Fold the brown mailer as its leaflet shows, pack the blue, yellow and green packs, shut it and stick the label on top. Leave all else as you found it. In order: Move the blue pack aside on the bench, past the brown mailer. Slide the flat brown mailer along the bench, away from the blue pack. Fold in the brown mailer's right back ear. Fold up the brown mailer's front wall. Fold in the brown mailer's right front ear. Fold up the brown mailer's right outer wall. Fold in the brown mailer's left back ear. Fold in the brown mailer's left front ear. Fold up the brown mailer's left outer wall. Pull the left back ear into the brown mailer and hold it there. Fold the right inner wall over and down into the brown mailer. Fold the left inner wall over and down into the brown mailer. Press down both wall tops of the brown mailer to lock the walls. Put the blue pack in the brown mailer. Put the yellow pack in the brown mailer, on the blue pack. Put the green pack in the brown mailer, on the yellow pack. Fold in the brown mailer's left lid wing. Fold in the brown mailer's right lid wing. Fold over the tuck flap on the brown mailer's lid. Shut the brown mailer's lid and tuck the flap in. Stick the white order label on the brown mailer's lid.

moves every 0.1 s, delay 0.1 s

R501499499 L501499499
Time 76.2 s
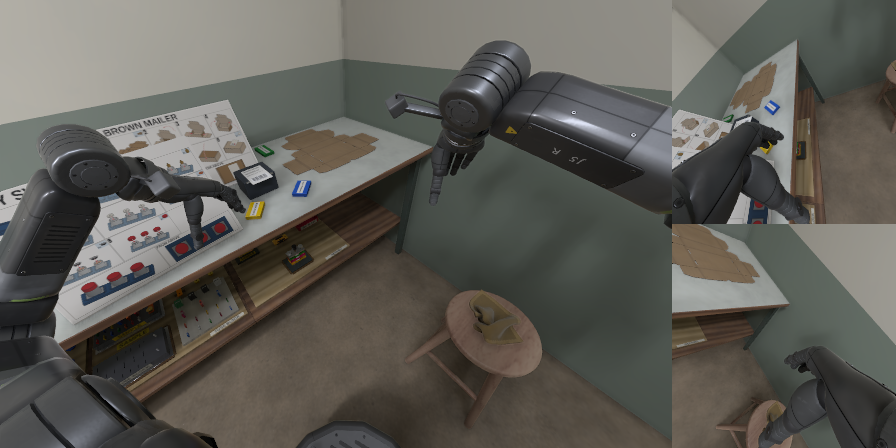C542 R552567355500600500542500591096t515488623i521606624m504606625r487607622l472604602e594536274 L437577343500600500458500409096t515512623i521394624m504394625r487393622l472396602e379577283 E525535

R500495498 L500496498
R500488497501500500500e497485496 L500489498501500500500e502496501
R500479497e495472493 L500480498e503489501
R500471497e493464491 L500472497e502480500
R500470497e491465493 L500470497e501474501
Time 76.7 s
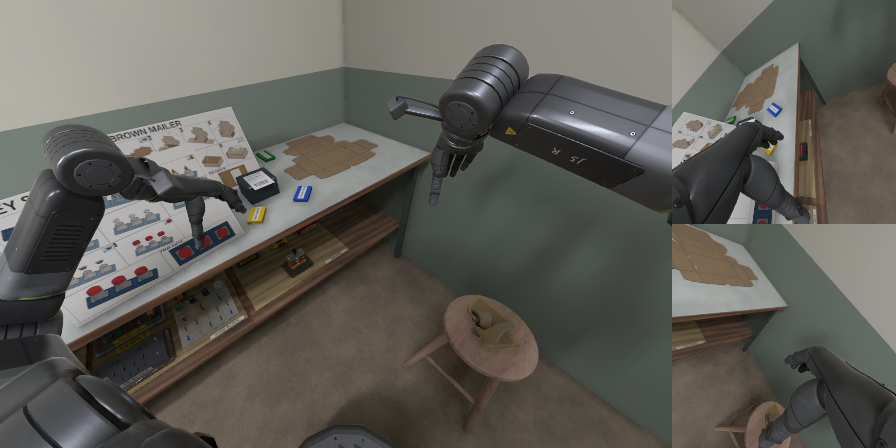C541 R553566356500600501542499591096t515488623i521606624m504606625r487607622l472604602e594534274 L438576344500600501458501409096t515512623i521394624m504394625r487393622l472396602e380578285 E525535

R501471499e491467494 L500470499e500472500
R501474500e492470494 L501473500e499473499
R501477500e493473495 L501476500e499476498
R501478499e493475496 L501478499e500478498
R501479499e494475496 L501478499e500479499
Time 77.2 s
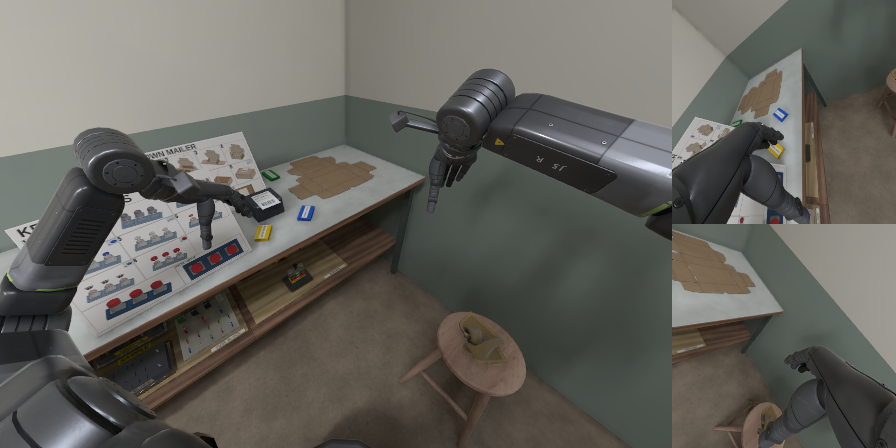C538 R557566363500600501542499591096t515488623i521606624m504606625r487607622l472604602e594533278 L441577352500600500458500409096t515512623i521394624m504394625r487393622l472396602e384580293 E525535

R500481499e494477497 L501479499e501481499
R501484499e495479498 L501483500500500500500e502484499
R501489500500500500500e496482498 L501488500e503489498
Re497490499 Le503497499
hold
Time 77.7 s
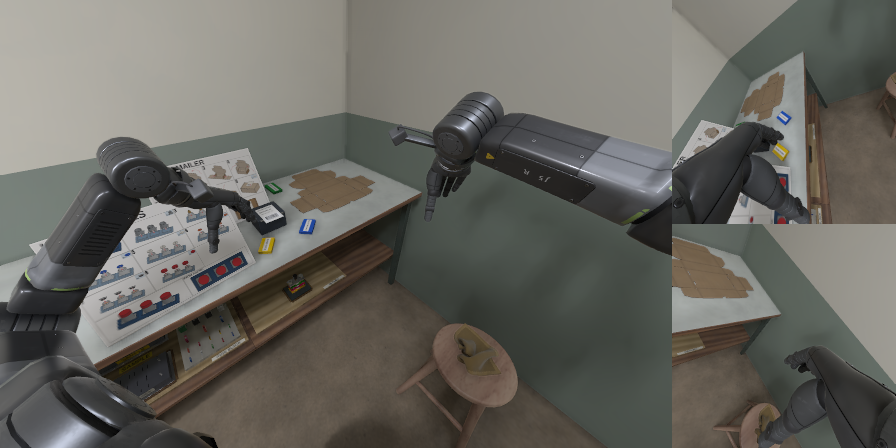C536 R559570368500600500542500591096t515488623i521606624m504606625r487607622l472604602e594533280 L444580356500600500458500409096t515512623i521394624m504394625r487393622l472396602e386581297 E525535

R501500499
R501498499500500500500 L501497499500500500500
hold
L501498498
B502499503
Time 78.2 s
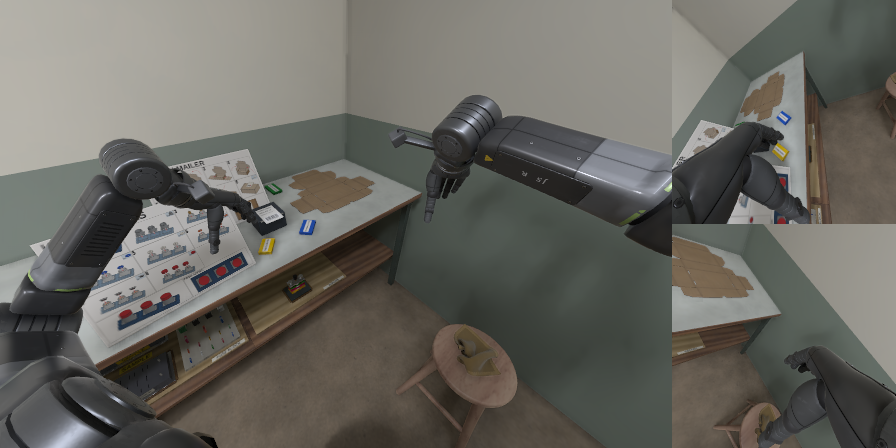C536 R559570368500600500542500591096t515488623i521606624m504606625r487607622l472604602e594532280 L444580356500600500458500409096t515512623i521394624m504394625r487393622l472396602e386581297 E525535

B506498510
B511497520
B517496530
B523494539
B528493548
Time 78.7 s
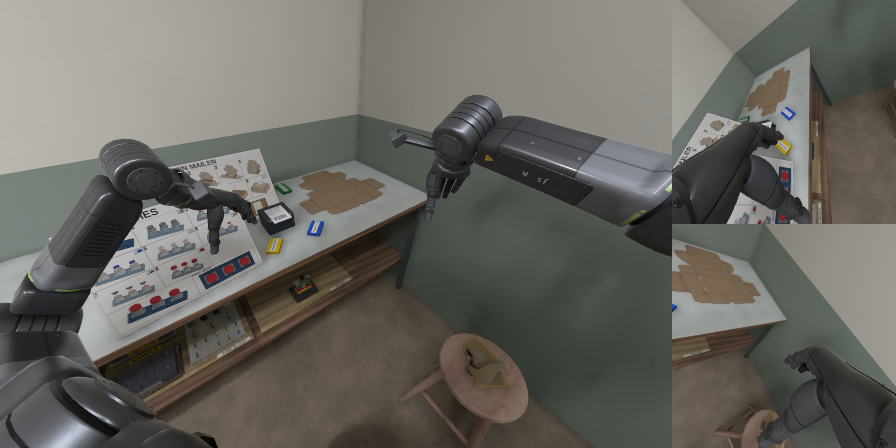C536 R559570368500600500542500591096t515488623i521606624m504606625r487607622l472604602e594532278 L444580356500600500458500409096t515512623i521394624m504394625r487393622l472396602e387581298 E525535

B532493556
B536492563
B540491568
B542490573
B545490578
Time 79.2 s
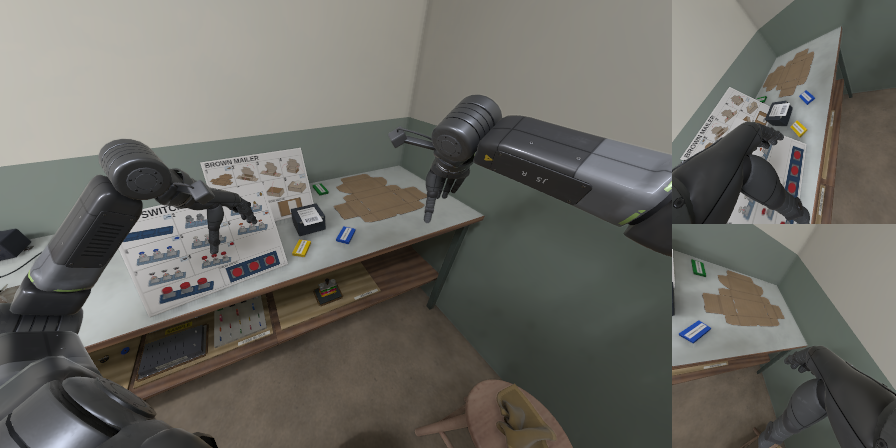C536 R559570368500600500542500591096t515488623i521606624m504606625r487607622l472604602e594532276 L444580356500600500458500409096t515512623i521394624m504394625r487393622l472396602e387581298 E525535

B547490581
B549490583
B549490584
B548490584
B546490581
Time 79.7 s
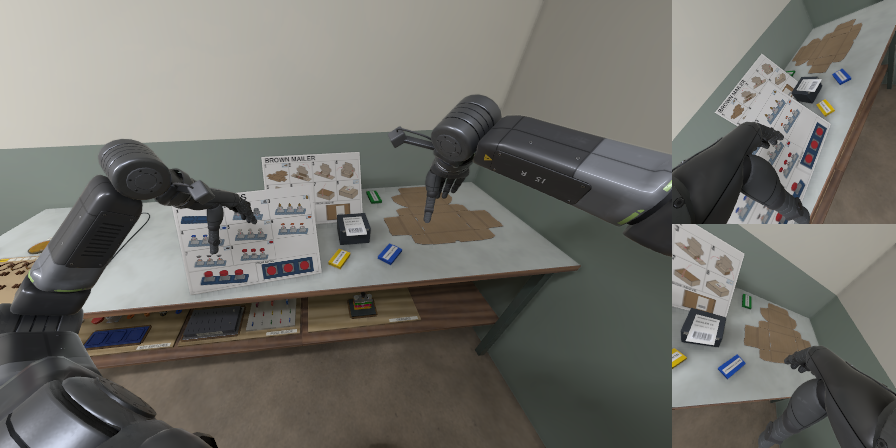C536 R559570368500600500542500591096t515488623i521606624m504606625r487607622l472604602e593532275 L443580356500600500458500409096t515512623i521394624m504394625r487393622l472396602e386581298 E525535

B545491578
B544491574
B541491570
B536492563
B532492557
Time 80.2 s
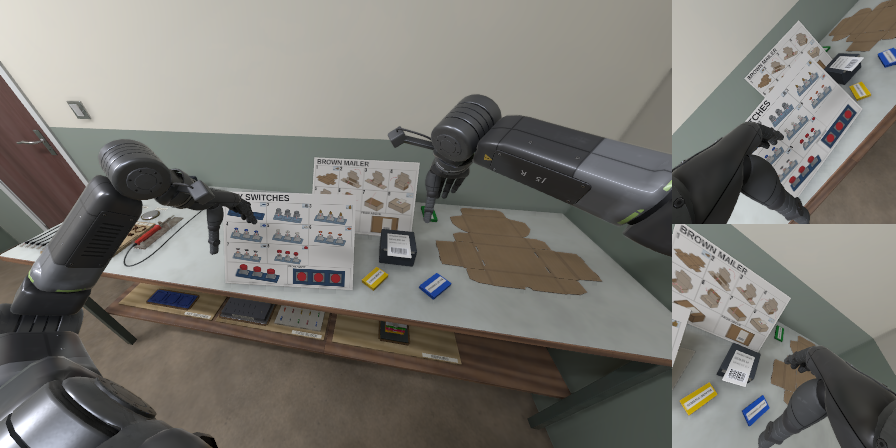C536 R559570368500600500542500591096t515488623i521606624m504606625r487607622l472604602e593532276 L443580356500600500458500409096t515512623i521394624m504394625r487393622l472396602e386581298 E525535

B528493548
B524494541
B518496531
B512497521
B506498512
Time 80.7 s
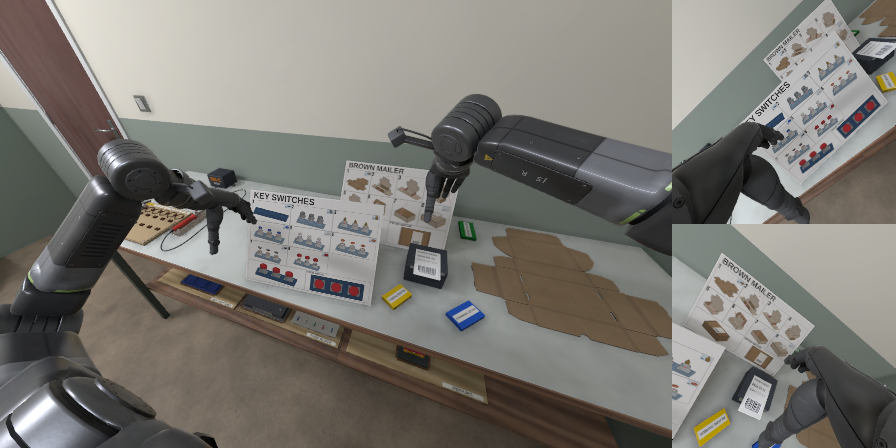C536 R559570367500600500542500591096t515488623i521606624m504606625r487607622l472604602e593532278 L443580356500600500458500409096t515512623i521394624m504394625r487393622l472396602e386581296 E525535

hold
hold
hold
hold
hold
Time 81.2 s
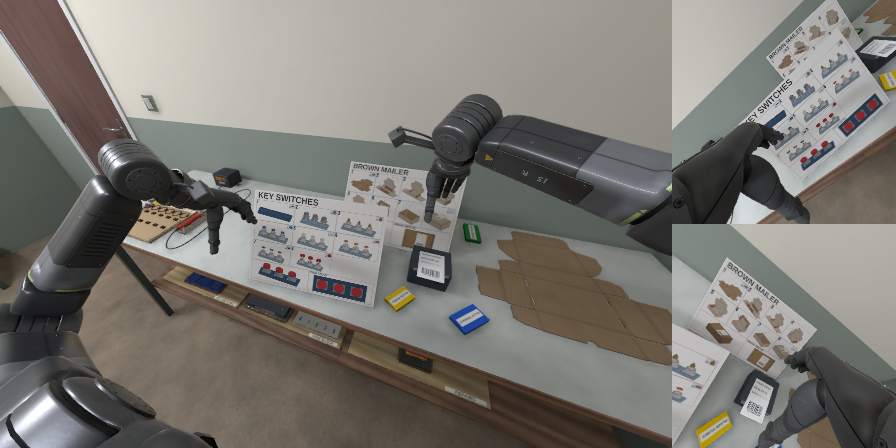C536 R559570368500600500542500591096t515488623i521606624m504606625r487607622l472604602e594532280 L444580356500600500457500409096t515512623i521394624m504394625r487393622l472396602e386581297 E525535

R501499499 E494501
E474505
E442511
E407518
E379523
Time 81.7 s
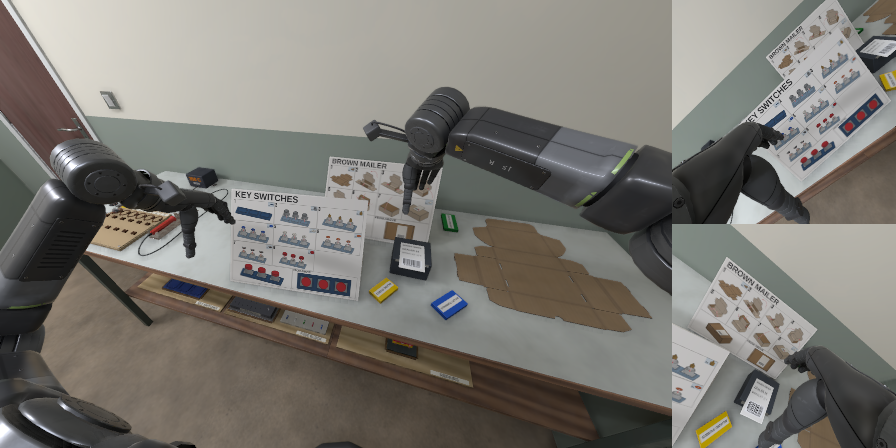C538 R540569374500600500530500595096t515488623i521606624m504606625r487607622l472604602e587532292 L428580347500600500470500405096t515512623i521394624m504394625r487393622l472396602e379581281 E517536

E363526
E360527
E371525
E395520
E431513
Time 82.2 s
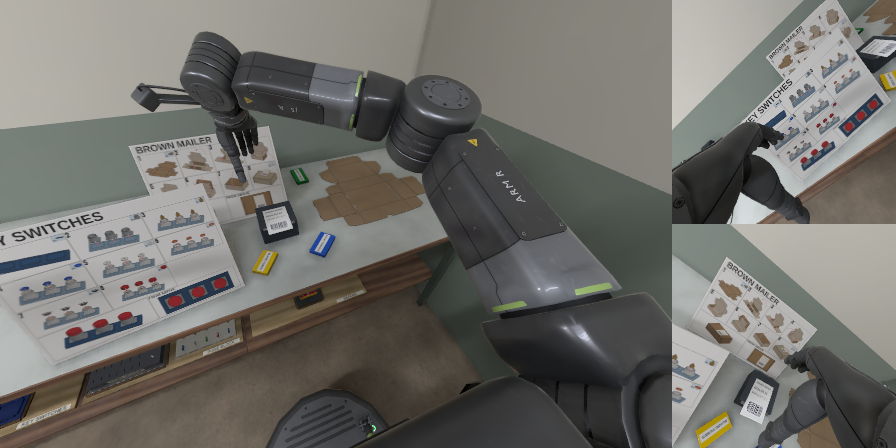C545 R441567367500600500462500592096t515488623i521606624m504606625r487607622l472604602e530529333 L372577274500600500538500408096t515512623i521394624m504394625r487393622l472396602e377579192 E477544

hold
hold
hold
hold
hold
hold
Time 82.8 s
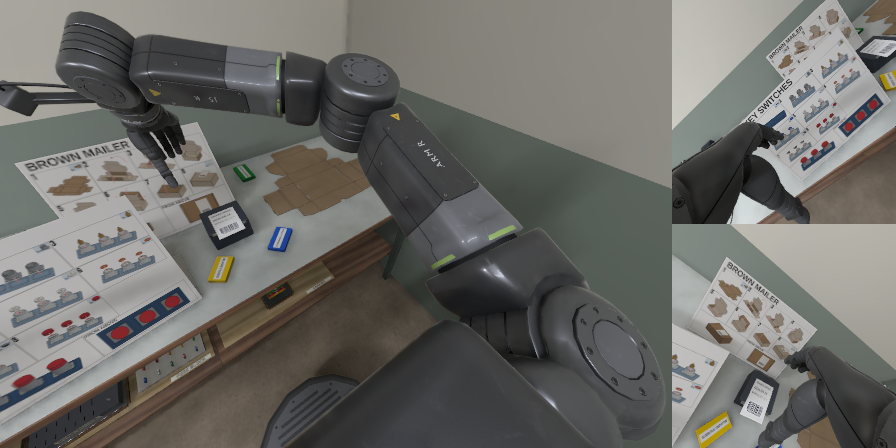C547 R419567355500600500446500584096t515488623i521606624m504606625r487607622l472604602e511529337 L367577251500600500554500416096t515512623i521394624m504394625r487393622l472396602e387578170 E467546

R514499505t500501500i500499500m500499500r500499500l500499500
R528499511t500506501i500494501m500493500r500493500l500495503
R541499518t500511501i500493501m500488500r500488500l500492504
R547499520t500508501i500493501m500489500
R548498520t500506500i500494500m500495500r500495500l500499501
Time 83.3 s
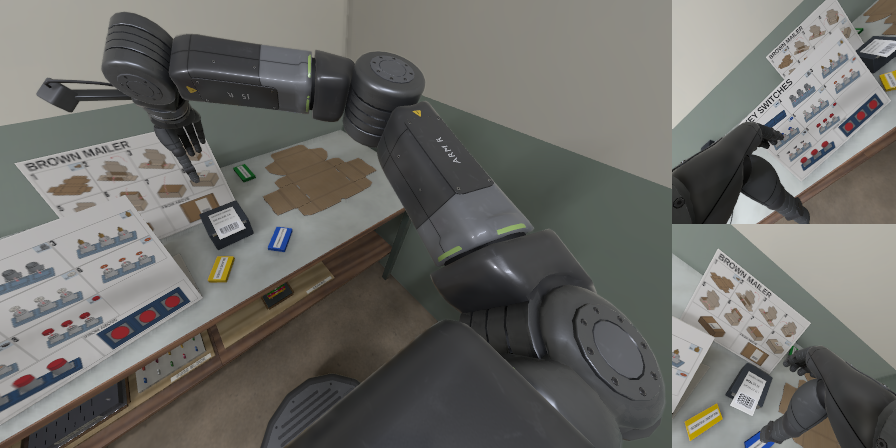C547 R430567359500600500446500584087t515496624i521599625m504597625r488597622l472598606e521529341 L367577251500600500554500416096t515512623i521394624m504394625r487393622l472396602e387578170 E467546

R544498518i500495500m500498500r500498500l500499500
R535499514t500509501i500497501m500498500l501498501
R526499510t500501500i500499500m500499500
R515499505
hold
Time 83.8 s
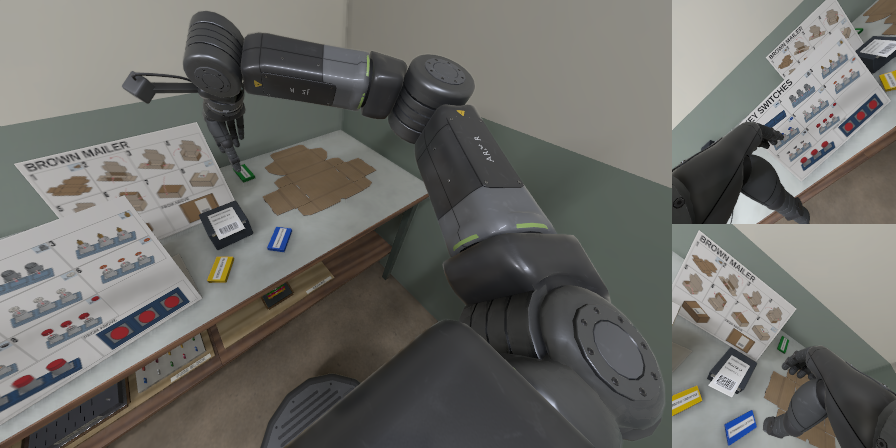C547 R447567367500600500446500584075t515503625i521593626m504593625r488594622l473595607e539531346 L367577250500600500554500416096t515512623i521394624m504394625r487393622l472396602e386578170 E467546

hold
hold
hold
hold
R503498500
hold
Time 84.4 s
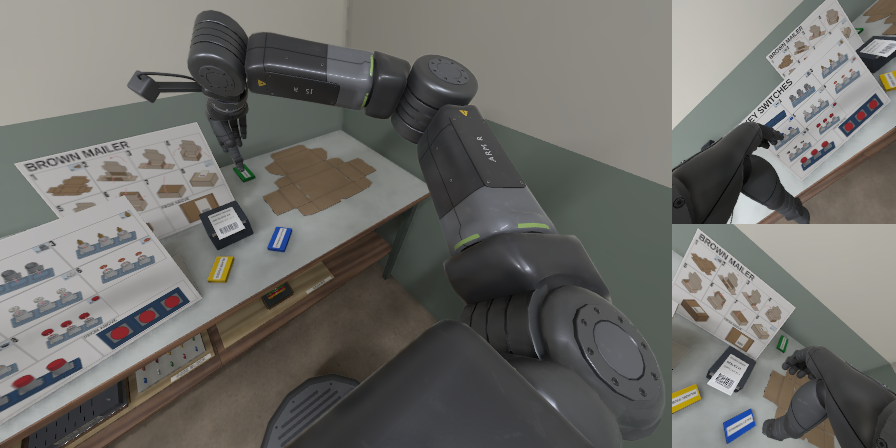C547 R448567367500600500446500584077t515501624i521593625m504593625r488594622l473595607e540531346 L367577250500600500554500416096t515512623i521394624m504394625r487393622l472396602e386578170 E467546

hold
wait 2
R500500499499500501500
R498502496496501503500
R494504491492501506500
R490506485488502509500e501507502
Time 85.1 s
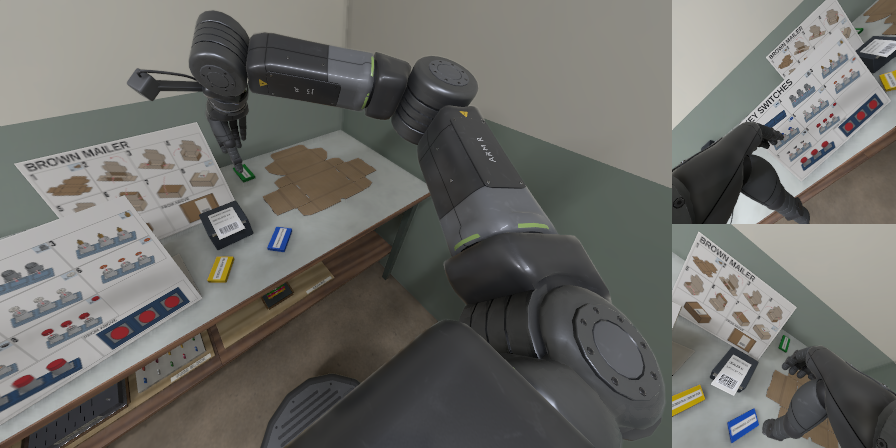C547 R447567366498600497446501584077t515501624i521593625m504593625r488594622l473595607e541531347 L367577250500600500554500416096t515512623i521394624m504394625r487393622l472396602e386578170 E467546

R486507479483503512500e501508502
R483506474478504515500e503509502
R480505469473506517500e502516504
R478500466468508519500e502518504
R477493464463510520500e504518503
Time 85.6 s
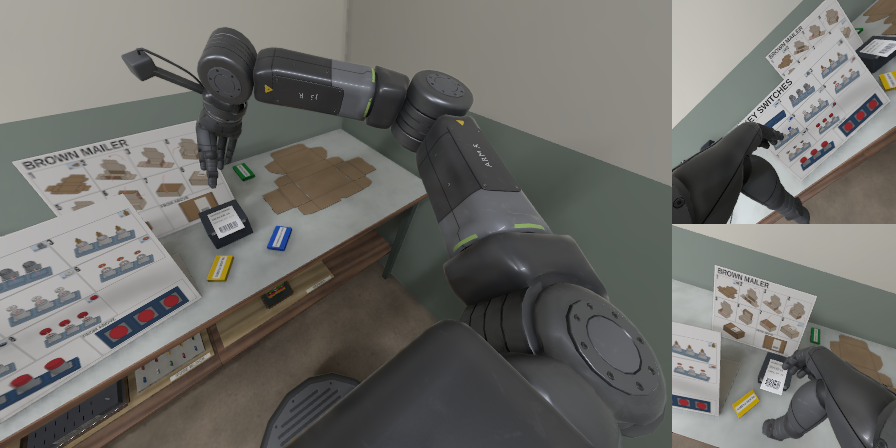C547 R439569354476592468450517585077t515501624i521593625m504593625r488594622l473595607e542535348 L367576250500600500554500416096t515512623i521394624m504394625r487393622l472396602e386578170 E467546

R479490464457512520500e505523504
R479478467452515520500e506523503
R482474474446516519500e506528503
R484460483441518519500e508525501
R489461496435519516500e509529501
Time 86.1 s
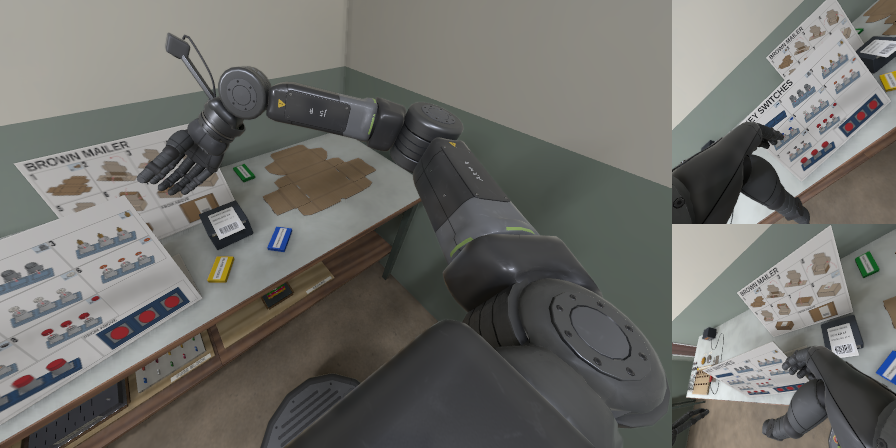C547 R424558334437524426454565561077t515501624i521593625m504593625r488594622l473595607e544547349 L367577250500600500554500416096t515512623i521394624m504394625r487393622l472396602e386578170 E467546

R494458510430520514500e509530500
R500461527426519513500e510532499
R505466541423519512500
R510480553421517510500
R512495556419514509500
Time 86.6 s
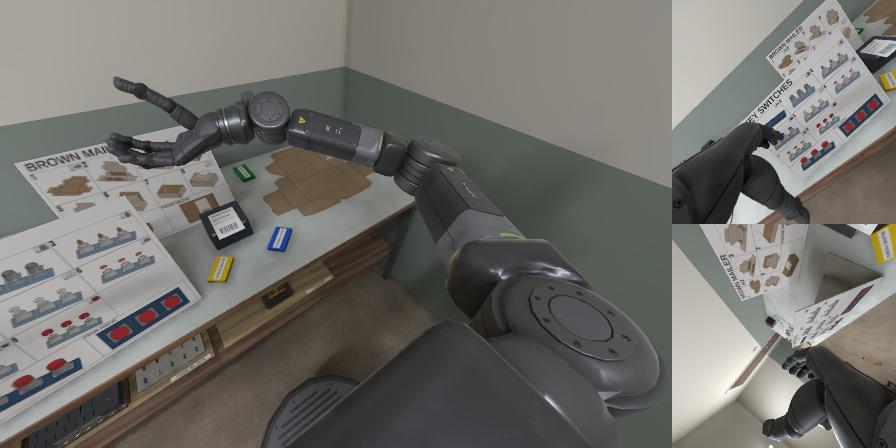C547 R422537345422443473445582486077t515501624i521593625m504593625r488594622l473595607e549561349 L367577250500600500554500416096t515512623i521394624m504394625r487393622l472396602e386578170 E467546

R512512553419511509500
R508529542420508508500
R502544529421505507500
R497556515424503505500
R496564505428503502500e492535486
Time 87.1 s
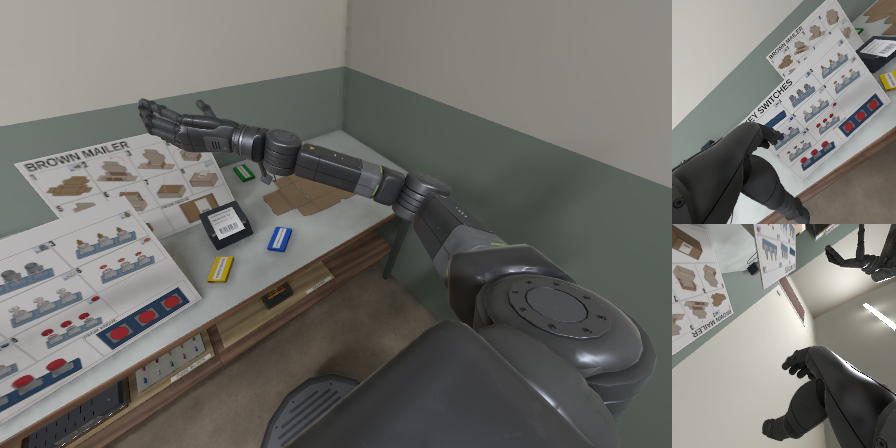C547 R426549373434474571429490430077t515501624i521593625m504593625r488594622l473595607e550578345 L367577250500600500554500416096t515512623i521394624m504394625r487393622l472396602e386578170 E467546

R499567498434504498500e494531486
R503569494442505494500
R507568492449506490500
R512565491457506486500e503508496
R518559492464506482500e505502499
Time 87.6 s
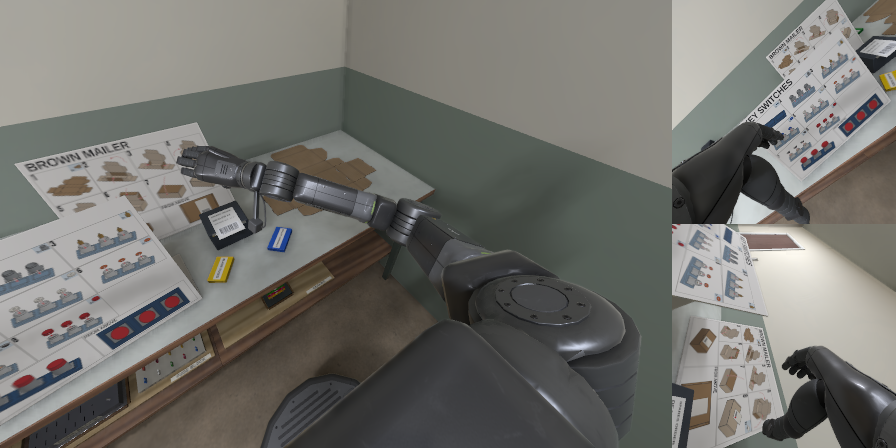C547 R426587371443555561421443478077t515501624i521593625m504593625r488594622l473595607e549591340 L367577250500600500554500416096t515512623i521394624m504394625r487393622l472396602e386578170 E467546

R524553494471505480500e507496502
R530546498477504479500e509489506
R534539501482503478500
R536530505486502479500
R536523507489502481500e510482507
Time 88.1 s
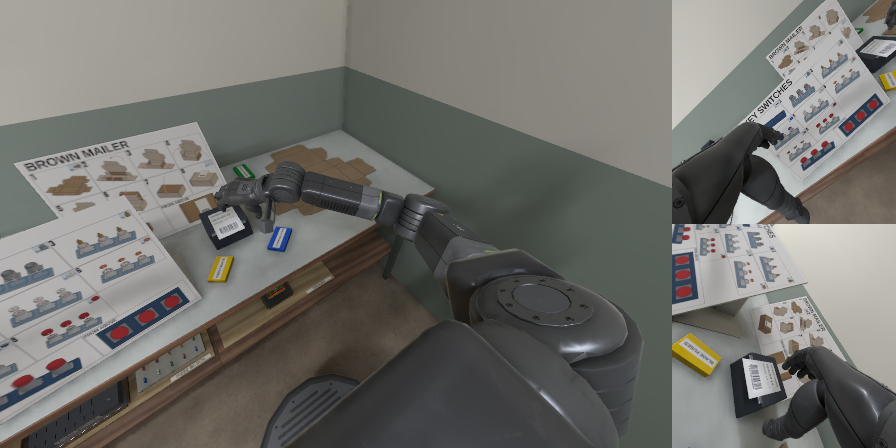C547 R439611368470589534406467504077t515501624i521593625m504593625r488594622l473595607e553589341 L367577250500600500554500416096t515512623i521394624m504394625r487393622l472396602e386578170 E467546

R535518508492501483500e511482507
R532513507493501486500e510484506
R528509506494501488500e508488504
R522505505496501491500e506490503
R515503503497500494500
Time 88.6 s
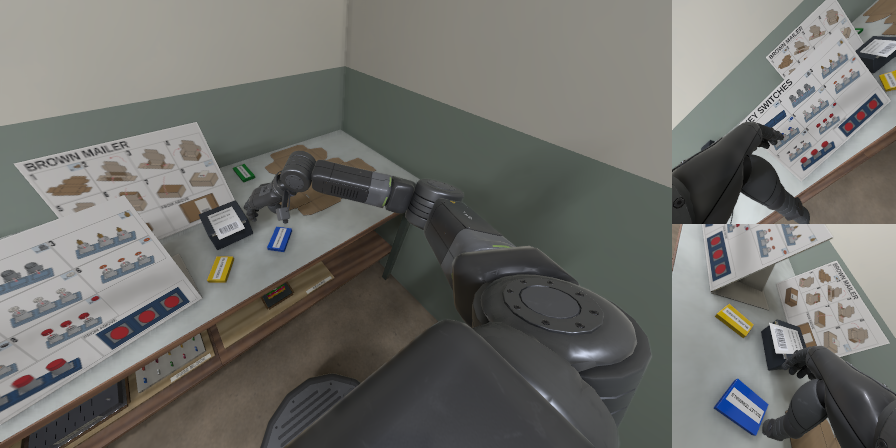C547 R458621370499598519400497509077t515501624i521593625m504593625r488594622l473595607e558581344 L367577250500600500554500416096t515512623i521394624m504394625r487393622l472396602e386578170 E467546

R508501502
hold
R501499500
hold
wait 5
R501512499
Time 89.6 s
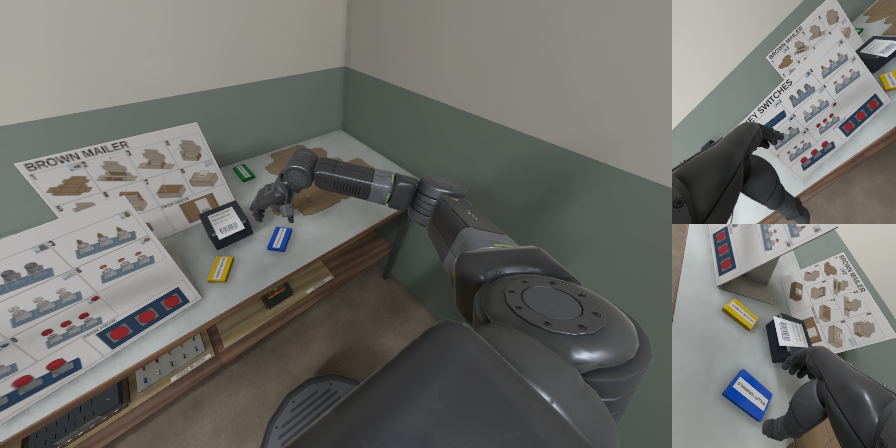C547 R461622371503598517400501509077t515501624i521593625m504593625r488594622l473595607e559579344 L367577250500600500554500416096t515512623i521394624m504394625r487393622l472396602e386578170 E467546

R501524498
R502531498
R501528499
R501526499
R501523499
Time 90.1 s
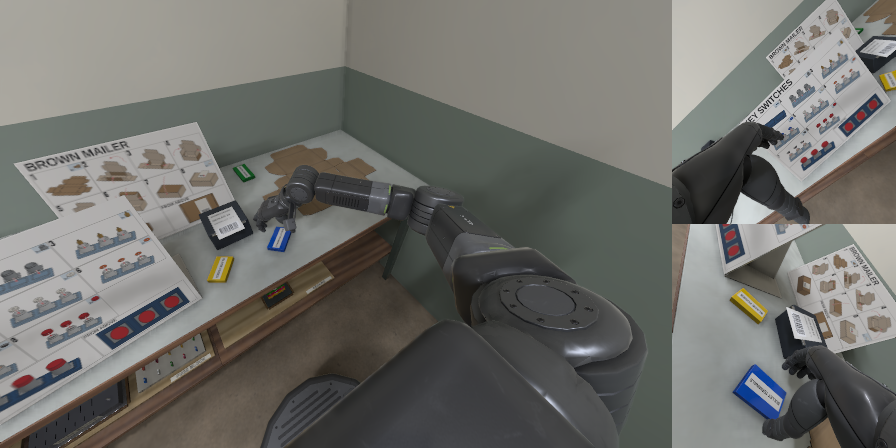C547 R461634370503599517400501509077t515501624i521593625m504593625r488594622l473595607e559584342 L367577250500600500554500416096t515512623i521394624m504394625r487393622l472396602e386578170 E467546

R501519501
R501517500
R501511500
hold
hold
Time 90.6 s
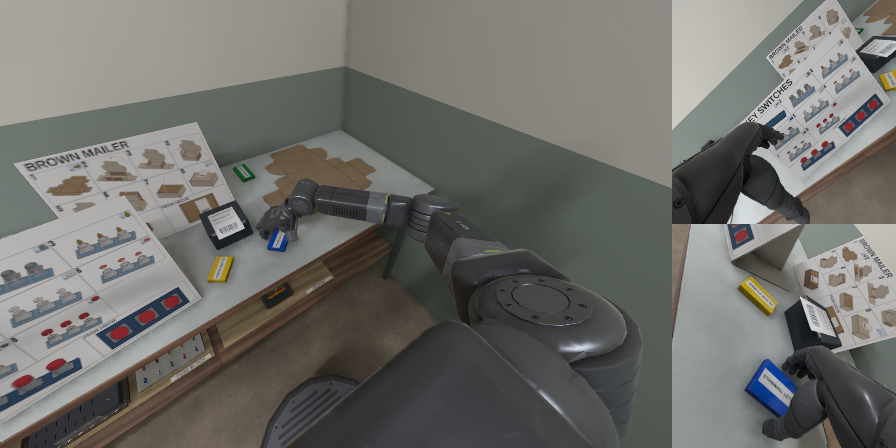C547 R461642370503599517400501509077t515501624i521593625m504593625r488594622l473595607e558588341 L367577250500600500554500416096t515512623i521394624m504394625r487393622l472396602e386578170 E467546

R501499500t500503500i500498500m500497500r500497500l500498501
R501498500t500506500i500495500m500495500r500495500l500496502
Rm500495500r500495500
Rt500505500i500495500m500495500r500495500l500496501
Rt500505500i500495500m500495500r500495500l500494501
Rt500505500i500495500m500495500r500495500l500494500
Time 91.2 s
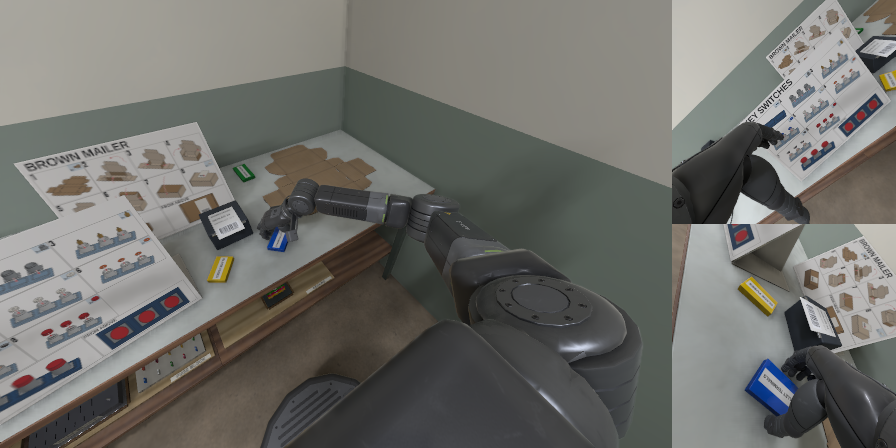C547 R461642370503599517400501509067t515506624i521588625m504588625r488589622l473591609e558588341 L367577250500600500554500416096t515512623i521394624m504394625r487393622l472396602e386578170 E467546

Rt500505500i500495500m500495500r500495500l500495500
Rt500505500i500495500m500495500r500495500l500495500
Rt500504500i500495500m500495500r500495500l500494500
Rt500504500i500495500m500495500r500495500l500495500
Rt499500500i501500500m500499500r500495500l500496500
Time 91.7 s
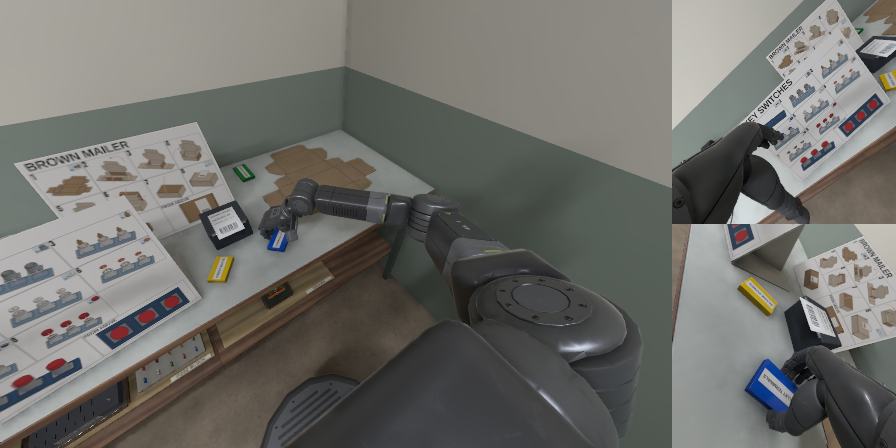C547 R461642370503598517400501509053t515513624i521581625m504580625r488581622l473581609e558588341 L367577250500600500554500416096t515512623i521394624m504394625r487393622l472396602e386578170 E467546

Rt500507500i500497500r500496500
Rt501515498i500494499m500498499
Rt501519497i499492499m500496499r500498500
Ri500492499r500497499
Rt501517498i500489499m500493499l500498500
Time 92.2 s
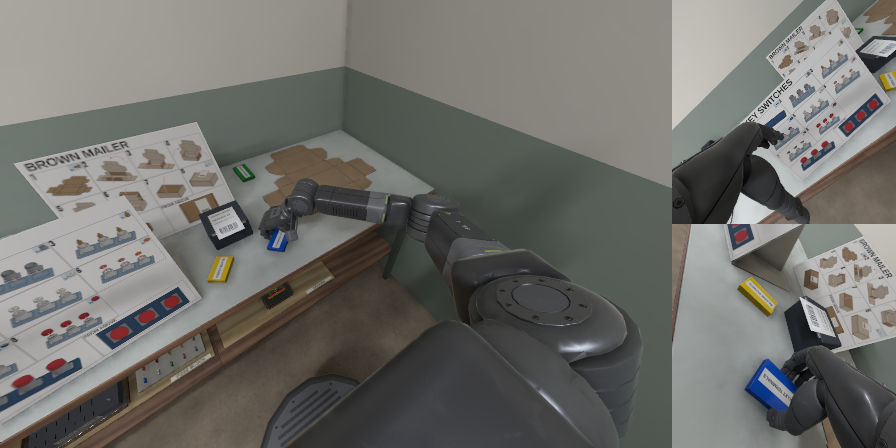C547 R461642370503598517400501509050t516515624i521580625m504580625r488577622l473577609e558588341 L367577250500600500554500416096t515512623i521394624m504394625r487393622l472396602e386578170 E467546

hold
R501492501r500498500
R501480501t500518497
R503470502
R508467503500502500500
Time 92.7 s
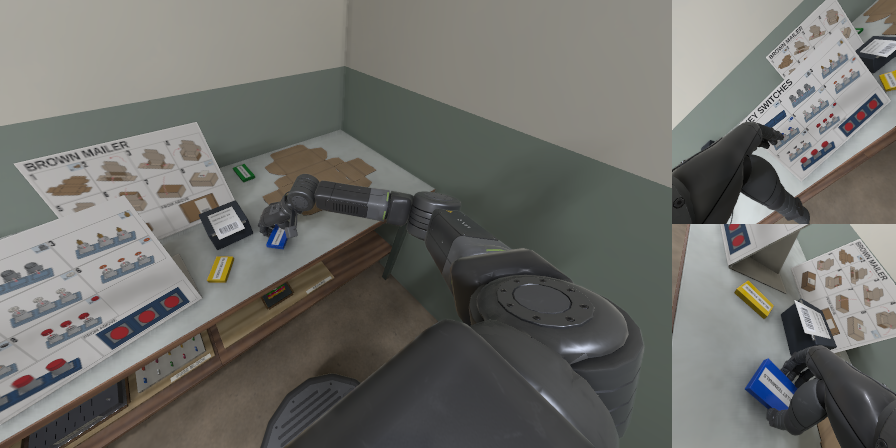C547 R461637370503598517400501509049t516515624i521579625m504579626r487575621l473575609e559587341 L367577250500600500554500416096t515512623i521394624m504394625r487393622l472396602e386578170 E467546

R519473509500507500500e516485504
R533484518500513500500e525487500
R544494524500517500500e532491496
R548498527500518500500e534493493
R550500527500519500500e533493492
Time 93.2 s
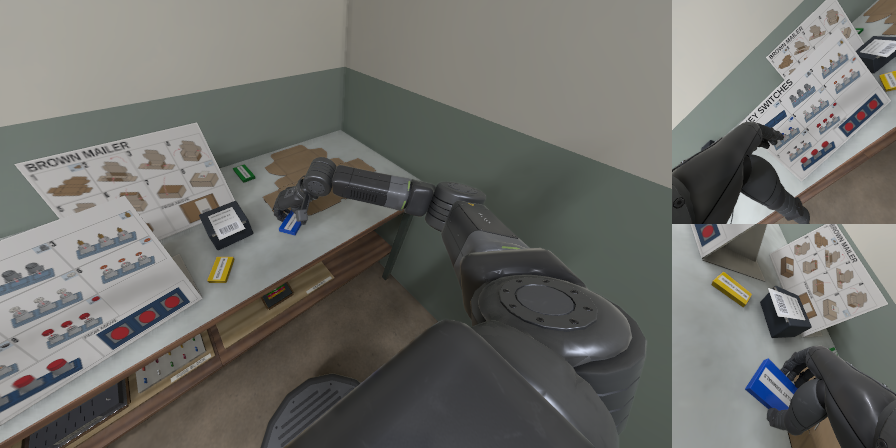C547 R475628378506598517404501528049t515515624i521580625m504579626r487575621l473575609e568581342 L367577250500600500554500416096t515512623i521394624m504394625r487393622l472396602e386578170 E467546

R550499528500519500500e531492492
R550500527500520500500e529492491
R549500527500519500500e526492491
R550500528500519500500e524491491
R549500528500519500500e521491492
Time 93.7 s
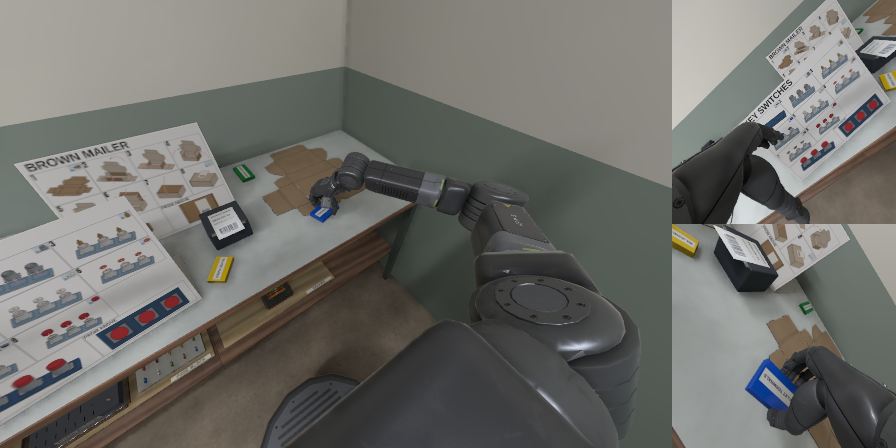C547 R500628391511598514418501558049t515515624i521580625m504579626r487575621l473575609e584577337 L367577250500600500554500416096t515512623i521394624m504394625r487393622l472396602e386578170 E467546

R549500527500520500500
R549499527500520500500
R549499528500519499500
R549499528500519499500
R550500528500519500500
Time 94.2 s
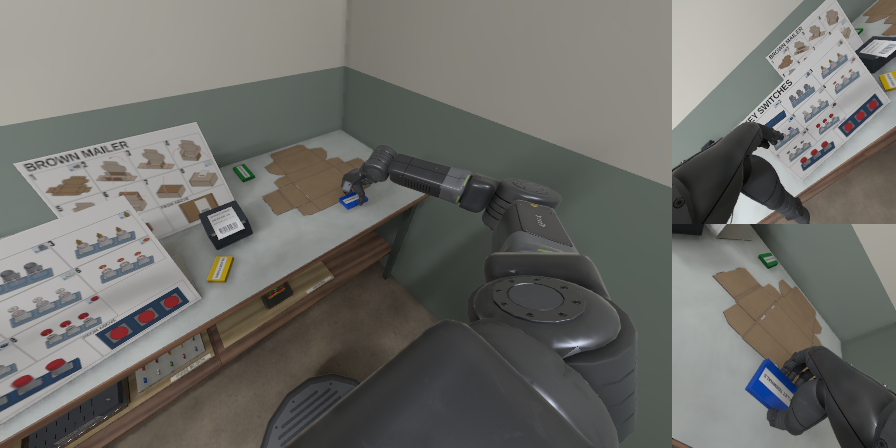C547 R525628405515598509442501582049t515515624i521580625m504579626r487575621l473575609e593573333 L367577250500600500554500416096t515512623i521394624m504394625r487393622l472396602e386578170 E467546

R550500527500519500500
R549500527500519500500
R549500528500520499500
R549499528500520499500
R548499527501519500500e497497503
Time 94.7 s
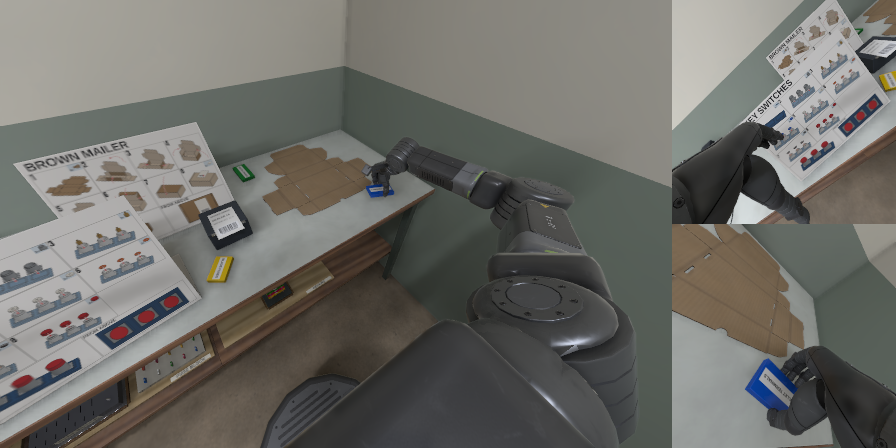C547 R550629419517599503474502596049t515515624i521580625m504579626r487575621l473575609e596571331 L367577250500600500554500416096t515512623i521394624m504394625r487393622l472396602e386578170 E467546

R548499527501519500500
R548499527501519500500
R540505522500516499500
R529513516500511499500
R516521510500506499500
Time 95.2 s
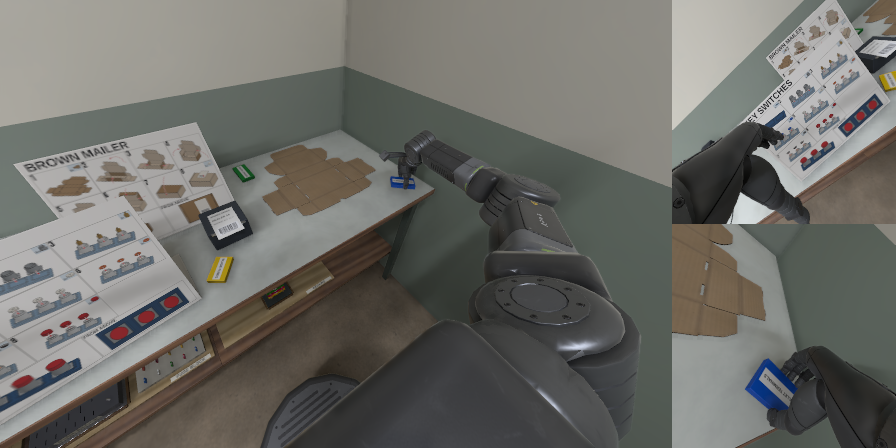C547 R573631431517599498504502600049t515515624i521580625m504579626r487575621l473575609e591572334 L367577250500600500554500416096t515512623i521394624m504394625r487393622l472396602e386578170 E467546

R506524504
R501522501
R500517499
R499510499
R499504499501500500500
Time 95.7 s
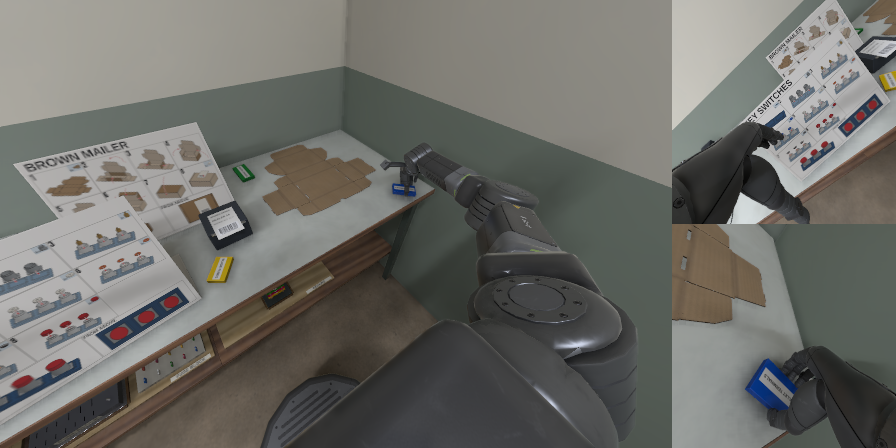C547 R576641433517598497508502600049t515515624i521580625m504579626r487575621l473575609e586576336 L367577250500600500554500416096t515512623i521394624m504394625r487393622l472396602e386578170 E467546

hold
hold
hold
R500499500
Rt500513498i499492499m500495499
Rt500504500i500497500m500498500
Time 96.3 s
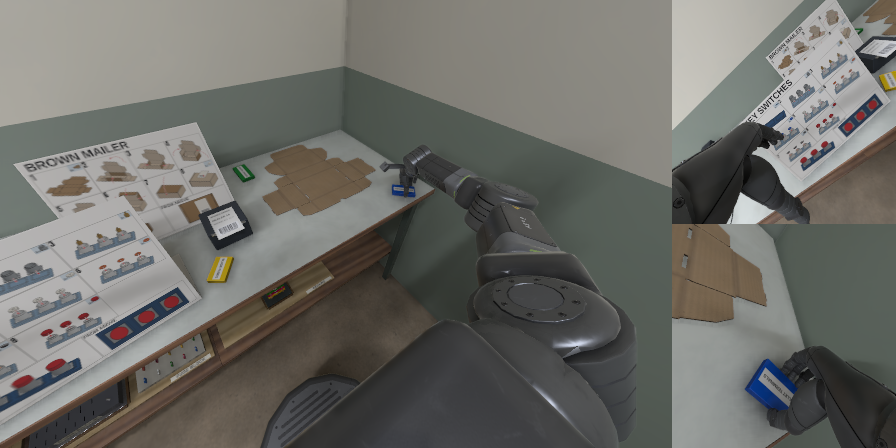C547 R576642433518598498508501600049t515515624i521580625m504579626r487575621l473575609e586577336 L367577250500600500554500416096t515512623i521394624m504394625r487393622l472396602e386578170 E467546

Rt500499500i500501500m500501500r500501500l500501500
Rt500499500r500502500l500502500
Rt500499500i500502500m500502500r500503500l500503500
Rt500498500i500502500m500503500r500503500l500503500
Rt500494500i500506500m500505500r500508500l500507500
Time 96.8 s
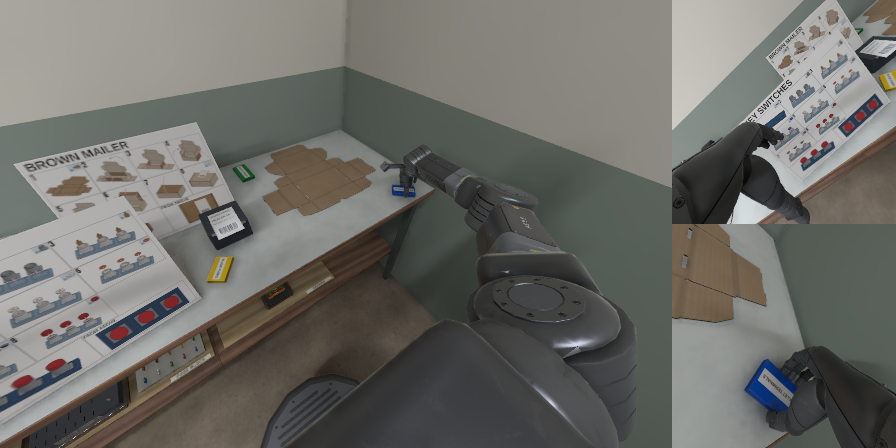C547 R576642433517598498508501600054t515512625i521581626m504581626r487576621l473577609e586577336 L367577250500600500554500416096t515512623i521394624m504394625r487393622l472396602e386578170 E467546

Rt500490500i500510500m500510500r500514500l500513500
Rt500487500i500513500m500513500r500516500l500515498
Ri500509500r500513500
Rl500506498
Rl500503499
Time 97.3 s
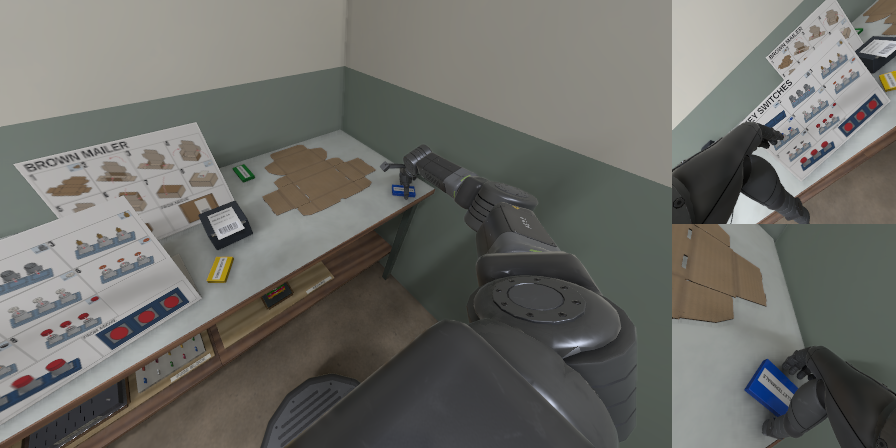C547 R576642433517598498508501600081t515499625i521595626m504595626r487594621l472594608e586577336 L367577250500600500554500416096t515512623i521394624m504394625r487393622l472396602e386578170 E467546

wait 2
R500497500
R500486500
R498474500
R491468499500499500500
R480472497500497499500
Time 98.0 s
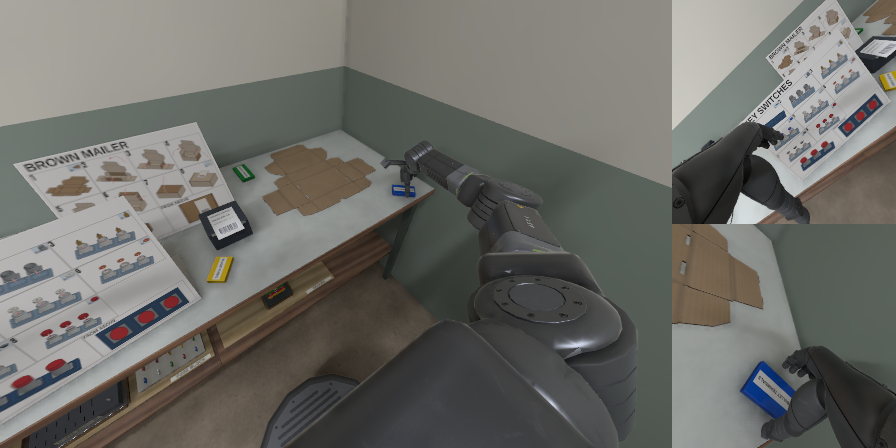C547 R576637433517598498508501600084t515497625i521596626m504596626r487597621l472596606e588575335 L367577250500600500554500416096t515512623i521394624m504394625r487393622l472396602e386578170 E467546

R464483496501494498500
R450493495501492497500e490500505
R443500494501491496500e484503508
R441500494502490496500e481504509
R441500494501490496500
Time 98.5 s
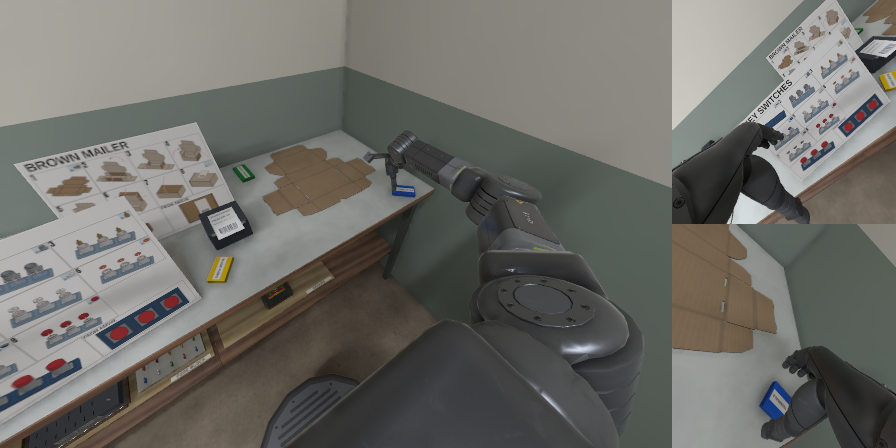C547 R557629431521598501497499600084t515497625i521596626m504596626r487597621l472596606e585573337 L367577250500600500554500416096t515512623i521394624m504394625r487393622l472396602e386578170 E467546

R442499494501490497500
R441500494501490497500
R442501494502490497500
R442500494502490496500
R442500494502490496500
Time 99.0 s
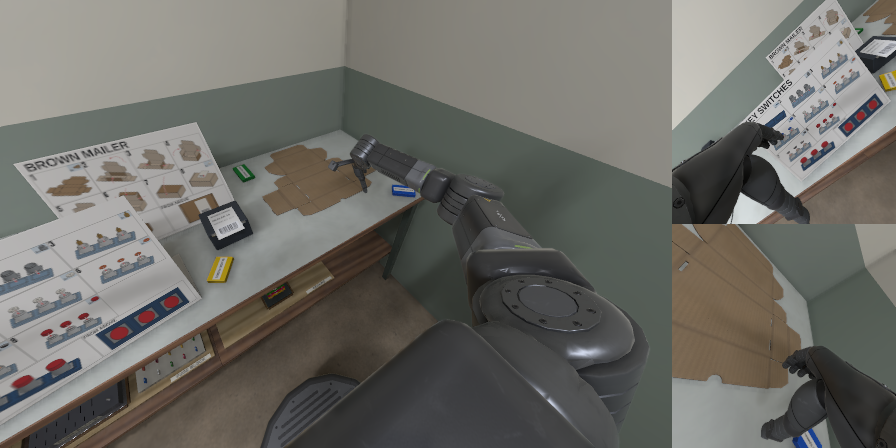C547 R528630429526596508480498598084t515497625i521596626m504596626r487597621l472596606e572577342 L367577250500600500554500416096t515512623i521394624m504394625r487393622l472396602e386578170 E467546

R442500494502490496500
R442500494502490497500e461501506
R443500493501490497500e459499504
R446501494501491497500e459499502
R456507495501493497500
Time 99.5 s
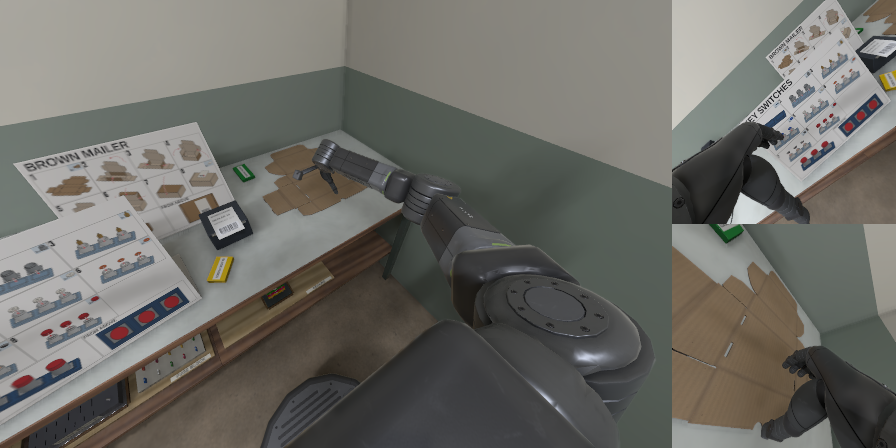C547 R502630427530594515465497593084t515497625i521596626m504596626r487597621l472596606e553579345 L367577250500600500554500416096t515512623i521394624m504394625r487393622l472396602e386578170 E467546

R468513496501494498500
R484518498
R496520499
R502515500
hold
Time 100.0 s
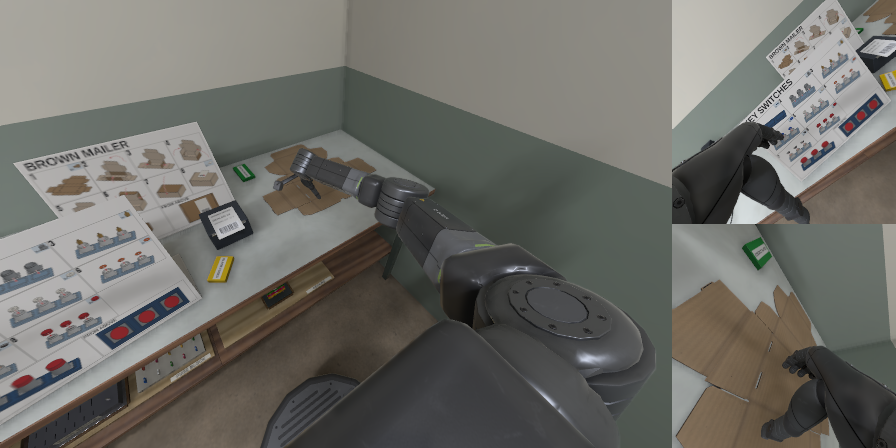C547 R485637425533593519455497589084t515497625i521596626m504596626r487597621l472596606e540581344 L367577250500600500554500416096t515512623i521394624m504394625r487393622l472396602e386578170 E467546

hold
hold
hold
R500502500
R498506500
R497508500
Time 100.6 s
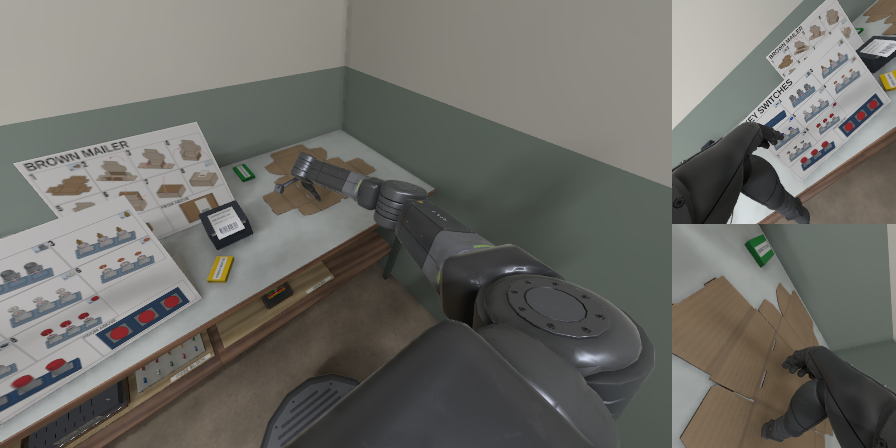C547 R485639425532593519455497589084t515497625i521596626m504596626r487597621l472596606e539582343 L367577250500600500554500416096t515512623i521394624m504394625r487393622l472396602e386578170 E467546

R498508498
R503505489501499500500
R507502478500498500500
R511502471500498500500t502503500i500499500
R511502470500498500500t503499500i500499500
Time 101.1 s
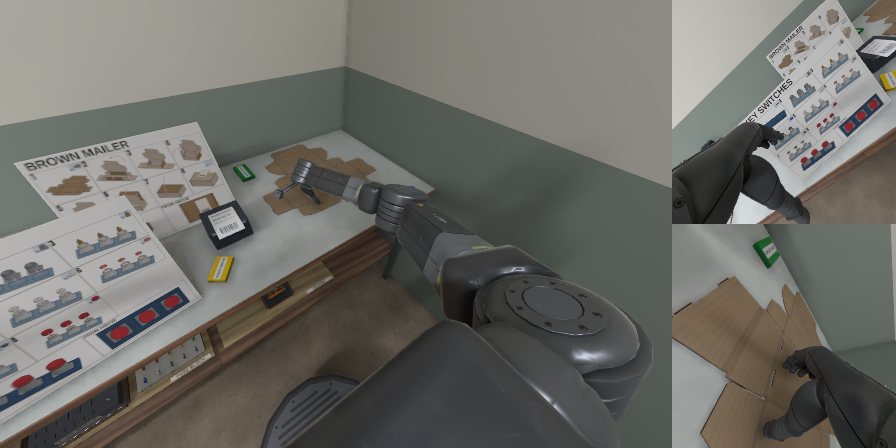C547 R484642423532593520454497589082t513499625i521596626m504596626r487597621l472596606e542584343 L367577250500600500554500416096t515512623i521394624m504394625r487393622l472396602e387578170 E467546

R511502470500498500500e530503498
R510502469t504495500
R510502469500498500500t504495500
R510502469
R510502470499498501500t505496500
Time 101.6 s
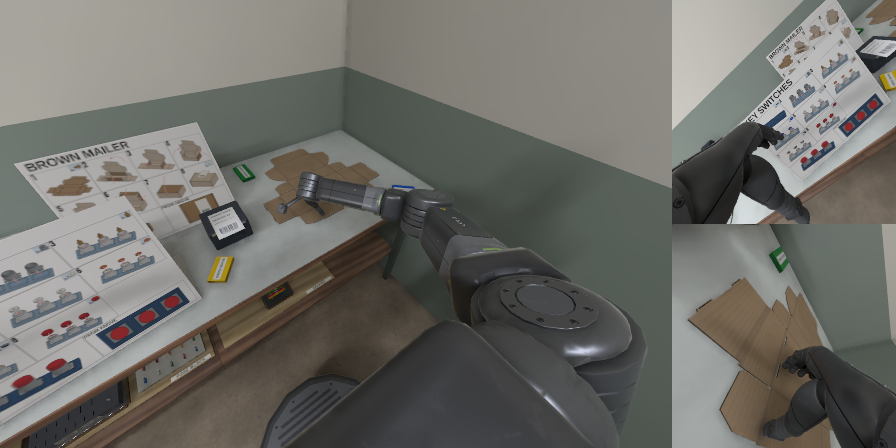C547 R488642407532592522451496587082t513499625i521596626m504596626r487597621l472596606e556586342 L367577250500600500554500416096t515512623i521394624m504394625r487393622l472396602e386578170 E467546

R510502470499498501500t505497499
R510502470500497500500
R510502470t505498499
R510502470500498500500
R510502470499498500500e518498496
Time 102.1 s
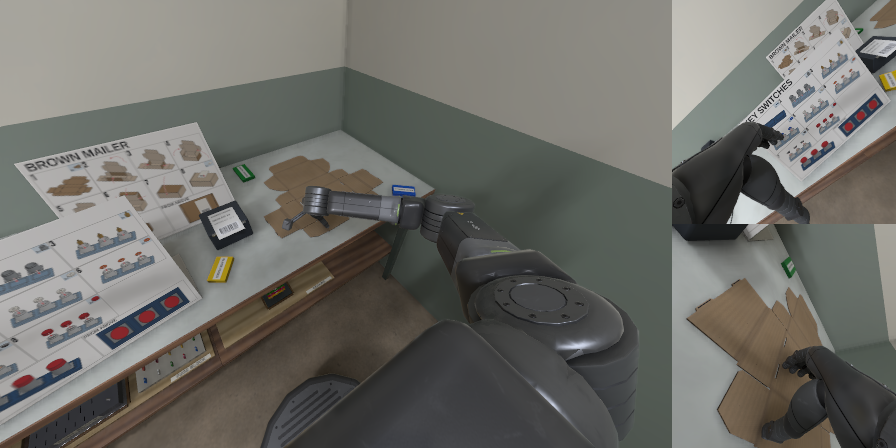C547 R492642392530593523447496585084t515497624i521596626m504596626r487597621l472596606e566587339 L367577250500600500554500416096t515512623i521394624m504394625r487393622l472396602e386578170 E467546

R509503472499498500500
R509503476500498500500t504499500
R506503485500499500500
R504503493
hold
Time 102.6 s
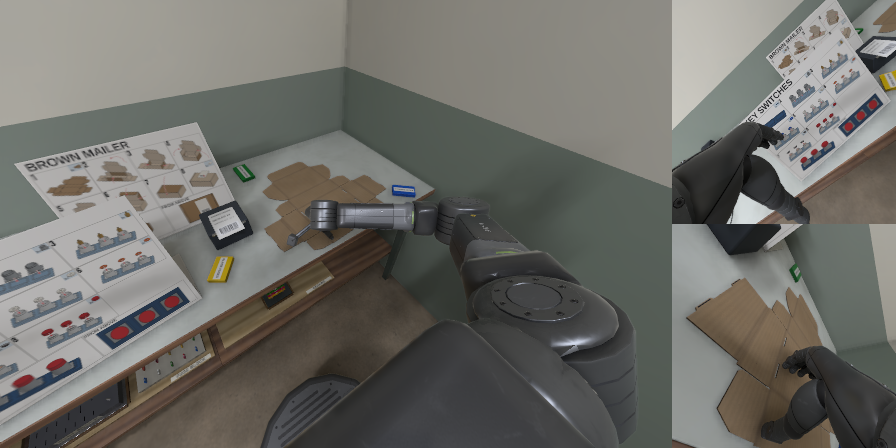C547 R495642381530593524444497583083t515497624i521595626m504596626r487597621l472596606e573587338 L367577250500600500554500416096t515512623i521394624m504394625r487393622l472396602e386578171 E467546

hold
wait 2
Rt503498501 L502498500
L502498501
hold
R502503499
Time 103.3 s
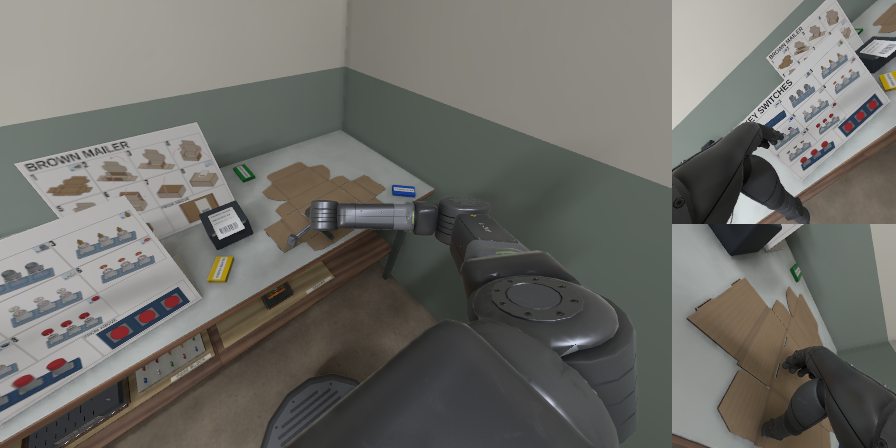C547 R495642380530593523444497583082t515498625i521596626m504596626r487597621l472596606e573587338 L367577251500600500554500416096t515512623i521394624m504394625r487393622l472396602e386578171 E467546

hold
Rt504497499
R502502499
R502497499t504496499
R501492501
R499490509501497501500t501498500
R496492519500493501500t497502500
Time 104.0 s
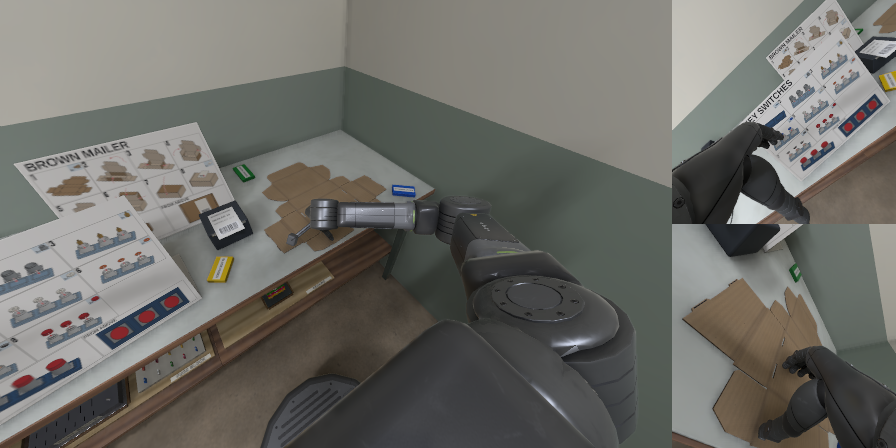C547 R495640381530593523444497583086t519495624i521595626m504596626r487597621l472596606e573586338 L367577251500600500554500416096t515512623i521394624m504394625r487393622l472396602e386578170 E467546

R493495532500488500500 L501499500
R490498542500484500500
R488499549500481500500t499501500
R487500551500480500500e485488509
R487499552500479501500
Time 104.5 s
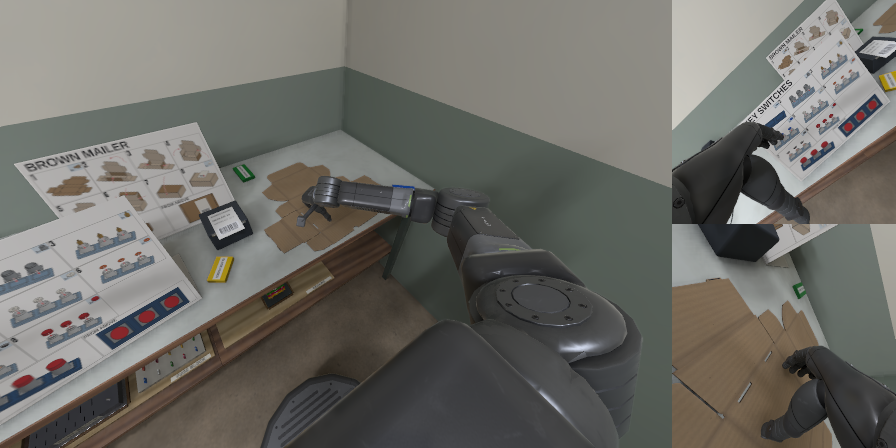C547 R491639399524593529425498567083t515498624i521596626m504596626r487597621l472596606e571583340 L367577250500600500554500416096t515512623i521394624m504394625r487393622l472396602e386578170 E467546

R488499548500481501500
R490499540501485501500
R492500529501489501500
R496503517501493501500
R499506508
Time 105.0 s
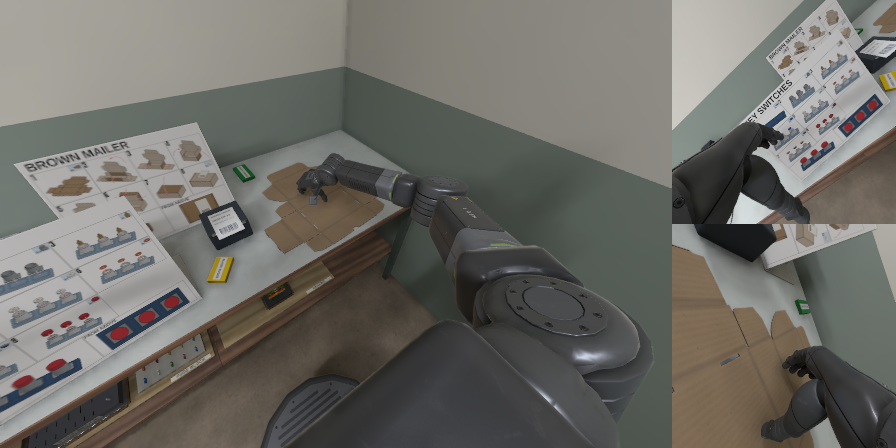C547 R485639420514593534411497545083t515498624i521596626m504596626r487597621l472596606e560579344 L367577250500600500554500416096t515512623i521394624m504394625r487393622l472396602e386578170 E467546

R500509502
R501509498
R502505489
R503503480
R503502474500501500500
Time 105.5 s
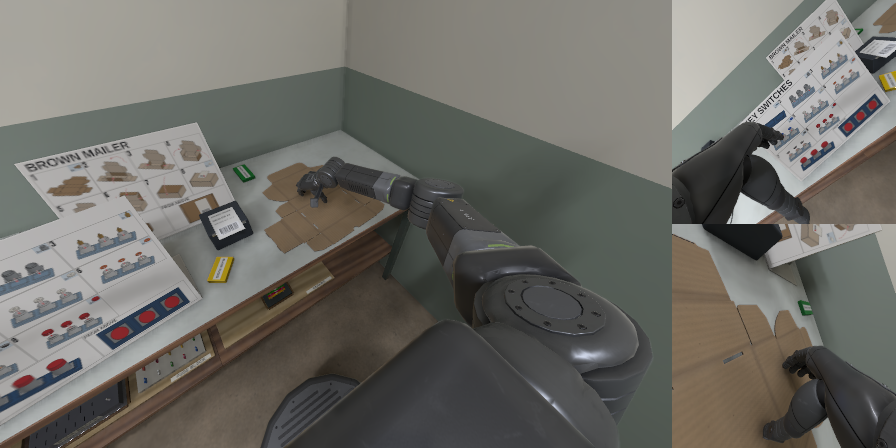C547 R485642419513593535410497543083t513498624i521596626m504596626r487597621l472596606e558580344 L367577250500600500554500416096t515512623i521394624m504394625r487393622l472396602e386578170 E467546

R503502472
R503502472499502500500t504500501
R502502473499502500500
R501502473499502500500t505500500
R501502473500502500500t506500500e512501497
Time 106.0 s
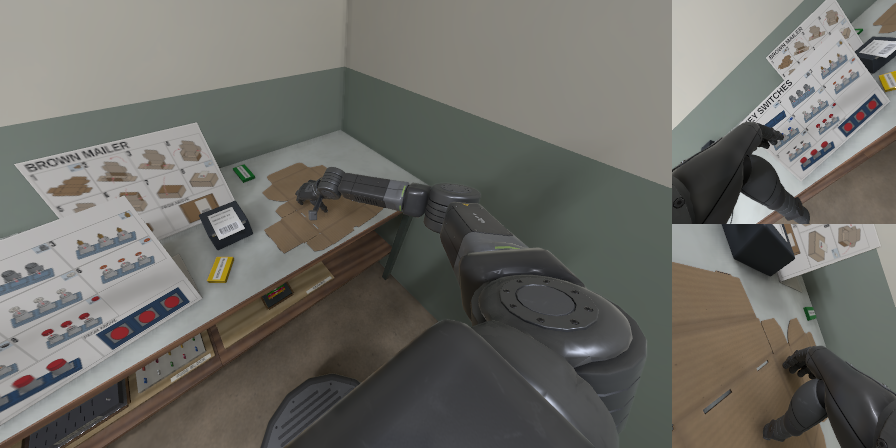C547 R485642406514592535411497545083t512498625i521596625m504596626r487597621l472596606e567582342 L367577251500600500554500416096t515512623i521394624m504394625r487393622l472396602e386578170 E467546

R500502473500503500500
R499502474499504500500t506500500i501500500
R498502474499504501500t506500500
R497502474499504501500t506500500
R497503474500504500500t506500500
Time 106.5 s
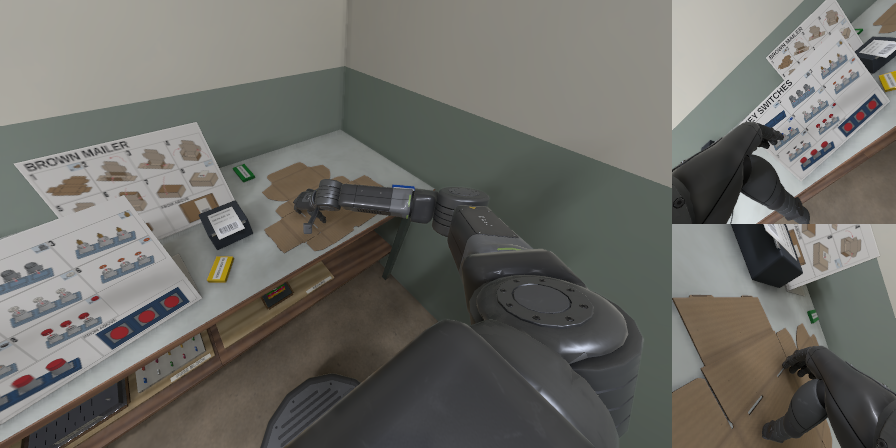C547 R485642393516593534413497549083t514498624i521596626m504596626r487597621l472596606e571583340 L367576250500600500554500416096t515512623i521394624m504394625r487393622l472396602e386578170 E467546

R497503474500504500500i499500500
R497503474500504500500t506500500
R497502474499504501500
R497502474499504501500
R497502474500504500500
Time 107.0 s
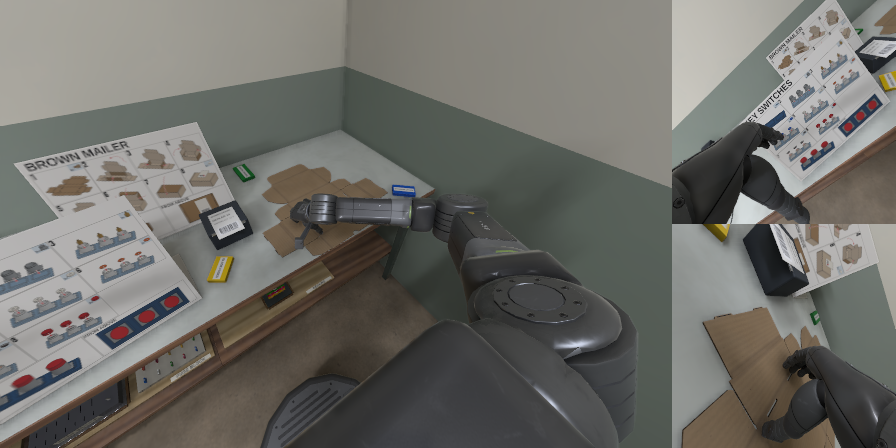C547 R483642381518593533416497555083t515498624i520596625m504596626r487597621l472596606e572586339 L367576250500600500554500416096t515512623i521394624m504394625r487393622l472396602e386578170 E467546

R498502475500504500500
R498502477
R499502485499502501500i501500500
Rt505498501
R501502498500501500500
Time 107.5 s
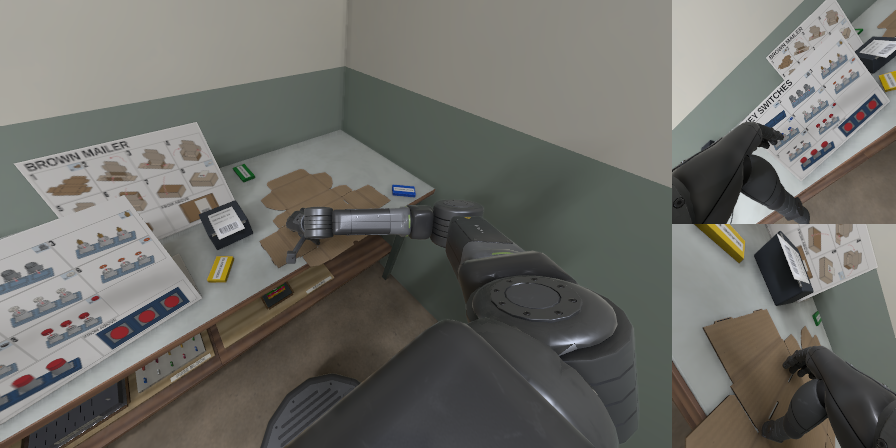C547 R482642372519593532419497558083t515499624i521596625m504596626r487597621l472596606e571589338 L367576250500600500554500416096t515512623i521394624m504394625r487393622l472396602e386578171 E467546

R501503499500501500500
hold
R502499499 L507501506501502501500t500495501i500505501m500506500r500506500l500504502
R502491499t505498499 L517504515501505502500t500489501i500511501m500511500r500511500l500508504
R502484500 L528508526502509503500t500489501i500512501m500512500r500512500l500508504
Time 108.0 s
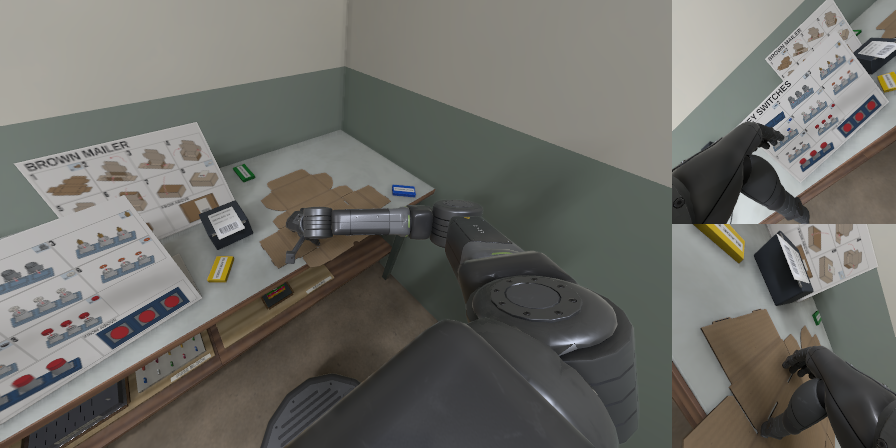C547 R482641371520593532419497559083t517498625i521596625m504596626r487597621l472596606e571589338 L369577252499600501553501415096t515509624i521398625m504397625r487397622l472398604e386578171 E467546

R502481503500501501500t498499499 L536511534503512503500t500488500i500512500m500512500r500512500
R506483509500502503500t496500500e507489503 L541513538504514503500t500488500i500511500m500512500r500512500l501506503
R511486519500503505500t496501500 L543513539505514504500t500488500i500511500m500512500r500512500l501510503e491483510
R518490531499505507500 L543513539505514504500t500493500i500506500r500507500e490501525
R524493541499507510500 L543513540505514503500t500490500i500504500m500502500r500505500l500509501e490523540
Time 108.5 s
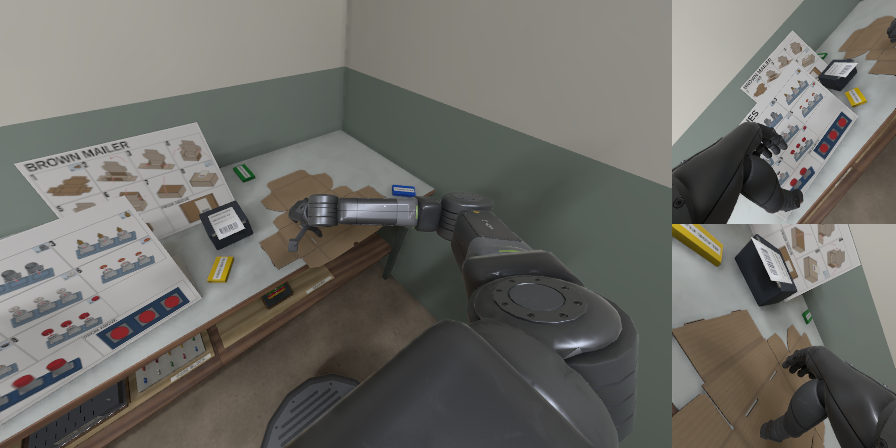C547 R484634376517593531421493561084t516497624i521596625m504596626r487597621l472596606e573585339 L387584269494600507533508406058t515490624i521417626m504417625r488416622l473411609e383572173 E467546

R528496548498508512500t499500500 L543514541505514503500t500499500m500502500r500502500l500502500e494535552
R530496551499509513500 L542514541505514504500t500497500i500504500m500504500r500504500l500504500
R531494552499509513500 L541513542505514504500t500491499i500506499l500503500
R530495551499509512500 L540514542504514504500t502475495i500514498m500507499
R529494551499509512500 L537513542504514504500t500499500i500502500m500501500
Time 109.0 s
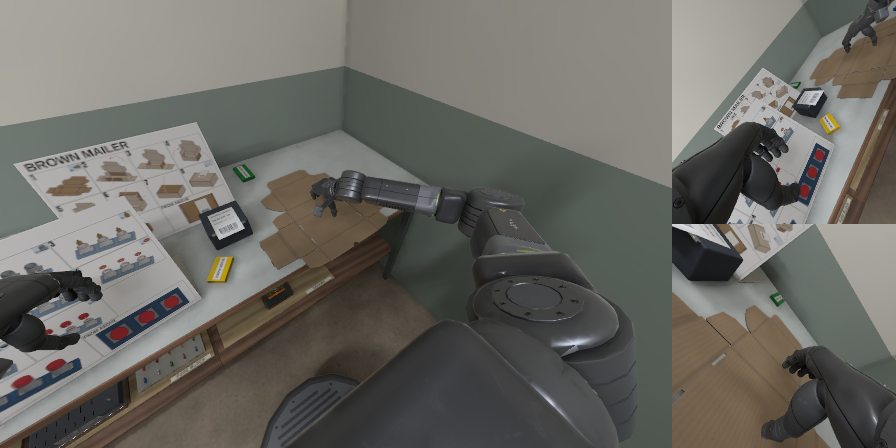C547 R498631400501596528434480572084t515497624i521596625m504596626r487597621l472596606e584580336 L407591290490598516509517402043t515481624i521424625m504422625r488421622l473419609e380586196 E467546

R529495550499509513500 L535514543504513504500t499508501i500496501
R530494550499509513500 L534514544505513504500t499514502i500493501
R529494549499508512500 L532514545505513504500
R529493550500509512500 L530514546504513503500
R529495549500509512500 L528514546504513503500
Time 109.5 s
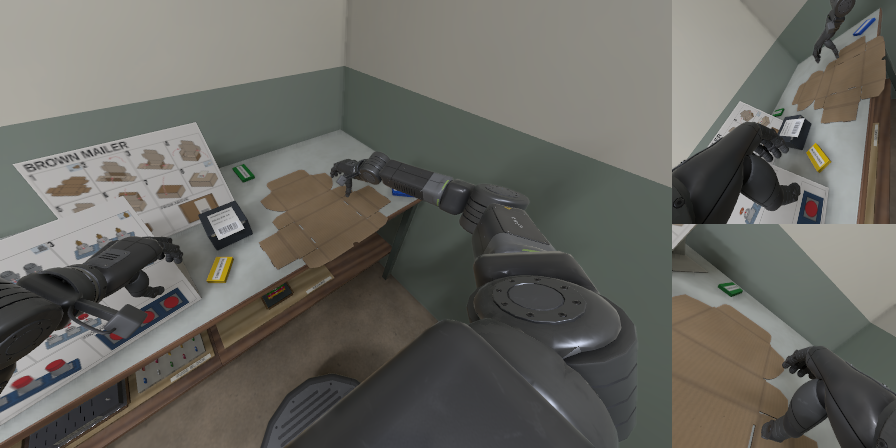C547 R511629423486596526449471581084t515497624i521596625m504596626r487597621l472596606e584578336 L423597310488596525486523404046t515483624i521422625m504423625r488422622l473419609e387597220 E467546

R526497545500508511500 L526514547504513503500
R522501538499507510500 L524514548505513503500
R515508526500505507500 L522514549505512503500
R508516511 L521514549504512503500
R502517502 L521514550504512504500
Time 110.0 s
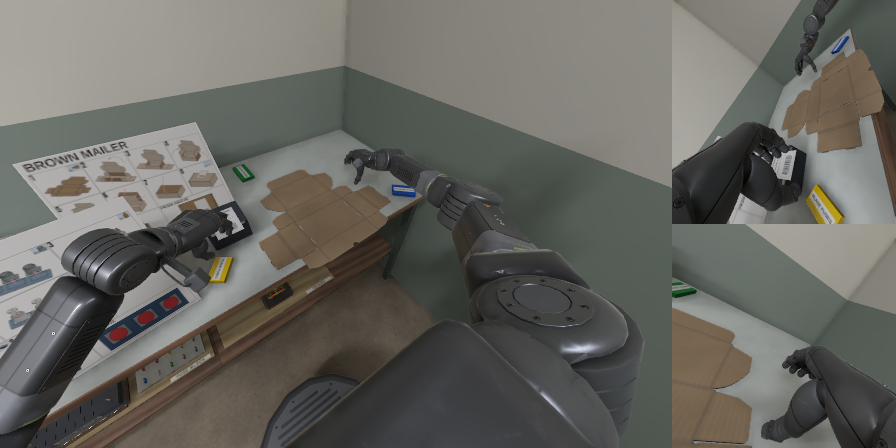C547 R522631445472592527466464587084t515497624i521596625m504596626r487597621l472596606e574580339 L438606338489593534462527412047t515484624i521422625m504422625r488422622l473419609e396600238 E467546

L520513550504512503500
R500501498500500500500 L520513550505512503500
L520514550505512503500
L520514550504512503500
R499498498 L519514551504512503500
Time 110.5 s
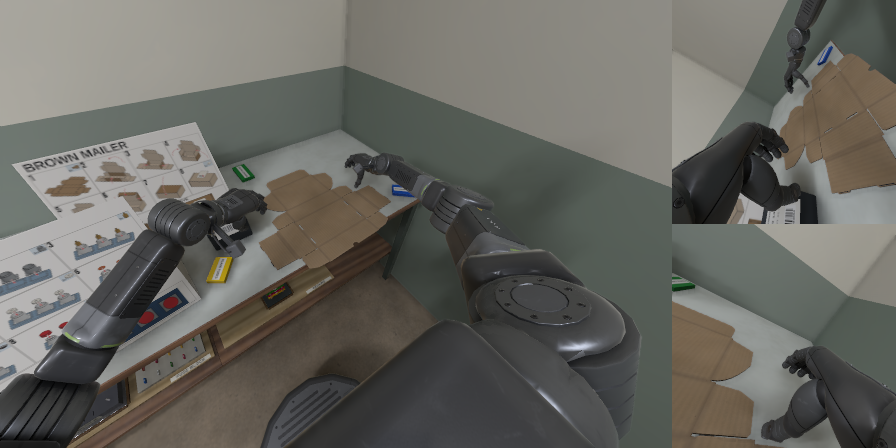C547 R523635445472592528467464587084t515497624i521596625m504596626r487597621l472596606e571582339 L450613364491590542442529424047t515484624i521422625m504422625r488422622l473419609e407597256 E467546

L517516546504510502500
L514521537504508502500
L509526525503506501500e522489519
L503531513e512491511
L498532504e506495505
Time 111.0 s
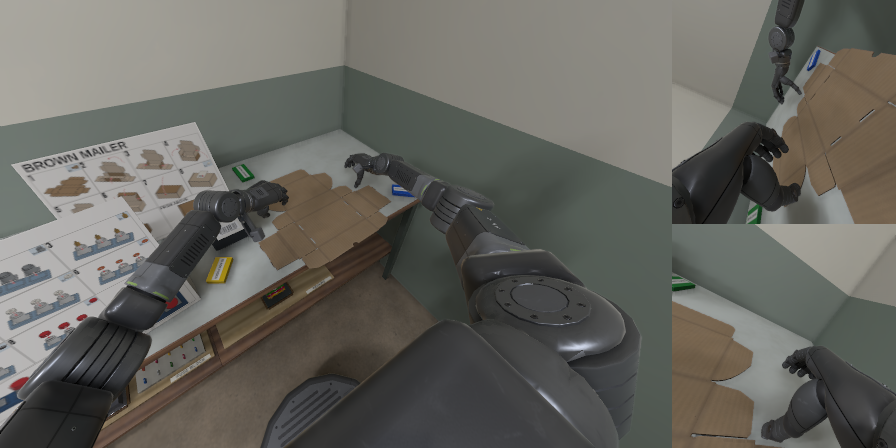C547 R523635445472592528467464587084t515497624i521596625m504596626r487597621l472596606e571582339 L458624383494588547429529436047t515484624i521422625m504422625r488422622l473419609e421590271 E467546

L498529499e505500502
L499521498e505501502
L499510499e504501502
hold
hold
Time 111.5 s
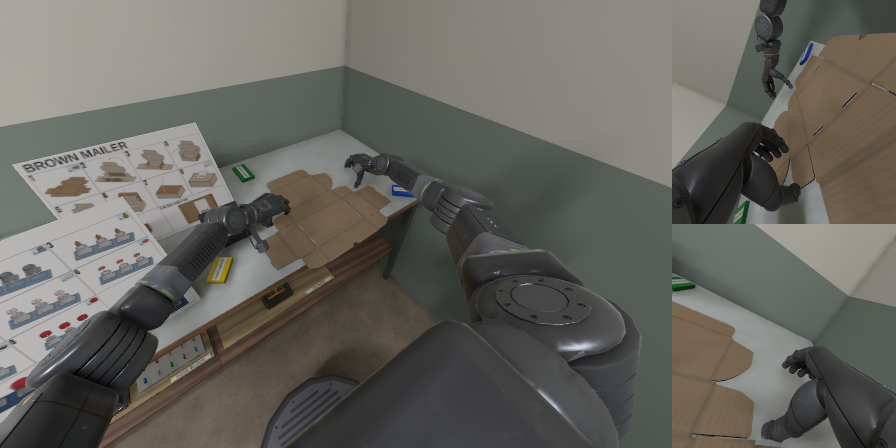C547 R523635445472592528467464587084t515497624i521596625m504596626r487597621l472596606e571582339 L458635384494588547430530436047t515484624i521422625m504422625r488422622l473419609e423589272 E467546

hold
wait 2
R498496497 L499498497
L499498496
hold
Re500497501
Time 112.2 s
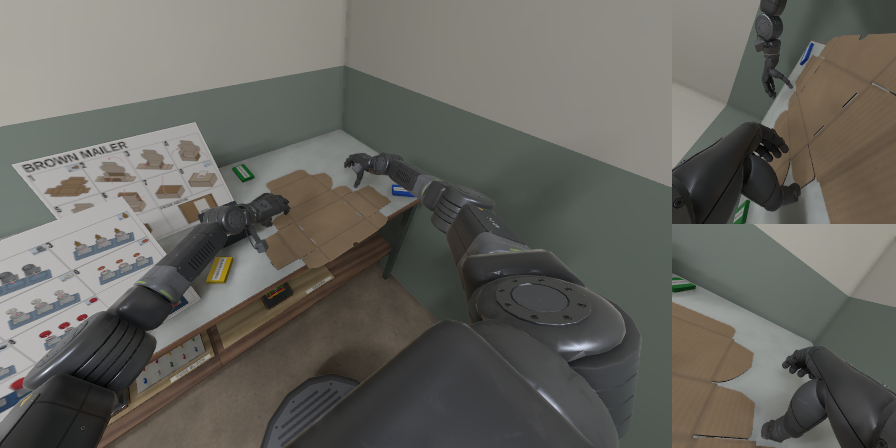C547 R522634444472592528467464587084t515497624i521596625m504596626r487597621l472596606e571582339 L457635384494588547430530436047t515484624i521422625m504422625r488422622l473419609e422589272 E467546

hold
hold
hold
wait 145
R500498497t500506500i500495500m500495500r500493500l500495502 L500500498
R500499496t500511500i500489500m500490500r500488500l500490503 L500501498e500497502
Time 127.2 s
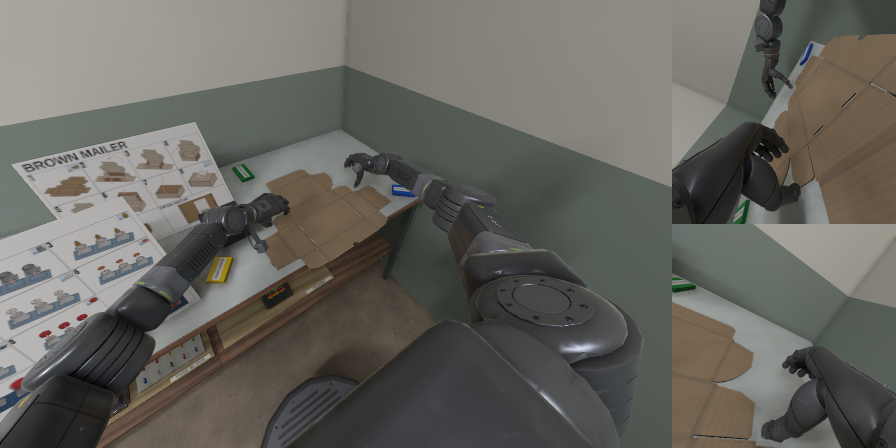C547 R522634444472592528467464587083t515498624i521596625m504596626r487597621l472596606e572581339 L457635384494588547430530436047t515484624i521422625m504422625r488422622l473419609e422589272 E467546

R500500496t500512500i500488500m500489500r500487500l500490502 L500501497500501500500e499496502
R500501496t500511500i500489500m500488500r500487500l500493501 L500501497e499495502
R500501496t500501500i499500500m500500499r500496500l500496500 L500501497e499496501
Rt500510500i500495500m500497499r500496500l500495500 L500501498e500497502
R500500497t500501500i500497500m500497500l500498500 L500501498e500497502
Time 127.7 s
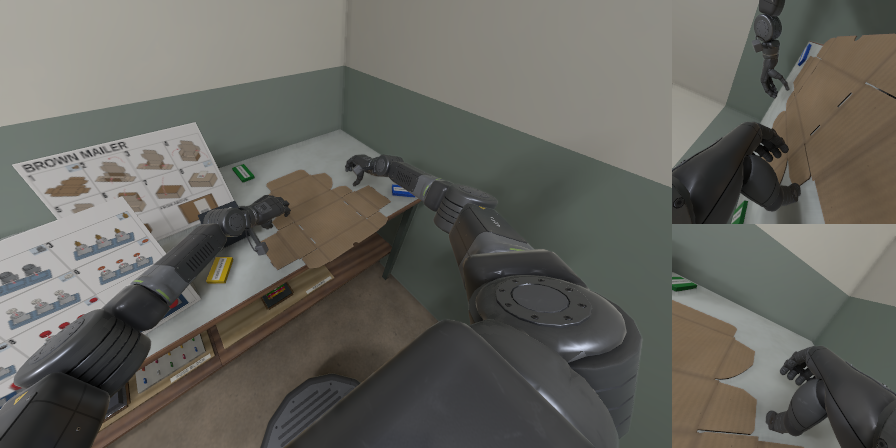C547 R522635444472592528466464587058t515511625i521583626m504584625r487580621l472584609e572582339 L458636383495588547429530436047t515484624i521422625m504422625r488422622l473419609e421588272 E467546

R500500496t500504500i500495500m500495500l500497500 L501502497e500497501
R500500496t500501500i500497500m500495500r500499500 L500501497e500497501
R500500496t501515498i500493499m500498499 L500501497e500497501
R499500497t500501500i500499500m500498500 L500501498e500497502
R499500497t500498500 L501501498e500497502
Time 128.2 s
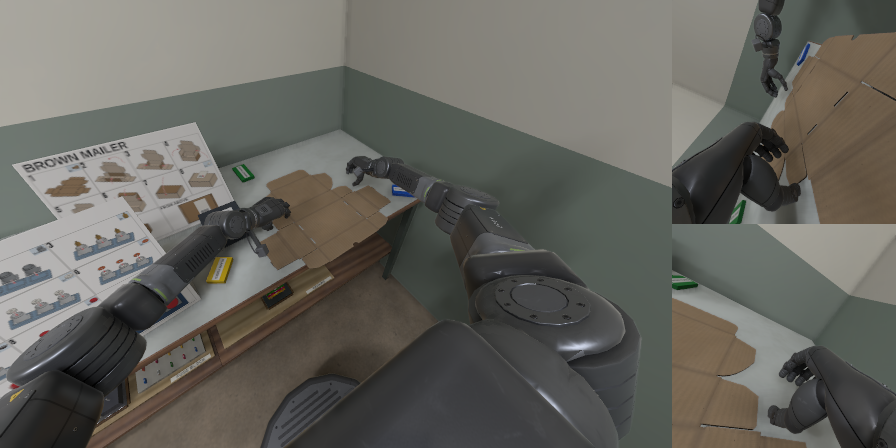C547 R523637443472592528467464587040t516522624i521575625m504578625r487578621l472580609e573582339 L458638383495588547429530436047t515484624i521422625m504422625r488422622l473419609e420587273 E467546

L501500498e501498501
R500498497
L500499498
hold
hold
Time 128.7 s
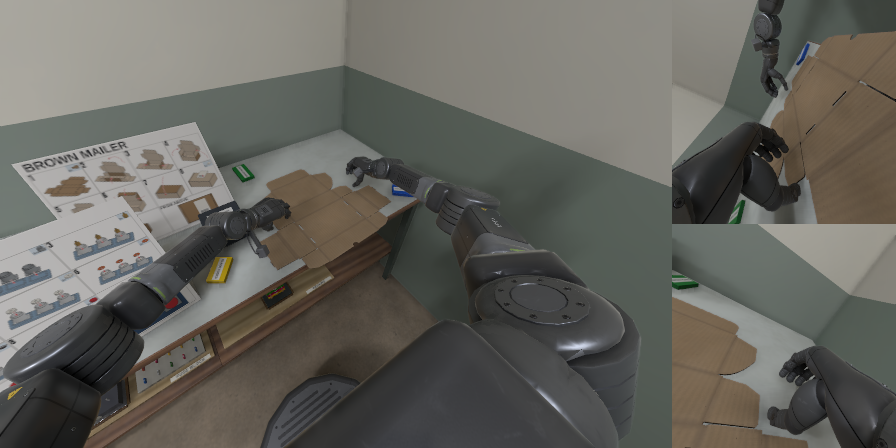C547 R523637442472592528467464587046t515516624i521577626m504577625r487578621l472580609e574582338 L458638383495588547429530436047t515484624i521422625m504422625r488422622l473419609e420586273 E467546

R500502498 L500501498
R499506498 L500504498
R499508497 L501506497
R499505496 L501505497
R500502493 L502502495
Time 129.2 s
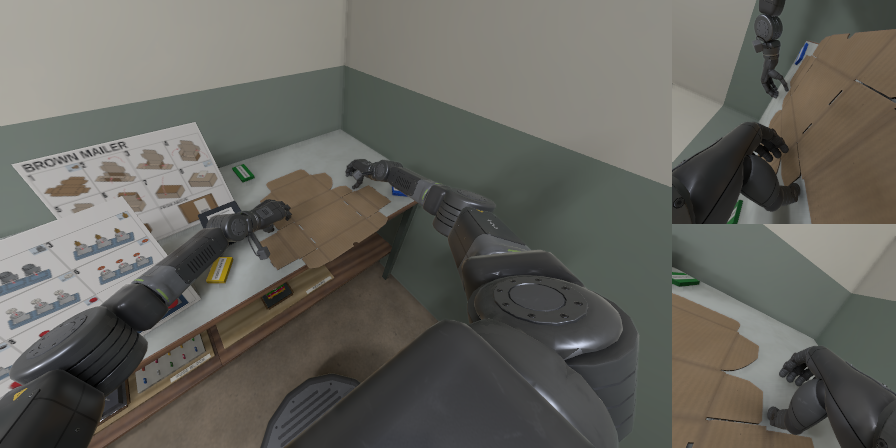C547 R523640442472592528467464587046t515517624i521577626m504577625r487578621l472580609e572584338 L458640382495588547429530436047t514484624i521422625m504422625r488422622l473419609e421587273 E467546

R499501489500501500500 L503502493
R499501482500502500500 L500501487500501500500
R498500474500502500500e526499489 L497501480500502500500t504502501
R499500469500502500500t500495501 L493500477500503500500t505503501
R498500468500503500500t500493501 L493500476500503500500t505504501
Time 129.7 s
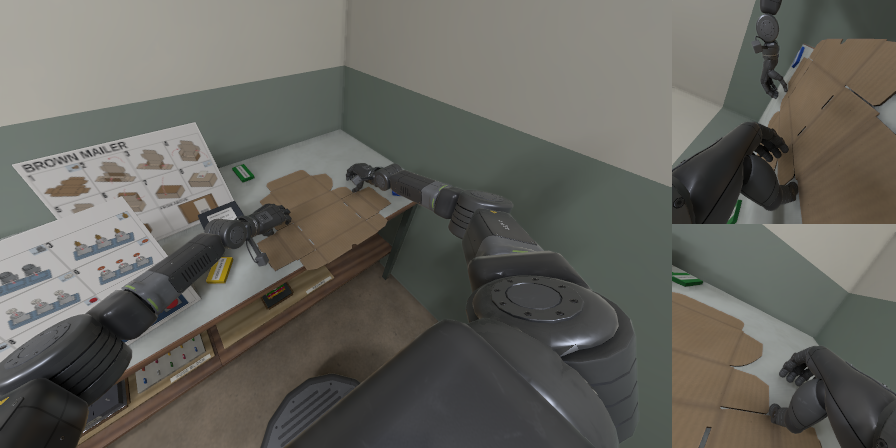C547 R522640435473592528468463588042t515520624i521577626m504577625r487578621l472580609e579582336 L458640377495588548428530438044t513481624i521422625m504422625r488422622l473419609e416587270 E467546

R499500469500503500500 L493501476500503500500
R499500470499503500500t501493501 L494501477500503499500t504504501
R500501470499503500500t501492501 L494502477500503499500t504505500
R499501471500503500500 L494502477499503500500e483499486
R499501470500503500500t501492500 L493502476499503500500t504506500e483498486
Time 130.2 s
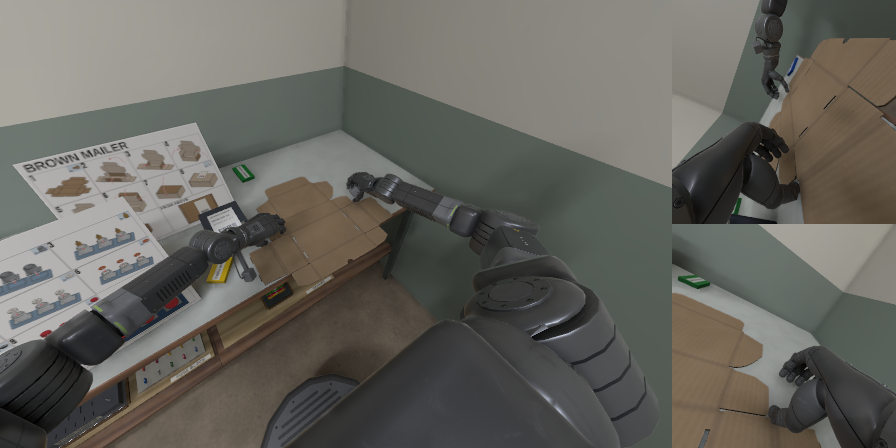C547 R522640421474592530473464589044t514518625i521577626m504577625r487578621l472580609e590588327 L455640367498587549425531442044t515482624i521422625m504422625r488422622l473419609e406589262 E467546

R499501470500503500500 L493501476
R500501470500503500500t501492500 L493502477500502499500t503506501
R499501470500503500500 L494502477500503500500
R499501472 L494502478499503500500t503506501
R499501475500502500500t502493500 L495503480499503500500
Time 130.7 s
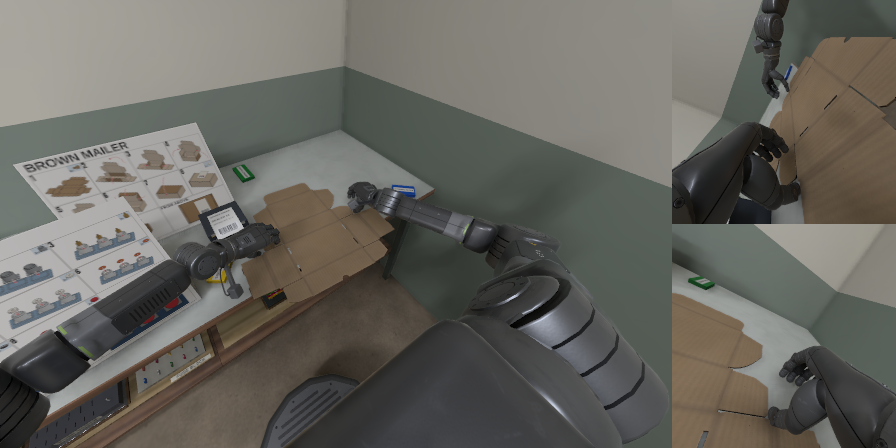C547 R522640408476592531478463590046t515517624i521577626m504577625r487578621l472580609e597590320 L452640357500587549422530445046t515484624i521422625m504422625r488422622l473419609e398588255 E467546

R499501483 L496503486
Re503498498
hold
hold
Rt501495501 Lt504505500
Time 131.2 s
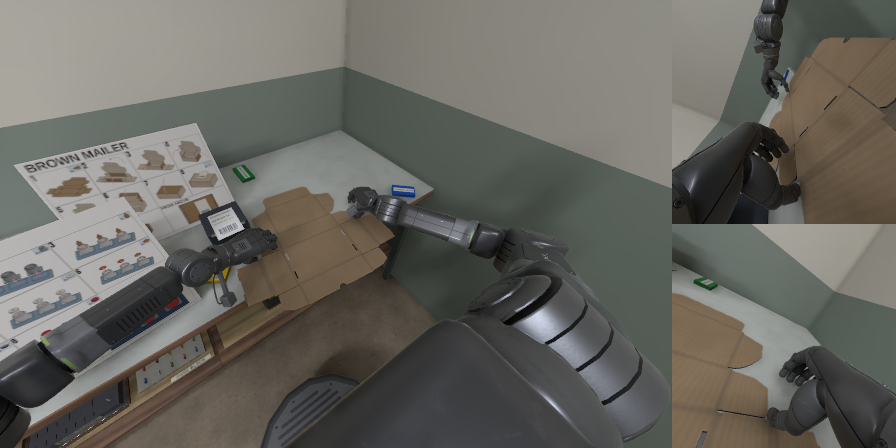C547 R522640403476592532479463591047t515515624i521577626m504577625r487578621l472580609e600590317 L451640353501588548421530447047t515484625i521422625m504422625r488422622l473419609e395588252 E467546

L500503497
L500502496
L501502494
L501502494
R499497500t501496500 L501497495
R499490502 L500490498
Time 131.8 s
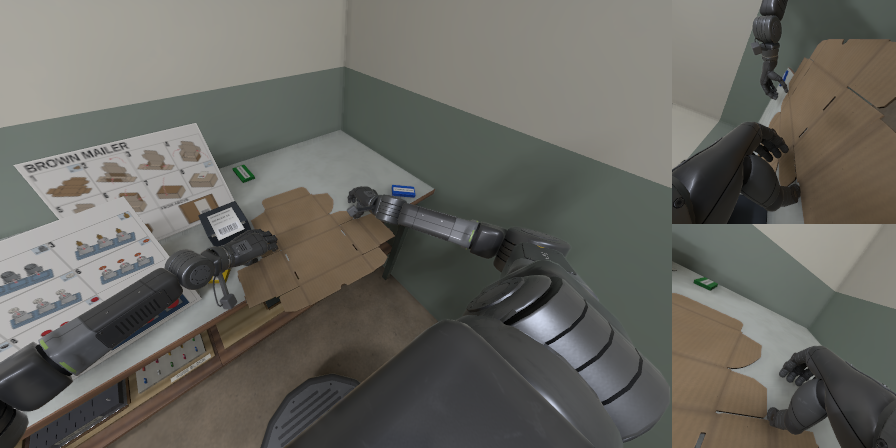C547 R522640403476592531479463591047t515515625i521577626m504577625r487578621l472580609e600590317 L452640352501588548421530447048t514485624i521422625m504422625r488422622l473419609e395588251 E467546

R499483504501498501500 L499482500t504503500
R500481504503493501500t499502500 L499478501t499498500
R500485502506487501500t499504500 L504480499499500501500t497496500
R500491501507483501500t499504500 L510482498499501502500
R501496499508482502500 L523486495498502504500t498497500
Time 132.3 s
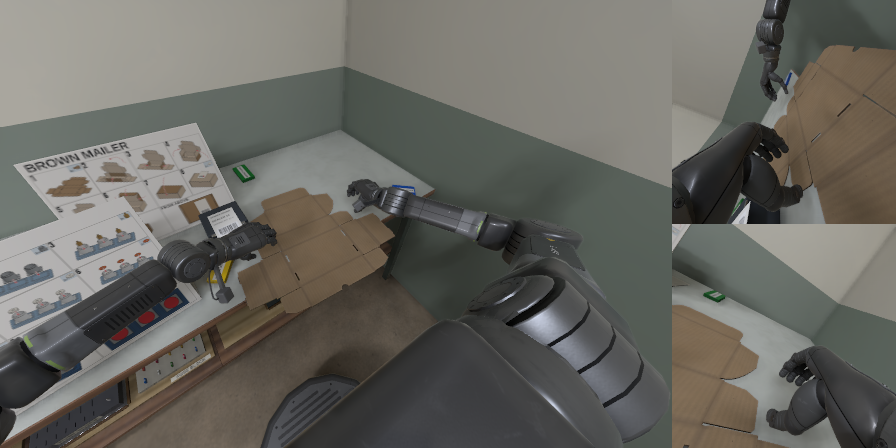C547 R522633404471590533468459585048t515514625i521577626m504577625r487578621l472580609e603585319 L453632351500588547421529446049t516486625i521422625m504422625r488422622l473419609e393585251 E467546

R500497499508481502500 L535493492496502507500
R500499498508481502500t500501500 L545497489495502509500
R500497500508481502500 L550498487495503509500
R500498499508481502500 L552499486495503509500
R500496499508481502500 L551499486495503510500
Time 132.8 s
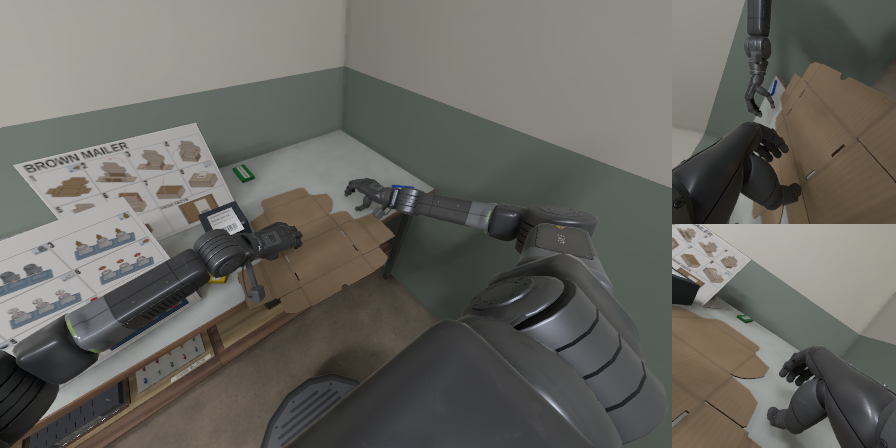C547 R521633404458584533445447564046t515516625i521577626m504577625r487578621l472580609e605577320 L473630347491591541416515449047t515484625i521422625m504422625r488422622l473419609e400585259 E467546

R500497498508481502500 L545502488496503509500
R500497499508482502500 L535508492497502506500
R499498498508481502500 L525514496498501503500e521504513
R498498498508481501500 L516517499
R498498499508481501500 L508515500
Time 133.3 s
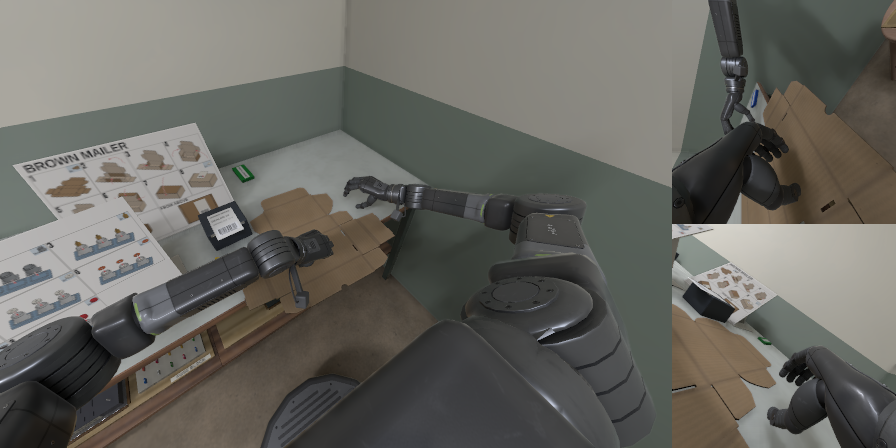C547 R521632404445578529430438535046t515516625i521577626m504577625r487578621l472580609e601574325 L491634343481591536413502451047t515484625i521422625m504422625r488422622l473419609e413586269 E467546

R499497499507481502500 L504508499
R499498499507481502500
R499498499508481502500
R498501499507484501500
R496507497505488501500
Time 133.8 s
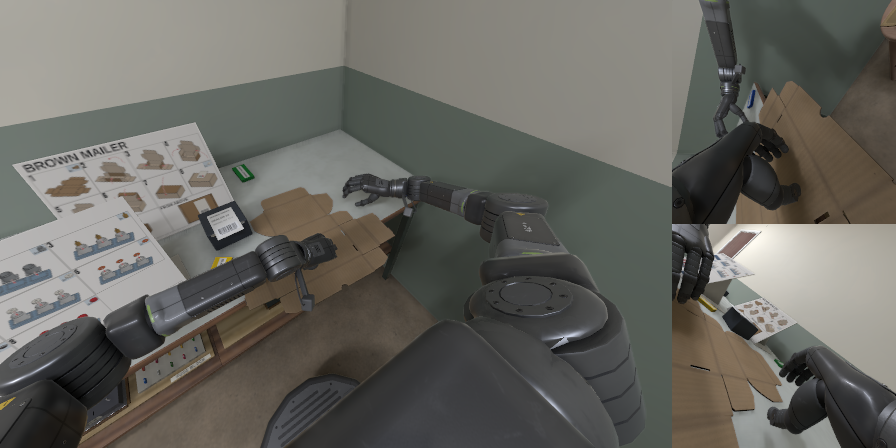C547 R520631404435573519426433502046t515516625i521577626m504577625r487578621l472580609e591579331 L493637343482591536413502451047t515484625i521422625m504422625r488422622l473419609e416588270 E467546

R495509496503493500500
R496506496
R499500498
hold
hold
hold
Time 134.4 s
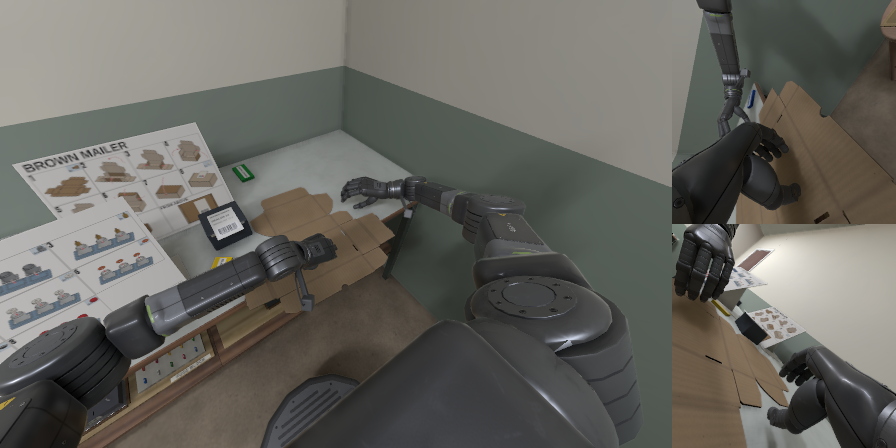C547 R519634403433573516426433493046t515516625i521577626m504577625r487578621l472580609e585582333 L493637343482591536413502451047t515484625i521422625m504422625r488422622l473419609e416588270 E467546

hold
L499499499
R500499500 L499500499
hold
L500499499
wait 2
R497499497500499500500 L499504500500499500500
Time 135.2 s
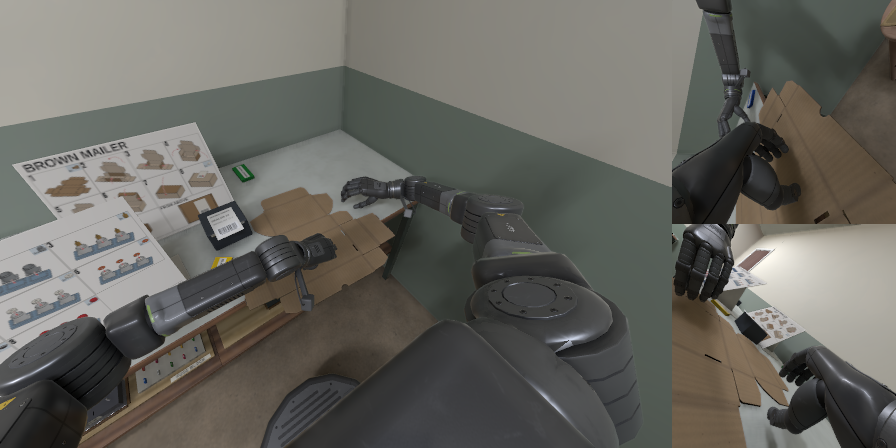C547 R519634404433573516426433493046t515516625i521577626m504577625r487578621l472580609e584582333 L492637343482592536413502451047t515484625i521422625m504422625r488422622l473419609e416588270 E467546

R494501495500498500500 L499508500500498500500
R492502494500498500500 L499510500500498500500
R493501494500498500500 L499508500
R496500496 L499506500
L499505499
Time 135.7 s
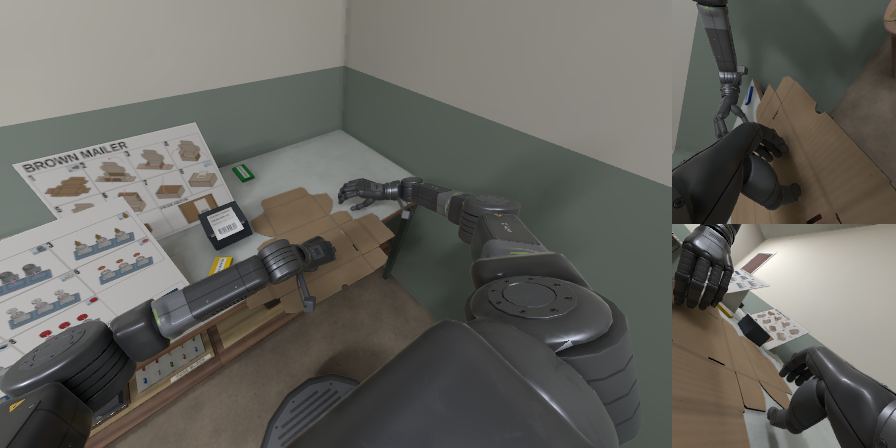C547 R516635402433573514426433491046t515516625i521577626m504577625r487578621l472580609e583583334 L492641344481592535414502449047t515484625i521422625m504422625r488422622l473419609e417590269 E467546

L499505498
R499498498 L499506499
R496498496
R492499494
R490499492
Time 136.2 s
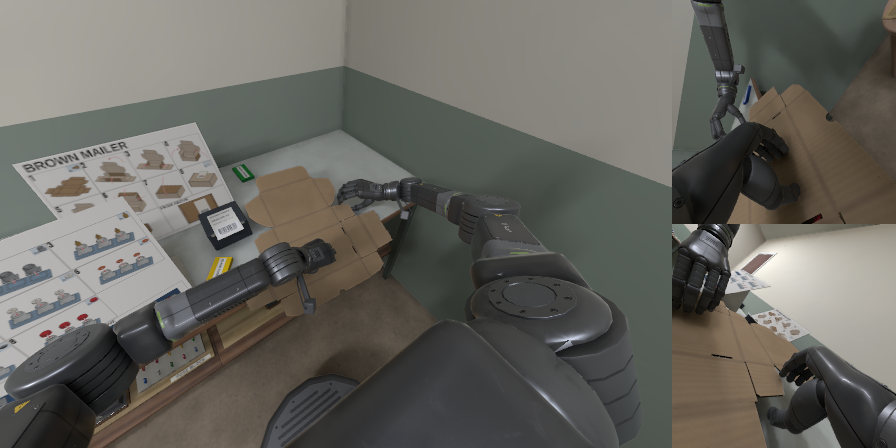C547 R515636401433573514426433491046t515516625i521577626m504577625r487578621l472580609e583583334 L492643344481592535414502449046t515484625i521422625m504422625r488422622l473419609e417592269 E467546

R489500492
R489500492
R490500493 L499499499t501501500
R494500495 L498494500
R497499497 L497489501
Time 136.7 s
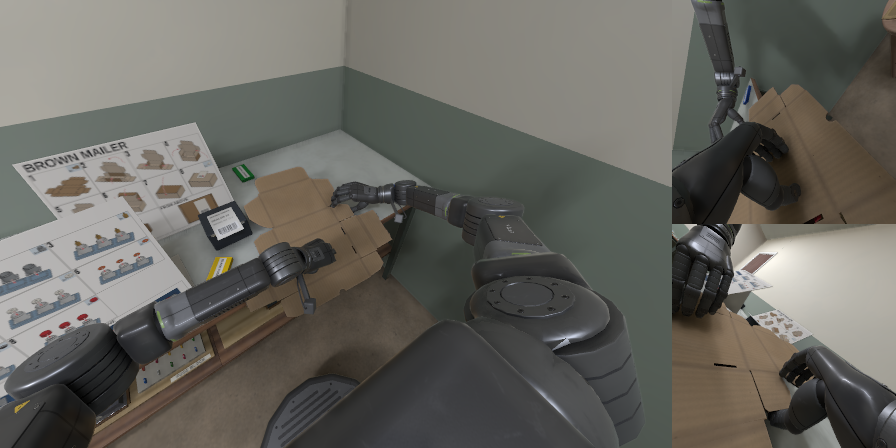C547 R510636398433573514426433491046t514516625i521577626m504577625r487578621l472580609e585583333 L492643344481592535414502449047t515485625i521422625m504422625r488422622l473419609e417592269 E467546

L496485502
L495484502
L491486505t499499500
L486490508
L479495513
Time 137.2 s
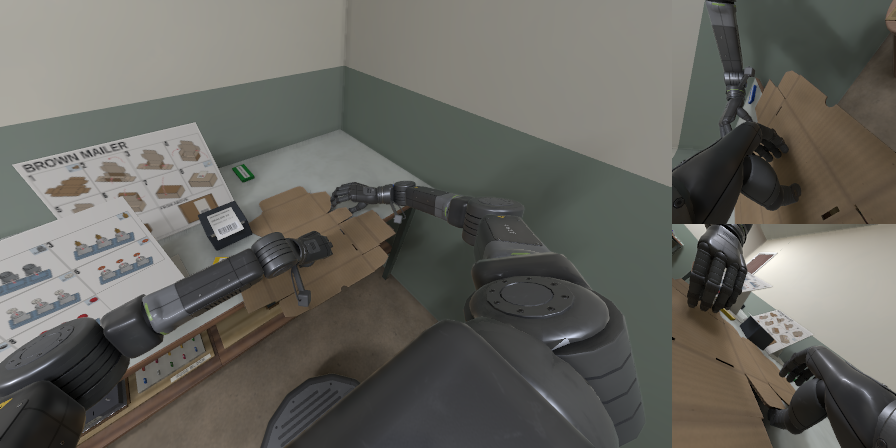C547 R510636398433573514426433491046t515516625i521577626m504577625r487578621l472580609e585583333 L489637346481592535414502449047t515484625i521422625m504422625r488422622l473419609e415588269 E467546

L476498515
Rt501501499 L479504512
L486509507
L493511503
Rt500501500 L497511501
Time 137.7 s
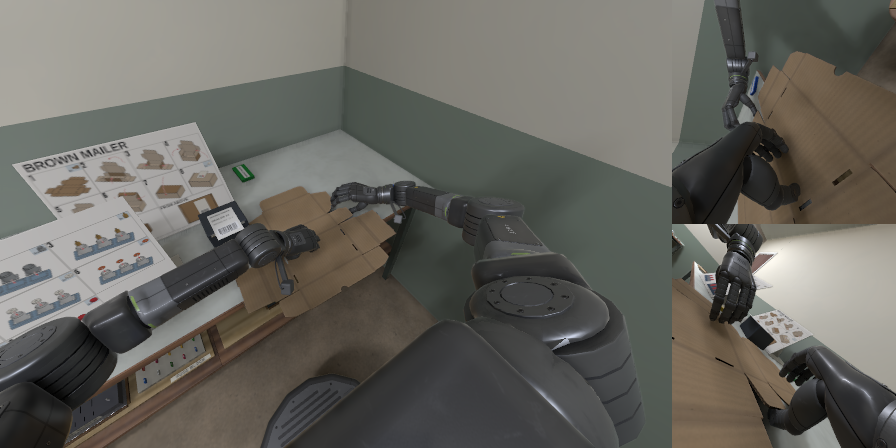C547 R510636398433573514426433491046t516517624i521577626m504577625r487578621l472580609e585583333 L480639352481592535414502449046t515484625i521422625m504422625r488422622l473419609e413586269 E467546

L500509499
L500509498
L499507498
hold
Rt499501501 Lt501500500
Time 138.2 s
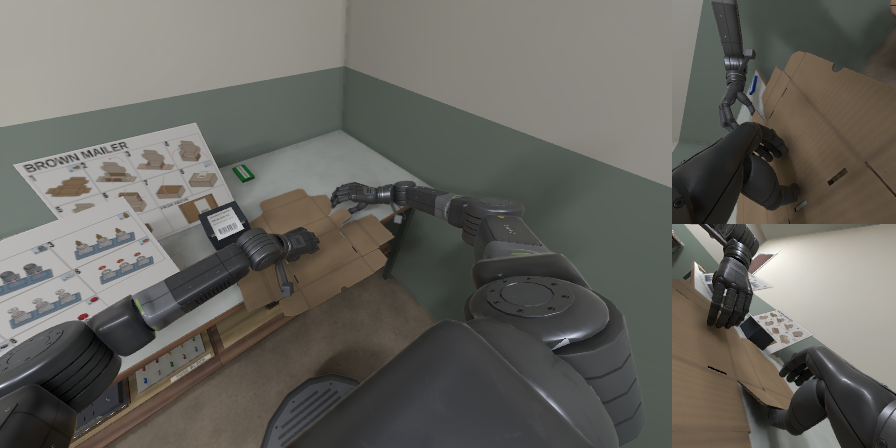C547 R510636398433573514426433491046t515516624i521577626m504577625r487578621l472580609e585584333 L480642353482591536414503449046t514484624i520424625m504422625r488422622l473419609e413588269 E467546

Li502498501
hold
Lt502500500
Li502497501
R499499500t500502499 Li503497501
Li503496501
hold
R499499500t500501500
Li502496500
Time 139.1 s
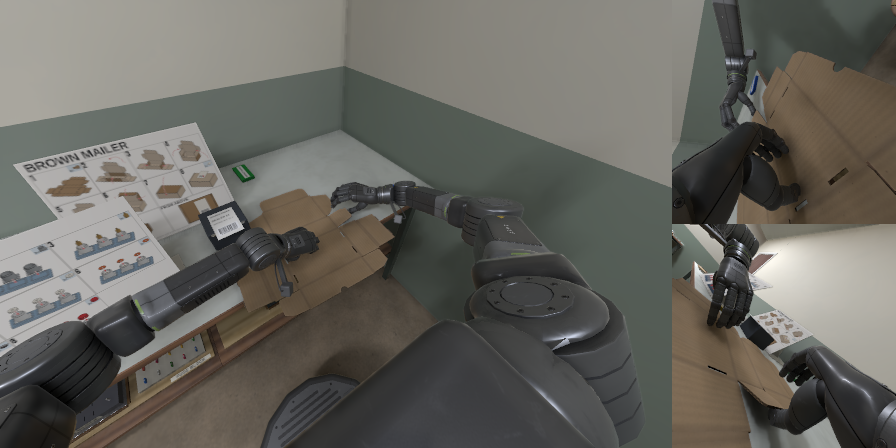C547 R510636398433573514426433491046t515517624i521577626m504577625r487578621l472580609e585584333 L480641353482591537414504449046t515484624i521424625m504422625r488422622l473419609e413588268 E467546

Li502495500
R497497496502498498500
R492495490506494493500 Lt501501500
R489491486509490488500
R489489487510489487500t501502500 Li502495501
R489488489509489487500
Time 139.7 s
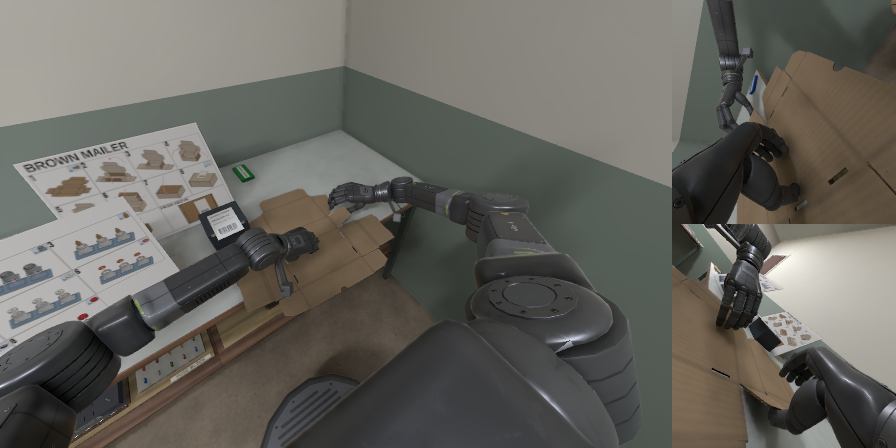C547 R508635395438577515422441481046t514516624i521577626m504577625r487578621l472580609e586580334 L480641353482591536414503449046t515484624i521423625m504422625r488422622l473419609e413588268 E467546

R489491490509489486500
R489492491509490485500t502502500
R488493490508491485500 Li502494501
R487494490508491485500
R486496489507491485500
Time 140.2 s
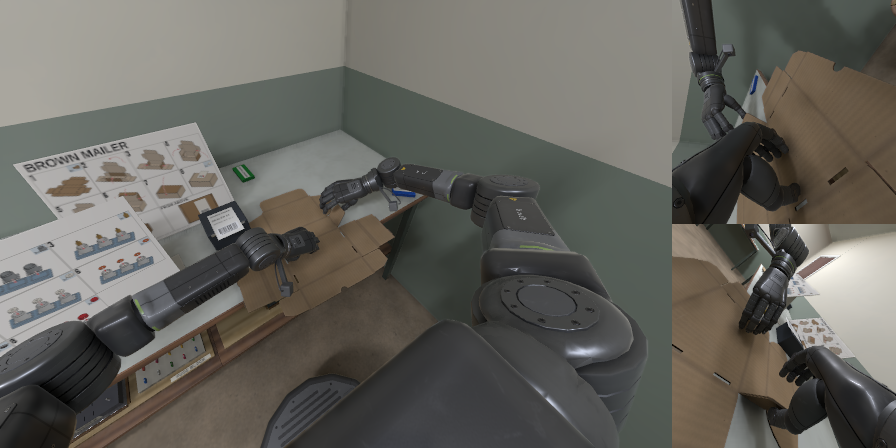C547 R503631391456588518416466459046t515516624i521577626m504577625r487578621l472580609e586572337 L480641353482591537414503449046t515484624i521423625m504422625r488422622l473419609e413588268 E467546

R484498488506492484500
R481499487505493484500 Lt501502501
R479501487504496485500
R480504488503498487500
R484504490501500491500 Li502493501
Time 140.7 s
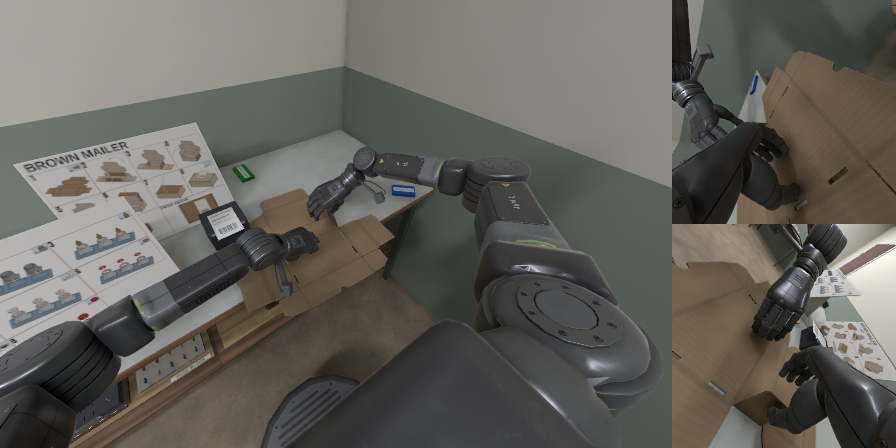C547 R496631385478595523416494446046t516516625i521577626m504577625r487578621l472580609e580566342 L480641353482591537414503449046t515483625i521423625m504422625r488422622l473419609e413588269 E467546

R492502495500500496500
R498500498t500502499
Lt501503500
Rt499501500
Rt499501500
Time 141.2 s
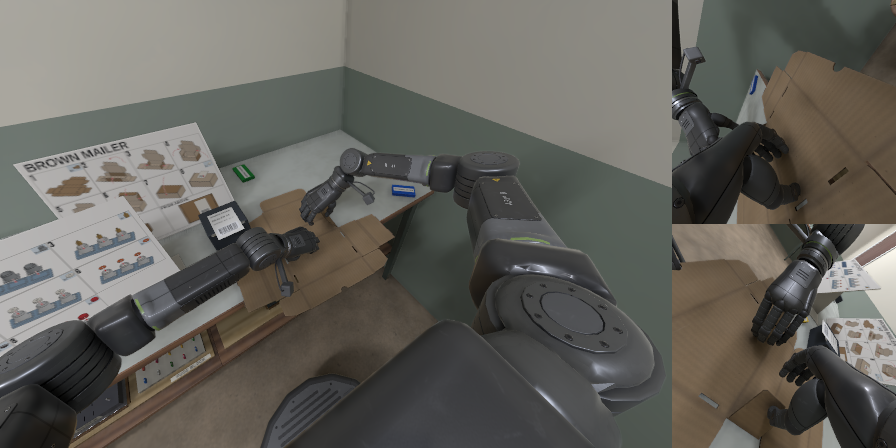C547 R492633383486596524416501445045t515517624i521577626m504577625r487578621l472580609e576565343 L480641353482591537414503449046t515484625i521423625m504422625r488422622l473419609e413588269 E467546

hold
hold
Li502492501
hold
R499500499 Lt501502500
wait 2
Li503492501
hold
R500499499t500500501i500497500m500497500r500497500l500497500 Li503491501
R503499500499499499500i500495500m500495500r500495500l500495500 Li502491500
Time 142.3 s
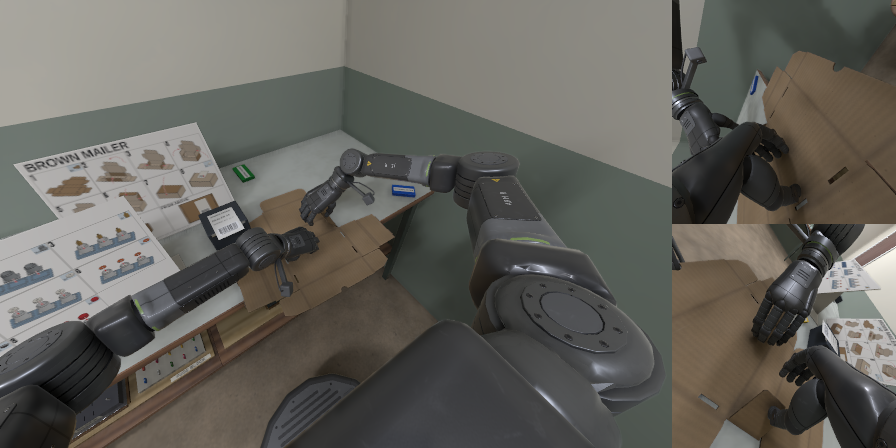C547 R492633383486596524416501445045t515517624i521577626m504577625r487578621l472580609e576565343 L480641353482591537414504449048t515485625i521423626m504422625r488422622l473419609e413588269 E467546

R506499502498499499500i500494500m500495500l500495500
R507500503498499498500i500494500m500495500r500495500l500495500 Lt500500499
R508500503498499498500t500500499i500494500m500495500r500495500l500495500
R507499503498499498500i500494500m500495500r500495500l500495500
R507499503497499498500i500494500m500495500r500495500l500495500 Lt500499501
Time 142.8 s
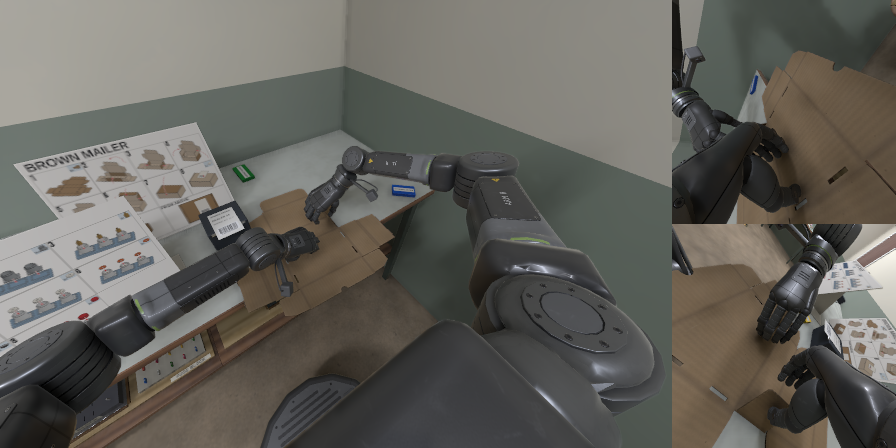C547 R495633384488597520417501444037t515516625i521568626m504569625r487570621l472572609e576565343 L480641353482591537414504449048t515485624i521422625m504422625r488422622l473419609e413588269 E467546

R507499503i500494500m500495500r500495500l500495500 Lt500499501
R508500502497499498500i500494500m500495500r500495500l500495500
R509500503i500494500m500495500r500495500l500495500
R507500503498499498500i500494500m500495500r500495500l501495500
R506499502i500494500m500495500r500495500l501495500 Lt500499500
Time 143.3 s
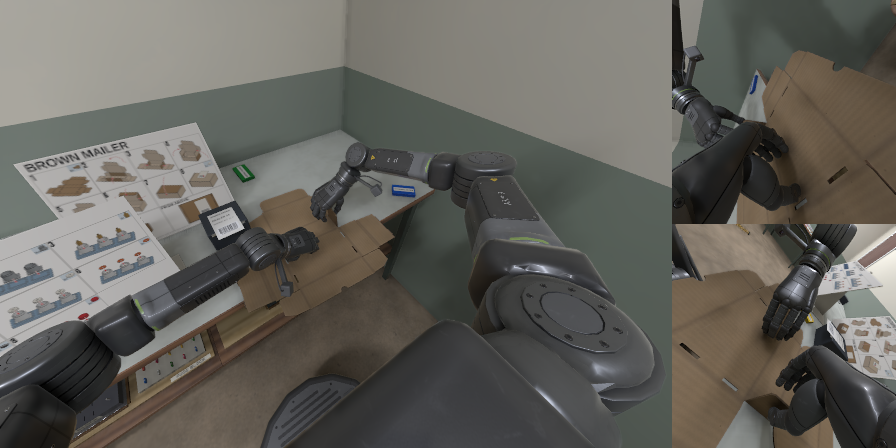C547 R500633386490598516418501443029t515516624i521559626m504561625r487563621l472564609e575565344 L480641353482591536414503449047t515485624i521422625m504422625r488422622l473419609e413588269 E467546

R503499502i500493500m500495500r500495500l500495500
R503499502i500494499m500495500r500495500l500495500
R502499502m500495500r500495500l500495500
R503499501m500495500r500495500l500495500 Li502492501
R503499501t501509499i500497499m500499499r500495500l500496500
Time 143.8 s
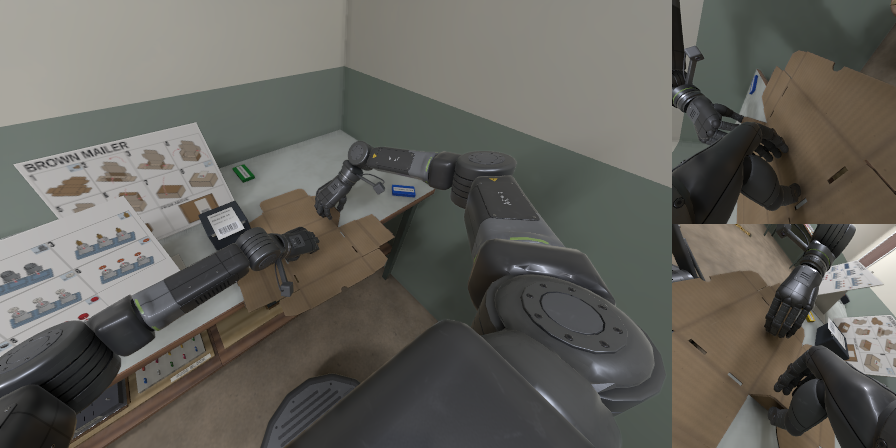C547 R501633387491598515418502442021t515516624i521550625m504554625r487555622l472556609e575565344 L480641353482591536414503449047t515484624i521422625m504422625r488422622l473419609e414588269 E467546

Rt501521497i499492497m500497498
Rt503533491i498484493m500494496r500494500l500497500
Rt504535487i498483492m501492496l500496500 Lt500499500i502492501
Rt503527489i498484492
Rt503527489i496479489m501493498
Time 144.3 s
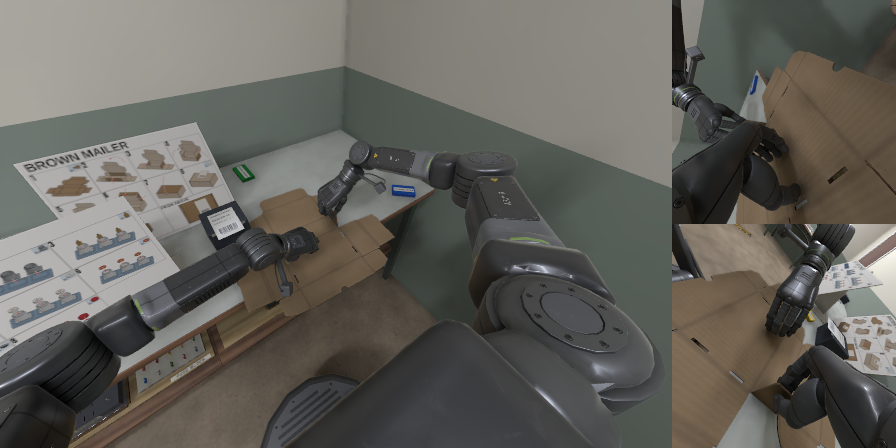C547 R502633387491598515418502442000t516534622i521546624m505547622r487547622l472550610e575565344 L480641353482591537414504449047t515484624i521422625m504422625r488422622l473419609e413588269 E467546

Rt503527488i497478487m500491497 Lt500499500
Rt503529488m500490497
Rt503530486i497479488
hold
R500500500
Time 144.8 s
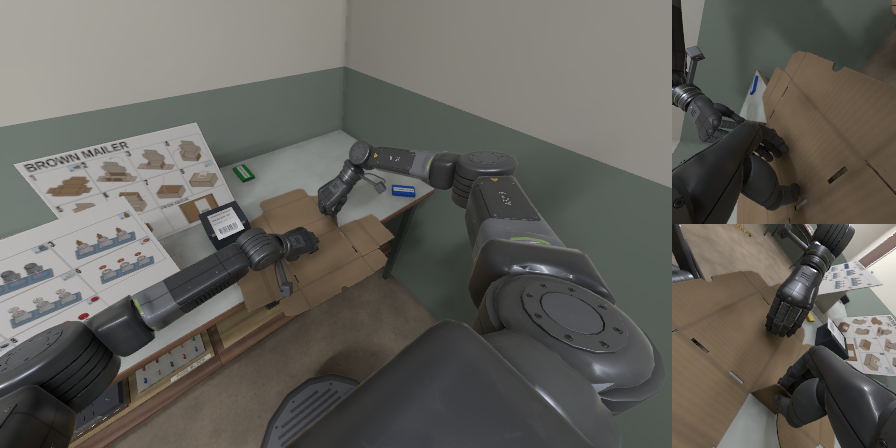C547 R502633387491598515418502442000t515534623i521545624m503545624r487547622l472549609e575565344 L480641353482591537414504449047t515484624i521422626m504422625r488422622l473419609e413588269 E467546

R500500501
R501500501 L500505499
L500503499
R500500502 L500501500
R500500503 L501501502i502493500
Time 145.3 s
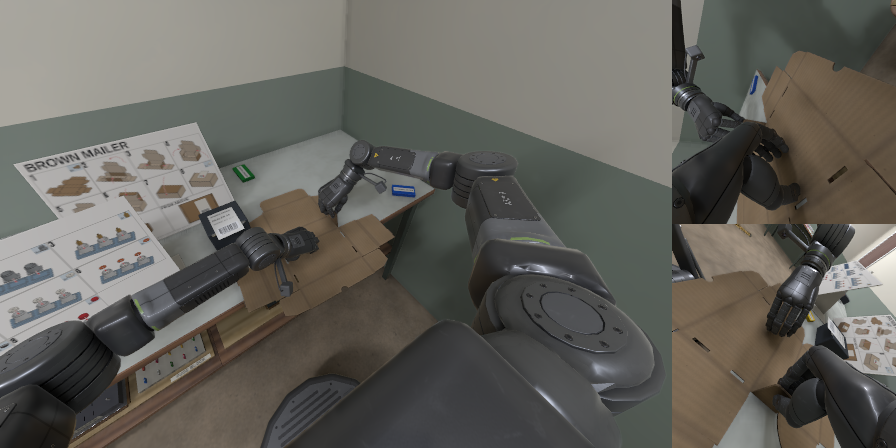C547 R503633387491598515418501442000t515534623i521545624m503545624r487547622l472549609e575565344 L480641353482591536414503449047t515484624i521422626m504422625r488422622l473419609e413588269 E467546

R501500505 L502502505t500501500
R502500506 L502502505
R503500502502500502500 L501503504i501498500
R504498495507500504500t504530486m502491494 L500507502e505499503
R507498490512500507500 L500508500i500499500e504500502
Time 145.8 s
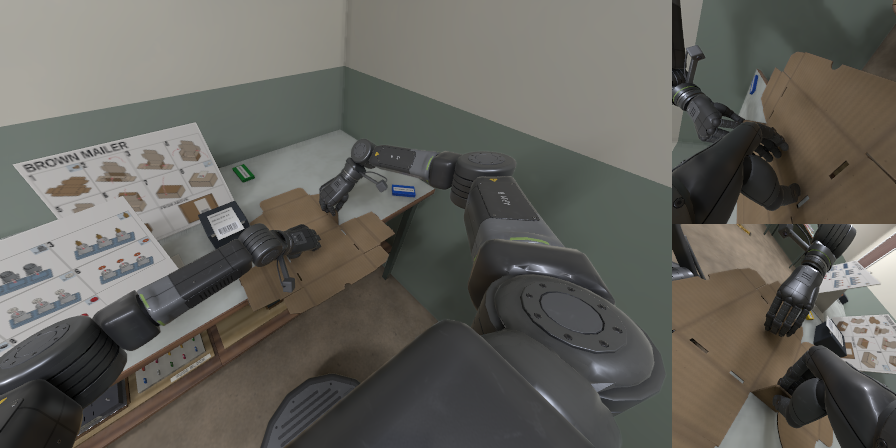C547 R503633389489598517418501442000t515533623i521545624m503545624r487547622l472549609e575565343 L481641355482592536414503449049t515484624i522419625m504422625r488422622l473419609e415587270 E467546

R508500486515500509500 Li500499501e503501501
R509502485516500510500 L498508499499499502500i500499501
R508503485517500510500 Lt501500500i500499501
R508505485516500510500 Li500499501
R507506485516500511500
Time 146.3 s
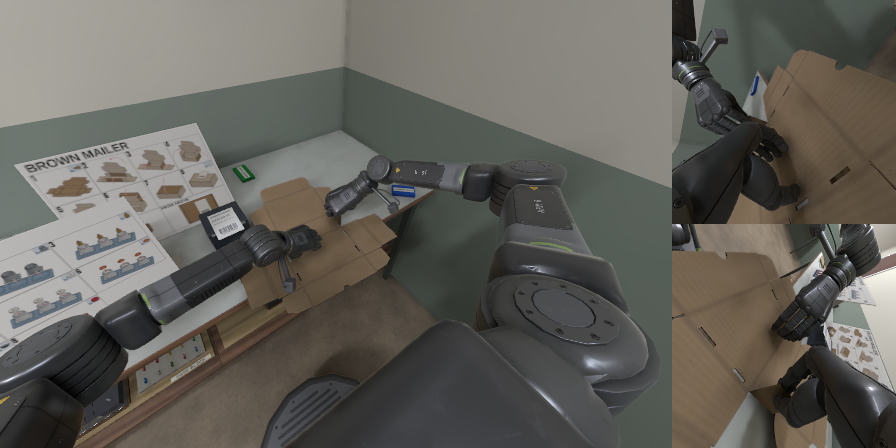C547 R506632385475587543418504443000t515533623i521545624m505545624r487547622l472549609e591564336 L481642355483591537414504449048t514484624i521420626m504422625r488422622l473419609e415587271 E467546

R507507485515499510500 Lt501500500i500501500
R508508485512499507500
R508510486507500504500 Li500502500
R507511488501500501500 Lt502500500i500503500
R506512488496499498500
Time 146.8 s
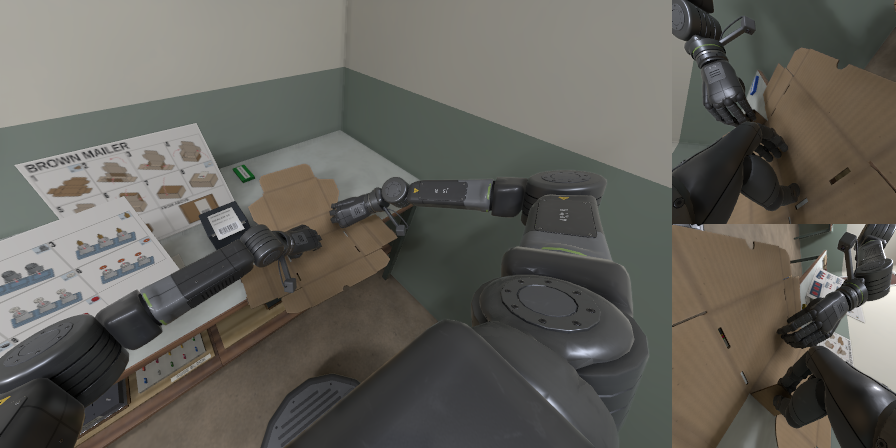C547 R509632381464571561417505445000t514533623i521545624m505545624r487547622l472549609e602564328 L481642356482591537414504449048t514484624i521419625m504422625r488422622l473419609e415587271 E467546

R506514489493499496500t505531486i498482490m500492496 Li501504500
R506515489491500495500 Li501505500
R505517490490500494500
R504517491489499493500 Lt503500500i501506500
R503518492489499493500
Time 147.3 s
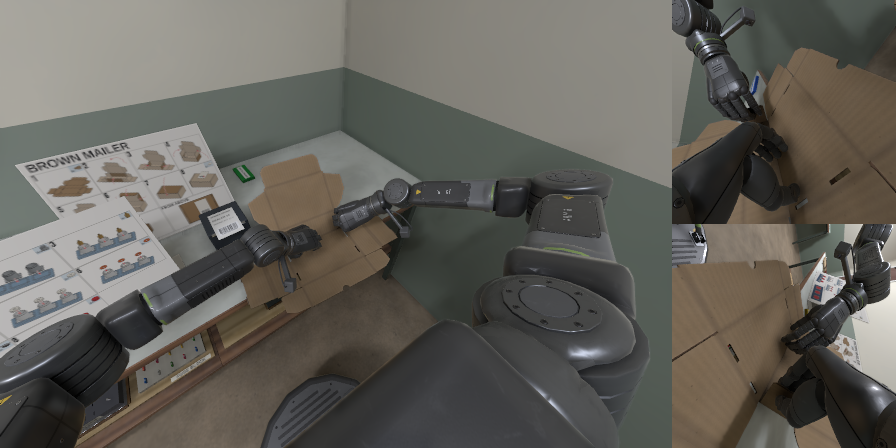C547 R511635377468578554417504444000t512535622i520547625m503546624r487547622l472549609e603563328 L481642356482591537414504449048t514484624i521419625m504422625r488422622l473419609e415587271 E467546

R502519494489499493500 Li501507500
R501518496489500493500 Li501507500
R500515498491500494500 Lt503500501i501507500
Li501508500
R498505502499499500500
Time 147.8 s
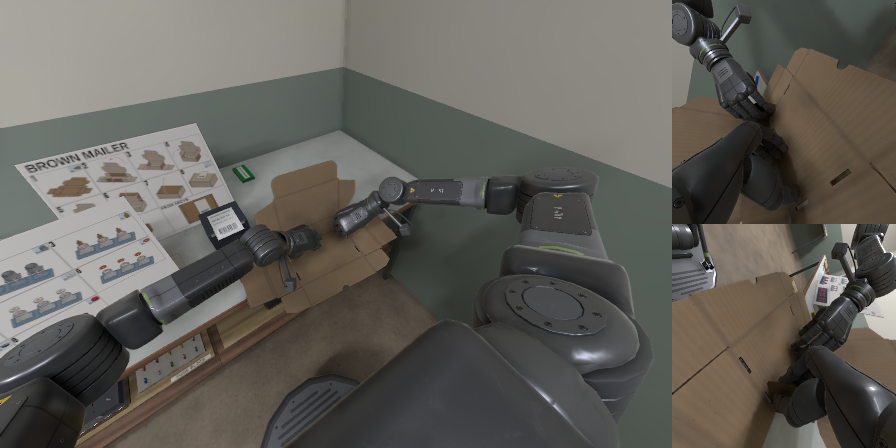C547 R513639374475587542417504444000t515536622i521549625m503545624r487547622l472549609e600564330 L481642356482591537414504449048t515485624i521421626m504422625r488422622l473419609e415587271 E467546

R497498504504499503500 L495508499
R495493507505500503500 Lt503499500i501508499
R493491509
R490489512497500498500 Li501508499
R489489513492500495500 Li501507499
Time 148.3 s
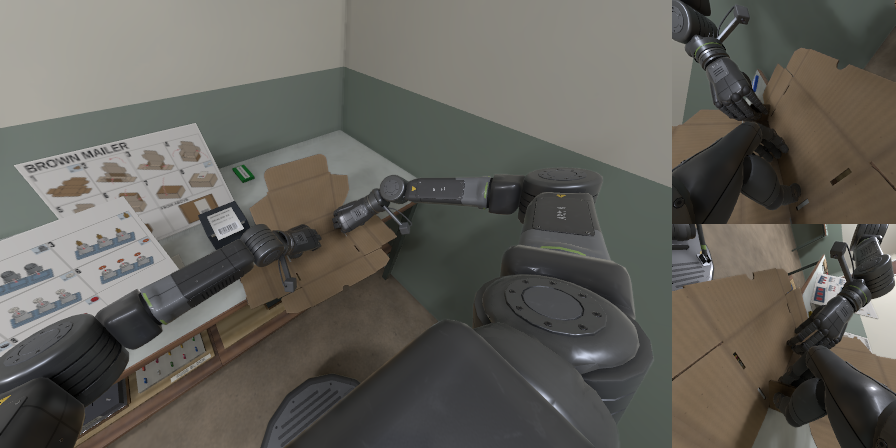C547 R511636376473585546417504444000t516536622i521549625m503546625r487547622l472549609e600563329 L481641356482591537414503449047t515484625i521423625m504422625r488422622l473419609e415587271 E467546

R489489514488500493500t502528487m503490494
R490489515485500491500 Lt502499500
R492490512488500492500
R495492506494500496500m503488492 Li501503500
R498496501499500499500r502495497
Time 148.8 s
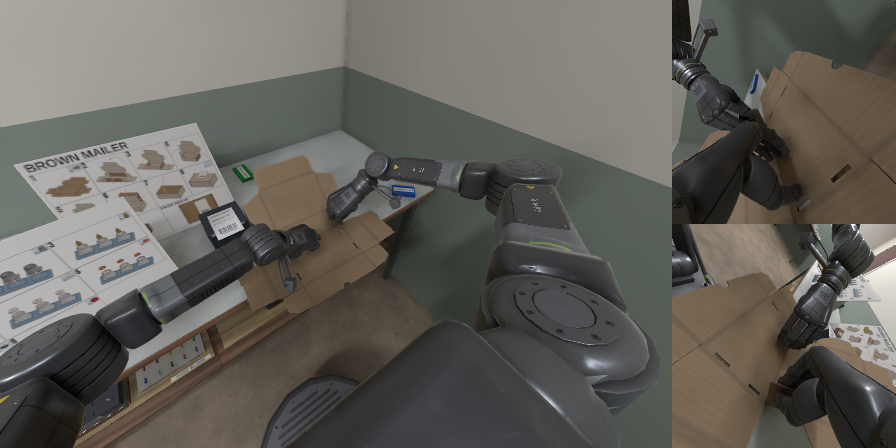C547 R508633381484595526418502443000t515536622i521548625m503547626r487547622l472549609e590564336 L481641355481591536414503449046t516485625i521426625m504422625r488422622l473419609e416587270 E467546

Lt500498500i502502501
R500497499 Li502501501
R499497499r500497498 Lt500497499i502500501
R497497500 L496509497i502499501 B500500498
R494497500501499500500 L493509496499499502500t500498500i502498501 B499500496
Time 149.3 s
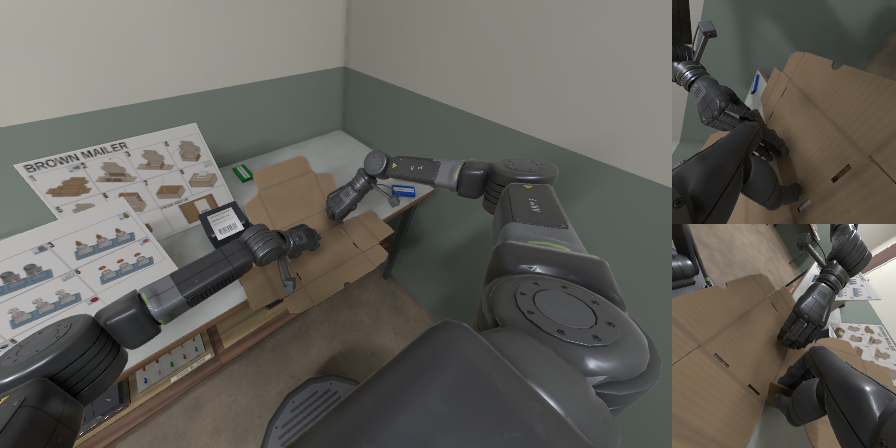C547 R508633381484595526418502443000t515536622i521548625m503547626r488547621l472549609e589564337 L481641356482591537414504449044t516483624i521426625m504422625r488422622l473419609e415587270 E467546

R491497501501498500500e492499505 L490509496498498502500t499500500i503497501 B498500492
R487496500501498500500e490498506 L487509496498497502500t499501501i503496501 B498500489
R484496500501497500500t502529486i498480490m502487491r501497499e487500507 L484509495498497502500t499502500i503496501 B498500486
R481497501501497500500e484502508 L482509495498497502500i503495501 B498499484
R477497501501496501500 L480509495498496502500i503495501 B497499482
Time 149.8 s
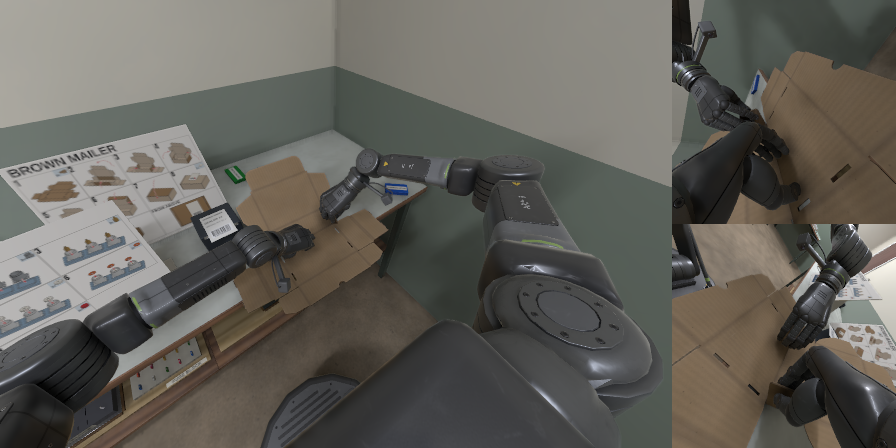C547 R502633382484595525420502440000t515535622i521548625m504547625r488546621l472549609e584564340 L476641355481591537416504446045t515484624i521425625m504422625r488422622l473419609e413587268 E467546

R476497501501496501500 L479509495498495502500i503494501 B497500480
R475496500501496500500 L478509494498495502500 B497500479
R473496500501495500500 L476509493498495501500i503492501 B497500478
R472497500501495500500 L476509493498495501500 B496499477
R472497500501495500500 L476509493498495502500i503492500 B496499477
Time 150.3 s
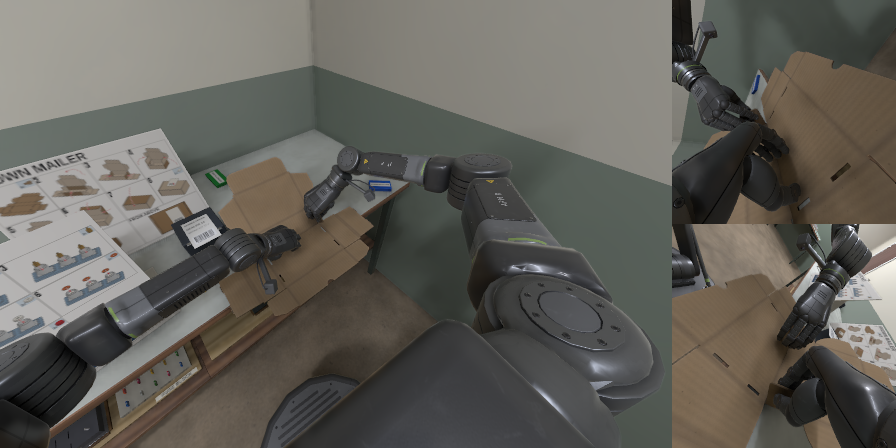C547 R490633383481595524425502434000t515535622i521547625m504546625r488546621l472549609e573566344 L465641354478591535421505439046t515484624i521425625m504422625r488422622l473419609e407587264 E467546

R473496499501495501500i498482491r500498499 L477508493498495502500 B496499477
R474497498501496501500 L479508493498495502500i502491501 B497500478
R475497498501496500500 L480508492498496502500 B497500479
R476497498501496500500 L481508493498496502500 B497500480
R479497498501496500500 L483508493498496501500i503490501 B497500482
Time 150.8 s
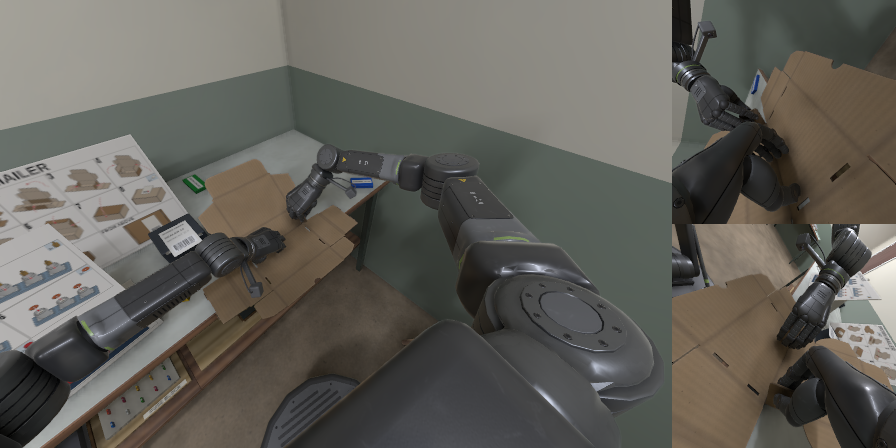C547 R476633383480595522431502428000t515535622i521547625m504546625r487546621l472549609e560568347 L454641352475591533426504433046t515484624i521424625m504422625r488422622l473419609e402588259 E467546

R483497497501497500500 L486508493497497501500 B498500485
R486497498501498501500 L488508494497497501500i503490501 B498499488
R489498498501498501500 L491509495i503490501 B498499491
R493498498m502487490 L495509496 B499500494
R496497498 L497508496
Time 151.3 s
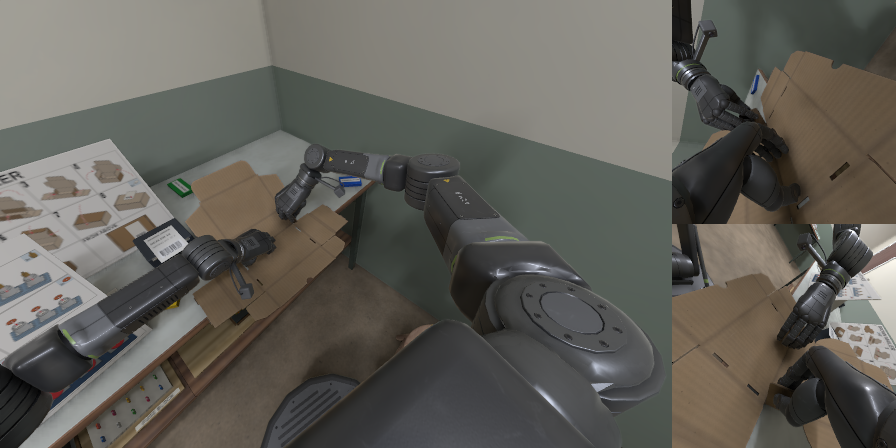C547 R469633382478595522434502425000t515535622i521547625m504546625r487546621l472549609e552569348 L448641350474591531429504430046t515484624i521423625m504422625r488422622l473419609e399587256 E467546

L499508496498499501500i503489502
hold
hold
L500509498498500502500
hold
Li503490500
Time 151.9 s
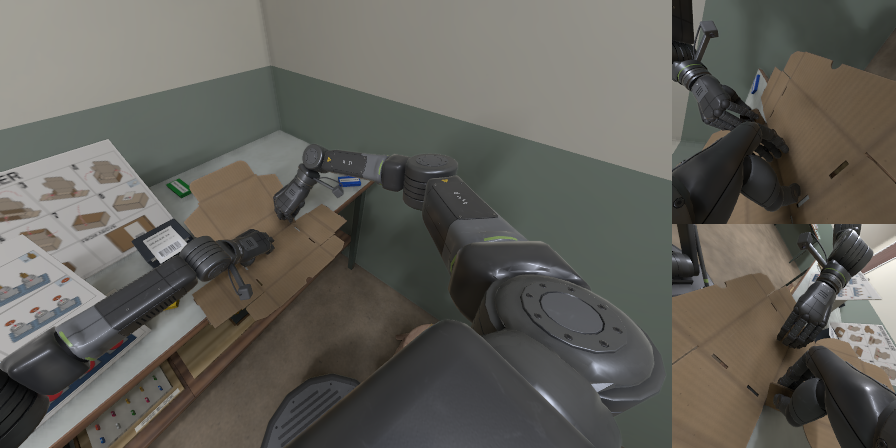C547 R468633382478595522434502425000t515535622i521547625m504546624r487546621l472549609e552569348 L448641350474591532429504429047t515484624i521422626m504422625r488422622l473419609e398588255 E467546

hold
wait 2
R500499499500500500500t500521492i498489495m502491495r500499500 L500499499500500500500
Rt500505499i500497499m500498499r500499500
Rt500499500i501501500m500501500r500501500l500501500 Li502493500
Rt501499500m501501500r500502500l500502500 Li498500499l500499500
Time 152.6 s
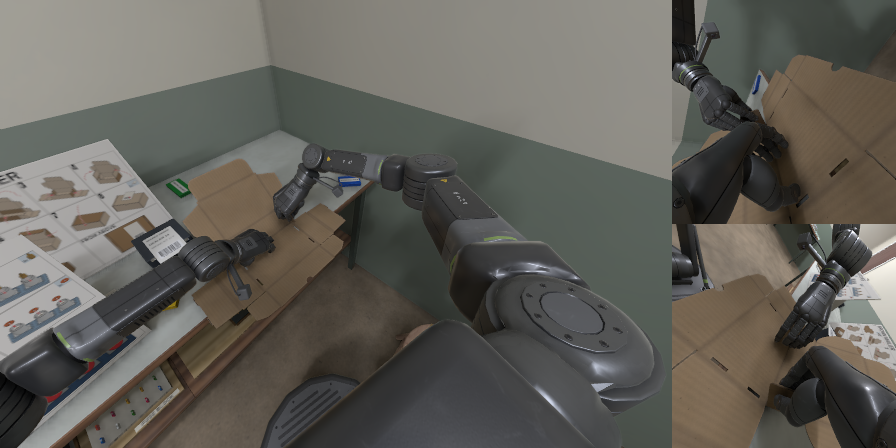C547 R468633382478595521434502425000t514534623i519548625m502547625r487546622l472549609e552569347 L448641350474591532429505430051t515484624i524414626m504422625r488422622l473419609e398587255 E467546

Rt501499499i501502500m501502499r500503500l500503500 Lt501485498i497504499m500504499l500501500
Rt500499499i501505501m500503499r500503500l500503500 Lt502471493i497513499m500508498
Rt500496500i500511501m500510500r500510501l500509500 Lt503466490i499518499m500509498l500501500
Rt500489501i501525501m500513501r500514500l500517500 Lt499513502i500504500m500496501
Rt501484501i500524499m501516501r500518500l500519500
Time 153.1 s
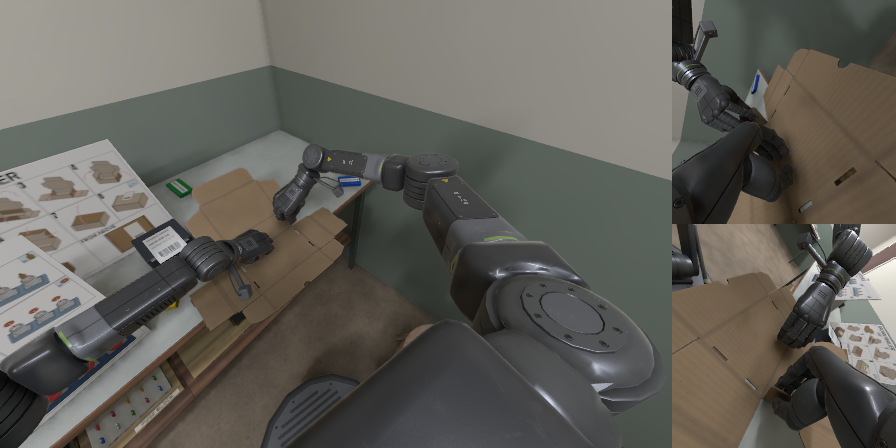C547 R468633382478595522434502425006t514529623i521550625m503551624r487551622l472554609e552569347 L448641350474591532429504430017t517459619i521425625m504429624r488422622l473420609e398588255 E467546

Rt501483501i500521500m501517501r500517500l500519500
Ri500511500m500515500l500513500
Rt500496500m500512500r500511500
Rt500501500
Rt500504500
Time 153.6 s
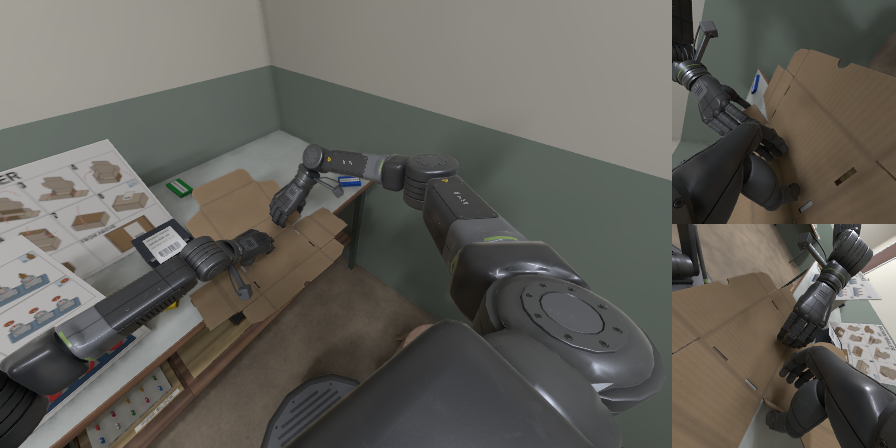C547 R468633382478595522434502425051t515511624i521577625m504576625r487576622l472579610e552569347 L448641350474591532429504430046t515484624i521423625m504422625r488422622l473420609e398587255 E467546

R500498500t500504500
R499498502499499498500
R498497503497498497500
R497496504496498496500t500502500
R497496504497498496500
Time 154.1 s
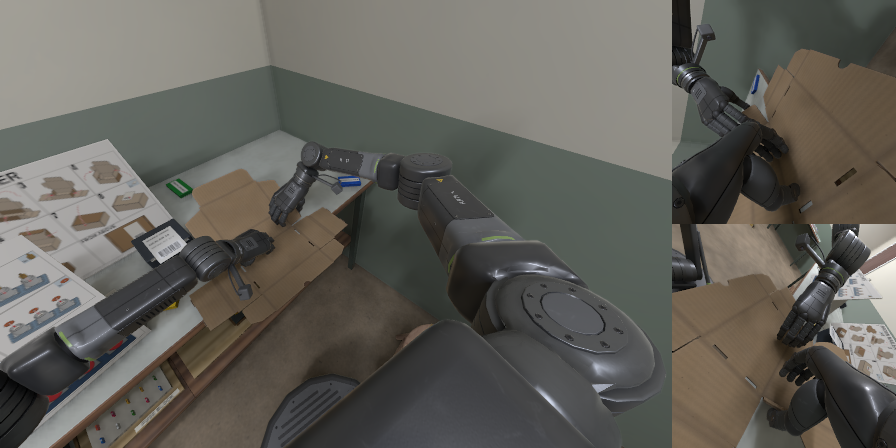C547 R468633383481596519435502424048t515515624i521578625m504578625r487579622l472580610e549568347 L448641350474591532429504430046t515484624i521423625m504422625r488422622l473420609e398587255 E467546

R497496504497498497500
R498493503497499497500
R500481502
R501471500
R504465498499503502500
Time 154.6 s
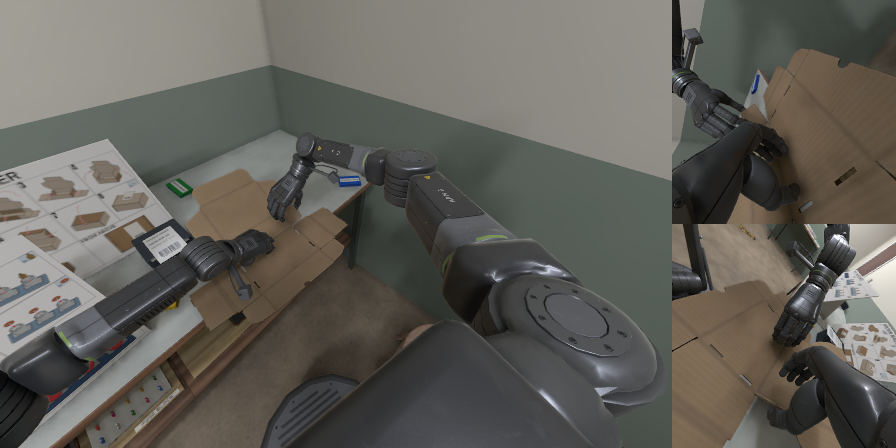C547 R468628385485598514437501422047t516516624i521578625m504578625r487579622l472580610e542567347 L448641350474591532429504430046t515484624i521423625m504422625r488422622l473420609e399587255 E467546

R507469494498507504500
R511478490496511507500
R514489486495514508500
R515498484494516509500
R514502483494517510500
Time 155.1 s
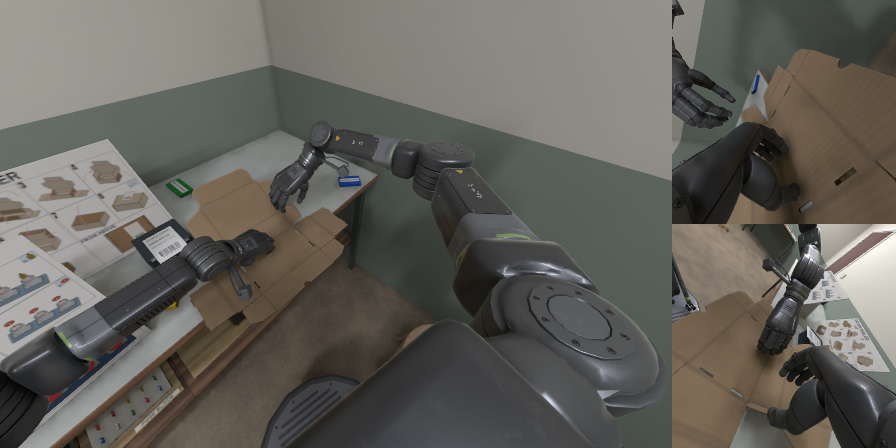C547 R472617381478597512425491434047t515516624i521578625m504578625r487579622l472580610e556563348 L448641350474591532429504430046t515484624i521423625m504422625r488422622l473420609e398587255 E467546

R514504483494517510500
R514504484494517510500
R513504484494516510500
R513505484494516510500
R514505483494516510500
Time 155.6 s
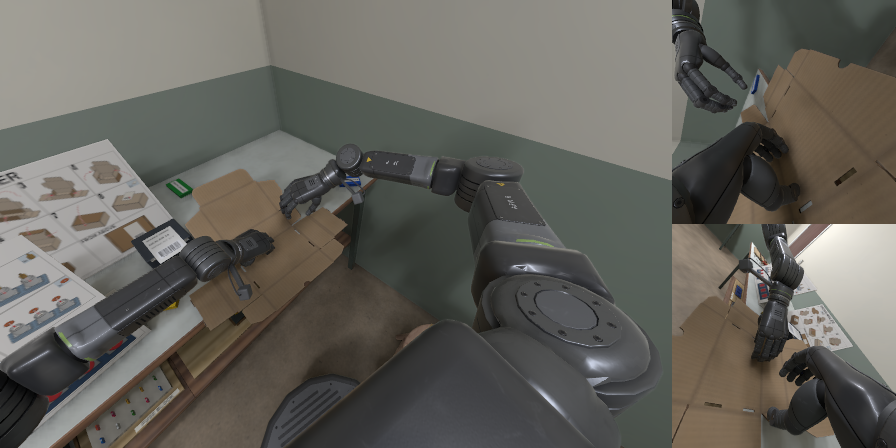C547 R478619373464593510413471460047t515516624i521578625m504578625r487579622l472580610e578567342 L448641350474591532429504430046t515484624i521423625m504422625r488422622l473420609e398588255 E467546

R514504483495517510500
R514504483495517510500
R513504483494516509500
R513505483494516509500
R512504484495516510500
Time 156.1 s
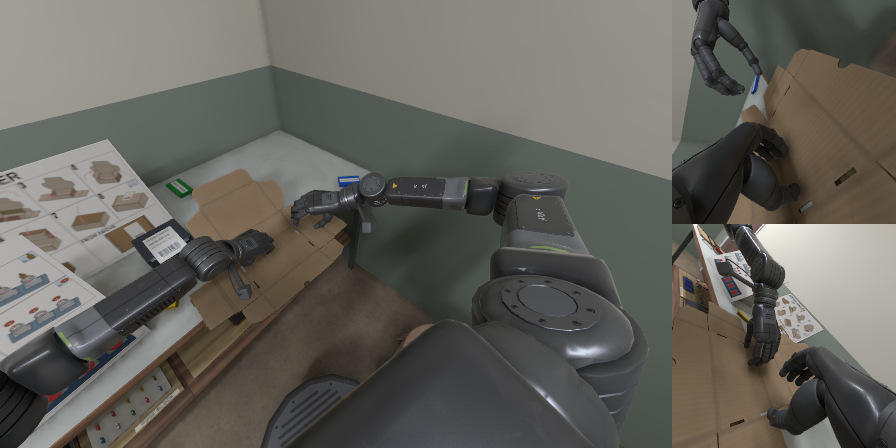C547 R485622365452587514412453490047t515516624i521578625m504578625r487579622l472580610e594568333 L447641350474591532429504430046t515484624i521423625m504422625r488422622l473420609e398587255 E467546

R512505485495514509500
R510504486496513508500
R509503487496512507500
R508503487496511506500
R508503488496510506500
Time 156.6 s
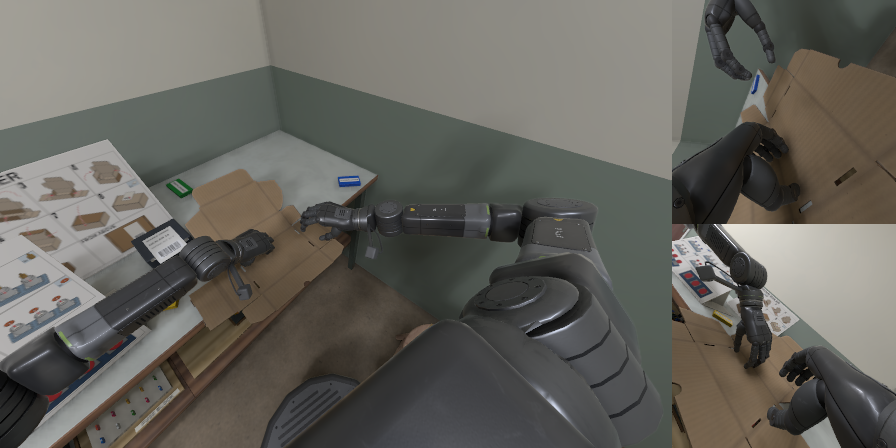C547 R490624359444581519420441515047t515516624i521578625m504578625r487579622l472580610e604574322 L447641350474591532429504430046t515484624i521423625m504422625r488422622l473420609e398587255 E467546

R508503487496511507500
R510504487496512507500
R511504486495514508500
R512505485495515508500e507540449
R512506483495516509500e502543440
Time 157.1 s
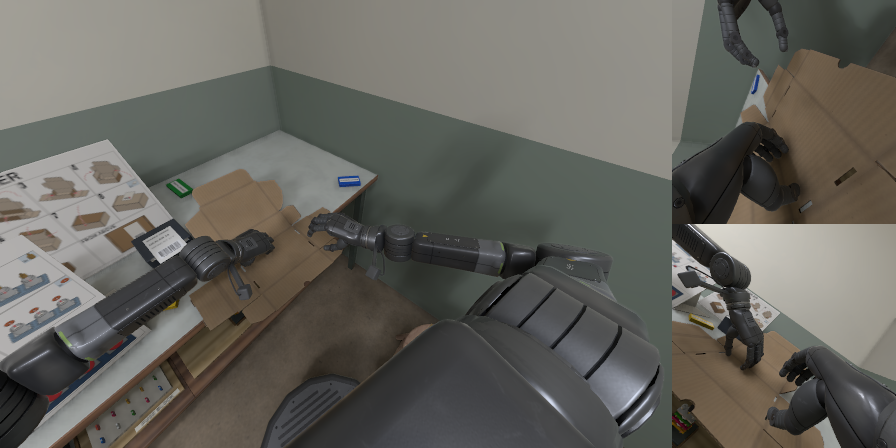C547 R495626353439575526434434535047t515516624i521578625m504578625r487579622l472580610e610588307 L447641350474591532429504430046t515484624i521423625m504422625r488422622l473420609e398587255 E467546

R511510481494517509500
R507516479495516509500
R498527478496511506500
R488534479498506503500
R485532483
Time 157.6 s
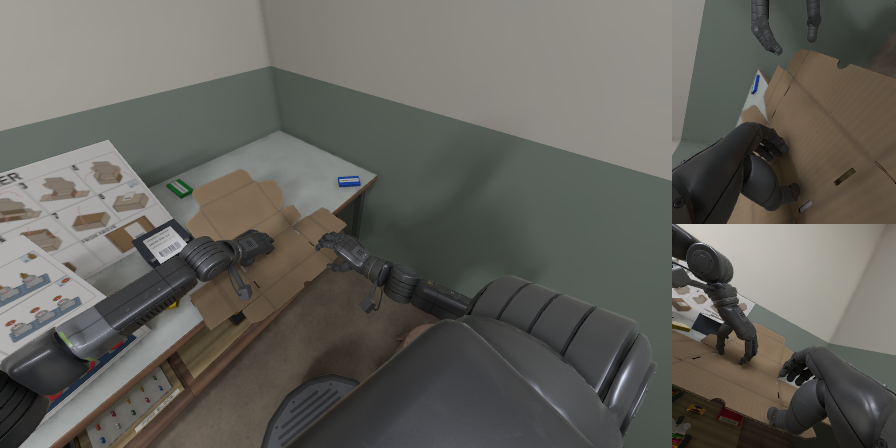C547 R497635344437569535454430555047t515516624i521578625m504578625r487579622l472580610e606609275 L447641350474591532429504430046t515484624i521423625m504422625r488422622l473420609e398588256 E467546

R488525488
R493513493
hold
hold
R499499500
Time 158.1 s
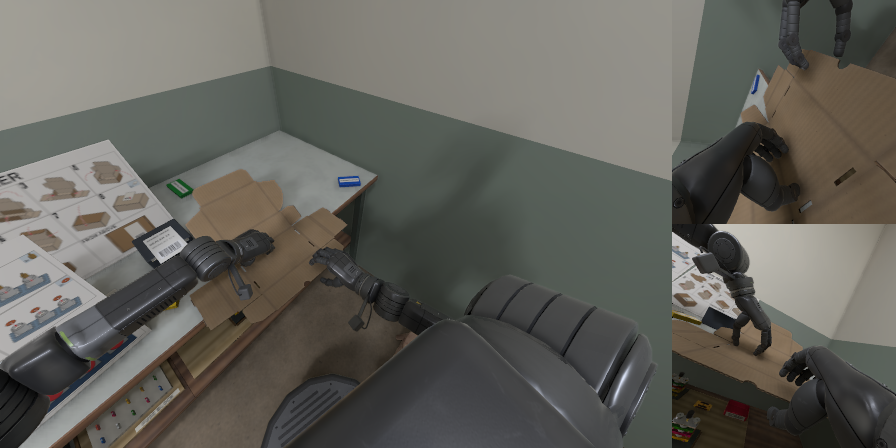C547 R494644340437569535455430556047t515516624i521578625m504578625r487579622l472580610e598617265 L448641350474591532429504430046t515484624i521423625m504422625r488422622l473420609e398588256 E467546

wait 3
R500499500
hold
hold
R499499500
hold
hold
R490499503500501500500
R482497506500502500500
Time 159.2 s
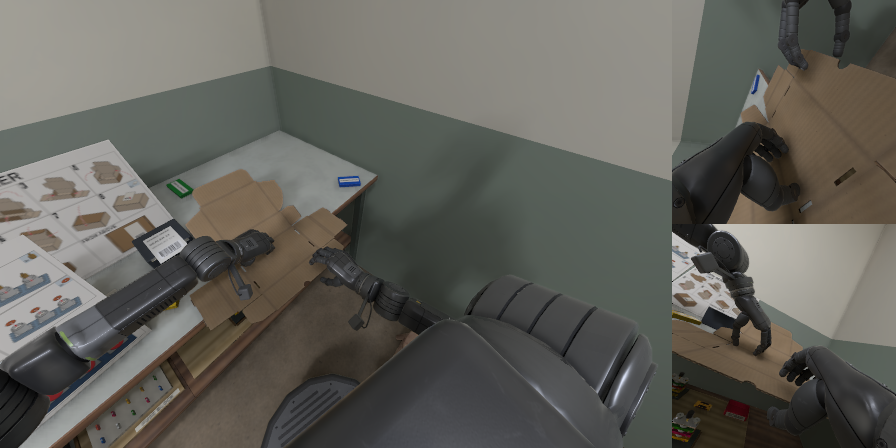C547 R493644340437569535455430556047t515516624i521578625m504578625r487579622l472580610e598617266 L447641350474591532429504430046t515484624i521423625m504422625r488422622l473420609e398588256 E467546

R482491505500502500500
R488485504499502499500
R492479503499501498500
R494476504498499497500
R492476506496498496500
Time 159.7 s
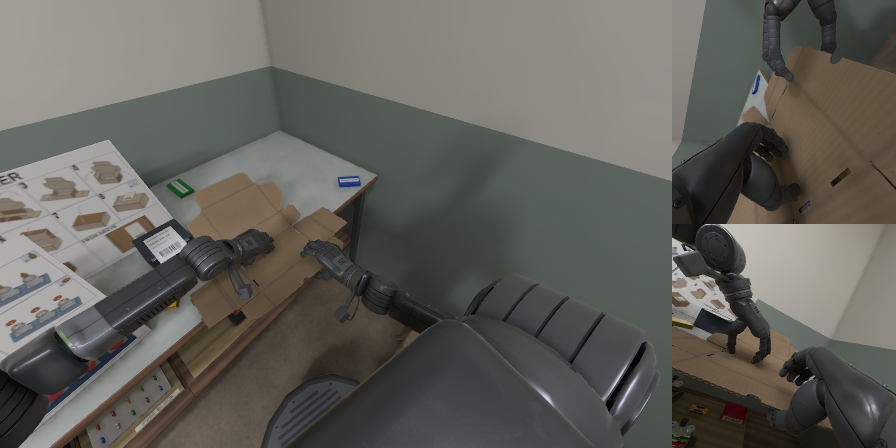C547 R487637343439570536455432558048t515515624i521578625m504578625r487579622l472580610e595619272 L448641350474591532429504430046t514484624i520423625m504422625r488422622l473420609e398587256 E467546

R489478509495498495500t500501500 Lt501500500
R485481513493498494500
R483484515492497492500t500504500 Li502498501
R481488518490496490500
R480492519490496489500t501507500 Lt502500500
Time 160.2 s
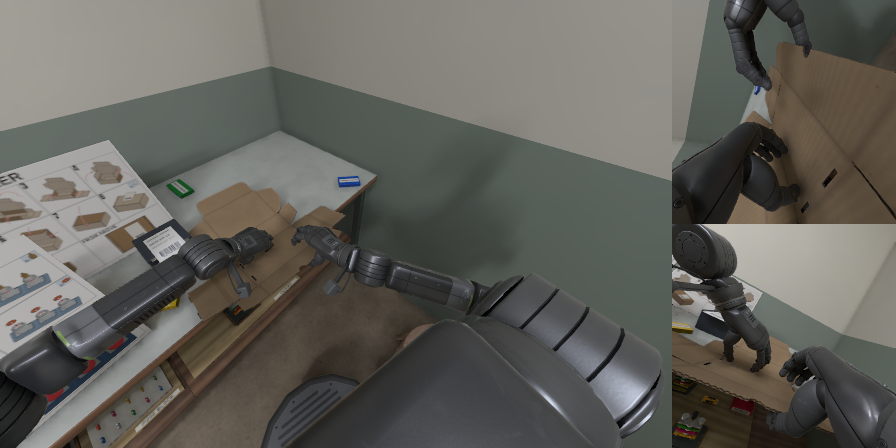C547 R482629347444579527447442562051t514512624i521578625m504578625r487579622l472580610e597611297 L447639351474591533429505429047t514484624i519423625m504422625r488422622l473420609e397587256 E467546

R480496520492497491500 Li503498501
R479499520494498493500t502508501e477491534
R479504519495499495500t501508501e477495526
R480506519496499496500e477499519 Lt502500501i504498501
R480509517498499498500t503516500e479504511
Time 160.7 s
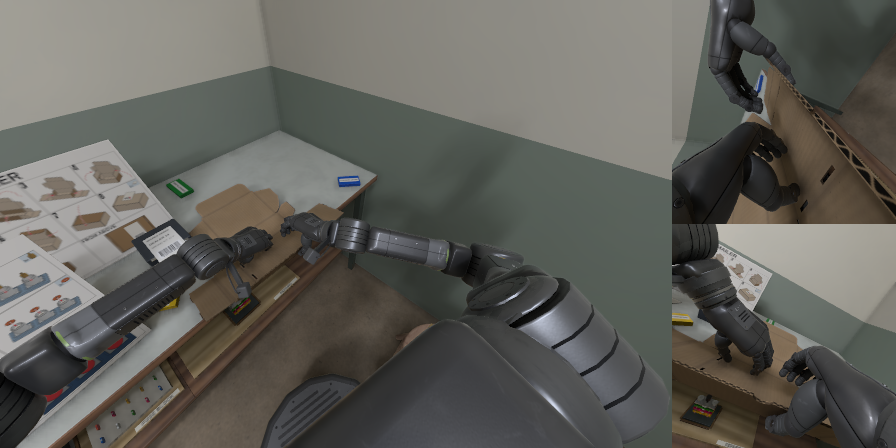C547 R473629356457589512437460566057t513506625i521578625m504578625r487579622l472580610e588603318 L447639351474591533430506429047t514484624i518421626m504422625r488422622l473420609e397587256 E467546

R482510514t504520499
R487506509500500501500t504522499 Lt503500500i505501500
R494499503t505523498 Lt504500500
R504490494502500502500t505524498 Li505502500
R513484487503501504500t506525497
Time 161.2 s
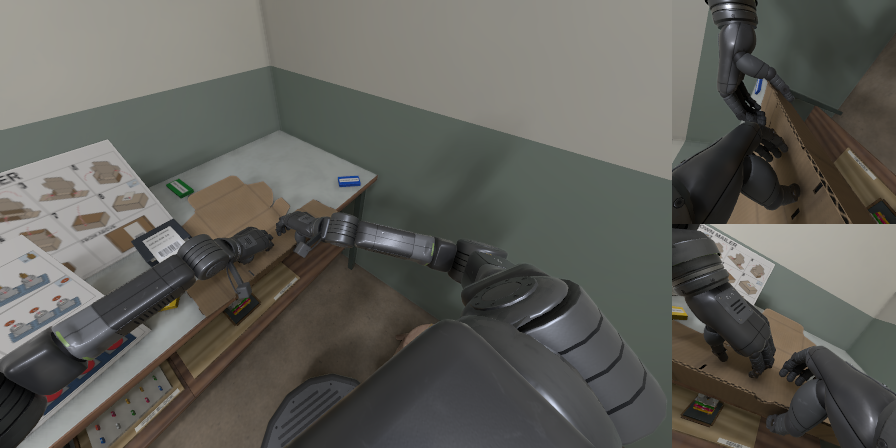C547 R470633360459590510435463567054t513509625i521578625m504578625r487579622l472580610e582604321 L447639351474591533429506429048t514484625i521421626m504422625r488422622l473420609e398587255 E467546

R520483481505502506500t506522497 Li504502500
R526487480506502507500 Li504502500
R530495483508502509500t503512497 Li503503500
R533501491508502510500t501507498
R534506506503500508500t500502499
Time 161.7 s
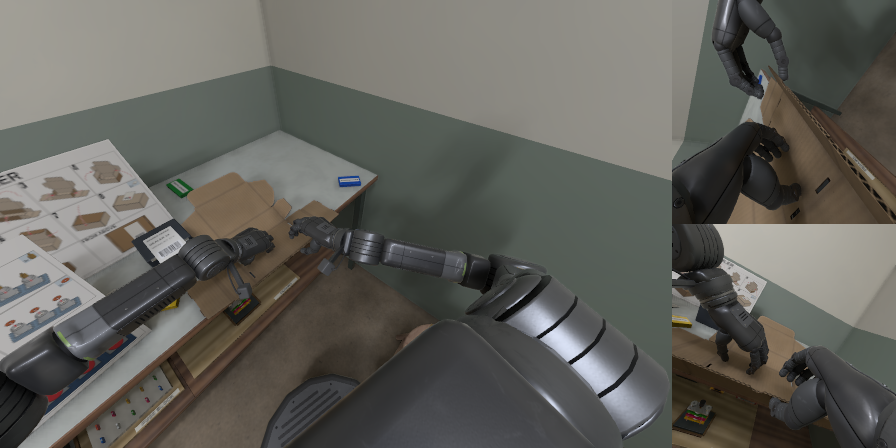C547 R482628352449584520442450564034t518528623i521578625m504578625r487579622l472580610e595603311 L448640351474591533429505429048t516484625i523421626m504422625r488422622l473420609e398587255 E467546

R534507521497496505500t499498500 Li501503500
R533508531493494503500t497489502 Lt499500500i498500500
R531507534492494502500t497487502 Lt498500500
R526505529493495502500 Li497499500
R520503521495496502500
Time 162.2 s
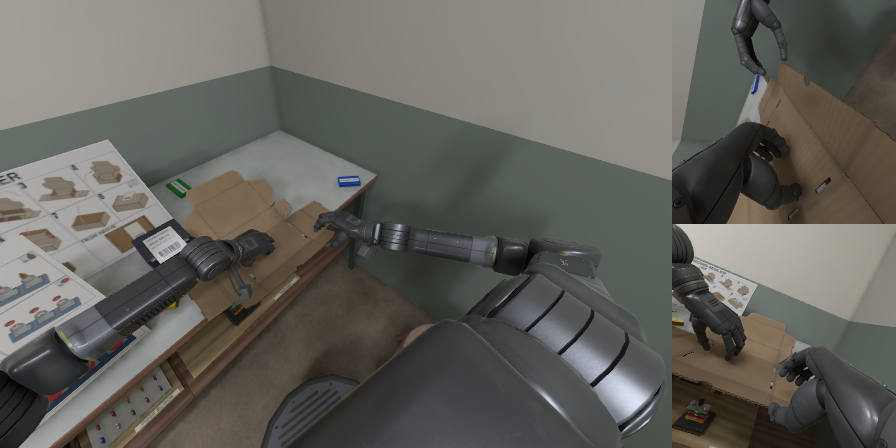C547 R497632362442581512442449563041t516522624i521578625m504578625r487579622l472580610e608588310 L447641350474591532429504430047t516484625i523423626m504422625r488422622l473420609e398588255 E467546

R512501511t499497500
hold
hold
hold
hold
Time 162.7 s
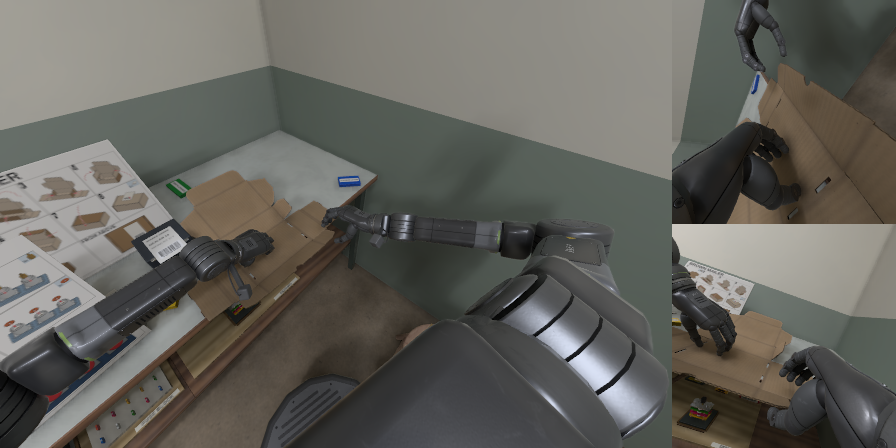C547 R502632368440580506441451564047t515516624i521578625m504578625r487579622l472580610e609579314 L447641350474591532429504430047t515484625i521423626m504422625r488422622l473420609e398588255 E467546

hold
hold
R499499498
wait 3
R504501487 L503498497499498500500
R507504475501500500500 L505498495499496501500
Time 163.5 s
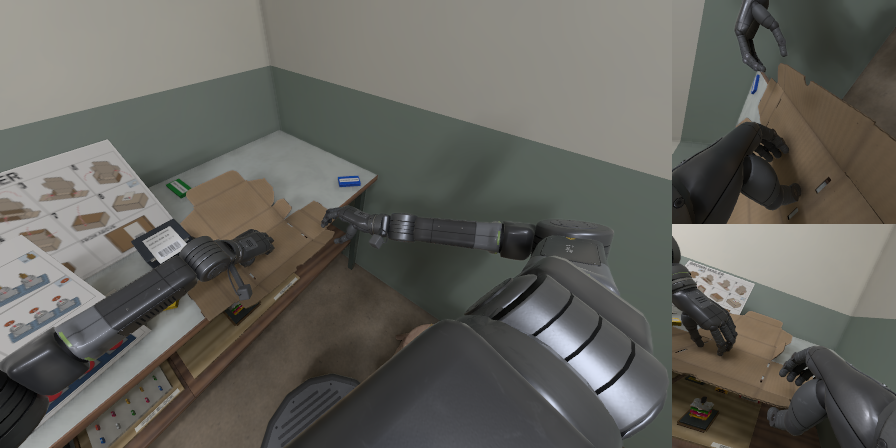C547 R502632367440580506441451564047t515516624i521578625m504578625r487579622l472580610e609579314 L447641350474591531429504429047t515484625i521423626m504422625r488422622l473420609e398587255 E467546

R502508464504502501500 L508497492499495501500
R494509462509505503500 L509497491499496501500
R485509466513507504500 L511498488
R479508473514508504500 L513499485
R475506479512507503500 L514500483
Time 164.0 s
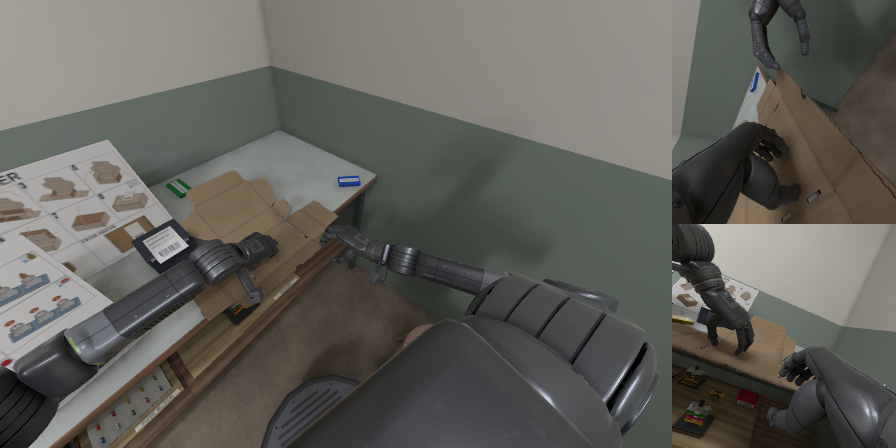C547 R500637352438576521447440560047t515516624i521578625m504578625r487579622l472580610e610598293 L452641346471591528433502425047t515484625i521423626m504422625r488422622l473420609e399589255 E467546

R474504484509505502500 L515499485
R476502490505502501500 L513499487
R479500494 L512500490
R487499497 L510500493
R494499499500500500500 L509500494
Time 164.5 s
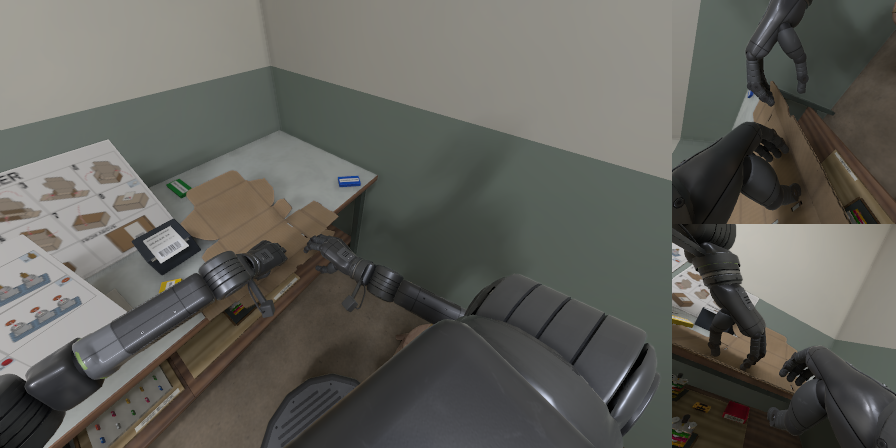C547 R489638346438571533452433556047t515516624i521578625m504578625r487579622l472580610e598616277 L459641339471591528433502425047t515484625i521423626m504422625r488422622l473420609e400593254 E467546

L509499493500501500500
L508499493
L500499499i500499500
L491498507
L482497514
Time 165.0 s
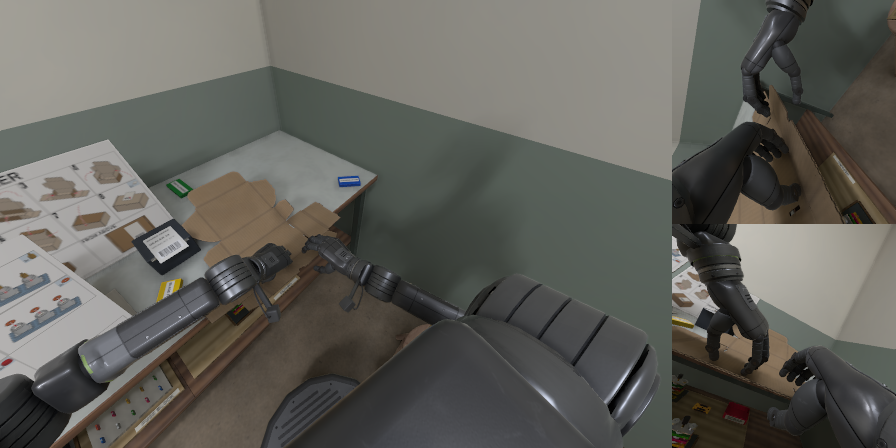C547 R488638346438571533452432556047t515516624i521578625m504578625r487579622l472580610e596617277 L462640338471591528433502426047t515484625i521422626m504422625r488422622l473420609e401594254 E467546

L478498517
L474499519e494487504
L474499520
R499499499 L475498519
L480499515
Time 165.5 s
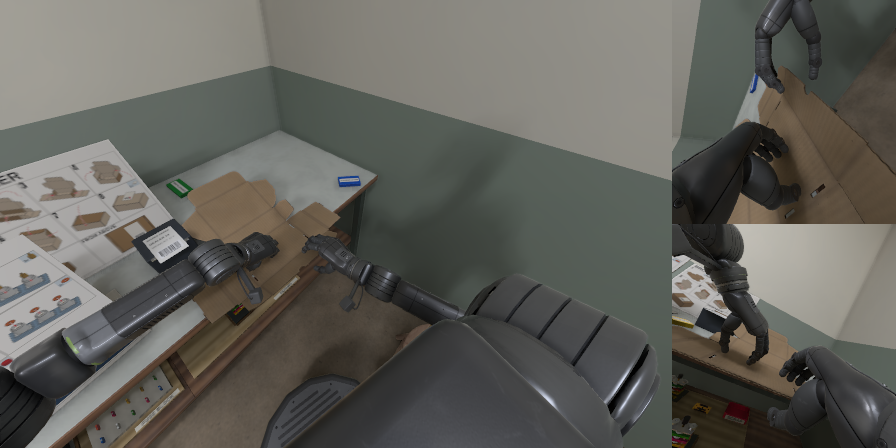C547 R488638346438571533452432556047t515516624i521578625m504578625r487579622l472580610e597617277 L451640347471591528433502426047t515484625i521422626m504422625r488422622l473420609e399589256 E467546

L487499509
L495499503
hold
hold
hold
R497498501 L496500499500499500500
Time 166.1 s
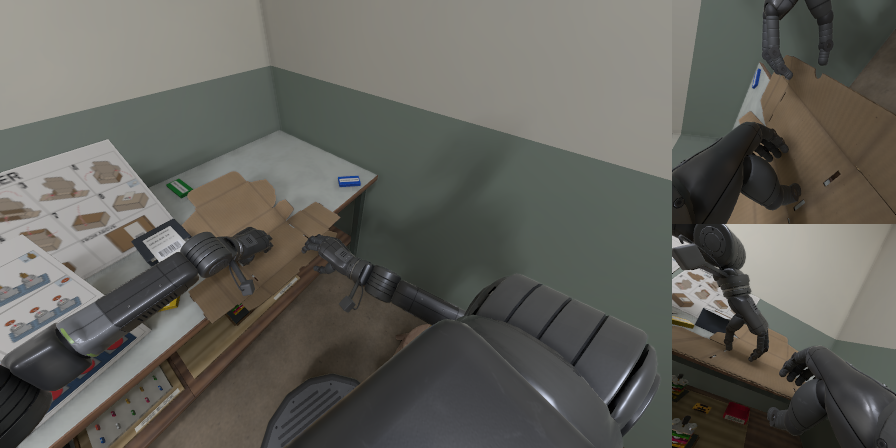C547 R488638346438571533452432556047t515516624i521578625m504578625r487579622l472580610e597617277 L446640350471591528433502426047t515484625i521422626m504422625r488422622l473420609e399587256 E467546

R494497503 L493501499
R492497504500499500500 L493504500500499500500
R492497504 L496506500
R492497504500499500500 L499508499
R492495505e497499513 L499508499
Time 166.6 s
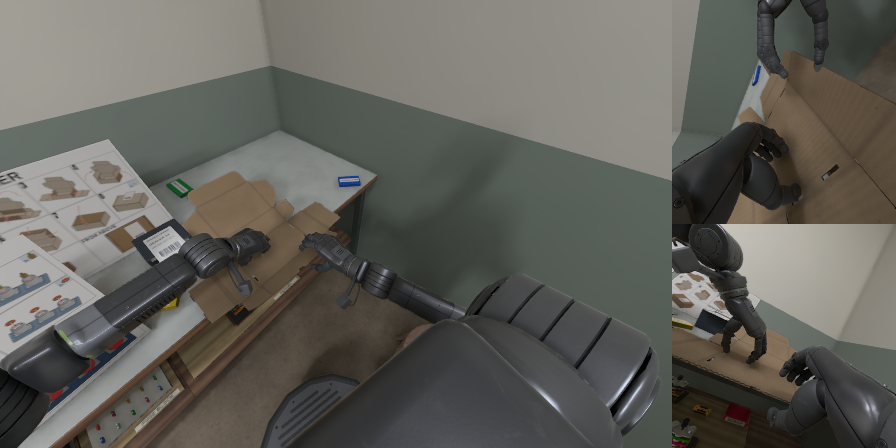C547 R486637348438571532452433556047t515516624i521578625m504578625r487579622l472580610e595618280 L444641350471591528434502425047t515484625i521422626m504422625r488422622l473420609e398588256 E467546

R491488506499499499500
R489481508497498497500 L498507499
R485479511494497494500 Li502500500
R482482514492497491500t500502500 L498507499
R480485516491497489500t501504500 Li502499500
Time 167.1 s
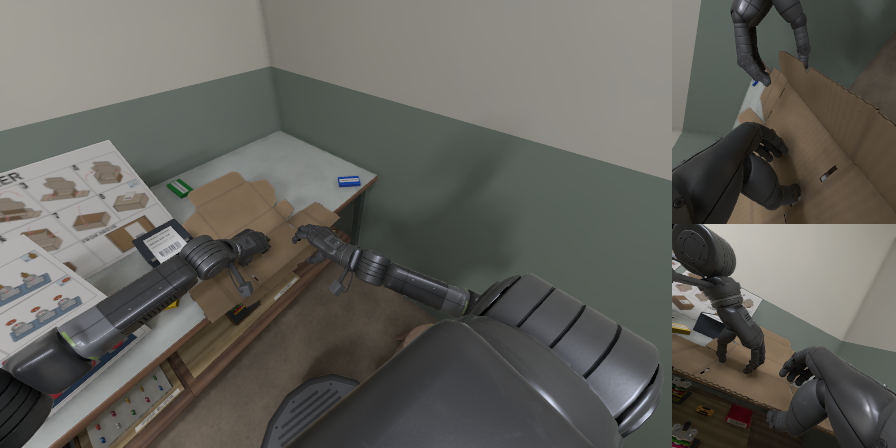C547 R481631352440575528448437557050t514513624i521578625m504578625r487579622l472580610e595614295 L444642351471591529434503425047t515485625i520423625m504422625r488422622l473420609e398588256 E467546

R479489517491496488500t501506500 Lt500499499
R478494518492497490500t502508500 Li502499501
R478498519493497492500t502510500 L498507498499500500500i503499501
R478502518494498494500t501511500
R478506517496498495500t501510500 Lt500500501
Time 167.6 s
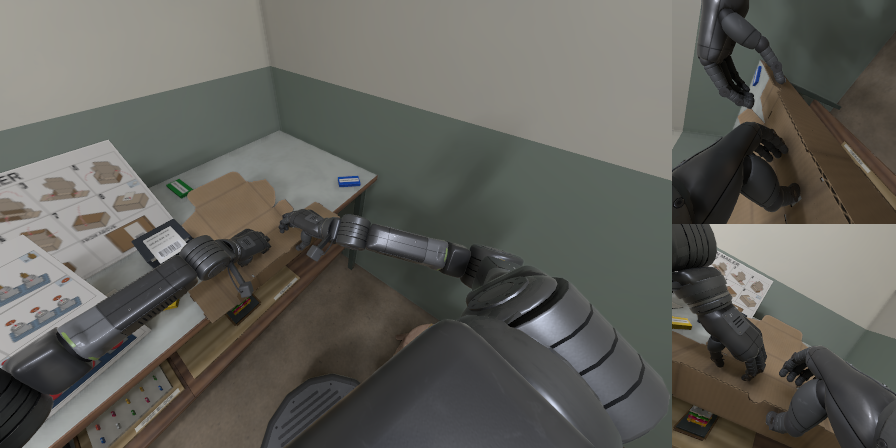C547 R472628359453587513435456562051t515511624i521578625m504578625r487579622l472580610e586603319 L444642351471591529434503425046t515484624i520423625m504422625r488422622l473420609e398588256 E467546

R480510515498499497500t501510499 Li503498501
R483511513
R489508508t501510499
R496503502t500509499 Li502498500
R506496495501500502500 Li502498500
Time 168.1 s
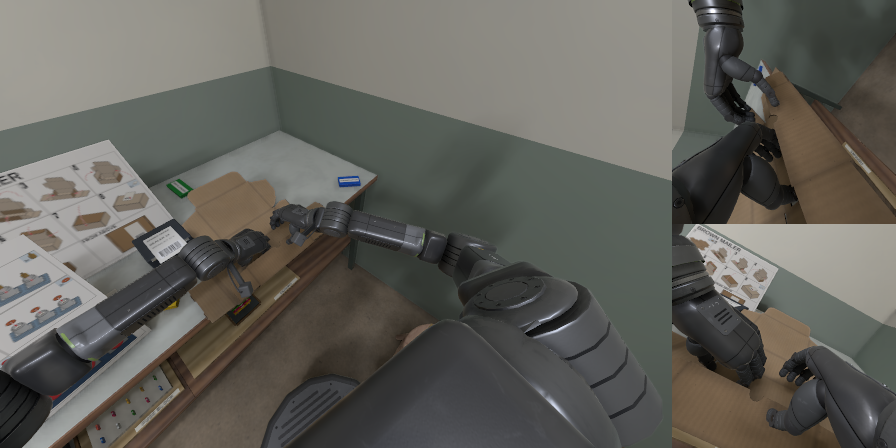C547 R465631366458590508432462563049t516513624i521578625m504578625r487579622l472580610e577603325 L444642351471591530434504425046t515484625i521423626m504422625r488422622l473420609e398588256 E467546

R515490489502501503500t500511499 Lt500501500
R524490483504502505500
R529493481506502507500t499504500
R532500485507502510500t498501500
R534505493507502510500t498498500 Li502498501
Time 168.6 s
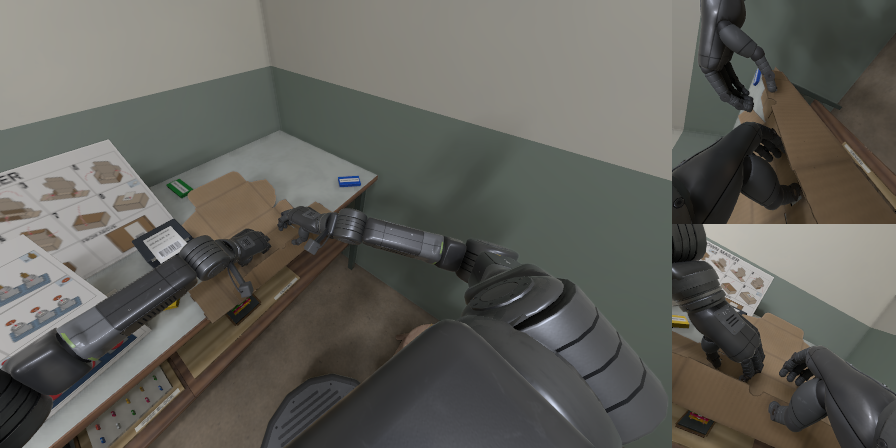C547 R473628360453587513435456562040t517523624i521578625m504578625r487579622l472580610e588602319 L445642351471591529434503425046t515484625i521423625m504422625r488422622l473420609e398588255 E467546

R534508508502499508500t498497500
R531508523497496505500t500494500 Lt501502499
R528507532494495503500
R525506531494495502500t501496500 Lt501500500
R522505527494495501500 Lt500499500i502497500
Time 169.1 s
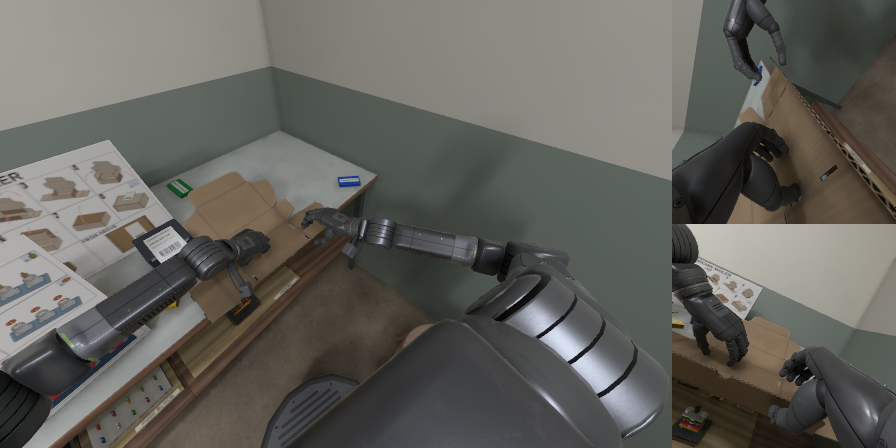C547 R489631365442581512440447560045t515518624i521578625m504578625r487579622l472580610e602592315 L444642351471591530434504425047t515485624i521423625m504422625r488422622l473420609e398588255 E467546

R519504524495496501500
R515502519496498500500
hold
R501501501 Lt499500501
Li502497501
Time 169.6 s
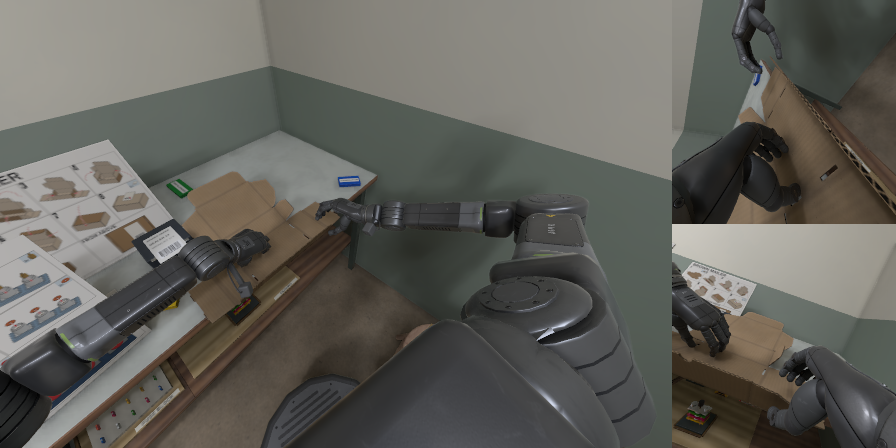C547 R498632375440580503437451560046t515517624i521578625m504578625r487579622l472580610e602573325 L444642351471591529434503425047t515484624i521422625m504422625r488422622l473420609e398588255 E467546

R499500499500500500500
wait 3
Li502497501
Lt501500500
R499500501
hold
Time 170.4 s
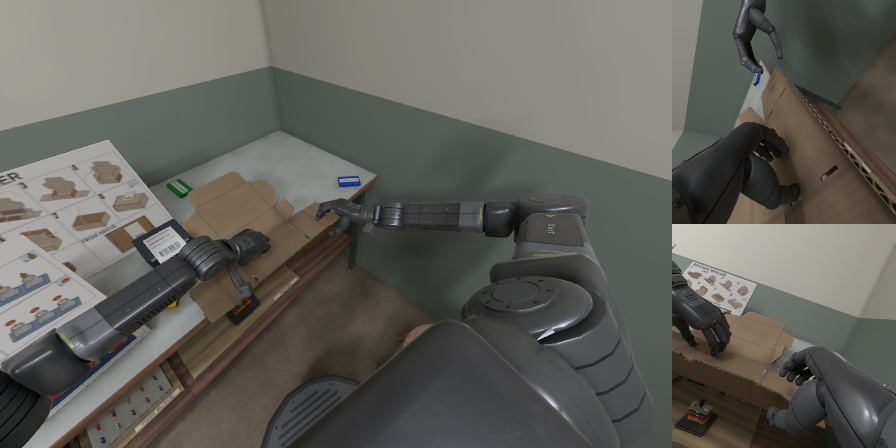C547 R498633375440580503437451560046t515517624i521578625m504578625r487579622l472580610e602574325 L444642351471591529434503425047t515484625i521423625m504422625r488422622l473420609e398588255 E467546

Lt501500499
hold
hold
R492496507
R485493514499501500500 Li502496501
R479491517498502500500
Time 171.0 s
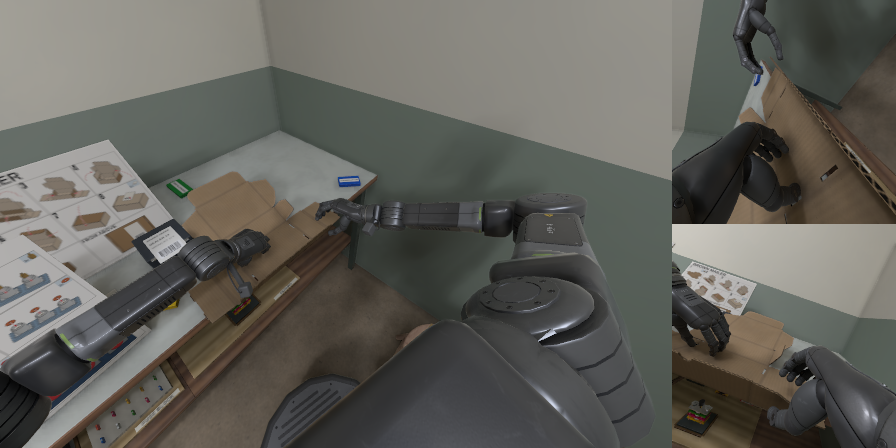C547 R497633376440580503437451560046t515517624i521578625m504578625r487579622l472580610e601573326 L444642351472591530434504425046t515484624i521423626m504422625r488422622l473420609e398588255 E467546

R477492514497503500500
R474493510497504500500 Li502496500
R473494504497505500500
R473495495497505500500
R475495488496505500500 Lt500500501i502496501
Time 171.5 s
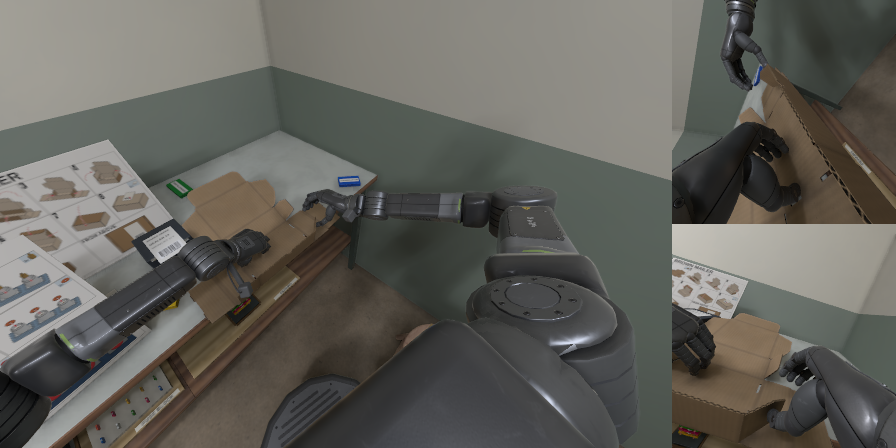C547 R487629382440580502440453565049t515514624i521578625m504578625r487579622l472580610e593576332 L444642351472591530434504425046t515484624i521423625m504422625r488422622l473420609e398588255 E467546

R480495483496506500500t501503501 Li502496501
R486496483497505500500t501503501 Lt499500501
R493498488498503501500t502503501
R498499496
R507500508502498500500t502500500 Lt500501500
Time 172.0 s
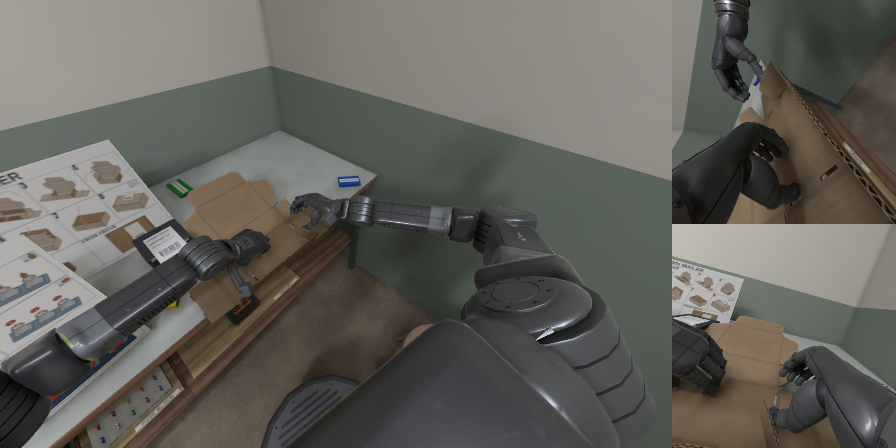C547 R477627376440580503446458573046t514517625i521578625m504578625r487579622l472580610e590586329 L444642351471591529434503425046t515483625i521422625m504422625r488422622l473420609e398588255 E467546

R517500516503496499500
R528497519504495500500
R537497517503495501500t500498499
R543505518497498504500 Li502495500
R546515520491502507500
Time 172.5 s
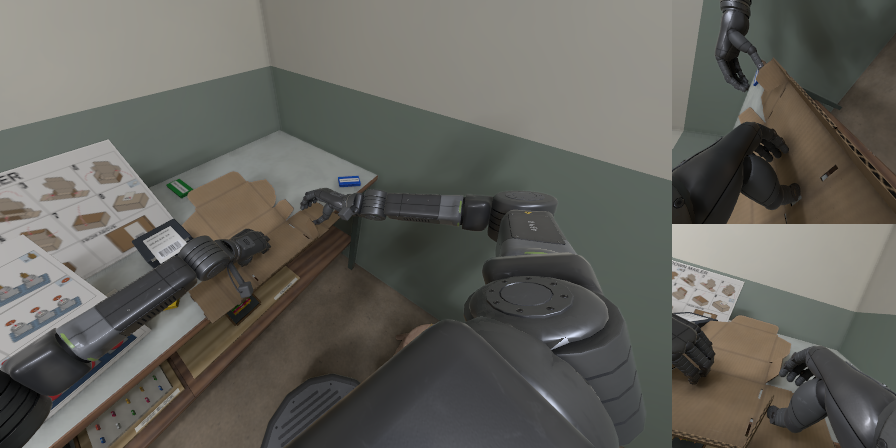C547 R487627382440580503442454567045t516517625i521578625m504578625r487579622l472580610e595575331 L444642351471591529434504425046t515484625i521423625m504422625r488422622l473420609e398588255 E467546

R546523521487504510500t499499500 Lt501501499
R544526520486504511500
R544528521486504511500 Li502496501
R539529519487503510500
R527535515490502507500
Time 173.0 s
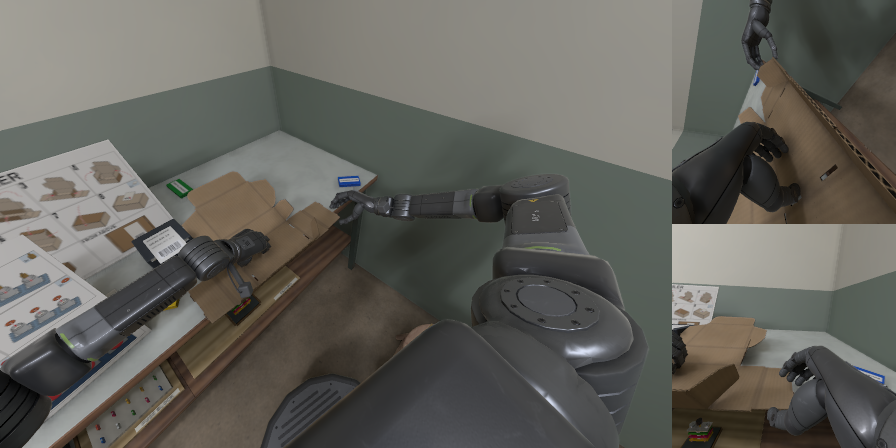C547 R510637392427568491453460579047t515516624i521578625m504578625r487579622l472580610e596569331 L444642351471591529434503425047t515484624i521422625m504422625r488422622l473420609e398588255 E467546

R513538511494501504500 Lt500500501
R503536507
R499527504500501500500
R498514502
hold
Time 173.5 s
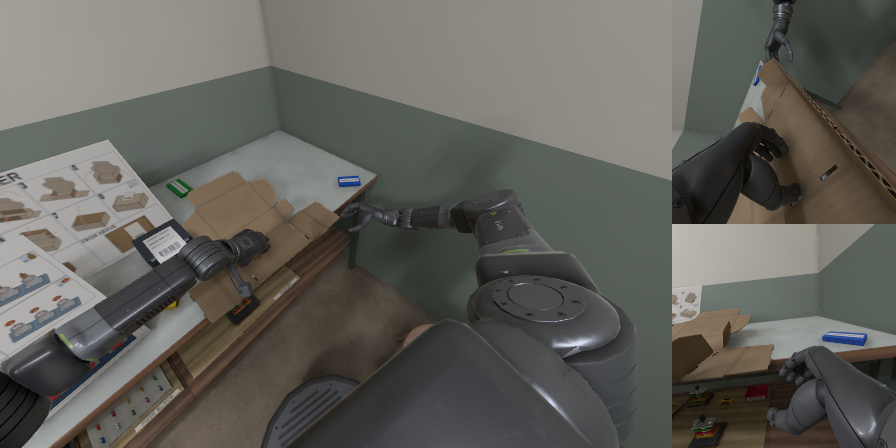C547 R517654397422561486458465583047t515516624i521578625m504578625r487579622l472580610e585581334 L444642351471591529434503425047t515484624i521422625m504422625r488422622l473420609e398588255 E467546

hold
Li502496501
hold
R495499496
R488499490
R485495486499499499500
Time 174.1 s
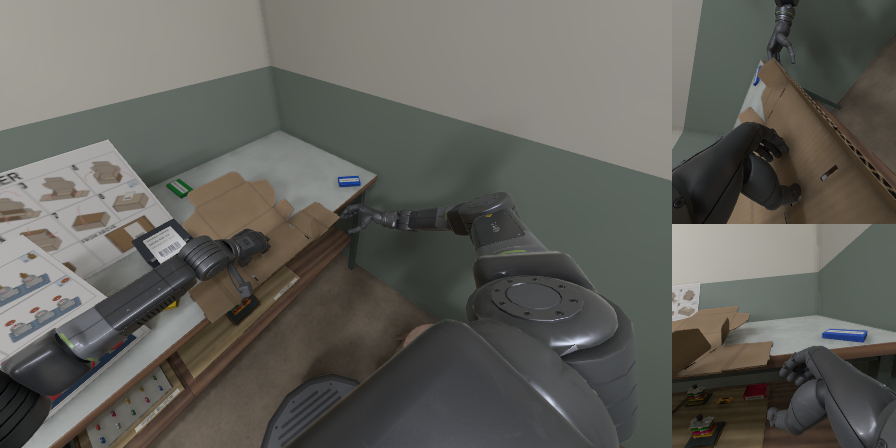C547 R517655397422561487458464583047t515516624i521578625m504578625r487579622l472580610e585582334 L444642351471591529434503425047t515484625i521423625m504422625r488422622l473420609e398588255 E467546

R486488488499497498500 Lt499500500
R489477493498493496500 Li502495501
R493468498496490494500
R494463499496487493500
R493463499496485493500 Lt501500500
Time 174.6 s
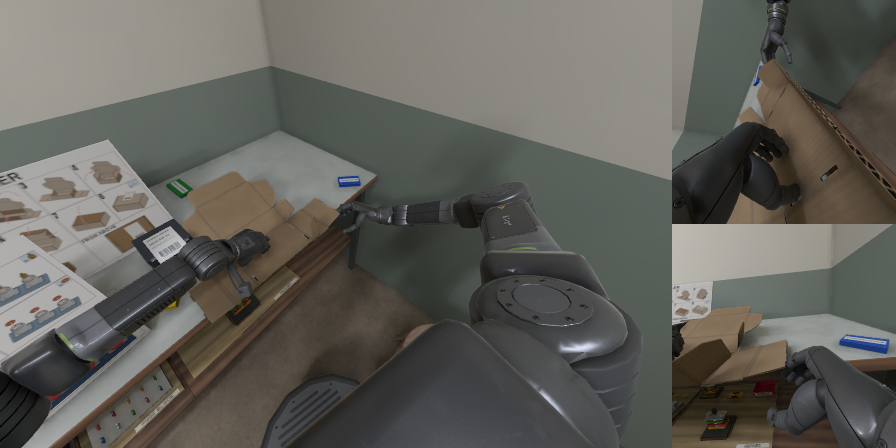C547 R511647392427564479450469581047t515516624i521578625m504578625r487579622l472580610e588575335 L444642351471591530434504425047t514484625i521423626m504422625r488422622l473420609e398588255 E467546

R490467497497483493500
R487473497499482493500
R484479496501481494500
R482481495502481495500
R482484494503482496500
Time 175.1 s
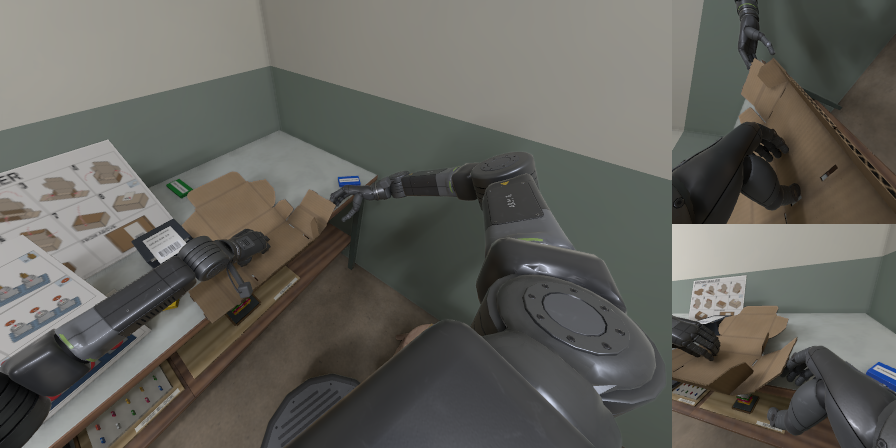C547 R507633390444571458426479563047t515516624i521577625m504578625r487579622l472580610e583563341 L444642351472591530434504425047t515484625i521423626m504422625r488422622l473420609e398588255 E467546

R482488493506482497500i500501500 Li502494500
R482495493510483499500
R481499493512484502500
R482502492513485503500
R482503492513486503500
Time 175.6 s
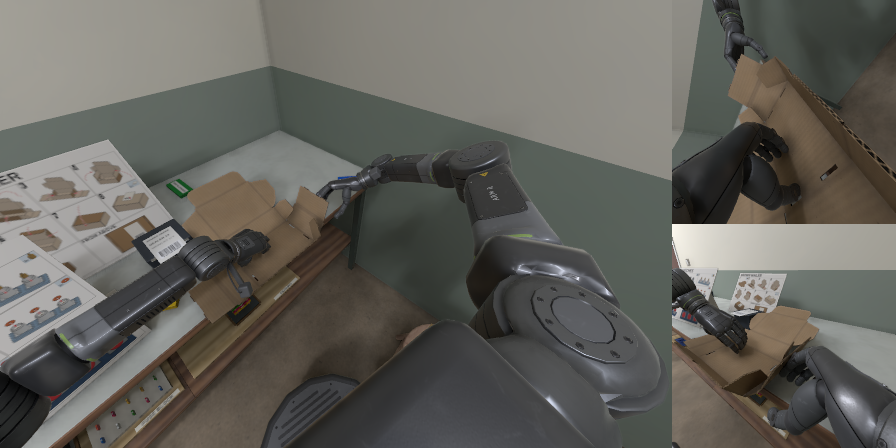C547 R499629387460579453410476536047t515516624i521577625m504578625r487579622l472580610e573561345 L444642351471591529434503425047t515484625i521422625m504422625r488422622l473420609e398588255 E467546

R484503494513486502500
R485502495513485501500
R486502495513485500500
R486502496513485500500i500502500 Lt501500499
R486502496512485500500i500502501
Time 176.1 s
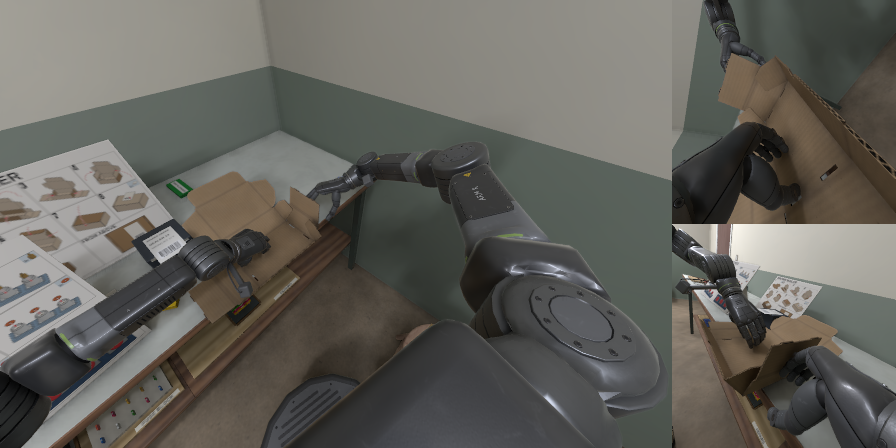C547 R492631385469587463405468505047t515516624i521577625m504578625r487579622l472580610e565563347 L444642351471591529434503425047t515484625i521422625m504422625r488422622l473420609e398588255 E467546

R485502497512485499500
R485500495513485497500 Li502495501
R484499493513486495500i501501500 Lt500500501
R482498491513487494500
R482499491513487493500
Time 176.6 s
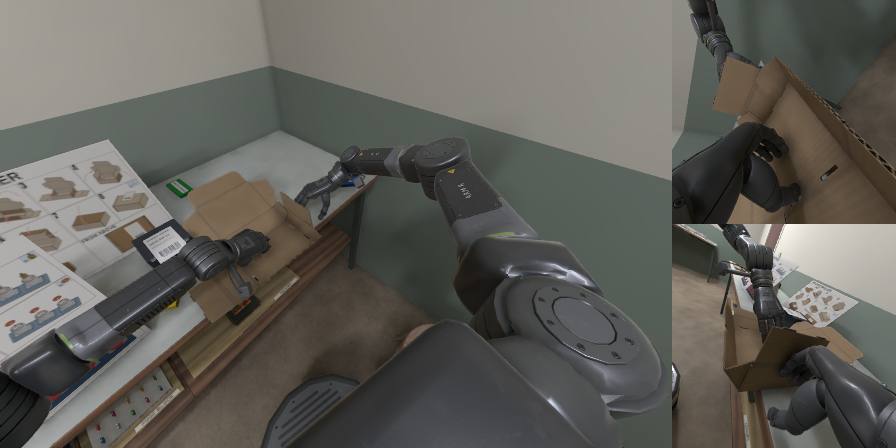C547 R485632384480595476407473474047t515516624i521576626m504578625r487579622l472580610e557561348 L444642351472591530434504425047t515484624i521423625m504422625r488422622l473420609e398588255 E467546

R485499492511490494500i501504500
R491499495506495497500i500505500
Ri500506500
Ri500507500m500502501
Ri500507500 Lt499501500
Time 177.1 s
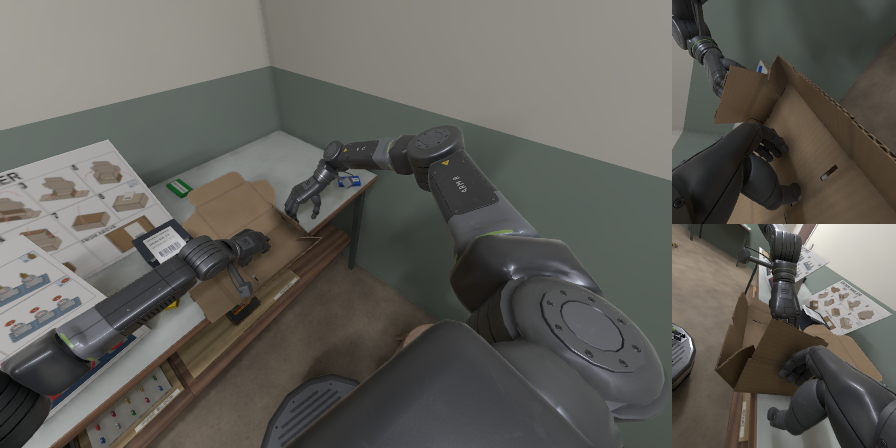C547 R480631382489599488410485458045t515516624i521575625m504576625r487579622l472580610e552557349 L444642351471591529434503425046t515484624i521423625m504422625r488422622l473420609e398588255 E467546

Ri500507500m500502501
Ri500508500m500502500
Rm500502500 Li502494501
Ri500508501
hold
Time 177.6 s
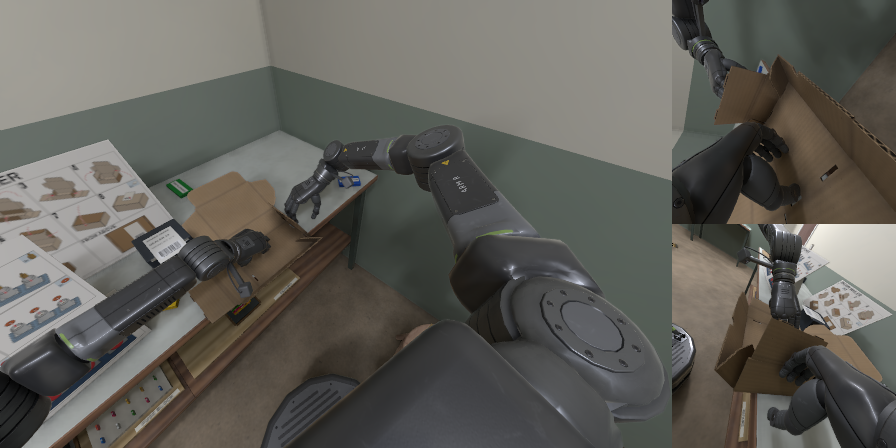C547 R480631382489599488410485458046t515516624i521576625m504578625r487579622l472580610e552557349 L444642351472591530434504425047t514484624i521423625m504422625r488422622l473420609e398588255 E467546

R499500499499501500500i500508501 Lt501500500
R505500501494506502500m500499500
R511500503489511504500m500499500
R516500506487515506500
R517499506486515506500 Li502494501
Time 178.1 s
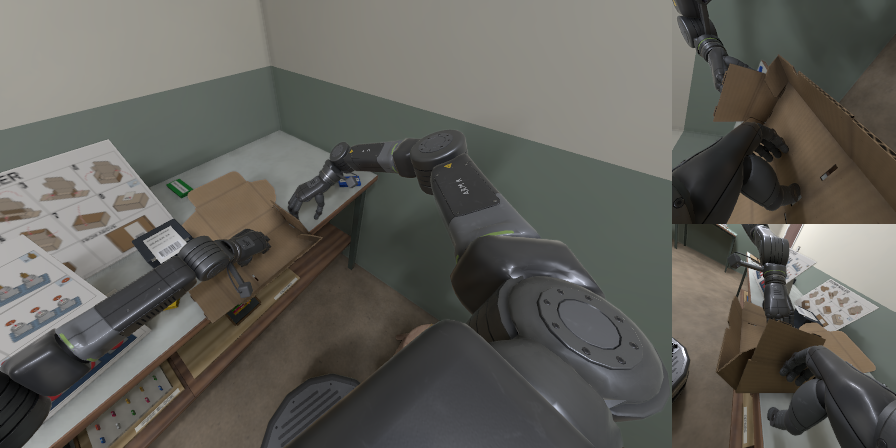C547 R483631383484597480408478468049t515516624i521581626m504578625r487579622l472580610e555559349 L445642351472591530434504425047t515484624i521422625m504422625r488422622l473420609e398588255 E467546

R517499506486515505500i500502500e515507497
R516499505486515504500
R515498505487516502500i500499500
R515497504487516500500i500498500
R516496504487516499500i500497499
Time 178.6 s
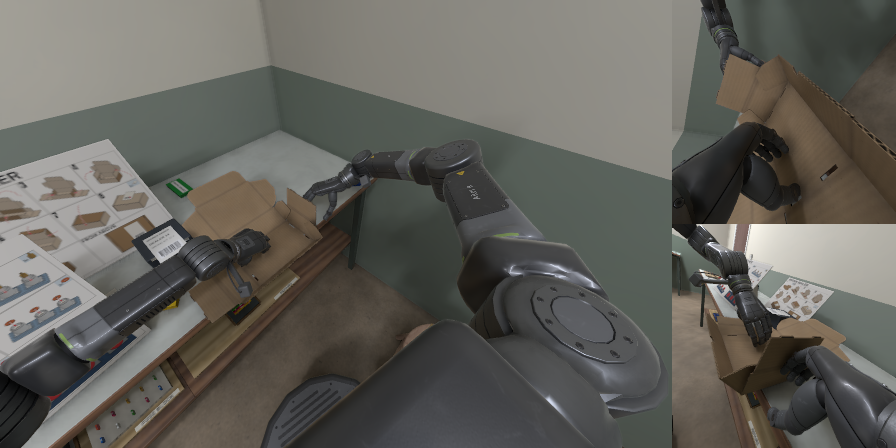C547 R491631385470588464405468501049t515516624i521582626m504578625r487579622l472580610e563562347 L445641351472591530434504425047t515484624i521423626m504422625r488422622l473420609e398588255 E467546

R517496506487515499500i500497499
R524494515488515499500i500497500
R529490523489514499500 Li502493500
R529479526490511498500
R521467522493507498500
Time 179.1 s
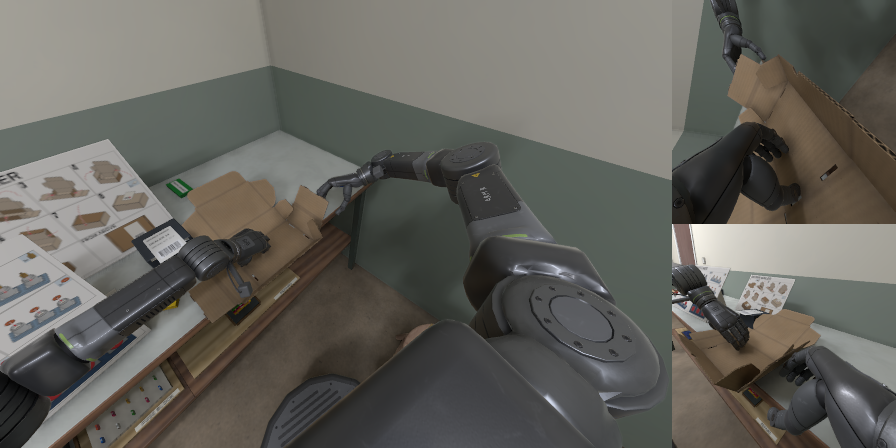C547 R502627392460580455409473532047t515516624i521578626m504578625r487579622l472580610e570562346 L444641351472591530434504425047t515484624i521422625m504422625r488422622l473420609e398588255 E467546

R507453514
R496448504502499500500
R487457496507493500500
R483472493512489500500
R481486491515487501500 Li502494501
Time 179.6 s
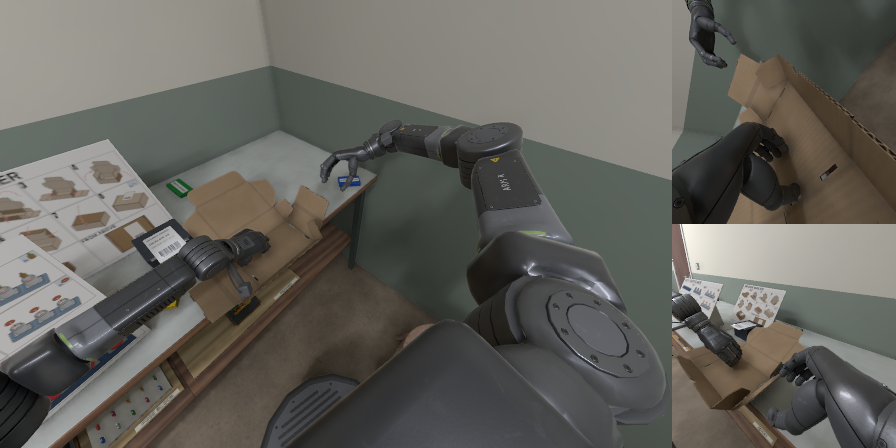C547 R503606396462582456408473530047t515516624i521578626m504578625r487579622l472580610e573553345 L444641351471591529434503425047t515484624i521422625m504422625r488422622l473420609e398588255 E467546

R482493491516486501500
R484497490515486501500
R484498490515486500500e493493502 Li502494501
R485499490515486501500e494492501 Li502494501
R484499490516486501500
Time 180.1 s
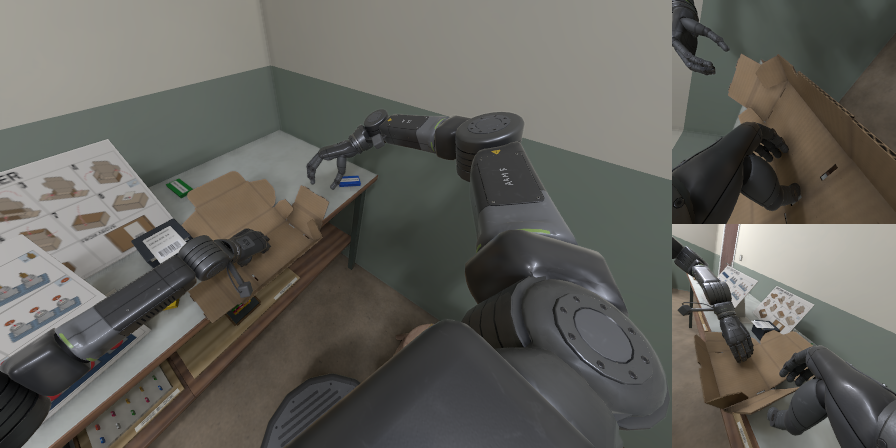C547 R495604392470591472405469499047t515516624i521578626m504578625r487579622l472580610e571549346 L444641351471591529434503425047t515484624i521422625m504422625r488422622l473420609e398588255 E467546

R484498490515487501500
R484498490515487500500
R485498490515487500500 Li502494501
R485499490516486501500
R484499490516486501500
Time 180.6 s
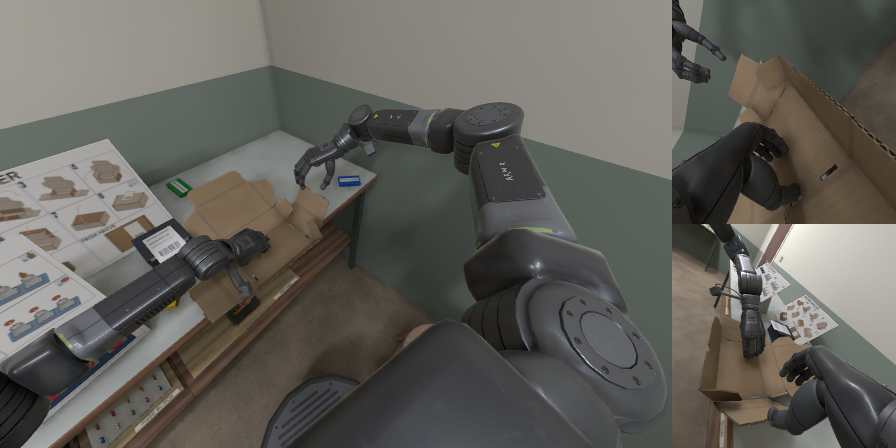C547 R488604388474596490409472469047t515516624i521578626m504578625r487579622l472580610e568545347 L444641351472591530434504425047t515484624i521422626m504422625r488422622l473420609e398588255 E467546

R484499490515486500500
R485499490515487500500
R485499490515486501500
R485501490515486501500
R484504489515486501500
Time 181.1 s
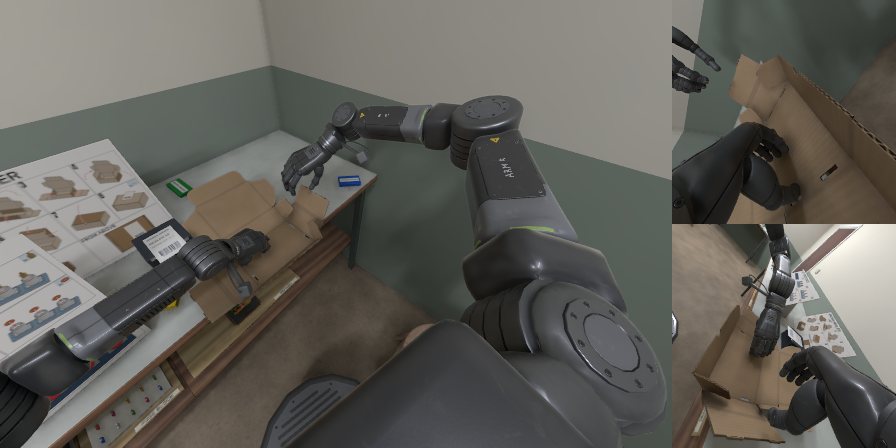C547 R480604384473596510421483442047t515516624i521578626m504578625r487579622l472580610e566543347 L445641351472591530434504425047t515484624i521422626m504422625r488422622l473420609e398588255 E467546

R482511488515487501500
R480520487514488500500
R480534486510491500500 Li502494500
R482545486505495500500
R487546490
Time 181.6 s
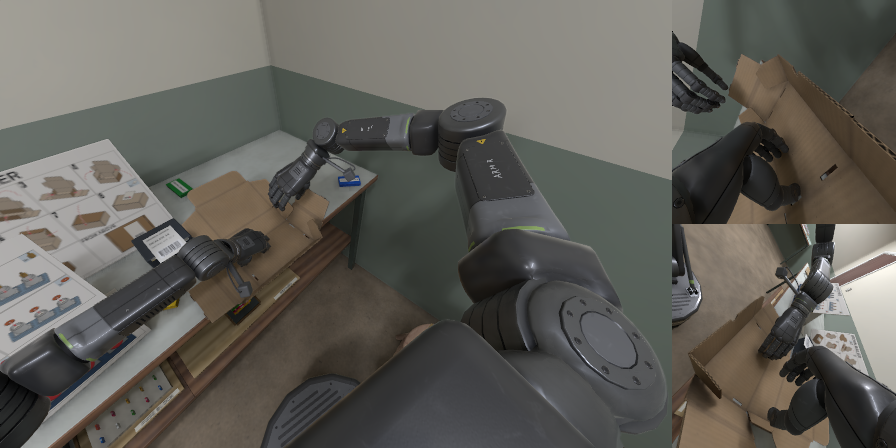C547 R471614379469592525434498425047t515516624i521578626m504578625r487579622l472580610e562545348 L445641351472591530434504425047t515484624i521422625m504422625r488422622l473420609e398588255 E467546

R490539493 Lt501501500
R494531496
R496526496
R498516498 Li502495501
hold
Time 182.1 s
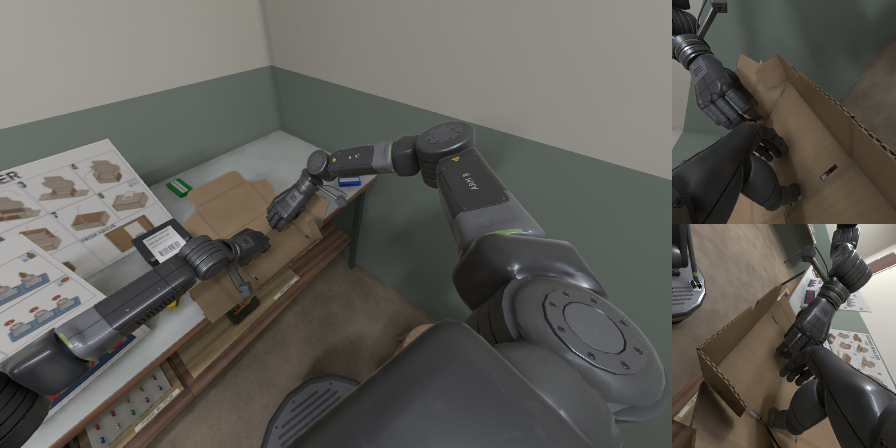C547 R467632376469592525434498425047t515516624i521578626m504578625r487579622l472580610e556555349 L445641351471591529434503425047t515484624i521422625m504422625r488422622l473420609e398588255 E467546

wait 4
R501499500
hold
hold
hold
R499509499 Lt501500501i502495501
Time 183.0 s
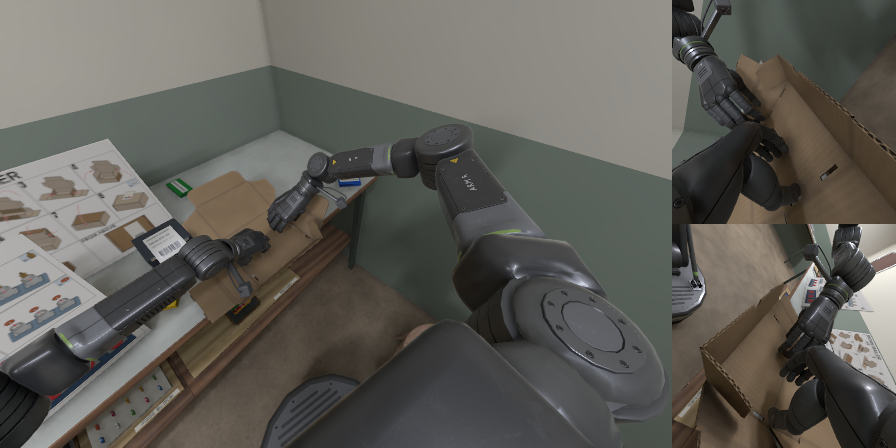C547 R467633376468591525434498425047t515516624i521578626m504578625r487579622l472580610e556556349 L445641351472591529434504425047t515484624i521422625m504422625r488422622l473420609e398588255 E467546

R498519499 L500506498
R497523498 L500502498
R498517500 L500496498
R499513499501500500500 L499488497
R500510498 L497478496t499500499i501498500
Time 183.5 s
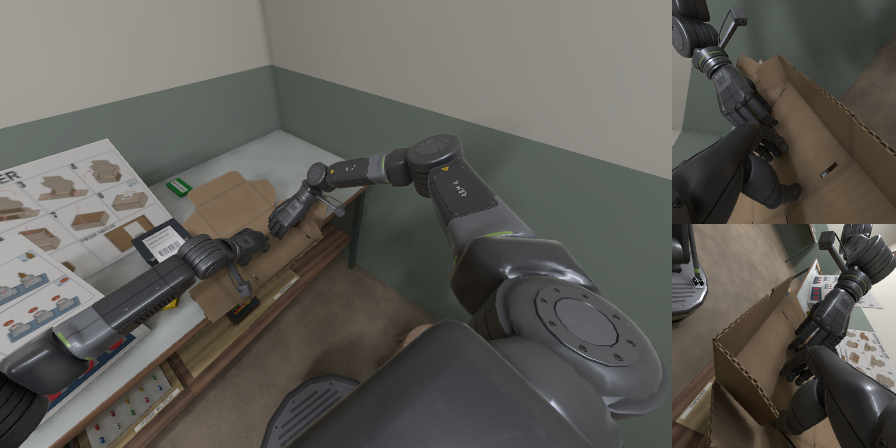C547 R466641375468592525434498425047t515516624i521578626m504578625r487579622l472580610e554560348 L445640350471591528434502425049t516484625i523418626m504422625r488422622l473420609e398588255 E467546

R501508498 L491470493503501500500i499503499
R501508499i501501500 L484468490508502499500i498504499
Ri502501500 L476478489513503498500i498504500
L472490488516504497500i499502500
Ri503501501 L471499488518504497500
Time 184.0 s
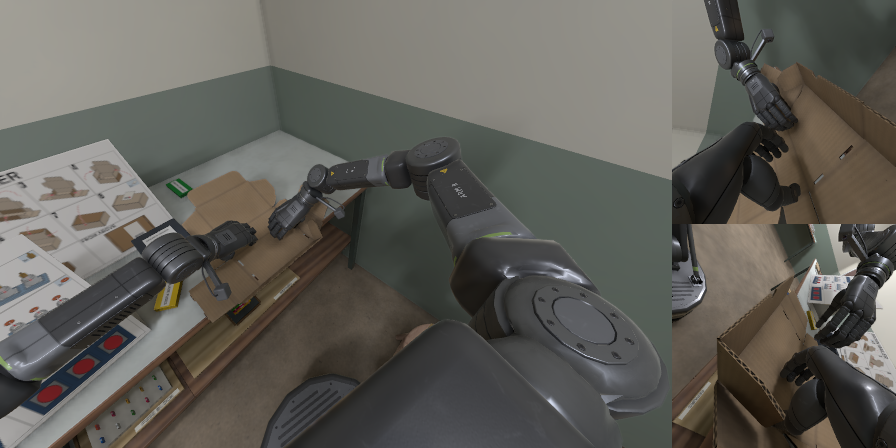C547 R466641376467591525434497425047t514516624i520577625m504578625r487579622l472580610e553562349 L437628347473587540432513428047t515484624i521422626m504422625r488422622l473420609e391584248 E467546

Ri503502501 L471501489519504497500
Rt501501501 L471502489519505497500
Rt501500500i502503501 L471502489518505497500
L471505491517504497500
L474510495515504498500
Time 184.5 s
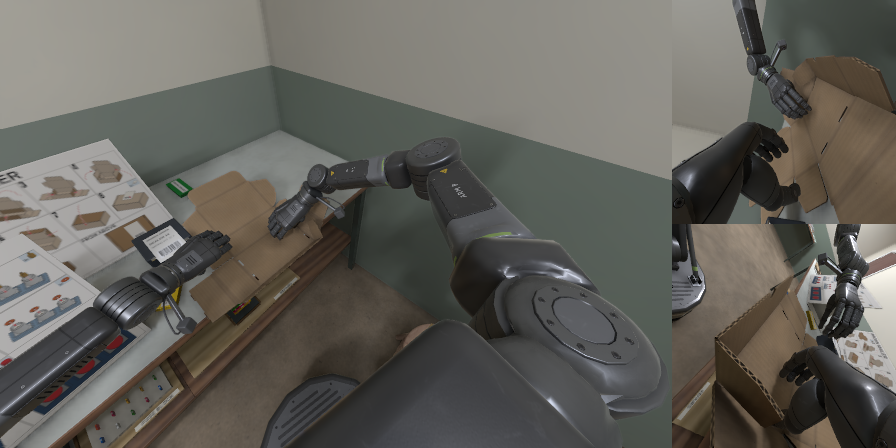C547 R466641376467591525434497425046t515516624i521576625m504578625r487579622l472580610e553562349 L423628343482571568428538442047t515484624i521422625m504422625r488422622l473420609e384589228 E467546

L479515500510503499500
Ri502504502 L485518505
L489519509
L492519511
Ri502505501 L499512512
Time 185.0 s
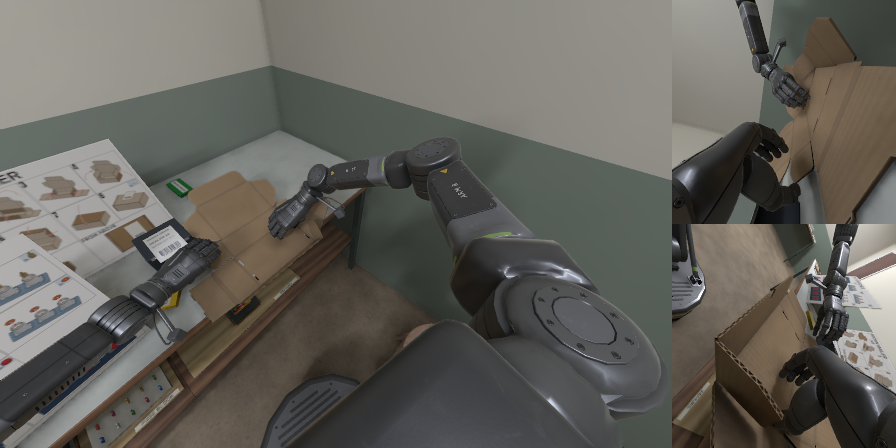C547 R466641376467591525434497425046t515516624i521576626m504578625r487579622l472580610e553562349 L414636344486563576427545449047t515484624i521422625m504422625r488422622l473420609e383589225 E467546

L505505513
Ri503506500 L508500514
L508499513
L505499508
hold
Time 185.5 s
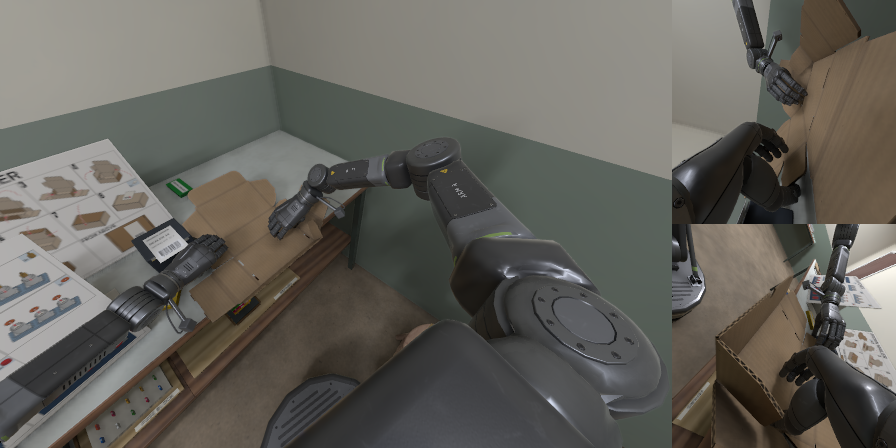C547 R466641376467591525434497425047t515516624i521577625m504578625r487579622l472580610e553562349 L417639351486563576427545449048t515485624i521422625m504422625r488422622l473420609e386591232 E467546

Ri502506501 L500500500
Lt500498500
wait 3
L501500501t501498501
hold
Ri502507501
hold
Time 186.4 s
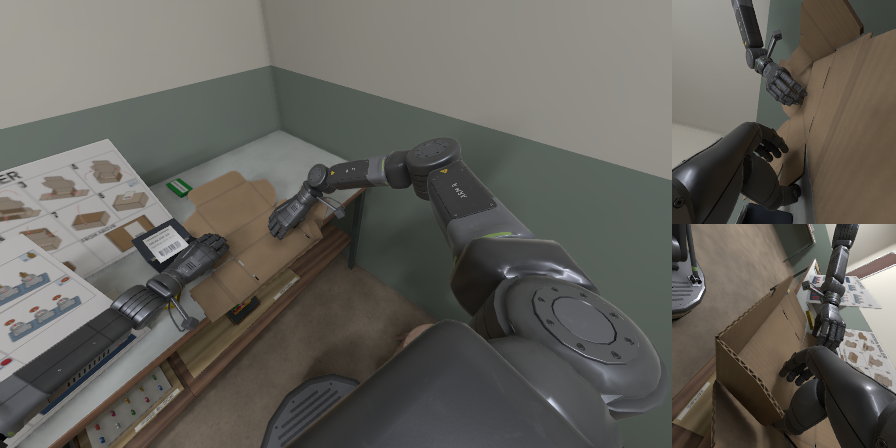C547 R466641376467591525434497425047t515516624i521577625m504578625r487579622l472580610e553562349 L417639351486563576427545449048t515485625i521422625m504422625r488422622l473420609e387591233 E467546

Lt501497500
Lt501496499
L503495499
L509489496500501502500
L514483495498502504500
L516481496495502505500
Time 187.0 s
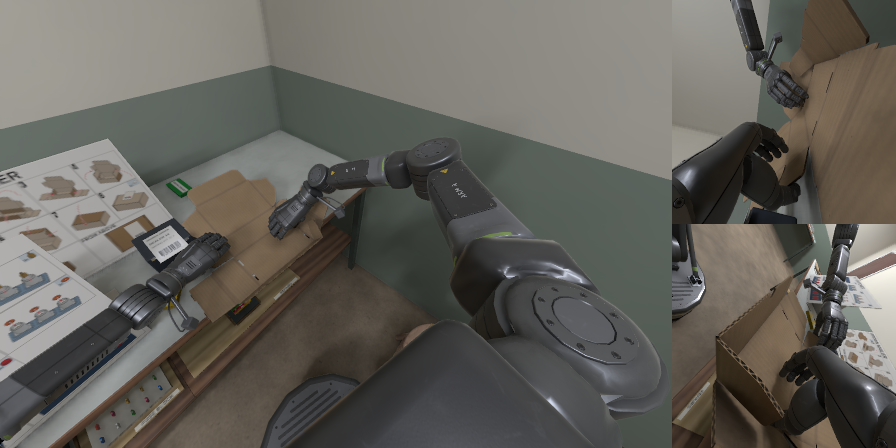C547 R466641376467591525434497425047t515516624i521577625m504578625r487579622l472580610e553562349 L419636350485563576426544449047t515484624i521422625m504422625r488422622l473420609e387591232 E467546

L517481500491501504500
Ri502507501 L517483504488500504500t500498500
L517486507486498504500
L517489509484496505500
Ri502507501 L516492512484494505500t499499500
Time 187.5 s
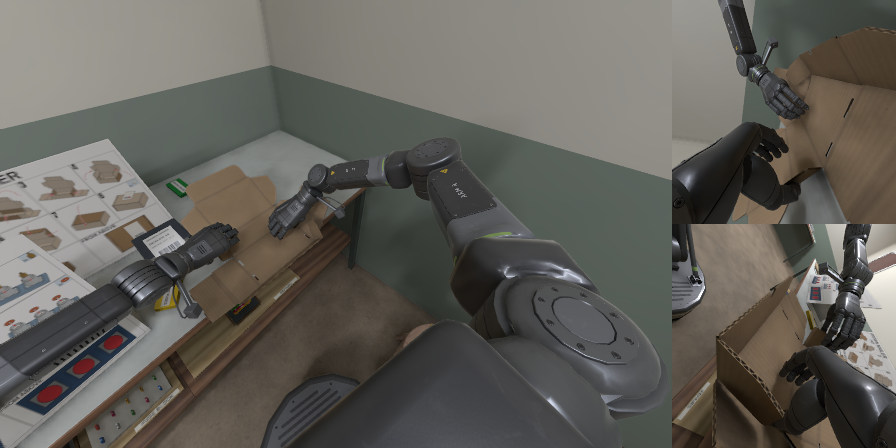C547 R466641376467591525434497425047t515516624i521578625m504578625r487579622l472580610e553562349 L427629351479575563423528442046t516483624i521422625m504422625r488422622l473420609e384581238 E467546

L514494514484494505500
L512497517484493503500
L512499519485493502500e521478539
Ri502507501 L511501520486494500500
L509503519488495500500t500499500
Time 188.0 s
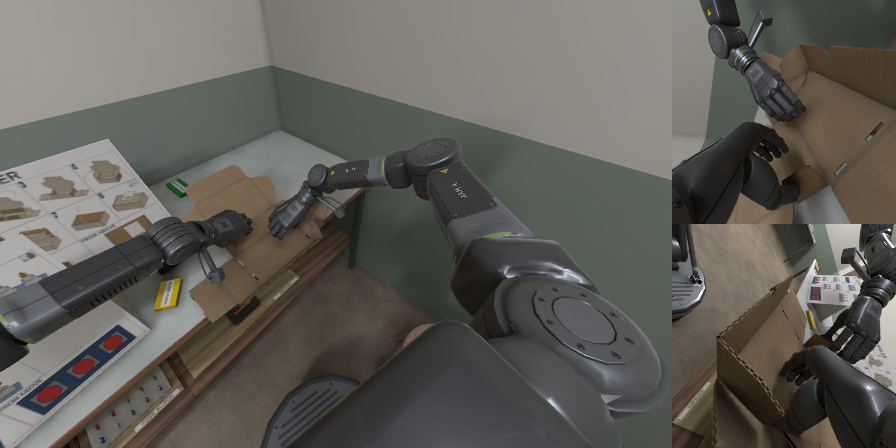C547 R466641376467591525434497425047t515516624i521578625m504578625r487579622l472580610e553562349 L434628358469587538429505430046t515484624i521422625m504422625r488422622l473420609e391571256 E467546

L506503514492497499500
L503501507
hold
L499500499500500500500
hold
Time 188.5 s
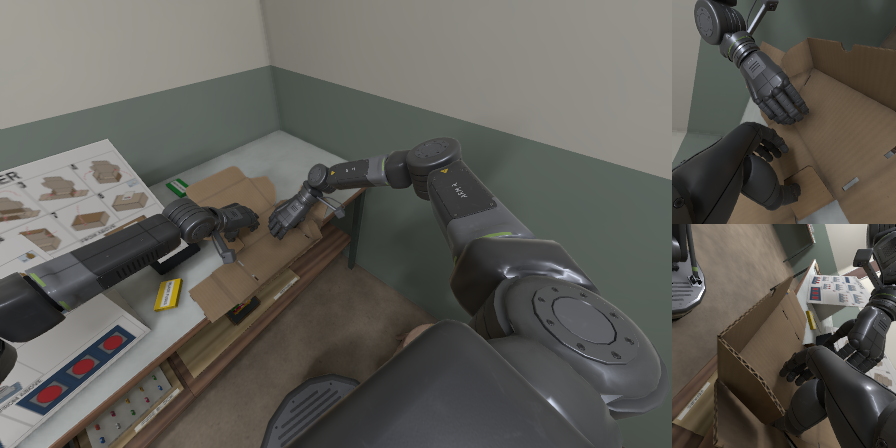C547 R466641376467591525434497425047t515516624i521578625m504578625r487579622l472580610e553562349 L436629363468591528432499427047t515484624i521422625m504422625r488422622l473420609e399568265 E467546

hold
Ri503507501
L498499498501500500500
L492497489507503500500
L486495479514505499500
L481495472518506497500
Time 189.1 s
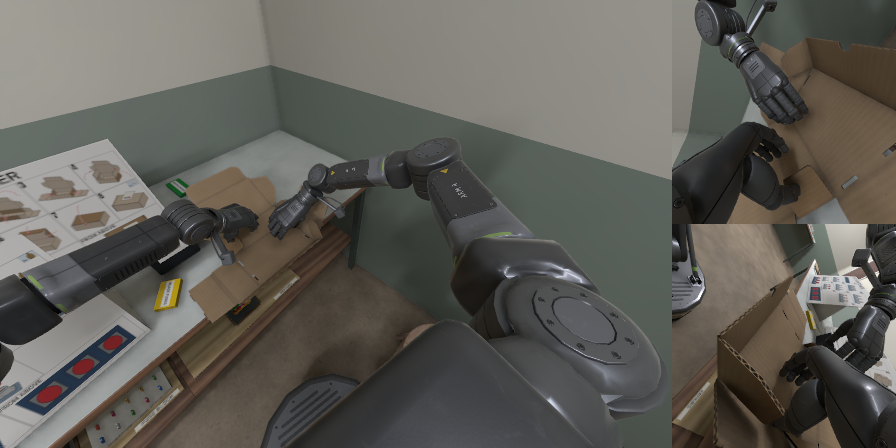C547 R466641376467591525434496425047t515516624i521578626m504578625r487579622l472580610e553562348 L435629362468590531431501428046t515484624i521422625m504422625r488422622l473420609e396568263 E467546

L479495473518506495500
Ri502506501 L478496476517504493500t500501500
L480496479516501492500
L487497482512495490500
L494496486507490488500
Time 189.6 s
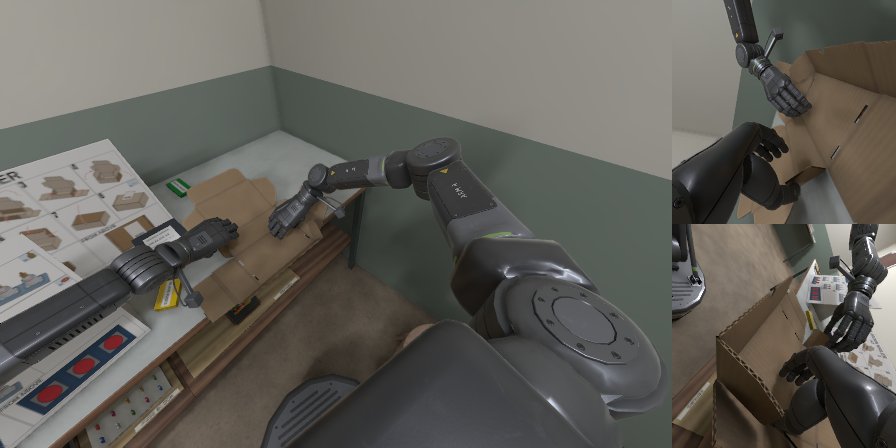C547 R466641376467591525434497425047t515516624i521577626m504578625r487579622l472580610e553562349 L426626351479578559427528437046t515484624i521422625m504422625r488422622l473420609e384578240 E467546

Ri502507500 L499495489504486487500
L500494490503485488500
L500495490502484488500
L500494491502485488500
L501495491503485487500
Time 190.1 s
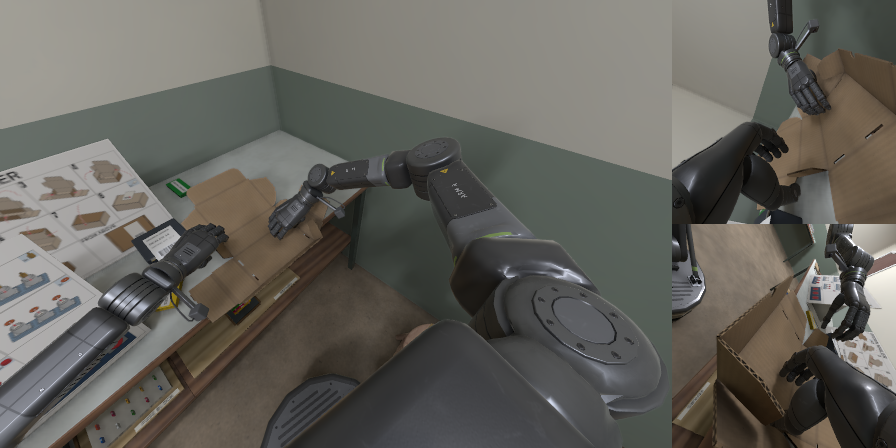C547 R466641376467591525434497425047t515516624i521578625m504578625r487579622l472580610e553562349 L424624345482577561451546426047t515484624i521422625m504422625r488422622l473420609e389597226 E467546

L501495490503485487500
Rt499500500 L500496490503485488500
L500495490502485488500
L500495490502485487500
L500494490503485487500
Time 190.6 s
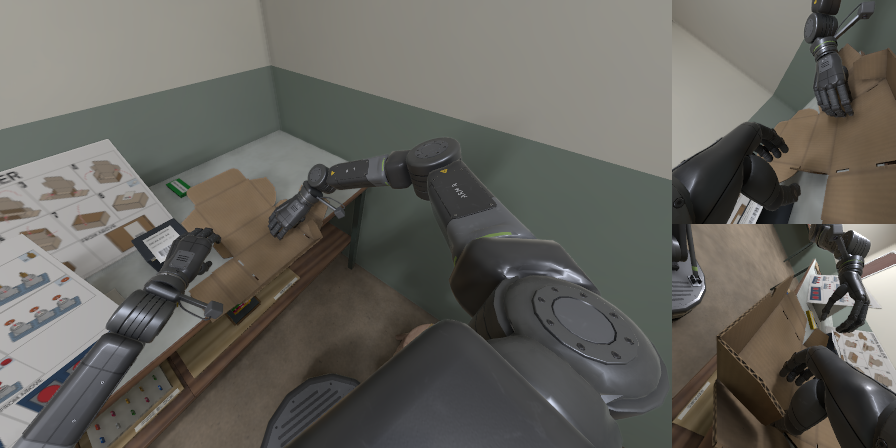C547 R466641376467591525434497425047t515516624i521578625m504578625r487579622l472580610e553562349 L424622340484579560483557420047t515484624i521422625m504422625r488422622l473420609e400612220 E467546

Ri503507501 L500495491503485488500
L501495491502485488500
L501495490502485488500
L500495490502485488500
L500495490503485488500
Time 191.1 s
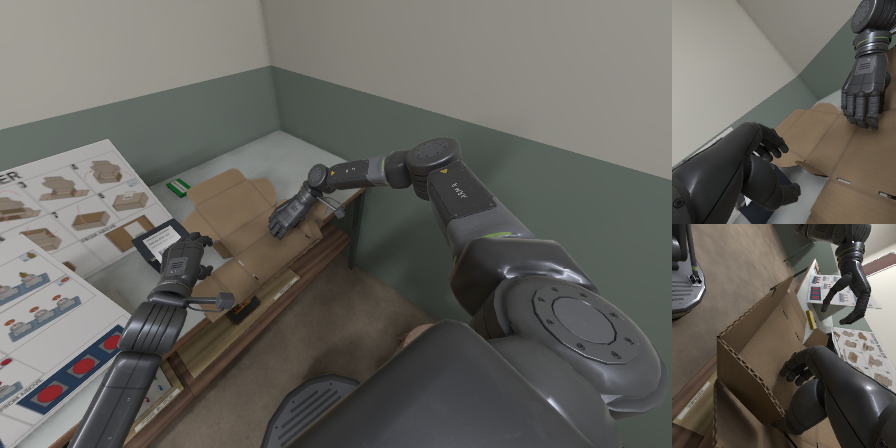C547 R466641376467591525434497425047t515516624i521578625m504578625r487579622l472580610e553562349 L425619335486579559514561422047t515484624i521422625m504422625r488422622l473420609e414623216 E467546

L500495490503485488500e531512500
L500495490502485487500e529510501
L501496489502485487500e523507502
L504498486502485487500e518506500
L509502482502485488500e514505495
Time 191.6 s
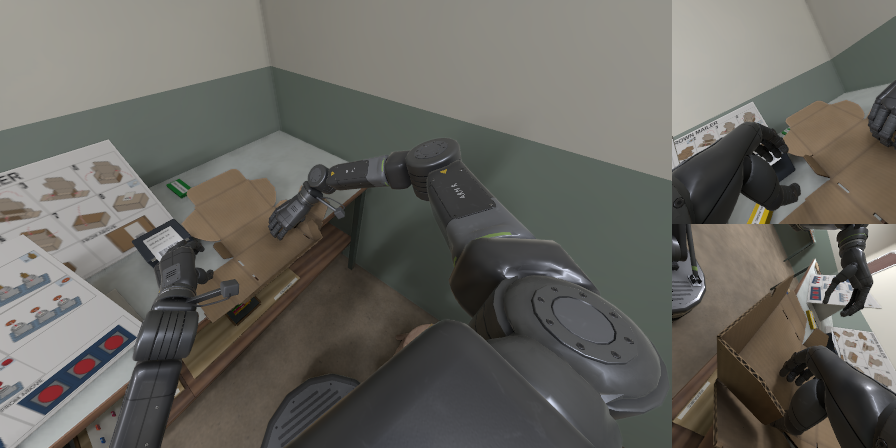C547 R466642376467591525434497425047t515516624i521578625m504578625r487579622l472580610e553562349 L425617330488580559550556434047t515484624i521422625m504422625r488422622l473420609e429630216 E467546

Ri502506501 L517509475502488491500e514505484
L526517469501492494500e521507471
L531522466e524506464
L531522468
L525519475
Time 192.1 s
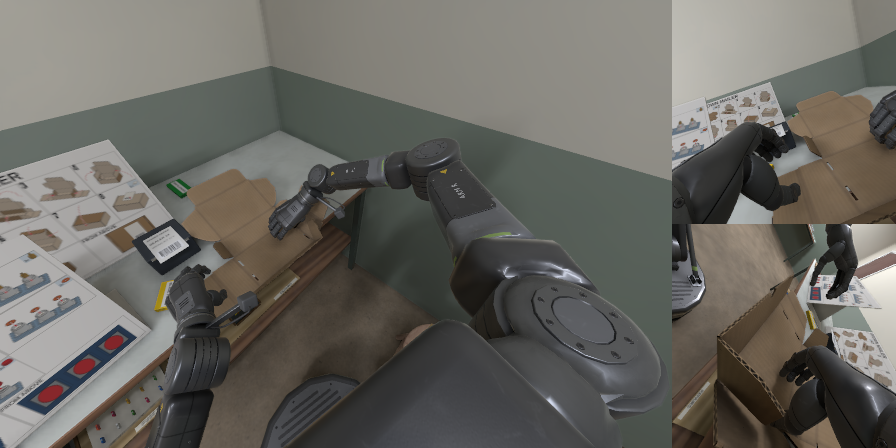C547 R466642376467591525434497425047t515516624i521578625m504578625r487579622l472580610e553562349 L435623316489580559568549446047t515484624i521422625m504422625r488422622l473420609e438633206 E467546

Ri503506501 L518514482
L509508491
L502503497
L499501500
hold
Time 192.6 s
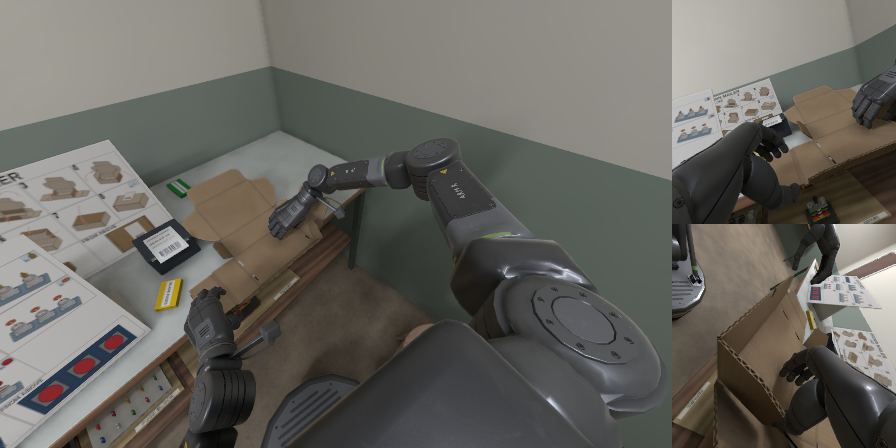C547 R466641376467591525434497425047t515516624i521578626m504578625r487579622l472580610e553562349 L443629308489580559568549446047t515484624i521422625m504422625r488422622l473420609e444633196 E467546

hold
hold
hold
L498500501
L497500501
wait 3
L504509505e501501503
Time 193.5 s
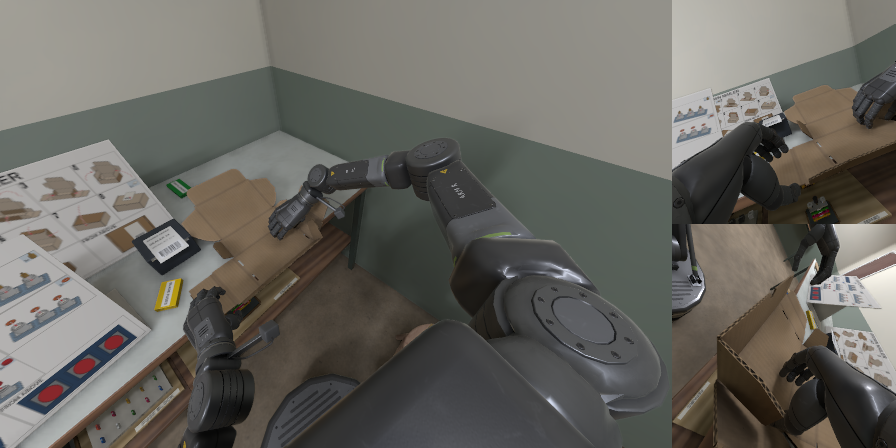C547 R466641376467591525434497425047t515516624i521578626m504578625r487579622l472580610e553562349 L443629309489580559568549446047t515484624i521422625m504422625r488422622l473420609e444633196 E467546

L509517511e498501508
L511516517e495501516
L508508520e497501521
L502499520e500501522
L495493520500499499500e499501522
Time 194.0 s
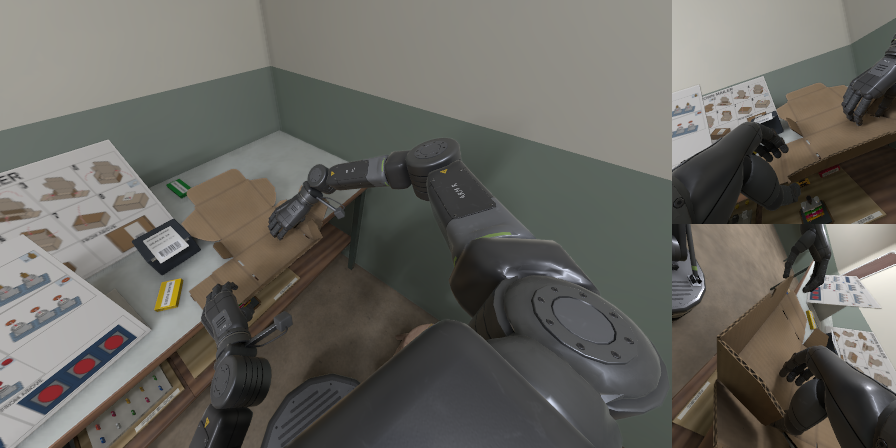C547 R466641376467591525434497425047t515516624i521578626m504578625r487579622l472580610e553562349 L447634314489580559568549446047t515484624i521422625m504422625r488422622l473420609e443633201 E467546

Ri503506500 L488488519501498498500e491499525
L484487520501497497500e484497528
L486487522500496497500e489496531
L492488525500495496500e494495534
Ri503506501 L502490526501494496500t502497500e499494535
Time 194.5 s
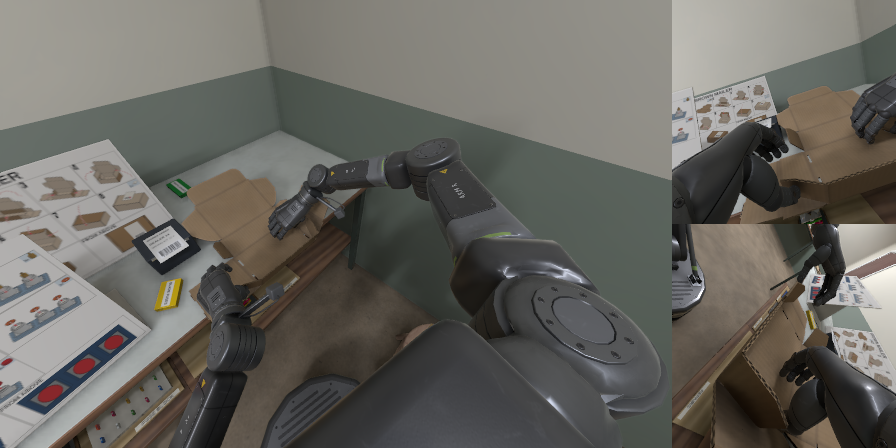C547 R466641376467591525434497425047t515516624i521578625m504578625r487579622l472580610e553562349 L442629326489580559572547449049t513486624i521422625m504422625r488422622l473420609e439632214 E467546

L510492525501494496500e507495533
L515495521501495496500t503497500
L517498516501496496500
L512500508t503498500
R501508497 L503500501t503499500
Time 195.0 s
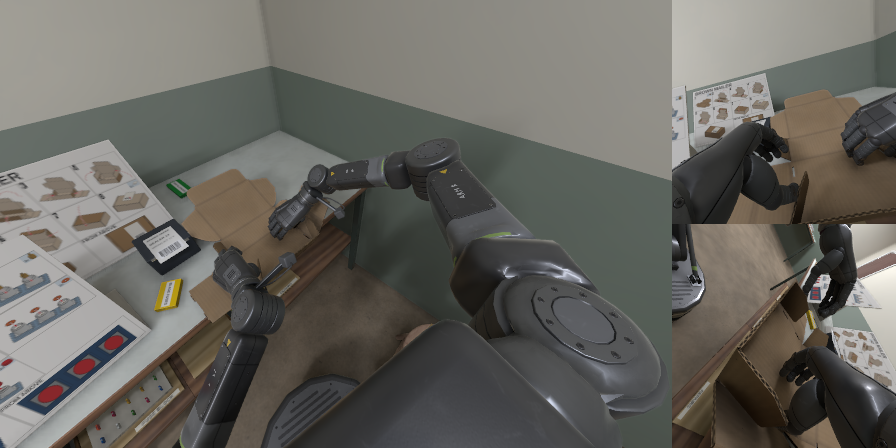C547 R466642376467591525434497425047t515516624i521578625m504578625r487579622l472580610e553562349 L447626336489580559579543456046t514483624i521422625m504422625r488422622l473420609e444630229 E467546

L491500490500502501500t503500500
L483500480499504503500t502501500
L482499470499505504500t501502500
Ri503505502 L486499463500504503500t500502500e477503463
L487508456504502498500t499502500e483502448
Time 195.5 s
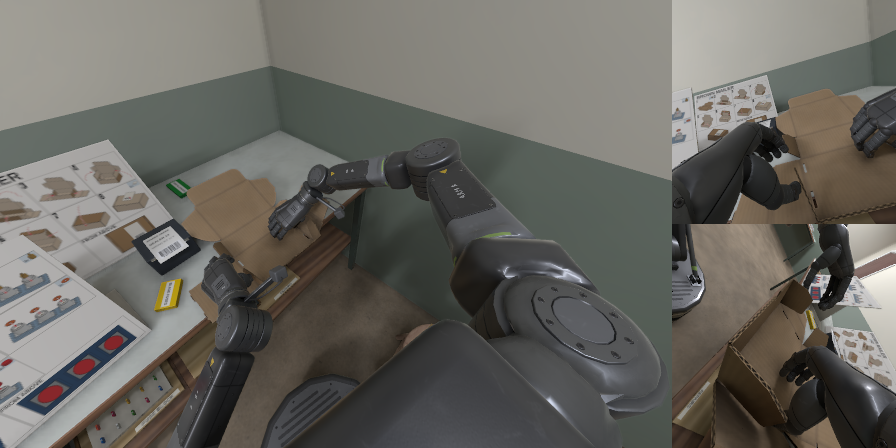C547 R466642376467591525434497425047t515516624i521578625m504578625r487579622l472580610e553562349 L443626328489580559575545452046t517483624i521422625m504422625r488422622l473420609e439631222 E467546

L485517453509499493500t498501500e493501433
L483524451512497489500e497496425
Ri502506500 L483526453513496488500e496489428
L483528454513496488500e496483432
L484530457512496488500e499480439
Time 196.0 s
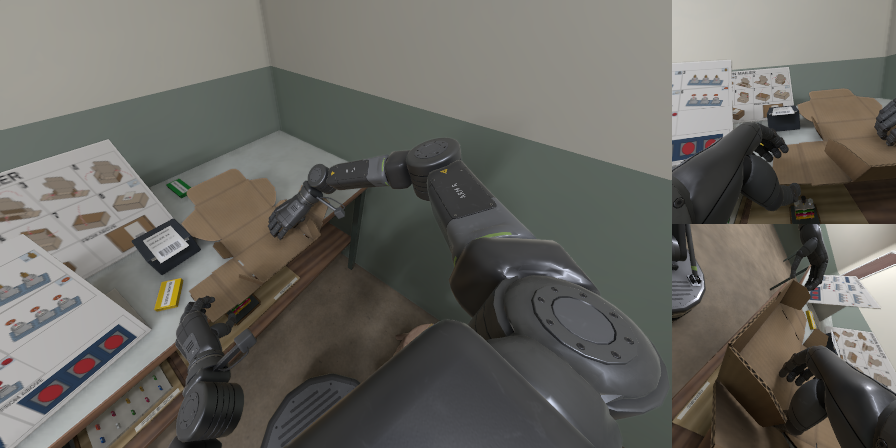C547 R466641376467591525434497425047t515516624i521577626m504578625r487579622l472580610e553562349 L436635305498570572583541462047t515484624i521422625m504422625r488422622l473420609e434630191 E467546

L486536470509497491500e502484459
L489540485505498495500e505492480
L492536496502499497500e506499495
L495527500e505502501
Ri503507500 L497515501e503502502
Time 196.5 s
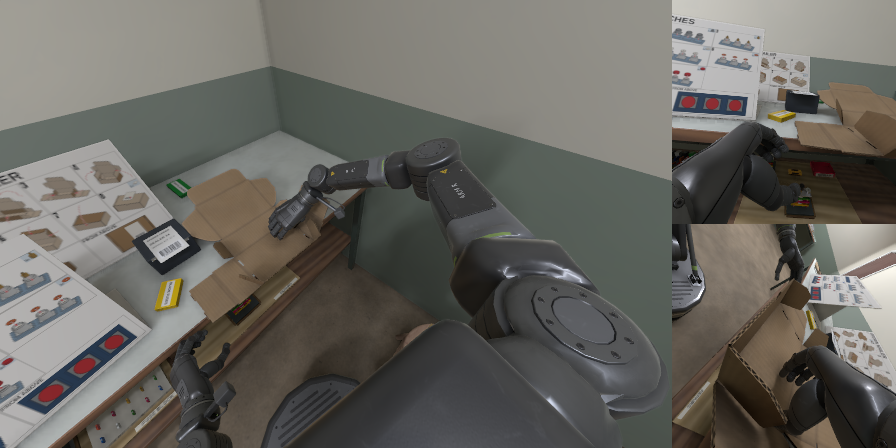C547 R466641376467591526434497425047t515516624i521577626m504578625r487579622l472580610e553562349 L431652294503561579588535469047t515484624i521422625m504422625r488422622l473420609e435624173 E467546

Le501501502
hold
hold
L505499509
L510498517
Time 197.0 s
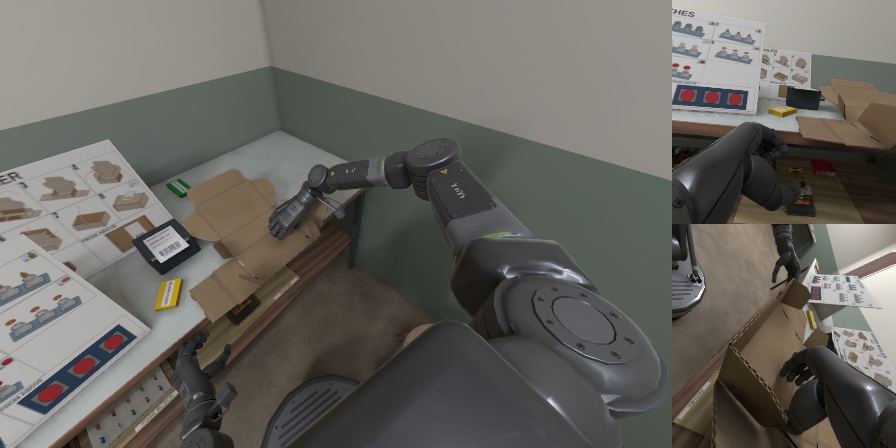C547 R466641377467591526434497425047t515516624i521578625m504578625r487579622l472580610e553562349 L430655295503561579588535470047t515484624i521422625m504422625r488422622l473420609e436624173 E467546

Ri503506501 L510492519499502499500
L506484516497504498500
L500473510496508497500e472496508
L496466507494511495500e456489508
L495463508494514495500e446484512
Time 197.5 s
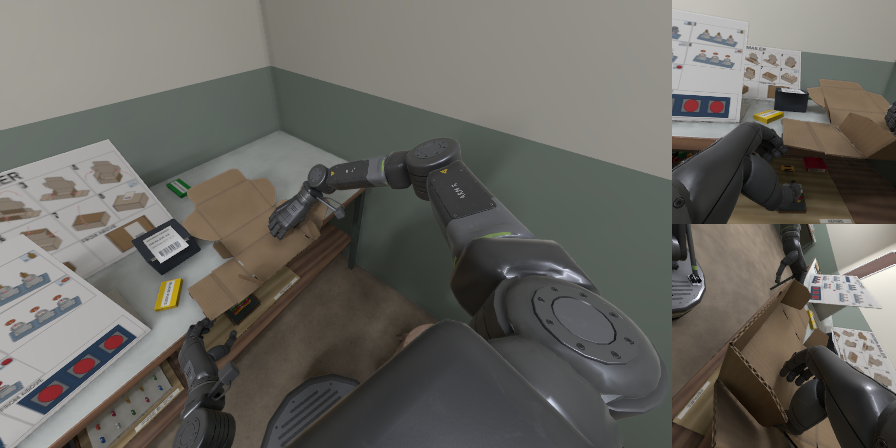C547 R466641377467591526434497425047t515516624i521578625m504578625r487579622l472580610e553562349 L434647301510564576587531462046t515484624i520423625m504423625r488422622l473420609e433626179 E467546

L497466512493516495500i501499500e445481519
L500471515493518497500
L502476517493520499500i501498500
L502479517494520501500
L501481518495519502500
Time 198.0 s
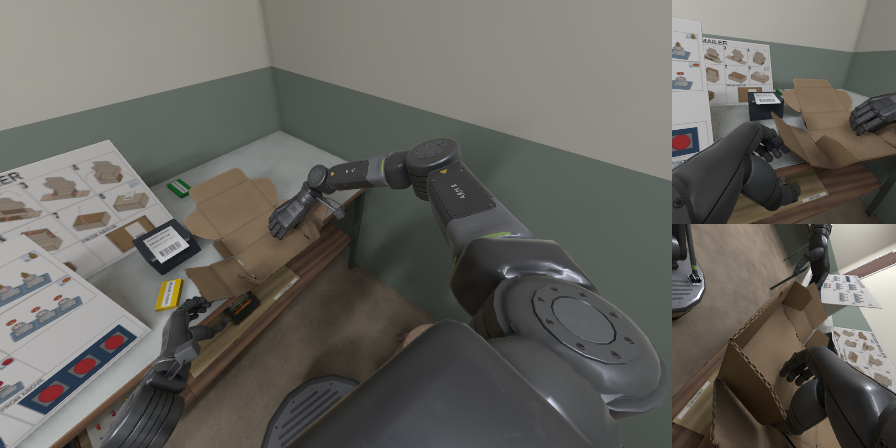C547 R466642377467591526434497425047t515516624i521578625m504578625r487579622l472580610e553562349 L435633307534571561573521435046t515484624i521423625m504422625r488422622l473420609e408617188 E467546

L502486518496518504500i501499500
L503492518497518507500
L504497518499516511500
L504500518500515513500
Ri504506501 L505503518501515513500
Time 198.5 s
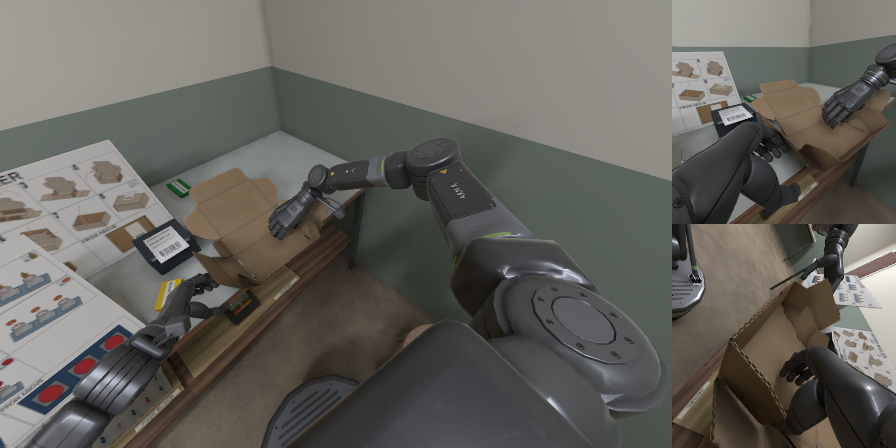C547 R466642377467591526434497425047t515516624i521578625m504578625r487579622l472580610e553562349 L436629316540579546548525416047t515484624i522422625m504422625r488422622l473420609e393607201 E467546

L504503517501515513500i500499500
L503503516500515513500
L502502515499515512500
L502502514498515512500i500499501
L501502513498515512500
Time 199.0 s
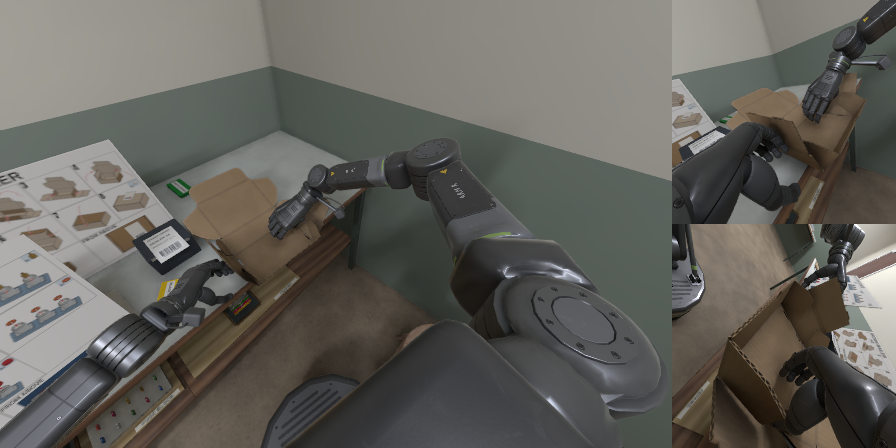C547 R466642377467591526434497425047t515516624i521578625m504578625r487579622l472580610e553562349 L438631323533587537518532407047t515484624i521422625m504422625r488422622l473420609e388600213 E467546

Ri503506501 L501502513497515512500
L502501514496515512500i500499500e490474530
L504500516495514512500e493472535
L505499517493513512500e497473537
L505498518492513513500
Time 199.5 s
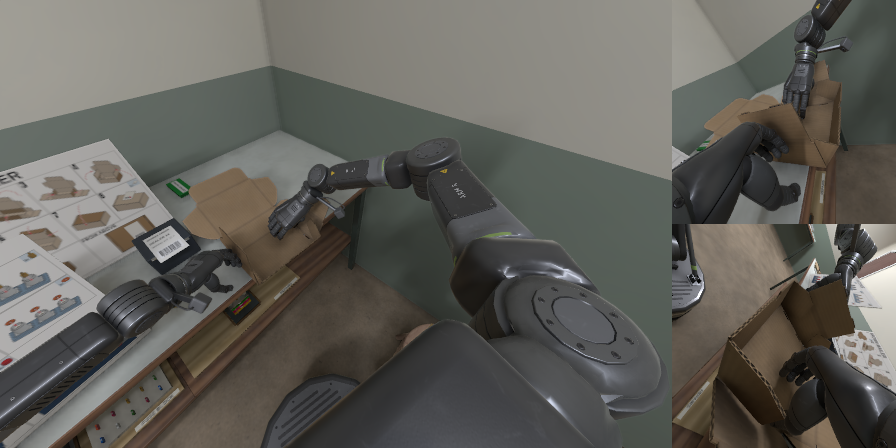C547 R466641376467591526434497425047t515516624i521578625m504578625r487579622l472580610e553562349 L438632330521595524487527404046t515484624i521424626m504422625r488422622l473420609e383588227 E467546

L505498517492512512500i500497500
L504498512494508508500i500495500
Ri502506501 Li500494500
Li500493500
Li500492500m500497500
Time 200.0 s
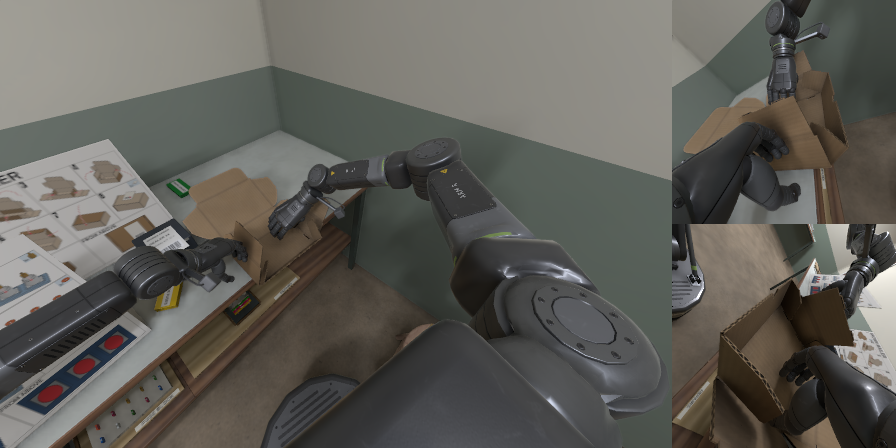C547 R466641376467591525434497425047t515516624i521578626m504578625r487579622l472580610e553562349 L439631335510599512471514406044t515484624i521425625m504424625r488422622l473420609e384579241 E467546

hold
Li500492500m500497500
Li500492500
Li500492500
hold
Li501492501m500498501
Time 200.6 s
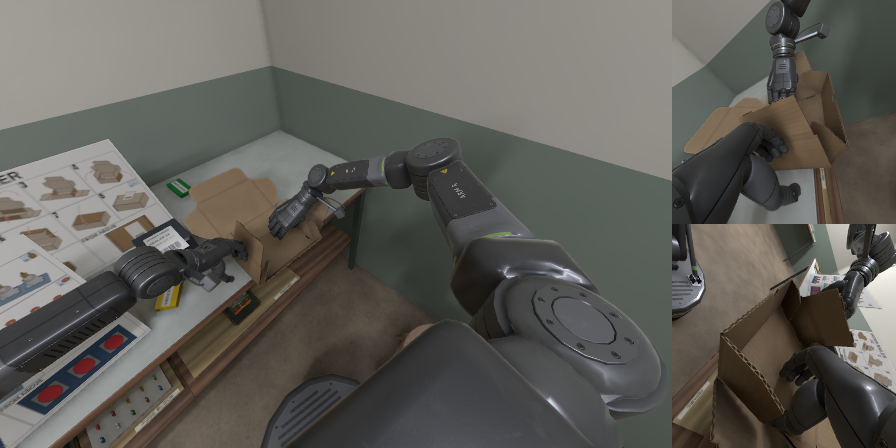C547 R466641376467591525434497425047t515516624i521577626m504578625r487579622l472580610e553562349 L439631335510599512471514406046t515484624i521424625m504422625r488422622l473420609e384579241 E467546

Li501492501
Ri503507501 L500500497502496497500i501492501m500499501
L499500491505491492500m500501500
L497500485507487489500
L497499482508486487500m500502499
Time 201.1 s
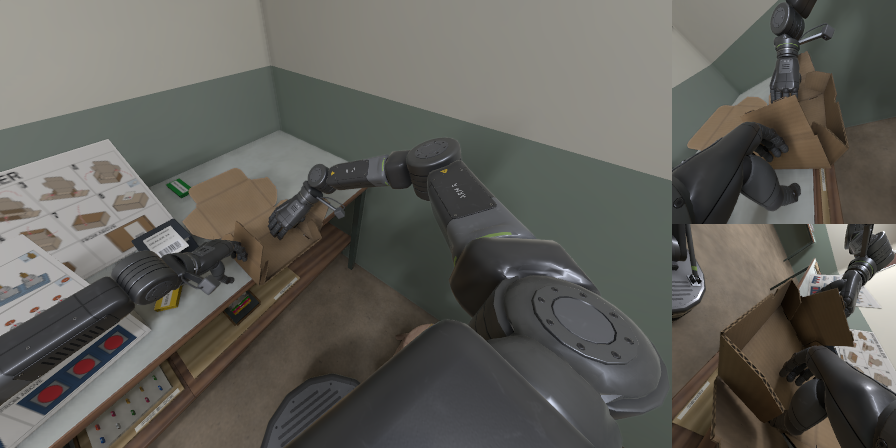C547 R466641376467591525434497425047t515516624i521578626m504578625r487579622l472580610e553562349 L439632333514598515476518405049t515484624i521421626m504420626r488422622l473420609e384581237 E467546

L496499482507486487500
L496500482507486487500i500499500
Ri503506500 L497499483505485488500i500501500
L498498483503485487500i500502500
L498497485502485487500i500502500
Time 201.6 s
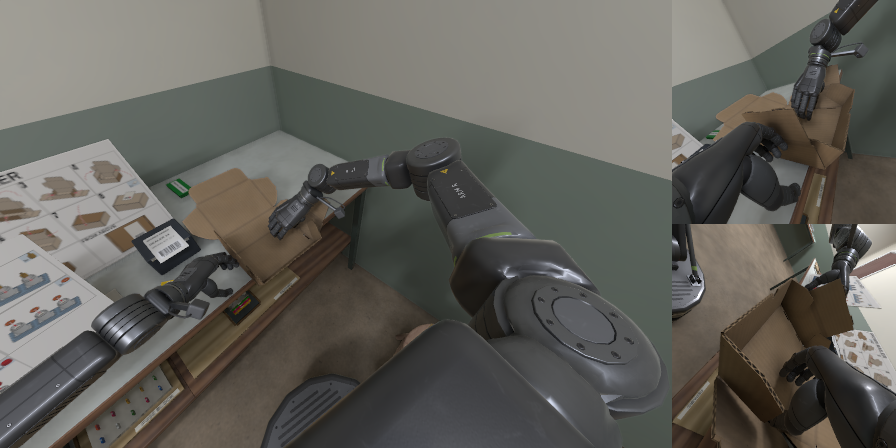C547 R466641376467591525434497425047t515516624i521578626m504578625r487579622l472580610e553562349 L438631326528591532506531405049t515484624i521417626m504422625r488422622l473420609e384593220 E467546

L498497485502485487500i500503500
L494496481501485488500i500503500
L488494474501485489500e503504465
L481489468500487489500i500502500e498493461
Ri504505501 L477482465500489490500e492481458
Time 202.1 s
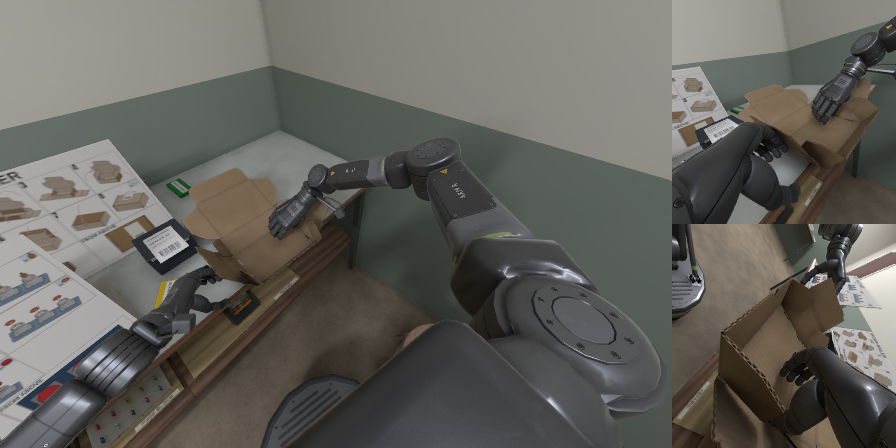C547 R466641376467591525434497425047t515516624i521578625m504578625r487579622l472580610e553562349 L435629317537582543537529412047t515484624i521421626m504422625r488422622l473420609e388601205 E467546

L480470473499493493500
L488455490500496496500
L495451507499502501500
Ri503506501 L497457518498508506500
L496471522497513509500
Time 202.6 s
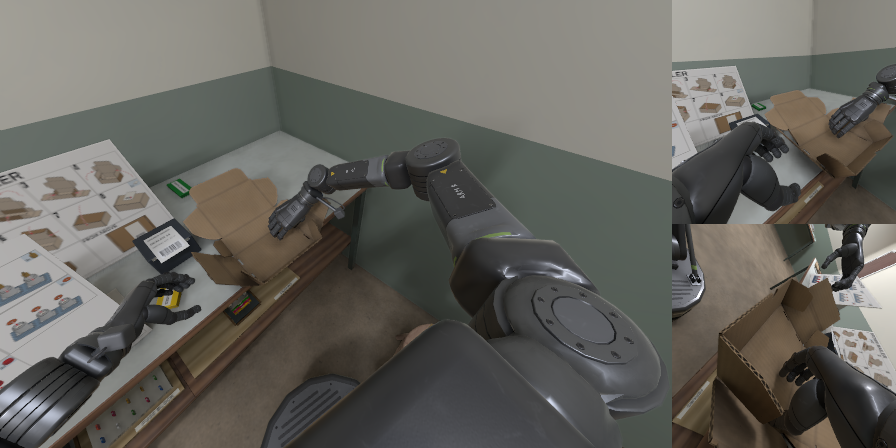C547 R466641377467591526434497425047t515516624i521577625m504578625r487579622l472580610e553562349 L428615307541578547550525417047t515484624i521422626m504422625r488422622l473420609e383591196 E467546

L496484523498515511500
L497493523498516511500
L497497523498516511500
L497498523497516511500
L496498522497516512500
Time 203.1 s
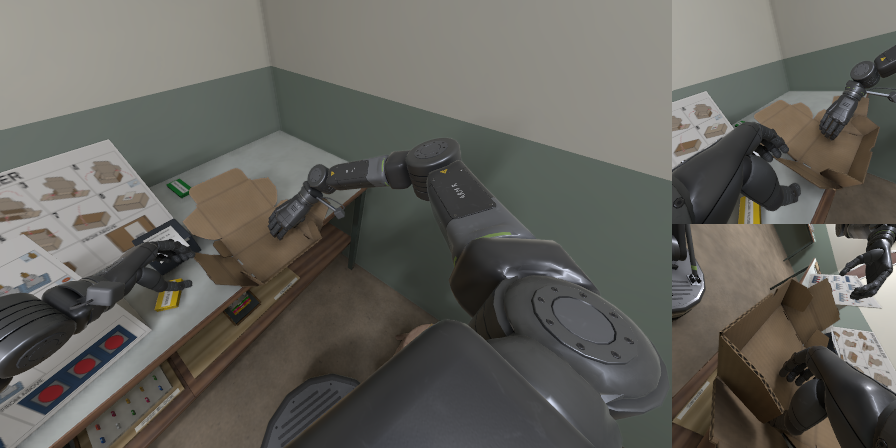C547 R466641376467591526434497425047t515516624i521578625m504578625r487579622l472580610e553562349 L426604318537586535524527407047t515484624i521422626m504422625r488422622l473420609e378582210 E467546

L497498522498516512500
L497498521498516512500
Ri502506501 L497499521498516512500
L497498521498516512500
L498499521497516512500
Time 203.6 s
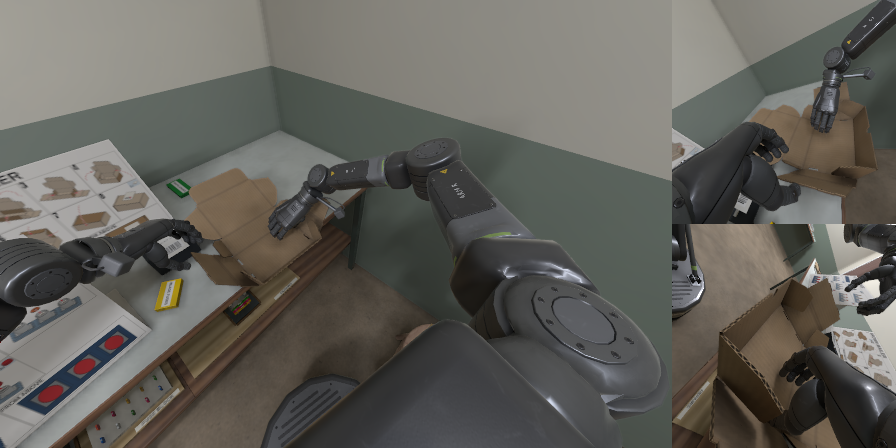C547 R466641376467591525434497425047t515516624i521578625m504578625r487579622l472580610e553562349 L424604329525595520489524404047t515484624i521422626m504422625r488422622l473420609e378576225 E467546

L498498522498516511500
L498498522498516511500
L497498521498516512500
L497499521498515512500e511487531
L497500521498515512500
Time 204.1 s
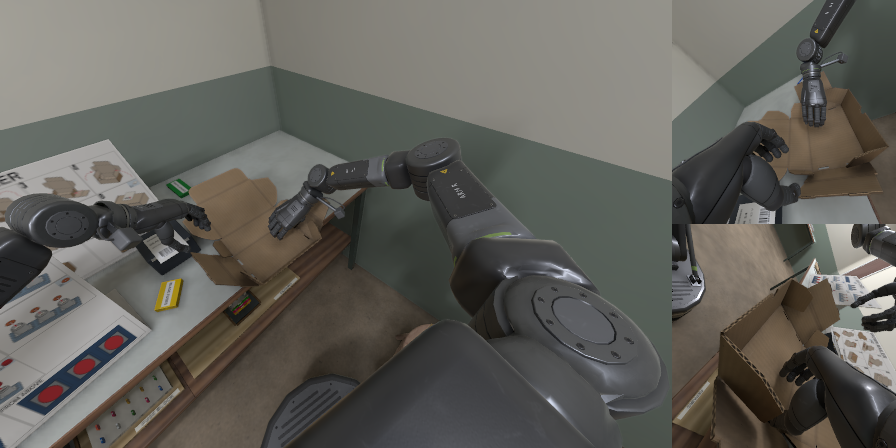C547 R466641376467591525434497425047t515516624i521578626m504578625r487579622l472580610e553562349 L422604340510599511458514410047t515484624i521422626m504422625r488422622l473420609e382571241 E467546

L498505521498516512500
L499514520498515511500
L501527516498511508500
L501537510499506505500
Ri503505500 L502540504
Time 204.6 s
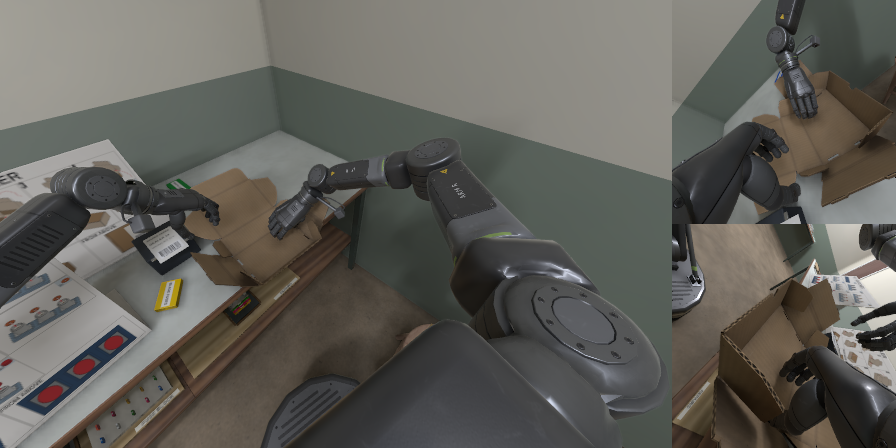C547 R466641376467591525434497425047t515516624i521578626m504578625r487579622l472580610e553562348 L421610350494600507436501424047t515484624i521422626m504422625r488422622l473420609e390569255 E467546

L503534501
L505527501
L505523501
Ri503505501 L503518500e503506500
L501508499
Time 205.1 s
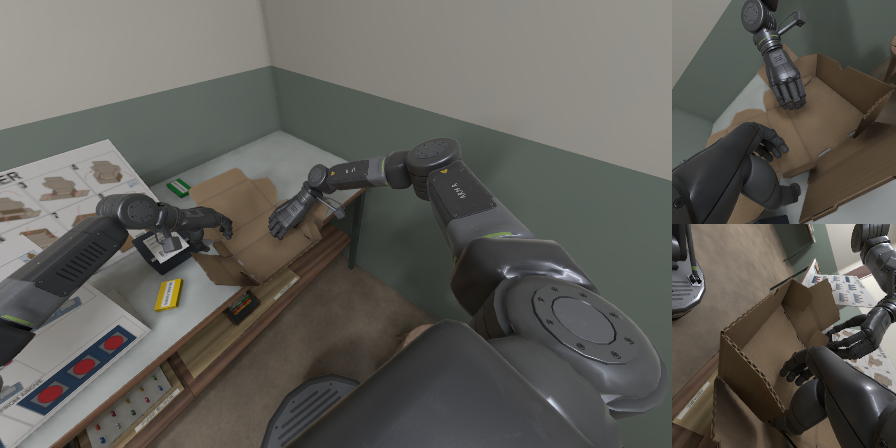C547 R466642376467591525434497425047t515516624i521578625m504578625r487579622l472580610e553562348 L423626352492599507434500425047t515484624i521422626m504422625r488422622l473420609e394577256 E467546

hold
Ri503504501
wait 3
L501499499
L501498499
hold
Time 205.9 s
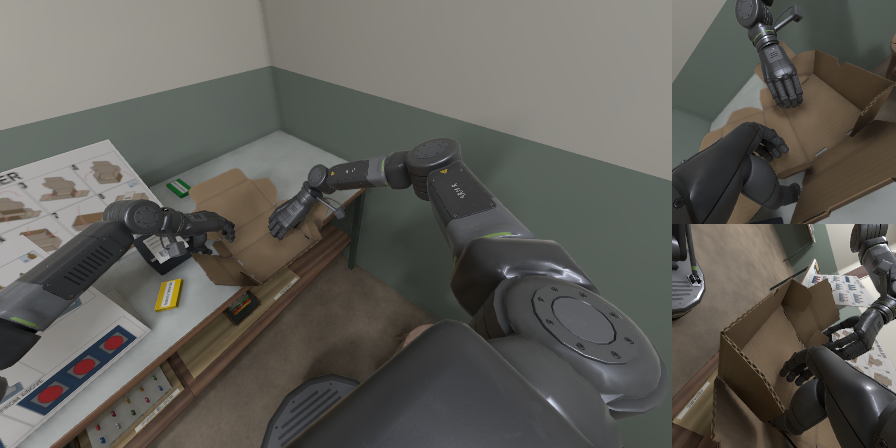C547 R466642376467591525434497425047t515516624i521578625m504578625r487579622l472580610e553562349 L423629352492599507434500425047t515484624i521422626m504422625r488422622l473420609e394577256 E467546

L500499499
Ri503504502
hold
Lt500497500i500504499m500502500r500503500l500501500
L503500501501501500500t500495500i500506500m500505500r500505500l500504500
Ri503504500 L506502503501502501500r500505500
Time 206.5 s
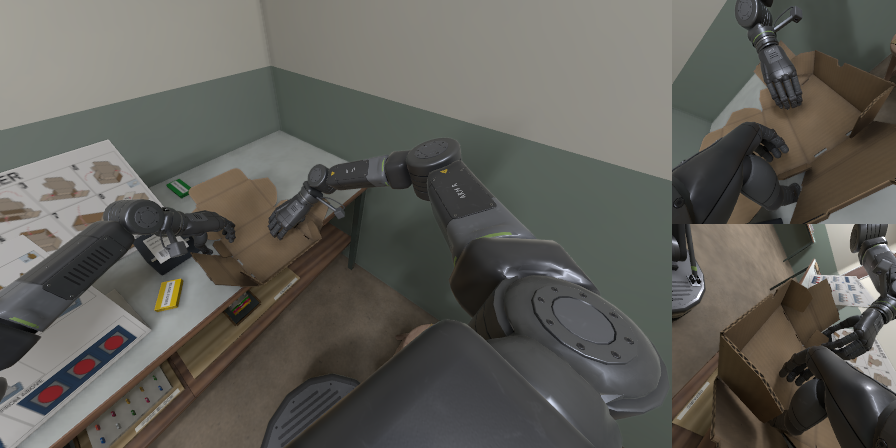C547 R466641376467591525434497425047t515516624i521577626m504578625r487579622l472580610e553562349 L423628352492599507434500425046t515484624i521423626m504423625r488422622l473420609e394577256 E467546

L508502503501503502500t500496500i500505500m500505500r500505500l500504500
L508502503501503502500t500496500i500506500m500505500r500505500l500504500
Ri503505500 L508502503501503501500t500496500i500506500m500505500r500505500l500504500
L507502503501503501500t500496500i500505500m500505500r500505500l500504500
L507502503501503502500t500496500i500506500m500505500r500505500l500505500
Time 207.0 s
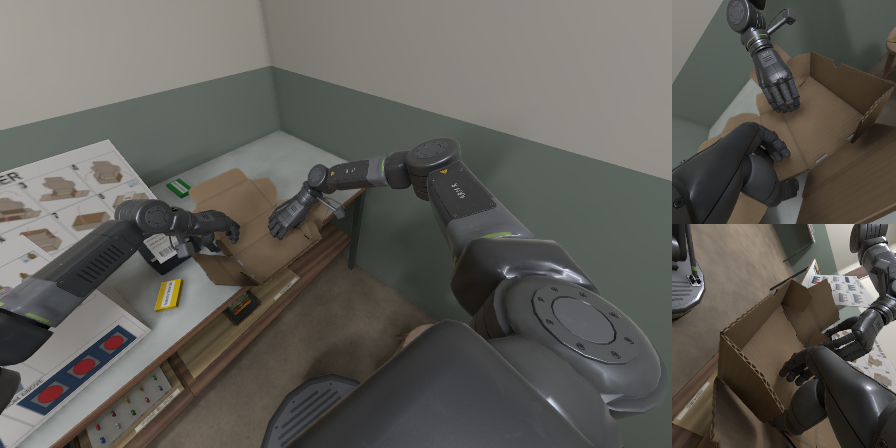C547 R466642376467591525434497425047t515516624i521578626m504578625r487579622l472580610e553562349 L427630353490599509431499428031t515477624i521433626m504431625r488431622l472427609e396578258 E467546

L507502503502502502500t500496500i500506500m500505500r500505500l500505500
Ri503504501 L507502503502502502500t500495500i500506500m500505500r500505500l500505500
L507503503501503501500t500500499i500506500m500505500r500505500l500506500
L503501501t500501500i500506500m500505500r500505500l500506500
L500500498i500506500m500505500r500505500l500506500
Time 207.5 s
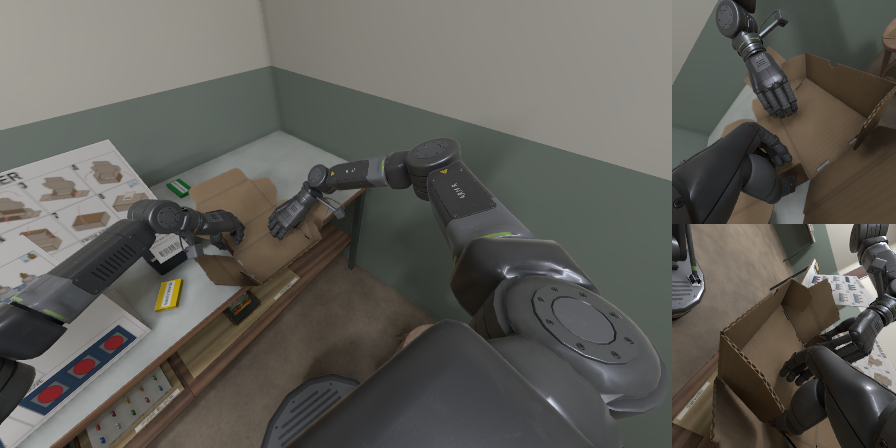C547 R466642376467591525434497425047t515516624i521578625m504578625r487579622l472580610e553562349 L430631355487599511428499431018t515473624i521441626m504439625r488438622l472434610e398579260 E467546

L497499497i500507499m500505500r500505500l500506500
L497499497m500505500r500505500l500506500
L497499497m500505500r500505500l500506500
L498499497i500501500m500505500r500505500l501505500
L498499497t501487498i500504499m500501499
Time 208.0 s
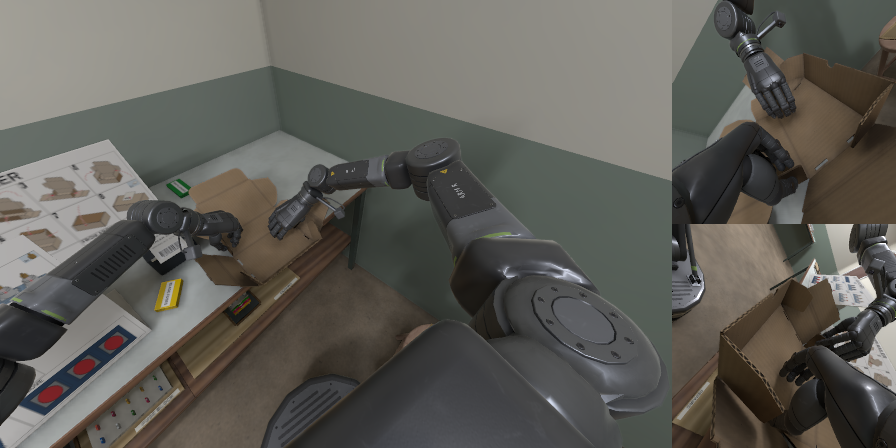C547 R466642376467591525434497425047t515516624i521578625m504578625r487579622l472580610e553562349 L430631355488599512427499432013t515475625i521450625m504445625r488445622l472443610e397579260 E467546

L498499497t502474492i499511495m500504497
Lt504463485i498517491m500507495r500504500l500504500
L500500499501500501500t504467485i498518491m501507496
L503501497504500505500i497521489m501506497
L506504493508500509500i497524488m501507497
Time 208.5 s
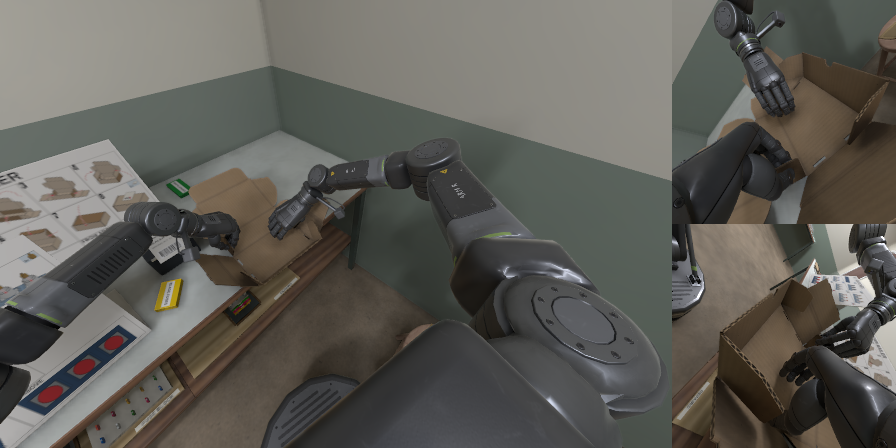C547 R466642376467591525434497425047t515516624i521578625m504578625r487579622l472580610e553562349 L429632354487598512427499431000t516463623i521451625m504451623r487452622l472450610e397579259 E467546

L508507491511500512500t503470485m500508496r501506497
L509509490512500514500m500508497
L509511490512500514500
L507512490511500513500e497510490
L505513492509500510500e499510492
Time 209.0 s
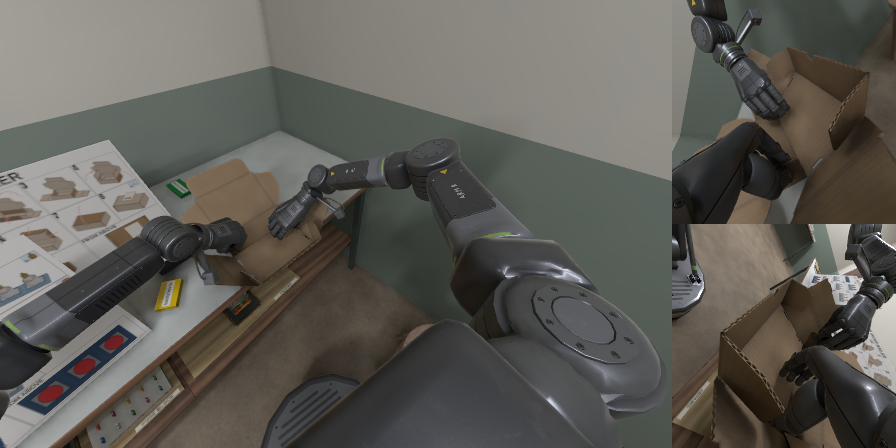C547 R466642376467591526434497425047t515516624i521578625m504578625r487579622l472580610e553562349 L432633352468590530428497431000t516464623i521452625m504452623r487454621l472451610e393581254 E467546

L503513493506500507500
L501511495
Lr501502499
hold
hold
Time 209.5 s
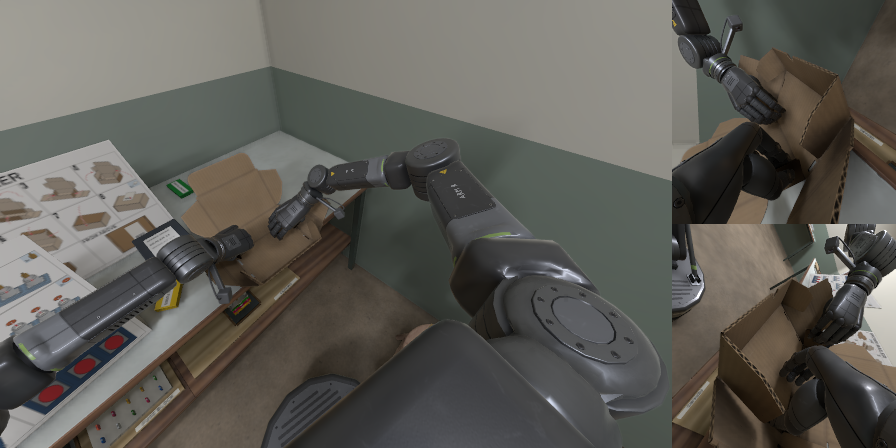C547 R465642377467591526434497425047t515516624i521578625m504578625r487579622l472580610e553562349 L435634350459583539428497431000t515464623i521452625m504453623r488454621l472451610e392584252 E467546

hold
Re502511499
Re505518497
Re507523496
Re506523495 Li497524487r500502499
Re505523494
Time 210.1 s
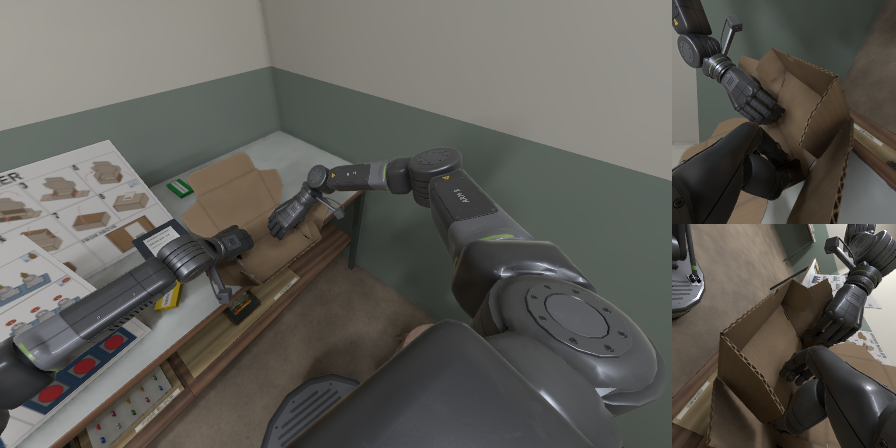C547 R465642376467591526434497425047t515516624i521577625m504578625r487579622l472580610e555567348 L435634350459583539428497431000t515464623i521452625m504453623r488454621l472451610e392584252 E467546

Re503523494
Re503524493
Re502525492
Re500525491
Re499524491
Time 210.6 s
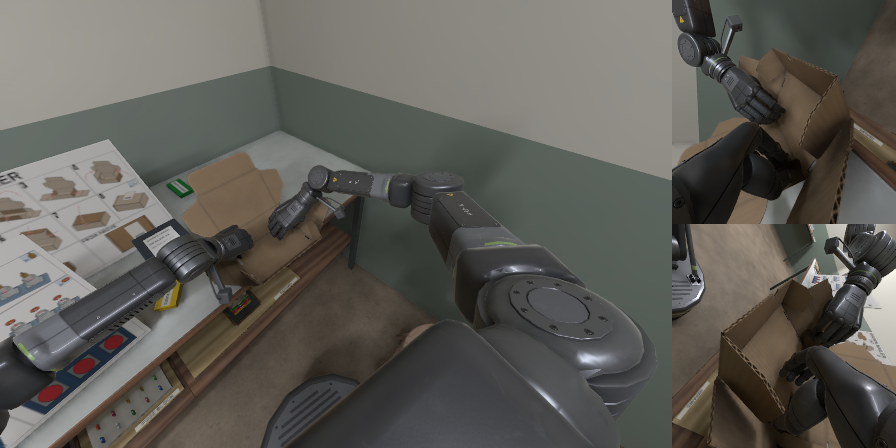C547 R466641376467591526434497425047t515516624i521578625m504578625r487579622l472580610e557578345 L435634350459583539428497431000t515464623i521452625m504453623r487454621l472451610e392584252 E467546

Re498524490
Re496525489
Re494525488
Re493525488
Re491525487
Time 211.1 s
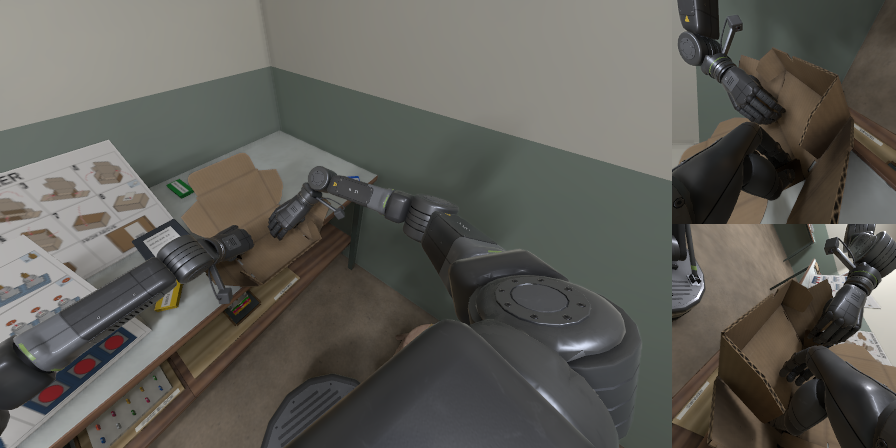C547 R466642376467591525434497425047t515516624i521578625m504578625r487579622l472580610e556590340 L435634350459583539428497431000t515464623i521452625m504453623r487454621l472451610e392584252 E467546

R501508498e490525486
Re488524485
Re486523485 Li497525486m501507496r500501500
Re484522484
Re482521483
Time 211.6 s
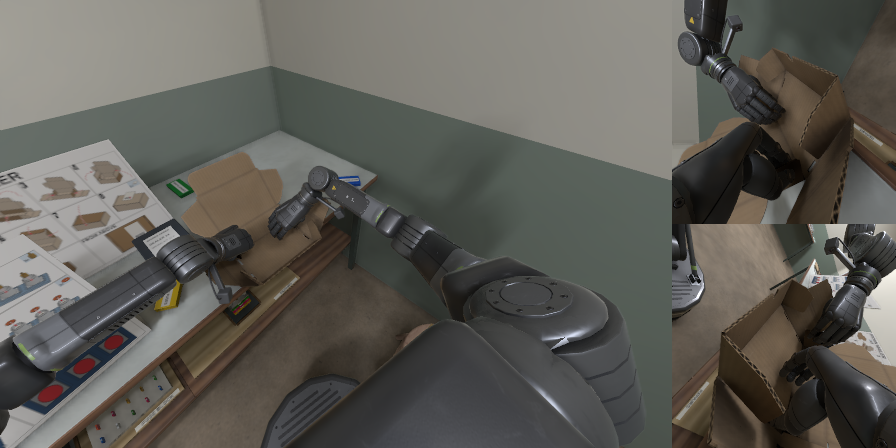C547 R466641376467591525434497425047t515516624i521578625m504578625r487579622l472580610e551601334 L435634350459583539428497431000t515464623i521452625m505453623r487454621l472451610e392584252 E467546

Re480519483
R501505498t500494500i503510500m500506500r500505500l501506500e485513487
R502500498t500489500i503518499m500511500r500511500l501511499e494505495
R502492498t501484500i503525498m500516500r500516500l500514497e502498502
R501482500t501483500i502528496m500517500r500517500l500513496
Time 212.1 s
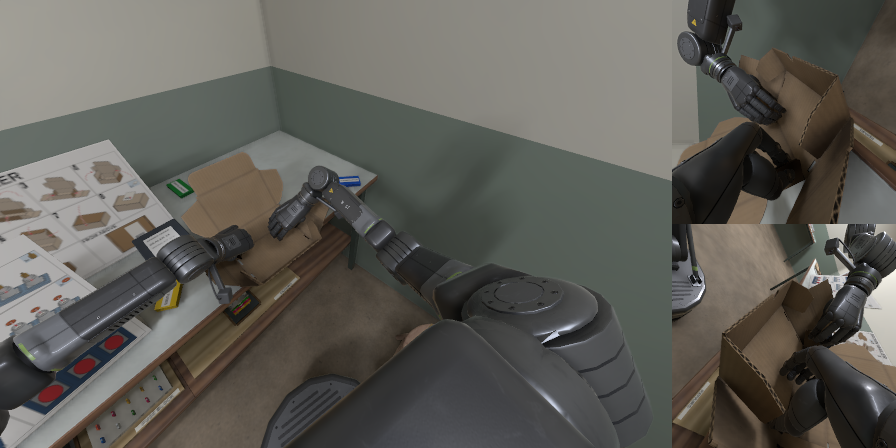C547 R466641376467591525434497425058t514511624i522584626m504583626r487584622l472586609e544608328 L435634350459583539428497431000t516464623i521452625m507453623r487454621l472451610e393584252 E467546

R502469502t501478498i498513499m500517500r500516500l499513494 Lt504469485m498508495
R503459501t501480496i497501501m500512500r501509500l500510495
R504452501499502500500t500491498i497497501r500507499
R507450501497506501500t500499500i499498501 Lm500507496
R510458502495511502500
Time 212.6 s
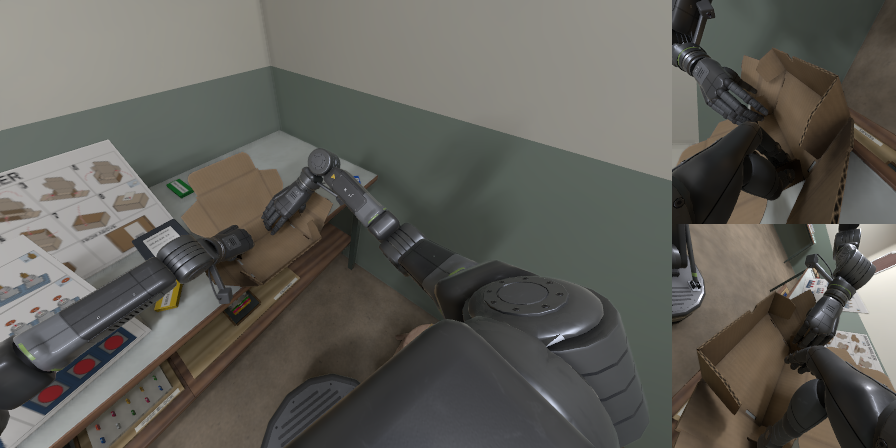C547 R468626376468591526434498425096t515484622i521606624m504606626r488604622l472604602e546603332 L435634350459583539428497431000t516464623i521452625m504453623r487454621l472451610e393584251 E467546

R512471502494515504500t500503501e510503498
R512484502493518504500 Lm502506497
R511491501492519504500
R511494502492518504500
R511496502493518503500 Lm500507496
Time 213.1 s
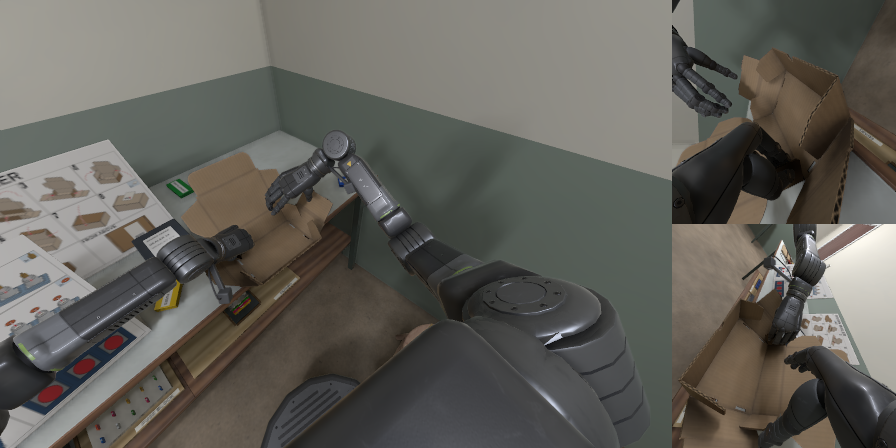C547 R473613377469592524419488443096t515488623i521605624m504606626r487607621l472605602e551604331 L435634350459583539428497431000t515464623i521452625m504453623r487454622l472451610e393584251 E467546

R511496502493518503500
R511496502493518504500
R511497502493518504500
R511497502493518504500
R510496501492518504500
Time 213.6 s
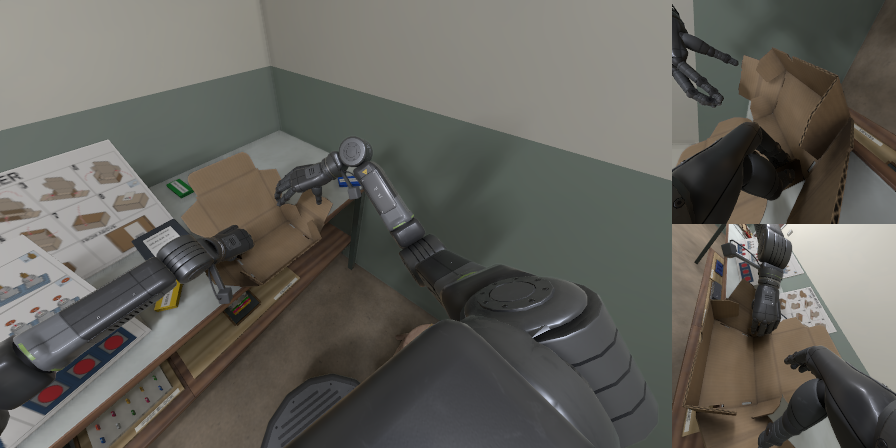C547 R480610378471593522406476477096t515488623i521605624m504606626r487607621l472605602e558609326 L435634350459583539428497431000t515464623i521452625m505453623r487454622l472451610e392584251 E467546

R511496502492518503500
R511496502493518503500e500512487
R511496502493518504500e496513486
R510497501493518504500
R511496502493518503500 Lt504470486i497526485
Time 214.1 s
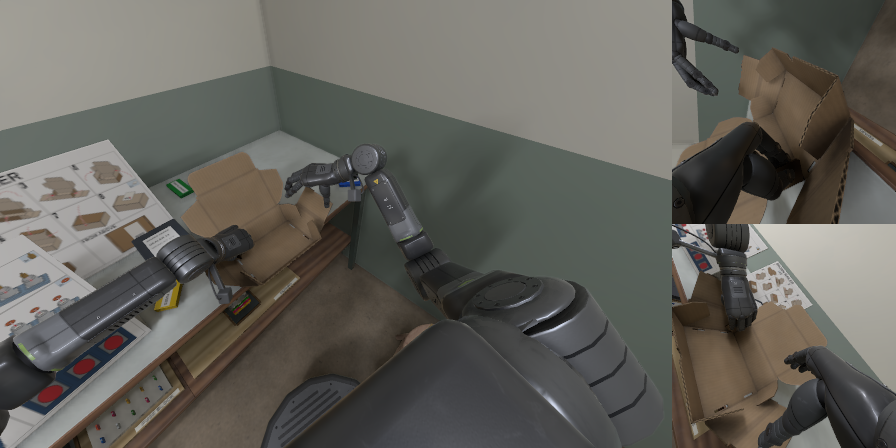C547 R485609379470594518406468511096t515488623i521605624m504606626r487607621l472605602e560614320 L435634350459583539428497431000t515464623i521452625m505453623r487454622l472451610e392584251 E467546

R511496502493518503500
R511496502492518504500
R510496502492518504500
R510496501493518503500e494508490
R511496502493518503500e482511488
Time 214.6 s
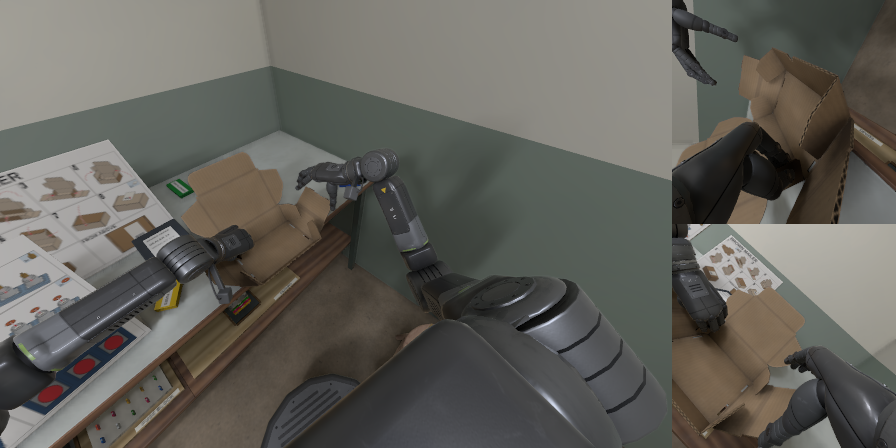C547 R491607380469594515417466544096t515488623i521605624m504606626r487607621l472605602e561618315 L435634350459583539428497431000t515464623i521452625m505453623r487454622l472451610e392584251 E467546

R510496502493518503500e470513486
R510497502492518504500e463512486
R510496501493518503500e464509488
R512498502493518503500e466506488
R513500502493518504500e463504487
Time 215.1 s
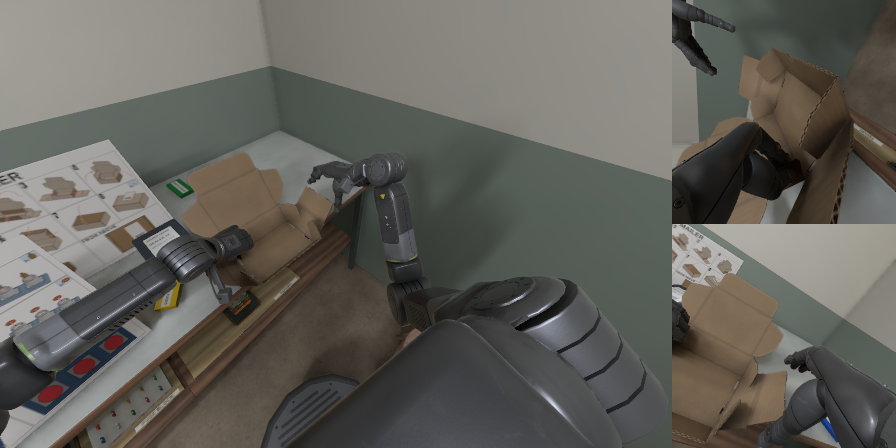C547 R497605381467594513438468572096t515488623i521606624m504606626r487607621l472605602e547623308 L435634350459583539428497431000t515464623i521452625m505453623r487454622l472451610e392584251 E467546

R515508501494518504500e466506481
R517520500495517505500e475509473
R520532499498513505500e489513465
R520543498502508505500e502516457
R514546494504504504500e514516455
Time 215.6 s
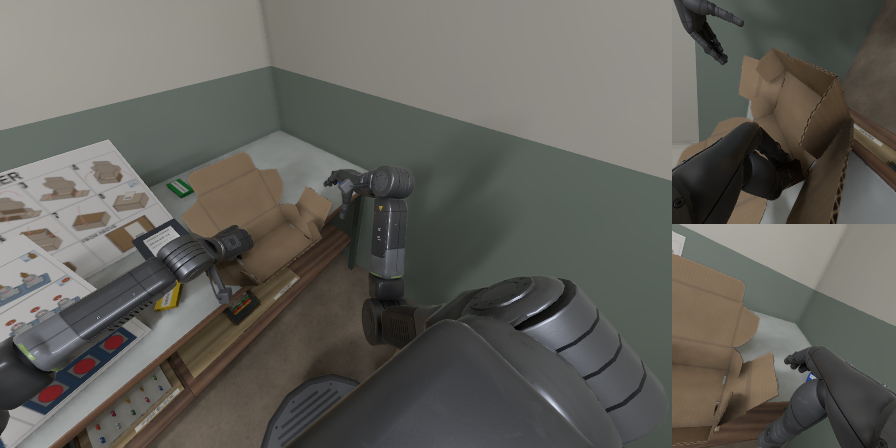C547 R506612381463592515464471589096t515488623i521606624m504606626r487607621l472605602e533627297 L435634350459583539428497431000t515464623i521452625m505453623r487454622l472451610e393584252 E467546

R503540489505502503500e523514457
R492528485504501503500e525510463
R484516484503501503500e518506471
R484508487502500502500e508503481
R490503494e502501491
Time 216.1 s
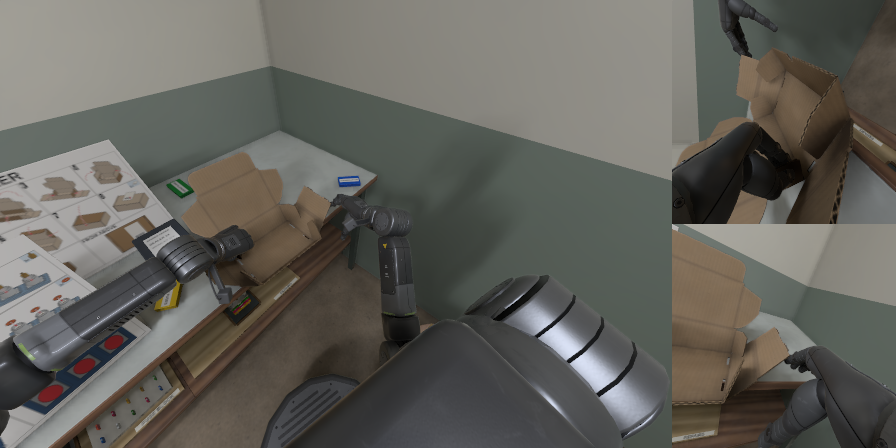C547 R506629376458588523471463588096t515488623i521606624m504606626r487607621l472605602e542633278 L435634350459583539428497431000t515464623i521452625m505453623r487454622l472451610e392584252 E467546

hold
hold
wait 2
R499500500
R499501500 Lt503470486i497527484
R498501500
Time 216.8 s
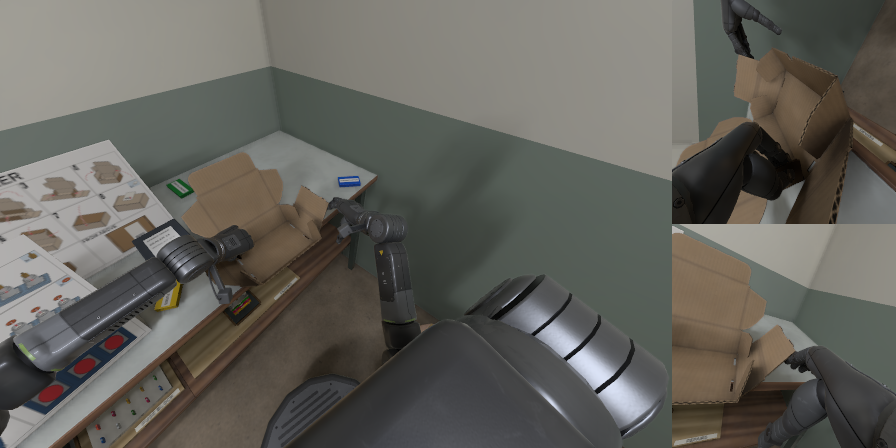C547 R504630375458587524471462588096t515488623i521606624m504606626r487607621l472605602e543634275 L435634350459583539428497431000t515464623i521452625m505453623r487454622l472451610e392584252 E467546

R498501501
hold
hold
hold
R509494504
R519488507
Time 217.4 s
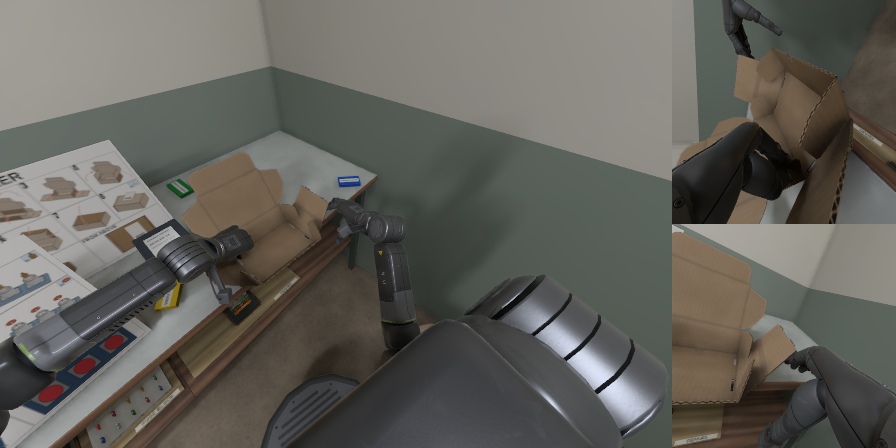C547 R504631375458587523471462588096t515488623i521606624m504606626r487607621l472605602e542634275 L435634350459583539428497431000t515464623i521452625m505453623r487454622l472451610e392584252 E467546

R526482510501500501500
R524480509503500503500
R516476506507500507500
R508474503510500511500e507501496
R502473500512500513500
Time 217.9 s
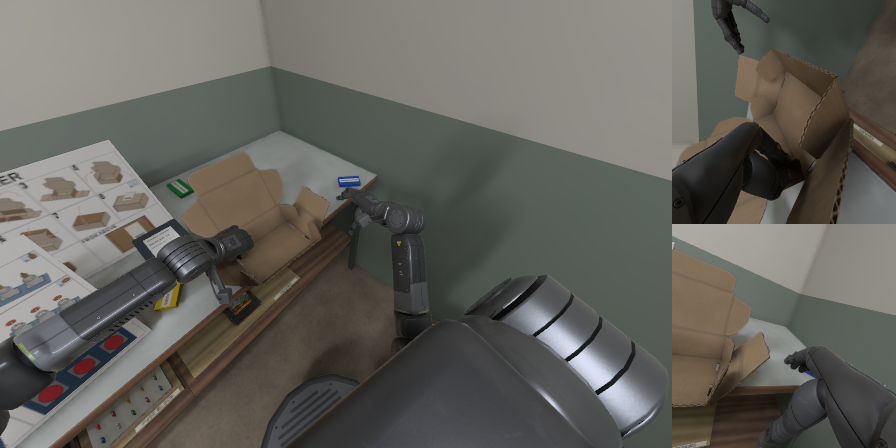C547 R514622378454584527473457586096t515488623i521606624m504606626r487607621l472605602e548633280 L435634350459583539428497431000t515464623i521452625m505453623r487454622l472451610e392584251 E467546

R500473500513500513500
R499473500513500514500
R499474500513500514500
R498475499512500514500
R498475500512500514500
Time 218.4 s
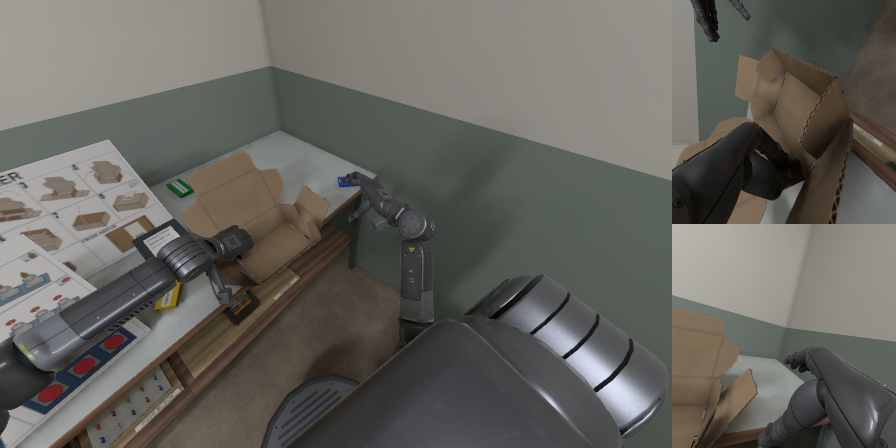C547 R514607379436563544485434574096t515488623i521606624m504606626r487607621l472605602e547634275 L435634350459583539428497431000t515464623i521452625m505453623r487454622l472451610e392584252 E467546

R499476500511500513500
R499480501510500511500e499500497
R498488501506500507500
R498495501
hold
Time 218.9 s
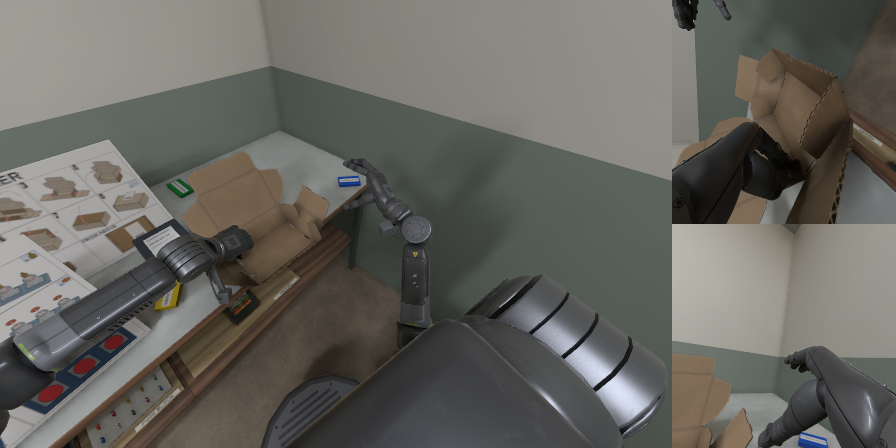C547 R514596379426541553500421561096t515488623i521606624m504606626r487607621l472605602e546634273 L435634350459583539428497431000t515464623i521452625m505453623r487454622l472451610e392584252 E467546

hold
R499500500
hold
R499498500502500500500 Li497528483r501501500
R499493500504500500500
R498488500506499501500e508500503
R498483500508499502500e512500504
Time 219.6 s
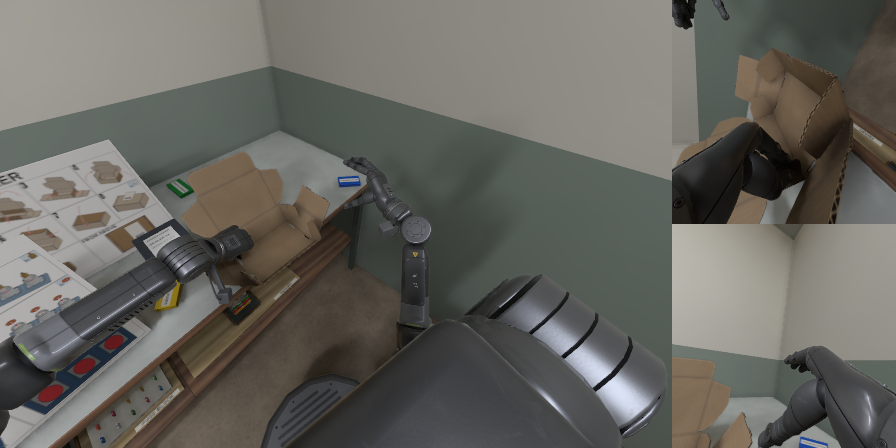C547 R514595379425539554501419559096t515488623i521606624m504606626r487607621l472605602e546634273 L435634350459583539428497431000t515464623i521452625m505453623r488454622l472451610e392584252 E467546

R499480500510499503500e514500504
R500476499512500504500e514499505
R500473499513500505500e516499506
R502471499513501506500e518498507
R503471499512501507500e521497507
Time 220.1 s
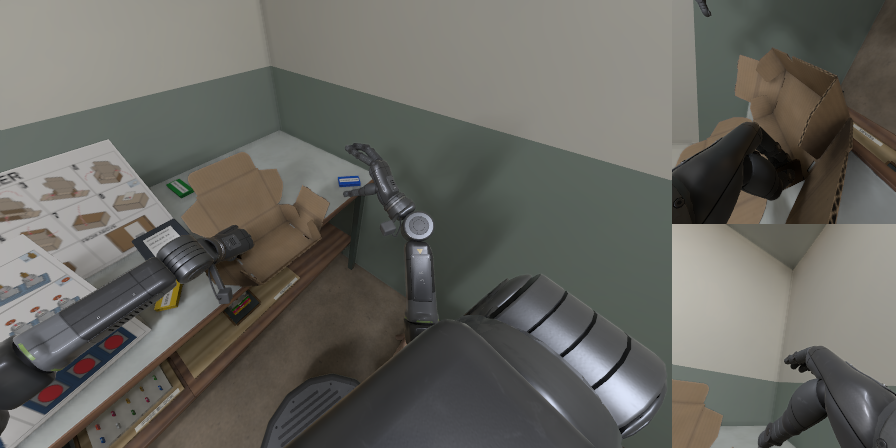C547 R514583379423524559505410543096t515488623i521606624m504606626r487607621l472605602e553634276 L435634350459583539428497431000t515464623i521452625m505453623r488454622l472451610e392584252 E467546

R505472500511502507500e522496508
R506473502509503508500e523495509
R508476504507504508500e524494509
R508482507503505508500e525493509
R508488510500506507500e526492510
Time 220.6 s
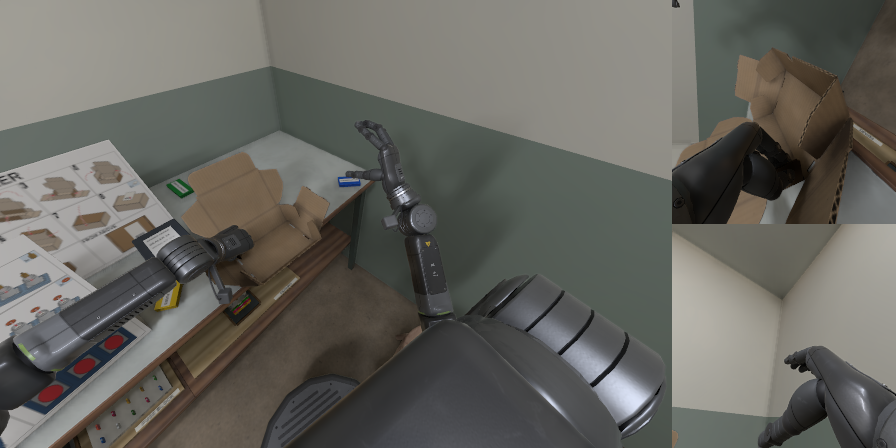C547 R517569380424503565518405526096t515488623i521606624m504606626r487607621l472605602e564631280 L435634350459583539428497431000t515464623i521452625m505453623r488454622l472451610e392584252 E467546

R507495514496506505500e526491510
R504503516492506503500e526489510
R502511518488505501500e526488510 Lt504471487
R499520518485505498500e527487510
R496528517482504494500e526485510
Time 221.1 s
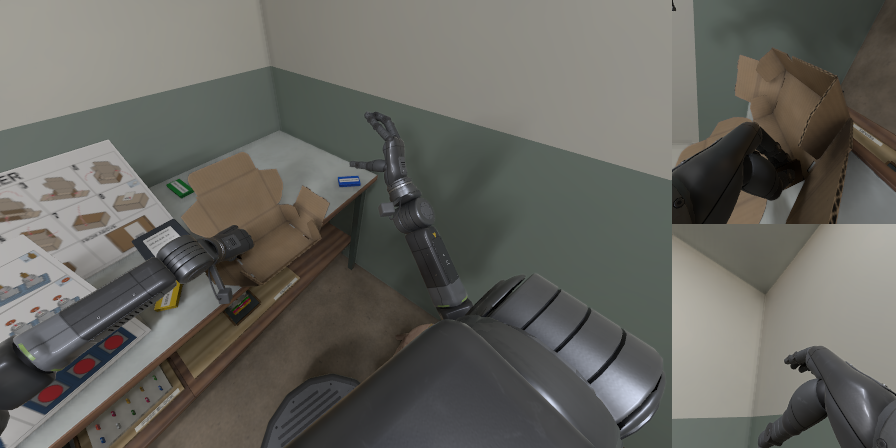C547 R521568387431504572528409532096t515488623i521606624m504606626r487607621l472605602e578626285 L435634350459583539428497431000t515464623i521452625m505453623r488454622l472451610e392584252 E467546

R493535515481503491500e525485510
R491540511479501488500e523484510
R491545506479499486500e522484510
R490546500479497484500e521483509
R491546495480495483500e519484509
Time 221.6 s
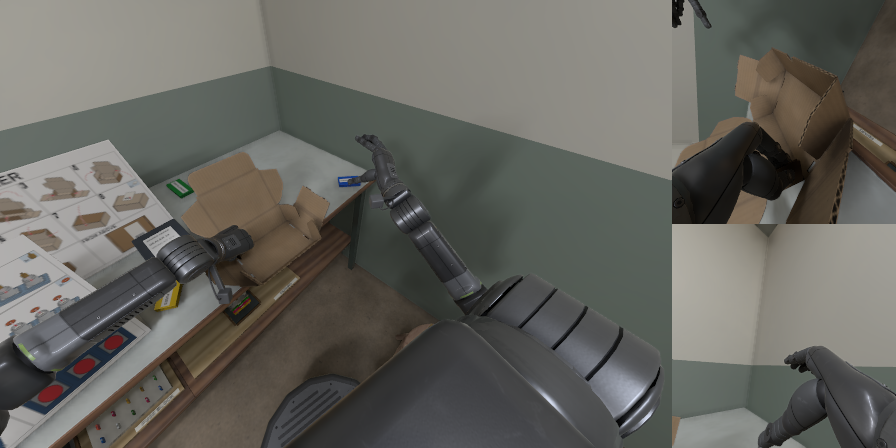C547 R518588393437539568516421560096t515488623i521606624m504606626r487607621l472605602e590619290 L435634350459583539428497431000t515464623i521452625m505453623r488454622l472451610e392584251 E467546

R491544491481494482500e517484509
R493543487482493483500e515485508
R495539484484492484500e513486507
R496534483485492486500e512487507
R497527484488493488500e510489507
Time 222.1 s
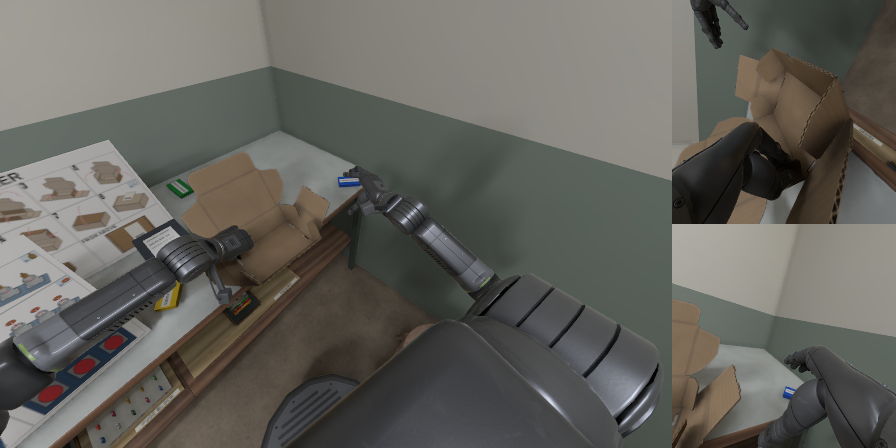C547 R516610388447571546491442581096t515488623i521606624m504606626r487607621l472605602e597612293 L434634350459583539428497431000t515464623i521452625m505453623r488454622l472451610e392584251 E467546

R498522486490493490500e508490505
R499517488492494492500e506493503
R499510492495496495500
R499506495497498497500 L497507499499500500500
hold
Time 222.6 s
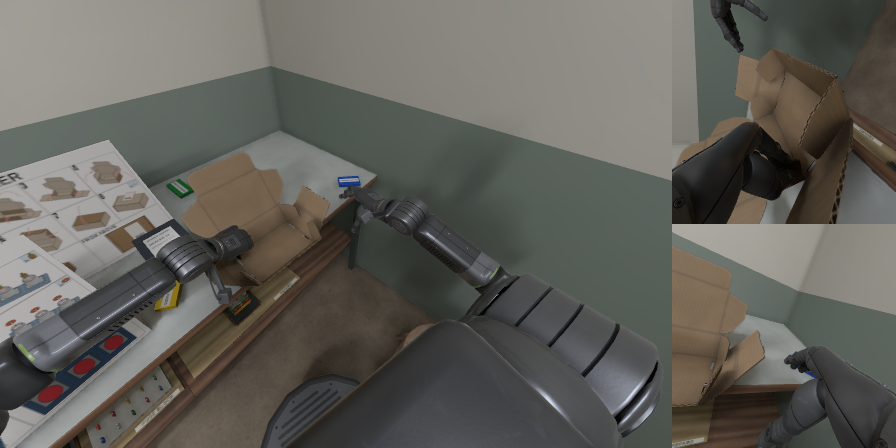C547 R516623379457587525472461588096t515488623i521606624m504606626r487607621l472605602e601608296 L434634350459583539428497431000t515464623i521452625m505453623r488454622l472451610e392584251 E467546

hold
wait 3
R499499501
R498498501
hold
hold
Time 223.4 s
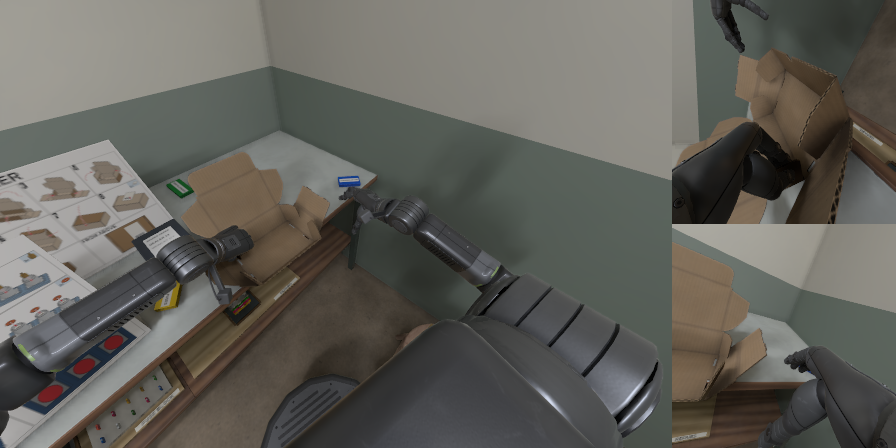C547 R515623379458588524471462588096t515488623i521606624m504606626r487607621l472605602e601607296 L434634350459582539428497431000t515464623i521452625m505453623r488454622l472451610e392584251 E467546

hold
R491504497 L496507500
R482509494
R476513492
R477513493 L496507500m500506497r500499500
R479512494
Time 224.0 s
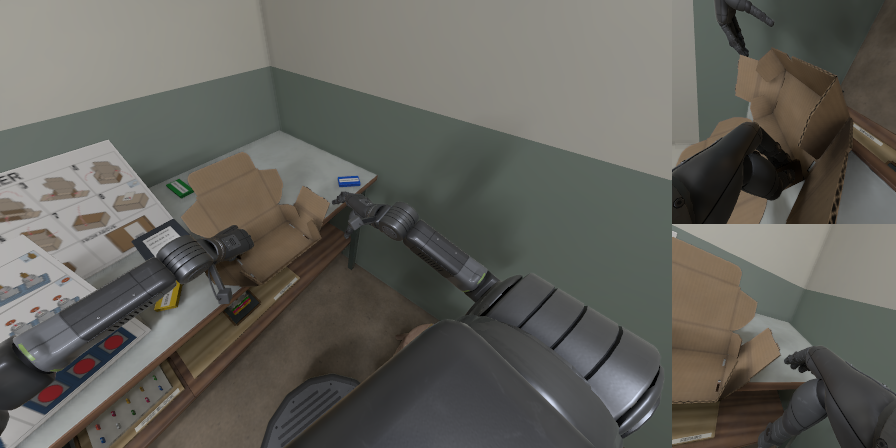C547 R509627377458588524471462588096t515488623i521606624m504606626r487607621l472605602e597611296 L434634350459583539428497431000t515464623i521452625m504453623r488454622l472451610e392584251 E467546

R483509495
R490504497 Li497527484m501504498r501505497
R495502498
hold
Lr500502499
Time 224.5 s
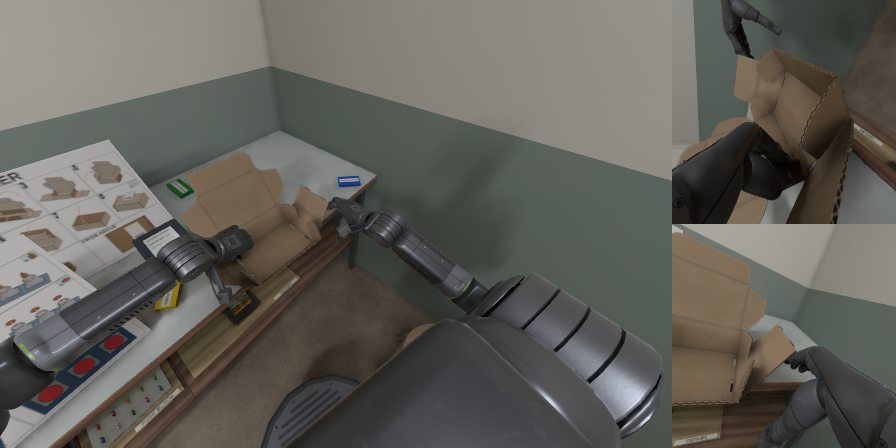C547 R504630375458588524471462588096t515488623i521606624m504606626r487607621l472605602e591616294 L434634350459583539428497431000t515464623i521452625m504453623r488454621l472451610e392584252 E467546

hold
R497498498501500501500 L497508499
R494497493504501503500 L500510497
R491496489506501504500 L502512495498500499500
R489496487506501504500 L502513493497500498500
R489496488506501505500 L503513493496500496500
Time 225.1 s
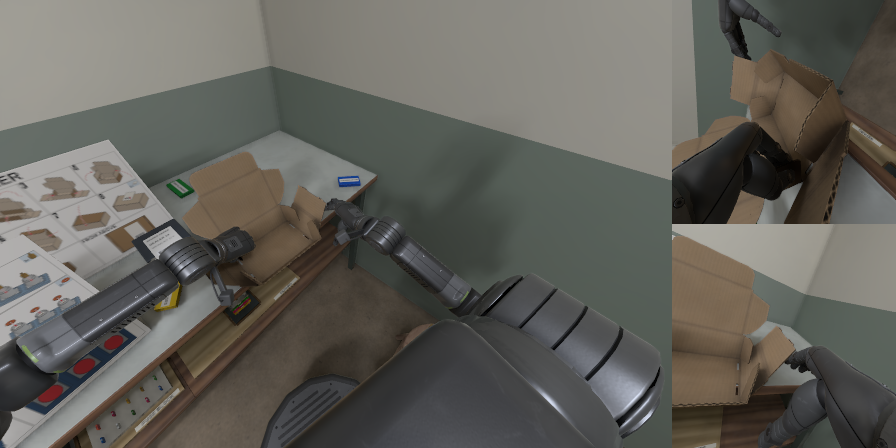C547 R501629372455584529473456586096t515488623i521606624m504606626r487607621l472605602e589619290 L436635349459583539428497431000t515464623i521452625m504453623r488455621l472451610e393585251 E467546

R489497488506501505500 L503514494495500495500
R489497488506502505500 L504514495495500495500
R489497488506502505500 L504513495495500496500
R491498491505502504500 L503513495496500496500
R495498495 L502512496497500497500
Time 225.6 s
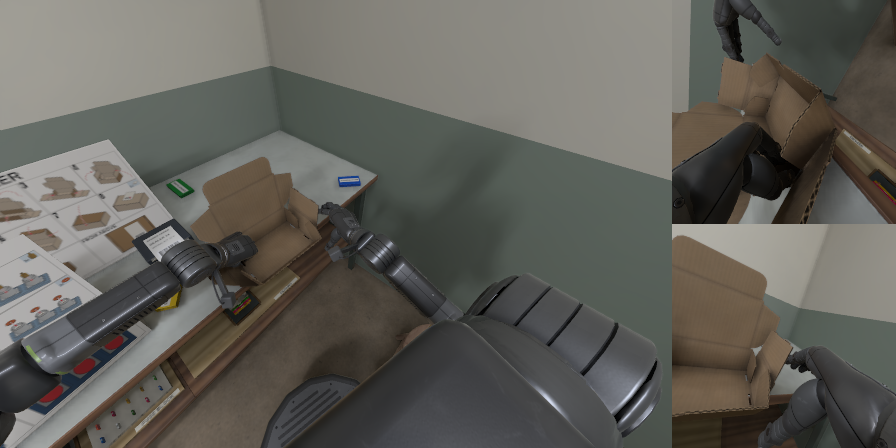C547 R496627366449577539480446581096t515488623i521606624m504606626r487607621l472605602e583625278 L438639347464587534428497431000t515464623i521452625m504453623r488455621l472451610e393586251 E467546

R495499497503501502500 L501510498
R491501497505503505500 L501511498
R487501498505503505500 L501512498
R485498502501501501500 Lt505467483i498520490m501505497r501503499
R485495507496499497500
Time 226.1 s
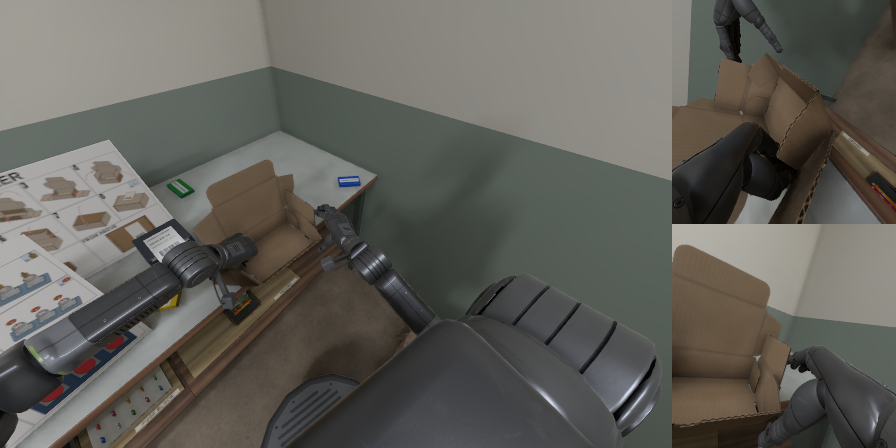C547 R492627365446571546486439578096t515488623i521605624m504606626r487607621l472605602e575629270 L438640347465587534428498431000t514465623i521453625m504453623r488455621l472451610e393586251 E467546

R485495509494499496500
R485495508493499495500i501501500
R485495507494499495500
R485495506494499495500
R484496506495500496500
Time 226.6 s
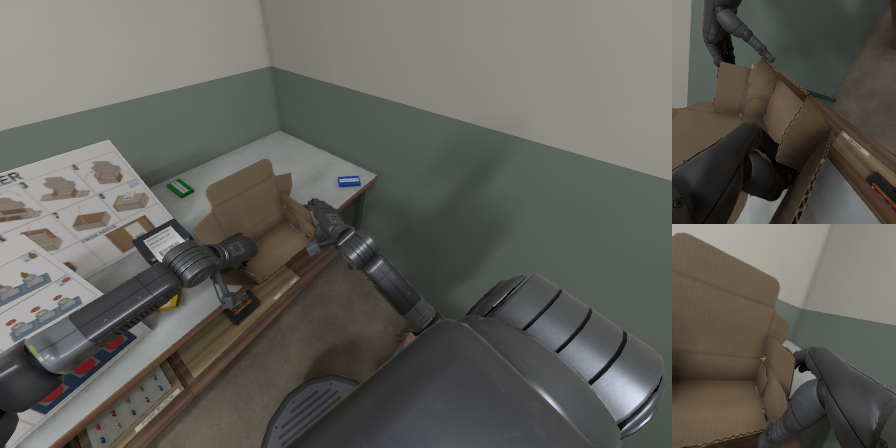C547 R485625368450578537481448583096t515488623i521606624m504606626r487607621l472605602e569630281 L438640347465587534428498431000t515464623i520452625m506453622r488456621l472451610e393586251 E467546

R484496505496499497500
R483497503
R487498502499499499500
R492499501
Rt503501501
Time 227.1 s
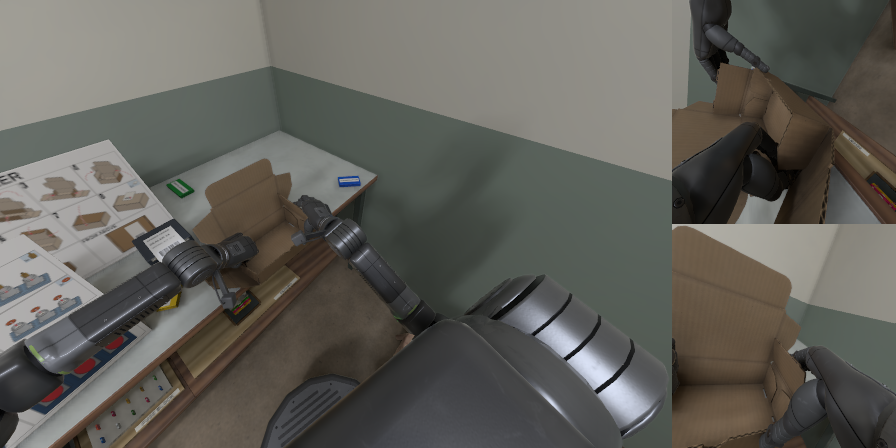C547 R479623370453582533478453586096t513487623i521607624m504606626r487607621l472605602e562630288 L438640347465587534428498431000t515464623i520452625m506453622r488456621l472451610e393586251 E467546

Ri501499501
Rt504502501
R497500500500499499500 L500511497
R491501499501494496500t504503501i501499500 L500509497
R484502497501488492500 L500507497
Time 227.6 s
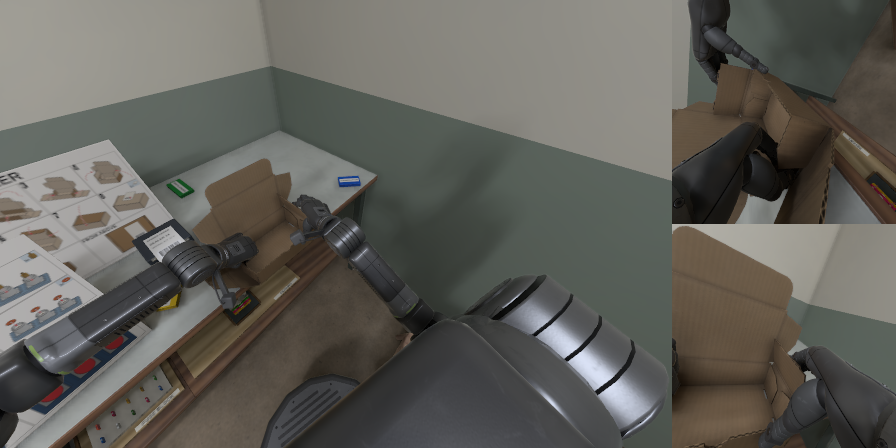C547 R478623370453582532477453585096t514487623i520605624m504606626r487607621l472605602e561630289 L438640347465587534428498431000t515464623i520452625m506453622r488456621l472451610e393586251 E467546

R480503495500485488500i502500500
R480504493498485486500
R483507493497486485500i503502500
R486509496495488485500i503503499
R488511498494489484500t501502500
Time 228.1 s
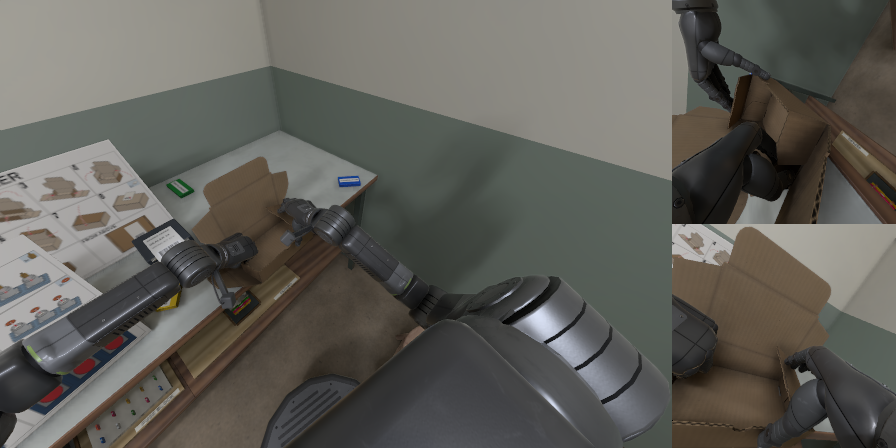C547 R471625367464591522451461578096t516488623i520604625m504606626r487607621l472605602e562625302 L438640346465588533428497431000t515464623i520452625m506453622r488456621l472451610e393586251 E467546

R489512498494490484500
R491514496498491483500
R492515494502492483500t501503501i499500500
R497516496504491483500t500503501
R501515499503490483500t500503501i498499500m501497500
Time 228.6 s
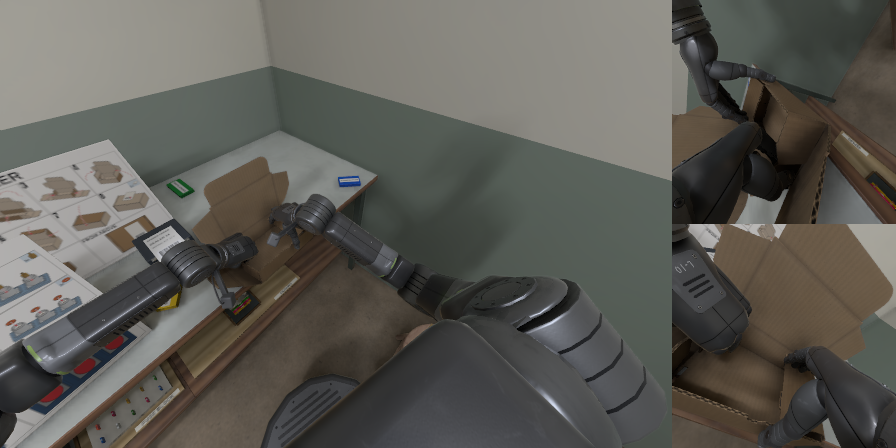C547 R467631365490598515430482569096t516489623i522606624m503609625r487607621l472605602e556619314 L438640346465588533428497431000t515464623i520452625m506453622r488456621l472451610e393586251 E467546

R506512503502488486500t500504500m501496500
R508508505500485489500
R510505506498483493500t499502500m500500501r501497501
R511501506497481496500m500501500r501497502
R513499505497481497500t499497501r501496502
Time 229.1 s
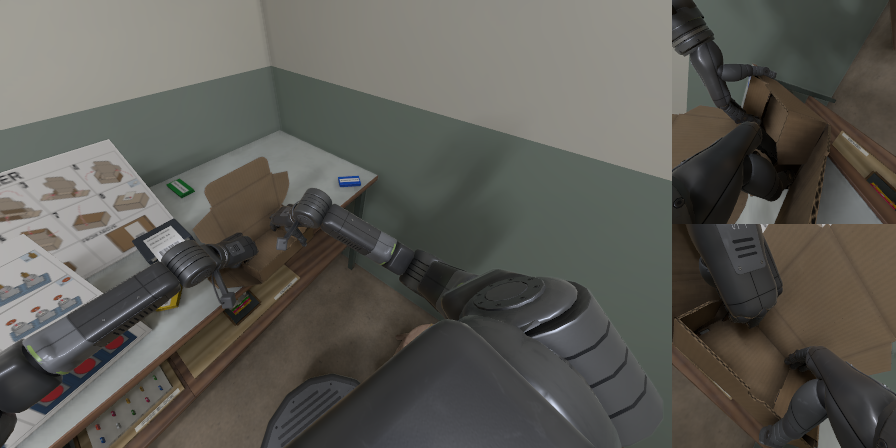C547 R471635366505598517413496549096t516492623i521605624m504606625r488609620l472605602e558614320 L438640346465588533428497431000t515464623i520452625m506453622r488456621l472451610e394586251 E467546

R514498504497481498500r500496502
R513498504497481498500t500496500r500495502
R512497505497482498500
R508498504498488499500r499495501
Rr499495501
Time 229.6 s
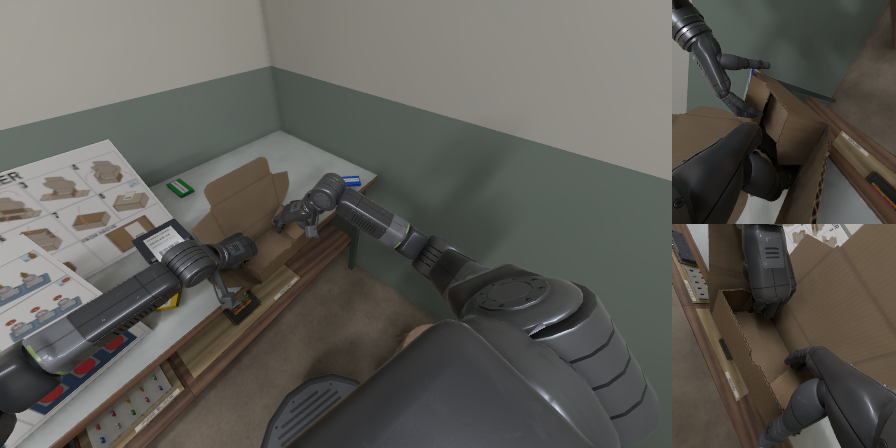C547 R476634368503599515402500518096t515488623i521605624m504606625r488608622l472605602e565608326 L438640346465588533428497431000t515464623i520452625m506453622r488456621l472451610e393586251 E467546

hold
Rr499495501
hold
hold
hold
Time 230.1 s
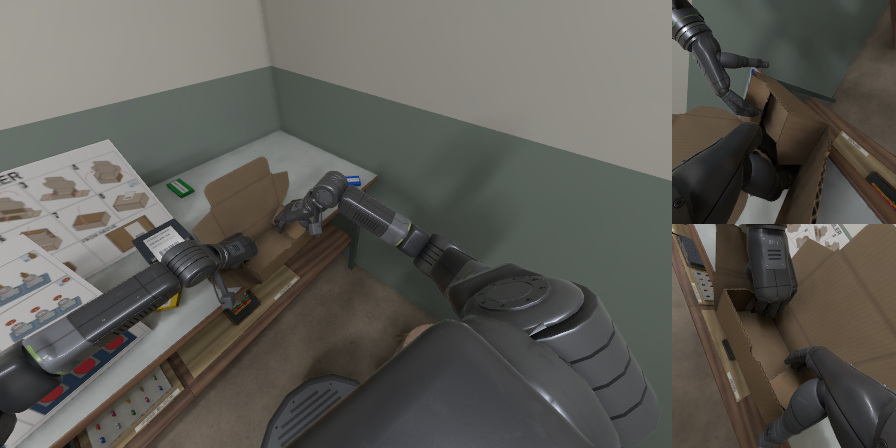C547 R477634368502599514401500516096t515488623i521605624m504606625r488607622l472605602e566607326 L438640346465588533428497431000t515464623i520452625m506453622r488456621l472451610e394586251 E467546

Rr499496501
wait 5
Rr498496501
hold
hold
Rr499496501
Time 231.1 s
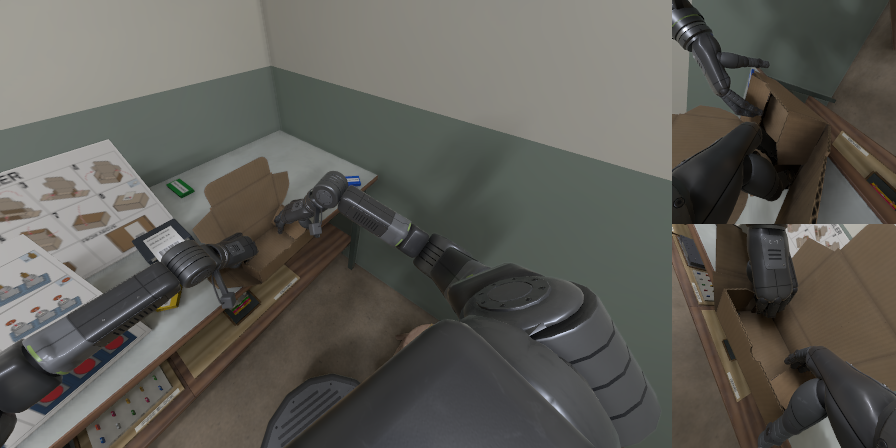C547 R477634368502599514401500516096t515488623i521605624m504606625r487607622l472605602e566607326 L438640346465588533428497431000t515464623i520452625m506453622r488456621l472451610e394586251 E467546

hold
Lt504468484
hold
hold
hold
hold
Rr500497501
hold
hold
hold
hold
hold
hold
hold
Rr499497501
hold
hold
hold
hold
Rr499498501
hold
hold
R500500500
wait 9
Rr500498500
hold
hold
Lt503468484m499506497r500503498
hold
Rr499499500
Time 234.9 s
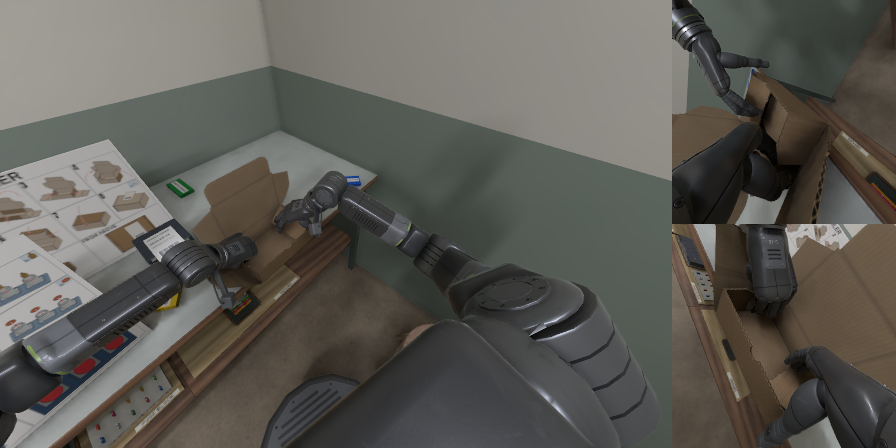C547 R477634368502599514401500516096t515488623i521605624m504606625r488607621l472605602e566607326 L438640346465588533428497431000t515464623i520452625m504453622r488456621l472451610e393586251 E467546

hold
hold
R500499504499495500500t500503501i500493501m500497500r500495501l500498501
R499499509498490501500t500505501i500490501m500494500r500493501l500496502
R499499512497487501500l500497502
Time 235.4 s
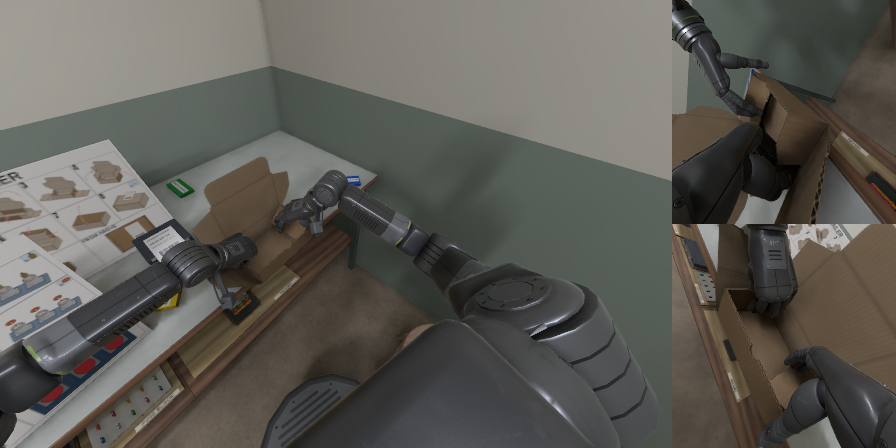C547 R477634369502599514401500512096t515489623i521601625m504604625r488605621l472603603e565606327 L438640346465588533428497431000t514464623i520452625m503453623r487456620l472451610e393586251 E467546

R500499512497486501500t500505500i500493500m500494500r499495500
R500499512498484500500t499501500i500493500m500494500r499495500
R500499512498482500500i500493500m500494500l500497501
R499499511498480501500i500493500m500494500r500494500l500497502
R498499511498480501500i500494500m500494500r500494500
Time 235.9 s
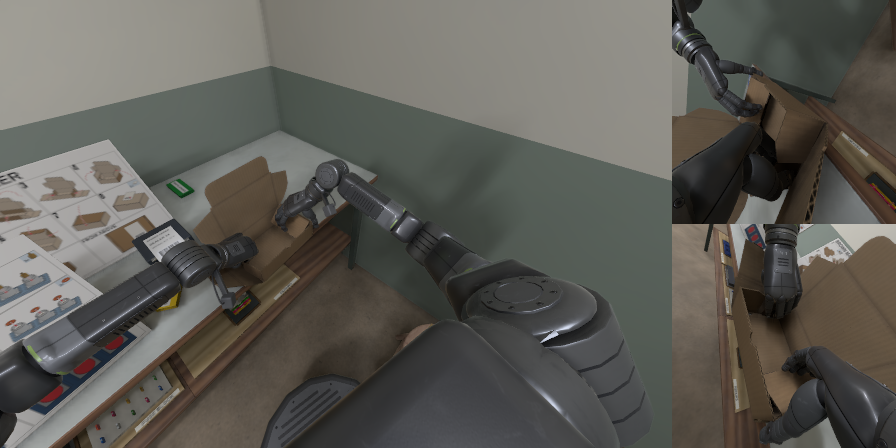C547 R476634374498600510401499487085t516493624i521590625m504596625r488599621l472600605e561602331 L438640346465588533428497431000t514464623i520452625m503453623r487456620l472451610e393586251 E467546

R498499510498480501500i500494500m499494500r500494500l500501500
R498499510499480501500i500494500m499499500r499499500l500499500
R497500509500480500500i500494500l500498501
R496499509502480500500t500508501i500496500m500498500r500498500l500495502 Lt502468485i498521489m502507496
R496498509502480499500t500510502i500496500r500498500l500493503
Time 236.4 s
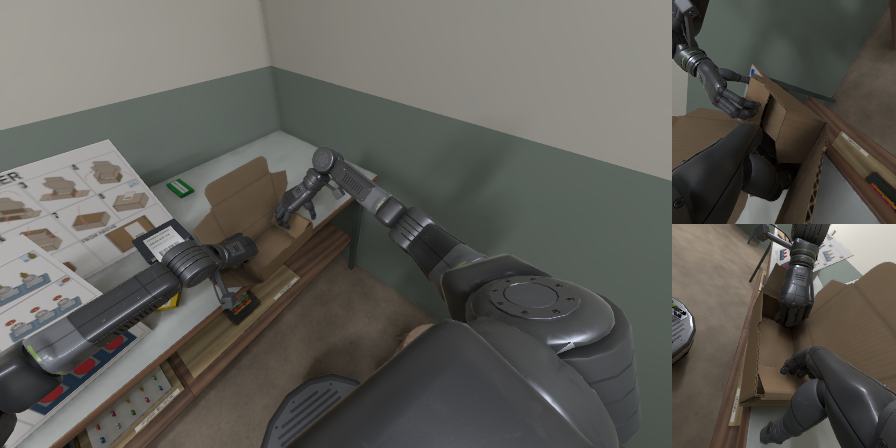C547 R475633379493600505413496450079t515493624i521582625m504593625r487594621l473596607e551596337 L438640346465588533428497431000t514464623i520452625m503453623r487456620l472451610e393586251 E467546

R496498508502480499500m500497500l500489502
R495499507502480499500t500505500i500495500m500498500r500498500l500491501 Lm498505498
R495499507503480499500
R495499507503480499500t500501500m500499500
R495499506503481499500t500502500i499494500m500497500r500498500l500498500 Lm500506496
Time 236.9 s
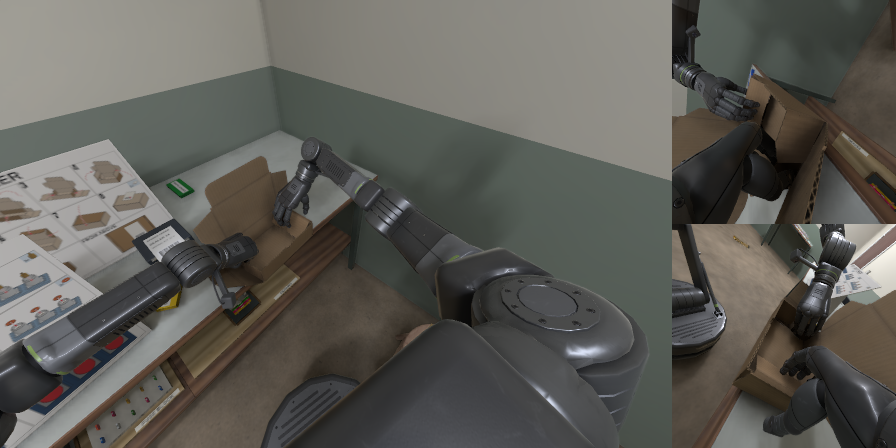C547 R473633383492599506436499423067t515504625i522581625m504589625r487591621l473583609e536587341 L438640346465588533428497431000t514464623i521452625m505453623r487456620l472451610e394586251 E467546

R496499503502487499500l500498500
R498499500
R500500498t500502500i500495500r500498500l500498500
R499500497i500494499m500498500l500498500
R499500497l500498500
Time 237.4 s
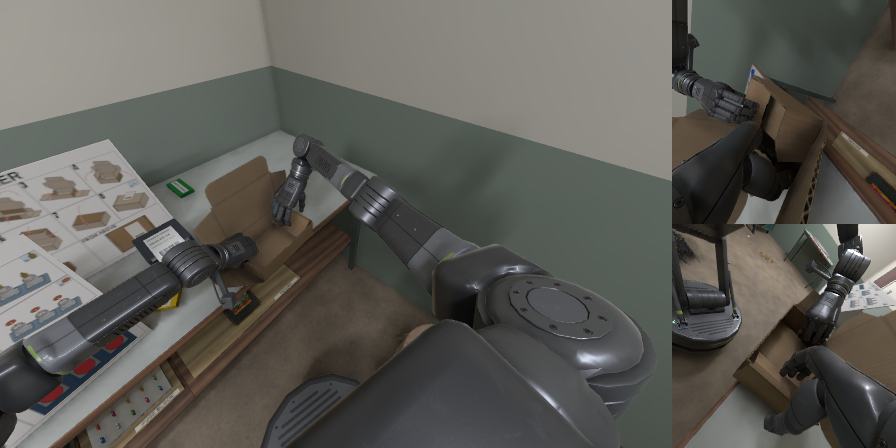C547 R471633384492599507449501414061t515506625i521578625m504587625r488588621l473580609e527580342 L438640346465588533428498431000t514464623i521452625m505453623r487456620l472451610e394586251 E467546

R499500497t500502499m500498500r500498500
R499500497t500502500i500496500l500499500
R499501497t500502500i500496500m500498500l500498500
R499501497t500503500i500494500m500496500r500499500l500496500
R499502498r500499500
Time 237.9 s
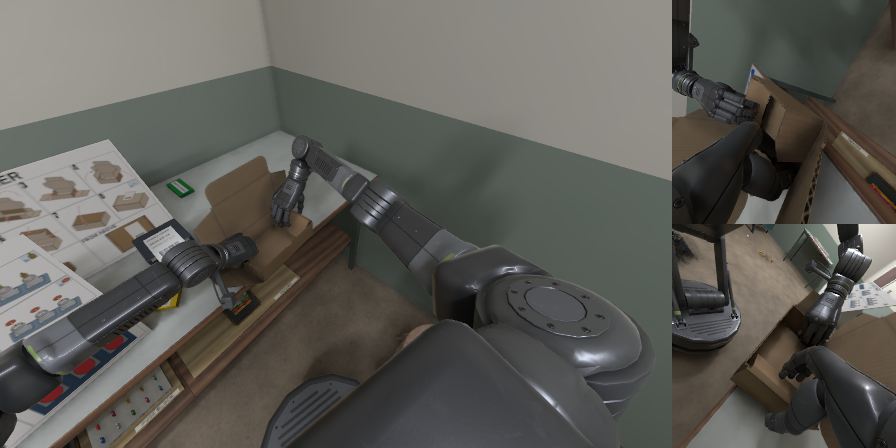C547 R470633383492599507448501414055t515509625i521573625m504584625r488586621l473577609e528581341 L438640346465588533428498431000t514464623i521452625m505453623r487456620l472451610e394586251 E467546

R500504499t500503499i500496500m500497500l500497500
R501507499t500504499i500495500m500497500r500499500l500497500
R502507500t500504499i500495500m500496500r500499500l500496500
R502507501t500505500i500495500m500495500l500495500
R502507502t500505500i500495500m500495500r500499500l500495500
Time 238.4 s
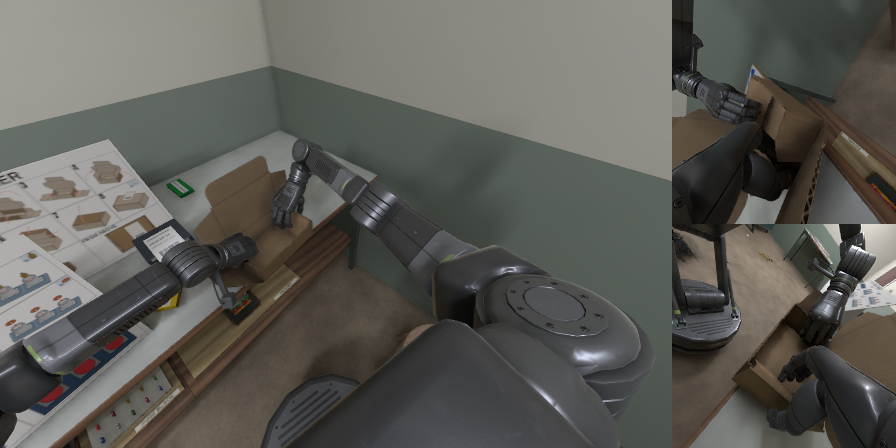C547 R471635382492599507448501414043t515515624i521566625m504578625r488585621l472572609e528582341 L438640346465588533428498431000t514464623i521452625m505453623r487456620l472451610e394586251 E467546

R503507502t500505500i500495500m500495500l500495500
R504506503t500504500i500495500m500495500l500495500
R504505504t500504500i500495500m500496500r500499500l500496500
R502502502501500501500t500505499i500494499m500496500l500496500
R501500498t500507499i500493499m500496500r500499500l500496500
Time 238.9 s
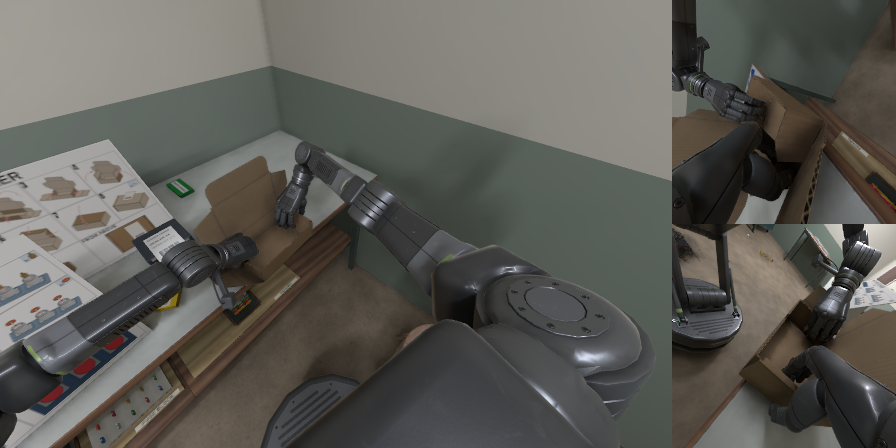C547 R472638384492599507448501414030t515521624i521561625m504570625r488584621l472564609e527582341 L438640346465588533428498431000t514464623i521452625m505453623r487456620l472451610e394586251 E467546

R501499498501500501500t500508498i500492498m500495499r500499500l500496500
Rt500507499i500492498m500496499r500498500l500497500
Rt501507499i500492498m500496499l500497500
Rt501507499i499491498m500496500r500498500
Rt501508498i499491498m500496500r500498500l500497500
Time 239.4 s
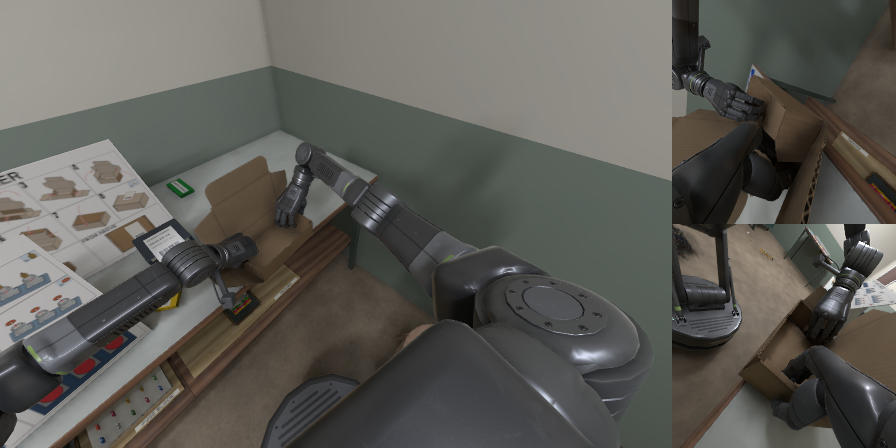C547 R472638383491599508448502414016t516529623i521557625m504564624r488582621l472559609e529583341 L438640346465588533428498431000t514464623i521452625m505453623r487456620l472451610e394586251 E467546

Rt500510498i499489497m500496500l500497500
Rt501512497i499488496m500496499r500498500l500497500
R500499501500498500500t501513496i499487495r500498500l501497500 L500507498
R501500503500496500500t501515496i499485495m500497499r500498500 L500505498
R501499504500496500500t501516496i499484495m500497500r500498500l500498500 L500504498
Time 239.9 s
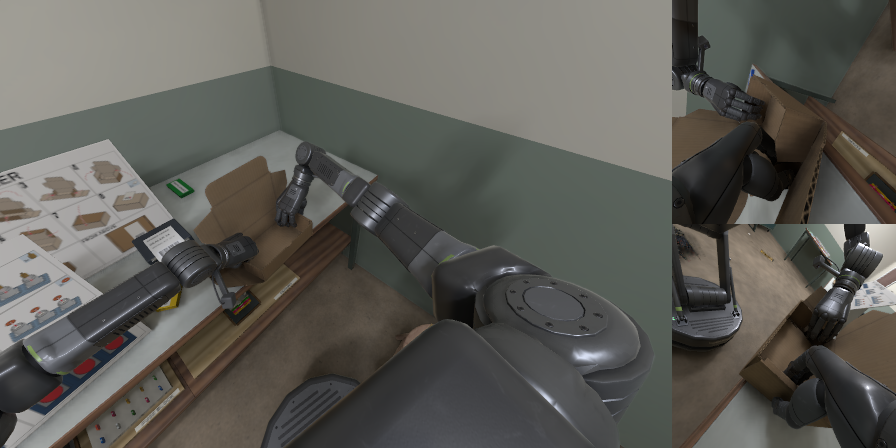C547 R472638384490599507450501414012t516531623i520556626m504558623r488579621l472555609e528583341 L438640346465588533428497431000t514464623i521452625m505453623r487456620l472451610e394586251 E467546

Rt501516495i499482494r500497500 L500502498
R500500502501501500500t501516494i499480492m500498499 L497502500499502500500i498522488m500507496
R499500501501504500500t502519493i500479492m500496499r500497500l500497500 L492502505499505500500
R498499501500507500500t503519493m500496499r500497500 L486502510499507500500
R497499501500508500500t504521493i502481493r500497500 L484503512499508500500
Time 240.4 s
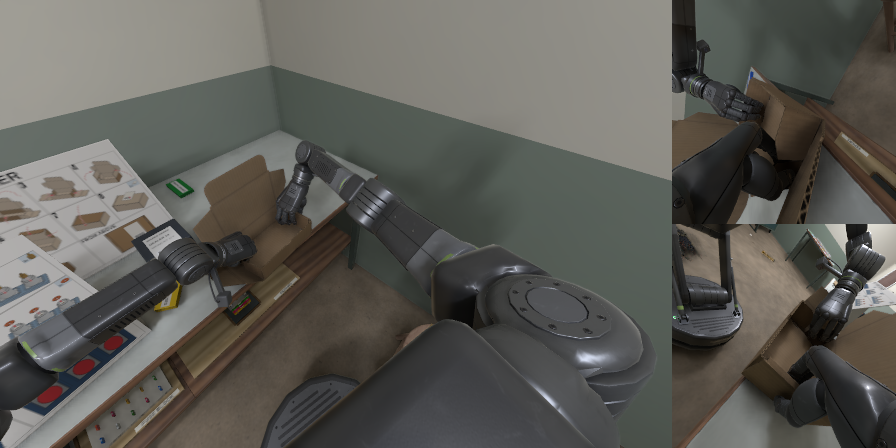C547 R472638385490599507449501414005t514533623i517553626m504554623r488575621l472552610e526580341 L437640347467588534425497434000t515464623i520451625m508453623r487456620l472451610e393584251 E467546

R496499502500508500500t504523492i501480492m500497500r500497500l501498500 L484503511499508500500
R496499501500508500500t503525491i500479491r500497500 L483503512499508500500
R496500501500508500500t502526489m500497499r500497500 L483503513500508499500
R496500501501508500500t502528488i496479490r500497500 L484503513500508500500
R496500501501508500500i498478490m500497499r500497499 L484503513500508500500
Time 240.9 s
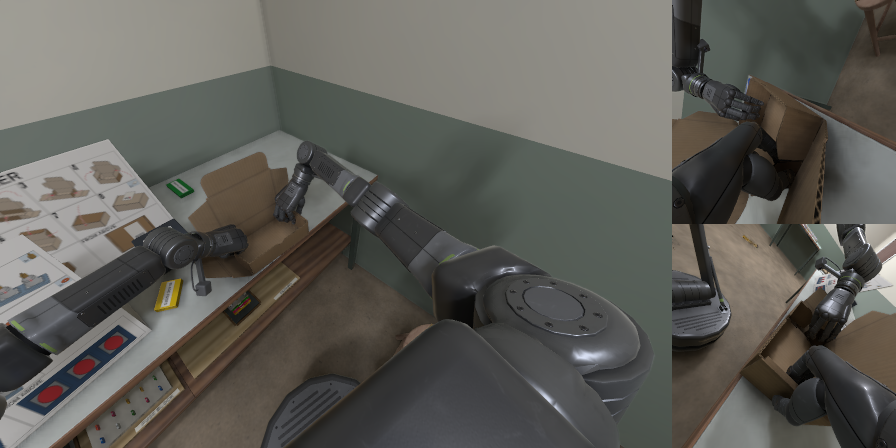C547 R470638386491599508437501423004t516533624i521552626m504552623r488571621l473549610e528583341 L430639354472588538416497445000t515464623i520451625m508453623r487456620l472451610e393580254 E467546

R495500501500508500500t502529487i497477489r500497499 L484503514499508500500
R496500500500506500500t502530486m500496498r500497500 L486503511500506500500
hold
Rt502532485i496475488r500498500
R500500499i496474487m501496498r500497499 L498503499499500500500
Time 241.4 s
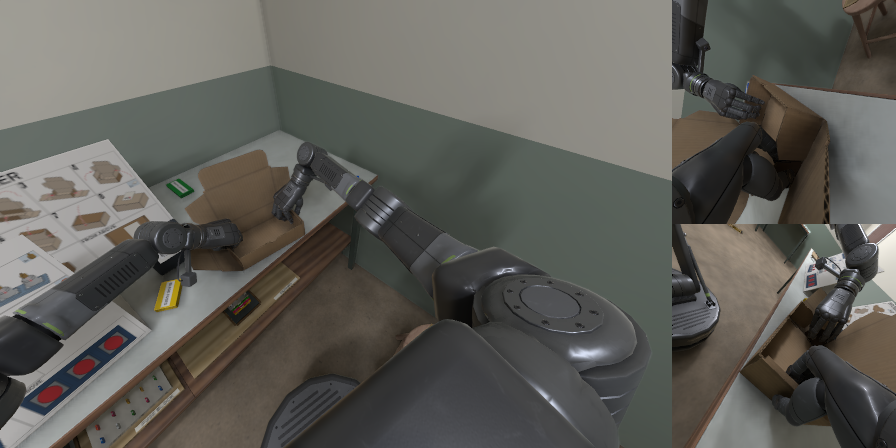C547 R468638387492599510429501429003t516534623i522552626m504552623r488566621l473549610e531585340 L425639359476588541411497454000t515464623i520452625m507453623r487455621l472451610e396580257 E467546

Rt503533484r500497499
hold
Lt500476491i499517492m498506497
R500501499 L498501499t500491498i500506498m499502499r501501500
R500503499 L498499499t500501500i500499500m500499500r500499500l500499500
Li500499500m501499500r500499500l500498500
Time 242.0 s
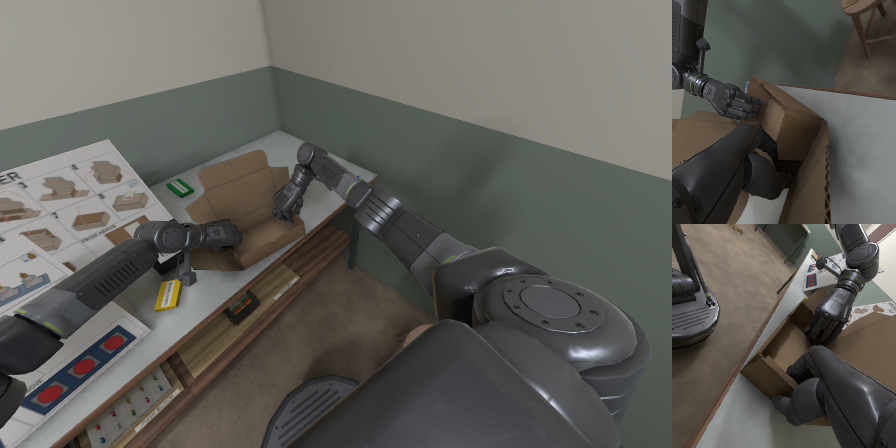C547 R468638387492599510429501429003t516534623i522552626m505552623r488563620l473549610e531585340 L425639359476588541411497454000t515464624i520451625m507452623r487455621l472451610e396580257 E467546

L499498499t500501499i500495501m501498500r499498500l500497500
L500490498t500501499m501498500r500497500l500497500
L500479498t500504500i500489500m501492501r499490501l500493500e494487499
L501471498t500511501i500485500m500487502r498479502l500484500e492482500
L502467498t500516501i500479499m499482502r499478501l500482500
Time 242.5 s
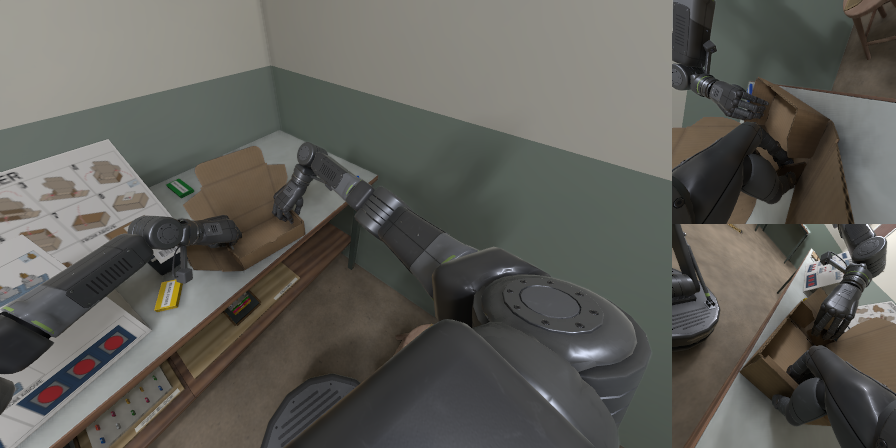C547 R468638387492599510429501429003t516534623i522552626m505552623r488563620l473549610e531585340 L425634359476588540411497454008t515469623i520447626m509446624r487447621l472444610e395578257 E467546

L502467498t500516501i500478500m497480501r500480500l500483500
L501468498t500509500m497487500r502488499l500488500
L501474498t500502500i500492500m498492500r502493499l500491499
L503480499500499499500m498497500
L510489501501494497500
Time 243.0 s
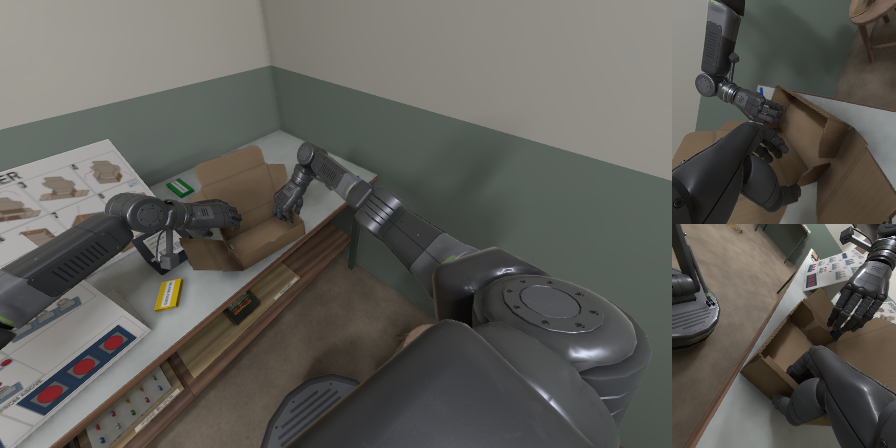C547 R468638387492599510429501429003t516534623i522552626m505552623r488563620l473549610e531585340 L426619358476588540411497454047t515485624i520423625m505423625r487423622l472422609e391570256 E467546

L518495503503488494500r500499500
L523500504503484492500
L525500504504483491500e504502504
L525500505504483491500
L524499505504483491500
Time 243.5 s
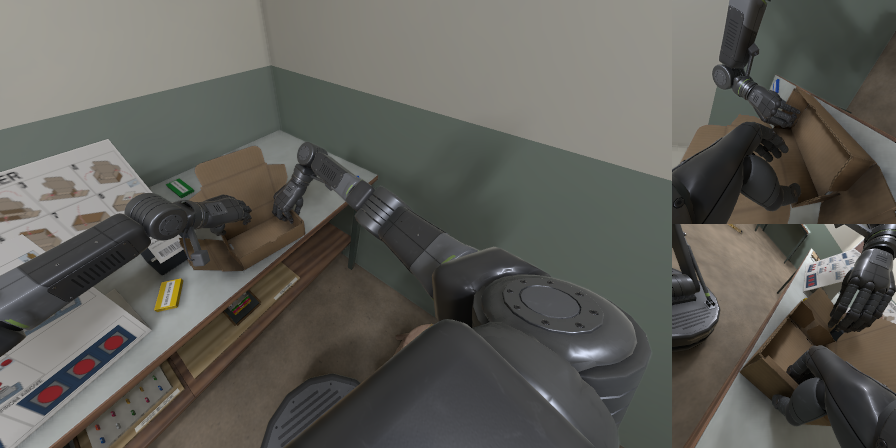C547 R468638387492599510429501429003t516534623i522552626m505552623r488563620l473549610e531585340 L436618360477589539424509435047t515484624i521422625m504423625r488422621l472420609e392570257 E467546

L524501504503483491500
L524500504503483492500
L523500504504483492500
L524499505504483492500
Rt502533484i496473486r500499500 L523500505504483492500
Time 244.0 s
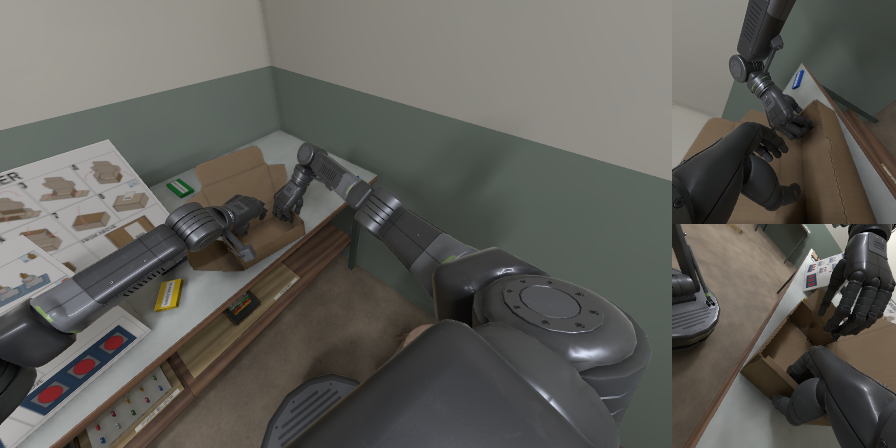C547 R468638387492599510429501429003t516534623i522552626m505552623r488563620l473549610e531585340 L448618362479590538449523417047t515484624i521422625m504423625r488422621l472420609e398578261 E467546

L523499505504484492500
L523500504504483491500
L523500504504483491500
L524500504504483492500e528517511
L523500504504484492500
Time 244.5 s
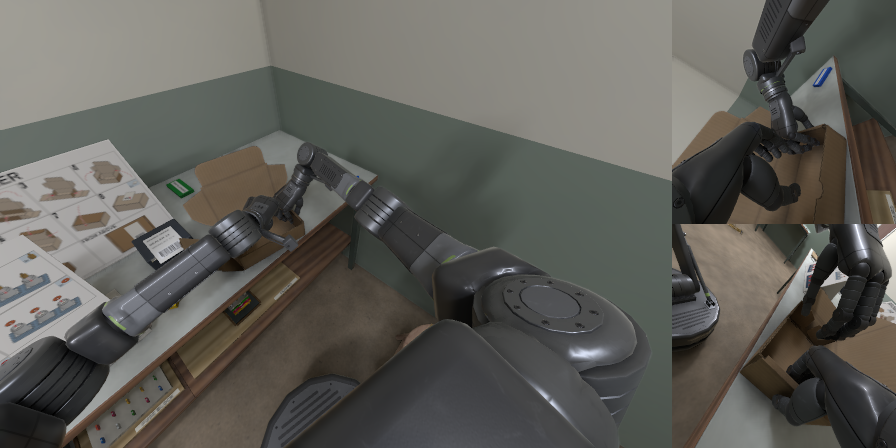C547 R468638387492599510429501429003t516534623i522552626m505552623r488562620l473549610e530585340 L459619365482591537480534408047t515484624i521422625m504423625r488422621l472420609e410590265 E467546

L523500504503484492500
L523500504503483492500e529506512
L524499504504483492500e527498515
L523500504504483492500e526494515
L522504504503484492500e526495514
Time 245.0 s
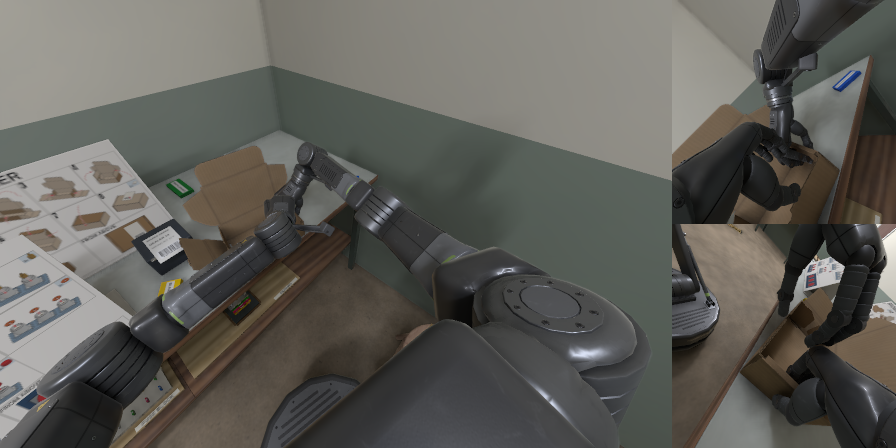C547 R468638387492599510429501429003t516534623i522552626m505552623r488562620l473549610e530585340 L472619367484591538512540409047t515484624i521422625m504423625r488422621l472420609e424594270 E467546

L519508503503486493500e524494513
Rt501533484r500499500l501500500 L512514502502491496500e514494509
L504516501e505494505
L500513499e500497502
Ri496472485r500499500l499499499
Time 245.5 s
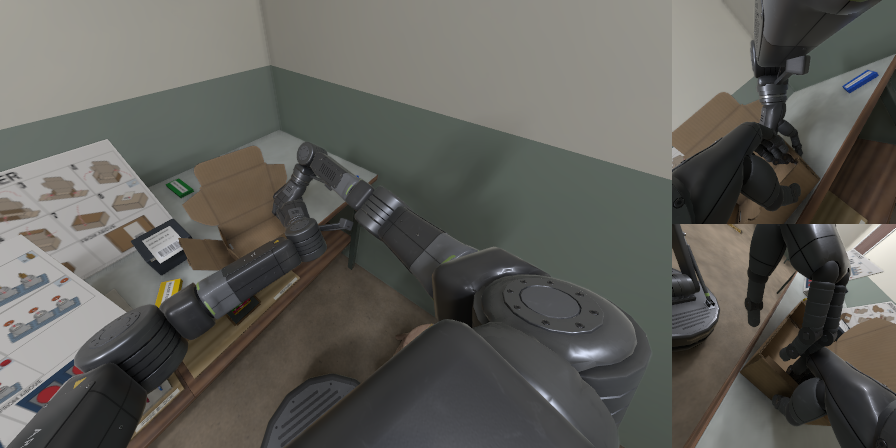C547 R468638387492599510429501429003t516534623i522552626m505552623r488562620l473550610e530585340 L478624369485591538530541414047t515484624i521422625m504423625r488422621l472420609e433591276 E467546

hold
hold
Rt501530487i496474487m500497499l501499500 L499501500
Rt500526489i497476488m500498499 L499504500
Rt500524490i497477489r500500501l502499500 L500506499
Rt499522492i497478490m500499500 L500506499
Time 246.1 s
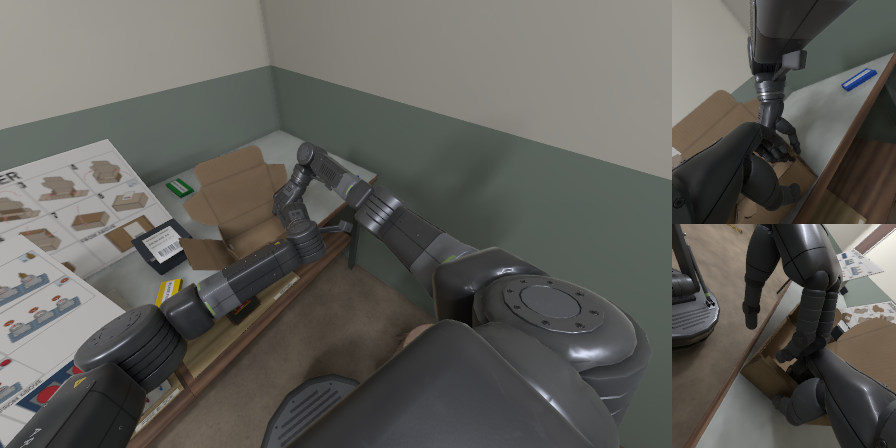C547 R468638387492599510429501429003t516534623i522552626m504552623r488561620l473549609e530585340 L478626369485591538530541414047t515484624i521422625m504423625r488422621l472420609e433591276 E467546

Rt499520493i497479491 L500506499
Rt499519493r500499500 L500506499
Rt499519493i497480491m500499500 L499506498
Ri497481492m500501500l499500500 L499508499i501501500
Rt499519494 L498510499i501502501
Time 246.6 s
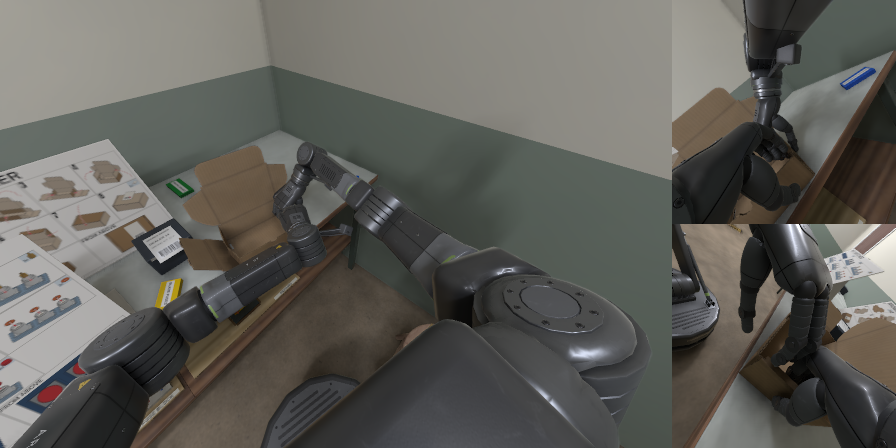C547 R468638387492599510429501429004t516532624i522551626m504552624r488560621l474549609e530585340 L478629369485591539530542414048t515484624i520420625m504423625r488422621l472420609e434593275 E467546

L498512499i501503501
Rt500518494i499482492m500499499 L497514499i501504501
Ri499483493 L496516500i501506500
Li501508500
Li501510500
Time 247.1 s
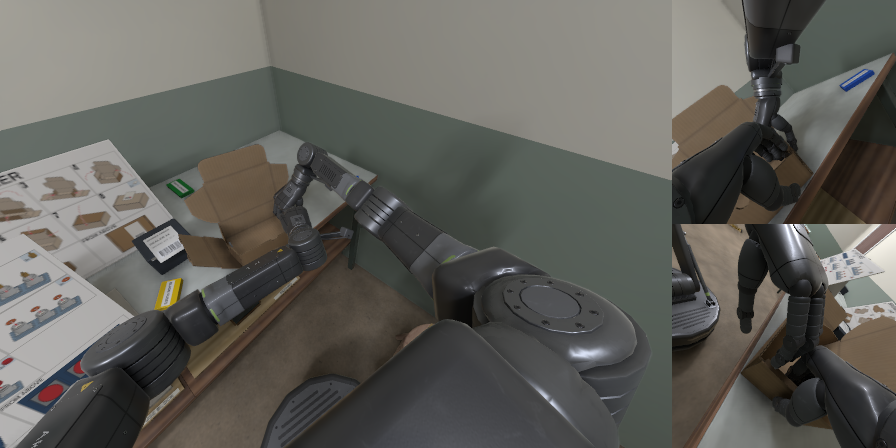C547 R468638387492599510429501430005t514532624i521551626m504552623r488560621l473549609e530585341 L479629369485590542529544415050t515484624i521417625m504423625r488422621l472420609e434594275 E467546

Li500511500
Li500512500
Li500513500
Li500514500
Li500515499
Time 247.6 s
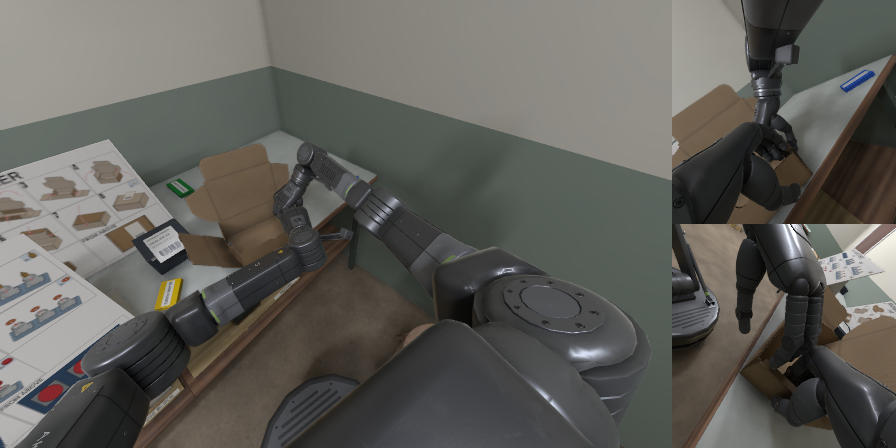C547 R468638387492599510429501430005t516531624i524550626m504552623r488560621l473549609e530585341 L479629369485589543529545416049t515484624i522417625m504423625r488422621l472420609e434594275 E467546

Rt502529488i495479490m500497499r500498500l500499499 L495512500t500507500i500508500m500493500r500493500l500494501
R500504499t503536484i495475487m500495498r500497499 L496507500t500508500i500506500m500492500r500492500l500492500
Rt504537483i495474486m500494498 L497501501i500505500
Rr500498499 L498496501t500503500i500504500
Rt503536483r500499500l501500500 L498490501i500503500e499491505
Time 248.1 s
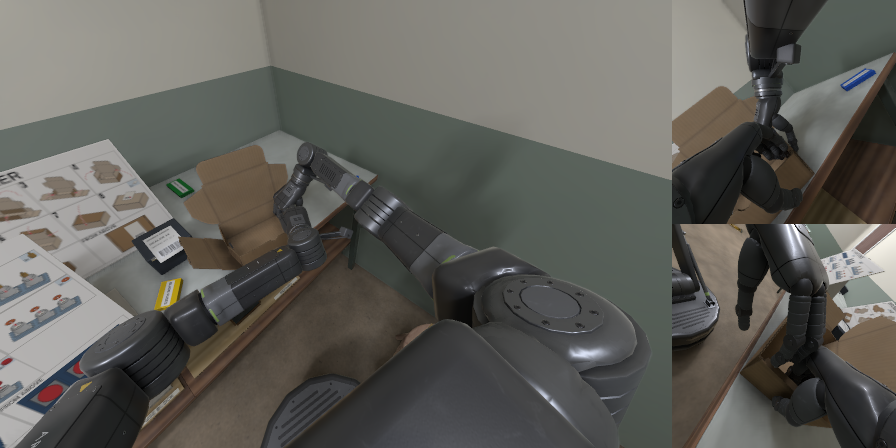C547 R468638387492599510429501430003t515532624i521551626m504550623r488558620l473548608e530585341 L478629369484590541529544415059t515491624i521419626m504415625r488416621l472413609e433594275 E467546

L499484501i500501500r500496500e498489505
R501504499 L497476499499500499500i500496500e493484506
L494470496500500498500i500494500r499494500e486478507
L483471489500500495500i500494500r499494500
L470481478500499490500r500499500
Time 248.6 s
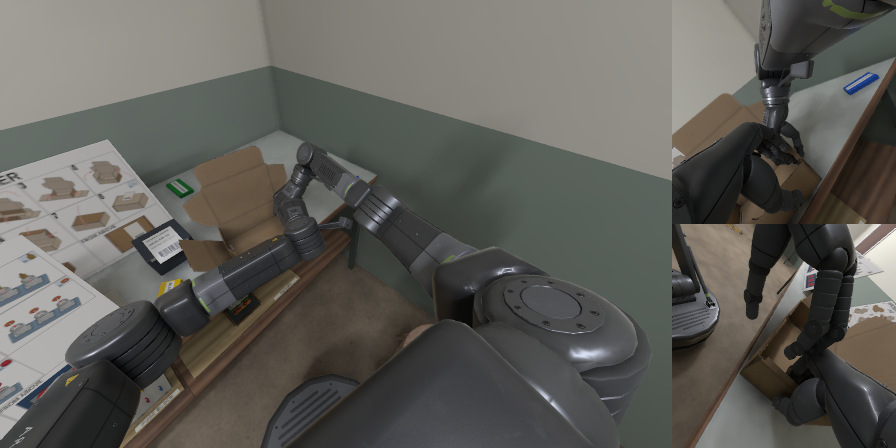C547 R468638387492599509429501429003t515533624i521551626m504551623r488557620l473549609e529585340 L477621368486591539530541414061t515492624i521418626m504415625r488414622l472412609e430588277 E467546

L458490470500499486500r500501500
L453493466501499485500r500502500
L452494465501499485500
L453495465501498484500
L453495465501498484500e456504450
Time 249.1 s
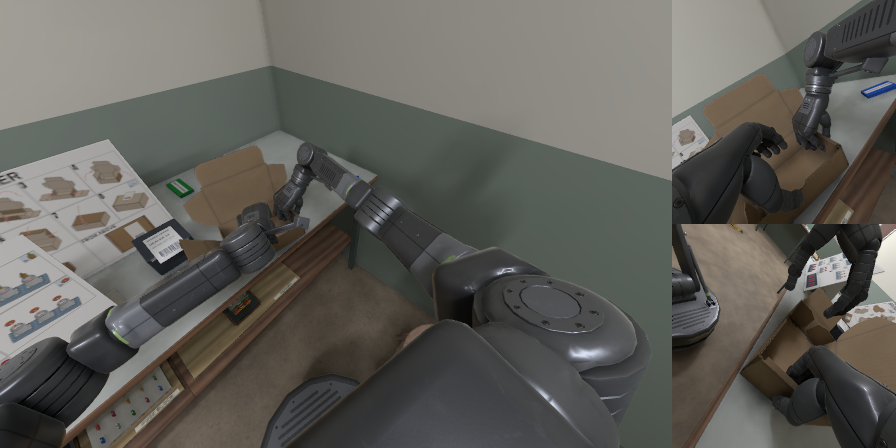C547 R468638387492599510429501429003t515533624i521551626m504551623r488557620l473549609e530585340 L459615355505592539540534415062t515492624i521415626m504415625r487413622l472412609e408591262 E467546

L453495465501499484500e459499447
L453495466500499485500e463496444
L453495466500499484500e467493441
L453495466501499484500e471489440
Rr500499500l499500500 L453495465501498484500e475485439
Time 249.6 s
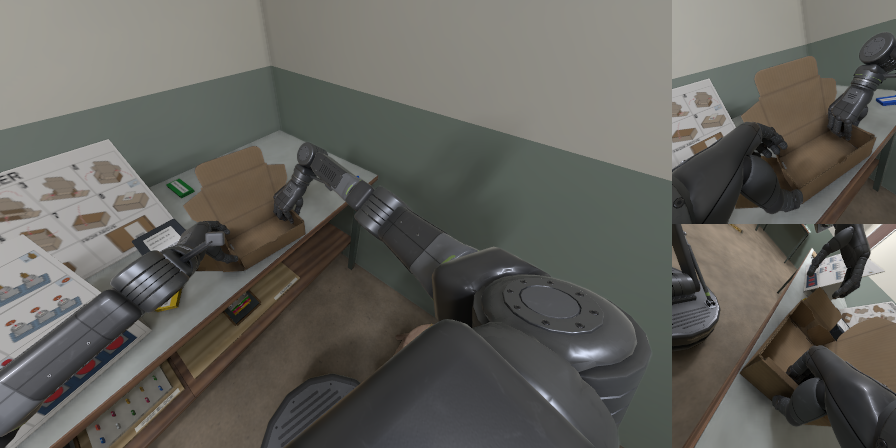C547 R468638387492599510429501429003t515533624i521551626m504551623r488557620l473549609e531585340 L436613338529587541550523416062t515492624i521415626m504415625r487414622l472412609e388591235 E467546

L454497465501498485500e480482440
L454500466501499485500
L463513472500499487500
L475530483500499491500
L492543494500500496500
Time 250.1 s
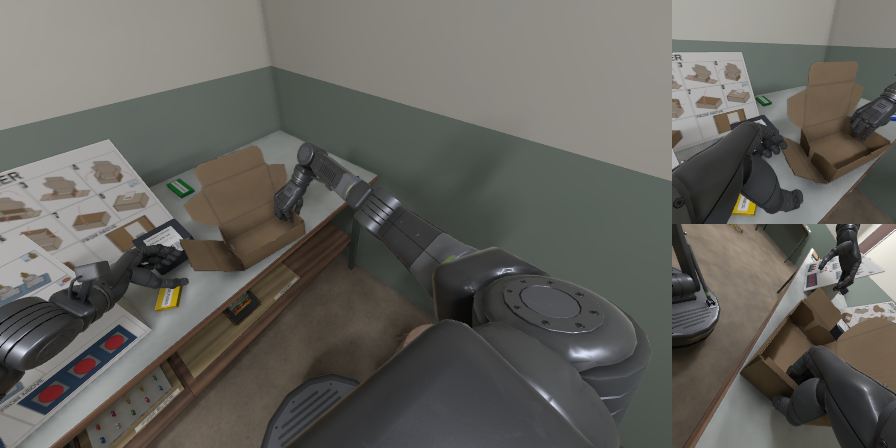C547 R469638387492599510429502429003t515533624i521551626m504551623r488556620l472549609e531585341 L414613322549575543557510418063t515492624i521415626m504415625r487414622l472412609e378583206 E467546

Ri497473485r500499500l501499500 L503542502
L511531508500500500500
L515518512
L514509511
L508503506
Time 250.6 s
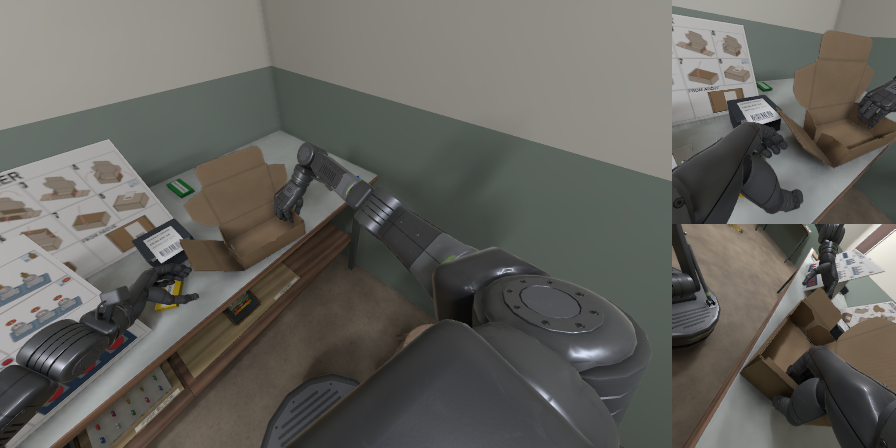C547 R468638387492599510429502429003t515533624i521551626m504551623r488555620l472548609e531585341 L415630322552573543557508418063t515492624i521415626m504415625r487414622l472412609e382591206 E467546

hold
L501499500
hold
L502498501
R501505499 L507495505501502503500
R501506499 L513491511502505506500
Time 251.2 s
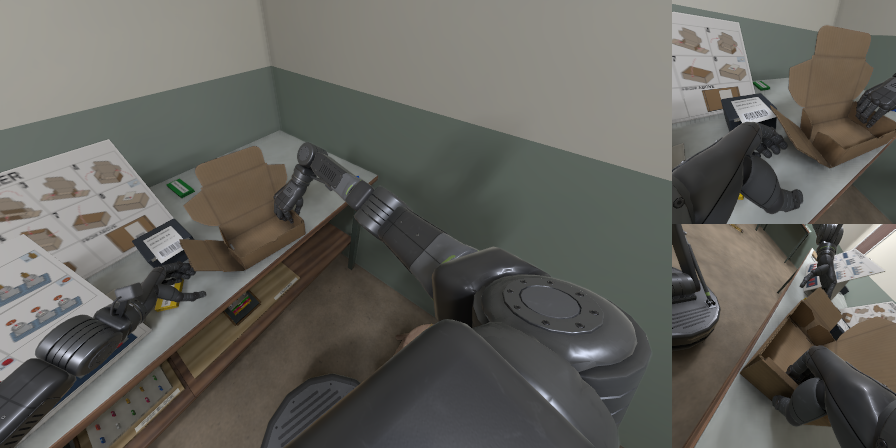C547 R468638387492599510429502429003t515533624i521551626m504551623r488555620l472548609e531585341 L417631324552573543557508418063t515492624i521415626m504415625r487414622l472412609e383593208 E467546

L513487514502509510500
L509486514502512512500
L505487513503514514500e491480519
L504490513503515514500
L503491512502515513500
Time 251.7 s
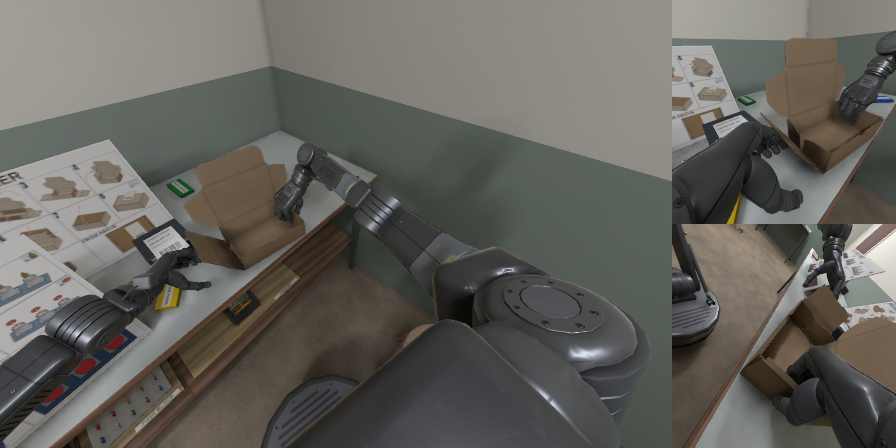C547 R468638387492599510429502429003t515533624i521551626m504551623r488555620l472548609e530585341 L422626330546580538541520411062t515492624i521415626m504415625r487414622l472412609e382589216 E467546

L503492511501515512500
L503493511501516513500
L502493511501516513500
L503493512501516512500
L503494512500516512500
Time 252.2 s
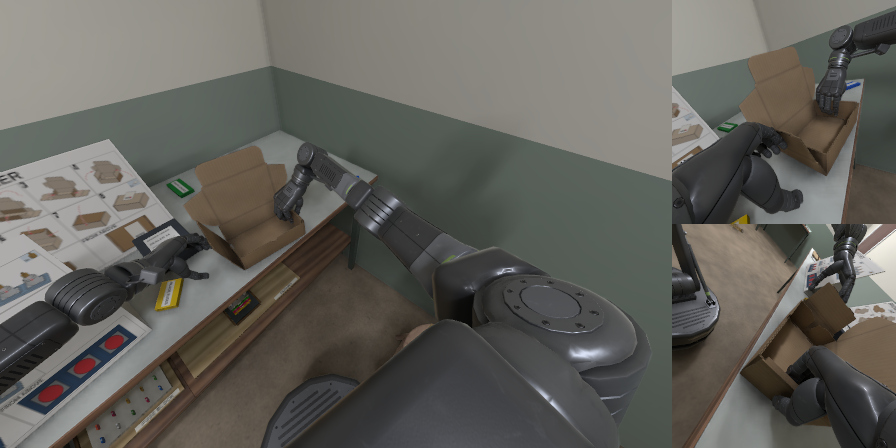C547 R468638387492599510429502429003t515533624i521551626m504551623r488555620l472548609e530585341 L423622335536589529509528404062t515492624i521415626m504415625r487414622l472412609e379577226 E467546

L504495513499517512500
L504494513499517512500
L505494513498517512500
L506494512497515513500
L507494512496515514500i500499499
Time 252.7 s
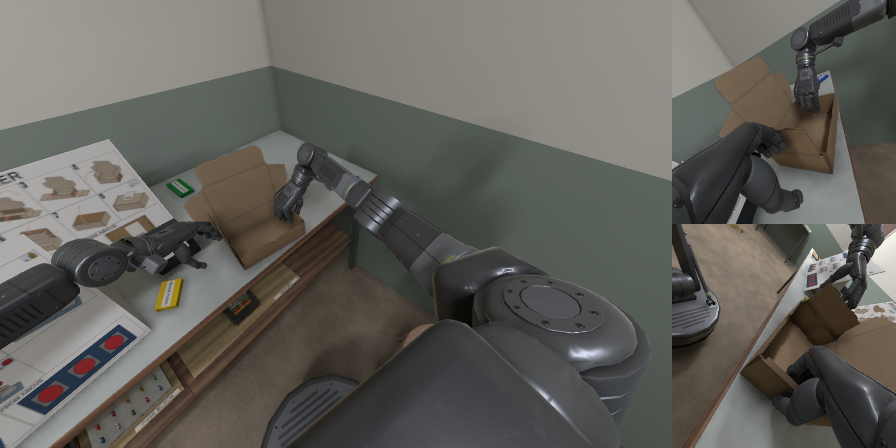C547 R468638387492599510429502429003t515533624i521551626m504551623r488555620l472548609e530585341 L424620341524595520476525406062t515492624i521415626m504415625r487414622l472412609e380568237 E467546

L508494512495514515500
L509493512495514514500
L509495512495514513500i500497500
L509498513496516510500
L509502514497518507500i501496501
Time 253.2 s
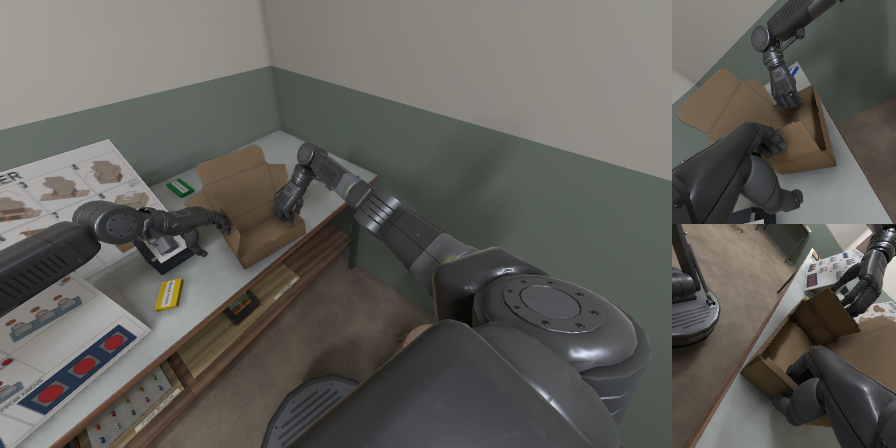C547 R468638387492599510429502429003t515533624i521551626m504551623r488555620l473548609e531585341 L426618346506599509452511413061t515492624i521417625m504415625r487414622l472412609e385562250 E467546

L508505512502517502500
Ri497472485r500499500 L507507509507514497500i501494501
L505509504512509493500i501493500
L504509502515507490500
L502509500516505488500e497532481
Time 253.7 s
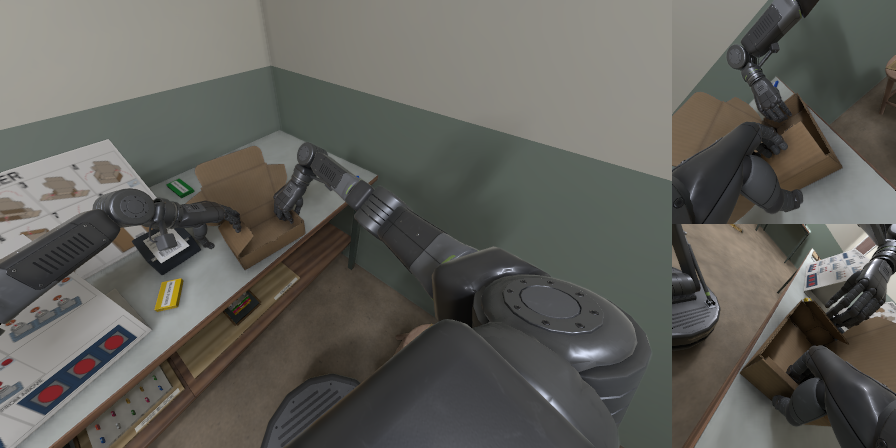C547 R468638387492599510429501429003t515533624i521551626m504551623r488554620l473548609e530585340 L430620352505599514429513431062t515492624i521415626m504415625r487414622l472412609e390569256 E467546

L503509500516505488500
L502510501516505488500
L502511501516505489500i500498500
L502511501516504489500i500499500
L503510500515504489500
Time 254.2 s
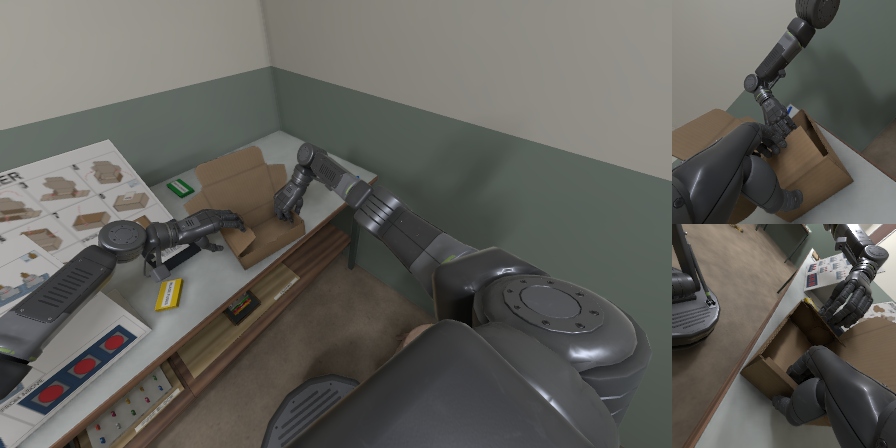C547 R468638387492599510429502429003t515533624i521551626m504551623r488554620l473548609e530585341 L432624354526588539429545446064t515492624i521412625m504415625r487414622l472412609e392586248 E467546

L502507500510503493500i500501500
L501503500505501497500
Li500502500
Li500503500
hold
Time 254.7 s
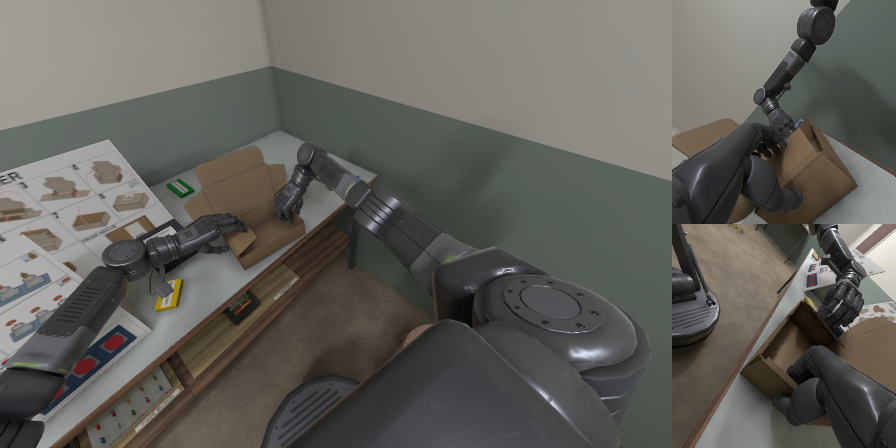C547 R468638387492599510429502429003t515533624i521551626m504551623r488554620l473548609e530585341 L433626354537578551433560457064t515492624i521412625m504415625r487414622l472412609e397596246 E467546

L501501500497500502500t500495500i500505500m500505500r500505500l500506500
L502501502495500506500i500505500
L503501503493500509500t500495500i500505500m500505500r500505500l500506500
L504502504492500509500t500496500i500505500m500505500r500505500l500506500
L503502504492500509500t500496500i500505500m500505500r500505500l500506500e495479512
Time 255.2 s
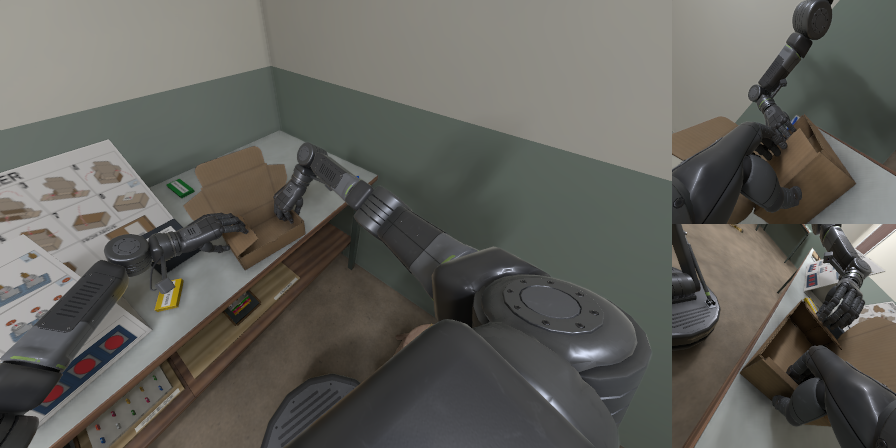C547 R468638387492599510429502429003t515533624i521551626m504551623r488554620l473548609e530585341 L433627355532583546429553453056t515488624i521415625m504419625r487418622l472418609e396593248 E467546

L503503503492500509500t500501500i500505500m500505500r500505500l500506500
L502503502492500509500i500505500m500505500r500505500l500506500
L502504502493500508500i500505500m500506500r500505500l500506500
L502504501492500509500i500505500r500505500l500506500
L502506501490500512500i500505500m500506500r500505500l500505500
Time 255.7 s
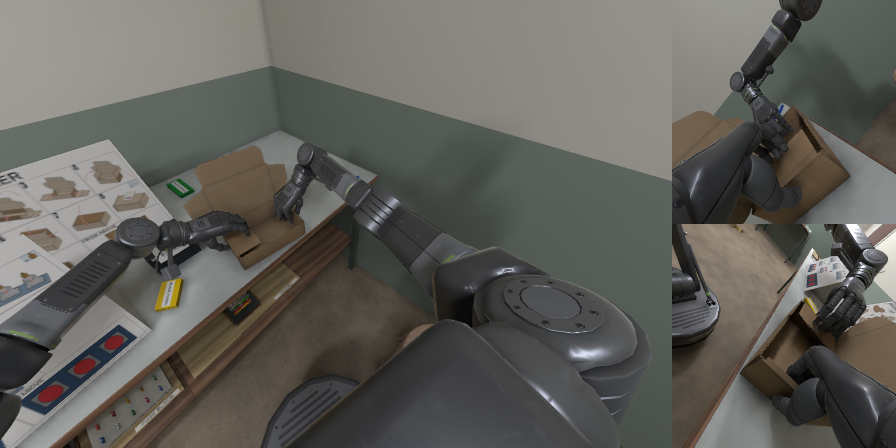C547 R468638387492599510429502429003t515533624i521551626m504551623r488554620l473548609e530585340 L434628356519592534423535448051t515488624i521421625m504424626r487426622l472428609e394584253 E467546

L500507501489500513500i500505500m500506499r500505500l500505500
L499507501490500512500i500505500m500507499r500505500l500505500
L497507501492499510500t500497500i500501500m500502499r500501500l501497500
Ri497471484r500499500 L496507501493500508500t500491499i500503499m500502499
L495507501494500507500
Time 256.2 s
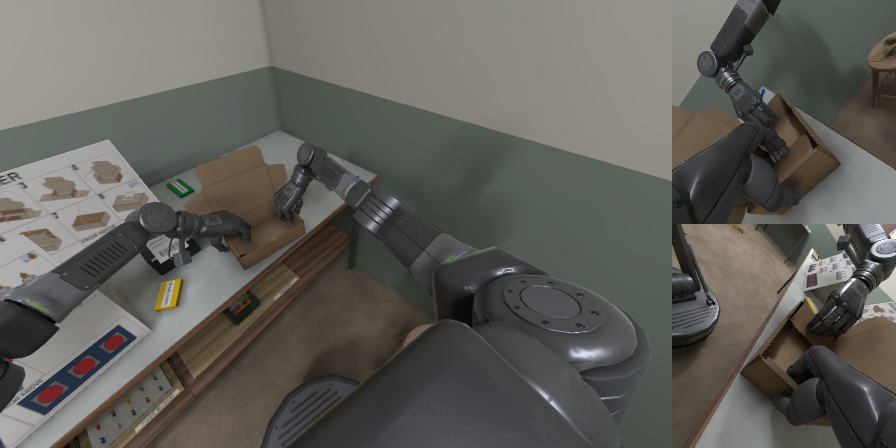C547 R468638387492599510429501429003t515533624i521551626m504551623r488554620l472548609e530585340 L433632356500598519418511444045t515488624i521427625m504429626r487433622l472435609e397575261 E467546

L496507502494500507500
L496506501494500507500t500495500i500504500m500504500r500503500l500502500
L496506500495500506500t500496500m500504500l500503500
L495505500496500505500t500496500i499504500m500504500r500503500
L496505501495500506500t500496500i499505500m500504500r500503500l500503500
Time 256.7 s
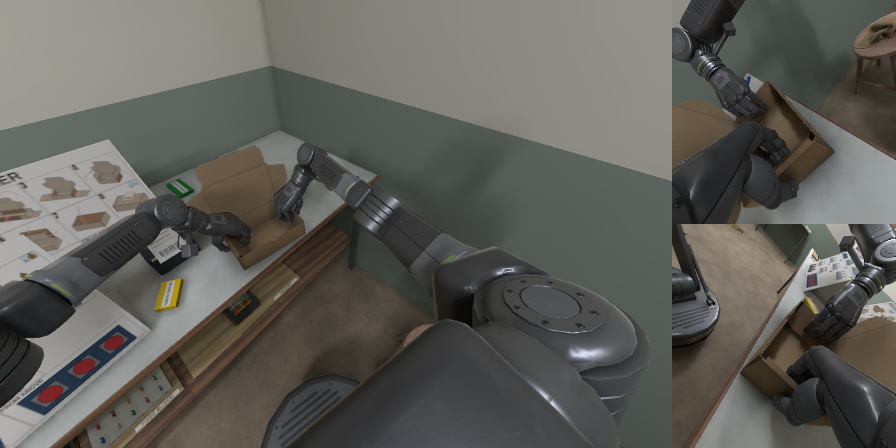C547 R468638387492599510429501429003t515533624i521551626m504551623r488553620l472548609e530585340 L431635356489599508418495443032t515477624i521429625m504431625r487434622l473432609e401572266 E467546

L496504500496500505500m500504500r500503500l500503500
L496503499499500501500t500497500i500505500m500504500r500503500l500503500
L494502498503500497500t500497499i500505499m500504499r500504500l500504500e493502494
L494502497506501493500t500497499m500504499
L495501497506501493500t500496499i500505499m500504499r500503500l500503500
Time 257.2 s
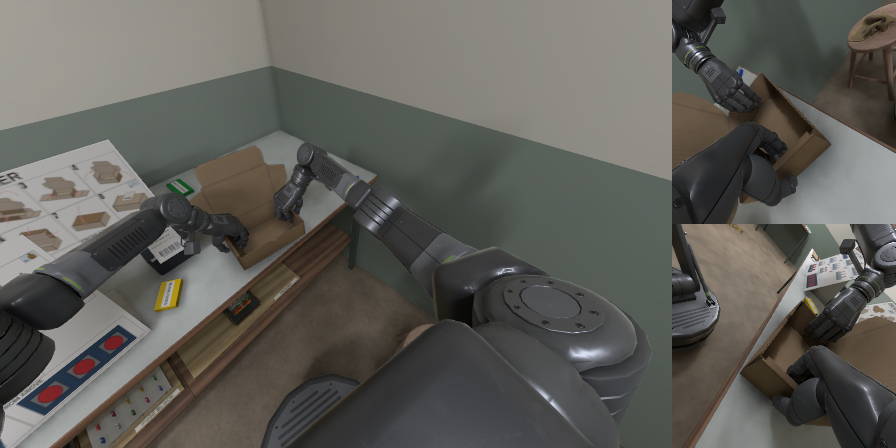C547 R468638387492599510429501429003t515533624i521551626m504551623r488553620l472548609e530585340 L429637356485599505418490444023t515473623i521434625m504436625r487439622l473437609e403572268 E467546

L496501497
L497501498t500496499i500505499m500504499
L498501498t500495499i500506499m500505499r501502499l500501500
L498501498500500500500t500495499i500507499r501503499
Lt500494499m500505499l500501500
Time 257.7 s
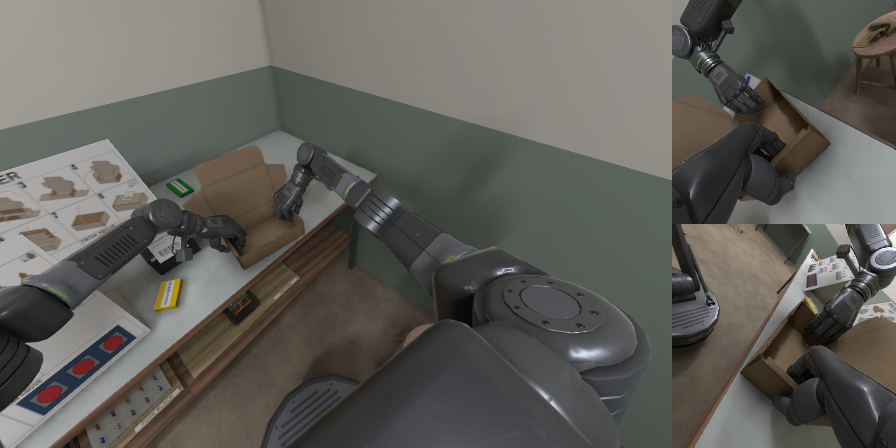C547 R468638387492599510429501429003t515533624i521551626m504551623r488553620l472548609e530585340 L428637356491599511417498445017t516468622i521435625m504438625r488441622l473440609e400574265 E467546

Lt501493499i499508498m501506499r500502499
Lt501492498m501506498
Lt501491498i500509498
Lt501490497i500509497m500506497
Lt501489497i500510497
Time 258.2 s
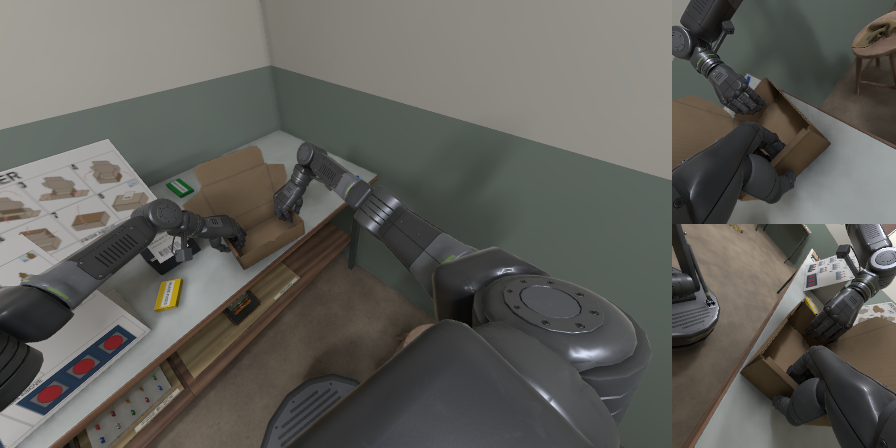C547 R468638387492599510429501429003t515533624i521551626m504551623r488553620l472548609e530585340 L428637356491599511417498445015t516467623i521436625m504438625r488441621l473441609e400574265 E467546

Lt501488496m500507498
Lt501485495i499512496m500509497l500501500
Li499513496l500503500
Lt502484494i499514496m500509497
Lt502483494m501509497r500502500
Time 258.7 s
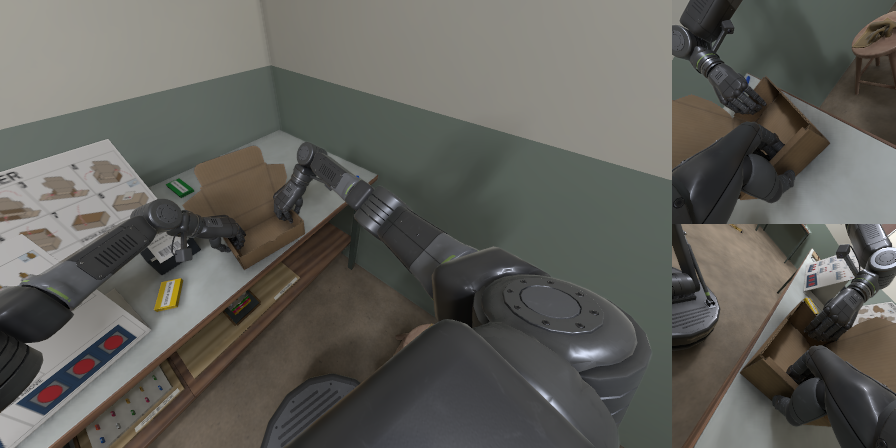C547 R468638387492599510429501429003t515533624i521551626m504551623r488553620l472548609e530585340 L428637356491599511417498445010t515465622i521439625m504441625r488442621l472442609e400574265 E467546

Lt502482493i500513496l500501500
Lt502481493i500512496m501508497l500501500
R501506498 Lt503481493i500512496m500508498r500502499l500502500
R501505499t502522492i498481492m501497499 Lt503480492i499513495m500509497r500502499l500502500
R500502500t500504499i500497499m500499500 Lt503478491i499514495m500510497l500502500
R499500500t500499500i500501500m500501500r500501500l500501500 Lt503476490i499515495m501510496l500502500
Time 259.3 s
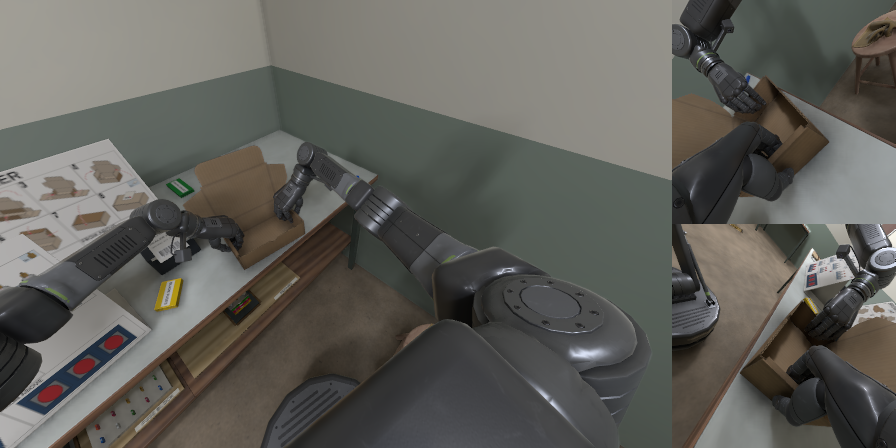C547 R468638387492599510429501429003t515533624i521551626m504551623r488553620l472548609e530585340 L428638355491599510417498444004t516462622i522443624m504444625r488444621l472445609e400574265 E467546

R500500500t500499500i500502500m499502500r500502500l499502500 Lt503475488i499516494m501511495l500502500
R500497500t500499500i499502500m500502500r500503500l500502500 L500501499t503474488r500501500
R500490499t500498500i500502500m500503500r500503500l500503500 Lt503473487i498517493m500511495
R500486499t499494500i500510500m500509501r500508501l500509500 Lt503472486r500502500
Rt499489500i500518500m500514501r500514501l499519501 Lt504471485i497518492
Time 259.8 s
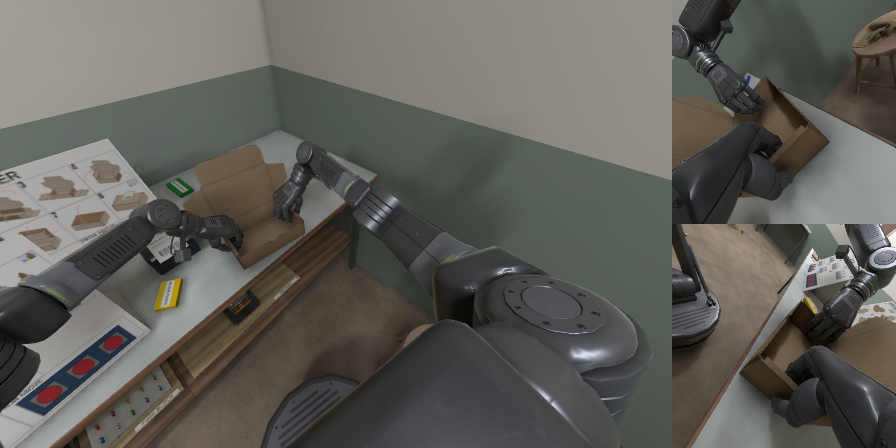C547 R468637387492599510430502429009t516530624i521555626m504554624r488556620l473551609e530584340 L428637355491599511417498444003t516462622i522443625m504445625r488445620l472448609e400574264 E467546

R500496498t500486500i500519499m500517501r500518501l500522501 Lt504470485m501512495r501502499
Rt500488500i500515499m500515501r500514501l500518500
Rt500494500m500511500r500509501l501511499
Rt500500501l500507499
R500499499t500501500m500503500
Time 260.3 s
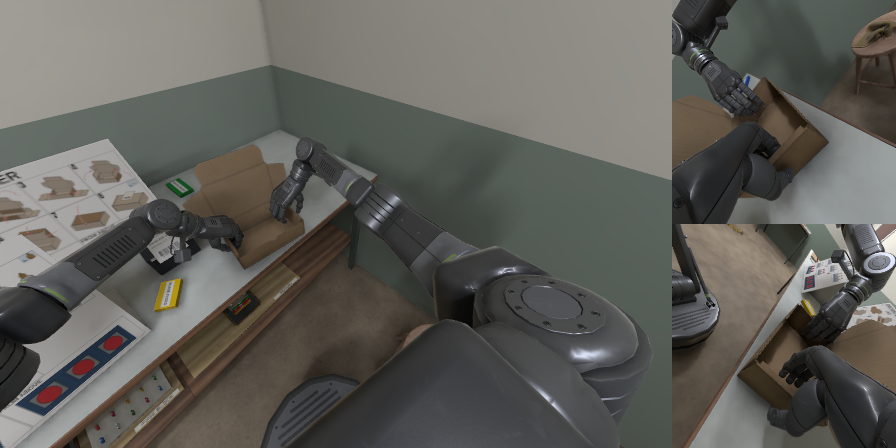C547 R468635387492599510430501429047t515514624i521577625m504575625r488576622l472576610e531584340 L428637355491599511417498445003t515462622i518444625m505445626r488446620l472448609e400574264 E467546

R500494499
R501480498e506493504
R502467496500501500500
R501460493500503501500
R498464488499506502500 Li502518492m500512493r500501500
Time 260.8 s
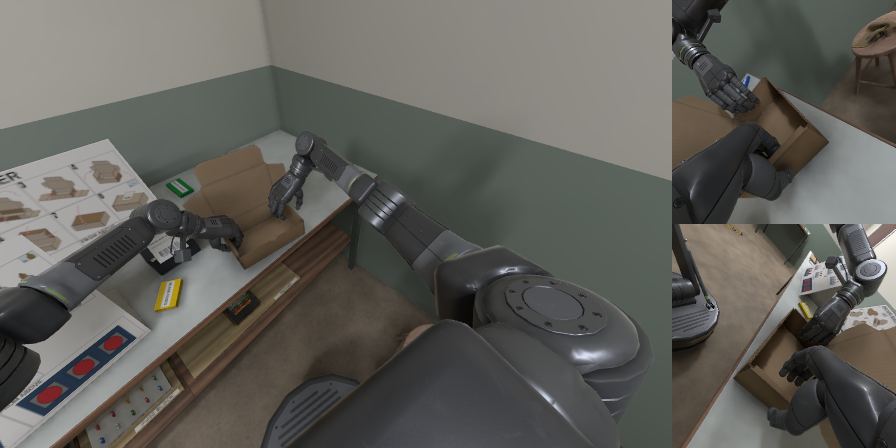C547 R469628387492599510429502429047t515515624i521578625m504578625r488577622l472580609e533583342 L428638355491599511417498445003t515462622i518444625m505445626r488446620l472448609e400574264 E467546

R494476482498512504500
R490488478497517506500
R488496476497519507500
R488498475497519507500
R488500475497519507500
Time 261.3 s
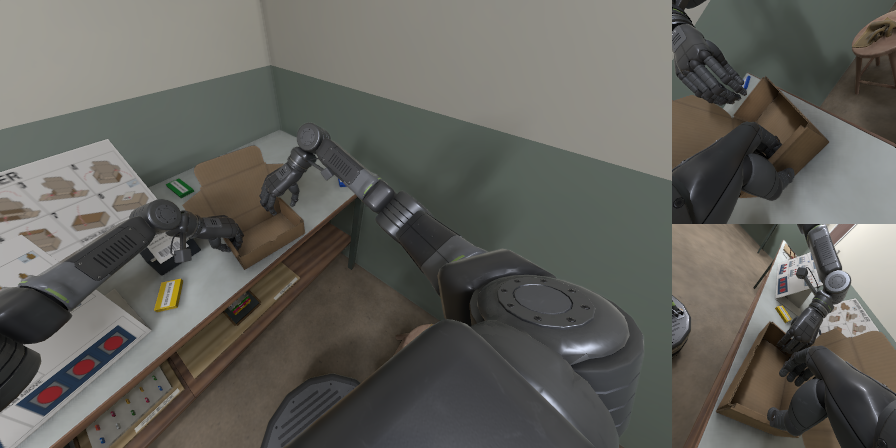C547 R465618378487599509416494446048t515515624i521578625m504578625r488577622l472580609e544590339 L428638355491599511417498445003t516462622i521444625m504445625r488446621l472448609e400574264 E467546

R488501475497519508500
R488501476497519508500
R488500476497519507500
R488500476497519506500
R488501475497519507500
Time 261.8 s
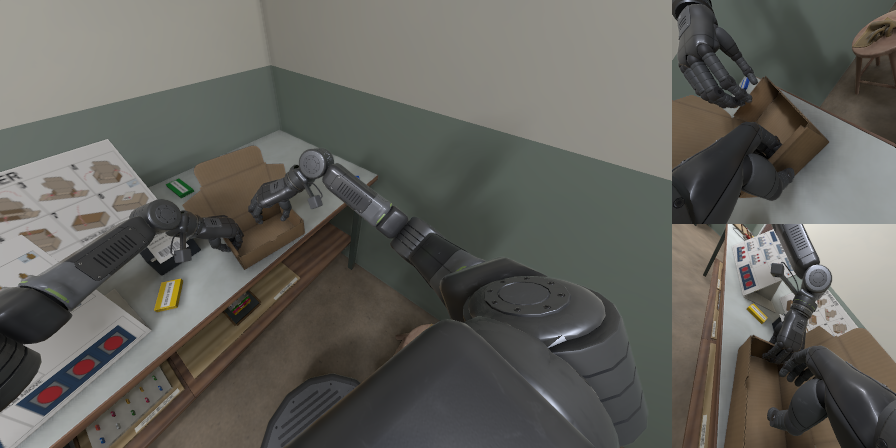C547 R458618366478597510405480478048t515515624i521578625m504578625r488577622l472580609e553602332 L428638355491599511417498445003t516462622i521444625m504445625r488446621l472448609e400574264 E467546

R488501475497519507500
R487500475497519507500
R487500475498519507500
R487501475498520507500
R488501475497520507500
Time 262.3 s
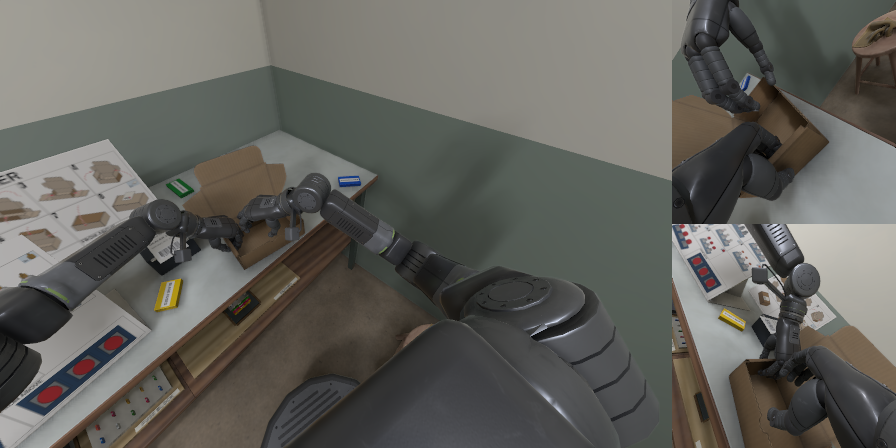C547 R452619355470594514406469511048t515515624i521578625m504578625r488577622l472580609e555612322 L428638355491599511417498445003t516462622i521444625m504445625r488446621l472448609e400574264 E467546

R488501476497519507500
R488504476497518506500
R490509480498515505500
R494516488499509503500
R498517496
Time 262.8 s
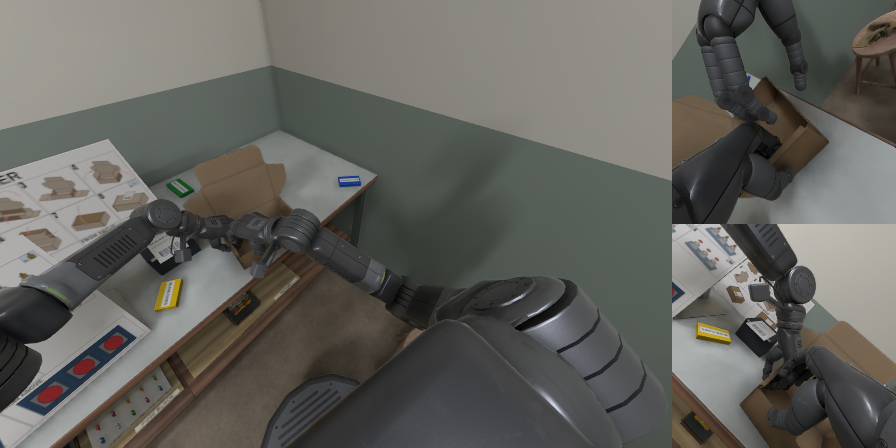C547 R446621344465592520418460541048t515515624i521578625m504578625r488577622l472580609e548624306 L428638355491599511417498445003t516462622i521443625m504445625r488446621l472448609e400574265 E467546

R500511499501501500500
hold
hold
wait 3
R502499499
hold
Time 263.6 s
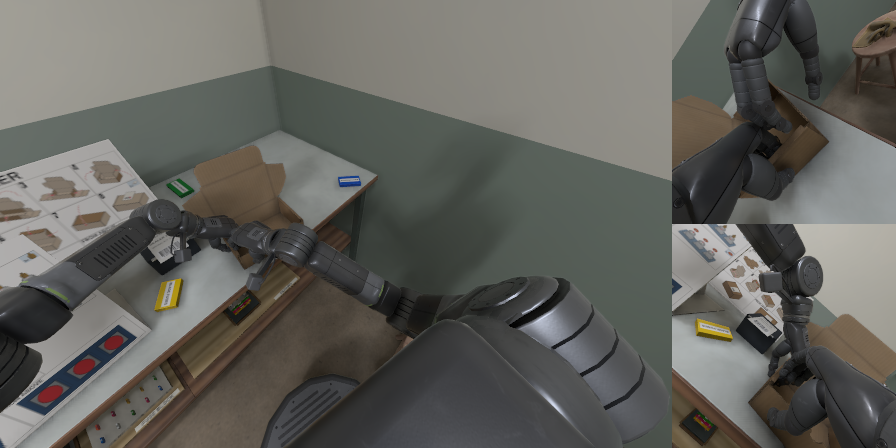C547 R445626343465591522420459544048t515515624i521578625m504578625r488577622l472580609e549626302 L428638356491599511417498445003t516462622i521444625m504445625r488446621l472448609e400574265 E467546

hold
hold
R501502499500499500500 Lt503473487i499516493
R501505499 Lt502476490i499514495m501510495r499501500
R501506499 Lt502479491i500512495
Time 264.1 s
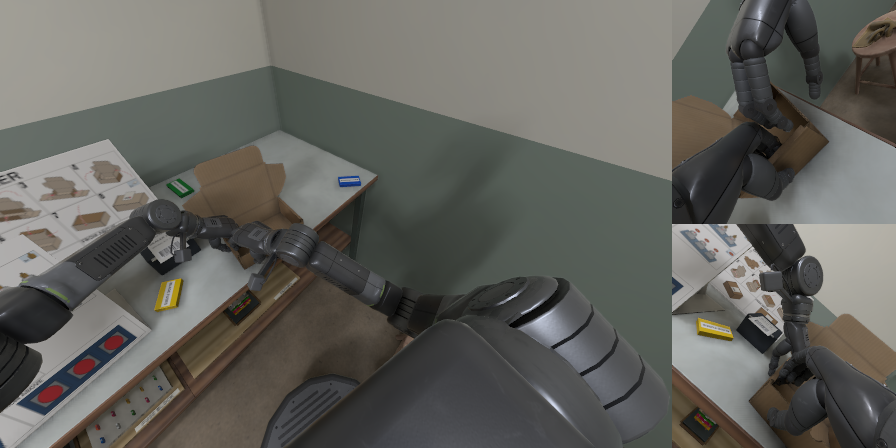C547 R446626343465591521420459543048t515515624i521578625m504578625r488577622l472580609e550626302 L428638355491599511417498445003t516462622i520443625m504445625r488446621l472448609e400574265 E467546

R500505499 Lt502481493m501509496
R500505500 Lt502482493i500511496
R500505500 Lt501483493i499510496m501508496
R501507499 Lt501484494i499509497
R501509500
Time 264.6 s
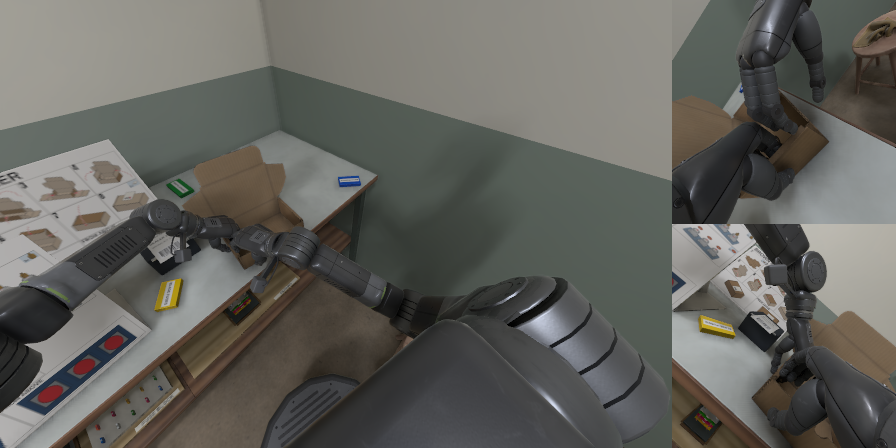C547 R446629343464591522420458543048t515515624i521578625m504578625r488577622l472580609e551627301 L428638356491599511417498444004t516463623i521443625m504445626r487446621l472448609e400574265 E467546

R501510500i500499500
R500512501499500498500
R500515501i500497500 Lt501485494
R500517501 Lt501485495
Ri500496501
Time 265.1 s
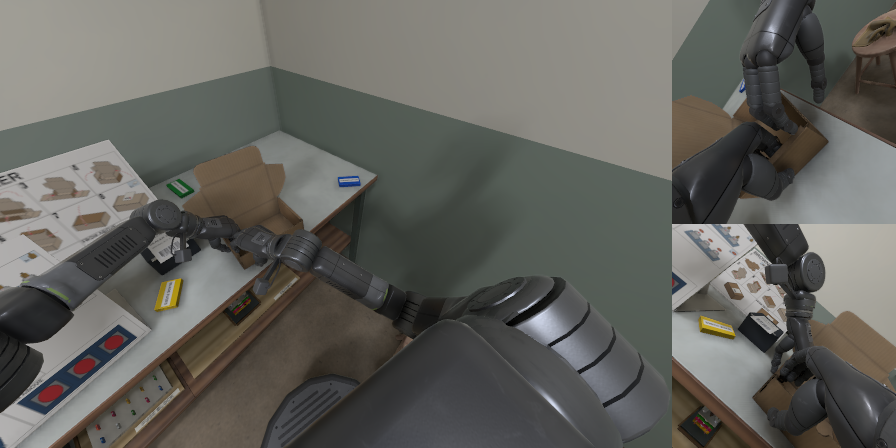C547 R446629343462590522421456542049t515515624i521580625m504578625r488577622l472580609e552627301 L427638356491599511417498444004t515463623i521443625m504445626r487446621l472448609e400574265 E467546

Ri500493501
Ri499490501
Ri499488500
Ri499487500
Ri499486499
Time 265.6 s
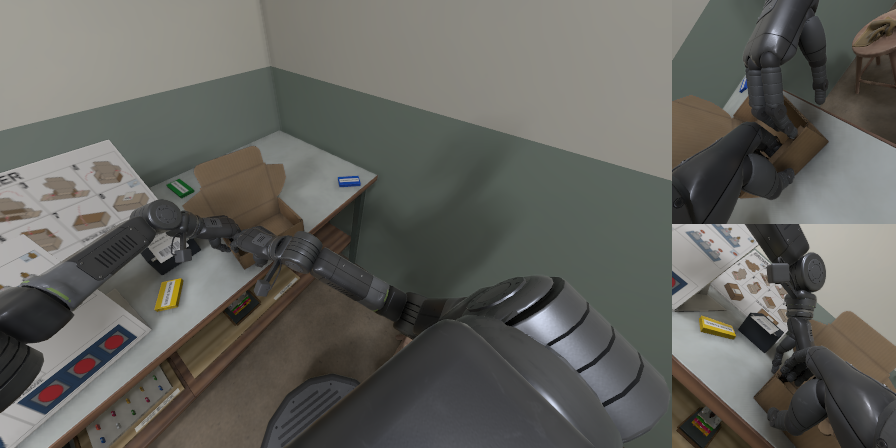C547 R445630343461589523421455542051t515515624i521584626m504578625r488577622l472580609e552627300 L427638356491599511417498444004t515463623i521443626m504445626r487446621l472448609e400574265 E467546

Ri499485499
Ri499484499
R501514502i499483499
R501516501i499482499 L500502499
R502517501i499481498 L500503499
R502518501i500480498 L500504499
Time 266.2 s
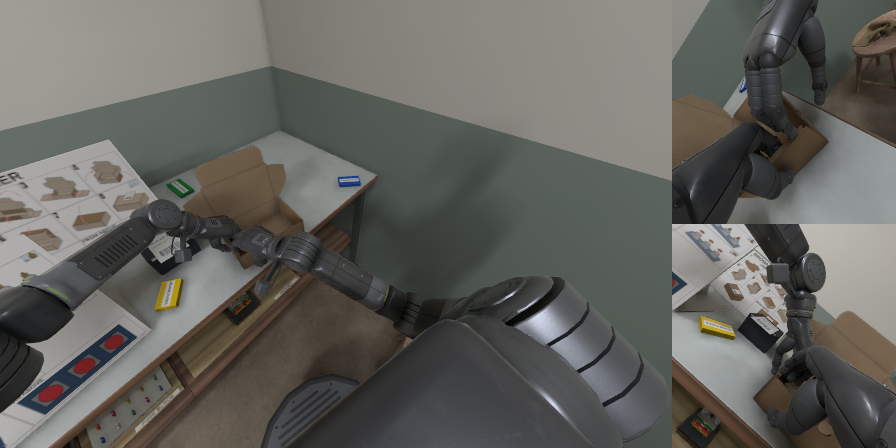C547 R445630343460589523421454541050t515515624i521583626m504578625r488577622l472580609e552627300 L428638356491599511417498444004t515463623i521443626m504444626r487446621l472448609e400574265 E467546

R502518502i500479498
Ri500478497
Ri499477497
Ri499476497
Ri499475496
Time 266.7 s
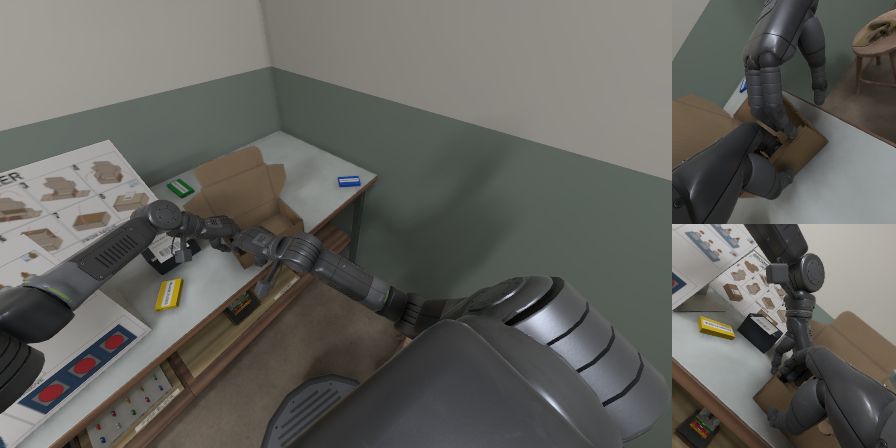C547 R445630343460589523422454541050t515515624i521583626m504578625r488577622l472580609e553627300 L427638356491599511417498444004t515463623i521443626m504445626r487446621l472448609e400574266 E467546

Ri499474496
hold
R502519501i499473495
R502519501500501496500i499472495 Lt502486495
R503520501503501499500i499472495
R503520500504501501500i499471495
R503519500505500501500
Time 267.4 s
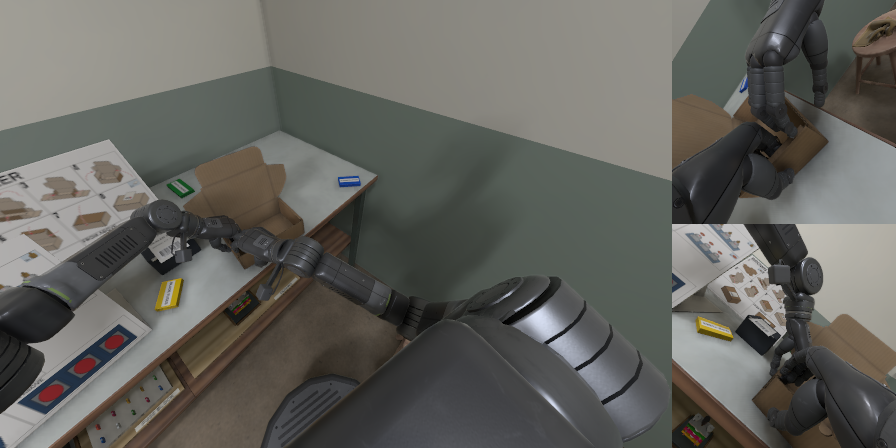C547 R445630344456585528424448539049t515515624i521581626m504578625r488577622l472580609e554628298 L428638356491599511417498444004t515463623i521443626m504444626r487446621l472448609e400574266 E467546

R503519501506500501500i499470494
R503520501506501501500
R503519501503501499500i499470493
R503517501i499469493
hold
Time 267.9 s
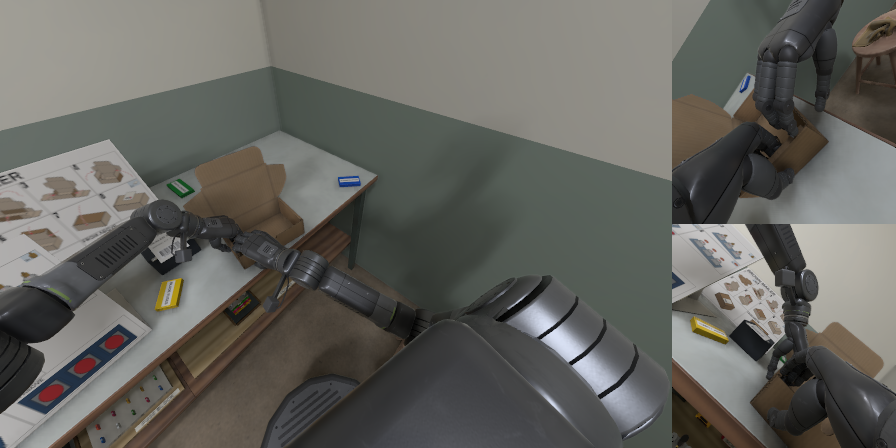C547 R445631344448577537430437533049t515515624i521581626m504578625r488577622l472580609e557630292 L428638356491599511417498444004t515463623i521443626m504444626r487446621l472448609e400574266 E467546

Ri500469492
hold
Rt501511501i500480497
Ri499481497
Rt501514499
Rt502516497
Rt502516497
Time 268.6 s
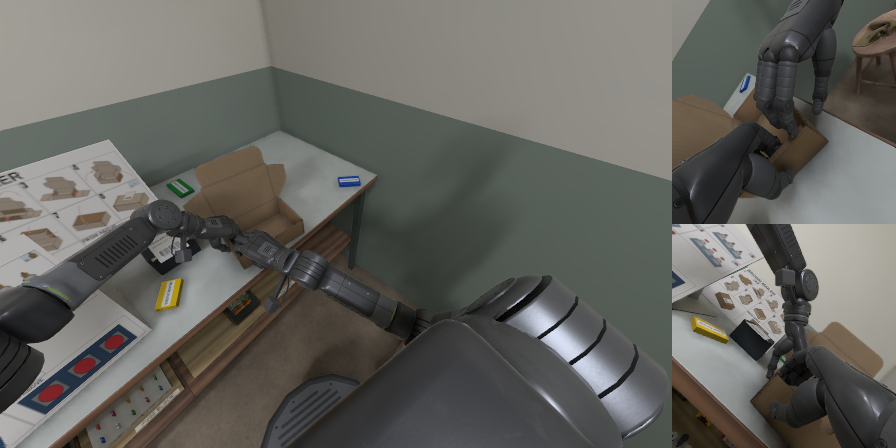C547 R445632344448577537429437533039t516526625i521582626m504578625r488577622l472580609e558630292 L428638356491599511417498444004t515463623i521443626m504444626r487446621l472448609e400574266 E467546

Rt502513498i500487499
Rt502512497 Lr501502499l499500501
Rt502512497
Rt502511497i499485499 Ll501501500
Rt501507498
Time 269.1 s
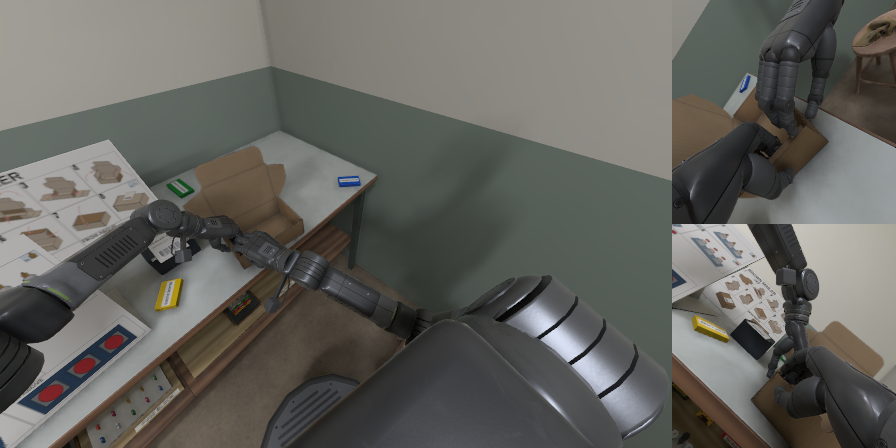C547 R445632344448578537429437533019t519547620i521585625m504578625r488577622l472580609e558630292 L427638356491599511417498444004t515463623i521443626m504445626r488446621l471447610e400574266 E467546

Ri500491500
Rt500503498
Rt499504497i500490500
R500512502498500496500t498505497
R500513504498496496500t498505496
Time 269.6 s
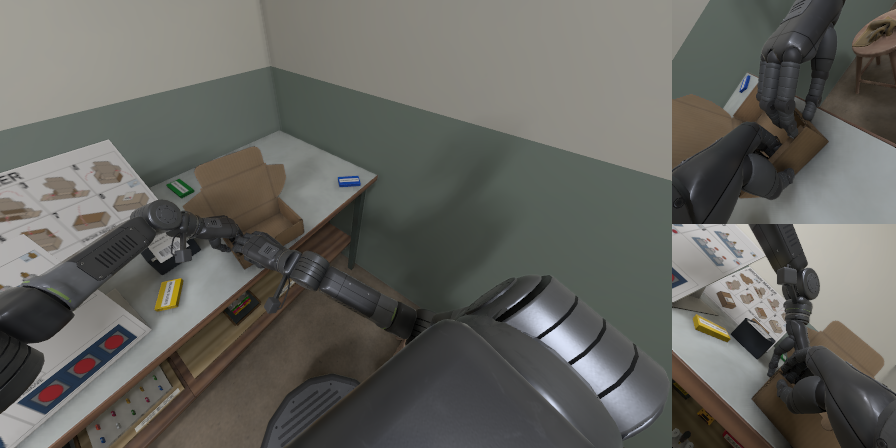C547 R445633343449578536429438533013t520555617i521587625m504578625r488577622l472580609e558630292 L427638356491599511417498444004t515463623i521443626m504445626r488446621l472448610e400574265 E467546

R500513506499492496500t498505496
R500513509499489496500 Lt503486495l499500500
R500513509498488496500t498504497
R500513510498488495500t497504498
R500514510499489495500 Ll501501499
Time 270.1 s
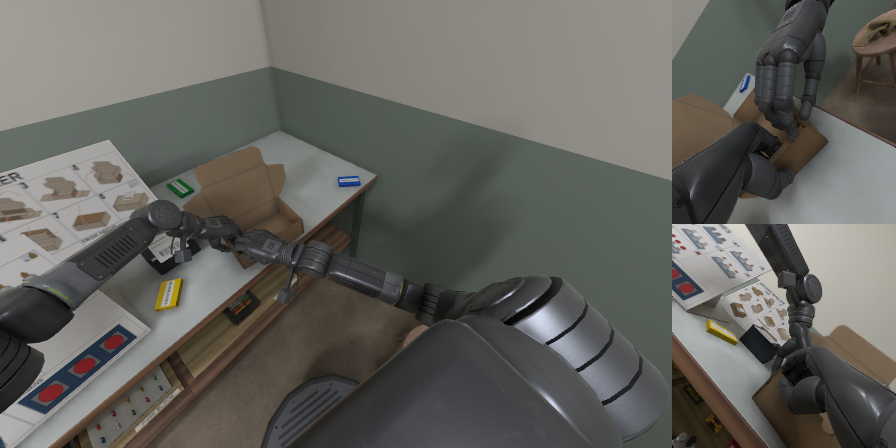C547 R445633345443577528425437520010t519557615i521588625m504578625r488577622l472580609e564623305 L427638356491599511417498444004t516463623i521443626m504445626r488446621l471448610e400574266 E467546

R500514509499493495500t495496504
Rt494494505
R498513506t492492506
Rt490490506
R498514505t489488506
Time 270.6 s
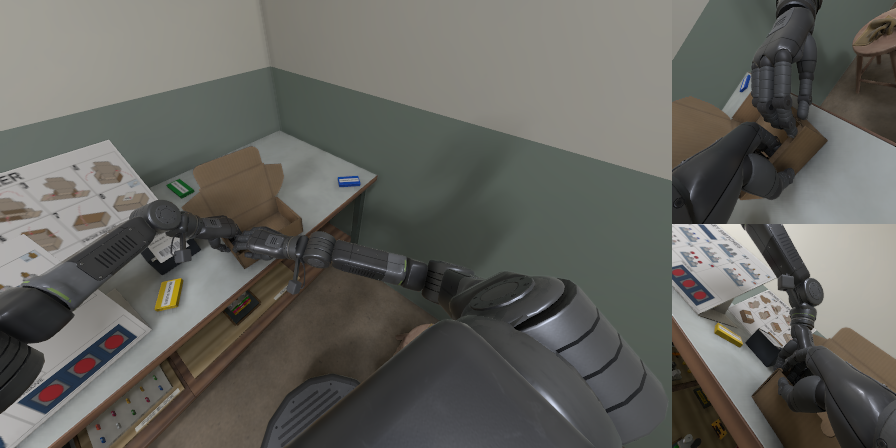C547 R446633346441578522423438513010t520558617i521588625m504578625r488577622l472580609e568615316 L427638356490599511417498444004t516463623i521443626m504445626r488446621l472449609e400574266 E467546

Rt487486505
hold
R499512505t496497501i500494500 L502503499t501493498i500505499m500505498r500501500
R500507504t501501500i500501500 L502502499t500501500i500501500m500501500r500501500
R501502503t501500501m500501500r500501500l500501500 L502501499i500499500m500499500r500499500l500499500
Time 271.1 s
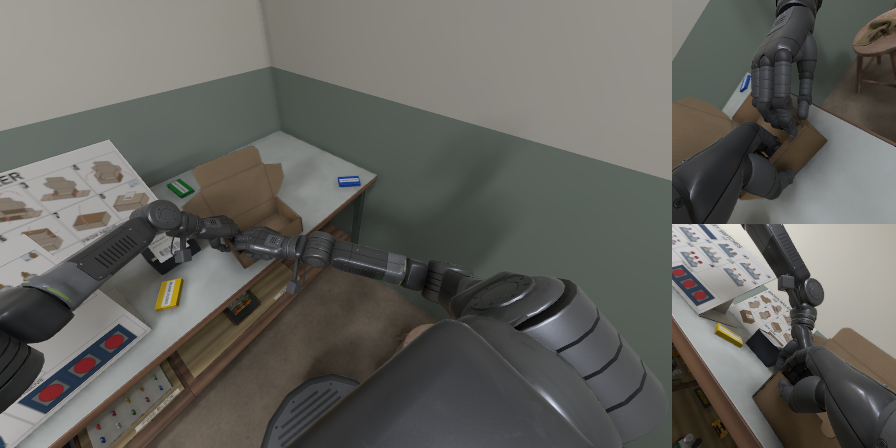C547 R446633346442578522423438513011t519557616i520589625m504578625r488577622l472580609e568615316 L427638356491599511417498444005t515463623i521442626m504444626r488446621l472449609e400574266 E467546

R501496501t500498501i500501500m500502500r500502500l500502500 L502500499t500501500i500498500m500498500r500498500l500498500
R502489500t499496501i500501500m500503500r500503500l500503500 L501498499t500501500i500497500m500497500r500496500l500497500
R503483500t499496501i500502500m500504500r500504500l500504500 Lt500502500i500497500m500497500r500496500l500496500
R507478504500501498500t497481504i500504500m500506500r500506500l500505500 L501491499t500510500i500492499m500489499r500488500l500491500
R512476510499502496500t496471506i500502500m500503500r500503500l500502500 L501479499t500515501i500487500m500485500r500489500l499481501
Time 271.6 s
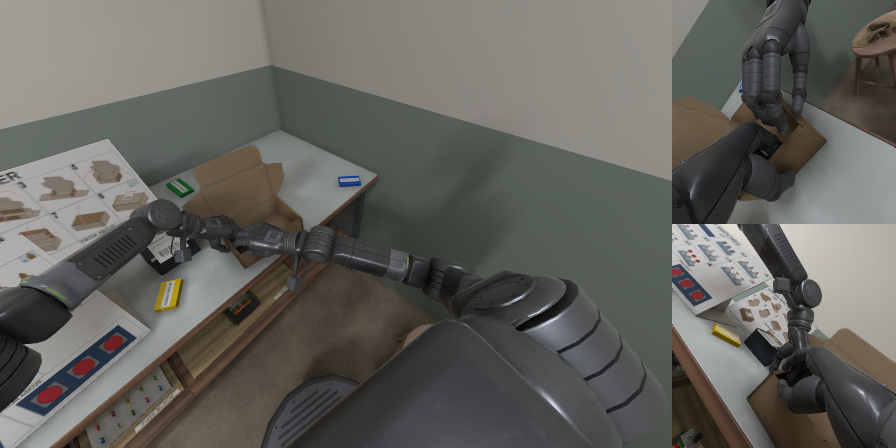C547 R448628346444580522421441514018t520554618i521592625m504582625r488581622l472584609e569614316 L428638355491599510417498445012t515467623i521439626m504441626r488442621l472445609e400574264 E467546

R515478519498504492500t497469505i500499500m500500501r500499500l500499500 L500468499t500517501i500485500m500484500r500486501l499479501
R517484529497506488500t498477503i500497500m500497500r500496500l500496500 L500463499t500510501m500489500r500488501
R518489536497508485500t499487501i500496500m500496500r500496500l500496500 L500469498500496500500r500490500l501491499e491479496
R518492539497509484500t499493501i500496501m500496500r500497500l500496500 L500478498501488500500e489481494
R518492539497510483500i500495500m500496500 L500488496501482500500
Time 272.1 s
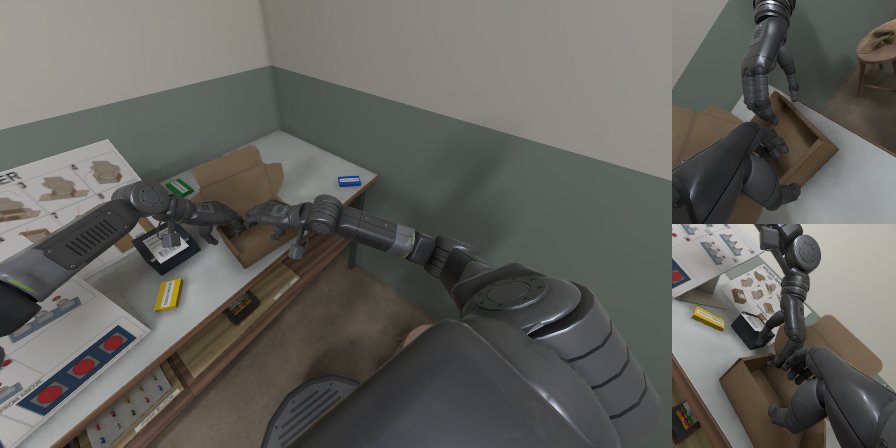C547 R456621359462590523413457525052t515519624i521590625m504581625r488580622l473582609e570606325 L428623355490599510419498441046t515484625i521423626m504423625r488423622l472421609e397567263 E467546

R518492539497509483500i501495500 L502494496501480500500l500499500
R518492539497509483500i501495500 L502498495501480501500
R517493539497509483500i500496500 L502499496501480501500
R516494536497509484500i500496500 L501499496501480500500
R516496533497508486500i500496500 L501499496501480500500
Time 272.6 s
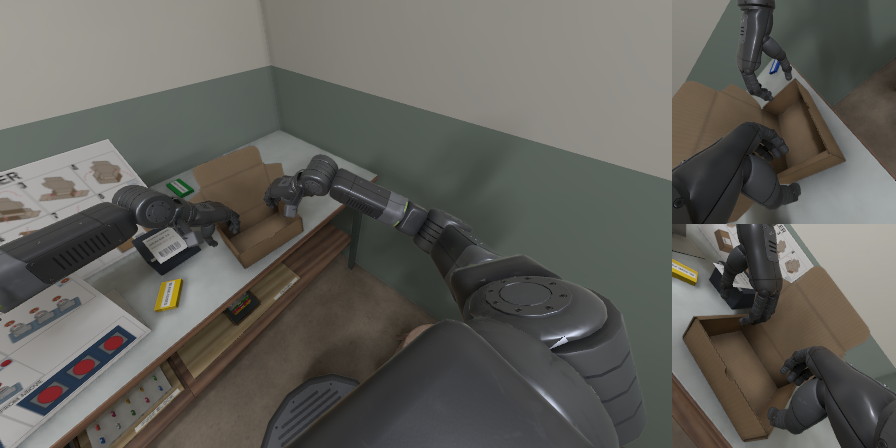C547 R467618379493598521410485541049t515516625i521583625m504578625r488579622l473580609e564595335 L428621353486599508444498417046t515484625i521423626m504422625r488422621l472420609e392560260 E467546

R513502525498506490500i500495500 L501499496501480500500
R509510515499503494500i500497500 L501499496501480500500
R506513506 L501499496501479500500
R503507502 L502499496501479501500e504496505
L502499496501480501500
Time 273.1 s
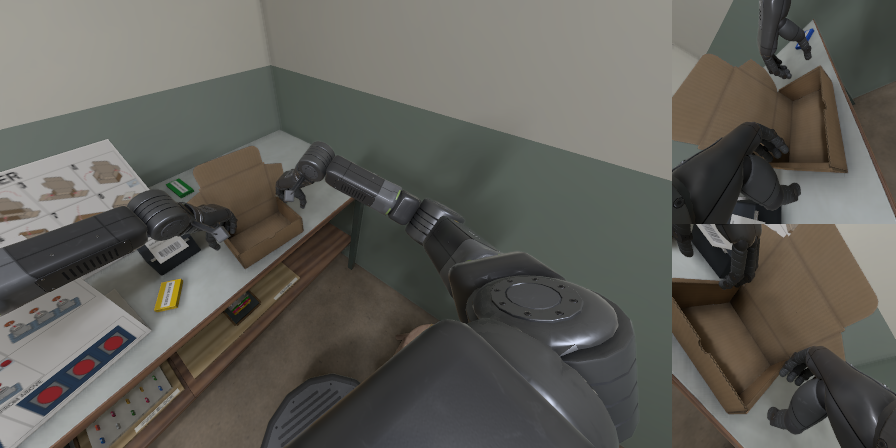C547 R473621389507598518412498547047t515516625i521578625m504578625r488579622l473580609e560591338 L429621352483599504476500403046t515484625i521423626m504422625r488422621l472420609e392557259 E467546

R500499499 L502499496501480501500
L501499496500480500500
L501499496501479500500
L500499496501480501500
L501499496501480501500e510500510
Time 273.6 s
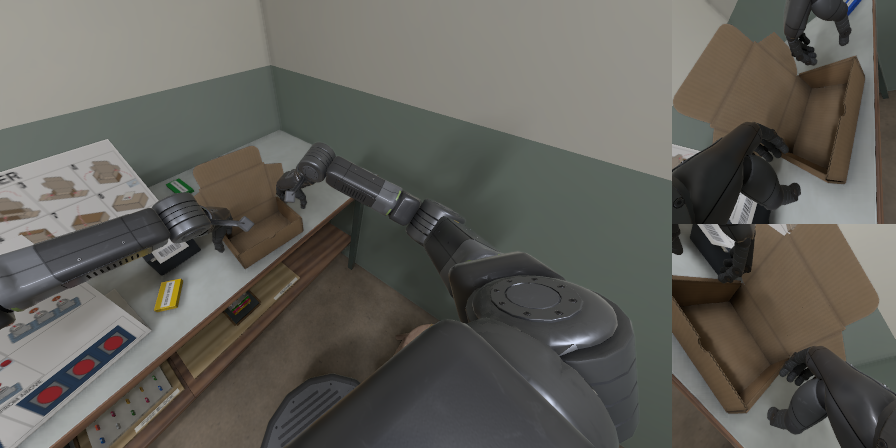C547 R473621389507598518412498547047t515516625i521578625m504578625r488579622l473580609e560591338 L429621350482598499511501401046t515484625i521423626m504422625r488422621l472420609e395557263 E467546

L501499496500480500500e511499511
L501499497501480501500
L500500497501484501500
hold
L500499498500498500500
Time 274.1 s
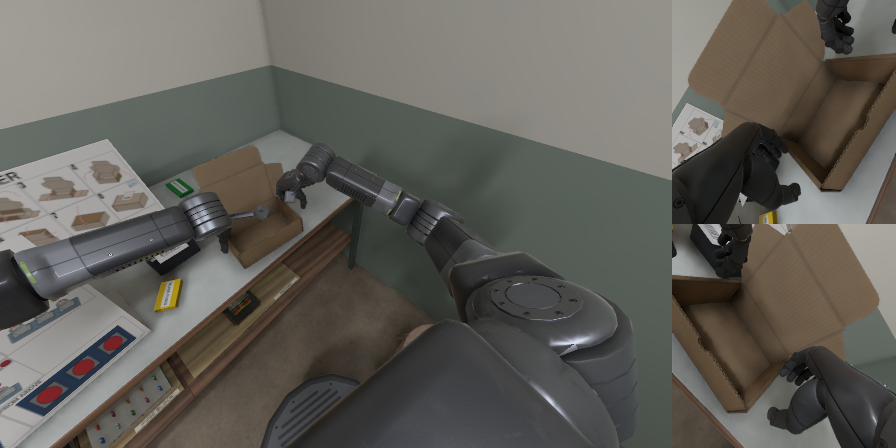C547 R473621389507598518412498547047t515516625i521578625m504578625r488579622l473580609e560591338 L430621349481598495541503409046t515484625i521423626m504422625r488422621l472420609e400557267 E467546

hold
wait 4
R499498498
hold
hold
hold
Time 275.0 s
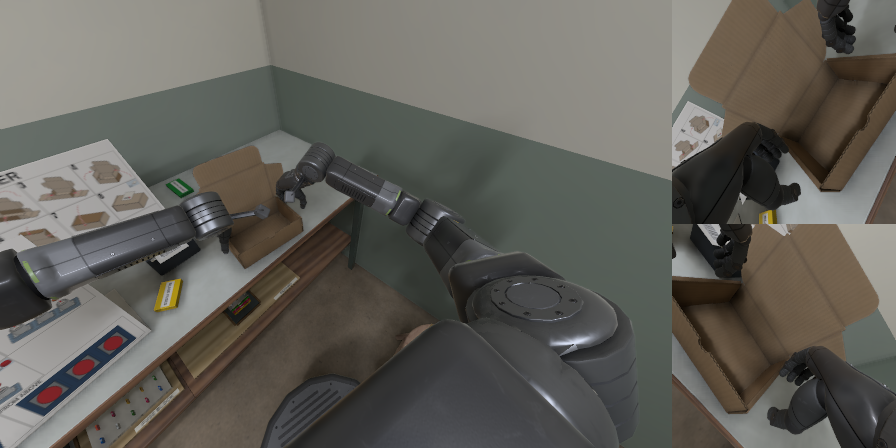C547 R472621389507598518412498547047t515516625i521578625m504578625r488579622l473580609e560591338 L430621349481598495541503409046t515484625i521423626m504422625r488422621l472420609e400558268 E467546

R499502499 L498502498
R499506499 L497506498
R499508499 L498508498
R499506499 L499507498
R500505499 L500505498
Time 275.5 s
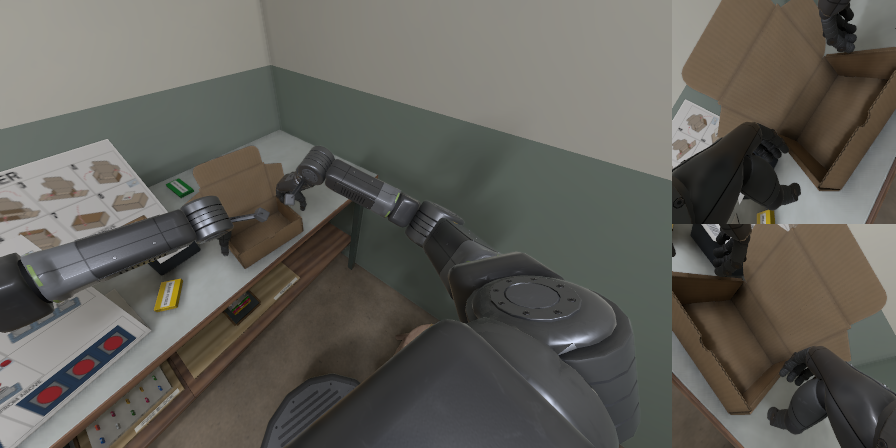C547 R472624389507598518412498547047t515516625i521578625m504578625r488579622l473580609e560592337 L429624349481598495541503409046t515484625i521423626m504422625r488422621l472420609e400559267 E467546

R500505498 L500504499
R500506498 L500504499
R500508499 L500505499
R500510499 Li501499500
R501511499
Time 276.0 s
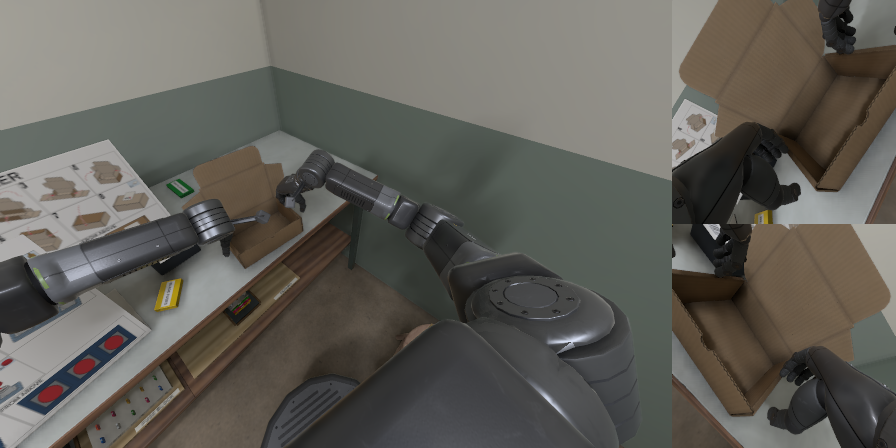C547 R471625389505598519412496547046t515516625i521577625m504578625r488579622l473580609e559593338 L429625350481598496541504409046t515484625i520423625m504422625r488422621l472420609e400560268 E467546

R501514499i501500501
R502516499
R502517499i501501502 Li501500500
R502517499i501502502
hold
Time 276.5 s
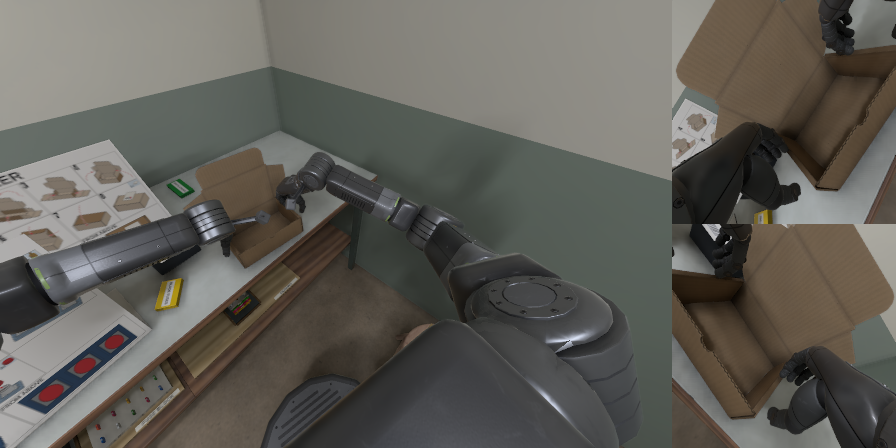C547 R471626390503598520412493547046t515516625i520576625m504578625r488579622l473580609e560594338 L429625350481598496541504409047t515484625i521422625m504422625r488422621l472420609e400560269 E467546

R503517499i502503502 Li501501500
Ri502504501
hold
Ri503505501
hold
Li501502501
R502515499
R502512499i502505501 L500505499
R502507499i502505501 L500504499i501502500
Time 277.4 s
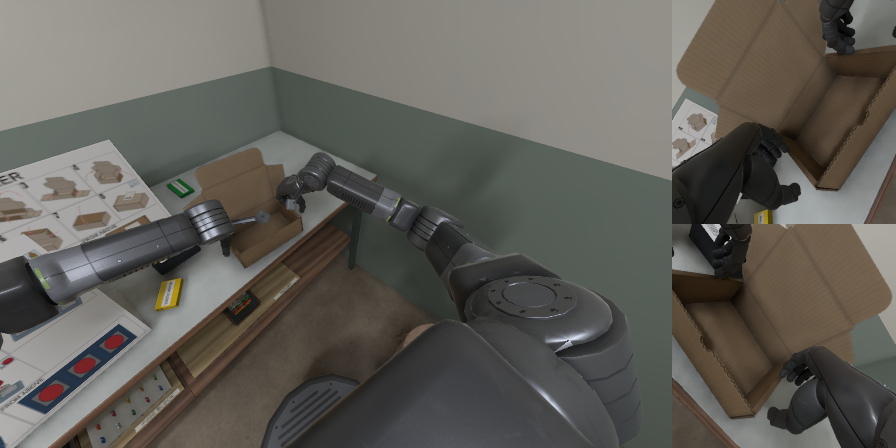C547 R471626390503598520412493547046t515516625i521577625m504578625r488579622l473580609e560594337 L429625350481598496542505409047t515484625i521422626m504422625r488422621l472420609e400560269 E467546

R502503499 L500502499498500499500
R501497499i502504501 L500499499
R500492499 L501494499
R500486499 L500488498i500502500
R500481498i499498499 L500483498i499500500e499488500
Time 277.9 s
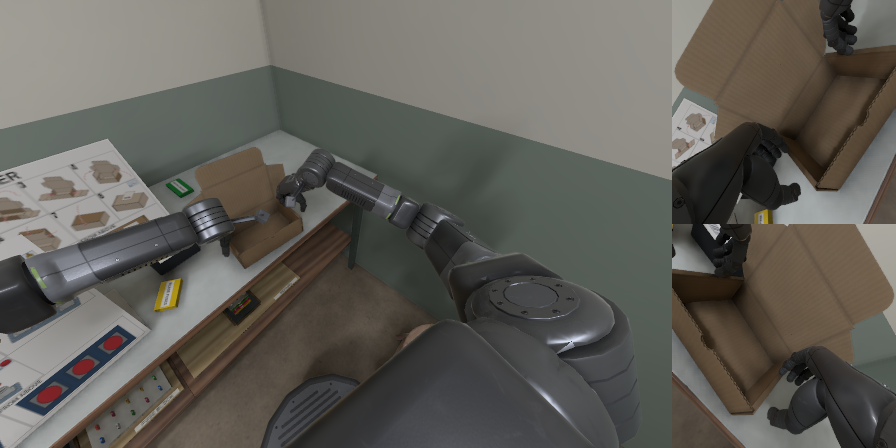C547 R472624389506598518412497547048t515516625i523581626m504578625r488579622l473580609e560593337 L429624349482598495542503409046t515484625i522423626m504422625r488422621l472420609e400560267 E467546

R501484498i498496499 L500485497i499499500
R500491498 L500491498
L500497499
hold
hold
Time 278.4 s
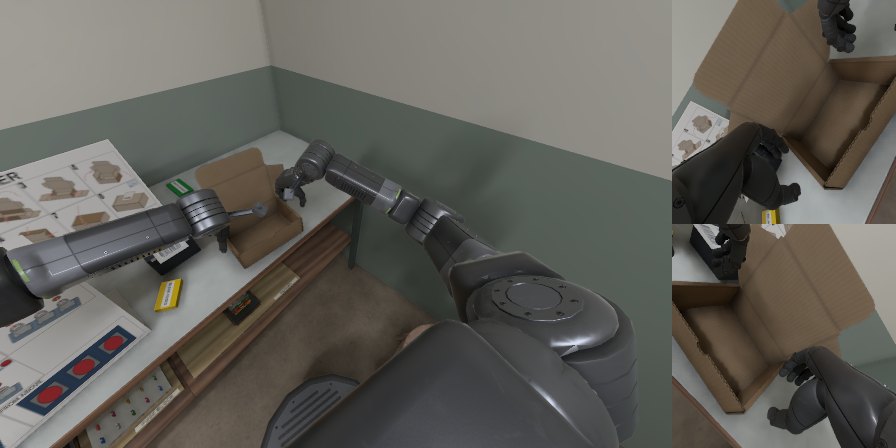C547 R472619389507598518412497547047t515516625i521578626m504578625r488579622l473580609e559591338 L429619348482598494542503409046t515484625i521423626m504422625r488422621l472420609e399556267 E467546

L500505500
L501511500
L501513500
L500510499
L499508499
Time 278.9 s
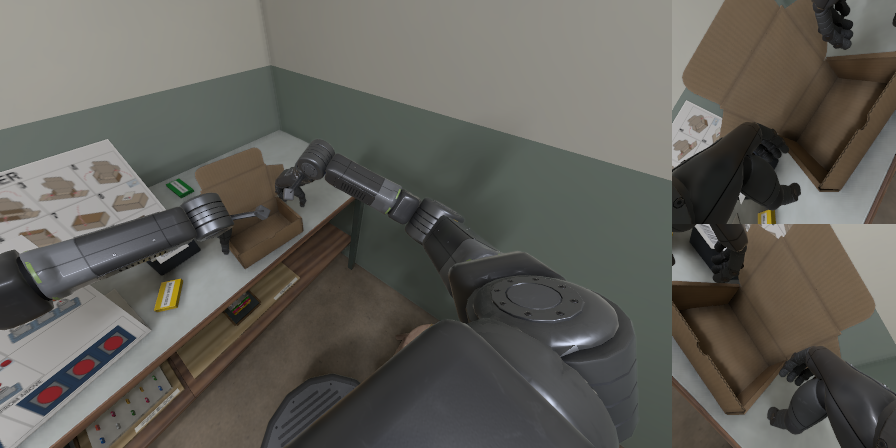C547 R472619389507598518412497547047t515516625i521578626m504578625r488579622l473580609e559591338 L430623349482598494542502409046t515484625i521423626m504422625r488422621l472420609e400558268 E467546

L499507499
L500506499
L500508498i500499500
L499510498
L499512498i501498500
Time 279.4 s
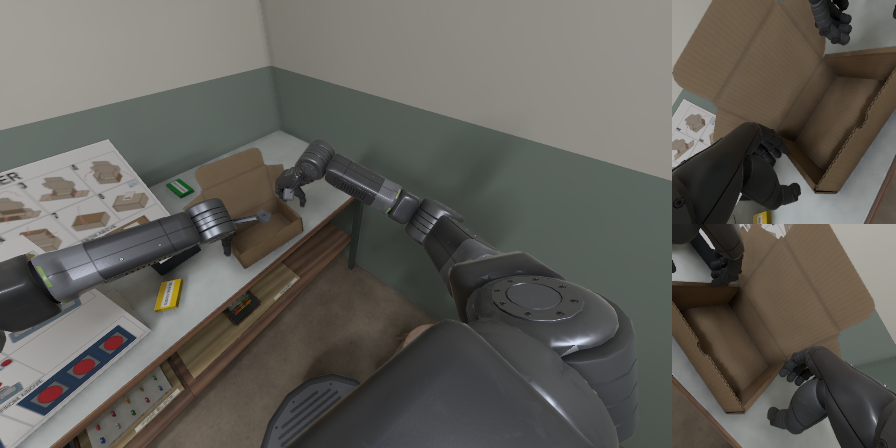C547 R472619389507598518412497547047t515516625i521578626m504578625r488579622l473580609e559591339 L430625350481598496542504409046t515484625i520424625m504422625r488422621l472420609e400560268 E467546

L499514497
L499516496
L499516496i502496502
L499517496i502495502
hold
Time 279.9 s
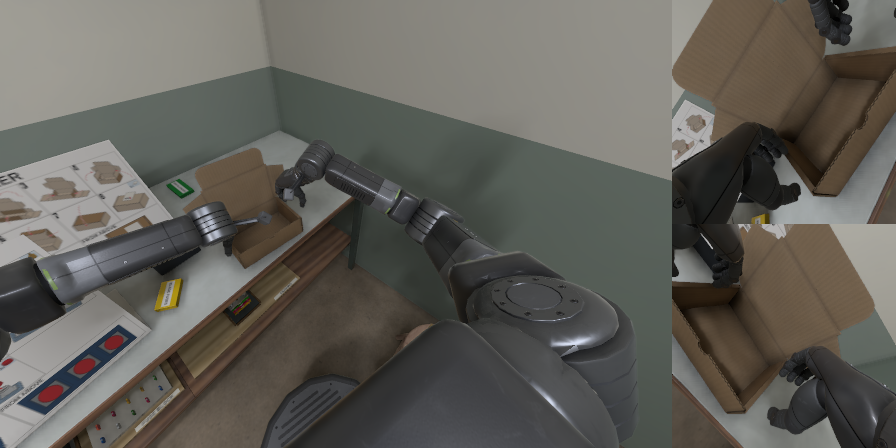C547 R472619389507598518412497547047t515516625i521578626m504578625r488579622l473580609e559591339 L429626351481598498542506409045t515484625i520425624m504422625r488422621l472420609e400561269 E467546

L499518495i503494502
Li503493503
hold
Li504492503
Li504492502
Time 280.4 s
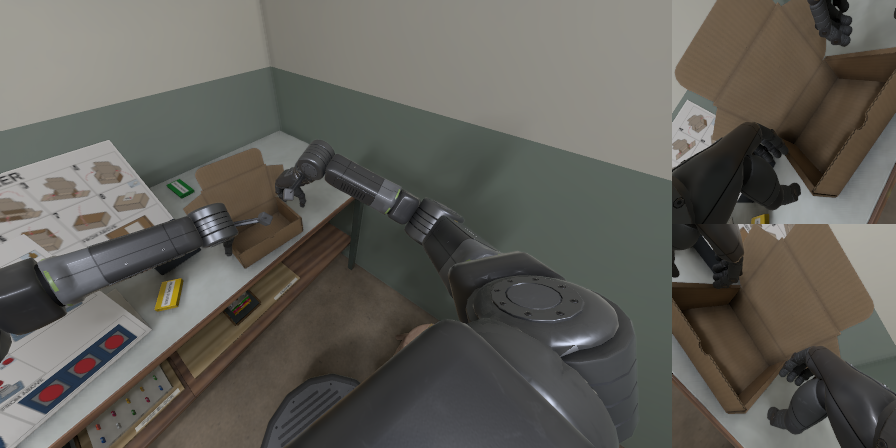C547 R472619389507598518412497547047t515516625i521578626m504578625r488579622l473580609e559591339 L429626351480598499542507409045t515484625i520425625m504422625r488422621l472420609e400562269 E467546

Li504491501
Rt500494500i500505500m500505500r500505500l500504500 L498517497i505491501
Rt500489500i500511500m500511500r500510500l500508500 L498513497
Rt500485500i500515500m500515500r500514500l500511499 L498508497i505491501
L498503497e501496502
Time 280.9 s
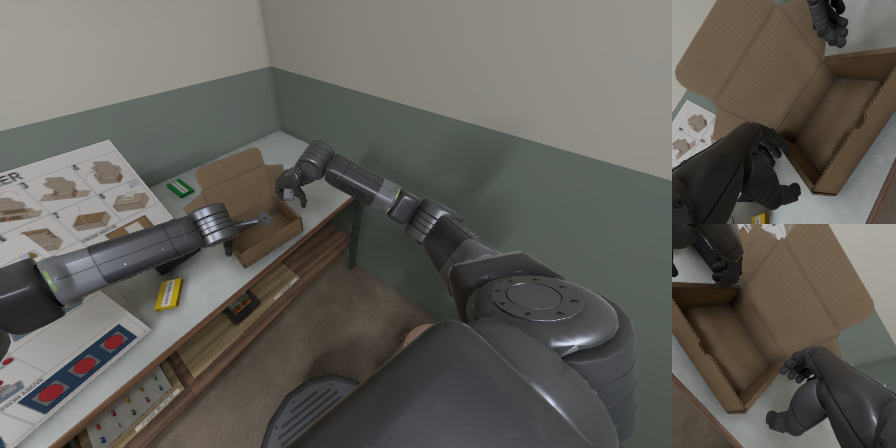C547 R472619389507598518412497547061t515509625i521585626m504585625r488586622l472587609e559591339 L430626351480598498541507409047t515484625i522421626m504422625r488422621l472420609e400562269 E467546

R506499504 L498498497
R519497509l500503499 L499493498
R533496516500501500500l500503499 L500481496i497504500
R543496521500503500500 L504473489i496506499
R546498525500507500500 L502467483i497506499
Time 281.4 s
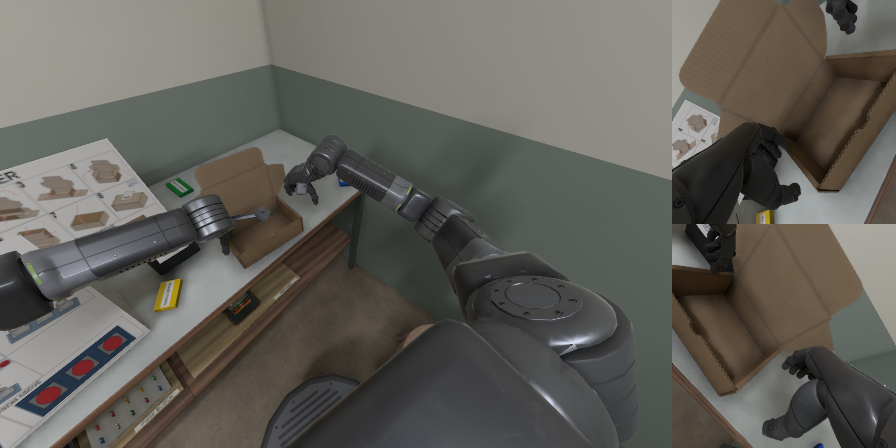C547 R481618393507598518412498548078t515500625i521593626m504594625r488594622l472595607e565590338 L430621348482598495542503409049t515484625i523418626m504422625r488422621l472420609e400558267 E467546

R546501529500513500500 L496465480501502500500e484479485
R543504530499517500500 L485462479503503499500e477478476
R540505530499519500500 L475462476505505498500e471481466
R538505529499520500500e509494499 L469461474505506498500e469483458
R539505529500521499500 L467461474506507498500e470483453
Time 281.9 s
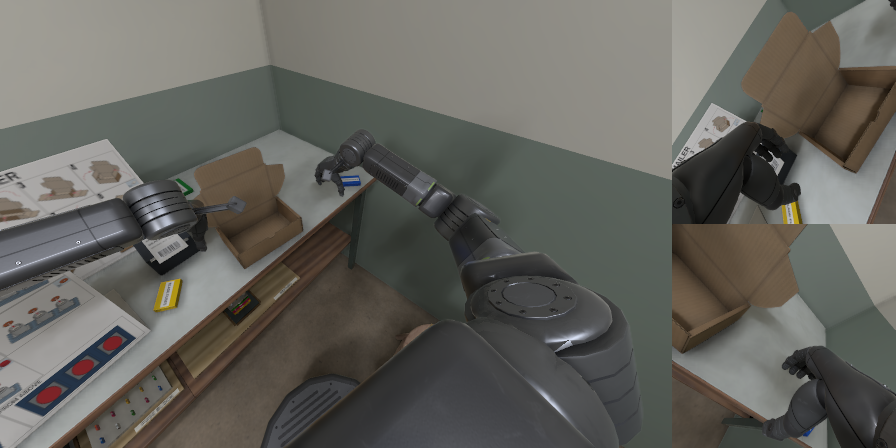C547 R503620408511598514427498568078t515500625i521593626m504594625r488594622l473595607e575587336 L424604338483599500537507407047t515484625i521422625m504422625r488422621l472420609e390549258 E467546

R539504529500520499500 L468460474506507498500
R539506529499520499500 L468461474506506498500
R539505530499520500500 L468461475505506498500
R539505530500520500500 L467461474505506498500
R538505529500520499500 L467461474506507498500
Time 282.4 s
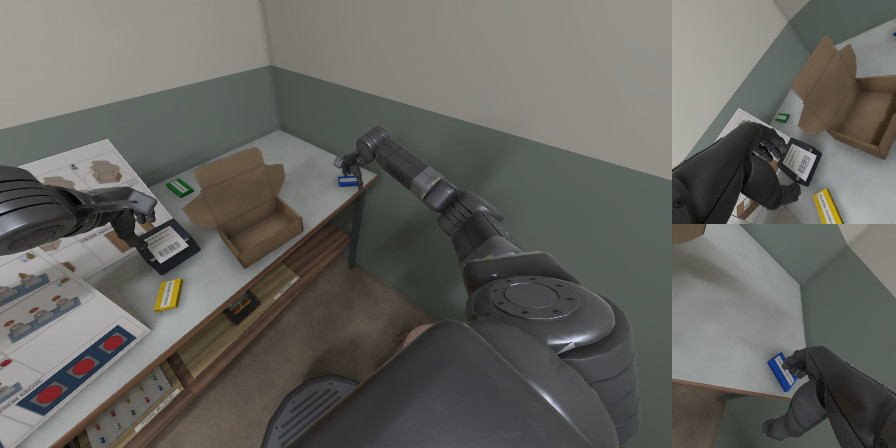C547 R524624424515599507456500590078t515500625i521593626m504594625r488594622l473595607e576585337 L408584327487598512527515405047t515484625i521422625m504422625r488422621l472420609e377542233 E467546

R537504528500519499500 L467461474506507498500
R534504525500517499500 L468462475506506498500e495494454
R527503520500514500500 L470465476505505499500
R517501512500509500500 L475470480505505499500
R508500505 L480476484504504499500
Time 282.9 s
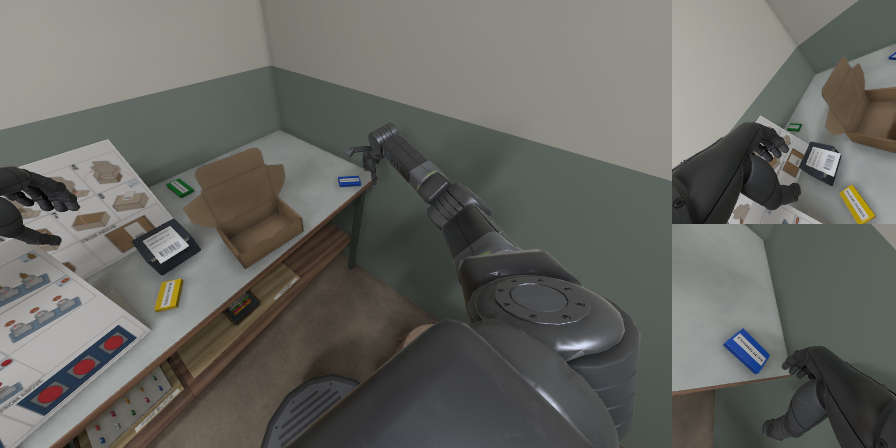C547 R541627436517599501484502599078t515500625i521593626m504594625r488594622l473595607e570582340 L392566315491597523517524405047t515484625i521422625m504422625r488422621l472420609e373540210 E467546

L487484489
L494493494501501499500
hold
L500499500500500500500
hold
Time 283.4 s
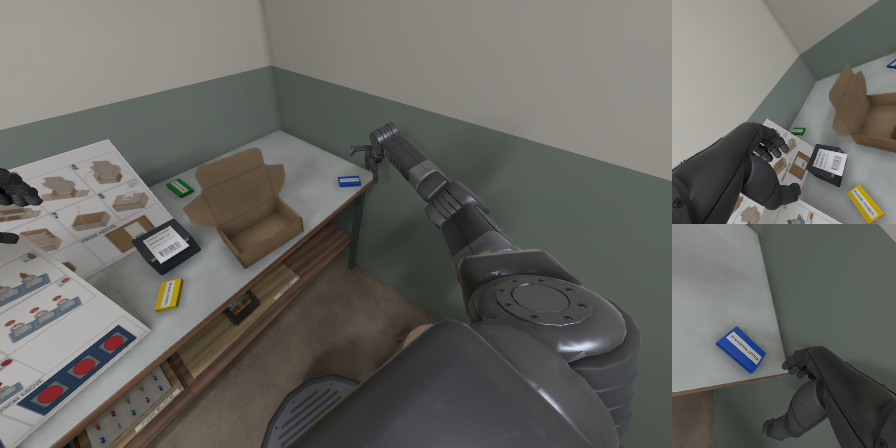C547 R542627437517599501485501599078t515500625i521593626m504594625r488594622l473595607e569582341 L388561312493596527514527405047t515484625i521422625m504422625r488422621l472420609e373540202 E467546

L501499499 B501500500
B509502504
B521506509
B533509513
B535509514
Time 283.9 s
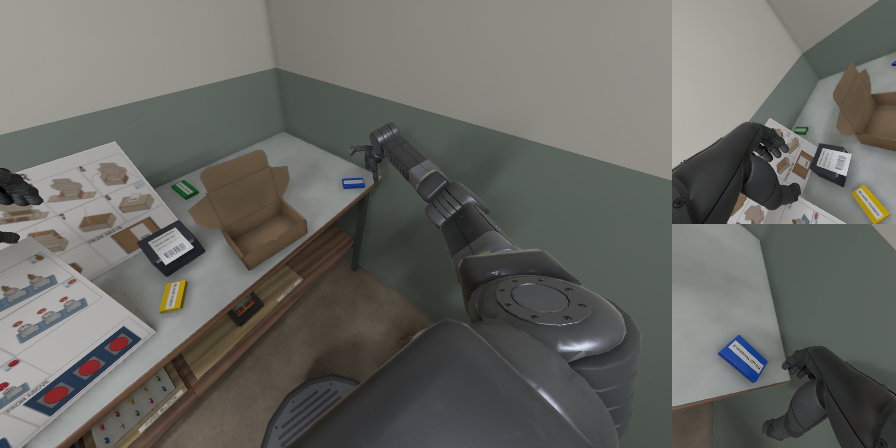C547 R541626438517599502485501599078t515500625i521593626m504594625r488594622l473595607e569582341 L387559313492596527514528405047t515484625i521422625m504422625r488422621l472420609e372540204 E467546

B528507511
hold
hold
R508494493
hold
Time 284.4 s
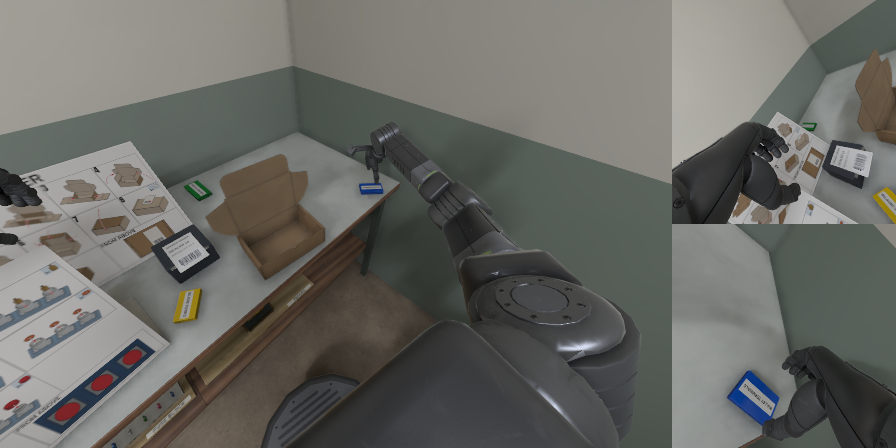C547 R543626436517598501485501599078t515500625i521593626m504594625r488594622l473595607e571582339 L389560311493596527514527405047t515484625i521422625m504422625r488422621l472420609e374540201 E467546

hold
hold
hold
hold
hold
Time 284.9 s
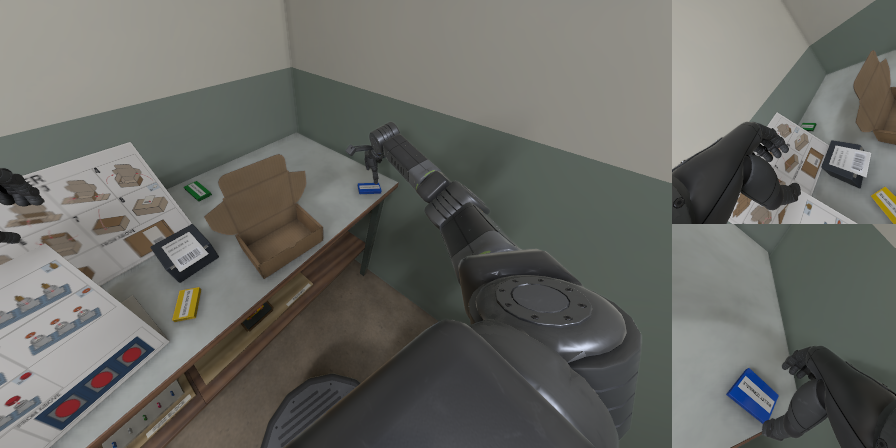C547 R542627437517598501485502599078t515500625i521593626m504594625r488594622l473595607e570582340 L388561312493596526514527405047t515484625i521422625m504422625r488422621l472420609e374540202 E467546

hold
hold
R498511499
R497523498
R498529497
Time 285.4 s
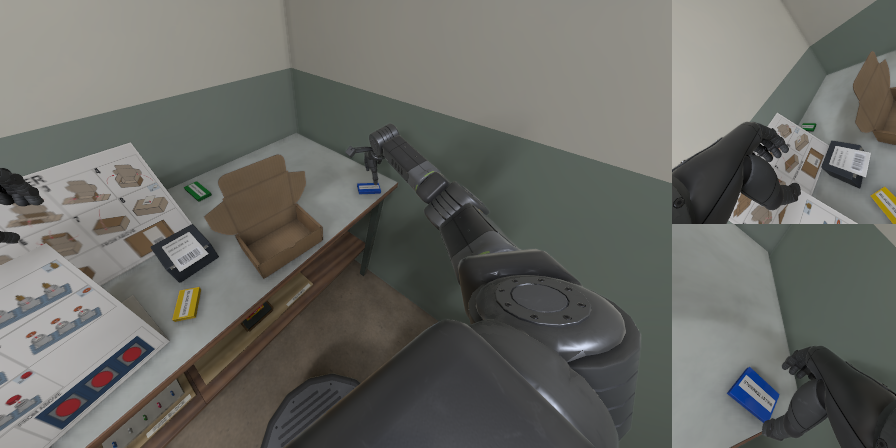C547 R541630437517599501485501599078t515500625i521593626m504594625r488594622l473595607e569582341 L388561312493596526514527405047t515484625i521422625m504422625r488422621l472420609e373540203 E467546

R499524498
R500522498
R500519499
R501512499
hold
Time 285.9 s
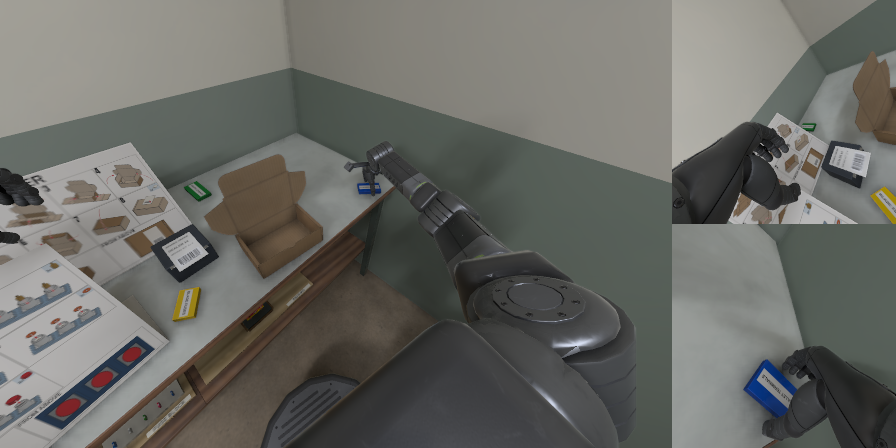C547 R541641436517599501485502599078t515500625i521593626m504594625r488594622l473595607e566587339 L388560312493596526514527405047t515484625i521422625m504422625r488422621l472420609e373540203 E467546

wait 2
Rt500502500i500498500m500497500r500499500l500498501
Rt500504500i500496500m500495500r500496500l500496502
Rt500504500i500496500m500495500l500496502
Rt500504500i500495500m500495500r500496500l500496501
Rt500504500i500495500m500495500r500496500l500494501
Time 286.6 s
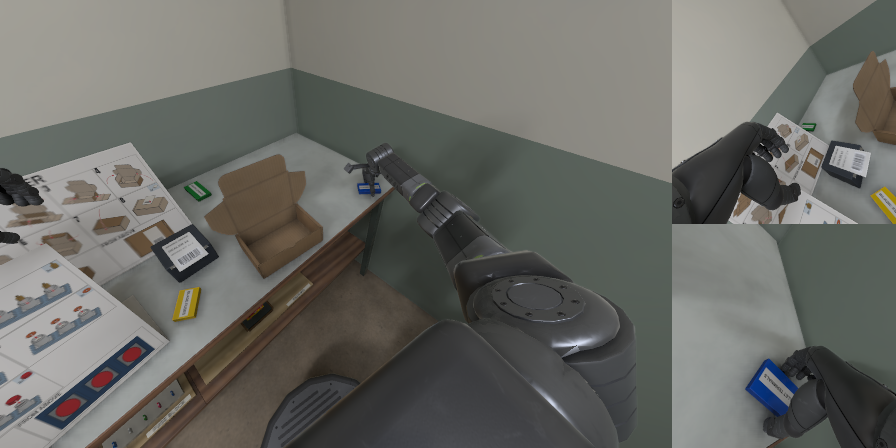C547 R541642436517599501485501599071t515504625i521590625m504589625r488590622l473591609e566587339 L388561312493596526514527405047t515484625i521422625m504422625r488422621l472420609e373540203 E467546

Rt500504500i500495500m500495500r500496500l500496500
Rt500504500i500495500m500495500r500496500l499500499
R500499499t500504500i500495500m500495500r499496500l499503498
Rt500504500i500495500m500495500r499495500l499503498
Rt500504500i500495500m500495500r500495500l499503498
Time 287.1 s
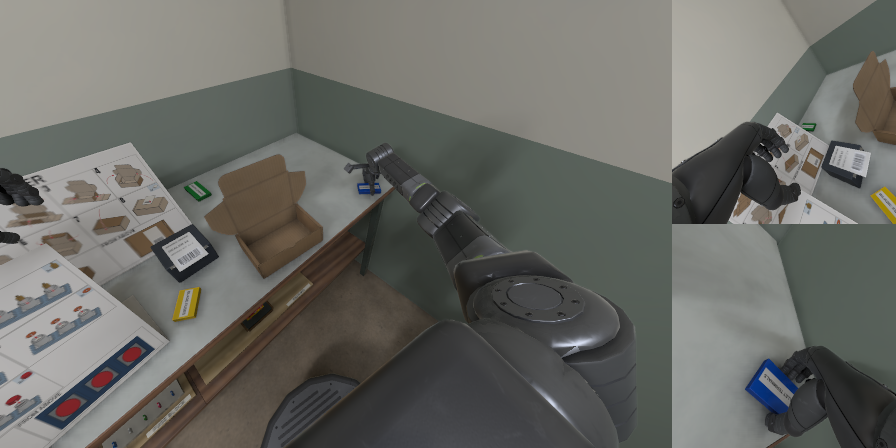C547 R541642437517599501485501599058t515509625i521583625m504581625r487584622l474583611e566587339 L388561312493596526514527405047t515484625i521422625m504422625r488422621l472420609e373540203 E467546

Rt500504500i500495500m500495500r500495500l499503498
Rt500499500i500495500m500499500r500495500l499508498
Rt500499500i500495500r500495500
Rt500503500i500499500m500499500r500495500
Rt500511499i500497499m500497499
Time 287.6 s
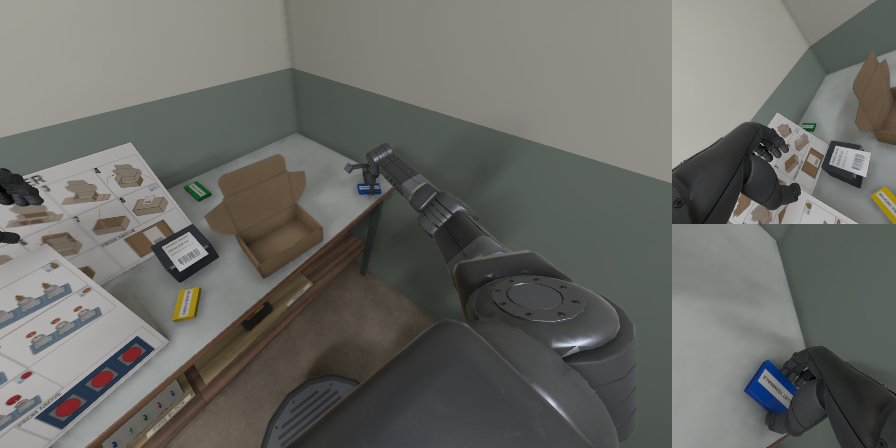C547 R541642437517599501485501599054t515510625i521578626m504578625r487576622l473589609e566587339 L388561312493596526514527405047t515484625i521422625m504422625r488422621l472420609e373540203 E467546

Rt501518498i500494499m500495499
Rt501519498i500492499m500495499r500497499
Rt501518498i500490499m500493499r500496499
hold
Rt500517498
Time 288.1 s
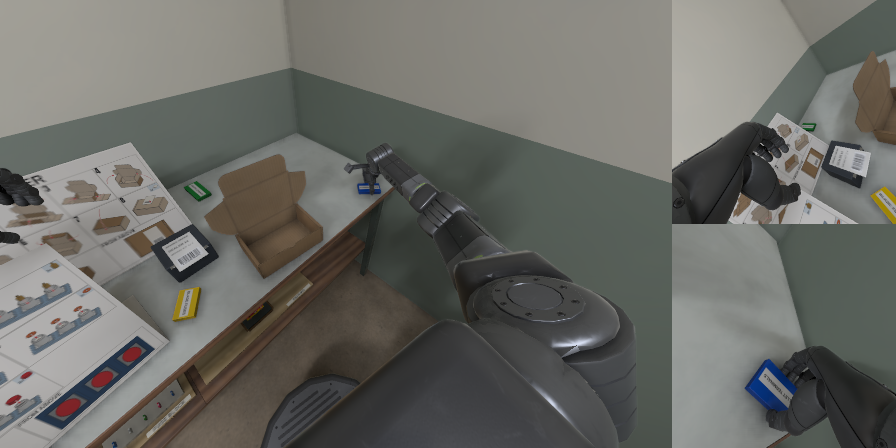C547 R541642437517598501485501599050t516513624i521578625m503577625r487574622l473590609e566587339 L388561312493596526514527405047t515484625i521422625m504422625r488422621l472420609e373540203 E467546

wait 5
Rt499518497
hold
hold
R500486499500495500500
R499474498500489500500
R497467494500484500500
R493471487500482500500
R488478479500481500500
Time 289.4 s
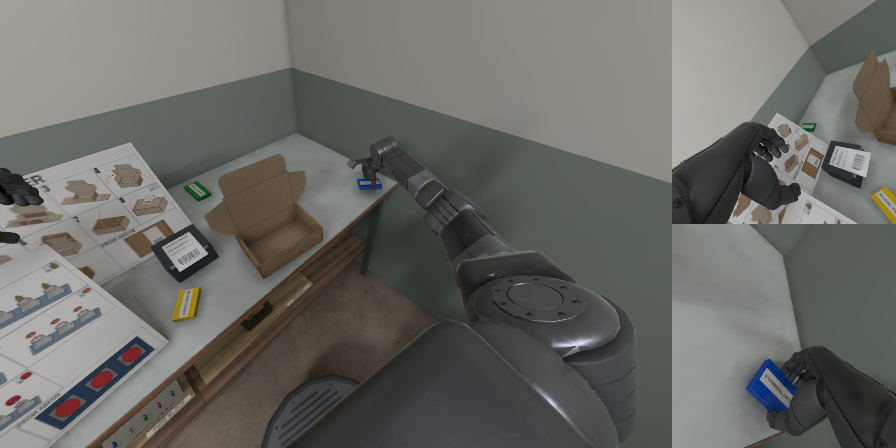C547 R540635436517598503472501596049t515513624i521578625m503577626r487572621l473590609e570585339 L388561312493596526514527405047t515484625i521422625m504422625r488422621l472420609e373540203 E467546

R483485473500480500500
R481489470500480500500
R480490469500480501500
R480491469499481501500
R480491469499481500500e515495494
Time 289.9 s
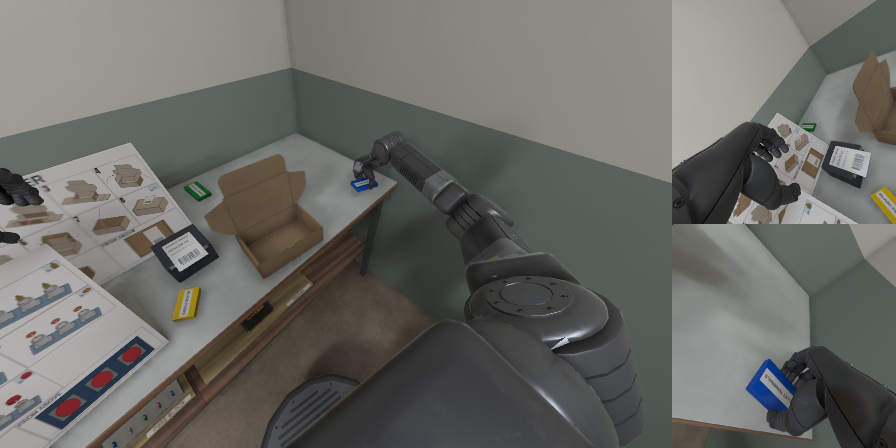C547 R532627424515598510442501581049t515513624i521578625m503577626r487572621l473590609e581585335 L388560312493596526514527405047t515484625i521422625m504422625r488422621l472420609e373540203 E467546

R480490470500481500500
R481490470500480500500
R481491469499480500500
R480490470499481501500
R480490470500481501500
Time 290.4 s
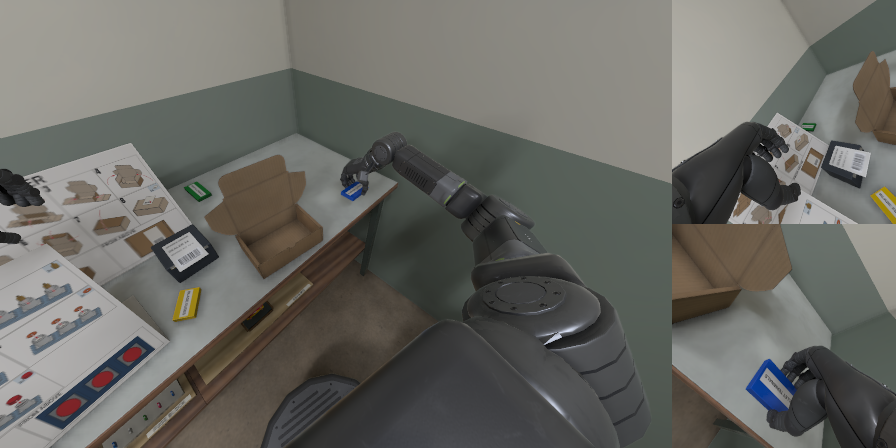C547 R522623409511598514418502557049t515513624i521578625m503577626r487572621l473590609e587583332 L388561313493596526514527405047t515484625i521422625m504422625r488422621l472420609e373540203 E467546

R480491471500481500500
R479492472500481500500
R478493473499480500500m501492498
R476493473499480500500
R475494474500481500500
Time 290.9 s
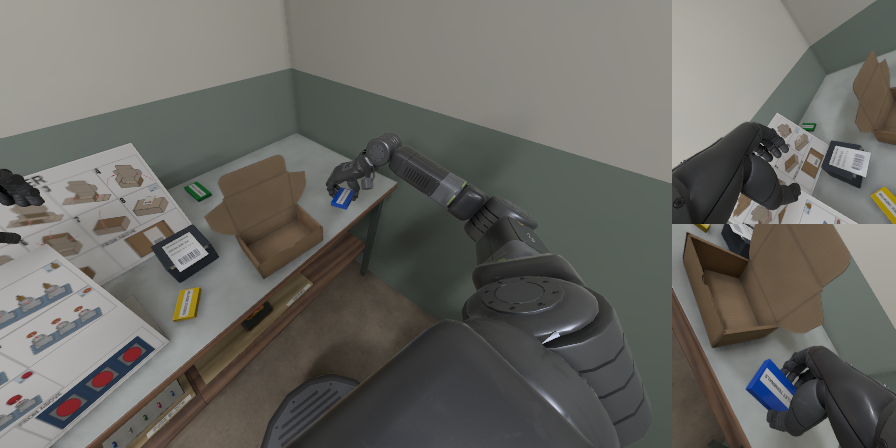C547 R511620395506598517403501526049t515513624i521578625m504577626r487572621l473590609e588583332 L388561313493596526514527405047t515484625i521422625m504422625r488422621l472420609e373540203 E467546

R474495476500481500500
R473496477500480500500
R472496478499480500500
R471498479499481500500
R470499480500481500500
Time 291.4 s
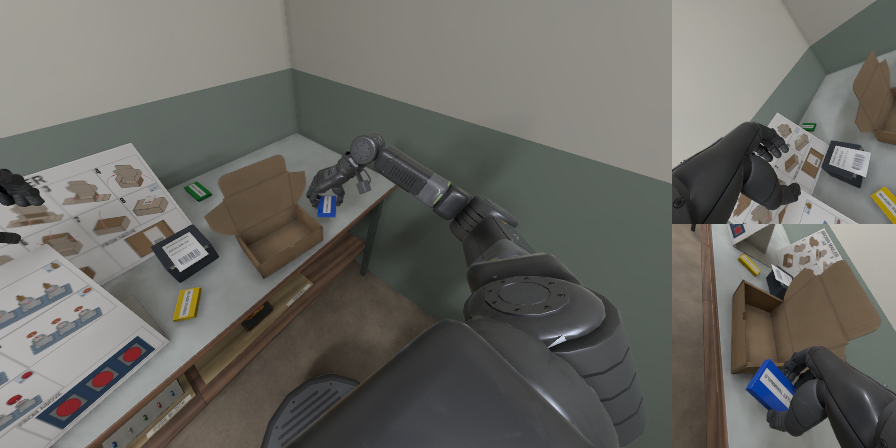C547 R497618383500598518400502492049t515513624i521578625m504577626r487572621l473590609e581586335 L388561313493596526514527405047t515484625i521422625m504422625r488422621l472420609e373540203 E467546

R468500481500481501500
R468500482500481501500
R468500482500481500500
R469500482500481500500
R468499482500480500500
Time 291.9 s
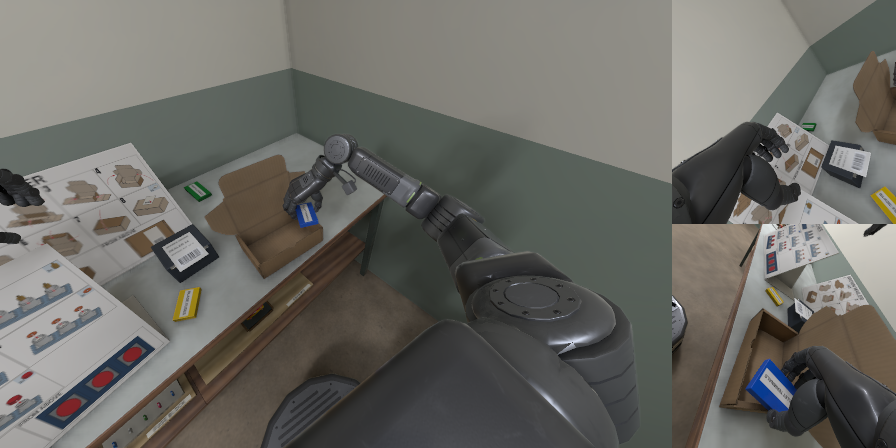C547 R481618374494598516409501459049t515513624i521578625m504577626r487572621l473590609e567589338 L388561313493596526514527405047t515484625i521422625m504422625r488422621l472420609e373540203 E467546

R468500482500481500500
R469503483500482500500
R477513486500486500500
R485522491500490500500
R494527496
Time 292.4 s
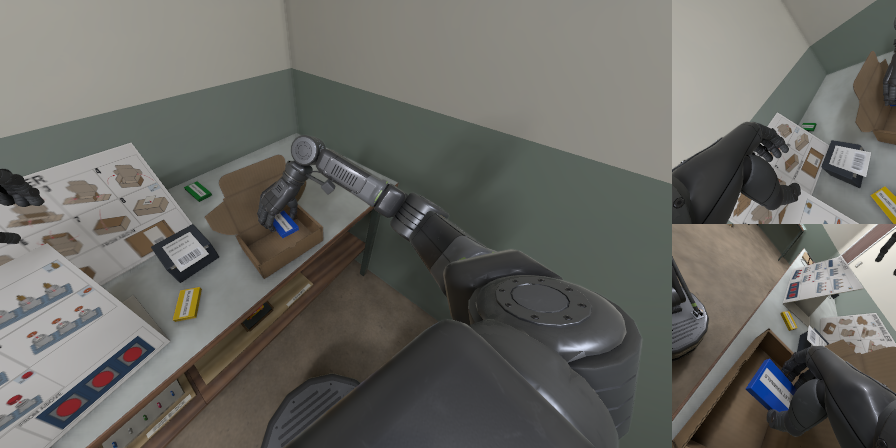C547 R465621366490599514426502433049t515513624i521578625m504577626r487572621l473590609e550589340 L388561312493596526514527405047t515484625i521422625m504422625r488422621l472420609e374540203 E467546

R499524499
R502514500t501518498r501500501
R501505499
hold
hold
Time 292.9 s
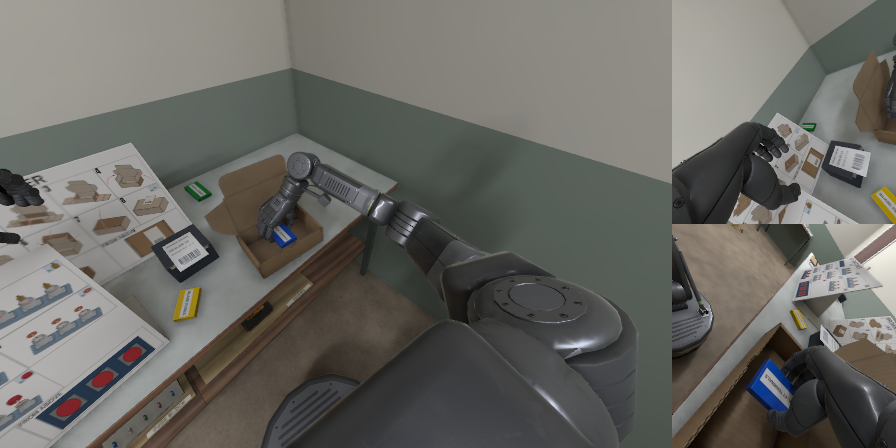C547 R464630365489599513429502430049t515513624i521578625m504577626r488572622l473590609e548593338 L388561312493596526514527405047t515484625i521422625m504422625r488422621l472420609e373540203 E467546

hold
hold
hold
R502499501
hold
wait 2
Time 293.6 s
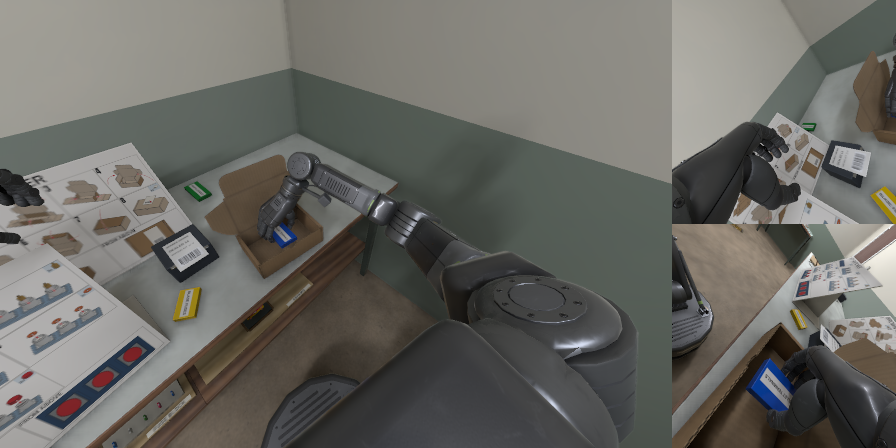C547 R464631365489599513429502430049t515513624i521578625m504577626r488572622l473590609e548593339 L388561312493596526514527405047t515484625i521422625m504422625r488422621l472420609e373540203 E467546

R501508500
R501518500
R501523499
R501519500t502518497m500492497
R501514500
R501511500
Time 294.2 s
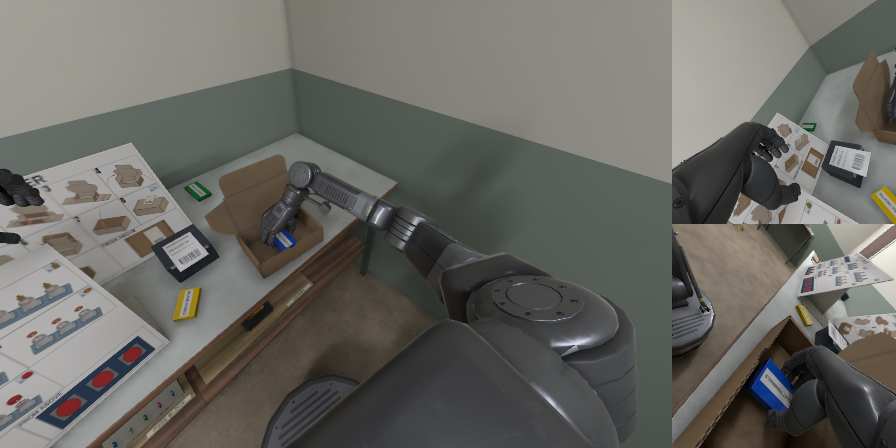C547 R464638365489599513429501430049t515513624i521578625m504577626r488572622l473590609e548595337 L388561312493596526514527405047t515484625i521422625m504422625r488422621l472420609e373540203 E467546

R501506499
hold
hold
hold
Rt500509499i500495499m500496499
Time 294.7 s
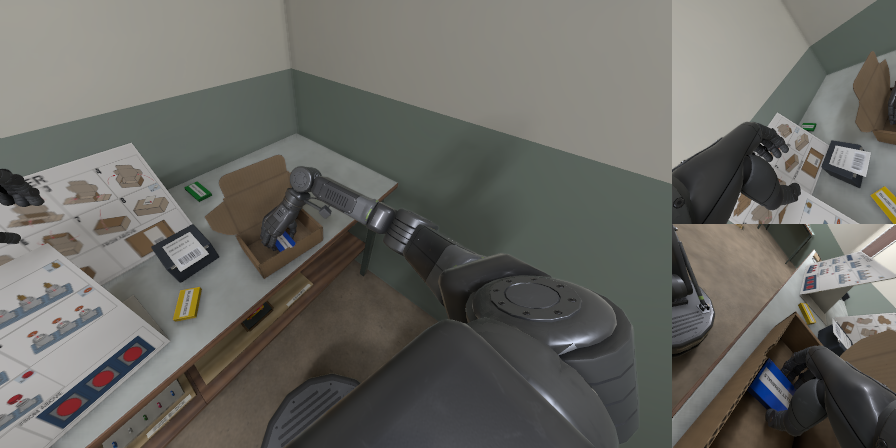C547 R464641365488598513429501430049t517513624i521578625m504577625r488571621l473590609e548597336 L388561313493596527514527405047t515484625i521422625m504422625r488422621l472420609e373540203 E467546

Rt499500500i500500501m500500501
Rt500499500i500501500m500501500r500501500l500501500
R501501500t500499500i500502500m500502500r500502500l500502499
Rt500499500i500502499m500502499r500503500l500503499
Rt500498500i500503500m500503500r500504500l500504499
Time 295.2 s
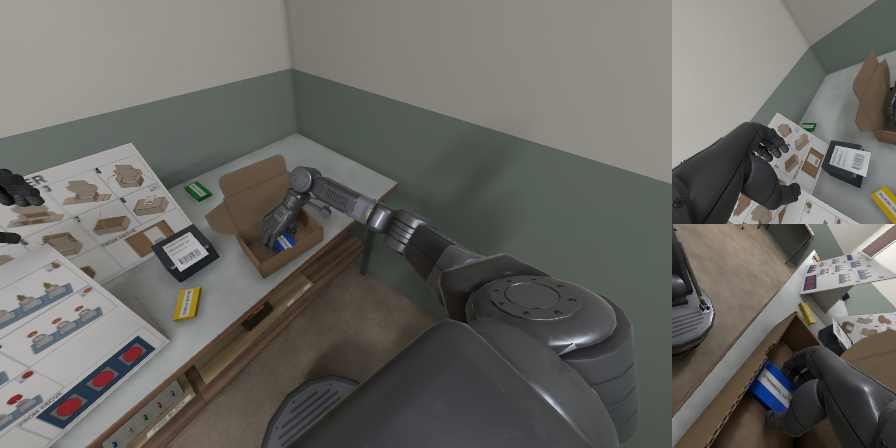C547 R464641365488598513429501430054t517511624i521580625m504579626r488572621l473590609e548597336 L388561313493596526514527405047t515484625i521422625m504422625r488422621l472420609e373540203 E467546

Rt499492500i500508500m500509500r500510501l500507497
Rt499494500r500518500l499506497
Rt499496500m500506500r499517500l499504498
R501499499r499508500l499502499
Rt499500500l499501500
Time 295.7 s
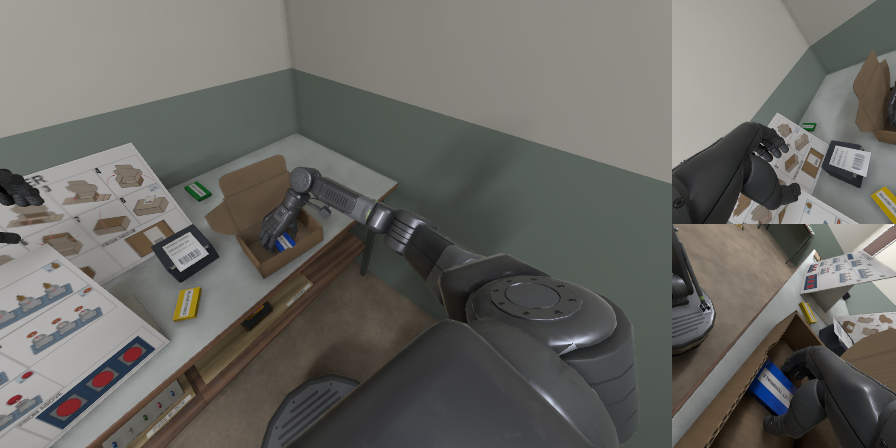C547 R464642365489599513429501430069t516504625i521588625m504588625r488591621l473594607e547597336 L388561312493596526514527405047t515484625i521422625m504422625r488422621l472420609e373540203 E467546

Rr500498500l499500500
R501491500l499500500
R501477500l500498501e503490507
R500464500
R501459499
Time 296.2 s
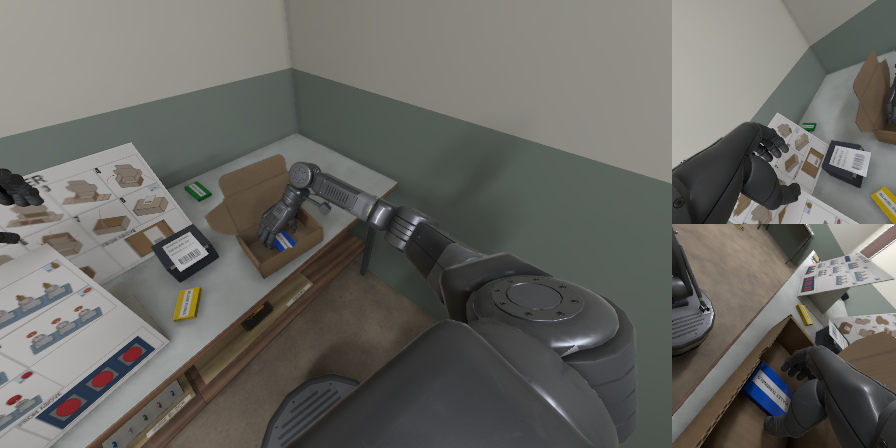C547 R464638365489599513429502430069t515504625i521589625m504588625r487589622l472593608e548595337 L388561312493596526514527405047t515484625i521422625m504422625r488422621l472420609e373540203 E467546

R497459494500501500500
R491462487500503500500
R481471476500506500500
R471483464500510500500
R465494456500513500500
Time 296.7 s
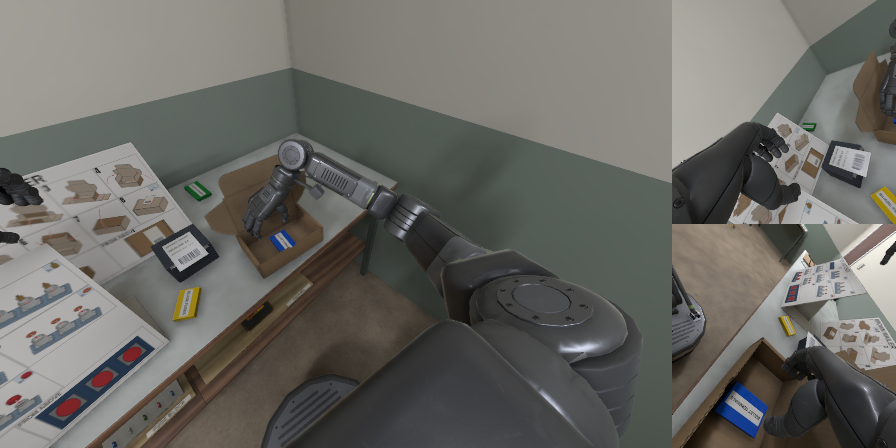C547 R458619359490598514425502434069t515504625i521589625m504588625r487589622l472591608e547589340 L388560312493596526514527405047t515484625i521422625m504422625r488422621l472420609e373540203 E467546

R463498454500513501500
R463499455500513501500
R462500456500513501500
R460503457500513500500
R458506459499513500500
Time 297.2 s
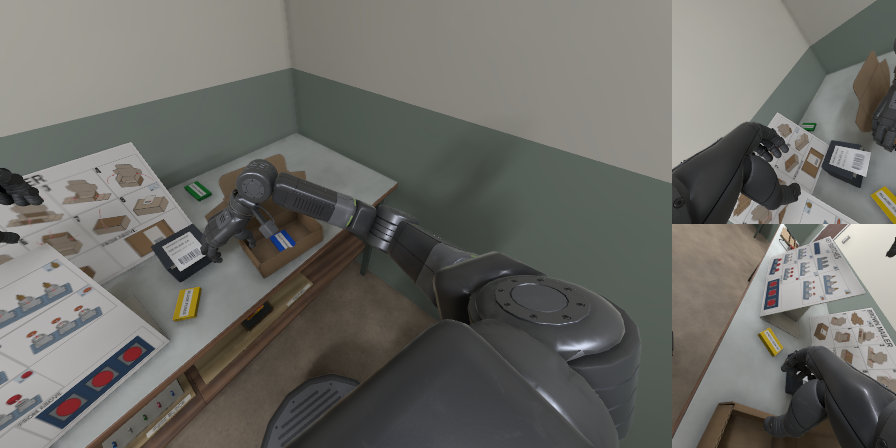C547 R439618337493598516412502453069t515504625i521589625m504588625r487589622l472591608e537594337 L388561312493596526514527405047t515484625i521422625m504422625r488422621l472420609e374540203 E467546

R458508462500512501500
R458509464500511501500
R464512470500509501500
R471516478500506501500
R479521486500503500500
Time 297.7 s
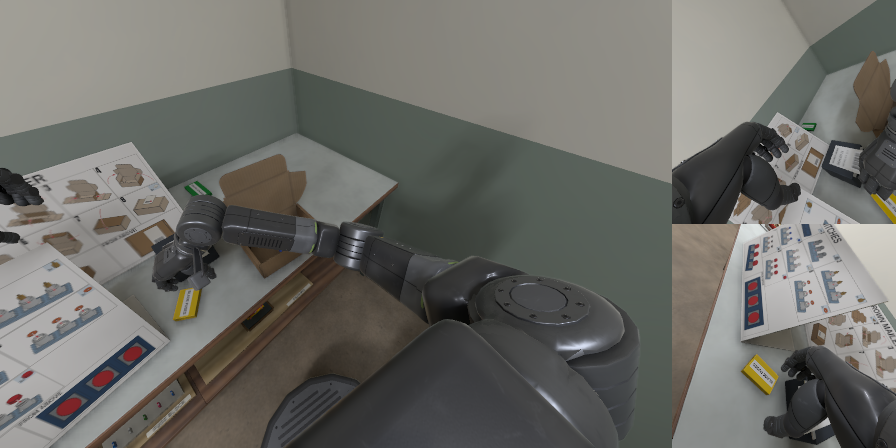C547 R419624319496598517404501471069t515504625i521589625m504588625r487589622l472591608e518598329 L388561313493596526514527405047t515484625i521422625m504422625r488422621l472420609e374540203 E467546

R485522492
R491517495
R496508498
hold
hold
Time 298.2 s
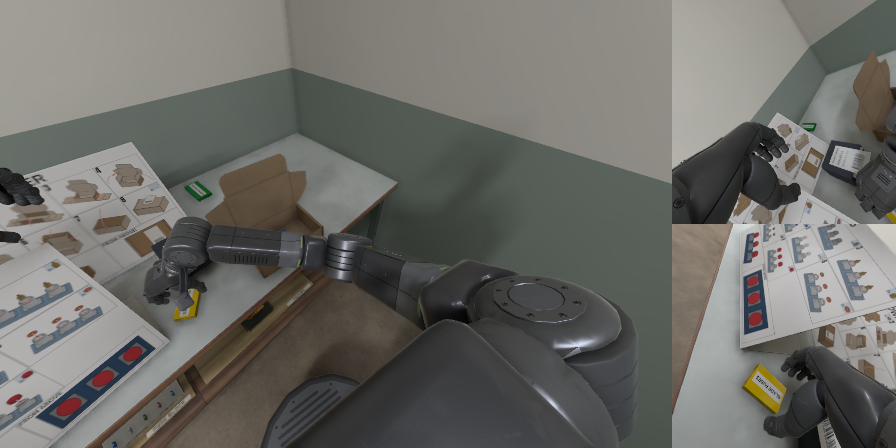C547 R412632316497599517404502472069t515504625i521589625m504588625r487589622l472591608e512600323 L388561313493596526514527405047t515484625i521422625m504422625r488422621l472420609e374540203 E467546

hold
R498506499
R494513498
R493518498
R496517498
R499515499
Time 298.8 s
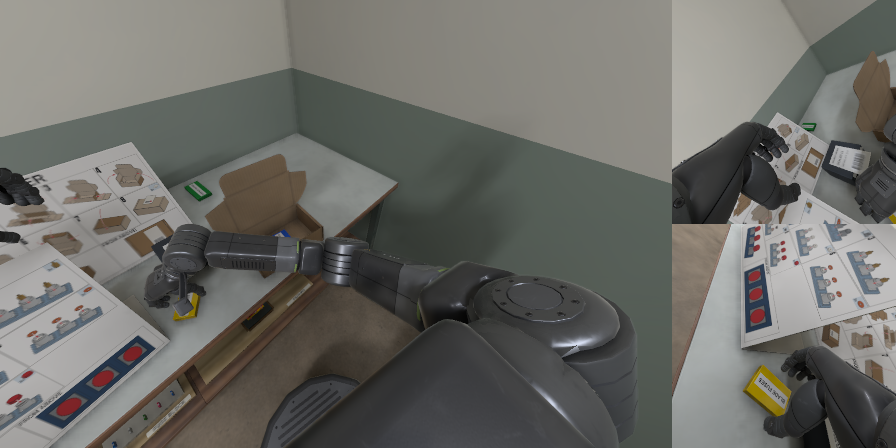C547 R410637316497599517404502472069t515504625i521589625m504588625r487589622l472591608e511601321 L388561313493596526514527405047t515484625i521422625m504422625r488422621l472420609e374540203 E467546

R501512500
R501507500
hold
R501499500
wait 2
Rt500505500i500495500m500495500r500495500l500495501
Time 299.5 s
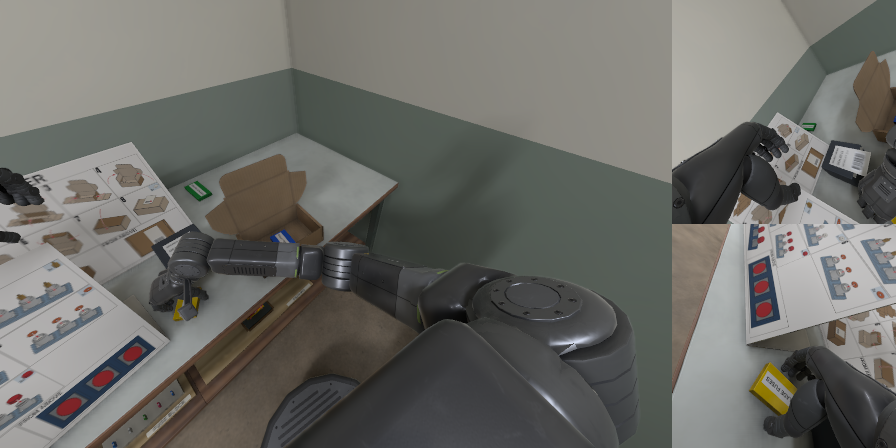C547 R410642316497599517404502472069t515504625i521589625m504588625r487589622l472591608e511603320 L388561313493596526514527405047t515484625i521422625m504422625r488422621l472420609e374540203 E467546

hold
Ri500495500m500495500r500495500l500495500
Rt500504500i500495500m500495500r500495500l500496500
Rt500504500i500495500m500495500r500495500l500496500
Rt500504500i500495500m500495500r500495500l500495500
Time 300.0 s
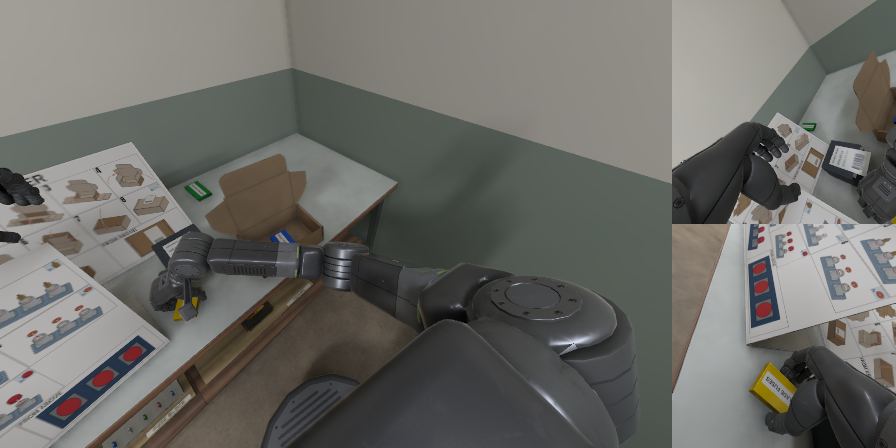C547 R410642316497599517404502472056t515510625i521582625m504581626r487582622l473584609e511603320 L388561313493596526514527405047t515484625i521422625m504422625r488422621l472420609e374540203 E467546

Rt500504500i500495500m500495500r500495500l500496500
Rt500504500i500495500m500495500r500495500l500496500
Rt500504500i500495500m500495500r500495500l500496500
Rt499500500i499500500m500499500r500495500l500495500
Rt500507499i500498500m500499499r500496500l500495500
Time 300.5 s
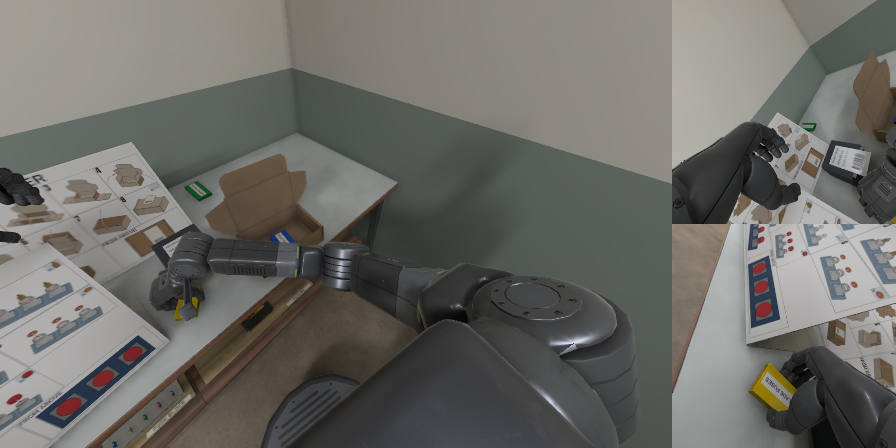C547 R410642316497599517404502472047t515513625i521576625m504575626r487575622l472577609e511603320 L388561313493596526514527405047t515484625i521422625m504422625r488422621l472420609e374540203 E467546

Rt501514498i500495499m500497499
Rt501519497i500492499m500495499
Rt501517498i500491499m500495499r500497499
Rt501517497i500489498m500493498l500498500
hold
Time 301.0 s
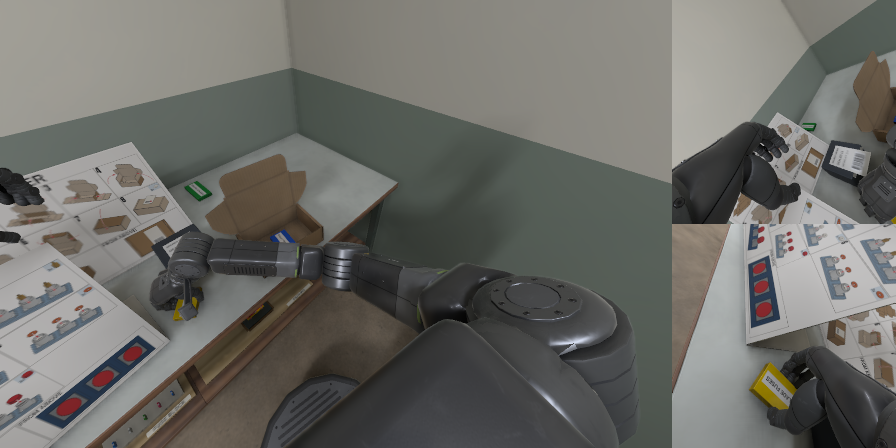C547 R410642316497599517404502472045t516516624i521577625m504576626r487572621l472573609e511603320 L388561313493596526514527405047t515484625i521422625m504422625r488422621l472420609e374540203 E467546

Rt500517497
hold
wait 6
R507488496
R513476494
R518469494
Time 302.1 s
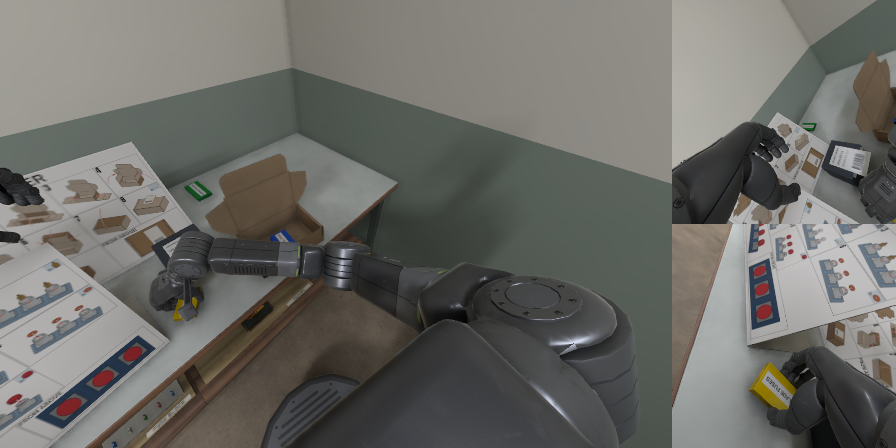C547 R411639315497598517404502472044t515516624i521576625m504575625r487571621l472571609e512603320 L388561313493596526514527405047t515484625i521422625m504422625r488422621l472420609e374540203 E467546

R520468496500499500500e511492514
R525469504500496500500
R530469514500493500500
R536470523500490500500
R540471529500488500500
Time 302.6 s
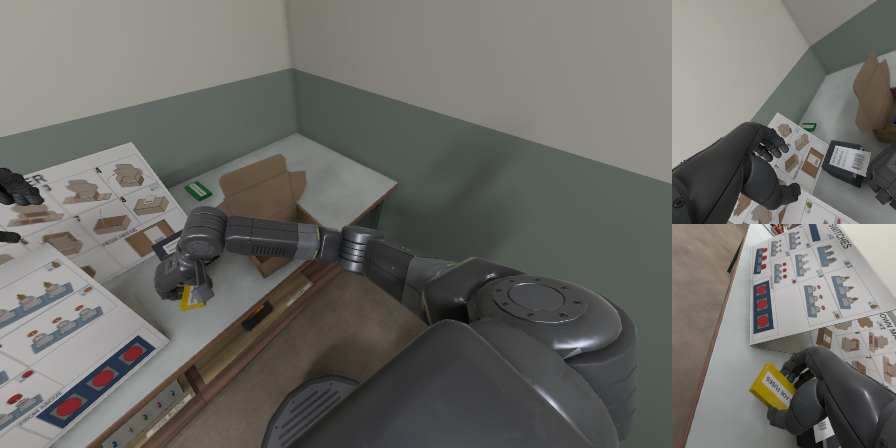C547 R423624317495598517406501466044t515516624i521576625m504575625r487571621l472571609e519599328 L388561313493596527514527405047t515484625i521422625m504422625r488422621l472420609e374540203 E467546

R541477534500488500500
R541483538499488499500
R538491542499489499500
R537497546500489500500
R536502547500490500500
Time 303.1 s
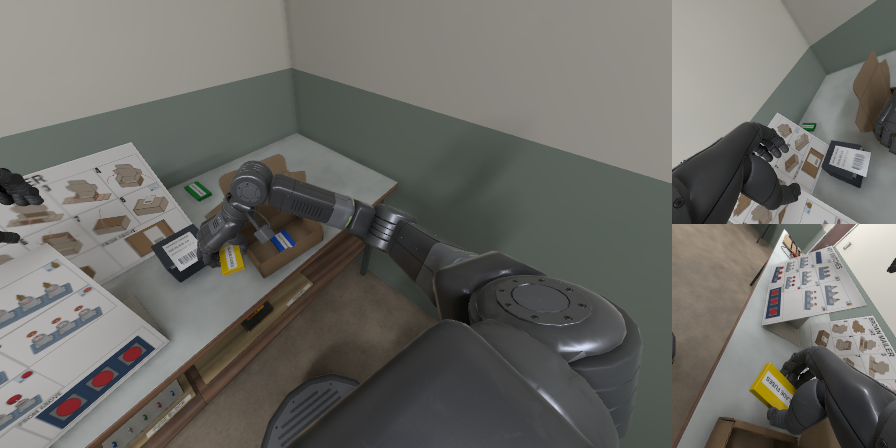C547 R442616336492598515415501447044t515516624i521576625m504575625r487571621l472571609e536593337 L388561312493596527514527405047t515484625i521422625m504422625r488422621l472420609e374540203 E467546

R535503547500490500500
R534503547500490500500
R534505545500490500500
R530509539500491500500
R523514531500493499500
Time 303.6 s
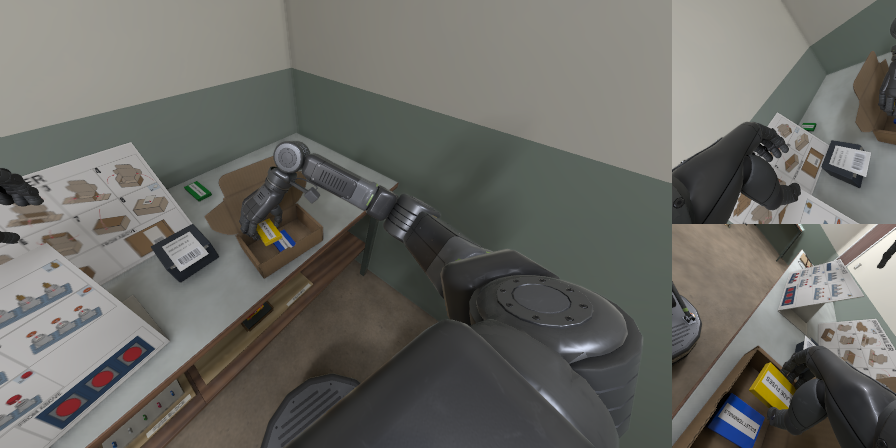C547 R459618359489598513426501433044t515516624i521576625m504575625r487571621l472571609e547589340 L388561312493596526514527405047t515484625i521422625m504422625r488422621l472420609e373540203 E467546

R513518518501496499500
R506521507
R502515500
R501506499500500500500
hold
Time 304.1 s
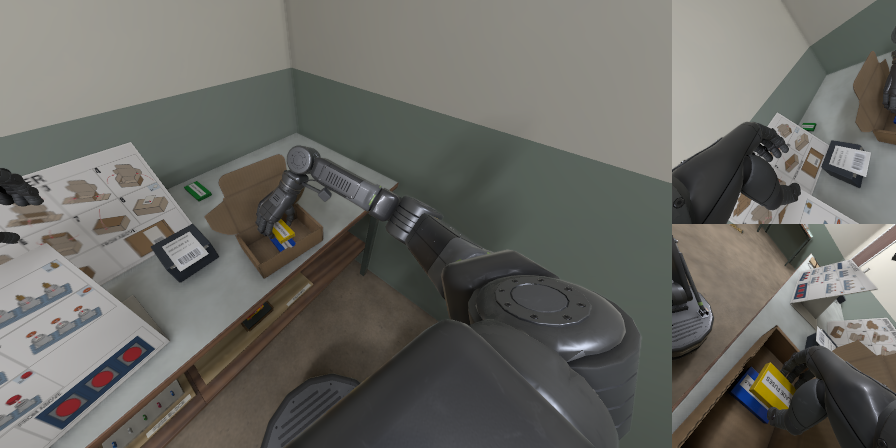C547 R464627365489598513429502429044t515516624i521576625m504575625r487571621l472571609e549590340 L388561312493596526514527405047t515484625i521422625m504422625r488422621l472420609e374540203 E467546

Rt499518497
hold
R501504499
R501514499
R501521499
R500520499
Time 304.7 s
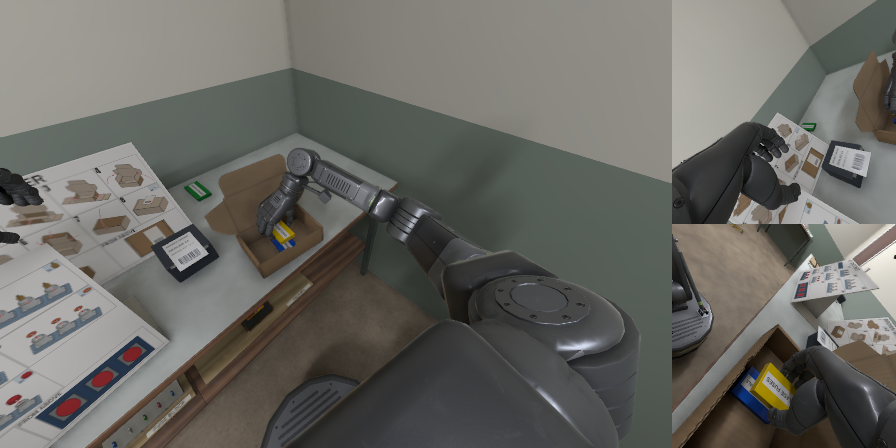C547 R464629365489599513429501430044t514516624i521576625m504575625r487571621l472571609e549591339 L388561312493596526514527405047t515484625i521422625m504422625r488422621l472420609e373540203 E467546

R500516500
R501513500
R501509499
R501504499
hold
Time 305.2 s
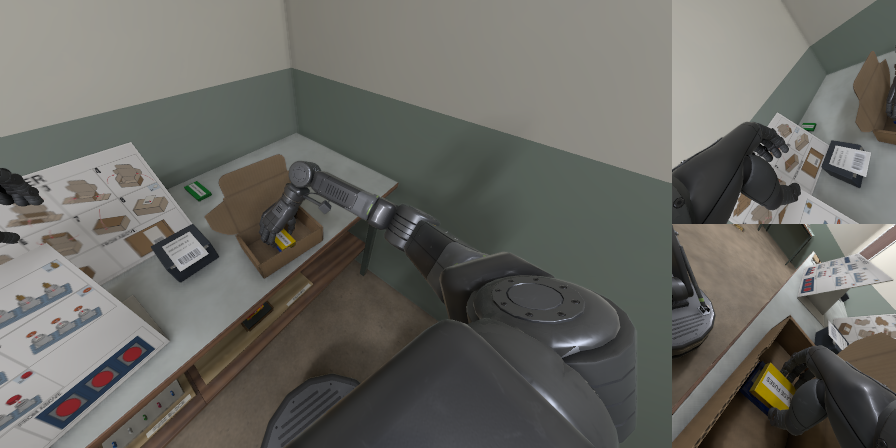C547 R464638365489599513429501429044t514516624i521576625m504575625r487571621l472571609e548594337 L388561312493596526514527405047t515484625i521422625m504422625r488422621l472420609e374540203 E467546

Rt502518497r500500501
hold
Rt501513498i499493499m500495499 L499499499500499500500t500503500i500498500m500497500r500497500l500497500
Rt500505500i500497500m500498500r501500500 L488499495500495499500t500509500i500492500m500492500r500492500l500492500
Rt499500500i500501500m500501500r500501500l500501500 L474499491501490497500t500514500i500487500m500487500r500487500l500488499
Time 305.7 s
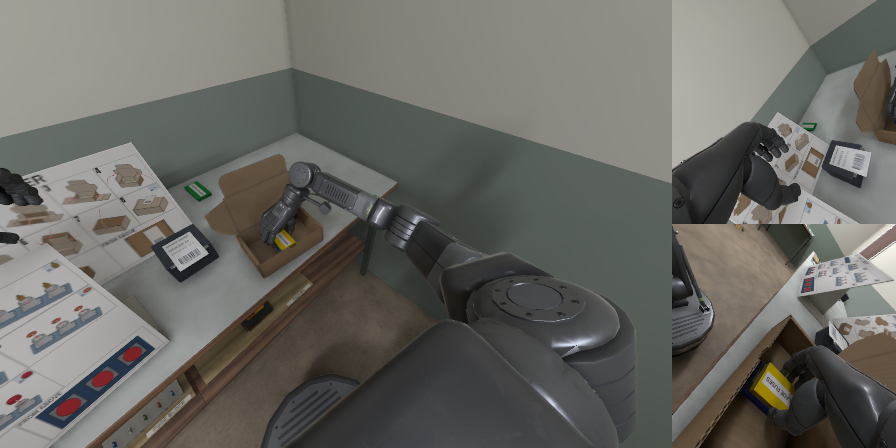C547 R464638365488598513429501429045t515516624i521576625m504575625r487571621l472571609e548595338 L387561312493596526515527405049t515485625i521421625m504421625r488420621l472418609e373540203 E467546

Rt499499500i500501500m500501500r500502500l500502500 L461499487501485496500t500517500i500484500m500484500r500484500l500487497
R501498500t500499500i500502500m500502500r500503500l500503500 L455499485501483495500t500518499i499486500m500483499r500486500l500487495
R501486500t500498500i500502500m500502500r500504500l500503500 L452499484501481495500t500515498i500486499m500484500r500488500l500491495
R501473500t500495500i500505500m500506500r500508500l500507500 L452499484502481495500m500490500l500492496
R501463499i500505500r500510500l501509500 L453499484502481496500i500495499r500494500e502499491
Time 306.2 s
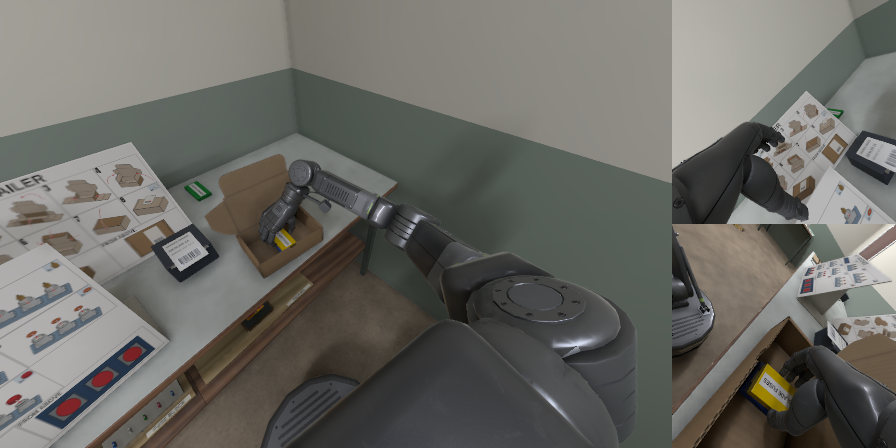C547 R464635365489598513429501430051t514513625i521579625m504578626r487574621l472575609e548594338 L366561306494596526543526414096t515510624i521397625m504396625r488399622l472400605e374543197 E467546

R503461498t500497500r500508501l501508500 L453498484501482496500r500495500
R509461496t501500500l500505500 L455498485501482496500r500497500
R517463493l499504500 L457498486501483495500
R527470489m500501500e527490503 L465499488501486497500
R532477487l500501500 L475498492501490498500
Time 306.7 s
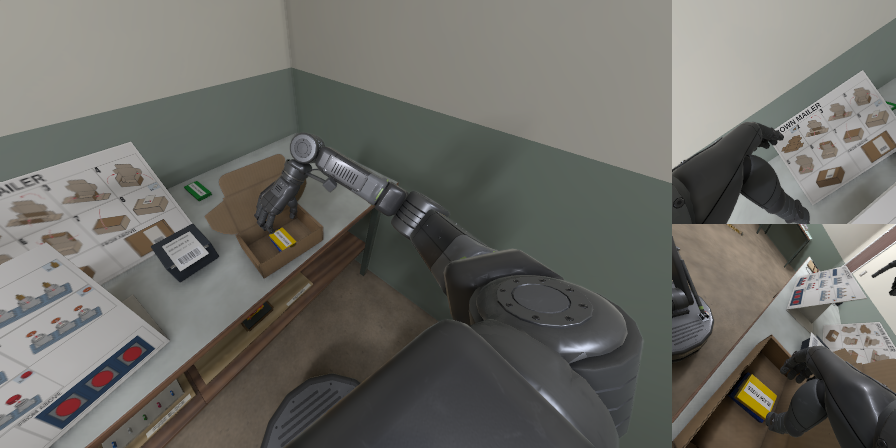C547 R468616363489598514429502430058t515510625i521583625m504583626r487584622l472586609e552588341 L342561298494596526569523432096t515512623i521395624m504394626r488393621l472396602e374543194 E467546

R531484488 L488498495500494499500
R524488491 L497498498
R514493495
hold
hold
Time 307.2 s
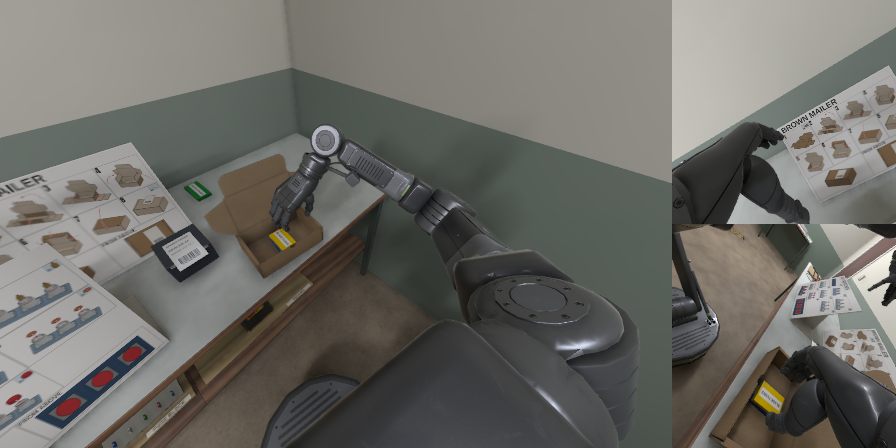C547 R479610359489598513429501430058t515510625i521583625m504584626r487584622l472586609e564586341 L337560297493596526574522437096t515512623i521395624m504394626r488393621l472396602e374543195 E467546

L501499500
hold
hold
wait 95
E502500
E518499
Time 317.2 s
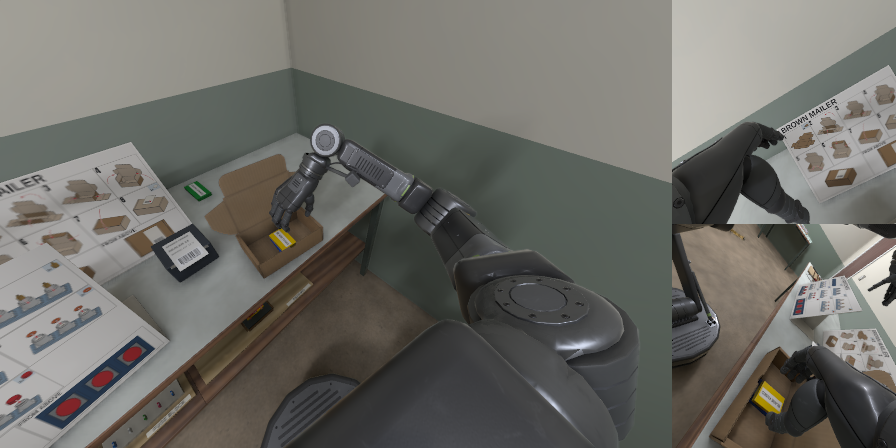C547 R479610359489599513429501429058t515510625i521583625m504584626r487584622l472586609e564586340 L337561297493596526574522437096t515512623i521395624m504394626r488393621l472396602e374543195 E467546

E548498
E582496
E610495
E623494
E618495
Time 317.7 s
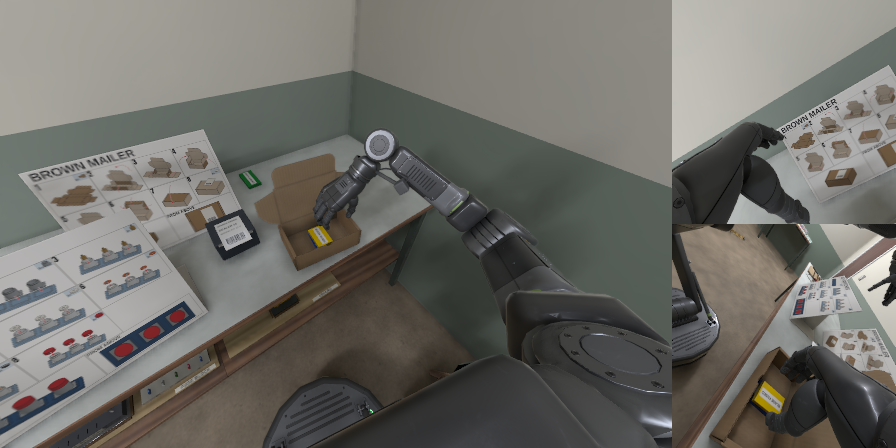C546 R514610360493599516413501452058t515510625i521583625m504584626r487584622l472586609e591586319 L360561340501596527554522419096t515512623i521395624m504394626r488393621l472396602e368543231 E483545

E595496
E559498
hold
hold
hold
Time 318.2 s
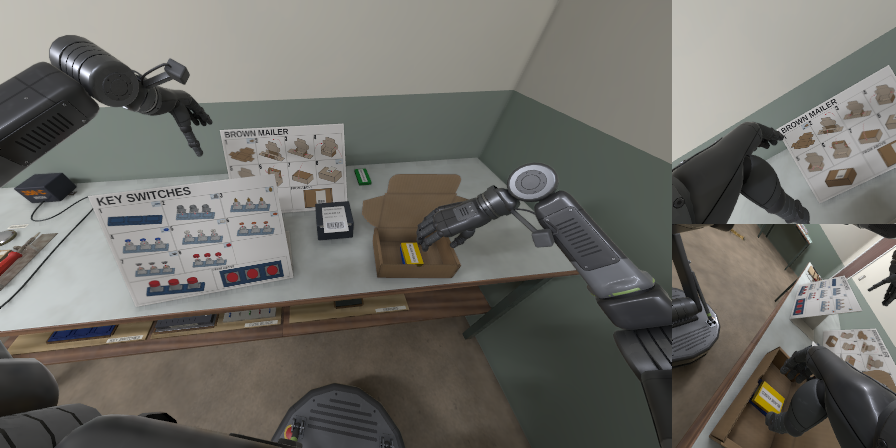C545 R569610342501599517400501496058t515510625i521583625m504584626r487584622l472586609e619586271 L422561392513596524512522403096t515512623i521395624m504394626r488393621l472396602e380543291 E509544

hold
hold
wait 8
B503500494
B508501483
R501499500 B514502469
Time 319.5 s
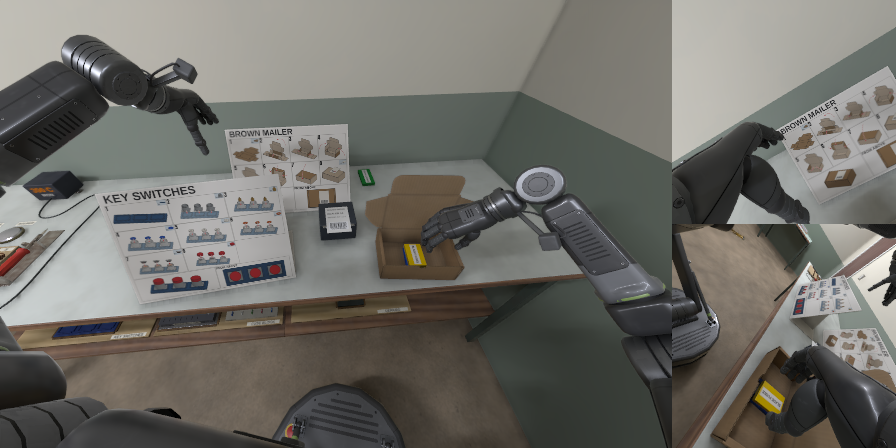C545 R570610341501598517400502497058t515510625i521583625m504584626r487584622l472586609e620586271 L424561393513596524511522403096t515512623i521395624m504394626r488393621l472396602e381543292 E510544

L501501502500500500500 B519503456
B524503445
L501500501 B529503435
B532503428
B534503424
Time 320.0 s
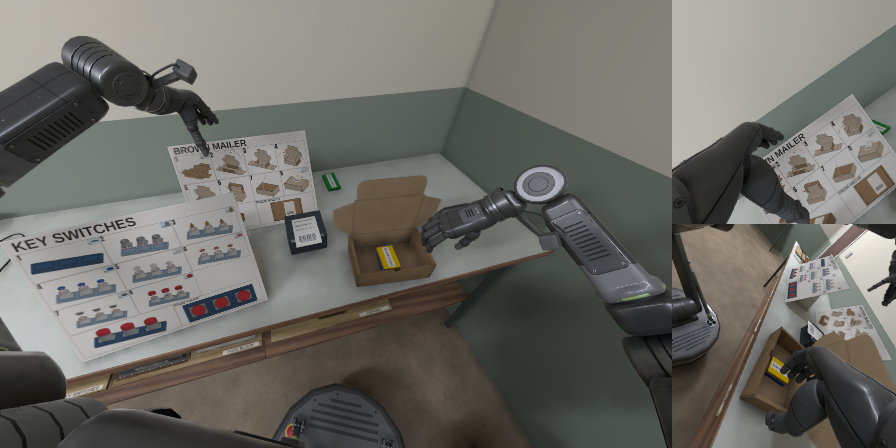C545 R570610341501598517400502497058t515510625i521583625m504584626r487584622l472586609e619586272 L424561393513596524511523403096t515512623i521395624m504394626r488393621l472396602e380543288 E510544

B534503424
B534504423
B532504426
R500499498 B529503433
B526502441
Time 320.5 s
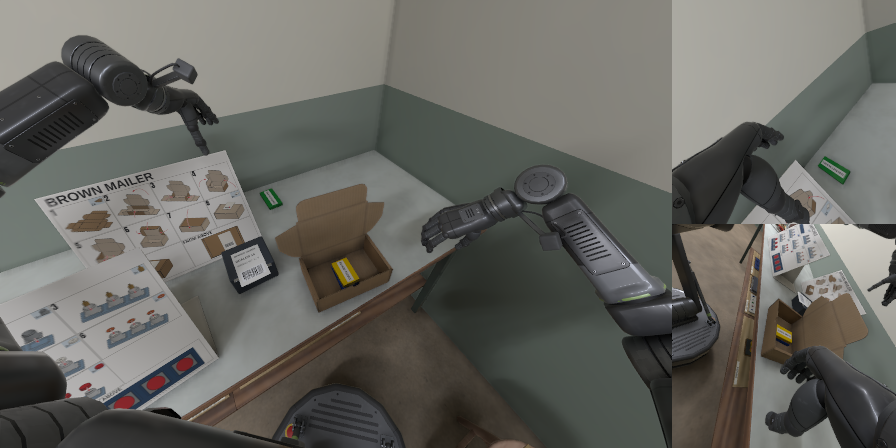C545 R570610341501599517400501497058t515510625i521583625m504584626r487584622l472586609e619586270 L424561393513596524511522403096t515512623i521395624m504394626r488393621l472396602e380543287 E510544

B522502451
B517502462
B511502476
B504501490
hold
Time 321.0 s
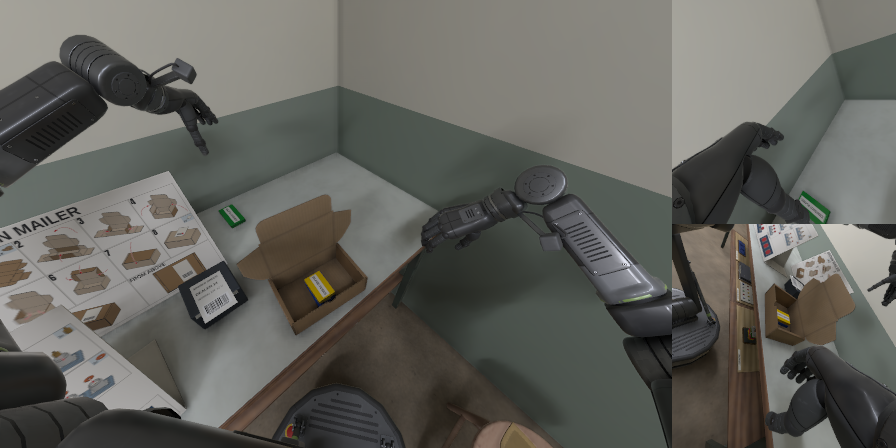C545 R570610341501599517400501497058t515510625i521583625m504584626r487584622l472586609e620586269 L424561392513596524511522403096t515512623i521395624m504394626r488393621l472396602e380543291 E510544

hold
hold
hold
hold
L501499500
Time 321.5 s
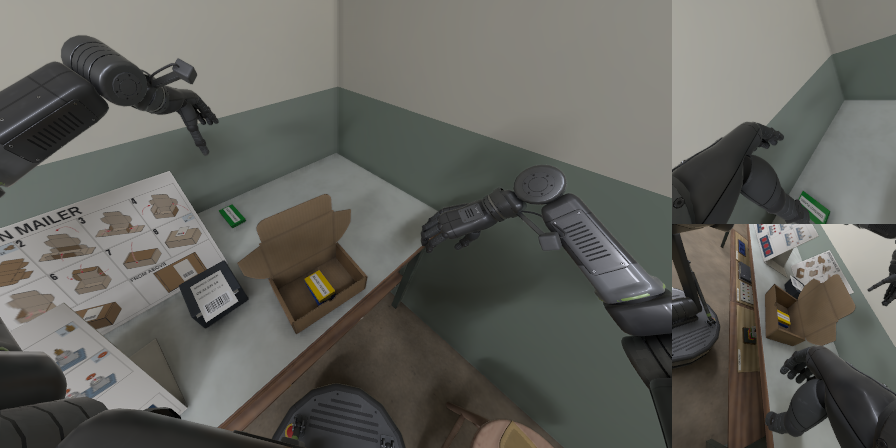C545 R570610341501599517400501497058t515510625i521583625m504584626r487584622l472586609e620586270 L424561393513596524511522403096t515512623i521395624m504394626r488393621l472396602e381543293 E510544

hold
hold
hold
hold
hold
hold
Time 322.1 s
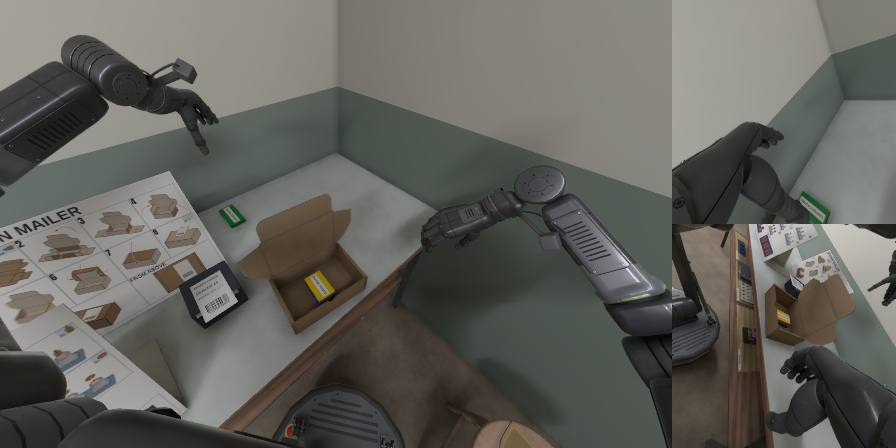C545 R570610341501599517400501497058t515510625i521583625m504584626r487584622l472586609e620586270 L424561393513596524511522403096t515512623i521395624m504394626r488393621l472396602e381543293 E510544

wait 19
Lt500502499i500497498m500499499
Lt500510496i500489494m500493496r500497498l500499499
Lt500517491i500482490m500489493r500491495l499493495
Lt502521486i500477484m500481487r500481488l499489492
Lt499515488i500486488m500486489r500480486l497481484
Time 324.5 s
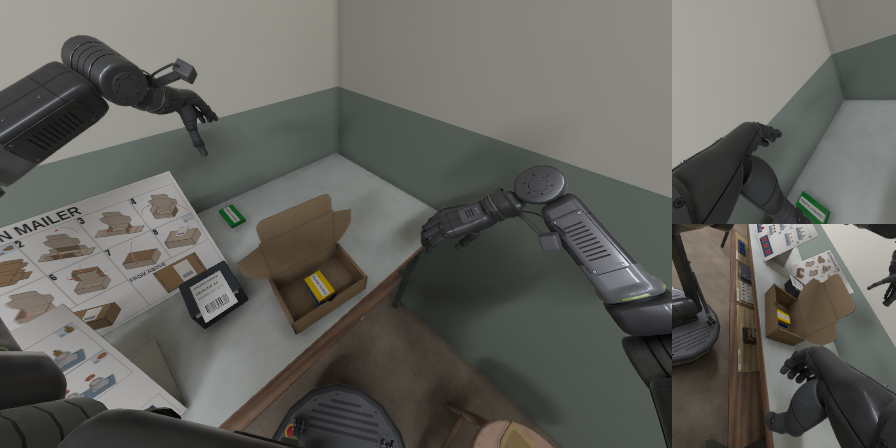C545 R570610341501599517400501497058t515510625i521583625m504584626r487584622l472586609e620586270 L424561393513596524511522403096t515525617i521384620m504386620r487387618l472394601e381543293 E510544

Lt499508491i500491490m500489491l498486487
Lt499503496m500493495r500493494
Ll499496495
L500499499t500499501i500502501m500501501r500503502l501502502
L498509502498496501500t500493507i500508507m500508507r500509507l502505505
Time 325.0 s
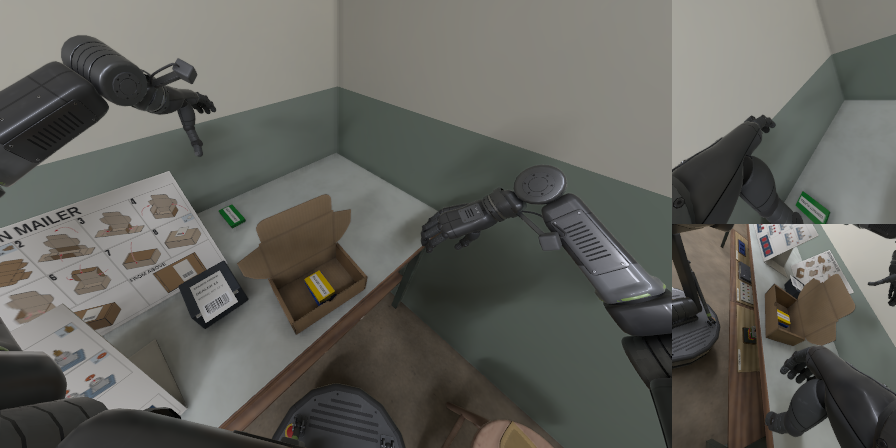C545 R570610341501599517400501497058t515510625i521583625m504584626r487584622l472586609e620586270 L424561393513596524511522403096t515536606i521371607m504370609r487369605l470379588e381543293 E510544

L495522505495492503500t500488510i500512510m500512510r500513510
L492536509493488504500t500488509i500511509m500510508r500507506l500504504
L489542512492485505500t500494504i500502501m500501500r500504503l500501501
L488546513491484505500t500505496i500501500m500502501l500501501
L488546513491484505500t500503498i500501501m500502501r500502501
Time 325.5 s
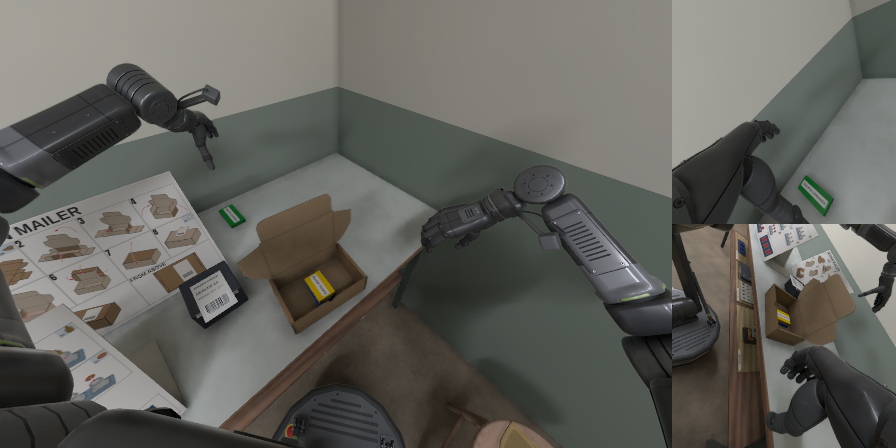C545 R570610341501599517400501497058t515510625i521583625m504584626r487584622l472586609e620586270 L419576397504599515528513405096t515524617i521382616m504380617r488381614l472385595e384545297 E510544

L488547513491484505500t500501499e521505524
L487547512491483506500t500497501
L487546513491483506500t500496502
L487548512491484505500t500492504i500505502m500502501
L488545510493488504500t500500501i500501500m500500501
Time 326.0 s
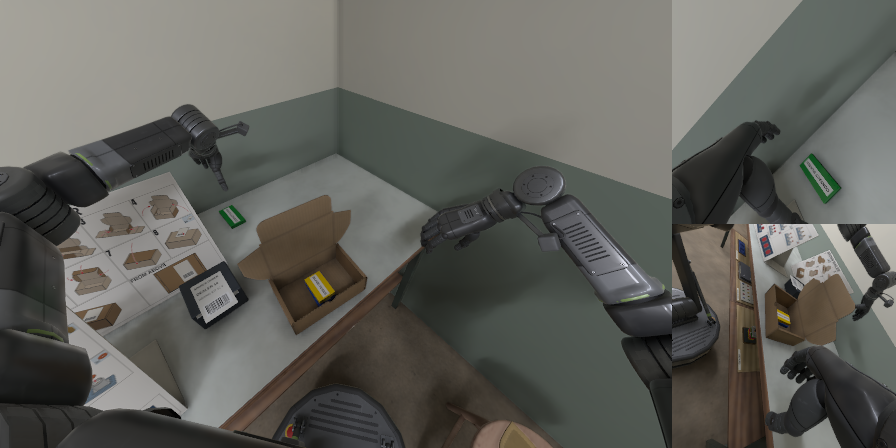C545 R570611341501599517400501497058t515510625i521583625m504584626r487584622l472586609e620586270 L413599403494600500551503414096t515525615i521383618m504383619r488382615l472386595e395550309 E510544

L489543506495491503500t501500501m500499500
L490540503498494502500t500502500m500499500
L491538500e509515507
L492533499500499501500i500499500
L494527499
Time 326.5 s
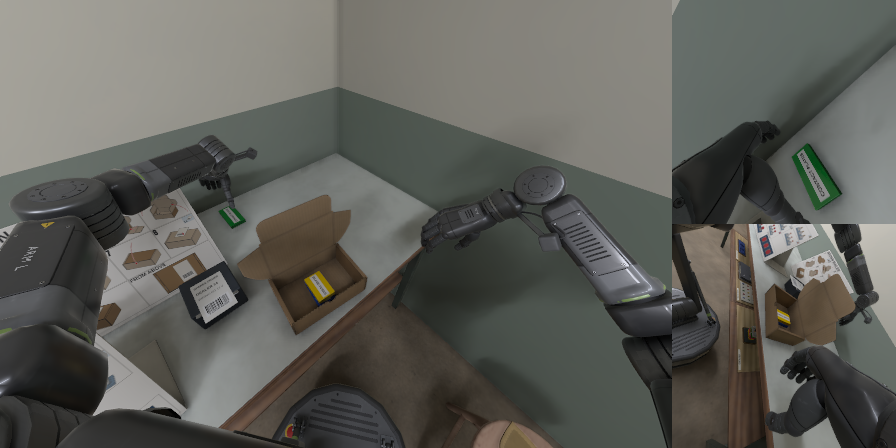C545 R570610341501599517400501497058t515510625i521583625m504584626r487584622l472586609e620586269 L407623406490599490563499423096t515523618i521384618m504383620r488382615l472386595e405558316 E510544

L497516499
hold
hold
hold
L500498499
hold
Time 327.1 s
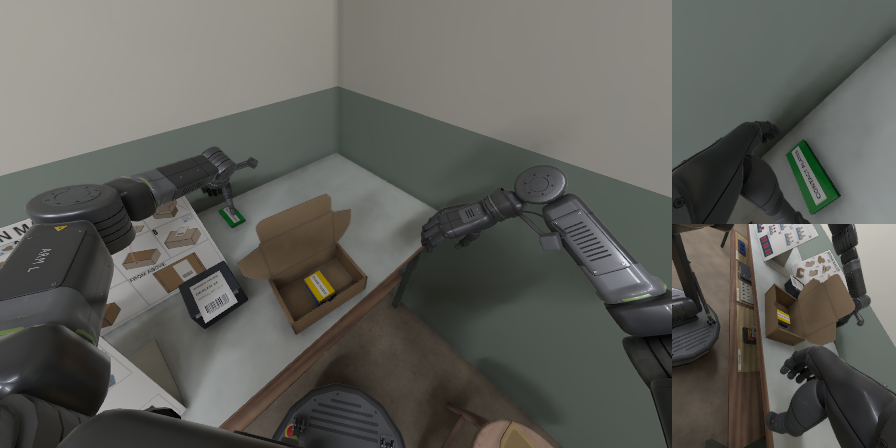C545 R570610341501599517400501497058t515510625i521583625m504584626r487584622l472586609e620586269 L405629406490599490563499423096t515523618i521384618m504383620r488382615l472386595e406561316 E510544

L501498499
hold
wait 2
L500511499
L499523500500501500500
L499527500
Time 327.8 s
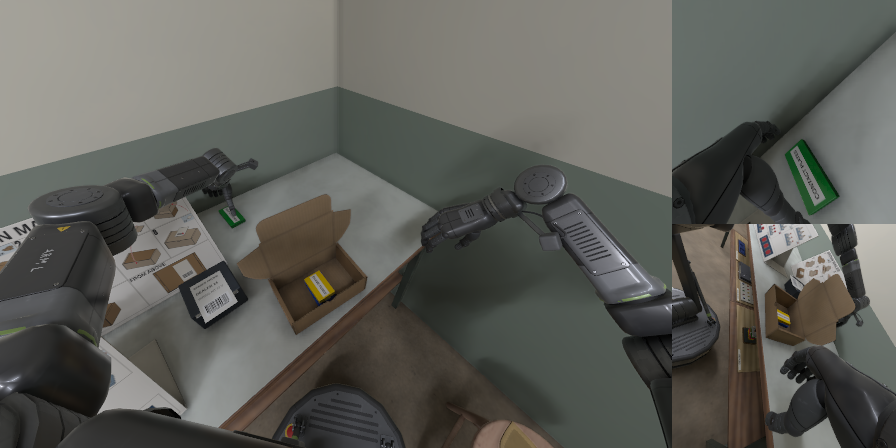C545 R570610341501599517400501497058t515510625i521583625m504584626r487584622l472586609e620586269 L405630406490599490563499423096t515523618i521384618m504383620r488382615l472386595e406562316 E510544

L499521499
L500518499
L500515499
L500509499
hold
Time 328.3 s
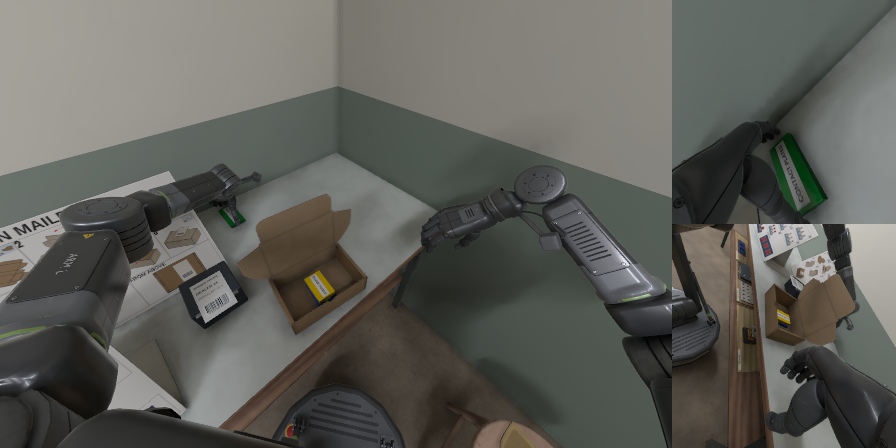C545 R570610341501599517400501497058t515510625i521583625m504584626r487584622l472586609e620586269 L405642406490599490563499422096t515523618i521384618m504383620r488382615l472386595e410568317 E510544

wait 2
Lt500494503i500507504m500506504r500505503l500505504
hold
Li500507504m500506503r500504503l500505504
Lt500495503i500506503m500507503r500504503l500505503
Lt500494503i500506503m500506502r500504503l500507505
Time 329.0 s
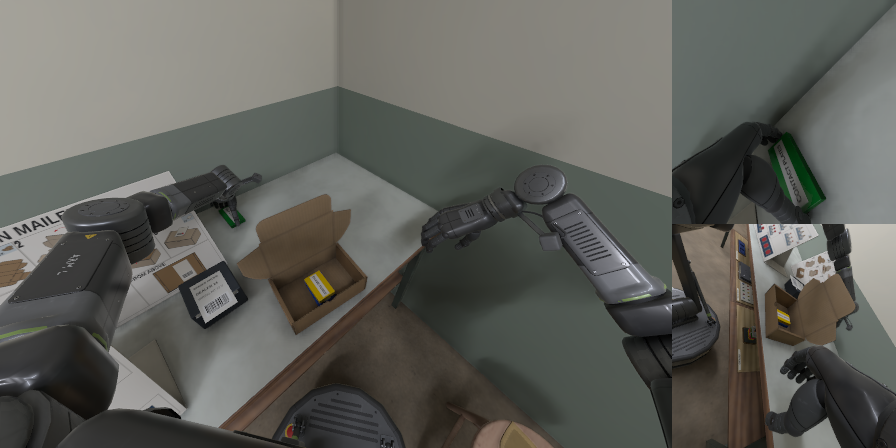C545 R570610341501599517400501497058t515510625i521583625m504584626r487584622l472586609e620586269 L405643406490599490563499422096t515518620i521391622m504389623r488387618l472391599e410569317 E510544

Lm500505501r500506503
Lt500498501i501500500m500505500r500506502l500503502
Lt500495502i500502501m500501500r500508501l500502501
Lt500488504i500505502m500502501l500502501
Lt500481505i500509503m500503501l500502501
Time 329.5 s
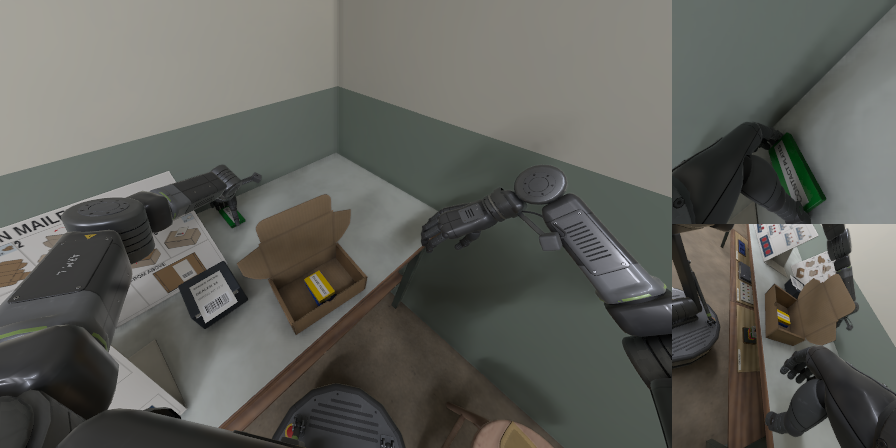C545 R570610341501599517400501497058t515510625i521583625m504584626r487584622l472586609e620586269 L405642406490599490563499422096t515517621i521393624m504395625r488397622l472398604e410569317 E510544

Lt500477505i500511503m500505501
Lr500503501
Lt501479506i500511504m500506501l500501501
hold
Lm500507501
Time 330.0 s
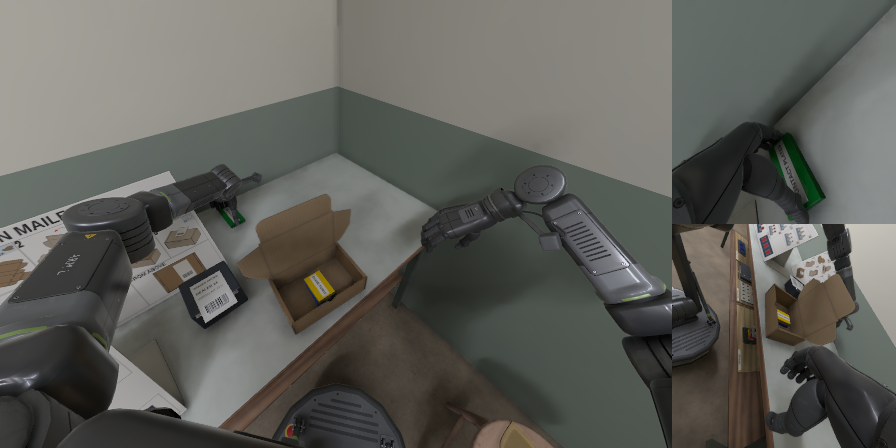C545 R570610341501599517400501497058t515510625i521583625m504584626r487584622l472586609e620586270 L405642406490599490563498422096t515513622i521393624m504395625r488397622l472400605e410568318 E510544

hold
hold
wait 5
L501502498502500501500
L501503498503500502500
L501503498503500503500t501478505i499510503m500505500r500501500
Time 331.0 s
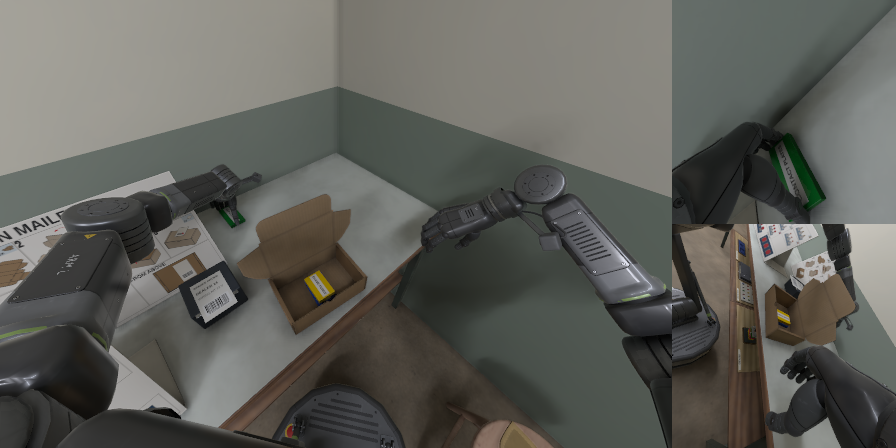C545 R570610341501599517400501497058t515510625i521583625m504584626r487584622l472586609e620586270 L405642406489599491563500422096t515515622i521394624m504396626r488398622l472401605e410568317 E510544

L501504498503501503500
hold
hold
L499505498501500502500
Lt503477505r500502500
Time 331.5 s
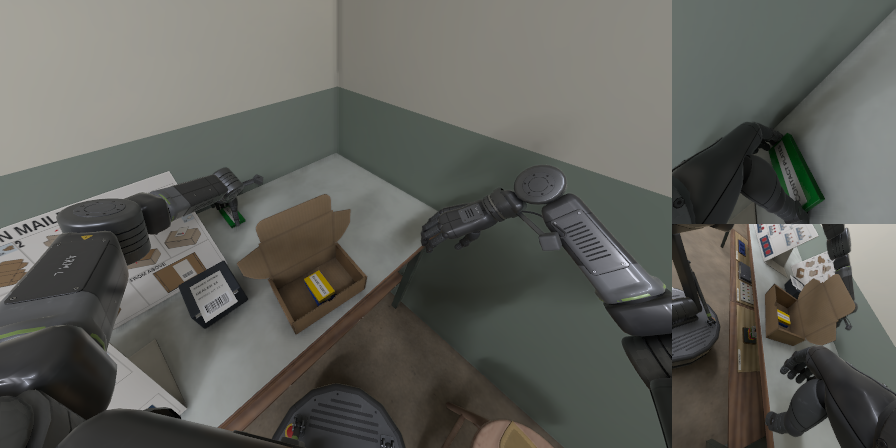C545 R570610341501599517400501497058t515510625i521583625m504584626r487584622l472586609e619586270 L405642407487599494562503422096t514515622i520394624m504396626r487398622l472401605e408568317 E510544

hold
hold
L499502498
L499499498t504477506i500509503r500503501
L499497498
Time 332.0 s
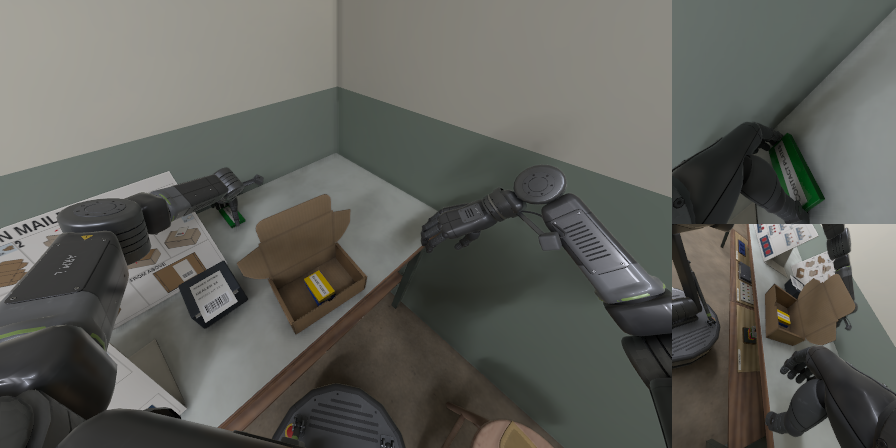C545 R570610341501599517400501497058t515510625i521583625m504584626r487584622l472586609e619586270 L405642406486599494562504422096t514515622i520394624m504396625r487398622l472401605e409568317 E510544

L499494498e497494500
L500491499
L500488499t500478505i500510503r500502500
L500488499t498479505
L500488499
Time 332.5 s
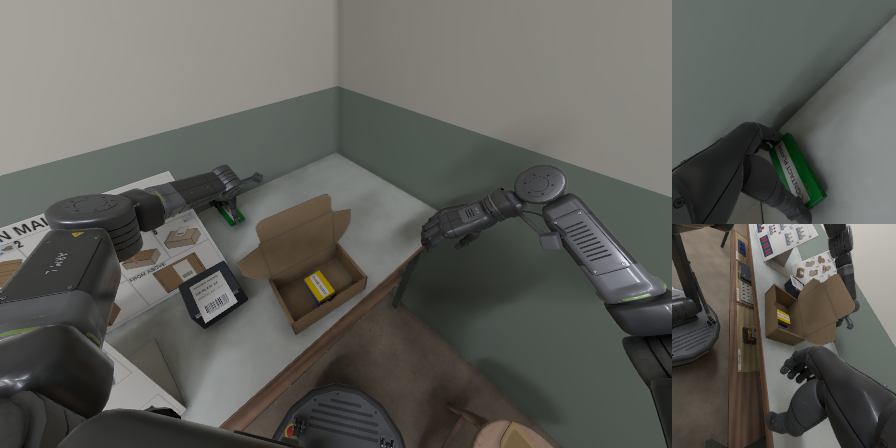C545 R570610341501599517400501497058t515510625i521583625m504584626r487584622l472586609e620586269 L405639406485599495562505422096t517514623i521394624m504396625r487399622l472401605e407566316 E510544

hold
hold
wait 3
Lt498479505r501503501
hold
hold
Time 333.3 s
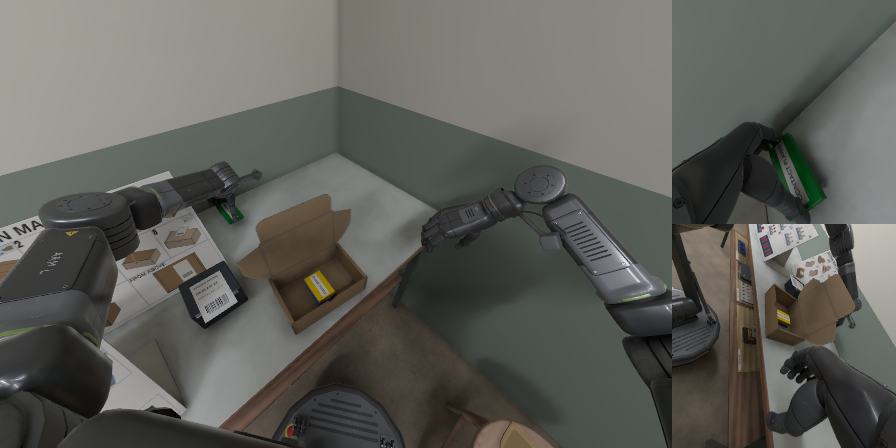C545 R570610341501599517400501497058t515510625i521583625m504584626r487584622l472586609e620586269 L405637406485599495562505422096t515514622i521394624m504396625r487399622l472401605e406565316 E510544

L501486499
L501474499
L501465499
L501466498
L500466499
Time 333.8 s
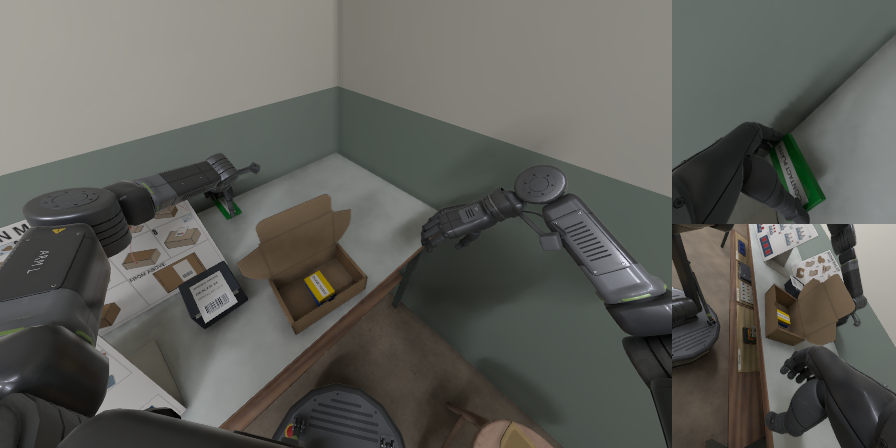C545 R570610341501599517400501497058t515510625i521583625m504584626r487584622l472586609e620586269 L405629406485599495562505422096t514514622i521394624m504396625r488399622l472401605e404561315 E510544

L500467499e497484500
L501465499t501479505r500502500
L502466498
L503466498500501500500
L506467497500503500500
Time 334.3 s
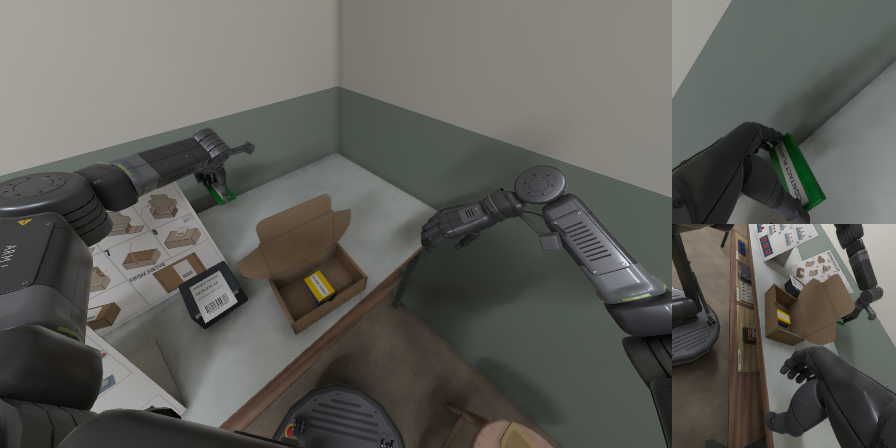C545 R570610341501599517400501497058t515510625i521583625m504584626r487584622l472586609e620586269 L406612406485599495562505422096t515514622i521394624m504396625r488399622l472401605e401554314 E510544

L509467496500504500500
L512469495500506500500
L517469494500508500500
L522470492500510500500i499509503r500503501e496486496
L527471491500512500500
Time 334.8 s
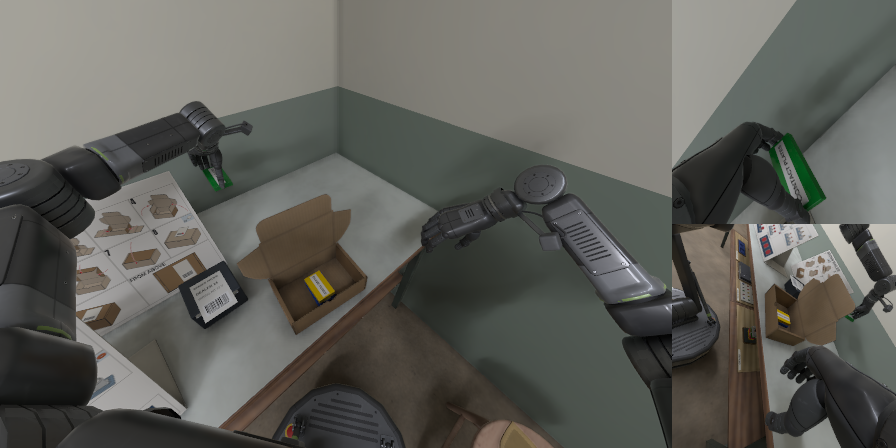C545 R570610341501599517400501497058t515510625i521583625m504584626r487584622l472586609e620586269 L410597404485599497555505417096t515514622i521394624m504396625r488399622l472401605e399548312 E510544

L529474489500513500500
L532479488499514500500
L533481488499515500500
L535483488500516499500
L535482488500516499500
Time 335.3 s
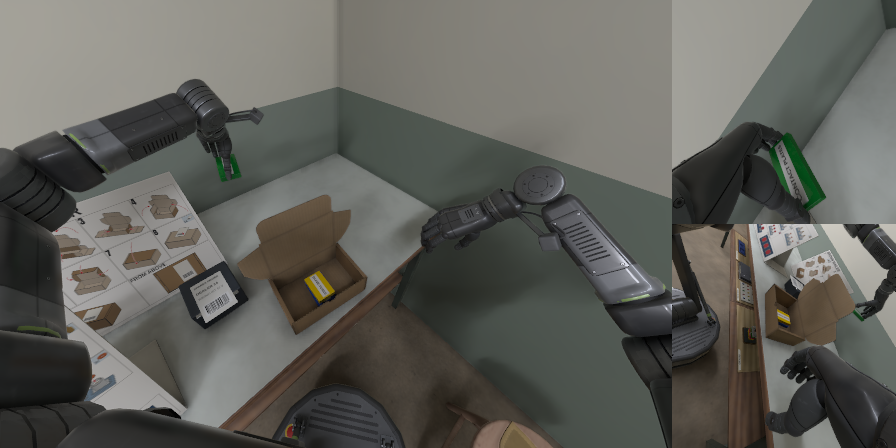C545 R570611341501599517400501497058t515510625i521583625m504584626r487584622l472586609e620586269 L425586399484599499535505406096t515514622i520394624m504396625r488399622l472401605e397544310 E510544

Re500500501 L535483488500516500500e501492500
L535483488500516500500e503491501
L535483488500516500500e503493501
L535483488500516500500t499480505e504494502
L535483488500516500500e505495503
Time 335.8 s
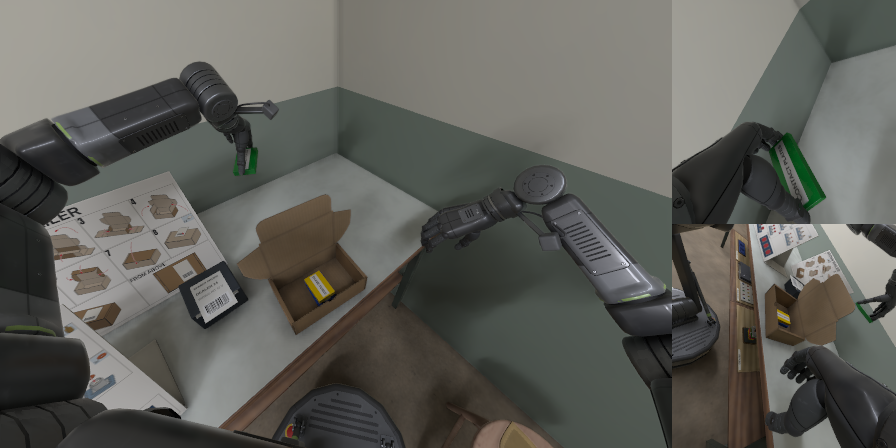C545 R570610341501599517400501497058t515510625i521583625m504584626r487584622l472586609e620586270 L443577394485599504507505400096t515514622i520394624m504396625r488399622l472401605e397540310 E510544

L535482488500516499500e507493504
L534483487500516499500
L534484487500516500500
L534482488500516500500
L534483488500515500500
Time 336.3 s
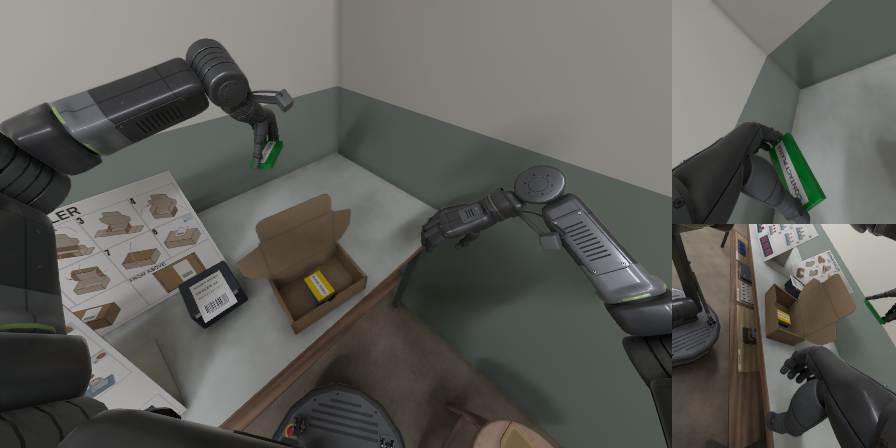C545 R570610341501599517400501497058t515510625i521583625m504584626r487584622l472586609e620586269 L460569388487599508479505402096t515514622i520394624m504396625r488399622l472401605e400537311 E510544

L529485490500513500500
L523489492500511500500
L513493495
L504497497
L500499498500500499500
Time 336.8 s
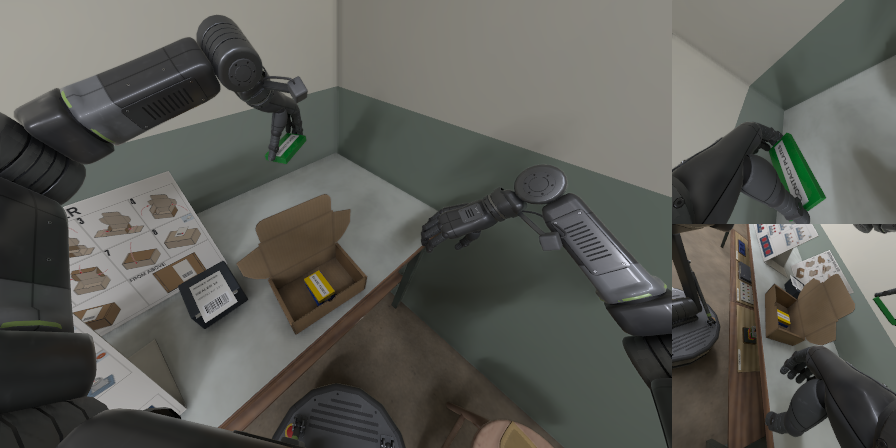C545 R570610341501599517400501497058t515510625i521583625m504584626r487584622l472586609e620586269 L473563384488599511459505409096t515514622i520394624m504396625r488399622l472401605e405535314 E510544

hold
L499499499
B499500503
B494499513
B488498527
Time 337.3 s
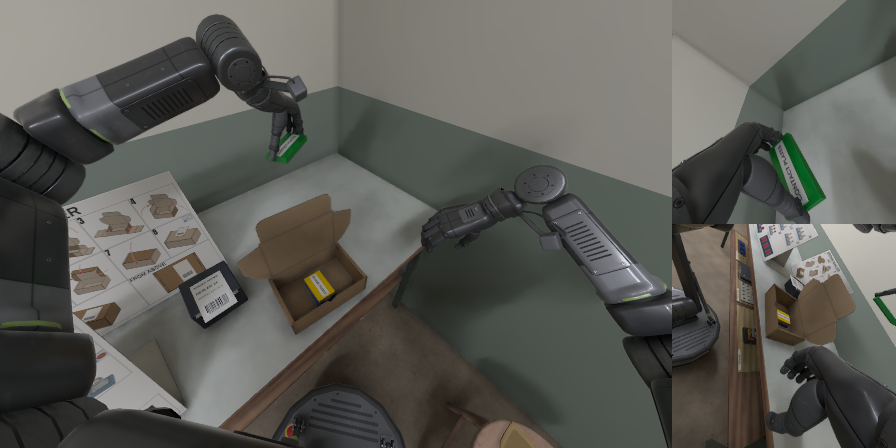C545 R570610341501599517400501497058t515510625i521583625m504584626r487584622l472586609e620586269 L473563384489599511459505409096t515514622i520394624m504396625r488399622l472401605e404535314 E510544

L499498496500500500500 B482496542
B477495554
B473494563
B470493570
Lt498480505i501509503 B468493575
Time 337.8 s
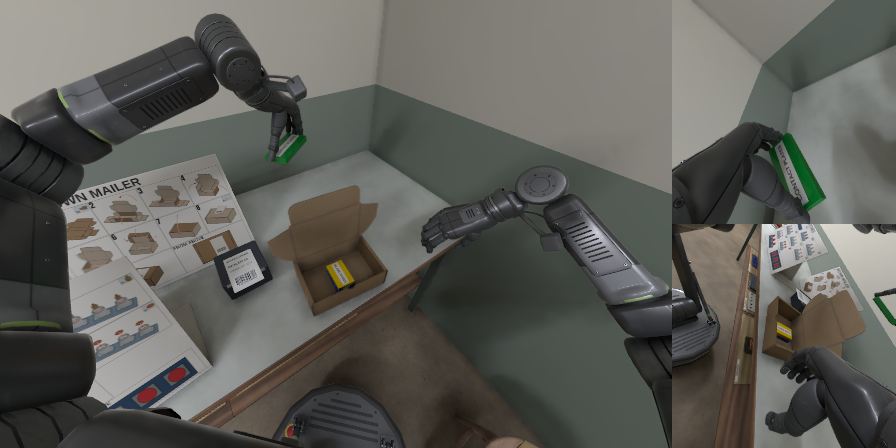C545 R570610340501599517400501497058t515510625i521583625m504584626r487584622l472586609e620586269 L473563383489599510459505409096t515514622i520394624m504396625r488399622l472401605e404535313 E510544

B468493576
B470493573
L501499500 B471493568
B474494560
Lt501480505i499509503 B479495550
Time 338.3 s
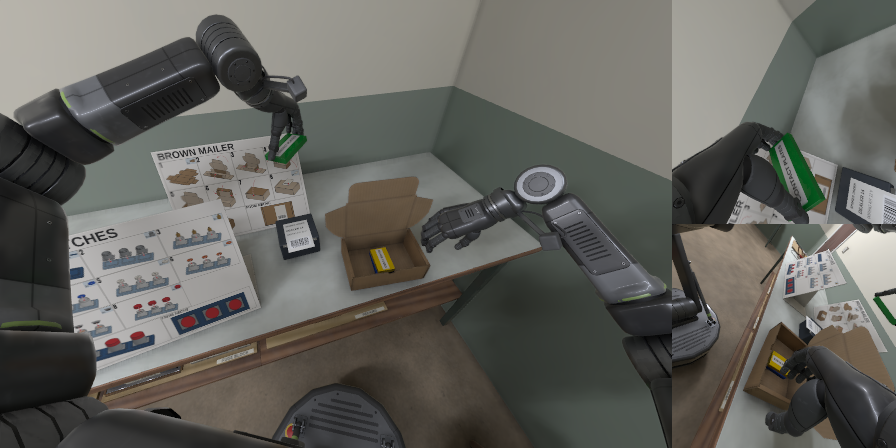C545 R570610341501599517400501497058t515510625i521583625m504584626r487584622l472586609e620586270 L473563384489599510459505409096t513514622i521394624m504396625r488398622l472401605e405535314 E510544

B485496538
B490498523
B496500509
hold
hold
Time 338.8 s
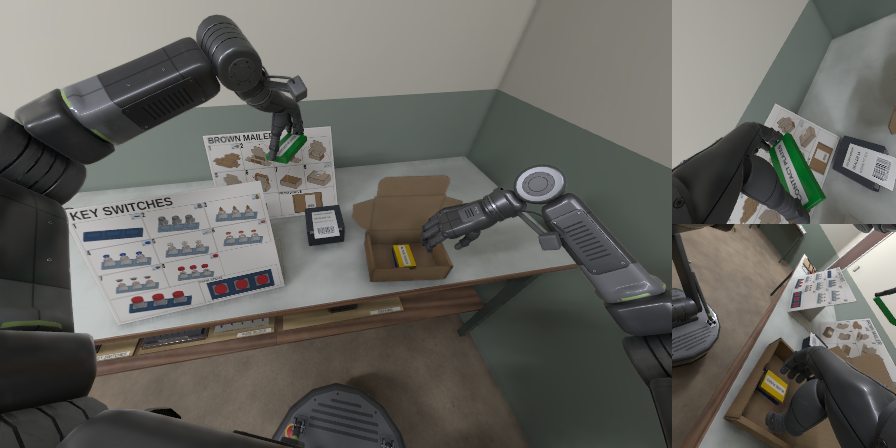C545 R570610341501598517400501497058t515510625i521583625m504584626r487584622l472586609e620586270 L473563384489599511459505409096t515514622i521394624m504396625r488399622l472401605e405535315 E510544

hold
hold
hold
hold
hold
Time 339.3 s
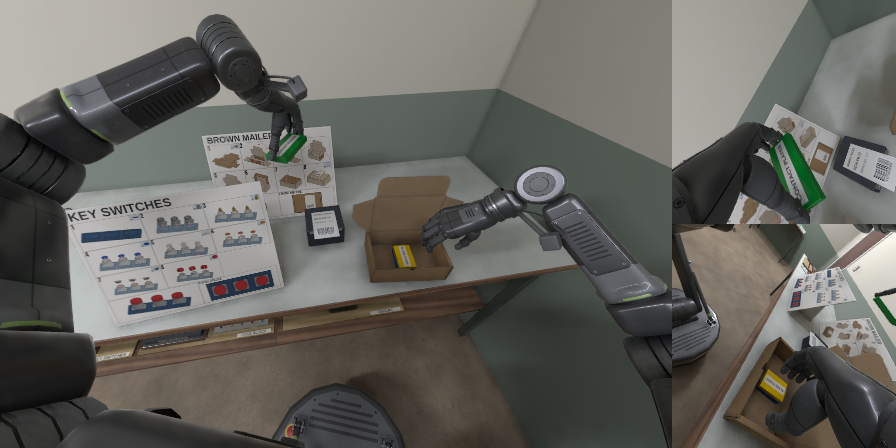C545 R570610341501599517400501497058t515510625i521583625m504584626r487584622l472586609e620586269 L473563384489599510459505409096t515514622i521394624m504396625r488399622l472401605e405535314 E510544

R502499500500501500500i500499500m500499500 L501500498500501500500
R512495504498507502500t500505500i500495500m500495500r500495500l500496500 L509505491500505500500
R524491507496513505500 L519511482500510500500
R532489510495517507500i500496500m500496500l500496500 L526516476500514500500
R535489511494518507500t500502500l500498500 L529517474500515500500
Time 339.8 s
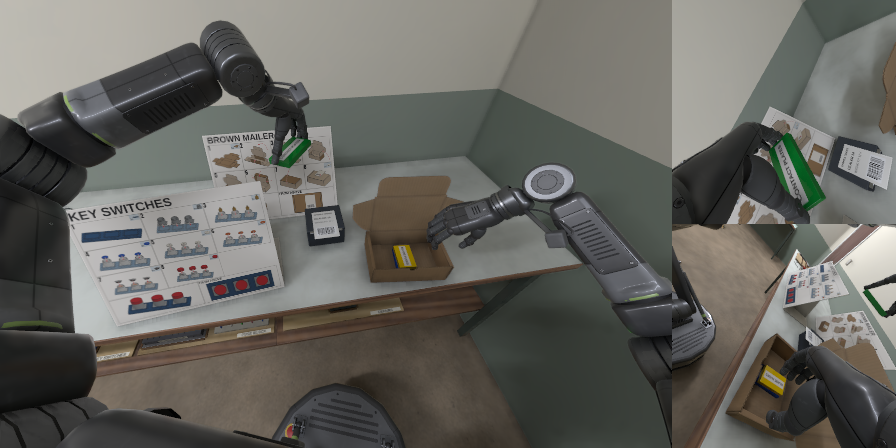C545 R574609342499599514400498506051t515513625i521580625m504580626r487580622l472583610e621585268 L477566381490599511453505412096t515514622i521394624m504396625r488399622l472401605e405536314 E510544

R535489511494519506500t500508499i500496500m500497499 L529518473500516500500
R534488511494519506500t500502500i500499500m500499500 L530518473500516500500
R530488513495519506500t500499500 L530519473500516499500e506506505
R526488514495518506500t500497500m500501500 L529519474500516499500
R521489516494518506500i500501500 L529520475500516500500
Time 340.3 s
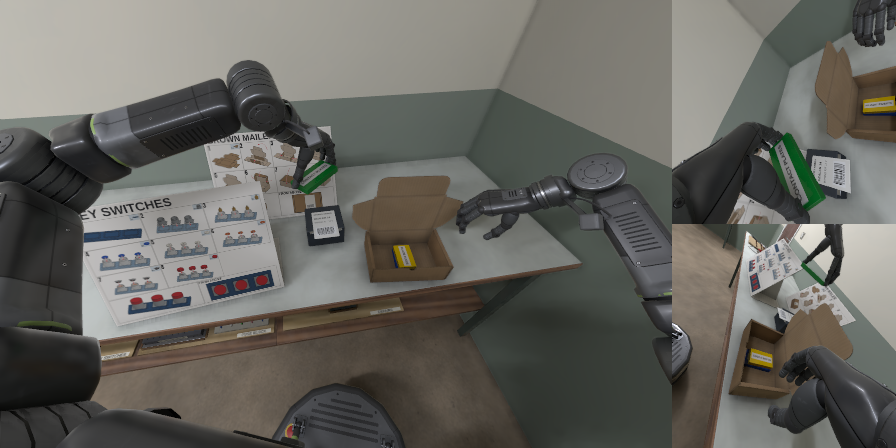C545 R591604348490599506408489538044t515518624i521577625m504577625r487579622l472581610e623582267 L492575368493599514431505428096t515514622i521394624m504396625r488399622l472401605e405541316 E510544

R516489519494518506500 L530520477500516500500
R511489521494518506500 L532520479500515500500
R508489522495519506500 L533521481500515500500
R504489523495519506500 L533522484500515500500
R501489524495519506500 L532521487500514499500e521508510
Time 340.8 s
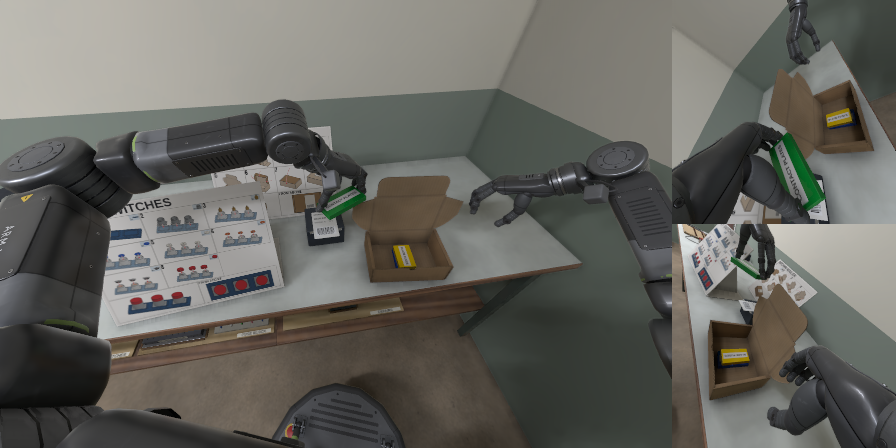C545 R599599358480598500427485566047t515516624i521578625m504578625r487579622l472581610e622578272 L508586357497599515414505450096t515514622i521394624m504396625r488399622l472401605e412546320 E510544

R499489525494518506500 L531520490500513499500e523510510
R498488525494518506500 L530520492500512500500e525511510
R497489525495518506500 L531522494500512500500e525513509
R498490521496516505500 L531521496500511499500
R499494512497510503500 L531520497500511499500t500481505m500506501
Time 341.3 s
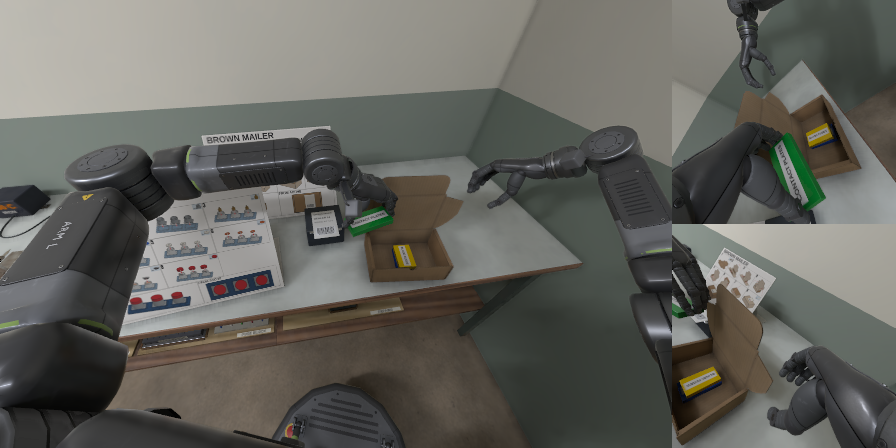C545 R599594370470595498451486586047t515516624i521578625m504578625r487579622l472581610e617574279 L523596352500599515405504469096t515514622i521394624m504396625r488399622l472401605e424551325 E510544

R499496504 L531521499500511500500
L532521500500510500500
L532521501500510499500
L531521501501510499500
L530521501501510499500
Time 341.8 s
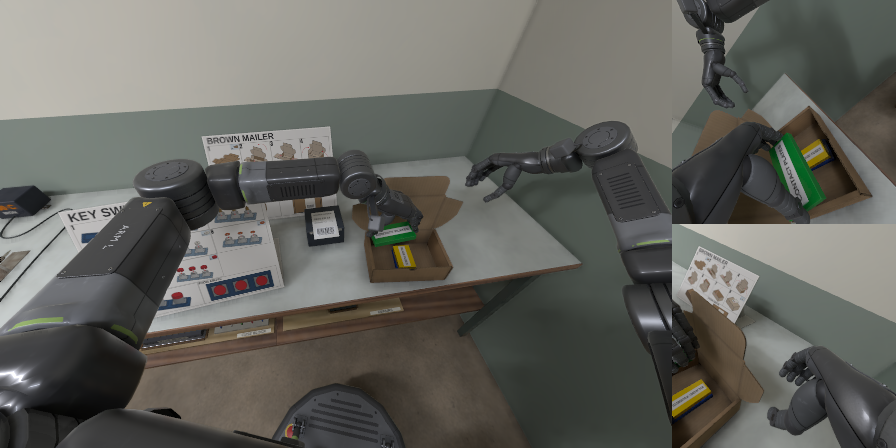C545 R599592374466594498462488592047t515516624i521578625m504578625r487579622l472581610e616573281 L541609352503599514401505489096t515514622i521394624m504396626r488399622l472401605e439559328 E510544

L526523501500509500500
L522524501500507500500
L514525502501505500500e519514497
L506525501e511513497
L500525502e506514497
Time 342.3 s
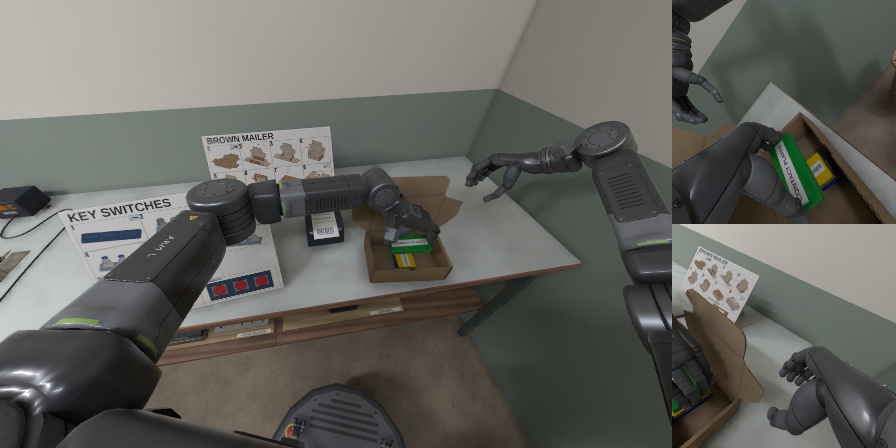C545 R598592374466594498462487592047t515516624i521578625m504578625r487579622l472581610e615573281 L554621353505599514400505503096t515514622i521394624m504396626r488399622l472401605e453567327 E510544

L499524501500500499500e504516496
L499519501e504512497
R499499499 L499513500
L499509500
L499508499
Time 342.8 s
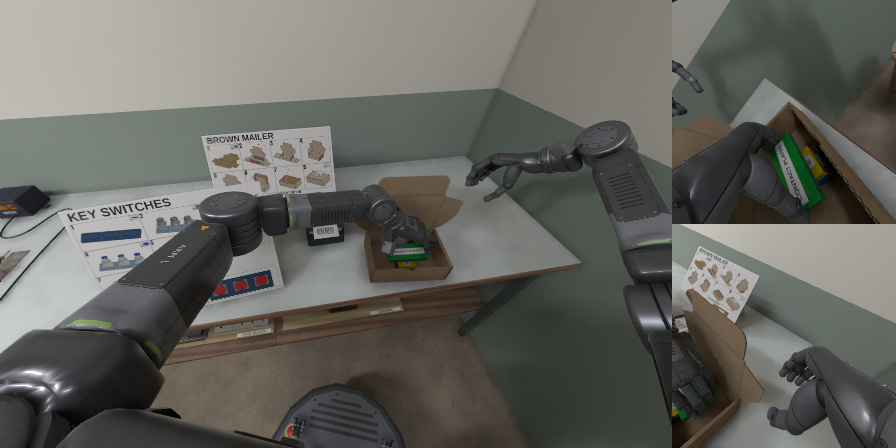C545 R598592374466594498462487591047t515516624i521578625m504578625r487579622l472581610e616573281 L555632354506599514400505504096t515514622i521394624m504396626r488399622l472401605e455573326 E510544

L499504499
hold
hold
hold
hold
R498498499
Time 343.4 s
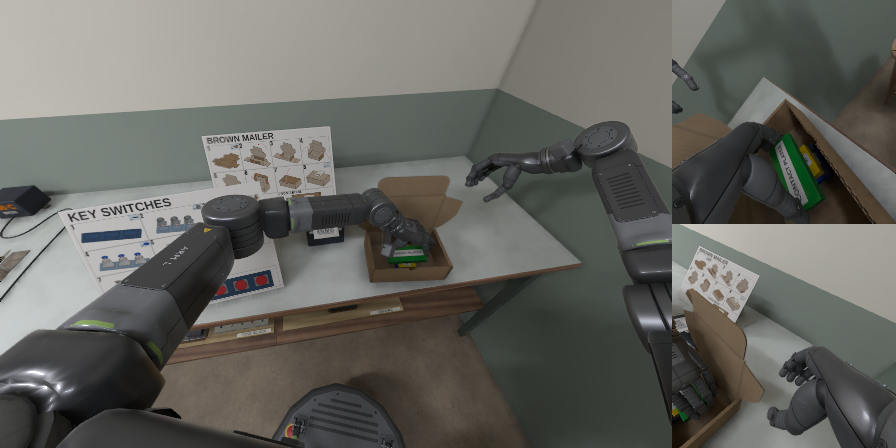C545 R598592374466594498462487591047t515516624i521578625m504578625r487579622l472581610e615573281 L555634354506599514400505504096t514514622i521394624m504396626r488399622l472401605e456574326 E510544

R497498500
hold
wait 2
Lt500486504i500506502m500504500
Lt500495502i500502501m500501500r500501500
Lt500501500i500499500m500499500r500499500
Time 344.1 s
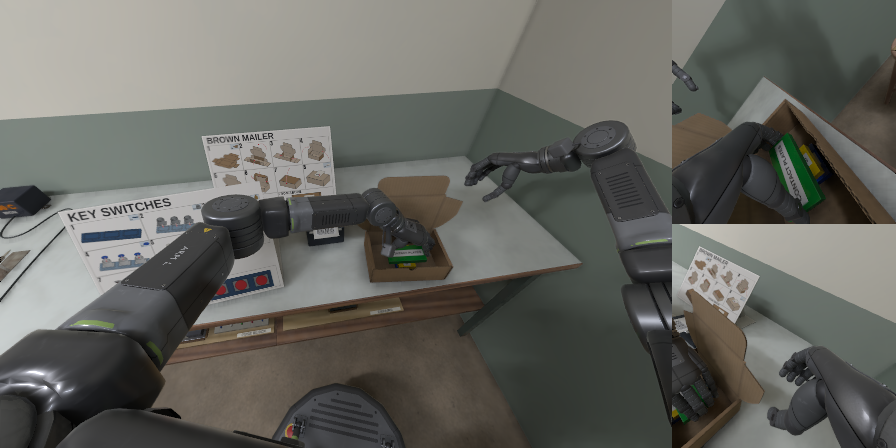C545 R598592375466594498462487591047t515516624i521578625m504578625r487579622l472581610e615573281 L555634354505599514400505504096t514515622i521394624m504396626r488399622l472401605e456574326 E510544

L498501499i500498499m500498500r500498500l500499499
Lt500501500i500498499r500498500l500498499
Lt500501500i500498499m500498499r500497500l500497499
Lt501505497i500495496m500494496r500492497l500494496
Lt501507496i500494496m500492495r500490496l501494496
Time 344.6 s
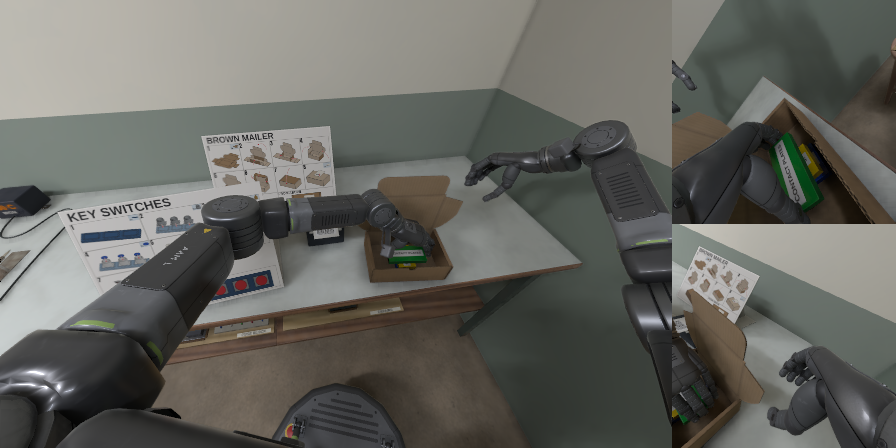C545 R598592375466594498462487591047t515516624i521578625m504578625r487579622l472581610e615573281 L555635354506599514400505504096t514518621i521391623m504393625r487396622l472398604e455574325 E510544

Lt501502498i500496498m500495497l500493496
Lt500498500
Lt500497501r500499499
Ll499496497
Lt500500499
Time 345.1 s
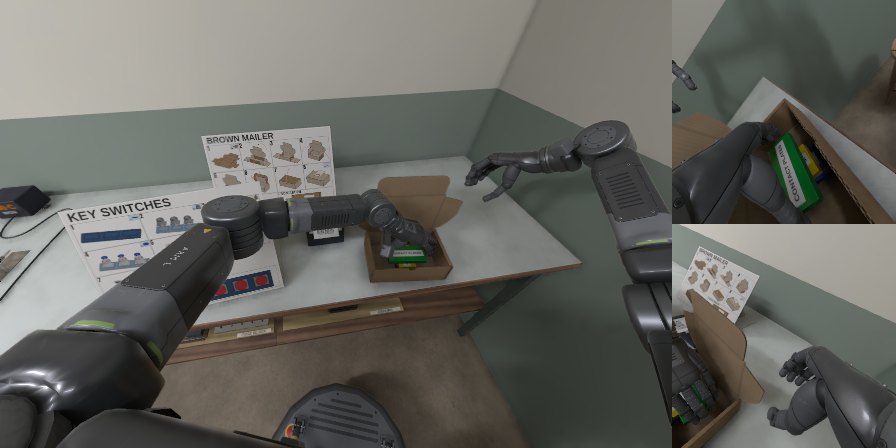C545 R598592375466594498462487591047t515516624i521578625m504578625r487579622l472581610e615573281 L555635354506599514400505504096t515520619i521386620m504387621r487386618l472392599e455574325 E510544

hold
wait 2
L499497499
L498487497
L496475495
L494467494
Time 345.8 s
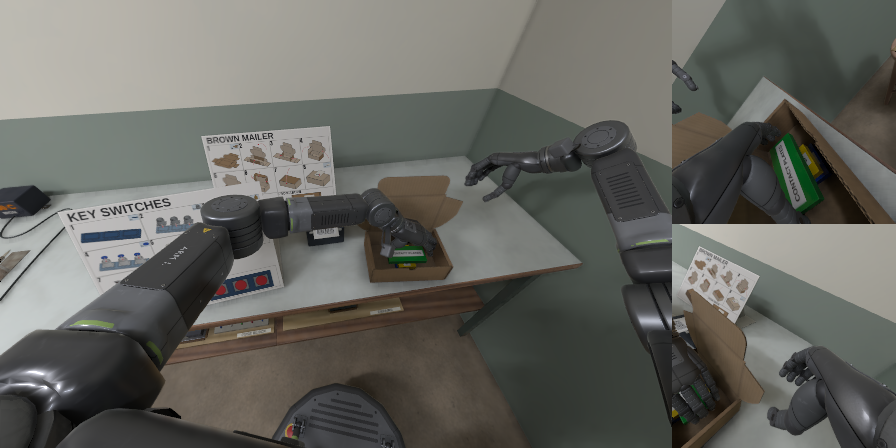C545 R598592375466594498462487592047t515516624i521578625m504578625r487579622l472581610e615573281 L555633354506599514400505504096t515520619i521386620m504387621r487386617l472389597e455574326 E510544

L491466493499499500500
L484467493499496499500e480481504
L476472493498494498500e472482503
L465476494497491497500
L458481494496489497500
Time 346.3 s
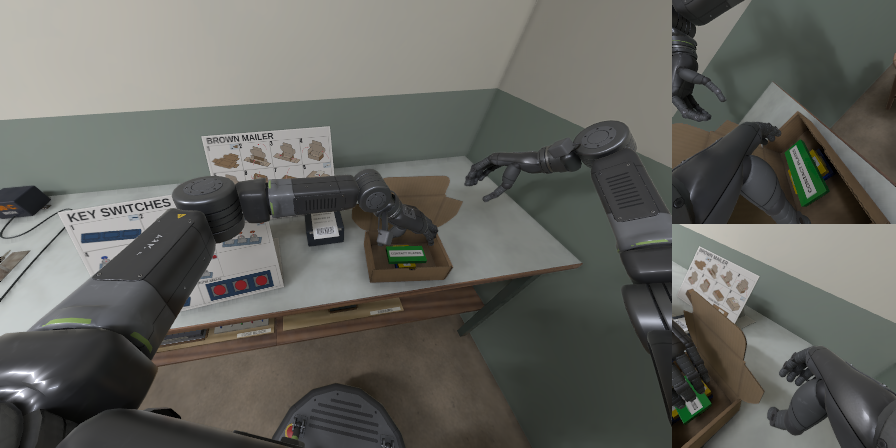C545 R598592375466594498462487591047t515516624i521578625m504578625r487579622l472581610e615573281 L548618351506599514400507499096t515520619i521386620m504387621r487386617l472389597e446565328 E510544

L454483494496487496500
L453484494495487496500
L453485494495487496500
L454485494495487497500e456492485
L456486493496487497500
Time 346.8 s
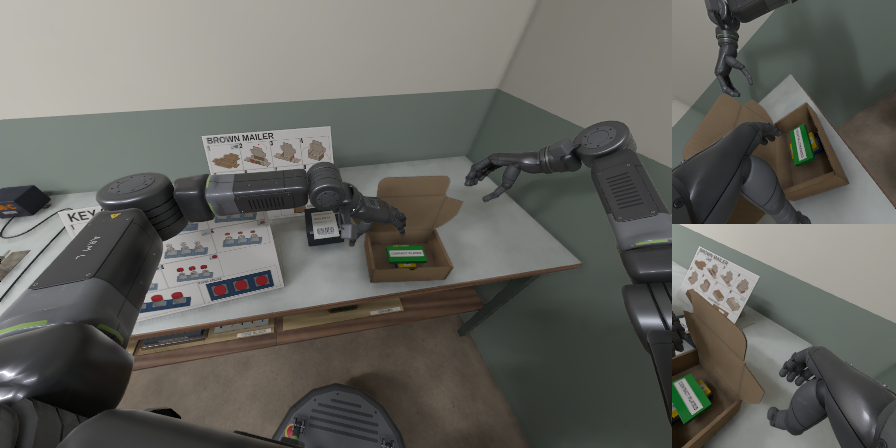C545 R598592375466594498462487591047t515516624i521578625m504578625r487579622l472581610e616573281 L527609348511599508403513477096t515520619i521386620m504387621r487386617l472389597e421562324 E510544

L457486494496488497500
L464488495497491497500
L473490496497493498500
R499499499 L486495497498496499500
L495498499
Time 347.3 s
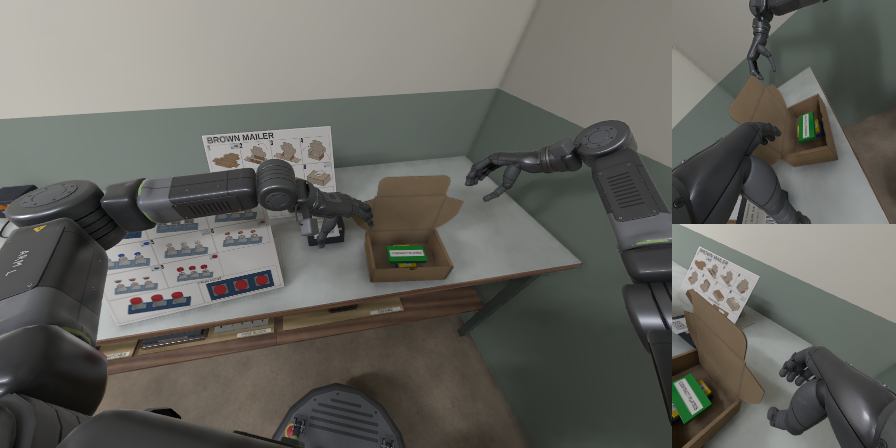C545 R598592375466594498462487591047t515516624i521578625m504578625r487579622l472581610e616573281 L509603346515599505410516460096t515520619i521386620m504387621r487386617l472389597e403559315 E510544

hold
hold
hold
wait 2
L498499499
hold
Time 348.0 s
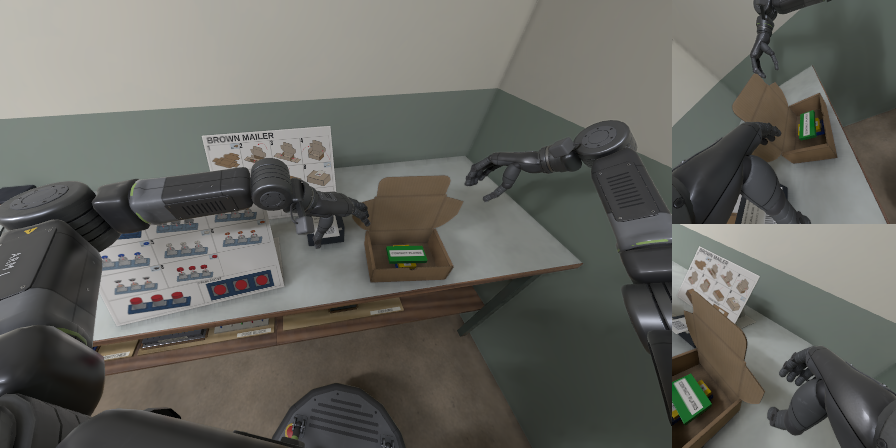C545 R598592375466594498462487591047t515516624i521578625m504578625r487579622l472581610e616573281 L507603346515599504411515457096t515520619i521386620m504387621r487386617l472389597e402559314 E510544

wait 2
Li500501500
Lt500498502i500503502m500501501
Lt500495503i500505503m500503502r500502501l500501501
Lt500493504i500506503m500506503r500505503l500504503
Lt500493503i500506502m500506503r500506504l500505504
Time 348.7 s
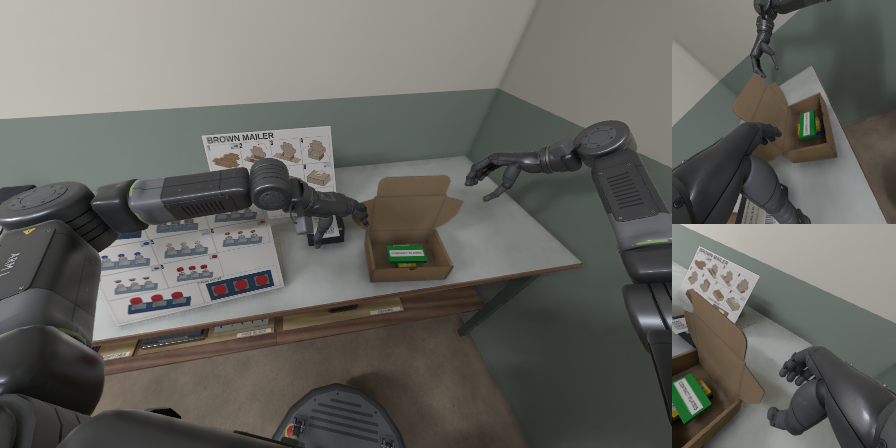C545 R598592375466594498462487591047t515516624i521578625m504578625r487579622l472581610e616573281 L506603346515599504411515457096t515518620i521389622m504388622r487386618l471389597e401559314 E510544

Lt500496501r500505503l500506504
hold
hold
Lt500501500
Ll500498499
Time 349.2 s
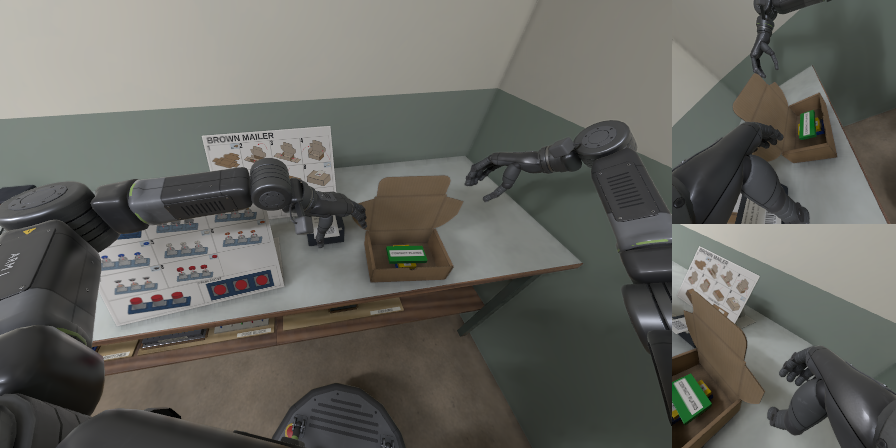C545 R598592375466594498462487591047t515516624i521578625m504578625r487579622l472581610e616573281 L506603346515599504411515457096t515512622i521395624m504393625r487393622l472398603e401559314 E510544

hold
hold
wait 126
R486499498500503496500 L493499510498494498500t500491502i500509502m500504501r500504500l500502501
R472499498499507492500 L485499521497488497500t500485502i500514502m500510501r500509500l500506503
R460499497499509488500e503501496 L480499528496485496500t500483501i500516501m500512500r500512500l500508504
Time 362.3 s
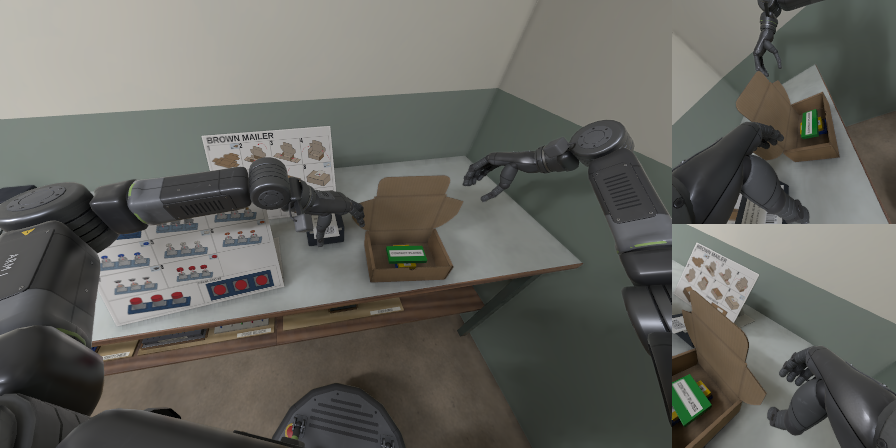C545 R595592374469595499464489593047t515516624i521578625m504578625r487579622l472581610e616574281 L505603348516599503413516452096t515508624i521399625m504396626r488395622l472397603e401559313 E510544

R456498497498511487500 L479499529495484495500t500488500i500512500m500511499r500512500
R452498497498511487500 L480499531495483494500t500489500i500511500m500511500r500512500l500504502
R450499498498509488500 L482500531495483495500t500493500i500511500m500512500r500512500l501507503
R448499498499506490500 L486500531495483495500t500492500i500505500m500512500r500512500l501511503e501499501
R448499497499504493500 L491500532495483495500i500504500m500505500r500505500l500510502
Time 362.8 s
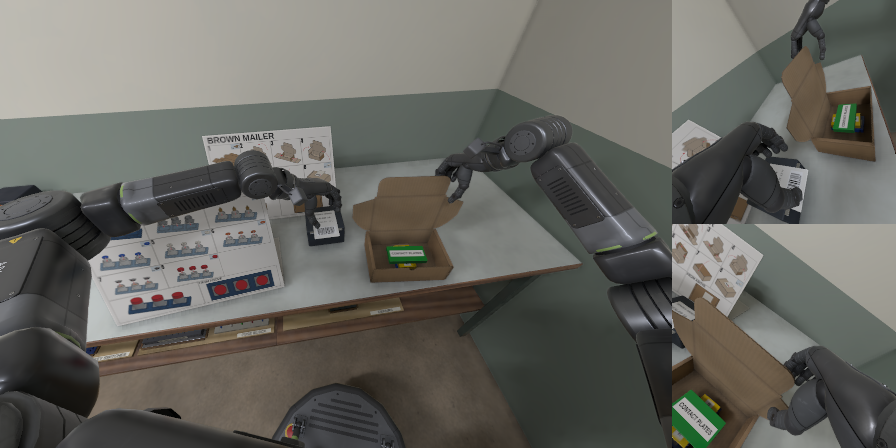C545 R573593374490600499478499598047t515516624i521578625m504578625r487579622l472581610e614574283 L496603364524597500432517429056t515489624i521420626m504415625r488415622l472407608e398561311 E510544

R451499497499503494500 L499500533495483495500m500505500r500505500
R457499497500502495500 L506500533495483495500t500499500i500502500m500501500l500506500
R465499497500501496500 L514501529495484496500t500493499i500505499m500503499l500504500
R475500497 L519501522496485496500t500499500i500501500m500501500
R486499498500500499500 L523501504498490497500t500493500i500503500m500503500
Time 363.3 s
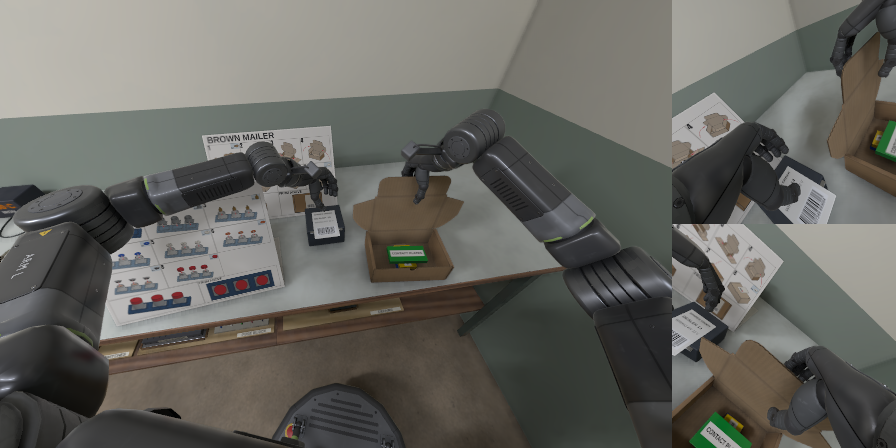C545 R552593373499600499483501598047t515516624i521578625m504578625r487579622l472581610e604573292 L499604380532595499457514411044t515482624i520425625m504421625r488422622l473419609e404561315 E510544

L524500487499495499500t500503500i501497500m500501500
L524500477500498500500
L523500475t500504500
L520501477i500499500e508501504
L516500482
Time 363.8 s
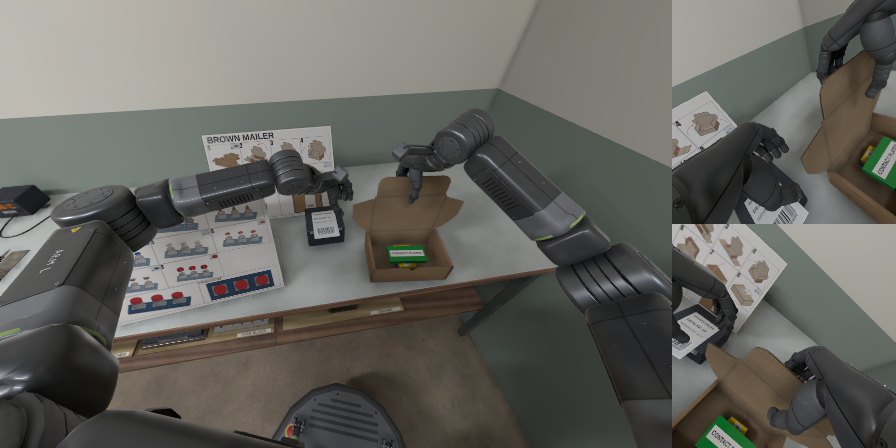C545 R549593373500600499483501598047t515516624i521578625m504578625r487579622l472581610e602573293 L510604373534594500464513408047t515484624i521422625m504423625r488422622l472419609e411564319 E510544

L509499489
L504499495
R500499499
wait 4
R501499498
hold
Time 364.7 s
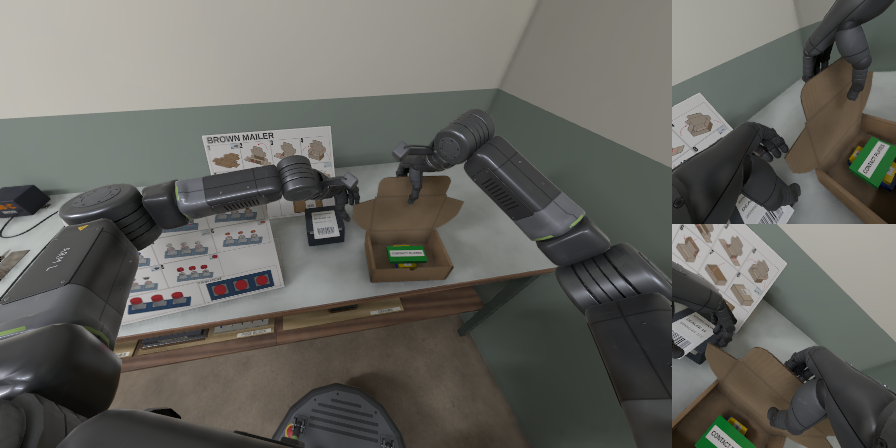C545 R550593373500600499482501598047t515516624i521578625m504578625r487579622l472581610e602573293 L513605369534594500464513408047t515484624i521422625m504423625r488422622l472419609e413564320 E510544

hold
hold
Rt500505500i500495500m500495500r500495500l500496500
hold
Ri500495500m500495500r500495500
Rt500504500i500495500m500495500r500494500l500496500
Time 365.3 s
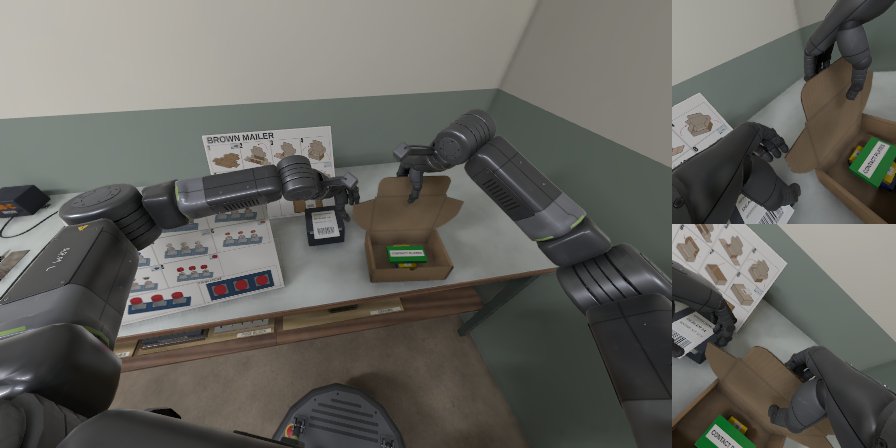C545 R550593373500600499482501598039t515520624i521573625m504574625r487575622l472577610e602573293 L513605370534594500464513408047t515484624i521422625m504423625r488422622l472419609e413564320 E510544

Ri500495500m500495500r500494500
Rt500503500i500495500m500495500r500494500l500496500
Rt500504500i500495500m500495500r500494500l500496500
Ri500495500m500495500r500494500l500496500
Rt500504500i500495500m500495500r500494500l500495500
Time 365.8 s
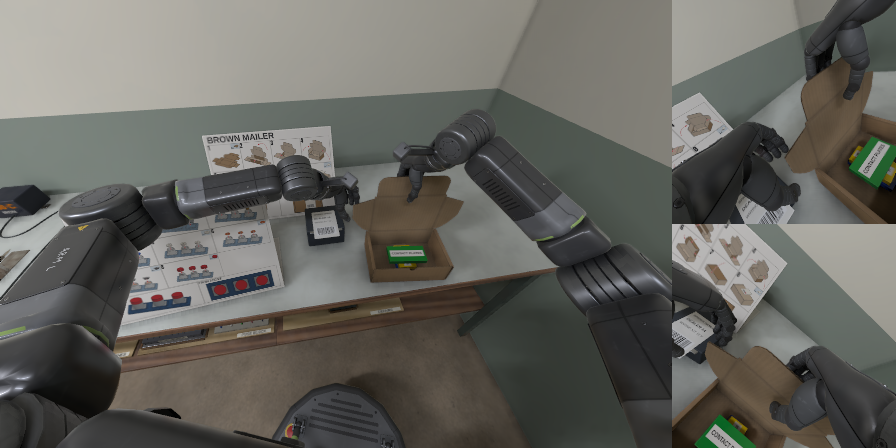C545 R550593373500600499482501598026t515525624i521566625m504566625r487566622l472572610e602573293 L513605370534594500464513408047t515484624i521422625m504423625r488422622l472419609e413564320 E510544

Rt500504500i500495500m500495500r500494500l500495500
Rt500504500i500495500m500495500r500494500l500495500
Rt500504500i500495500m500495500r500494500l500494500
Rt499504500i500495500m500495500r500494500l500494500
Rt499504500i500494500m500495500r500494500l500494500
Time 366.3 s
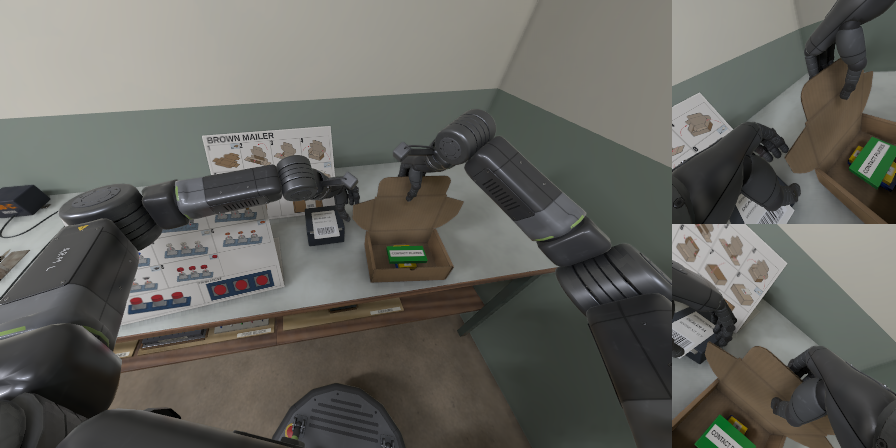C545 R550593373500600499482501598013t516530624i521558626m504558625r487556622l472564610e602573293 L513605370534594500464513408047t515484624i521422625m504423625r488422622l472419609e413564320 E510544

Rt500505500i500494500m500495500l500494500
Rt500505500i500494500m500495500l500494500
Rt500505500m500496500l500494500
R500500499t500505500
R500503499t501508498i499494498m500499499r500495500l501494499
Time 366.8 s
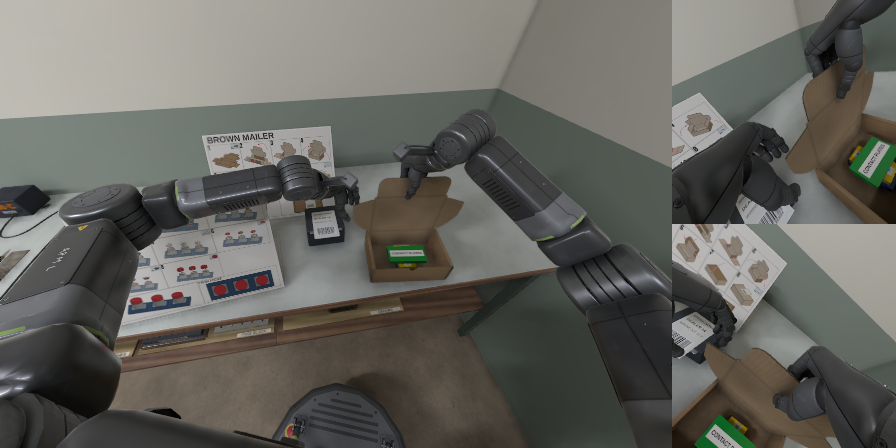C545 R550593373500600499482501598001t515536625i521552626m504551625r487551622l472554610e602573293 L513605370534594500464513408047t515484624i521422625m504423625r488422622l472419609e413564320 E510544

R500506499t502521491i498486494m500496497
R500509499t504533483i498480490m501492495
R500510498t505534481i498478489m501492495r501494497l500499500 L500499497
Rt505534482i499477489m501491496 L500500489
R500509498 L501500480
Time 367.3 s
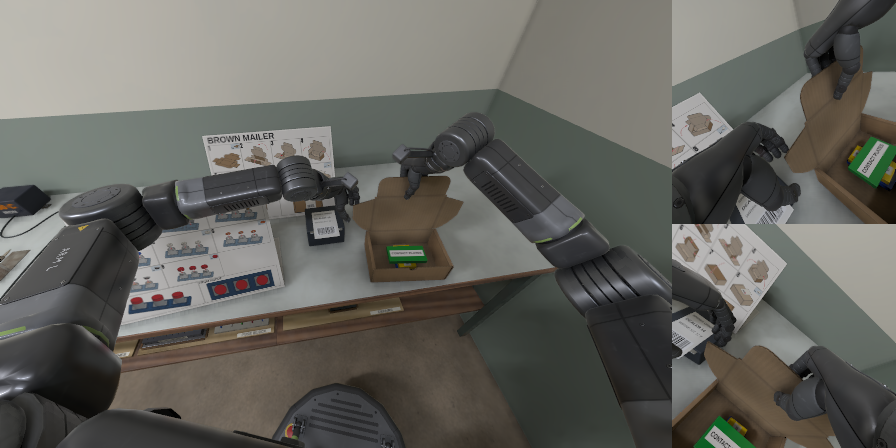C545 R550594373500600500483500598000t515539623i521551626m505550624r487547622l473549609e602574293 L513605369534594500464513408047t515484624i521422625m504423625r488422622l472419609e413564320 E510544

Rr502495497 L504499475
L508498474
L513498477i500502500
L519499479i500504500
L523499484
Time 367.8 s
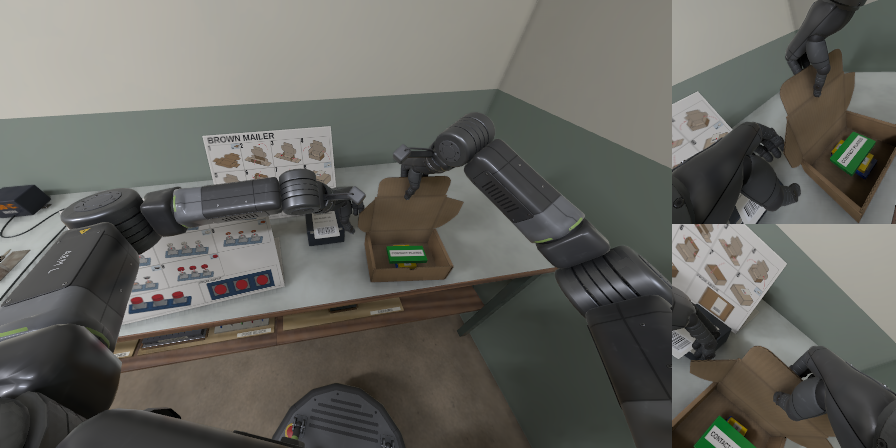C545 R550594373500600500482500598000t516538624i521550626m506549624r488547622l472549609e602574293 L516605358534594500464513408048t515484624i520420625m504423625r488422622l472419609e412566320 E510544

L525499488i501504500e521500509
L526499493e523499509
L524499498i502503500e522499508
L516499500
L506499500
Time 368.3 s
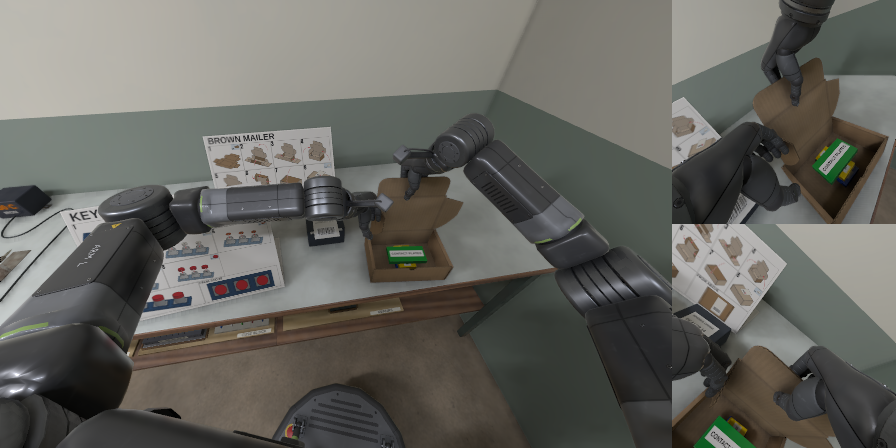C545 R550594373500600500482500598000t516538624i521550626m506549624r488547622l472549609e602574293 L527605354534594500464513408046t515484624i521425625m504423625r488422622l472419609e422567324 E510544

L492499500i501498500
L481499500
L475499503i500497500
L475499506i500497500
L478500508i500497500
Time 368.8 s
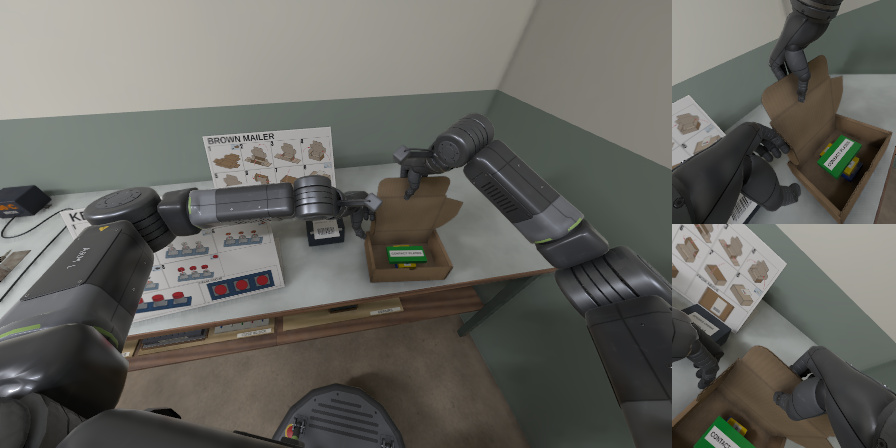C545 R550594374499600500482500598000t516538624i521551626m506549624r488547622l472549609e602574294 L521605355534594500464513408046t515484624i522424625m504423625r488422622l472419609e418567322 E510544

L483500509i499498500
L490500506i499500500
hold
hold
hold
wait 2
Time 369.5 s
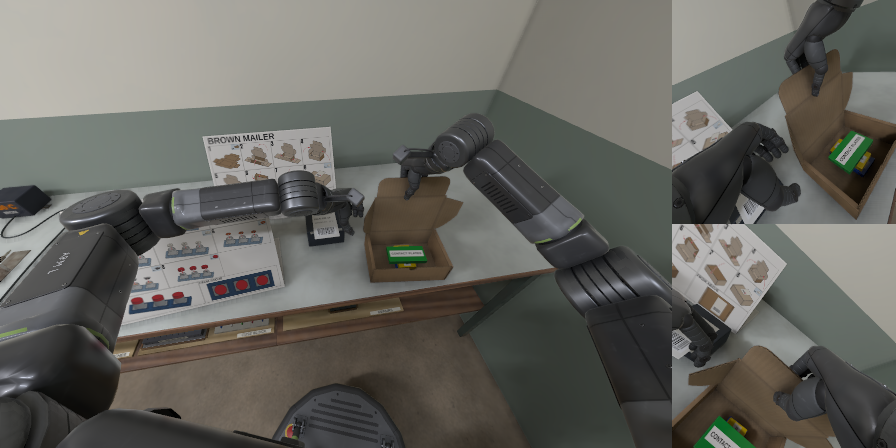C545 R550594373499600500482500598000t516538624i521551626m506549624r488547622l472549609e602574293 L515605358534594500464513408047t515484624i521422625m504423625r488422622l472419609e412566319 E510544

L501499500
hold
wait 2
R500504498t502518493i499488495m499496498r500498499 L499495504
R500499498t501500500i500499500m500499500r500499500 L498491509500499500500
R500498499t500499500i500501500m500501500r500501500l500501500 L497486514e500489502
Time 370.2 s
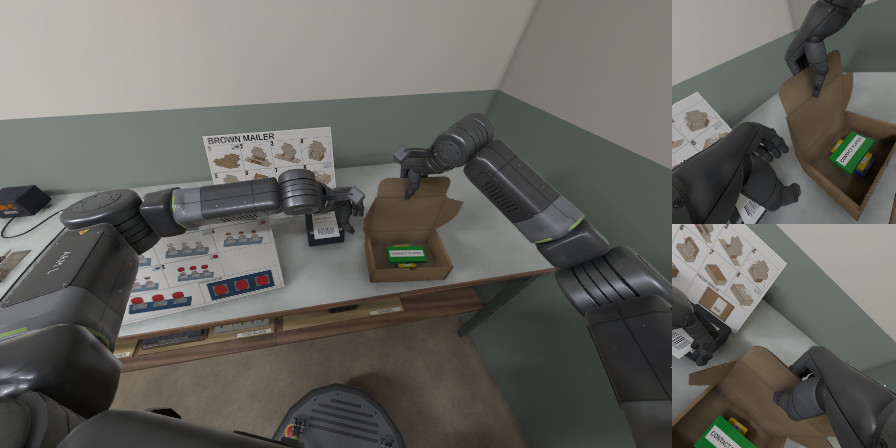C545 R550594373500600499482501598000t516538624i521551626m505549624r487547622l472549609e602574293 L515604359534594500464513408047t515484624i521422625m504423625r488422622l472419609e412566319 E510544

Rt500499500i499502500m500502500r500502500l500502500 L496484515500498500500
Rt500500499i500503500m501503499r500503500l500503500 L495482515
Rt500499499i500507501m501503500r500504500l500504500 L495483515500498500500
Rt499493500i500515500m500510501r500513500l499511500 L496485514500498500500
R502499499t499486500i500521499m499513501r500517500l499515500 L497486512
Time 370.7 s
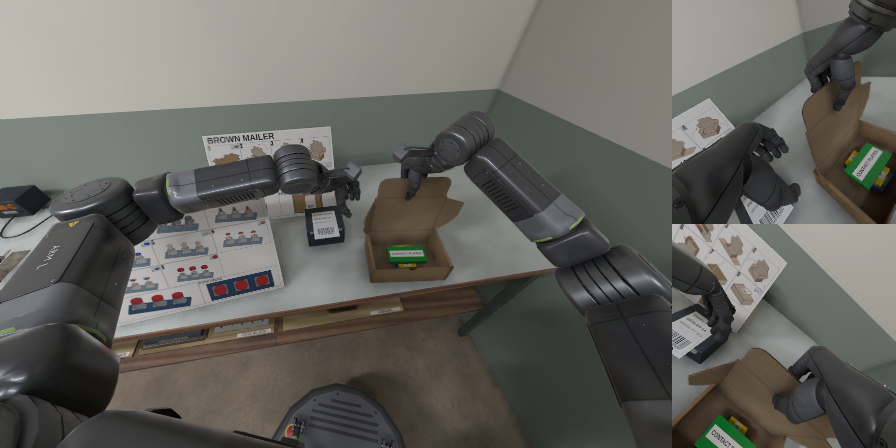C545 R550593373500600499482501598004t516534624i521552626m506553624r488551622l472553609e602573293 L513597367534594500467513407047t515484624i521422625m504423625r488422622l472419609e412561320 E510544

R514499499500500502500t499483500i500520498m499518500r500520500l500519501 L498489509500499500500
R529499500500500504500t500485500i500516499m499514500r500518500l500515501 L500491507500498501500
R545499500500499506500t500493500m499513500r500511500l500513500 L510495504500496504500
R553498501501498507500t500498500r500506500l501508499 L521497501499494507500
R558499501501498507500i500501500e526499478 L530499500498492510500
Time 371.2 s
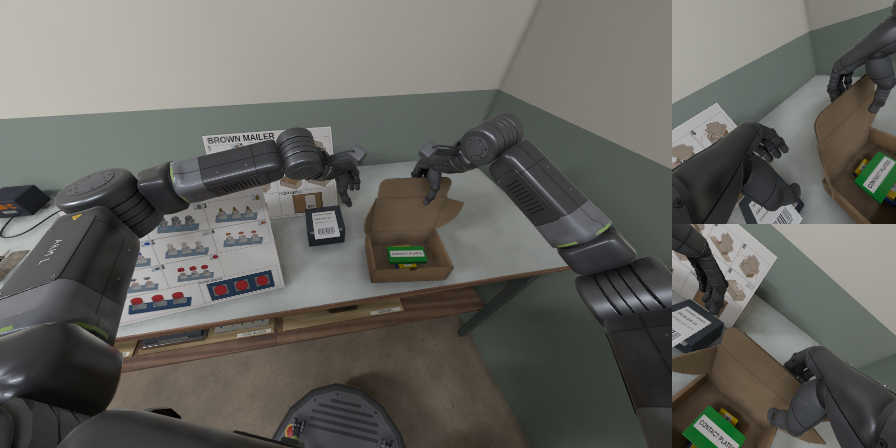C545 R562593373494600499481500598046t515515624i521578625m505575625r487577622l472577610e608574289 L515592371531595501470511405047t515484624i521422625m504423625r488422622l472419609e416558321 E510544

R558500502501498508500 L532499500497491511500e549485516
R555501506501496509500 L533499500498490511500e553484513
R551505512502492510500 L534499500498491511500e556486509
R542509519503489510500 L537499500499493510500e557489505
R531512522503487510500 L539500501499495508500e557492501
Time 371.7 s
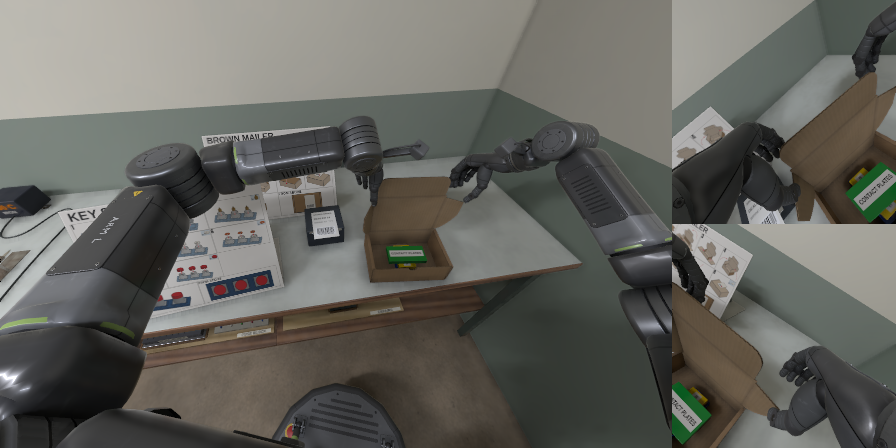C545 R589595377478598500473494596047t515515624i521578625m504578625r487578622l473580609e616574281 L530593372513599500484502401047t515484624i521422625m504423625r488422622l472419609e439552328 E510544

R520514516503486509500 L540500501500497506500e554495497
R514515507503488508500 L540499501500498505500e555496494
R504515490503492505500 L537499500500498504500e550497491
R495512477 L533499499500498503500e545498489
R491508471 L526498499501499502500
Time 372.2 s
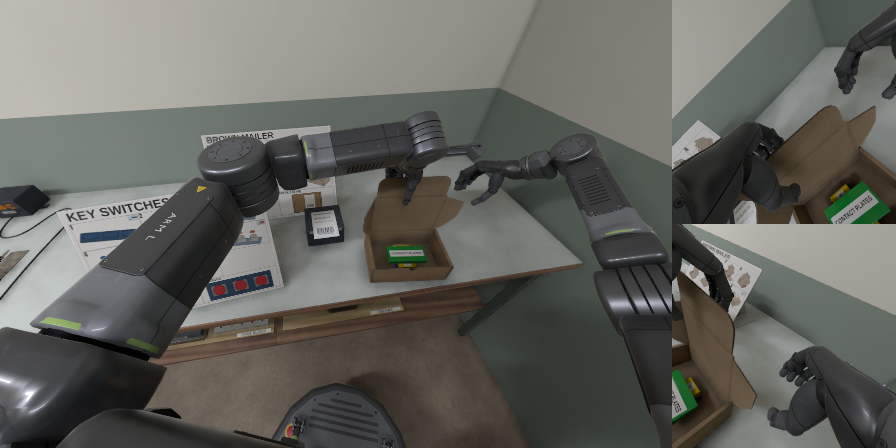C545 R596602380465594499457485589047t515515624i521578625m504578625r487578622l473580609e609573287 L550593372502600499489500401047t515484624i521422625m504422625r488422622l472419609e467548326 E510544

R490506474 L520499499501500502500
R492504483 L509500500
hold
L498499501
hold
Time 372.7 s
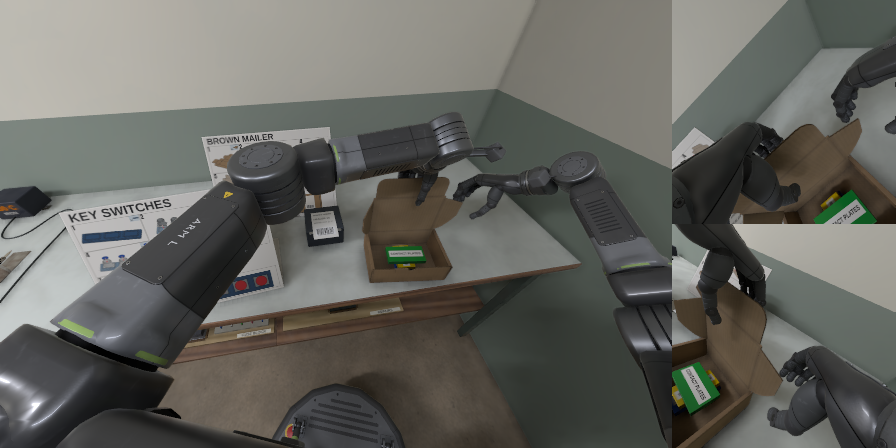C545 R593605372466594499457485589047t515515624i521578625m504578625r487578622l473580609e616581277 L557594373500600500489500401047t515484624i521422625m504422625r488422622l472419609e478548323 E510544

R499499499
hold
hold
L498498498
hold
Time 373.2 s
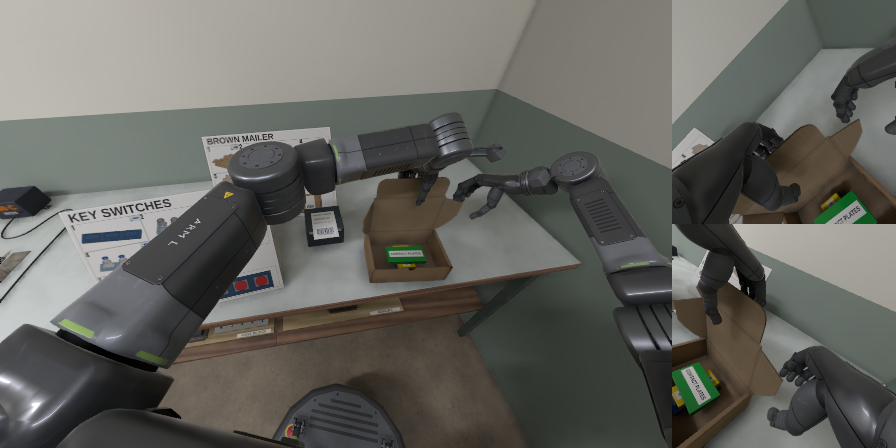C545 R594605372465594499457485589047t515515624i521578625m504578625r487578622l473580609e616581277 L557594373500600500489500401047t515484624i521422625m504422625r488422622l472419609e478549323 E510544

hold
hold
L498499497501500500500t500498500i500502500m500502500r500502500l500502500
L498499495t500495500i500504500m500504500r500505500l500505500
L498499496501500500500i500504500m500504500r500505500
Lt500496500i500504500m500504500r500505500l500505500
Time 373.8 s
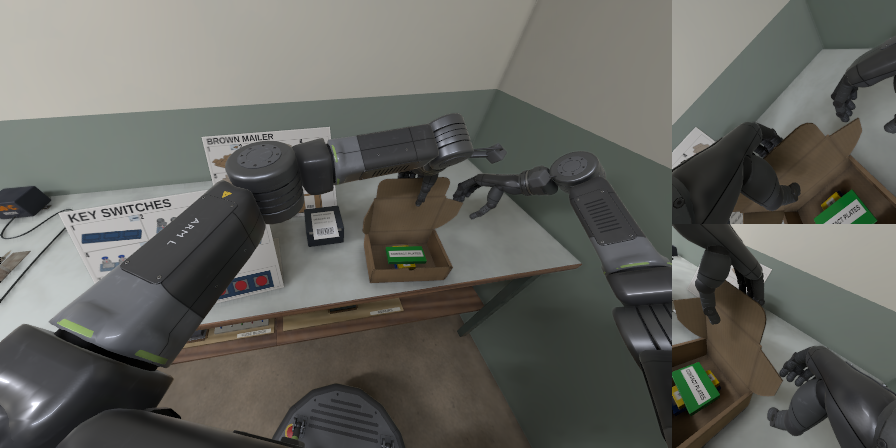C545 R593605372465594499457485589047t515515624i521578625m504578625r487578622l473580609e616581277 L557593372500600501489501401043t515483624i521424625m504424625r488424622l472422609e477548323 E510544

Lt500496500i500504500m500504500r500505500l500505500
Lt500496500i500504500m500504500r500505500l500505500
Lt500496500i500504500m500504500r500505500l500505500
Lt500496500i500504500m500504500r500505500l500505500
Lt500496500i500504500m500504500r500505500l500505500
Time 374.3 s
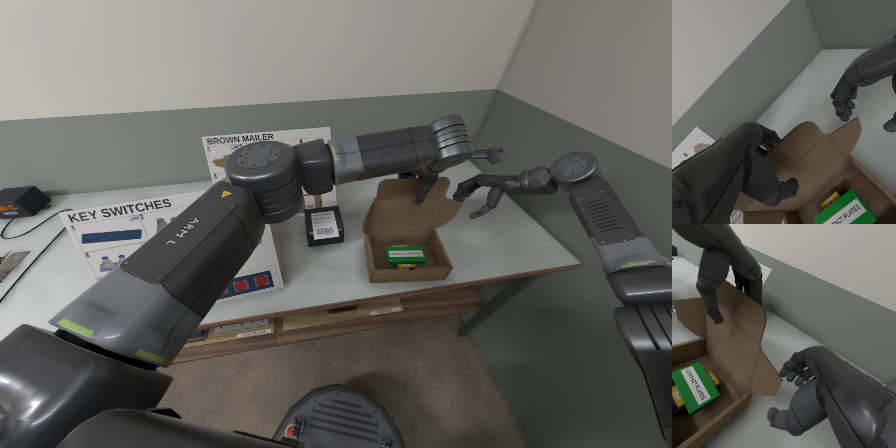C545 R594605372465594499457485589047t515515624i521578625m504578625r487578622l473580609e616581277 L557593372500600501489501401031t515476624i521431625m504431625r488432622l472429609e477548323 E510544

Lt500496500i500504500m500504500r500505500l500505500
Lt500496500i500504500m500504500r500505500l500505500
Lt500496500i500504500m500504500r500505500l500505500
Lt500496500i500504500m500504500r500505500l500505500
Lt500496500i500504500m500504500r500505500l500506500
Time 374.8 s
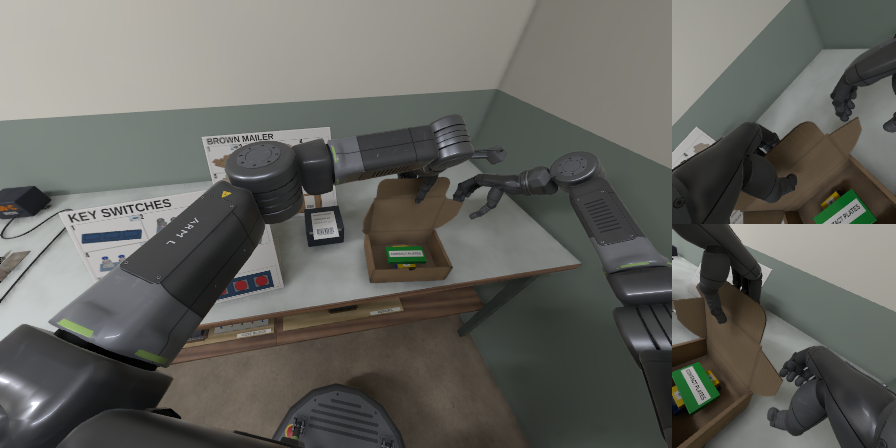C545 R594605372466594499457485589047t515515624i521578625m504578625r487578622l473580609e616581277 L557593372500600501489501401019t515471624i521437625m504437625r488440622l472437609e477548323 E510544

Lt500495500i500504500m500504500r500505500l500506500
Lt500495500i500504500m500504500r500505500l500506500
Lt500495500i500505500m500504500r500505500
Lt499495500i500505500m500504500
L498502499t499495500i500505500m500504500
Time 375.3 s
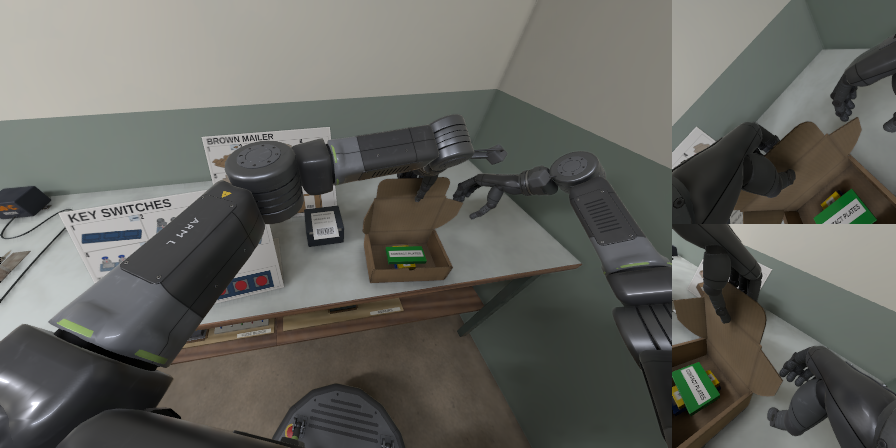C545 R594605372466594499457485589047t515515624i521578625m504578625r487578622l473580609e616581277 L557593372500600501489501401006t516464624i521443625m504443625r488447622l472446609e477548323 E510544

L498505499t500495500m500505500
L498507499t500498499i500502499m500499500r500502500l500502500
R499499497 L499507499t502485494i499508496m500502498
R499499489501500500500 L499506499t503472486i499515493m500505496
R499499479 Lt505464480i499520490m500509495r501506497
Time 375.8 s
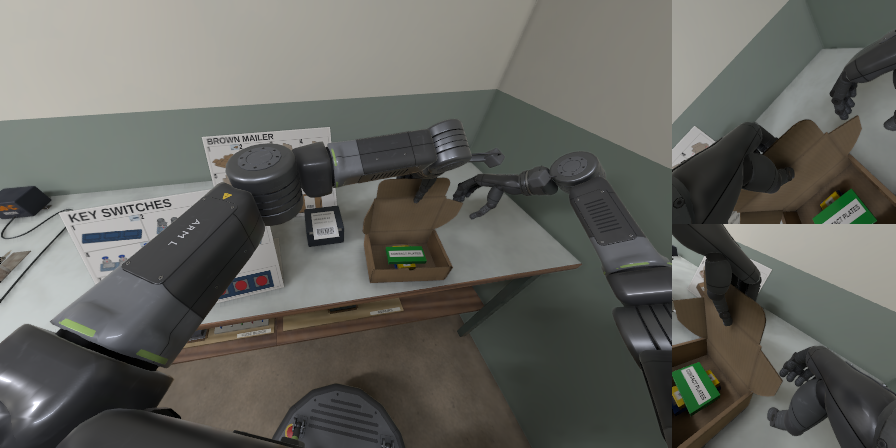C545 R594605372466594499457485589047t515515624i521578625m504578625r487578622l473580609e616581277 L557595372500600502489502401000t515460624i521446625m504446625r487450622l472448609e477550324 E510544

R497499473501500500500 Lt505466481m501508496
R494499473
R488500476i501498500
R483499479500500500500i501496500 L498503499500500500500r501506497
R478499483
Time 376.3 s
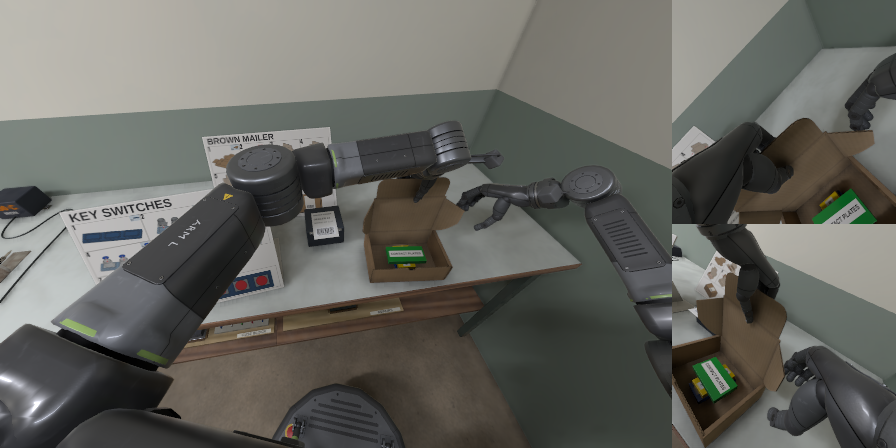C545 R592606361466594501457484589049t515515624i520581625m504578625r487578622l473580609e622585266 L557596372500600502489502401000t515458624i519446625m505447624r487450622l472449609e477550324 E510544

R475499487i501495500
R474499492
R476499496
R483499499
R494499500i501501500 Lt504467482
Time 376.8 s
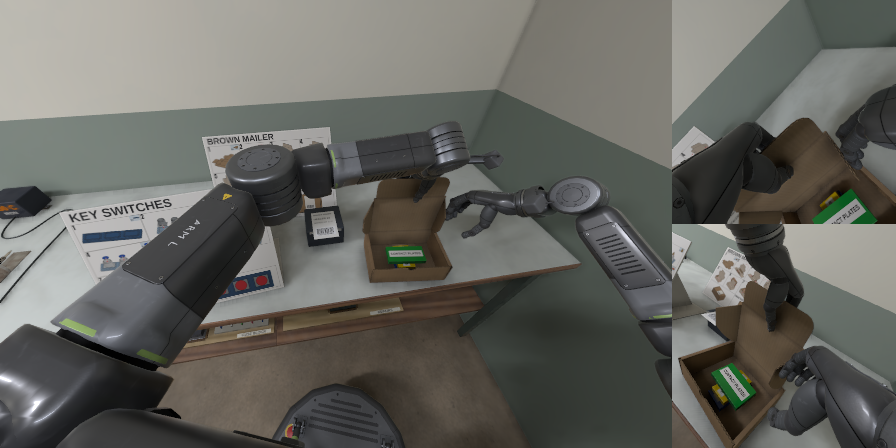C545 R581606356466594501458484589046t515515624i521575625m504578625r487578622l473580609e623587262 L557596372500600502489502401000t515458623i519446625m505447624r487450622l472449609e476550324 E510544

R508499500 L499502499
R518499501i501502500
R524499504i501503500
R523498508i500503500
R519498510i500503500
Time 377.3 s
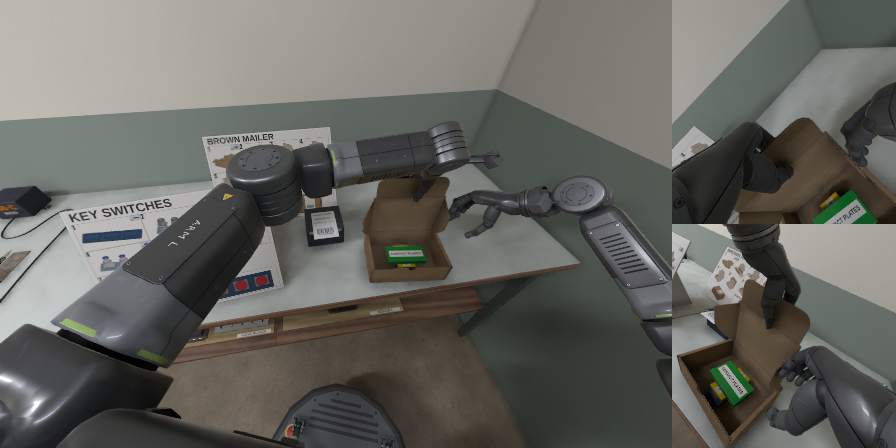C545 R585606356466594500457484589046t515515624i522576625m504578625r487578622l473580609e624586262 L557596372500600502489502401000t515458624i519446625m505447624r487450622l472449609e477550324 E510544

R515498510
R508499506i499500500
hold
R499499499 Lt504468482r502507496
hold
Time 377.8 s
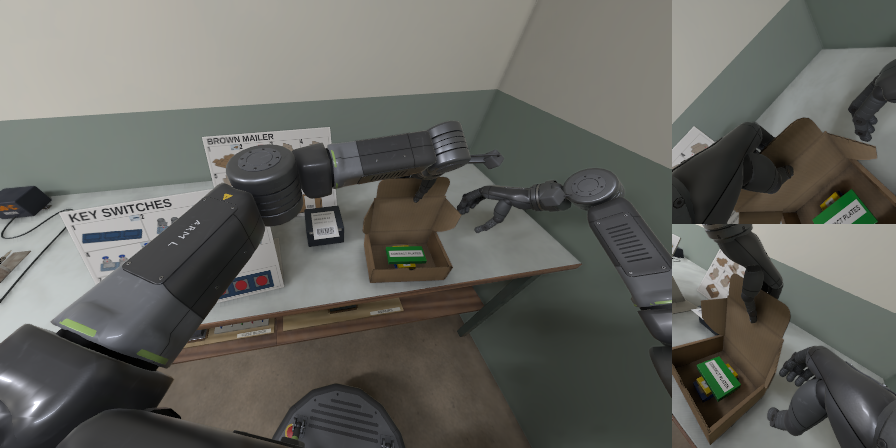C545 R592606360465594500457484589047t515515624i521578625m504578625r487578622l473580609e623585265 L557596372500600502489502401000t515458624i519446625m505447624r487450622l472449609e477550324 E510544

hold
hold
hold
R498499500
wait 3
R501504493504495504500t500505500i500496500m500496500r500495500l500494500 L499500499t501483493i500510496m500504498r500503498
R503510487508490509500 L499498499t500501500i500501500m500501500r500501500
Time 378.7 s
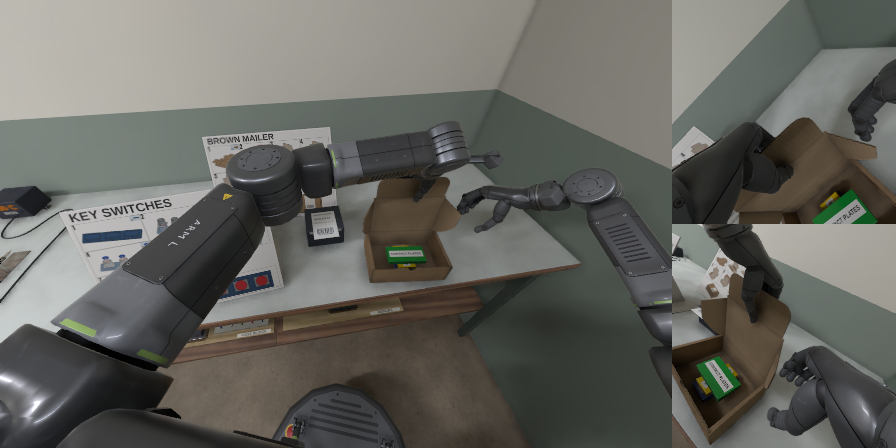C545 R592606360465594501457483589047t515516624i521577625m504578625r487578622l473580609e623585265 L557596372500600502489502401000t515458623i519446625m505447624r488450622l472449609e477550324 E510544

R505515483510487512500i500496500m500496500r500495500l500494500 Li500499500m500499500r500499500l500499500
R505514483510486512500t500504500i500496500m500496500r500496500l500497500 L498497498t500501500i500498500m500498500r500498500l500498500
R504514483510486511500i500496500m500496500 L491493499499500500500t500500499i500498500m500497500r500497500l500497500
R504513483510486511500t500499500i500501500m500501500 L484487500498500500500t500502500i500497500m500497500r500497500l500496500
R503513483509487511500t501509499i500496500m500498500 L480484501497500500500t500510500i500492500m500491500r500489500l500490500
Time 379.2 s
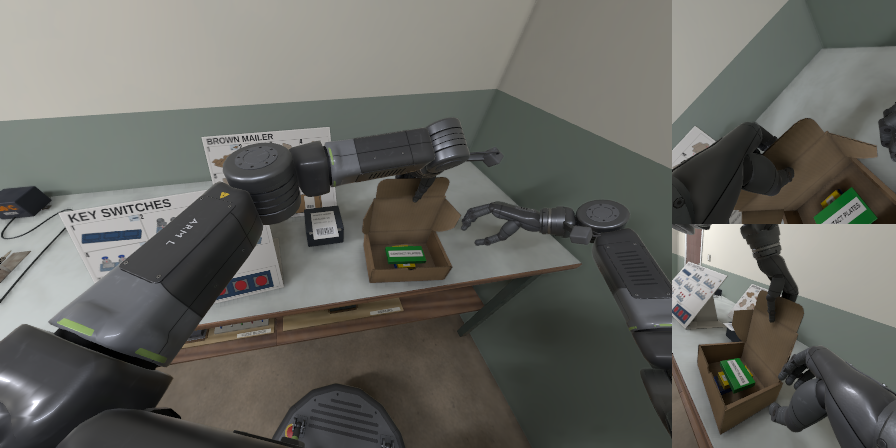C545 R594613352447585506444460572034t515522624i521571625m504571625r488571622l473573609e621593259 L555594372500600501489501401002t515461624i520443625m505445624r487447622l472446609e475549324 E510544

R503514484509486511500t500501500i500499500 L480484500497500500500t500512501i501491500m500490501r501491499l500486500
R504514484510486511500t501508499i500495500 L480484500497500500500m499492501r500492500l500489500
R503515484510487511500t499498500i500501500 L482484500497500500500m499496501r500493500l500493500e487490503
R497517485508488510500 L483485500497500500500
R488518488506490508500t499496501 L485488500497500500500m500499500
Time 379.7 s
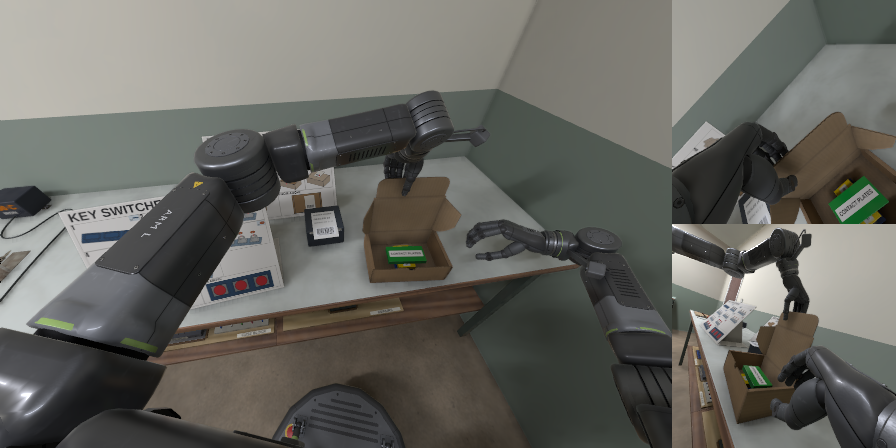C545 R595620344430571505440438550028t515526624i521569625m504570625r488570622l473573609e616598261 L546586372500600496489496401024t515473625i520434625m504434625r488435621l472432609e467545326 E510544

R480517492504493505500 L490491500
R476515495
R479512497
R485510499
R492509499
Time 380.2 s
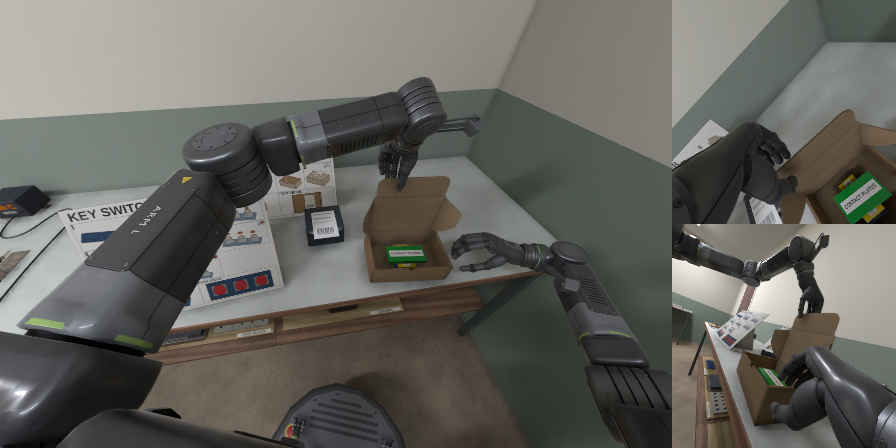C545 R586628341426567503440432542032t515523624i521570625m504570625r488570622l473573609e611603262 L543584372500600494489494401025t515474625i520434625m504433625r488433621l472431609e464544327 E510544

R496508499
R499505499
hold
Rm499497501
hold
hold
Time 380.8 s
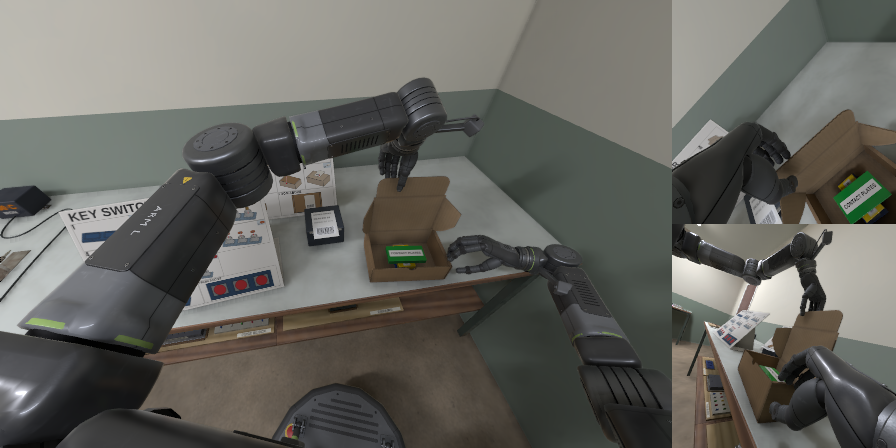C545 R585630342425566503441431541033t515523625i521570625m505572625r488570622l473573609e610605263 L543584373500600494489494401025t515474625i520434625m504433625r488433621l472431609e464544327 E510544

Rm498496500
hold
Rm498495500 L498500500
Rm499495500
hold
Rm500494500
L499499500
Rm500494499
Lt500494500i501505500m500505500r500505500l500506500
hold
Rm499494499 Lt500494500i500505500m500505500r500505500l501506500
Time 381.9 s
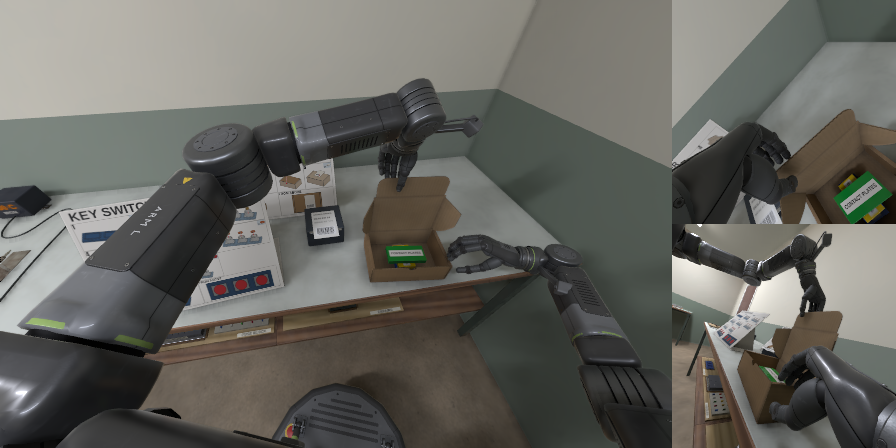C545 R585630342425566504441431541033t515523625i521570625m504571626r488570622l473573609e610604263 L543584373500600494489494401023t515473625i521435625m504434625r488434621l472432609e464544327 E510544

Lt500495500i500505500m500505500r500505500l501506500
Lt500495500i500505500m500505500r500505500l500506500
Rm499493499 Lt500495500i500505500m500505500r500505500l500506500
Lt500495500i500505500m500505500r500505500l500506500
Lt500495500i500505500m500505500r500505500
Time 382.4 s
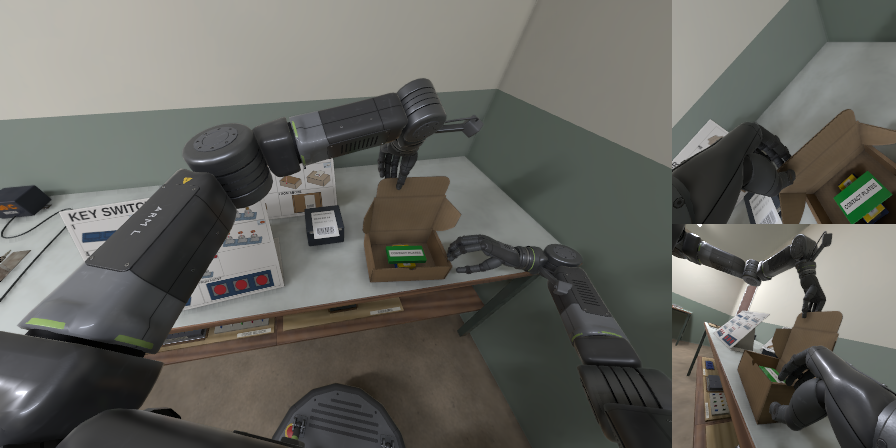C545 R585630342425566504441431541032t515523625i521570625m504571626r488570622l473573609e610604263 L543584373500600494489494401006t515464625i521443625m504443625r488442622l472442610e464544327 E510544

Lt500494500i500505500m500505500r500505500
Rm500493498 Lt500492497i499504498m500501499r500506500l500503500
Lt502478490i499511494m500503497r500504500
Lt504466481i498518490m500507495
Rm499493498 Lt505466480i498520490m501509495r501505497
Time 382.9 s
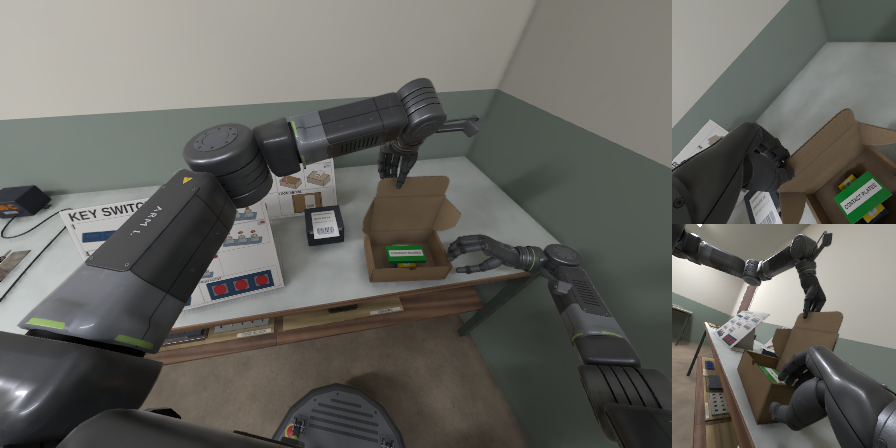C545 R585630342425566504441430541032t515523625i521570625m504571625r488570622l473573609e610604263 L543584373500600494489494401000t515460624i521445626m504447625r487450622l472448610e464544327 E510544

Rm499493499 Lt504467481i497521490r501506497
Li494521490m501508496
Rm500493499 Lt502467482
hold
hold
hold
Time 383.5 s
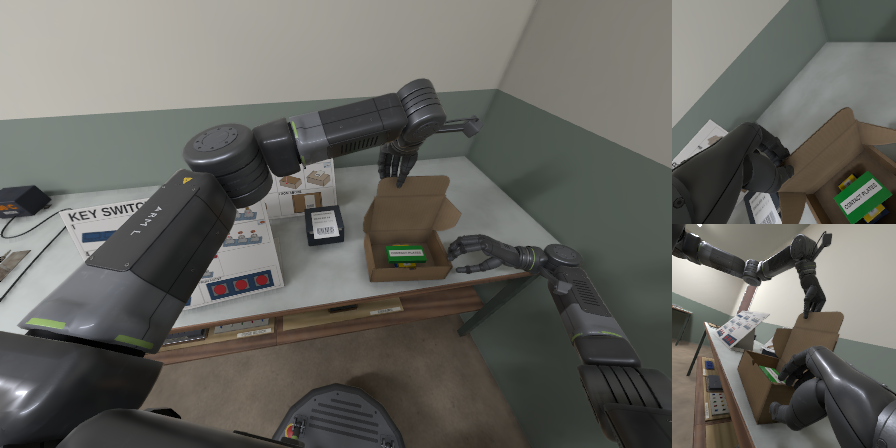C545 R585629342425566504441431541032t515523625i521570625m504570625r488570622l473573609e610604263 L543584373500600494489494401000t516458624i521446625m505447624r487450622l472449610e464544327 E510544

hold
L499499503502500500500
L498499508505500500500
Rm500492499 L498499511508499500500
L498500512510499500500
L499500508511500500500
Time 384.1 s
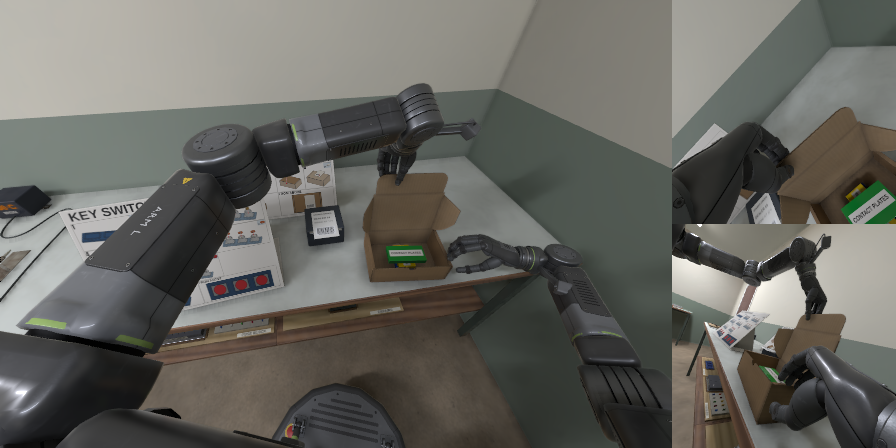C545 R585629342425566504441431541032t515523625i521570625m504570625r488570622l473573609e610604263 L543584376500600501489501401000t516458624i521446625m505447624r487450622l472449610e464544327 E510544

L499500501512500501500t503468482m500508496r502507497
Rm499492499 L499500495513499501500i498522489l501502499
L499500493514499500500
L499500493514500500500e495496500
Re502498500 L499501494513500501500e498497500
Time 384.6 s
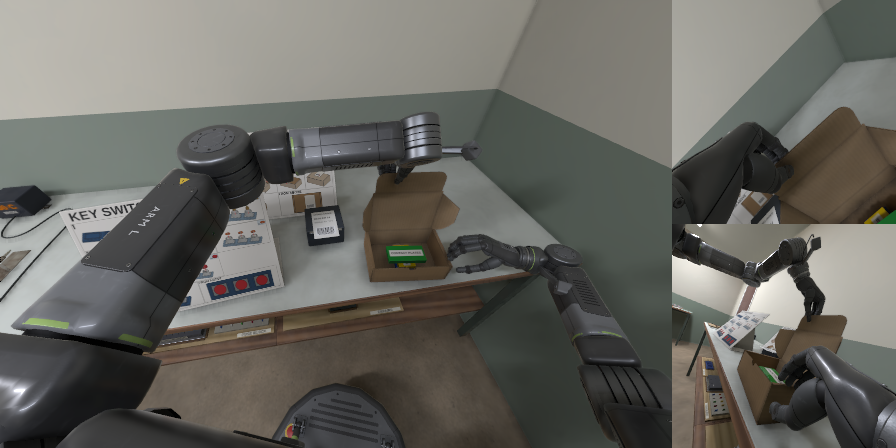C545 R585629342425566504441430541032t515523625i521570625m504570626r488570622l473573609e610605263 L543585377500597523489523403000t516458623i521446625m504447625r488449622l472448610e462545328 E510544

L500501494513499501500e502500500
L499502494512499500500t502469483r501508496l503504499e502501500
L500502494513499500500e502502500
Rm500492498 L500502495513499500500e503503500
L500503495513499501500e504505500
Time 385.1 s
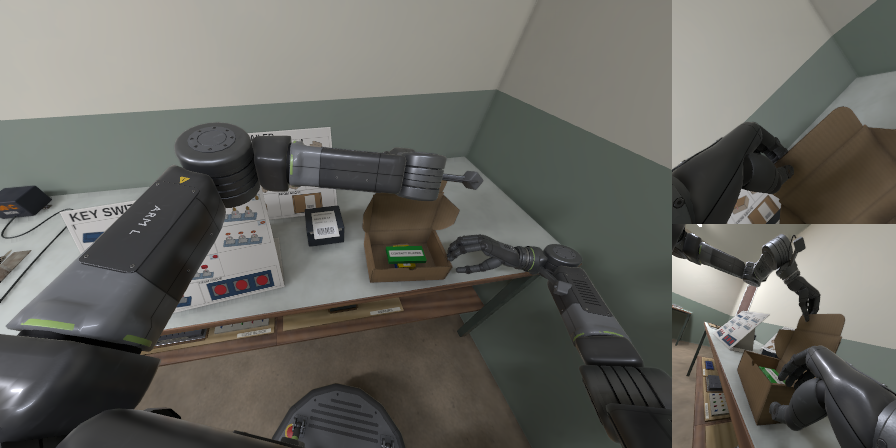C545 R585629342425566504441430541032t515523625i521570625m504570626r488570622l473573609e611603263 L543584375499590544488544411000t516458623i521445625m504447625r488449622l472447610e461543328 E510544

L500504495512499501500e506503499
Rm500492497 L500504495512499500500e506504499
L500505495512499500500e507504499
L500506495512499500500e508505499
L500506495511499500500
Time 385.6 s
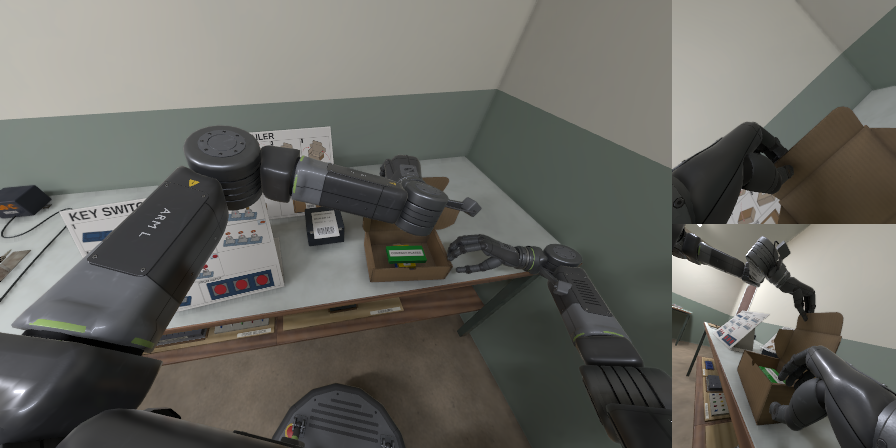C545 R585629342425566504441430541032t515523625i521570625m504570625r488570622l473573609e611604263 L543585372499579562488561422000t516458623i521445625m504447625r488449622l471447610e463545328 E510544

Rm501493498 L499507495513499500500
L499509495515499501500t502469484m501508496r501509495l504505497
Rm501493499 L500510494516499501500
L500511494514499500500
Rm500492499 L499511494512499500500e511518498
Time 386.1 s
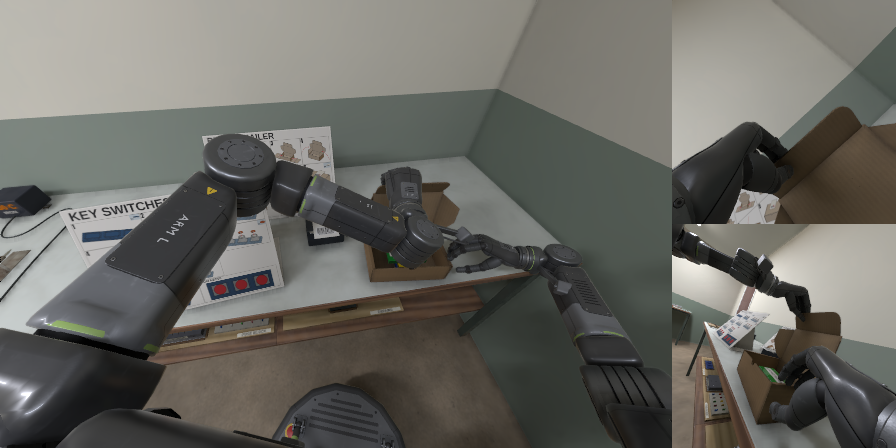C545 R585629342425566504441431541032t515523625i521570625m505571625r488570622l473573609e611604263 L543587370498561579487578439000t515458623i520445625m504447625r486449622l472447609e466548327 E510544

L499512495511499500500t502470484r503510495l503503498e509521498
L499512496509499500500e507521498
Rm499492498 L499512496507499500500e505519498
L500513497505499500500r502509495l501500500e506519497
L500514498504499500500e505519497
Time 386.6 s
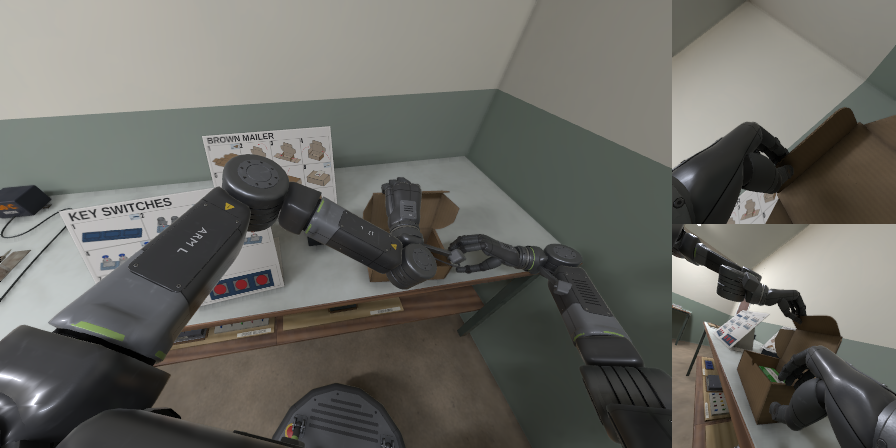C545 R585629342425566504441431541032t515523625i521570625m504570625r488570622l473573609e611604263 L543590367498547588487587453000t515458623i520445625m504447625r488449622l474449608e469556327 E510544

Rm500492498 L499515498504499500500r501508496l499498501e504520497
L499515499504499500500e503520497
L499513501503499501500e503517497
hold
hold
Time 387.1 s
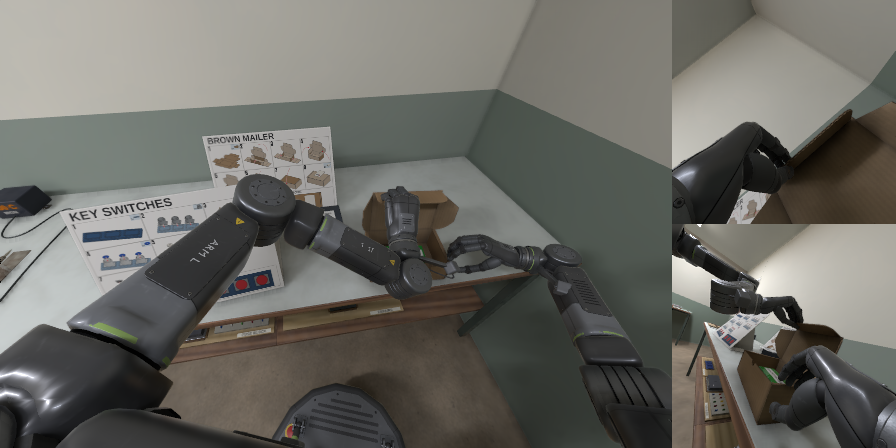C545 R585630342425566504441431541032t515523625i521570625m504570625r488570622l473573609e611604264 L543595367497540592487591460000t515459624i520446625m504447624r487451621l473448609e471564326 E510544

hold
L499501501
L499497500e496503501
L499494499495500500500e494504501
L499492497493500500500m500506497l500501500e494504501
L499491493494499500500e495502501
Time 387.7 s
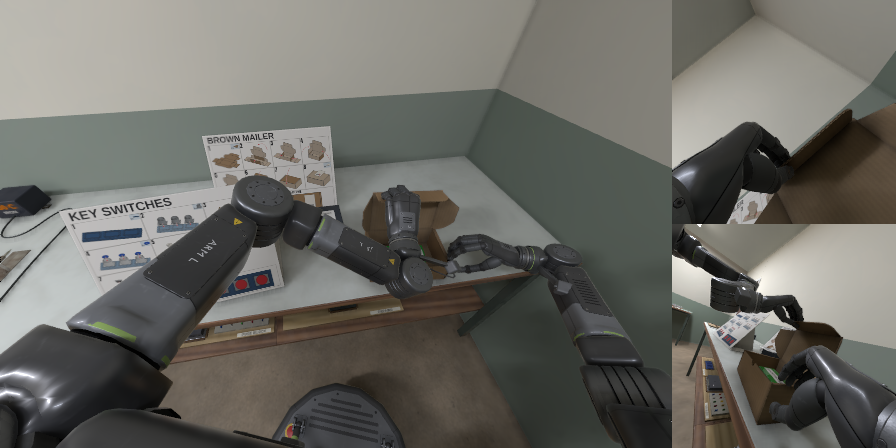C545 R585629342425566504441430541032t515523625i521570625m504570625r488570622l473573609e611604263 L543593366497541591487590459000t515459624i520446625m504448624r487451621l473448609e469565326 E510544

Rm500492499 L499493490495499500500e497504500
L499495490495499500500e497506500
L499496491494500500500e496505500
L499499492495500499500
L499499494
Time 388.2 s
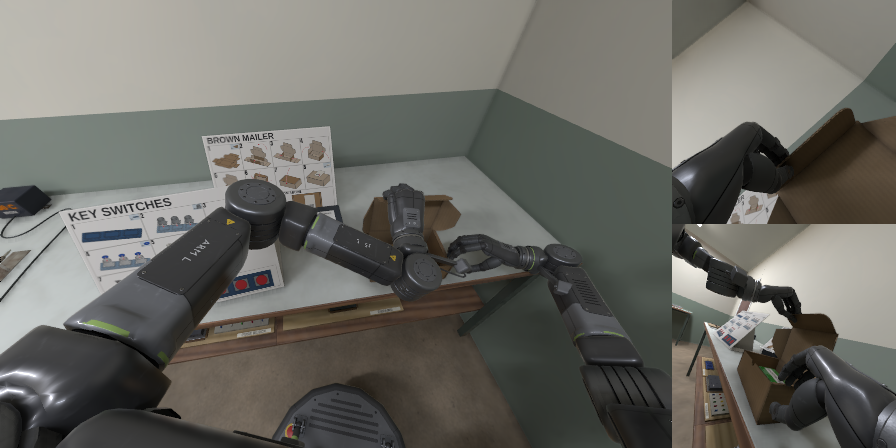C545 R585629342425566504441430541032t515523625i521570625m504570626r488570622l473573609e611604263 L543590361497550587487586450000t515459624i520446625m504448624r487451621l473449609e467567326 E510544

R498505499
Rm500492498
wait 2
Lt500483494i500511496m500503499r501504498
Rm500492498 Lt499500500i500501500m500501500r500501500
Lt500501500i500499500m500499500r500499500l500499500
L499500500t500501500i499499500m500498500r500498500l500498500
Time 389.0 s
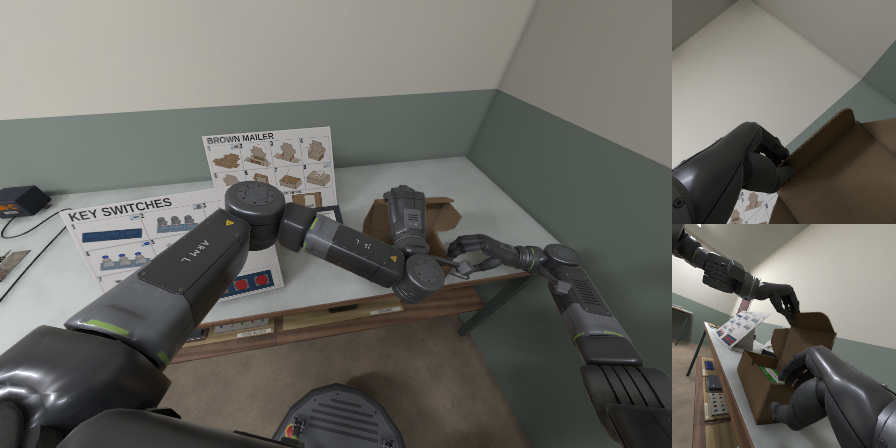C545 R585629342425566504441430541032t515523625i521570625m504570625r488570622l473573609e610604263 L543590360498551586488585449000t515460624i521445626m504447625r487450622l473449609e467567326 E510544

Lt500501499i500498499m500497499r500498500l500497500
Lt500502500i500498500m500497500r500497500l500496500
Lt500509500i500491499m500491500r500489500l499489500
Lt500514500i500485499m500486501r500484500l499486501
Lt500518500i500478498m500483500r500482500l499482501
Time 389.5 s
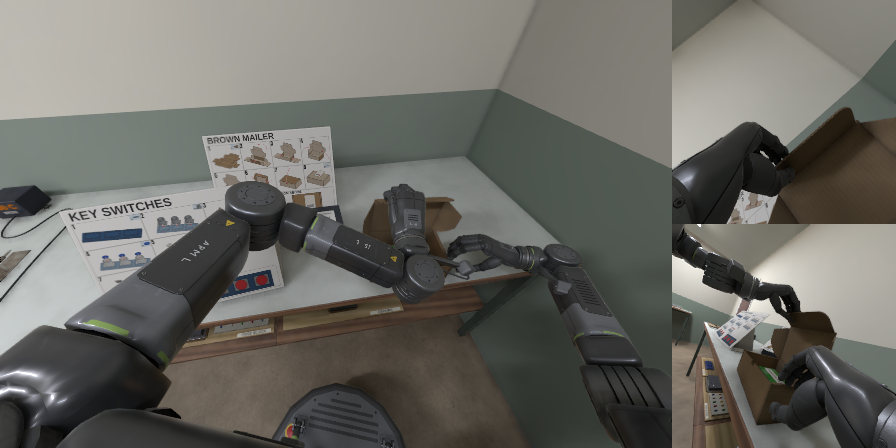C545 R585629342425566504441430541032t515523625i521570625m504570625r488570622l473573609e611604263 L543590360497552586488585449007t516464624i521440625m504442624r487445622l473443609e467567326 E510544

Lt499519500i500481500m500482501r500482500l499483501
Rm499492498 Li500490500r500486500l500485500
Li500498501l501490499
Lt500503500
hold
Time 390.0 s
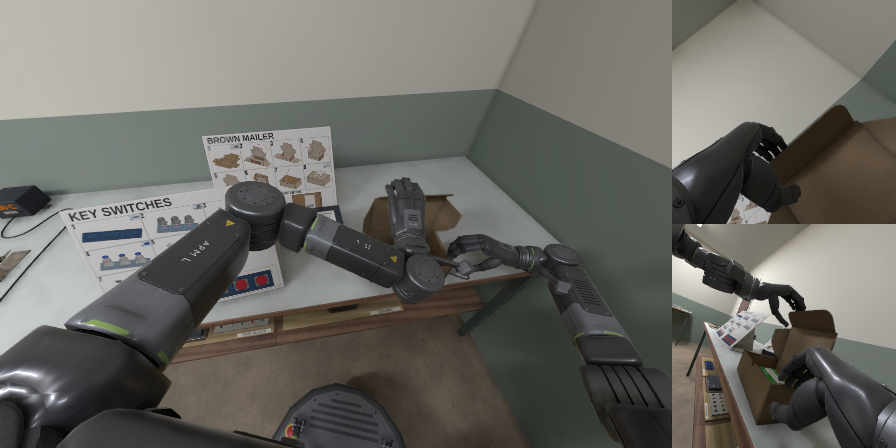C545 R585629342425566504441430541032t515523625i521570625m504570625r488570622l473573609e611604263 L543590360497552586488585449052t515486624i521418625m503420626r487421622l471419610e467567326 E510544

Rm500493498
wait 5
Rm500493499 L499499499
L499498497
L499496494
L499494492
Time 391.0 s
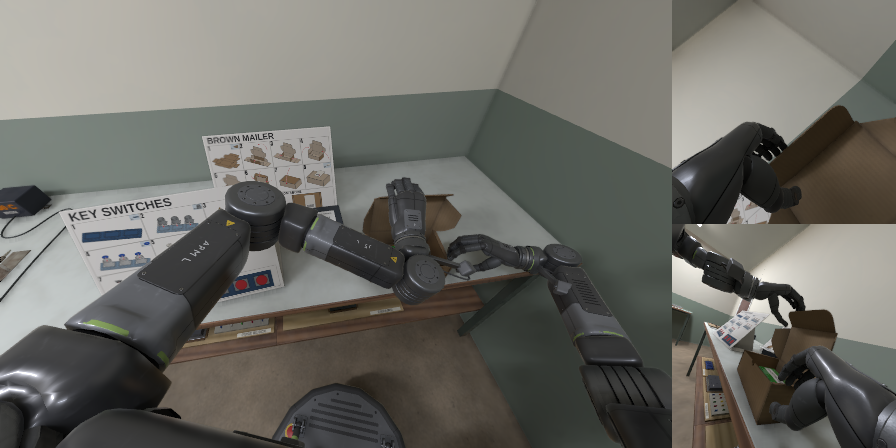C545 R585629342425566504441430541032t515523625i521570625m504570625r488570622l473573609e610604263 L543590359498552586488585449054t515488624i521419625m503419626r487419622l472416609e467567326 E510544

L499492489
L500491487
L500491485e504506498
L500490484e503512497
Rm499492499 L499490483e502515496
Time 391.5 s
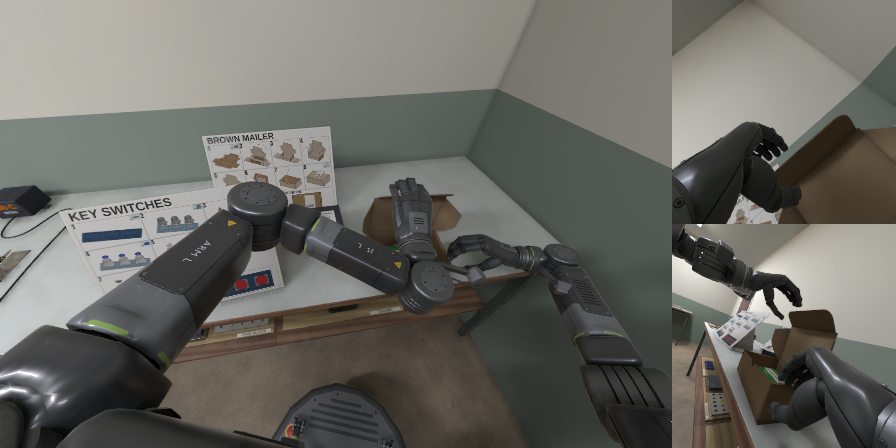C545 R585629342425566504441430541032t515523625i521570625m504570625r488570622l473573609e610604263 L543586353498552586488585449054t515488624i521419625m503419626r487419622l472416609e468567325 E510544

L499490484e503516495
L500491486e503520494
L500493488e502523493
L499494492e501518494
L499497496e501510496
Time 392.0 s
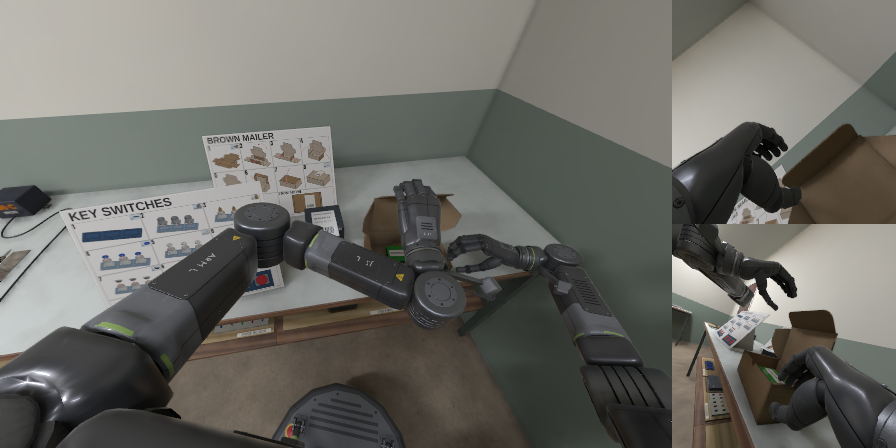C545 R585629342425566504441430541032t515523625i521570625m504570626r488570622l473573609e611604263 L544582346498552586488585448054t515488624i521419625m503419626r487419622l472416609e469577323 E510544

hold
hold
hold
Rm500492498
R500504500 L497500501500501500500
R506498500 L486505503500507501500e474511502
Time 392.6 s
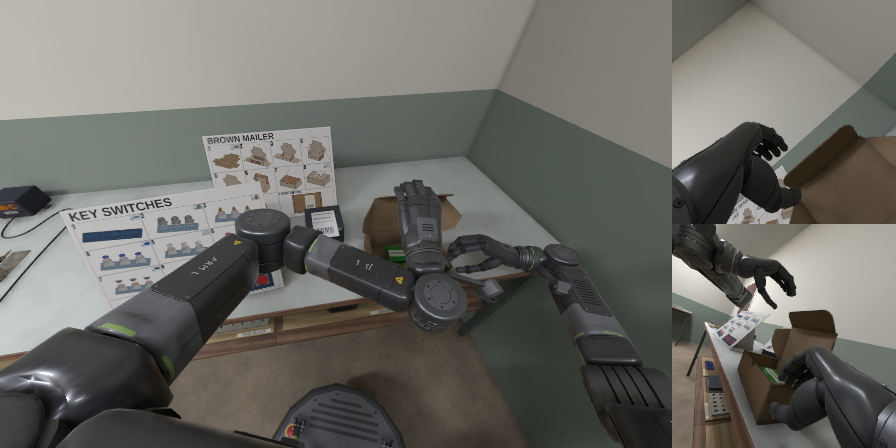C545 R585629342425566504441430541032t515523625i521570625m504570625r488570622l473573609e610604263 L544582345498552586488585449054t515488624i521419625m503419626r487419622l472416609e469579322 E510544

R512491500 L473510506499514501500e447522501
R516483502m500499500 L463513507499518501500e427522499
R515479505499501498500m500506501 L461512507499520500500
R512476514498503494500 L462513506499521500500
R509474523496504491500m500505501 L463513506499520501500
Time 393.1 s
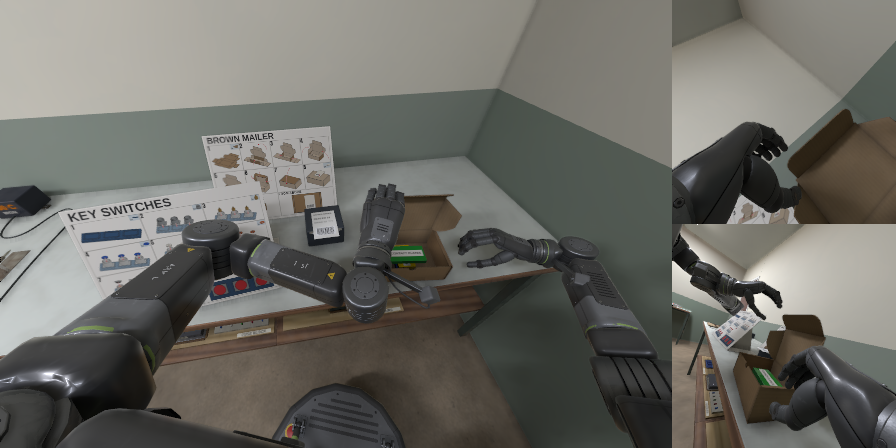C545 R592624343427568503440433543030t515523625i521570625m504567625r488570622l473573609e613600265 L530587348519553583473584453054t515488624i521419625m503419626r487419622l472416609e443586322 E510544

R507470534495506488500 L464513508499520501500e425480484
R505469540494507486500 L467512512499518500500e435478481
R503469539494507486500 L478509519499513500500e457482486
R499473532495506488500 L489506525e480489493
R491483519497504492500 L498502528e496494500
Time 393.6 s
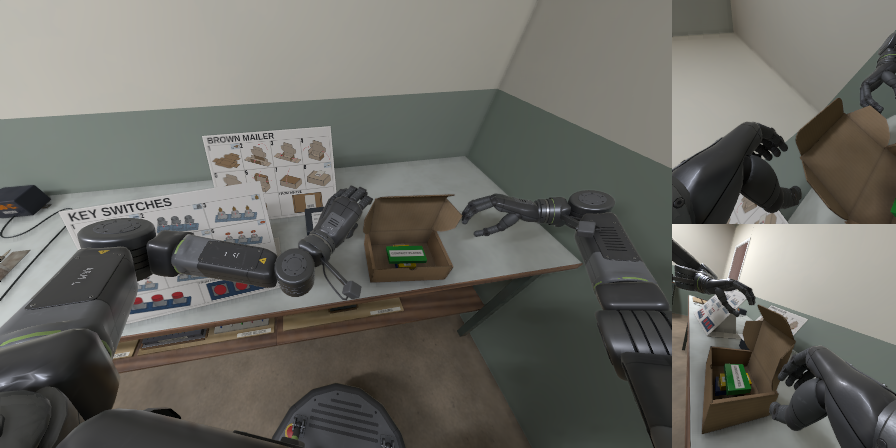C545 R596610361443582502432451555032t515523625i521570625m503570625r488570622l473573609e614586277 L517593355541554573460583461054t515488624i521419625m503419626r487419622l472416609e410577315 E510544

R485492506 L502501527e503496503
R487499499 L508502518
R494498498 L512501509500500500500
L510500502
hold
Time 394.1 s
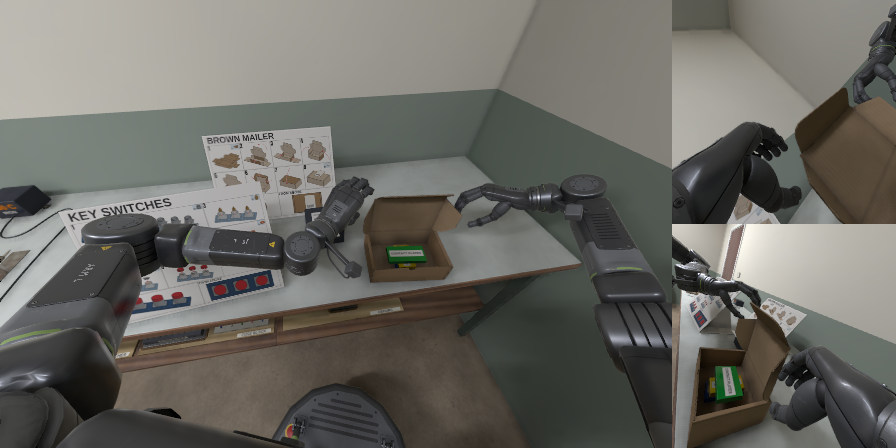C545 R592607364447585502431456558032t515523625i521570625m503570625r488570622l473573609e613584279 L520595364541555573459583461054t515488624i521419625m503419626r487419622l472416609e411576316 E510544

hold
hold
R497498499499500500500 L502499500
R496498499499499500500 L507499501
R493499497 L510499501
R490499493 L510499500
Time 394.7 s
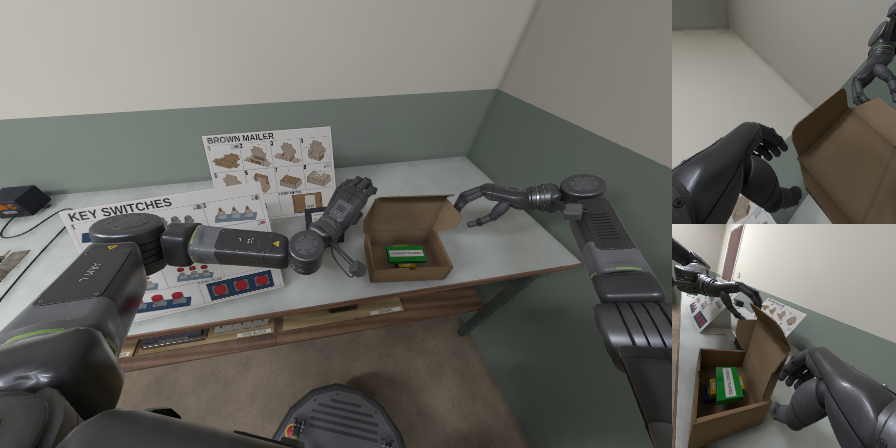C545 R591607364447585501431456558032t515523625i521570625m503570625r488570622l473573609e612584279 L522595365541555573460583461054t515488624i521419625m503419626r487419622l472416609e414577317 E510544

R489499491 L510500499
R490499492 L511501499
R491499495 L512503499
R492499496 L511504500t501500500e513502505
R493499497i501500501 L510503500
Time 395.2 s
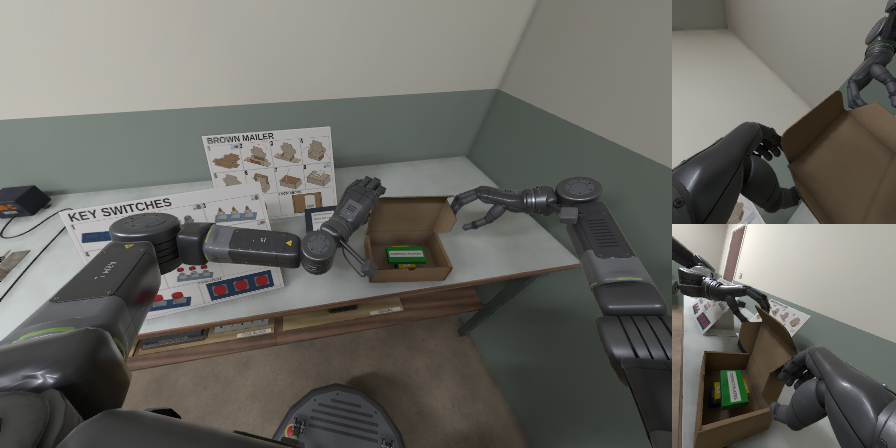C545 R587607361447585501431456558032t515523625i521570625m503570625r488570622l473573609e614588276 L528595365541555573460583461054t514488624i521419625m503419626r487419622l472416609e419579319 E510544

R494500496 L508502499
R495501493505500500500 L504502493502501499500t502500500
R498504490510500500500i500501500 L501505487505502499500
R499506488513500500500i500502500 L500506483506502499500t503500501
R499507488514500501500e506514477 L500505482506503499500
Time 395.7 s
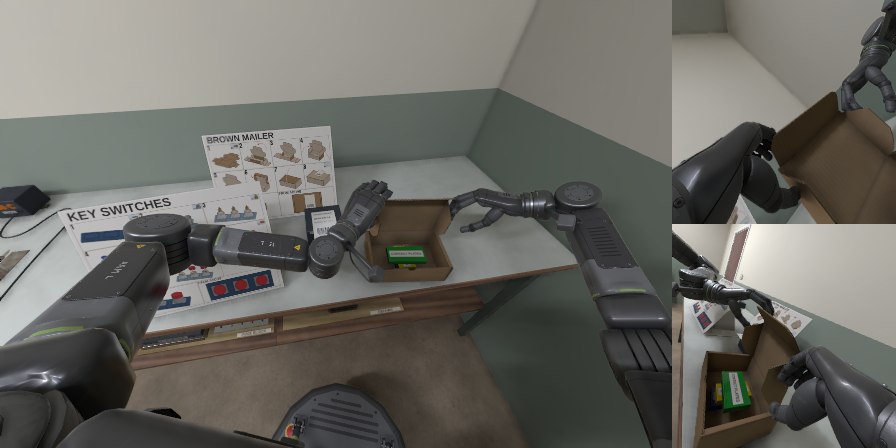C545 R585608359447584506431453555031t515523625i521569626m503570625r488570622l473573609e615592271 L531597363542552574459584464053t514487624i521419625m503419626r487419622l472416609e422580319 E510544

R499507488514500501500 L500505483506503499500
R499508489513500501500i500502500 L499506484506503499500t504500500
R499509489513500500500 L499508484506503499500e499507496
R499509490513500500500 L499508485506503499500
R499509491514500500500 L500508485506503500500
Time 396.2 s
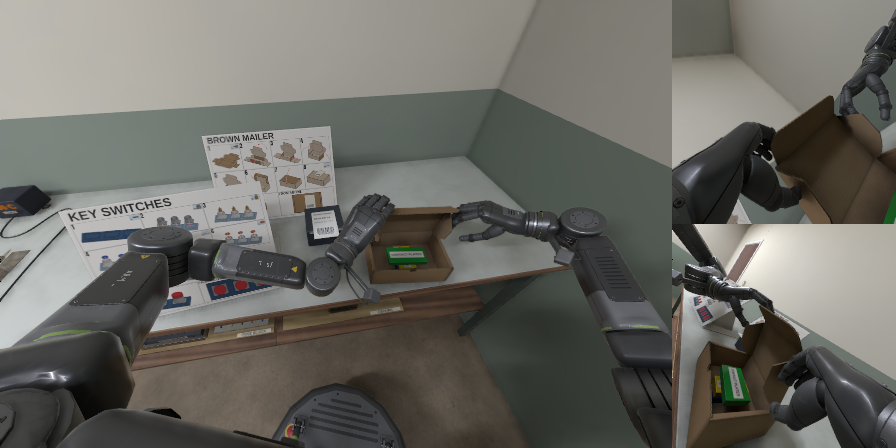C545 R585612354446580526432440542032t515523625i521570625m503570625r488570622l473573609e617599260 L532600355547544577459588475055t515488625i521417625m503419626r487419622l472416609e421585317 E510544

R499510491514500501500i501502500 L500510485505503500500i501502500
R499510491513500501500 L500510485505503500500t502499500i501503500
R499510492513499501500 L499511486505503500500
R499510493513499500500 L499511487505504500500i501504500
R499511493513500500500 L499512488505504500500
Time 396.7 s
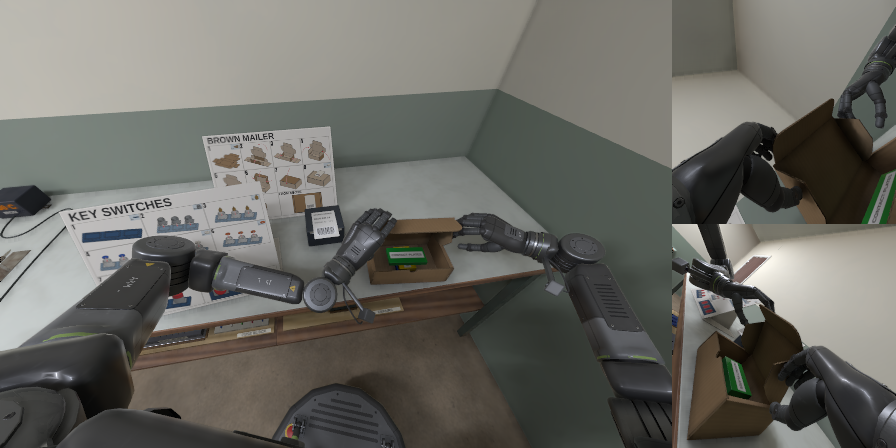C545 R585617351445571544432431527032t515523625i521570625m503570625r488570622l473573609e614607252 L532605348551536578458590486056t516488625i521417625m503419626r487419622l472416609e420590315 E510544

R498511494513500500500 L500513488505503500500
R498511495513500501500i500501501 L500513489504503500500i500505501
R499507497 L500509493t501498500
R499502499503500500500i499501501 Li500505500
R499499500i499501500 L499501501i500505500
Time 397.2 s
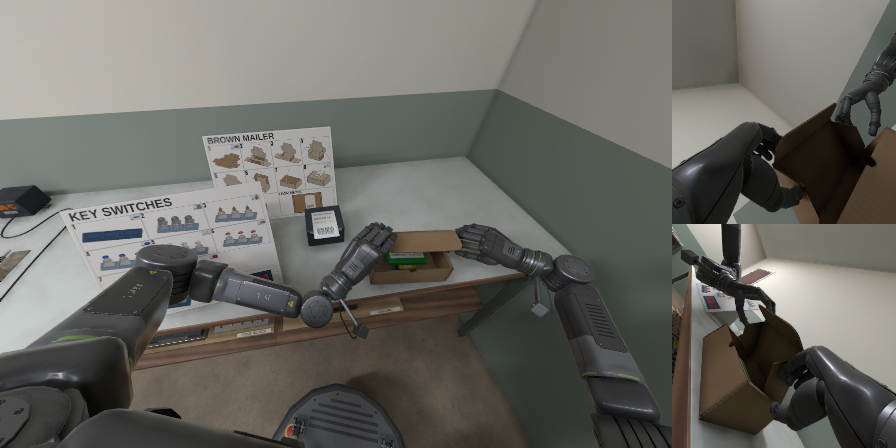C545 R585622349445560558433427512032t515523625i522570626m503570625r488570622l473573609e610613248 L532610343555530578458591495055t516488625i521417626m503419626r487419622l472416609e420593313 E510544

hold
Li500505500
Lt500498500i500506499
hold
R505495502t500495500i500507500m501505500r500505500l500505500 L500500499498496500500e506503501
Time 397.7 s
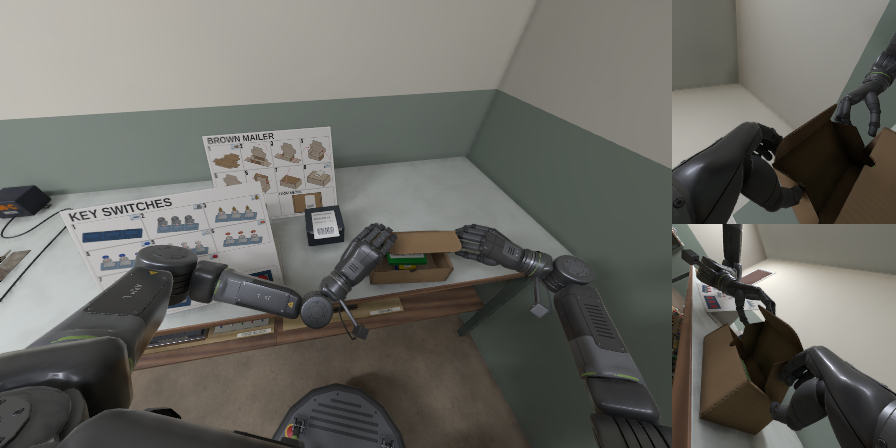C545 R585622349445560558433427512032t515523625i521570626m503570625r488570622l473573609e610613248 L532610343556530578458591495054t516488625i521418626m503419626r487419622l472416609e420593313 E510544

R515487506500500499500t500490500i500515499m501511500r500511500l500508500 L501500493496490498500
R519482510498501496500t500485500i501522499m500515500r500516500l500515500 L502501488493485497500
R514481513495502490500t500486500i501518499m500514500r500514500 L502501486492483496500
R505485514492503486500i500506500 L502501486491482496500i499505500e527526489
R497488514491504484500i500499501 L502501486491482496500i499504500e530525488
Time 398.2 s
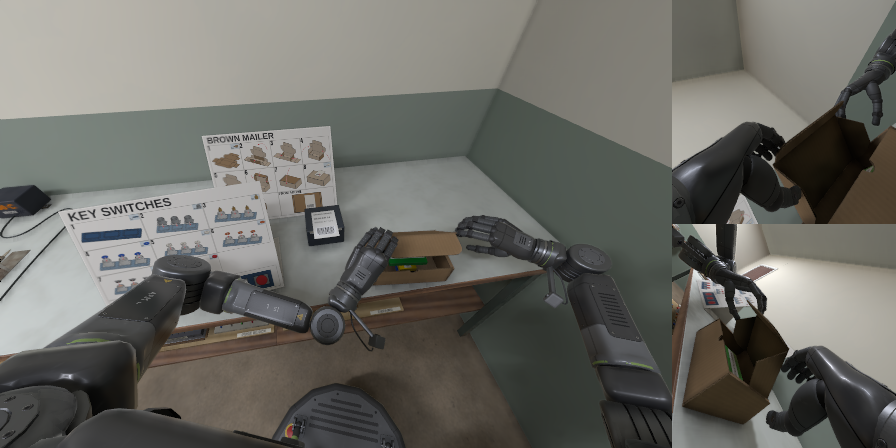C545 R591617352449565556429431515063t515509625i521590625m504585626r487586622l472587609e613608252 L532611339543535583464591481053t515487624i521420625m503419626r487419622l472416609e426600310 E510544

R492493512490504483500i500497501 L503500486492483496500t501500500e532523487
R490494512491504483500 L504500487492483496500t500501500
R489494512491504484500i500499500 L506499489492483496500i500503500
R490495511491504484500e507480515 L508500491492483496500i500502500
R490495512491504483500 L511500492492483496500e541522475
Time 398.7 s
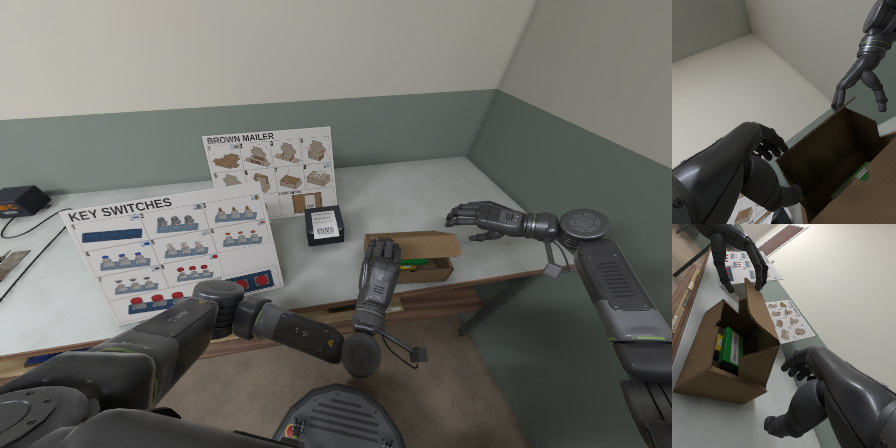C545 R589615359474585546414457529069t515505625i521589626m504589625r487589622l473589609e618599258 L534612333520545587480589458052t516487625i520421625m503419626r487419622l472416609e442612303 E510544

R490495512491504484500 L512500493492483496500e541523468
R489495512491504484500 L515500493493485496500i501501500e542518469
R489495512491504484500 L520501494494487497500
R489496512491504483500 L526502495496491498500i501501499
R490496513491504484500 L530503496i501501499m501500500
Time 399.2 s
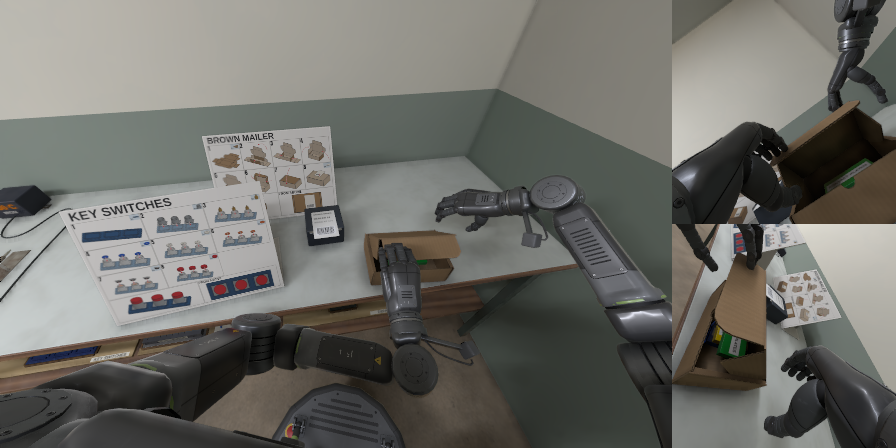C545 R586613365502595532409489540069t515505625i521589626m504589625r487589622l473589609e618589270 L540612329500556583499583444053t516487625i521420626m503419626r487419622l472416609e463621290 E510544

R490496513491504484500 L530504497
R489496513490504484500 L527504498i501500500m501501499e525491497
R489496512490504483500 L519502499e518491502
R489496513491503483500 Li500499501e509494503
R489497512491503484500 L501500500
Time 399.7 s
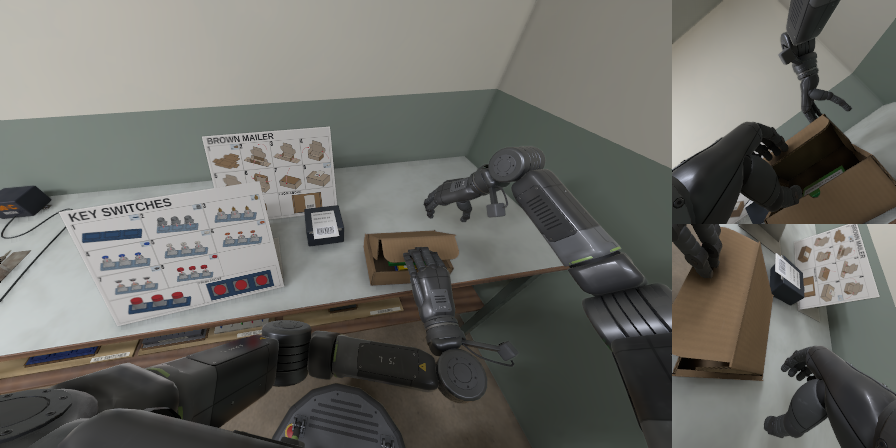C545 R582612371531594515414522546069t515505625i521589626m504589625r487589622l473589609e609580285 L554614328497557582502582443053t516487625i522420625m504418625r487419622l472416609e478618286 E510544

R487497512491504484500
R482500510491504484500 Li499499500
R475504508491504484500
R466509503493503487500 Lm500502501
R459513497496501492500
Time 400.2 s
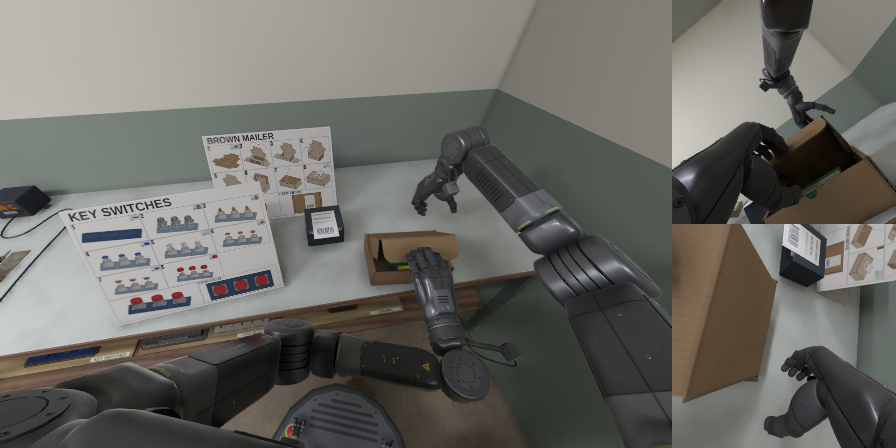C545 R576612376557582497427552545069t515505625i521589626m504589625r487589622l473589609e593572299 L555615328497557582501582443054t516487625i521419625m504418625r487419622l472416609e478618286 E510544

R461516492499500497500
R469517490
R481518490 Lm499501500
R491518490
R497514492
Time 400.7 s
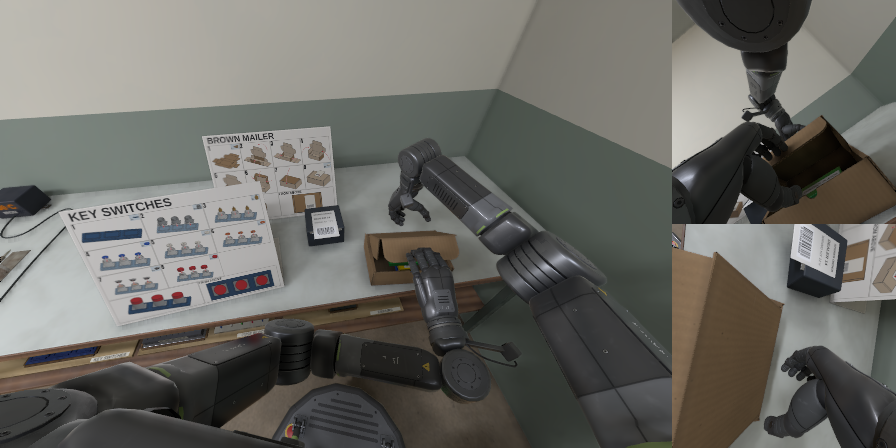C545 R560620373562578493431558544069t515505625i521589626m504589625r487589622l473589609e584576302 L555615328497557582501582443054t515487625i521418625m504418626r487419622l472416609e479618286 E510544

R499507495
hold
Lm500502499
hold
hold
L499499499e501495507
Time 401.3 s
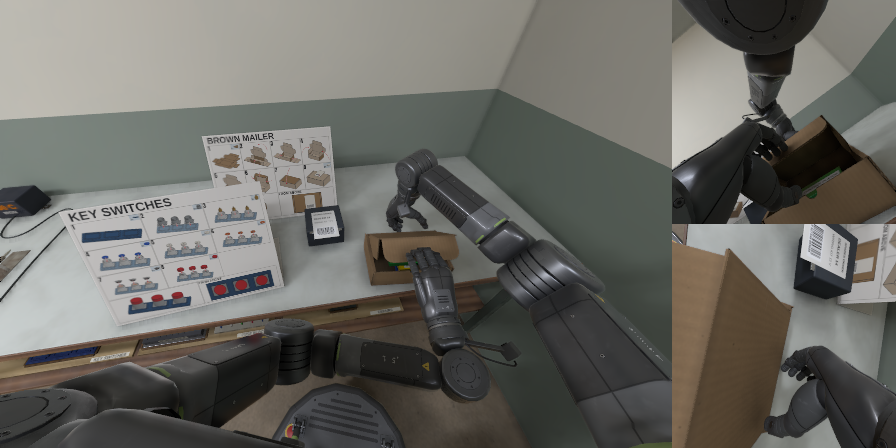C545 R559624371562578493431558544069t515505625i521589626m504589625r487589622l473589609e585579300 L555615328497557582501582443054t515487625i521418625m504419625r487419622l472416609e479618286 E510544

Le502491513
L499500499e503489515
R499499497501504504500 L500503499500499499500
R499500494502509508500 L500508499500498499500m500502500
R500501493503510509500 L500512497499498500500
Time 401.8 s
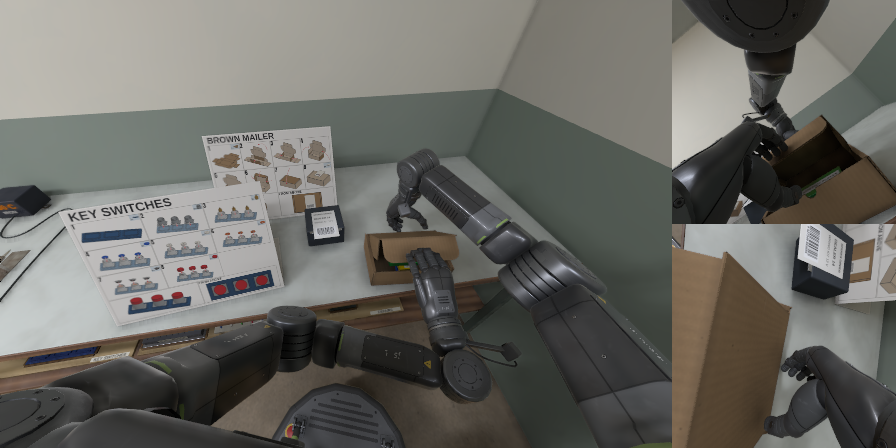C545 R559624370559580492431555546069t515505625i521589626m504589625r487589622l473589609e585579300 L555615328497557582503582443054t515487625i521418625m504418625r487419622l472416609e480614291 E510544

R500500495503508508500 L500514496
R500500498502504505500 L499514498m501502501
R499500499501502502500t502500500 L499514501500500500500e499501499
R499500499500501501500 L498512504m501501501
L499510507
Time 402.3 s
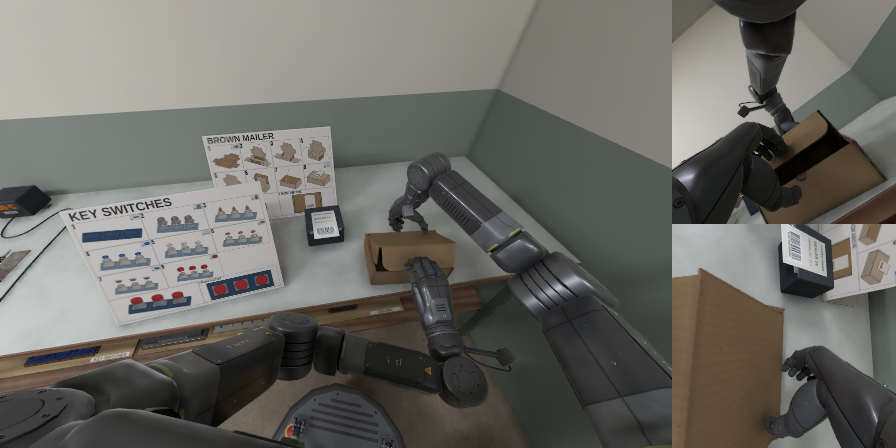C545 R559625369550586490431547555069t514505624i521589626m504589625r487589622l473589609e590582297 L555622327495557582503582443053t515487625i521418625m504420625r487419622l472416609e480616288 E510544

L499509508
Rt502500500 L499508509m500499500e497504497
L498507509e497504497
L497506510
Rt502500500 L498504509m500499500
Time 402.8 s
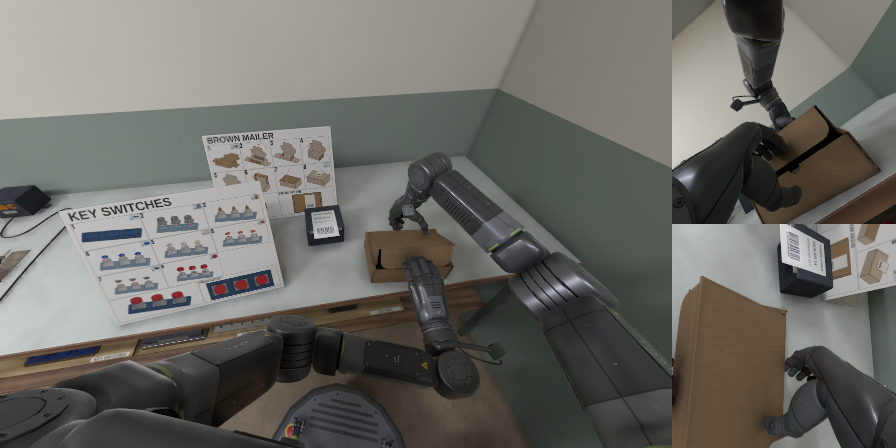C545 R559625369550586489431547555069t515505624i521590625m504589625r487589622l473589609e590582297 L555626331495557582503582443053t515487625i521418625m504419625r487419622l472416609e479617287 E510544

Ri501498500 L498503507i501501500
R499500499501501501500 L498502504
R499500498501502502500 L498502502
R500500498501503503500 L499502501
R500500498501503504500 L499502500
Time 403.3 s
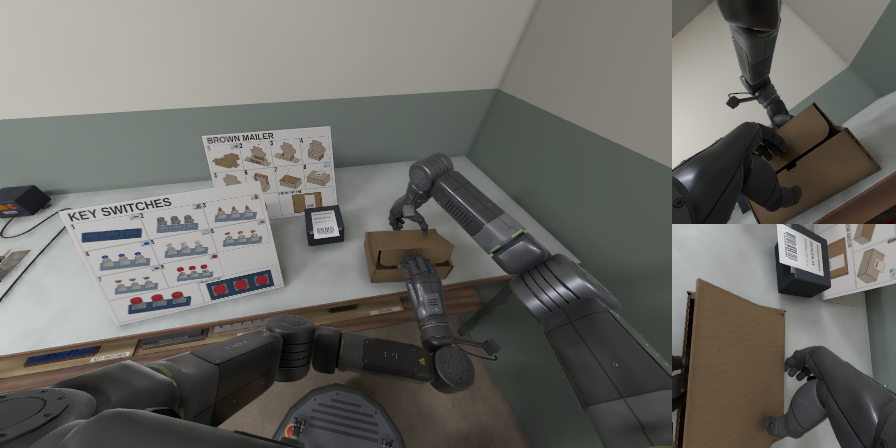C545 R559625369548587489431545557069t515505624i521589625m504589625r487589622l473589609e590583296 L555628333495557582503582443053t515487625i521420625m504419625r487419622l472416609e479617287 E510544

R500500497502503504500 L499502500i500498501
R500501497502502504500i500498500 L499502500
R500502497502502504500t503501500 L499501500
R500502497502502504500 L499501500i500496500
R501502497502503504500t504501500e509503493
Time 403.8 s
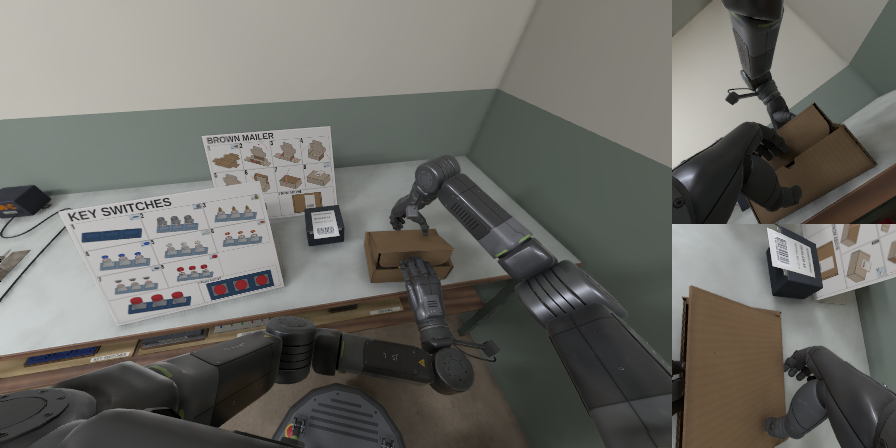C545 R559625368542590490431539561069t513504624i521589625m504589625r487589622l473589609e593584294 L555630332495557582503582443052t515487625i521421626m504419625r487419622l472416609e479617287 E510544

R501503497503503505500t505502501 L499500499i500495500
R501504496503503505500t506502501 L499499498
R501505496503503505500t507502501 Li499494500m499499500e501497504
R502505496502503505500t508502501 L499498499i499493500
R501505497502502504500t509501501 L499497500
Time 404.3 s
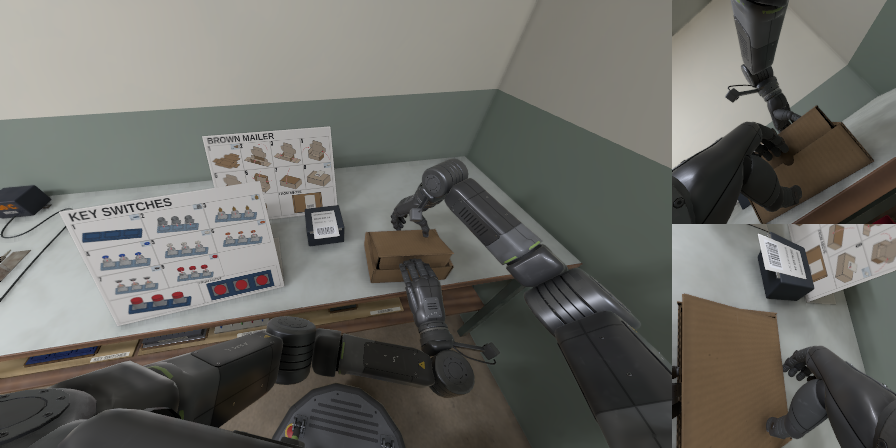C545 R559625368535593492431531566068t512505624i521588625m504589625r487589622l473589609e596586292 L555631332495557582503582443052t515487625i521421625m504420625r487419622l472416609e479617287 E510544

Li500492500m500498500
Rt510501500
Rt511501500 Li501491500
hold
Rt512502500 Li501491500
L499494498499500499500
Rt513502501 L499487492497500499500i501491500
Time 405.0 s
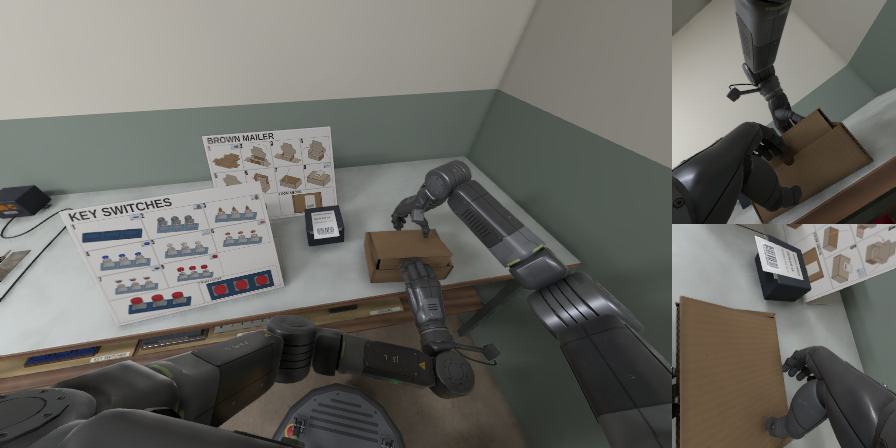C545 R560625368533594493431529566068t512505624i521588625m504589625r487589622l473589609e597587291 L555630331495557582503582443053t515487625i521420625m504418625r487419622l472416609e479617287 E510544

Ri501500500 L499480492493500499500i500492500
Rt511502501i500501500 L499473500487500499500m500501500
L499474512485501499500
Rt504505500 L499481521488501499500i500505500e500489517
Rt501506500 L498494523492500500500i500507500e498487520
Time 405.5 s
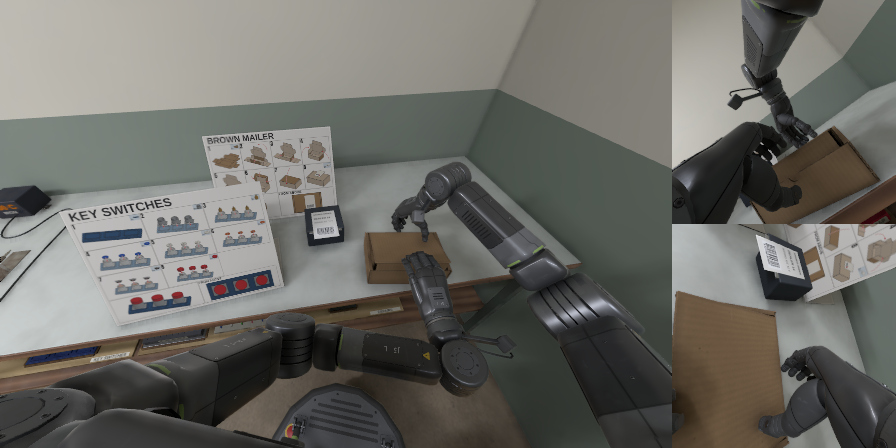C545 R560626368533594493431529567071t522502625i521588625m504589625r487589622l473589609e597587290 L555622331497569572503572431057t515487625i521412625m504418625r487419622l472416609e479616289 E510544

R499502499501500501500t500506500 L498503518e498489516
Rt499507500 L499510509
Rt498508500 L499514500
R500501500501501501500t497509500 L499515496
R501501503t496509501 L499514495
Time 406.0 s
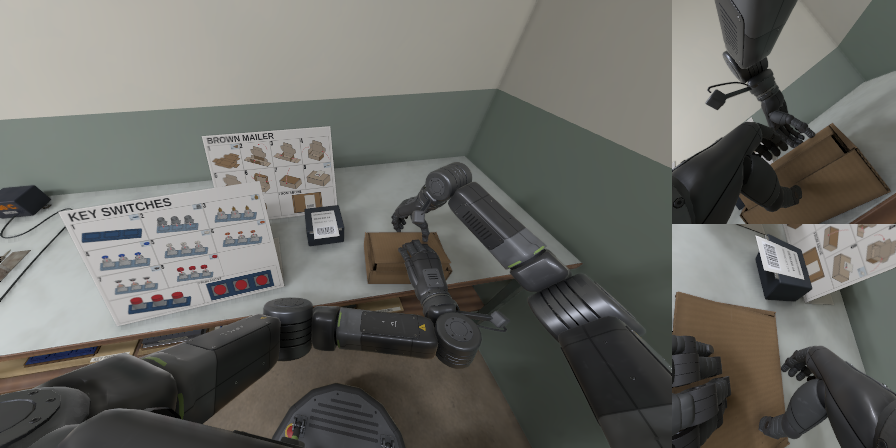C545 R560626368532594493431529567071t520502624i521588625m504589625r487589622l473589609e597587290 L555624337496574567503567426054t515487625i521418625m504419625r487419622l472416609e478612294 E510544

R501502504502502502500 L499512496
R501501502503502503500t497505500 L499512497
R501500499503502504500t498502500 L499511498
R500500498503501503500t498500500 L499509498i500501500
R499500499502501502500t499495500 L499507499i500502500m501502500
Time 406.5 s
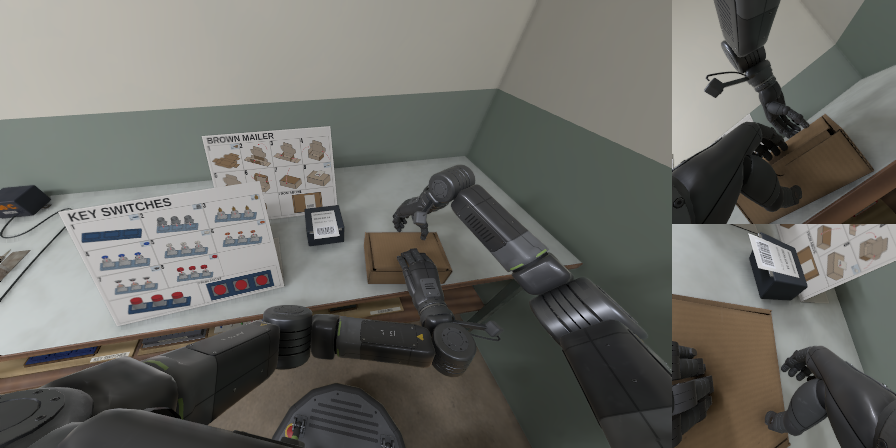C545 R560627368529596495432524569062t516511625i521588625m504589625r487589622l473589609e598589289 L555631336497574567503567426055t515487625i521418625m504418625r487419622l472416609e478615291 E510544

Rt500495500 L499504499
Rt500496500 L499502499
L499501499
Lm500503500
Li500503500m500504500
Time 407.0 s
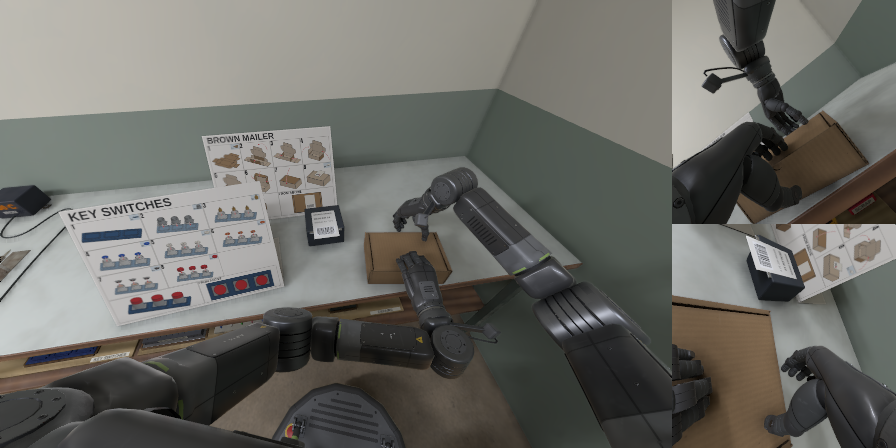C545 R560628368527596496432522570068t515506625i521588625m504589625r487589622l473589609e599590288 L555633336496574567503567426055t515487625i521418625m504417625r487419622l472416609e478615291 E510544

hold
hold
R500488501t500503500i500495500m500495500r500496500l500494500 L498490492t500495500i500501500m500501500r500505500l500505500
R502477502t500509500i500489500m500489500r500490500l500489500 L495481484t500490500i500499500m500500499r500511500l500511500e498498503
R506469502500498500500t500510500i500488500m500488500r500489500l500488500 L488475482501500500500t500495500i500503500m500501500r500505500l500506500
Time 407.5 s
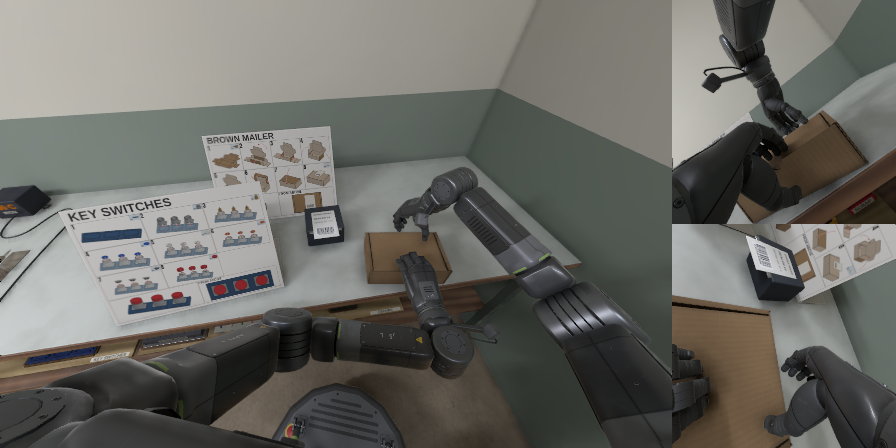C545 R560627369527596496432522570067t515506625i521588625m504588625r487588622l473587609e599589288 L554632335496574567503567426052t515487625i521420625m504419626r487420622l472417609e478615290 E510544

R510471500500495499500t500510500i500488500m500488500r500488500l500489500 L480477486503500501500t500493499i500506500m500504500r500502500l500503500
R516475497499490497500t500509500i500488500m500488500r500488500l500489500 L468481495505500502500t499498500i500505500m500505500r500503500l500503500
R521479494499486496500t500509500i500489500m500489500r500488500l500495500 L458485503506500503500t499497500i500505500m500505500e464510504
R525483492499484495500t500511500i500495500m500494500r500494500l500496500 L450487508507499503500i500505500m500505500e455518494
R526485492499484495500t500503499i500498499m500498499r500496500 L449489509508499503500i500505500m500505500e452521484
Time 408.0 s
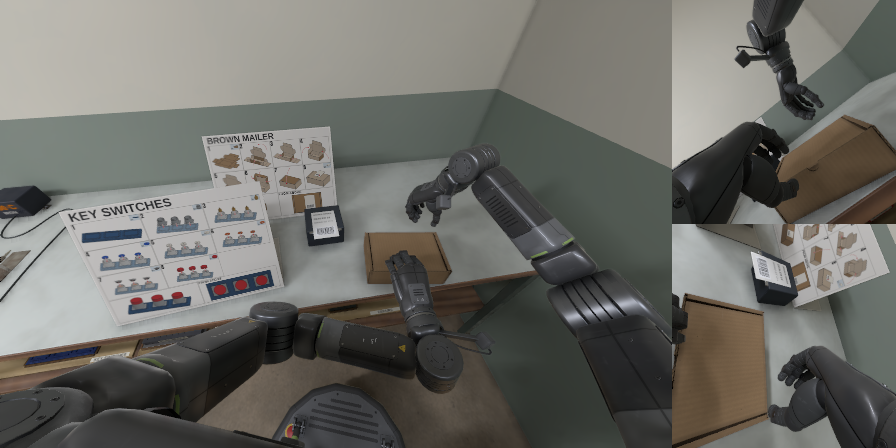C545 R567614368530595499425525561033t515521625i521568625m504569626r487569622l473569609e602582289 L542622331495570571501571430039t515478624i521425625m504423625r487428622l472426609e468617294 E510544

R526485491498484495500t501515496i500491498m500494498 L448491511509499503500t500499500m500505500e450518481
R525485492498484495500t500503499i500499500m500499500 L449495515509499504500t501489498i500505499m500502499e449509489
R522487493499486496500t501514497i500495499m500497500 L451501519509499504500t502476493i500511497m500505498e449499500
R517490494499489497500t500496502i500503501m500502501 L453507524509499504500t500502500i500500501m500501500e450493506
R510493496499493498500i500502501 L455512527509499504500i500496501e453490505
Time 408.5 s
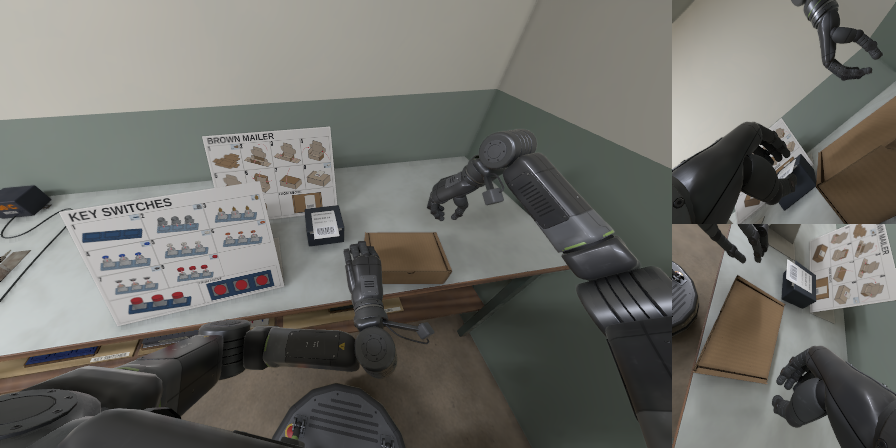C545 R581607365537593506413532538015t515533623i521562625m504564625r487565622l473568609e609577287 L517618338491559580498580440020t516467622i521434624m504430624r487430622l472427609e443623289 E510544

R503497498t499493502 L459514528508499503500e459488504
L466513527507500503500
L473511525505500502500
L483508523503500501500
L491504520
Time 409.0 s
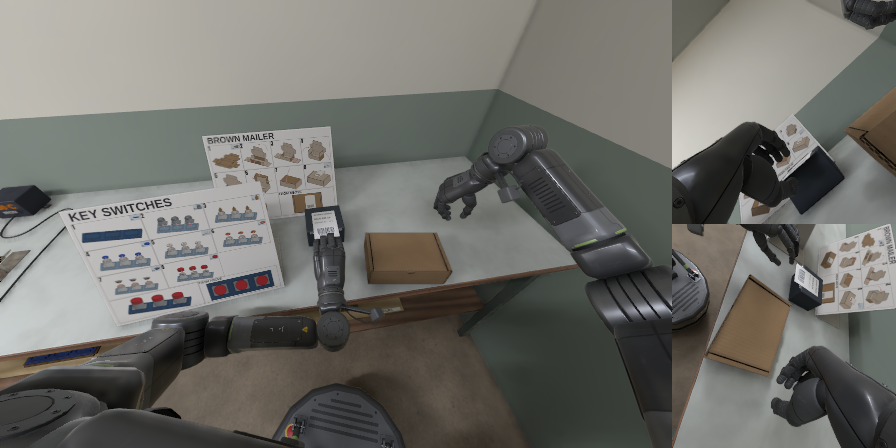C545 R584605364538592508412534532020t515529625i521564626m504565625r487565622l473568609e610575287 L499625352487548587493587451031t515476624i521430625m504430625r487430622l472427609e424617291 E510544

L497502512
L499500504
hold
hold
hold
hold
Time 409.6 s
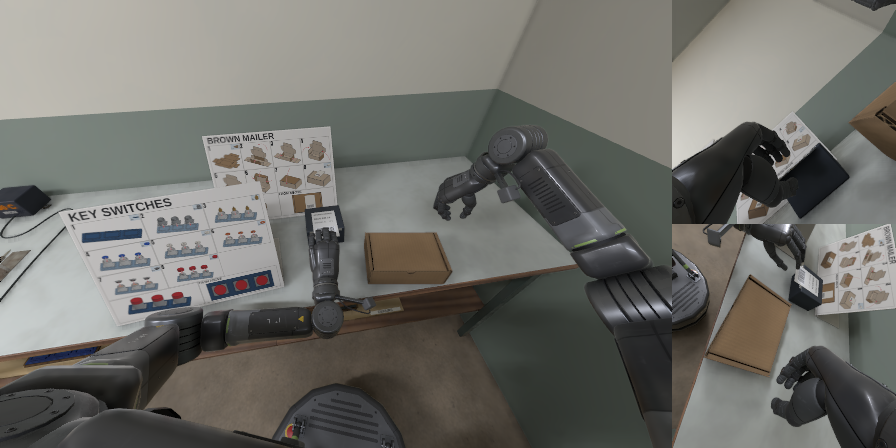C545 R584605364538592508412534532020t515529625i521564626m504565625r487565622l473568609e610575287 L497626358487547587493587452031t515476624i521430625m504430625r487430622l472427609e423616292 E510544

hold
L500499498
hold
L500499499
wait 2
L499499505t500495500i500505500m500504500r500506500l500505500
L498499511
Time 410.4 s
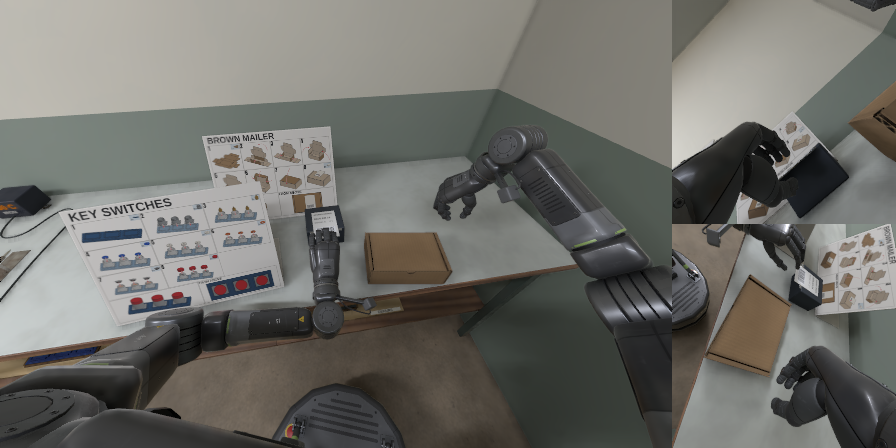C545 R584605364538592508412534532020t515529625i521564626m504565625r487565622l473568609e610575287 L497626358487547587493587452031t515476624i521430625m504430625r487430622l472427609e423616292 E510544

L497499515i500505500m500504500r500506500l500505500
L497500515t500496500i500505500m500504500r500506500l500505500
L497500513t500497500i500505500m500504500r500506500l500505500
L498501509t500497500i500505500m500505500r500506500l501505500e501497506
L498500505500499500500t500497500i500505500m500505500r500506500l501505500
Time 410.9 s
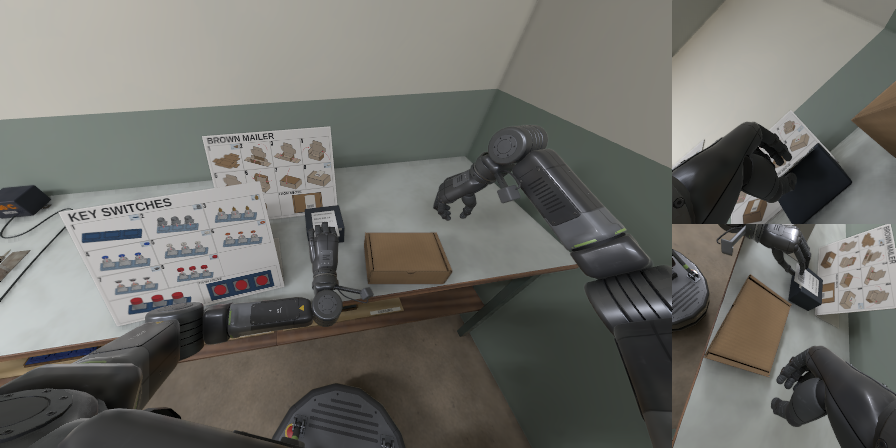C545 R584605364538592508412534532020t515529625i521564626m504565625r487565622l473568609e610575287 L496627365487547587493587452017t515470624i521439625m504437625r487440622l472436609e423615294 E510544

Lt500496500i500505500m500505500r500506500l500505500
Lt500496500i500505500m500505500r500506500l500505500
Lt500496500i500506500m500505500l500505500
Lt500496500i500506500m500505500l500505500
Lt500496500m500505500l500504500
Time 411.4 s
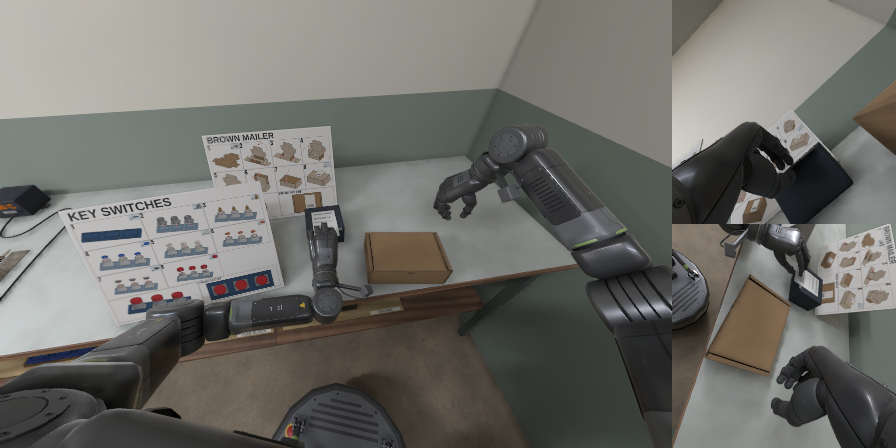C545 R584605364538592508412534532020t515529625i521564626m504565625r487565622l473568609e610575287 L495626366486547587494587452004t515465624i521446626m504445625r487448622l472444609e423614295 E510544

L500500499t500495500i500501499m500504500
Lt500497499i500504499m500500499r500505500l500505500
Lt501493497i499507497m500500499
Lt501489496i499510497m500501499
hold
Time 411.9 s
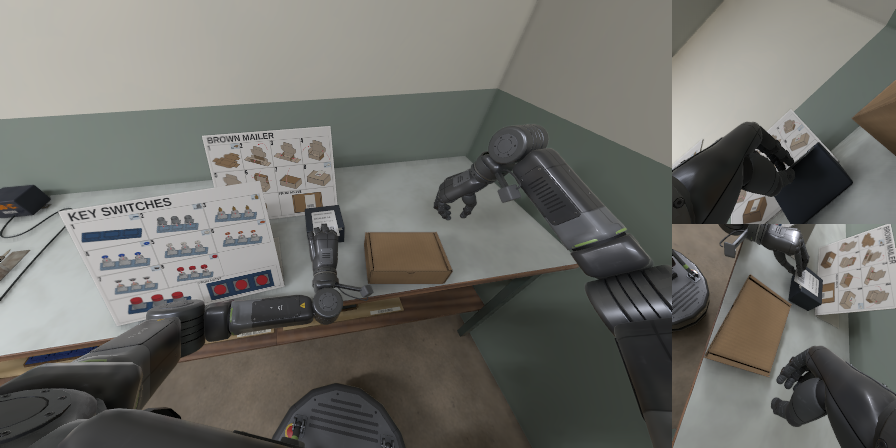C545 R584605364538592508412534532020t515529625i521564626m504565625r487565622l473568609e610575287 L496627366486547587494587452000t515463624i521447626m504448625r487452622l472450609e424614295 E510544

Li499510496m500501499r501502499
Lt501491497i499509496r501502498
L500498499
L500495498i499510496
L500492497
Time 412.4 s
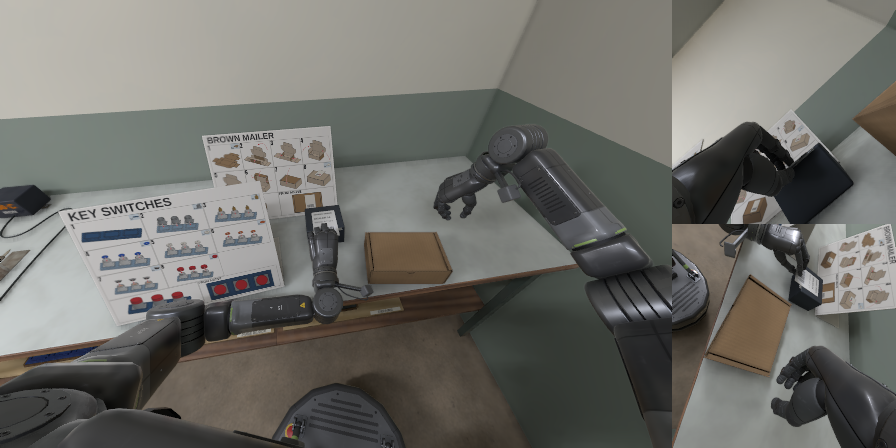C545 R584605364538592508412534532020t515529625i521564626m504565625r487565622l473568609e610575287 L496626366486547587494587452000t515461624i521447626m504448624r488453621l472451609e424614295 E510544

L500489497
L500484495
L500478494
L500474495i500506498m500503499r500500501
L500472496e498493507
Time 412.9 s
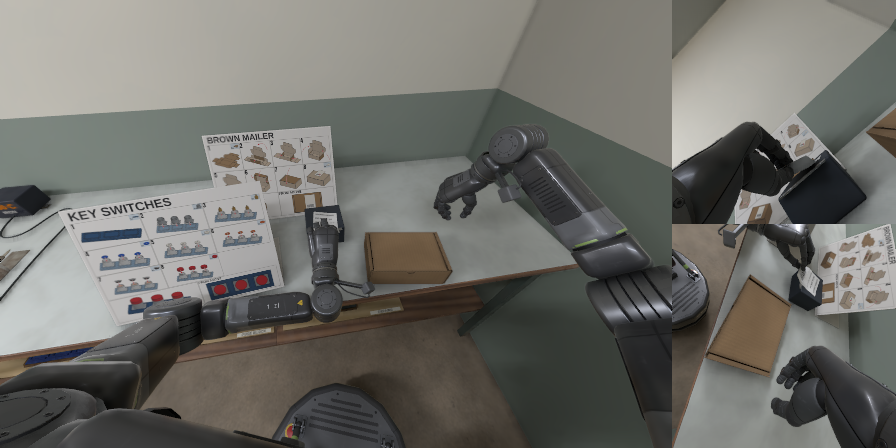C545 R584605364538592508412534532020t515529625i521564626m504565625r487565622l473568609e610575287 L496619364486547587494587452000t515460623i521450625m504447624r488454621l472451609e423614295 E510544

L502468496e500491509
L505462496501500500500e504491511
L517465494501501499500e516497511
L534478490501502498500e532504510
L549491486500503497500e546509507
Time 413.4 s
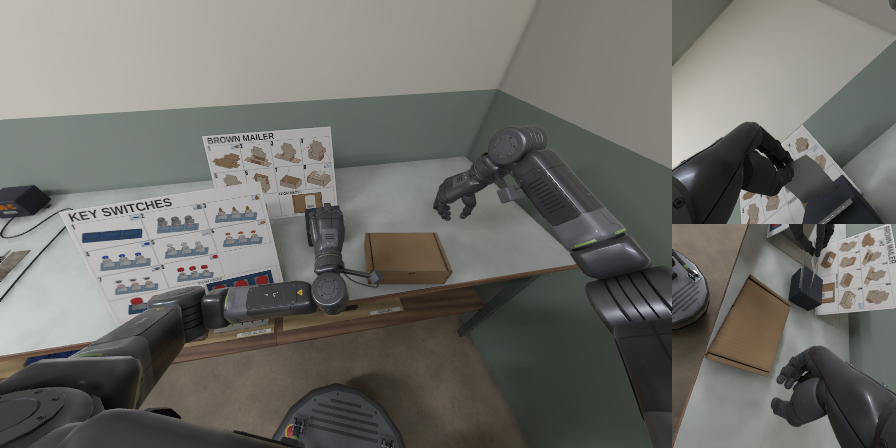C545 R584605364538592508412534532020t515529625i521564626m504565625r487565622l473568609e610575287 L501603362487547587494588452000t515460623i522450625m504448624r488454622l472451609e425610300 E510544

L555496485500503497500e551509503
L556498484501503497500e553507500
L555499484501502497500e552504498
L554499484500502497500e551502496
L554499485500503496500e550499494
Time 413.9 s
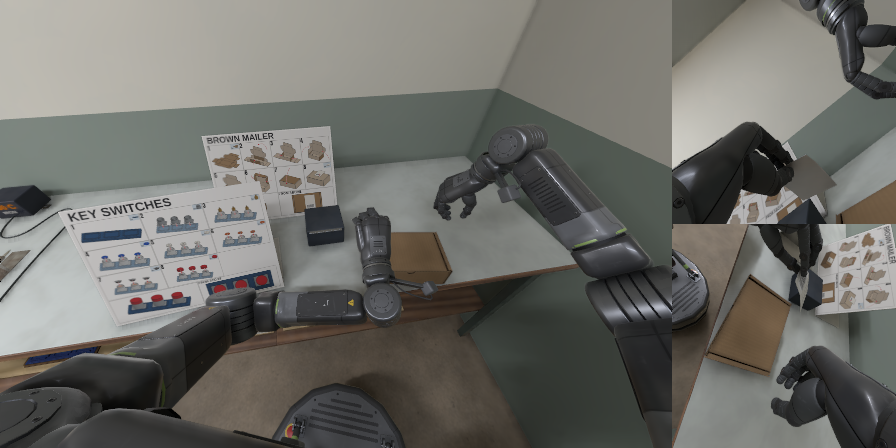C545 R583605364538592508412534532020t515529625i521564626m504565625r487565622l473568609e609575287 L528602355493547588496588453000t515460623i522450625m504448624r488454622l472451609e449614301 E510544

L553499485500503496500e548492498
L550499486500503497500e545481506
L542498488500503497500m500504498r500501499e539479508
L532498490e530486501
L520499493e520494496
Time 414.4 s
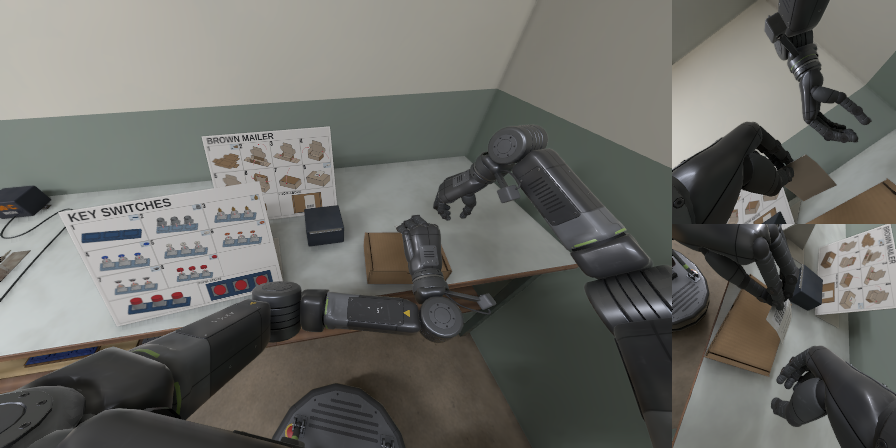C545 R583605364538592508412534532020t515529625i521564626m504565625r487565622l473568609e609575287 L553602348500547588499588453000t515460623i522450625m504448624r488454621l472451609e472609301 E510544

L509498496500501499500
hold
hold
hold
hold
L499499499
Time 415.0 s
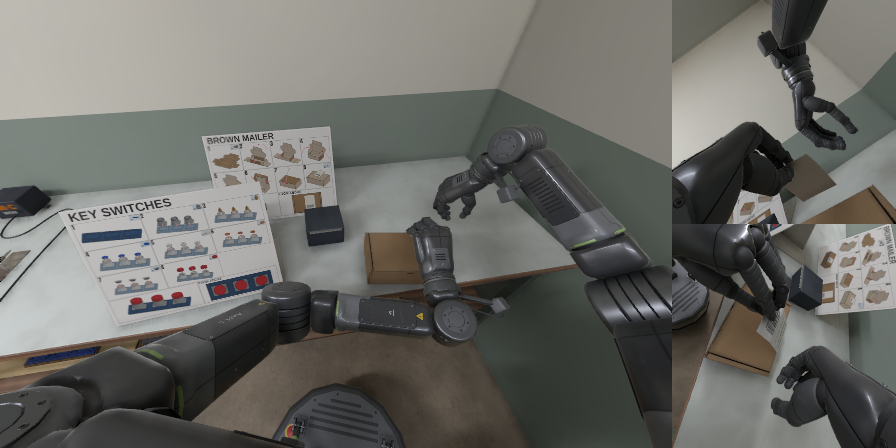C545 R583605364538592508412534532020t515529625i521564626m504565625r487565622l473568609e609575287 L557602347501547588499588453000t515460623i522450625m504449624r488455621l472451609e477607300 E510544

L499505499
L498514499
L498520499
L498520497
R494502499 L499517495
R485507499 L499515494501500500500t502493498m501504498
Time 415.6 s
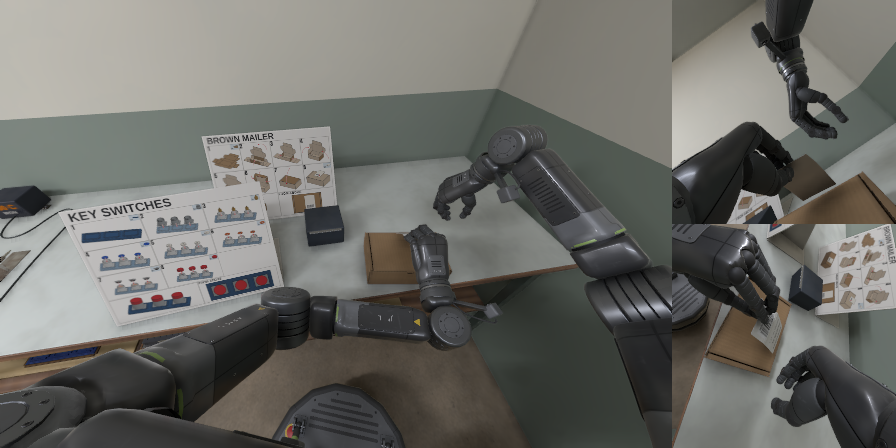C545 R583605364538592508412534532020t515529625i521564626m504565625r487565622l473568609e609575287 L557609346501547588499588453000t515460623i522450625m504449624r488455621l472451609e477610298 E510544

R476512499 L499514492502500500500
R473513499 L498513491503500500500
R473513499 L499513491503500500500e503503496
R473513499 L499514492503500500500
R475514499 L499514493
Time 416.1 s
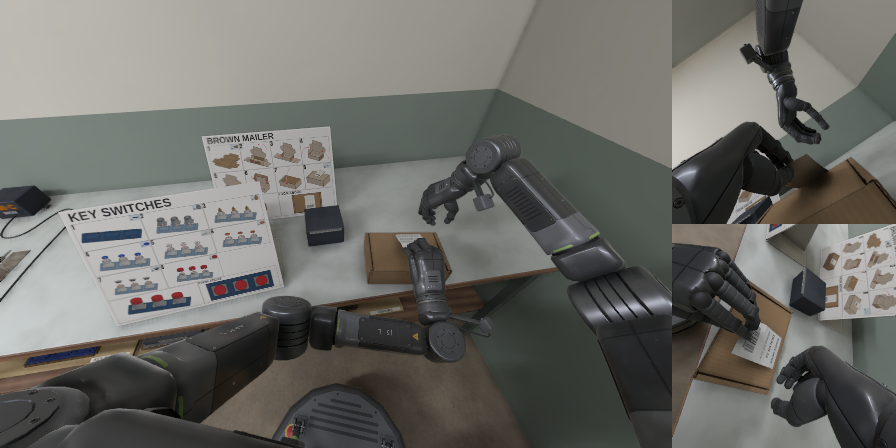C545 R574610364538592508412534532020t515529625i521564626m504565625r487565622l473568609e605579288 L557616343501544590499590456000t515461624i522450625m504449624r488455621l472451609e477612295 E510544

R476512499 L499514494502500500500e502509486
R482508499 L499511495502500500500e501510485
R490503499
hold
hold
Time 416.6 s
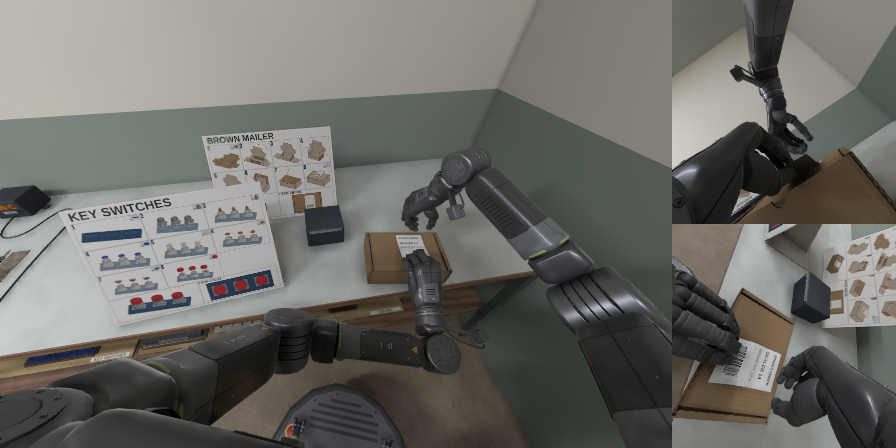C545 R564617364538592508412534532020t515529625i521564626m504565625r487565622l473568609e601582290 L557623341501541591499591459000t516461624i522450625m504449624r488455621l472451609e478616290 E510544

hold
hold
hold
L498499500
hold
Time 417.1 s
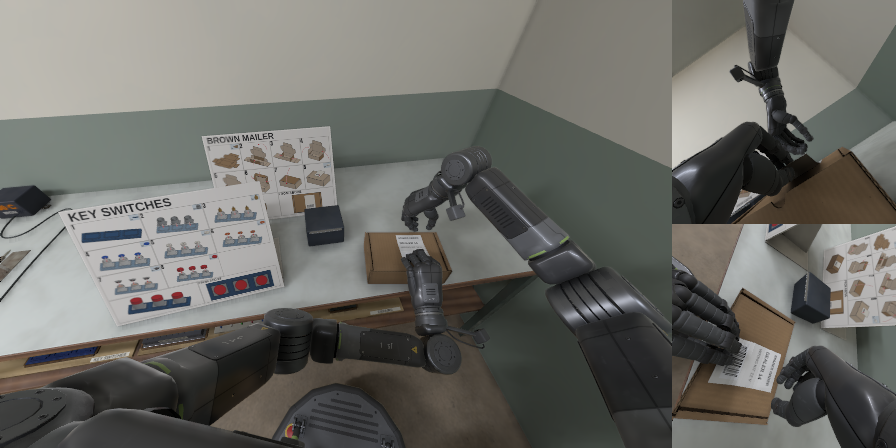C545 R564617364538592508412534532020t515529625i521564626m504565625r487565622l473568609e601582290 L557623341501541591499591459000t515461624i522450625m504449624r488455621l472451609e478616290 E510544

hold
hold
R495506499
R491513498
R490516498
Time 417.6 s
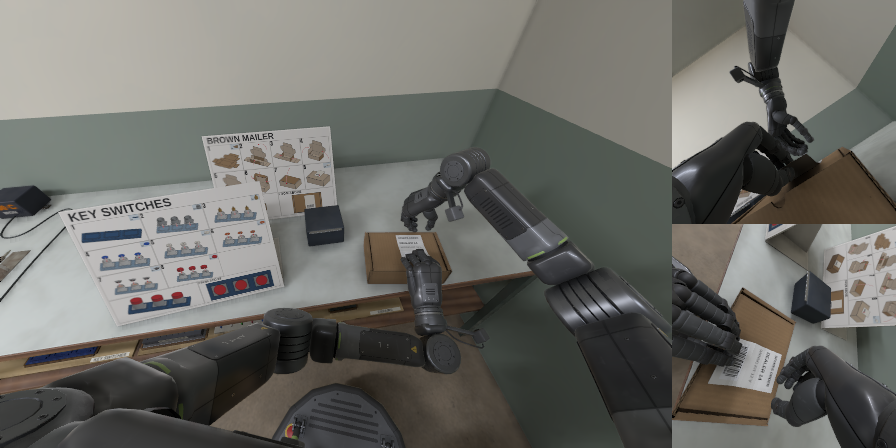C545 R563618364538592508412534532020t515529625i521564626m504565625r487565622l473568609e601583290 L557623341501541591499591459000t516461624i522450625m504449624r488455621l472451609e477616290 E510544

R493511499
R496509499
R498508499
R499507499
R499506499
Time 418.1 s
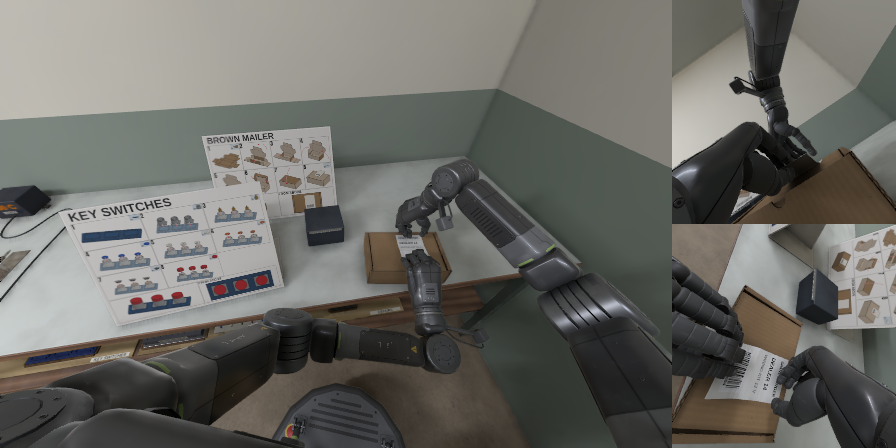C545 R561624364538592508412534533020t515529625i521563625m504565625r487565622l473568609e600586289 L557623341501541591499591459000t516461624i522450625m504449624r488455621l472451609e477616290 E510544

R500505499i500503501
hold
Ri500506501
Ri501507502
Ri501508502
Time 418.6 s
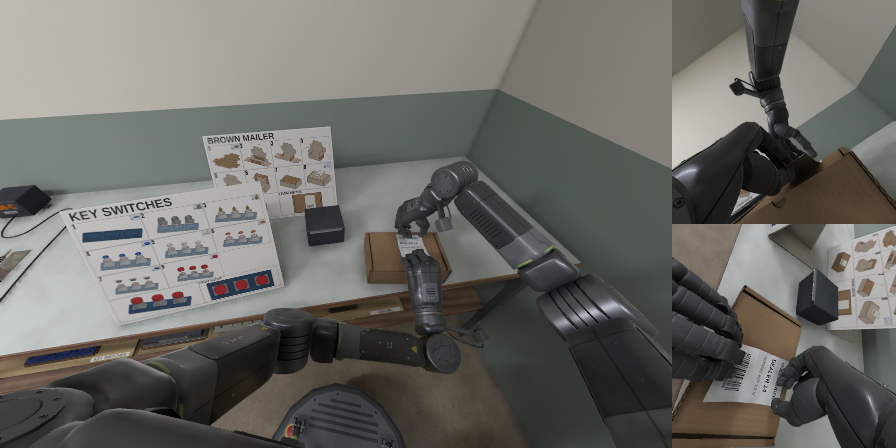C545 R560625364538592508411533533019t515529625i521561624m504565625r487565622l473568609e600586289 L557623341501541591499591459000t516461624i522450625m504449624r488455621l472451609e478616290 E510544

Ri501508502
Ri501509502
Ri501510502 Lt500496499i499502499m500502499
Lt501500500i500501500m500501500
Ri500511503 Lt500501500i500499500m500499500r500499500l500499500
Lt500502500i500498500m500498500r500498500l500498500
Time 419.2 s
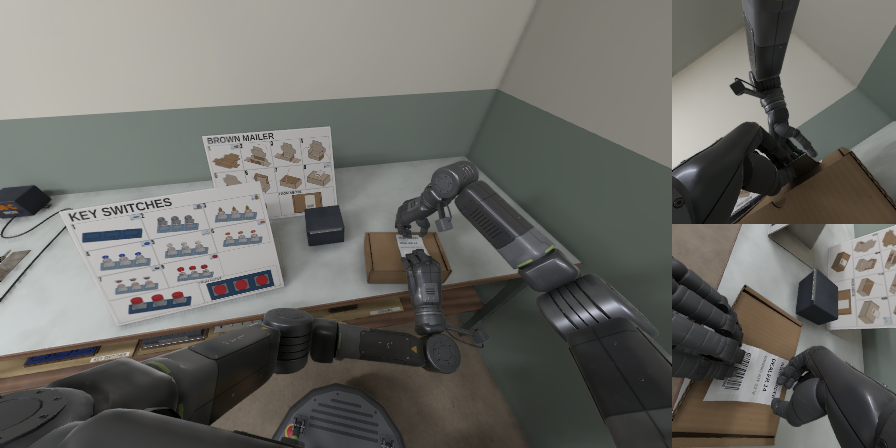C545 R561624364538592508412533533019t515529625i521562624m504565625r487565622l473568609e600586289 L557623341501541591499591459000t515461624i521449626m504449624r488455621l472451609e478616290 E510544

Ri500512503 Lt500502500i500498500m500497500r500497500l500497500
Lt500502500i501494501m500496500r500496500l500496500
R500505499i501513503 Lt500507500i501486501m500492501r500492500l500490500
Lt500509500i500484501m500492501r500488501l500487500
Ri501514503 Lt500509500r500491500l500491500
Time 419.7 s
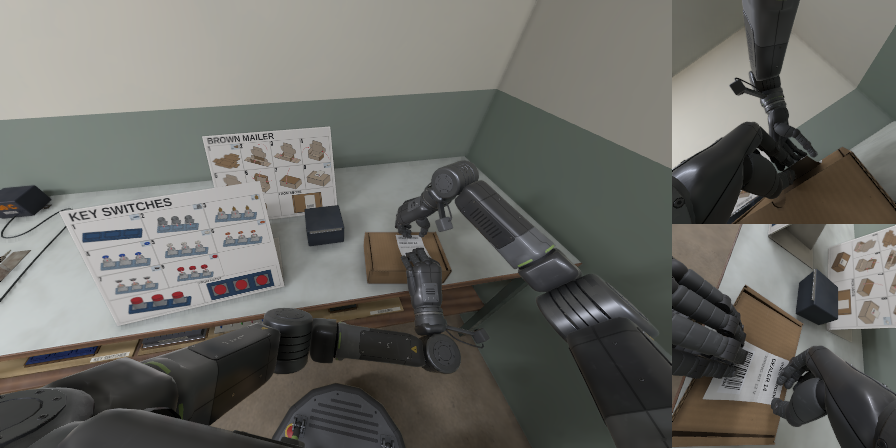C545 R561624364538592508412533533019t515529625i521562625m504565625r487565622l473568609e600586290 L557623341501541591499591459006t515466624i522446627m504444624r488450621l472445609e478616291 E510544

Lt500506500i499497499r500491501l500494500
Ri501515503 Lm500499500
hold
Ri501516503 Lm500499500
L499499499
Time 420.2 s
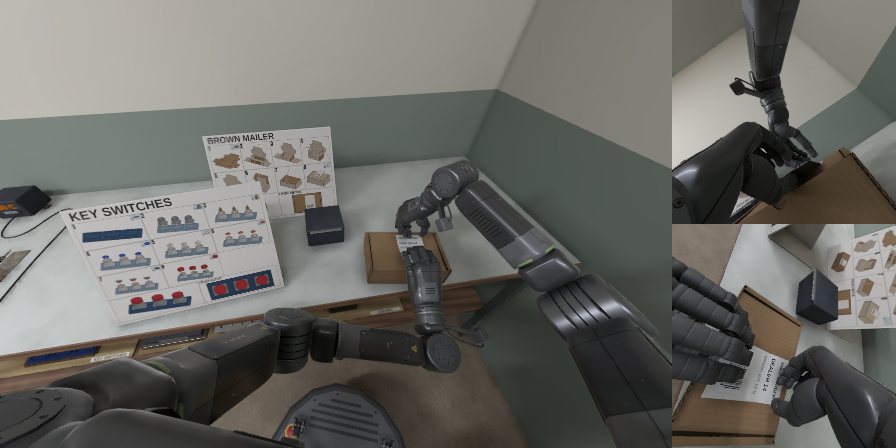C545 R561624364538592508412533533019t515529625i521562625m504565625r487565622l473568609e600586290 L557622341501540591499591460019t516471624i521437626m504438625r488437622l472435609e478616291 E510544

Ri501517502 Lt499504501
L499499499t499504501
Ri501518502 L499499500
L499498500
L499498497t499501500
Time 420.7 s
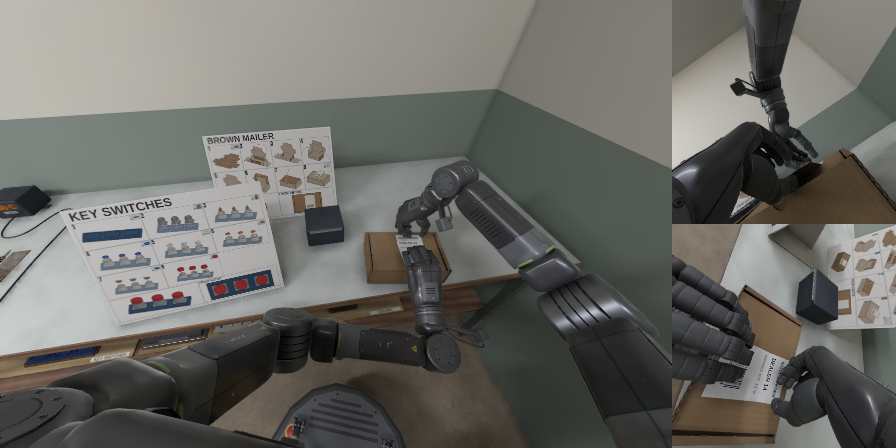C545 R561624364538592508412533533020t515529625i521563625m504565625r487565622l473568609e600586290 L557622341501541591499591459021t515473624i521437626m504437625r488437622l472435609e477616291 E510544

Ri502518503 L499498491
L499497485t499499500
Ri501519503 L499495481t499498500
L493495485t500496500
L484493489t501495500e485510494
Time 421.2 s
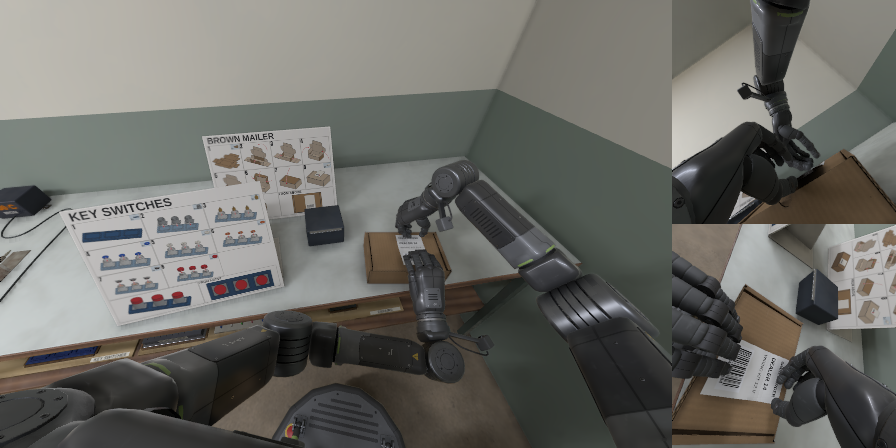C545 R561624364538592508412533533020t515529625i521564625m504565625r487565622l473568609e600586290 L557621336501540591499591460022t514474625i521437626m504437625r488437622l472435609e477617289 E510544

Ri501519503 L473489492e474512496
L464486493e467510501
R499503499 L459484493e463510502
R499498497 L456484493e461512495
R499495492 L457484493
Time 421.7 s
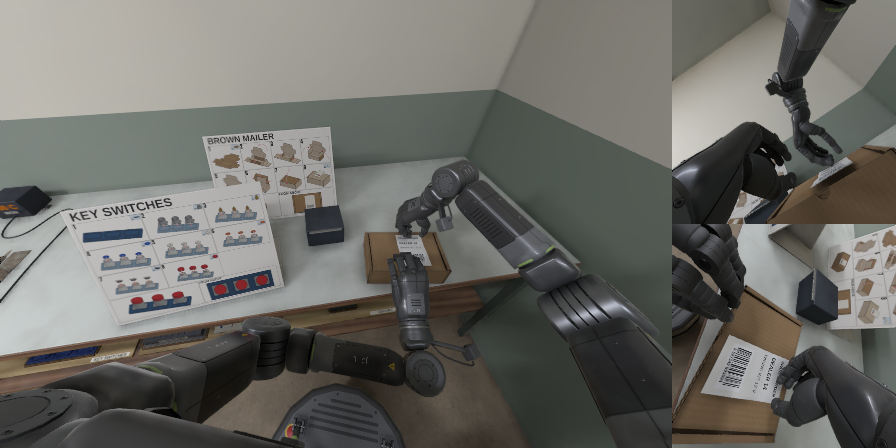C545 R561624364538592508412534533021t515529625i521564626m504565625r487565622l473568609e600586290 L544616332501541591499591459017t515469625i521437626m504437625r488437622l472435609e464621289 E510544

R498495485 L458483493
R499498479i501509500 L462485493e467506492
R500500476i501502499 L470488493e474507487
R500502479i501497499 L480492495
R500505487i500493499 L491496497
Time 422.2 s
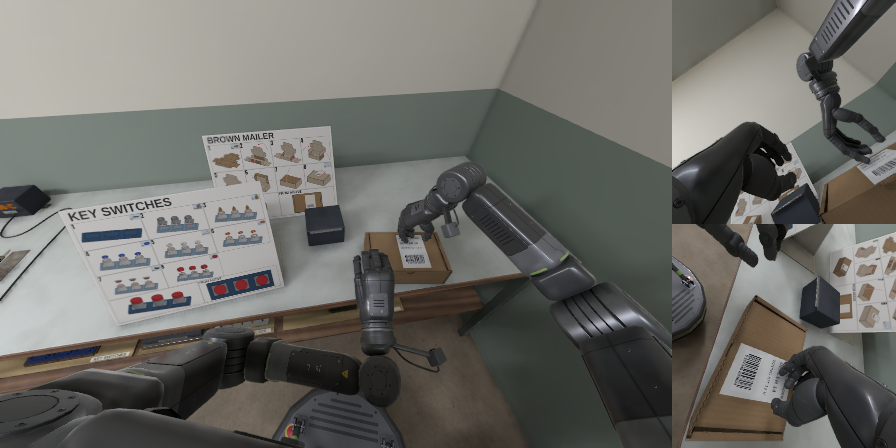C545 R561622357538592508412534532029t515529625i522580628m504565625r487565622l473568609e605587285 L524608328501541591499591459017t515469625i521437626m504437625r488437622l472435609e446625285 E510544

R500507494i500491499 L497499500
R500509498i500490499
R501509499i500492499
Ri500495500
R503503497i500497500
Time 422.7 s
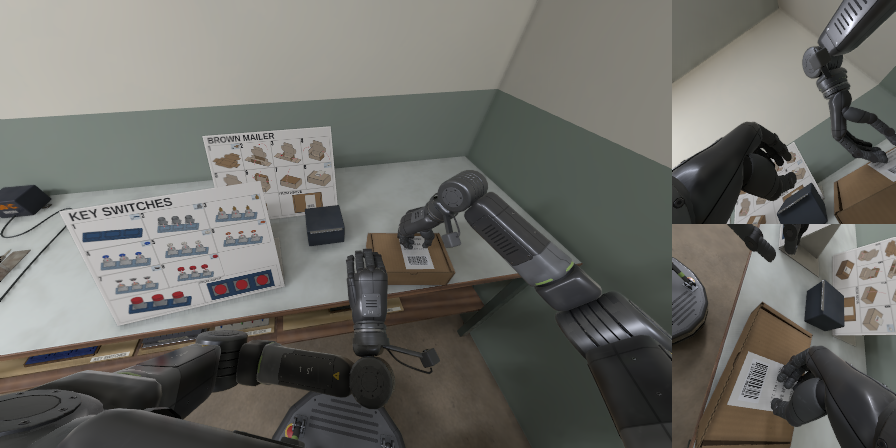C545 R560624354537592509411533533022t515529625i521567625m504565625r487565622l473568609e606589283 L522607328501541591499591459017t515469625i521437626m504437625r488437622l472435609e444626284 E510544

R502495496
R502492491
R500491485i500501500
R499495479e512499490
R499498477i500501500
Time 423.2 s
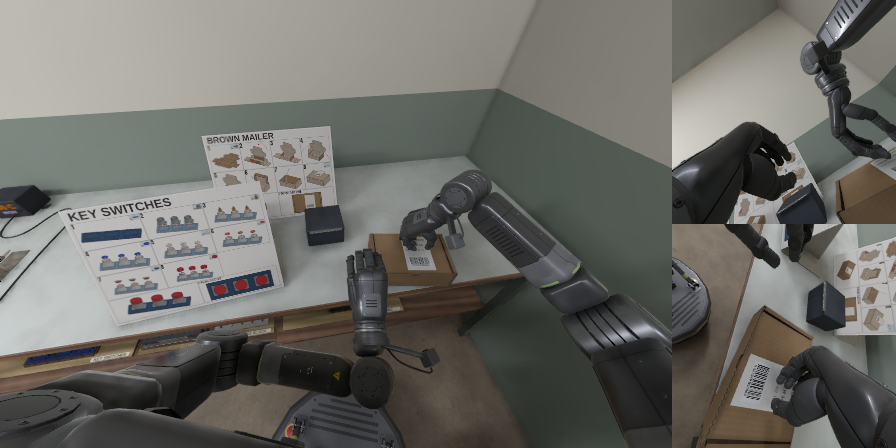C545 R561622350538592508412534532020t515529625i521564625m504565625r487565622l473568609e608589281 L522608327501541591499591459017t515469625i521437626m504437625r488437622l472435609e444625284 E510544

R500501481
R500504488
R499507495
R499508498
R499506499
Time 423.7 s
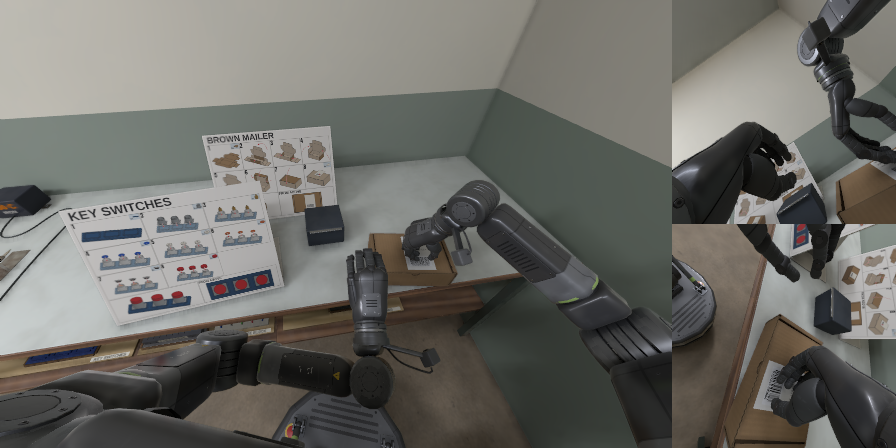C545 R561624343538592508412534533021t515529625i521565625m504565625r487565622l473568609e612589277 L522607328501541591499591459017t515469625i521437626m504437625r488437622l472435609e444625284 E510544

hold
R500503499
Ri500503501
hold
Ri500504501
hold
Ri501505502
hold
Ri501506502 L500500500
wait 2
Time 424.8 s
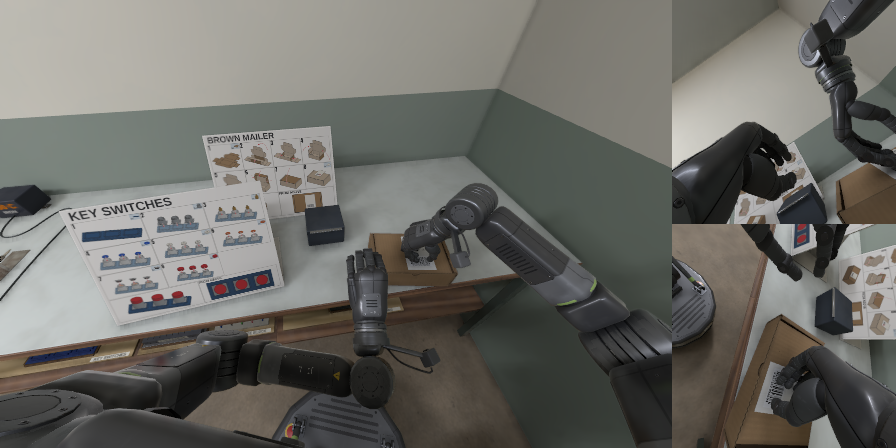C545 R561625343538592508412533533020t515529625i521562625m504565625r487565622l473568609e612590277 L522607328501541591499591459017t515469625i521437626m504437625r488437622l472435609e444626284 E510544

Ri501507502
hold
Ri501508502
R500502500
R500498500i500509501
R500493499
R501490497i500508501
R503491494500501499500i500501500
R505495491i500495499
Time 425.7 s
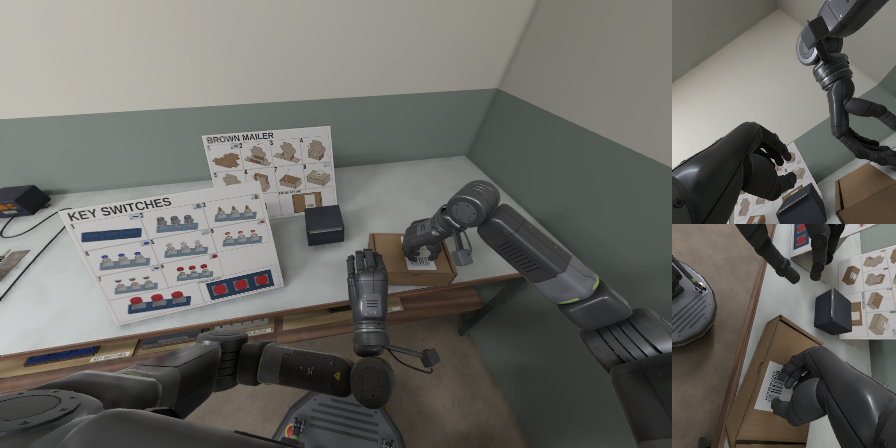C545 R561623342538592508412534532024t515529625i521571626m504565625r487565622l473568609e612589277 L522608327501541591499591459017t515469625i521437626m504437625r488437622l472435609e444626284 E510544

R506499490500501500500i500494499
R505503493i500495499
R502506497
R500508500i500499500
R499509500
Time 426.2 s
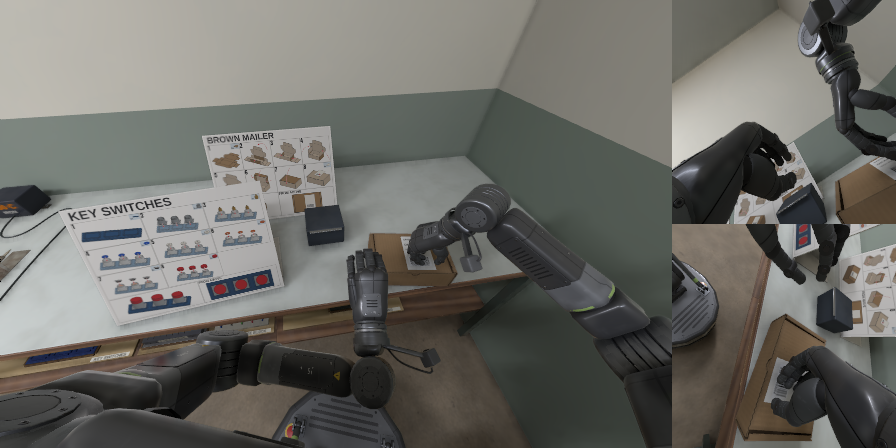C545 R564623339538592507412534534021t515529625i521565625m504565625r487565622l473568609e615589274 L522607328501541591499591459017t515469625i521437626m504437625r488437622l472435609e444626284 E510544

R499505500
hold
hold
R500493500t500497500i500506501m500502500r500502500l500502500 L495495501t500503500i500498500m500498500r500498500l501498500
R501485500t500492500i500513501m500508500r500508500l500508500 L491491501t500508500i500492500m500492500r500492500l501492500
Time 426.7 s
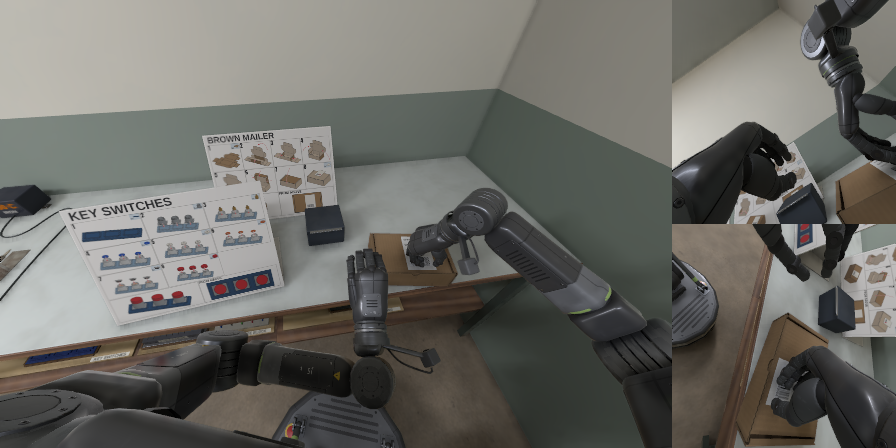C545 R563625339538592507412534534020t515529625i521563625m504565625r487565622l473568609e615590273 L522607328501541591499591459017t515469625i521437626m504437625r488437622l472435609e444626284 E510544

R501478500t500487500i500517500m500513500r500510500l500512500 L488488502t500513500i500487500m500487500r500490500l500488500
R503478498t500484500i500516500m500516500r500512500l501513500 L487488501t500517500i500483500m500484500r500484500l500485500
R513480496t500486500i500511500m500513500r500512500l501511500 L488488501t500516500i500484500m500484500r500487500l500486500
R527482494m500508500r500510499 L488488501m500490500r500488500
R540482492l500503500 L489488501l500495500
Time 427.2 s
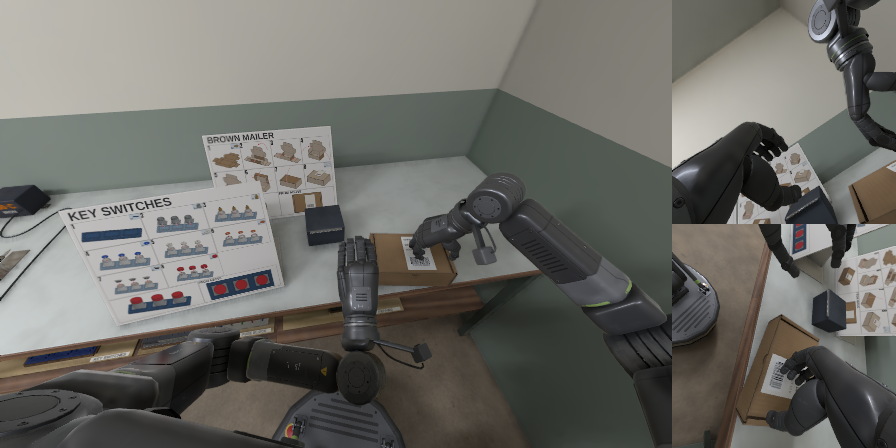C545 R568615338539592507412534534059t515510625i521585626m504583625r487581622l473585609e617586274 L517602328501541591499591459056t515489625i521417626m504417625r488419622l472415610e440625285 E510544

R547480490500501500500l499503500 L488488501
R550479489r500501500l499502500 L488488501e492495505
R551479489 L488489501e493495505
R549480490 L492493500e496497503
R544481491 L496497500e499499501
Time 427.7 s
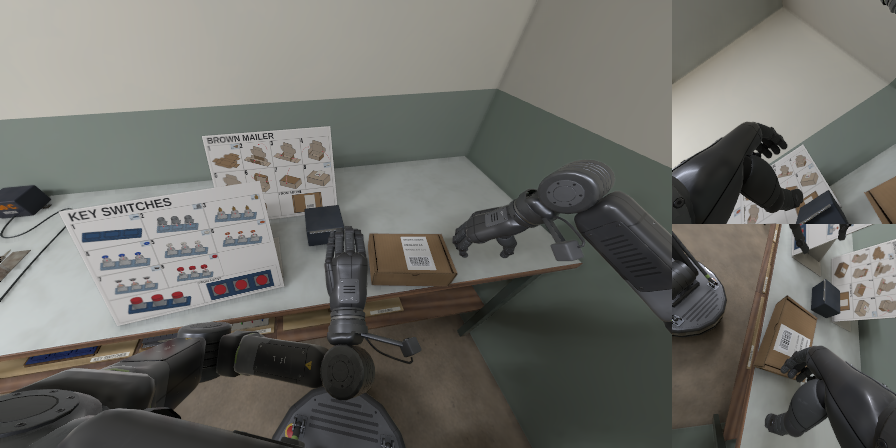C545 R592606333538592507412534534063t515508625i521585626m504585625r487586621l472588609e627579262 L511597329501541591499591459062t515492625i521414626m504415625r488414622l472412610e436623287 E510544

R535484493
R526488495
R513493497
hold
R499499500
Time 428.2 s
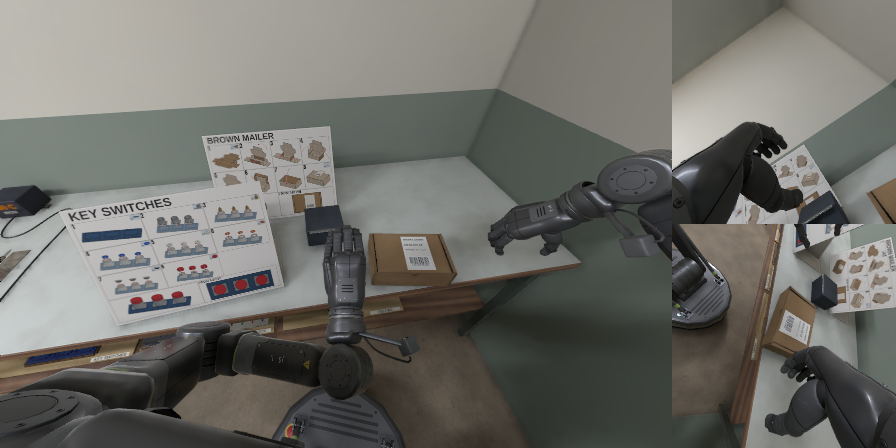C545 R606600330538592507412534534063t515508625i521585626m504585625r487586621l472588609e632574254 L511596329501541591499591459062t515492625i521414626m504415625r488414622l472412610e435623288 E510544

hold
hold
hold
hold
hold
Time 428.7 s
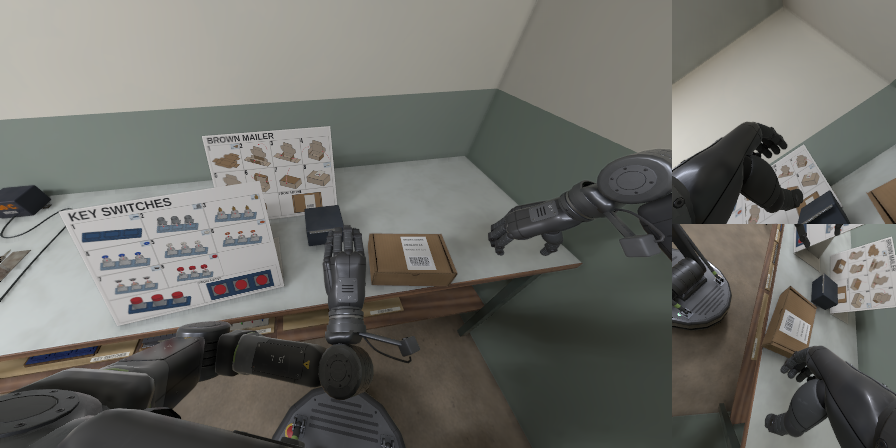C545 R606600330539592507412534534063t515508625i521585626m504585625r487586621l472588609e632574254 L511596329501541591499591459062t515492625i521414626m504415625r488414622l472412610e435623288 E510544

hold
hold
hold
hold
hold
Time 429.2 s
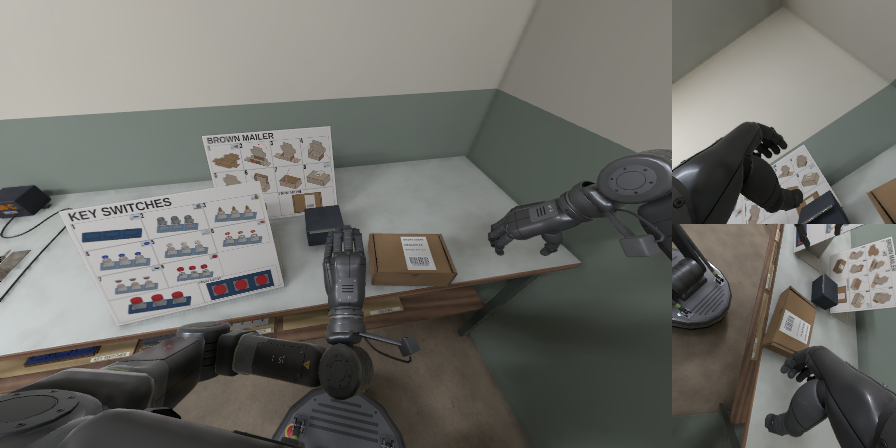C545 R606600330539592507412534534063t515508625i521585626m504585625r487586621l472588609e632574255 L511596329501541591499591459062t515492625i521414626m504415625r488414622l472412610e435623288 E510544

done
